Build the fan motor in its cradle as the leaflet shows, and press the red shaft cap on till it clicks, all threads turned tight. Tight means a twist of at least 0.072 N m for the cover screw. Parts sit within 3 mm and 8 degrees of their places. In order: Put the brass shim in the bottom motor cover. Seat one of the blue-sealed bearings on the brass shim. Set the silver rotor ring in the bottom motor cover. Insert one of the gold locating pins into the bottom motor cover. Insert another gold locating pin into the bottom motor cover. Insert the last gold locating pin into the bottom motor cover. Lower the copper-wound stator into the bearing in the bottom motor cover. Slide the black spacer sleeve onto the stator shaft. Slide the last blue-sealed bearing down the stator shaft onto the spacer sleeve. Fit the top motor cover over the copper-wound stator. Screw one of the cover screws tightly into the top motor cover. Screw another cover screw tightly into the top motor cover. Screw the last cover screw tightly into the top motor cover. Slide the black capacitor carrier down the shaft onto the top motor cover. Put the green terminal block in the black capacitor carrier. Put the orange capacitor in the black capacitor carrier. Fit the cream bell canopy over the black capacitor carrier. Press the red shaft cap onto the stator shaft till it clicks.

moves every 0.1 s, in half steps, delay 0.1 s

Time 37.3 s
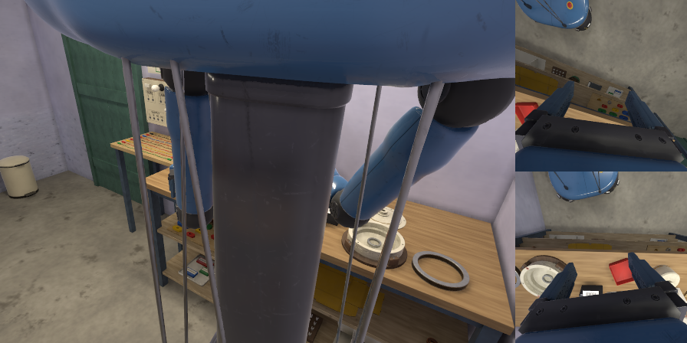C525 R535631477500600500406500533094e556593403 L437639485500600500406500533094e461603412

hold
R500498500502500501500 L500496500502500501500
R500494500504500502500 L500490500
R499488502510500502500 L499480502508500501500
R498482504517502506500 L498466504517502506500
R498478505524502506500 L498452505525502509500
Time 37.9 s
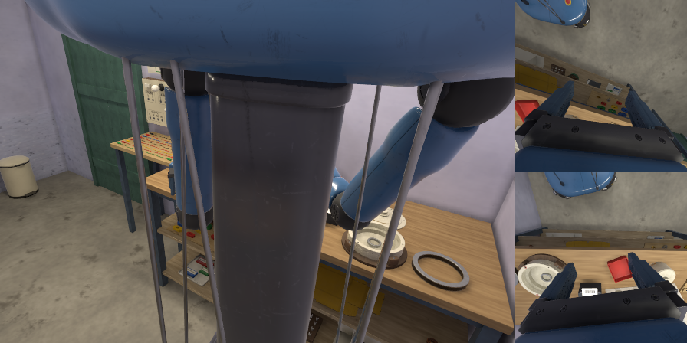C525 R535628478497600508406495533094e557594400 L437635485498600507406495533094e461604410

R499476506530500507500 L499444506531500510500
R499474506529500509500 L499444506531500510500
R500476504525500507500 L498450504527500508500
R498482504520498505500 L498462504517498506500
R498490504510498502500 L498478505509498504500
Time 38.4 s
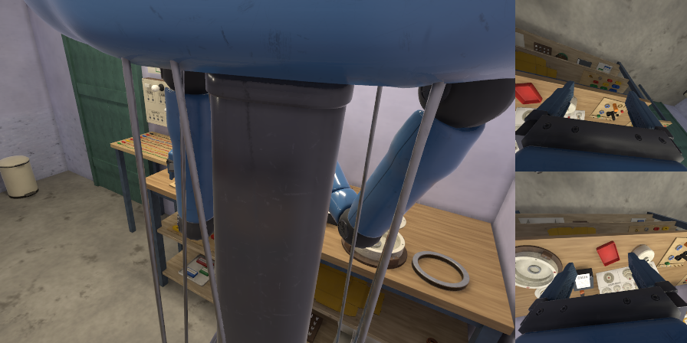C525 R535622479491594532406481530094e559599391 L437621487490594531407480530094e464605402

R498496504504500502500 L498492504
hold
hold
R501498498
R501498498
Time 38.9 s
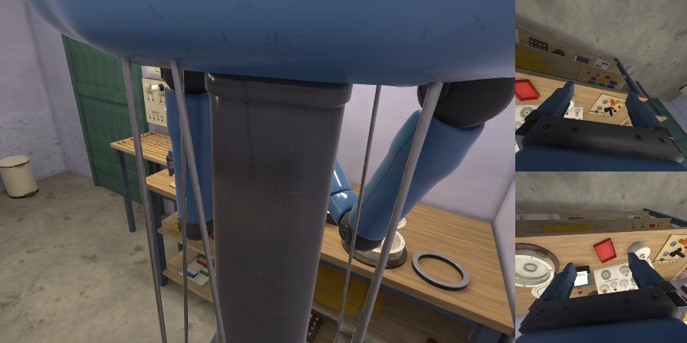C525 R535622480491594533407480530094e560599390 L436620487489594532407479529094e464605402

hold
B500500499
B503503494
B509508486
B515514476
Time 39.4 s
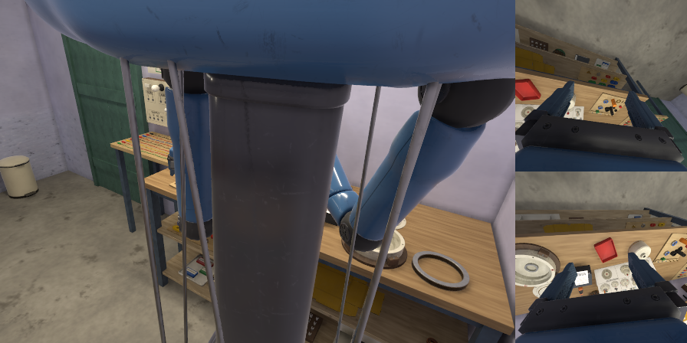C525 R537621480491594534407480532094e559599391 L438619490490594533407479531094e464605405

B521519468
B526523460
B530527452
B533530447
B536531443
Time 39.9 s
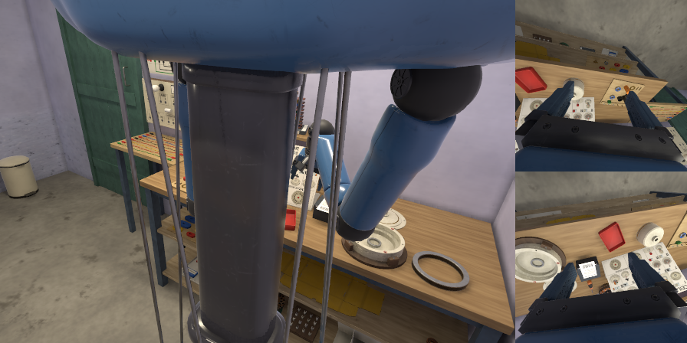C525 R549622494497594534414480546094e557599401 L454620520495594534414479546094e465605431

B537532441
B538533440
B537532441
B536531443
B533529447
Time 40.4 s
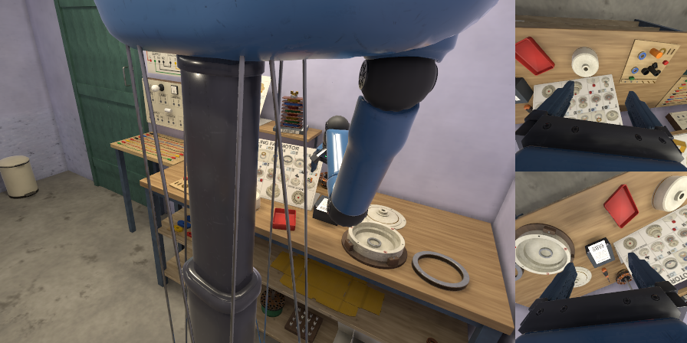C525 R571622508505594534426480565094e558599416 L483620554503594534426479564094e475605465

B530526452
B526522459
B520518467
B514514476
B509509485
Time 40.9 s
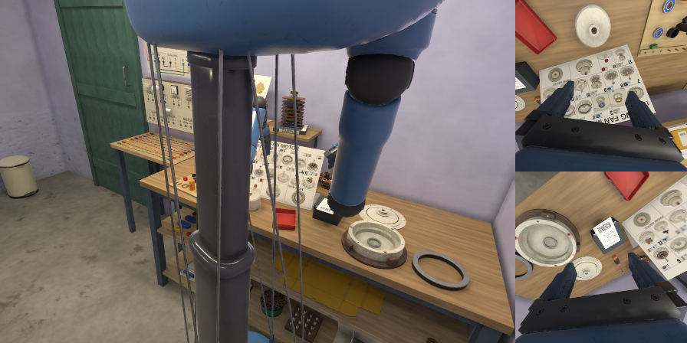C525 R586622514509594533436480575094e560599424 L507620572507594533436479574094e485605485

L498496495501500498500
hold
L498496495
hold
hold
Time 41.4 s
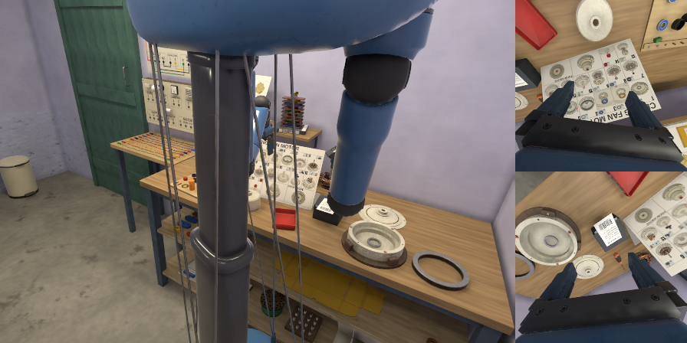C525 R587621514510594533437480575094e560599425 L508620572509594533437479575094e486605486

hold
hold
hold
hold
hold
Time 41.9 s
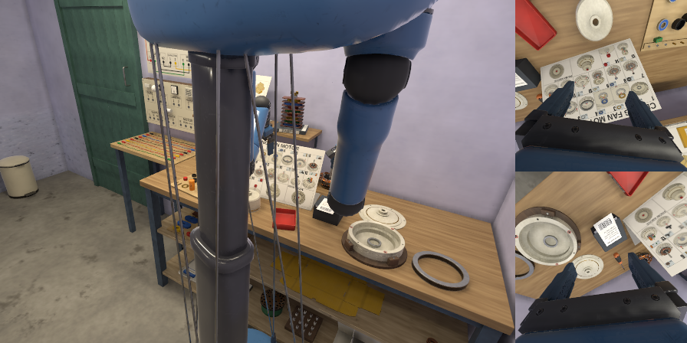C525 R587622514510594533437480575094e560599425 L508620573509594533437479575094e486605486

R501502498 L501502498
R500512500e500514500 L500512500e500514500
R500526500e500528500 L499526502e500528500
R499538502e500538500 L499538502e500538500
R499546502e499540497 L500546500e499540497
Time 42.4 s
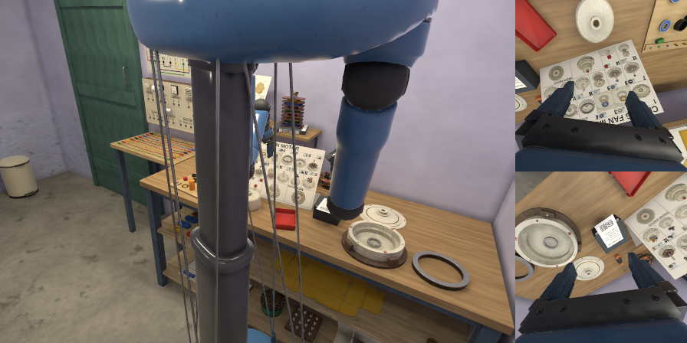C525 R587627514510594533437480575094e560604425 L508625573509594533437479575094e486610486

R500550500e499542497 L501550498e498542495
R501546498e499542497 L501546498e499542497
R501542498e500542500 L500542500e500542500
R500540500e500542500 L500540500e500542500
R500538500e500540500 L500538500e500540500
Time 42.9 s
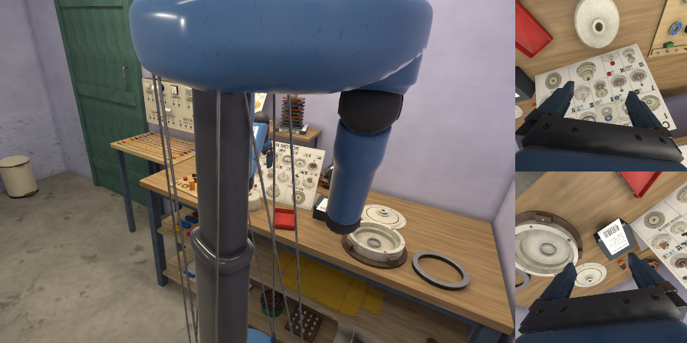C525 R587640514510594533437480575094e560616424 L508638573509594533437479575094e485622485

R500536500e500538500 L500536500e499540502
R500536500e500540500 L500536500e499540502
R500540500e500540500 L500540500e500540500
R500540500e500540500 L498540499e500540500
R498540499e500540500 L498540499e500540500
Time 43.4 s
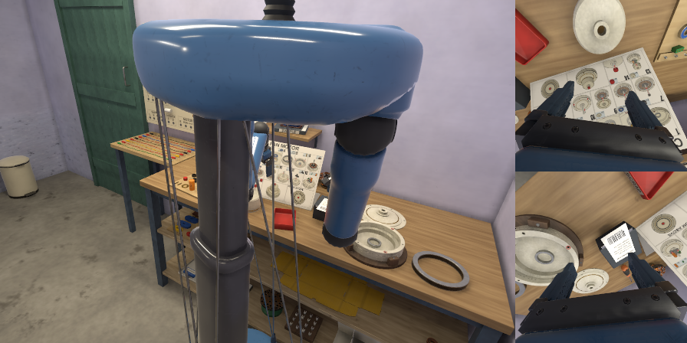C525 R587650514510594533437480575094e560625424 L508648573509594533437479575094e485630486

R500538500e500540500 L500540500e500540500
R500538500e500540500 L500538500e500540500
R500532500e501540503 L500532500e501540503
R500522500e502534505 L500520500e501534507
L500508500
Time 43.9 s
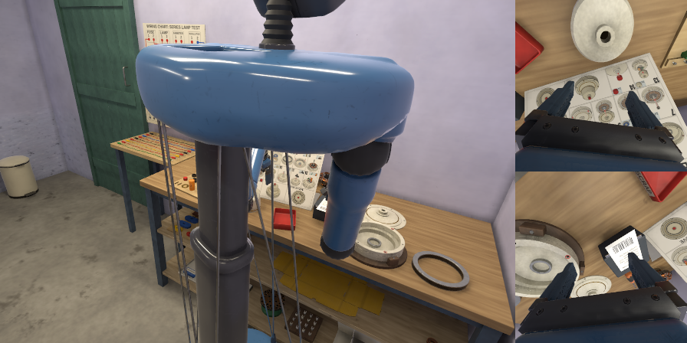C525 R587660514510594533437480575094e560638425 L508659573509594533437479575094e486643486

hold
hold
R499502497
hold
L500500500500500500460
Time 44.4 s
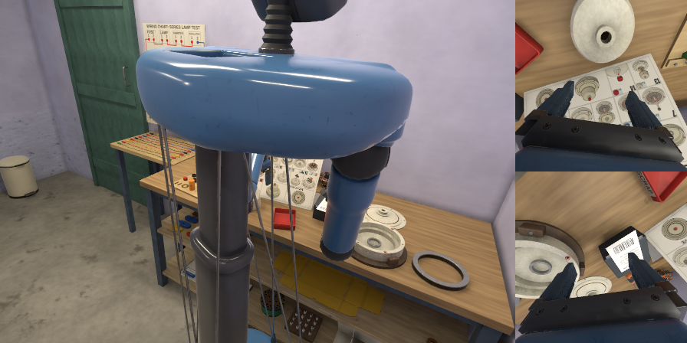C525 R587660514510594533437480575094e560638425 L508659573509594533437479575094e486644486

R502500496 L496500500
R502500490500502500500 L490502502500498500500
R505500478500504500500 L477504507497494501500
R509500465500504500500 L464504512497492501500
R512500449500508500500 L446506517497488501500
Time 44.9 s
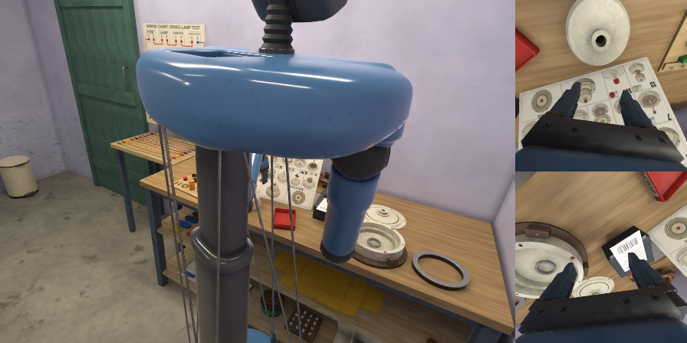C525 R588660509510594533439480576094e560639421 L503659575507594532434480573057e485644487

R517500433500512500500 L433508522495484502500
R522500418500516500500 L417510528493478501500
R524500408500520500500 L406512534492472503500
R525502401500522500500 L402510537492466503500
R526502398498524499500 L401510539490464502500
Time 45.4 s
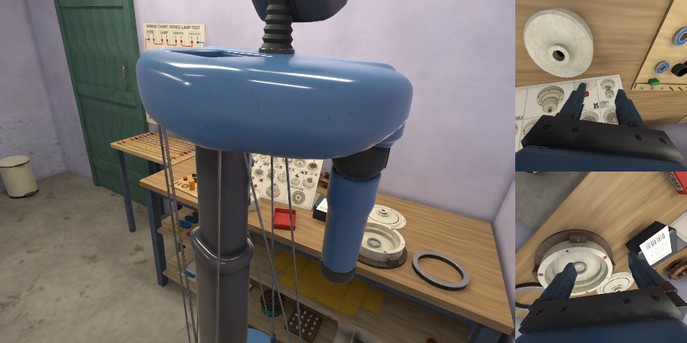C525 R594660486515594531452479585094e556643404 L480662583499596527419484557054e483642496

R528500399498524499500 L399510540489460500500
R528500405498522499500 L399510540489458500500
R523502416498518499500 L400510541488456497500
R520502428498514499500 L402508541489454495500
R515500443500510500500 L401508539489452495500
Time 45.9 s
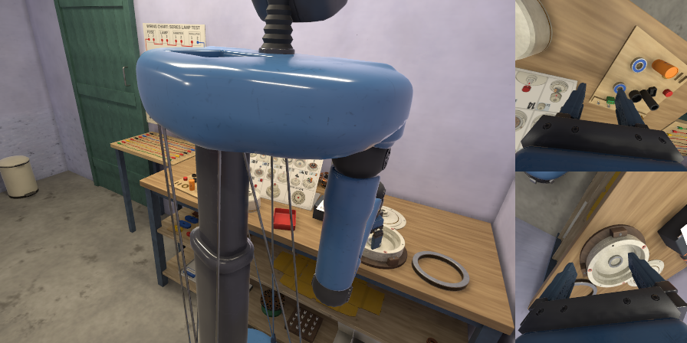C525 R601660462521594528468480593094e548644389 L452665594494599514403491522054e474636513

R512500459500506500500 L402508537490452493500
R507500475 L401510534492452494500
R503500488498502499500 L401512530494454493500
R502500496 L402518522494458493500
R501500498 L406522514495462496500
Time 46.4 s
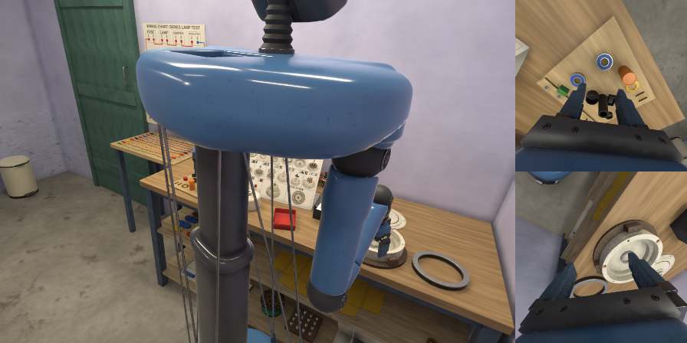C525 R603660456522594527471480594094e545644386 L425669602498600503402498479054e459624529

L417528509497468497500
L433532503497474497500
L454532499498482499500
L474528499500490500500
L489520500500494500500
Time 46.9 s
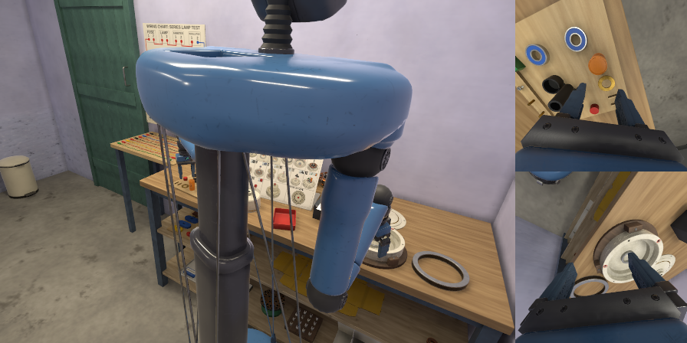C525 R602660455522594527471480594094e545644386 L409678603500600500409500459054e450616534

L496512500
hold
hold
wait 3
L498502499
L496508498
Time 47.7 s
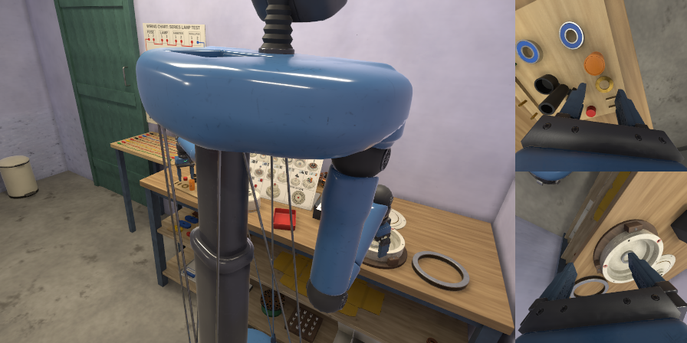C525 R603660456522594527471480594094e545644386 L408679603500600500409500458054e449615534

L493514497
L491520496
L492526499
L496528498
L498526499
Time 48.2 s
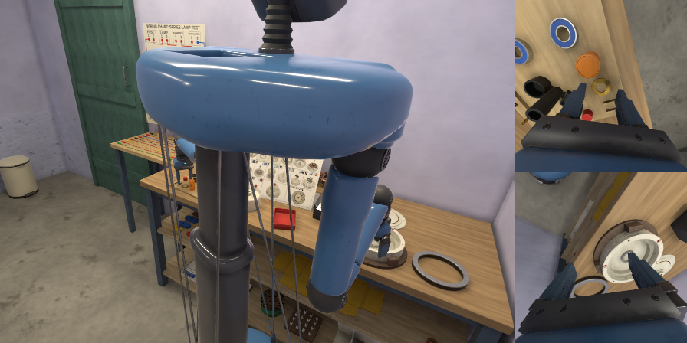C525 R603660456522594527471480594094e545644386 L406685602500600500409500458054e448614535

L500524500
L500516500
L500508500
L500504500500498500460
L500504500500498500460
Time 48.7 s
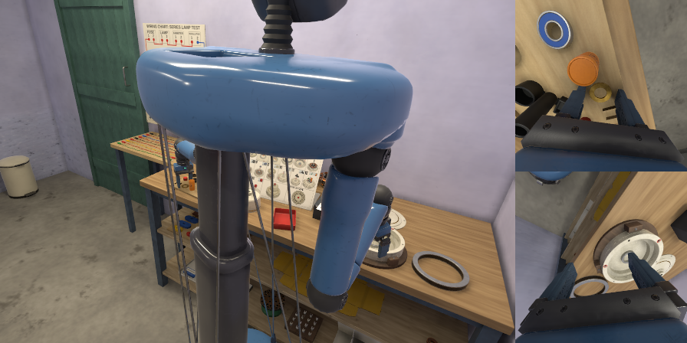C525 R603660455522594527471480594094e545644386 L406689602500600500409500457054e447613536

L500504500500500500460
L500504500500500500460
L500504500500500500490
L500504500500500500490
L500504500500500500490
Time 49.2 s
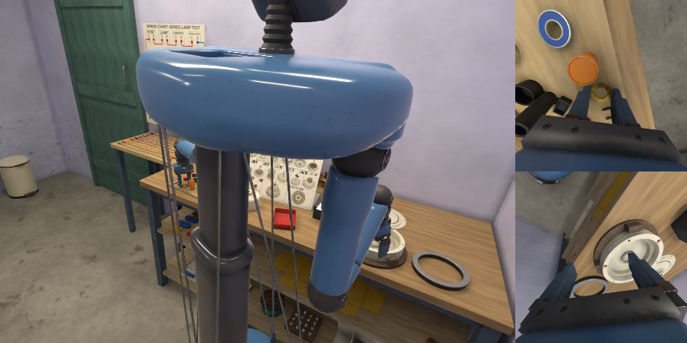C525 R603660455522594527471480594094e545644386 L406689602500600500410500457038e447612536

hold
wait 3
L500500500
L500494500
L500480500
L502464501500502504500
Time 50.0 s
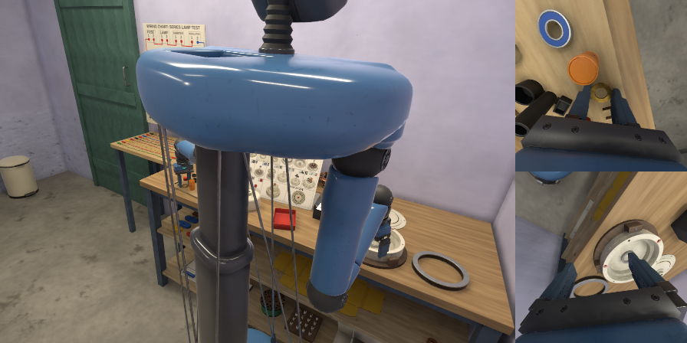C525 R602660456522594527471480594094e545644386 L406688602500600500410500457038e448614535

L508446506501508513500
L519434511499514522500
L543436511498518523500
L570446510499520522500
L591460504501520518500
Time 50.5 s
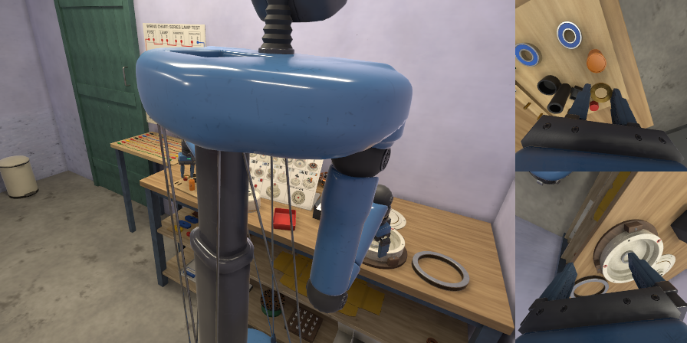C525 R603660455522594527471480594094e545644386 L413673605484599501406486468038e459622531

L602474498501520513500
L605486491500520509500
L608494485502520505500
L608500479501520503500
L607502476499522502500
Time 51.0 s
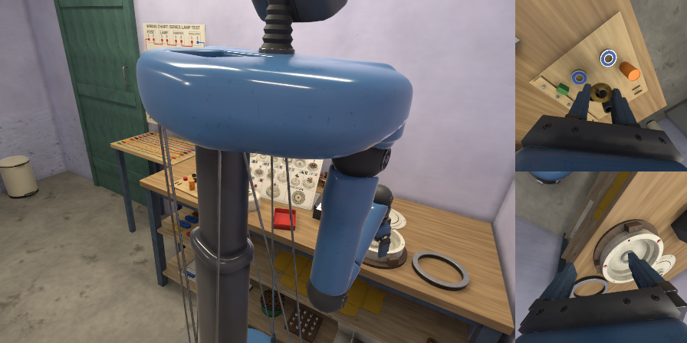C525 R603660456522594527471480594094e545644386 L442668603475597507404476485038e474632522

L608502474500522500500
L607504472501522498500
L606506469501522498500
L607504467499524497500
L607502467500524496500
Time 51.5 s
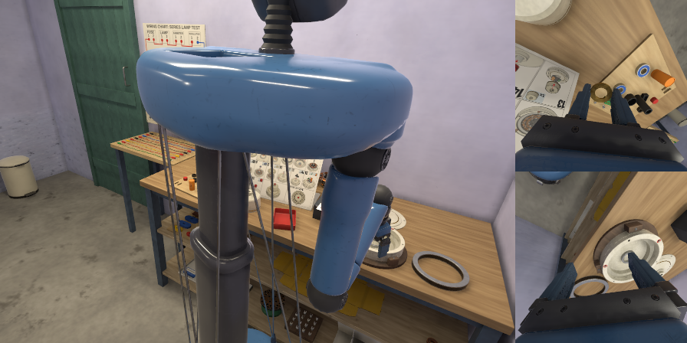C525 R603660456522594527471480594094e545644386 L471668595477596513403476506038e485638510

L605502466500526496500
L606502465500526496500
L607500463501526494500
L605498462499528493500
L605496462499528493500
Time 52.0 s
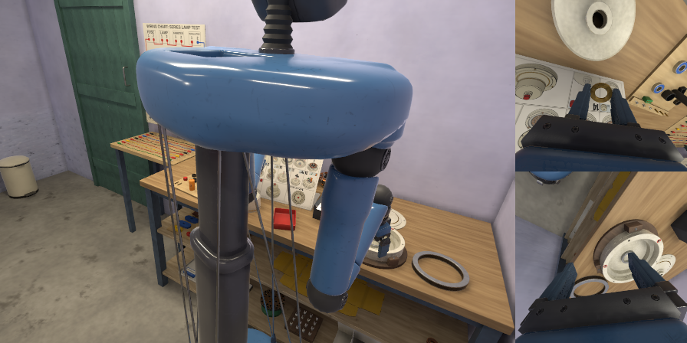C525 R603660456522594527471480594094e545644386 L500669585484597518407479529038e490641502

L606496460499528493500
L607494458499528493500
L605494457499528493500
L603492457499528493500
L602492454499528493500
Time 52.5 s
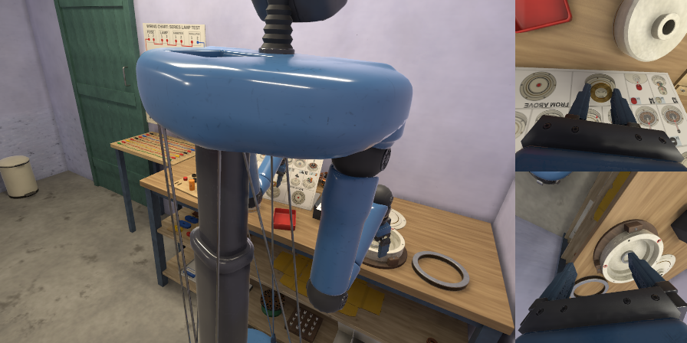C525 R603660456522594527471480594094e545644386 L529667573495598520417485553038e496641498

L603492452499528493500
L600490449497526492500
L599490446497526492500
L598490443496528494500
L596490443498526495500
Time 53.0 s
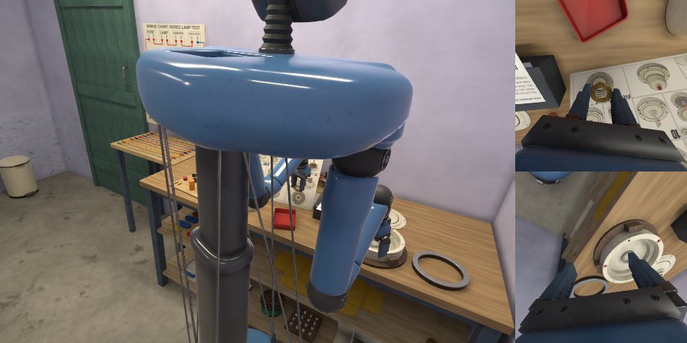C525 R603660456522594527471480594094e545644386 L557665559506598519433490573038e503640496

L594490437498526495500
L591492434495526496500
L588494432495526498500
L587494429495524498500
L584496426495524498500
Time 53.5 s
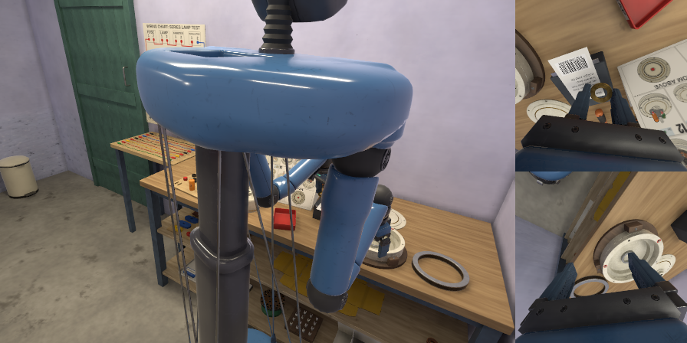C525 R603660456522594527471480594094e545644386 L582663541512598513453494588038e514637495

L579498422496524498500
L576498418496522500500
L573502417495522502500
L568506412495522502500
L564510412496520505500
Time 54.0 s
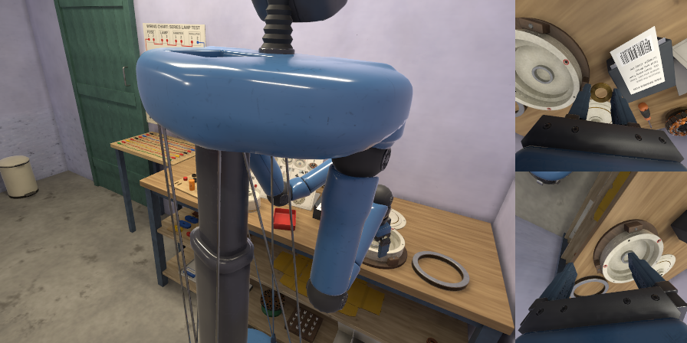C525 R603660456522594527471480594094e545644386 L604663519514599506473498596038e526633490

L559516413497520507500
L553522412496518509500
L543526420495516511500
L532526433497514512500
L522524451498510510500
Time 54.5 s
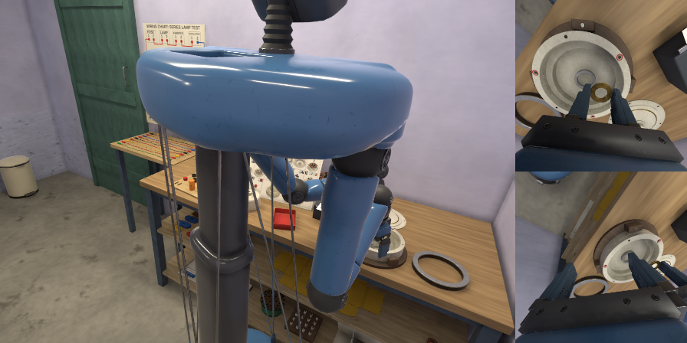C525 R603660455522594527471480594094e545644386 L618669495505600501490499599038e538625484

L514520465499506506500
L508514477498504504500
L505506489
L502502496499500502500
hold
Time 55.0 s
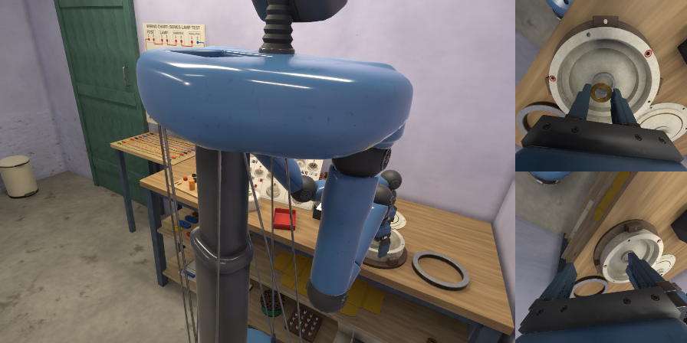C525 R603660455522594527471480594094e545644386 L621673488500600500494500600038e542623482

hold
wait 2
L501500503
L502500505
L503506508
L504512511501500498500
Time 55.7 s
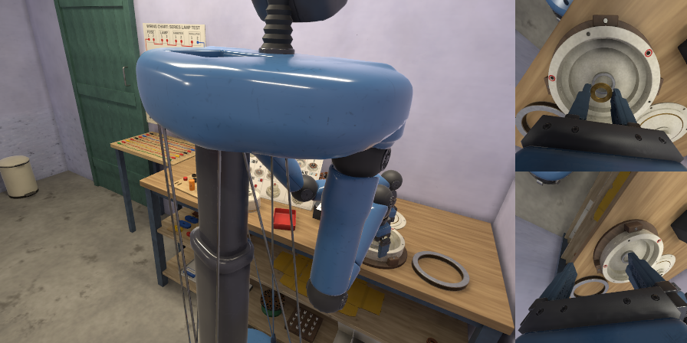C525 R603660455522594527471480594094e545644386 L622673489500600500494500600038e543622482

L503520508
L501528503
L500532500
L500530500
L500524500
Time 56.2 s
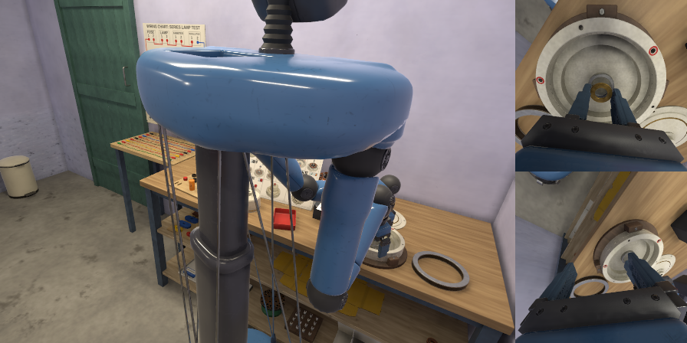C525 R603660456522594527471480594094e545644386 L622681490500600500494500600038e542622483

L498516499
L498510499
L500506500
hold
hold
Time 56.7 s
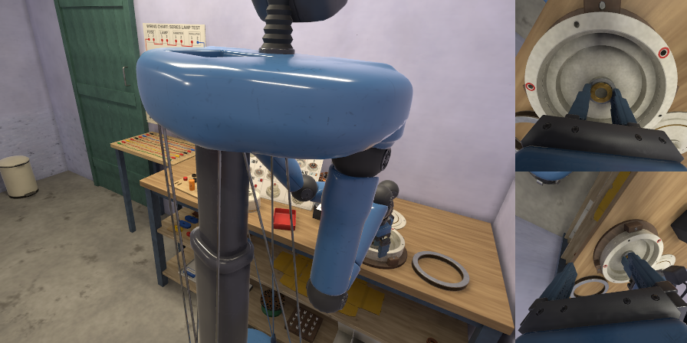C525 R603660456522594527471480594094e545644386 L622684490500600500494500600038e542622483

L500498500500500500510
hold
hold
hold
hold
hold
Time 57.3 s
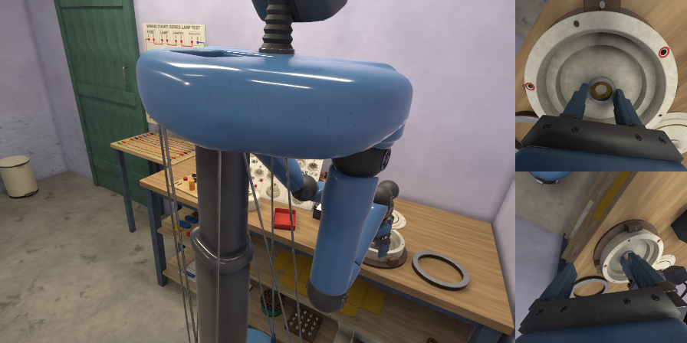C525 R603660456522594527471480594094e545644386 L622684490500600500494500600048e542622483

R503500497 L500496500
R505500494500502500500 L500490500
R509500489500506500500 L498478499
R515498487500508500500 L497466501500500500506
R518498484500510500500 L494452504500498500500
R519500482500510500500 L484444510501494498500
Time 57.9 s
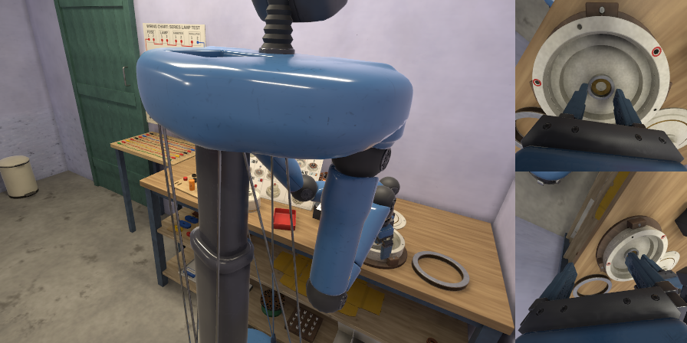C525 R605660453523594526475480595094e544644387 L622678490500600500494500600048e542623483

R517500481500510500500 L459452528500488496500
R516500485500508500500 L436468545501482494500
R509498489 L420482556501478494500
R505498494498502499500 L413490562501476494500
L410494563501474492500
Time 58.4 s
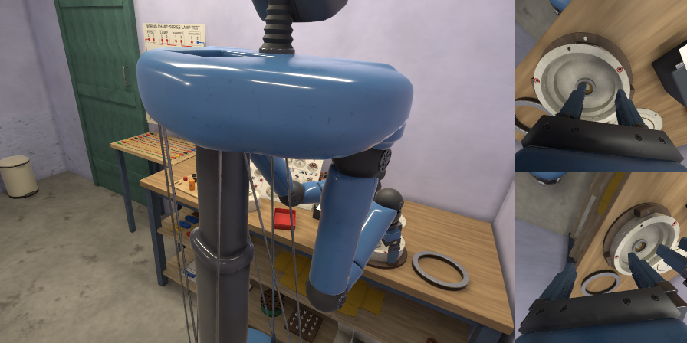C525 R609660449524594524482480596094e544644387 L607668501506600501479500598054e526633486

L411496561503474493500
L409498560502472495500
L408500562502470495500
L408500562502470495500
R500500500 L408498562502468496500
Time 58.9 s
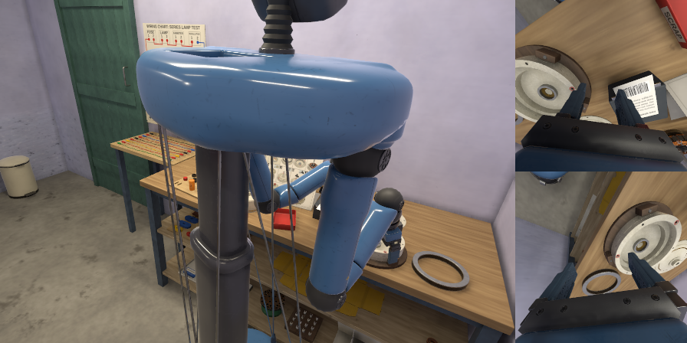C525 R610660449525594524482480596094e544644387 L582667518513599505454501589054e505641487

L407498561502468496500
L407500561502468496500
L405500560502466496500
L406498558502466496500
L406498558501466498500
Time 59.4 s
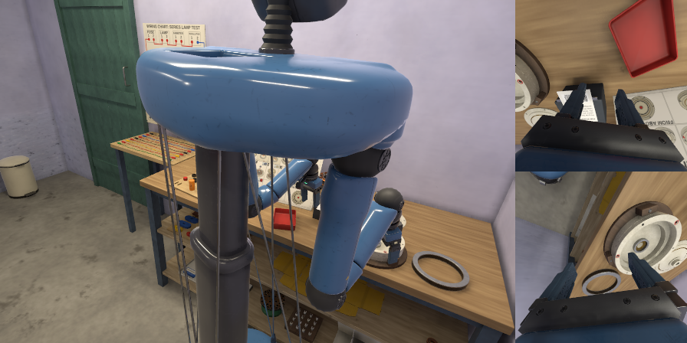C525 R610660449525594524482480596094e544644387 L557667534515598510429503571054e490644483

L404500557503464499500
L404500557502464501500
L402500557500464500500
L402500557500462500500
L403500555500462500500
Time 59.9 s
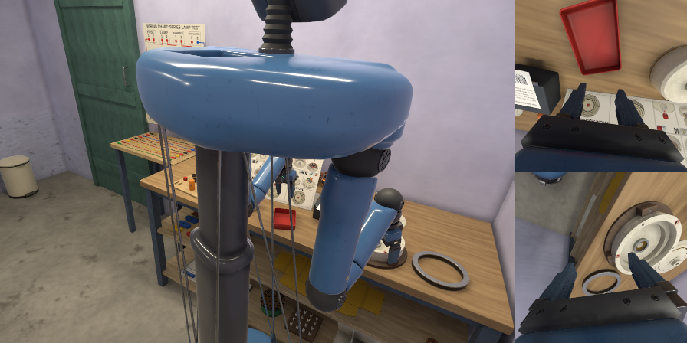C525 R610660449525594524482480596094e544644387 L530666550512598515410505544054e485644480

L401500554500462500500
L400502551499464502500
L400504551499464502500
L400504551497462501500
L398506551497462501500
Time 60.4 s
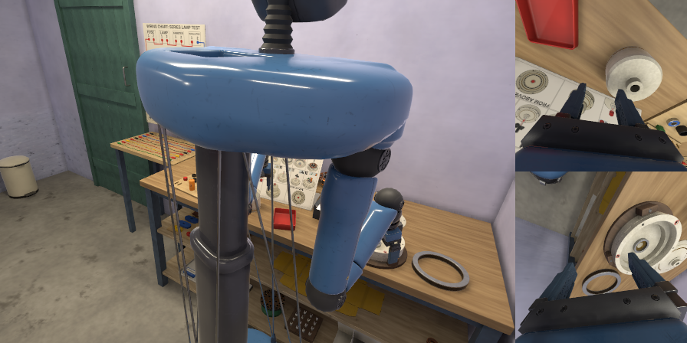C525 R610660449525594524482480596094e544644387 L503667564507598517401506510054e484644484

L397508548497464503500
L398508546495464502500
L397510543495464502500
L397512543495466502500
L398514542493466501500
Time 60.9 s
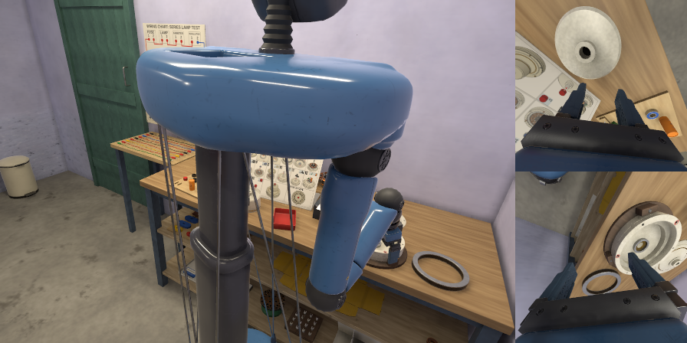C525 R610660449525594524482480596094e544644387 L476669576502599514403505476054e481642496

L397516539493466501500
L397518539493468501500
L398520537492470499500
L401522534492472499500
L412522528491476500500
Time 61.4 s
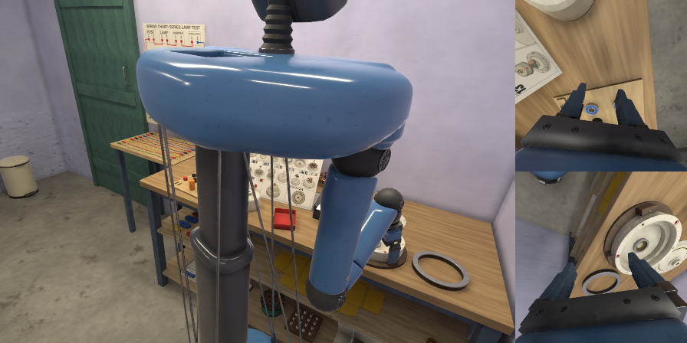C525 R610660449525594524482480596094e544644387 L448674586500600506415503448054e471637511

L426522523491480500500
L443520518496484500500
L459516512498488499500
L476510509498492499500
L488506503
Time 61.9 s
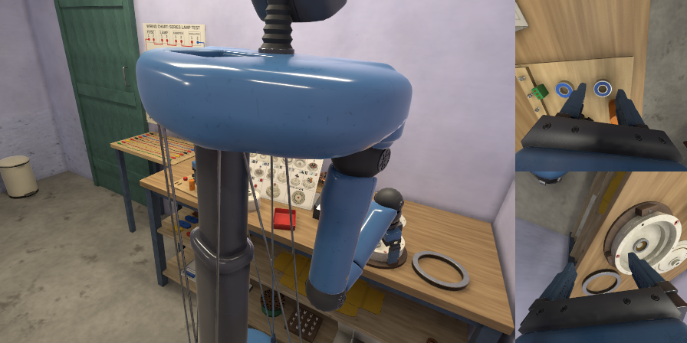C525 R610660449525594524482480596094e544644387 L432679591501600500424501435054e464631520

hold
L500502500
hold
L500500500
hold
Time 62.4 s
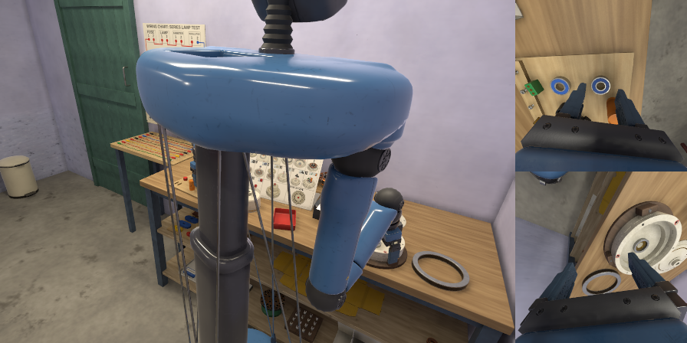C525 R610660449525594524482480596094e544644387 L431680592500600500424500435054e464631520

hold
L500502500
L502508501
L503516499
L503520499499500502500
L500522500
L500522500
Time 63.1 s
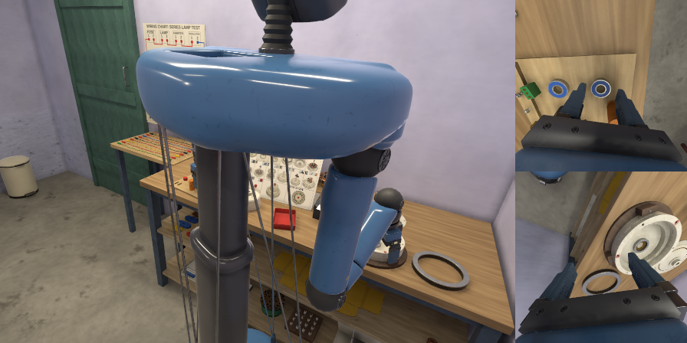C525 R610660449525594524482480596094e544644387 L431684592500600500424500435054e464632519

L500516500
L500510500
hold
hold
L500500500500500500460
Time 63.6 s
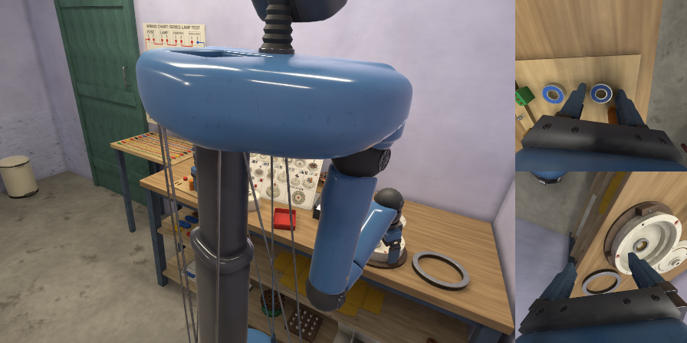C525 R610660449525594524482480596094e544644387 L431687592500600500424499435054e464632519

L500500500500500500460
L500498500500500500460
L500498500500500500460
L500500500500500500461
hold
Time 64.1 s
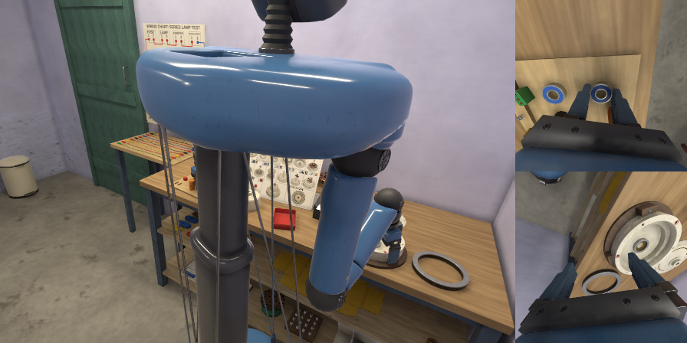C525 R610660449525594524482480596094e544644387 L431687592500600500424499435039e464632519

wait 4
L500496500
L500490500
L500478500
L504470500500502500500
L526470501499512502500
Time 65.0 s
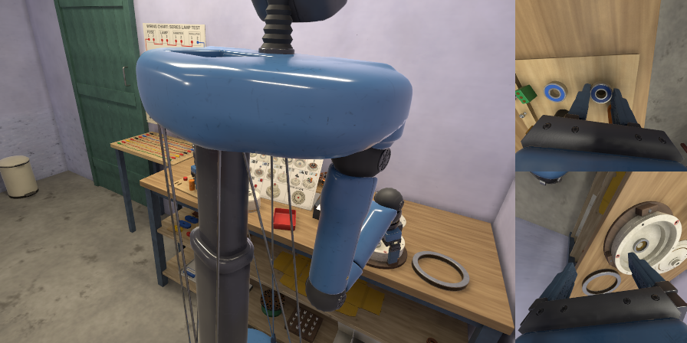C525 R610660449525594524482481596094e544644387 L431684592500600500424499435039e464632519

L552476502498522505500
L573482503496528509500
L588486500497530512500
L598486496499532513500
L603486492500534511500
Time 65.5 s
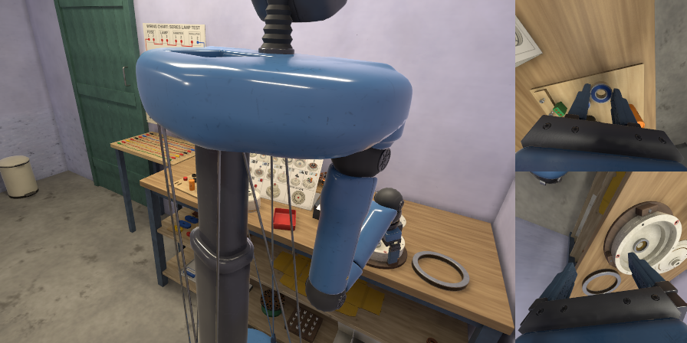C525 R610660449525594523482481596094e544644387 L449678592491600499411492454039e475635516

L604486488500534511500
L603486485501532512500
L603486481504532511500
L602486478505534509500
L603484476506534507500
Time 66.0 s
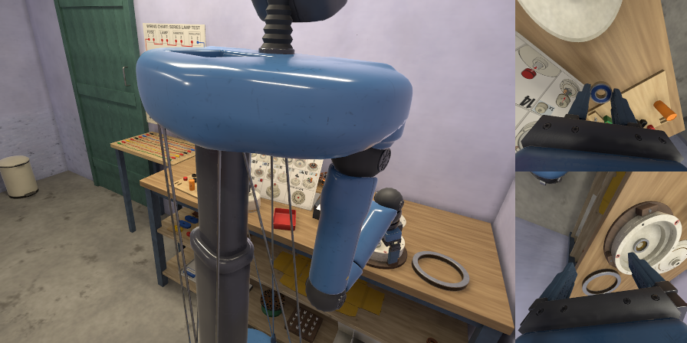C525 R610660449525594523482481596094e544644387 L478675588481598505403482484039e486639507

L603484472506532507500
L601484467506532507500
L600484464506532505500
L599486461507532503500
L600486459507532503500
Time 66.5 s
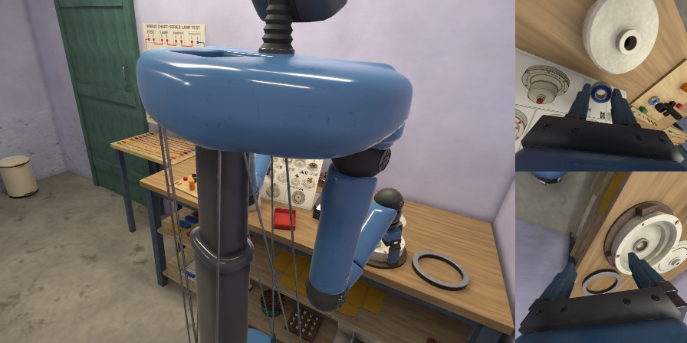C525 R610660449525594523482481596094e544644387 L503671581477596517404475510039e491641500

L599486457506530501500
L598486452504530500500
L597488451504530500500
L597488450504530500500
L596488447503528497500
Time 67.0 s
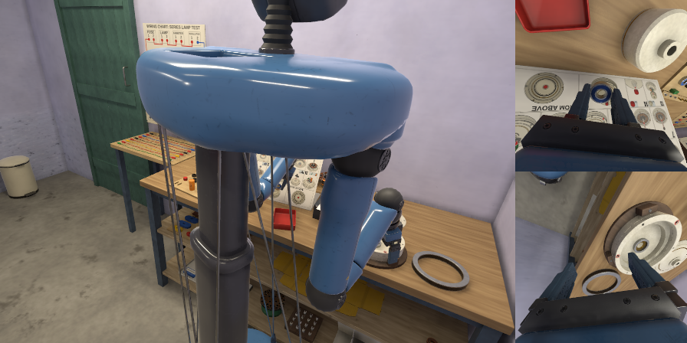C525 R610660449525594523482481596094e544644387 L533667567483594530412472539039e497642492

L595490444502528496500
L593492441501528498500
L592492438499528497500
L592494436497526497500
L591494436497526497500
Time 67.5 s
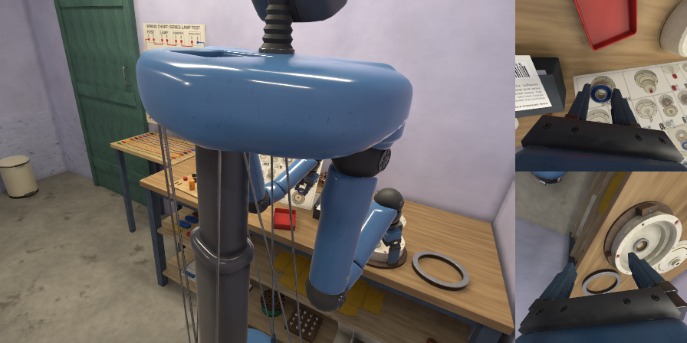C525 R610660449525594523482481596094e544644387 L559664550493594535425472560039e503641490

L590496433495526496500
L589498430493524497500
L588500428492524499500
L586502427492524499500
L584504426489522500500
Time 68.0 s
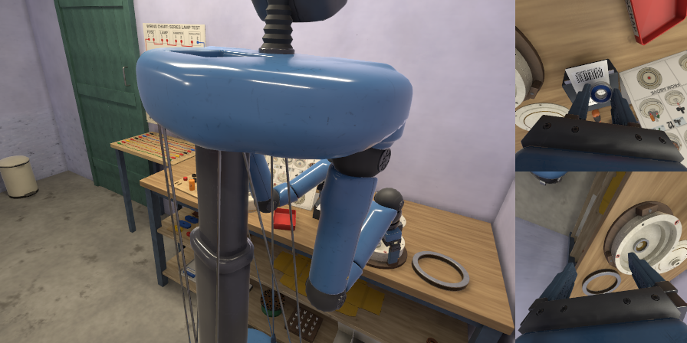C525 R610660449525594523482481596094e544644387 L584664531503595531441477578039e514638488

L580506424487520501500
L579510422484520502500
L578512419484520502500
L576514420483518503500
L570516422482514505500
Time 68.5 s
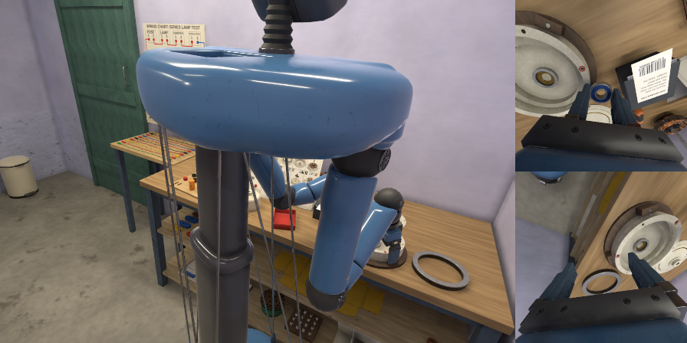C525 R610660449525594523482481596094e544644387 L606667509505598517458486590039e529631485

L563516430481512507500
L552514438482510505500
L539510452485506504500
L528508467489504504500
L517506481
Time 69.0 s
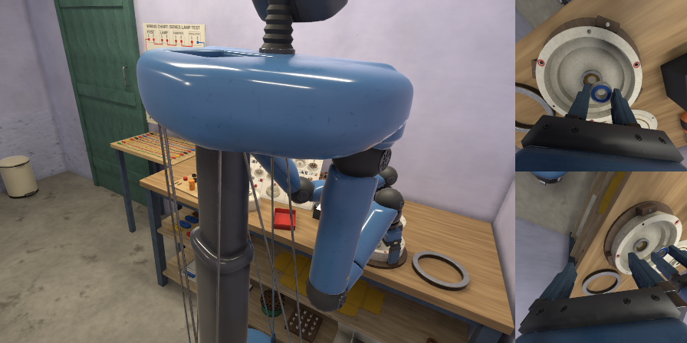C525 R610660449525594524482481596094e544644387 L620671492500600503467498594039e542623483

L509502491496502500500
L504500495
hold
hold
hold
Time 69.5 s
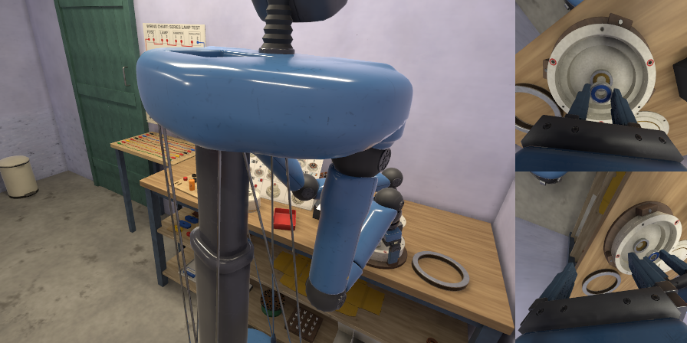C525 R610660449525594524482480596094e544644387 L622672490500600500469500595039e543621483

hold
L499502502
L499508502
L498518499
L498524499
L500530500
L500532500
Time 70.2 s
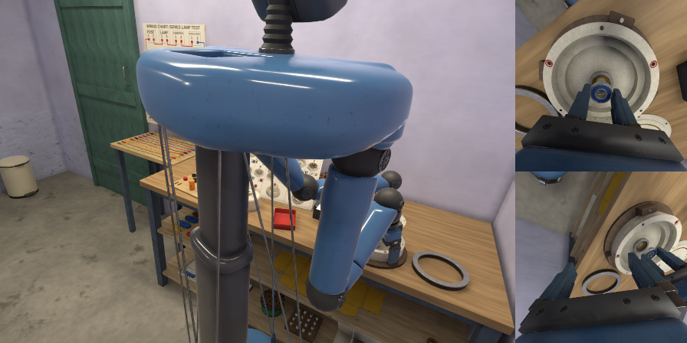C525 R610660449525594524482480596094e544644387 L622676490500600500469500595039e543622483

L500532500
L500530500
L500520500
L500512500
L500508500502500501500
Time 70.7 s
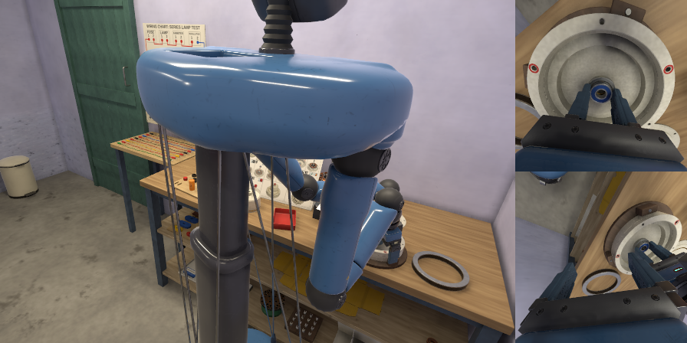C525 R610660449525594524482480596094e544644387 L622684490500600500469500595039e543622483

L498504499
hold
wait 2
L500502500500500500510
hold
hold
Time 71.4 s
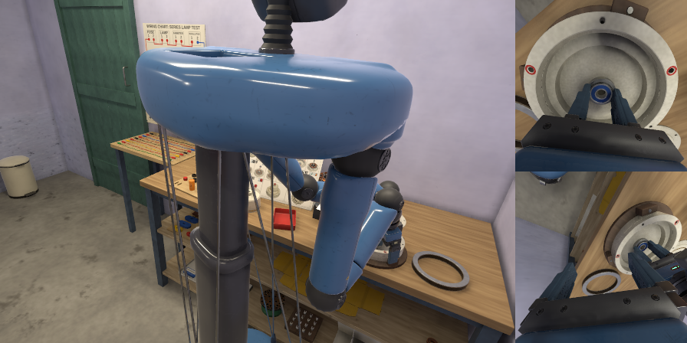C525 R610660449525594524482480596094e544644387 L622685490500600501468499595039e543622483

hold
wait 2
L499498502
L500492500
L500482500
L500472500
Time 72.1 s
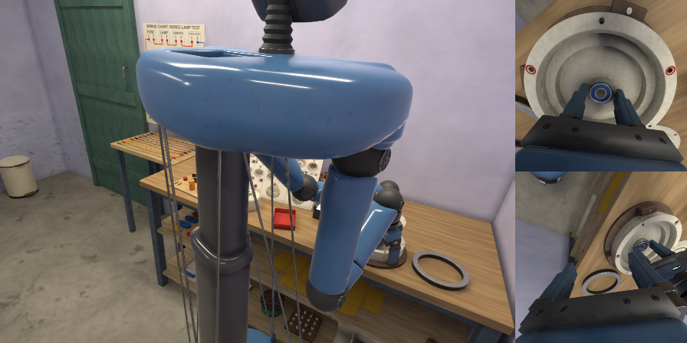C525 R610661449525594524482481596094e544644387 L622683490499600501469499595049e543622483

L502460501499500497500
L506452501500500491500
L522448501503498475500
L539446502504496458500
L550446505505498445500
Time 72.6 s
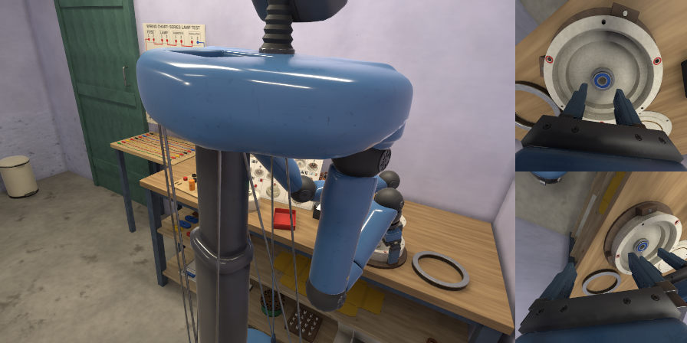C525 R610660449525594524482480596094e544644387 L626671490513599502468503595049e538626482

L557448506505500441500
L550454505504500447500
L544460505506500457500
L536468503506502468500
L525476503504502477500
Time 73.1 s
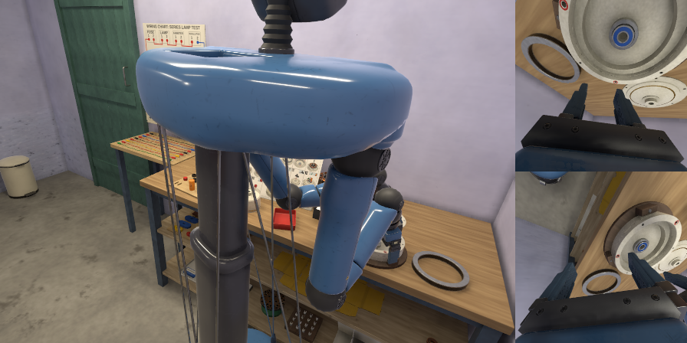C525 R610660449525594524482480596094e544644387 L639659492557582506471513595049e529632481

L514484502501500487500
L506492501501500494500
L503496499
hold
hold
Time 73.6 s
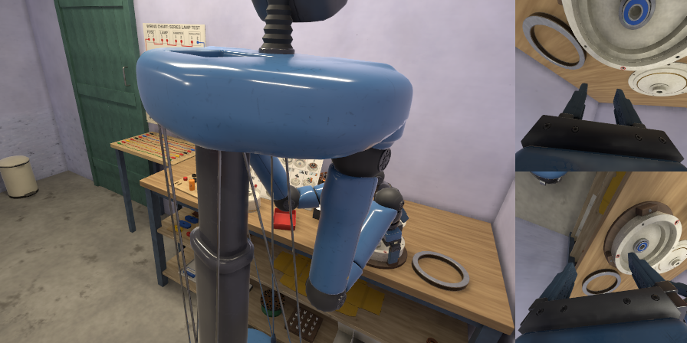C525 R610660449525594524482480596094e544644387 L642656492564577507473514595049e528632481

hold
B499501496
B497505484
B494510467
B492514452
B490517442
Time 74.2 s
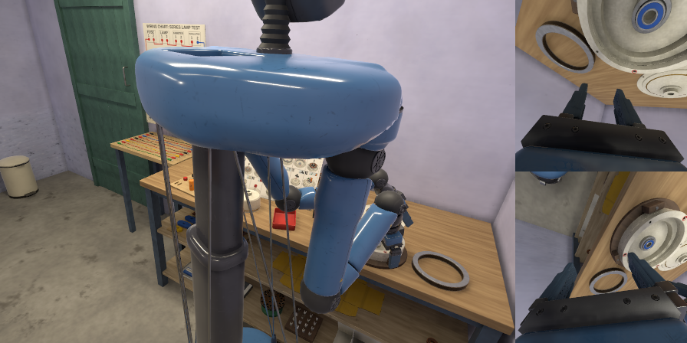C525 R608661440526594521491481598094e537644385 L644656480564577501482514597049e529632480

B489519437
B489519436
B490517441
B492513452
B494509466
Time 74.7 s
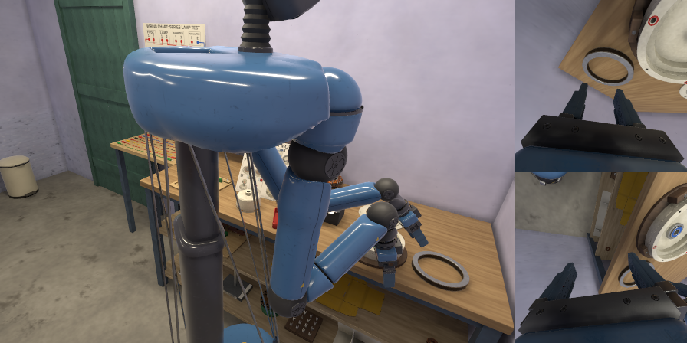C525 R598660421531594515513480597094e517644382 L642655452563577487504514599049e531632477

B497505483
hold
hold
hold
hold
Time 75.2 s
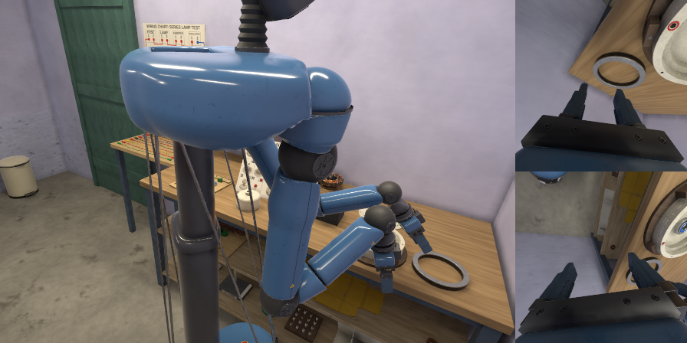C525 R597661418531594514516480597094e515644383 L642656448562577485507514599049e531632477

hold
R498500499 L498500499
R500512500e500512500 L500512500e500512500
R500528500e500530500 L500528500e500530500
R500542500e500540500 L500542500e500542500
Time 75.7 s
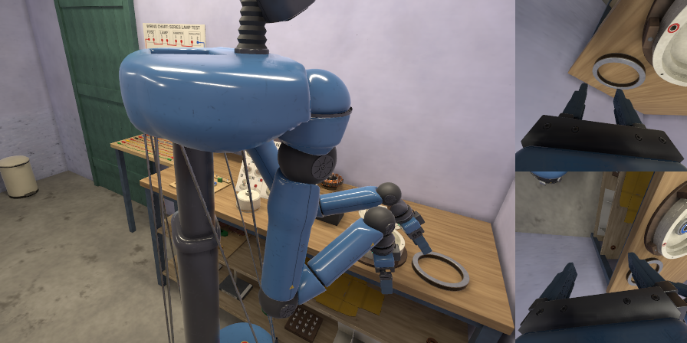C525 R597664418531594514516480597094e515647382 L642659448562577485507514599049e531635477

R500550500e496542498 L500550500e497544501
R500550500e496540498 L500550500e497542501
R500542500e498540499 L500542500e500540500
R500538500e500540500 L500538500e500540500
R500534500e504540502 L500534500e502540501
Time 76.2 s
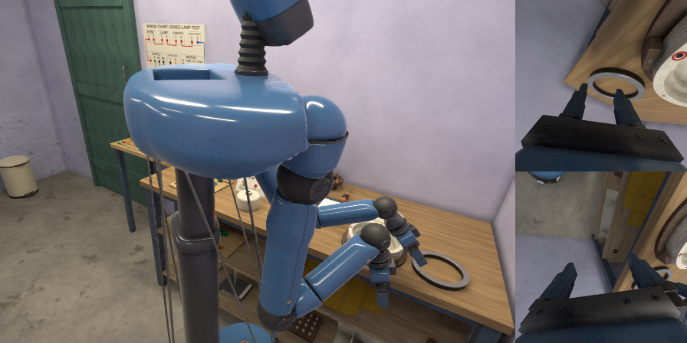C525 R597677418531594514516480597094e514658382 L642672448562577485507514599049e531647477

R500522500e507536503 L500520500e503534499
L500506500
hold
hold
hold
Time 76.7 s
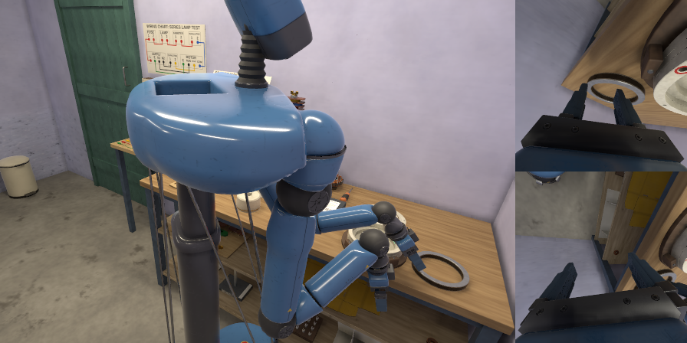C525 R597679418531594514516480597094e515663383 L642674448562577485507514599049e531651477

hold
R504500502500500500460 L503500503500498500491
R510500502500498500460 L505500509502498501500
R523498504498496499460 L511498518503494503500
R534498507498496499500 L517496530505490504500
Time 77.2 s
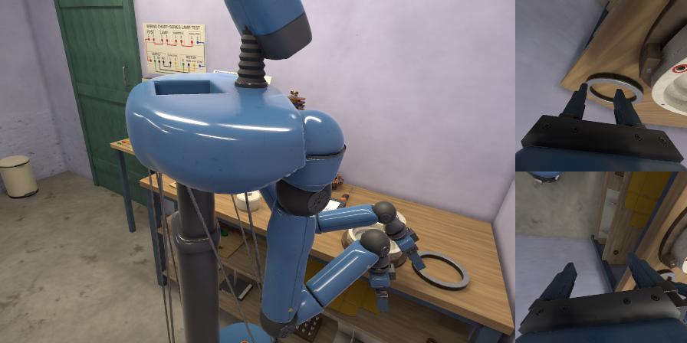C525 R600679419531594514514481597094e517663384 L643674450561578487504513599046e533651477

R551498510496492498500 L524492544507486508500
R565496512495488498460 L531492553509482513500
R581492515495484496500 L538498557507478519500
R593492518494480495500 L542510558504472521500
R599490519493478492500 L540514553502468521500
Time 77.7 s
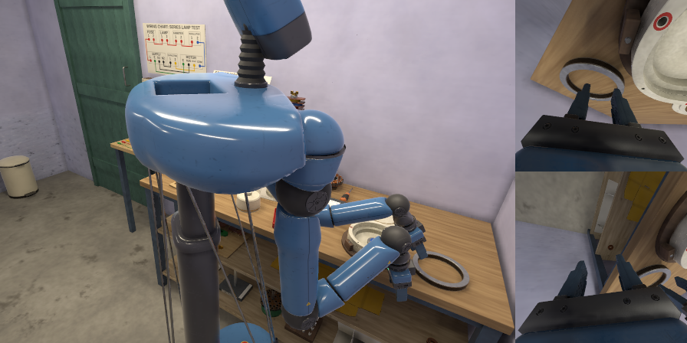C525 R616678422532594514504484599054e530663389 L651674463553585501487507599040e542644477

R601488519493476492500 L534516546502464516500
R601488519493474492500 L521514536504466511500
R601488519493474490500 L509512524506472505500
R601488519493476490500 L503510512505482502500
R601490519493476490500 L503506503
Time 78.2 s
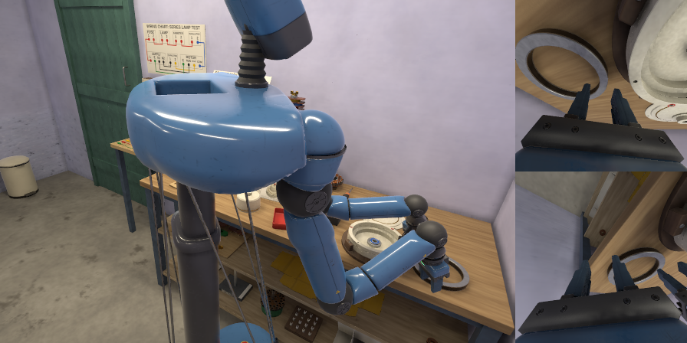C525 R647675428535592515477493597040e558655397 L658678473540590518458500591040e556632476

R598494520495476491500 L502502501
R594498521495480491500 L500502500500500500500
R582504517497484492500 L500500500
R568508515499488493500
R549514513499490493500
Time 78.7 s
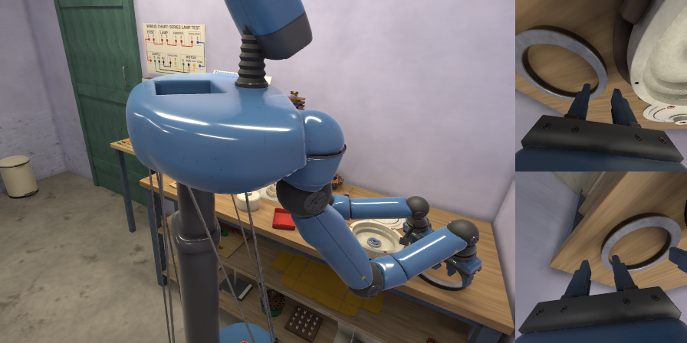C525 R672676433538591518460499592040e575644401 L658679473540590519457500590040e556631476

R533516510500494496500
R517514506
R507508503501498498500
hold
hold
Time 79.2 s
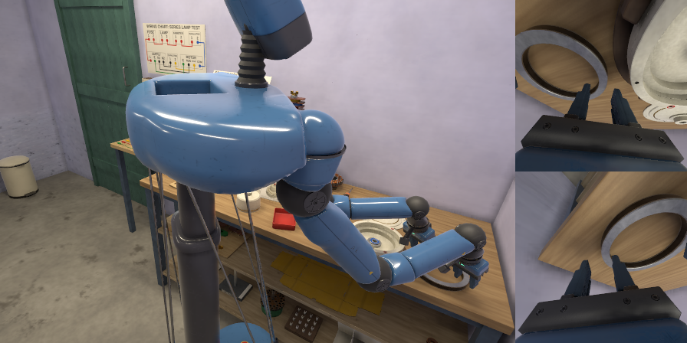C525 R677679434539590519457500590040e578642402 L658679473540590519457500590040e556631476

hold
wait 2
R501504503 L501502503
R502508505498500499500 L502508505499498502500
R504514511 L503514508
R505520513 L505520509
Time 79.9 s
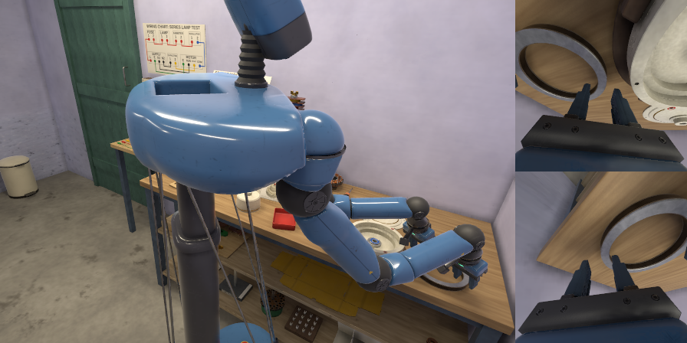C525 R677681435540590518457500590040e578642402 L659681474539590519456500590040e557630476

R508524512 L509524509
R508528510 L512528508
R509526509 L513526506
R510522507 L509522504
R506514505 L505514502
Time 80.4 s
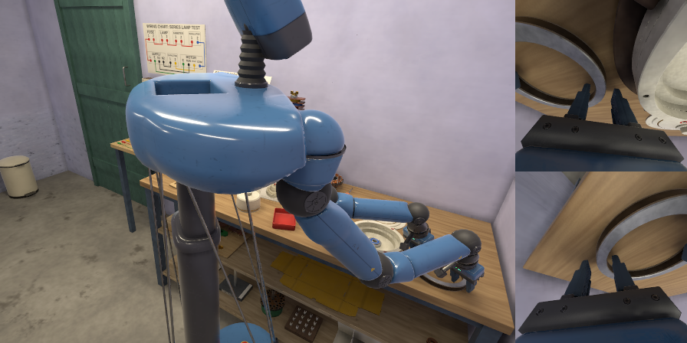C525 R680688438539590518457500590040e580640404 L662688476539590519456500590040e560626477

R501508503 L504508502
L502502501
R500500500
hold
R500498500500500500460 L500500500500500500460
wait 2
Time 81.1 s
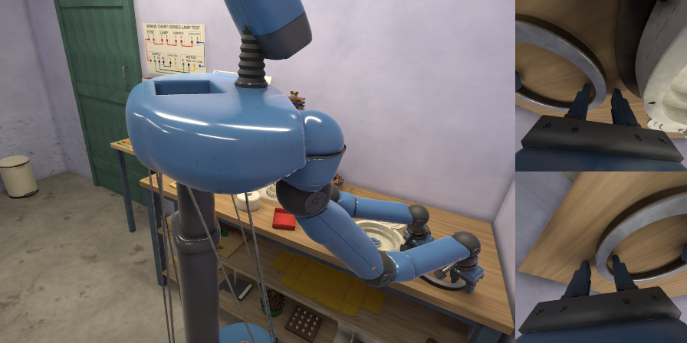C525 R680689439540590519457500590040e581640404 L662689476539590519456500590040e561625477

hold
hold
hold
hold
hold
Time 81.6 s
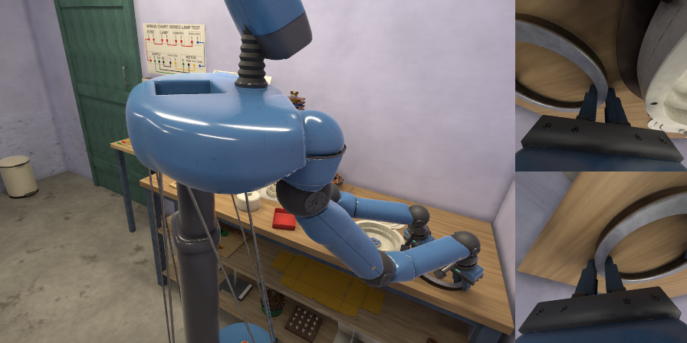C525 R680689439539590519457500590019e581640404 L662689476539590519456500590019e561625477

hold
hold
R502496496 L497496501
R502492496 L499492502
R502484496 L499482502
R501472498 L497472501
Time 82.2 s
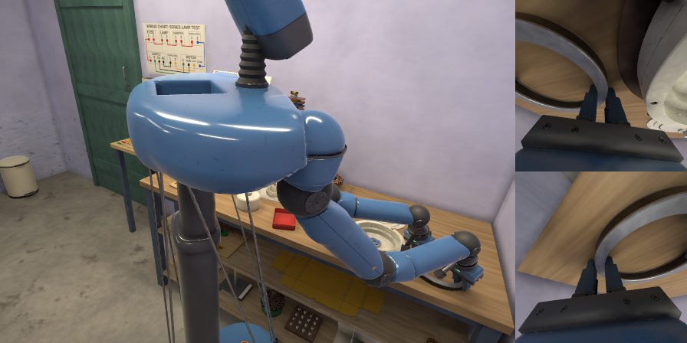C525 R680688439539590519457500590019e581640404 L662688476538590519456500590019e561625477

R499458497 L495458502
R496448500 L491448505
R487440509501498498500 L480440511501500498500
R477438518500496500500 L465438519501498498500
R463442527498496499500 L453442527500498500500
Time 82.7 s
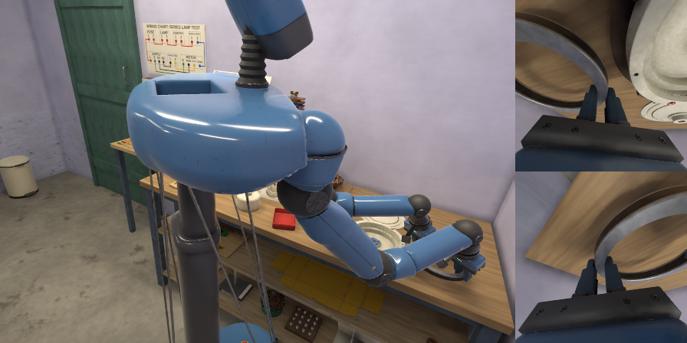C525 R677676441538590520455500589019e580640405 L658676478538590520454500589019e557631478

R452446533499496497500 L443448534500498500500
R445458539 L435458541
R440470545501498498500 L431470546500498500500
R437486546501498498500 L430486547
R437496546 L430496547
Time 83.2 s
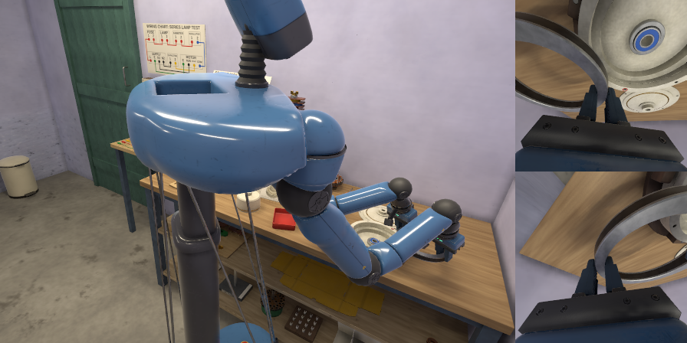C525 R661668453538590520452500588019e572645409 L642668489538590521451500587019e545643483

R437502546501498498500 L430502547500500500500
R437504546 L428504547
R437504546500496500500 L428504547500498500500
R440500545500494500500 L427502544498496499500
R446498541501494498500 L432498539500496500500
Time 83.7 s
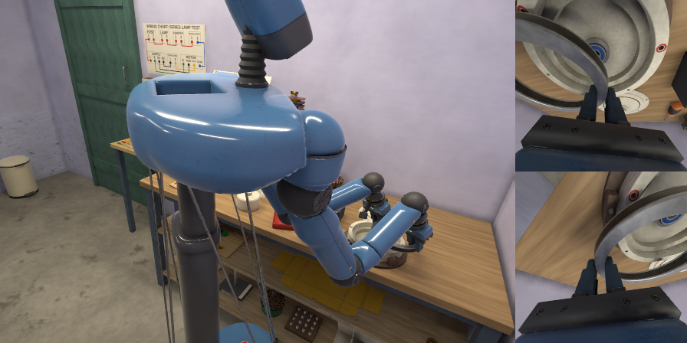C525 R643670466537591522449500586019e562650413 L623670502537590522448500585019e530653488

R453494536501494498500 L439494534500496500500
R462496527501494498500 L449496525500496500500
R473500521501496498500 L461500518500498500500
R486504511 L477502512
R497502503 L489504504
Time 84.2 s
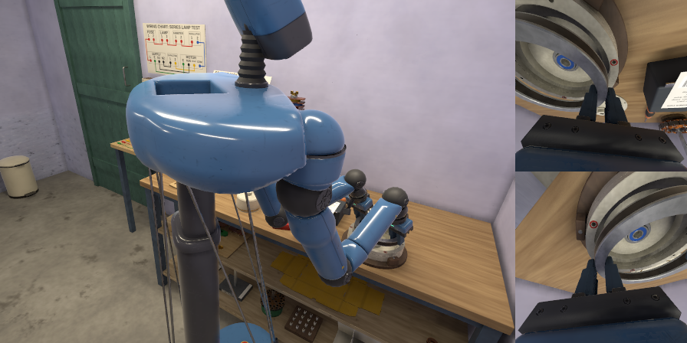C525 R634671474536590524445500583019e557651414 L611670508536590525444500583019e521657490

R501500498 L496500500498502499500
hold
R503496497501500498500
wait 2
R502498495 L499498497
R502500495 L499502497
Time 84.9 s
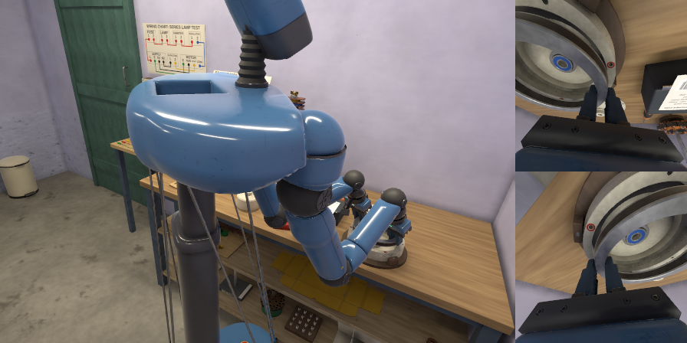C525 R634671474535590524444500583019e556652414 L611671508536590525443500582019e520657490

R505506494 L500508496
R505510494499500497500 L499510497
R507510490497502497500 L495512502502502501500
R511508485496504494500 L491510511504500502500
R515504481494504493500 L486506516505500502500
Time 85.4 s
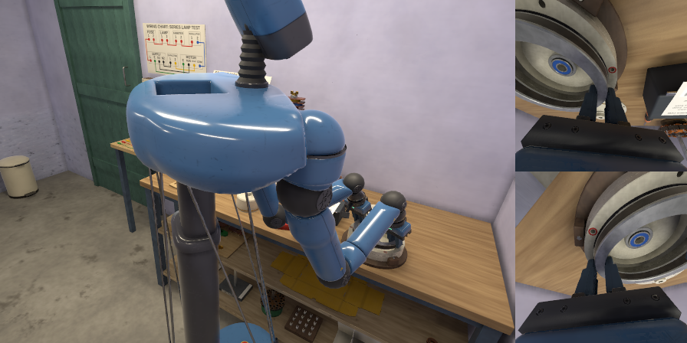C525 R634675474536590523444501583019e555652413 L611675508535590525443499582019e519658489

R519500473493506492511 L484502521505498504511
R523500469 L479502528505498504500
R525498463494506495522 L476500533505498504521
R525496463 L478498530
R519496473 L485498519
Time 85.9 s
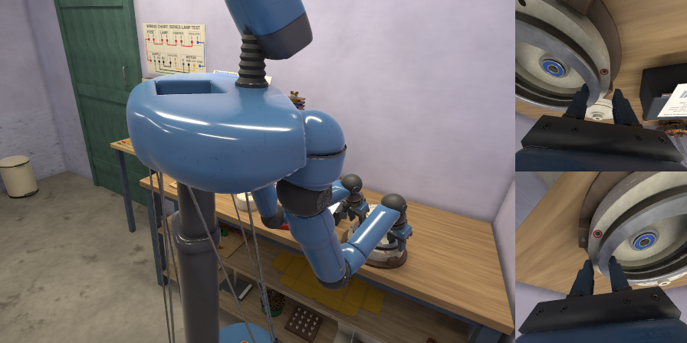C525 R635676471536590522444502583045e556653412 L609675510535590526443499582044e517658490

L485498519
hold
R517494477
R517494477494506493504 L486500520505498504505
hold
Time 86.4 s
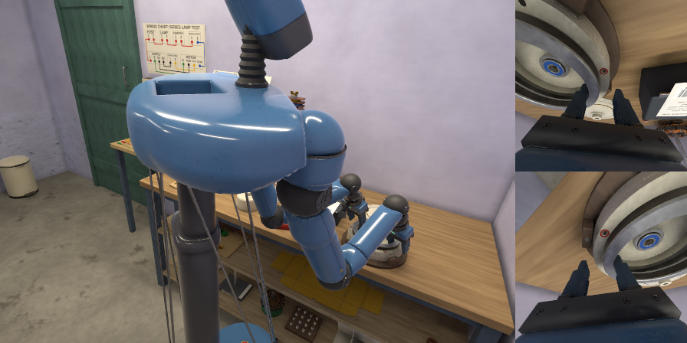C525 R636676471536590523444502583046e556653412 L609675510535590525443499582045e517658490

hold
R518498475 L485502519
R518502475 L485506519
R518506475 L485512519
R517512477 L485516519
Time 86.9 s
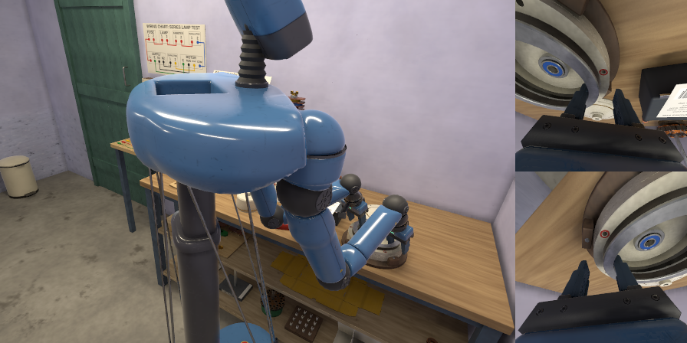C525 R636677471537590522444502583046e555653412 L609676511535590525443499582046e516658490

R517514477 L485518519
R518512475 L485516518
R518508475 L485512518
R518504475 L485508519
L486504520
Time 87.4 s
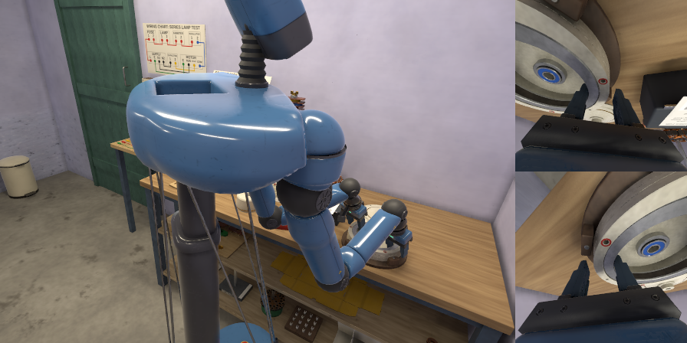C525 R636680471537590523444502583046e554653411 L609680510536590526443499582046e515659490

hold
hold
R513502482495506496500 L490500513503500503500
R509500491497504497500 L496500505501500503500
R504500495498504499500 L500500500499502502500
R502500501500502500500 L502500495498502499500
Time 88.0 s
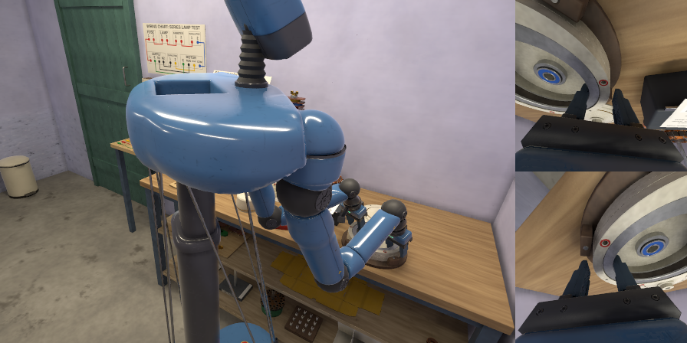C525 R635680471537590523444502583042e554653411 L610681510536590525443500582042e515659490

R498500504 L504498491
R497500507 L507498490
L505500494
R499498502502500501500
hold
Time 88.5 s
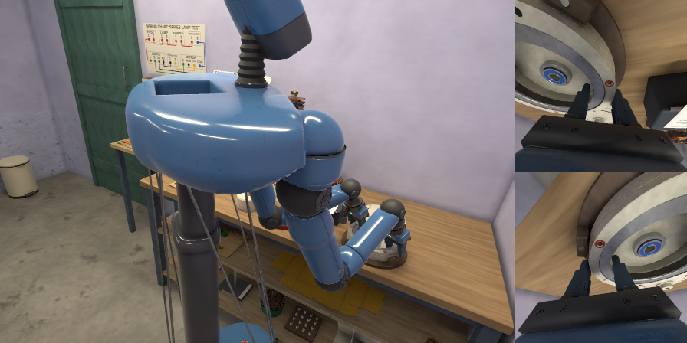C525 R635681472537590523445501583040e554653411 L610680508536590524444500583040e516659490

hold
R498496499 L498496499
R496490498 L497490497
R491480496 L494482495
R486470492 L488470492500500500480
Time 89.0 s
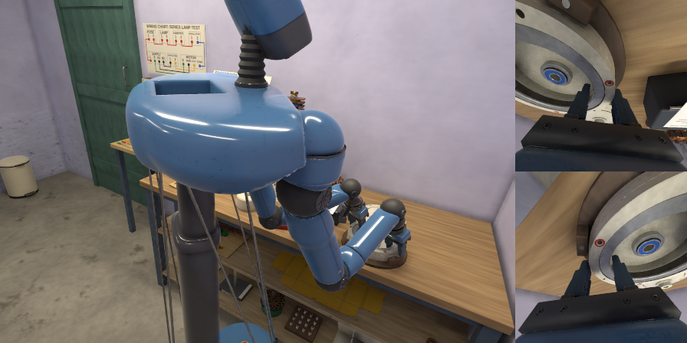C525 R634679472536590524445501583040e554653411 L610679508536590524444500583041e516659490

R480458486 L479456493500498500500
R473448481 L468450499500494500500
R466452474 L449460521498488499500
R461460469 L431472546499484497500
R462470472 L422482561499480497500
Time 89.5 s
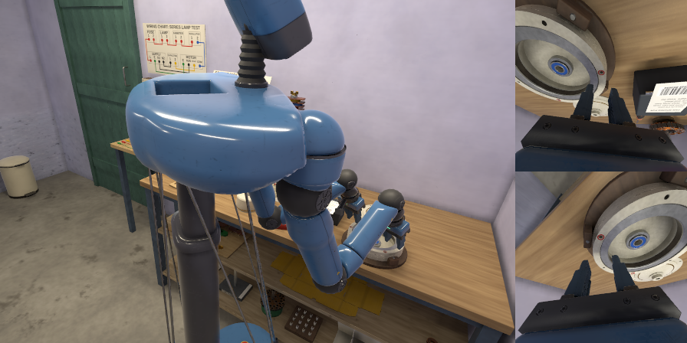C525 R627667467537590524445500583040e551655409 L600668510536590526439502579020e511660490

R469478477 L418486566499478497500
R481488485 L414490569499476497500
R493492492 L411492570500474500500
L411494570500474500500
R500498500 L411494570500474500500
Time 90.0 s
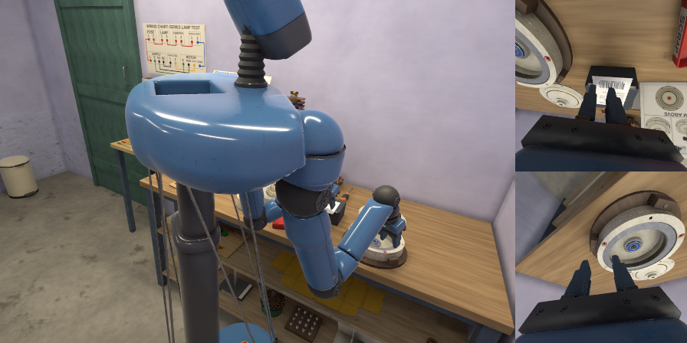C525 R621663462536590524445501583040e549656408 L577665528532589532423504564020e497662491

L410496569500474500500
L410498569502474501500
L408498568502472501500
L409498566502472501500
L409498566501472503500
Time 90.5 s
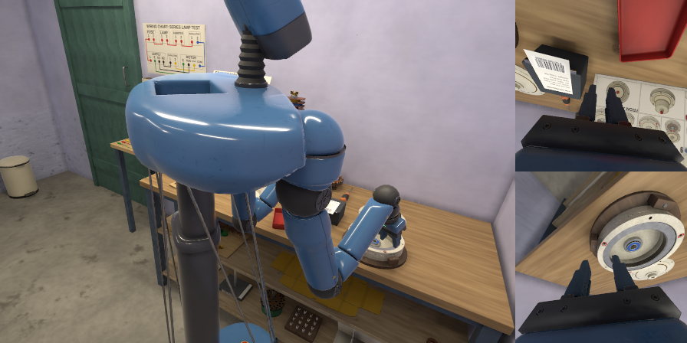C525 R621663462536590524445501583040e549656408 L552664547524589539410505543020e488663488

L407500565499472502500
L406502567499472502500
L407502565500472504500
L405502565500472504500
L405502565501472503500
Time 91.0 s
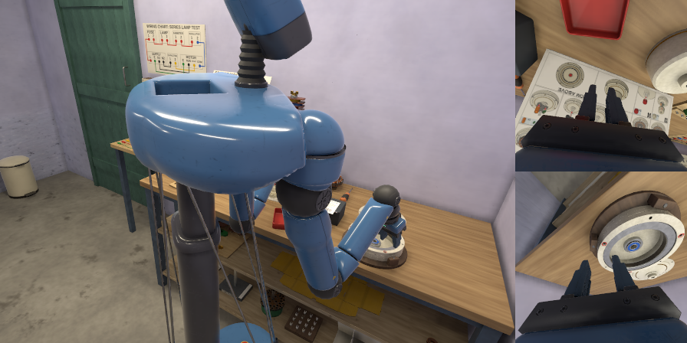C525 R621663462536590524445501583040e549656408 L527664565512590542402504519020e488663488

L405504565501472503500
L404506566500472504500
L406504567500472504500
L407504565500472504500
L407506565498474504500
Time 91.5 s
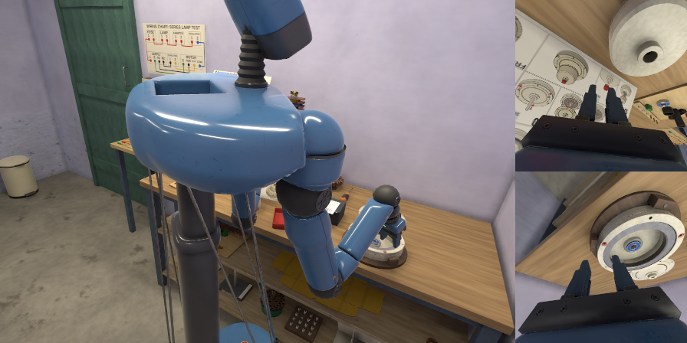C525 R621663462536590524445501583040e549656408 L501665582499590543400502493020e490663498

L406506567498474504500
L408506568500474504500
L410508569501476503500
L410508569499476502500
L410508569499476502500
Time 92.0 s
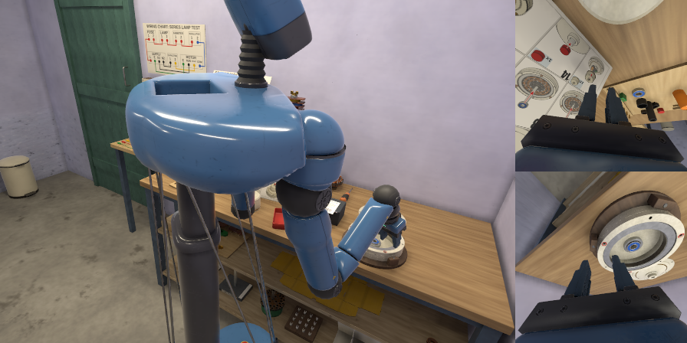C525 R621663462536590524445501583040e549656408 L476667600487591540405500470020e486659513

L411508570501478503500
L412508572501480503500
L414508573502480501500
L416510574502480501500
L416510574502482501500
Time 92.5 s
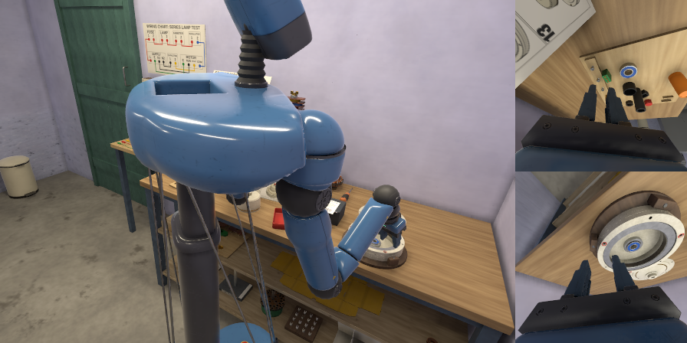C525 R621663462536590524445501583040e549656408 L452670620479591536412499452020e479652530

L418510575502482501500
L420512576502484501500
L423514573502486501500
L433514566502488501500
L443514558502490501500
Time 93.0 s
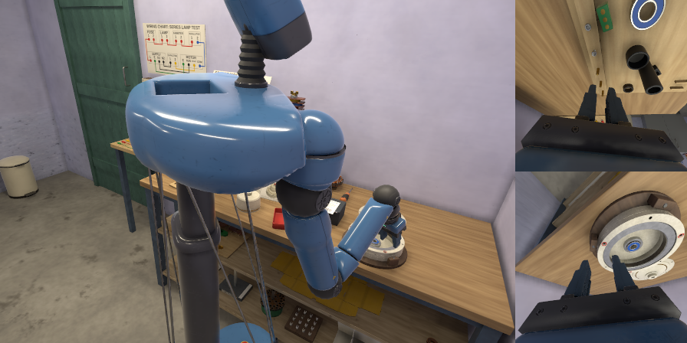C525 R621663463536590524445501583040e549656408 L431674640473591533421499439020e469638548

L458514545504494502500
L470512532504496502500
L482510520
L491504511500498500500
L497502503
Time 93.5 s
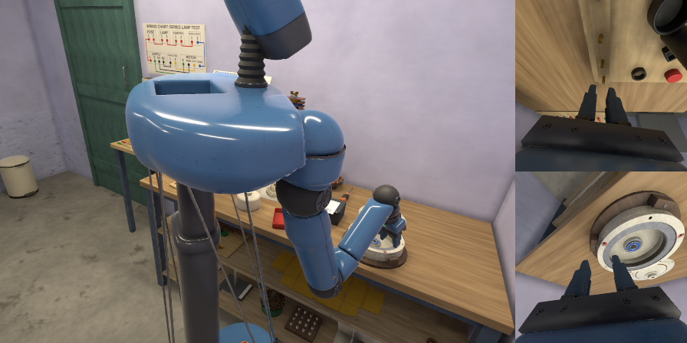C525 R621663462536590524445501583040e549656408 L422677649471590533424499435020e465630555

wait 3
L500500500
hold
hold
L498502499
L498508499
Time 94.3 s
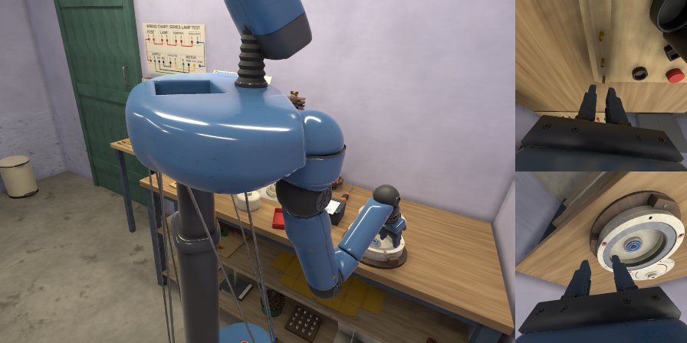C525 R621663463536590524445501583040e549656408 L422677649471590533424499435020e465630555

L496514498503500499500
L496518500
L494520504
L493518506
L494514504
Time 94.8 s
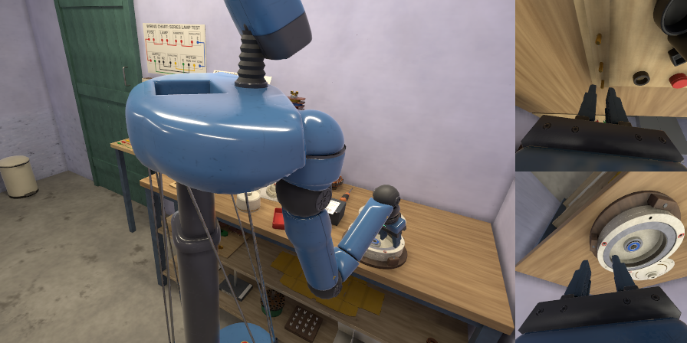C525 R621663462536590524445501583040e549656408 L421682650472590534424500435020e464629555

L497508503
hold
hold
L500498500500500500480
hold
hold
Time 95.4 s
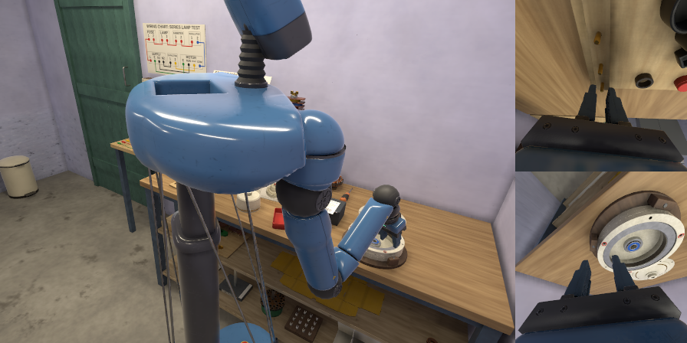C525 R621663462536590524445501583040e549656408 L420684650472590533424500435020e464628555

hold
hold
hold
hold
hold
L500496500
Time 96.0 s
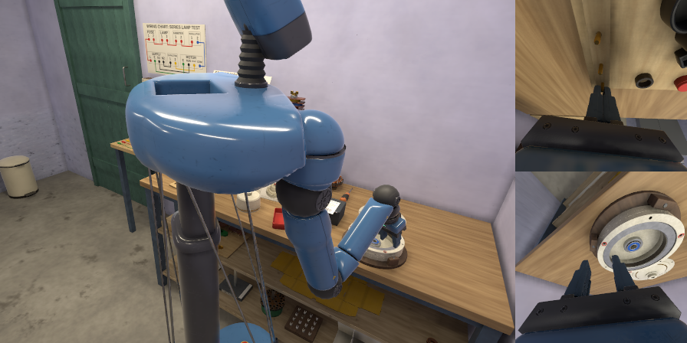C525 R621663462536590524445501583040e549656408 L420684650472590533424500435005e464628555

L501490498
L501476498
L505466494500502500500
L522460479501506498500
L541462462501508498500
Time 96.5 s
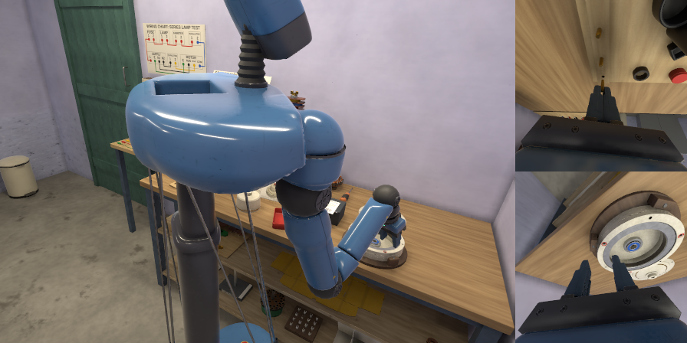C525 R621663463536590524445501583040e549656408 L422677648473590534423501436005e465632553

L559466448503512499500
L572472438503516497500
L581480431502518496500
L585484429502518496500
L589486430502520496500
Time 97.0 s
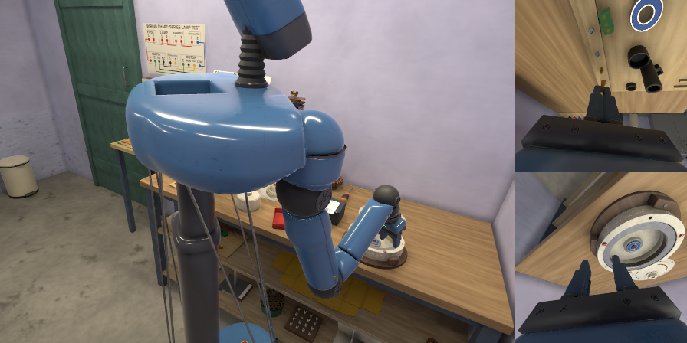C525 R621663462536590523445501583040e549656408 L442669631480589541414504448005e474648536

L589488430502522496500
L590490433501524498500
L591492434501524498500
L593492435501526498500
L593492435499526497500
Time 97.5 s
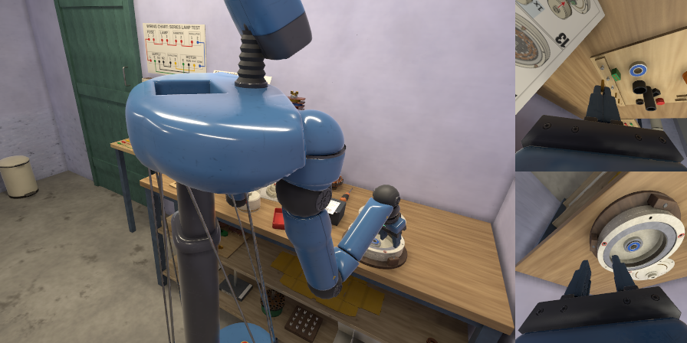C525 R621663462536590523445501583040e549656408 L466666613491588546405507469005e483657519

L593494435499526497500
L595494435501528498500
L599494437501528498500
L598494439499528497500
L598496439498530499500
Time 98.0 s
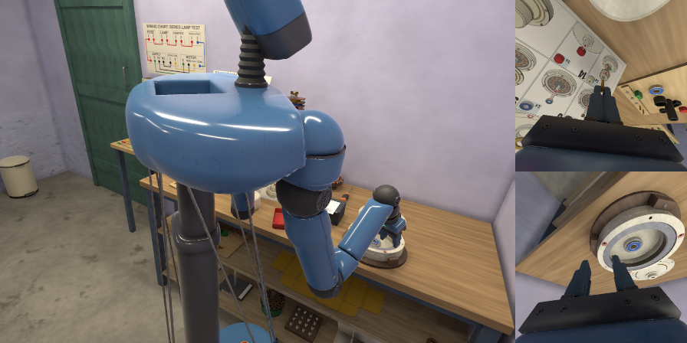C525 R621663462536590524445501583040e549656408 L492664595504588547401508493005e488662505

L598496439500530500500
L600496440500530500500
L599498442500532500500
L599498442498532499500
L601498442498530499500
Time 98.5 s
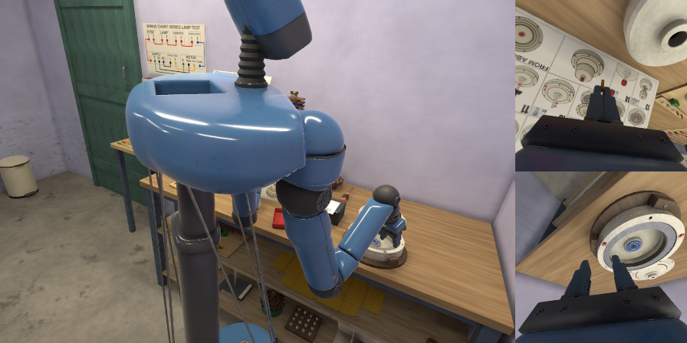C525 R621663462536590524445501583040e549656408 L519663578516588544403507522005e490663495

L601498442500532500500
L602498441500532500500
L602498441500532500500
L603498443500532500500
L603498443500532500500
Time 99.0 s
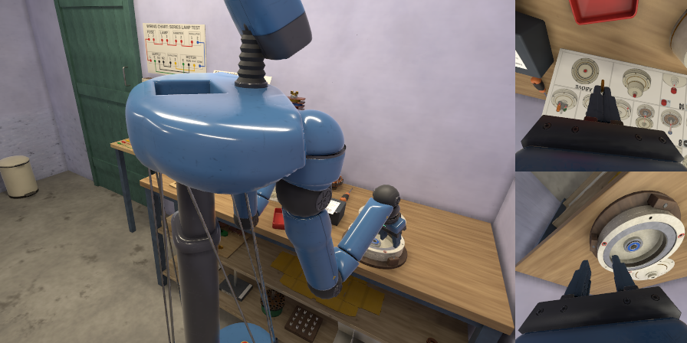C525 R621663462536590524445501583040e549656408 L547662562527588538413505549005e493663493

L603500443500532500500
L603500443500532500500
L601500442500530500500
L601500442499530502500
L602500441499530502500
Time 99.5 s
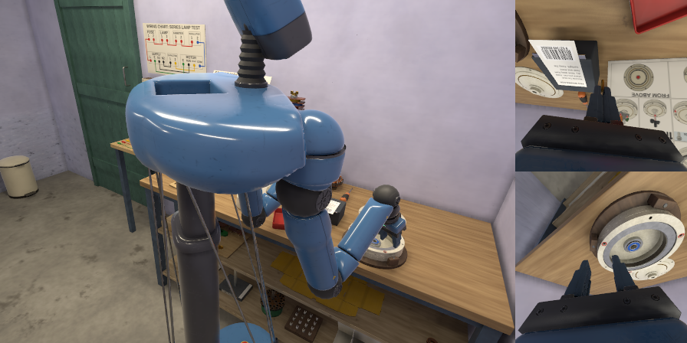C525 R621663462536590524445501583040e549656408 L574662547535589530430503572005e502662497

L603502441500530500500
L601502442500530500500
L601502442500528500500
L602502441500526500500
L600504440502526501500
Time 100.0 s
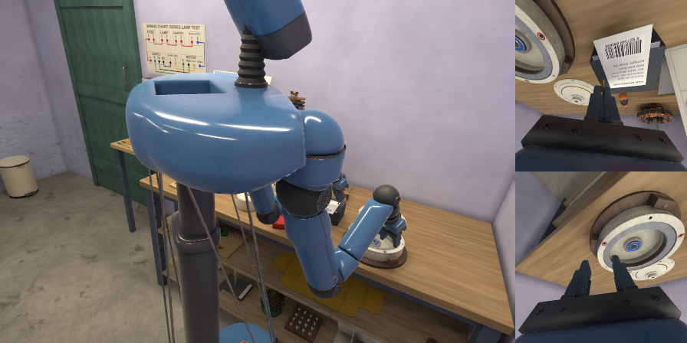C525 R621663462536590524445501583040e549656408 L601663531540589520451502587005e517658498

L600506440502526501500
L598506439500526500500
L598506439500524500500
L598508439500522500500
L593510441500520500500
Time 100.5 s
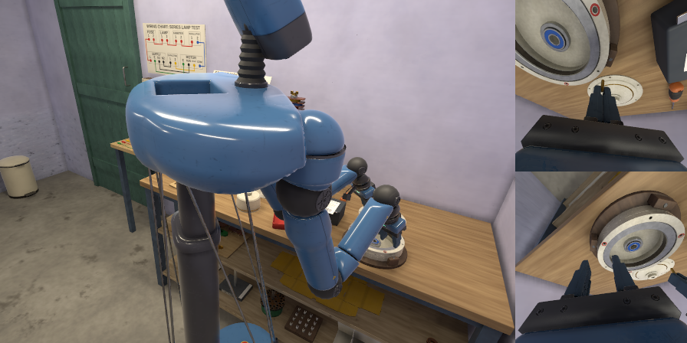C525 R621663462536590524445501583040e549656408 L627665515543590512472501596005e533651496

L581512447500516500500
L572512453500514500500
L554514463500510500500
L538514473501508498500
L523512484501506498500
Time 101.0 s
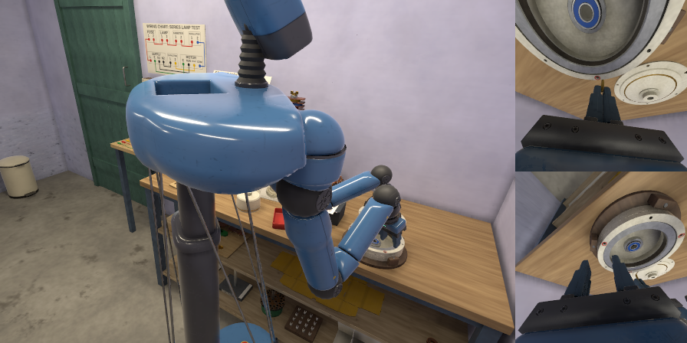C525 R621663462536590524445501583040e549656408 L645669503543590507484500599005e544643493

L512506492
hold
L501500498
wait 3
L499502502
L497506501
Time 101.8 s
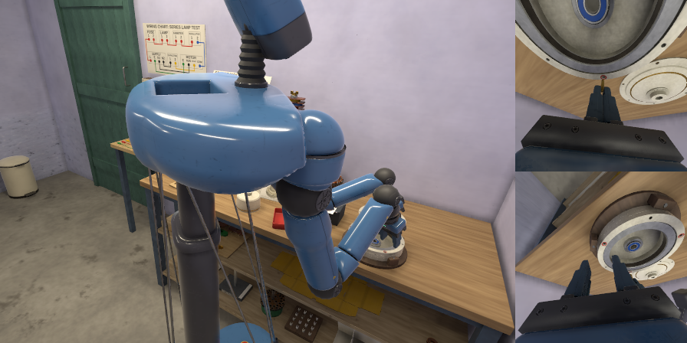C525 R621663462536590524445501583040e549656408 L646670502544590507485500599005e545643493

L498512499499500502500
L501516498
L500518500
L498518499
L498514499
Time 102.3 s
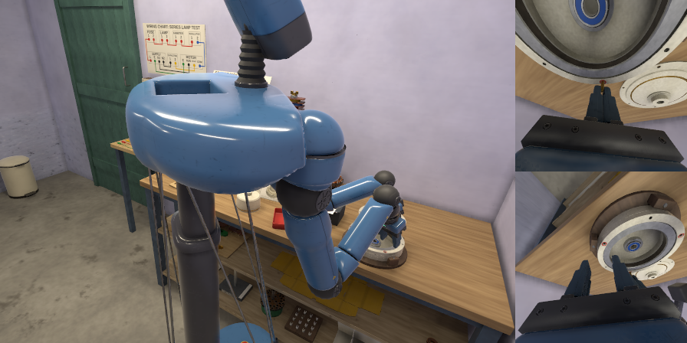C525 R621663462536590524445501583040e549656408 L646674502543590506485500599005e544644493

L498508499
hold
hold
L500502500500500500513
hold
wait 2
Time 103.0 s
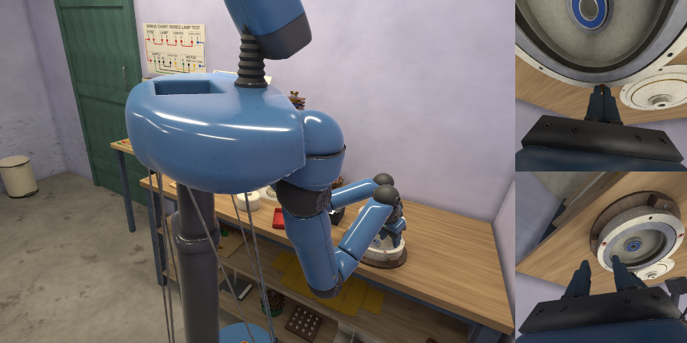C525 R621663462536590524445501583040e549656408 L646675502544590507485500599005e544644492

R500500500
L500498500
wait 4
L501498498
hold
L500498500
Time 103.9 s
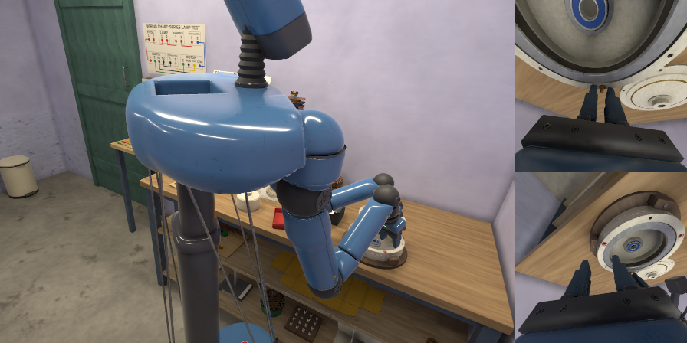C525 R621663462536590524445501583040e549656408 L646675502543590507485500599018e544644492

hold
hold
L498496499
L496490500500500500503
L487480499
L479470502500498500500
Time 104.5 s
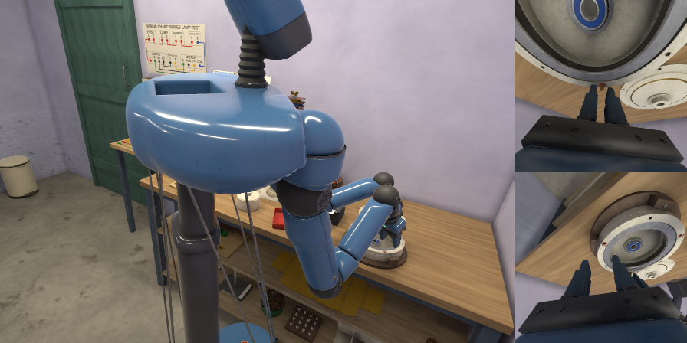C525 R621663462536590524445501583040e549656408 L645673502543590507485500599018e543644492

L461468513500492500500
L442474526500486500500
L425482541500484500500
L413486551500480500500
L406490556501478503500
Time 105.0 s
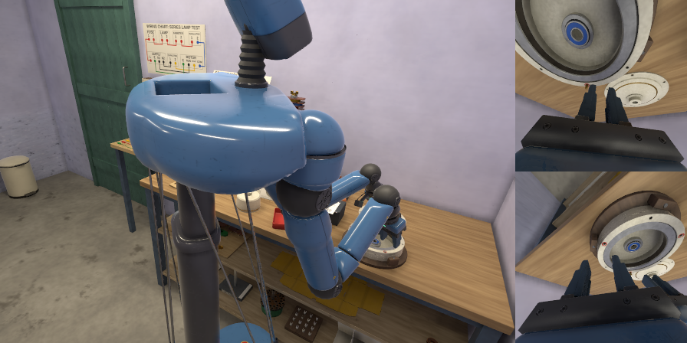C525 R621663462536590524445501583040e549656408 L630667509543590511475500597021e536649493

L403494559501476503500
L403496559502476501500
L404498557502474501500
L402498557499472502500
L401500558499472502500
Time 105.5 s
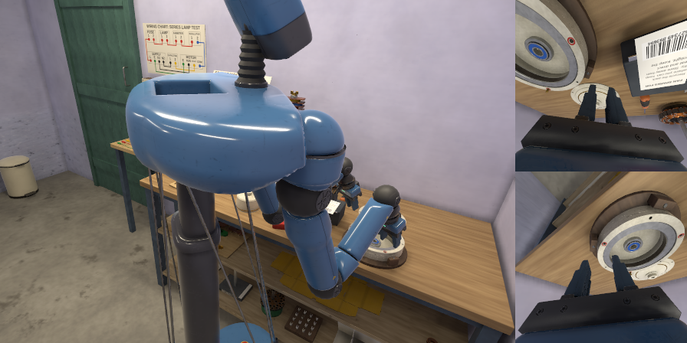C525 R621663462536590524445501583040e549656408 L601665526538590522451500587021e516658496

L401500558502470501500
L401500558502470501500
L399500558501470503500
L399502558501468503500
L399502558502468501500
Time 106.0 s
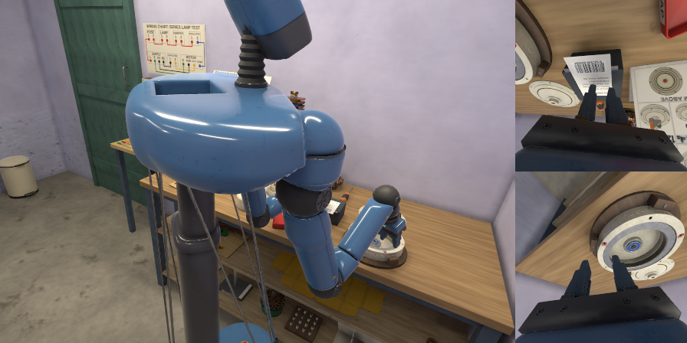C525 R621663462536590524445501583040e549656408 L574665542530590532429499570021e501662495

L399502558502468501500
L399502558501468503500
L399502558499468502500
L399502558499466502500
L399502558501466503500
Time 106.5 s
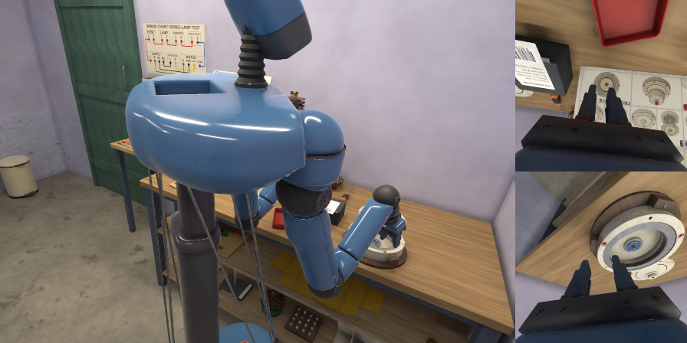C525 R621663462536590524445501583040e549656408 L547665557519590539411499546021e491663491

L401502558502468501500
L401502558502468501500
L398504559501466503500
L400504560501466503500
L402504561501468503500
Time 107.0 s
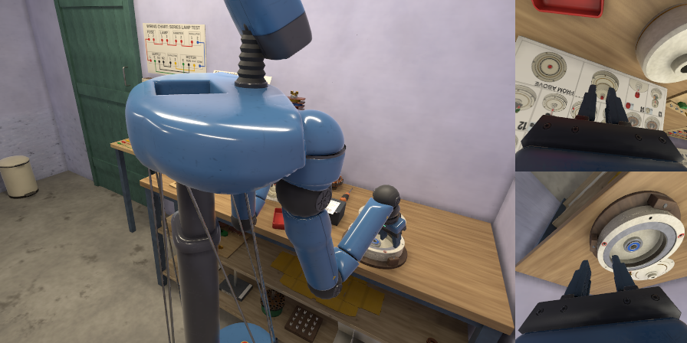C525 R621663462536590524445501583040e549656408 L520666573506590543402499517021e490663491

L401504563499468502500
L401504563500468500500
L402504561502468501500
L403504564501470503500
L405506565499470502500
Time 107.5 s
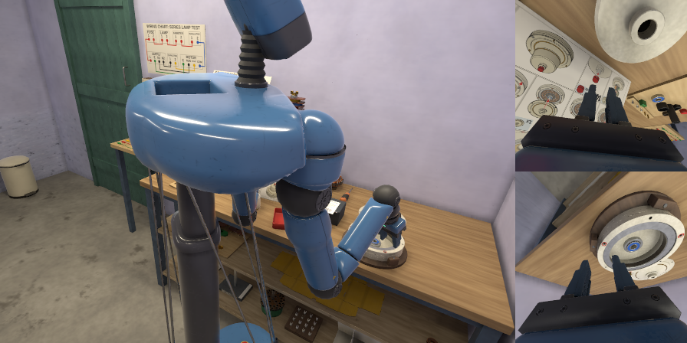C525 R621663462536590524445501583040e549656408 L493667590494590543401498488021e490662501

L405506565500470500500
L406506567502472501500
L408506568502472501500
L408506568502472501500
L409508571502474501500
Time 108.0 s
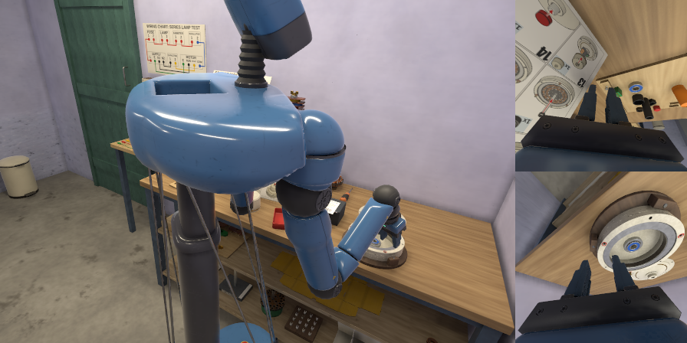C525 R621663462536590524445501583040e549656408 L468669608483590540407499463021e485658517

L411508572502476501500
L412510572500478500500
L414510573500478500500
L419512573502480501500
L421514572502482501500
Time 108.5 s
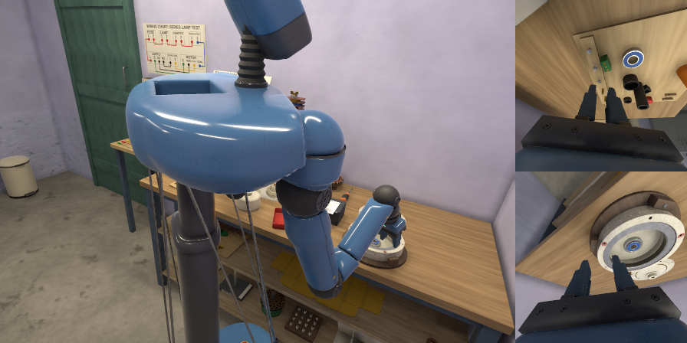C525 R621663463536590524445501583040e549656408 L445672628475590535417499444021e477649535

L429514565502484501500
L440512556503486499500
L456514544503490499500
L468514532502494501500
L480510520502496501500
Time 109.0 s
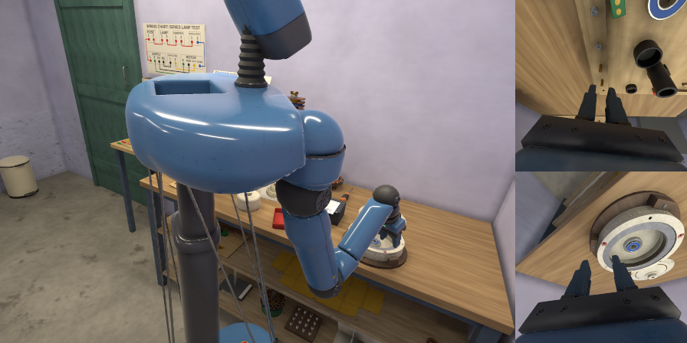C525 R621663463536590524445501583040e549656408 L431677641472590533424500435021e470639547

L489506510
hold
hold
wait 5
L502500501
hold
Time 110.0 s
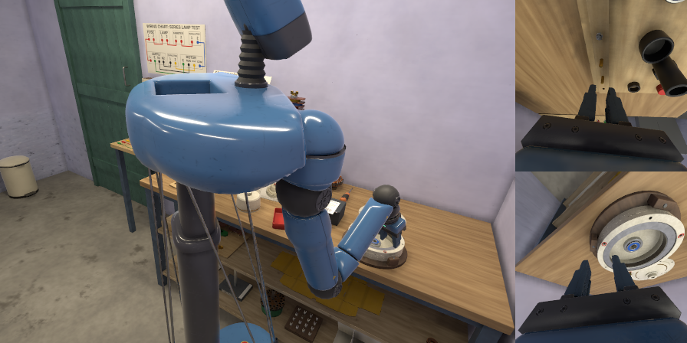C525 R621663462536590524445501583040e549656408 L430677643472590533424500435021e469638548

hold
hold
L500502500
L497508501
L497514501
L497518503
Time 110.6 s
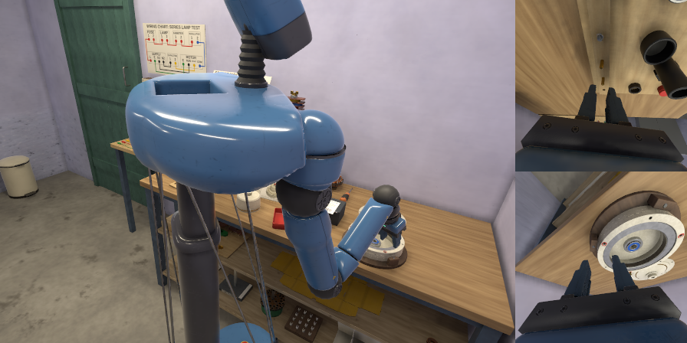C525 R621663462536590524445501583040e549656408 L429679643472590533424500435021e469638548

L496520505499498502500
L496518505
L498512505500500500500
L497506503
L497502501
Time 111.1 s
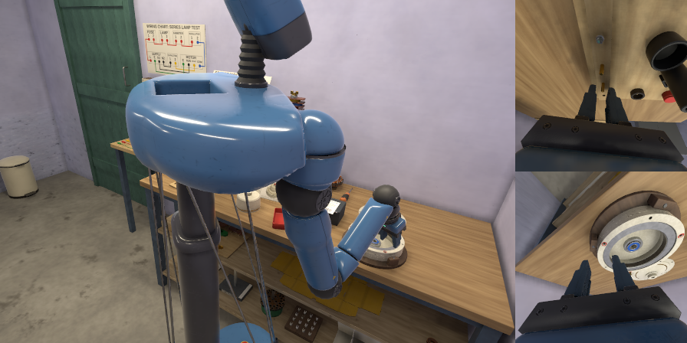C525 R621663463536590524445501583040e549656408 L428683644471590533425499434021e469637549

hold
hold
L500500500500500500479
hold
L500498500
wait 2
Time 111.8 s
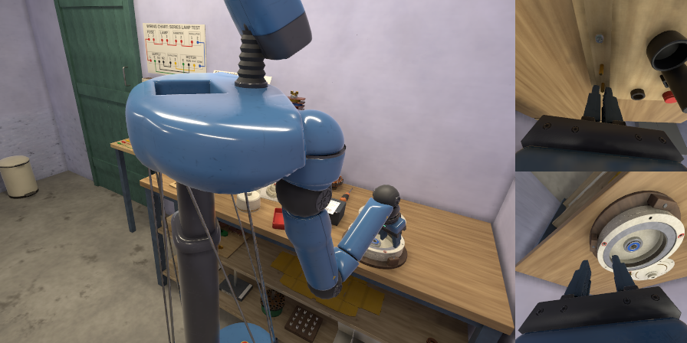C525 R621663462536590524445501583040e549656408 L428684644471590533425499434005e469637549

hold
hold
hold
L500496500
L500490500
L503478499
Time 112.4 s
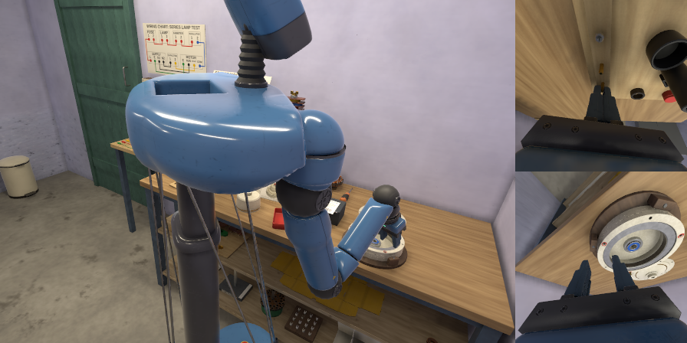C525 R621663462536590524445501583040e549656408 L428683644471590533425499434005e469637549

L506468496500502500500
L521462483500504500500
L539462467500506500500
L556468453500508500500
L568472443500512500500
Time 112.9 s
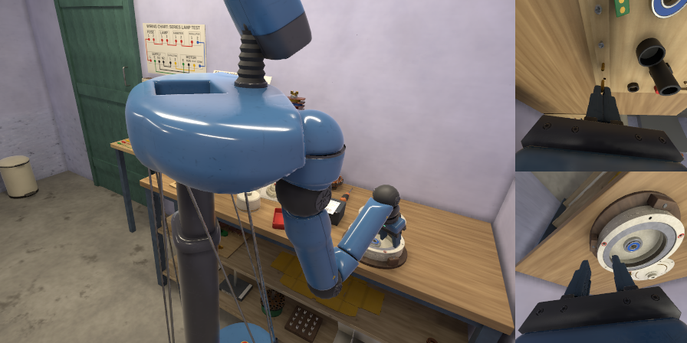C525 R621663463536590523445501583040e549656408 L436673638473590535422500438005e473643544

L577478436500516500500
L581482433500518500500
L583486432500520500500
L585488433498522499500
L585488433498524499500
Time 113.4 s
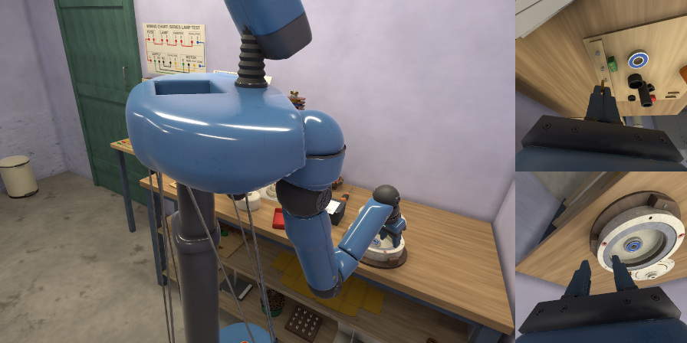C525 R621663462536590523445501583040e549656408 L459668620479589540412500453005e482654527

L585490433500528500500
L588492432500530500500
L588492432498530499500
L588492432498532499500
L587494434499534502500
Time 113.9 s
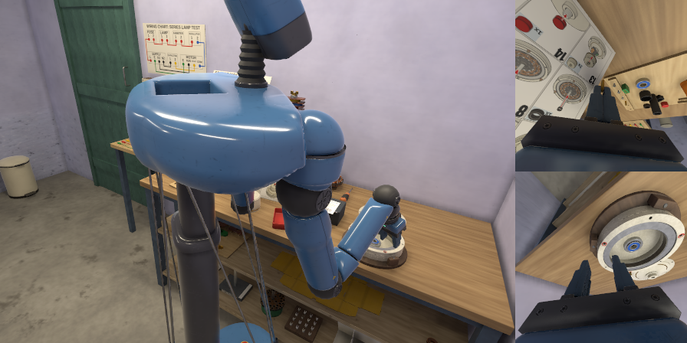C525 R621663462536590524445501583040e549656408 L483665602490589544402500479005e488660511

L587494434499536502500
L588494432498536499500
L590496433498538499500
L590496433500540500500
L588496432500540500500
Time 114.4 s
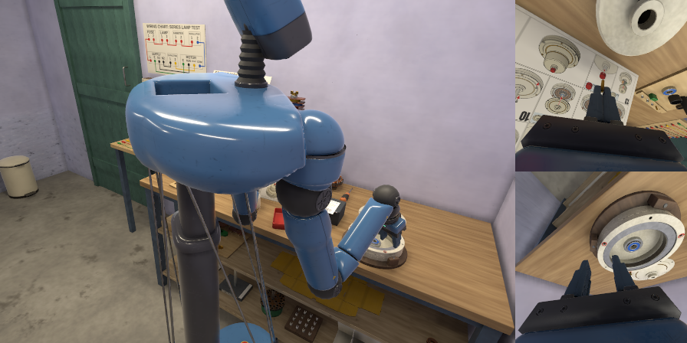C525 R621663462536590524445501583040e549656408 L507663583505589545401498514005e490663497

L589496430498540499500
L590498431497540501500
L590498431499540502500
L590498431500540500500
L589498430498540499500
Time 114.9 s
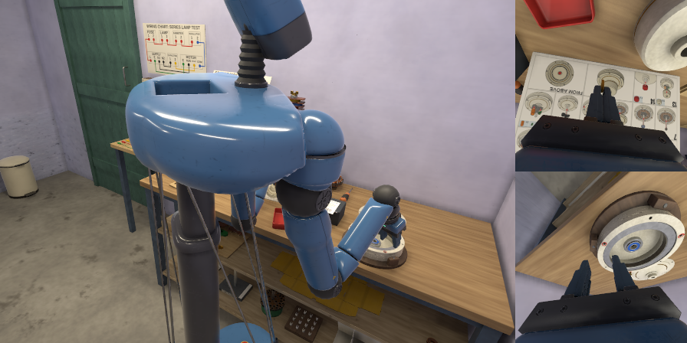C525 R621663462536590524445501583040e549656408 L531662564519589540413497549005e489663489

L589498430498540499500
L589500428498540499500
L589502428498538499500
L588502428500538500500
L587502429498536499500
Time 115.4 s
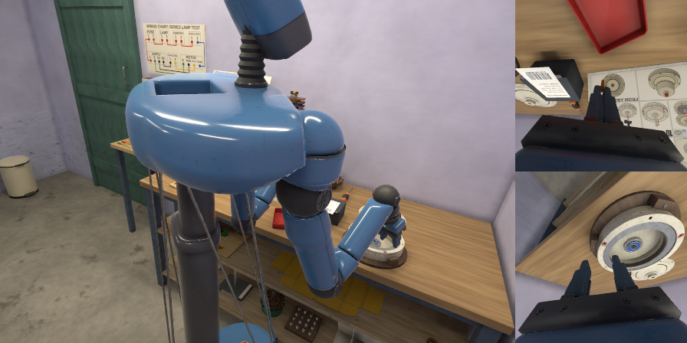C525 R621663462536590524445501583040e549656408 L555662545532590531436496577005e490663490

L589500428498534499500
L588502428498534499500
L588504428498532499500
L587506429498530499500
L585506429498528499500
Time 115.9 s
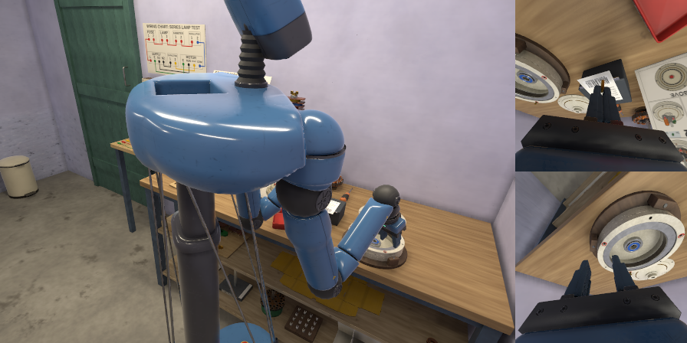C525 R621663462536590524445501583040e549656408 L579663525539590519462497592005e499662492

L583508428496526498500
L581510431496522498500
L571512440498518499500
L561514448498516499500
L546518462498512499500
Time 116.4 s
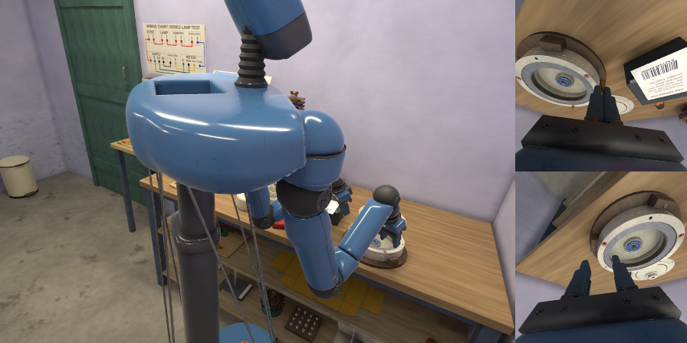C525 R621663462536590524445501583040e549656408 L599666508542590510481499598005e510660492

L532518473498508499500
L518514484
L508510493
hold
L500500500500502500500
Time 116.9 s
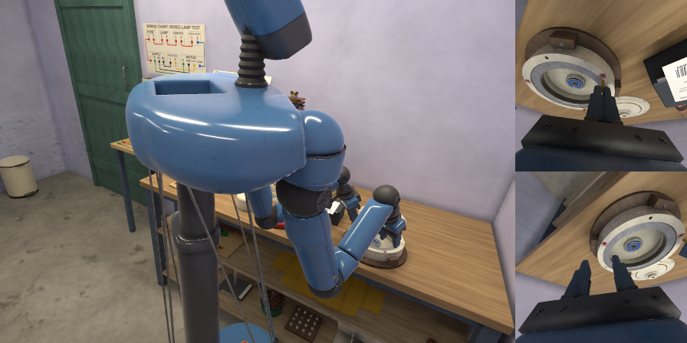C525 R621663462536590524445501583040e549656408 L604669504543590507484500599005e512660491

hold
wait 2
L498502499
L498504499
L498508499
L498512499
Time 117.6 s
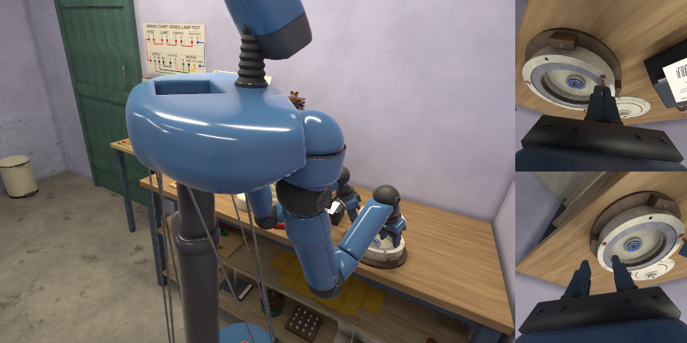C525 R621663462536590524445501583040e549656408 L603670504543590507485500599005e511660491

L498514499
L500516500
L500516500
L500514500
L500508500
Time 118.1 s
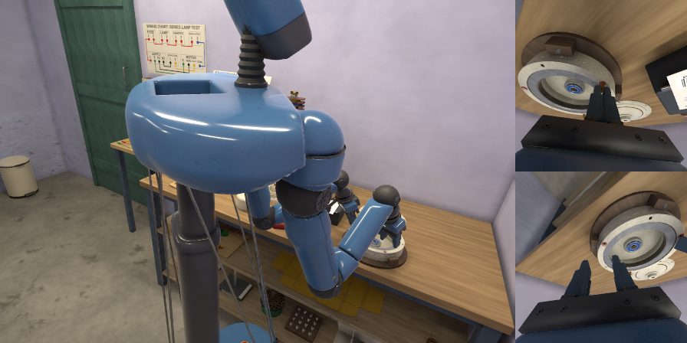C525 R621663462536590524445501583040e549656408 L603674504543590507485500599005e509661491

L499504502
L499502502
hold
hold
L500500500500500500513
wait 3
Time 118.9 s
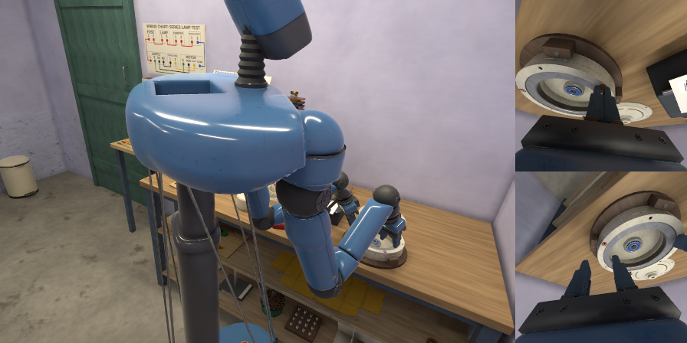C525 R621663462536590524445501583040e549656408 L603675504543590507485500599005e508661491

hold
hold
L500500500
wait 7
R503498497 L496496498
R507498494500502500500 L495490498500498500503
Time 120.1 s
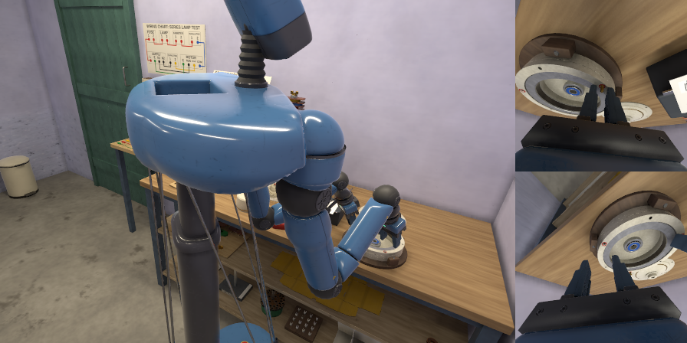C525 R622663462536590524445501583040e550656408 L603675504543590507485500599018e508661491

R517494488500504500500 L489478500
R529490480500506500500 L481468503500498500500
R543486469500510500500 L463468518501490498500
R555484461500514500500 L446474537503480499500
R564480455500518500500 L431480555503472499500
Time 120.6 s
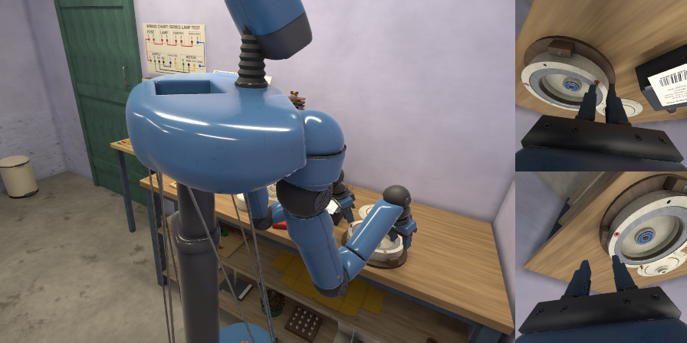C525 R631660456538590521451500587040e555654408 L595668508543590511477499597021e505661491

R571478451498520499500 L421486568503468499500
R565478453498518499500 L417492572504466502500
R558482458501514498500 L413494575504464502500
R545486468501510498500 L413496577504462500500
R533488475500508500500 L411498576504462500500
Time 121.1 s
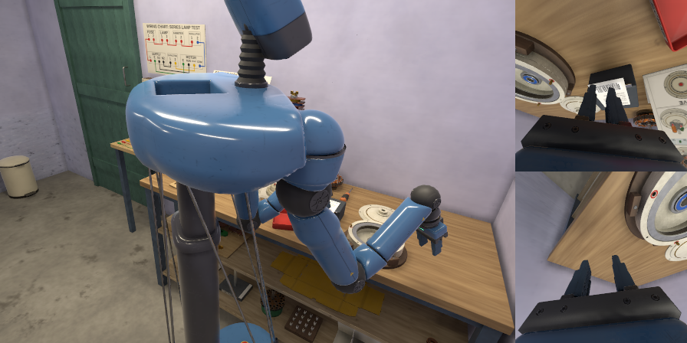C525 R647655444541590515464500593040e564650407 L574665525538589525450497586021e494663490

R520492485 L409498575504462502500
R510496493 L409498575504462502500
L409498575504462502500
L408498573504462502500
L408498573501460503500
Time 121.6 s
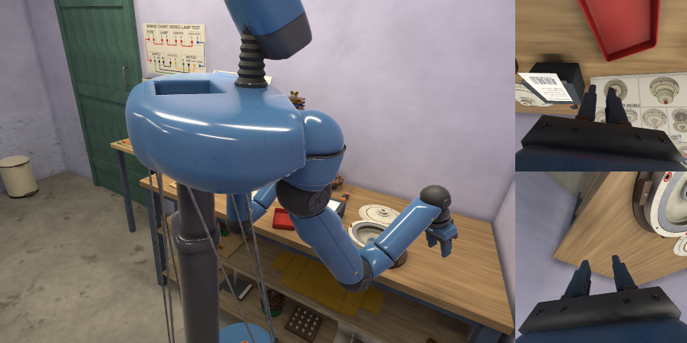C525 R651654442541590514467501594040e568648407 L547665548525588540421495561021e484663485

L408500573501460503500
L408500573504462502500
L407500570502462501500
L407500570501462503500
L406500572501464503500
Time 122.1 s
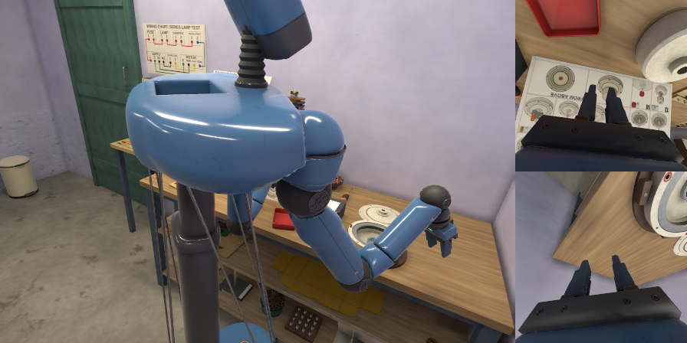C525 R651654442541590514467501594040e568648407 L522665567508588546404494528021e487663485

L406502572502464501500
L406502572500464500500
L407502570500464500500
L407502570500464500500
L409504571500466500500
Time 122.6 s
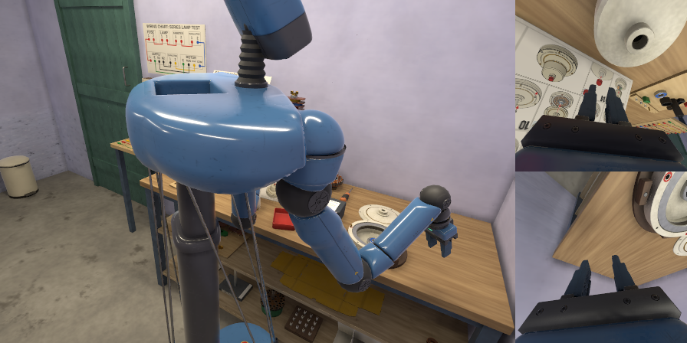C525 R651654442541590514467501594040e568648407 L496666586493589546400495495021e489663497

L409506571500468500500
L409506571500468500500
L410506573500468500500
L412510574500470500500
L412512572501470498500
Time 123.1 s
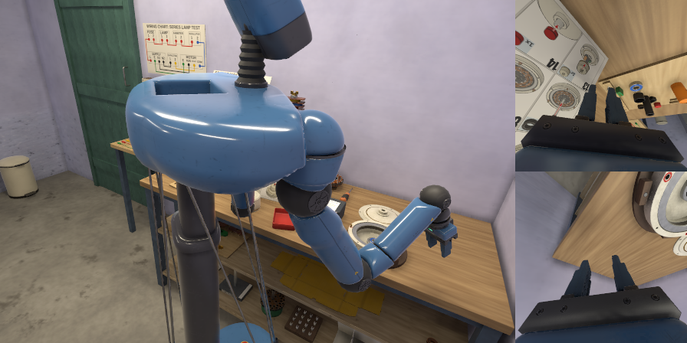C525 R651654442541590514467501594040e568648407 L472668605481589541406496466021e486659514

L414512573501472498500
L416514574501474498500
L418516575501474498500
L421518572501476498500
L431520565502480496500
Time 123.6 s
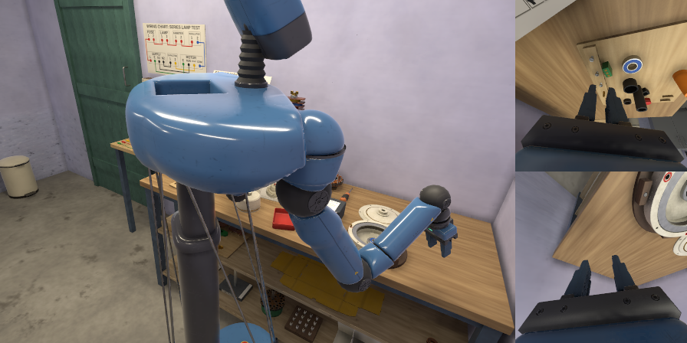C525 R651654442541590514467501594040e568648407 L449673625474590535417498444021e479651532

L441520557502482496500
L454518543503486499500
L468516532502492501500
L483512519500496500500
L491506509
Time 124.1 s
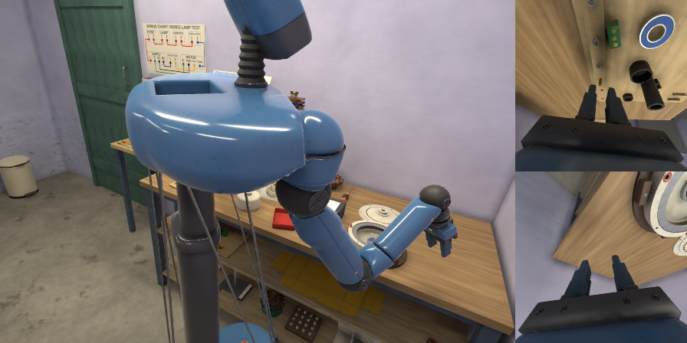C525 R651654442541590514467501594040e568648407 L438678635472590532424499435021e474644541

L496502505502498501500
L499500502
hold
hold
L500500500
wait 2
L500502500
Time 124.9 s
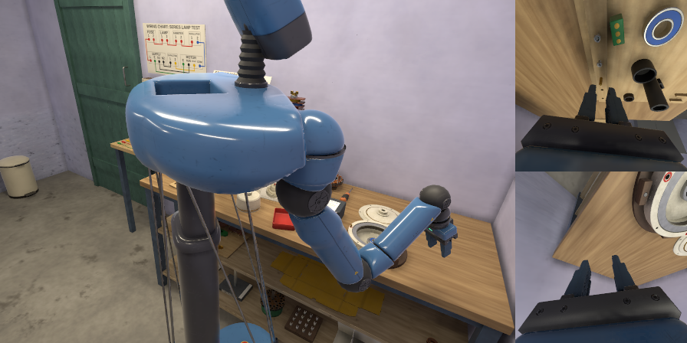C525 R651654442541590514467501594040e568648407 L437678636471590533425500434021e474644542

L499506502
L498512505501502498500
L497516507
L497518507
L497516507
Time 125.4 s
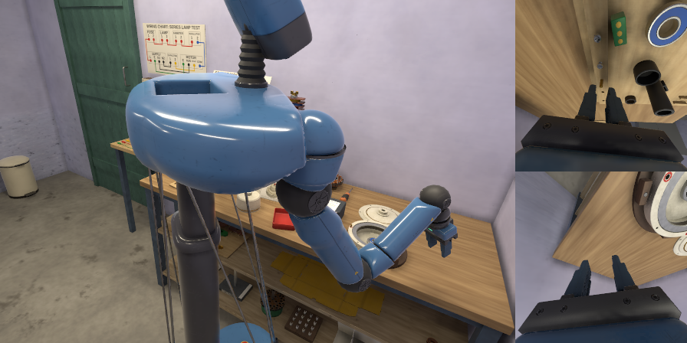C525 R651654442541590514467501594040e568648407 L437681637472590533424500435021e474644542

L496512505
L497508501
hold
L500500500
L500500500500500500479
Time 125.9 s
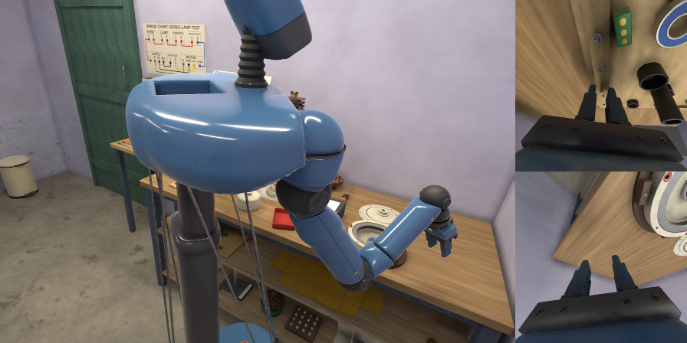C525 R651654442541590514467501594040e568648407 L436684638472590533424500435021e473643542

hold
hold
hold
hold
hold
hold
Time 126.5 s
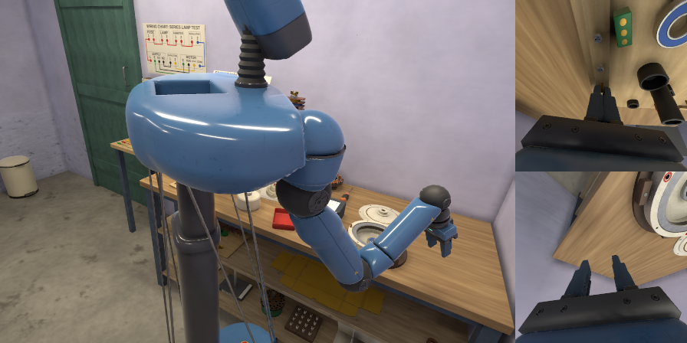C525 R651654442541590514467501594040e568648407 L436684638472590533424500435005e473643542

hold
L500494500
L500488500
L501478498
L505468494500502500500
L522464479501506498500
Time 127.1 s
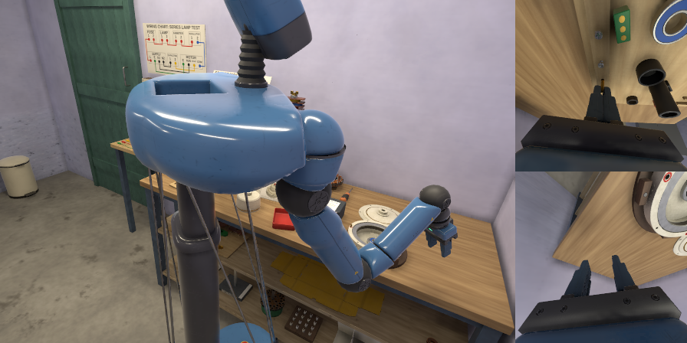C525 R651654442541590514467501594040e568648407 L437679638472590533424500435005e473643543

L542464464501512498500
L558468449503516499500
L569474439503518499500
L579478432501522498500
L582480430501524498500
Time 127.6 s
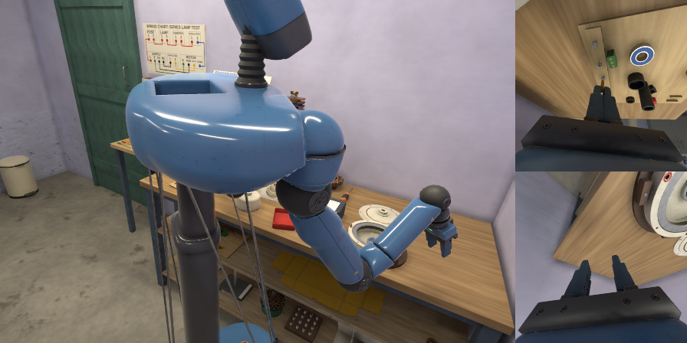C525 R651654442541590514467501594040e568648407 L453671623479590539415503448005e480653530

L584484430501524498500
L584486430501524498500
L585488429500526500500
L585490429500526500500
L585490429499526502500
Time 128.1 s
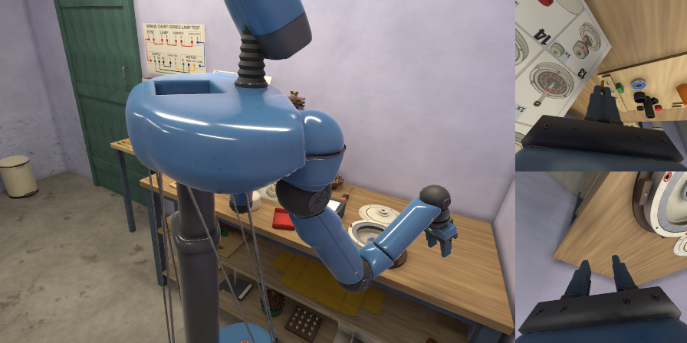C525 R651654442541590514467501594040e568648407 L476667604489589544405504469005e487660512

L587490429499528502500
L586494431499530502500
L586496431498530504500
L587496429498530504500
L587496429500530504500
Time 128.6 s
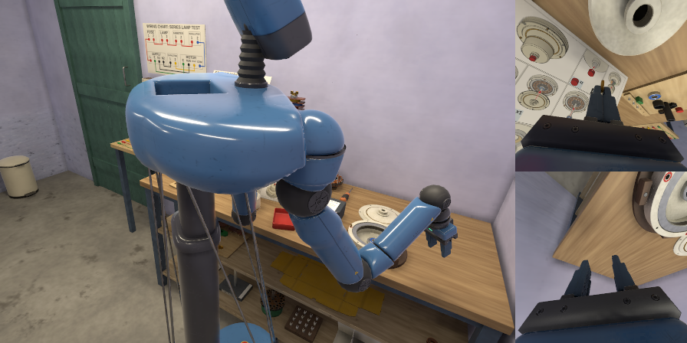C525 R651654442541590514467501594040e568648407 L500665585498589546400500496005e490663496

L587496429499530506500
L587498429499530506500
L588500428500532504500
L587500429500532504500
L585500429500532504500
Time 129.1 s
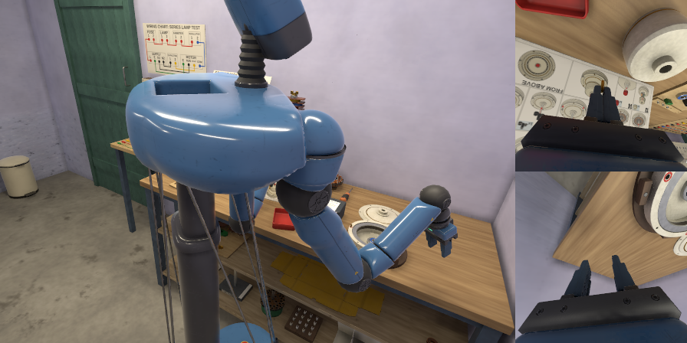C525 R651654442541590514467501594040e568648407 L524664565506589546403494524005e487663486

L586500427502532505500
L586502427502534505500
L586502427501534503500
L587502425499534502500
L585502424499534502500
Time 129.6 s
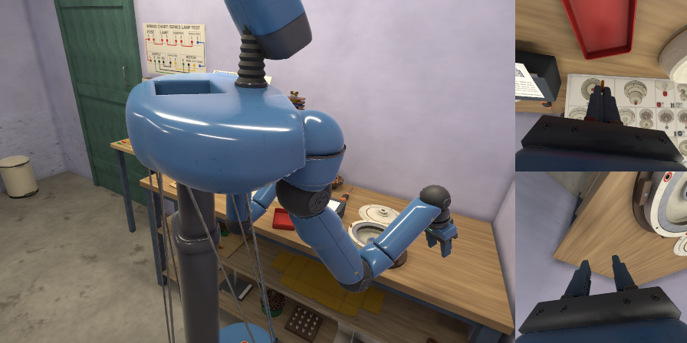C525 R651654442541590514467501594040e568648407 L547665545516588544416489553005e485663486

L586502422499534502500
L586500422500534500500
L585500420500536500500
L585502420498536499500
L583502419498534499500
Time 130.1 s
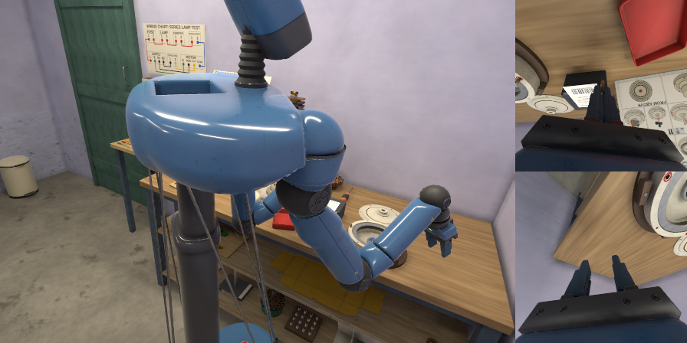C525 R651654442541590514467501594040e568648407 L570665523528588538437487576005e492663489

L583502419498534499500
L582500416496534498500
L582500416495534498500
L582500416495534498500
L580502415494532499500
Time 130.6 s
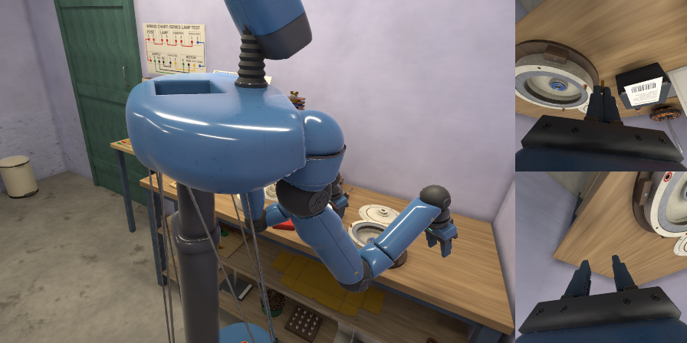C525 R651654442541590514467501594040e568648407 L592665501538589525463490593005e505661488

L579502413494532499500
L577502412492532499500
L576502414492530499500
L573504417492528499500
L564506426492524499500
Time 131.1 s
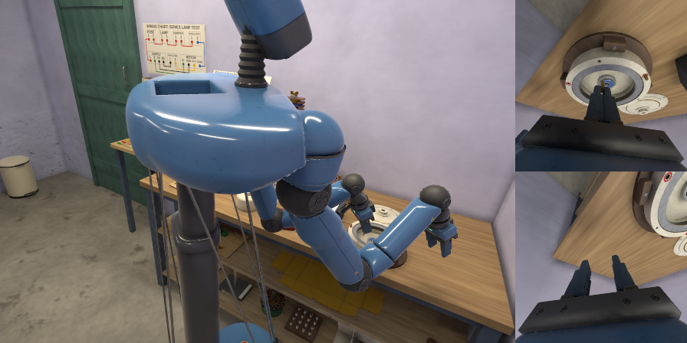C525 R651654442541590514467501594040e568648407 L612666478543590508491496599005e520657483

L555506437494520499500
L543508449494514499500
L532508464496510498500
L519506478498508499500
L509506489498504499500
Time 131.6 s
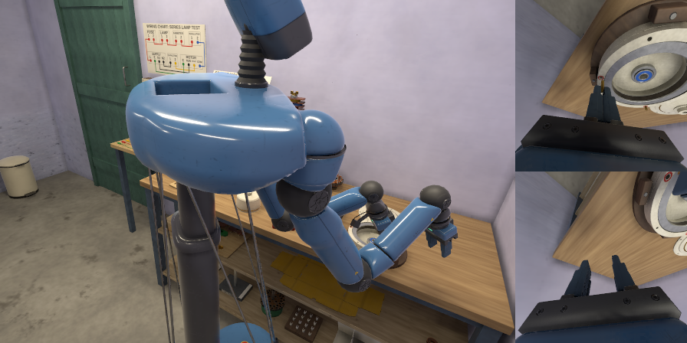C525 R651654442541590514467501594040e568648407 L622669465543590499503500600005e528654480

hold
hold
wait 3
L500502500
L502504501
L503508503
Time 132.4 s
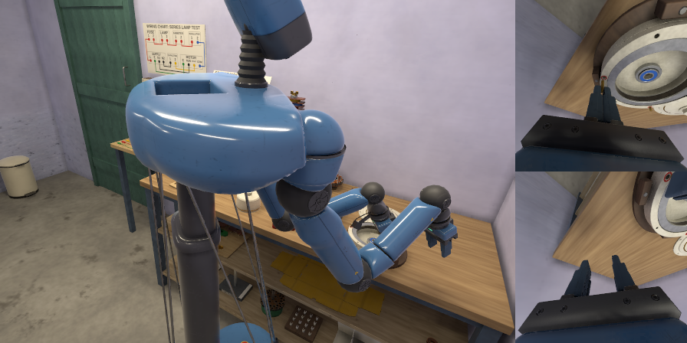C525 R651654442541590514467501594040e568648407 L623669465544590498504500600005e528654480

L503510503
L502516501
L500518500
L498516499
L498514499
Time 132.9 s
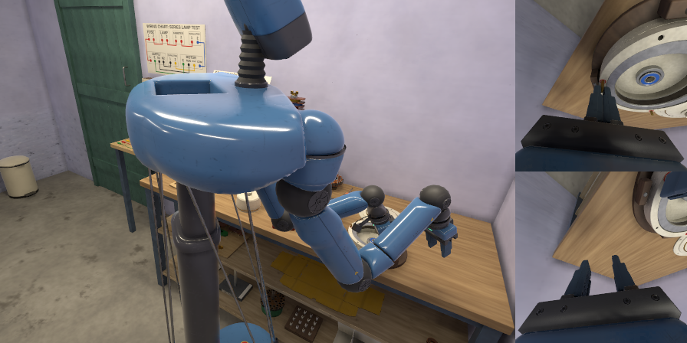C525 R651654442541590514467501594040e568648407 L624673466544590498504500600005e526654481

L498510499
hold
L500502500
hold
hold
L500500500501500503513
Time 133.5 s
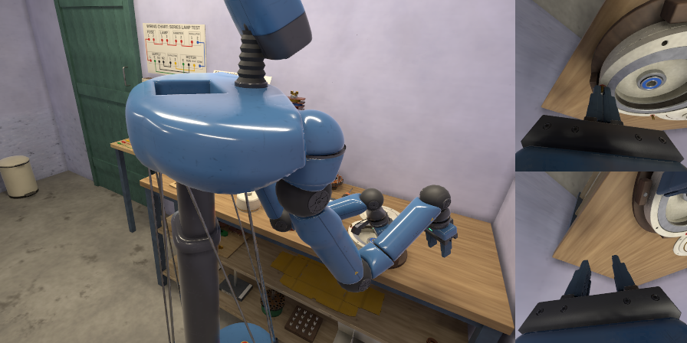C525 R651654442541590514467501594040e568648407 L624675465544590498504500600005e526654481

hold
L498500499500500500500
hold
hold
hold
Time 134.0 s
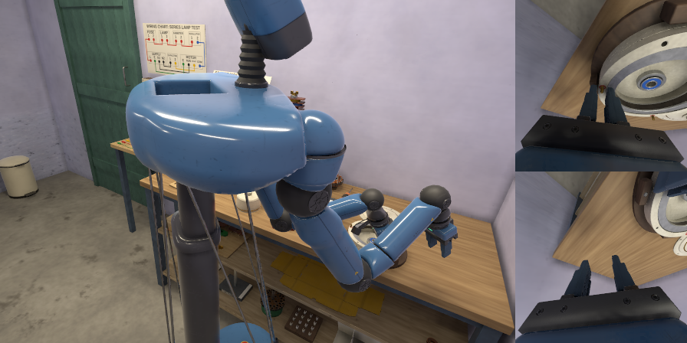C525 R651654442541590514467501594040e568648407 L623675465543590498504500600018e526654481

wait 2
L497496501
L495490502500500500520
L490480502
L488470508
L489468530500496500500
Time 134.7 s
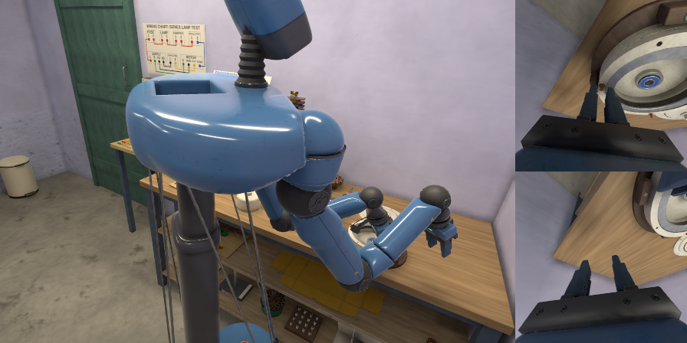C525 R651654442541590514467501594040e568648407 L622672466543590498504500600018e526654481

L491470558500492500500
L496474582502490501500
L498476596502486501500
L501478606502482501500
L502478608502480501500
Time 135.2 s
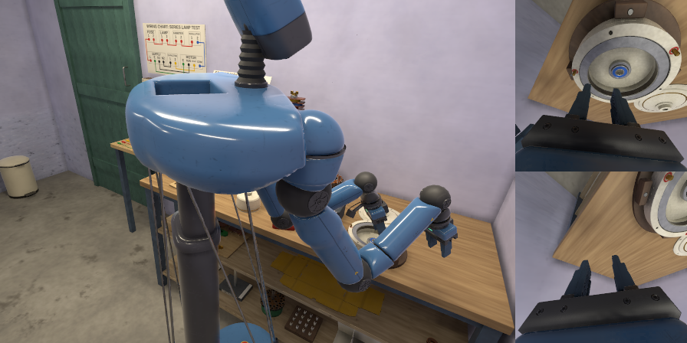C525 R651654442541590514467501594040e568648407 L620665486543590503494500600038e528654487

L499478609502478501500
L498478611502476501500
L497478613502474501500
L495478612502474501500
L496476610502472501500
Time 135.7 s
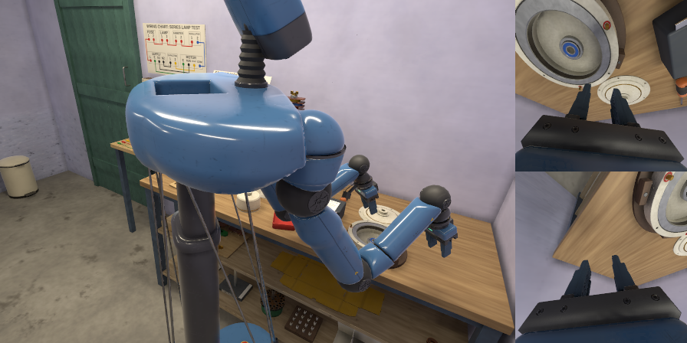C525 R651654442541590514467501594040e568648407 L620659517541590513472499596038e532651498

L494476611501472503500
L490474610501472503500
L488474609501470503500
L488472609501470503500
L486472608499472502500
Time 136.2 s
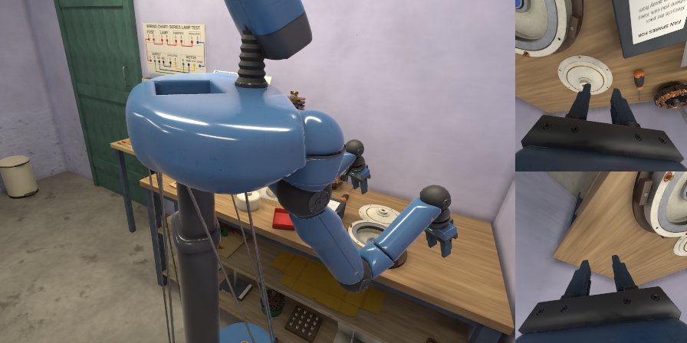C525 R651654442541590514467501594040e568648407 L618652547533591523447497585038e539644510

L484474609499472502500
L482474608499472502500
L480474607497474503500
L479474605497476503500
L479474605497478503500
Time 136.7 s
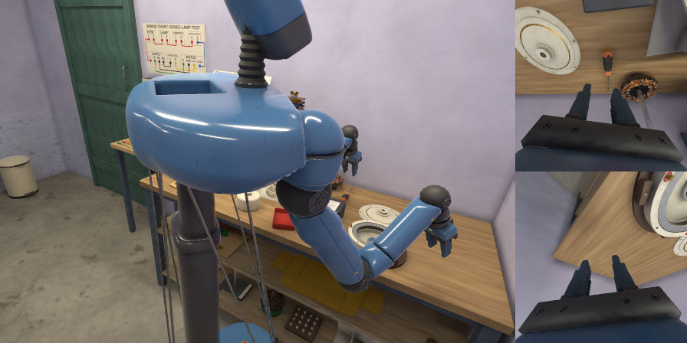C525 R651654442541590514467501594040e568648407 L613645577524593528427498569038e544634526

L477474604497480503500
L477476604495484502500
L476478601495486502500
L478482591495488502500
L482488578496492500500
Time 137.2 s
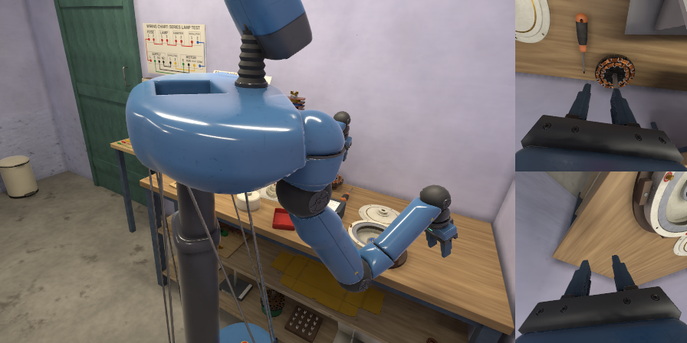C525 R651654442541590514467501594040e568648407 L607639606517595527417499556038e545618543

L488494560498494499500
L492498542498496499500
L497500525
L501500513500500500500
L500502504
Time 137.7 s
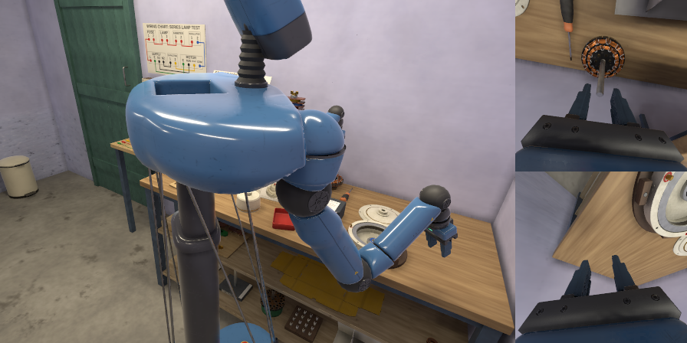C525 R651654442541590514467501594040e568648407 L605638619516596525415500552038e544609549

hold
hold
hold
hold
L500502500500498500500
L502506501500494500500
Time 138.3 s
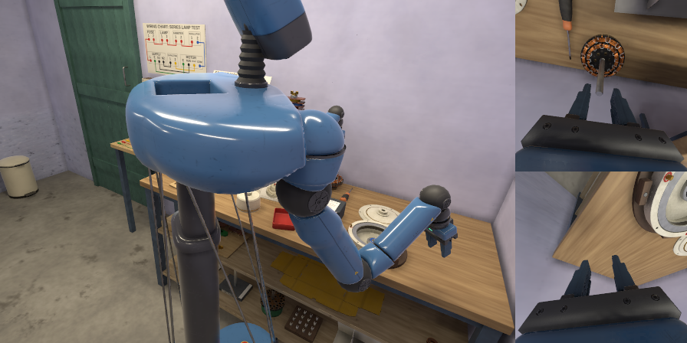C525 R651654442541590514467501594040e568648407 L605639619515596525414500552038e544609549

L504510502500488500500
L503516503500482500500
L505524504502474501500
L508532506502470501500
L507538508500476500500
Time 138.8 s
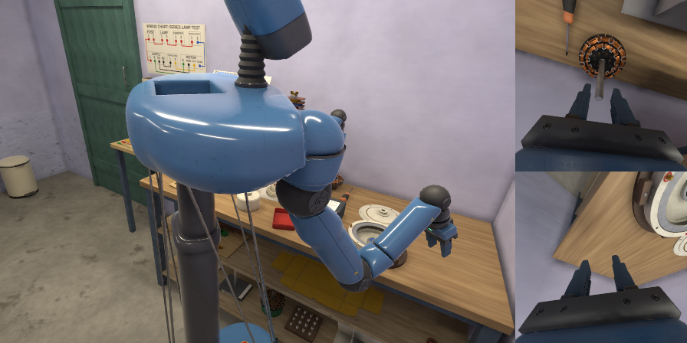C525 R651654442541590514467501594040e568648407 L606645620510595528406500534038e546608548

L506540511500486500500
L503540512
L502536510
L500530509
L501524507
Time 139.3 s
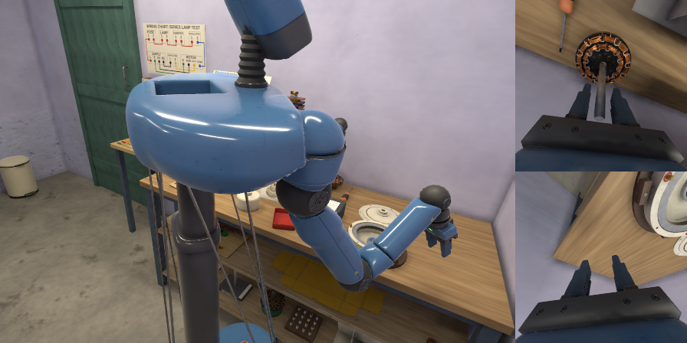C525 R651654442541590514467501594040e568648407 L607655623508596529404499528038e547605549

L503516503
L501508503
hold
hold
L500498500500500500462
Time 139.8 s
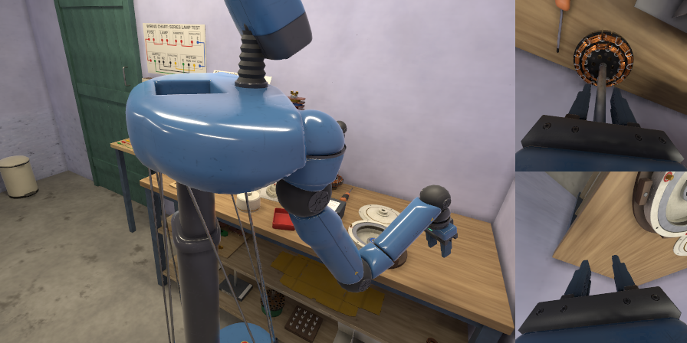C525 R651654442541590514467501594040e568648407 L607658624508595529404499528038e547603550

hold
hold
hold
hold
hold
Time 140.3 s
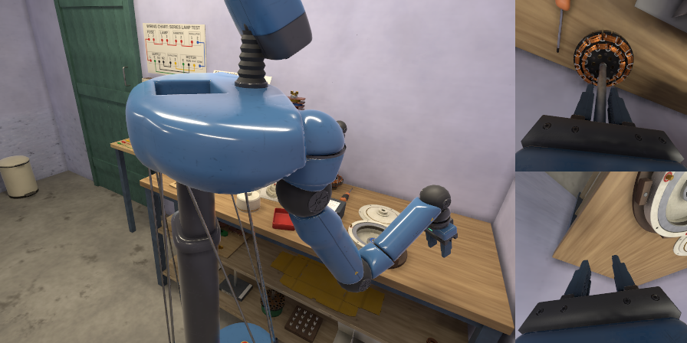C525 R651654442541590514467501594040e568648407 L608658624508596529404499528020e547603550

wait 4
L500496500
L500492500
L500486500
L500476500
L498462499
L499446497
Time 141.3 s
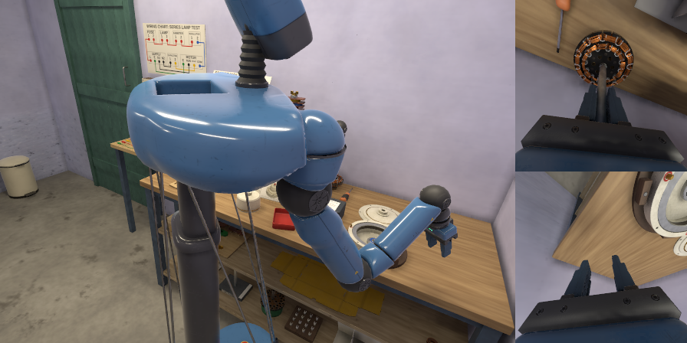C525 R651654442541590514467501594040e568648407 L608657624507596528404499528020e547603550

L499434497
L500420491
L507416485501502498500
L518422475501504498500
L532434458501508498500
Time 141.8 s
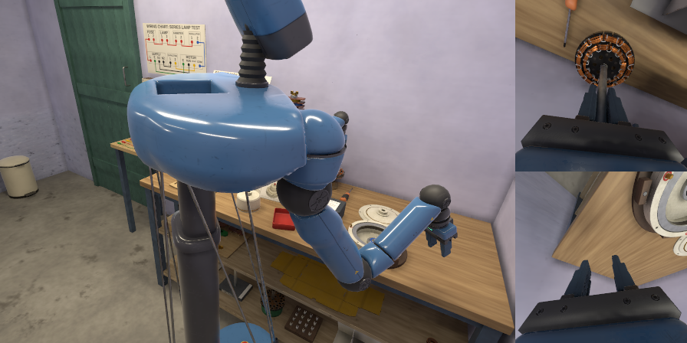C525 R651654442541590514467501594040e568648407 L609642623508596528404500529020e549600550

L546440442501512498500
L558444430500516500500
L562446425500516500500
L556452429503514499500
L547456440503512499500
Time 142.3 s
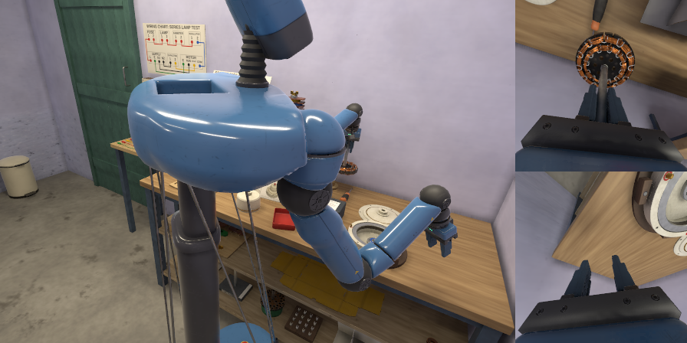C525 R651654442541590514467501594040e568648407 L624631607512596526409500541020e557596542

L534462454500508500500
L525466465500504500500
L513472477
L504478486501502498500
L497480492
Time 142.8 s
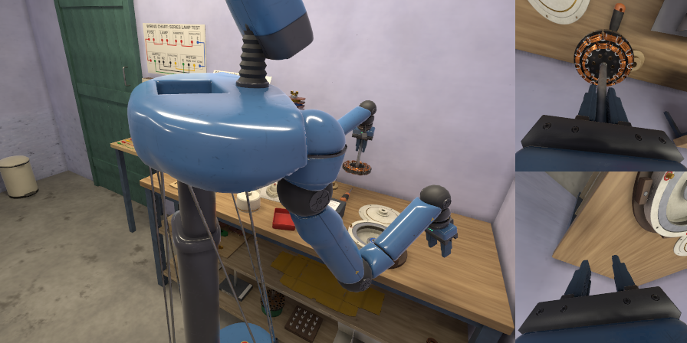C525 R651654442541590514467501594040e568648407 L633627598513596526411500546020e561592538

hold
L495482496502500501500
hold
L496482494
hold
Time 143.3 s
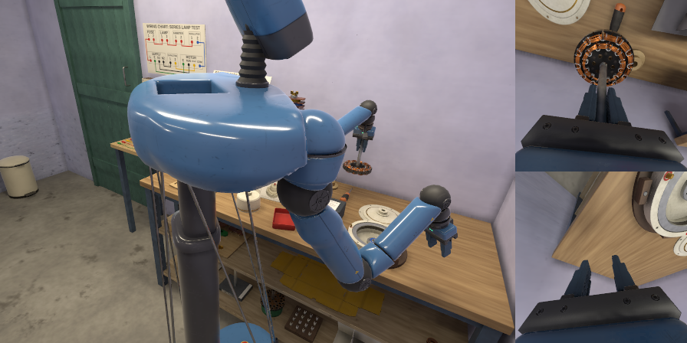C525 R651654442541590514467501594040e568648407 L633626598513596526411499546020e561592538

B497504500
B490512500
B483520499
R487490501499502497500 B478526500
B473532501
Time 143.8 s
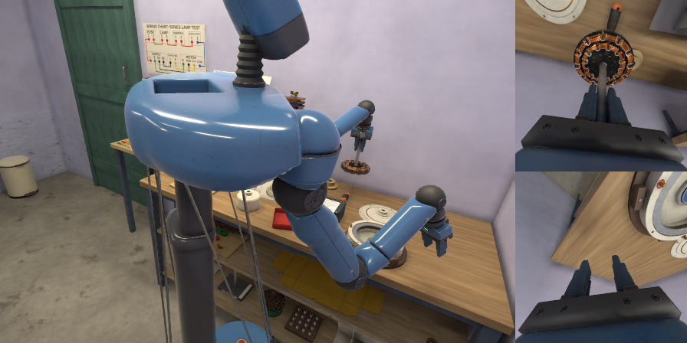C525 R645655445541590514467500594040e559648412 L627627601513596526411499546020e553592543

R492494499 B470536500
B468538499
B469537500
B470535500
B473532500
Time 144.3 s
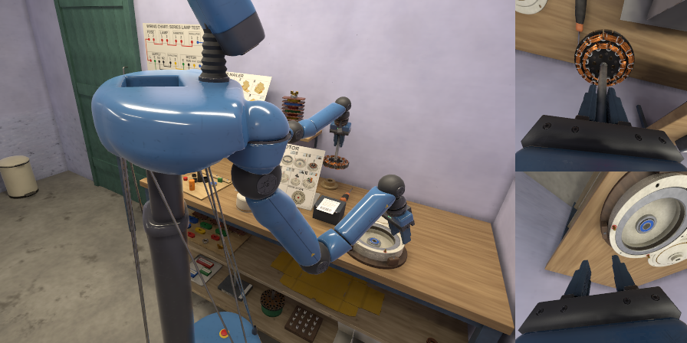C525 R622654460542590513467501595040e537648426 L603626616513596526411499546020e530592557

B477527500
B483521500
B489513500
B495506500
hold
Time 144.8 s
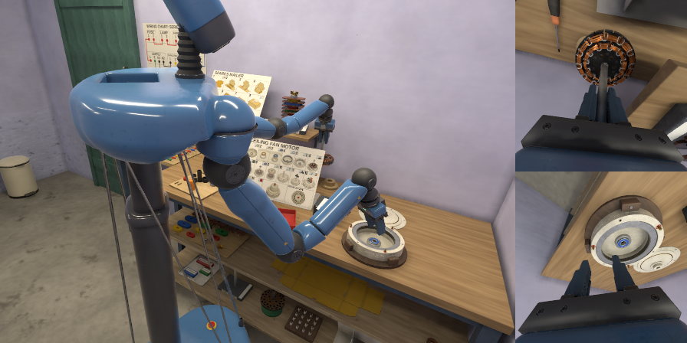C525 R609654468542590513467502595040e526648432 L590626624513596526411500546020e519592564

hold
hold
hold
hold
hold
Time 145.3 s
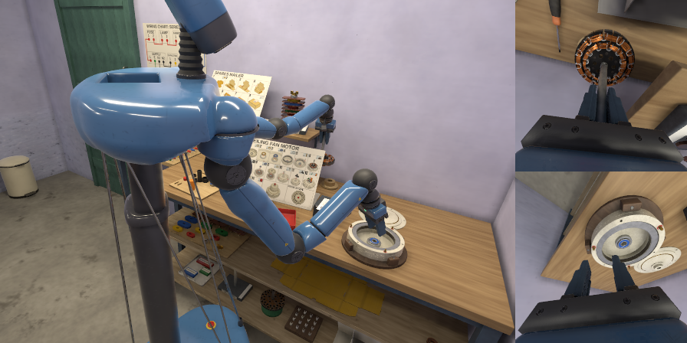C525 R609654468541590513467501595040e526648432 L591627623513596526411500546020e519592564

hold
hold
R497494492 L497484488
R494488489502500496500 L497484483
R491478481503502493500 L500486471500504500500
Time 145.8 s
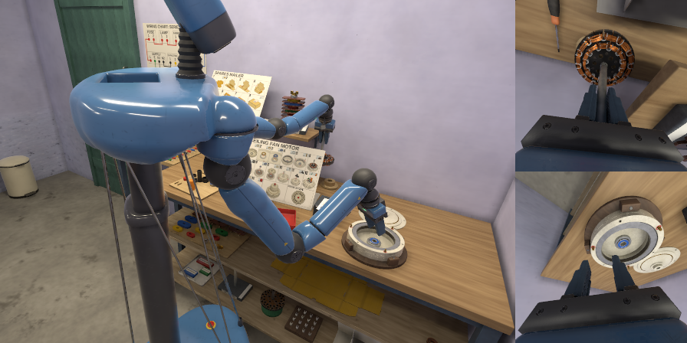C525 R609654467541590513467501595040e526648432 L591627623513596526411499546020e519593564

R488468468506506487500 L505486456500506500500
R487458457509508480500 L514488436500510500500
R487448450512510474500 L519488419500514500500
R487444446511510472500 L524490403501520498500
R486446448510510474500 L527490396501524498500
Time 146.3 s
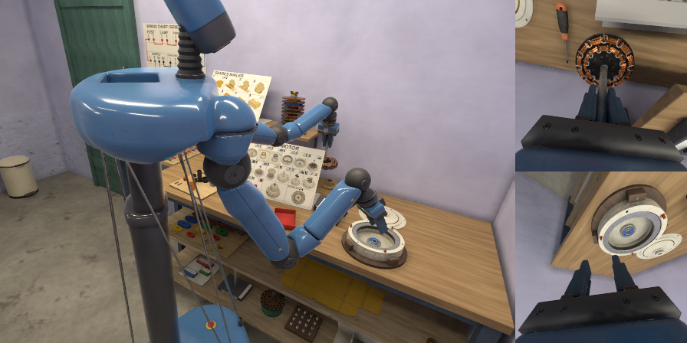C525 R607645459555582516473500596040e521652428 L594628611515596525415499553020e521600557

R488454455507508479500 L531492393500528500500
R489464466505504485500 L532492391500532500500
R492476479502502490500 L532496391501534498500
R493486486 L532496390501536498500
L530498391502536501500
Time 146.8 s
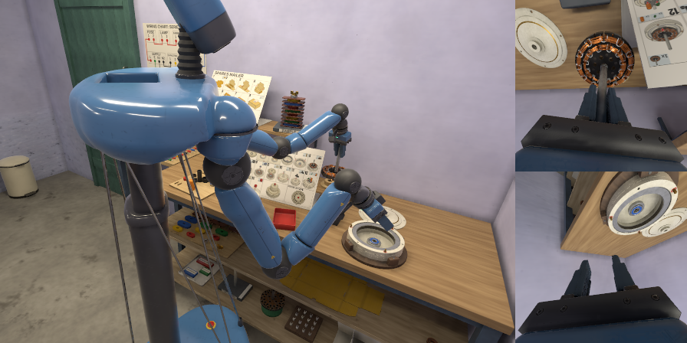C525 R605634449570570517478498598040e516655423 L605631579522596519436500577020e524610541

L526496389502538501500
L522498387501538498500
L522498389499538497500
L517502389500536500500
L515504388500534500500
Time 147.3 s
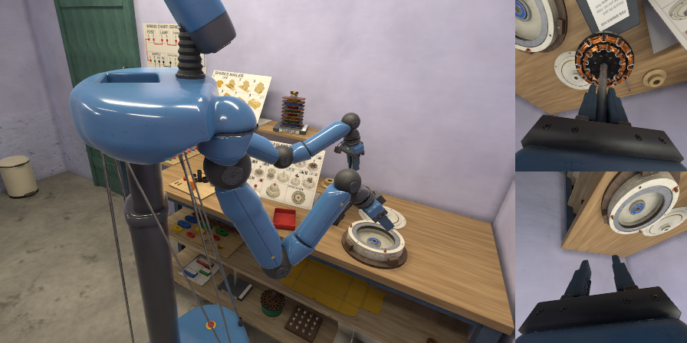C525 R605634449570570517478498598040e516655423 L613634549528596510468499595020e526613528

L513504389500532500500
L510504395501530498500
L508504405501526498500
L508502420500520500500
L506496439500514500500
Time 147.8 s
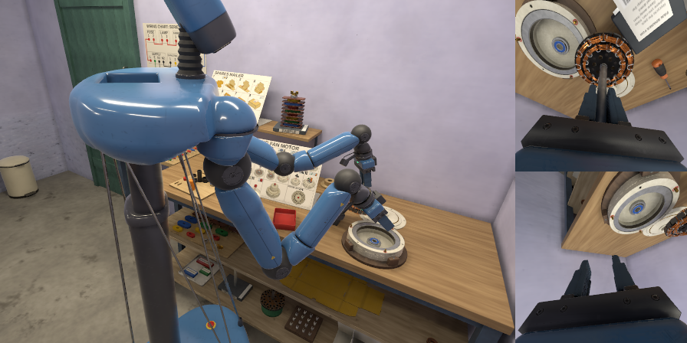C525 R605634448569570517478498598040e516655423 L618640521529596502495499600020e527614516

L505492456501510498500
L502490472501506498500
L498486486
L494484493500502500500
L495484498
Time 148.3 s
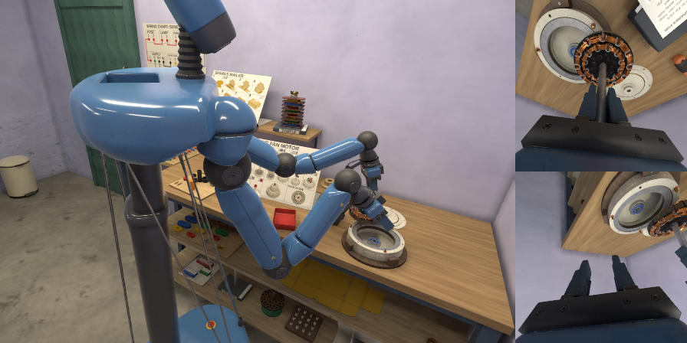C525 R605634449569570517478498598040e516655423 L620642512529596500502499600020e527613513

hold
hold
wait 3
R494494499 L492482499
R492492499 L489480500
R490492498
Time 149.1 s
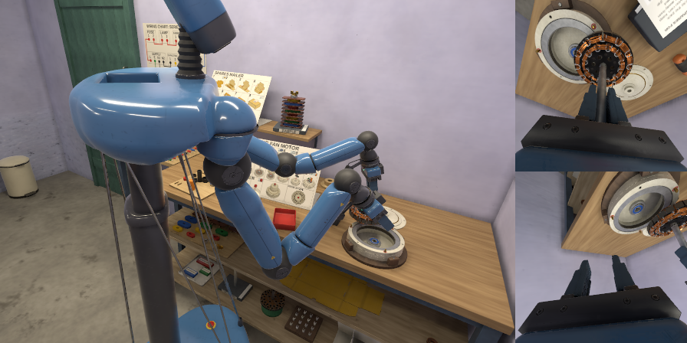C525 R605634449569570517478498598040e516655423 L619642512529596500503499600020e527614513

hold
L495484498
hold
L495484498499500497500
L495484496
L495484491
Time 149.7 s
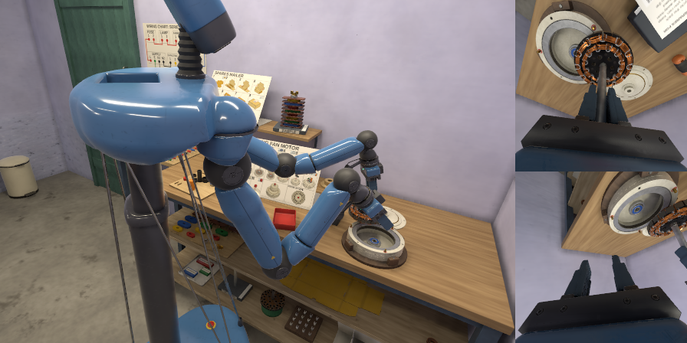C525 R604634448569570517478498598040e516655423 L619642512529596500503500600020e527614513

L497482481
L501482470
L503480455
L505478445
L505478441
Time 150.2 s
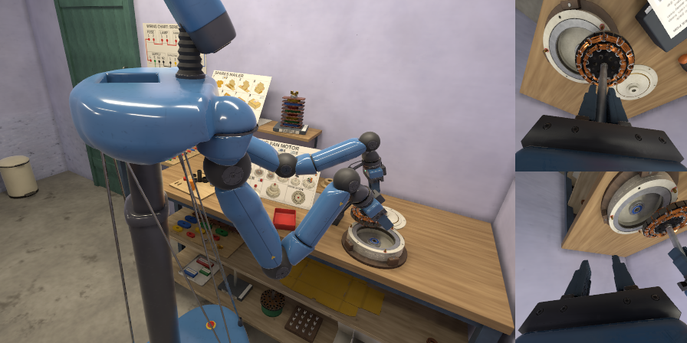C525 R604634449569570517478498598040e516655423 L621641504529596500503499600020e528611508

L505480441
L504484447
L501486459
L500488476
L496490489
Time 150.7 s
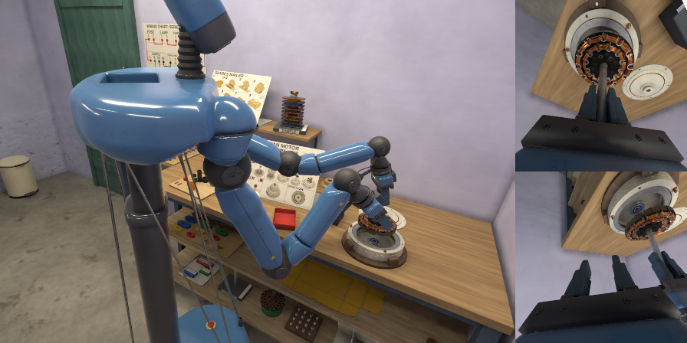C525 R604634448569570517478498598040e516655423 L623641491529596499503500600020e529607502

L495490498
hold
L495484498
hold
hold
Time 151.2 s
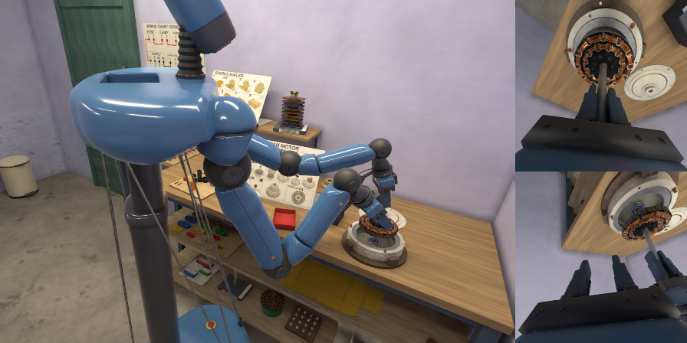C525 R604634449569570517478498598040e516655423 L623642490529596500503500600020e529607501

hold
L496488500
L495494502
L495502502
L496508500
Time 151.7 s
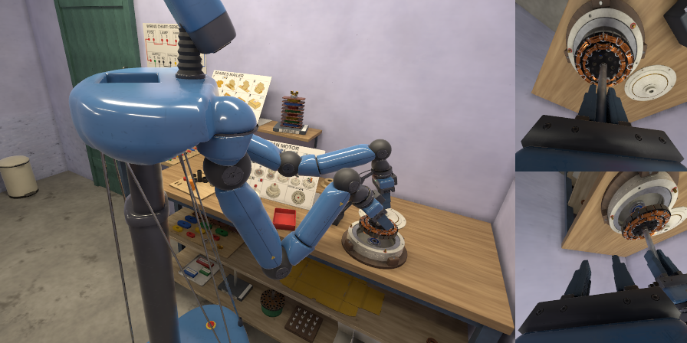C525 R604634448569570517478498598040e516655423 L623644490530596500503500600020e529608501

L496514500
L496516500
L496518500502500501500
L496516500
L493510497
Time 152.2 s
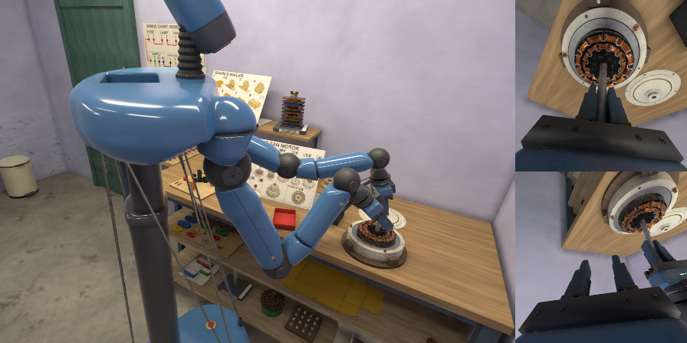C525 R604634448569570517478498598040e516655423 L624653490529596500503499600020e528610502

L493506497
L493502497
L495498498
L495492498
hold
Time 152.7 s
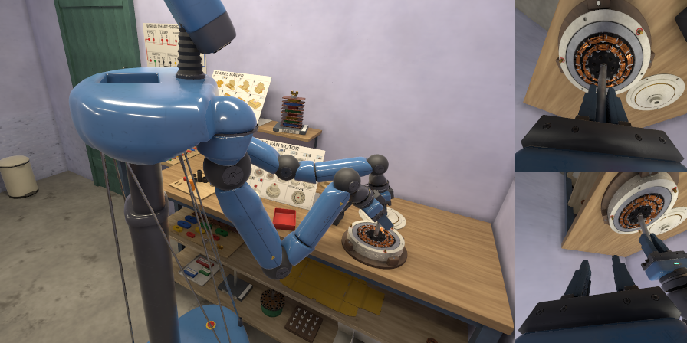C525 R604634448569570517478498598040e516655423 L623657490529596500503499600020e527611501

L495486498
hold
hold
L498498499498500499516
hold
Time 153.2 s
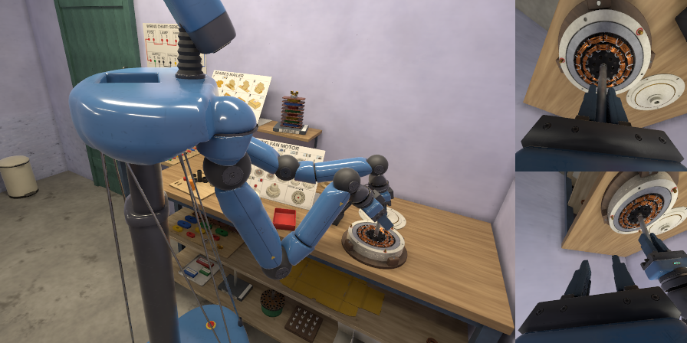C525 R604633448570570517478498598040e516655423 L624657490529596500503499600020e527611501

hold
hold
hold
L496504500
hold
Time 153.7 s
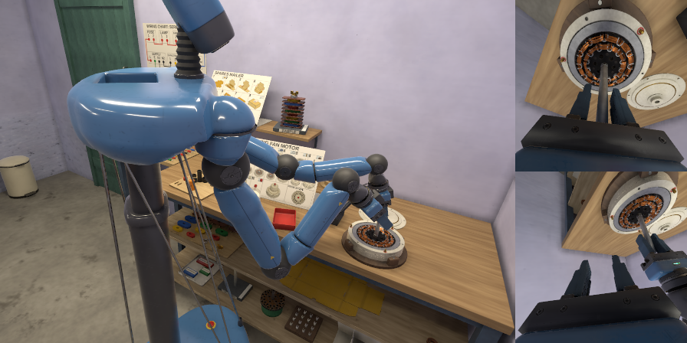C525 R604633448570570517478498598040e516655423 L623656489530596500503500600036e527611501

hold
hold
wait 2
L500500500
L502502501
L504502502
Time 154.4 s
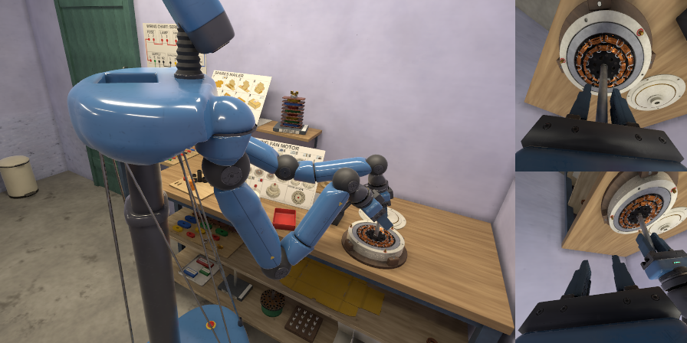C525 R604633448570570517478498598040e516655423 L623657490529596500503499600036e527611502

hold
hold
hold
R500500496500502500500 L498496499
R502500490 L496490500
R505498478500504500500 L492480499
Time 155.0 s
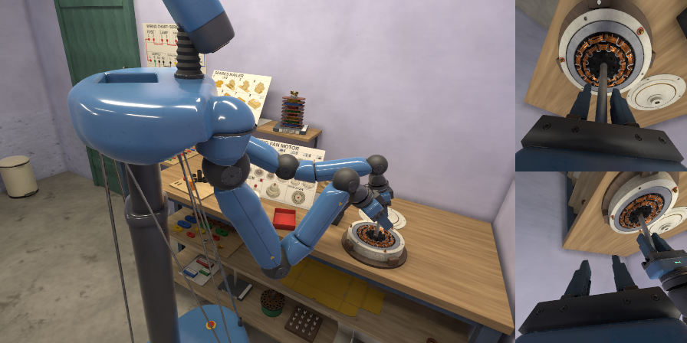C525 R604633447570570516479498598040e516655423 L623656490529596500503500600036e527611502

R509498467500508500500 L489468500
R510498458500510500500 L487456501
R509500456500512500500 L485448500502500501507
R507500459500510500500 L480440500
R508498464500508500500 L476438509503500499500
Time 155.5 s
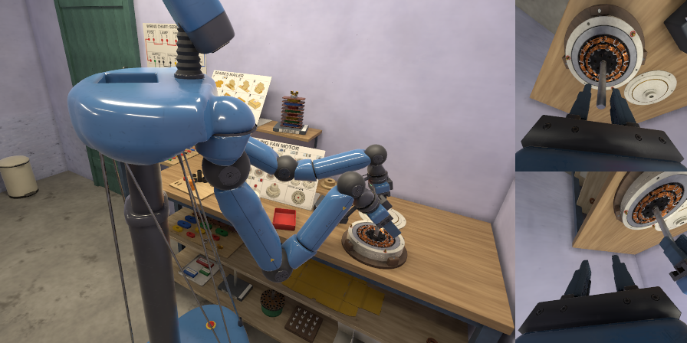C525 R607633437571570510488498599040e517655420 L619644490529596500503499600038e527612501

R504498476500506500500 L470464537510502493500
R504500486 L465494568519504491500
L460506587521502492500
R500498500 L459504596521500492500
L455502600521498492500
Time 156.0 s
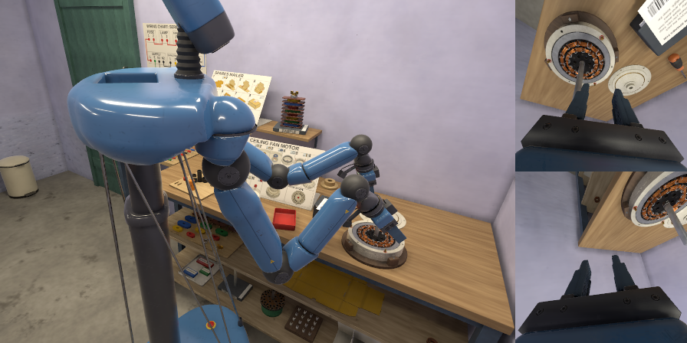C525 R608633433571570508491498600040e517655419 L609640508537592514504484599043e519626506

L450498600519498491500
L448494600519496493500
L446490601518494495500
L441488596518494495500
L437488595518494495500
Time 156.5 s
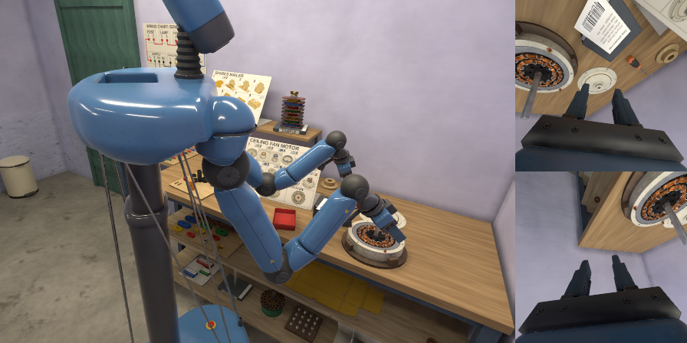C525 R608633433571570508491498600040e517655419 L595637534542586530499467595043e508638515

L435486591517494497500
L431484590515492496500
L428484586515490496500
L425484584516490498500
L422484581515490500500
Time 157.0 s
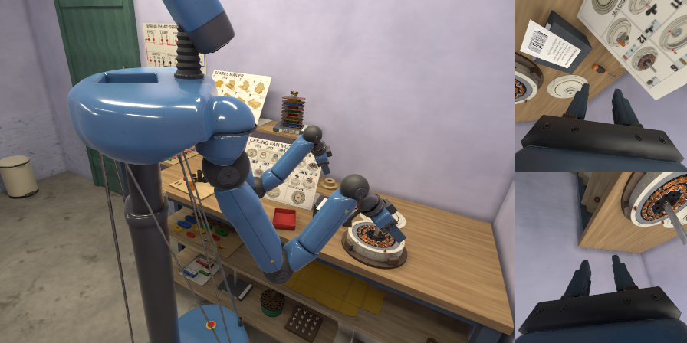C525 R608633433571570508491498600040e517655419 L578634556543579543491456589043e500645521

L420486580515490500500
L417488577514490502500
L413488575514488504500
L412488572514488504500
L410490569513488506500
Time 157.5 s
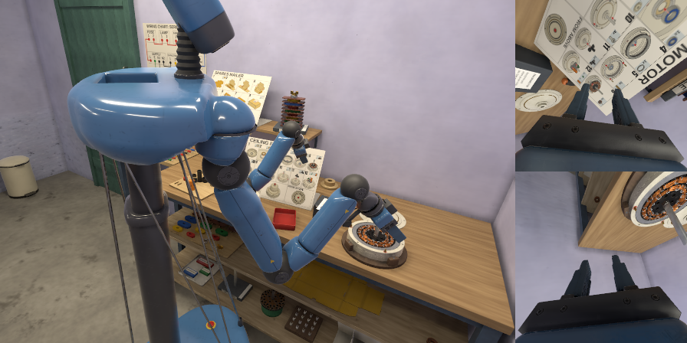C525 R608633433571570508491498600040e517655419 L552630579537572558483443581043e487652529

L409494566512488508500
L407494565513486510500
L404496562512486512500
L403500559509486513500
L402504561509484515500
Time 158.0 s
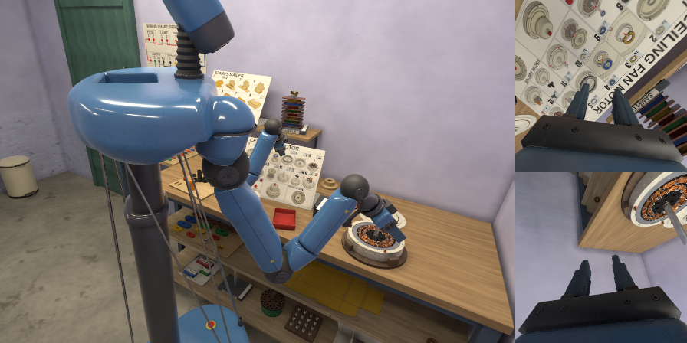C525 R608633433571570508491498600040e517655419 L526629597522569569480434572043e477656533

L401508558507484519500
L400512556505484522500
L401516554503484523500
L401520554500486524500
L400524551497486525500
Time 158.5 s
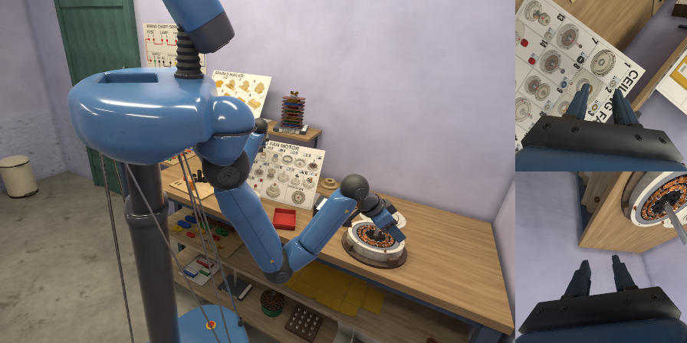C525 R608633433571570508491498600040e517655419 L502632611501568573483428567043e469657535

L401530550494484528500
L402534548491486529500
L403538544488488527500
L403544540485488528500
L403548535482488529500
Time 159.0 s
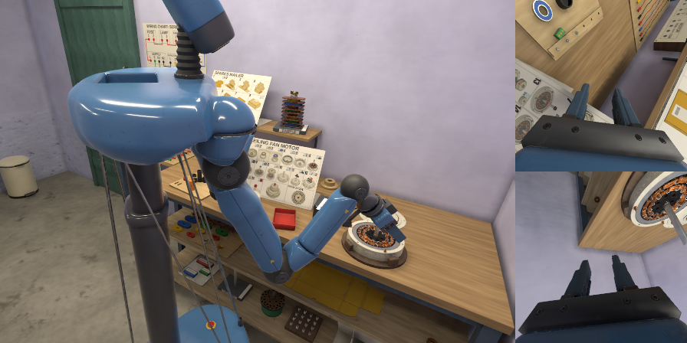C525 R608633433571570508491498600040e517655419 L472642625472571565494432573043e460658539

L404550533479488528500
L404552529476490529500
L404556523472492527500
L406558519471492526500
L408558515469492525500
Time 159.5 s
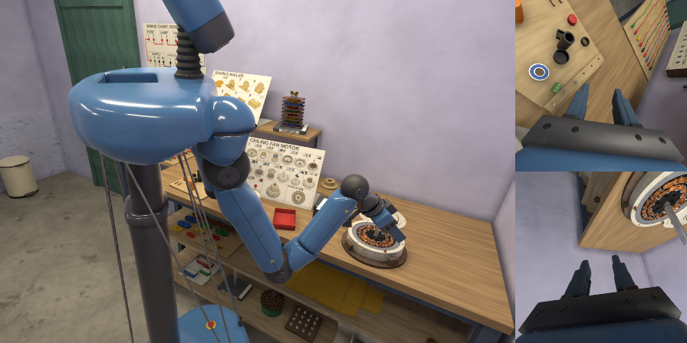C525 R608633433571570508491498600040e517655419 L445657632448574544502450587043e455658543

L408560509465494524500
L412558504461496522500
L423554500462498520500
L436548500464500517500
L454540499467500514500
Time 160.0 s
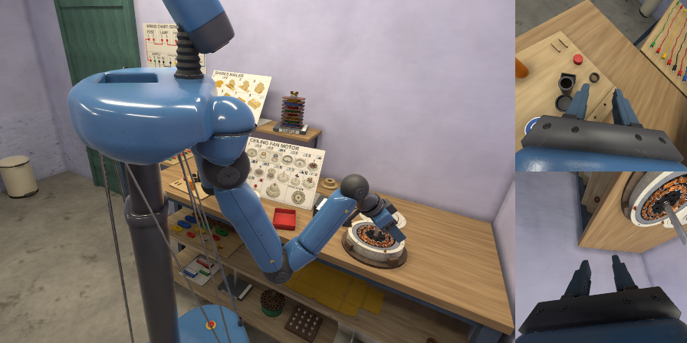C525 R607633433571570508491498600040e517655419 L423672633433572516506484598043e451656549

L469532501473502512500
L484520502481502507500
L493510501490500502500
hold
hold
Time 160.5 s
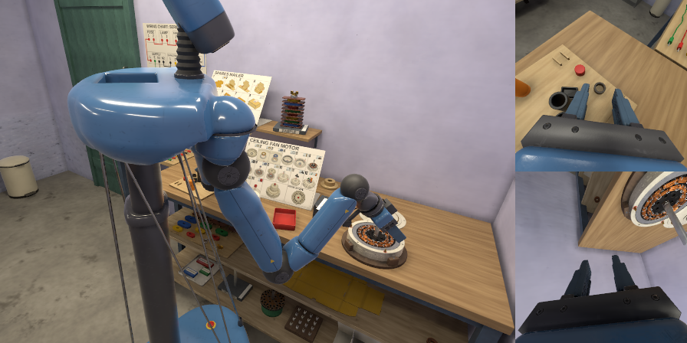C525 R608633433571570508491498600040e517655419 L418677633429570505507499600043e451654553

L500500500
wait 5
R502502501
R504502502
hold
hold
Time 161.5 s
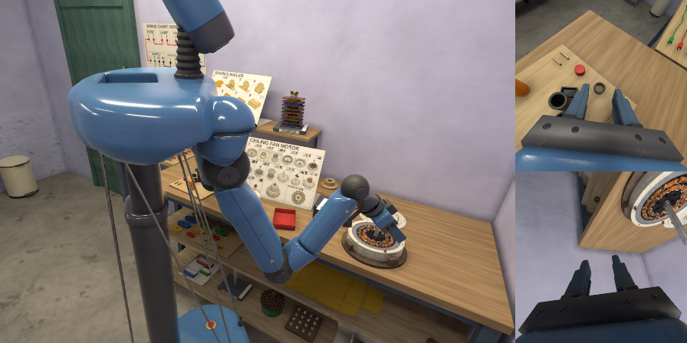C525 R608634433571570508491498600040e517655419 L418678633429570506507499600043e451654553

R500500500
hold
L498500499
L496504500
L492510499499500502500
L487516499
L482520501498502499500
L479522502
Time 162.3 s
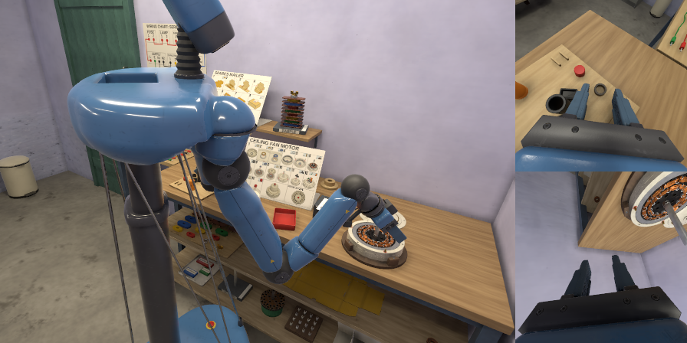C525 R608634433571570508491498600040e517655419 L416680633428569505507500600043e450655552

L479520502500500500500
L480518500
L485514500
L491510500
L496504500
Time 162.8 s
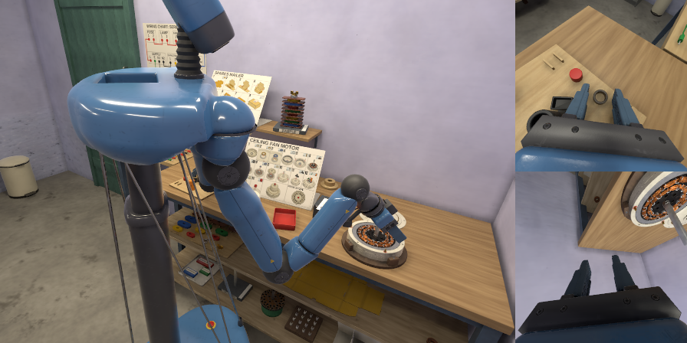C525 R608634433571570508491498600040e517655419 L411685633428570505507500600043e448655551

hold
L500500500500500500460
L500500500500500500460
L500500500500500500460
hold
L500500500500500500464
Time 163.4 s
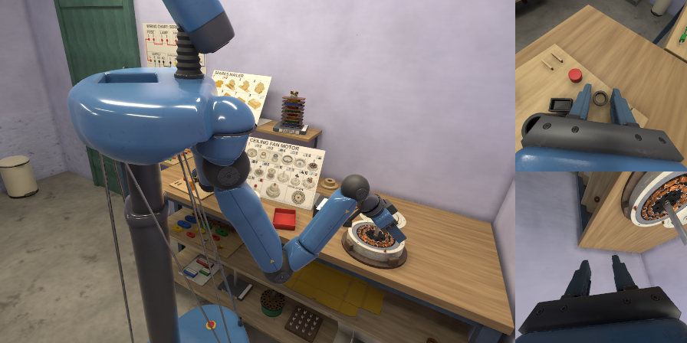C525 R608634433571570508491498600040e517655419 L411686633428570505507500600026e448655551

hold
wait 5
R500500496 L498496499
R500500489500502500500 L500490500
R502500477501506498500 L500478500
R505500465500508500500 L504466500500502500500
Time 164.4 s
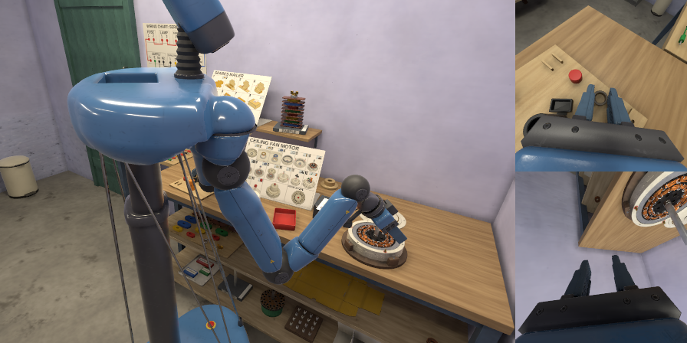C525 R608634432571570507492498600040e517655418 L411684634428570505508500600026e448655552

R504500458500510500500 L522458495499508502500
R505500456500510500500 L544454489500514504500
R506500457500510500500 L566456481500520504500
R506500463500508500500 L581458477500524504500
R503500473500506500500 L590460475502526505500
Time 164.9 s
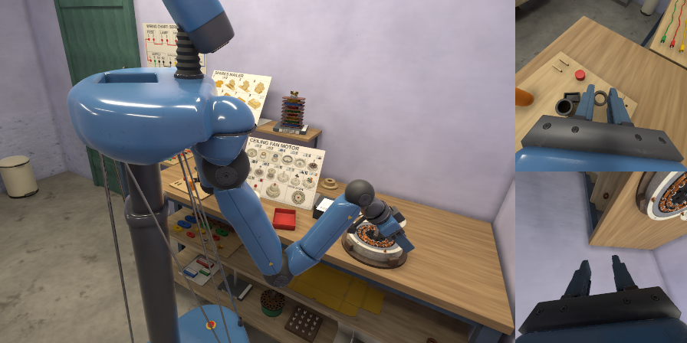C525 R610634421572570501501498600040e518655415 L422673631428568515520500598026e452657546

R500500485 L594462472502528505500
L595466470500530504500
L595466469500532504500
R500498500 L597468465502532505500
L598470463503532503500
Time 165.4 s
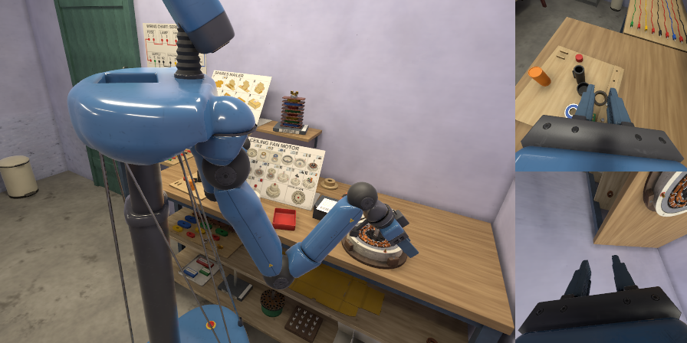C525 R610634418572570500502498600040e518655414 L448663622432564536547500588026e457660535

L597472460501534503500
L596474458501534503500
L596476458502536501500
L595476455502536501500
L597476451502536501500
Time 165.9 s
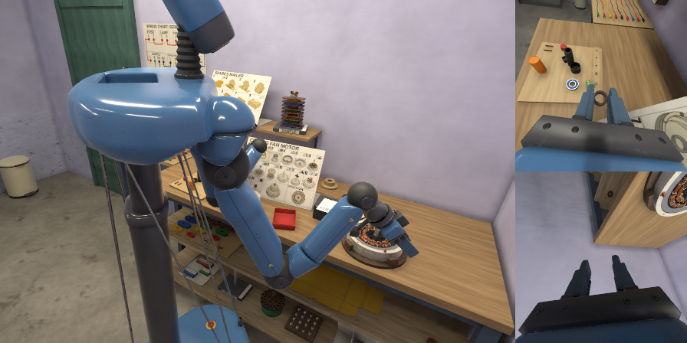C525 R610634418572570500502498600040e518655414 L475655611446562558573500568026e460661527

L596478449503536499500
L595480446503538499500
L595480444500538500500
L594482442500538500500
L593482441501538498500
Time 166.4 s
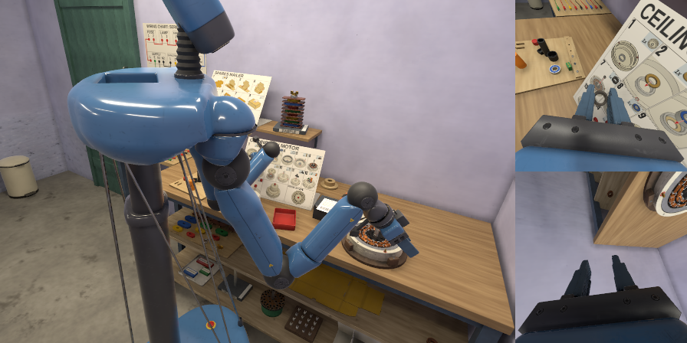C525 R610634418572570500502498600040e518655414 L501649596470560574592499539026e463661522

L593482439499536497500
L592482436499536497500
L591484434499538497500
L592486432498538499500
L593484430498536499500
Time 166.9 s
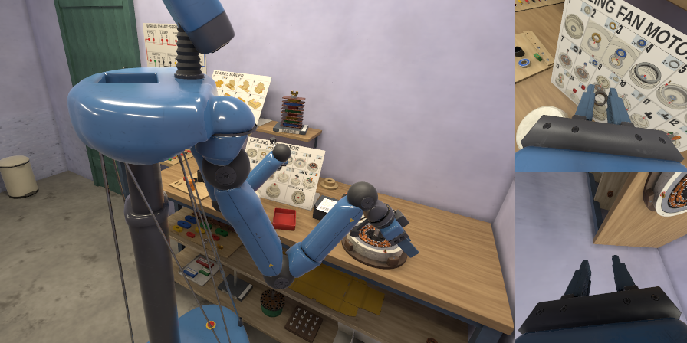C525 R610634418572570500502498600040e518655414 L526645578498561579600498505026e469660518

L591484429499536497500
L589486428499536497500
L588488426498534499500
L589486424496534500500
L587486425496532500500
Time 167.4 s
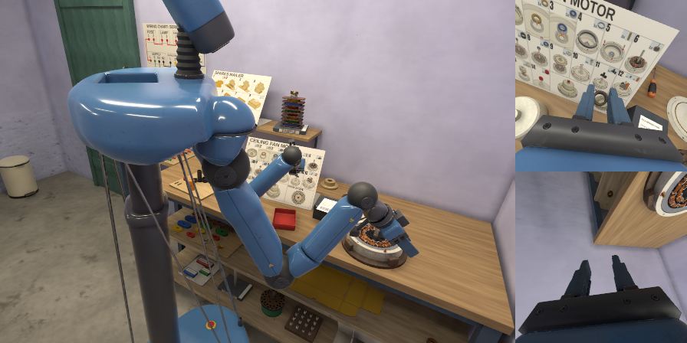C525 R610634418572570500502498600040e518655414 L550641558523562575596497472026e478657513

L585488424498532499500
L586488422498532499500
L586486422496530500500
L584488422495528502500
L584488422497528501500
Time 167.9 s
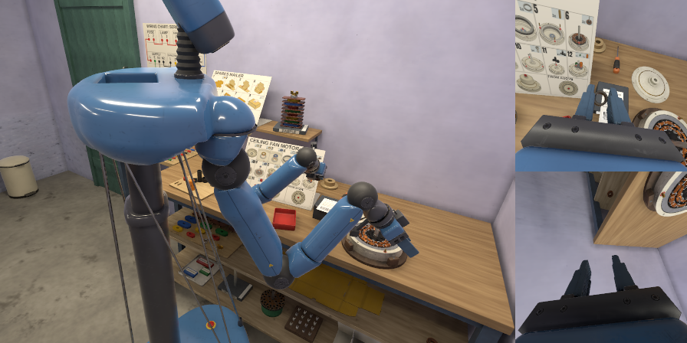C525 R610634418572570500502498600040e518655414 L574637537543564564584497446026e490651507

L584488422497526501500
L583488423497524503500
L583490423497524503500
L583490423498524504500
L582490425498522504500
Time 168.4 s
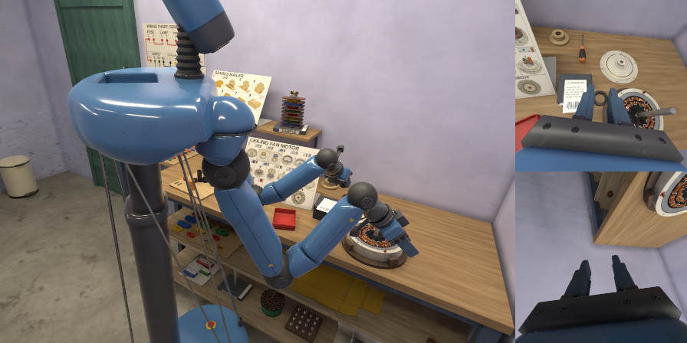C525 R610634418572570500502498600040e518655414 L596634516554567551570498429026e503642500

L582492425498518504500
L580494431498516504500
L570494437499514502500
L560498446499512502500
L547502460499508502500
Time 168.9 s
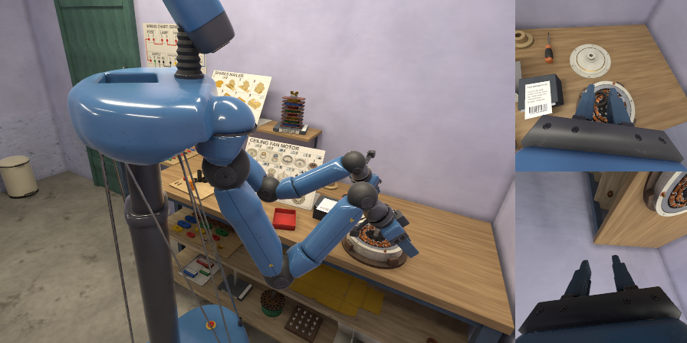C525 R610634418572570500502498600040e518655414 L617633497559569542558500419026e515627492

L535506472499506502500
L520506485
L510504493
L503502497
hold
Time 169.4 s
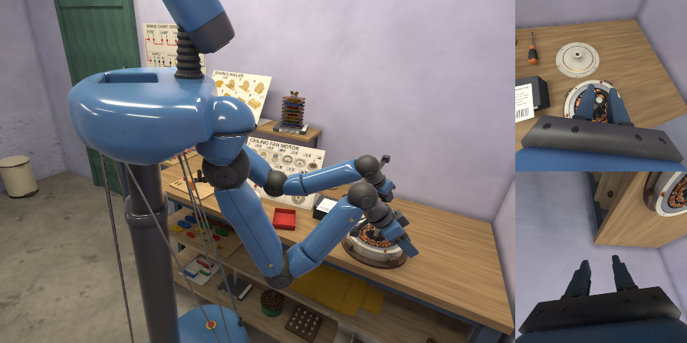C525 R610634418572570500502498600040e518655414 L623634491559570540555501417026e518623490

hold
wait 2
L499502502
L501504503
L501508503
L501512503
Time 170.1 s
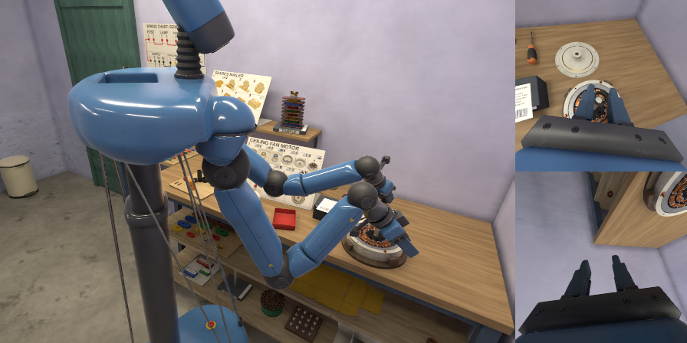C525 R610634418572570500502498600040e518655414 L624635491559570540555501417026e518623491

L499522502
L500530500
L500538500
L500548500
L500560500501502498500
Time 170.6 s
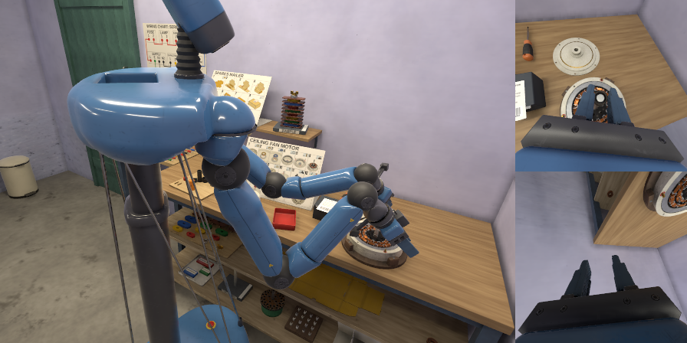C525 R610634418572570500502498600040e518655414 L624645492559570540555501417026e516626491

L500564500
L498570499
L500570500
L500568500
L498562499
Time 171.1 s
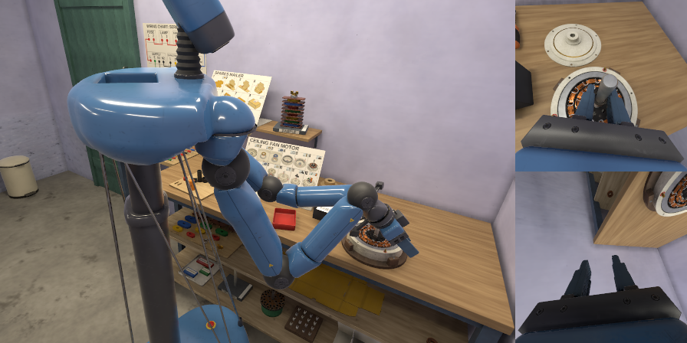C525 R610634418572570500502498600040e518655414 L624664491560569540555501416026e513630492

L498552499
L500542500
L500530500
L500518500
L500510500
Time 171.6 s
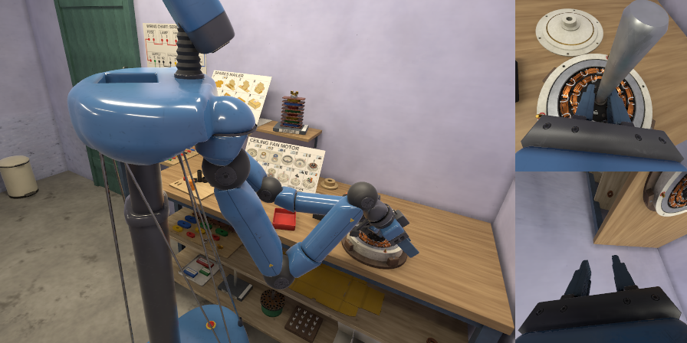C525 R610634418572570500502498600040e518655414 L624675491560569540555500416026e512631492

L500506500
hold
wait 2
L500504500499500502514
hold
hold
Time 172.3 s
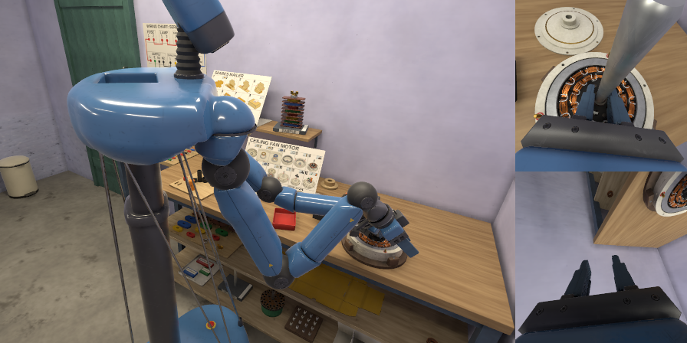C525 R610634418572570500502498600040e518655414 L624675491560570540555500416027e513630492

L500500500
hold
hold
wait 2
R496500500 L496496498
R491500500 L493492497
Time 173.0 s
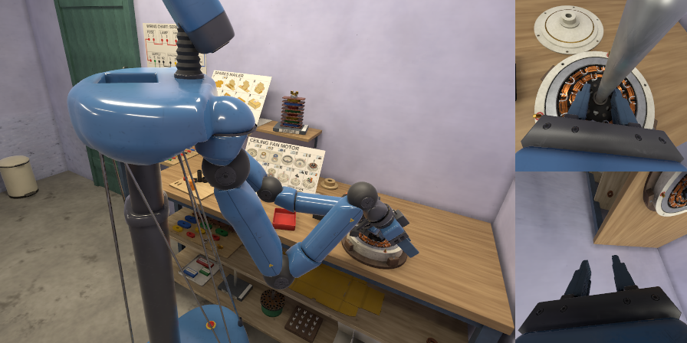C525 R610634418572570500502498600040e518655414 L624675491560570540555500416040e512631492

R480500500 L488486492
R472498498 L482478487
R466498498 L471468482
R466500498 L463458479499500497500
R466500498 L451450482496498489500
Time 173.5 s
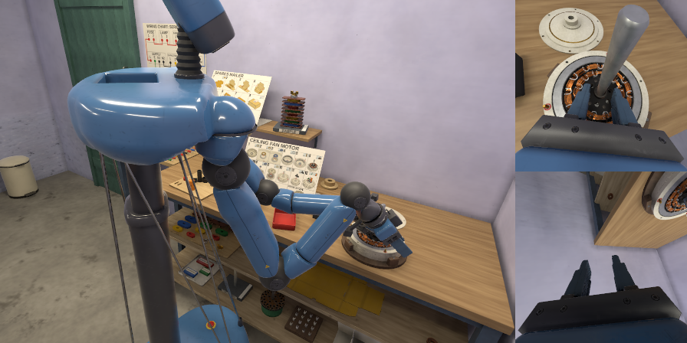C525 R604634417572570500502498600040e514657414 L620670489560570539555500416040e509634492

R470498498 L440444492493498481500
R478500499 L431442506493498473500
R487500501 L430444519494498469500
L434450520497498472500
L443456518498500475500
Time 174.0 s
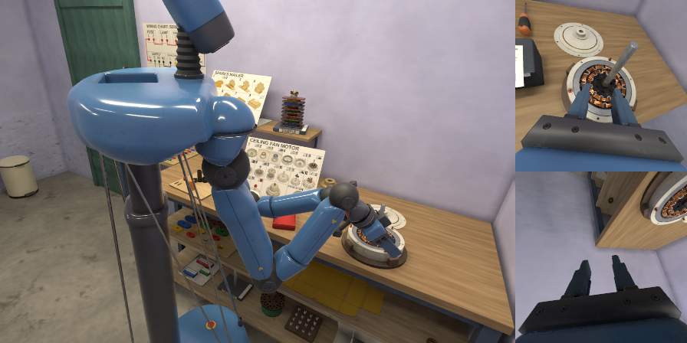C525 R597634417572570500502498600040e509658414 L603656488572559536554485417040e491649495

L457466513499500482500
L466476511500500489500
L480484506502500495500
L490492502502500496500
hold
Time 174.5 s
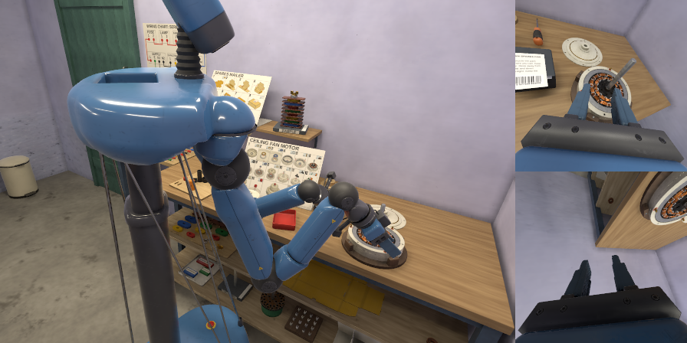C525 R597634417572570500502498600040e509658414 L591647491580548535551477417040e479656499

hold
L500498500
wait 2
B500500504
B500500511
B500500518
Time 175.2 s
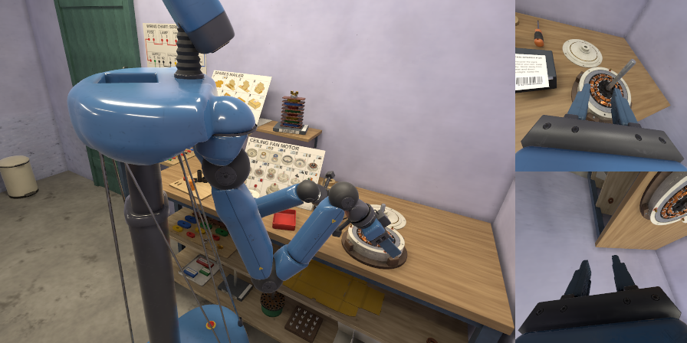C525 R598634418572570501501498600040e510658415 L591647493580548536551476418040e478656500

B500500525
B500500532
B500500539
B500500545
B500500551
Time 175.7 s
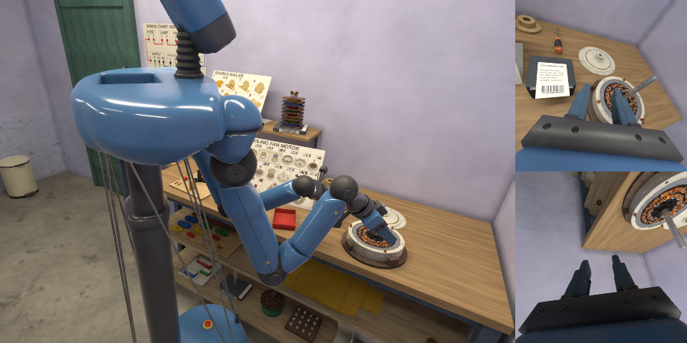C525 R601634437571570509489498599040e515658424 L585647510575548546561476424040e472656504

B500500557
B501500563
B501500567
B500500571
B500500575
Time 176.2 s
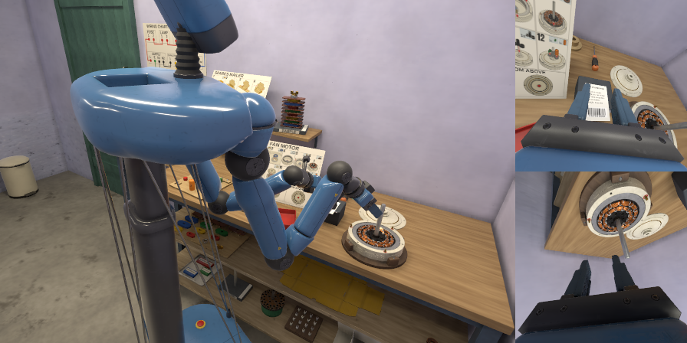C525 R602634474567570525467498594040e521658442 L569647542562548562577476441040e460656509

B500500577
B500500580
B500500582
B501500583
B501500582
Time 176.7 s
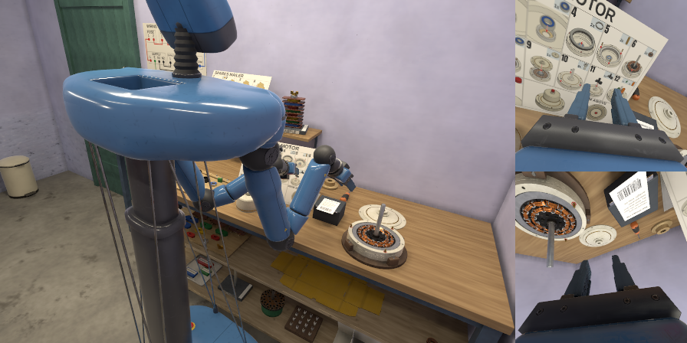C525 R589634521556570544440498580040e522658466 L538647575541548578591476467040e443656512

B500500581
B500500581
B500500579
B500500577
B500500573
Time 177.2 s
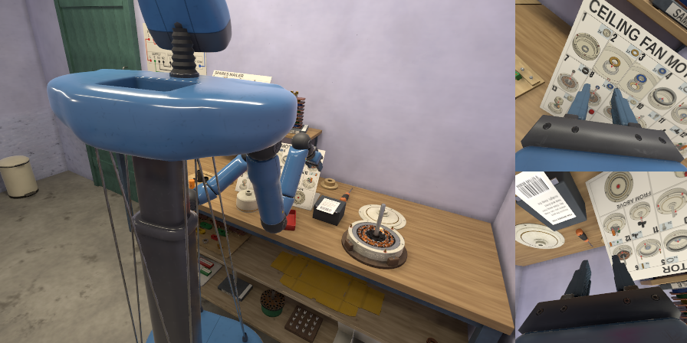C525 R562634562540570559418498557040e515658489 L497647598515548587597476496040e427656509

B501500570
B501500565
B500500561
B500500556
B500500550
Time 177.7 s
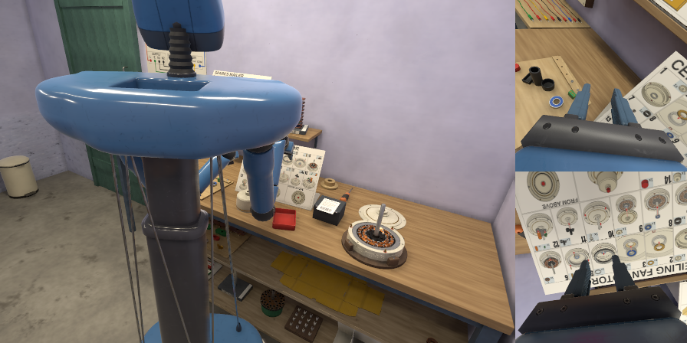C525 R532634589524570568406498535040e505658506 L459647607493548588595476521040e414656503

B500500543
B500500537
B500499530
B500499523
B500500516
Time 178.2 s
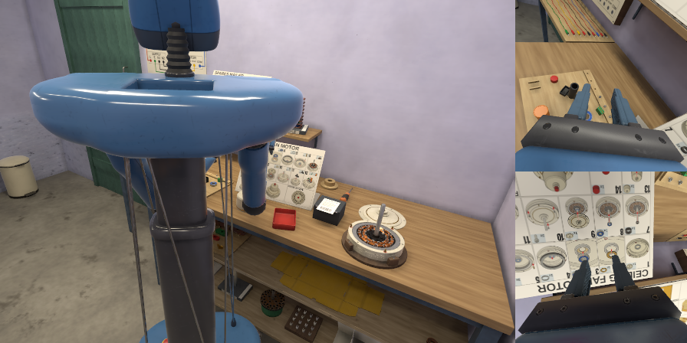C525 R512634600514570570402498521040e498658513 L437647608480548586591476534040e409656499

B500501508
hold
hold
hold
R497502501500498500516 L498496499
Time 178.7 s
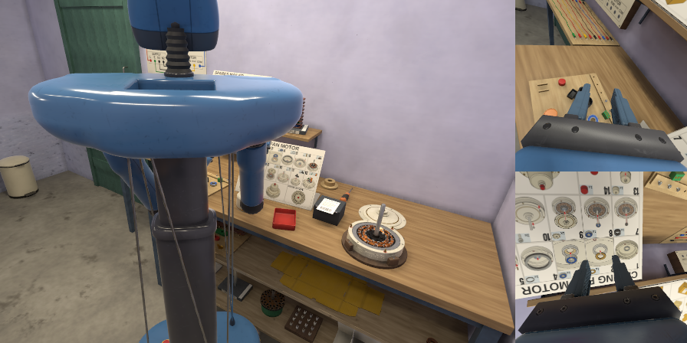C525 R508634601512570571402498519040e497658514 L434647607478548585590476536040e408656498

R488504501500494500500 L493492497
R474506504498486499500 L486484492503498499500
R461508509497480497500 L477474487504496495500
R447510515496472494500 L466460483507494494500
R435510523493462490500 L455450478509492495500
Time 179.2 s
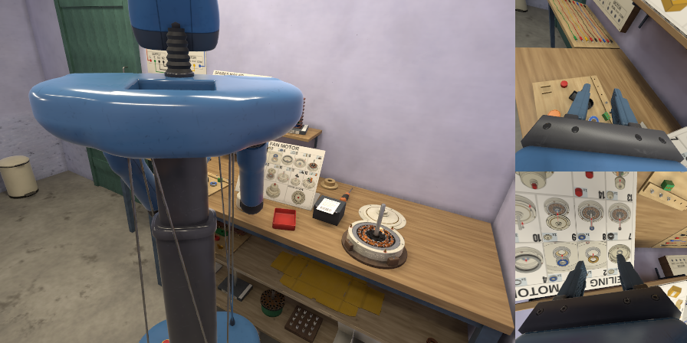C525 R502636603505571571400500507056e496658514 L430642605478546586589474537040e406656497

R425508530491454487500 L446438473513490495500
R420508536490448482500 L439430470516486494500
R421508539491444481500 L433424468519484493500
R426508537489442480500 L433422468521484496500
R433508536490444478500 L435422469521486498500
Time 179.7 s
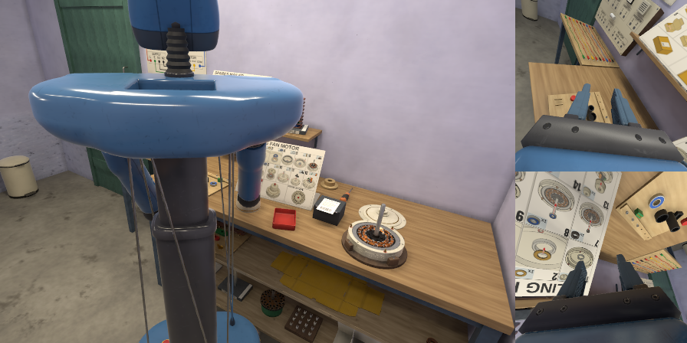C525 R481638612485578561409514460056e492653527 L414624597470535589582463543040e403658494

R438508536494444475500 L438426468518486499500
R441510533494444475500 L443436470515488500500
R444514532494446473500 L452444476513490501500
R449518530496446474500 L464456482508494501500
R453522527496446474500 L475468487505496502500
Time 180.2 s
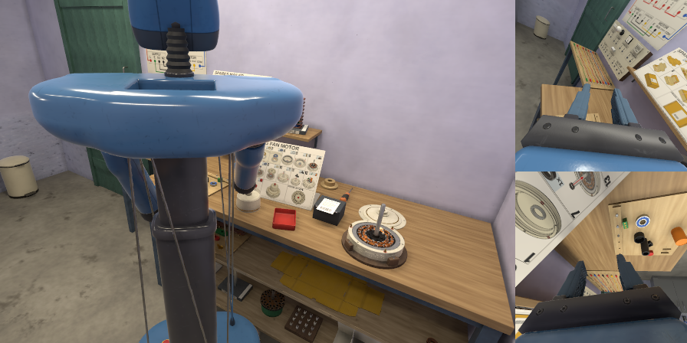C525 R464642622476587544448527419056e486645539 L399606589461522589578456545040e402658495

R457530522495446472500 L484480493
R462538516493446471500 L491490496502498501500
R469544506492446470500
R476548496490448469500
R479552484491452465500
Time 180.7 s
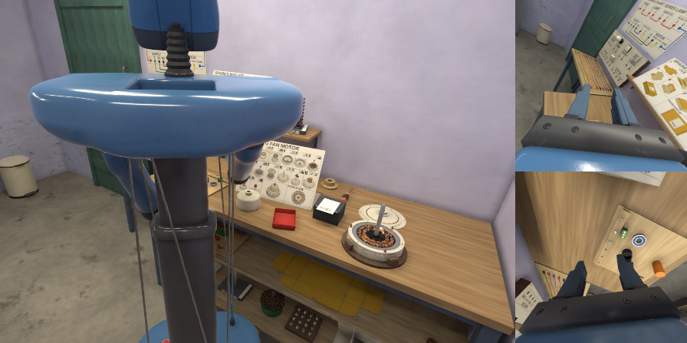C525 R454652626483595526504527404056e479639545 L396602588459520589577456545040e401658496

R483550475493454462500
R486548467497456459500
R487546466502458457500
R486542463508460453500
R484538462512462453500
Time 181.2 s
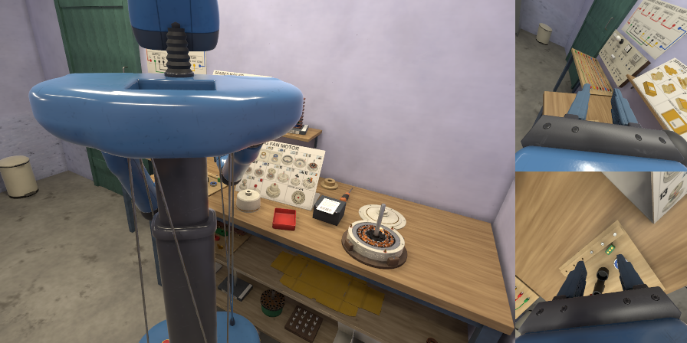C525 R449666618511597521551513415056e471643537 L396602588459520589577456546040e401658496

R481536460521466454500
R476534461526468457500
R475528462525472463500
R475522467524476471500
R477518472521482479500
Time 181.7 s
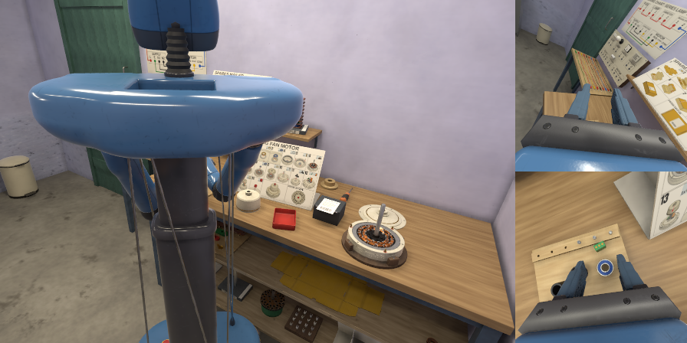C525 R443675608537580547577502437056e468653518 L396602588459520589577456546040e401658496

R483514479516486485500
R488510488510492492500
R494508493506496496500
hold
hold
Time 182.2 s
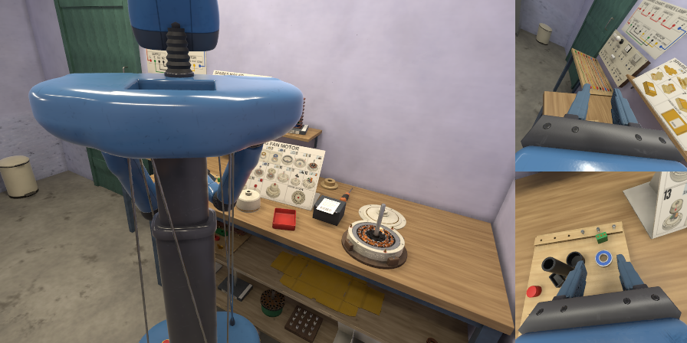C525 R440678604540570560583500444056e470655512 L396602588459520589577456545040e401658496

R500500500500500500500
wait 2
R502502501
R505504504
R510510507
R515516511
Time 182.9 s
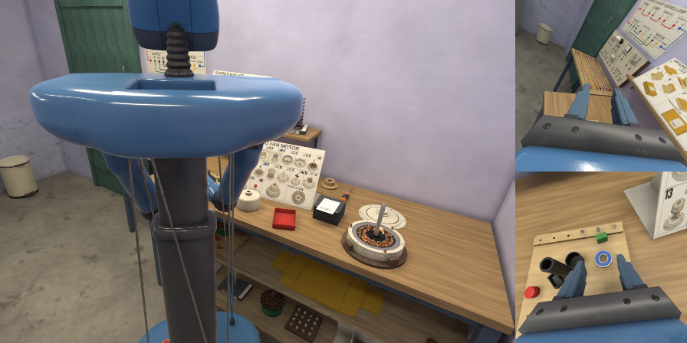C525 R441679605540570560583500445056e470655512 L396602588459520589577456545040e401658496

R515520516
R514520517
R512520517
R511518514
R508512510
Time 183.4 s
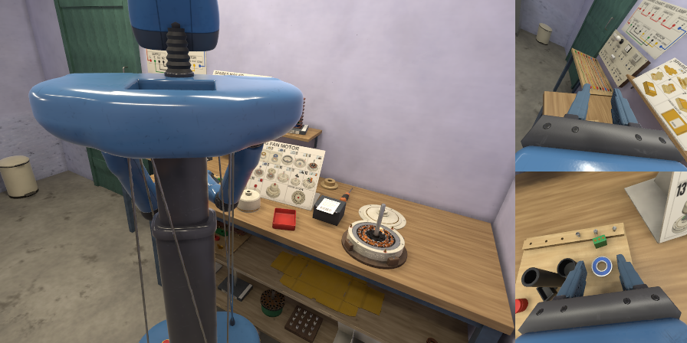C525 R445685609540570559583500444056e472655513 L396602588459520589577456545040e401658496

R504506506
hold
hold
R500500500500500500460
R500500500501500498460
R500498500500500500460
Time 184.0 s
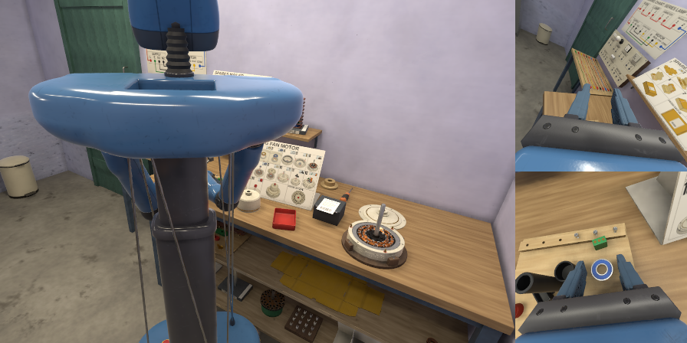C525 R445686610540570560583500444056e472655514 L396602588459520589577456545040e401658496

R500498500500500500500
R500500500500500500460
R500500500500500500461
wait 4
R500496500
R501490498
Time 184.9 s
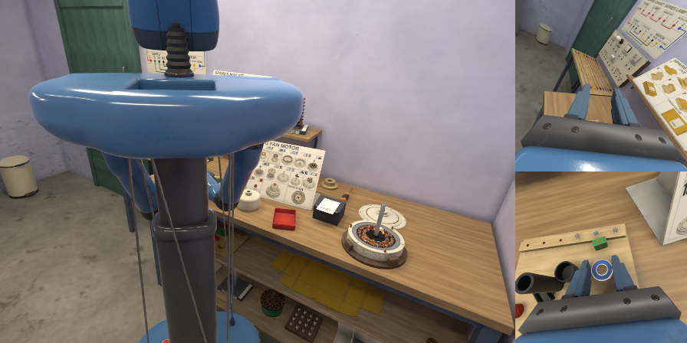C525 R445686610540570560583500444039e472655514 L396602588459520589577456545040e401658496

R501478498
R503468497500502500500
R526466486500506500500
R550468472500512500500
R572470462500516500500
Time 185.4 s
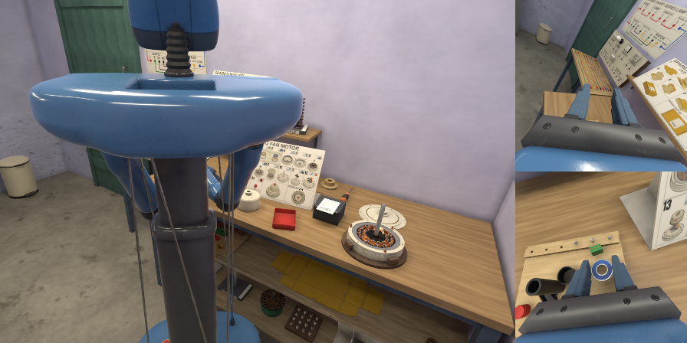C525 R451678607542570558581500441039e474656512 L396602588459520589577456545040e401658496

R584470455501520498500 L501498498
R593472450501522498500
R596472447501522498500
R597472445500524500500
R597472445500524500500
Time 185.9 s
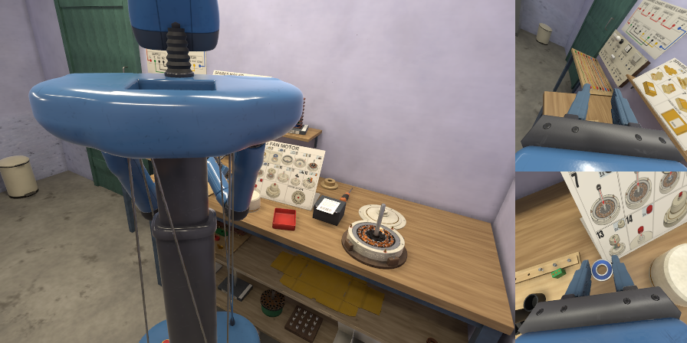C525 R476670593552570549568501426039e484661502 L396602588459520589577456545040e401658496

R599472446499524497500
R600474444499524497500
R598476443499526497500
R598474443499526497500
R598474443499524497500
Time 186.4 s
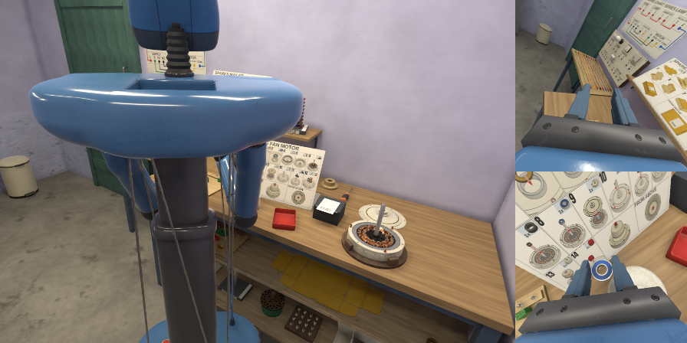C525 R503663578562570535549500413039e491663493 L396602588459520589577456545040e401658496

R599476442498524499500
R597476441498526499500
R597476441499526497500
R597474441499524497500
R595474440499524497500
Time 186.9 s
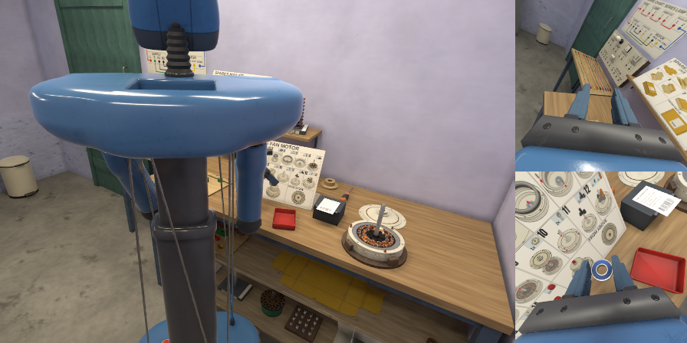C525 R529657562569570519529498404039e495663486 L396602588459520589577456545040e401658496

R595476440499524497500
R593476439499524497500
R593474439499524497500
R593474439499524497500
R594474437500522500500
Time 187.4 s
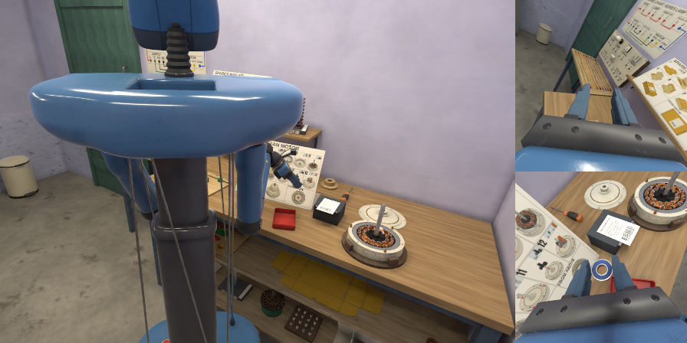C525 R555651545572570503507498400039e495663486 L396602588459520589577456545040e401658496

R592474436500522500500
R591474436499522497500
R591474436499522497500
R591474434499522497500
R590474433499520497500
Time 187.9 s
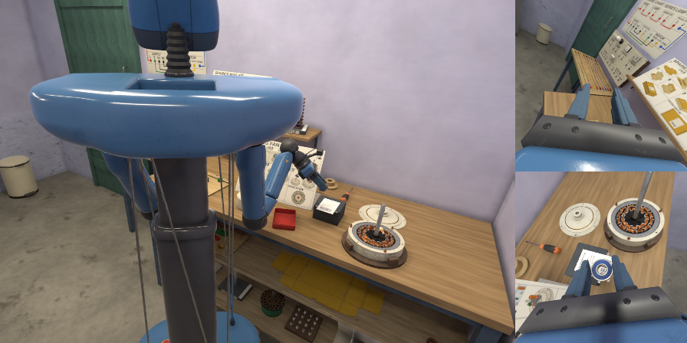C525 R580644527571570489487498401039e502662494 L396602588459520589577456545040e401658496

R590474433500520500500
R588472432500520500500
R589472430501518498500
R589474430501518498500
R586474431501518498500
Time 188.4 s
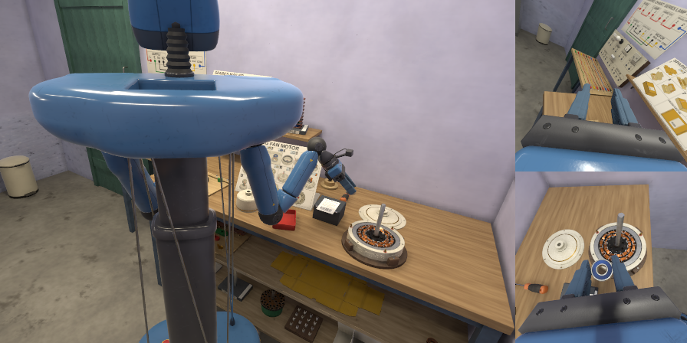C525 R604637508568570477470498405039e520658498 L396602588459520589578456545040e401658496

R581476431501516498500
R573480436501514498500
R564484446501512498500
R551492460501508498500
R536498468501506498500
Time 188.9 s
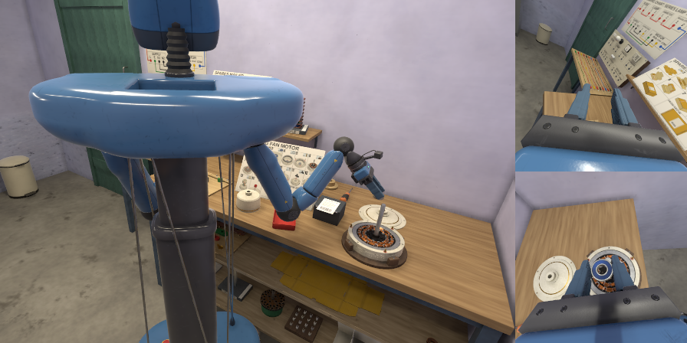C525 R622633493565570470458500409039e534653496 L396602588459520589578456545040e401658496

R522500481
R510502492500502500500
R503502497
hold
hold
hold
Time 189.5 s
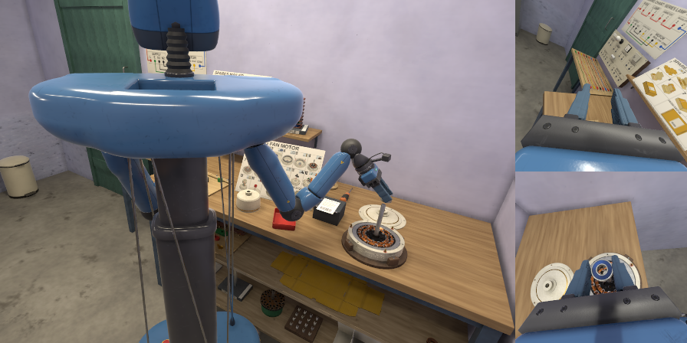C525 R625634490564570469456500410039e536653495 L396602588459520589577456545040e401658496

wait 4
R502498501
hold
hold
hold
R496500500
R494502499
R493504497498500499500
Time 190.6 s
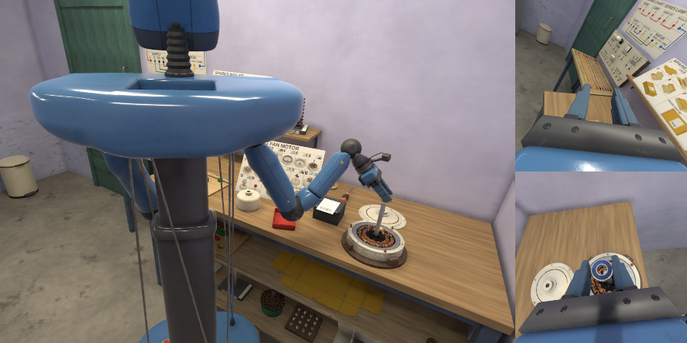C525 R625634490564570469456500410039e535653495 L396602588459520589577456545040e401658496

R493508497
R495518498
R498528499
R500538500
R500544500
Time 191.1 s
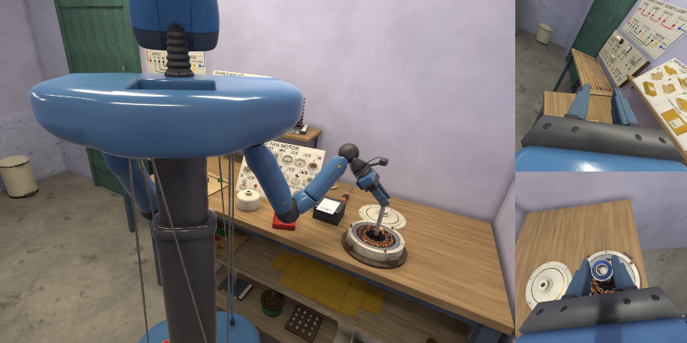C525 R624639489565569468456499410039e532655494 L396602588459520589577456545040e401658496

R500552500501500498500
R500560500
R500566500
R500568500
R500566500
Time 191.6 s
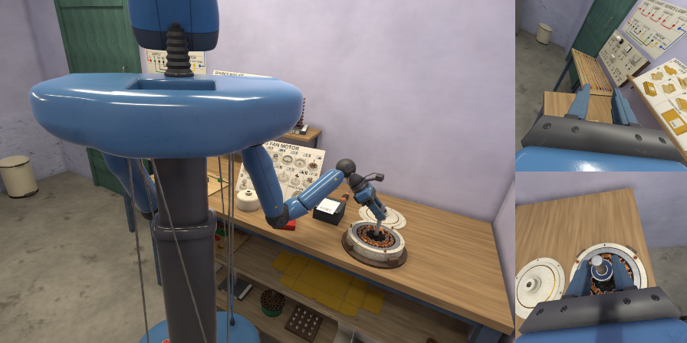C525 R624655489565569468456500410039e522658492 L396602588459520589577456545040e401658496

R502560501
R502552501
R500542500
R500530500
R502520501
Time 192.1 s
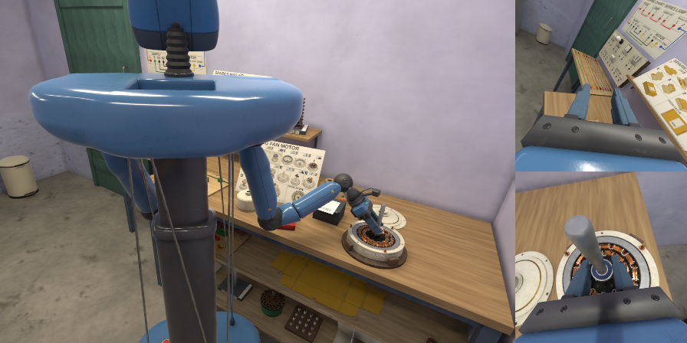C525 R624670489565569468456500410039e514661490 L396602588459520589577456545040e401658496

R502512501
hold
R501502503
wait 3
R502502501500500500513
hold
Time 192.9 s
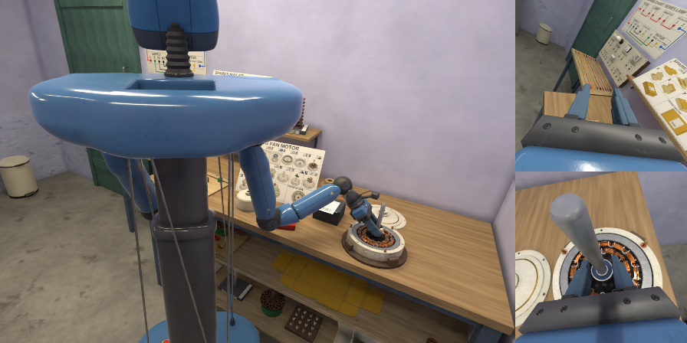C525 R624672489565569468456500410039e514661490 L396602588459520589577456545040e401658496

hold
hold
hold
hold
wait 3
R497496501
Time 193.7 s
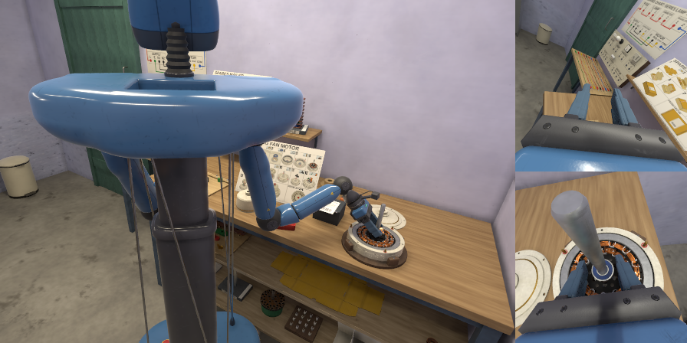C525 R624672489565569468456500410052e514661490 L396602588459520589577456545040e401658496

R494492504
R486486507
R479478508
R470468513
R466460522500500500503
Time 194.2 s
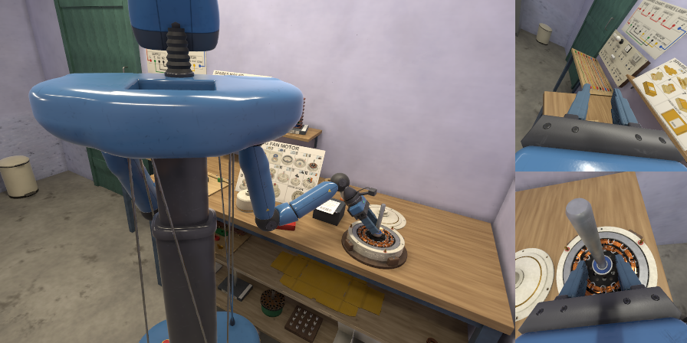C525 R619667492565569468456500410052e512661490 L396602588459520589577456545040e401658496

R474462543500498500500
R488470565499498497500
R509486583497496497500
R529502592498494495500
R543512594498494495500
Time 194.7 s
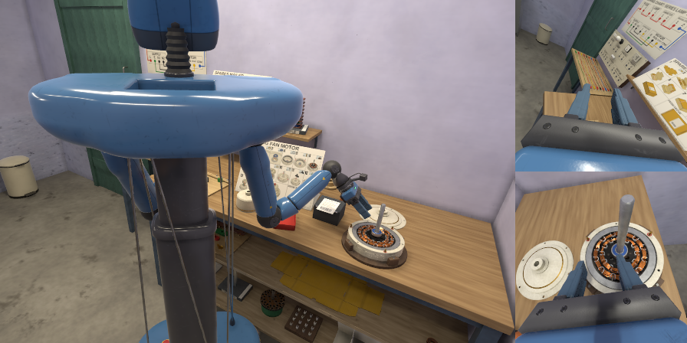C525 R619661510568566469459500409055e516660496 L396602588459520589577456545040e401658496

R548518594498494495500
R550520593497492492500
R553524592497492492500
R557526587499492493500
R558528581499494493500
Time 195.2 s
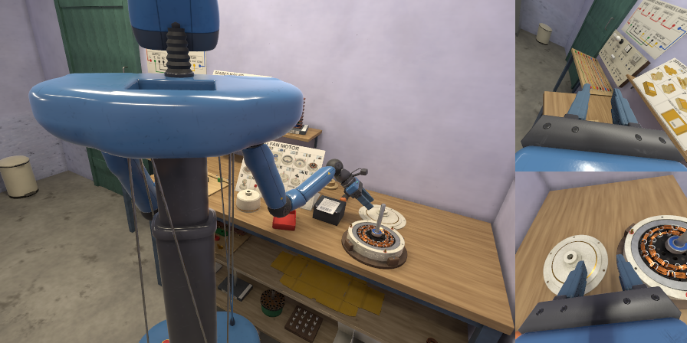C525 R633668536574561471464499407055e527654508 L396602588459520589577456545040e401658496

R553528568501494494500
R549526553500494496500
R542522534
R533518519501498498500
R521514507501498498500
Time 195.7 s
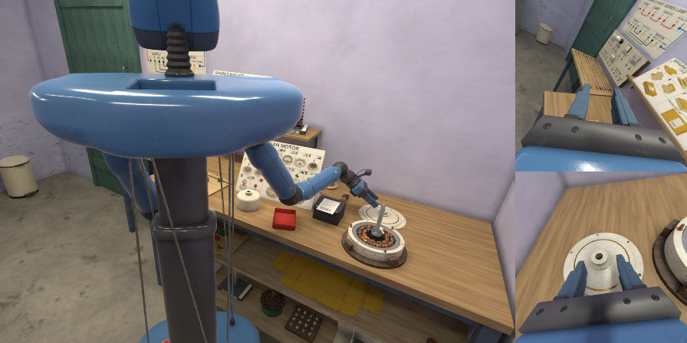C525 R645674549577558473467500405055e537646517 L396602588459520589577456545040e401658496

R511508500
R504502500
hold
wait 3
R503502497
R506504496
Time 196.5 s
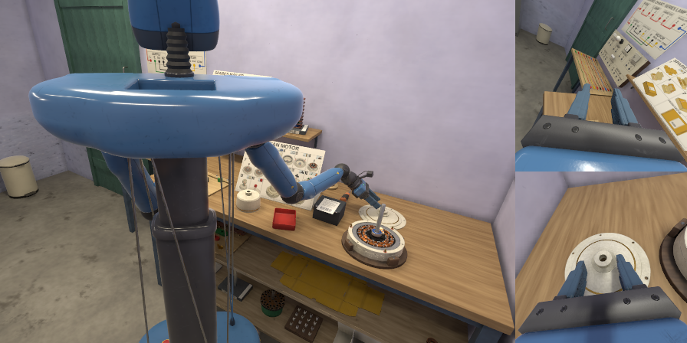C525 R647676549577558474468500405055e538646517 L396602588459520589577456545040e401658496

R511508494
R515514491
R520516489
R524518491
R521516492
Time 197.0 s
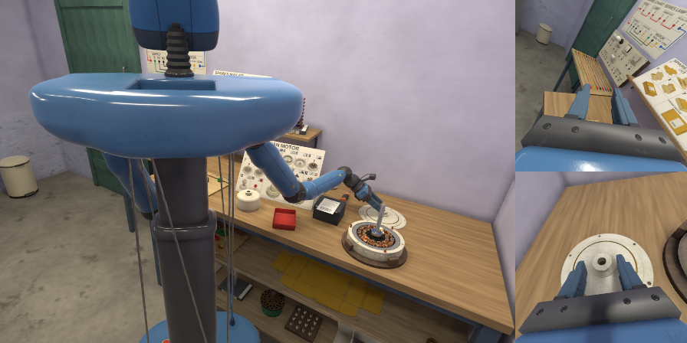C525 R650679547577558474468500405055e540645517 L396602588459520589577456545040e401658496

R519514493
R513510495
R508504497
hold
hold
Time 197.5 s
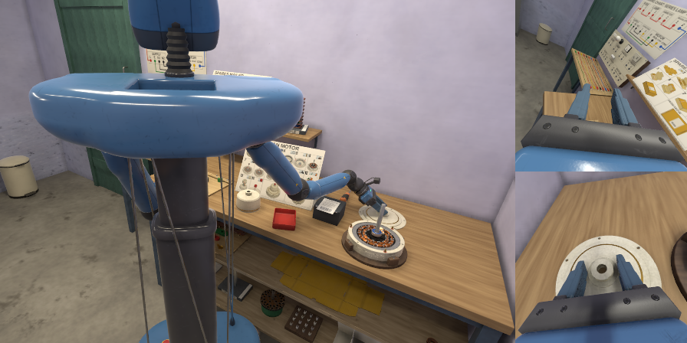C525 R655682546577558474468500405055e543642517 L396602588459520589577456545040e401658496

R500500500500500500460
R500500500500500500460
R500498500500500500460
hold
R498500499
R498500499500500500460
hold
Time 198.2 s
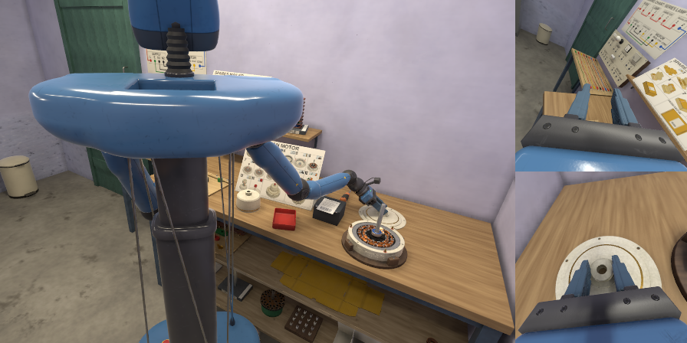C525 R655682545577558474468500405040e543642517 L396602588459520589577456545040e401658496

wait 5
R500496500
R500490500
R500478500
R500462500
R496444494
R492430488
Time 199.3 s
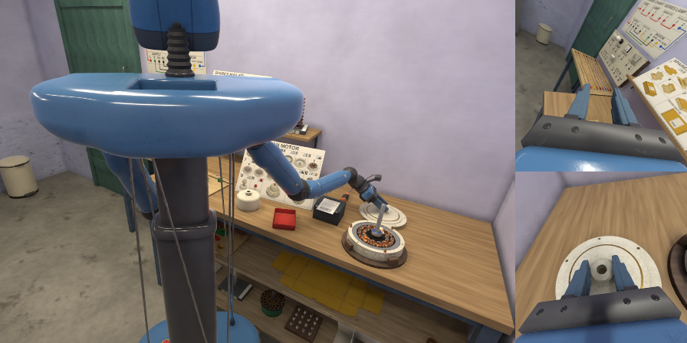C525 R655675545577558474468500405040e543643517 L396602588459520589577456546040e401658496

R487420475500504500500
R482414461500506500500
R477410450501506498500
R475408445499508497500
R473408439499510497500
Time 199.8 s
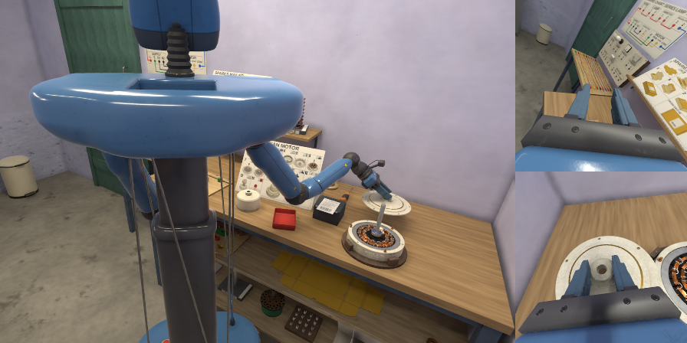C525 R650653534576558471464500407040e541645513 L396602588459520589577456546040e401658496

R472410437501510498500
R469412433500512500500
R466416430498512499500
R460428423499512497500
R454440418499512497500
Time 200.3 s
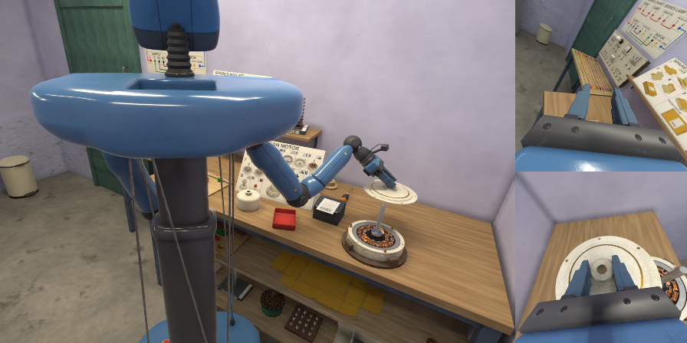C525 R640631516572558463455500411040e542646509 L396602588459520589577456546040e401658496

R449454413498512499500
R447470413500510500500
R450488420500506500500
R456500432498504499500
R466508449
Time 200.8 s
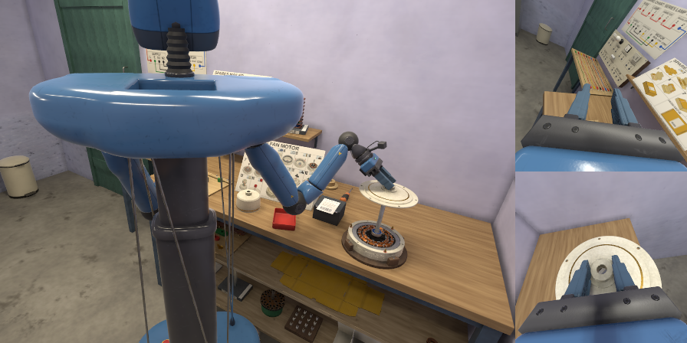C525 R627625494570558458449500414040e537651501 L396602588459520589577456545040e401658496

R476512465
R487510481
R493506490500502500500
R497502497
hold
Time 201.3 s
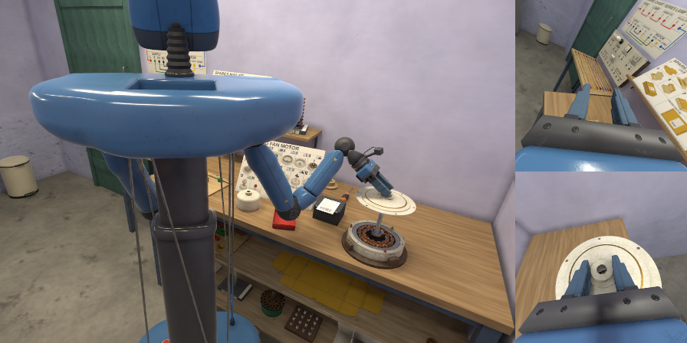C525 R624628489569558457448500415040e533654498 L396602588459520589577456545040e401658496

hold
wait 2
R498500499
R498504499
R498512499499500497500
R497518501
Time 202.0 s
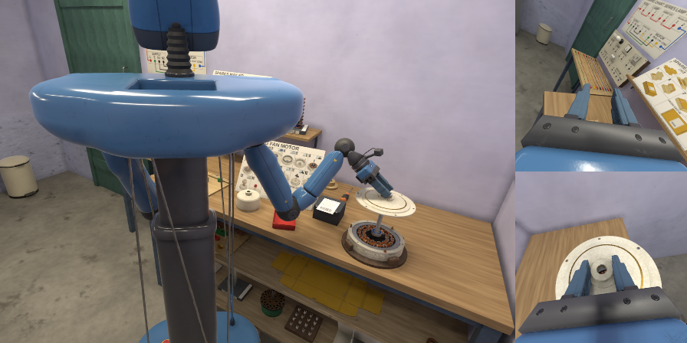C525 R624629489570558457448500415040e532654497 L396602588459520589577456545040e401658496

R496524500
R496526500
R498534499
R498540499
R498546499
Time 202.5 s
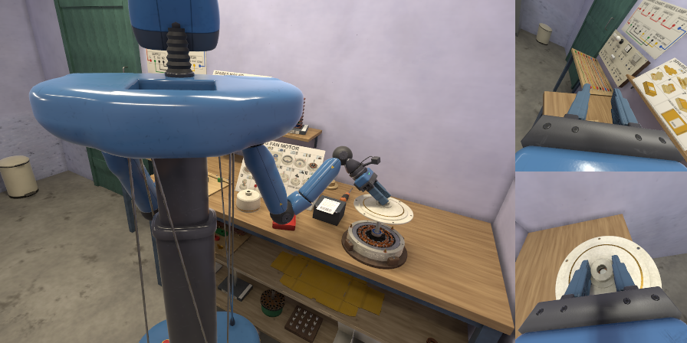C525 R623639489570557457448500415040e525657495 L396602588459520589577456545040e401658496

R498550499
R498556499
R497558501
R497558501
R498554499
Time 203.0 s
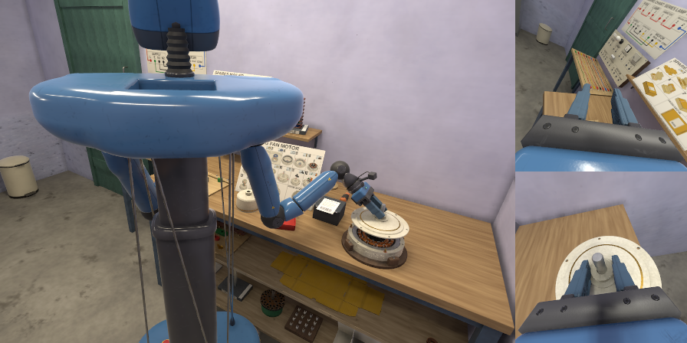C525 R624655489570557457448500415040e516660492 L396602588459520589577456545040e401658496

R498546499
R497538501
R497530501
R500522500
R500514500
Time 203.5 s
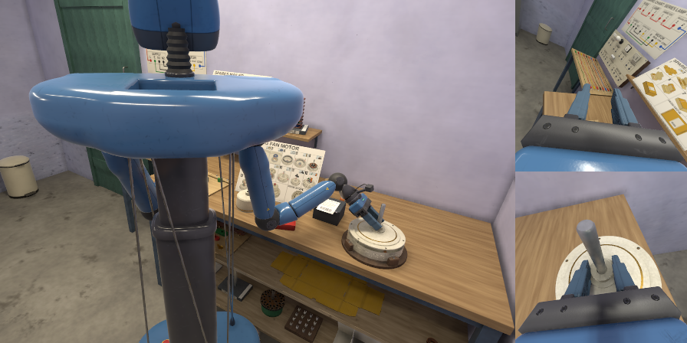C525 R624666489570557457448500415040e512661491 L396602588459520589577456545040e401658496

R500510500
R500504500
R500500500
R500500500
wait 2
R500502500500500500512
hold
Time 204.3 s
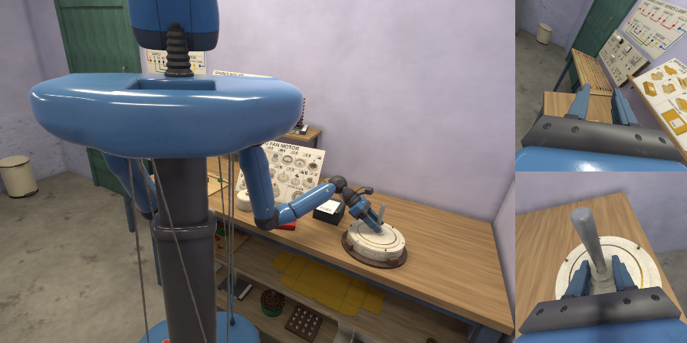C525 R624667489570557457448500415040e512661491 L396602588459520589577456545040e401658496

hold
hold
hold
hold
R496496500
R492494503
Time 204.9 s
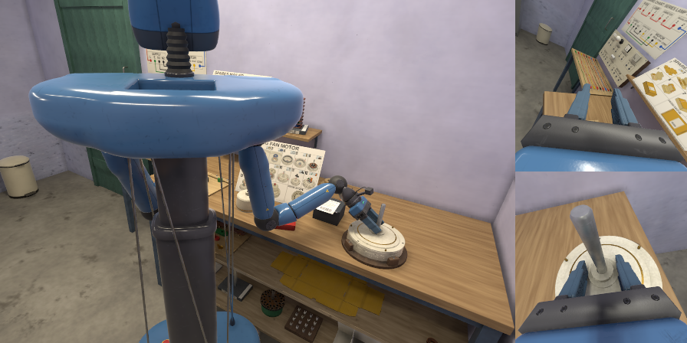C525 R624668489570557457448500415052e511661491 L396602588459520589577456545040e401658496

R485488509
R478482514500500500470
R467472520
R457466527
R442476535497500501500
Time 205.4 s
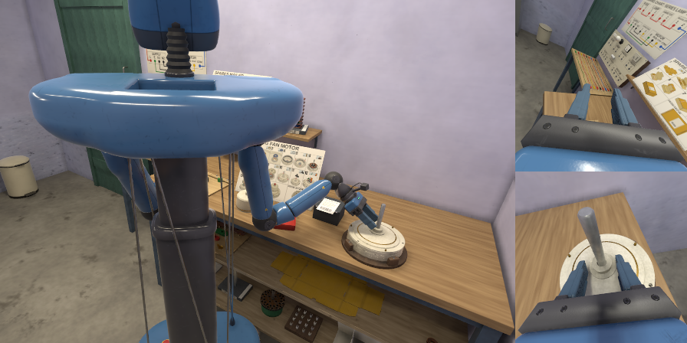C525 R617662493570557457448500415051e508662491 L396602588459520589577456545040e401658496

R427488544495500502500
R418494551494498504500
R414498555496496505500
R412502559496492505500
R410502558498488505500
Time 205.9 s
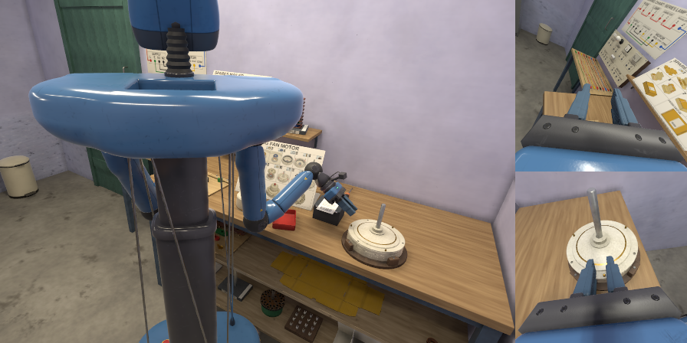C525 R596660507570557457450495413022e498663488 L396602588459520589577456546040e401658496

R410502558499484506500
R411504561499480506500
R410506563501478507500
R409506564503474508500
R411506565505470509500
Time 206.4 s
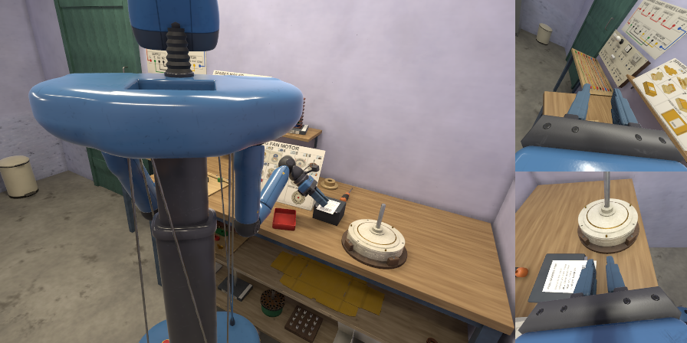C525 R571661523573561470467493406022e492663480 L396602588459520589577456546040e401658496

R411508565504468511500
R410508567505466513500
R410508569505462513500
R410508569505460513500
R409508571506460516500
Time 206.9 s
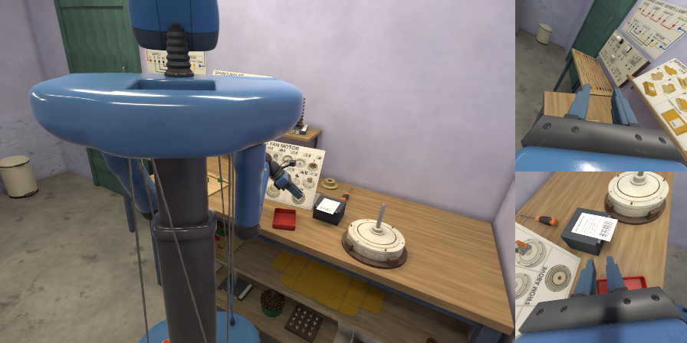C525 R546662542573568496500495400022e494663476 L396602588459520589577456546040e401658496

R408508573505458518500
R407508574504456520500
R405510574504456521500
R405510574502456521500
R407508574499456522500
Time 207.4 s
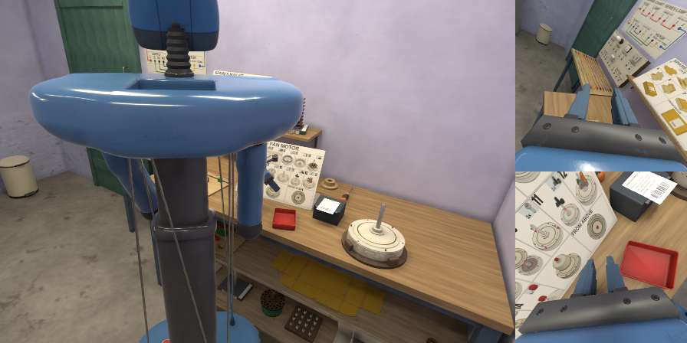C525 R521664561556579525538502408022e495663482 L396602588459520589577456546040e401658496

R406508576499456522500
R406510576496456523500
R407510574495456522500
R410510573491456520500
R412510574489458519500
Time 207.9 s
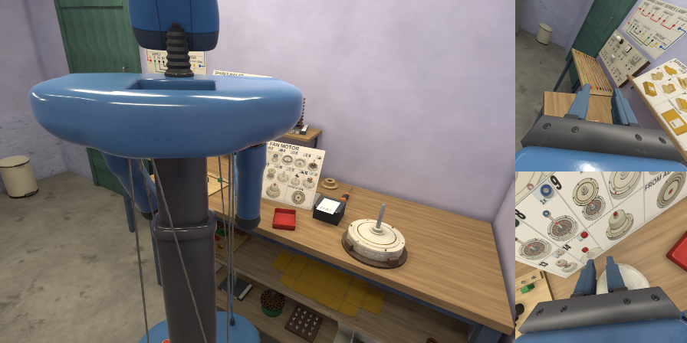C525 R496667581527588538571509430022e492662497 L396602588459520589577456545040e401658496

R413510575487460518500
R413510575486462516500
R415510576483462512500
R420510576480464511500
R422510575479466508500
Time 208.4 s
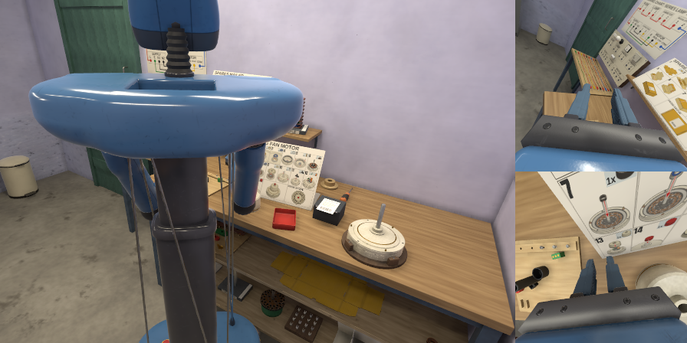C525 R475670599504595531589511455022e488658515 L396602588459520589577456545040e401658496

R426512576480468504500
R430514576480470500500
R436516574479472497500
R444516567482476496500
R452516557485482495500
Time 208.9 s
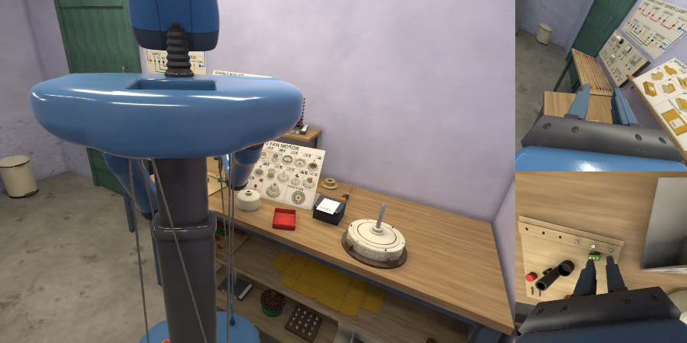C525 R453675621496600509598505483022e476638545 L396602588459520589577456546040e401658496

R465516543489486495500
R478516530494490495500
R488512517497494497500
R494506508
R498504504
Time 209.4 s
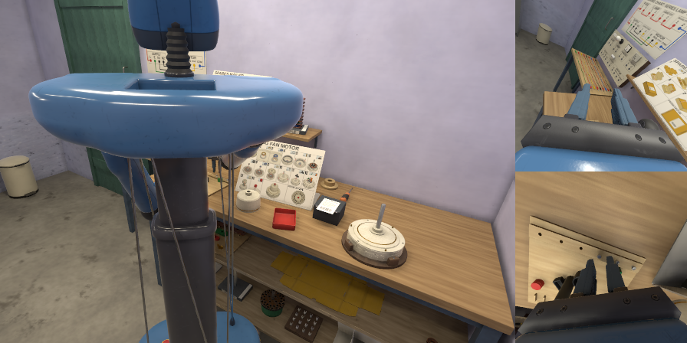C525 R446679630500600500600500493022e471626554 L396602588459520589577456545040e401658496

hold
hold
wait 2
R500502500500498500500
R500506500
R499512502
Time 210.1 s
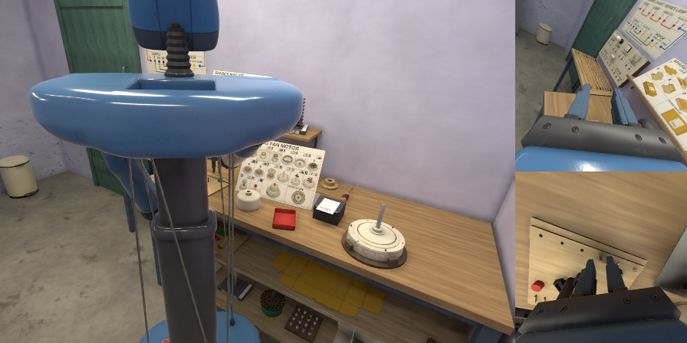C525 R446680630500600500600500493022e471626554 L396602588459520589577456545040e401658496

R499518502
R499520502
R500518500
R500512500
R500508500
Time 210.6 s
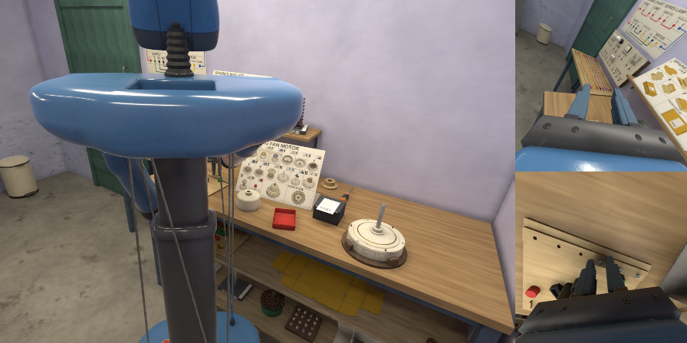C525 R446685631500600500600500493022e471626555 L396602588459520589577456545040e401658496

R500504500
hold
R501500498500500500478
hold
hold
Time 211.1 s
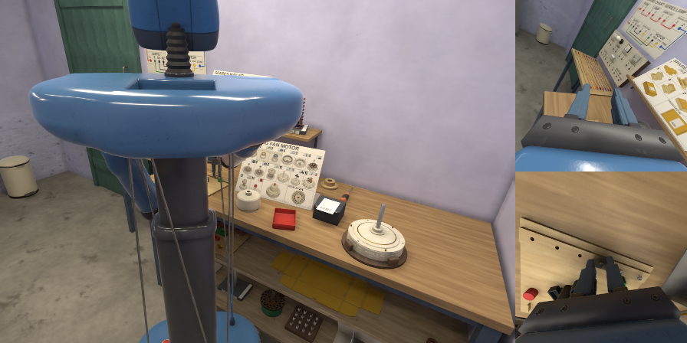C525 R446686630500600500600500493022e471626555 L396602588459520589577456545040e401658496

hold
hold
hold
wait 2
R500494500
R500488500
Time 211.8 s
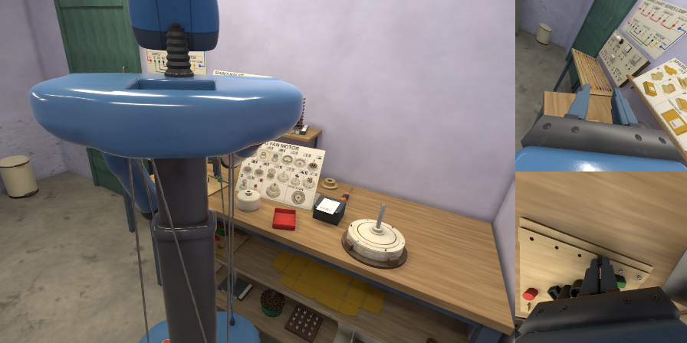C525 R446686630500600500600500493008e471626555 L396602588459520589577456545040e401658496

R501474498499500502500
R504462495503502503500
R514454484508506510500
R523450473512510517500
R534448463517514521500
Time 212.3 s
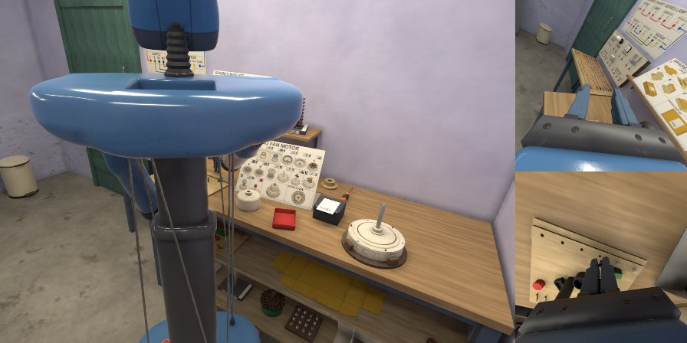C525 R448676628494600505599506490008e476634549 L396602588459520589577456545040e401658496

R544448456520514524500
R552448453523514526500
R562448449527516528500
R571450444527516528500
R578452445526512525500
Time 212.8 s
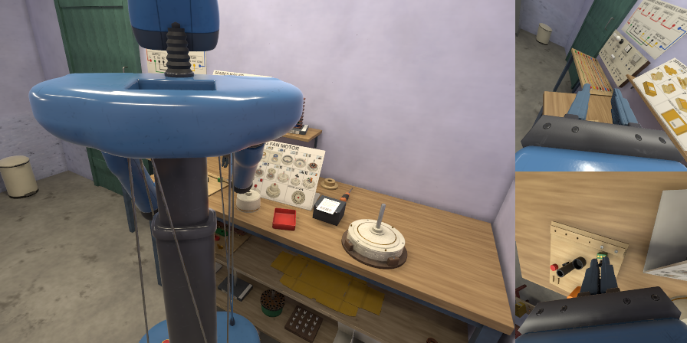C525 R462662616474592530593533481008e489651529 L396602588459520589577456545040e401658496

R583458448524510524500
R588464450523510521500
R590470451522510519500
R594474452519510517500
R596478453518510515500
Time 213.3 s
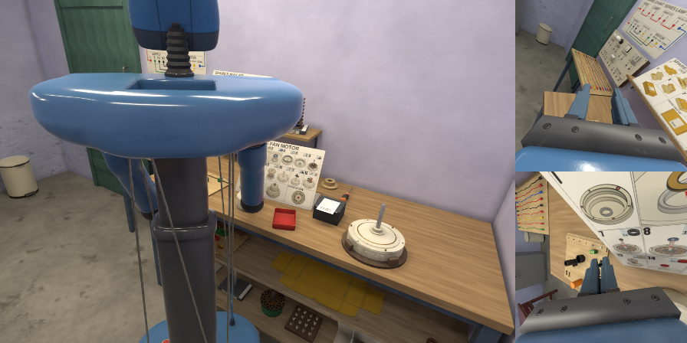C525 R483652603461577550583553482008e498658513 L396602588459520589577456545040e401658496

R598482454514510513500
R601486456512510512500
R603490457511510509500
R602494458507512508500
R604496459505512509500
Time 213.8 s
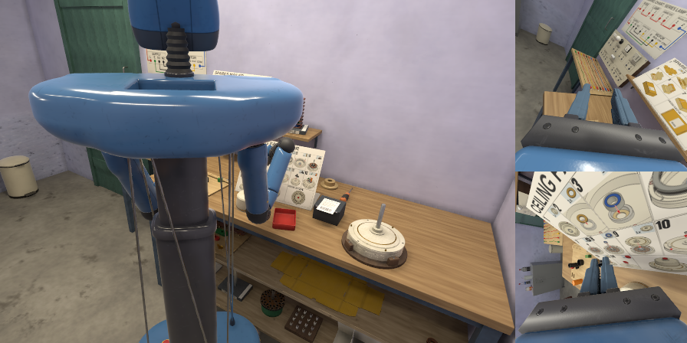C525 R513647589458564565573566483008e505661500 L396602588459520589577456545040e401658496

R605500457503512508500
R607502458501514507500
R606504460499516506500
R606508460498518505500
R609510459496520505500
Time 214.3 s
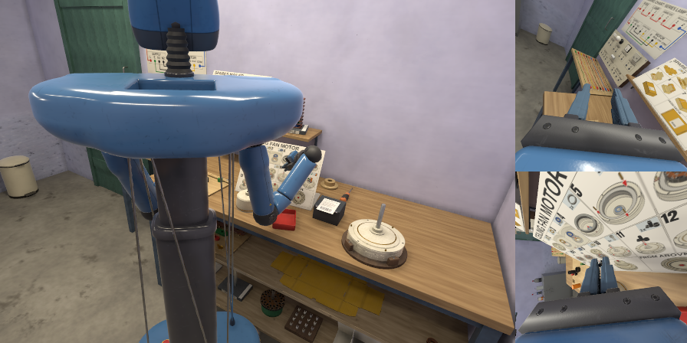C525 R542647577463559571566571475008e513660498 L396602588459520589577456545040e401658496

R609510457494520504500
R608512456494520504500
R606514456491522505500
R607516454489524504500
R607518452488526503500
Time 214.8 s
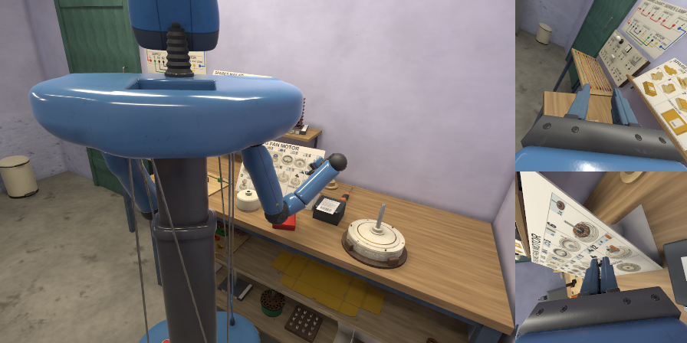C525 R571650565474562574556572459008e525657497 L396602588459520589577456545040e401658496

R606518451487528505500
R605520448485528504500
R603520443483528503500
R602520441480530504500
R599522437478532505500
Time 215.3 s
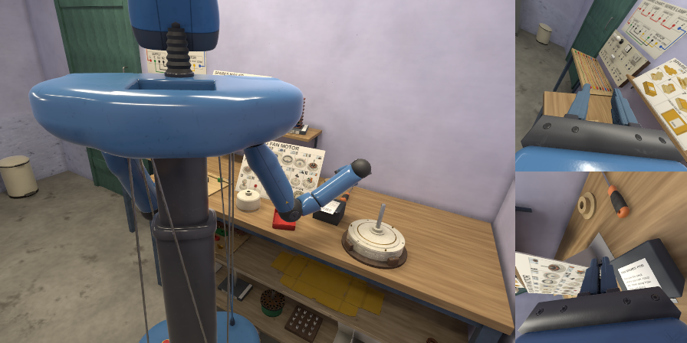C525 R599655551489571570540568438008e538651494 L396602588459520589577456545040e401658496

R596522434477532507500
R592522427475532506500
R588520421473532506500
R584520415471534507500
R576520409470534508500
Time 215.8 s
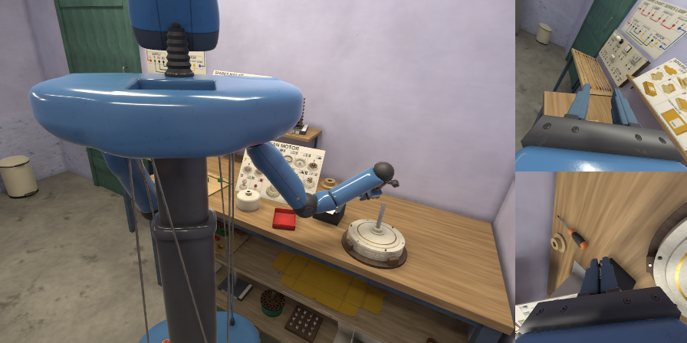C525 R624661531502584554514553416008e551643491 L396602588459520589577456545040e401658496

R568518403467534509500
R560514397466534511500
R549510391465534510500
R538508388465534510500
R527506392466532511500
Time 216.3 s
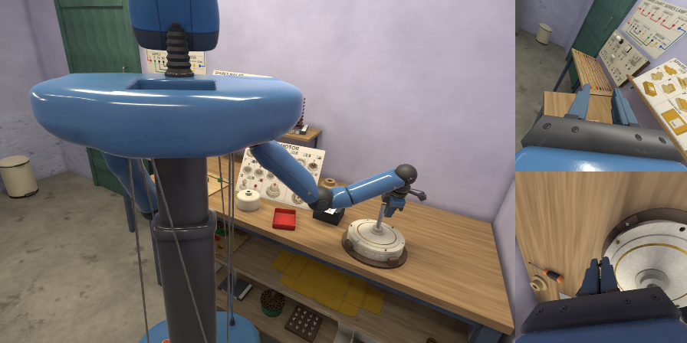C525 R640665503506597525481526405008e562633486 L396602588459520589577456545040e401658496

R516506402471530511500
R509504416474524508500
R505504436480518506500
R502504457487512505500
R502504477492506503500
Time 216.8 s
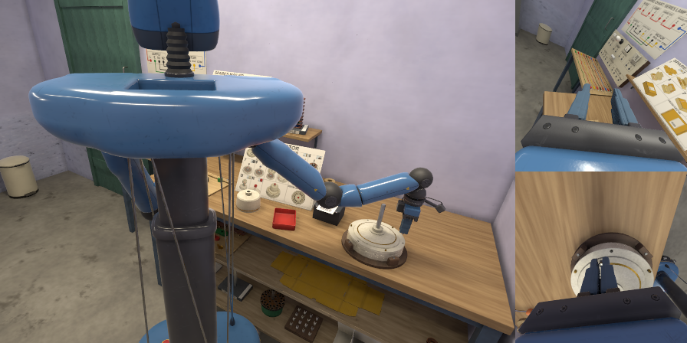C525 R644667481501600502459502409008e566628482 L396602588459520589577456545040e401658496

R500504489
hold
R498500499500502500500
hold
hold
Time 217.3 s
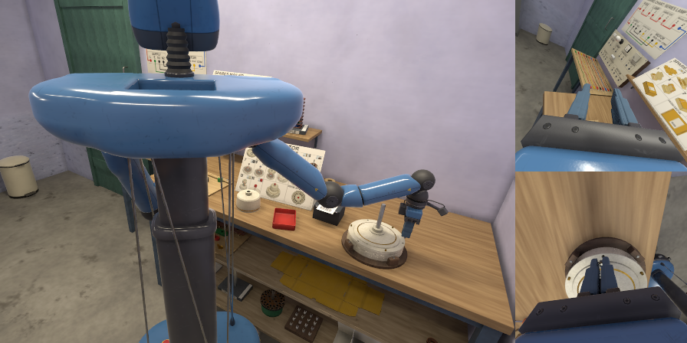C525 R644668478500600500456499410008e566628482 L396602588459520589577456545040e401658496

hold
R498500499
R497502497
R495506496
R495510496
R499516497
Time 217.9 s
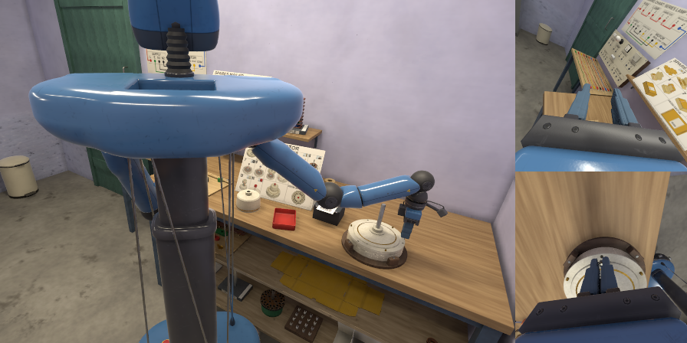C525 R643669478500600500456500410008e565629482 L396602588459520589577456545040e401658496

R500520500
R500520500
R500520500
R500516500501500498500
R500510500
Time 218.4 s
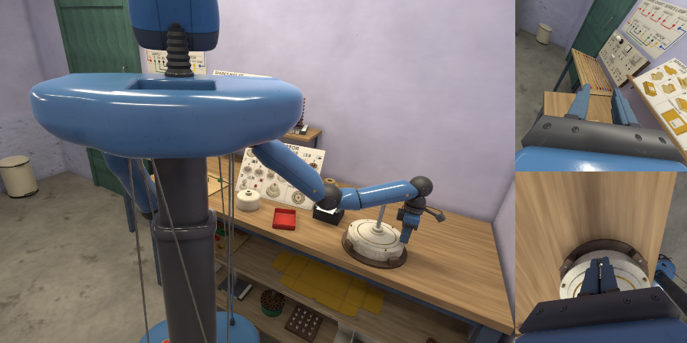C525 R643674478500600500456500410008e565630482 L396602588459520589577456545040e401658496

R500510500 L500500500
hold
R499512502
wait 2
R501508503
R501506503
R498506504
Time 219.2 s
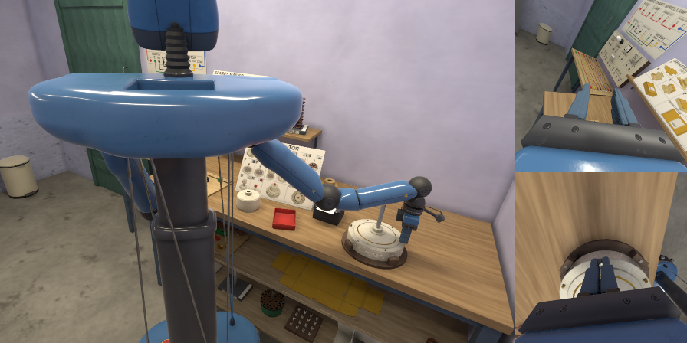C525 R643674478501600500456500410008e565630482 L395602588459520589577456545040e401658496

hold
R497506501
hold
R496506498
R497506497
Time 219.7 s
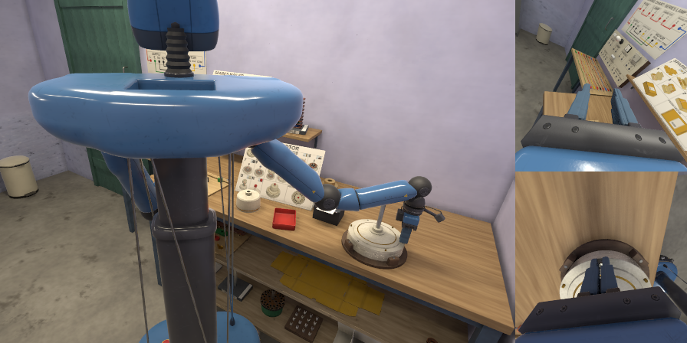C525 R643674478501600500456500410008e564631482 L396602588459520589577456545040e401658496

R499506497
R502506496
R503506497
R504506500
R505500504
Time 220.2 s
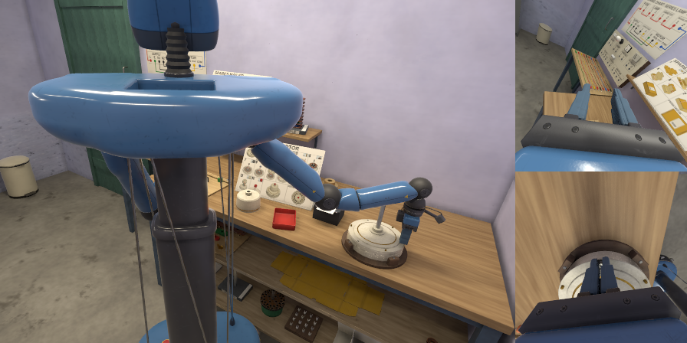C525 R643675477500600500456500410008e565630481 L396602588459520589577456545040e401658496

hold
R504496506
R502496505
R499496506
hold
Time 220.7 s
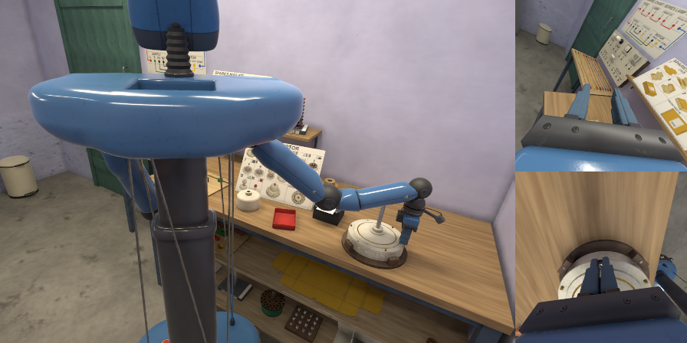C525 R643675477500600500456500410008e564630482 L396602588459520589578456545040e401658496

R497498503
hold
R499498502
R501498503
hold
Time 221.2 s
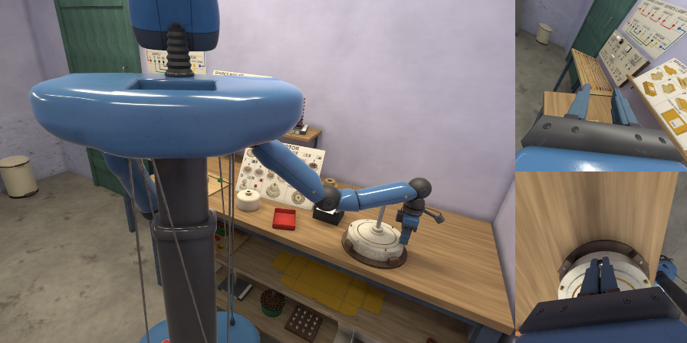C525 R643675477500600500456500410008e564631482 L396602588459520589577456545040e401658496

hold
hold
R501500503
R501502503
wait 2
R501502503502544505500
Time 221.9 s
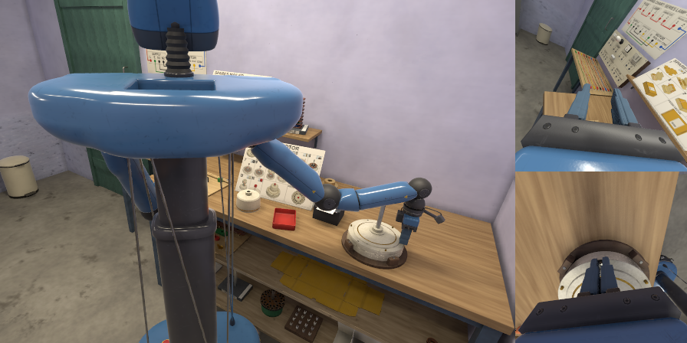C525 R643675477500600500456500410008e564631482 L396602588459520589577456545040e401658496

R502502501504588511500
R502502501503604512500
R502502501501606513500
R502502501498606514500
R502502501495606515500
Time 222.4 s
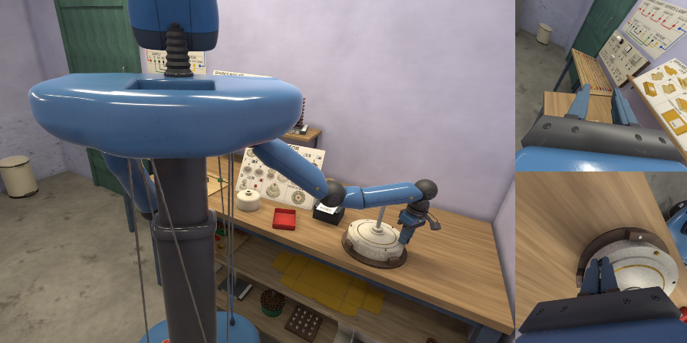C525 R643675477492600505404494471008e569624480 L396602588459520589577456545040e401658496

R502502501494606517500
R502500501493606516500
R502500501489606515500
R502500501486604511500
R502500501484604510500
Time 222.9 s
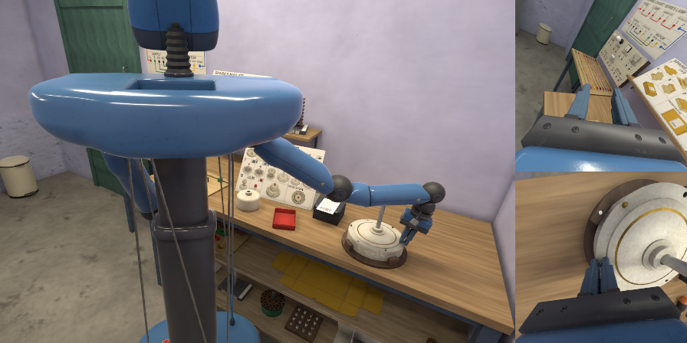C525 R643675477485598509426482565008e572619479 L396602588459520589577456545040e401658496

R502500501484606510500
R502500501484604510500
R502500501482604510500
R502500501483604508500
R502500501485604509500
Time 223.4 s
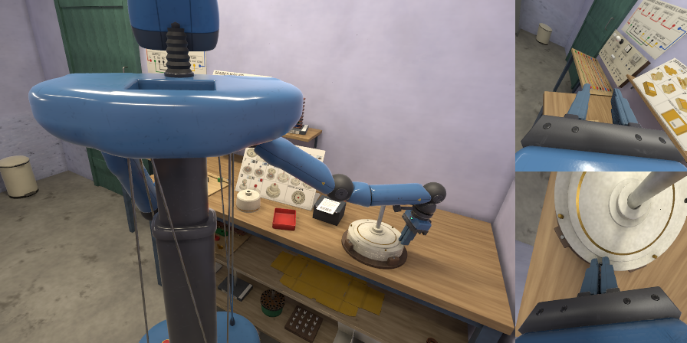C525 R643675477484598509517494598008e572619479 L396602588459520589577456545040e401658496

R502500501485604509500
R502500501484604510500
R502500501482604510500
R502500501482604510500
R502500501483604508500
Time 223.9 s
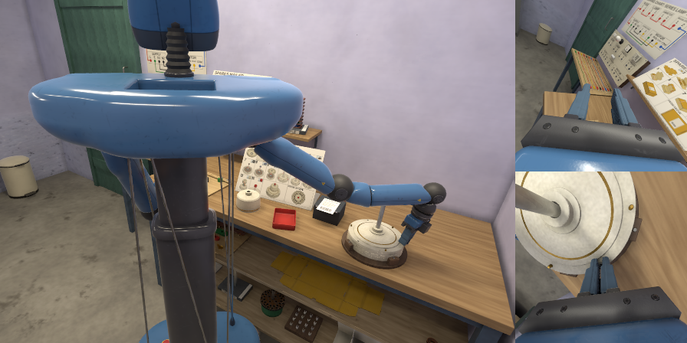C525 R643675477485598509591511539008e572619479 L396602588459520589577456545040e401658496

R502500501485604509500
R502500501484604510500
R502500501484604510500
R502500501484604510500
R502500501484604510500
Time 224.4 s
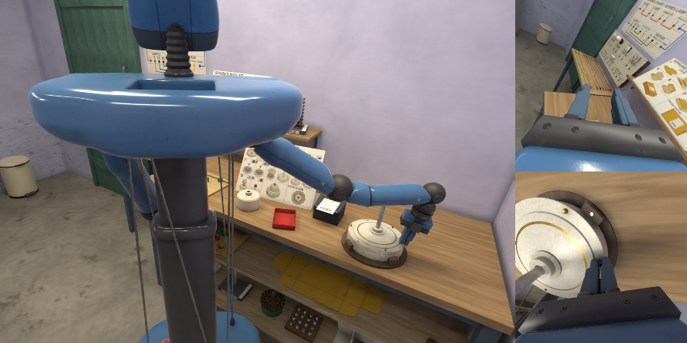C525 R643675477485598509581518444008e572619478 L396602588459520589577456545040e401658496

R504500502482604510500
R504500502483598508510
R504500502491560505506
R502500501497520501500
hold
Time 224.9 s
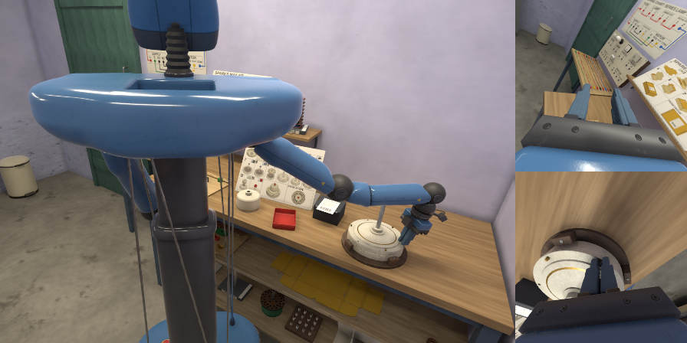C525 R643675477484598510517512402008e572619479 L396602588459520589577456545040e401658496

R502500501
hold
R500500500501492498500
R498500499507456494500
R498500499512416492500
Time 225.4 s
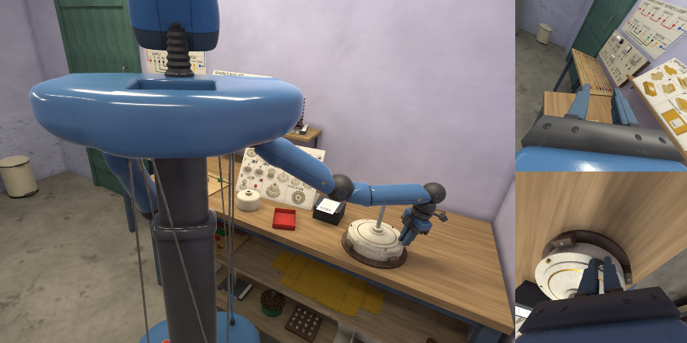C525 R643676478485598509524513404014e572619479 L396602588459520589577456545040e401658496

R500500500515396491500
R502500501518392490500
R500500500518392490500
R500500500518394490500
R500500500518394490500
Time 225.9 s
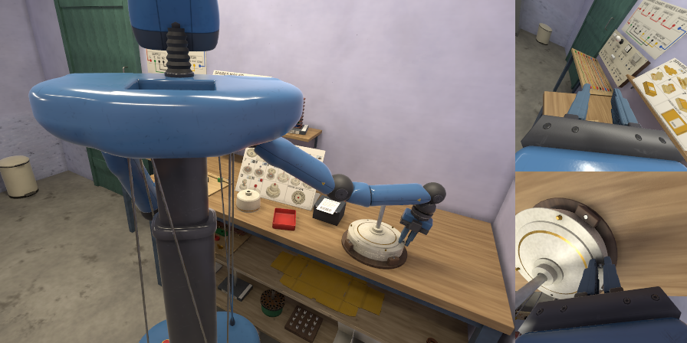C525 R643676478485598509594517469014e572619479 L396602588459520589577456545040e401658496

R500500500516394490500
R498500499516394490500
R500500500518392490500
R500500500518392490500
R500500500516394490500
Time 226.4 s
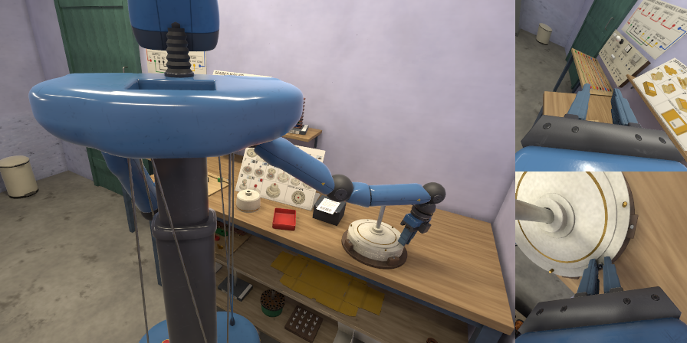C525 R643676478485598509575505566014e572619479 L396602588459520589577456545040e401658496

R500498500516394490500
R500498500518392490500
R500500500518392490500
R500500500516394490500
R498500499516394490500
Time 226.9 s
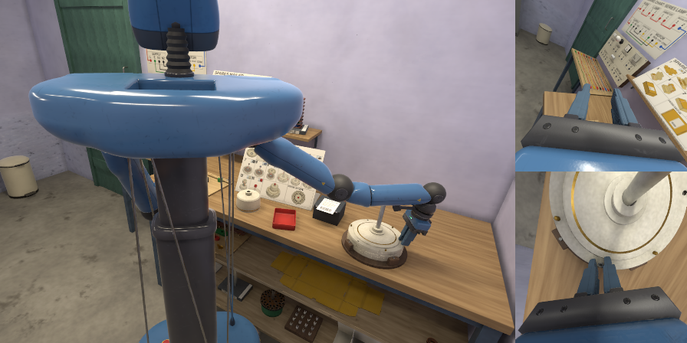C525 R643676478485598510483488598014e572619479 L396602588459520589577456545040e401658496

R498500499516394490500
R500500500516394490500
R500500500516392490500
R500500500518394490500
R500500500518394490500
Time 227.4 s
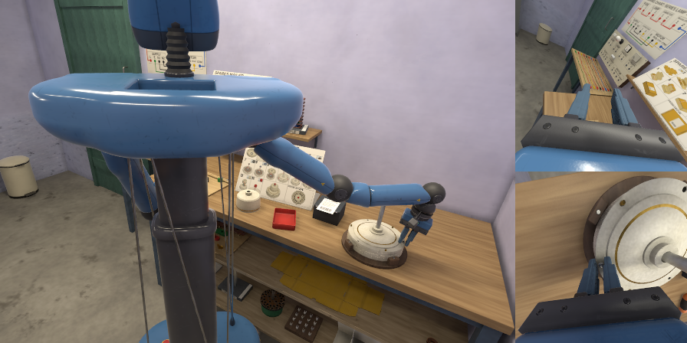C525 R643676478485598509408483534014e572619479 L396602588459520589577456545040e401658496

R500500500516392490500
R500500500516392490500
R500500500516394490500
R500500500516394490500
R500500500516394490500
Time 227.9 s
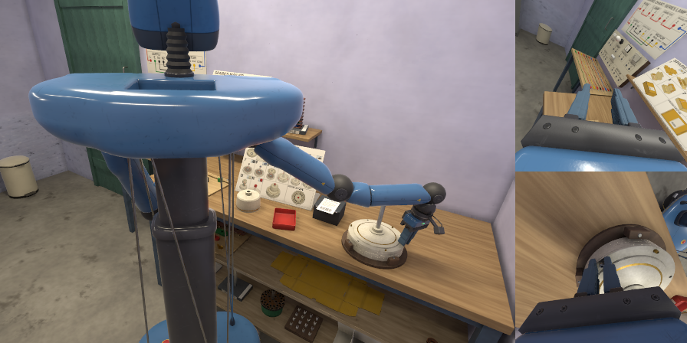C525 R643676478485598509423494437014e572619479 L396602588459520589577456545040e401658496

R500498500515400491486
R500498500510438493500
R500500500503478497500
hold
hold
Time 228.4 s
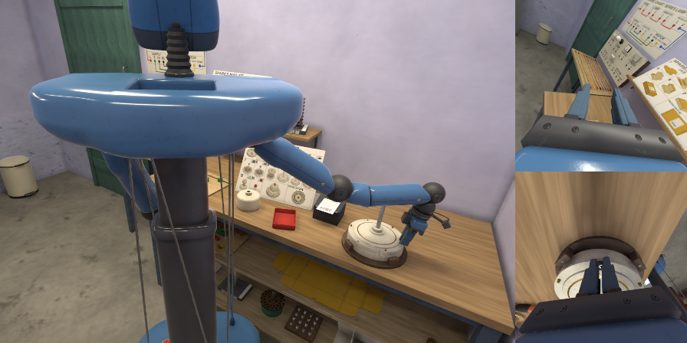C525 R643675477485598509471504405008e572619479 L396602588459520589577456545040e401658496

hold
hold
hold
R500500500494546504500
R500500500487592509500
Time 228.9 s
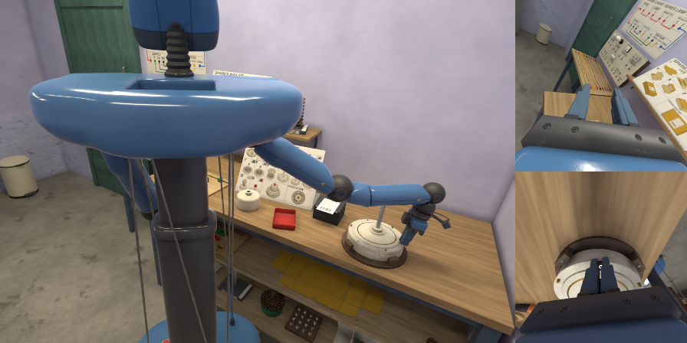C525 R643675477485598509466503406008e572619479 L396602588459520589577456545040e401658496

R499500502484606510500
R501500503482606510500
R501500503484606510500
R501498503484606510500
R501500503483608512500
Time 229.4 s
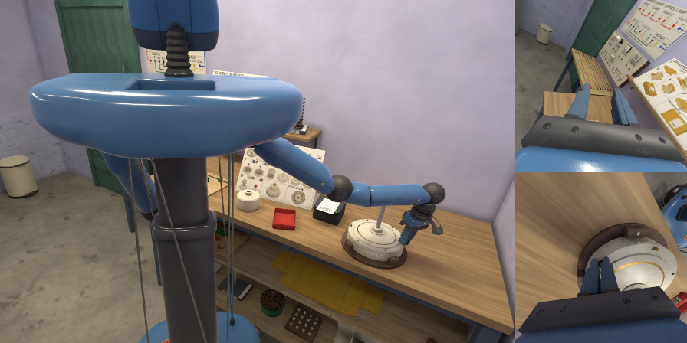C525 R643676477485598510403488479008e572620478 L396602588459520589577456545040e401658496

R501500503483608512500
R501500503484606510500
R502500501482606510500
R504500502484606510500
R504500502484608510500
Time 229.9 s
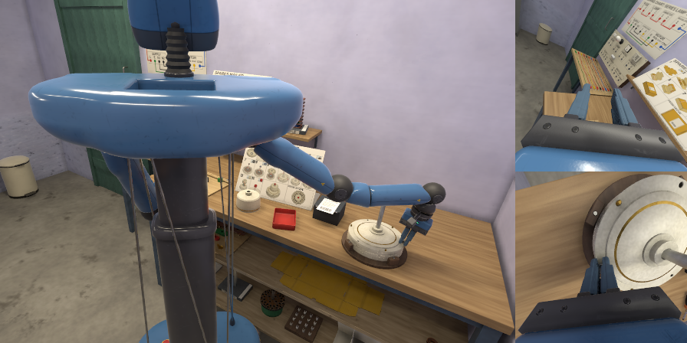C525 R643675477484598509434483573008e572619479 L396602588459520589577456545040e401658496

R504500502482608510500
R504500502483606508500
R504500502483606508500
R502500501485608509500
R502500501484608510500
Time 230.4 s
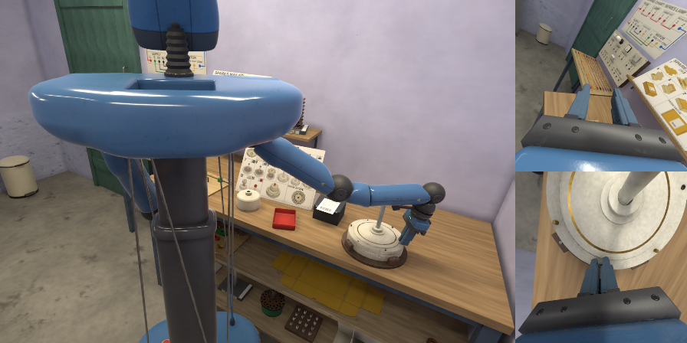C525 R643675478485598509529496595008e572620479 L396602588459520589577456545040e401658496

R502500501484606510500
R502500501482606510500
R502500501482608510500
R502500501482608510500
R502500501484606510500
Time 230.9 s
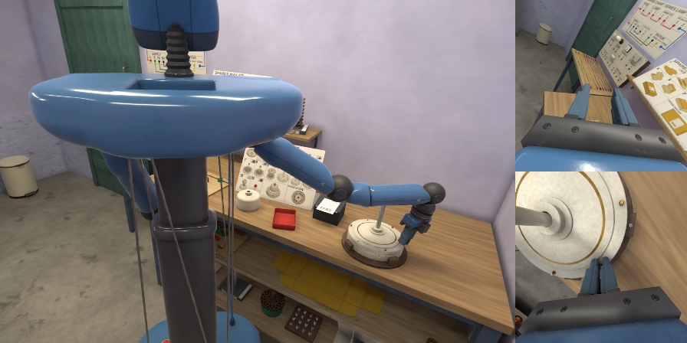C525 R643675478485598509596512524008e572619479 L396602588459520589577456545040e401658496

R502500501484606510500
R502500501484608510500
R502500501482606510500
R500500500482606510500
R500500500484606510500
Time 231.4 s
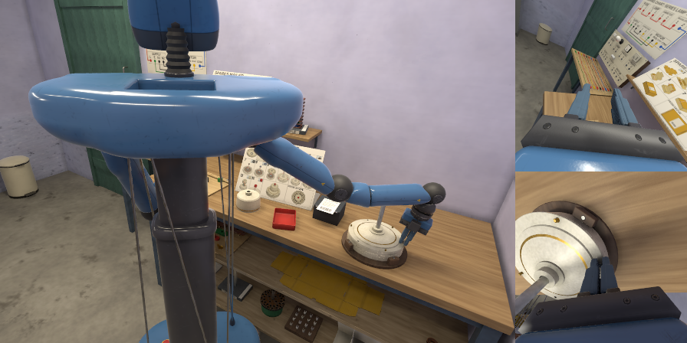C525 R643676478485598509569517429008e572619479 L396602588459520589577456545040e401658496

R500500500485600509510
R500500500490562507506
R500500500497522503500
hold
R500500500501492498500
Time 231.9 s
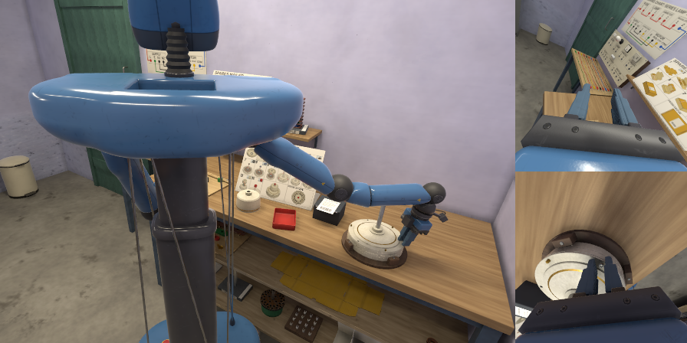C525 R643676478485598509517512402015e572619479 L396602588459520589577456545040e401658496

R500498500508454497500
R500498500514414493500
R500500500516396490500
R500502500516394490500
R500500500518394490500
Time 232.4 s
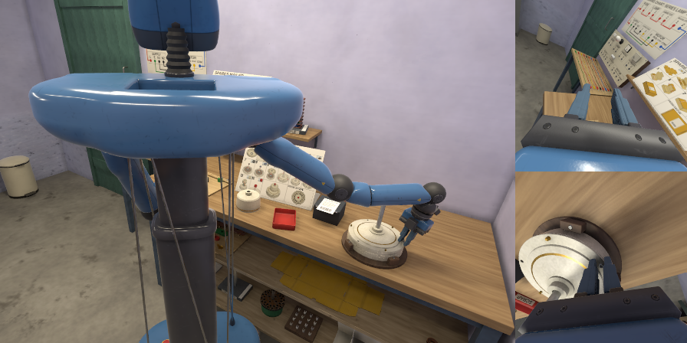C525 R643676478485598509573517434014e572619479 L396602588459520589577456545040e401658496

R500498500518394490500
R500498500516392490500
R500500500516392490500
R498500499518394490500
R498500499518394490500
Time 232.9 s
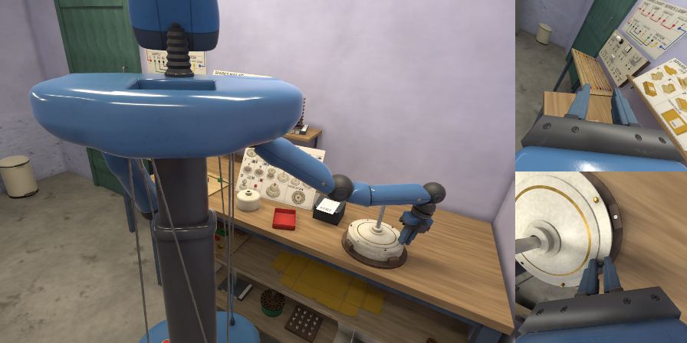C525 R643676478485598509595512530014e572619479 L396602588459520589577456545040e401658496

R500500500516394490500
R500500500516394490500
R500500500518392490500
R500498500518392490500
R500500500516394490500
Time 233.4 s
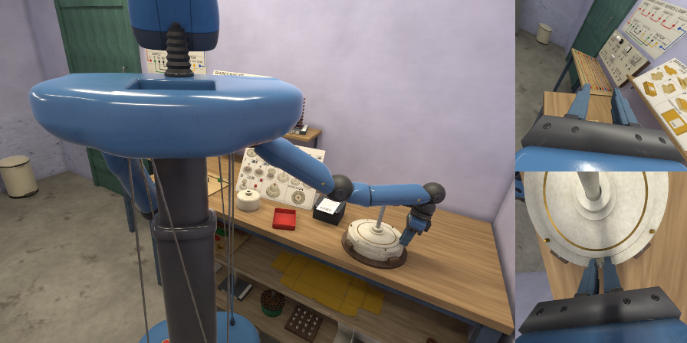C525 R643675478485598510523494597014e572619479 L396602588459520589577456545040e401658496

R500500500516394490500
R500500500516394490500
R500500500516394490500
R500500500518392490500
R500500500518392490500
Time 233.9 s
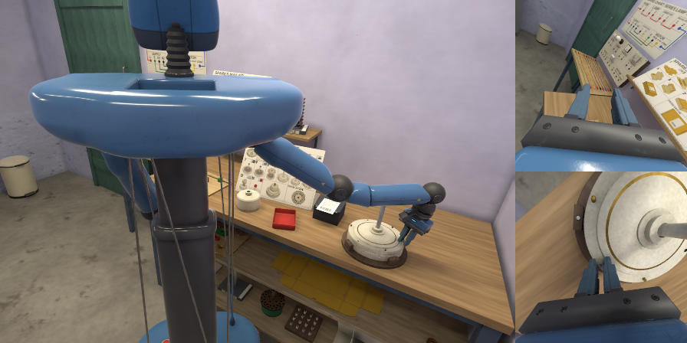C525 R643676478485598509430483569014e572619479 L396602588459520589577456545040e401658496

R500500500516394490500
R500500500516394490500
R500500500516394490500
R500500500516394490500
R500498500518392490500
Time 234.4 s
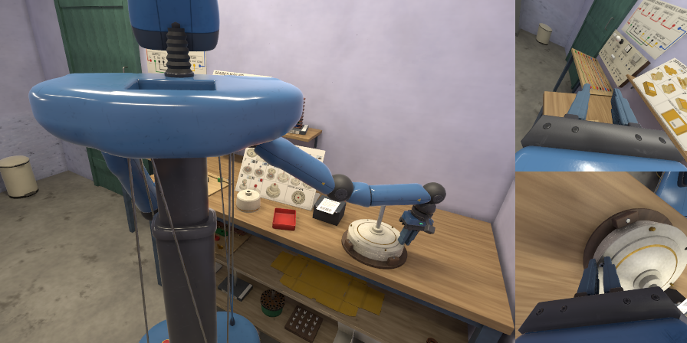C525 R643676478485598509404488474014e572619479 L396602588459520589577456545040e401658496

R500498500518392490500
R500500500516394490500
R500500500516400490486
R500500500510438493500
hold
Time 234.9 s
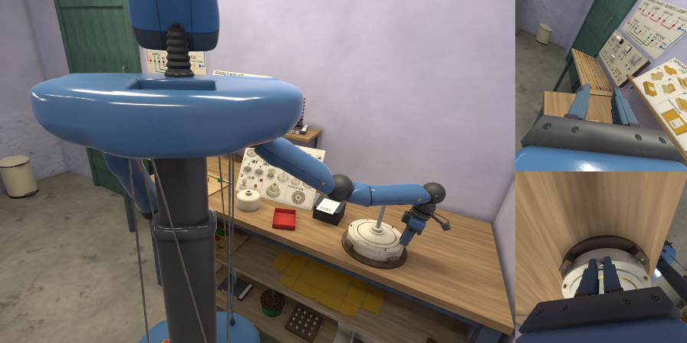C525 R643675478485598509467504406014e572619479 L396602588459520589577456545040e401658496

R500500500500498500500
hold
R500498500500500500500
hold
hold
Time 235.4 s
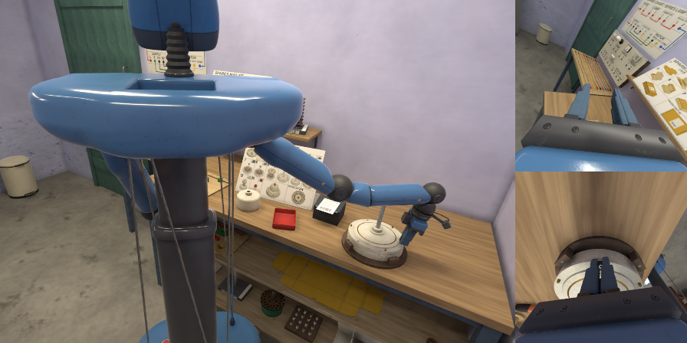C525 R643676477485598509470504405008e572619479 L396602588459520589577456545040e401658496

hold
R500498500494546504500
R499498502487590509500
R499498502484604510500
R499500502482606510500
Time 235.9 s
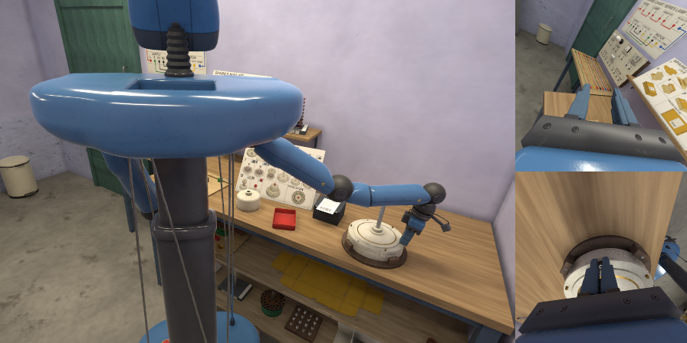C525 R643676477485598510433497426008e572619478 L396602588459520589577456545040e401658496

R501500503482608510500
R501500503484608510500
R501500503484606510500
R502500501483606512500
R501500503484606510500
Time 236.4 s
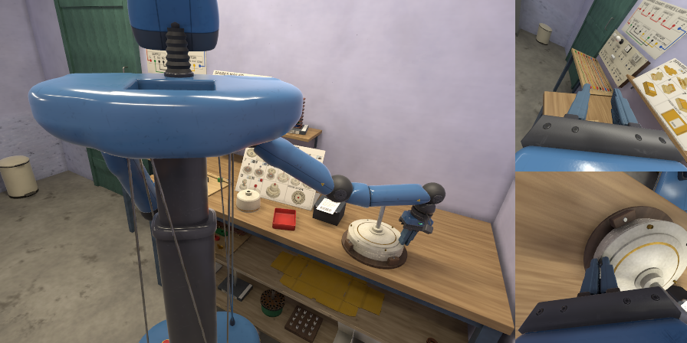C525 R643676477485598509403484520008e572619479 L396602588459520589577456545040e401658496

R501500503484606510500
R502500501484608510500
R502500501484608510500
R502500501484606510500
R502500501482606510500
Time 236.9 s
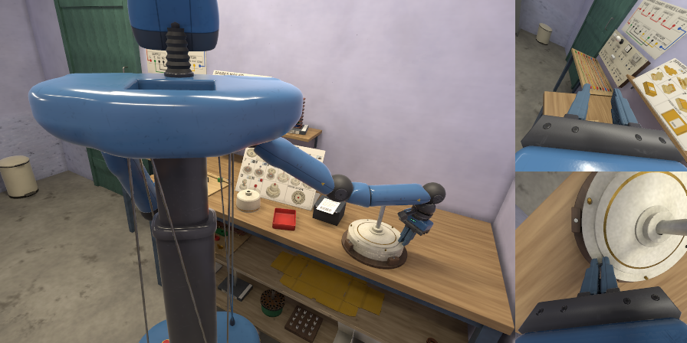C525 R643675477485598509469486594008e572619479 L396602588459520589577456545040e401658496

R502500501482606510500
R502500501485608509500
R502500501485608509500
R502500501482606510500
R502500501482606510500
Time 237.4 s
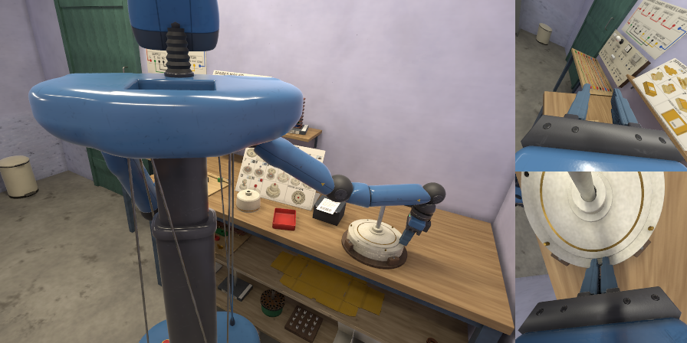C525 R643676478485598510565503576008e572619479 L396602588459520589577456545040e401658496

R502500501484608510500
R502500501484608510500
R502500501482606510500
R502500501482606510500
R500500500484608510500
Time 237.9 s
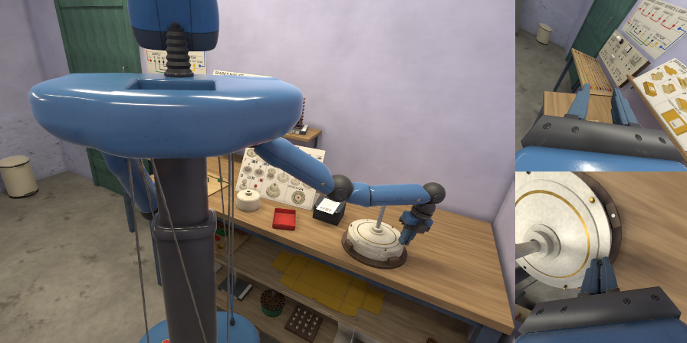C525 R643676478485598509597516484008e572619479 L396602588459520589577456545040e401658496

R500500500484608510500
R500500500484606510500
R500500500484606510500
R500500500484600510510
R500498500490562507506
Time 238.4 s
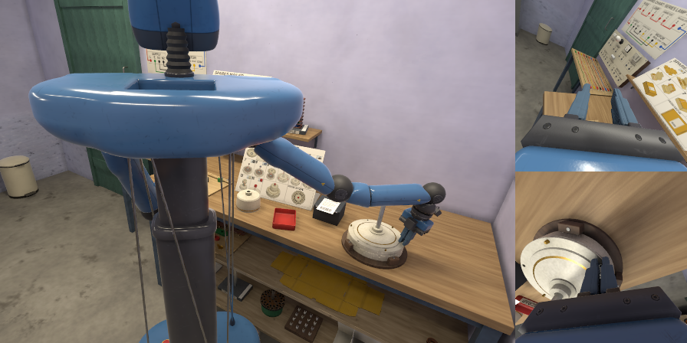C525 R643676478485598510535514407008e572619479 L396602588459520589577456545040e401658496

hold
hold
R500498500500500500500
R500500500
R500500500501492498500
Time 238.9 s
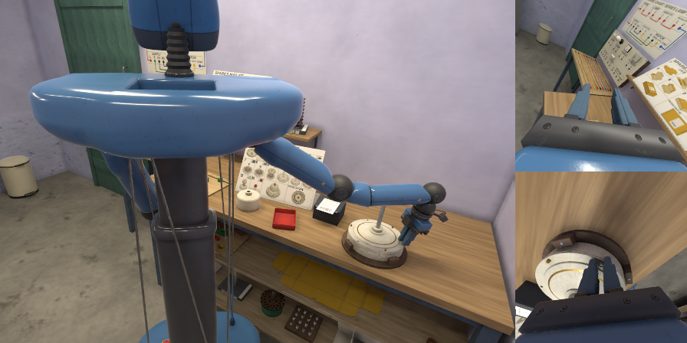C525 R643675478485598509517512402014e572619479 L396602588459520589577456545040e401658496

R500500500507454494500
R500500500512414492500
R500500500515398491500
R500500500518394490500
R498500499518392490500
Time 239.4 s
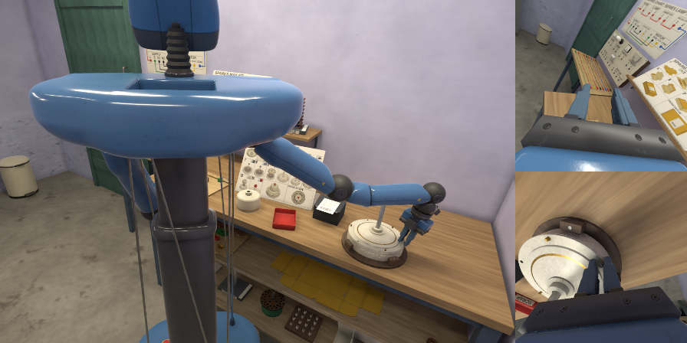C525 R643676478485598509573517434014e572619479 L396602588459520589577456545040e401658496

R498500499516394490500
R500500500516394490500
R500498500518392490500
R500500500518394490500
R500500500516394490500
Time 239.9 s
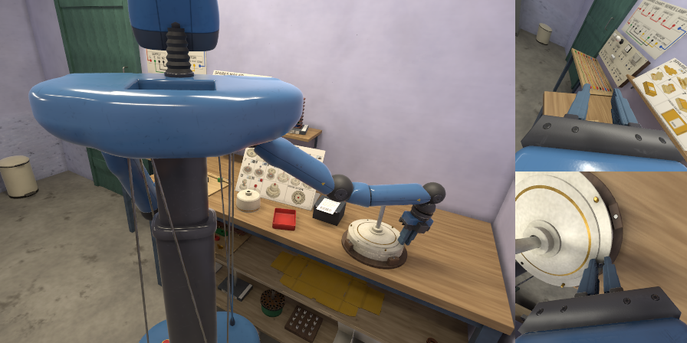C525 R643675478485598509595512530014e572619479 L396602588459520589577456545040e401658496

R500500500516394490500
R500498500518394490500
R500498500518392490500
R500500500516392490500
R500500500516394490500
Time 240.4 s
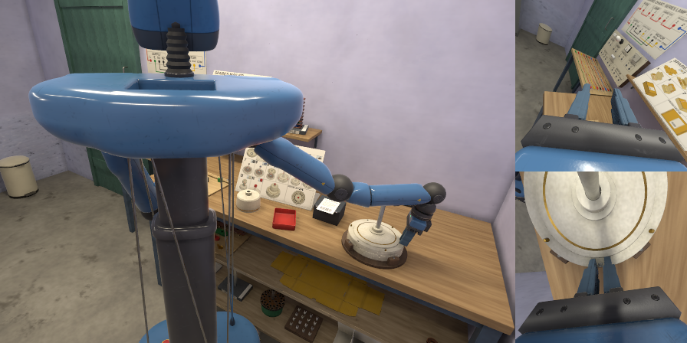C525 R643675478485598510523494597014e572619479 L396602588459520589577456545040e401658496

R500500500516394490500
R500500500516394490500
R498500499516394490500
R498500499516392490500
R500498500518392490500
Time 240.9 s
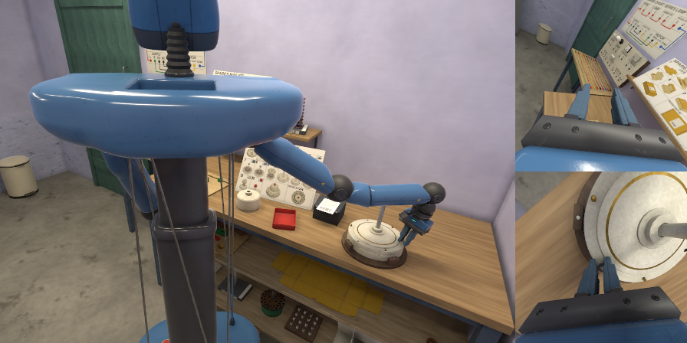C525 R643676478485598509430483569014e572620479 L396602588459520589577456545040e401658496

R500500500518394490500
R500500500516394490500
R500500500516394490500
R500500500516394490500
R500500500516394490500
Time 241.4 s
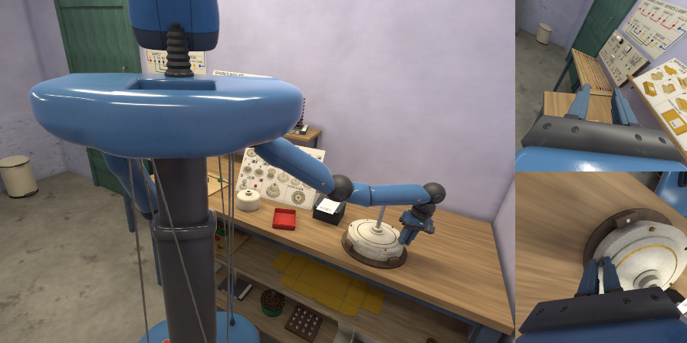C525 R643676478485598510404488473014e572619479 L396602588459520589577456545040e401658496

R500498500516392490500
R500498500518392490500
R500500500515400491486
R501500498510440493500
R500500500503480497500
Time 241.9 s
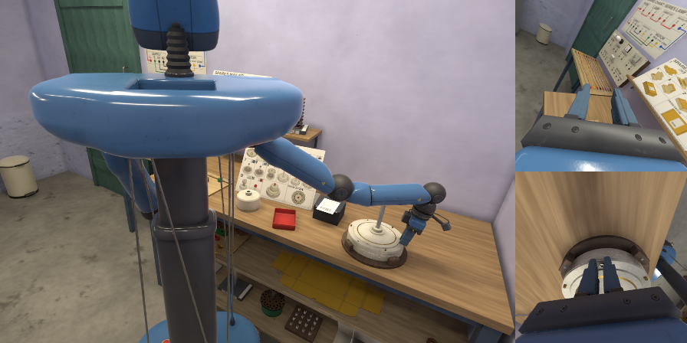C525 R643675478485598509467503406014e572619479 L396602588459520589577456545040e401658496

hold
R499500502500500500500
hold
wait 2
R500500500494544504500
R500500500487590509500
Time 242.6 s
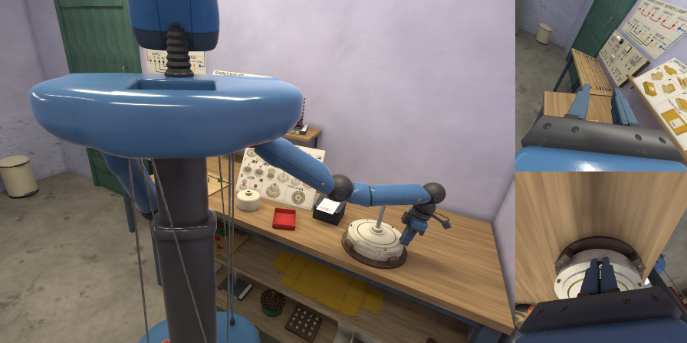C525 R643676477485598509466503406008e572619479 L396602588459520589577456545040e401658496

R499498502484606510500
R499498502482606510500
R499498502482606510500
R501498503484608510500
R501500503484608510500
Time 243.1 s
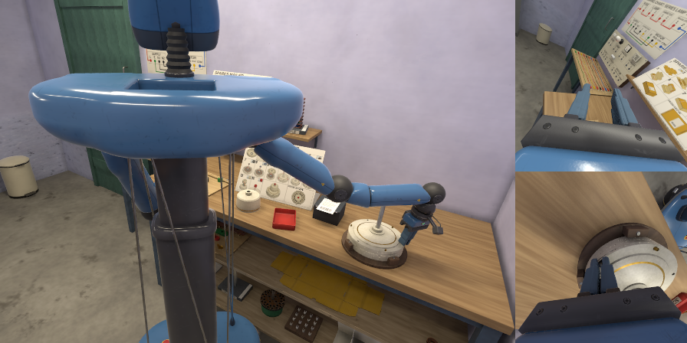C525 R643676477485599509403488479008e572620479 L396602588459520589577456545040e401658496

R501500503484606510500
R501500503484606510500
R501500503484606510500
R502500501484606510500
R502500501484608510500
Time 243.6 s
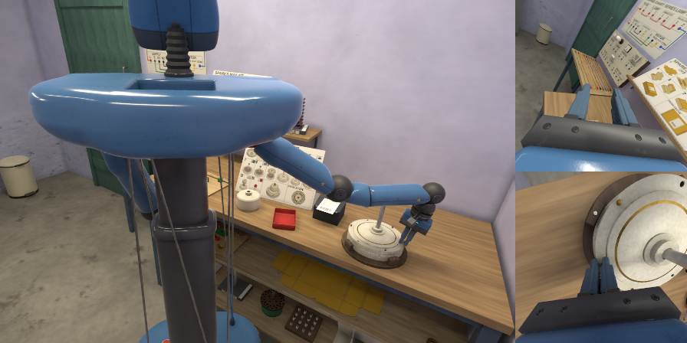C525 R643676477485598509434483573008e572619479 L396602588459520589577456545040e401658496

R502500501484608510500
R502500501484606510500
R502500501484606510500
R502500501483608508500
R502500501482608510500
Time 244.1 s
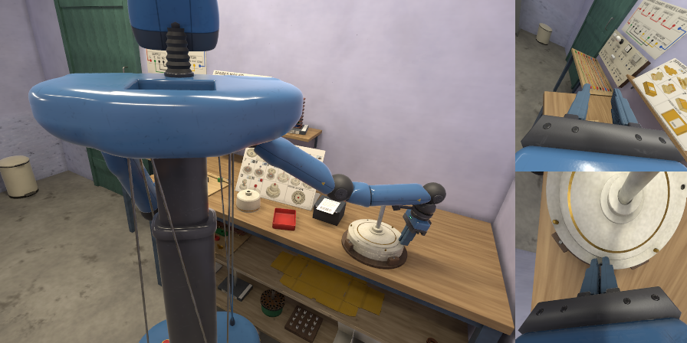C525 R643676478484598509529496595008e572619479 L396602588459520589577456545040e401658496

R502500501484606510500
R502500501484606510500
R502500501482606510500
R502500501482606510500
R502500501482608510500
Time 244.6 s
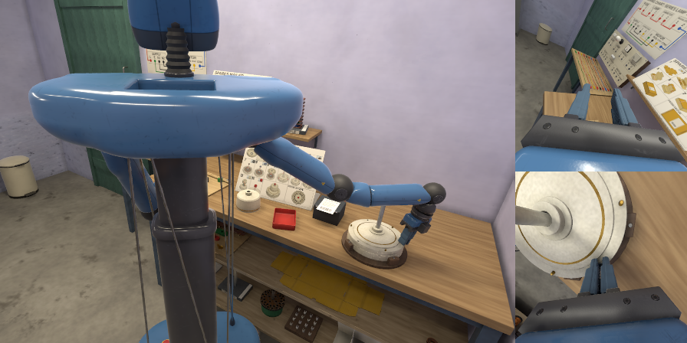C525 R643676478485598509596513524008e572619479 L396602588459520589577456545040e401658496

R500500500484608510500
R500500500484606510500
R500500500484606510500
R500500500482608510500
R500498500482608510500
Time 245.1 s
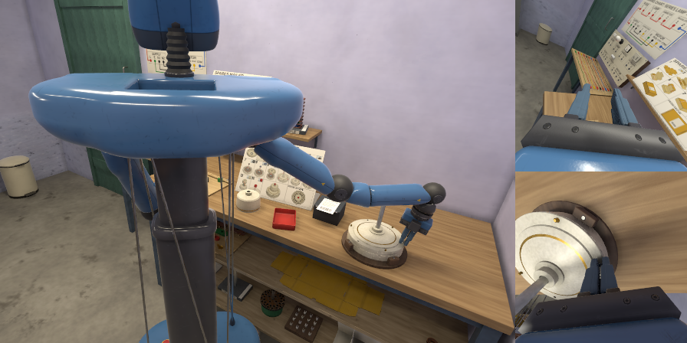C525 R643676478485598510569517429008e572619479 L396602588459520589577456545040e401658496

R500498500484598510510
R500498500490560507506
R500498500497522501500
R500498500500504500500
R500500500502492501500
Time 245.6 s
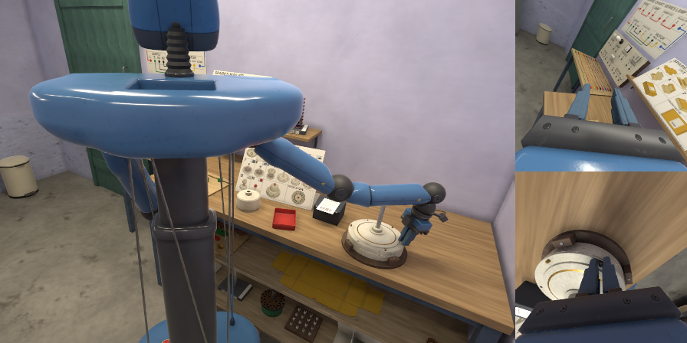C525 R643675478485598509517512402018e572619479 L396602588459520589577456545040e401658496

R500500500506454496500
R500500500513414491500
R498500499516396490500
R498500499516394490500
R500500500518394490500
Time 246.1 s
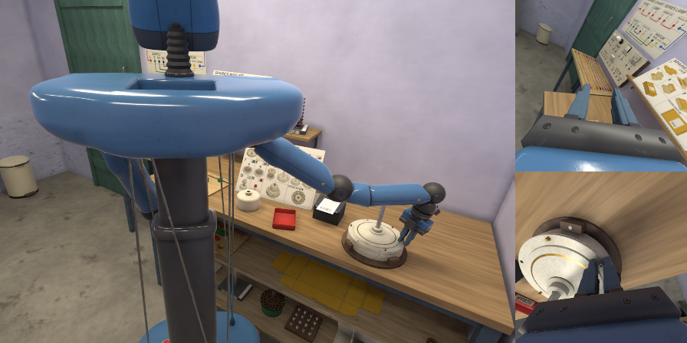C525 R643675478485598509573517434014e572620479 L396602588459520589577456545040e401658496

R500500500518392490500
R500500500516392490500
R500500500516394490500
R500498500518394490500
R500498500518394490500
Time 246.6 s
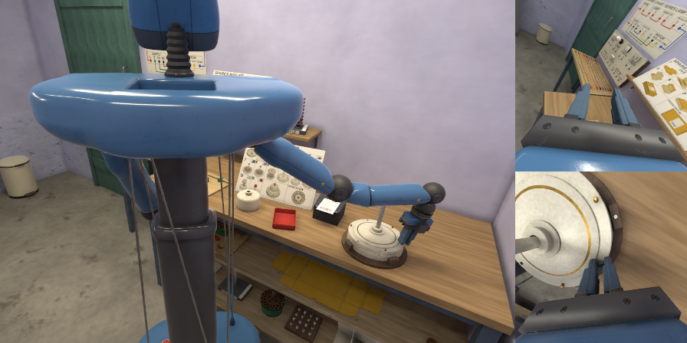C525 R643676478485598509595511530014e572619479 L396602588459520589577456545040e401658496

R500500500516394490500
R500500500516392490500
R500500500516392490500
R500498500516394490500
R498500499516394490500
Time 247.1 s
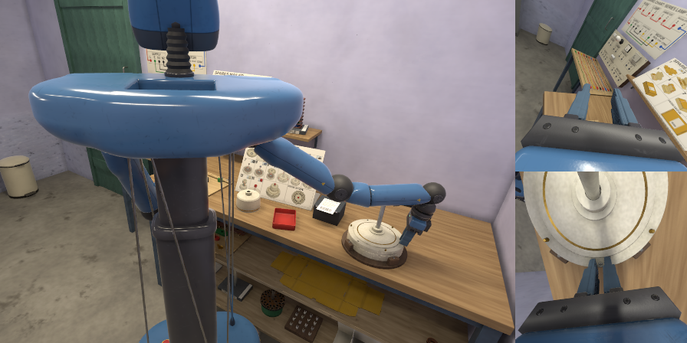C525 R643676478485598509533496594014e572619479 L396602588459520589577456545040e401658496

R498500499518392490500
R500500500517392492500
R500500500516394490500
R500500500516394490500
R500500500516394490500
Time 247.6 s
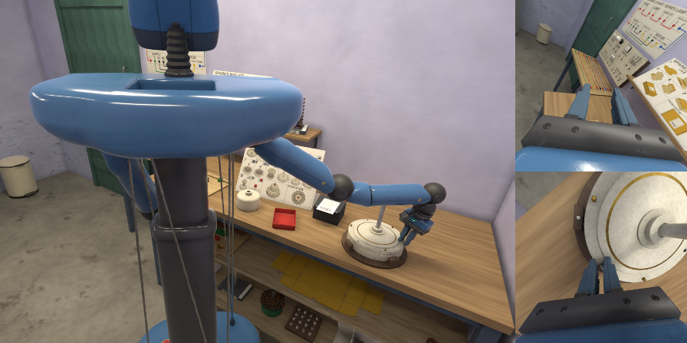C525 R643676478485598509430483569014e572619479 L396602588459520589577456545040e401658496

R500500500516392490500
R500500500516392490500
R500498500518394490500
R500498500518394490500
R500500500516394490500
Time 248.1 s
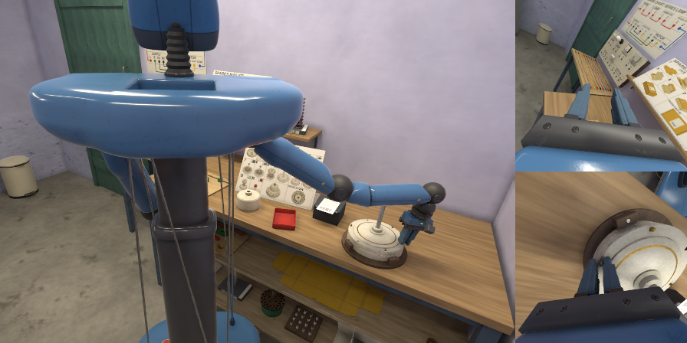C525 R643675478485598510405488473014e572619479 L396602588459520589577456545040e401658496

R500500500516394490500
R500500500516392490500
R500500500516400490486
R500500500510438493500
hold
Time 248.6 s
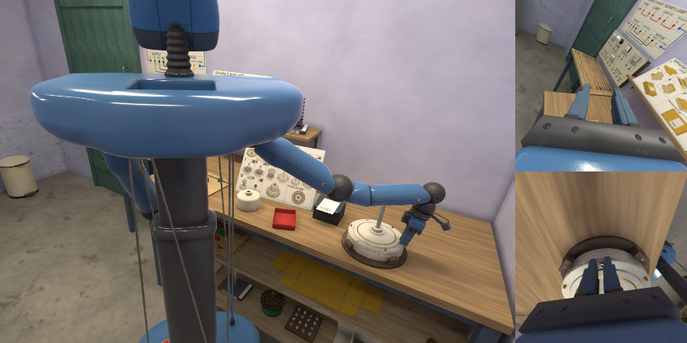C525 R643676478485598509467504406014e572619479 L396602588459520589577456545040e401658496

hold
hold
R500498500502500501500
hold
hold
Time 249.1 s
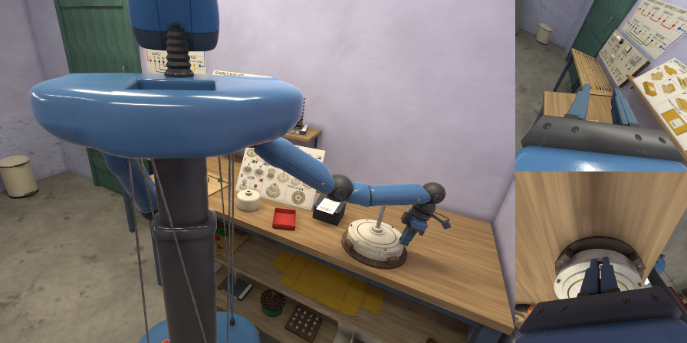C525 R643676477485598509470504405008e572619479 L396602588459520589577456545040e401658496

hold
R500498500494546504500
R500498500485590509500
R500498500482604510500
R499500502482606510500
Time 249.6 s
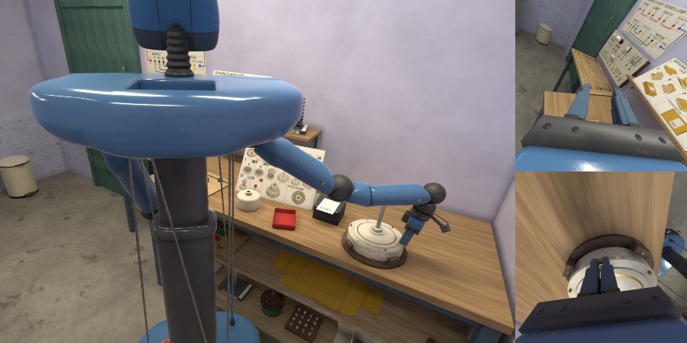C525 R643675477485598509426495433008e572619479 L396602588459520589577456545040e401658496

R499500502484608510500
R499500502484608510500
R500500500484606510500
R500500500483606512500
R502500501483606512500
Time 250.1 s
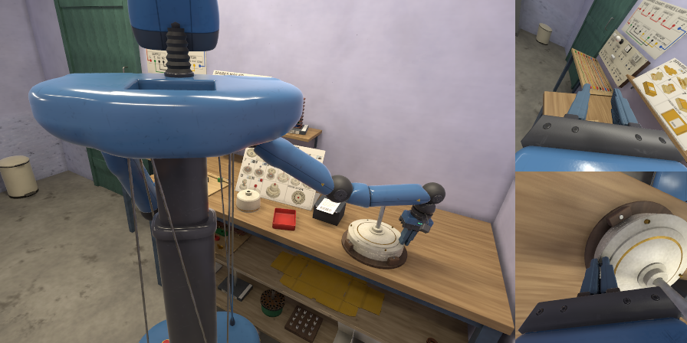C525 R643676477485598509406483530008e572619479 L396602588459520589577456545040e401658496

R501500503484606510500
R502500501484608510500
R502500501484608510500
R502500501482606510500
R502500501482606510500
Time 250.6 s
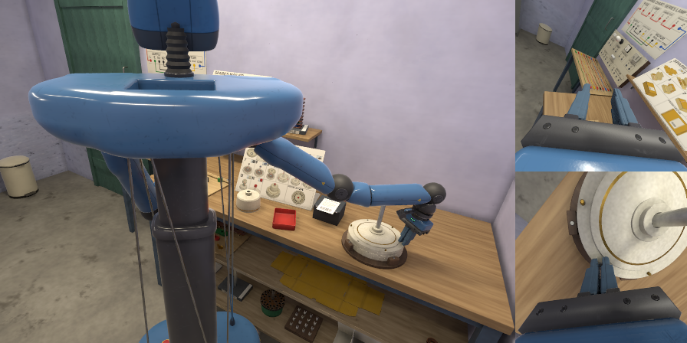C525 R643676477484598509479488597008e572619479 L396602588459520589577456545040e401658496

R502500501485608509500
R502500501485608509500
R502500501484606510500
R502500501482606510500
R502500501482608510500
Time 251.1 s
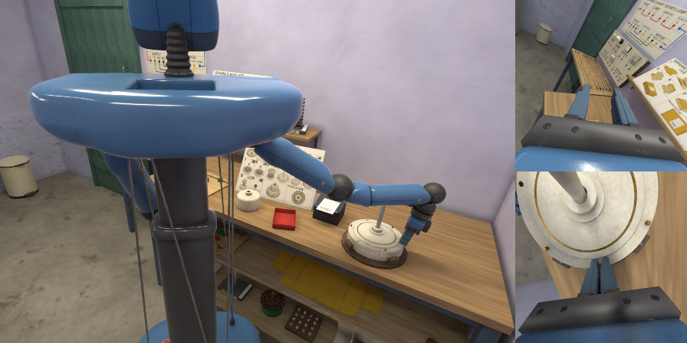C525 R643675478485598509572505569007e572619479 L396602588459520589577456545040e401658496

R502500501484606510500
R500500500484606510500
R500500500482608510500
R500500500482608510500
R500500500484606510500
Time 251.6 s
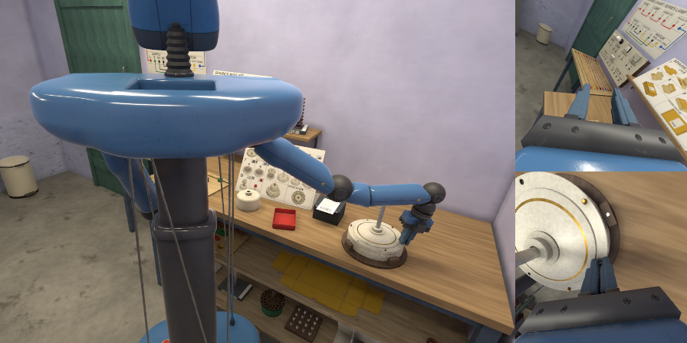C525 R643675478485598509595517473007e572619479 L396602588459520589577456545040e401658496

R500500500484606510500
R500500500484606510500
R500500500484606510500
R500500500484600510510
R500500500490562507507
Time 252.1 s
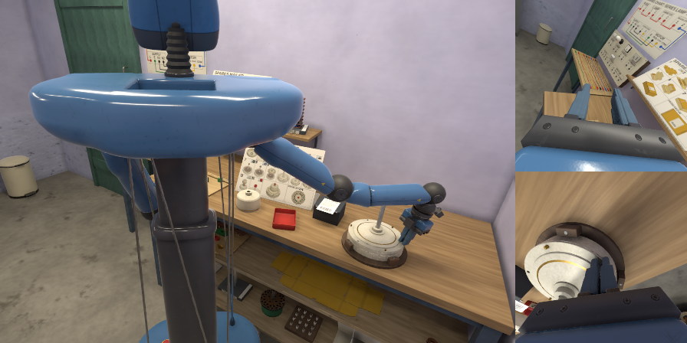C525 R643675478485598510535514407008e572619479 L396602588459520589577456545040e401658496

hold
R500500500500504500500
hold
R500500500
R500500500500492500500
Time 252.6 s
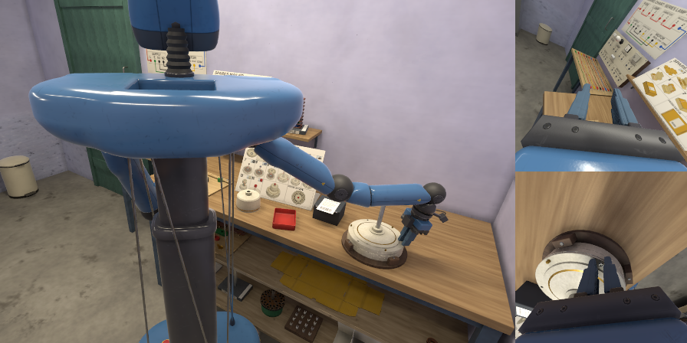C525 R643676478485598510517512402015e572619479 L396602588459520589577456545040e401658496

R500500500506454496500
R500498500513414491500
R500498500516396490500
R500500500516392490500
R500500500518394490500
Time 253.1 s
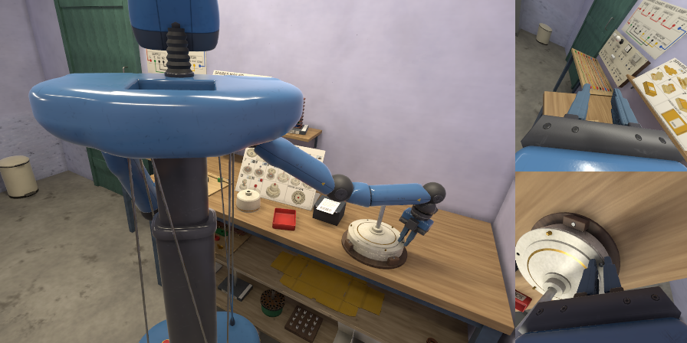C525 R643675478485598509579517442015e572619479 L396602588459520589577456545040e401658496

R498500499518394490500
R500498500516394490500
R500500500516392490500
R500500500518392490500
R498500499518394490500
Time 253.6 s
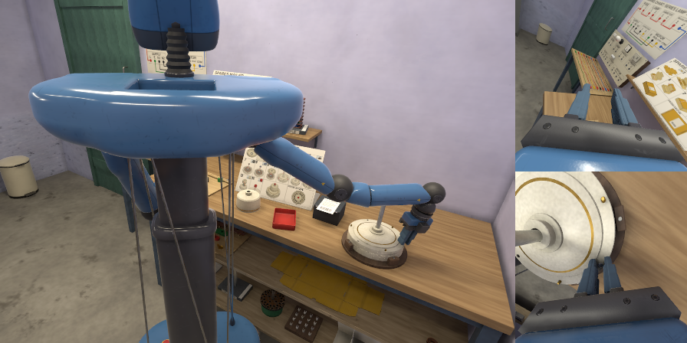C525 R643676478485598509591510540015e572619479 L396602588459520589577456545040e401658496

R500498500516394490500
R500498500516394490500
R500500500516394490500
R500500500516394490500
R500500500518392490500
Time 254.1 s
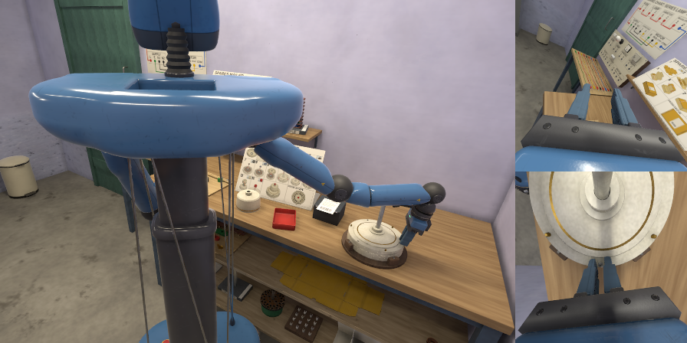C525 R643676478485598509514493599015e572619479 L396602588459520589577456545040e401658496

R500500500518392490500
R498500499516394490500
R500500500516394490500
R500498500516392490500
R500500500516392490500
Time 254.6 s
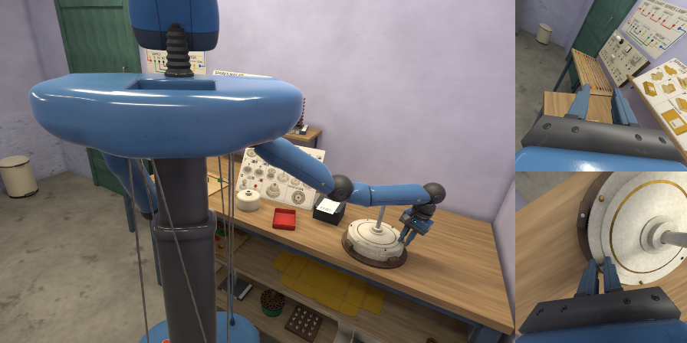C525 R643675478485598510423482561015e572619479 L396602588459520589577456545040e401658496

R500500500516394490500
R500498500516394490500
R500500500516394490500
R500500500516394490500
R500498500516392490500
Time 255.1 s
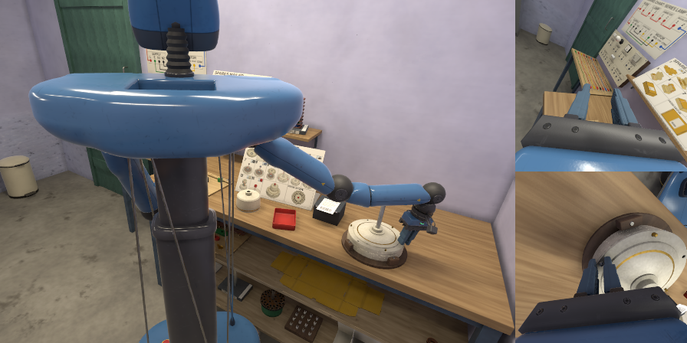C525 R643675478485598509407489464015e572619479 L396602588459520589577456545040e401658496

R500500500518392490500
R500500500518394490500
R499498497515402491486
R498500499510438493500
R500500500503478497500
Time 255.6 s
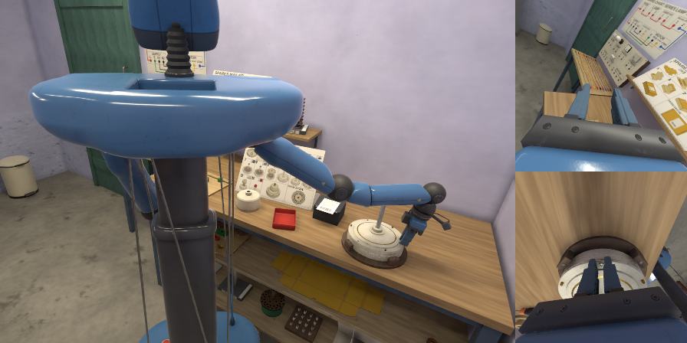C525 R643675478485598510469504405015e572619479 L396602588459520589577456545040e401658496

hold
hold
hold
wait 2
R500500500494544504500
R500500500485588509500
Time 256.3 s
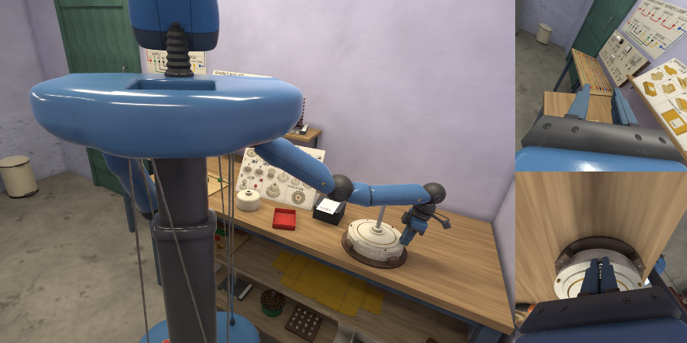C525 R643676478485598509466504406008e572619479 L396602588459520589577456545040e401658496

R500500500484602510500
R500500500484602510500
R500500500484604510500
R500500500484596510510
R500500500490560507506
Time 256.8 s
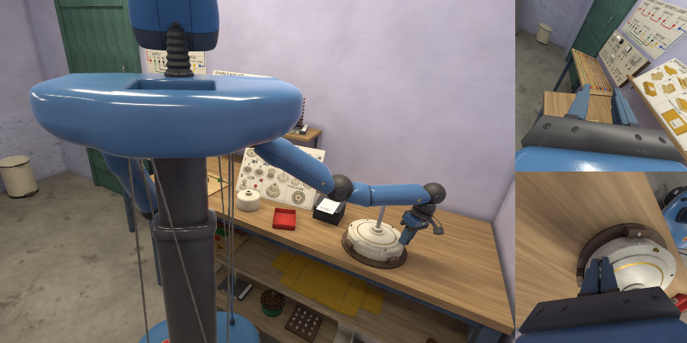C525 R643675477485598510404488475008e572619478 L396602588459520589577456545040e401658496

hold
hold
hold
hold
R500498500500494500500
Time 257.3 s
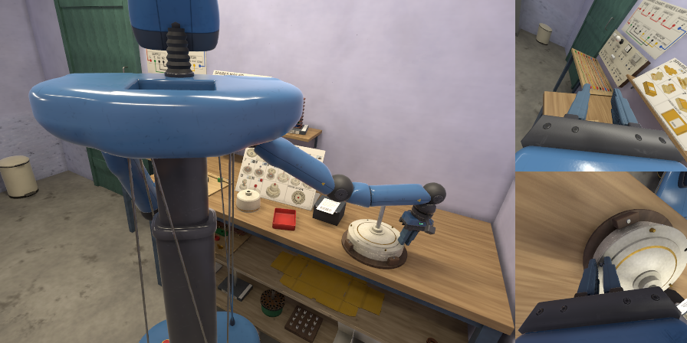C525 R643676478485598510401485492014e572619478 L396602588459520589577456545040e401658496

R500498500504464495500
R500500500510432493500
R500500500512418492500
R500498500512422492486
R498500499509452495500
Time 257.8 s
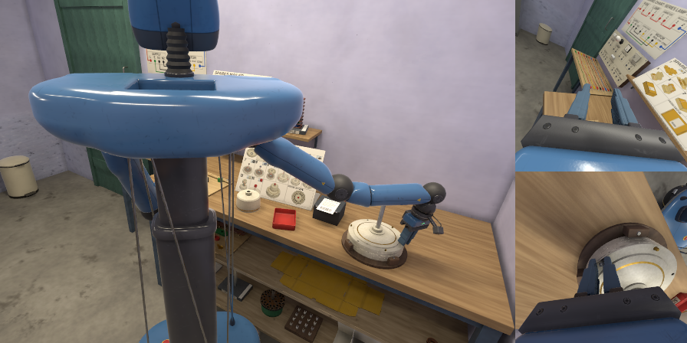C525 R643675478485598509417492444014e572619479 L396602588459520589577456545040e401658496

R500500500503484499500
R500500500
R500500500500500500500
hold
hold
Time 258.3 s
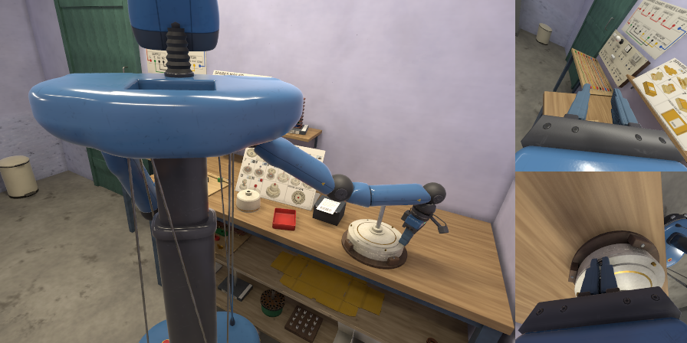C525 R643676478485598509426495433008e572619479 L396602588459520589577456545040e401658496

hold
R500500500494544504500
R500500500485588509500
R500500500482604510500
R500500500484604510500
R500500500484604510500
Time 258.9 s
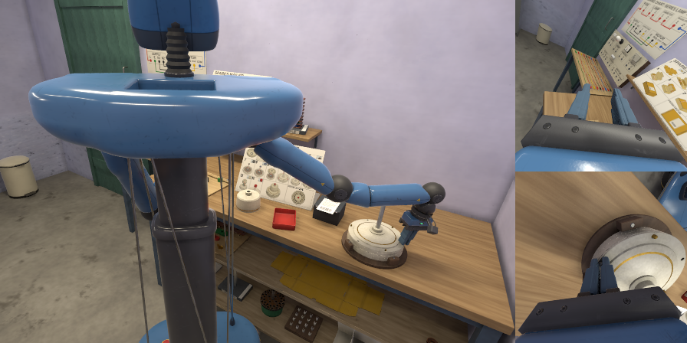C525 R643675478486598509401485500008e572620479 L396602588459520589577456545040e401658496

R500500500483606512500
R500500500484606510500
R500500500484604510500
R500500500484604510500
R500500500484606510500
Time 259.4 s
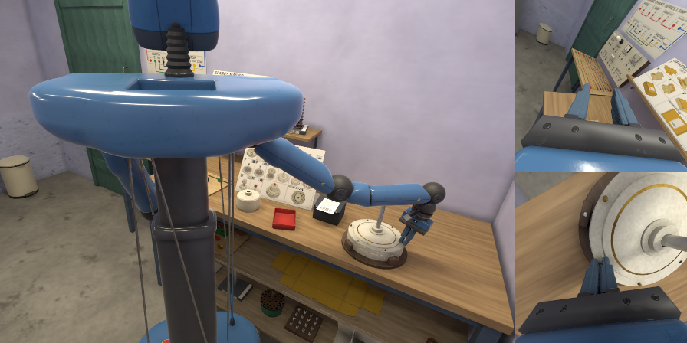C525 R643675478485598509441484579008e572619479 L396602588459520589577456545040e401658496

R500500500484606510500
R500500500484606510500
R498500499484604510500
R500500500484604510500
R499500502484606510500
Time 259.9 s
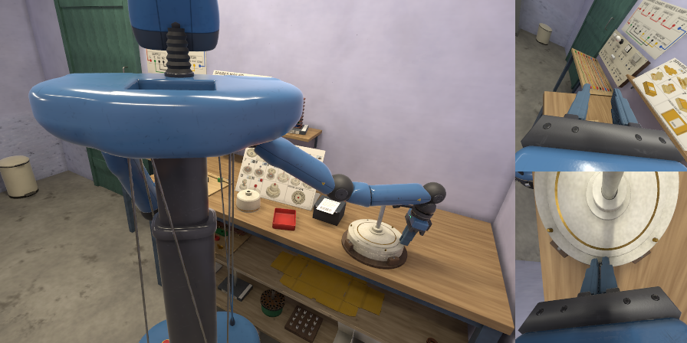C525 R643675477484598509545499589008e573619479 L396602588459520589577456545040e401658496

R499500502485598509510
R499500502491560505506
R499500502497522501500
hold
hold
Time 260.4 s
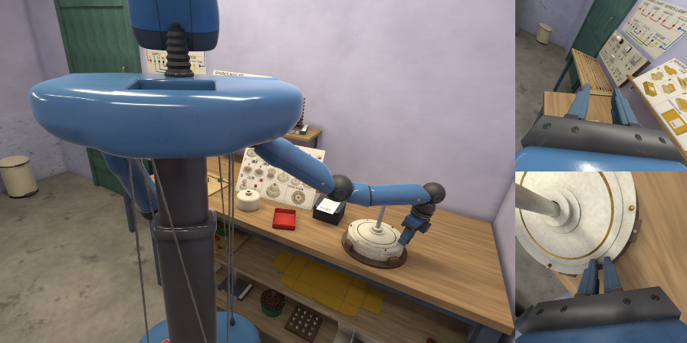C525 R643676478485598509581507558014e572619479 L396602588459520589577456546040e401658496

hold
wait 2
R501500498506456496500
R501500498512412492500
R500498500516398490500
R500498500515404491500
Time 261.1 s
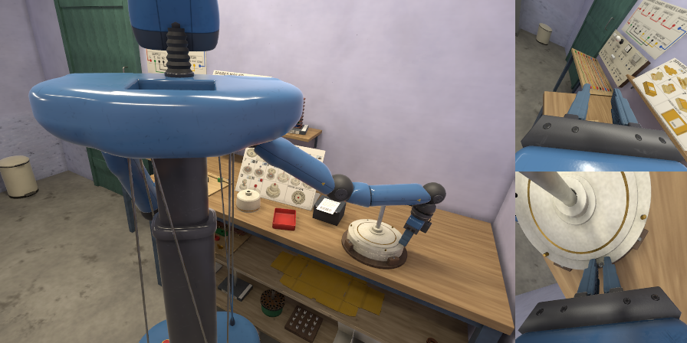C525 R643676478485598509550500587014e572619479 L396602588459520589577456545040e401658496

R500500500509440495500
hold
hold
R498500499500500500486
hold
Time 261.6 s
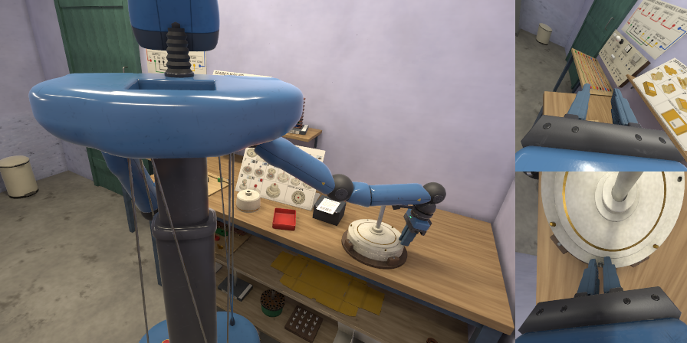C525 R643675478485598509515493599014e572619479 L396602588459520589577456545040e401658496

hold
hold
hold
hold
hold
hold
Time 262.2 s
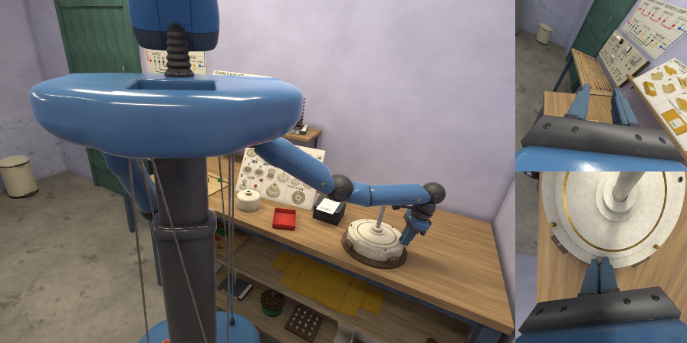C525 R643676478485598509515493599007e572619479 L396602588459520589577456545040e401658496

R500500500494544504500
R500500500488588508500
R500500500485602509500
R500500500485596509510
R500500500490560507506
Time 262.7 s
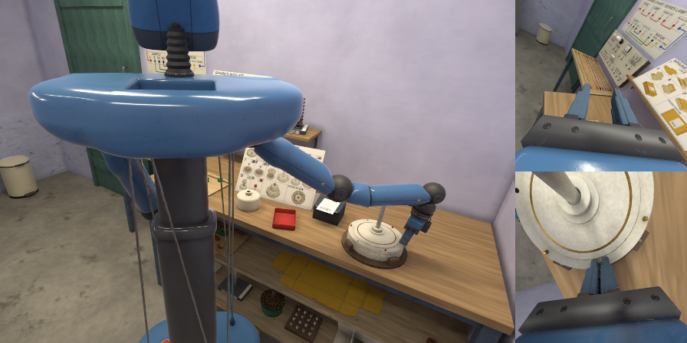C525 R643675477485598509575505566008e572619479 L396602588459520589577456545040e401658496

R499500502497522503500
hold
R500500500
hold
hold
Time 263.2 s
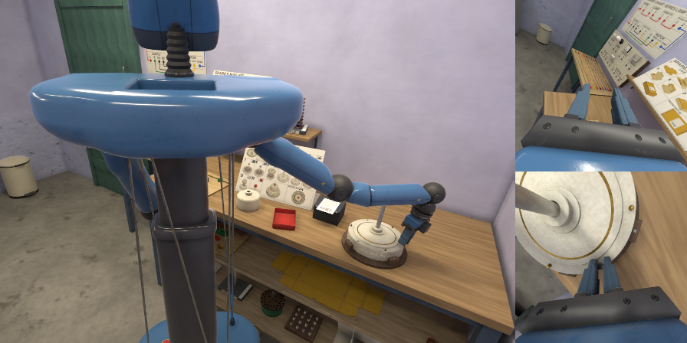C525 R643676478485598509581507558014e572619479 L396602588459520589577456545040e401658496

hold
R500494500
R503488499
R503482499
R503480497
R502482496
R501488498
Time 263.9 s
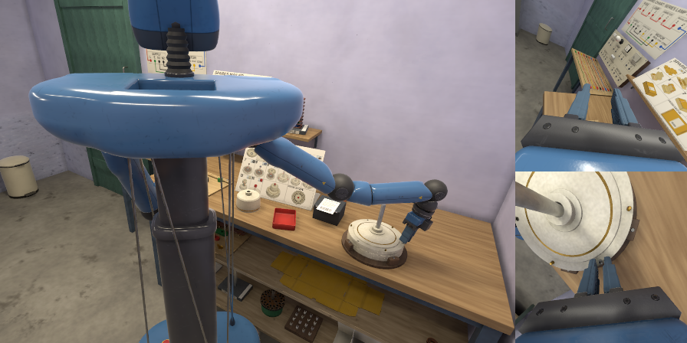C525 R644672477485598509581507558014e573618478 L396602588459520589577456545040e401658496

R500494500
hold
hold
L500498500
R500490500e500490500 L500490500e500490500
R500474500e500474500 L500474500e500474500
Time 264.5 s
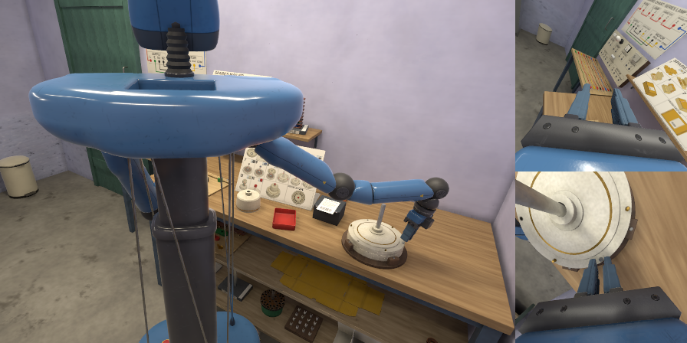C525 R644670477485598509581507558014e573617478 L396602588459520589577456546040e402657496

R500458500e500462500 L498460499e501462503
R498450499e500460500 L498450499e503456508
R498450499e500458500 L498450499e503456508
R500458500e500458500 L500458500e502458501
R500460500e500458500 L500460500e501460498
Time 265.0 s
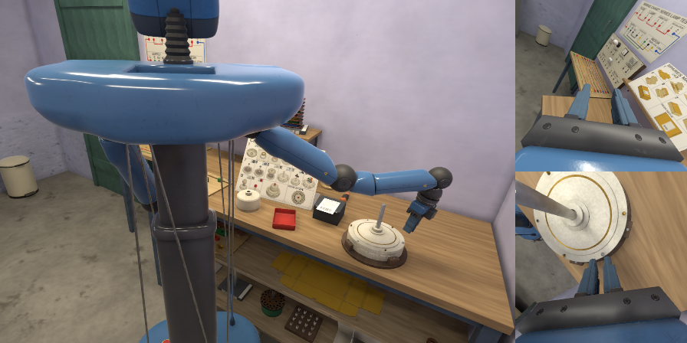C525 R644658477485598509581507558014e573606478 L396590588459520589577456545040e402645498

R500462500e500460500 L500462500e498460495
R500474500e500462500 L500474500e494466489
hold
hold
hold
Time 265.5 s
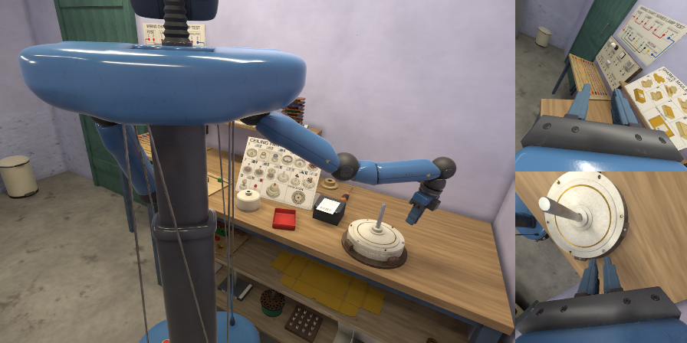C525 R644652477485598509581507558014e573599478 L396584588459520589577456546040e401639496

hold
hold
R499498502499496497508
R500498504496490494500
R500498511492480488500
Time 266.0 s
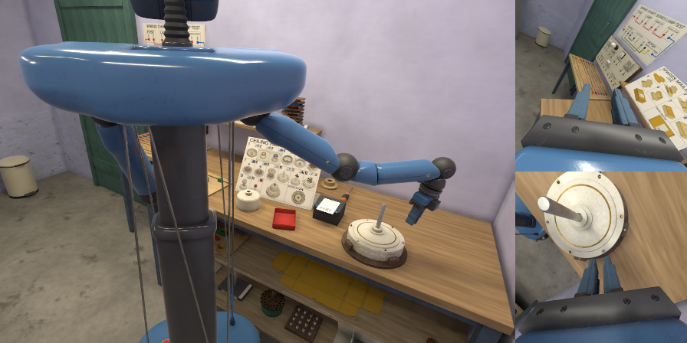C525 R644652478486599508580506560014e572601479 L396583588459520589577456545040e401639496

R500498520490472482500
R496498533489462482500
R491496544487456481500
R483496556486452483500
R477496564488448483500
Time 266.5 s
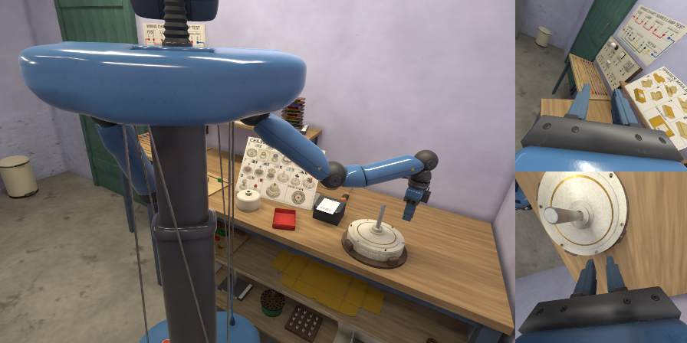C525 R643651486502600496556502583022e563614488 L396583588459520589577456546040e401639496

R471494573488444483500
R465496578487444485500
R458496584488444488500
R451496588489442491500
R445496587488442492500
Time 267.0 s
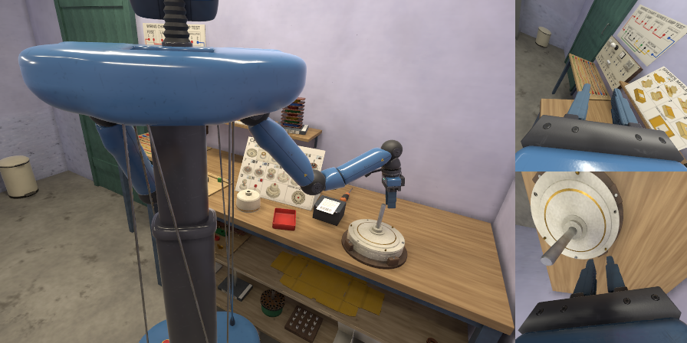C525 R633650508520597490506509599022e548626498 L396583588459520589577456546040e401639496

R441494587488442492500
R437494586490440493500
R433494586490440493500
R429494584490442493500
R426494581490442493500
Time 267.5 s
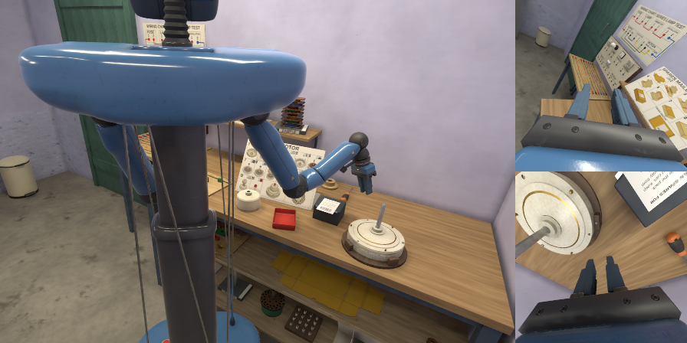C525 R616648532533594495453521586022e533634505 L396583588459520589577456546040e401639496

R423494579492442494500
R422492576492442494500
R418492575492440494500
R415490571492440494500
R413490571492440494500
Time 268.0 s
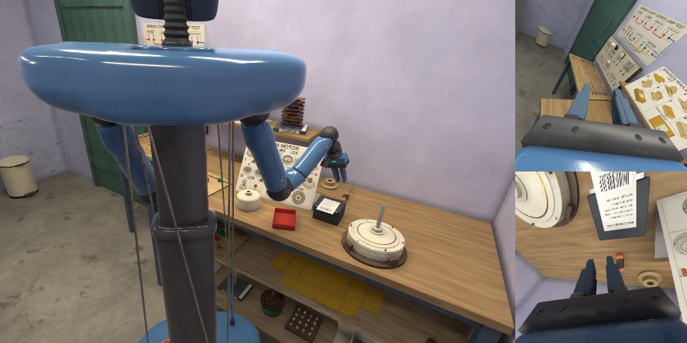C525 R594646553539592507417532545022e519638507 L396583588459520589577456546040e401639496

R412490568492440494500
R410488563492440494500
R409488560493438492500
R407488559493438492500
R406488556493440492500
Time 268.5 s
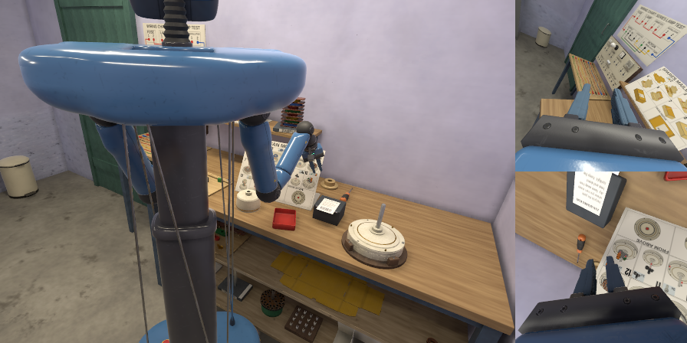C525 R569643571537590522409540489022e510640508 L396583588459520589577456546040e401639496

R405488554493440492500
R405490554493438490500
R404490551493438490500
R405490549493440490500
R404492547493440490500
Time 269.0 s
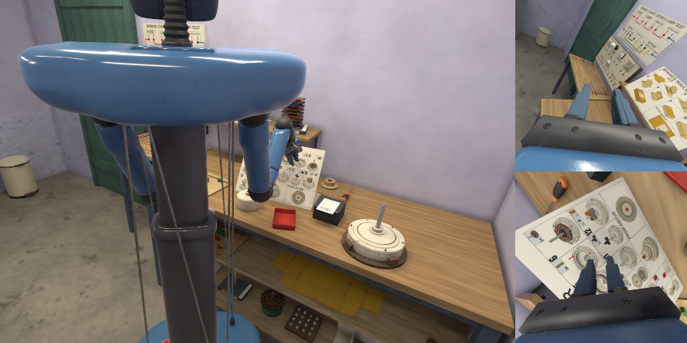C525 R542640586529589535435545439022e503640510 L396583588459520589577456546040e401639496

R402494546493438490500
R402496546493438490500
R402496546494440489500
R402500546494440489500
R400504547493438490500
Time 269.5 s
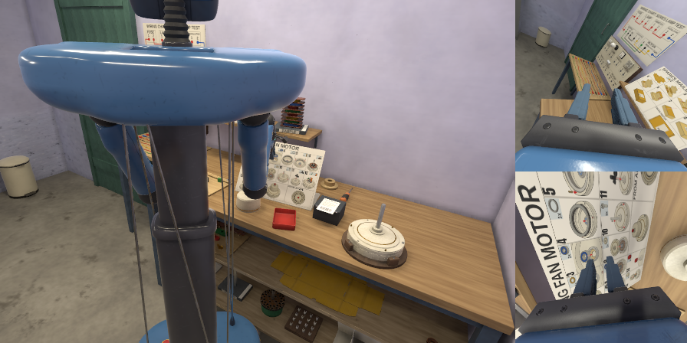C525 R515639599516589542486544411022e498639515 L396583588459520589577456546040e401639496

R400506547493440490500
R401512545492440488500
R401518545492440488500
R401526545490442489500
R403534544488444488500
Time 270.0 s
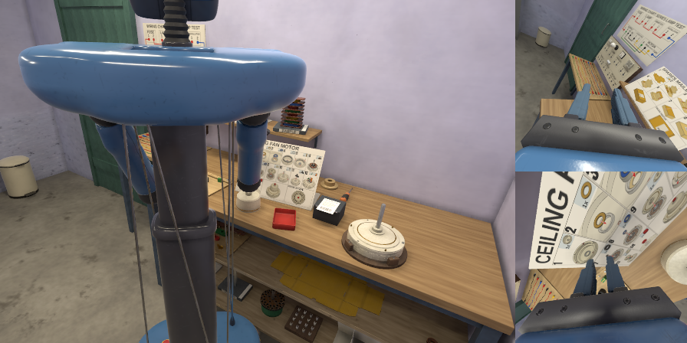C525 R487643611502592540542535416022e491635525 L396583588459520589577456546040e401639496

R409540542487446490500
R414550540484448491500
R419562538483450490500
R429572531481454489500
R441578524478460490500
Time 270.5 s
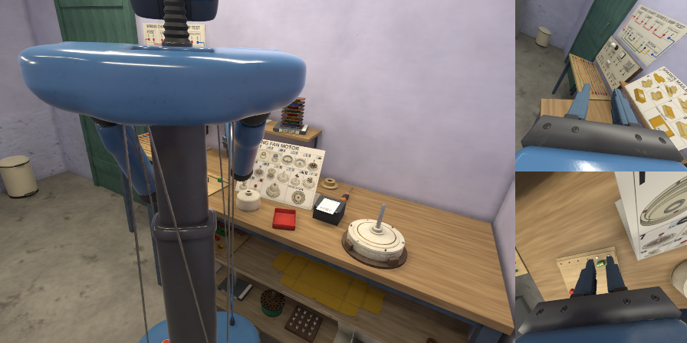C525 R463657622496597524581517444022e482627536 L396583588459520589577456546040e401639496

R458578516477466492500
R474574508477474492500
R488562501481482494500
R495546496486488498500
R500528496492494499500
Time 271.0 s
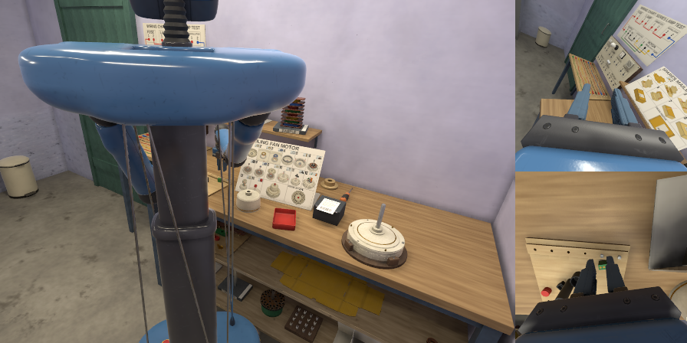C525 R454676625500600503594501466022e477618547 L396583588459520589577456546040e401639496

R501512498496498498500
hold
R500500500
hold
hold
hold
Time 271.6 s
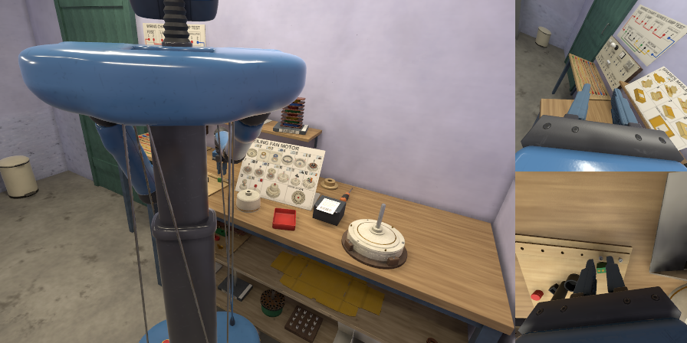C525 R454679625500600500595500467022e476617548 L396583588459520589577456545040e401639496

R500502500
R500508500
R500514500
R500518500499500502500
R500518500
R500518500
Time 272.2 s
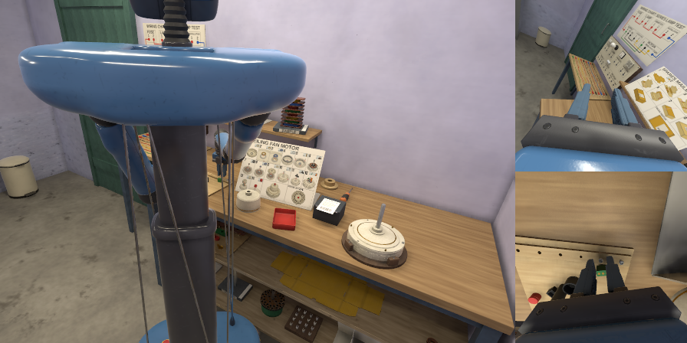C525 R454683625500600500594500467022e476616548 L396583588459520589577456545040e401639496

R500514500
R500508500
R500504500
hold
hold
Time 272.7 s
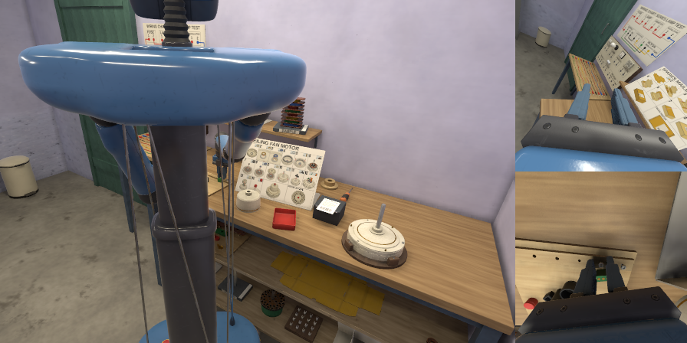C525 R454686625500600500595500467022e476616549 L396583588459520589577456545040e401639496

R500498500500500500478
hold
hold
hold
hold
hold
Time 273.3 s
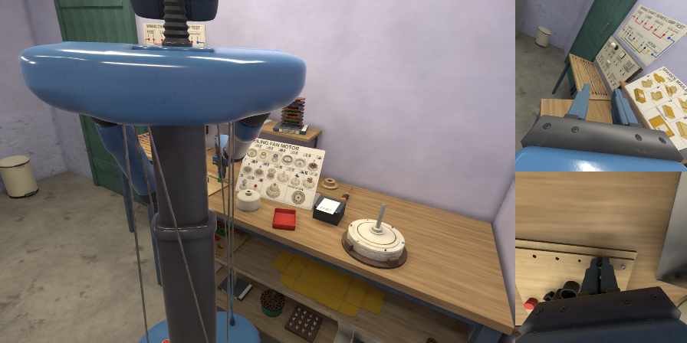C525 R454686625500600500595500467008e476616549 L396583588459520589577456545040e401639496

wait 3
R501500498
R499500497
hold
hold
R501496498
R501490498
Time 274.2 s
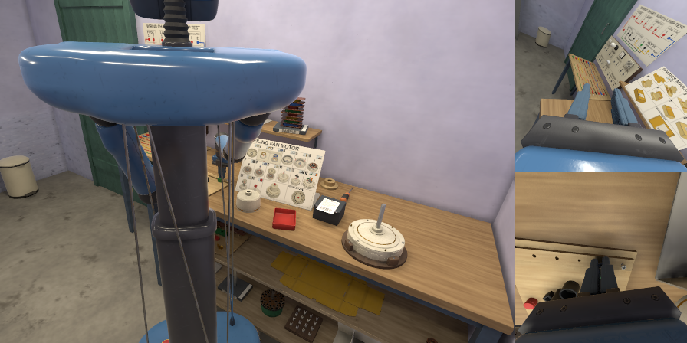C525 R454685625500600500595500467008e476616548 L396583588459520589577456545040e401639496

R502476496
R505464494500502500500
R518460475504506502500
R531460455505508502500
R546464437507510503500
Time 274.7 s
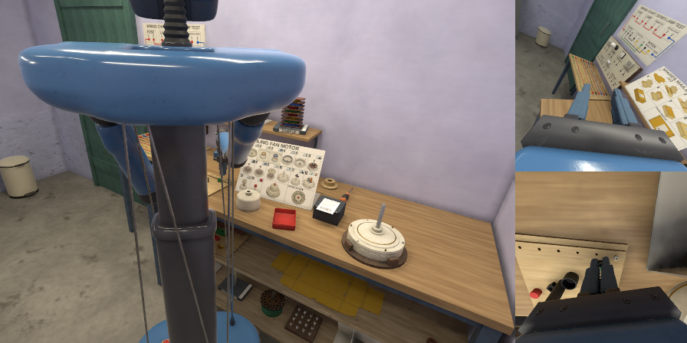C525 R458676619498600503593503464008e480624541 L396584588459520589577456545040e401639496

R559470428509510504500
R568476423510512502500
R574480424510514502500
R579484426512514503500
R583488428512514503500
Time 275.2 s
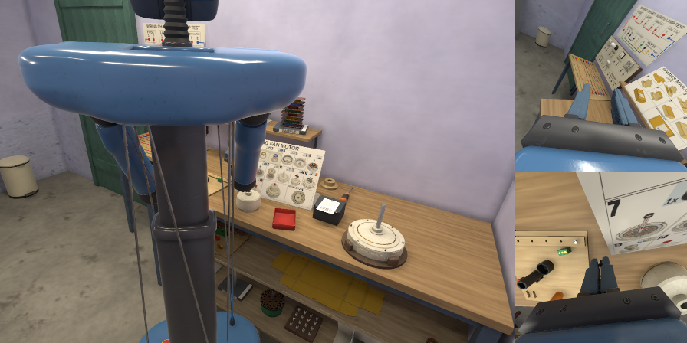C525 R476670599496599514588511454008e490639516 L396583588459520589577456545040e401639496

R586490431510516502500
R589492435508518501500
R590494437508518501500
R592494438509518500500
R593494439509518500500
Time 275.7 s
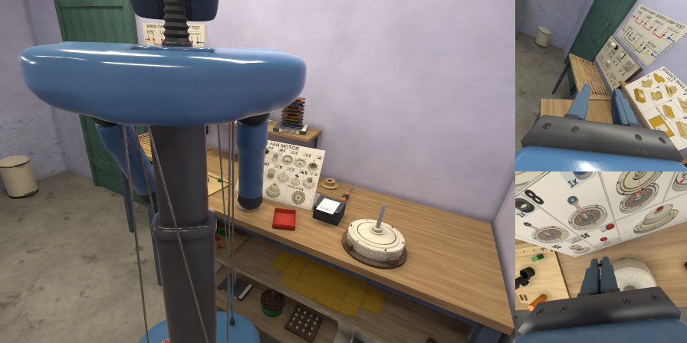C525 R500667581496597524580517442008e496644495 L396583588459520589577456545040e401639496

R595496440509520500500
R596498443507520499500
R598498443505520498500
R600498444503520497500
R599498446503522497500
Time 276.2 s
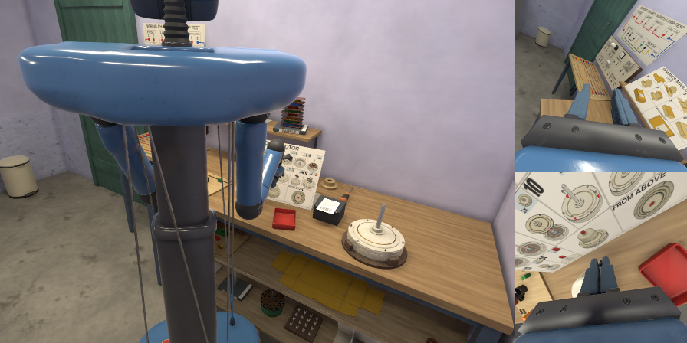C525 R527666565501595531568522430008e493644483 L396583588459520589577456545040e401639496

R601498447503522499500
R603498448501522498500
R603498448499522497500
R601500447498524499500
R603500448497524501500
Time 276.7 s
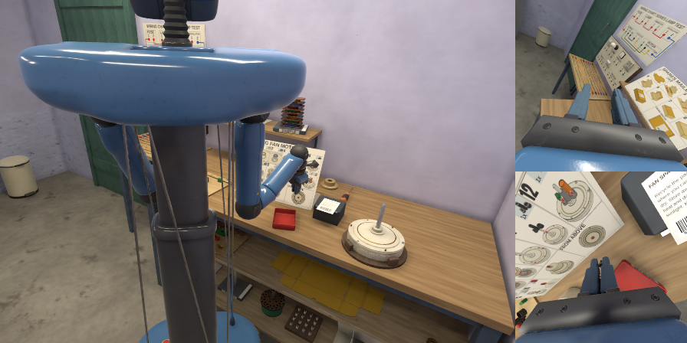C525 R554666551508595531552523417008e495644485 L396583588459520589577456545040e401639496

R605498448496524500500
R605498448494524499500
R603500448493524501500
R603500448492524503500
R603498448489524504500
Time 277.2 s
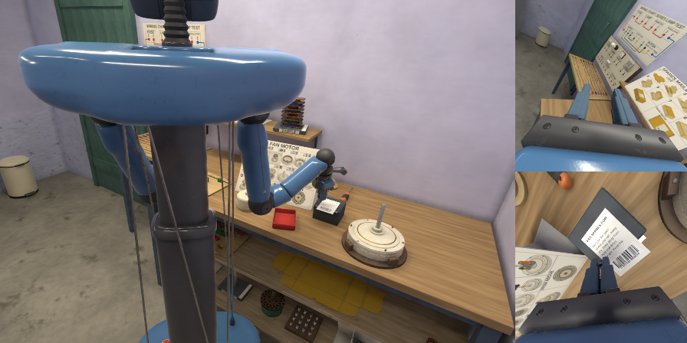C525 R581665537512596524532520407008e509643492 L396583588459520589577456545040e401639496

R603498448487524505500
R603498448486524507500
R600498449487522509500
R596500449486522511500
R585502453484520510500
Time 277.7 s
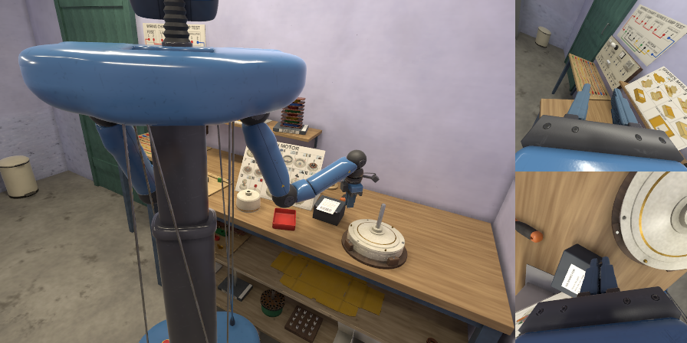C525 R608665523507599510509510401008e533635496 L396583588459520589578456545040e401639496

R573502460487516509500
R555506470490514508500
R539510478490510507500
R524510487
R512506492497502501500
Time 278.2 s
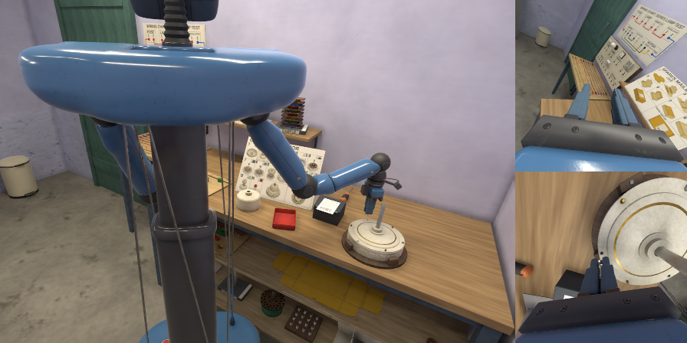C525 R622668515500600501499501400008e546627497 L396583588459520589577456545040e401639496

hold
hold
hold
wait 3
R500504500
R499506502
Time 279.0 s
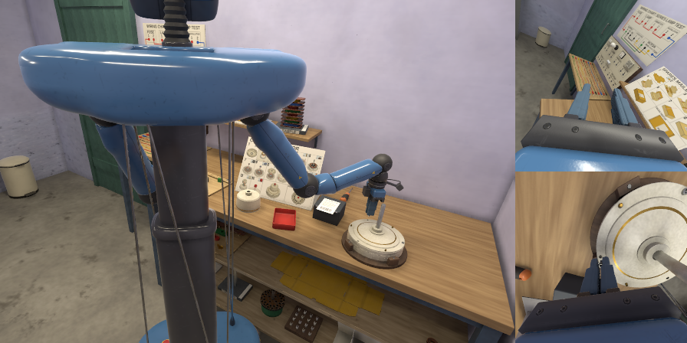C525 R622668515499600500498500400008e547627497 L396583588459520589577456545040e401639496

R499510502
R499516502
R499520502503500499500
R500520500
R498518499
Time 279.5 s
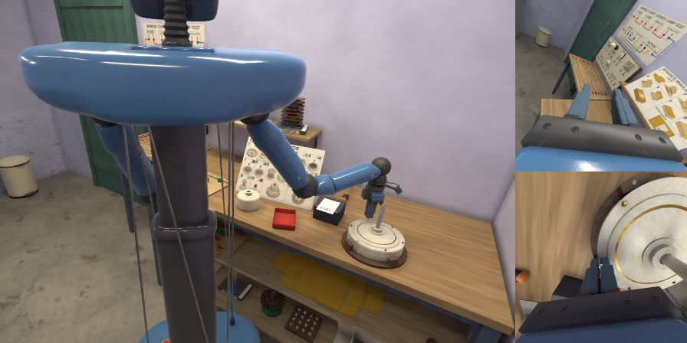C525 R622673515500600501498501400008e546628497 L396583588459520589577456545040e401639496

R500514500
R500510500
R500512500
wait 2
R500510500
R499506502
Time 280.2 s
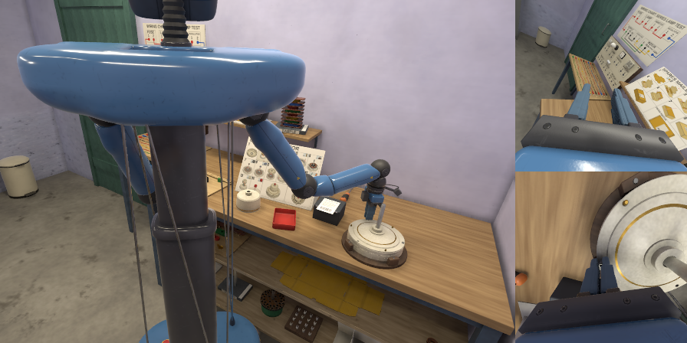C525 R622674515500600501498501400008e545628497 L395583588459520589577456545040e401639496

hold
R497506501
hold
R496506498
hold
R497506497
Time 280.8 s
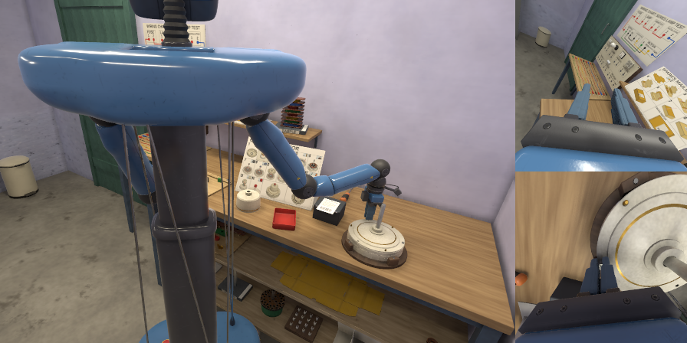C525 R622674515501600501498501400008e545628497 L396583588459520589577456545040e401639496

R500506496
hold
R502508496
R503508499
R504508502
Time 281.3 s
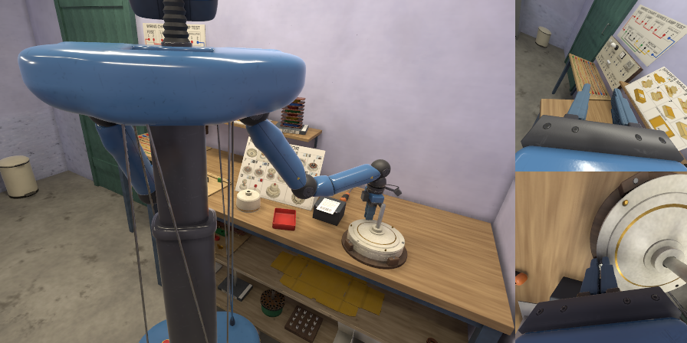C525 R622674515500600502498502400008e546628497 L395583588459520589577456545040e401639496

hold
R500506504
R498506505
R496506505
R495506502
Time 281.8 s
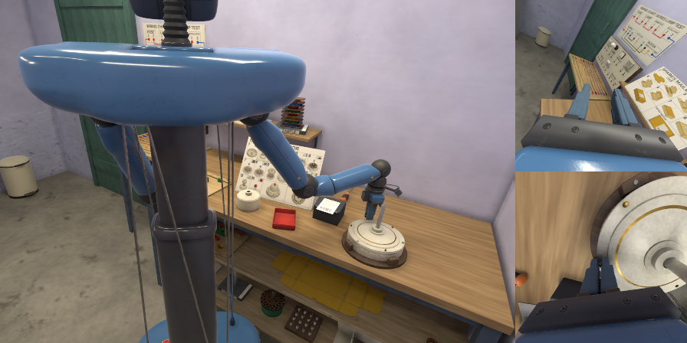C525 R623674515500600501498501400008e546628497 L396583588459520589577456545040e401639496

R493506501
R492508499
R495508498
R498508499
hold
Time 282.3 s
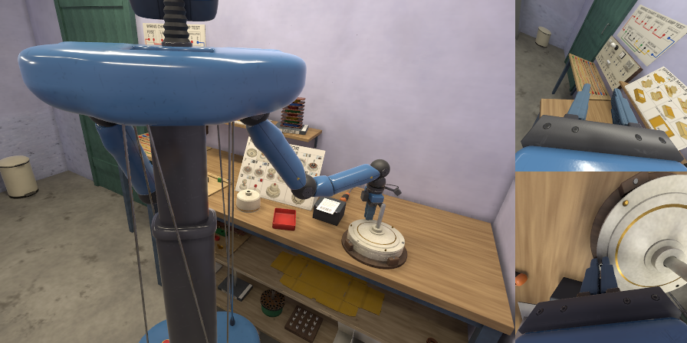C525 R622674515501600501498501400008e545628497 L396583588459520589577456545040e401639496

hold
R498510499
R498512499
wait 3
R498508499
R498502499
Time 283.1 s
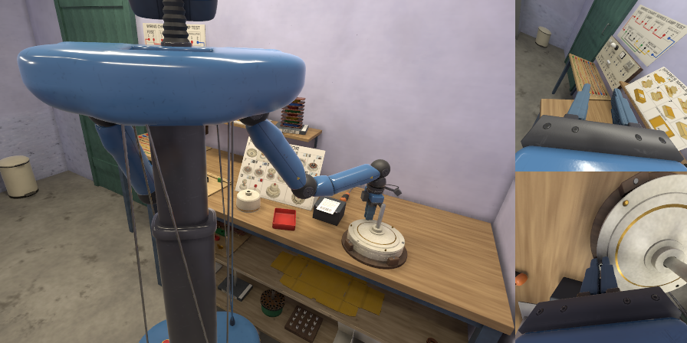C525 R622674515501600502498502400008e545628497 L395583588459520589577456545040e401639496

R498494499
R498484499
R498480499
R500484500
hold
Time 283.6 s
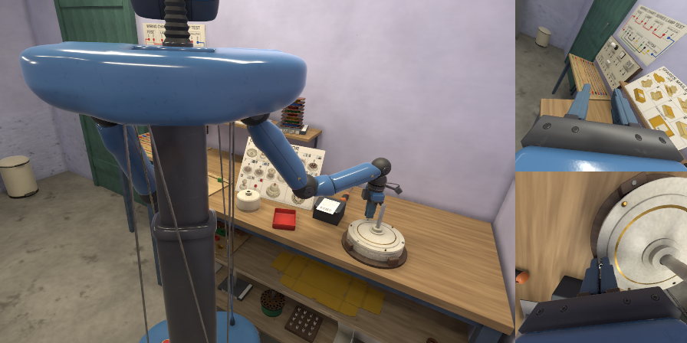C525 R622671515500600501498501400008e546628497 L396583588459520589577456545040e401639496

hold
hold
R500500500
hold
hold
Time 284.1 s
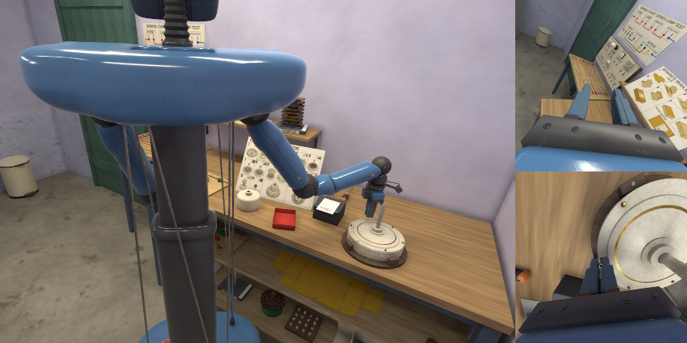C525 R622670515500600501498501400008e546628497 L396583588459520589577456545040e401639496

R500502500498500499500
R500506500
R500512500
R501514498
R501512498
R500506500
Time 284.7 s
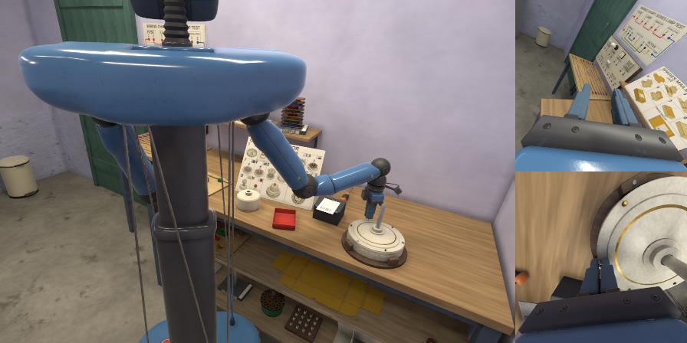C525 R622673515500600500498500400008e546628497 L396583588459520589577456545040e401639496

R498502499
hold
hold
R500500500499500502500
hold
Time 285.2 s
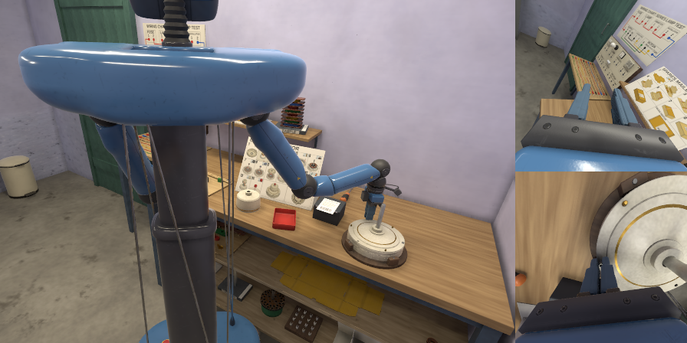C525 R622674515500600500498500400008e546628497 L396583588459520589577456545040e401639496

hold
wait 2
R500506500
R500510500
R500512500
hold
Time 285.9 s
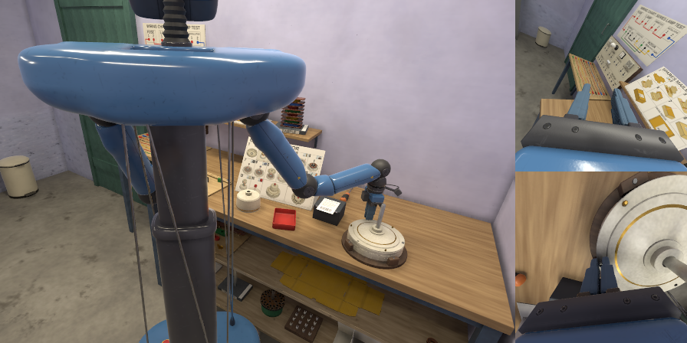C525 R622674515500600500498500400008e546628497 L395583588459520589577456545040e401639496

hold
R499508502
R501506503
R499506502
hold
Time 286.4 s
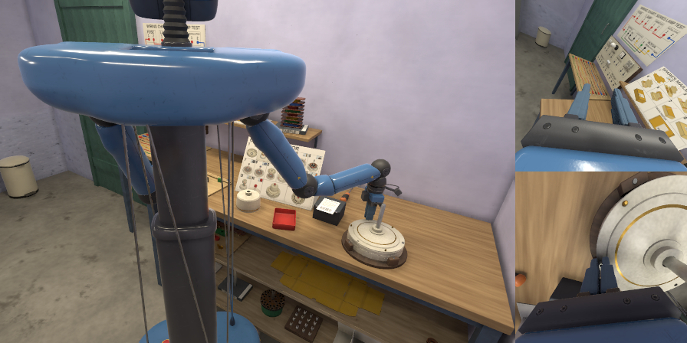C525 R622674515500600500498500400008e546628497 L396583588459520589577456545040e401639496

R497506501
R496506500
R496506498
R497506497
hold
R500506496
R502506496
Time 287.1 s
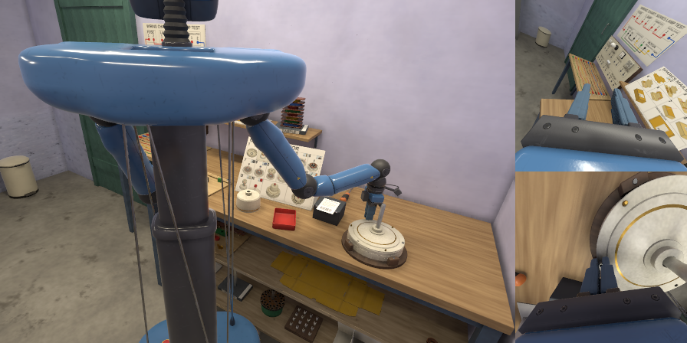C525 R622674515500600500498500400008e546628497 L396583588459520589577456546040e401639496

R503506499
R504506502
R503506503
hold
R498506504
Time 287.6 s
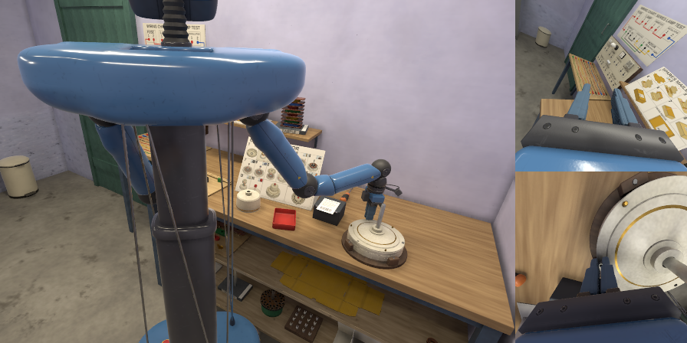C525 R622674515499600500498500400008e546627497 L396583588459520589577456545040e401639496

hold
R495506502
hold
R494506499
R496508498
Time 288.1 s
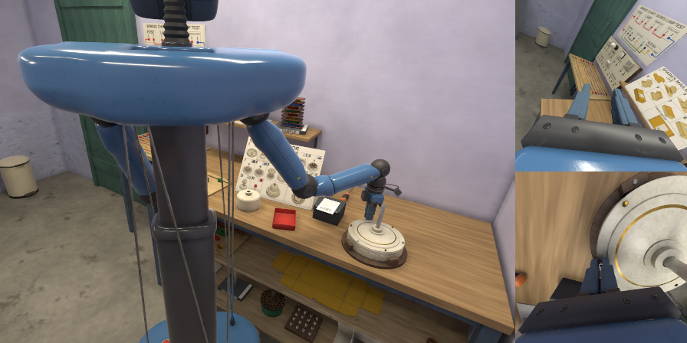C525 R622674515500600500498500400008e545628497 L396583588459520589577456545040e401639496

R498508499
R500508500
hold
hold
R500510500
R498512499
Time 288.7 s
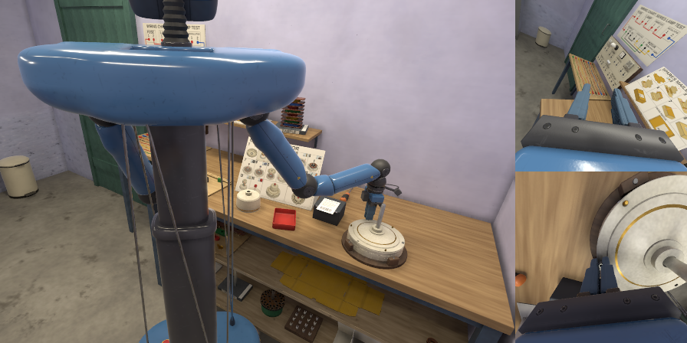C525 R622674515500600500498500400008e546628497 L395583588459520589577456545040e401639496

hold
hold
R498508499
R498502499
R498494499
R498486499
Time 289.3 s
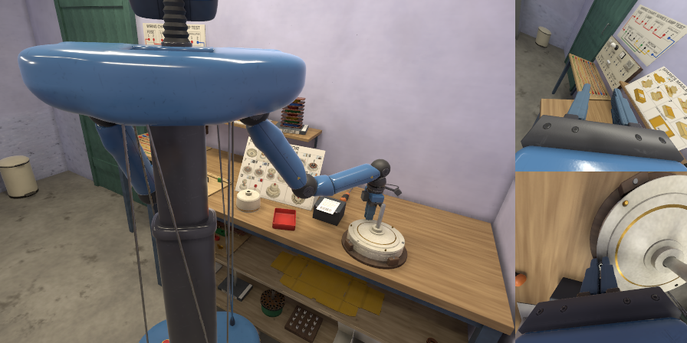C525 R622674515500600500498500400008e546628497 L396583588459520589577456545040e401639496

R498482499
R500484500
hold
hold
R500500500
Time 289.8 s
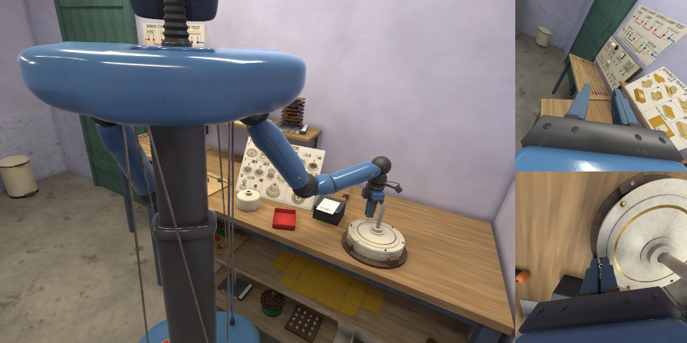C525 R622671515500600500498500400008e546627497 L396583588459520589577456545040e401639496

hold
hold
hold
R500502500
R500508500
R500512500501500498500
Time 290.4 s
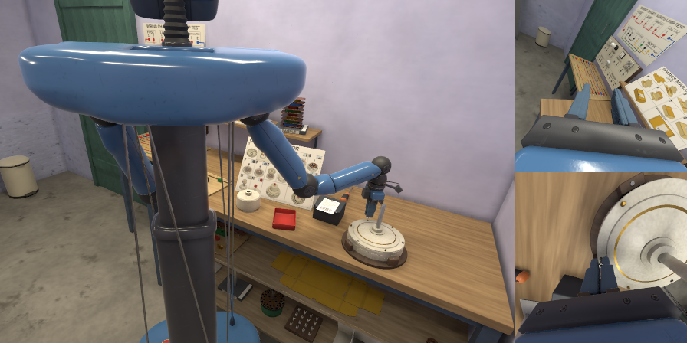C525 R622671515500600500498500400008e546627497 L396583588459520589577456545040e401639496

R501514498
R501510498
R498510499
hold
hold
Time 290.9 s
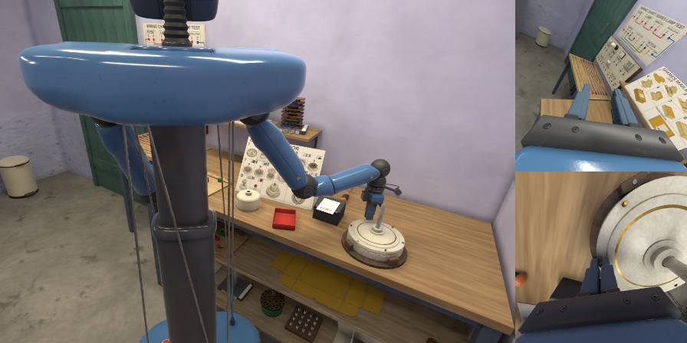C525 R622674515501600500498500400008e545628497 L396583588459520589577456545040e401639496

hold
R500506500
R500512500
hold
hold
hold
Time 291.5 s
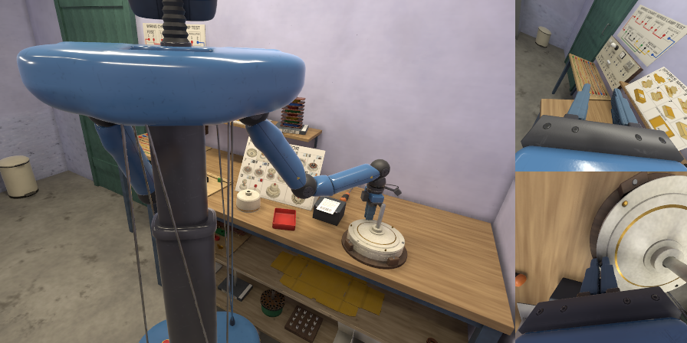C525 R622674515501600501498501400008e545628497 L395583588459520589577456545040e401639496

R499508502
R499506502
hold
R497506503
R496506500
hold
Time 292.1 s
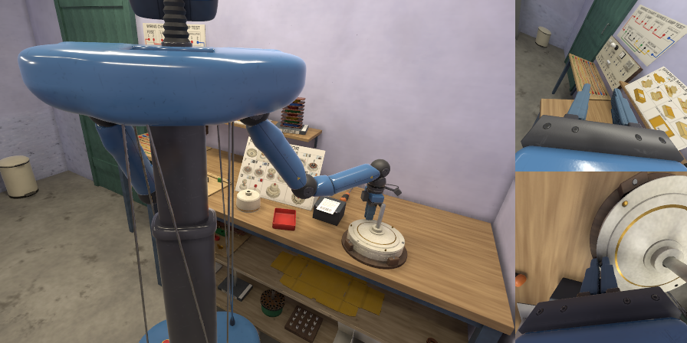C525 R622674515501600500498500400008e545628497 L396583588459520589577456545040e401639496

R496506498
R497506497
hold
R500506496
R502506496
R503506499
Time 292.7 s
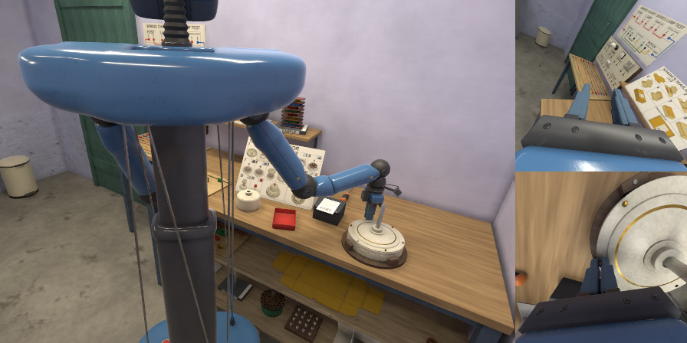C525 R622674515501600501498501400008e545628497 L395583588459520589577456546040e401639496

R502506501
R501506503
R501506503
R500506504
R498506504
R495506502
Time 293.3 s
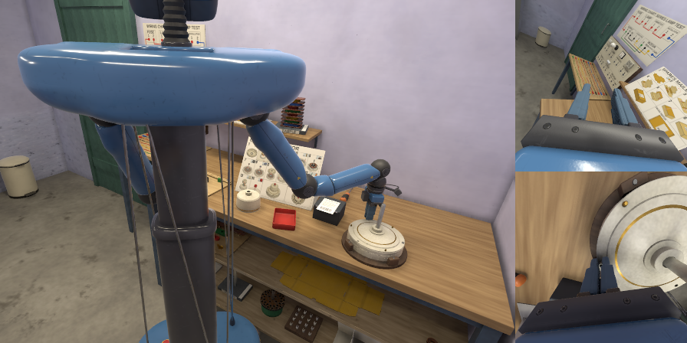C525 R622674515500600500498500400008e545628497 L396583588459520589577456545040e401639496

hold
R495508498
R496508498
R498508499
hold
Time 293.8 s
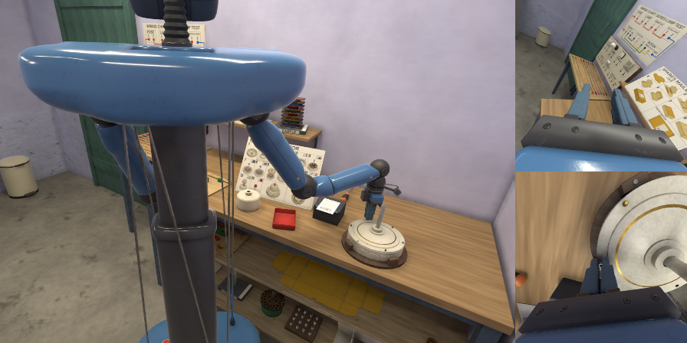C525 R622674515501600501498501400008e545628497 L396583588459520589577456545040e401639496

hold
R498510499
R498512499
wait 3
R498508499
R498504499
R498494499
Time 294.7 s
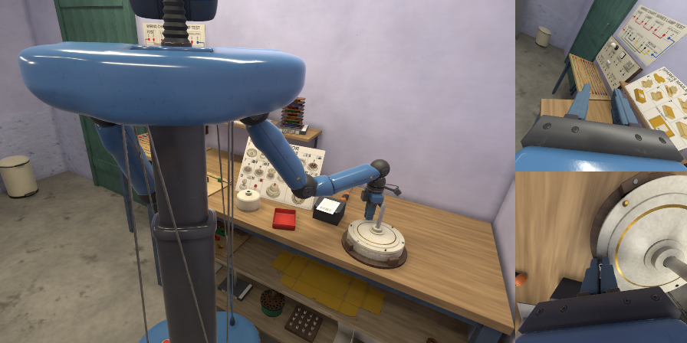C525 R622674515501600501498501400008e545628497 L396583588459520589577456545040e401639496

R498486499
R498482499
R498484499
hold
hold
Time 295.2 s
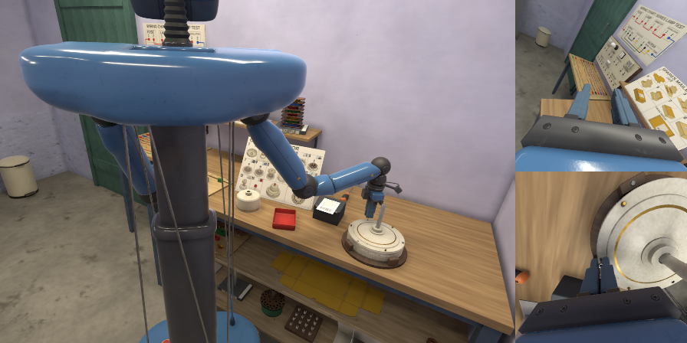C525 R622671515500600500498500400008e546628497 L396583588459520589577456545040e401639496

hold
hold
hold
hold
R500502500500500496500
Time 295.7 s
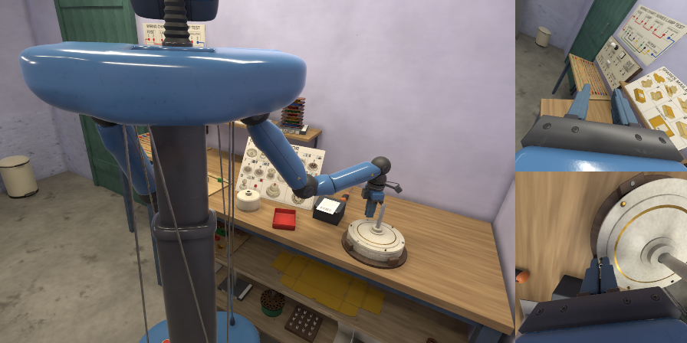C525 R622671515500600500498500400008e546628497 L396583588459520589577456545040e401639496

R503504499499500488500
R501508498498500484500
R500510500497500481500
R502512501
R503510499500500496500
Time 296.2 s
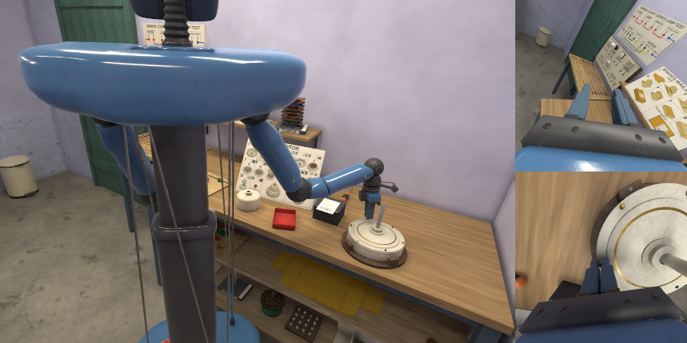C525 R622673515513599499498499400008e539632496 L396583588459520589577456546040e401639496

R503508499
R501506498
hold
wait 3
R502500501
hold
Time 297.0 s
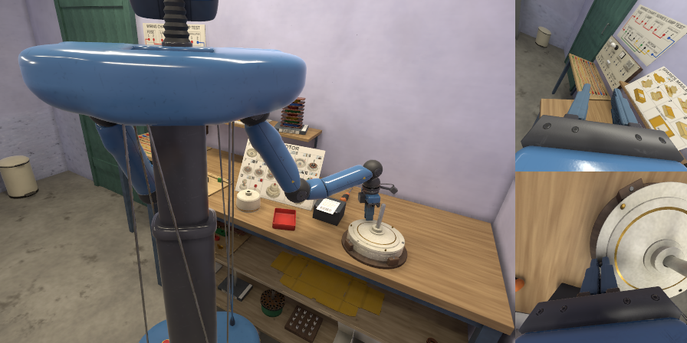C525 R623674515513599499498499400008e539632496 L396583588459520589577456545040e401639496

hold
R502502501501500507500
R502502501502500514500
R502504501502500516500
R500504500500500515500
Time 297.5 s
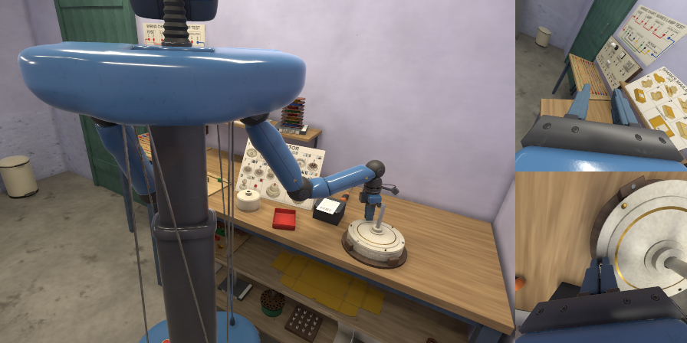C525 R623675515506600500498500400008e544629497 L396583588459520589577456545040e401639496

R502502501500500509500
hold
hold
R502502501496546498500
R502500501490592498500
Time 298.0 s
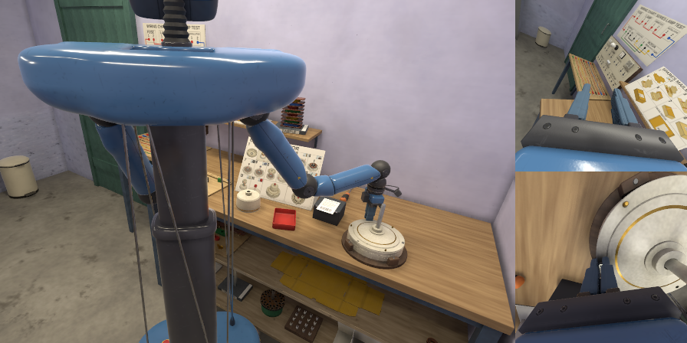C525 R623675515500600499493499400008e546628497 L396583588459520589577456545040e401639496

R502500501489608495500
R502500501488608492500
R502500501489608491500
R502500501488608488500
R501500503489608486500
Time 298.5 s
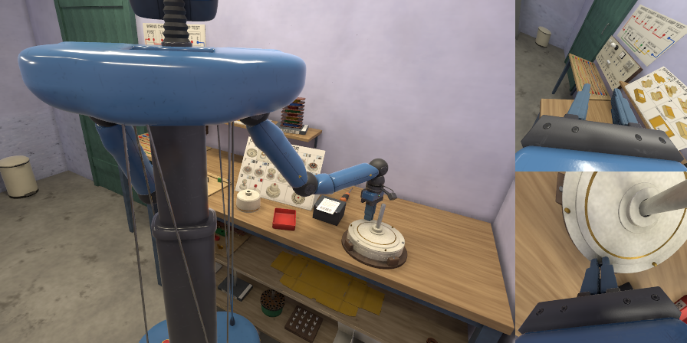C525 R623675515500599489412494453008e547626500 L396583588459520589577456545040e401639496

R501500503490608484500
R502500501493608481500
R504500502498608479500
R504500502500606480500
R504500502498606479500
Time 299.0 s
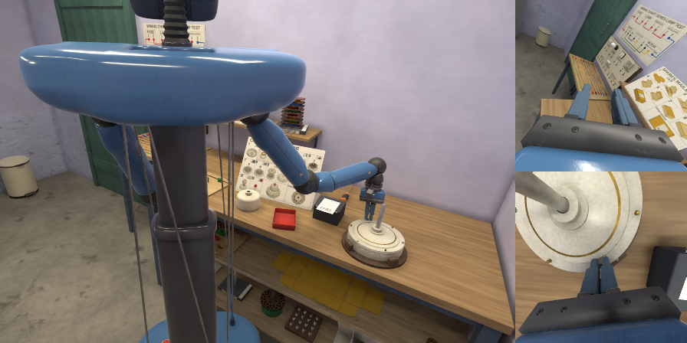C525 R622675515499598482414508550008e548625502 L396583588459520589577456545040e401639496

R504500502499608478500
R504500502499608478500
R504500502499606478500
R504500502498606479500
R504500502498608479500
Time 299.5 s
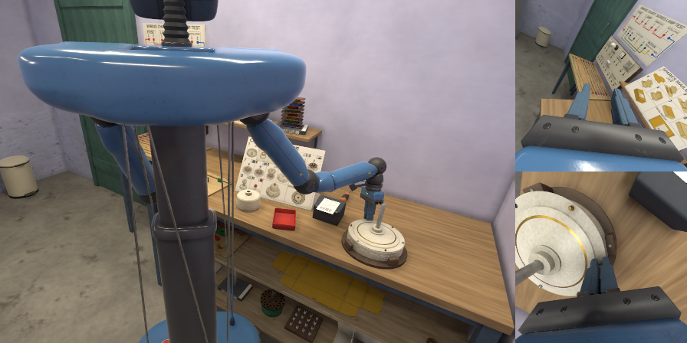C525 R622675515499598482499518598008e547626502 L396583588459520589577456545040e401639496

R504502502499608478500
R504502502499606478500
R502502501501606478500
R502502501501608478500
R502502501500608480500
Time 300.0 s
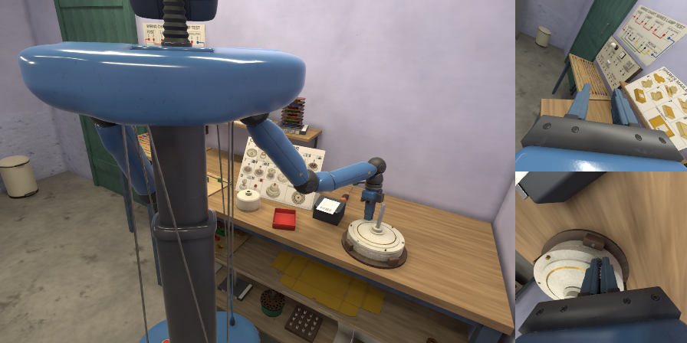C525 R622675515499598482585510551008e547626502 L396583588459520589577456545040e401639496

R502500501500606480500
R502500501498606479500
R502500501498606479500
R502500501498606479500
R502500501499606478500
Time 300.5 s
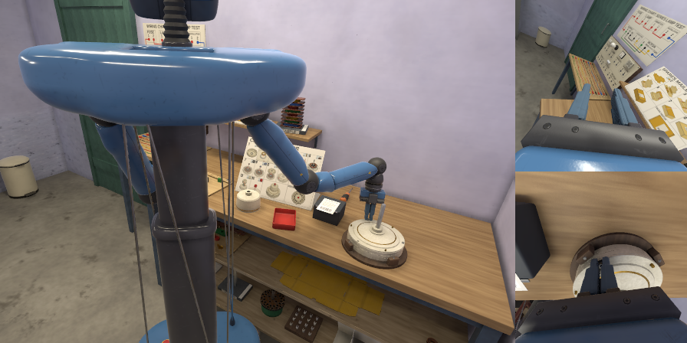C525 R622675515499598482589493455008e548625502 L396583588459520589577456545040e401639496

R502500501500598480510
R502500501499560487506
R502500501500522496500
hold
hold
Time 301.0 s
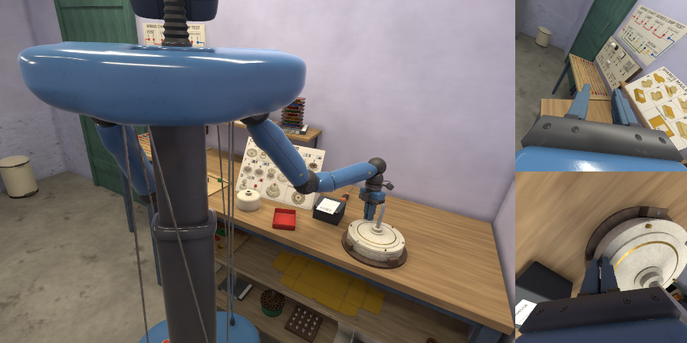C525 R623675515499598483548485413014e548625502 L396583588459520589577456545040e401639496

hold
R498500499500492500500
R498500499499454506500
R498500499500414515500
R500500500500396520500
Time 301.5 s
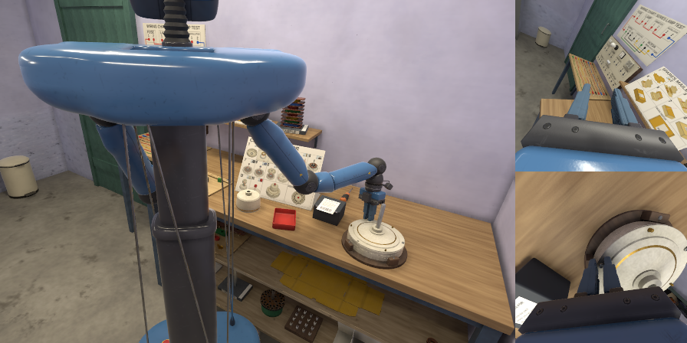C525 R623675515500598482561486422014e547626502 L396583588459520589577456545040e401639496

R501500498500394520500
R501498498500394520500
R500498500502394521500
R500500500502394521500
R500500500500392520500
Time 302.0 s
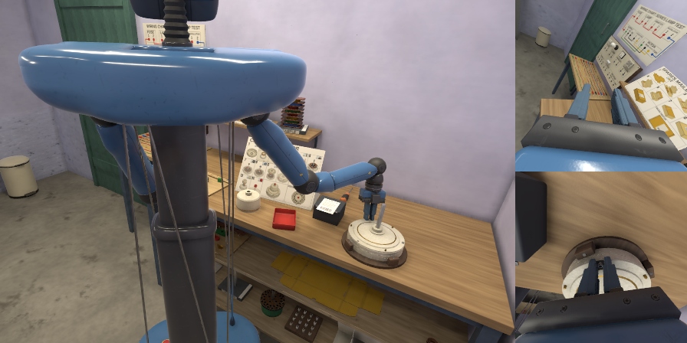C525 R623675515499598482598504520014e547626502 L396583588459520589577456545040e401639496

R500500500500392520500
R500500500500394520500
R500498500502394521500
R500498500502394521500
R498500499501392518500
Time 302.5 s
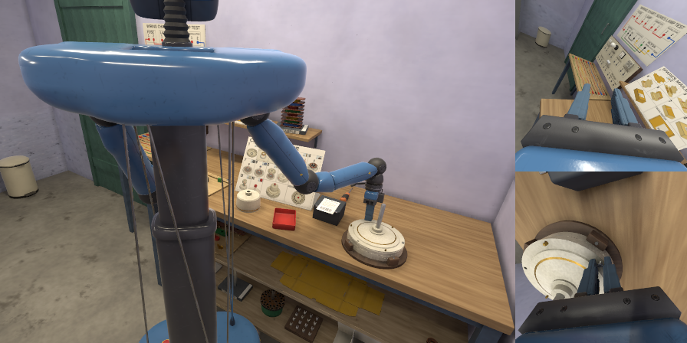C525 R623675515499598482532517593014e548625502 L396583588459520589577456545040e401639496

R498500499501392518500
R500500500500394520500
R500498500500394520500
R500498500500394520500
R500500500500394520500
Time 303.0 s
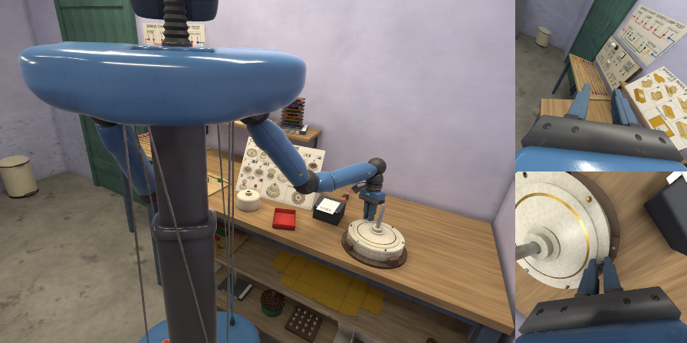C525 R623675515500598482435513575014e547626502 L396583588459520589577456545040e401639496

R500500500502392521500
R500500500502392521500
R500498500500394520500
R500498500501394518500
R500500500501392518500
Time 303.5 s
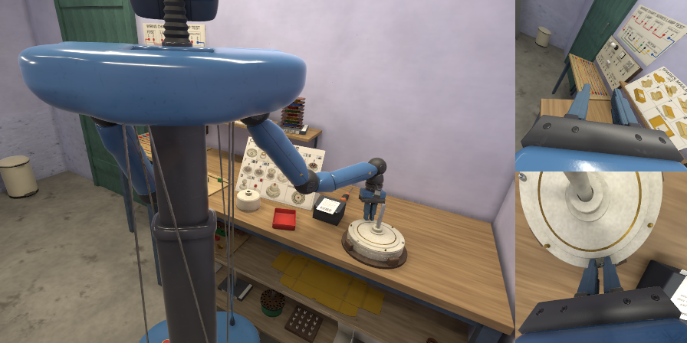C525 R623675515499598482401496483014e547626502 L396583588459520589577456545040e401639496

R499500497500394520500
R498500499500394520500
R500500500503394519500
R500500500503394519500
R500498500501400518486
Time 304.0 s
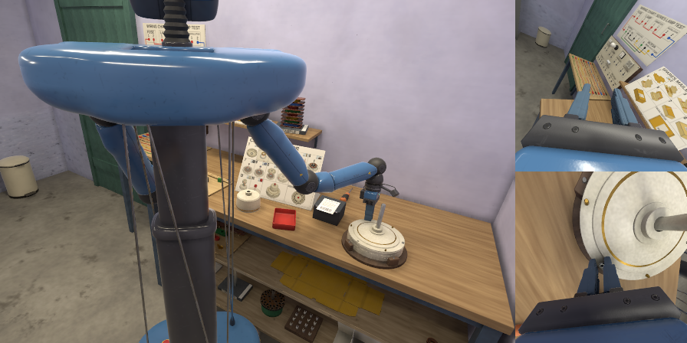C525 R623675515499598483464483408014e547626502 L396583588459520589577456545040e401639496

R500498500500438511500
hold
R500500500500496500500
hold
hold
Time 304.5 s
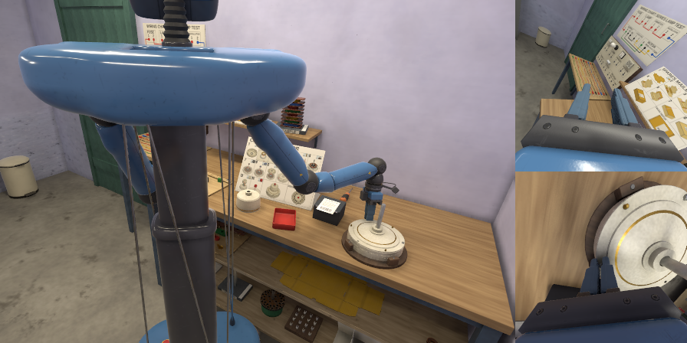C525 R623675515500598482503482402008e547626502 L396583588459520589577456545040e401639496

R500500500500546491500
R500500500500592485500
R499500502499606482500
R499500502498606479500
R501500503498606479500
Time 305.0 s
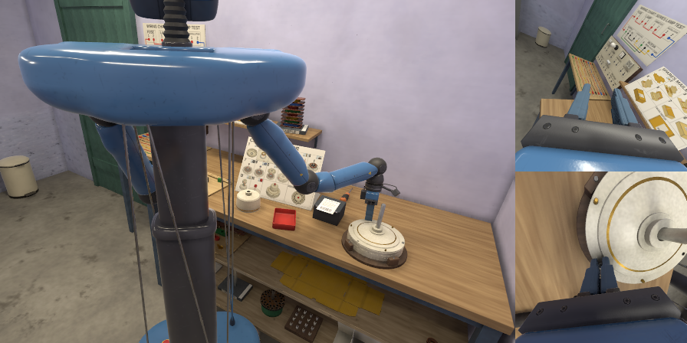C525 R623675515499598482441485421008e547626502 L396583588459520589577456545040e401639496

R501500503500606480500
R501500503500606480500
R501500503500608480500
R501500503500608480500
R503500503501606478500
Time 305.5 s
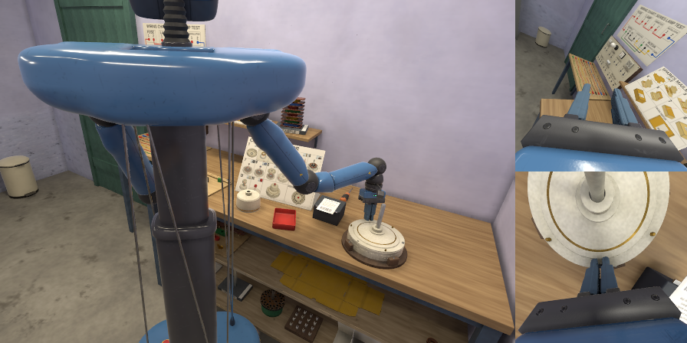C525 R622675515499598482400501510008e547626502 L396583588459520589577456545040e401639496

R503500503501606478500
R504500502500606480500
R504500502498606479500
R504498502498606479500
R504498502499608478500
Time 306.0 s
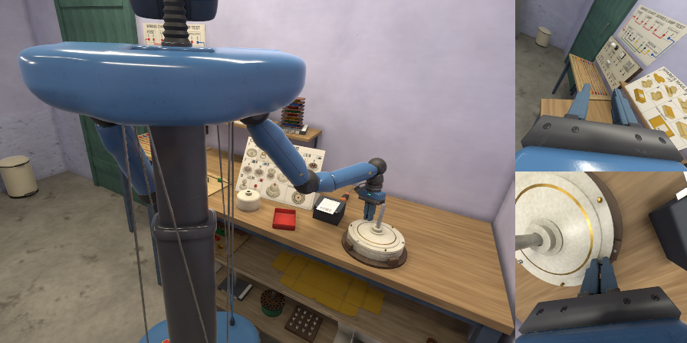C525 R622675515498598482457516589008e548625502 L396583588459520589577456545040e401639496

R504498502499606478500
R504498502499606478500
R504498502499606478500
R504498502500606480500
R502498501500606480500
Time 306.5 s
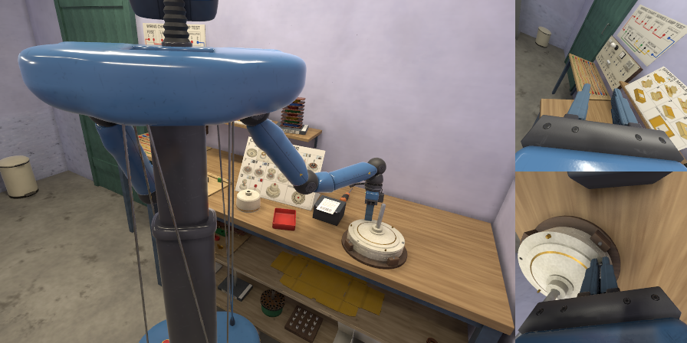C525 R622675515499598482556516581008e547626502 L396583588459520589577456545040e401639496

R502498501498606479500
R502498501498608479500
R502498501501608478500
R502498501499606478500
R502498501498606479500
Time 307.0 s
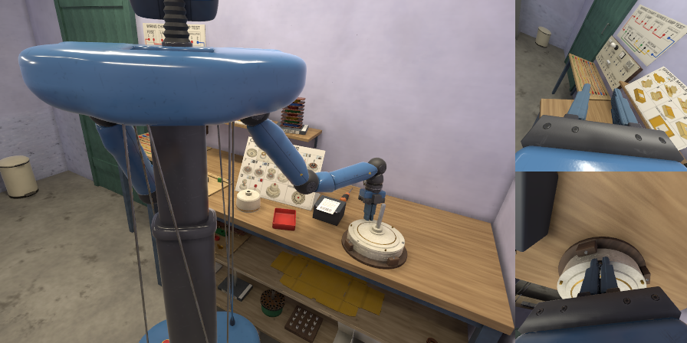C525 R622675515499598482600500493008e547626502 L396583588459520589577456545040e401639496

R502498501500606480500
R502500501500606480500
R502500501498600479510
R502500501499562487506
hold
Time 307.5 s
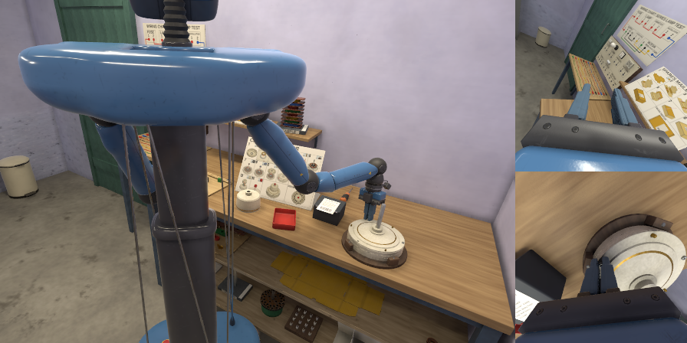C525 R623675515499598482551485416008e547626502 L396583588459520589577456545040e401639496

R502498501499502497500
hold
hold
hold
hold
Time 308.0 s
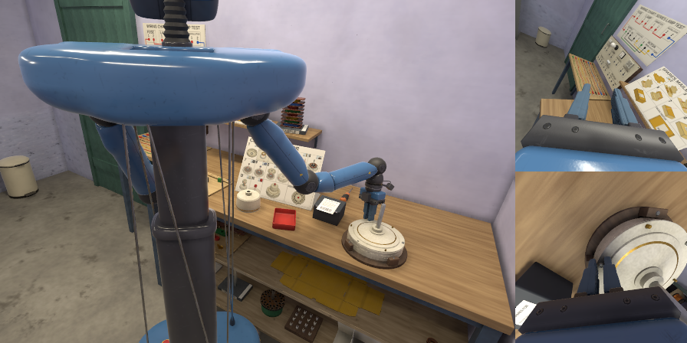C525 R623675515500598482548485414014e547626502 L396583588459520589577456545040e401639496

R498502499499492502500
R498500499500454509500
R500500500502414516500
R501500498500398520500
R501500498500394520500
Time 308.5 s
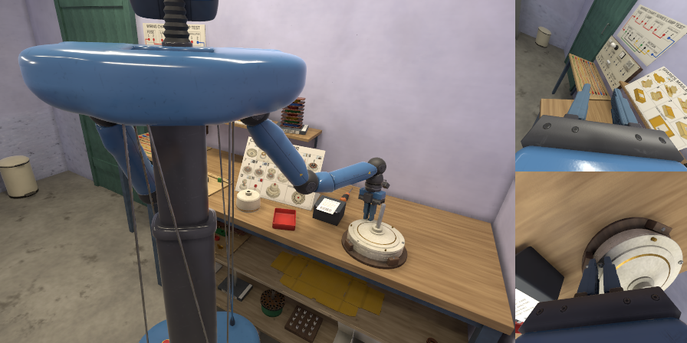C525 R623675515499598482581490443014e547626502 L396583588459520589577456545040e401639496

R500498500502394521500
R498498499502394521500
R498498499501392518500
R500500500501392518500
R500500500500394520500
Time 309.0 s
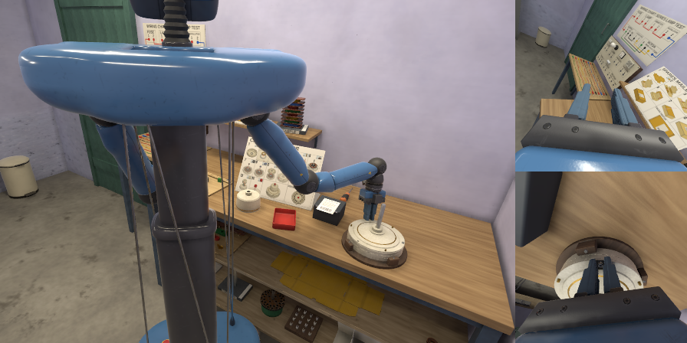C525 R623675515500598482591507540014e547626502 L396583588459520589577456545040e401639496

R500500500500394520500
R500500500502394521500
R500500500502394521500
R500498500500392520500
R500498500501392518500
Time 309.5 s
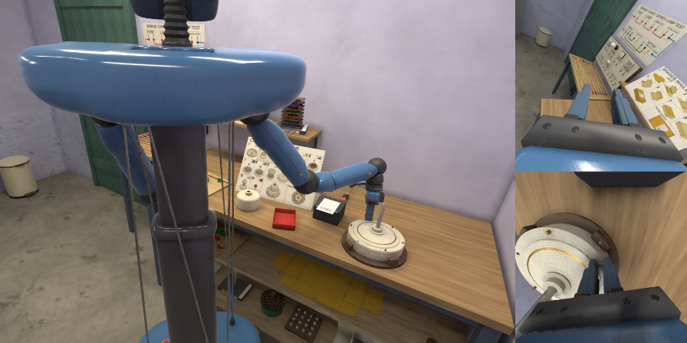C525 R623675515499598482512518598014e547626502 L396583588459520589577456545040e401639496

R500500500501394518500
R498500499500394520500
R498500499500394520500
R500500500500394520500
R500500500500394520500
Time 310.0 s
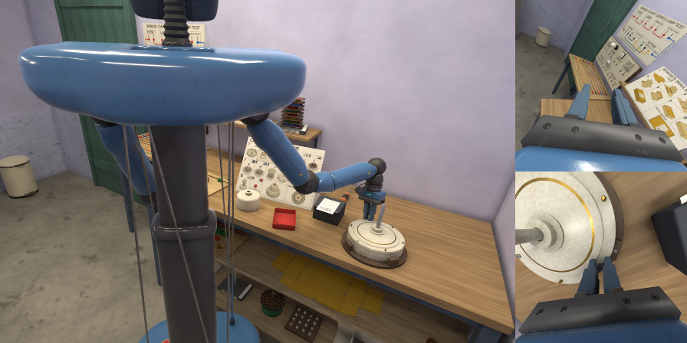C525 R623675515499598482421510560014e547626502 L396583588459520589577456545040e401639496

R500498500500392520500
R500498500500392520500
R500498500502394521500
R500500500502394521500
R500500500501394518500
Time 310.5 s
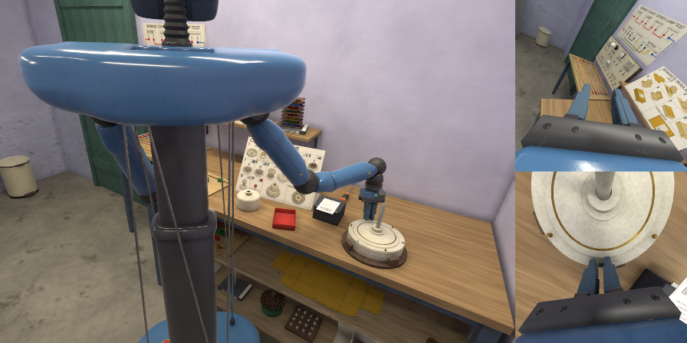C525 R623675515499598482407492464014e548625502 L396583588459520589577456545040e401639496

R500500500501392518500
R500500500500392520500
R500500500500394520500
R500498500501402518486
R500498500501438512500
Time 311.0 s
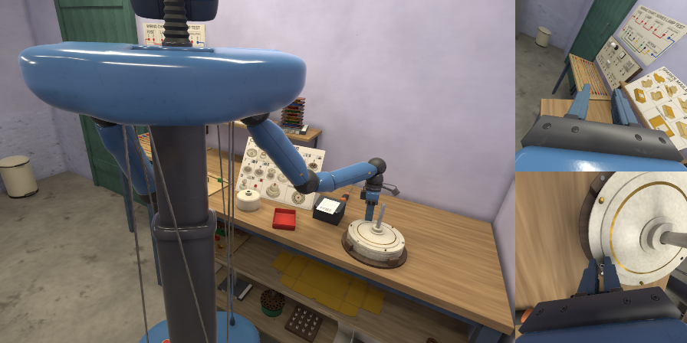C525 R623675515499598482484482403014e547626502 L396583588459520589577456545040e401639496

hold
hold
R500500500
hold
hold
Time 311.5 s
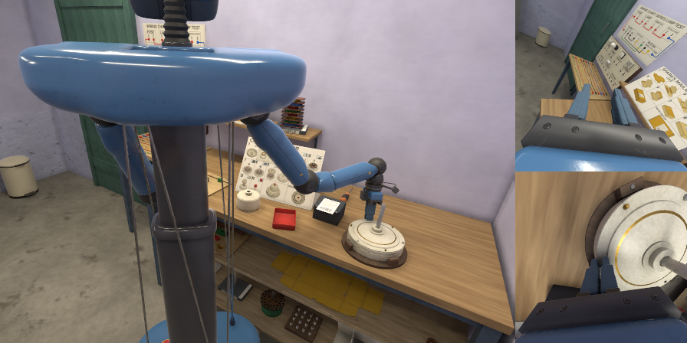C525 R623675515499598482502482402008e547626502 L396583588459520589577456545040e401639496

hold
R500500500500544491500
R500500500499590482500
R499500502500606480500
R499500502500606480500
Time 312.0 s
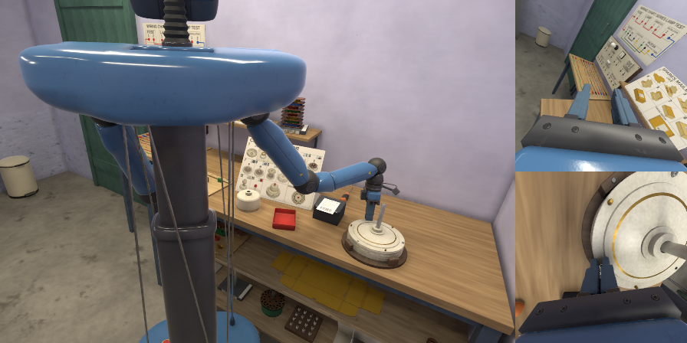C525 R623675515500598482459483411008e547626502 L396583588459520589577456545040e401639496

R499500502500606480500
R499500502499606482500
R501500503499606482500
R501500503500606480500
R501500503501608478500
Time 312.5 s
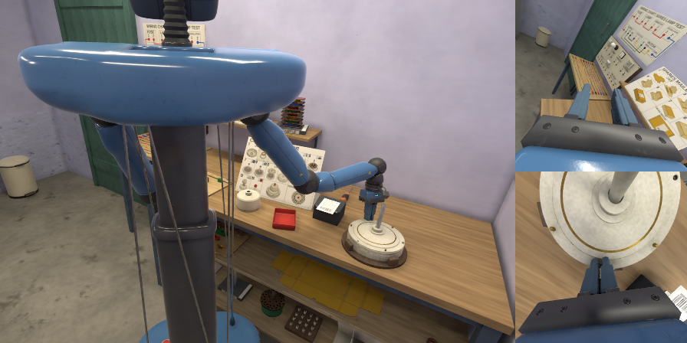C525 R622675515499598481401497489008e547626502 L396583588459520589577456545040e401639496

R503500503501608478500
R503500503500606480500
R503500503500606480500
R504500502498606479500
R504498502499606478500
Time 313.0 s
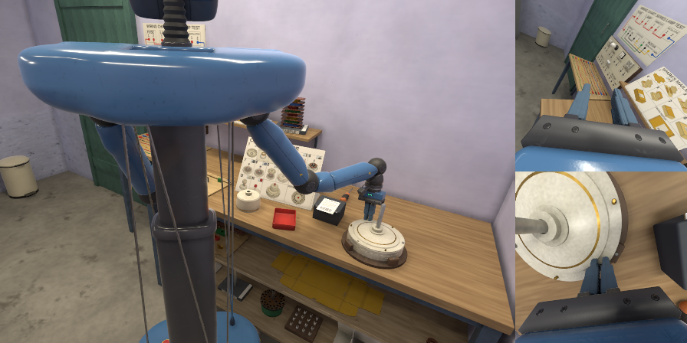C525 R622675515498598482440513579008e547625502 L396583588459520589577456545040e401639496

R504498502499606478500
R504498502498606479500
R504498502498606479500
R504498502499608478500
R504498502501608478500
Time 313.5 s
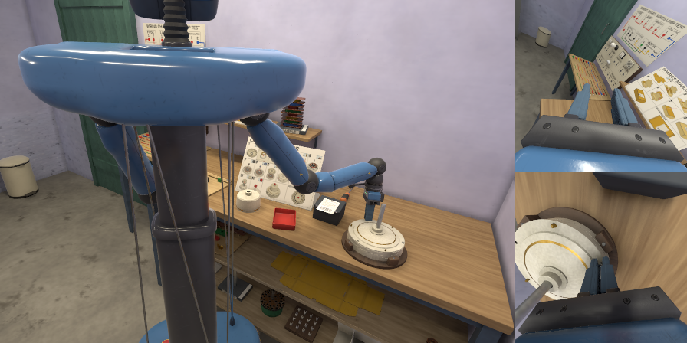C525 R622675515499598482538518591008e547626502 L396583588459520589577456545040e401639496

R504498502501606478500
R503498499498606479500
R503498499498606479500
R503498499498606479500
R503498499501608478500
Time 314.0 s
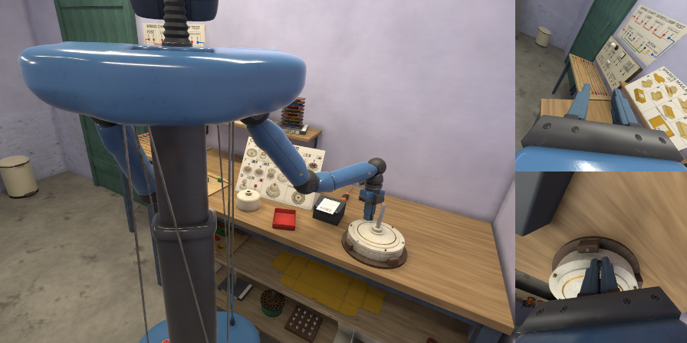C525 R622675515499598482599504514008e547626502 L396583588459520589577456545040e401639496

R503498499501606478500
R502498501498606479500
R502498501498608479500
R500498500498600479510
R501500498499562488506
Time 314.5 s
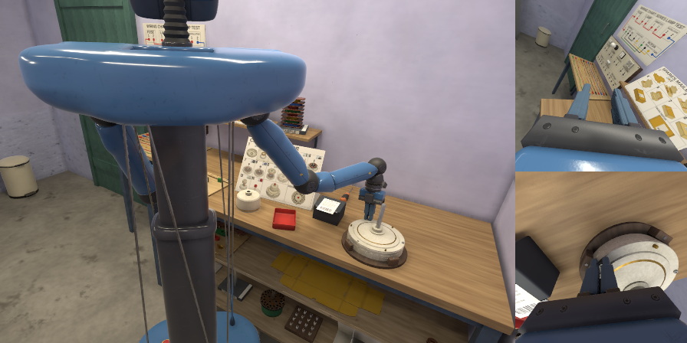C525 R623675515499598482563487424008e547626502 L396583588459520589577456545040e401639496

hold
hold
R500500500
hold
R500500500500492500500
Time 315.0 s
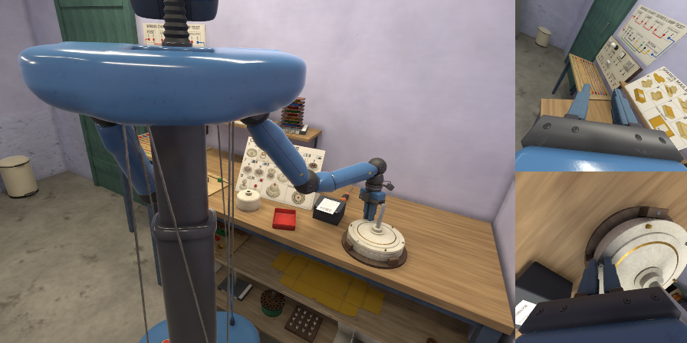C525 R623675515499598482548485414014e547625502 L396583588459520589577456545040e401639496

R500498500501456507500
R500498500500416515500
R500500500501396518500
R500500500502392521500
R498500499500394520500
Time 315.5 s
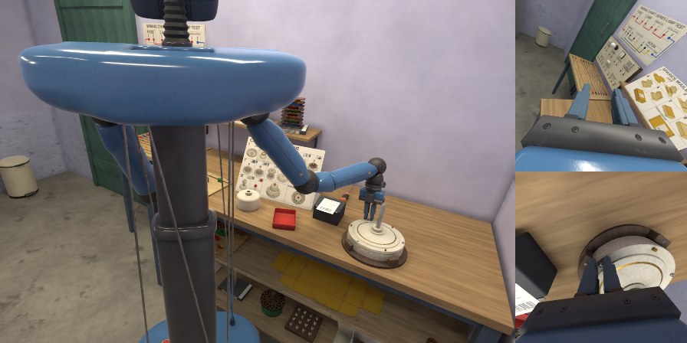C525 R623675515500598482592493461014e547626502 L396583588459520589577456545040e401639496

R500498500500394520500
R500500500500392520500
R500500500502394521500
R498500499502394521500
R500498500501394518500
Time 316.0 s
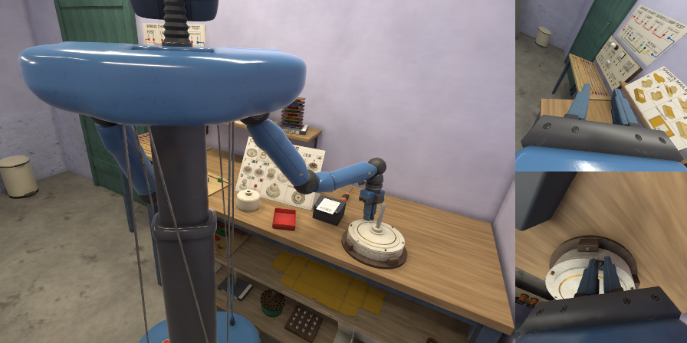C525 R623675515499598482581511557014e547626502 L396583588459520589577456545040e401639496

R500498500501394518500
R500500500500392520500
R500500500500392520500
R500500500500394520500
R500498500500394520500
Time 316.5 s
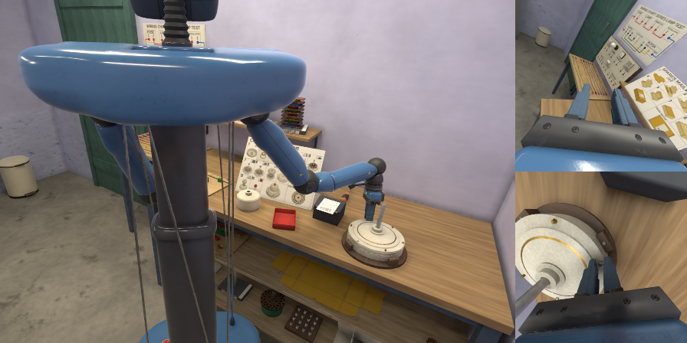C525 R623675515500598482491518598014e547626502 L396583588459520589577456545040e401639496

R500498500502394521500
R500500500502394521500
R499500497500394520500
R498498499501392518500
R500500500501392518500
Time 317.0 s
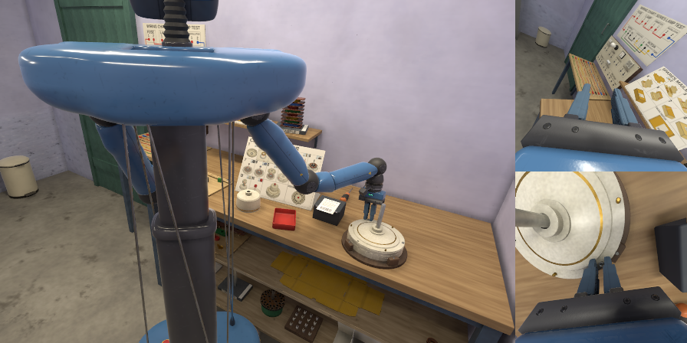C525 R623675515499598482410507543014e547626502 L396583588459520589577456545040e401639496

R500500500500394520500
R500500500500394520500
R500498500500394520500
R500500500500394520500
R500500500503392519500
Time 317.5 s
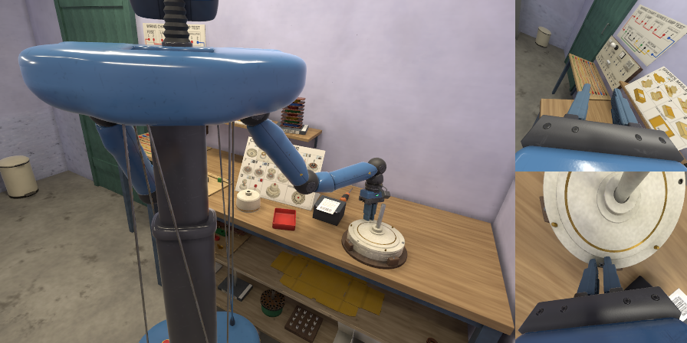C525 R623675515499598482417489446014e547625502 L396583588459520589577456545040e401639496

R500498500503392519500
R500498500500394520500
R500500500501402518486
R500500500500438511500
hold
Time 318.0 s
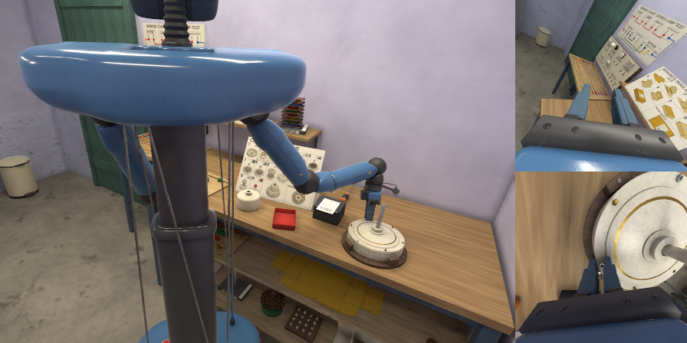C525 R623675515499598482498482402014e547626502 L396583588459520589577456545040e401639496

hold
R498500499502500501500
hold
R500500500500500500500
hold
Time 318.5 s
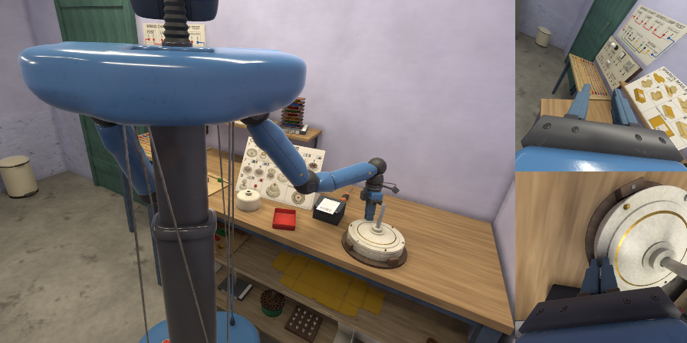C525 R623675515499598482502482402008e547626502 L396583588459520589577456545040e401639496

hold
R500500500500546491500
R500500500498590484500
R500500500499606482500
R499500502500606480500
R499500502498606479500
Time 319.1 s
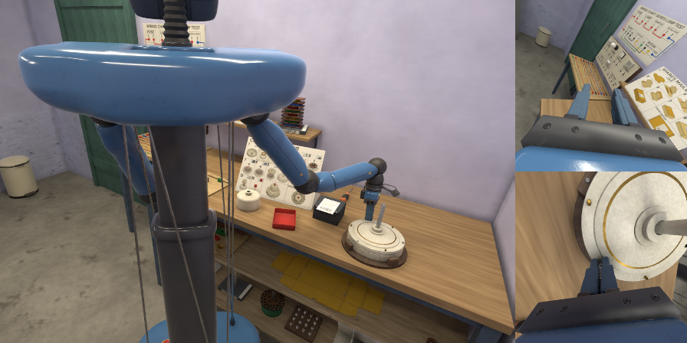C525 R623675515499598482433486427008e547626502 L396583588459520589577456545040e401639496

R499500502500606480500
R501500503500608480500
R501500503500608480500
R501500503500606480500
R501500503500606480500
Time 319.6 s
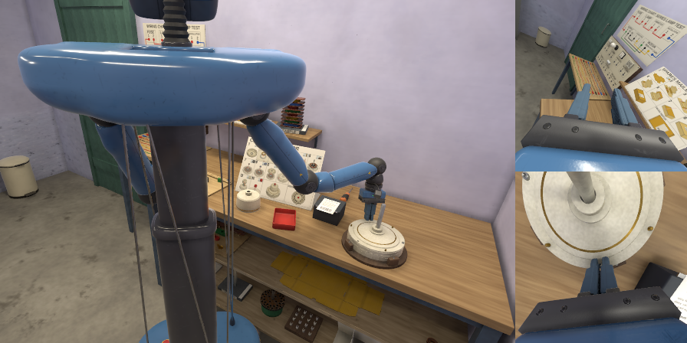C525 R622675515499598482402503520007e547626502 L396583588459520589577456545040e401639496

R503500503500606480500
R503502503500606480500
R504502502499608478500
R504502502499608478500
R504502502498606479500
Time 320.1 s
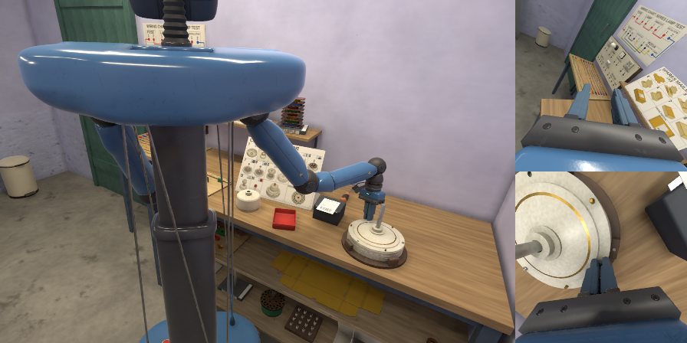C525 R622675515499598482467517593008e547626502 L395583588459520589577456545040e401639496

R504502502500606480500
R504500502500606480500
R504500502498606479500
R504500500498608479500
R503500499499608478500
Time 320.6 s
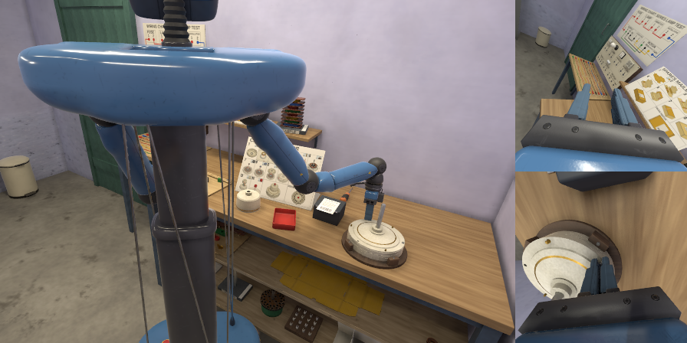C525 R622675515498598482564515575007e548625502 L396583588459520589577456545040e401639496

R503500499499606478500
R503500499498606479500
R503502499500606480500
R503500499500606480500
R503500499498606479500
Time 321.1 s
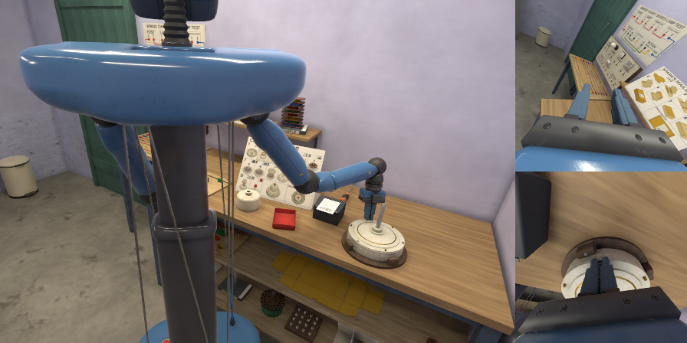C525 R623675515499598482599499484007e548625502 L396583588459520589577456545040e401639496

R503500499498608479500
R501500498499608478500
R501500498498598479510
R501500498499562488507
hold
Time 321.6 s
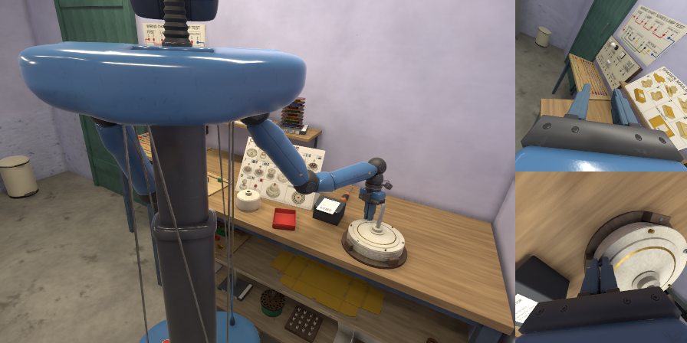C525 R623675515499598483552486416008e547626502 L396583588459520589577456545040e401639496

hold
hold
hold
R499500502500492500500
R499500502499456506500
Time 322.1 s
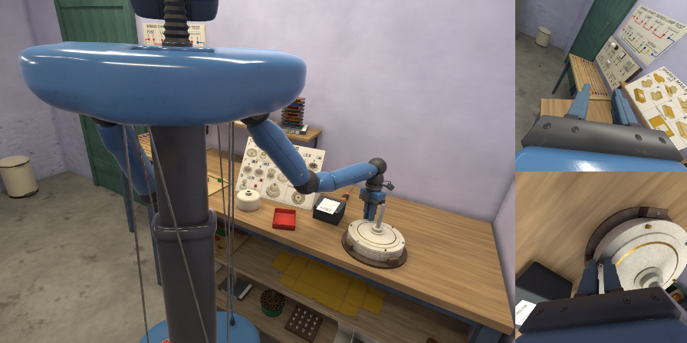C525 R623675515499598482550485415015e547626502 L396583588459520589577456545040e401639496

R500500500500416515500
R500500500500396520500
R500498500500392520500
R500498500500394520500
R498500499502394521500
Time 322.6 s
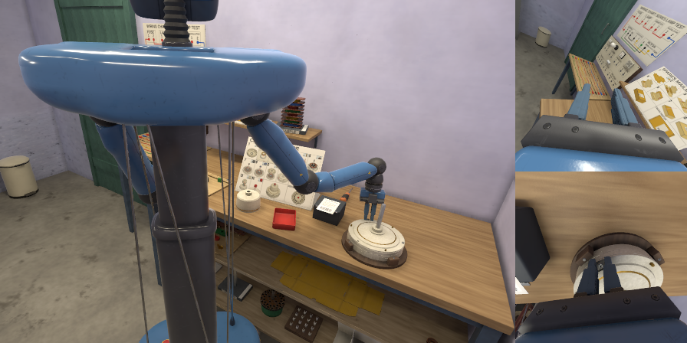C525 R623675515500598482599498489015e547626502 L396583588459520589577456545040e401639496

R498500499502392521500
R500500500500392520500
R500498500500394520500
R500498500502394521500
R500500500503394519500
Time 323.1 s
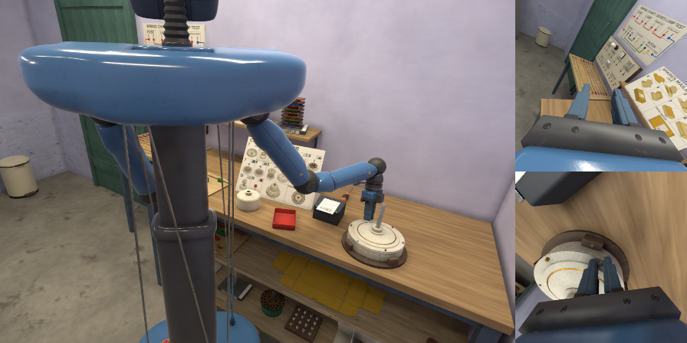C525 R623675515499598482560515579015e547626502 L396583588459520589577456545040e401639496

R501500498501394518500
R501500498500392520500
R500498500500392520500
R500498500500394520500
R500500500500394520500
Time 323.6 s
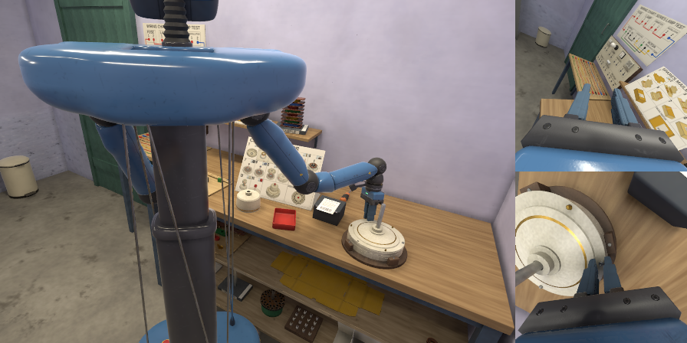C525 R623675515499598482461516591015e547626502 L396583588459520589577456545040e401639496

R500500500500394520500
R498500499500394520500
R498500499502392521500
R500500500502392521500
R500498500501394518500
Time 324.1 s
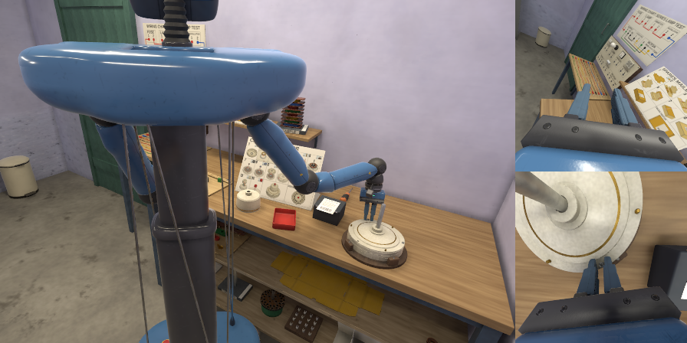C525 R623675515499598482401501513015e547626502 L396583588459520589577456545040e401639496

R500498500501394518500
R500500500500394520500
R500500500500394520500
R500500500502394521500
R500498500502392521500
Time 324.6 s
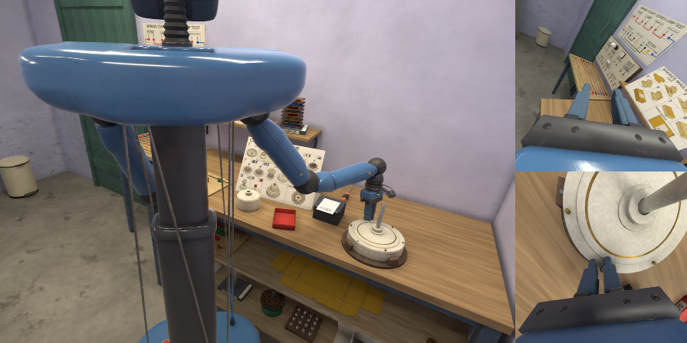C525 R623675515499598482438485423015e548625502 L396583588459520589577456545040e401639496

R500498500501392518500
R500500500502400516485
R498500499501438512500
hold
hold
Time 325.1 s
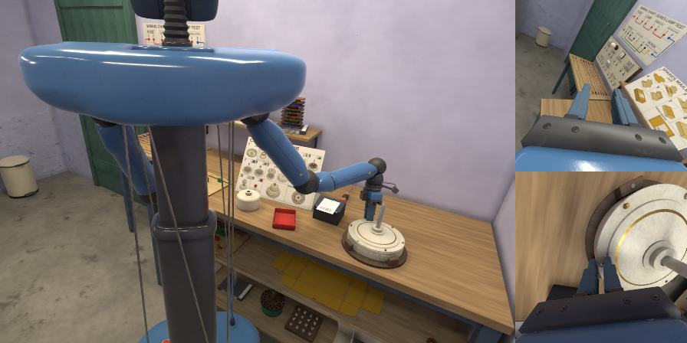C525 R623675515499598482502482402008e547626502 L396583588459520589577456545040e401639496

hold
hold
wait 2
R500500500498544490500
R500500500498590484500
R500500500499606482500
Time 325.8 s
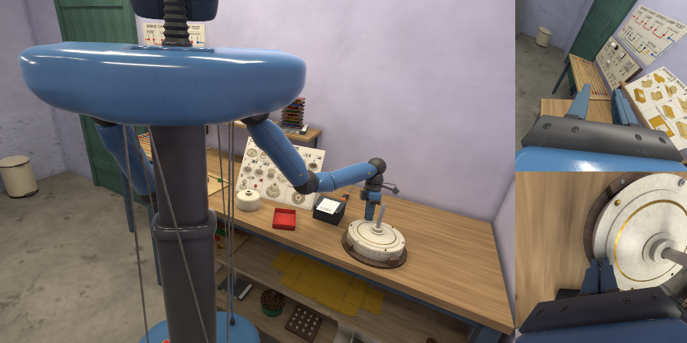C525 R623675515500598482468483407008e547626502 L396583588459520589577456545040e401639496

R502500501499606482500
R502500501498608479500
R502500501498608479500
R502500501500606480500
R502500501500606480500
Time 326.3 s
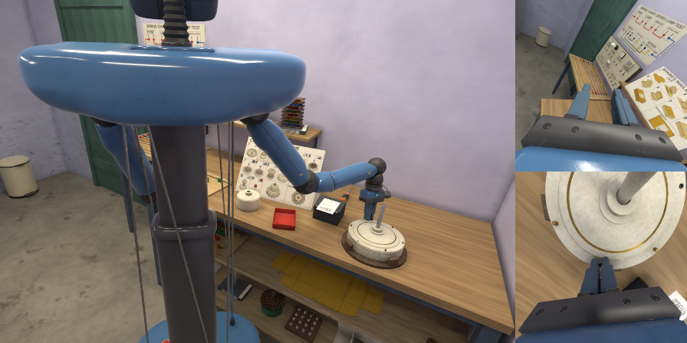C525 R623675515499598482402495479008e547626502 L396583588459520589577456545040e401639496

R502500501498606479500
R502500501498606479500
R502500501500606480500
R502500501500608480500
R502500501498608479500
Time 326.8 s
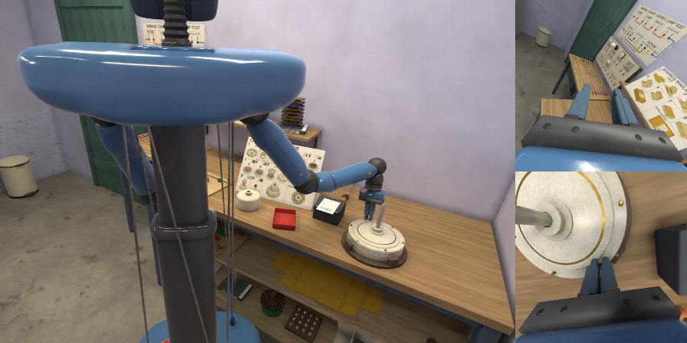C525 R622675515498598482432512572008e548625502 L396583588459520589577456545040e401639496

R502500501499606478500
R502500501499606478500
R502500501498608479500
R502500501500608480500
R503500499500606480500
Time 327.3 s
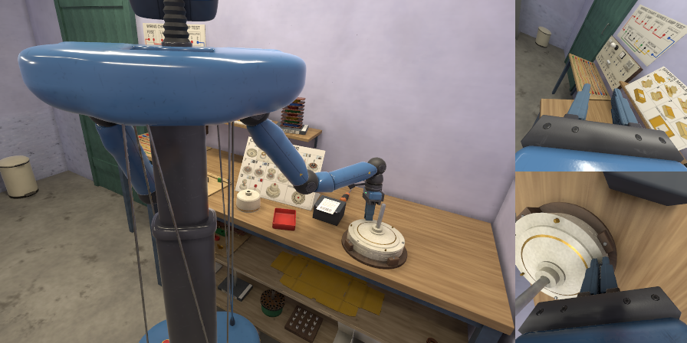C525 R622675515499598482529517594008e547626502 L396583588459520589577456545040e401639496

R503500499498606479500
R503500499498606479500
R502500501500606480500
R502500501500608480500
R503500499498608479500
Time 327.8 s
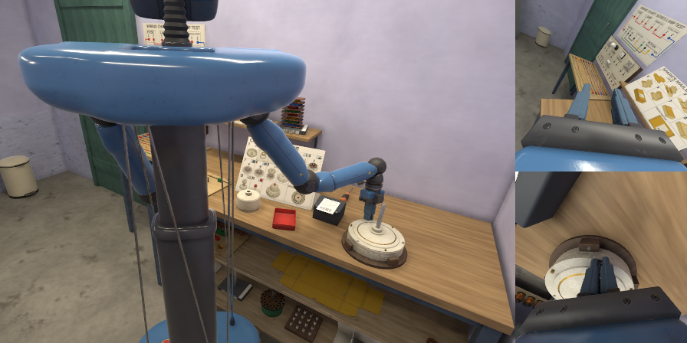C525 R622675515499598482597506524008e548625502 L396583588459520589577456545040e401639496

R503500499498598479510
R503500499499560487506
R502500501501522494500
R500500500
R498500499499492502500
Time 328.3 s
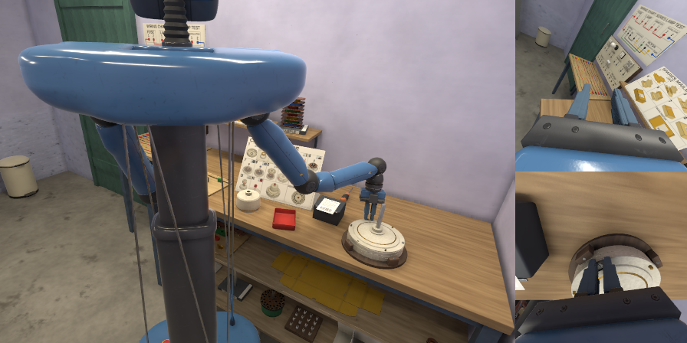C525 R623675515500598482597496476014e547626502 L396583588459520589577456545040e401639496

R498500499500454509500
R500500500502414516500
R500500500501396518500
R500498500500394520500
R500500500500394520500
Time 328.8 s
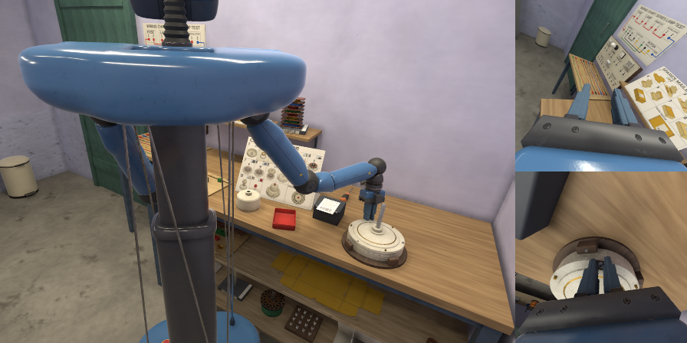C525 R623675515499598482587509548014e547626502 L396583588459520589577456545040e401639496

R500500500500394520500
R498500499500392520500
R498498499502392521500
R500498500502394521500
R501500498500394520500
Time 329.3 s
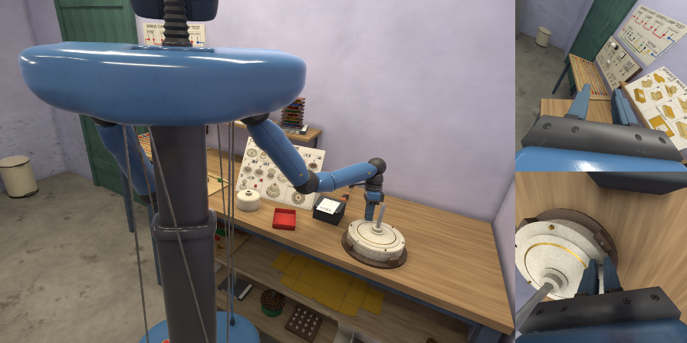C525 R623675515499598482502518598014e547626502 L396583588459520589577456545040e401639496

R501500498501394518500
R500500500501394518500
R500498500500392520500
R500500500500392520500
R500500500500394520500
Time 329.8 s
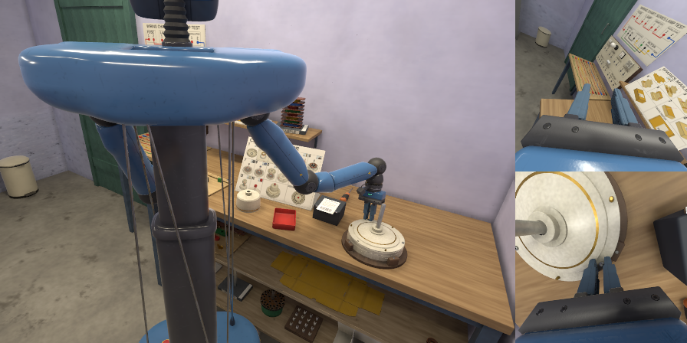C525 R623675515500598482415509552014e547626502 L396583588459520589577456545040e401639496

R498500499500394520500
R500498500502394521500
R500498500502394521500
R500498500501394518500
R500500500501392518500
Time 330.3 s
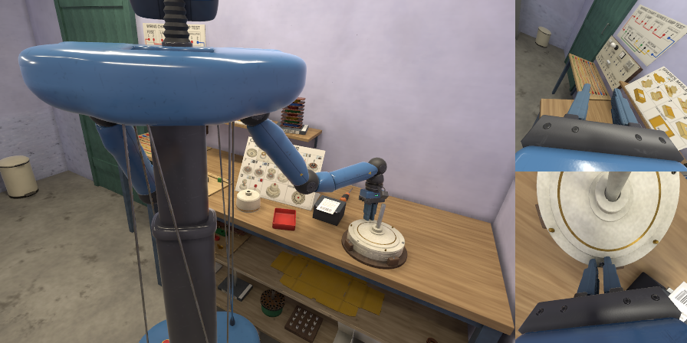C525 R623675515499598482411491455014e547626502 L396583588459520589577456545040e401639496

R500500500500392520500
R500500500500394520500
R500500500500394520500
R500500500501400518486
R500498500501438512500
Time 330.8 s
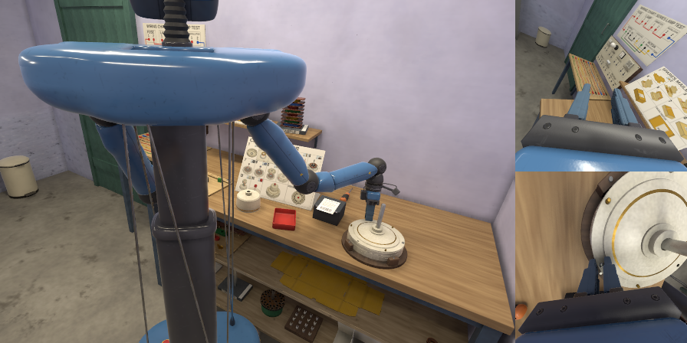C525 R623675515499598482493482402014e547625502 L396583588459520589577456545040e401639496

R498498499501478503500
hold
hold
hold
R497506497499502502500
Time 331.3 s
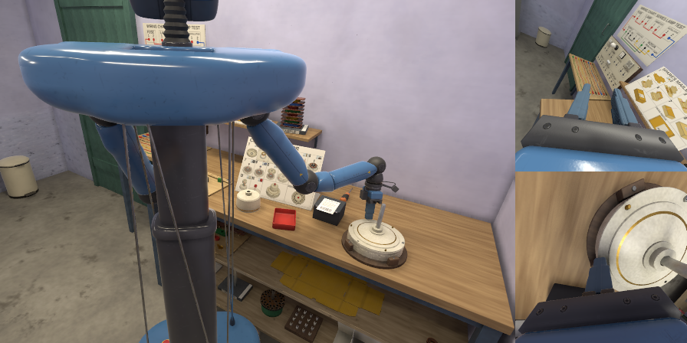C525 R623675516500598482503482402000e547626502 L396584588459520589577456546040e401639496

hold
hold
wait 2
R500504496500500500514
hold
hold
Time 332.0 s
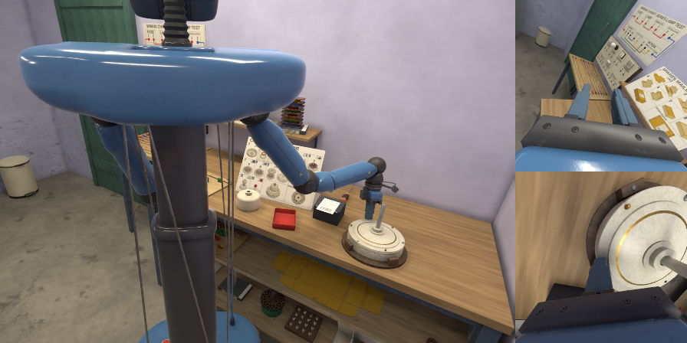C525 R623675516500598483503483402000e547626502 L396584588459520589577456546040e401639496

hold
hold
hold
hold
hold
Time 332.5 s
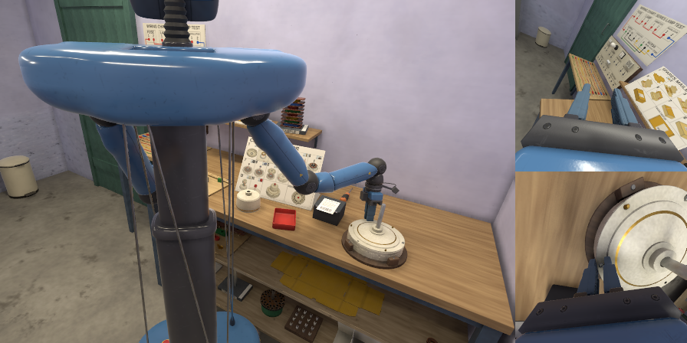C525 R623675515500598482502482402014e547626502 L396583588459520589577456545040e401639496

R500500500
R500500500
R500500500500500500486
hold
hold
hold
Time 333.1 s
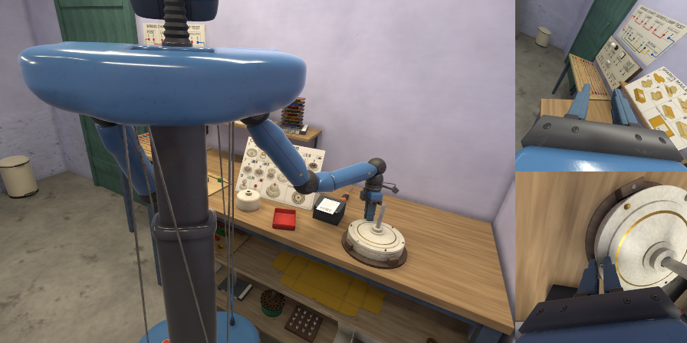C525 R623675515500598482502482402010e547626502 L396583588459520589577456545040e401639496

hold
hold
hold
hold
R500500500499544493500
R500500500498588484500
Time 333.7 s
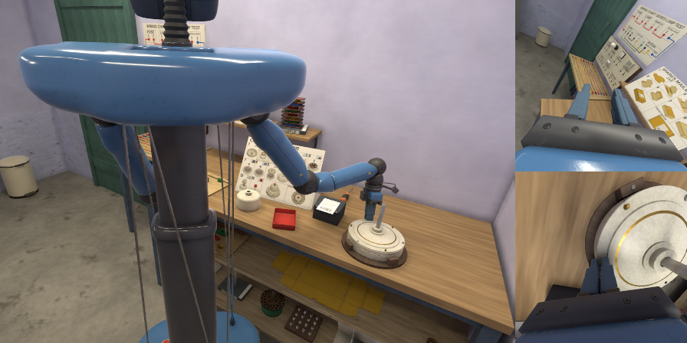C525 R623675515500598482498482402008e547626502 L396583588459520589577456545040e401639496

R499500502499600482500
R499500502499602482500
R499500502499602482500
R499500502499602482500
R501500503500602480500
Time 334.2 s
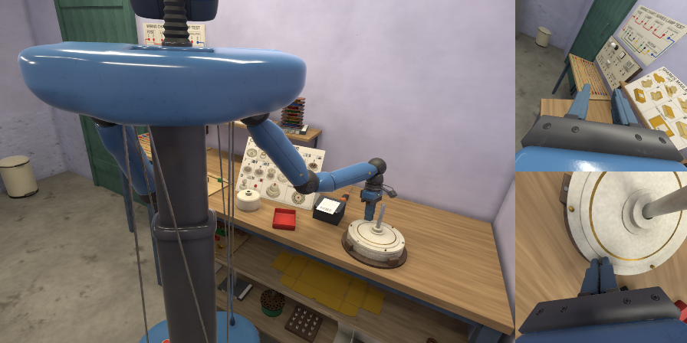C525 R623675515499598482422488439007e547626502 L396583588459520589577456545040e401639496

R501500503500602480500
R501500503500602480500
R501500503500602480500
R501500503500602480500
R501500503500602480500
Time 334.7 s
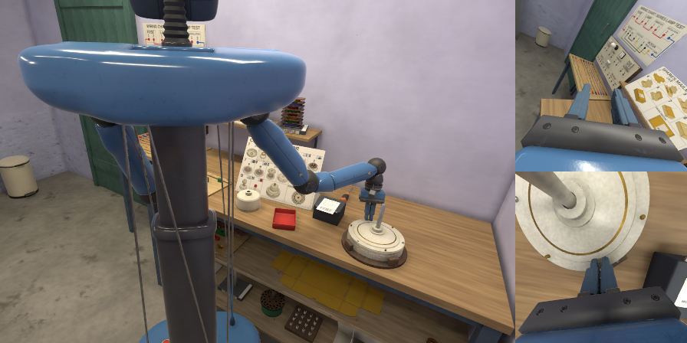C525 R622675515499598482409507540008e547626502 L396583588459520589577456545040e401639496

R503500503500602480500
R504500502500602480500
R504500502500602480500
R504500502500602480500
R502500501500602480500
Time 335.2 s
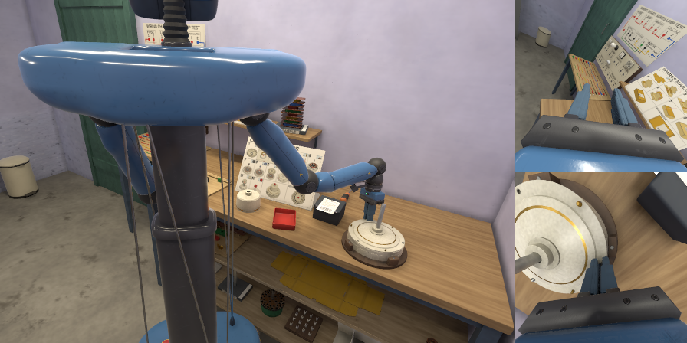C525 R622675515499598482484518597008e547626502 L396583588459520589577456545040e401639496

R502500501500604480500
R502500501498604479500
R502500501497602481500
R502500501500602480500
R501500503500602480500
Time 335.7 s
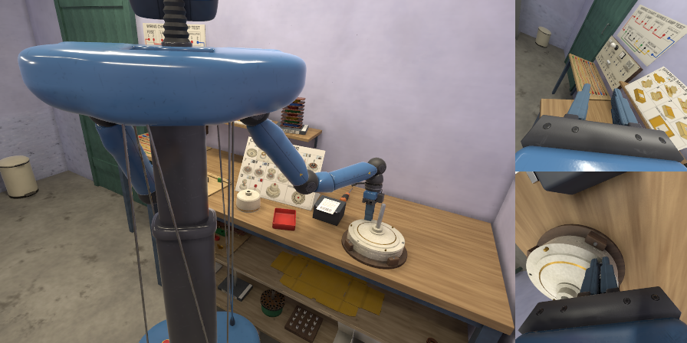C525 R623675515499598482575513565007e547626502 L396583588459520589577456545040e401639496

R501500503499602482500
R501500503500602480500
R502500501500604480500
R502500501499596482510
R500500500500560489506
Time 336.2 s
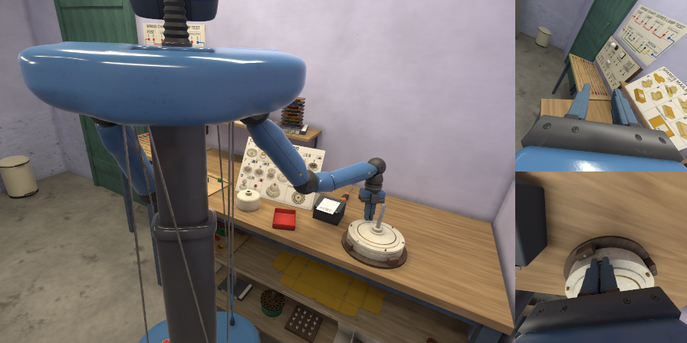C525 R623675515499598482597496475008e547625502 L396583588459520589577456546040e401639496

R500500500
hold
hold
hold
hold
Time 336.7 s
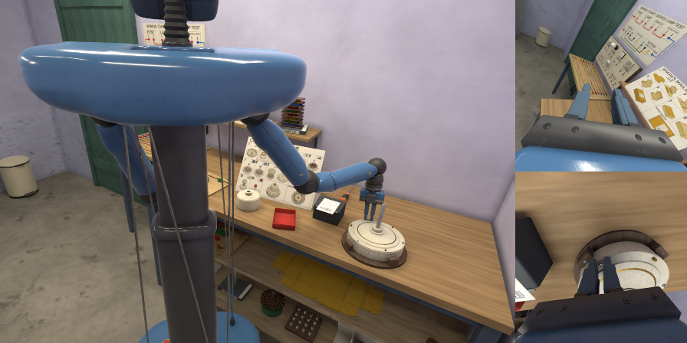C525 R623675515499598482591493459014e547626502 L396583588459520589577456545040e401639496

hold
R500500500499456506500
R500500500500414515500
R500500500500400520500
R500498500501404518500
R500498500501440512500
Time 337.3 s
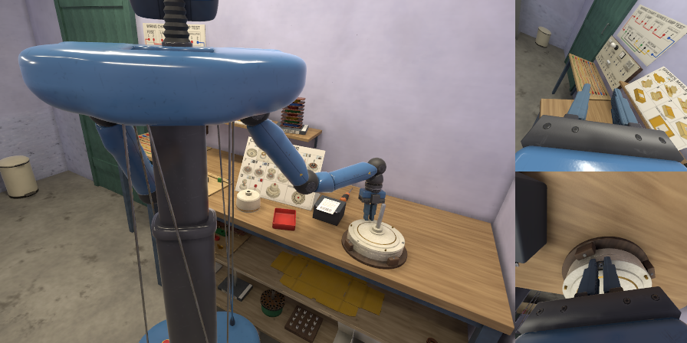C525 R623676515499598482598504518014e547626502 L396583588459520589577456545040e401639496

hold
R501500498500496500500
R500500500500500500486
hold
hold
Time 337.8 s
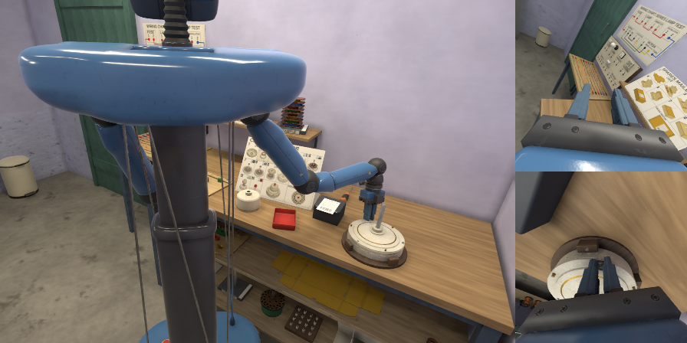C525 R623675515499598482593507535013e548625502 L396583588459520589577456545040e401639496

hold
hold
hold
R502500501500544491500
R502500501499588482500
R503500499498602479500
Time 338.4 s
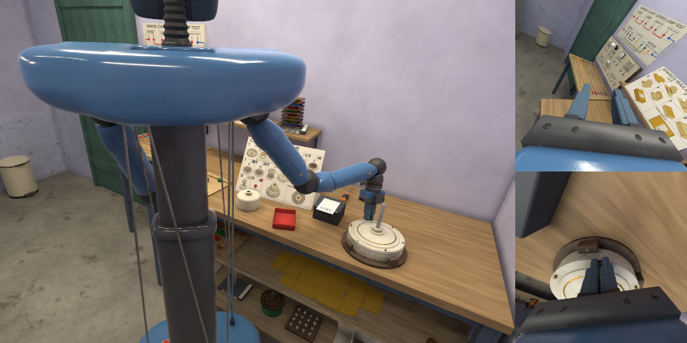C525 R623675515499598482599504514008e547626502 L396583588459520589577456545040e401639496

R503500499499596482510
R502500501500560489506
hold
hold
hold
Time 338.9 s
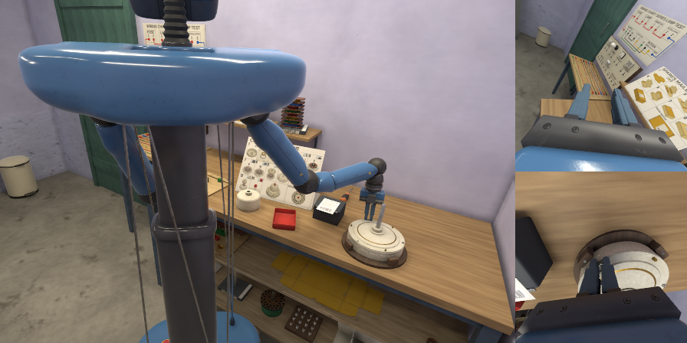C525 R623675515499598482591493459017e548625502 L396583588459520589577456545040e401639496

hold
hold
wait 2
R500496500
R500490500
R499480502
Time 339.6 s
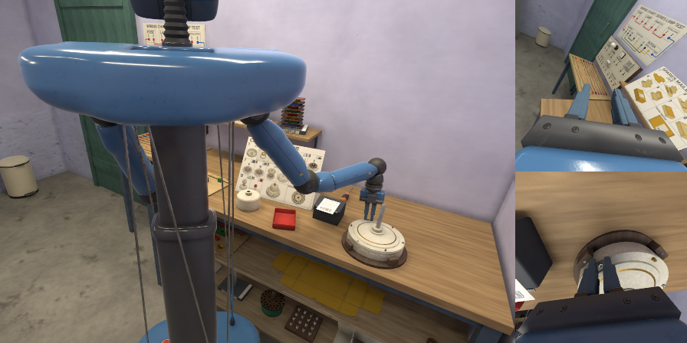C525 R623675515499598482591493459014e548625502 L396583588459520589577456545040e401639496

R498472504501500498500
R490466502503500488500
R478464499506500476500
R469466495508500468500
R467472491509500465500
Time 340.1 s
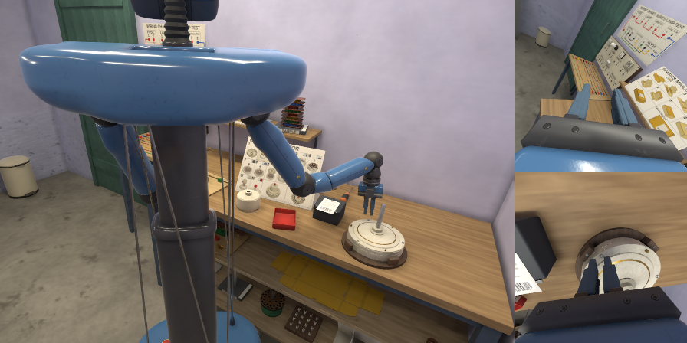C525 R620667516512598486590483459014e538632499 L396583588459520589577456546040e401639496

R469478490507500470500
R475482491505502478500
R485490495503502488500
R493496497501500494500
hold
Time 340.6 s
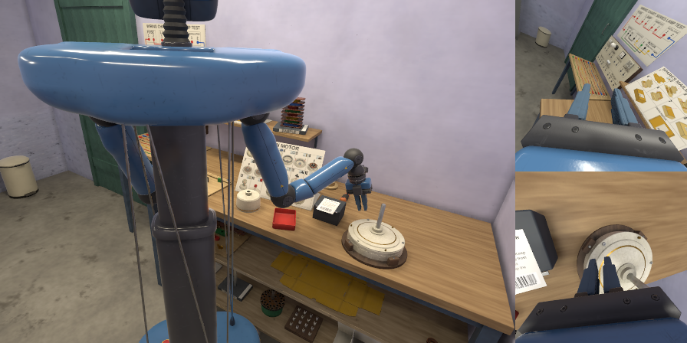C525 R613662514532594490584467457014e525638495 L396583588459520589577456545040e401639496

hold
hold
R498498499 B500504497
B502515488
B504530476
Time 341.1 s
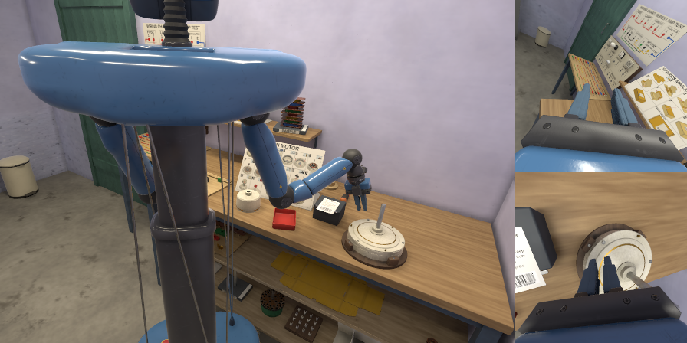C525 R612662511532594490583467456014e523638494 L397583589460520590578456544040e399639497

B505544465
B506552459
B507554457
B507550459
B505540466
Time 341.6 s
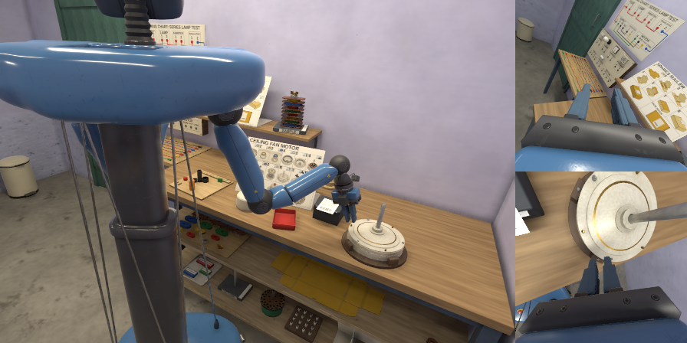C525 R589660485531594485576466444014e500639482 L387583594474520595584456532040e379639503

B503527477
B502512489
hold
hold
hold
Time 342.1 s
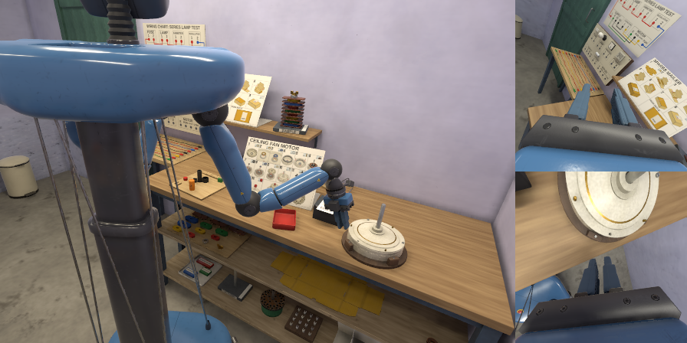C525 R585662479530594484573467441014e494639479 L388583597478520596585456528040e374639506

hold
hold
hold
hold
hold
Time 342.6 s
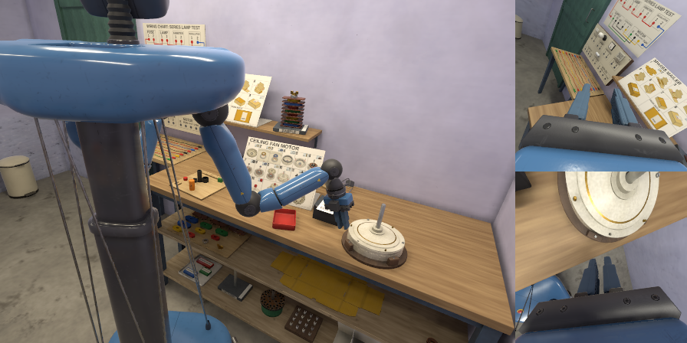C525 R584661479530594484573466441014e494639479 L387583597478520596585456528040e374639506

R498502504500498500508
R492500507500494500500
R483500519500486500500
R473500530499478502500
R464502541499470502500
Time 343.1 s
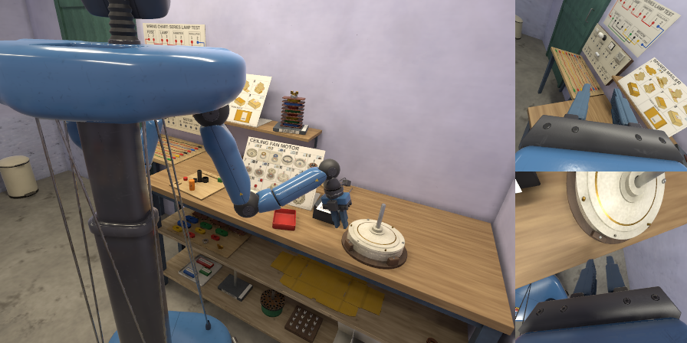C525 R581662483531594487579467449022e491640480 L387583597478520596585456528040e374639506

R457504551499462502500
R449504560497450501500
R440502565496444498500
R436500563496442498500
R437500562496438498500
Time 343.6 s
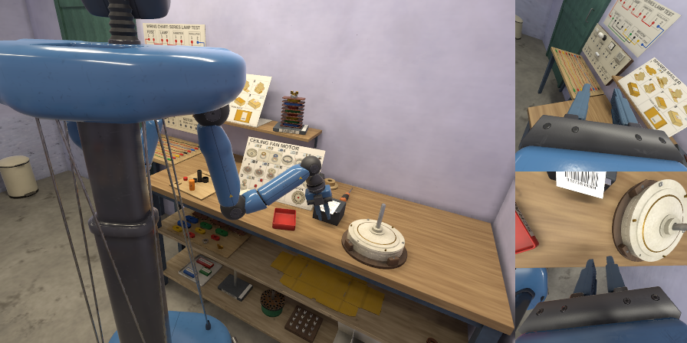C525 R566662499535594499593466491022e477643480 L387583597478520596585456529040e374639506

R440500561495438498500
R442500560495438496500
R443500558497438497500
R442500555497440497500
R443500553497440497500
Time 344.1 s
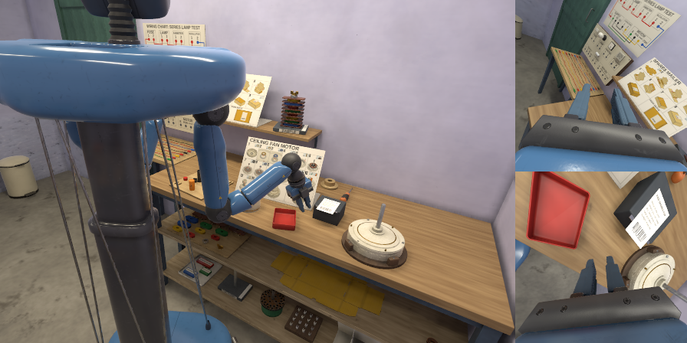C525 R550662515534593515581463546022e465644477 L387583597478520596585456529040e374639506

R441500552497438497500
R441500552497438497500
R444500551497440497500
R444500551496440498500
R442500551496438498500
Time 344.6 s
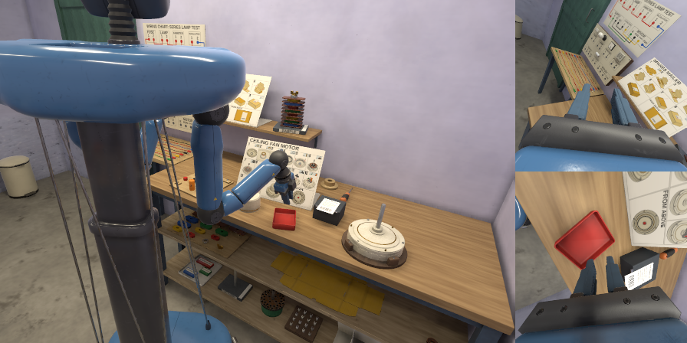C525 R534662530524593529540463584022e460644474 L387583597478520596585456528040e374639506

R442500551495438496500
R443502549495440496500
R443502549497440497500
R444502551497438497500
R444502551495440496500
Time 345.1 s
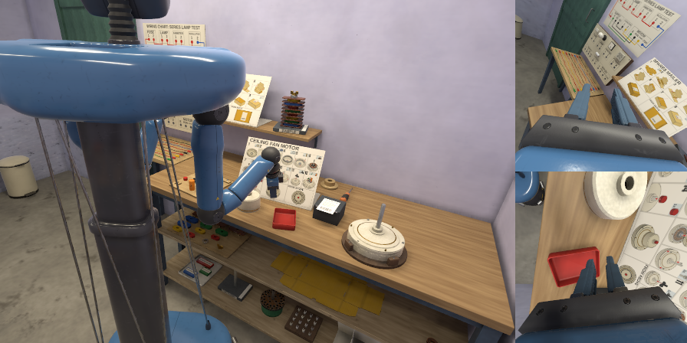C525 R518663544508593535484467593022e461644474 L387583597478520596585456528040e374639506

R444502551494440495500
R444502551494440495500
R445504550494440493500
R446504552496440494500
R445506554494440493500
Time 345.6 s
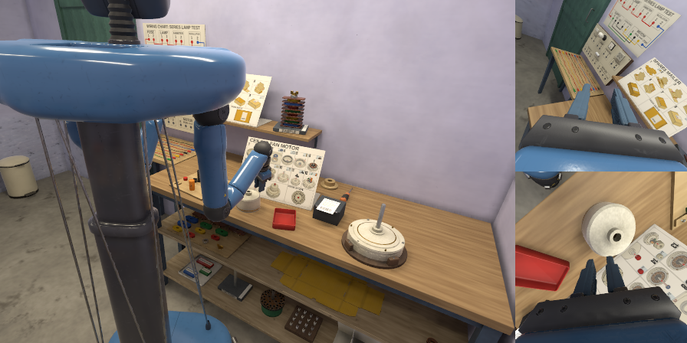C525 R502664558495595530433475570022e466644481 L387583597478520596585456528040e374639506

R447506555495440491500
R448506558495440491500
R449506560495440491500
R449506560496440489500
R450508563497440488500
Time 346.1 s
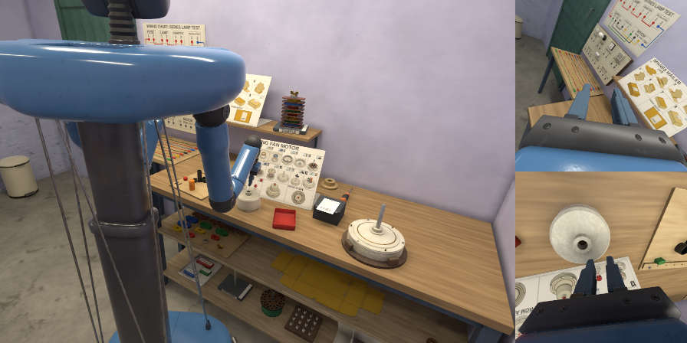C525 R488666574490597520404485522022e469642494 L387583597478520596585456529040e374639506

R451510565497440488500
R453510569496440489500
R455510570496442489500
R455512574498442490500
R456514577498440490500
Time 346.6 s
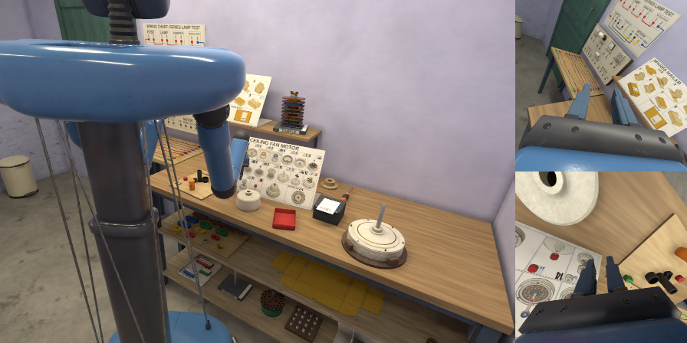C525 R475670594492599511406496466022e468636512 L387583597478520596585456529040e374639506

R460516579496442489500
R463518578494444489500
R470520572494450489500
R476522562495458491500
R484522545496468494500
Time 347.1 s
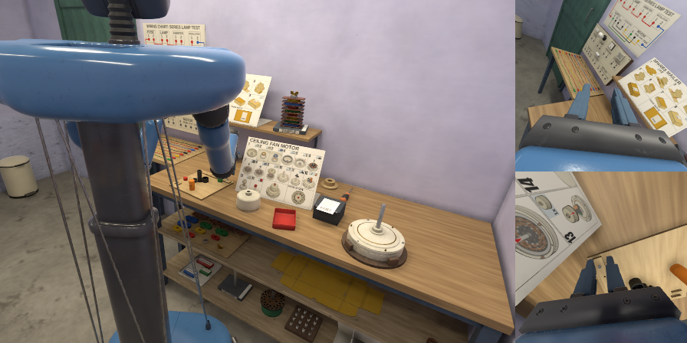C525 R465675614498600502434500425022e464624533 L387583597478520596585456529040e374639506

R490522531497478497500
R494516517499486497500
R499510508
R502506501502498501500
hold
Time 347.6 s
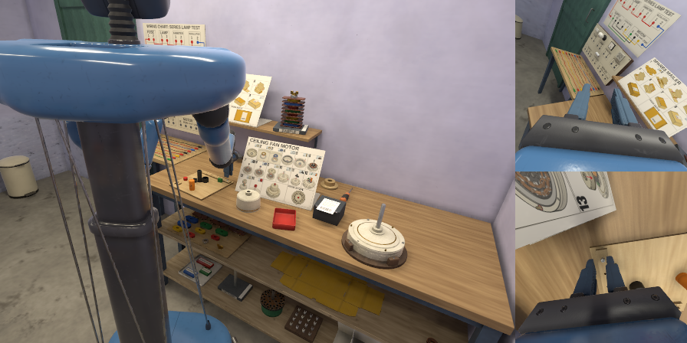C525 R464679619500600500444500417022e463619539 L387583597478520596585456528040e374639506

hold
R500498500
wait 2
R498502499
R496506500
R494514499
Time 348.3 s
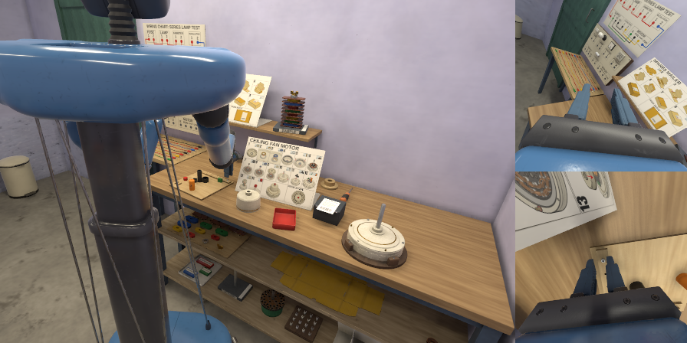C525 R463680619500600500444500417022e463619538 L387583597478520596585456528040e374639506

R494518499498500499500
R494520499
R497518501
R500514500
R500508500
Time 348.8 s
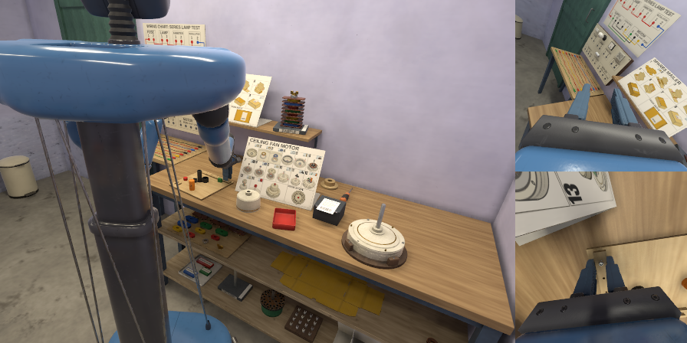C525 R462685619500600499444500417022e462618539 L387583597478520596585456528040e374639506

hold
hold
R500500500500500500478
hold
hold
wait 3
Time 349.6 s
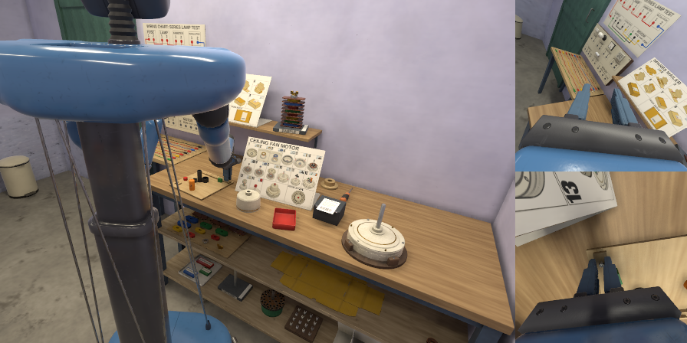C525 R462686619500600499444500417008e462618539 L387583597478520596585456528040e374639506

hold
hold
R498496499
R500490500
R501476498
R504464491502500496500
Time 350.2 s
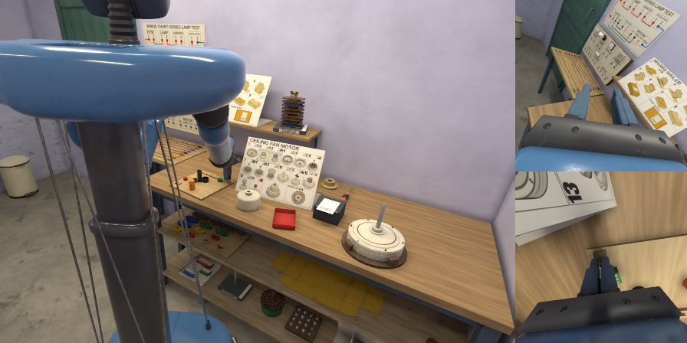C525 R462683619500600500444500417008e462618539 L387583597478520596585456528040e374639506

R516460474502500490500
R530460452502500481500
R542462431503500475500
R550466417502500470500
R557472412501498470500
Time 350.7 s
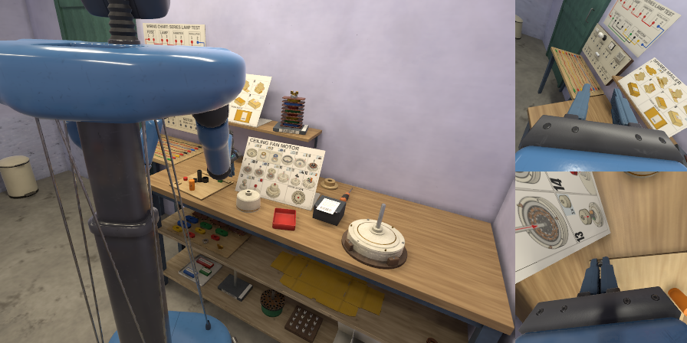C525 R471672604518598503445513417008e462630524 L387583597478520596585456528040e374639506

R561476409499498473500
R564480408498496475500
R566482407498496479500
R568486408497496481500
R567490410496496485500
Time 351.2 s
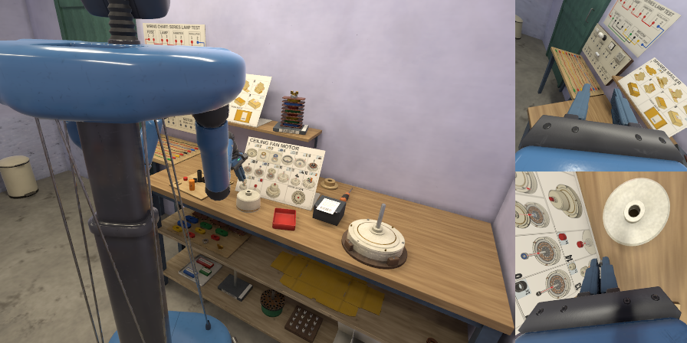C525 R488667580538592504452524415008e463640502 L387583597478520596585456528040e374639506

R569492410497496488500
R571492411496496489500
R570494413494496493500
R571496416495496496500
R573496417495496498500
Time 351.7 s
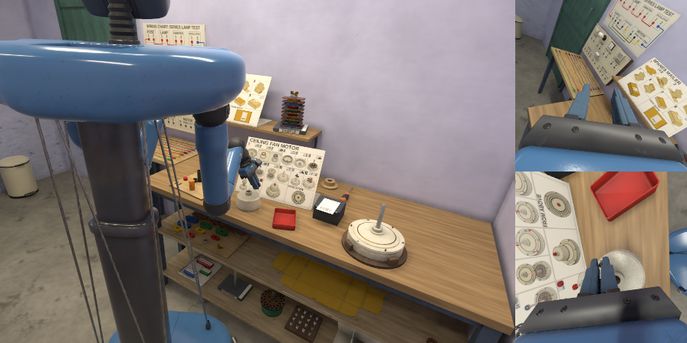C525 R507665556544590503457524413008e464644483 L387583597478520596585456528040e374639506

R573498417496496500500
R575498417495496502500
R574500419495496502500
R575500422494496504500
R577500423495496506500
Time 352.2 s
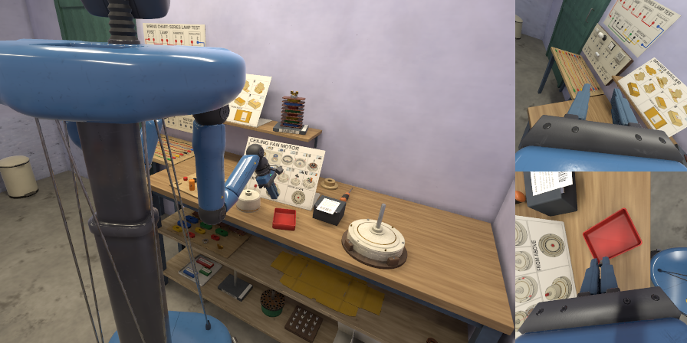C525 R528665533541591501461519410008e461644474 L387583597478520596585456528040e374639506

R578500424494496508500
R580502424494496508500
R579502426493496510500
R581500427495496511500
R582500430494496513500
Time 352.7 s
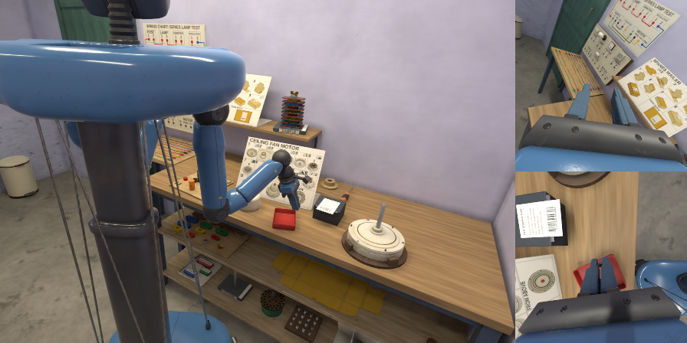C525 R549665513532595499463511408008e467644478 L387583597478520596585456528040e374639506

R584500430494496513500
R585498433496494514500
R585498433497494516500
R586498436497496516500
R587496438497496516500
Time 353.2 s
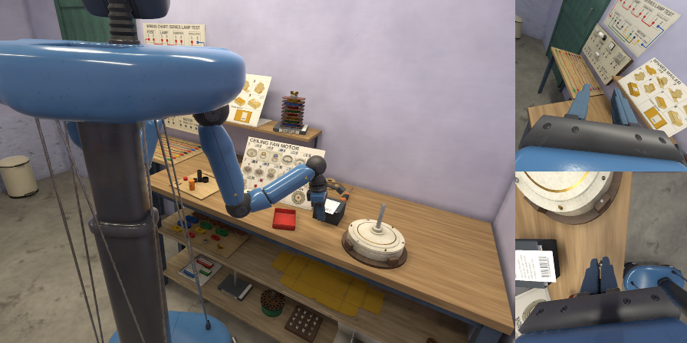C525 R572665495518598497467503406008e490640481 L387583597478520596585456528040e374639506

R586496440499494517500
R584496446502494516500
R576498453503496512500
R566502462502498510500
R550506472501498507500
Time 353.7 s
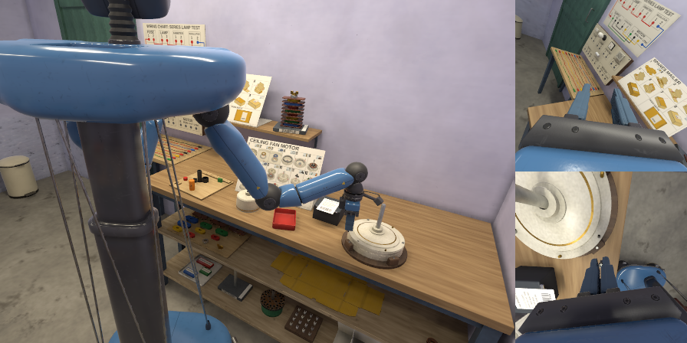C525 R594665480503600498470499404008e515628478 L387583597478520596585456528040e374639506

R535508481502498505500
R520510489
R509508495499500502500
R503504499500500500500
hold
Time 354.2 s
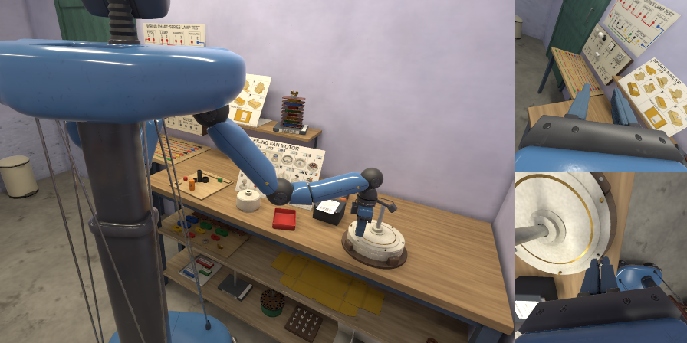C525 R599667478500600499471499404008e520624477 L387583597478520596585456528040e374639506

hold
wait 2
R503500503
R506502505
R506508505
R503514503
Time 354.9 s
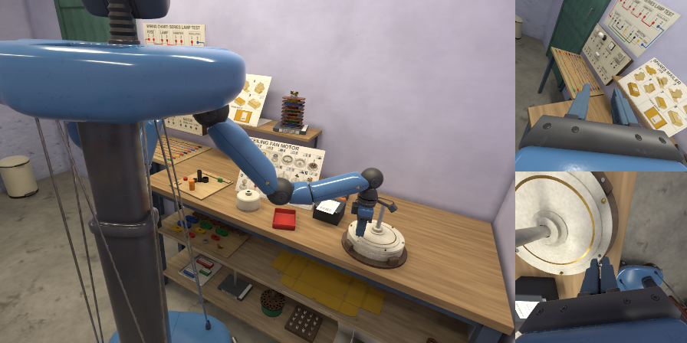C525 R600668478500600499471500404008e521623477 L387583597478520596585456528040e374639506

R501518503499500497500
R500522500
R500522500
R501516498
R501512498502500501500
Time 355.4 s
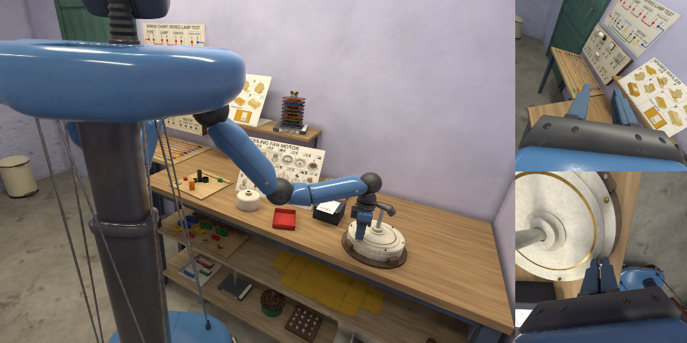C525 R600673479501600499471499404008e520624477 L387583597478520596585456528040e374639506

R500508500
R500504500
R500502500501500503500
hold
R500502500500500500500
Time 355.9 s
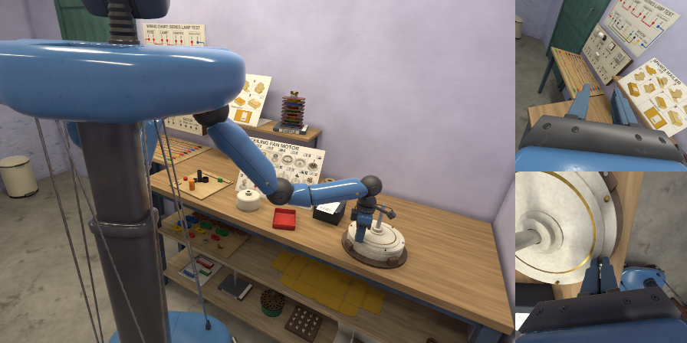C525 R600675479500600500471500404008e521623477 L387583597478520596585456528040e374639506

hold
hold
R500502500503546497500
R500502500507592494500
R500500500508606493500
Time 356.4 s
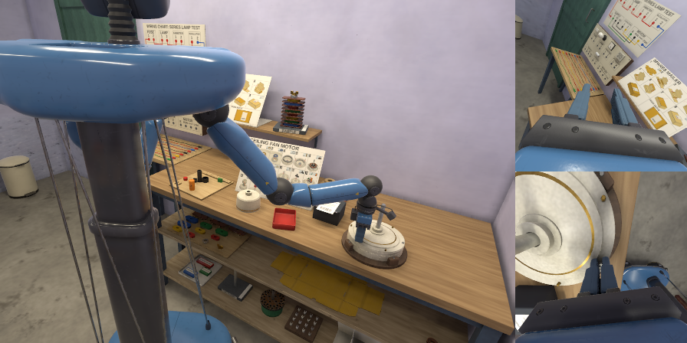C525 R600675479501600501459501409008e520624476 L387583597478520596585456528040e374639506

R500500500510606493500
R500500500514608493500
R500500500516606494500
R500500500517606497500
R500500500521606498500
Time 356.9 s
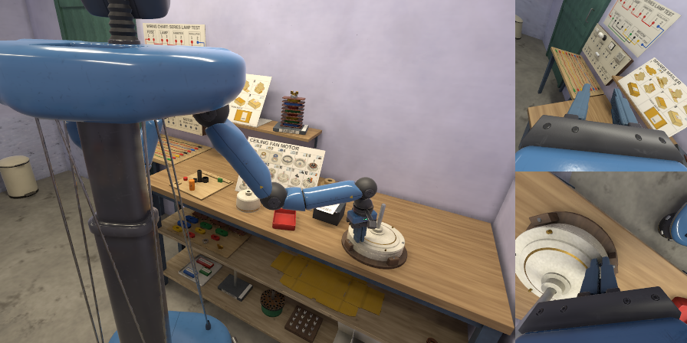C525 R600675479512599506401512498008e514629475 L387583597478520596585456528040e374639506

R500500500519606502500
R500500500516606507500
R500500500517606510500
R500500500517606510500
R500500500517606510500
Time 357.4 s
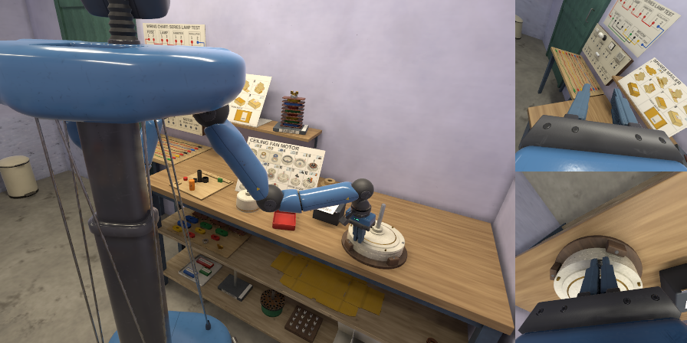C525 R600675479516598508447501585008e512630475 L387583597478520596585456528040e374639506

R500500500517606510500
R500500500517604510500
R500500500518604508500
R500500500518606508500
R500500500518606508500
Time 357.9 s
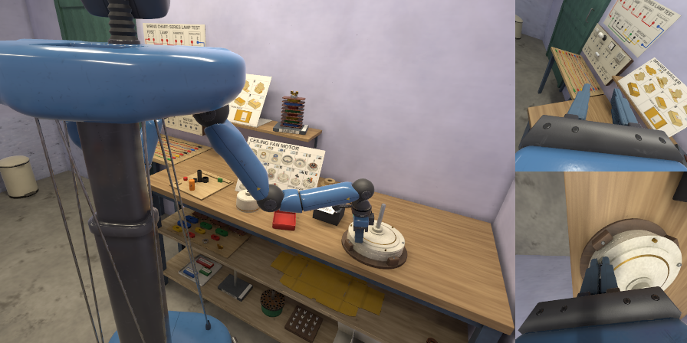C525 R600675479515598508543486589008e512630475 L387583597478520596585456528040e374639506

R500500500517606510500
R500500500517606510500
R500500500518606508500
R500500500516606507500
R500500500516606509500
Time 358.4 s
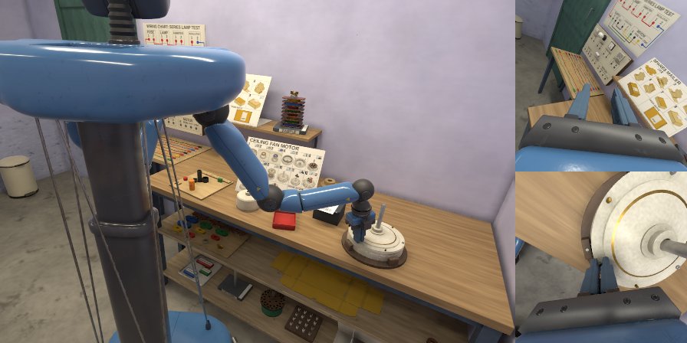C525 R600675479516598509598484507008e512630475 L387583597478520596585456528040e374639506

R500500500517606510500
R500500500517606510500
R500500500516606509500
R500500500516606509500
R500500500516598509510
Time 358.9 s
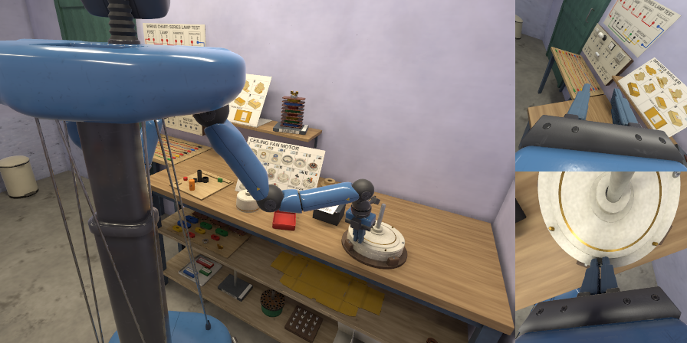C525 R600675479515598508558498419008e512630475 L387583597478520596585456528040e374639506

R500500500511562505506
hold
hold
R500500500498492499500
R500500500493454497500
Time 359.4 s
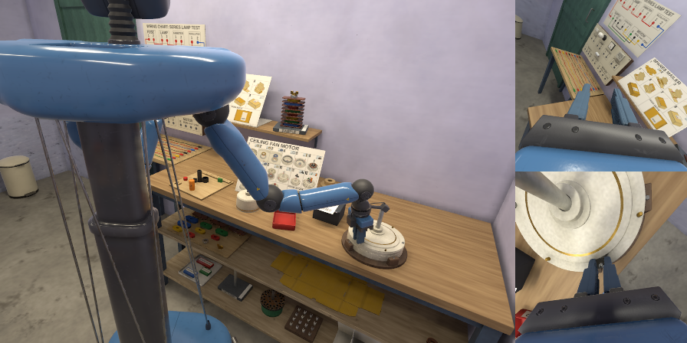C525 R600675479516598509525504403014e512630475 L387583597478520596585456528040e374639506

R500500500487414494500
R500498500484396491500
R500498500483394490500
R498500499483394490500
R498500499484394491500
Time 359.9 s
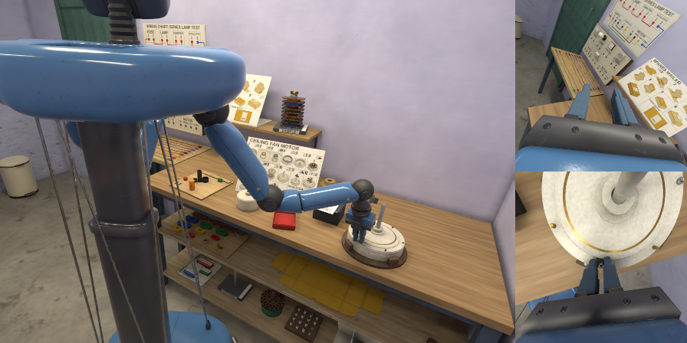C525 R600675479516598508588490454014e512630475 L387583597478520596585456528040e374639506

R500500500484392491500
R500500500483392490500
R500500500483394490500
R500498500482394492500
R500498500482394492500
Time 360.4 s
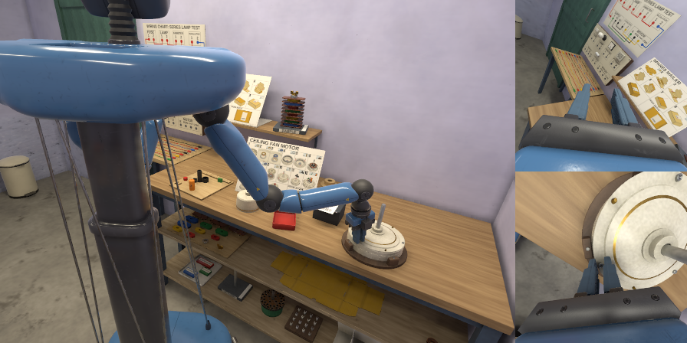C525 R600675479516598509583482553014e512630475 L387583597478520596585456528040e374639506

R500500500484392491500
R500500500484394491500
R500500500483394490500
R500498500483394490500
R498500499482392492500
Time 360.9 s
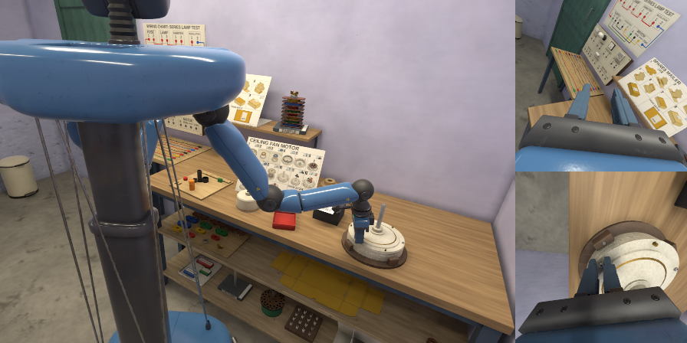C525 R600675479516598509496492600014e512630475 L387583597478520596585456528040e374639506

R500500500482392492500
R500500500484394491500
R500498500484394491500
R500498500483394490500
R500498500483394490500
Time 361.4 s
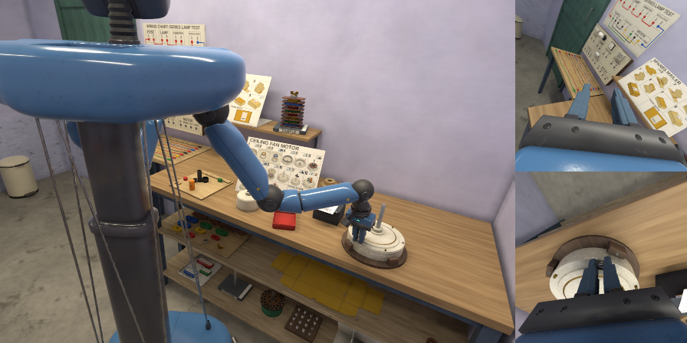C525 R600675479515598509413509549014e512630475 L387583597478520596585456528040e374639506

R498500499483392490500
R498500499483394490500
R500500500483394490500
R500500500482394492500
R500500500484394493500
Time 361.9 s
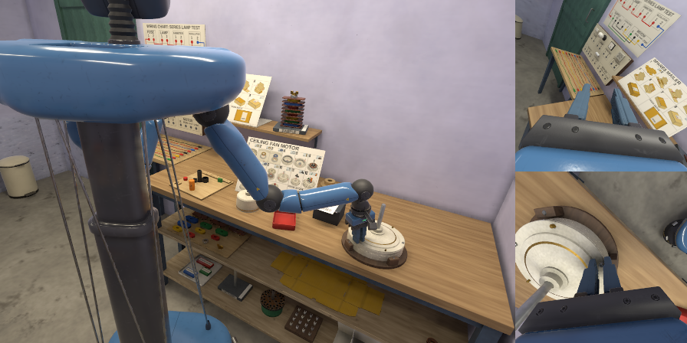C525 R600675479516598508415518450014e512630475 L387583597478520596585456528040e374639506

R500500500484392491500
R500498500484400491486
R500498500490440493500
R500498500496480498500
R498500499500496500500
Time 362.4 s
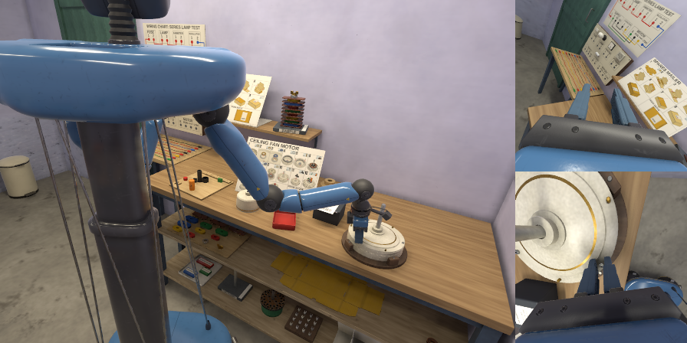C525 R600675479516598508477512404010e512630475 L387583597478520596585456528040e374639506

R500500500
hold
hold
hold
R500500500507546503500
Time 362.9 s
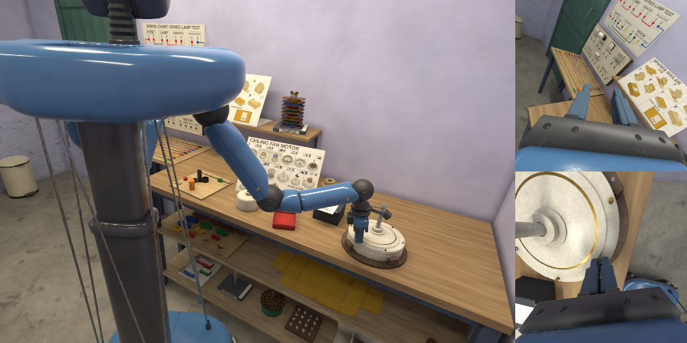C525 R600675479516598509477512403008e512630475 L387583597478520596585456528040e374639506

R500500500514592508500
R500500500517606510500
R500500500518606508500
R500500500518606508500
R500500500517606510500
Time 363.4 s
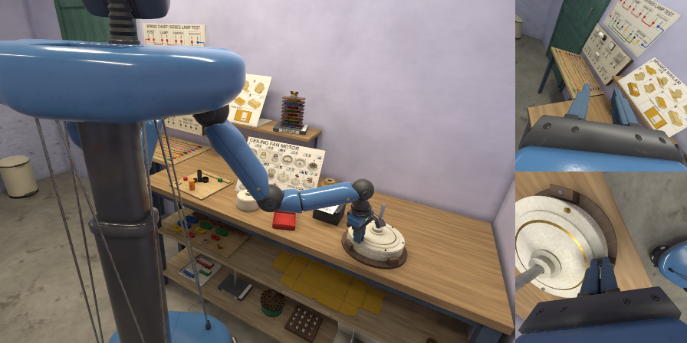C525 R600675479516598508412518456008e512630475 L387583597478520596585456528040e374639506

R500500500517606510500
R500500500516606509500
R500500500516608509500
R500500500517608510500
R500498500518606508500
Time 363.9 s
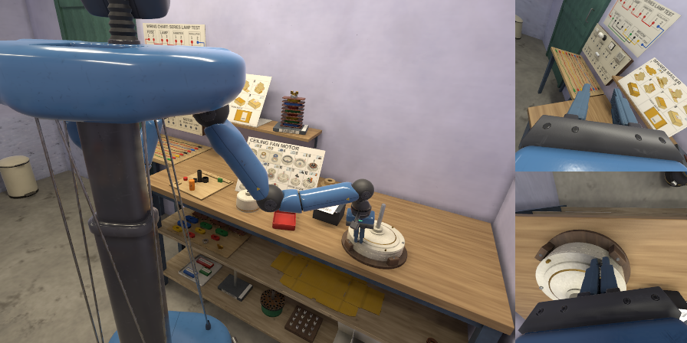C525 R600675479515598508416509554008e512629475 L387583597478520596585456528040e374639506

R500498500518606508500
R500498500517608510500
R500500500517606510500
R500500500517606510500
R500500500518608508500
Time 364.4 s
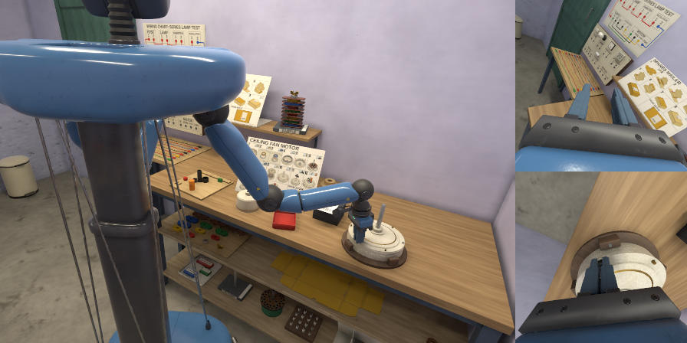C525 R600675479515598508502491600008e512629475 L387583597478520596585456528040e374639506

R500500500518608508500
R500498500517606510500
R500498500517606510500
R500498500518606508500
R500498500516606507500
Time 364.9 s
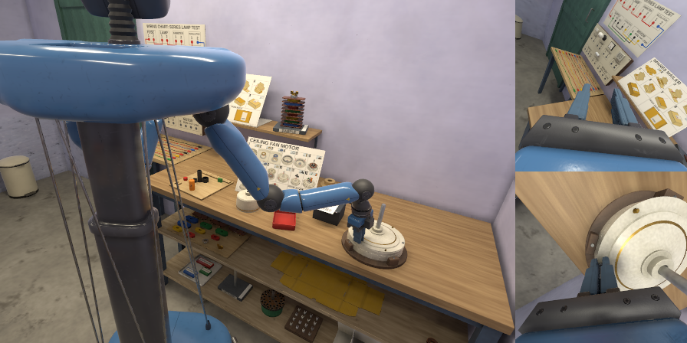C525 R600675479515599508586483548008e512629475 L387583597478520596585456528040e374639506

R500498500516608507500
R500498500518608508500
R500498500518606508500
R500498500517606510500
R500498500516606509500
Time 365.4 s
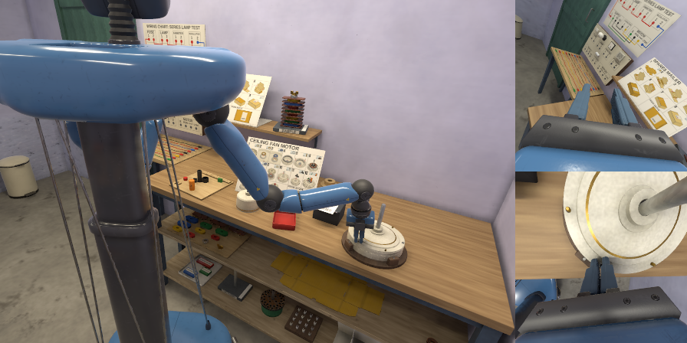C525 R600675479516598509586491449008e512630475 L387583597478520596585456528040e374639506

R500498500516608509500
R500498500516600507510
R500500500511560505506
R500500500504520502500
R500500500502504501500
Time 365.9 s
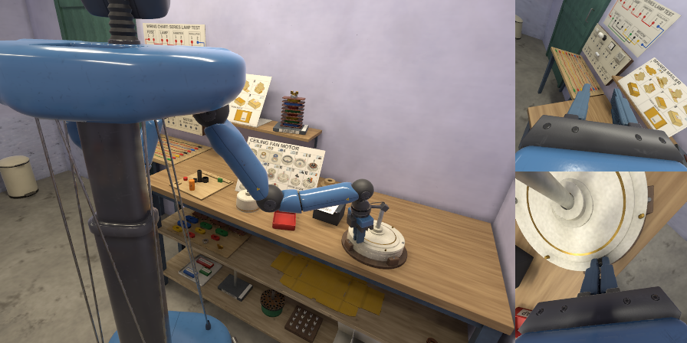C525 R600675479516598508525504403017e512630475 L387583597478520596585456528040e374639506

R500500500500492500500
R500500500493454497500
R498498499486414492500
R498498499484396491500
R500500500484394491500
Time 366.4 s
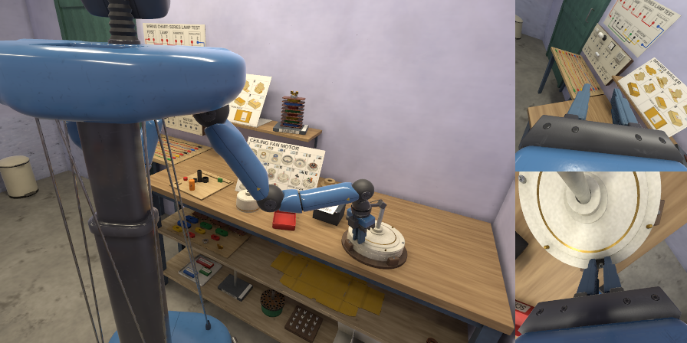C525 R600675479516598509564497423014e512630475 L387583597478520596585456528040e374639506

R500500500483394490500
R500500500483394490500
R500500500482394492500
R500500500484394493500
R500498500484392491500
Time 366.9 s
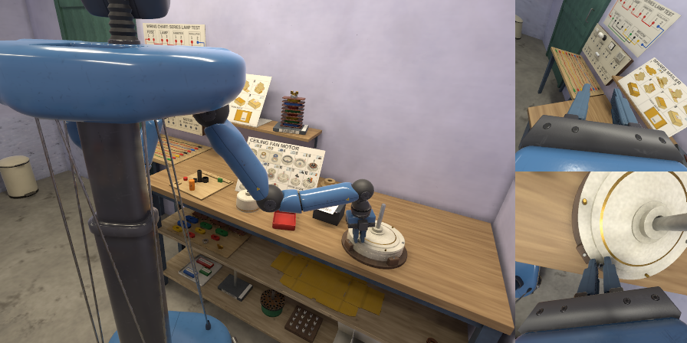C525 R600675479515598508598484514014e512629475 L387583597478520596585456528040e374639506

R500498500483392490500
R498500499483394490500
R498500499484394491500
R500500500484394491500
R500500500483394490500
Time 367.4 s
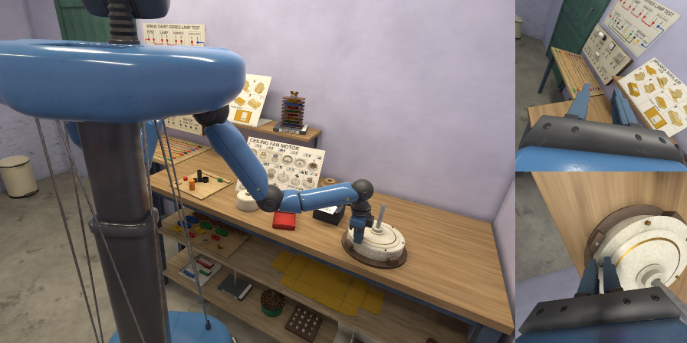C525 R600675479516598509536486592014e512630475 L387583597478520596585456528040e374639506

R500498500482394492500
R500498500482394492500
R500500500483392490500
R500500500484392491500
R500500500484394491500
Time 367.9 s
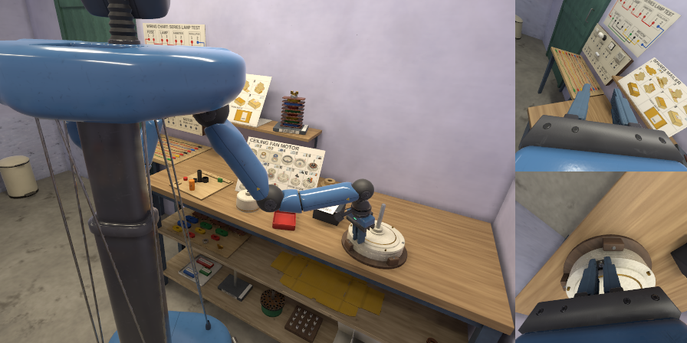C525 R600675479516598509439503579014e512630475 L387583597478520596585456528040e374639506

R500498500483394490500
R498498499483394490500
R500500500483392490500
R500500500483392490500
R500500500483394490500
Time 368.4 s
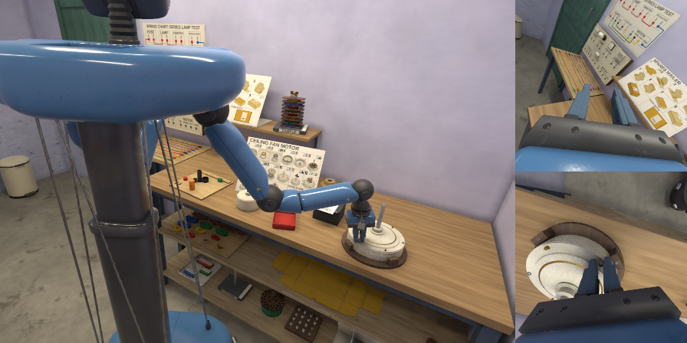C525 R600675479516598509402517489014e512630475 L387583597478520596585456528040e374639506

R500500500482394492500
R500500500482392492500
R500498500484394491500
R498498499486402492486
R498498499490438493500
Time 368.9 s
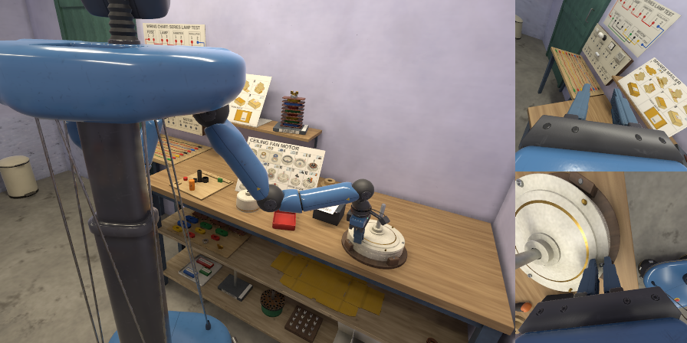C525 R600675479515598509460514410014e512629475 L387583597478520596585456528040e374639506

R500500500496478498500
hold
R500500500500500500500
hold
hold
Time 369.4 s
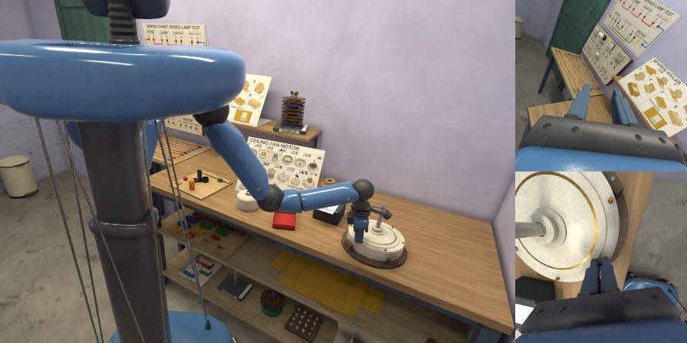C525 R600675479515598508477512403008e512630475 L387583597478520596585456528040e374639506

hold
R500500500507546503500
R500500500515590507500
R500500500518604508500
R500500500517606510500
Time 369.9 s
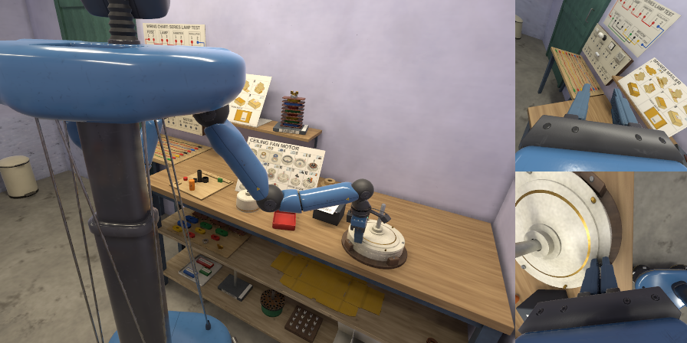C525 R600675479516598508438516423008e512630475 L387583597478520596585456528040e374639506

R500500500517608510500
R500498500518608508500
R500498500518608508500
R500498500517606510500
R500498500517606510500
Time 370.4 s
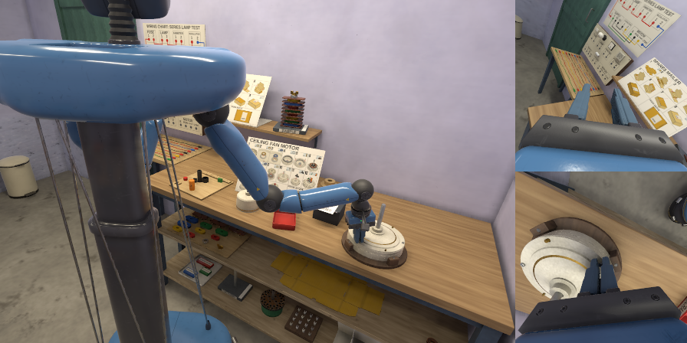C525 R600675479516598509402514516008e512630475 L387583597478520596585456528040e374639506

R500498500516606509500
R500498500516606509500
R500498500517608510500
R500500500518608508500
R500500500518606508500
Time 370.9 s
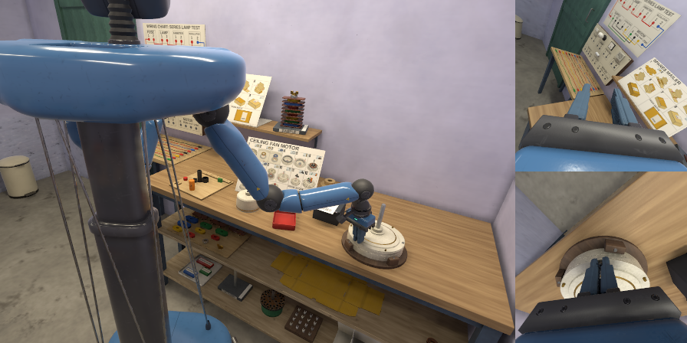C525 R600675479515598508463498593008e512630475 L387583597478520596585456528040e374639506

R500500500517606510500
R500500500517606510500
R500500500518606508500
R500500500518608508500
R500500500518608508500
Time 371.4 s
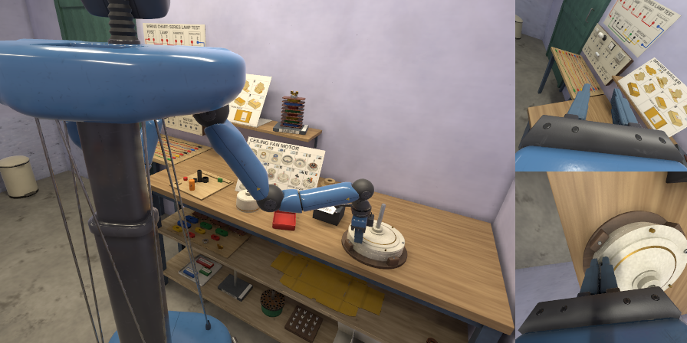C525 R600675479515598508559484579008e512630475 L387583597478520596585456528040e374639506

R500498500518606508500
R500498500518606508500
R500498500517606510500
R500498500517606510500
R500498500516608509500
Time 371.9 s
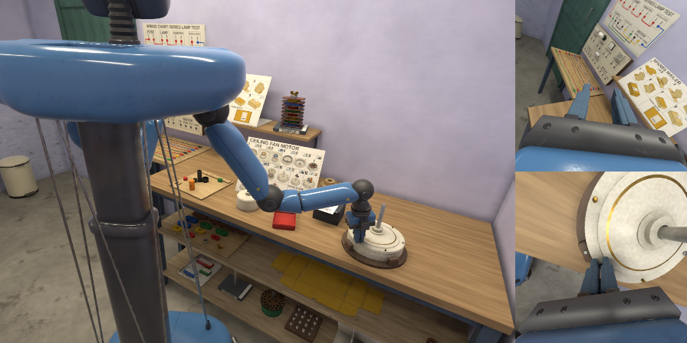C525 R600675479515598509598486488008e512629475 L387583597478520596585456528040e374639506

R500498500516608509500
R500498500516606507500
R500498500516606507500
R500498500516600507510
R500500500511562505506
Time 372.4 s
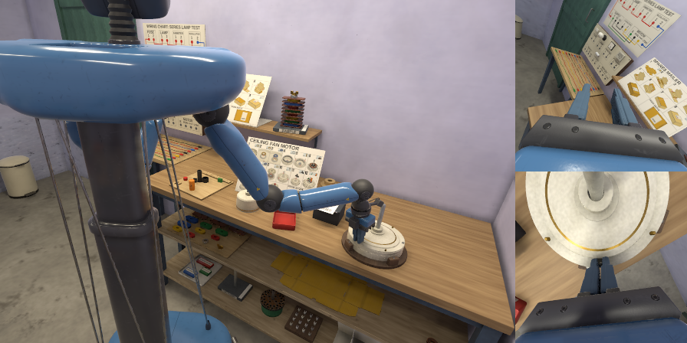C525 R600675479516598508542501409008e512630475 L387583597478520596585456528040e374639506

R500500500504522502500
hold
R500500500500492500500
R500500500493454497500
R500500500485414493500
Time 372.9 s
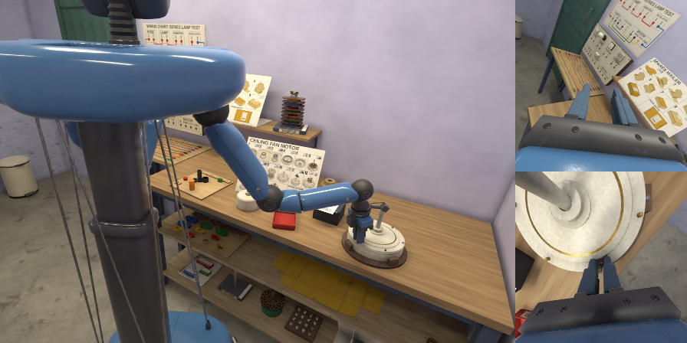C525 R600675479516598509531503405014e512630475 L387583597478520596585456528040e374639506

R500498500484396491500
R498498499484394491500
R498500499483394490500
R500500500483392490500
R500500500484392493500
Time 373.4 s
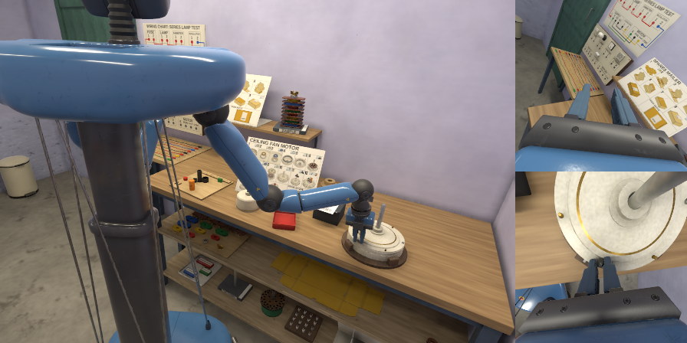C525 R600675479516598508596487473014e512630475 L387583597478520596585456528040e374639506

R500500500484394493500
R500500500483394490500
R500498500483394490500
R500498500483392490500
R500498500484392491500
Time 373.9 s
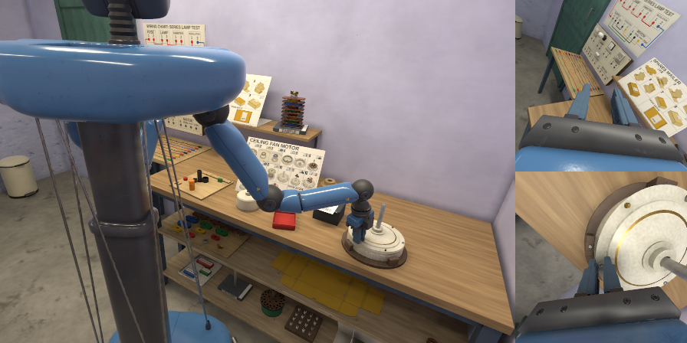C525 R600675479516598508570483569014e512630475 L387583597478520596585456528040e374639506

R498500499484394493500
R500500500482394492500
R500500500483394490500
R500500500484394491500
R500500500484392491500
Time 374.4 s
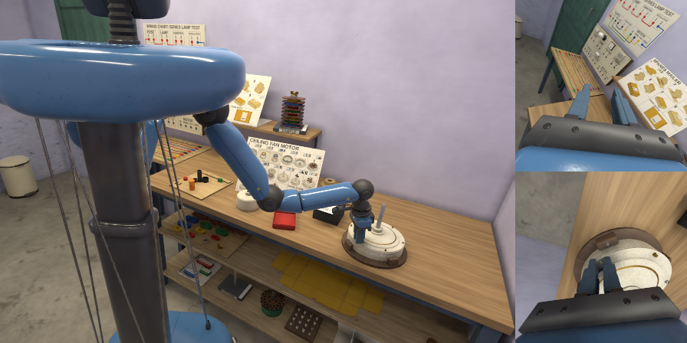C525 R600675479516598509476495597014e512630475 L387583597478520596585456528040e374639506

R500498500483392490500
R500498500483394490500
R500500500483394490500
R500500500483392490500
R498500499483394490500
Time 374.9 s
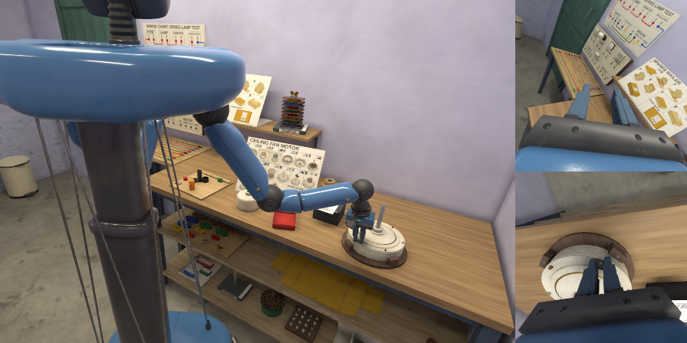C525 R600675479516598509405513530014e512630475 L387583597478520596585456528040e374639506

R498498499484394493500
R500500500482394492500
R500500500483394490500
R500500500484392491500
R500498500484392491500
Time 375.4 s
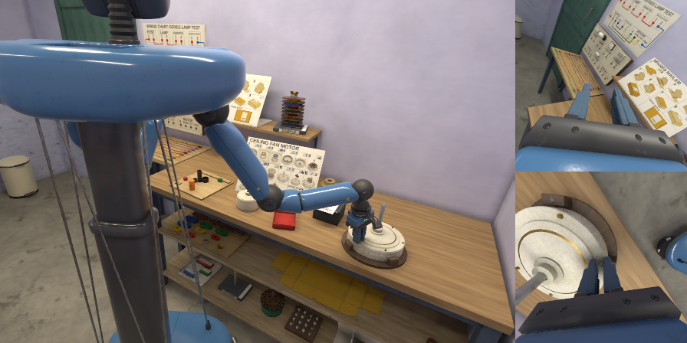C525 R600675479515598508427517434014e512629475 L387583597478520596585456528040e374639506

R500498500484400491486
R500500500490438493500
hold
hold
R498498499500500500500
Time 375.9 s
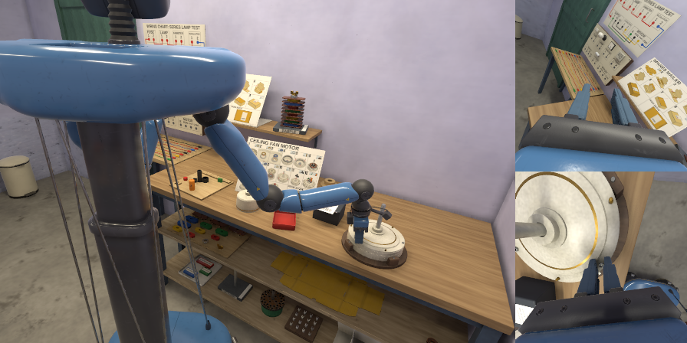C525 R600675479516598509477512403012e512630475 L387583597478520596585456528040e374639506

hold
hold
hold
hold
R500498500507546503500
R500498500516590509500
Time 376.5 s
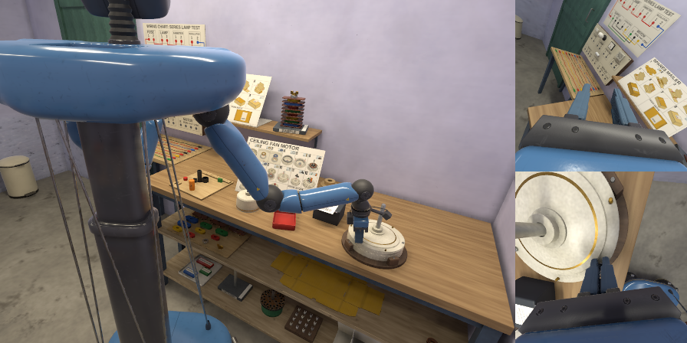C525 R600675479516598508464513408008e512630475 L387583597478520596585456528040e374639506

R500498500517604510500
R500498500518606508500
R499498502518608508500
R499498502517608510500
R500498500517606510500
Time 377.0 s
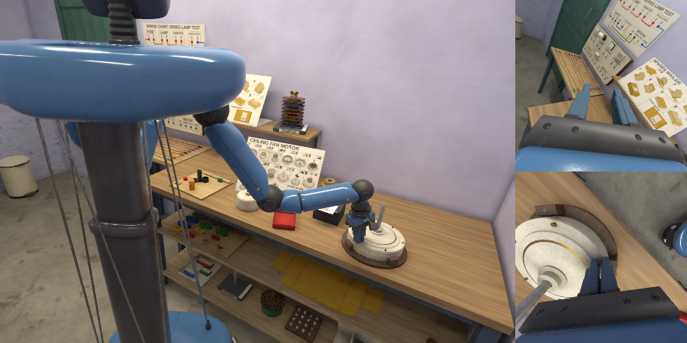C525 R600675478515598509403516485008e512630475 L387583597478520596585456528040e374639506

R500498500516606509500
R500498500516608509500
R500498500518608508500
R500498500518606508500
R500498500517606510500
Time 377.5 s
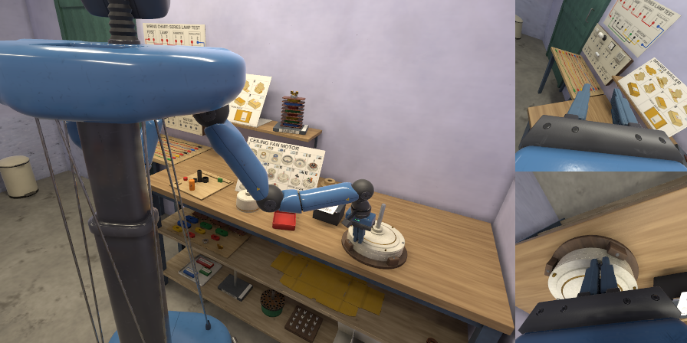C525 R600675479515598509436503577008e512630475 L387583597478520596585456528040e374639506

R502498501517606510500
R502498501518608508500
R502498501516608507500
R500498500517606510500
R500498500518606508500
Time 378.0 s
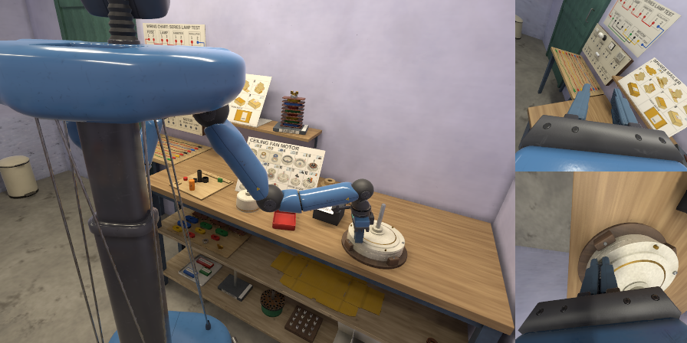C525 R600675479515599508533487594008e512629475 L387583597478520596585456528040e374639506

R500500500518606508500
R500500500518606508500
R500500500518608508500
R500500500516608507500
R500500500516606509500
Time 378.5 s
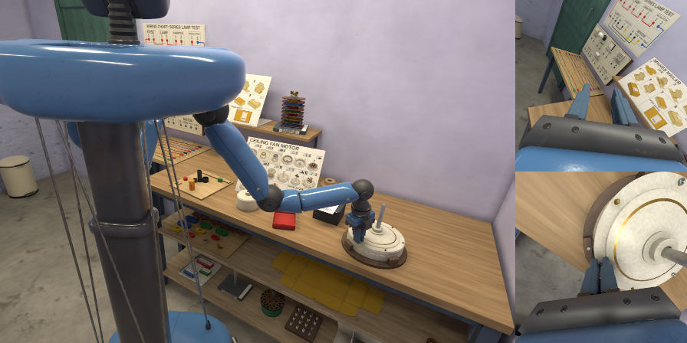C525 R600675479516598508597483519008e512630475 L387583597478520596585456528040e374639506

R500500500517606510500
R500500500518608508500
R500500500516608507500
R500500500516606509500
R500500500517606510500
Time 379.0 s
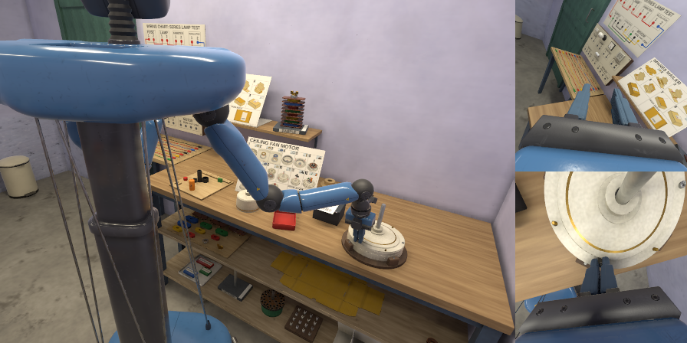C525 R600675479516598508566496425007e512630475 L387583597478520596585456528040e374639506

R500500500516600509510
R500500500511562505507
hold
hold
R500500500500500500500
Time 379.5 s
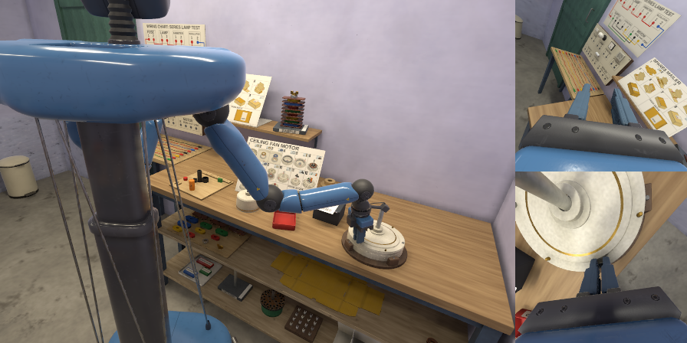C525 R600675479516598509525505403015e512630475 L387583597478520596585456528040e374639506

hold
R500500500498492499500
R500500500493454497500
R500498500487414494500
R500498500484398491500
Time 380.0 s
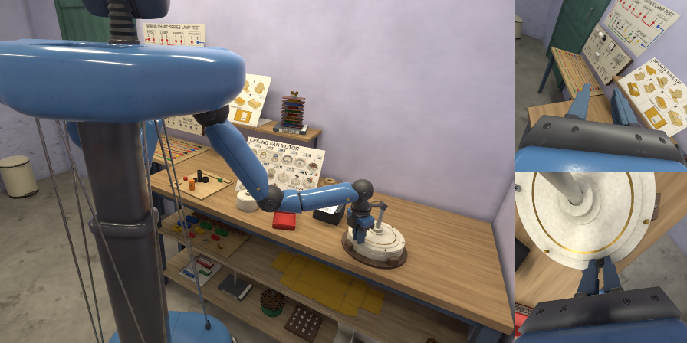C525 R600675479515598509547500412014e512630475 L387583597478520596585456528040e374639506

R500498500483394490500
R498500499483394490500
R500500500484394491500
R500500500484394491500
R500498500483392490500
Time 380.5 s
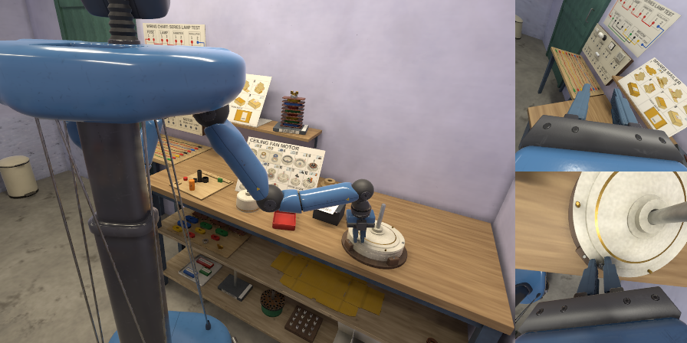C525 R600675479516598509599484504014e512630475 L387583597478520596585456528040e374639506

R498500499483392490500
R498500499482394492500
R500500500482394492500
R500500500484392491500
R500500500484394491500
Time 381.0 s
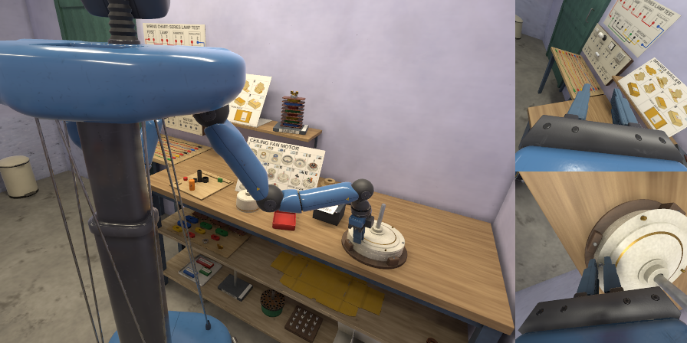C525 R600675479516598509545485588014e512630475 L387583597478520596585456528040e374639506

R500498500483394490500
R500498500482392492500
R500500500482394492500
R500500500484394491500
R500500500484394491500
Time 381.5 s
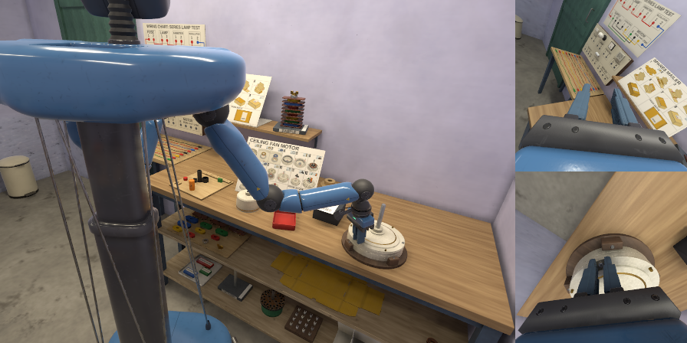C525 R600675479515598509448501585014e512630475 L387583597478520596585456528040e374639506

R500498500483394490500
R500498500483392490500
R498500499483392490500
R498500499483394490500
R500500500483394490500
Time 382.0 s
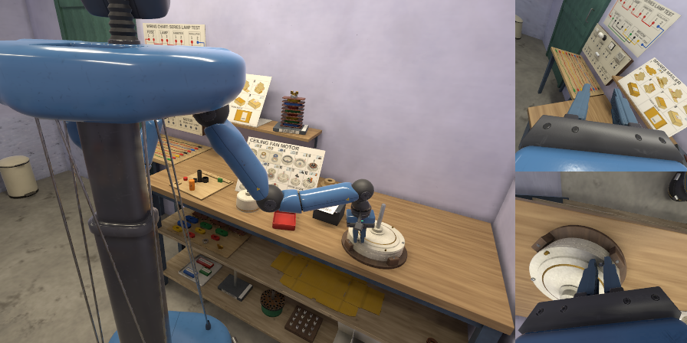C525 R600675479516598509401516499014e512630475 L387583597478520596585456528040e374639506

R500500500484394493500
R500498500484394493500
R500498500483392490500
R500498500483392488500
R500500500484400491486
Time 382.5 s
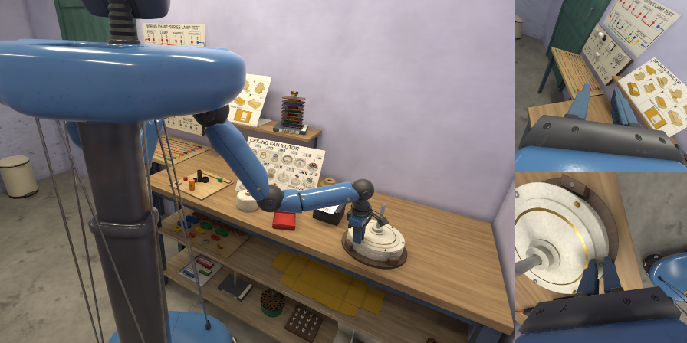C525 R600675479516598509452515414014e512630475 L387583597478520596585456528040e374639506

R500500500491440496500
R500500500496480498500
hold
hold
hold
hold
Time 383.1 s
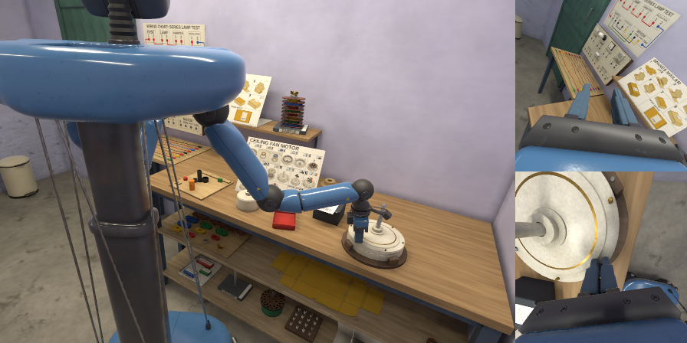C525 R600675479515598508477511403008e512630475 L387583597478520596585456528040e374639506

hold
R500500500507542503500
R500500500515586507500
R500500500518602508500
R500500500518602508500
R500500500516602509500
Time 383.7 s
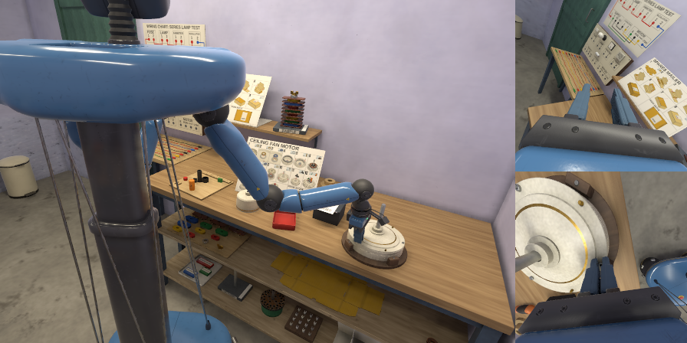C525 R600675479515598509425517436008e512630475 L387583597478520596585456528040e374639506

R500500500516602509500
R500500500516602507500
R501500498516602507500
R501500498516602509500
R501500498516602509500
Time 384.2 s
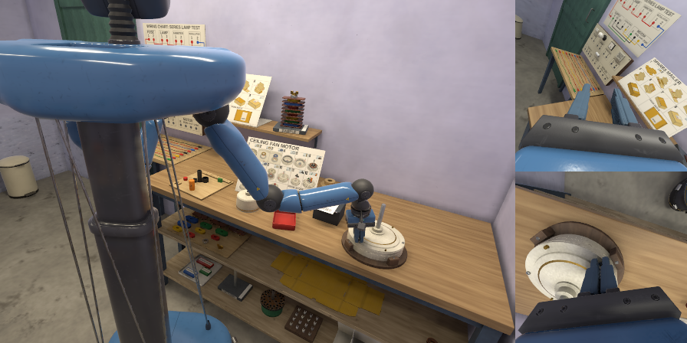C525 R600675479516598509403514519008e512630475 L387583597478520596585456529040e374639506

R500500500516602509500
R498500499516602509500
R498500499516602509500
R498500499517602510500
R498500499518602508500
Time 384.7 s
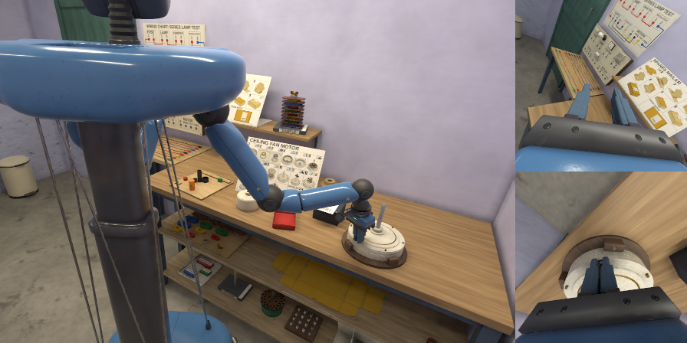C525 R600675479516598508470497595008e512630475 L387583597478520596585456528040e374639506

R498500499518602508500
R498500499517600510500
R497500501517600510500
R499500502516602509500
R499500502516602509500
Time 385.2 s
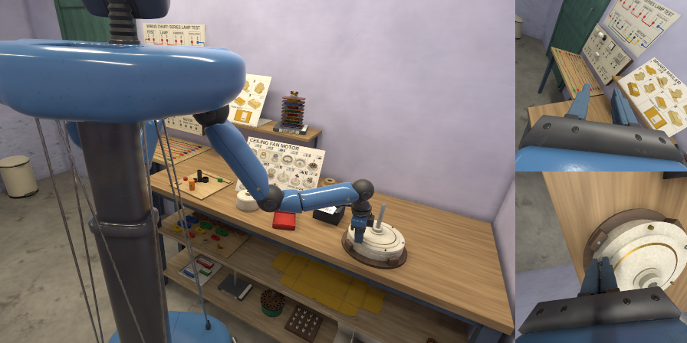C525 R600675478516598508562484577008e512630475 L387583597478520596585456528040e374639506

R499500502518602508500
R499500502516594507510
R499500502511558505507
R499500502504520502500
hold
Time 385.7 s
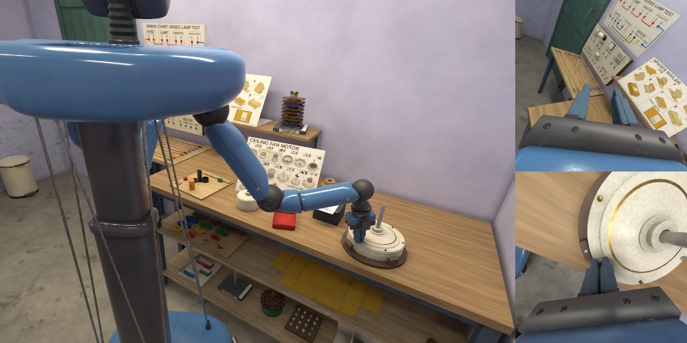C525 R600675478515598509598484512010e512630475 L387583597478520596585456528040e374639506

R500500500498492499500
R501498498494456495500
R501498498488418492500
R500498500484402491500
R500500500484400491500
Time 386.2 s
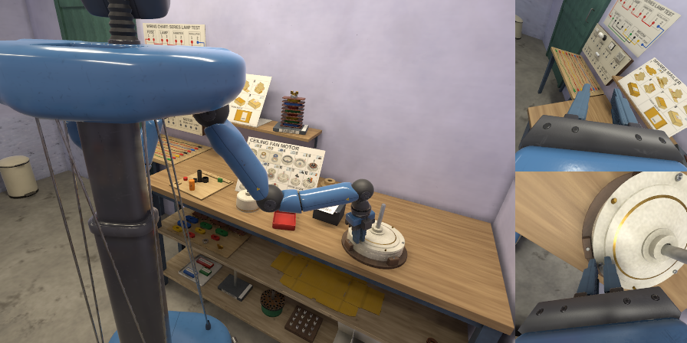C525 R600675479516598509584482552015e512630475 L387583597478520596585456528040e374639506

R500500500484398493500
R500500500484398493500
R500498500484398491500
R500498500484398491500
R500500500484398491500
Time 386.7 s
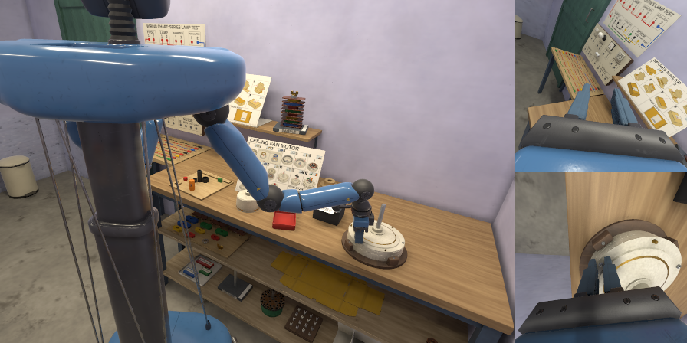C525 R600675479516598509503491600015e512630475 L387583597478520596585456528040e374639506

R500500500484398491500
R500500500484398491500
R500498500483398490500
R500498500483398490500
R500500500484400493500
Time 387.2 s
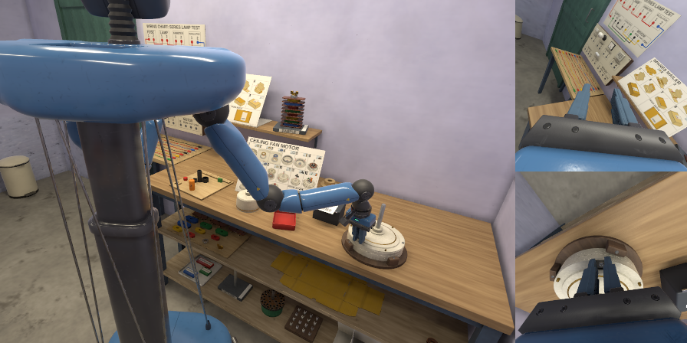C525 R600675479516598509419508558015e512630475 L387583597478520596585456528040e374639506

R498500499484400493500
R500500500484398491500
R500500500484398491500
R500498500484398491500
R500498500484398491500
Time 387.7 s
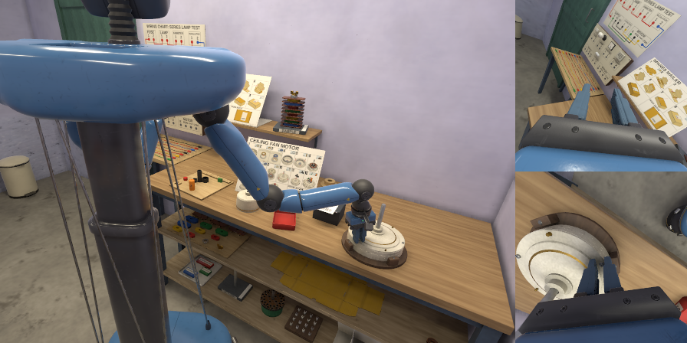C525 R600675479515598509408517465015e512629475 L387583597478520596585456528040e374639506

R500500500484398491500
R500500500484398491500
R500498500484406491486
R498498499490442493500
R498500499496480498500
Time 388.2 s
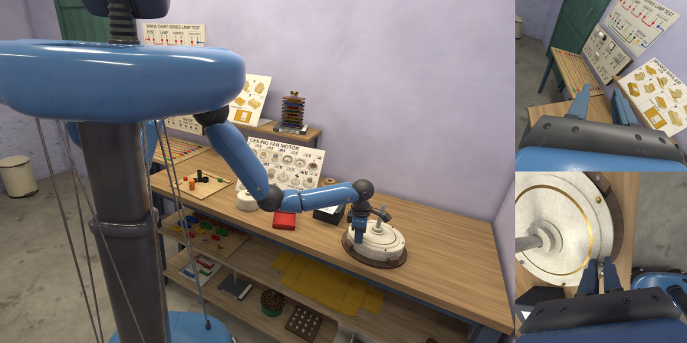C525 R600675479516598508473512404015e512630475 L387583597478520596585456528040e374639506

hold
hold
hold
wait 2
R500500500507544503500
R500500500515590507500
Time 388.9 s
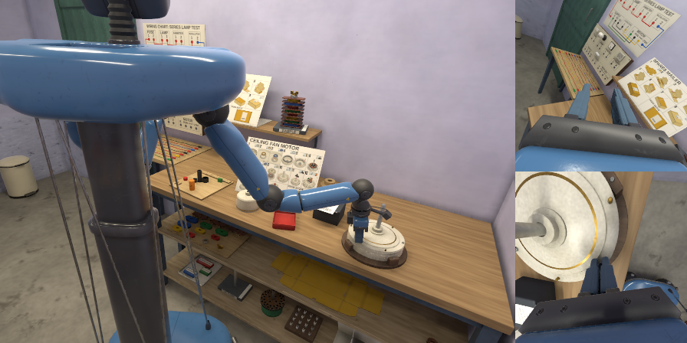C525 R600675479515598508472512405007e512630475 L387583597478520596585456528040e374639506

R500500500517606510500
R499500502517606510500
R499500502517606510500
R499500502518606508500
R499500502518606508500
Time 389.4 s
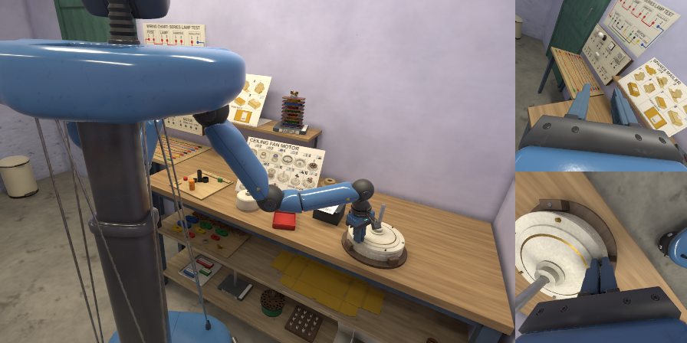C525 R600675478515598508405517475007e512630475 L387583596478520596585456528040e374639506

R501500503517606510500
R501500503517606510500
R501500503516606509500
R501500503518608508500
R501500503518608508500
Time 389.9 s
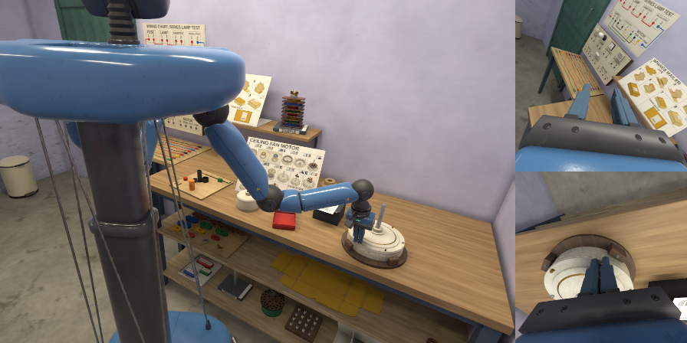C525 R600675478515599508429505570008e512630475 L387583596478520596585456528040e374639506

R502500501517606510500
R502500501517606510500
R502500501518606508500
R502498501518606508500
R502498501518608508500
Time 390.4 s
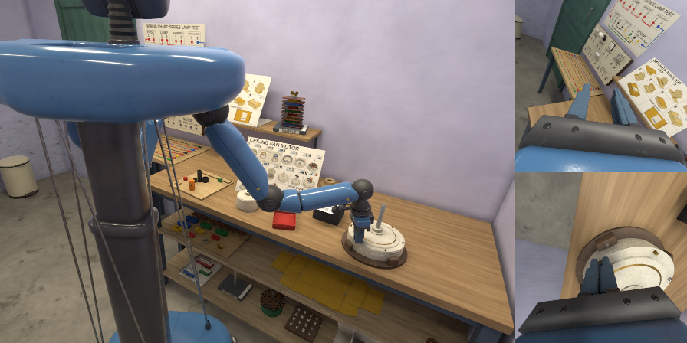C525 R600675479515598508522488597008e512630475 L387583597478520596585456528040e374639506

R502500501518608508500
R502500501516606507500
R503500499516606509500
R501500498517608510500
R501500498518608508500
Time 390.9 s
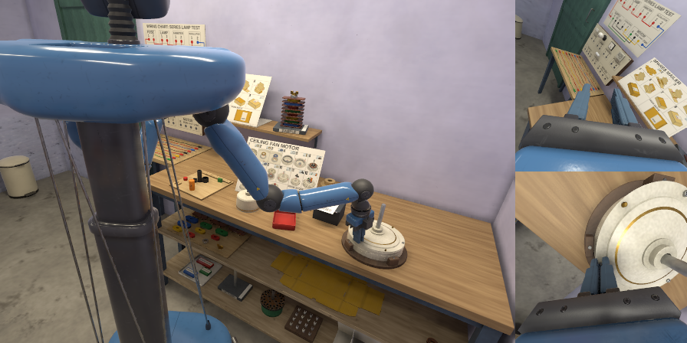C525 R600675479515599508594483529007e513629475 L387583597478520596585456528040e374639506

R500500500516606507500
R500500500516606509500
R500500500517608510500
R500500500518608508500
R500500500516608509500
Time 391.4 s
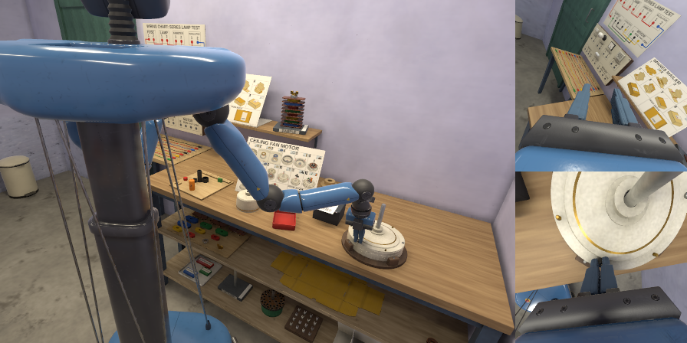C525 R600675479515598509574495432008e512630475 L387583597478520596585456528040e374639506

R500500500514600508510
R500500500509562504506
R500500500504522502500
hold
hold
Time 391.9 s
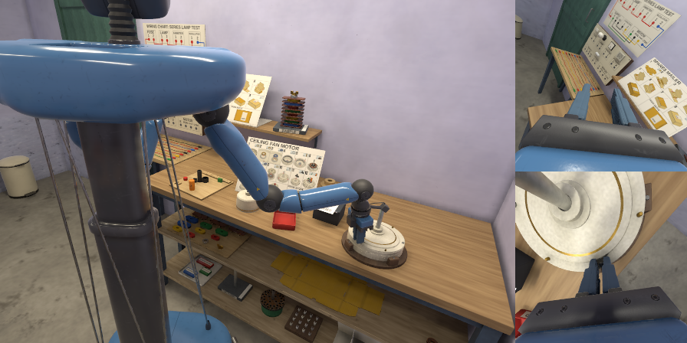C525 R600675479516598508524505403017e512630475 L387583597478520596585456528040e374639506

R500498500
hold
hold
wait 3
R500500500493456497500
R500500500486412492500
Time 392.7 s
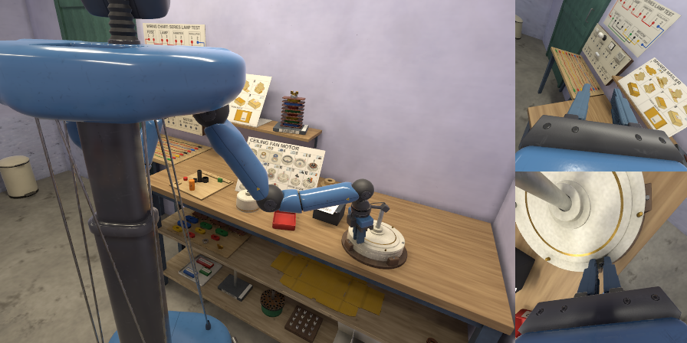C525 R600675479515598508537502407014e512630475 L387583597478520596585456528040e374639506

R500500500484398491500
R498500499485404493500
R498498499491440496500
R500498500
hold
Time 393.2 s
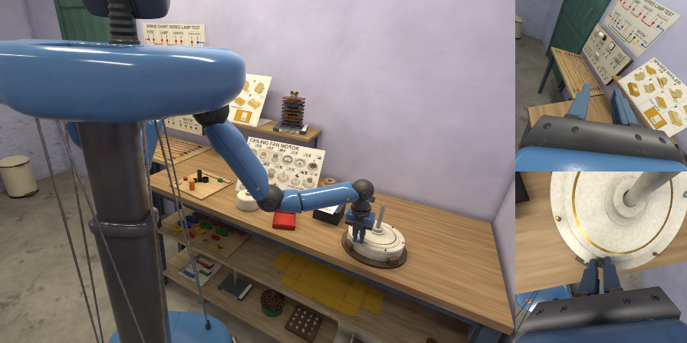C525 R600675479515598509586491449014e512630475 L387583597478520596585456528040e374639506

R500500500500500500486
hold
hold
hold
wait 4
R500500500507544503500
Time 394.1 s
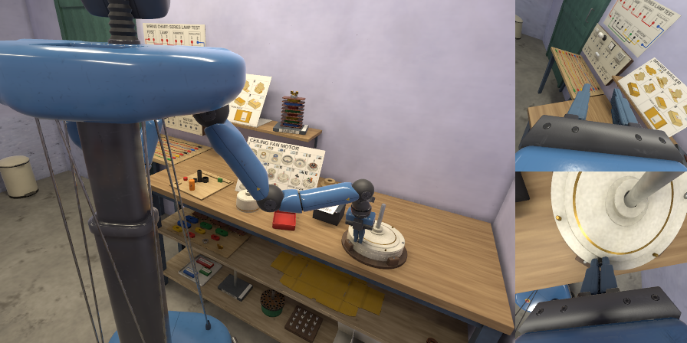C525 R600675479515598509586491449007e512629475 L387583597478520596585456528040e374639506

R500500500515588507500
R498500499516602509500
R500500500514596508510
R500500500508560506506
hold
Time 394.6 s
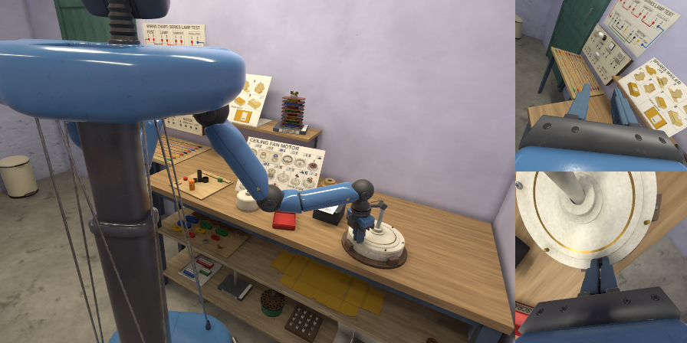C525 R600675479515598509528504404008e512629475 L387583597478520596585456528040e374639506

hold
hold
hold
R500498500
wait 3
R498496499
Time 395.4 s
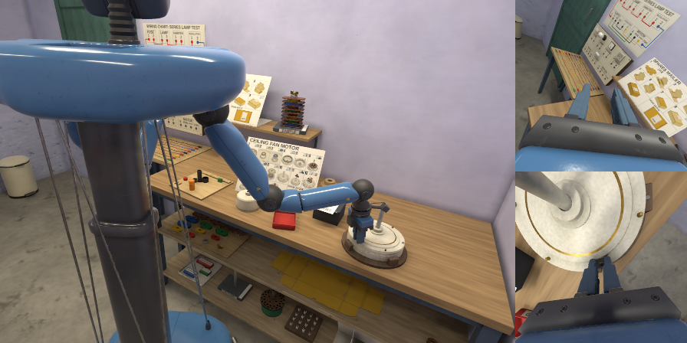C525 R600675479515598509525505403014e512629475 L387583597478520596585456528040e374639506

R498490499
R496482498
R496474500500498500530
R487472514500478500500
R479474532497456501500
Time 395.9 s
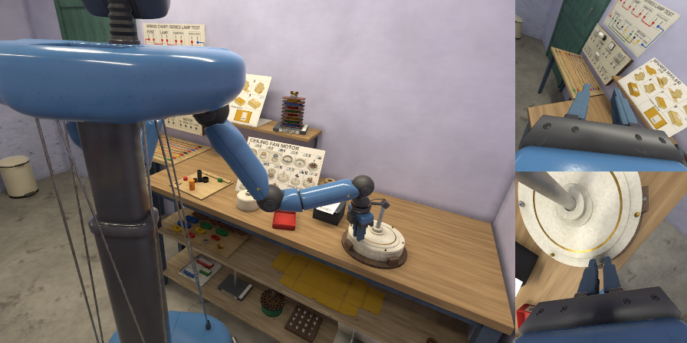C525 R599670480515598509531504405014e512630475 L387583597478520596585456528040e374639506

R471482550497446501500
R465490563496442500500
R460494570493442501500
R457496575493440501500
R453498580494440499500
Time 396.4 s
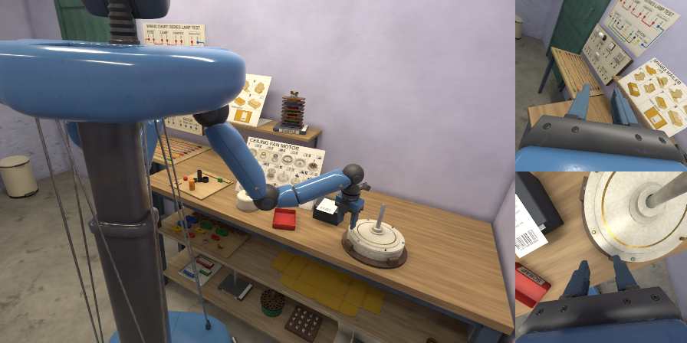C525 R589667497509599510576500436044e508632481 L387583597478520596585456529040e374639506

R448500582493440497500
R443500582493438497500
R439498582493438497500
R435498580494442495500
R431498581493442492500
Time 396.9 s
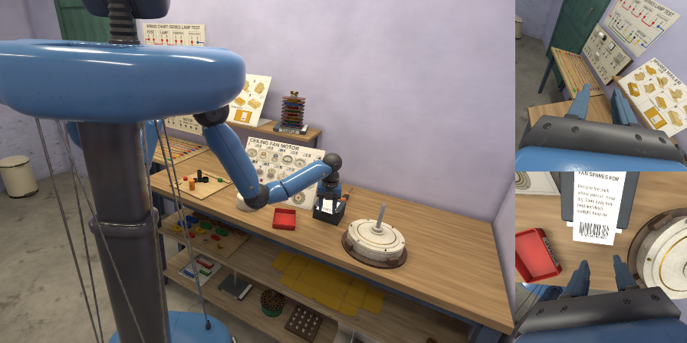C525 R573667520507599507599493489044e498636489 L387583597478520596585456529040e374639506

R427498579493442490500
R422496576495444491500
R420496571495446491500
R418496570498446490500
R415496567498448490500
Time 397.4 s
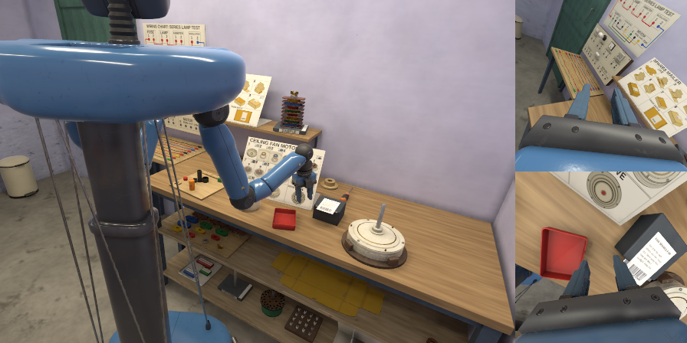C525 R551666541513599507590485542044e485640492 L387583597478520596585456529040e374639506

R411494565497452492500
R408494562499452493500
R407494559500452491500
R406494556500454491500
R405492556499456493500
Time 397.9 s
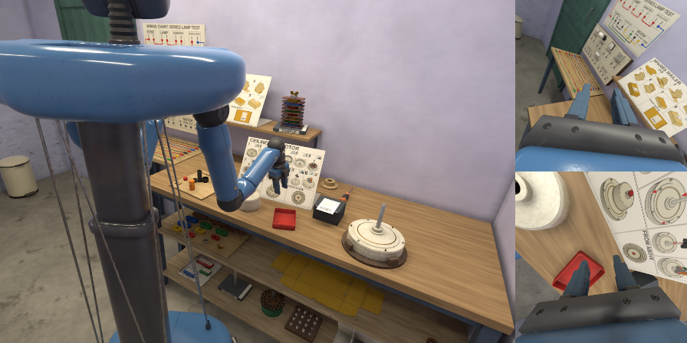C525 R526664558518598513560479578044e474642492 L387583597478520596585456529040e374639506

R404492553499458493500
R404494553499458493500
R402494552498460495500
R402494552498460495500
R402494552498462495500
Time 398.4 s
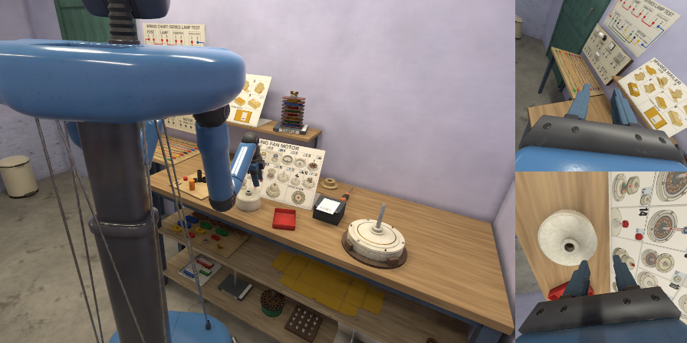C525 R499662572519596518523478595044e468642493 L387583597478520596585456529040e374639506

R402494552498462495500
R402494552495464496500
R403496550495464496500
R402496552496466494500
R402496552496468494500
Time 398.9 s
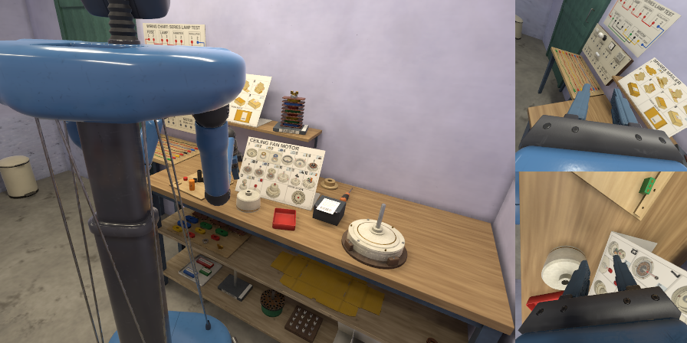C525 R474661585519596520491481598044e463641500 L387583597478520596585456529040e374639506

R402498552494468495500
R404498553494468495500
R405500556494470493500
R406502556493472492500
R407502555493472492500
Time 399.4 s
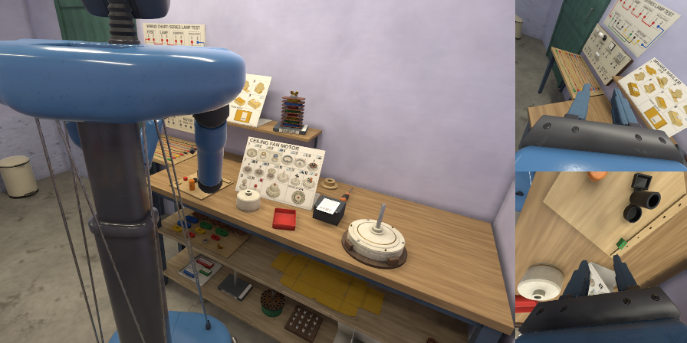C525 R445661601520596519459490591044e452633517 L387583597478520596585456529040e374639506

R412504554494474493500
R422506550494478493500
R436508545494482493500
R453510536495488496500
R468512527497492497500
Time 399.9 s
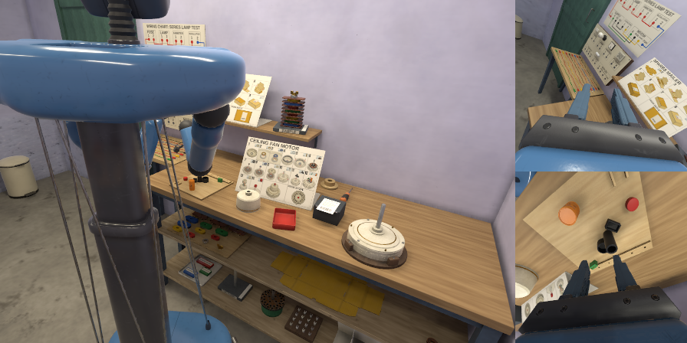C525 R425664614523596517442499581044e440622531 L387583597478520596585456529040e374639506

R484512517500494500500
R492508507500496500500
hold
hold
hold
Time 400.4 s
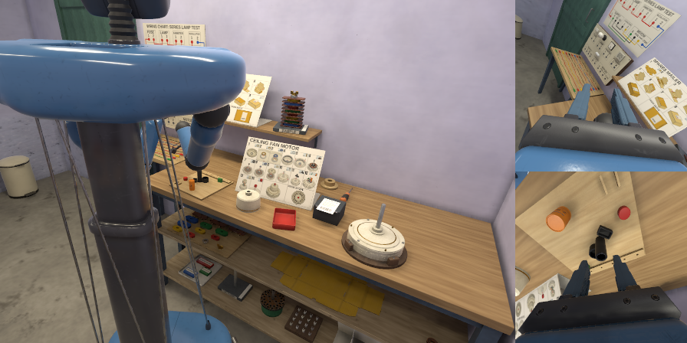C525 R422665616524596518439500579044e439620533 L387583597478520596585456528040e374639506

hold
hold
R501504503
R501508503500504500500
R503514503500508500500
R505524502500508500500
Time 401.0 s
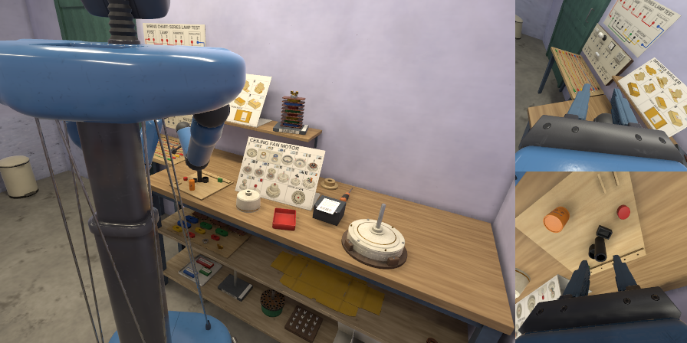C525 R423667617524596517442500581044e439619534 L387583597478520596585456528040e374639506

R507530503502508501500
R506532505
R506530505500502500500
R507524503
R505516502
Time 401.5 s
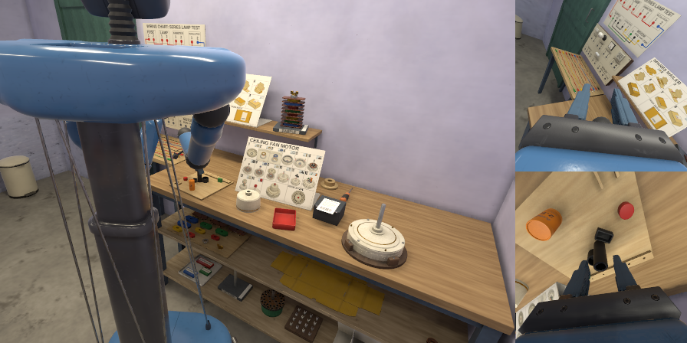C525 R425676618525596516445500584044e439619534 L387583597478520596585456528040e374639506

R502508501
R500502500
R500500500
R500500500500500500460
R500500500500500500460
R500500500500500500460
hold
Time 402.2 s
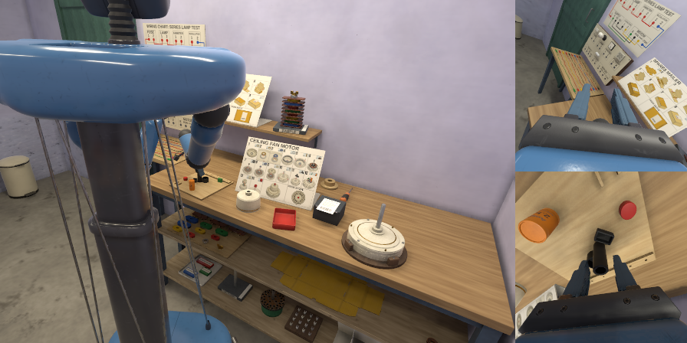C525 R425677619525596516445500584044e440619535 L387583597478520596585456528040e374639506

hold
R500498500500500500466
hold
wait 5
R501496498
R501490498
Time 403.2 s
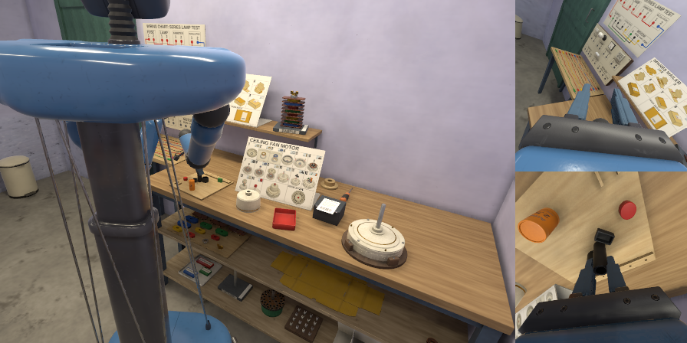C525 R425677619525596516445500584024e440619535 L387583597478520596585456528040e374639506

R500480500
R503470499
R525466489501502498500
R547470478502502496500
R568472467501502494500
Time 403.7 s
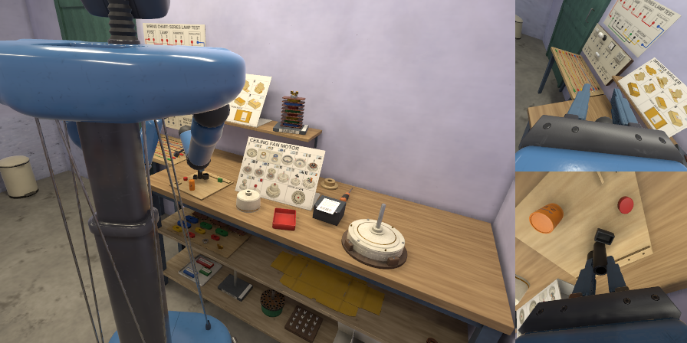C525 R429670617525595517446500584024e442622532 L387584597478520596585456528040e374639506

R581472462501502494500
R591474458501504494500
R597476456501506492500
R598476454501506492500
R596476453501506492500
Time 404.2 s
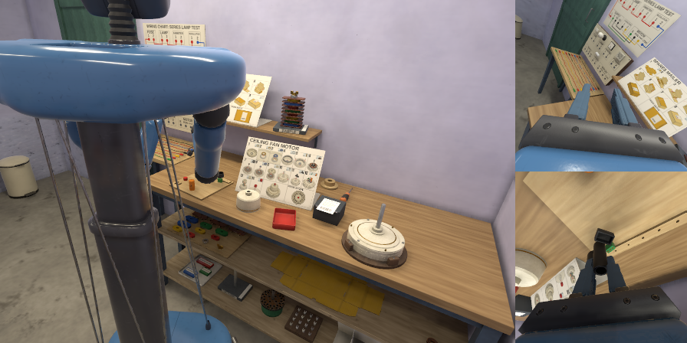C525 R452663606531593518448501586024e453632520 L387583597478520596585456528040e374639506

R596478453501506492500
R598480452501506494500
R598480452501506494500
R597480451502508495500
R597480451502508496500
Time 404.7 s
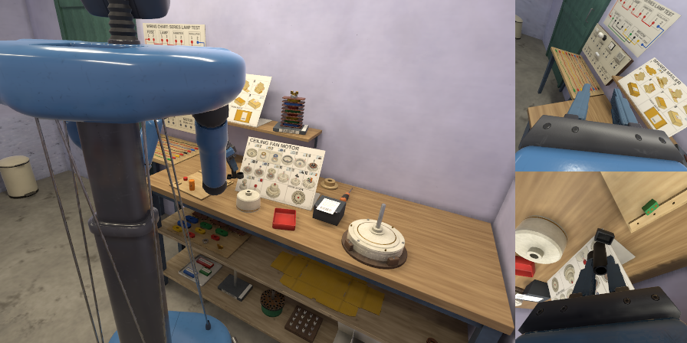C525 R479657593537591517453502588024e462638509 L387583597478520596585456528040e374639506

R595480451502508496500
R595480451502510496500
R596480449502510496500
R594480448502508496500
R594482448502508496500
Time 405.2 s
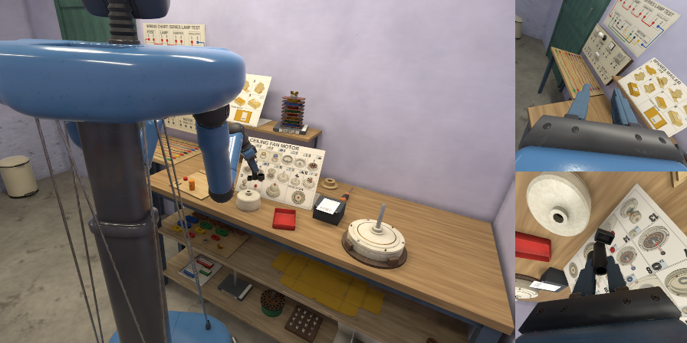C525 R503652581540590516460501592024e467640503 L387583597478520596585456528040e374639506

R594482448501510498500
R593482445501510498500
R591480445501510498500
R592480443501510498500
R591480445501510498500
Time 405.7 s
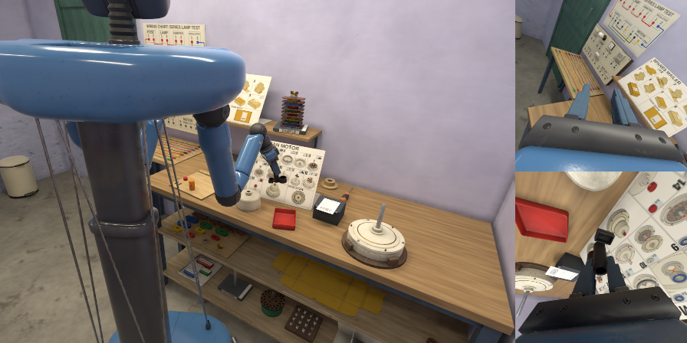C525 R531646564543589514469500595024e476640498 L387583597478520596585456528040e374639506

R591482445500510500500
R590482442502510501500
R589480439502510501500
R588480441500510500500
R586480440499510502500
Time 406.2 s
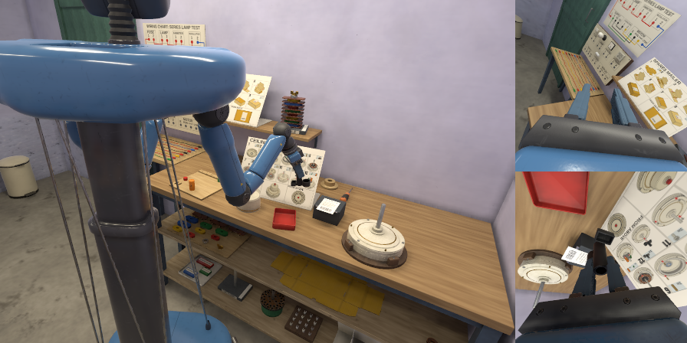C525 R556641548543590511477498597024e487638498 L387583597478520596585456528040e374639506

R587480438501512503500
R585478438501510503500
R583478437499510502500
R584478435499510502500
R582478434500510504500
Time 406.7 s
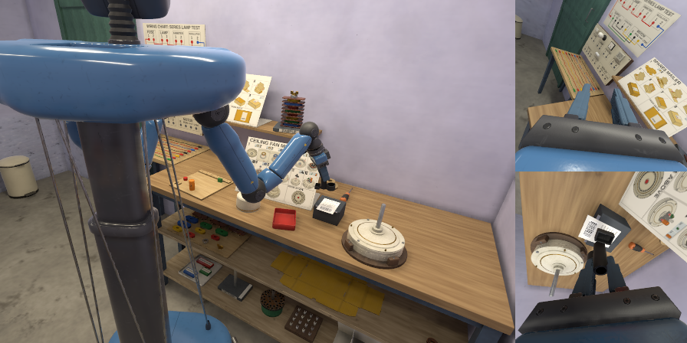C525 R580636531541591507487498599024e503632496 L387583597478520596585456528040e374639506

R582478434500510504500
R581478433498508504500
R580478431498508504500
R579478432499508506500
R578478430499508506500
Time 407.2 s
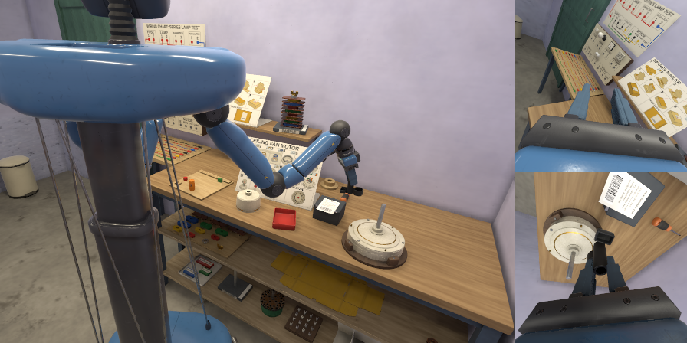C525 R602630512537593504496498600024e521621491 L387583597478520596585456528040e374639506

R575478431498508505500
R572480434498508505500
R565482439498506504500
R555488446498504504500
R540494459498504504500
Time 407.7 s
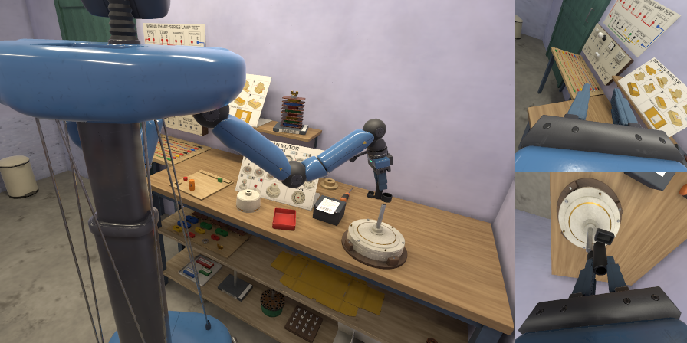C525 R622626494531595500502499600024e535607484 L387583597478520596585456528040e374639506

R528498471
R518502484499502502500
R508504493
hold
R500500500
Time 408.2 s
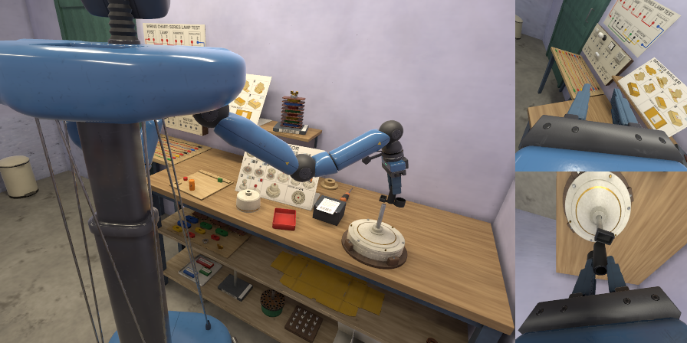C525 R628626488529596499504500600024e539603482 L387583597478520596585456528040e374639506

hold
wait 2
R497498501
R495500502
R489500504500498500500
R486500507
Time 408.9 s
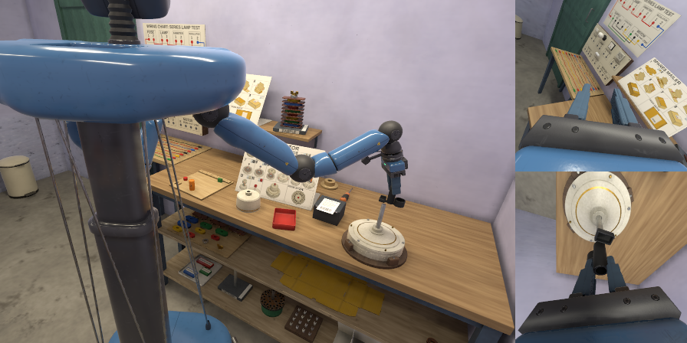C525 R627626489529596499504500600024e538604483 L387583597478520596585456528040e374639506

R481502507501498498500
R481504509
R486516507
R495530502
R500540500
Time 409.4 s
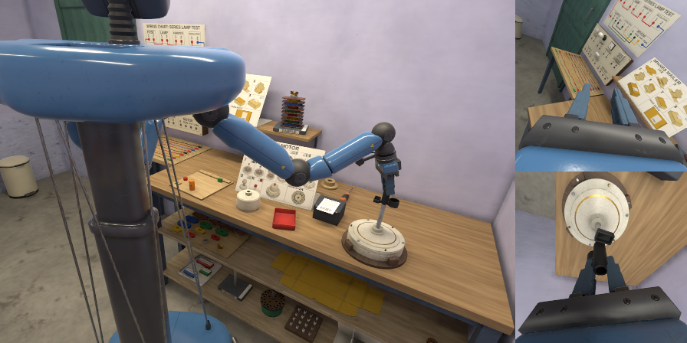C525 R623630490530595500503500600024e534609483 L387583597478520596585456528040e374639506

R500548500
R500554500
R500558500
R499560502
R499556502
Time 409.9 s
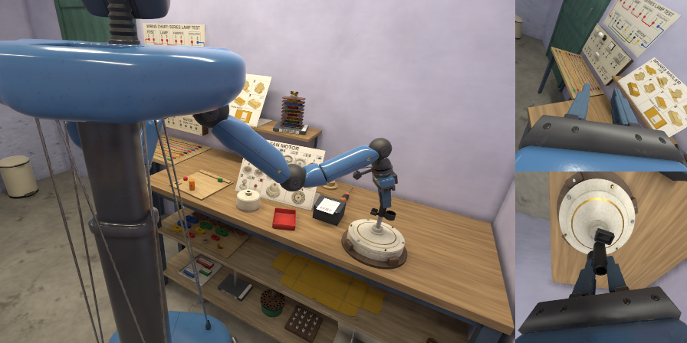C525 R623645490530596500503500600024e530613483 L387583597478520596585456528040e374639506

R500548500
R500540500
R500528500
R500518500
R500510500
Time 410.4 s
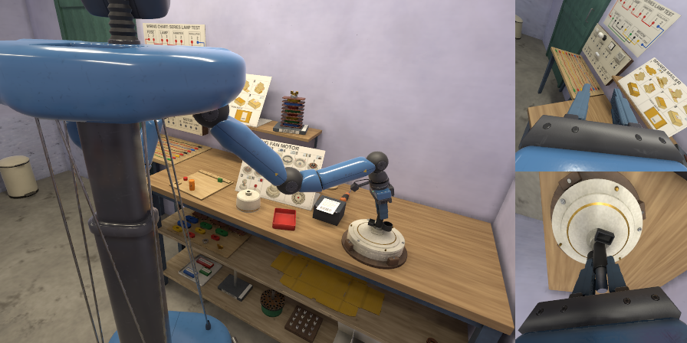C525 R624655490530596499503500600024e528616482 L387583597478520596585456528040e374639506

hold
hold
R500500500500500500518
hold
hold
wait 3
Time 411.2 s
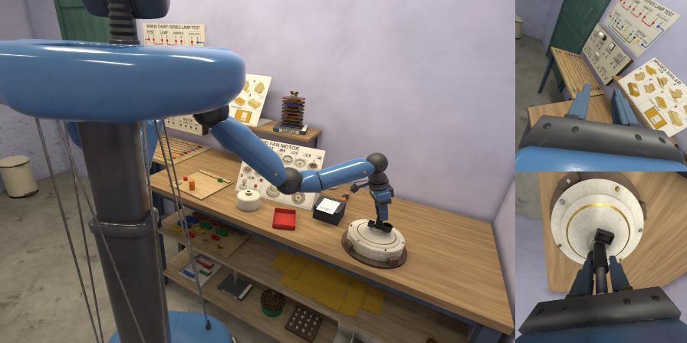C525 R624656490530595499503500600042e528616482 L387583597478520596585456528040e374639506

R500500500
hold
hold
R498494499
R496490500
R493482501
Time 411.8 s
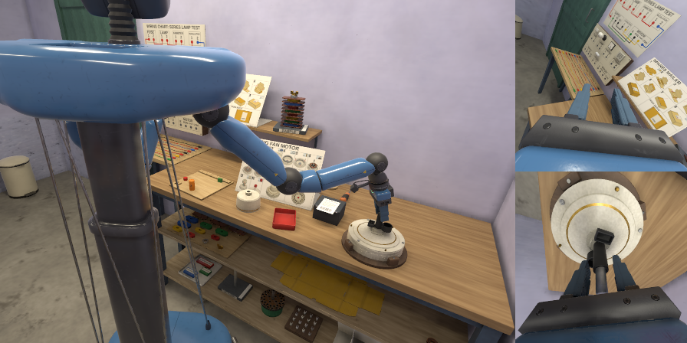C525 R623655490530596499503500600042e528616482 L387583597478520596585456528040e374639506

R491470500
R485456500
R477448503
R453458512502498501500
R428478522
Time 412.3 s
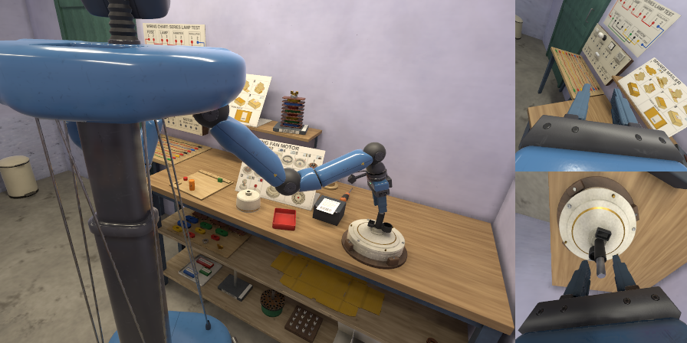C525 R617644492530595500502499600042e526618483 L387583597478520596585456528040e374639506

R415500532502498501500
R408514539503498499500
R405522545504496500500
R406524548502494501500
R409526551502494501500
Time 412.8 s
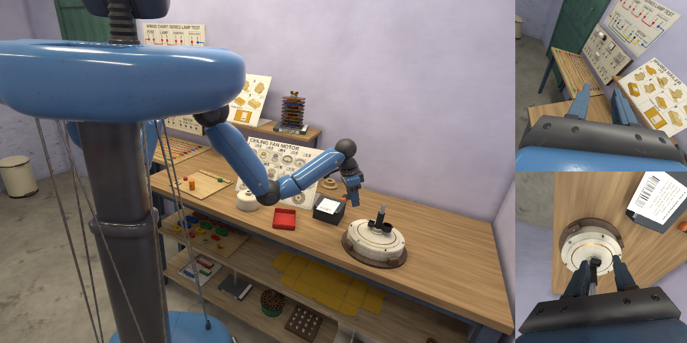C525 R592647503531595503499497600042e507632486 L387583597478520596585456529040e374639506

R409528555503492499500
R410528558501490498500
R413526562500490500500
R416524565500488500500
R417524568501486498500
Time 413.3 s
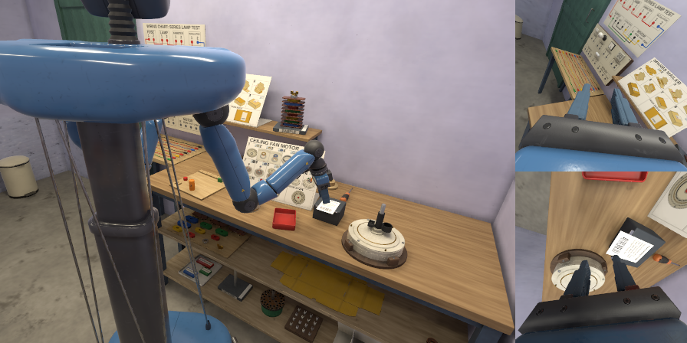C525 R568654519532595507490497599042e487640487 L387583597478520596585456529040e374639506

R419522569501484498500
R420520569500484500500
R421520572500482500500
R421520572501480498500
R422518575500480500500
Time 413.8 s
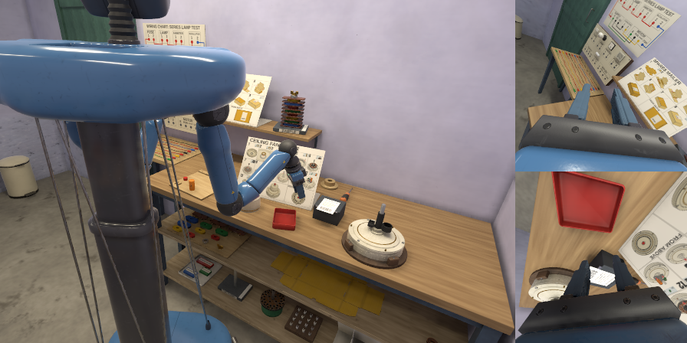C525 R546659539532594511473497596042e474643486 L387583597478520596585456529040e374639506

R422516575500480500500
R422516575500478500500
R422516575499476502500
R422514576499476502500
R422514576499476502500
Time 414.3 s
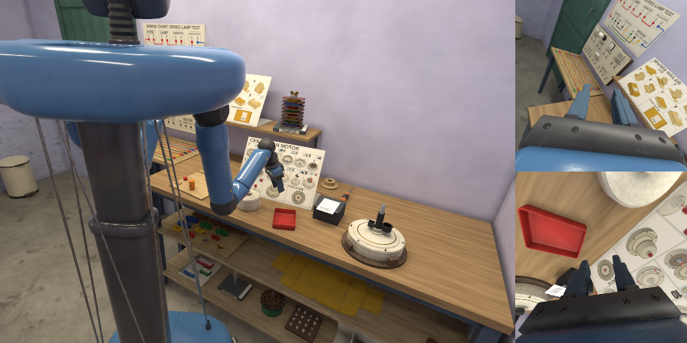C525 R524664559530594517454499589042e470643488 L387583597478520596585456529040e374639506

R422514575499476502500
R421512574499476502500
R418512575499474502500
R418512575497474503500
R417510572497476503500
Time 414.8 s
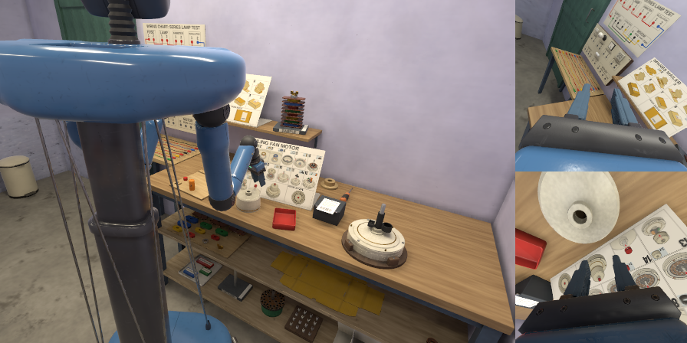C525 R502668580524595520435500576042e468642496 L387583597478520596585456529040e374639506

R416510570498476504500
R416512570498474505500
R414512569496476505500
R413510566496476505500
R414510564496476505500
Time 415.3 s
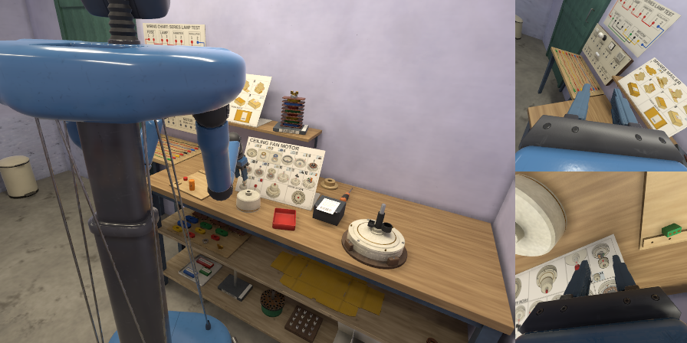C525 R478671598517596521419501559042e464638509 L387583597478520596585456529040e374639506

R413512562496478505500
R415512558496482505500
R424510551497484503500
R436508544497486503500
R450508532497490503500
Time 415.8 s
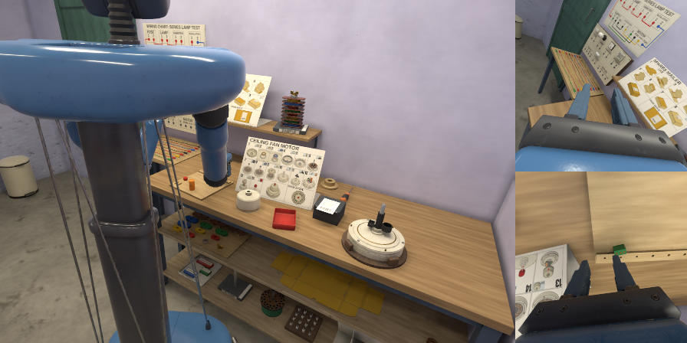C525 R456674613510598519410501544042e458630524 L387583597478520596585456529040e374639506

R465508524498492504500
R478506514
R490502507
R497502501500500500500
R500500500
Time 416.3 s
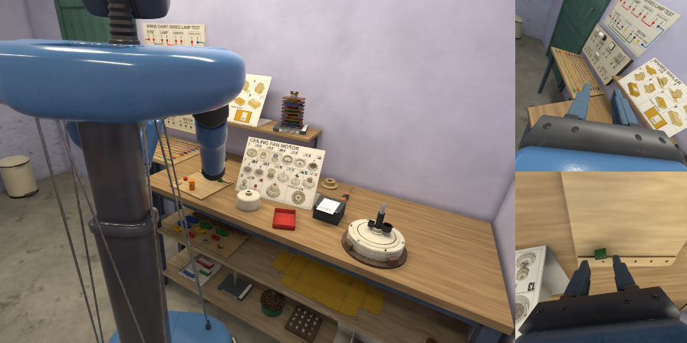C525 R451676617508598518409500541042e456628527 L387583597478520596585456528040e374639506

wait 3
R502502501
R501506503
R502512505
R504516506
R506520507
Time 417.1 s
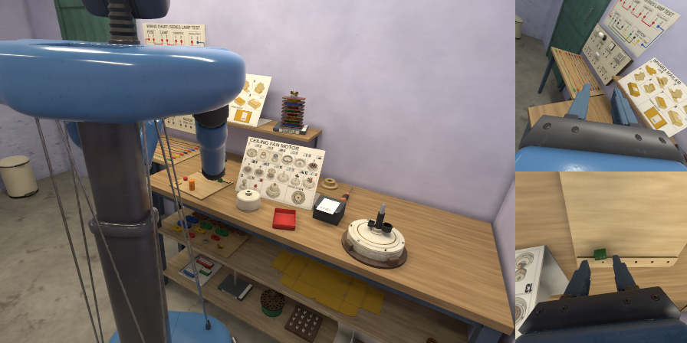C525 R451678618508598518409500541042e456627528 L387583597478520596585456528040e374639506

R504522506
R502522505
R501520503
R501514503
R502508501
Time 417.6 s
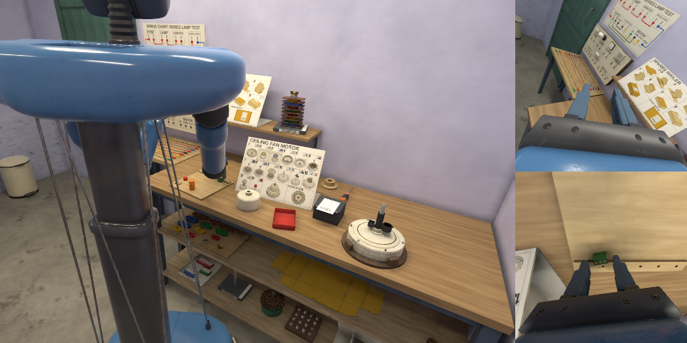C525 R452684619508598518409500541042e456626529 L387583597478520596585456528040e374639506

hold
hold
R500498500499498502460
R500500500499498502460
R500500500500500500460
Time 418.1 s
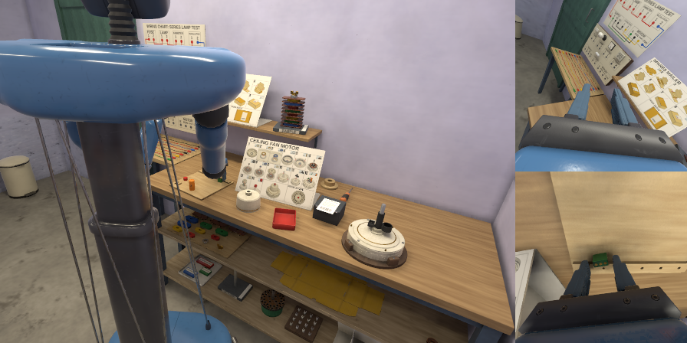C525 R452684620508598518409500540042e457626529 L387583597478520596585456528040e374639506

R498500499500500500462
R498498499500500500500
hold
hold
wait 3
R500496500
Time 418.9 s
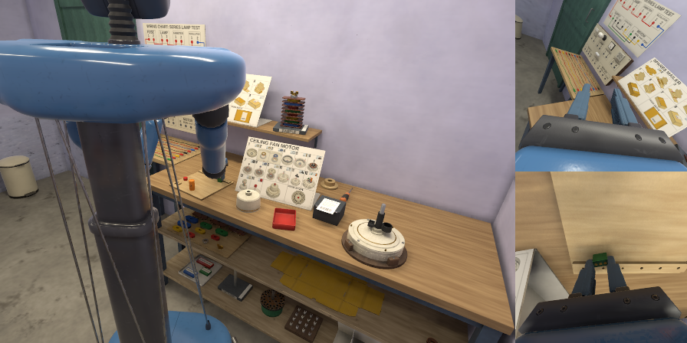C525 R452684620508598518409500541025e456626529 L387583597478520596585456528040e374639506

R500490500
R500478500
R503468497500502500500
R518464484500506500500
R538464469500510500500
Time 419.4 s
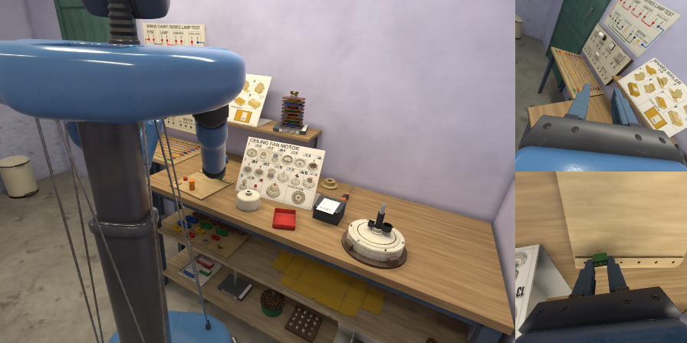C525 R454678618508598518409500542025e457627528 L387583597478520596585456528040e374639506

R556468455502514501500
R570474446502518501500
R578478439502520501500
R582480434502522501500
R583484432500522500500
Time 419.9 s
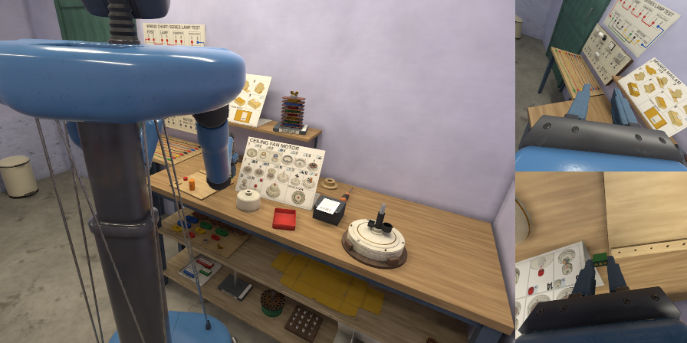C525 R473671603510598519418497557025e464635515 L387583597478520596585456528040e374639506

R585486433500524500500
R584486435503524499500
R585486433503526499500
R585486433501526498500
R585488433501526498500
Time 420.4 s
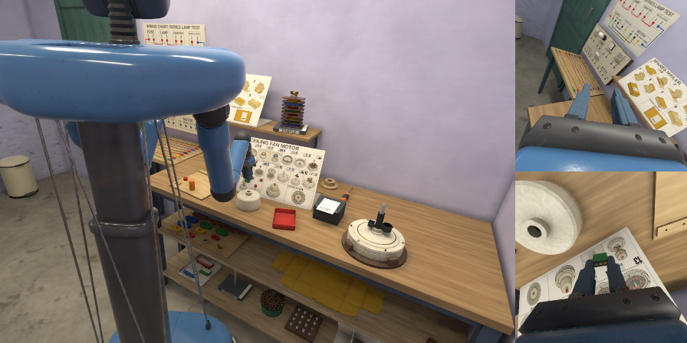C525 R496667585514597518433496574025e469640502 L387583597478520596585456528040e374639506

R585488433503528499500
R585486433503528499500
R585486433501528498500
R585488433500528500500
R585488433500528500500
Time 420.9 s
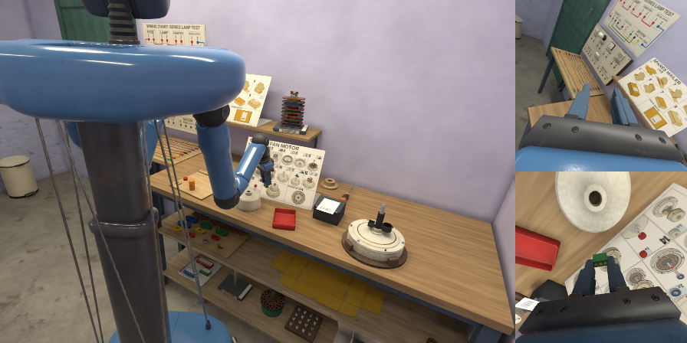C525 R519663566519597516455494589025e473642494 L387583597478520596585456528040e374639506

R587488434499528497500
R587488434499530497500
R587488434501530498500
R587488434501528498500
R584488435498528499500
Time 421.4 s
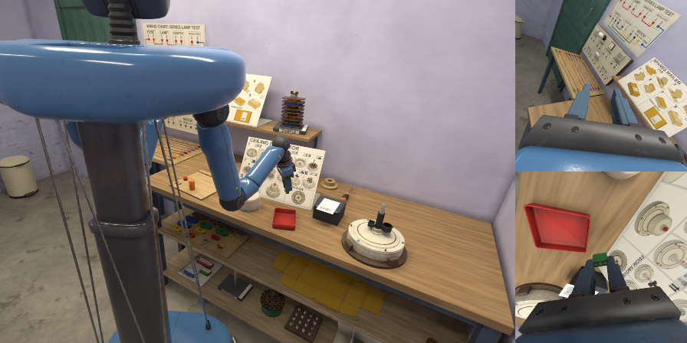C525 R543660548523597511481493598025e479641492 L387583597478520596585456528040e374639506

R585488433498528499500
R587488434498528499500
R586488436498528499500
R588488437498528499500
R588488437498528499500
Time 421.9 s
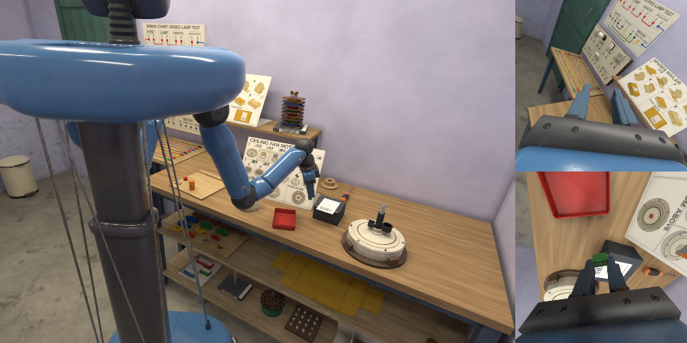C525 R567657530524597503507495600025e492638492 L387583597478520596585456528040e374639506

R586490436498526499500
R586490436499526502500
R587490438499526502500
R587492438497524501500
R587494438497522503500
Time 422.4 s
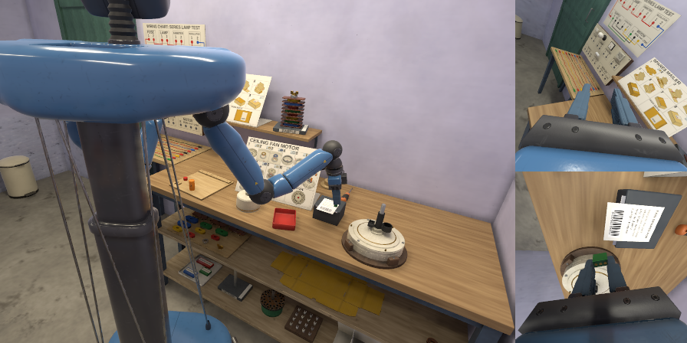C525 R591655512522597496532496595025e509630491 L387583597478520596585456528040e374639506

R584494439498522504500
R583494443499522502500
R573498450497518501500
R563500458497514501500
R547504469499510502500
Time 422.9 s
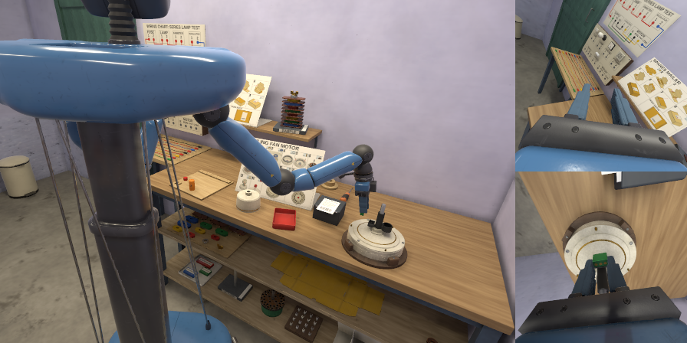C525 R612654497518598491549500587025e526618488 L387583597478520596585456528040e374639506

R534506478499506502500
R521506488500504500500
R509504495
R503502499
hold
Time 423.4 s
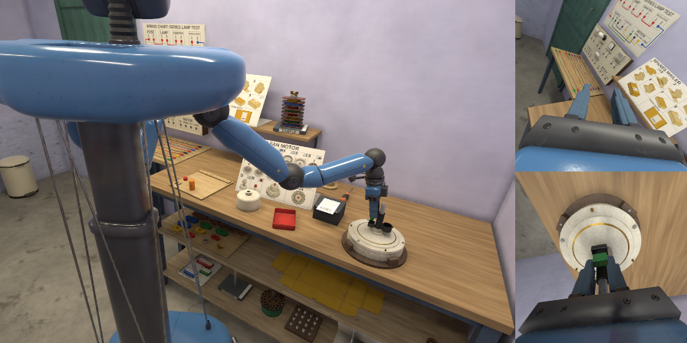C525 R617656494517598490552500586025e530613487 L387583597478520596585456528040e374639506

hold
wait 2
R499500502500502496500
R499500502500502491500
R498502499498500484500
R498504499497500477500
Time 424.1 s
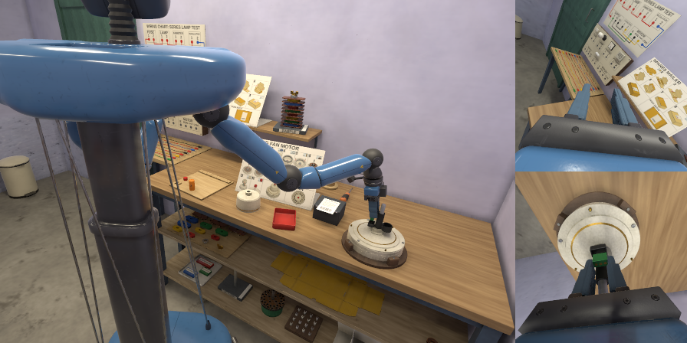C525 R617656494523597489552497585025e527617487 L387583597478520596585456528040e374639506

R497506501497500472500
R496506500498502471500
R496508498499502478500
R498510499498500484500
R496508498
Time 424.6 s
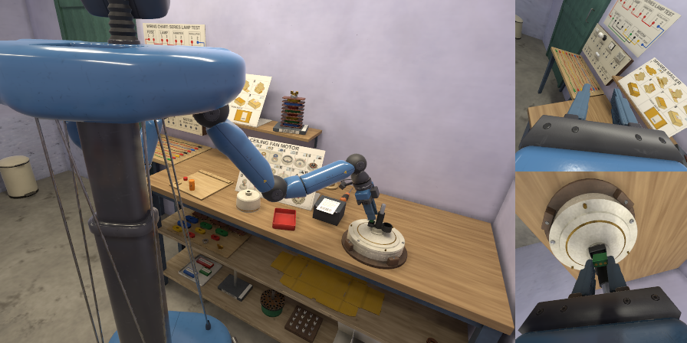C525 R617658494544589487551487585025e515627486 L387583597478520596585456529040e374639506

R492504499
R494502499500500504500
R496504498502500510500
R501504498503500517500
R503506499501500522500
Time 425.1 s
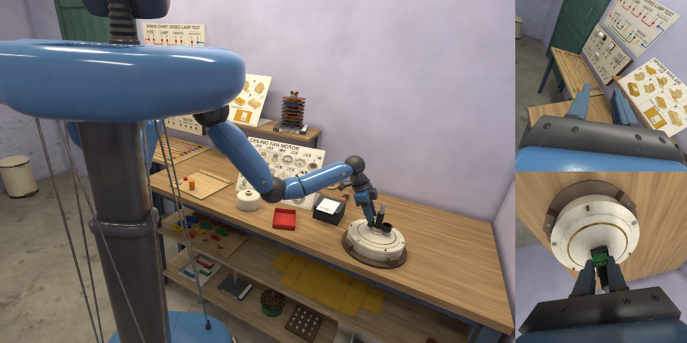C525 R616659493539591488552489585025e517626486 L387583597478520596585456528040e374639506

R504508500502500525500
R504508500503500523500
R504508502501500518500
R505504502500500515500
R504502500501500512500
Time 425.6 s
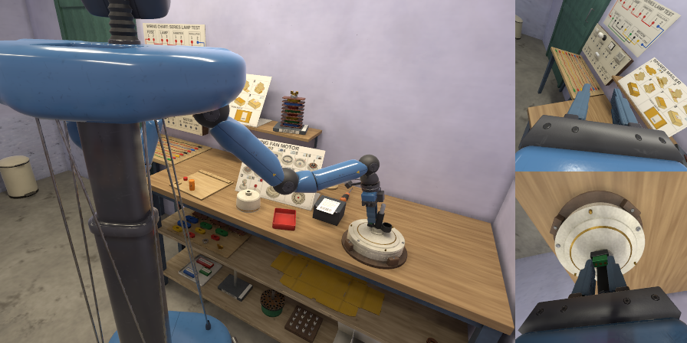C525 R617662494520597489553499585025e527616487 L387583597478520596585456528040e374639506

R503502499501500507500
R500502500501500503500
hold
hold
R500500500500500500513
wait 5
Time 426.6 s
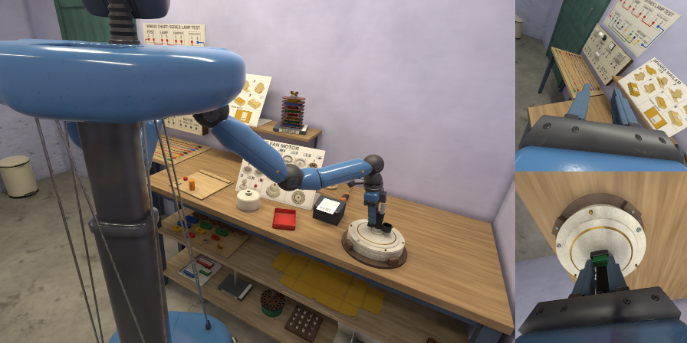C525 R617662494517598490553500585025e529614487 L387583597478520596585456528040e374639506

hold
hold
hold
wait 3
R500496500
R499490502
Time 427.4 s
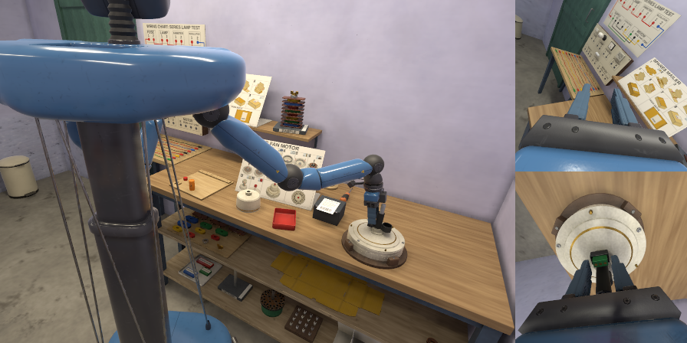C525 R617662494517598490553500585038e529614487 L387583597478520596585456528040e374639506

R497478503
R491470505500500500508
R482462511500494500500
R469458521501486498500
R447468535500478496500
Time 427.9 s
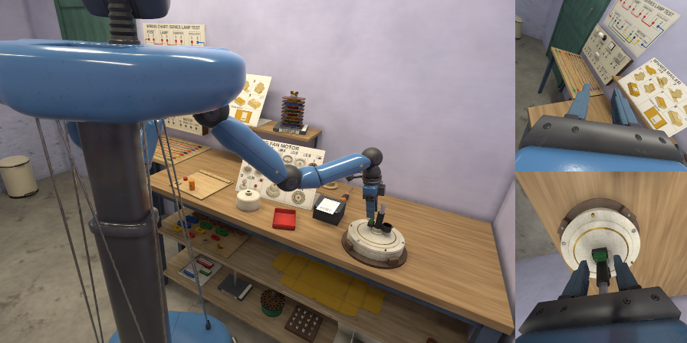C525 R613653496518598491549499587046e527617488 L387583597478520596585456528040e374639506

R428482547500470496500
R418492555501462494500
R413498557501458494500
R410502558502456495500
R410502558502454495500
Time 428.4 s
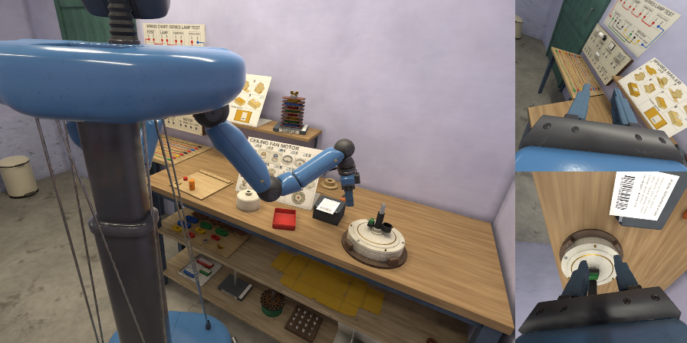C525 R594650510526597498519497598046e512628490 L387583597478520596585456529040e374639506

R407504559502452495500
R406506558502448495500
R406508558502446496500
R404508557503446497500
R402508557503444497500
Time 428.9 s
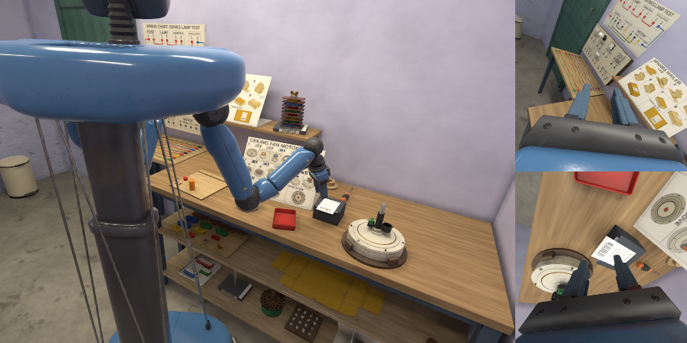C525 R566652527528595515467495594046e489639488 L387583597478520596585456529040e374639506

R403508555503442497500
R403508555503440497500
R401508554503440497500
R399508553505440498500
R397508552504440500500
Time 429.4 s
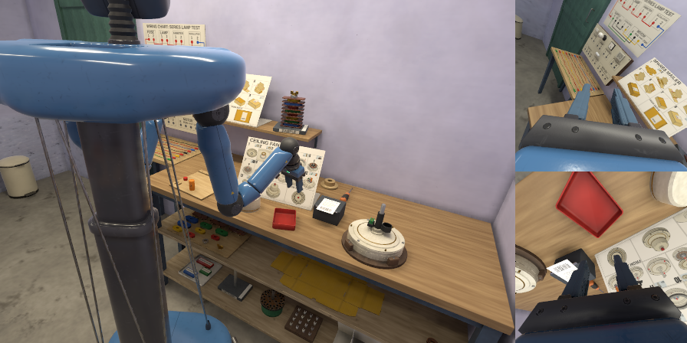C525 R539654542518593531422494562046e474643484 L387583597478520596585456529040e374639506

R398508551503438499500
R398508551503438499500
R396508550503438499500
R395508547503438499500
R396508545502438501500
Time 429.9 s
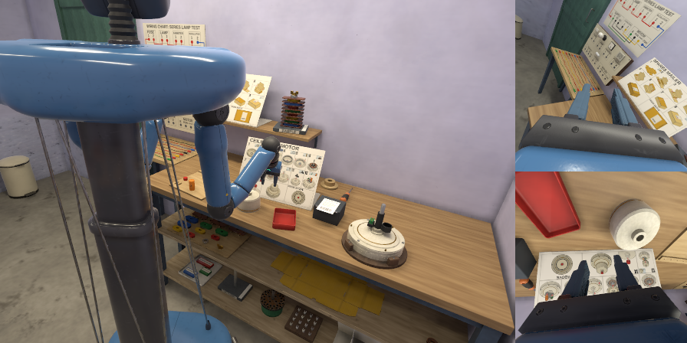C525 R510656555499592538400496509046e467644481 L387583597478520596585456529040e374639506

R396508545502440501500
R395508547502440501500
R396508545502440501500
R397508543502442501500
R397508543502444501500
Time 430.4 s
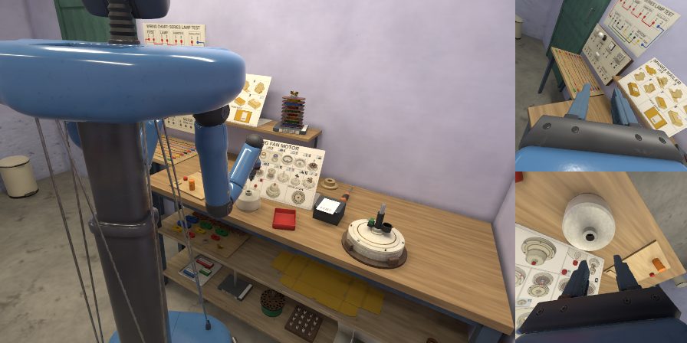C525 R482658567479592533411496454046e467644485 L387583597478520596585456529040e374639506

R397510543501444498500
R399510544501444498500
R399510544500448500500
R400510542500450500500
R400510542501450498500
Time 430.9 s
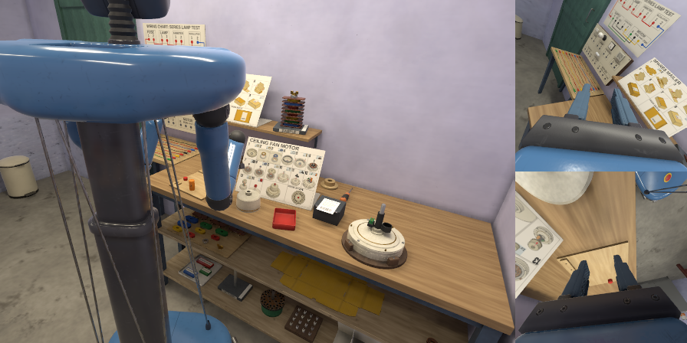C525 R455661579468593519444498417046e465642497 L387583597478520596585456529040e374639506

R401512543501452498500
R404514542501458498500
R408514539501462498500
R418514535501466498500
R431516532503472499500
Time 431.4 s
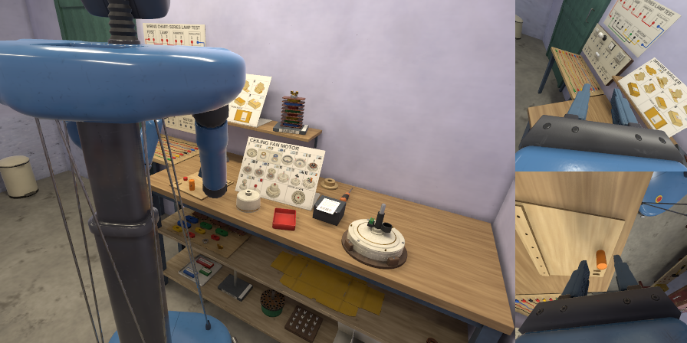C525 R430664590465594506480499402046e458637512 L387583597478520596585456529040e374639506

R445516524503480499500
R462516516501486498500
R479512508500492500500
R489506504502496501500
hold
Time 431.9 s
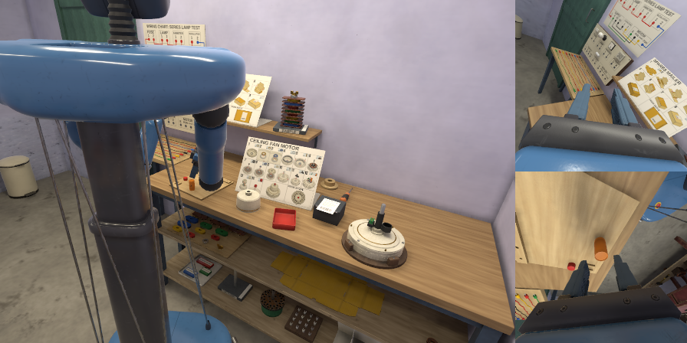C525 R420668594466594502493500400046e455634517 L387583597478520596585456528040e374639506

hold
R500500500
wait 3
R498502499
R496508498
R494516499
R491522500
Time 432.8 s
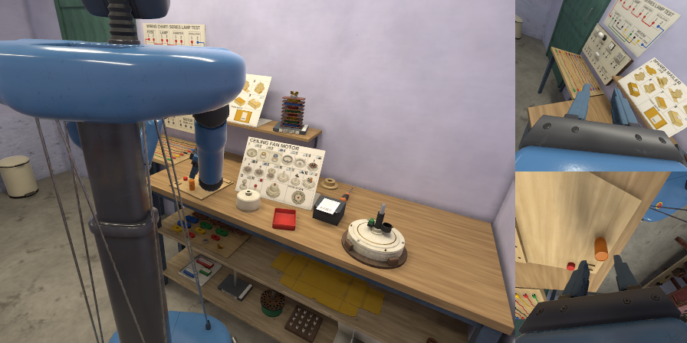C525 R420670594466594503493500400046e455634516 L387583597478520596585456528040e374639506

R489528500
R487530499
R489528500
R491524500
R494516499
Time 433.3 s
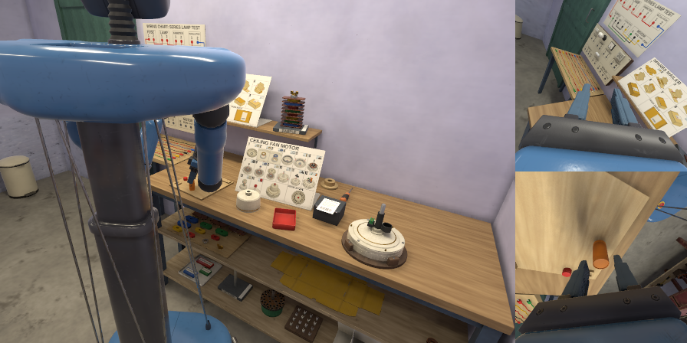C525 R417677594466594502493500400046e454635515 L387583597478520596585456528040e374639506

R497508501
hold
R500500500
R500498500500498500460
R498500499500498500460
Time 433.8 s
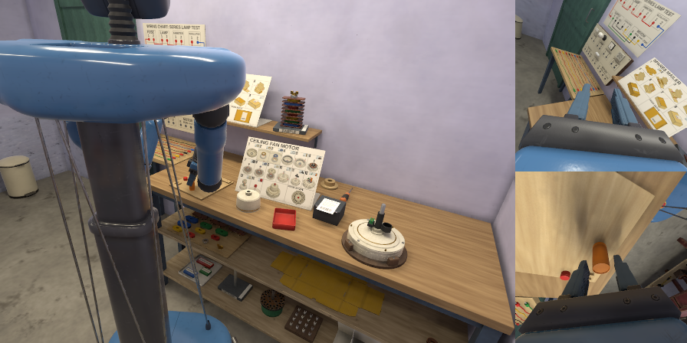C525 R416679594466594503493500400046e454635515 L387583597478520596585456528040e374639506

R500500500500500500460
hold
hold
R500498500500500500467
hold
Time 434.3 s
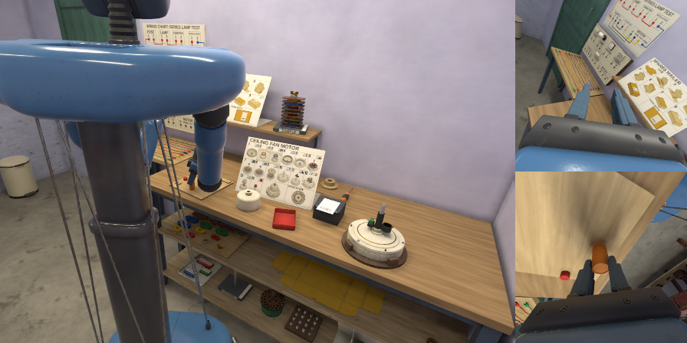C525 R416679594466594502493500400028e454635515 L387583597478520596585456528040e374639506

hold
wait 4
R498496499
R498492499
R501482498
R501474498
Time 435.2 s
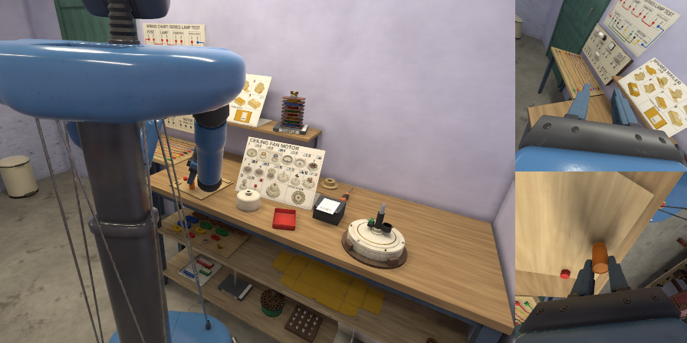C525 R416677594466594502493500400028e454635515 L387583597478520596585456528040e374639506

R498464504512500503500
R498454505525498507500
R499446508541498512500
R497442512550498516500
R496444509548500520500
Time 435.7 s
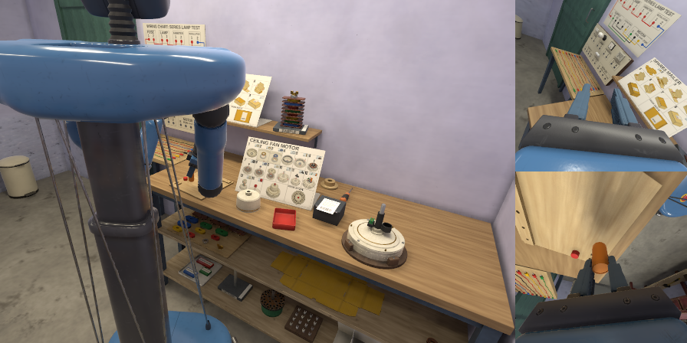C525 R415664596458586527494527404028e456639506 L387583597478520596585456528040e374639506

R497450507542500519500
R497460507531500514500
R498470505522502510500
R498480504512502508500
R499488502506500505500
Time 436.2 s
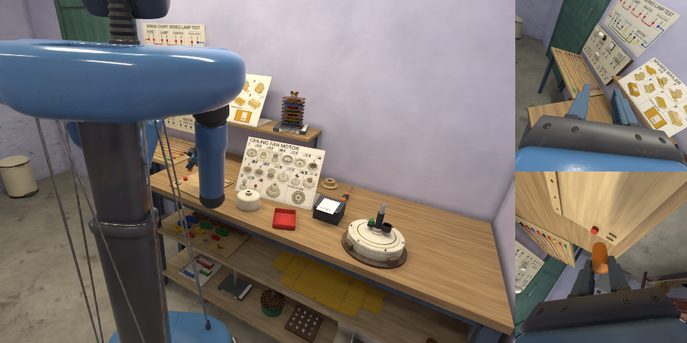C525 R415654597449571549488550415028e459642496 L387583597478520596585456528040e374639506

R500494500
hold
hold
hold
B499498496
B497491483
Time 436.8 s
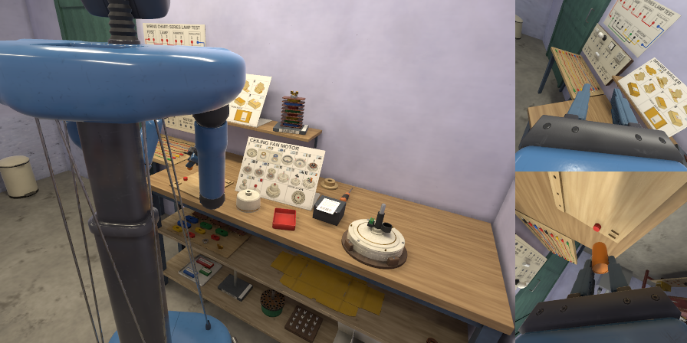C525 R415653597448570550487551415028e459642495 L388584597479520596585456528040e374639506

B494482467
B490474452
B487468442
B486465436
B487466437
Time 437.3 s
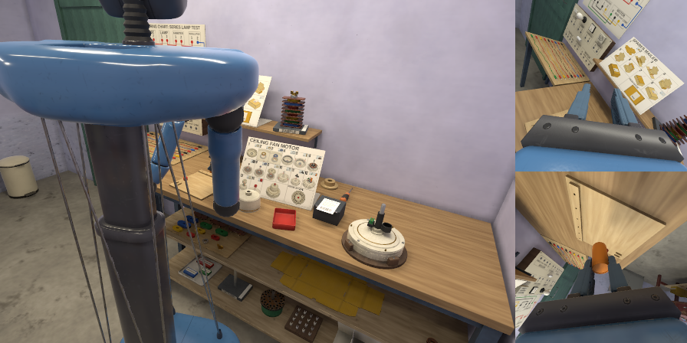C525 R456654587458570558472551419028e479642478 L429584591497520598589456512040e397639504

B488470444
B491476455
B494485470
B498493486
B500494488
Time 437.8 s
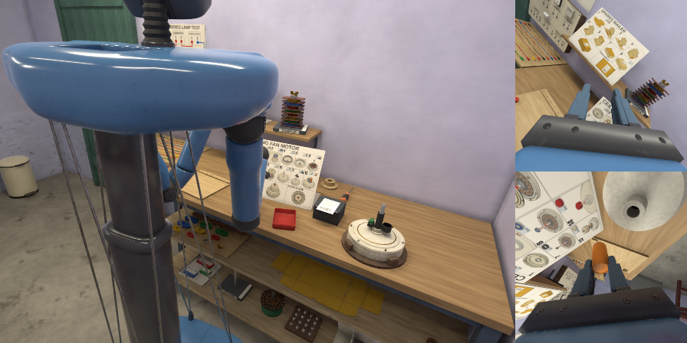C525 R485653573467569564460551424028e492642462 L459583581511520597590456499040e415639500

B500486476
B499476459
B499468446
B499464439
B498463437
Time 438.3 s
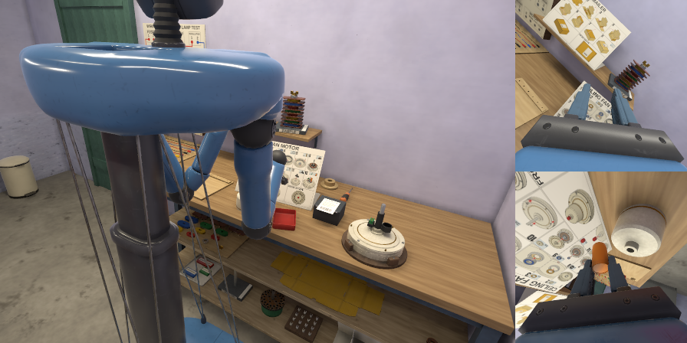C525 R512654560477570568450551430028e502642451 L487584572525520595589456486040e430639498

B498465440
B498471448
B499480462
B499489479
B501494489
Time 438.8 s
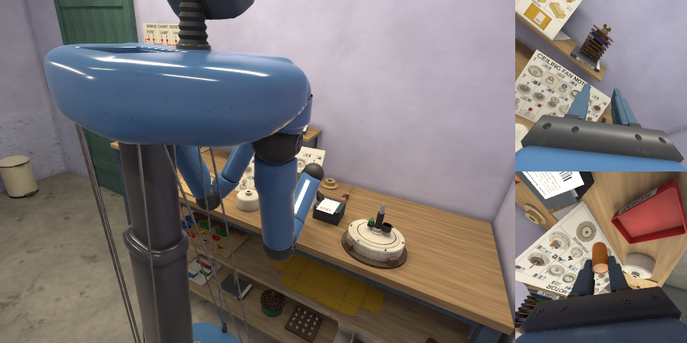C525 R547653534489569571437551441028e518642427 L525583550542520589585456470040e457639488

B503491483
B506483468
B509474453
B510467443
B510464437
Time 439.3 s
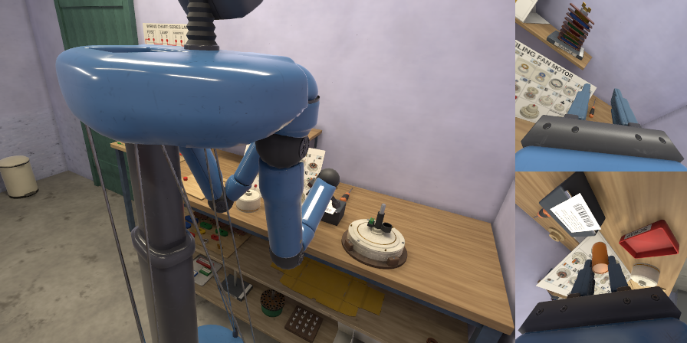C525 R570653517500570572430551450028e527642414 L550584536554520582579456458040e476639483

B510465437
B509469443
B507475454
B505484469
B502493486
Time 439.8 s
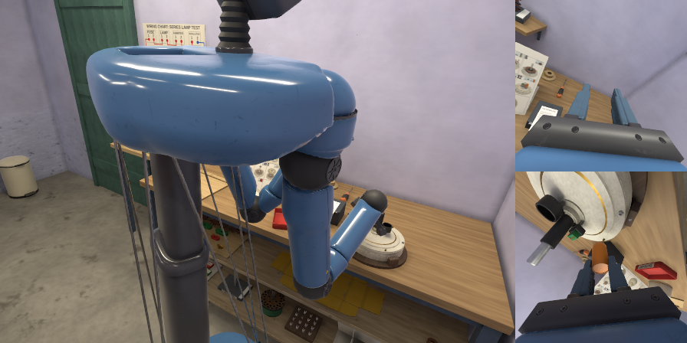C525 R600653484513569571422551465028e537642393 L584583507569520570570456444040e500639470

hold
hold
hold
hold
hold
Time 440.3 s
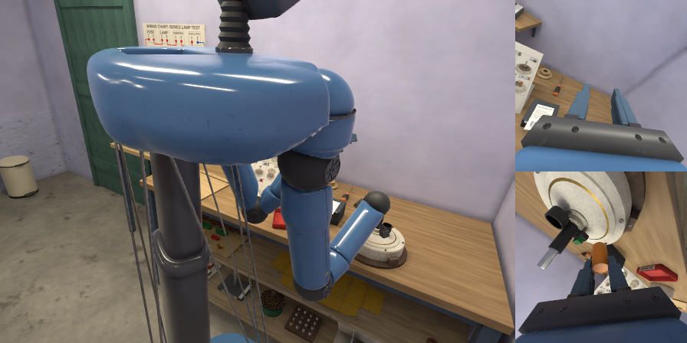C525 R599653484514570570422551465028e537642392 L584583507569520570570456443040e500639470

R505498498
R509496500497498501500
R520494500492494503500
R532490497486488507500
R546486486480482511500
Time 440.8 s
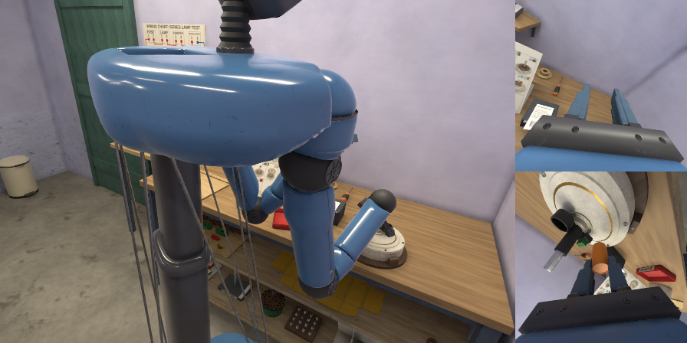C525 R604652484509574567422547458028e543640396 L584583507569520570570456443040e500639470

R556484477471476515500
R569486479460472519500
R575486485456468520500
R563486507459470517500
R547488528466478513500
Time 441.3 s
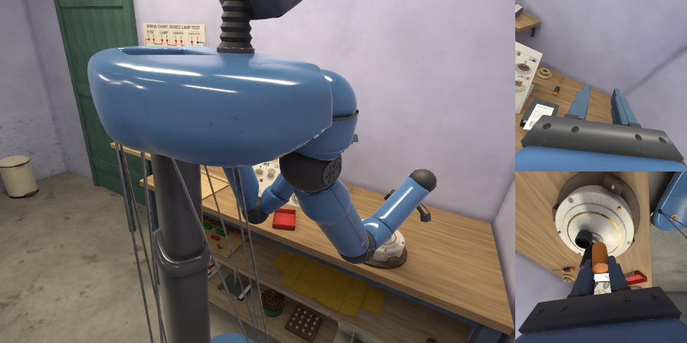C525 R622649480480591537432515428028e572621414 L584583507569520570570456443040e500639470

R532492536476486509500
R520496533485490504500
R511502520490494502500
R503504508
hold
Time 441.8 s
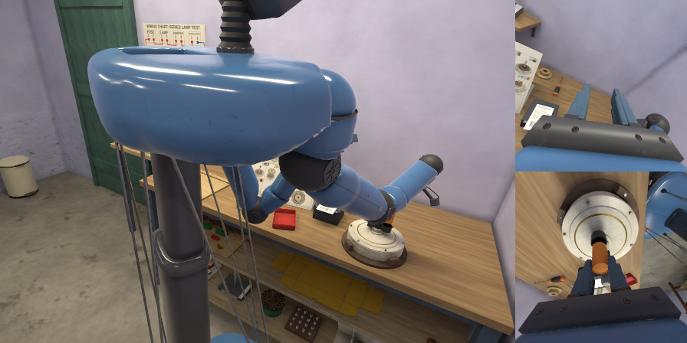C525 R627648487472594521439500421028e581604425 L584583507569520570570456443040e500639470

hold
hold
hold
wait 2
R502500501501500503500
R503502499504500506500
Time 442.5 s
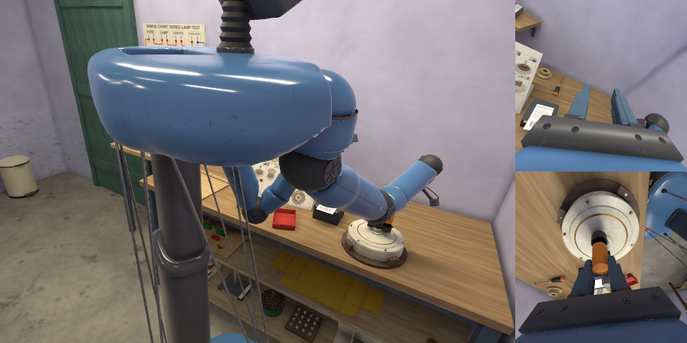C525 R627648487472593522439500421028e582604425 L584583507569520570570456443040e500639470

R503504497508500510500
R502506496509500513500
R503504497510500516500
R503506497509500515500
R503508497505500509500
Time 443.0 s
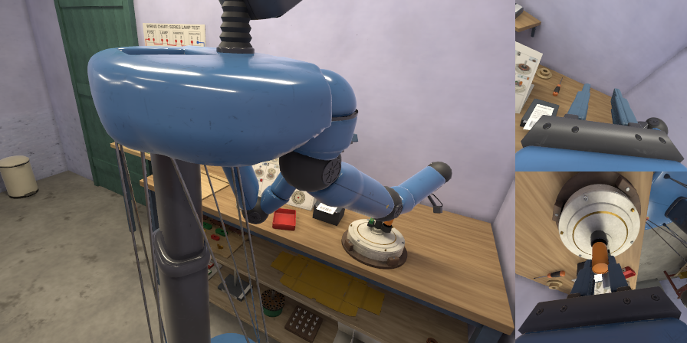C525 R628650487460587529439499421028e586600423 L584583507569520570570456443040e500639470

R503506497
R503506497499500497500
R501504498496500494500
R497506501493500490500
R495508502492500488500
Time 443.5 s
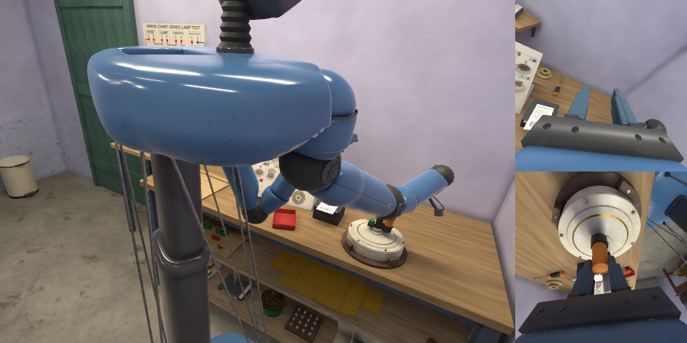C525 R628652486463589527439499421028e585601424 L584583507569520570570456443040e500639470

R494510504491500485500
R494510504491500487500
R494510504493500490500
R497512503496500494500
R497514501
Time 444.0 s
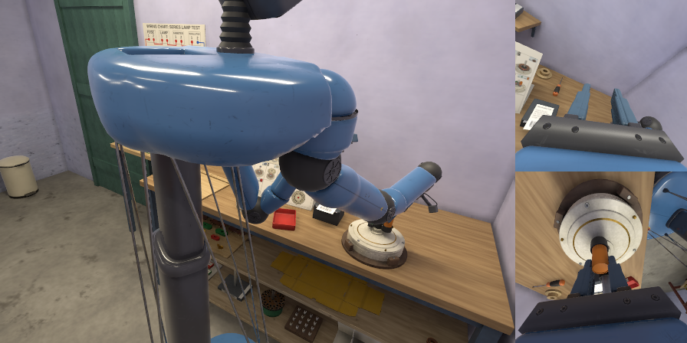C525 R627655487472594521439500421028e581605425 L584583507569520570570456443040e500639470

R500510500
R501506498
R500504500
hold
R498500499
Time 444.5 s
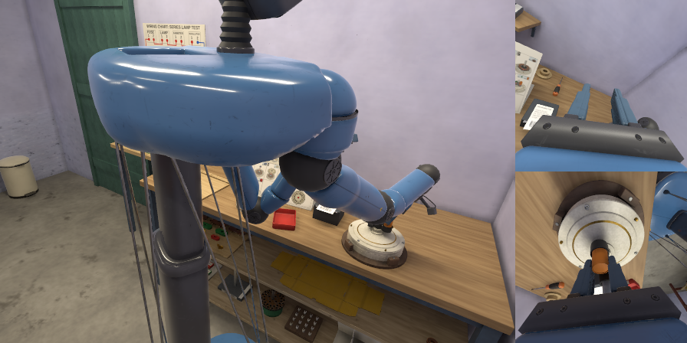C525 R627657487472594521439500421028e581605425 L584583507569520570570456443040e500639470

hold
hold
R500500500498500499515
hold
R500500500500500500500
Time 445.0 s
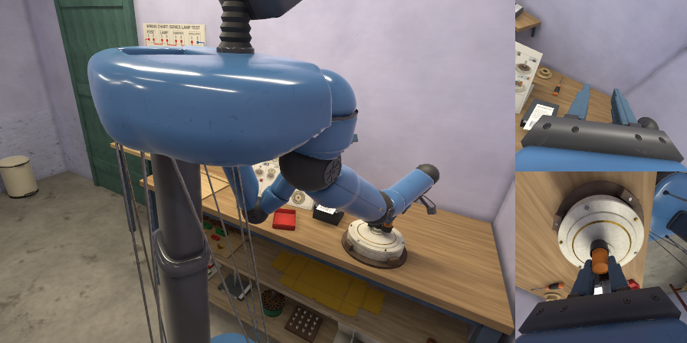C525 R627657487473594521439500421033e581605425 L584583507569520570570456443040e500639470

hold
R500500500
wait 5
R498498499
hold
hold
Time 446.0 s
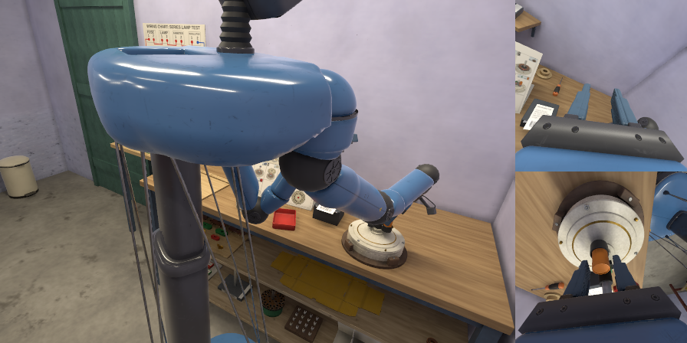C525 R627657487473594521439500421043e581605425 L584583507569520570570456443040e500639470

R500496500 L497502503500500500510
R501492498 L491506505497498501500
R504482495 L482516511497494501500
R510472493 L471524520495492502500
R517458492503500497500 L458536529492488503500
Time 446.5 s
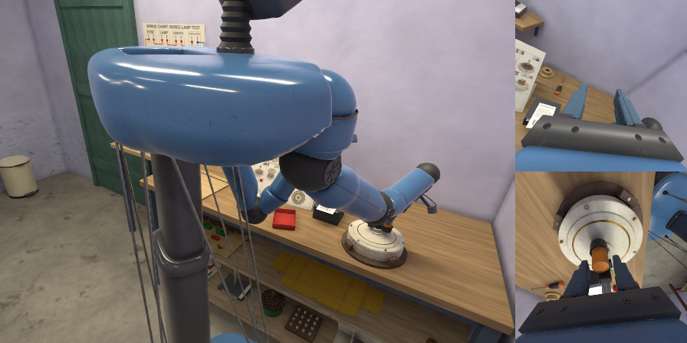C525 R628654486473594521439500421043e581604425 L581586509567521571572456446050e497640470

R529454489505502494500 L446548537489484504500
R554472487511508485500 L436558545488478508500
R577492489519512478500 L429564551484472510500
R581506491522512475500 L423570553480468511500
R576508493522510475500 L421572552479468512500
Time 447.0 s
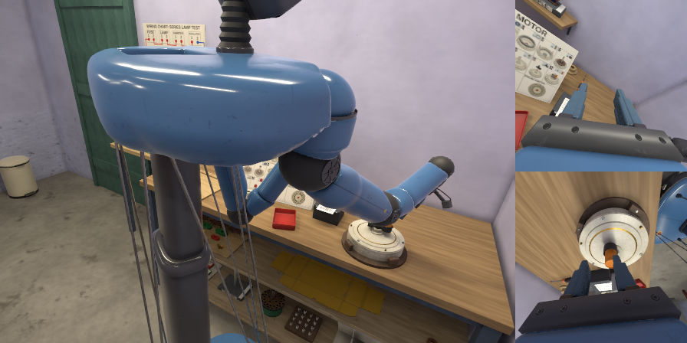C525 R642647484487594533435517426043e584605420 L565601521550535579583455467050e484643473

R562506493517508481500 L421572552478468514500
R546502496510506487500 L419570553476468513500
R528500497506502492500 L418570551476470513500
R513500499 L419570549475472513500
R504500500501502498500 L418570546474474514500
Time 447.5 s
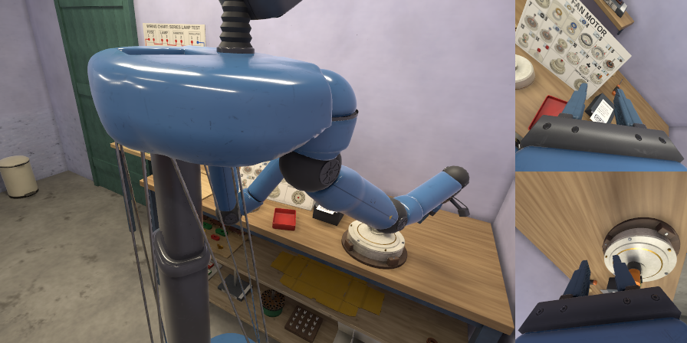C525 R655649482500590543435533432043e586605416 L543621535521556580593462502050e474644474

L418568544472476514500
L419568543473478512500
L418568540473480512500
R500500500 L416566539473484512500
L418564540472488509500
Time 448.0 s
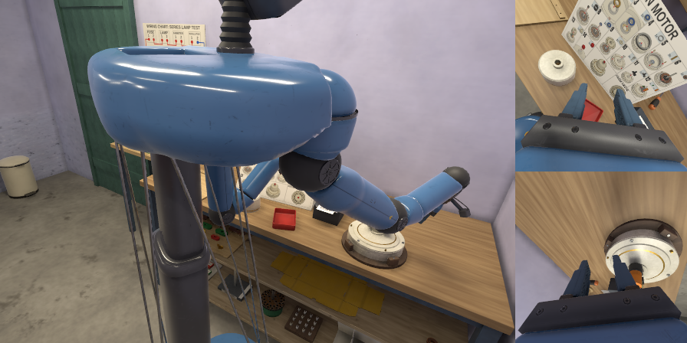C525 R655649482501590544434534433043e586606416 L520640547498577564593478529050e470644473

L421564539472490509500
L424562536474490510500
L432558533476492509500
L445552530480496506500
L461542524486498507500
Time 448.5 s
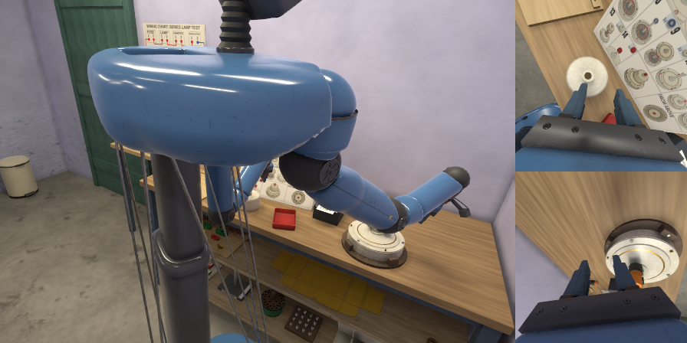C525 R655649482501590544434534433043e586606416 L499658558487590542591494541050e470644474

L475532517491498505500
L487520509494498504500
L494510504
hold
hold
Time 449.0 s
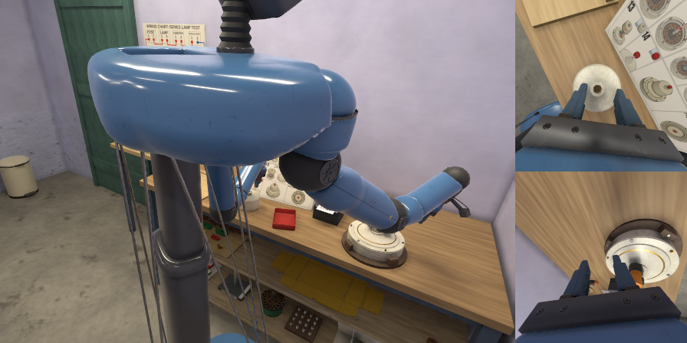C525 R655649482501590544434534433043e586606416 L494665561483592535590500543050e471644476

hold
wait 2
L499502502
L497506501
L494512499
L492518499
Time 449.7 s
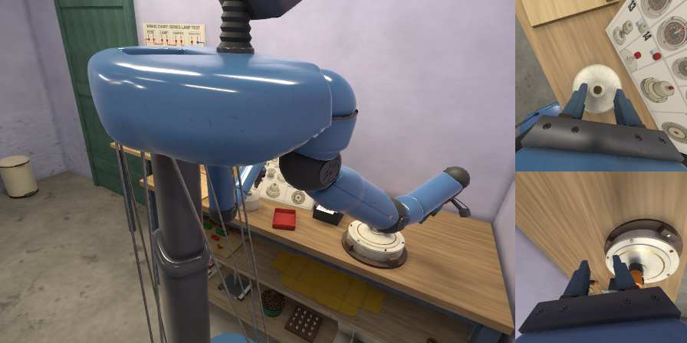C525 R655649482501590544434534433043e586606416 L494666561483592535590500543050e471644475

L493520501
L493520506
L495520506
L497518507
L498514505
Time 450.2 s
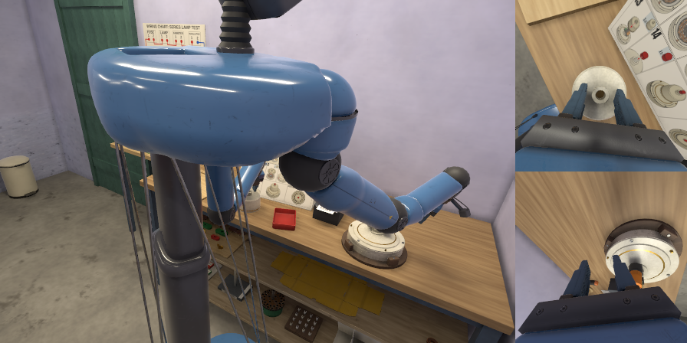C525 R655649482501590544434534433043e586606416 L492672562483592535590500543050e470644474

L498508504
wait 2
L500498500500500500460
L500498500500500500460
L500500500500500500460
hold
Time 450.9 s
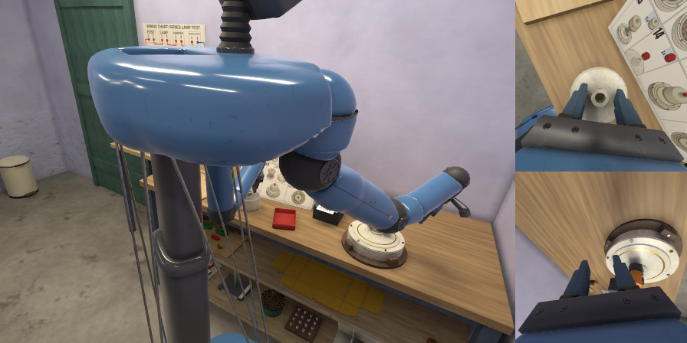C525 R655649482501590544434534433043e586606416 L492673563483592535590500543047e470644474

L501500498500500500460
L500498500500500500467
hold
L498500499
hold
hold
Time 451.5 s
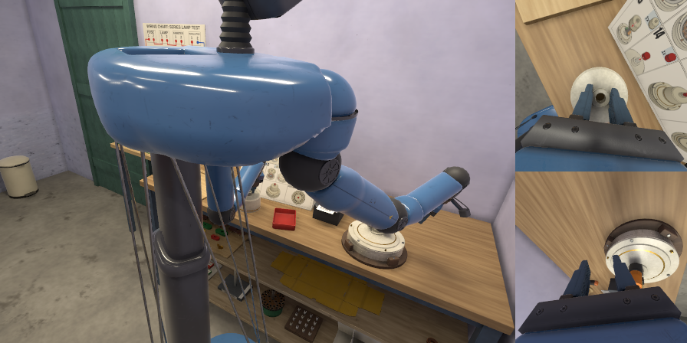C525 R655649482501590544434534433043e586606416 L492673563483592535590500543031e470644473

hold
L500494500
L500488500
L500478500
L504468500
L524462495500510500500
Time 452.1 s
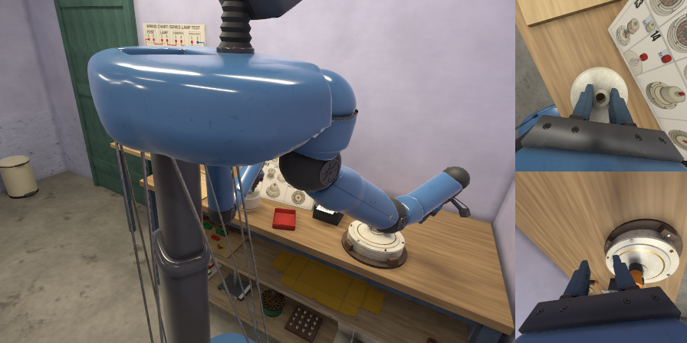C525 R655649482501590544434534433043e586606416 L492668563483592535590500543031e470644475

L547462493500520500500
L571464488500526500500
L590468486500532500500
L601470484500534500500
L608470485498536499500
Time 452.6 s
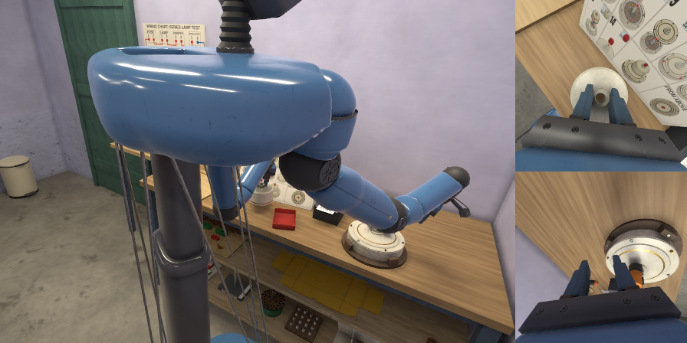C525 R655649482501590544434534433043e586606416 L513659559492592539598501518031e475644481

L610470484499538497500
L610470484499538497500
L609470481500536500500
L609470481500536500500
L608470479501534498500
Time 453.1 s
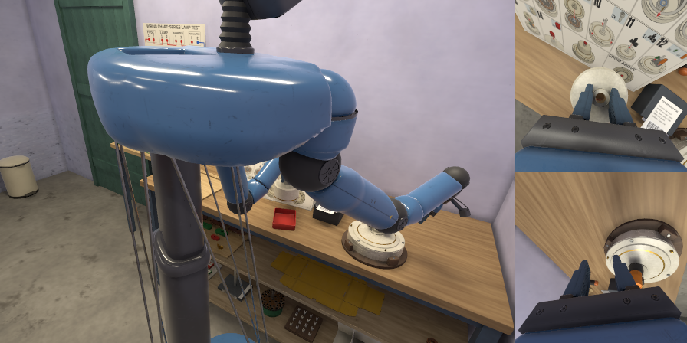C525 R655649482501590544434534433043e586606416 L540652555504592539599501487031e486641487

L608468479499534497500
L607466476498534499500
L606466473500532500500
L604466470501532498500
L603464467501530498500
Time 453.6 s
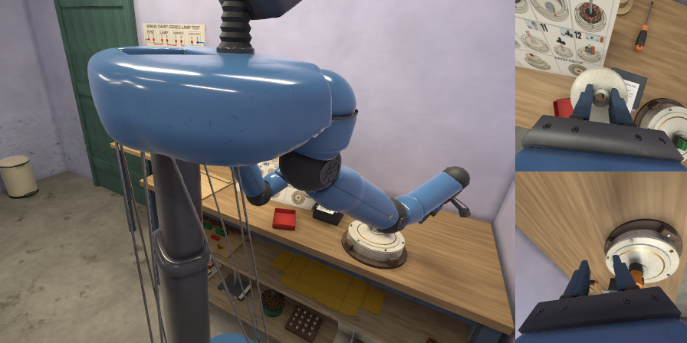C525 R655649482501590544434534433043e586606416 L573642548518592535589501454031e506634494

L601462462500530500500
L599460457500530500500
L593460450499528497500
L589460444499526497500
L582458436500526500500
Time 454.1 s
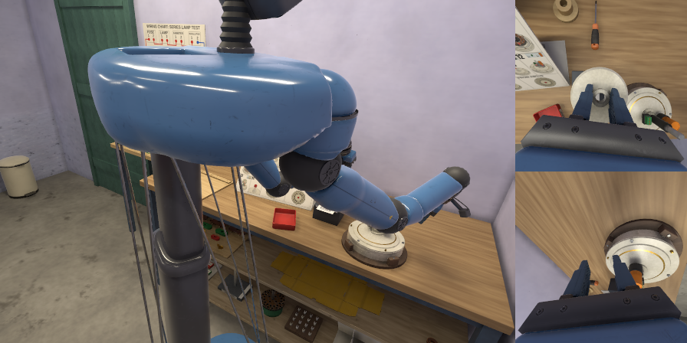C525 R655649482501590544434534433043e586606416 L600632535526592529573500431031e523623494

L576456429500526500500
L569456421501526498500
L559458413501524498500
L548462408500524500500
L538466405500524500500
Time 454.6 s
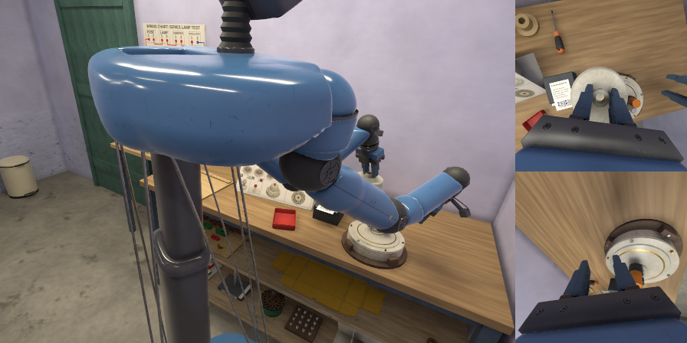C525 R655649482501590544434534433043e586606416 L618621512532592522554501416031e536614486

L530474410498522499500
L521482420498520499500
L515494439500514500500
L509504456500510500500
L504508476
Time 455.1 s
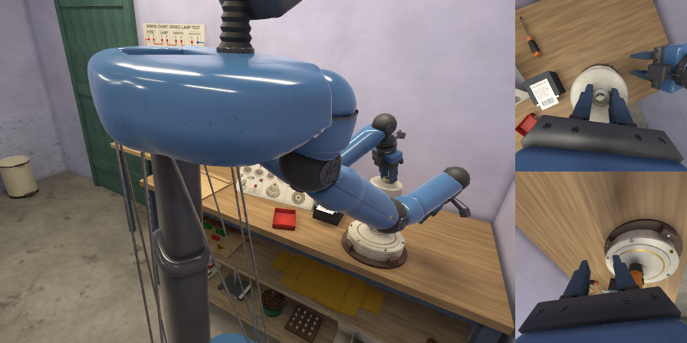C525 R655649482501590544434534433043e586606416 L624617493535592516540501408031e539611478

L500508489498504499500
hold
hold
hold
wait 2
L501502498
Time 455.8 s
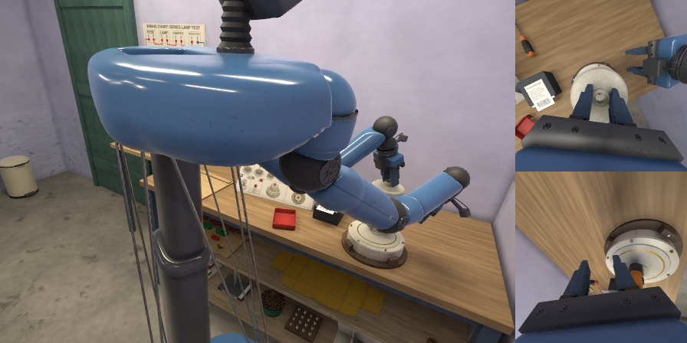C525 R655649482501590544434534433043e586606416 L624619492536592515538500408031e538612478

L501508498
L498516499
L498524499502500501500
L498536499501500503500
L498544499
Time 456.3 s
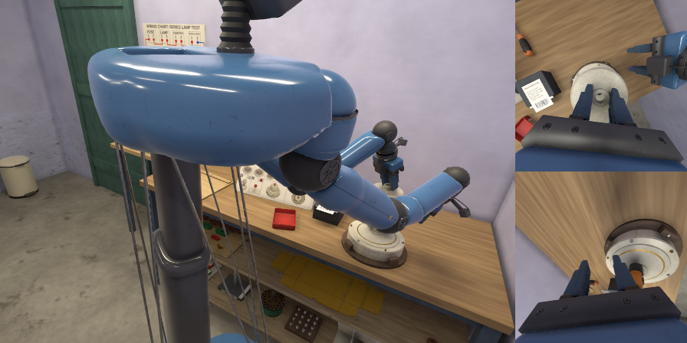C525 R655649482501590544434534433043e586606416 L624624491535592515538501408031e537614477

L500548500499500502500
L500548500499500502500
L498546499499500502500
L498544499
L500538500
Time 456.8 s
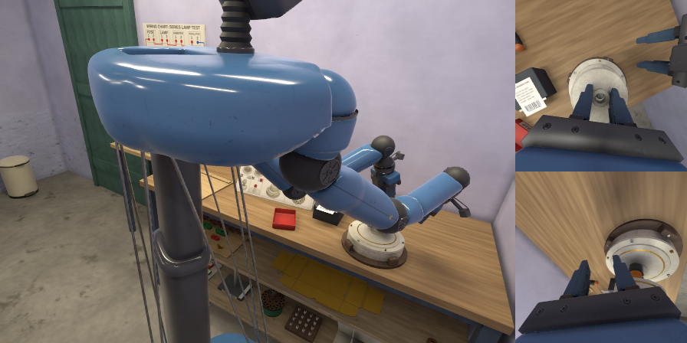C525 R655649482501590544434534433043e586606416 L624638491533593515539501408031e533618477

L500532500
L499530502
L499526502
L499520502
L500514500
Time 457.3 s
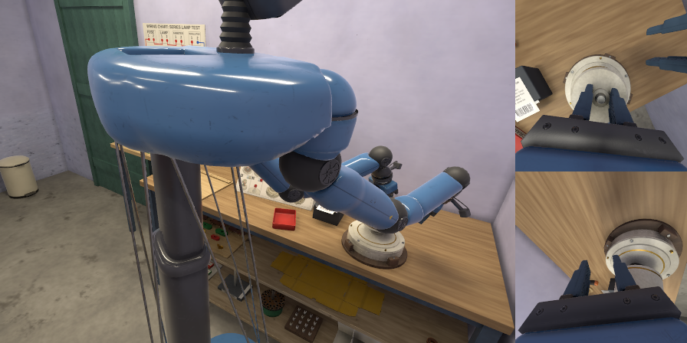C525 R655649482501590544434534433043e586606416 L624646491533593515538501408031e530621477

L500508500
L500504500
hold
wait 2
L500500500500500500517
hold
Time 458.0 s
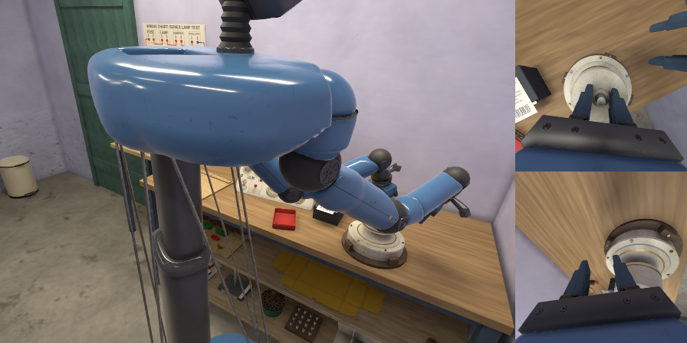C525 R655649482501590544434534433043e586606416 L624647491533593515538501408031e530621477

hold
hold
hold
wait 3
L498496499
L496490498
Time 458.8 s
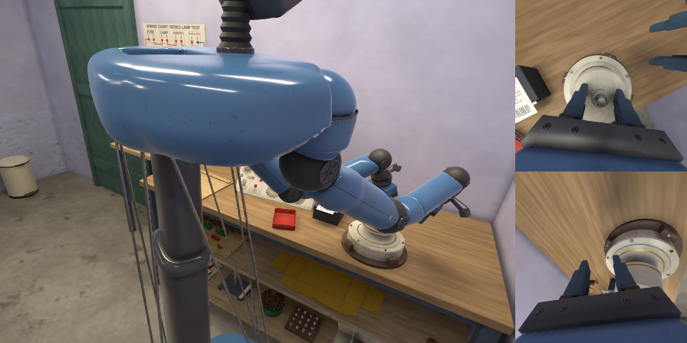C525 R655649482501590544434534433043e586606416 L624647491533593515539501408048e530621477

L491478496
L484468497500500500492
L470464504500496500500
L453468516501492498500
L434482534501488498500
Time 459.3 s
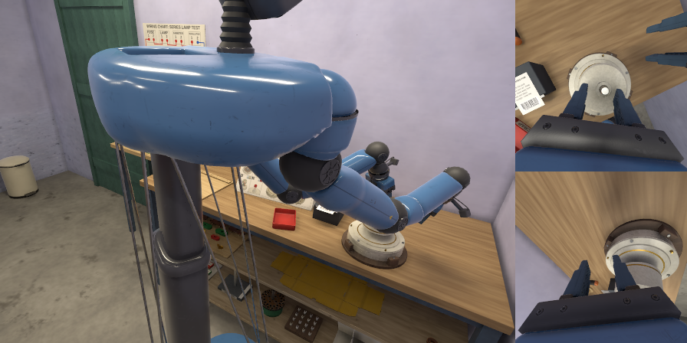C525 R655649482501590544434534433043e586606416 L617639492534593516541501409048e527623477

L419496549503486499500
L410506558503482497500
L407512561502480496500
L404516562503480497500
L404516562503478497500
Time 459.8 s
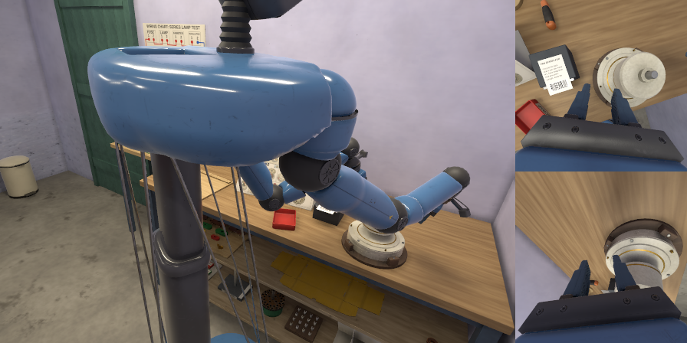C525 R655649482501590544434534433043e586606416 L593641507534591523555501417040e510634481

L404516562503476497500
L404518562503476499500
L404518562503474499500
L403518564503474499500
L403516564503474499500
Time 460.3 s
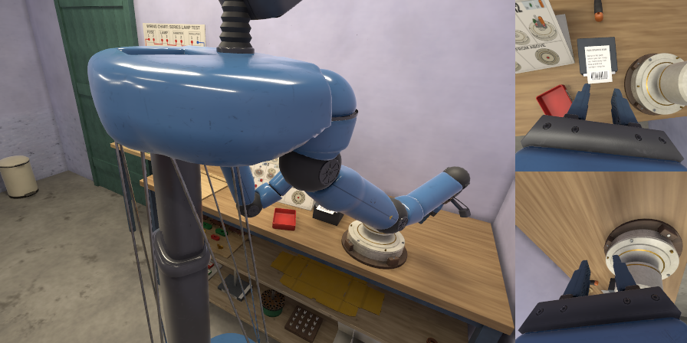C525 R655649482501590544434534433043e586606416 L570645523530590532571501430040e495640481

L404516562503472499500
L404516562503472499500
L402516561502472501500
L402516561502472501500
L402516561502470501500
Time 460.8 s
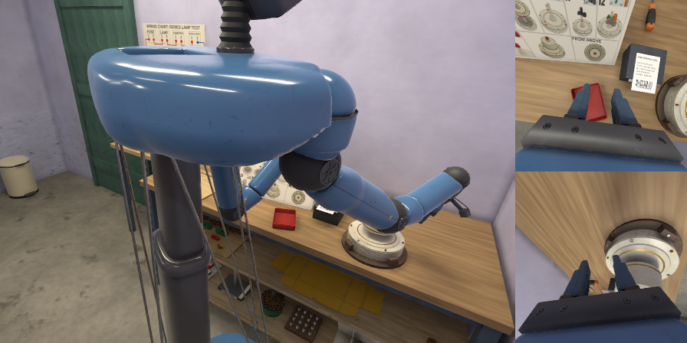C525 R655649482501590544434534433043e586606416 L540650541521589540588500453040e476644478

L402516561500470500500
L403516559500470500500
L401516558502470501500
L401516558502470501500
L401516558500470500500
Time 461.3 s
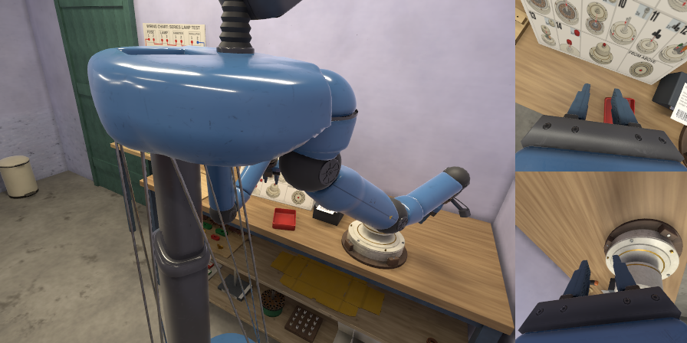C525 R655649482501590544434534433043e586606416 L514654557510589544598500479040e471644475

L400516560500470500500
L400516560500472500500
L399516558499472502500
L402514557499472502500
L402514557497472501500
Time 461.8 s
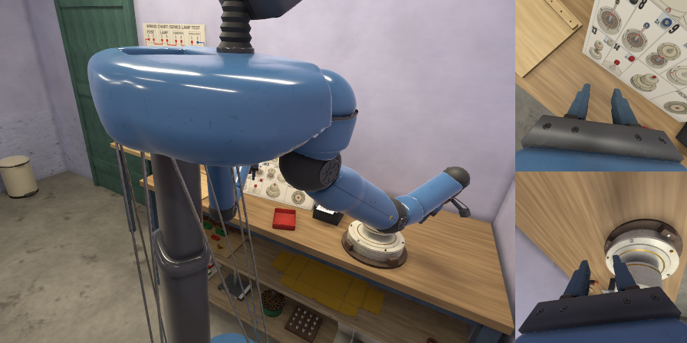C525 R655649482501590544434534433043e586606416 L486658573498590544600499506040e471644479

L399516558497472501500
L399516558498472499500
L400516556498472499500
L400516556496474500500
L402516557496474500500
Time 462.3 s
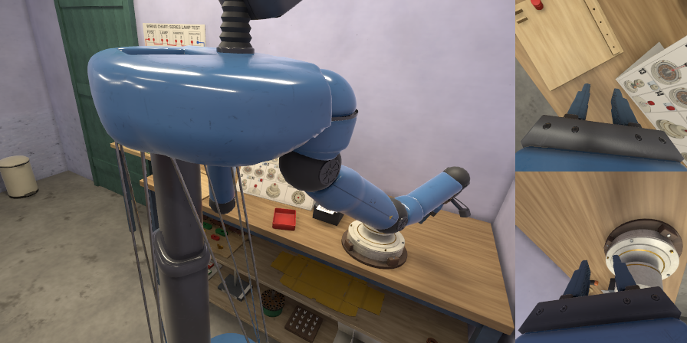C525 R655649482501590544434534433043e586606416 L459663588489591539595499531040e468642492

L402516557496476500500
L400518556496476498500
L400518556496478498500
L403518555495478498500
L403520555495480498500
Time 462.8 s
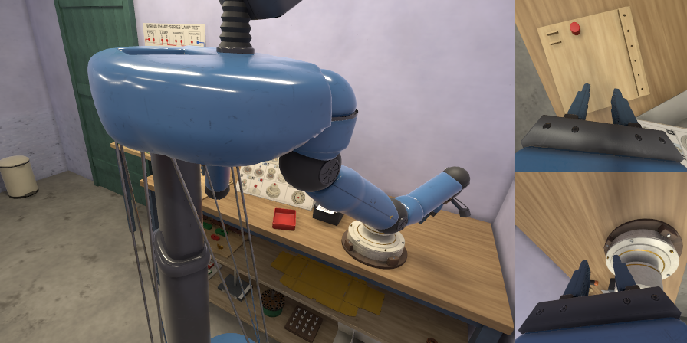C525 R655649482501590544434534433043e586606416 L432668603483593531586499551040e460636510

L405522554496482498500
L408522553496482498500
L418522546495484498500
L431522541496488498500
L448520532498492499500
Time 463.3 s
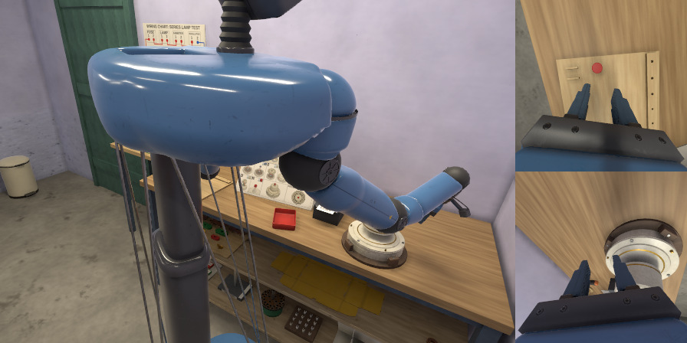C525 R655649482501590544434534433043e586606416 L409675616481595524577499563040e448623527

L461518522498494499500
L478514514
L490506507
L497502503
hold
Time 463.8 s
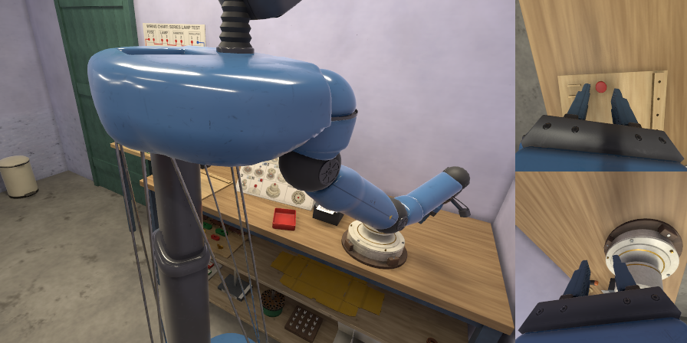C525 R655649482501590544434534433043e586606416 L404678620481596523576500565040e445617533

hold
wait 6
L502502501500498500500
L499506502
L498512504
L496516505
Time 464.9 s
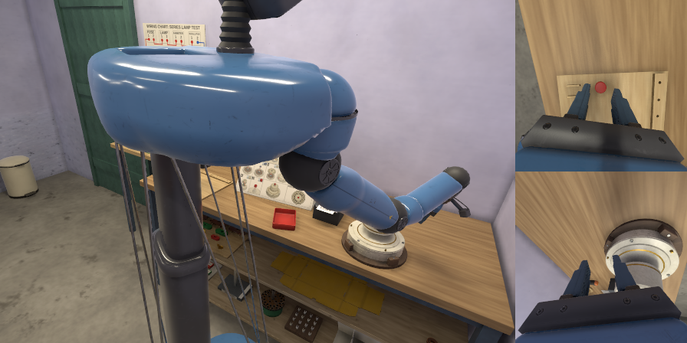C525 R655649482501590544434534433043e586606416 L404679620481596522575500566040e445616533

L495520506
L495522506
L496522505
L496516505
L497512503
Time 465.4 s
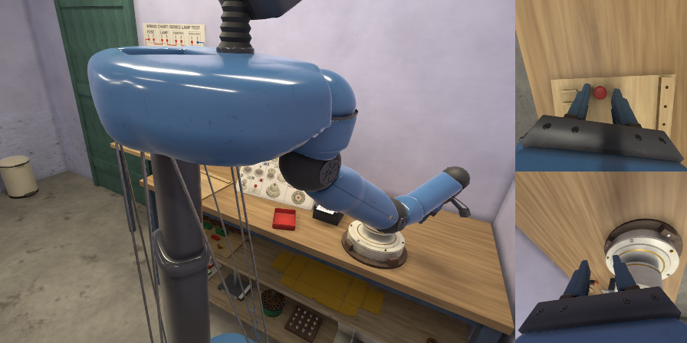C525 R655649482501590544434534433043e586606416 L403685622481596522575500566040e443612536

L497508501
hold
hold
L500498500500500500460
hold
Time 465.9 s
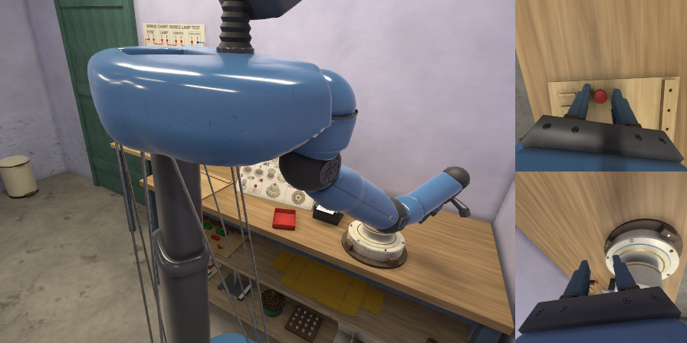C525 R655649482501590544434534433043e586606416 L402687622481596522575500566040e443611537

L500500500
hold
hold
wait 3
L500496500
L500490500
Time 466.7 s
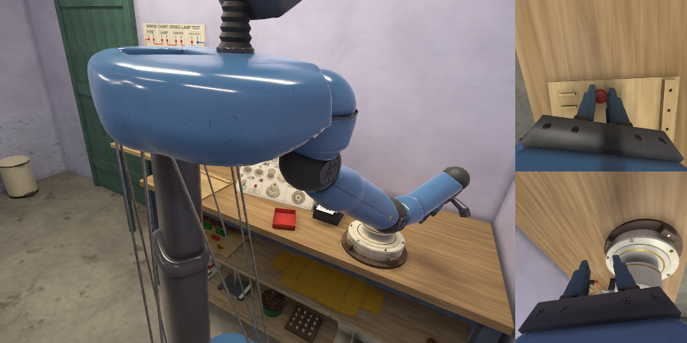C525 R655649482501590544434534433043e586606416 L402687622481596522575500566023e443611537

L500478500
L506470496
L525468487500506500500
L548472476500510500500
L568476465498514499500
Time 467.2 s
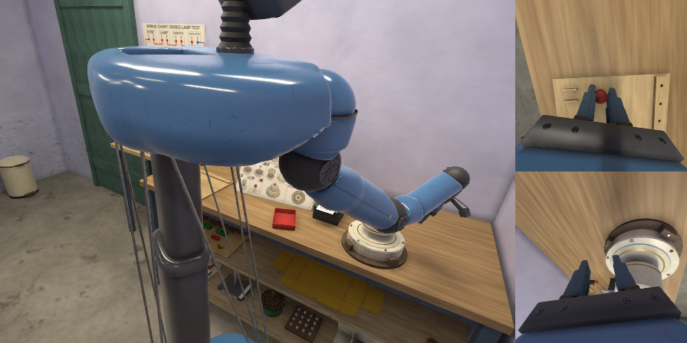C525 R655649483501590544434534433043e586606416 L405681621481595523576500565023e445616534

L583480458499516497500
L591482453499518497500
L597482451501520498500
L597482451501522498500
L597484451499522497500
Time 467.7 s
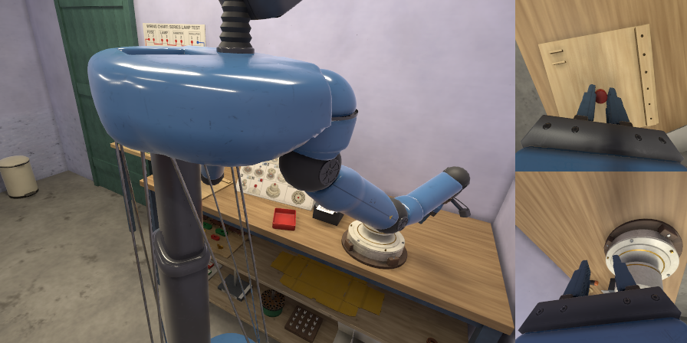C525 R655649482501590544434534433043e586606416 L429674609486595527586499550023e459633515

L597484451499522497500
L598484452501524498500
L599484450501524498500
L599484450501524498500
L597482451501524498500
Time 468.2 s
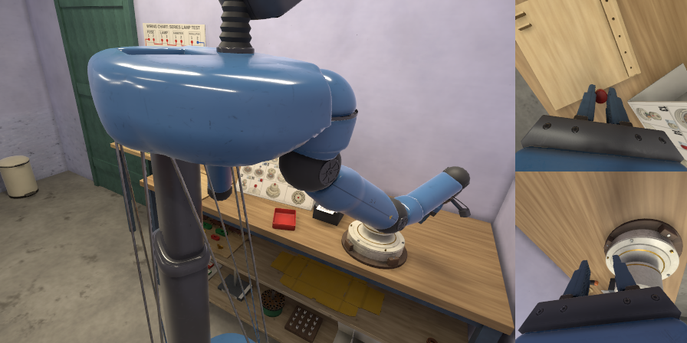C525 R655649482501590544434534433043e586606416 L456669595493595530595497531023e467640501

L597482451501524498500
L597484451503524499500
L599484450503524499500
L599484450503524499500
L597482450503524497500
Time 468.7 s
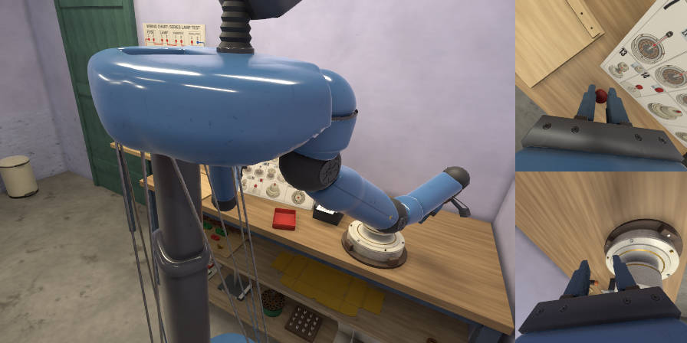C525 R655649482501590544434534433043e586606416 L483665581500595533600497508023e472643490

L597482450502524496500
L597482450502526496500
L597482450503526499500
L597482450503524499500
L598480448503524497500
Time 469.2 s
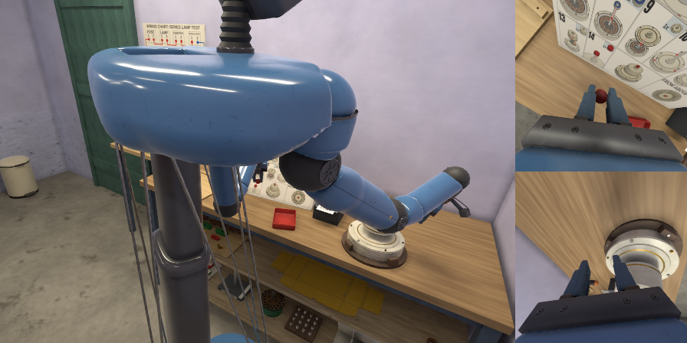C525 R655649482501590544434534433043e586606416 L509659568509593535599496485023e475643484

L596480447503524497500
L596480447502524496500
L596480447502524496500
L597480445503522497500
L597480445503522499500
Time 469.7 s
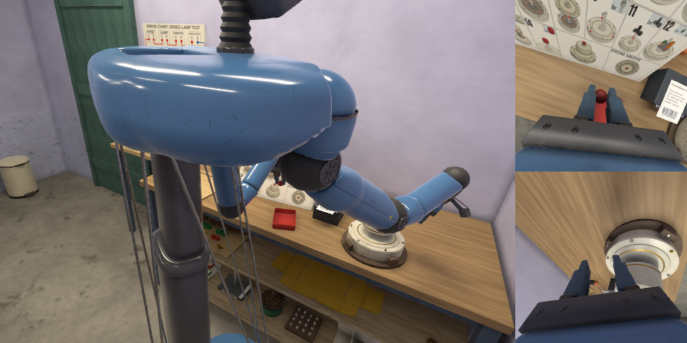C525 R655649482501590544434534433043e586606416 L535654553518592535593495464023e480643483

L595478444501522498500
L595478444501524498500
L594478442501524498500
L593478441500522500500
L593478441500520500500
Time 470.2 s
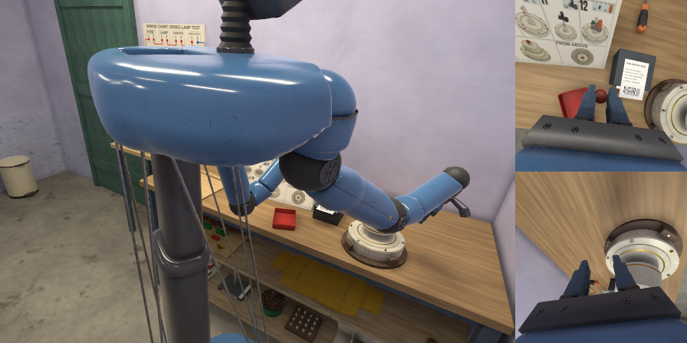C525 R655649482501590544434534433043e586606416 L561648537526591532583496445023e492640485

L593478441500522500500
L591476440500522500500
L589476439497520501500
L587478438497520501500
L585478438498522504500
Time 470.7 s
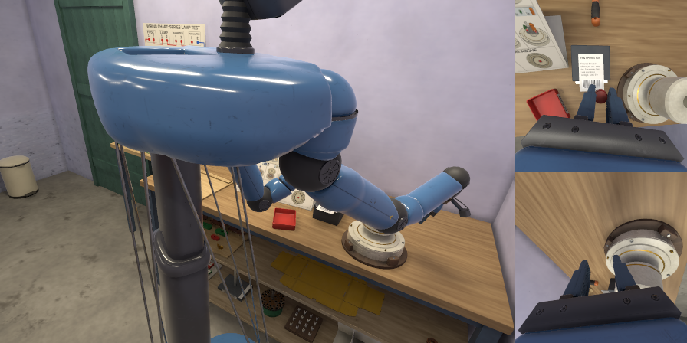C525 R655649482501590544434534433043e586606416 L586642521530592526571497430023e509634485

L585478438498520504500
L586478436498520505500
L582480436498520505500
L578482439498518505500
L571486444498516505500
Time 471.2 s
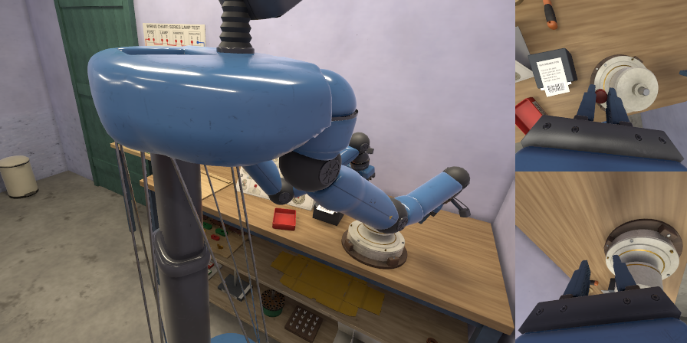C525 R655649482501590544434534433043e586606416 L610637503529594519557499418023e527623481

L561488453498514505500
L545494463498510504500
L532500473498508504500
L520502485
L510502493498502499500
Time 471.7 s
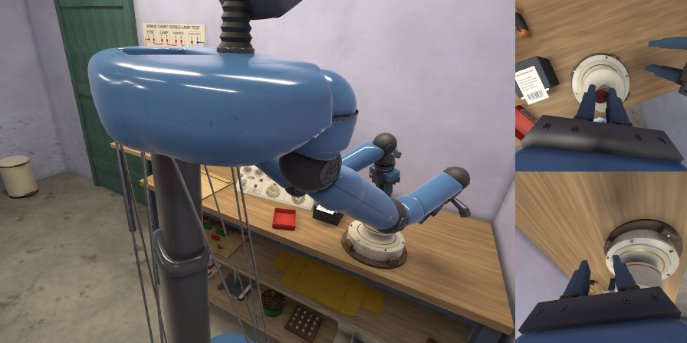C525 R655649482501590544434534433043e586606416 L623635493526596514548500412023e537614478

L503502497
hold
hold
L498498499
hold
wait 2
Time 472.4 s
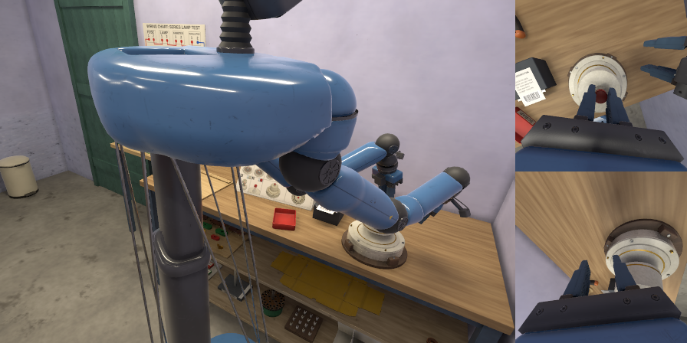C525 R655649482501590544434534433043e586606416 L624636492526596514547499412023e537614478

L499500497
L497502497
L495506496502500501500
L495510496
L497516497
L498520499
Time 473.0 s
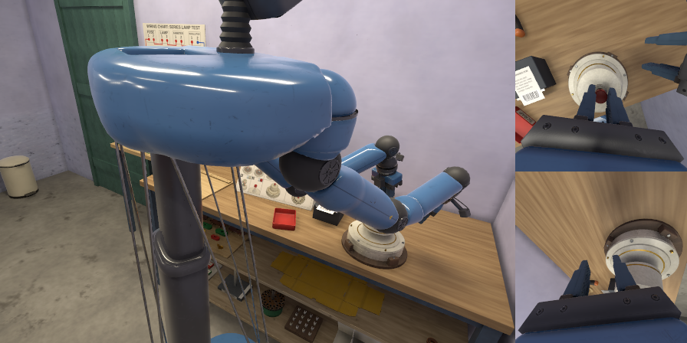C525 R655649482501590544434534433043e586606416 L623638491526596514547500412023e536615477

L498520499
L500520500
L500516500
L500512500
L499514502
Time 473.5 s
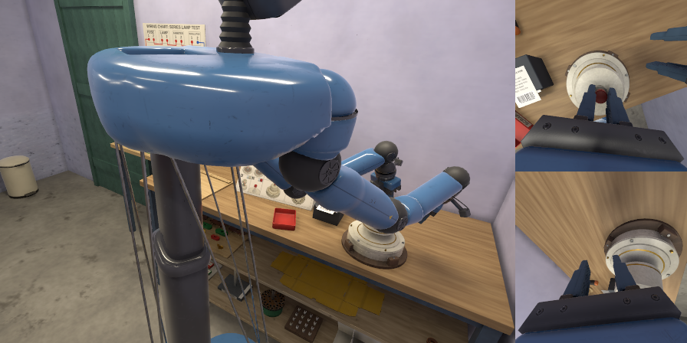C525 R655648482501590544434534433043e586606416 L623642491526595514547500412023e534616477

L499516502
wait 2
L499508502
L499504502
L501498503
L499494502
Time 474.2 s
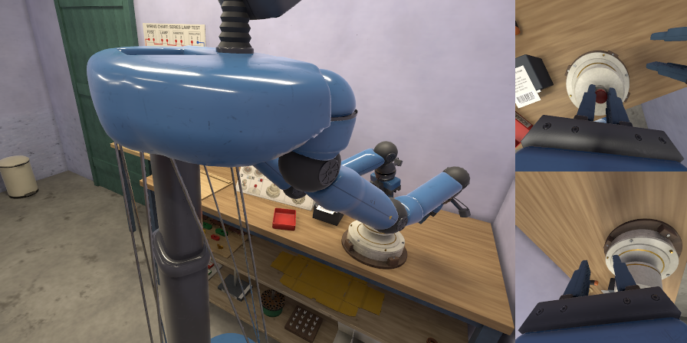C525 R655649482501590544434534433043e586606416 L623642491526595514547500412023e534616477

L500492500
hold
hold
L498496499
L498500499500500500515
hold
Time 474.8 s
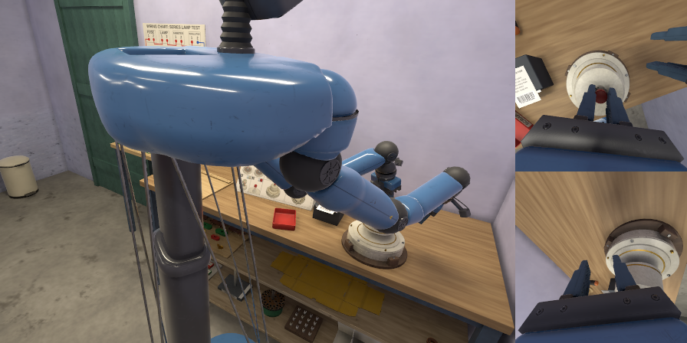C525 R655649482501590544434534433043e586606416 L623642491526596514547500412023e535616477

hold
hold
hold
hold
hold
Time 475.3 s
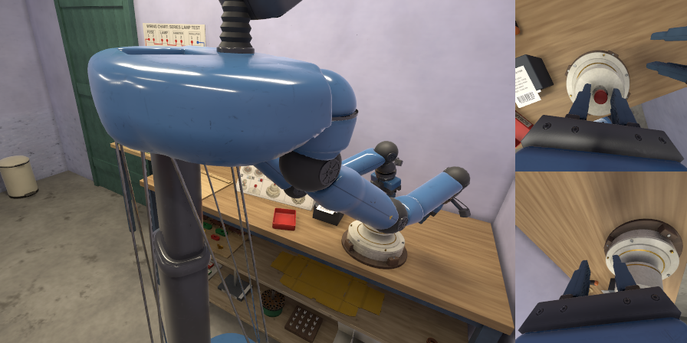C525 R655649482501590544434534433043e586606416 L623642491526596514547500412038e535616477

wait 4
L498500499
hold
hold
hold
L498496499
L496490498
L493478497
L491464496501500498540
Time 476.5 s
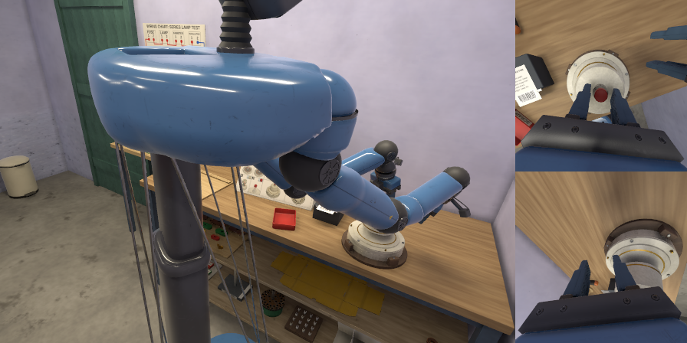C525 R655649482501590544434534433043e586606416 L622640491526596514547500412038e535616477

L494448495500500489540
L497434497501500478540
L503428499503500469540
L508430501504500462540
L508440501503500469540
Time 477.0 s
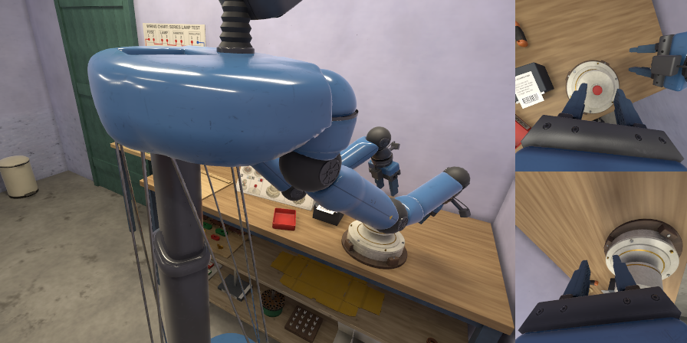C525 R655649482501590544434534433043e586606416 L623622490547587516546491412065e531619476

L505454502504500477529
L506470501502500486500
L503484499501500494500
L500492500501500498500
hold
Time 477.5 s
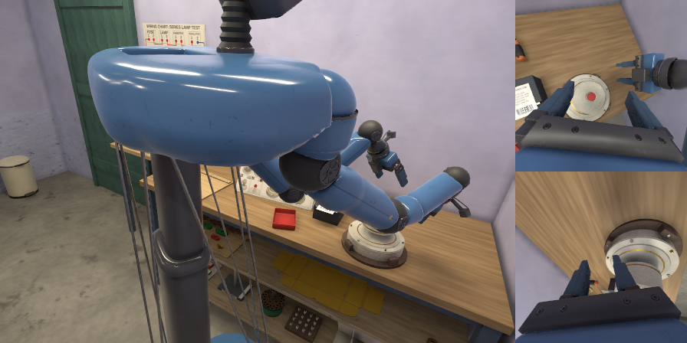C525 R655649482501590544434534433043e586606416 L624615490557581517545487412094e530620476

hold
L500500500
hold
hold
hold
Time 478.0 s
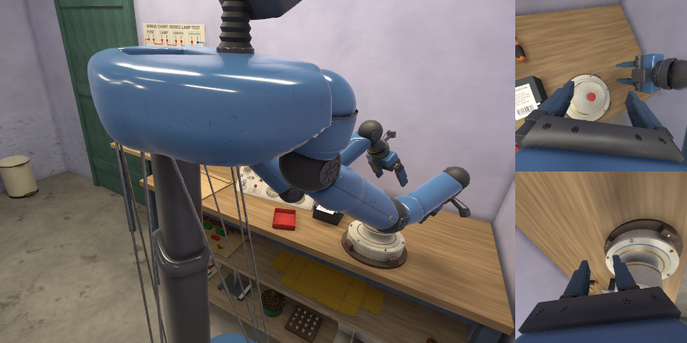C525 R655649482501590544434534433043e586606416 L624615490557581517545487412094e530620476

hold
hold
hold
hold
hold
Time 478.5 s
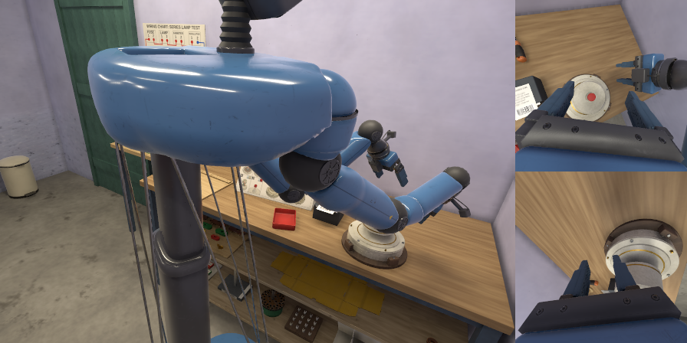C525 R655649482501590544434534433043e586606416 L624615490557581517545487412094e530620476

done
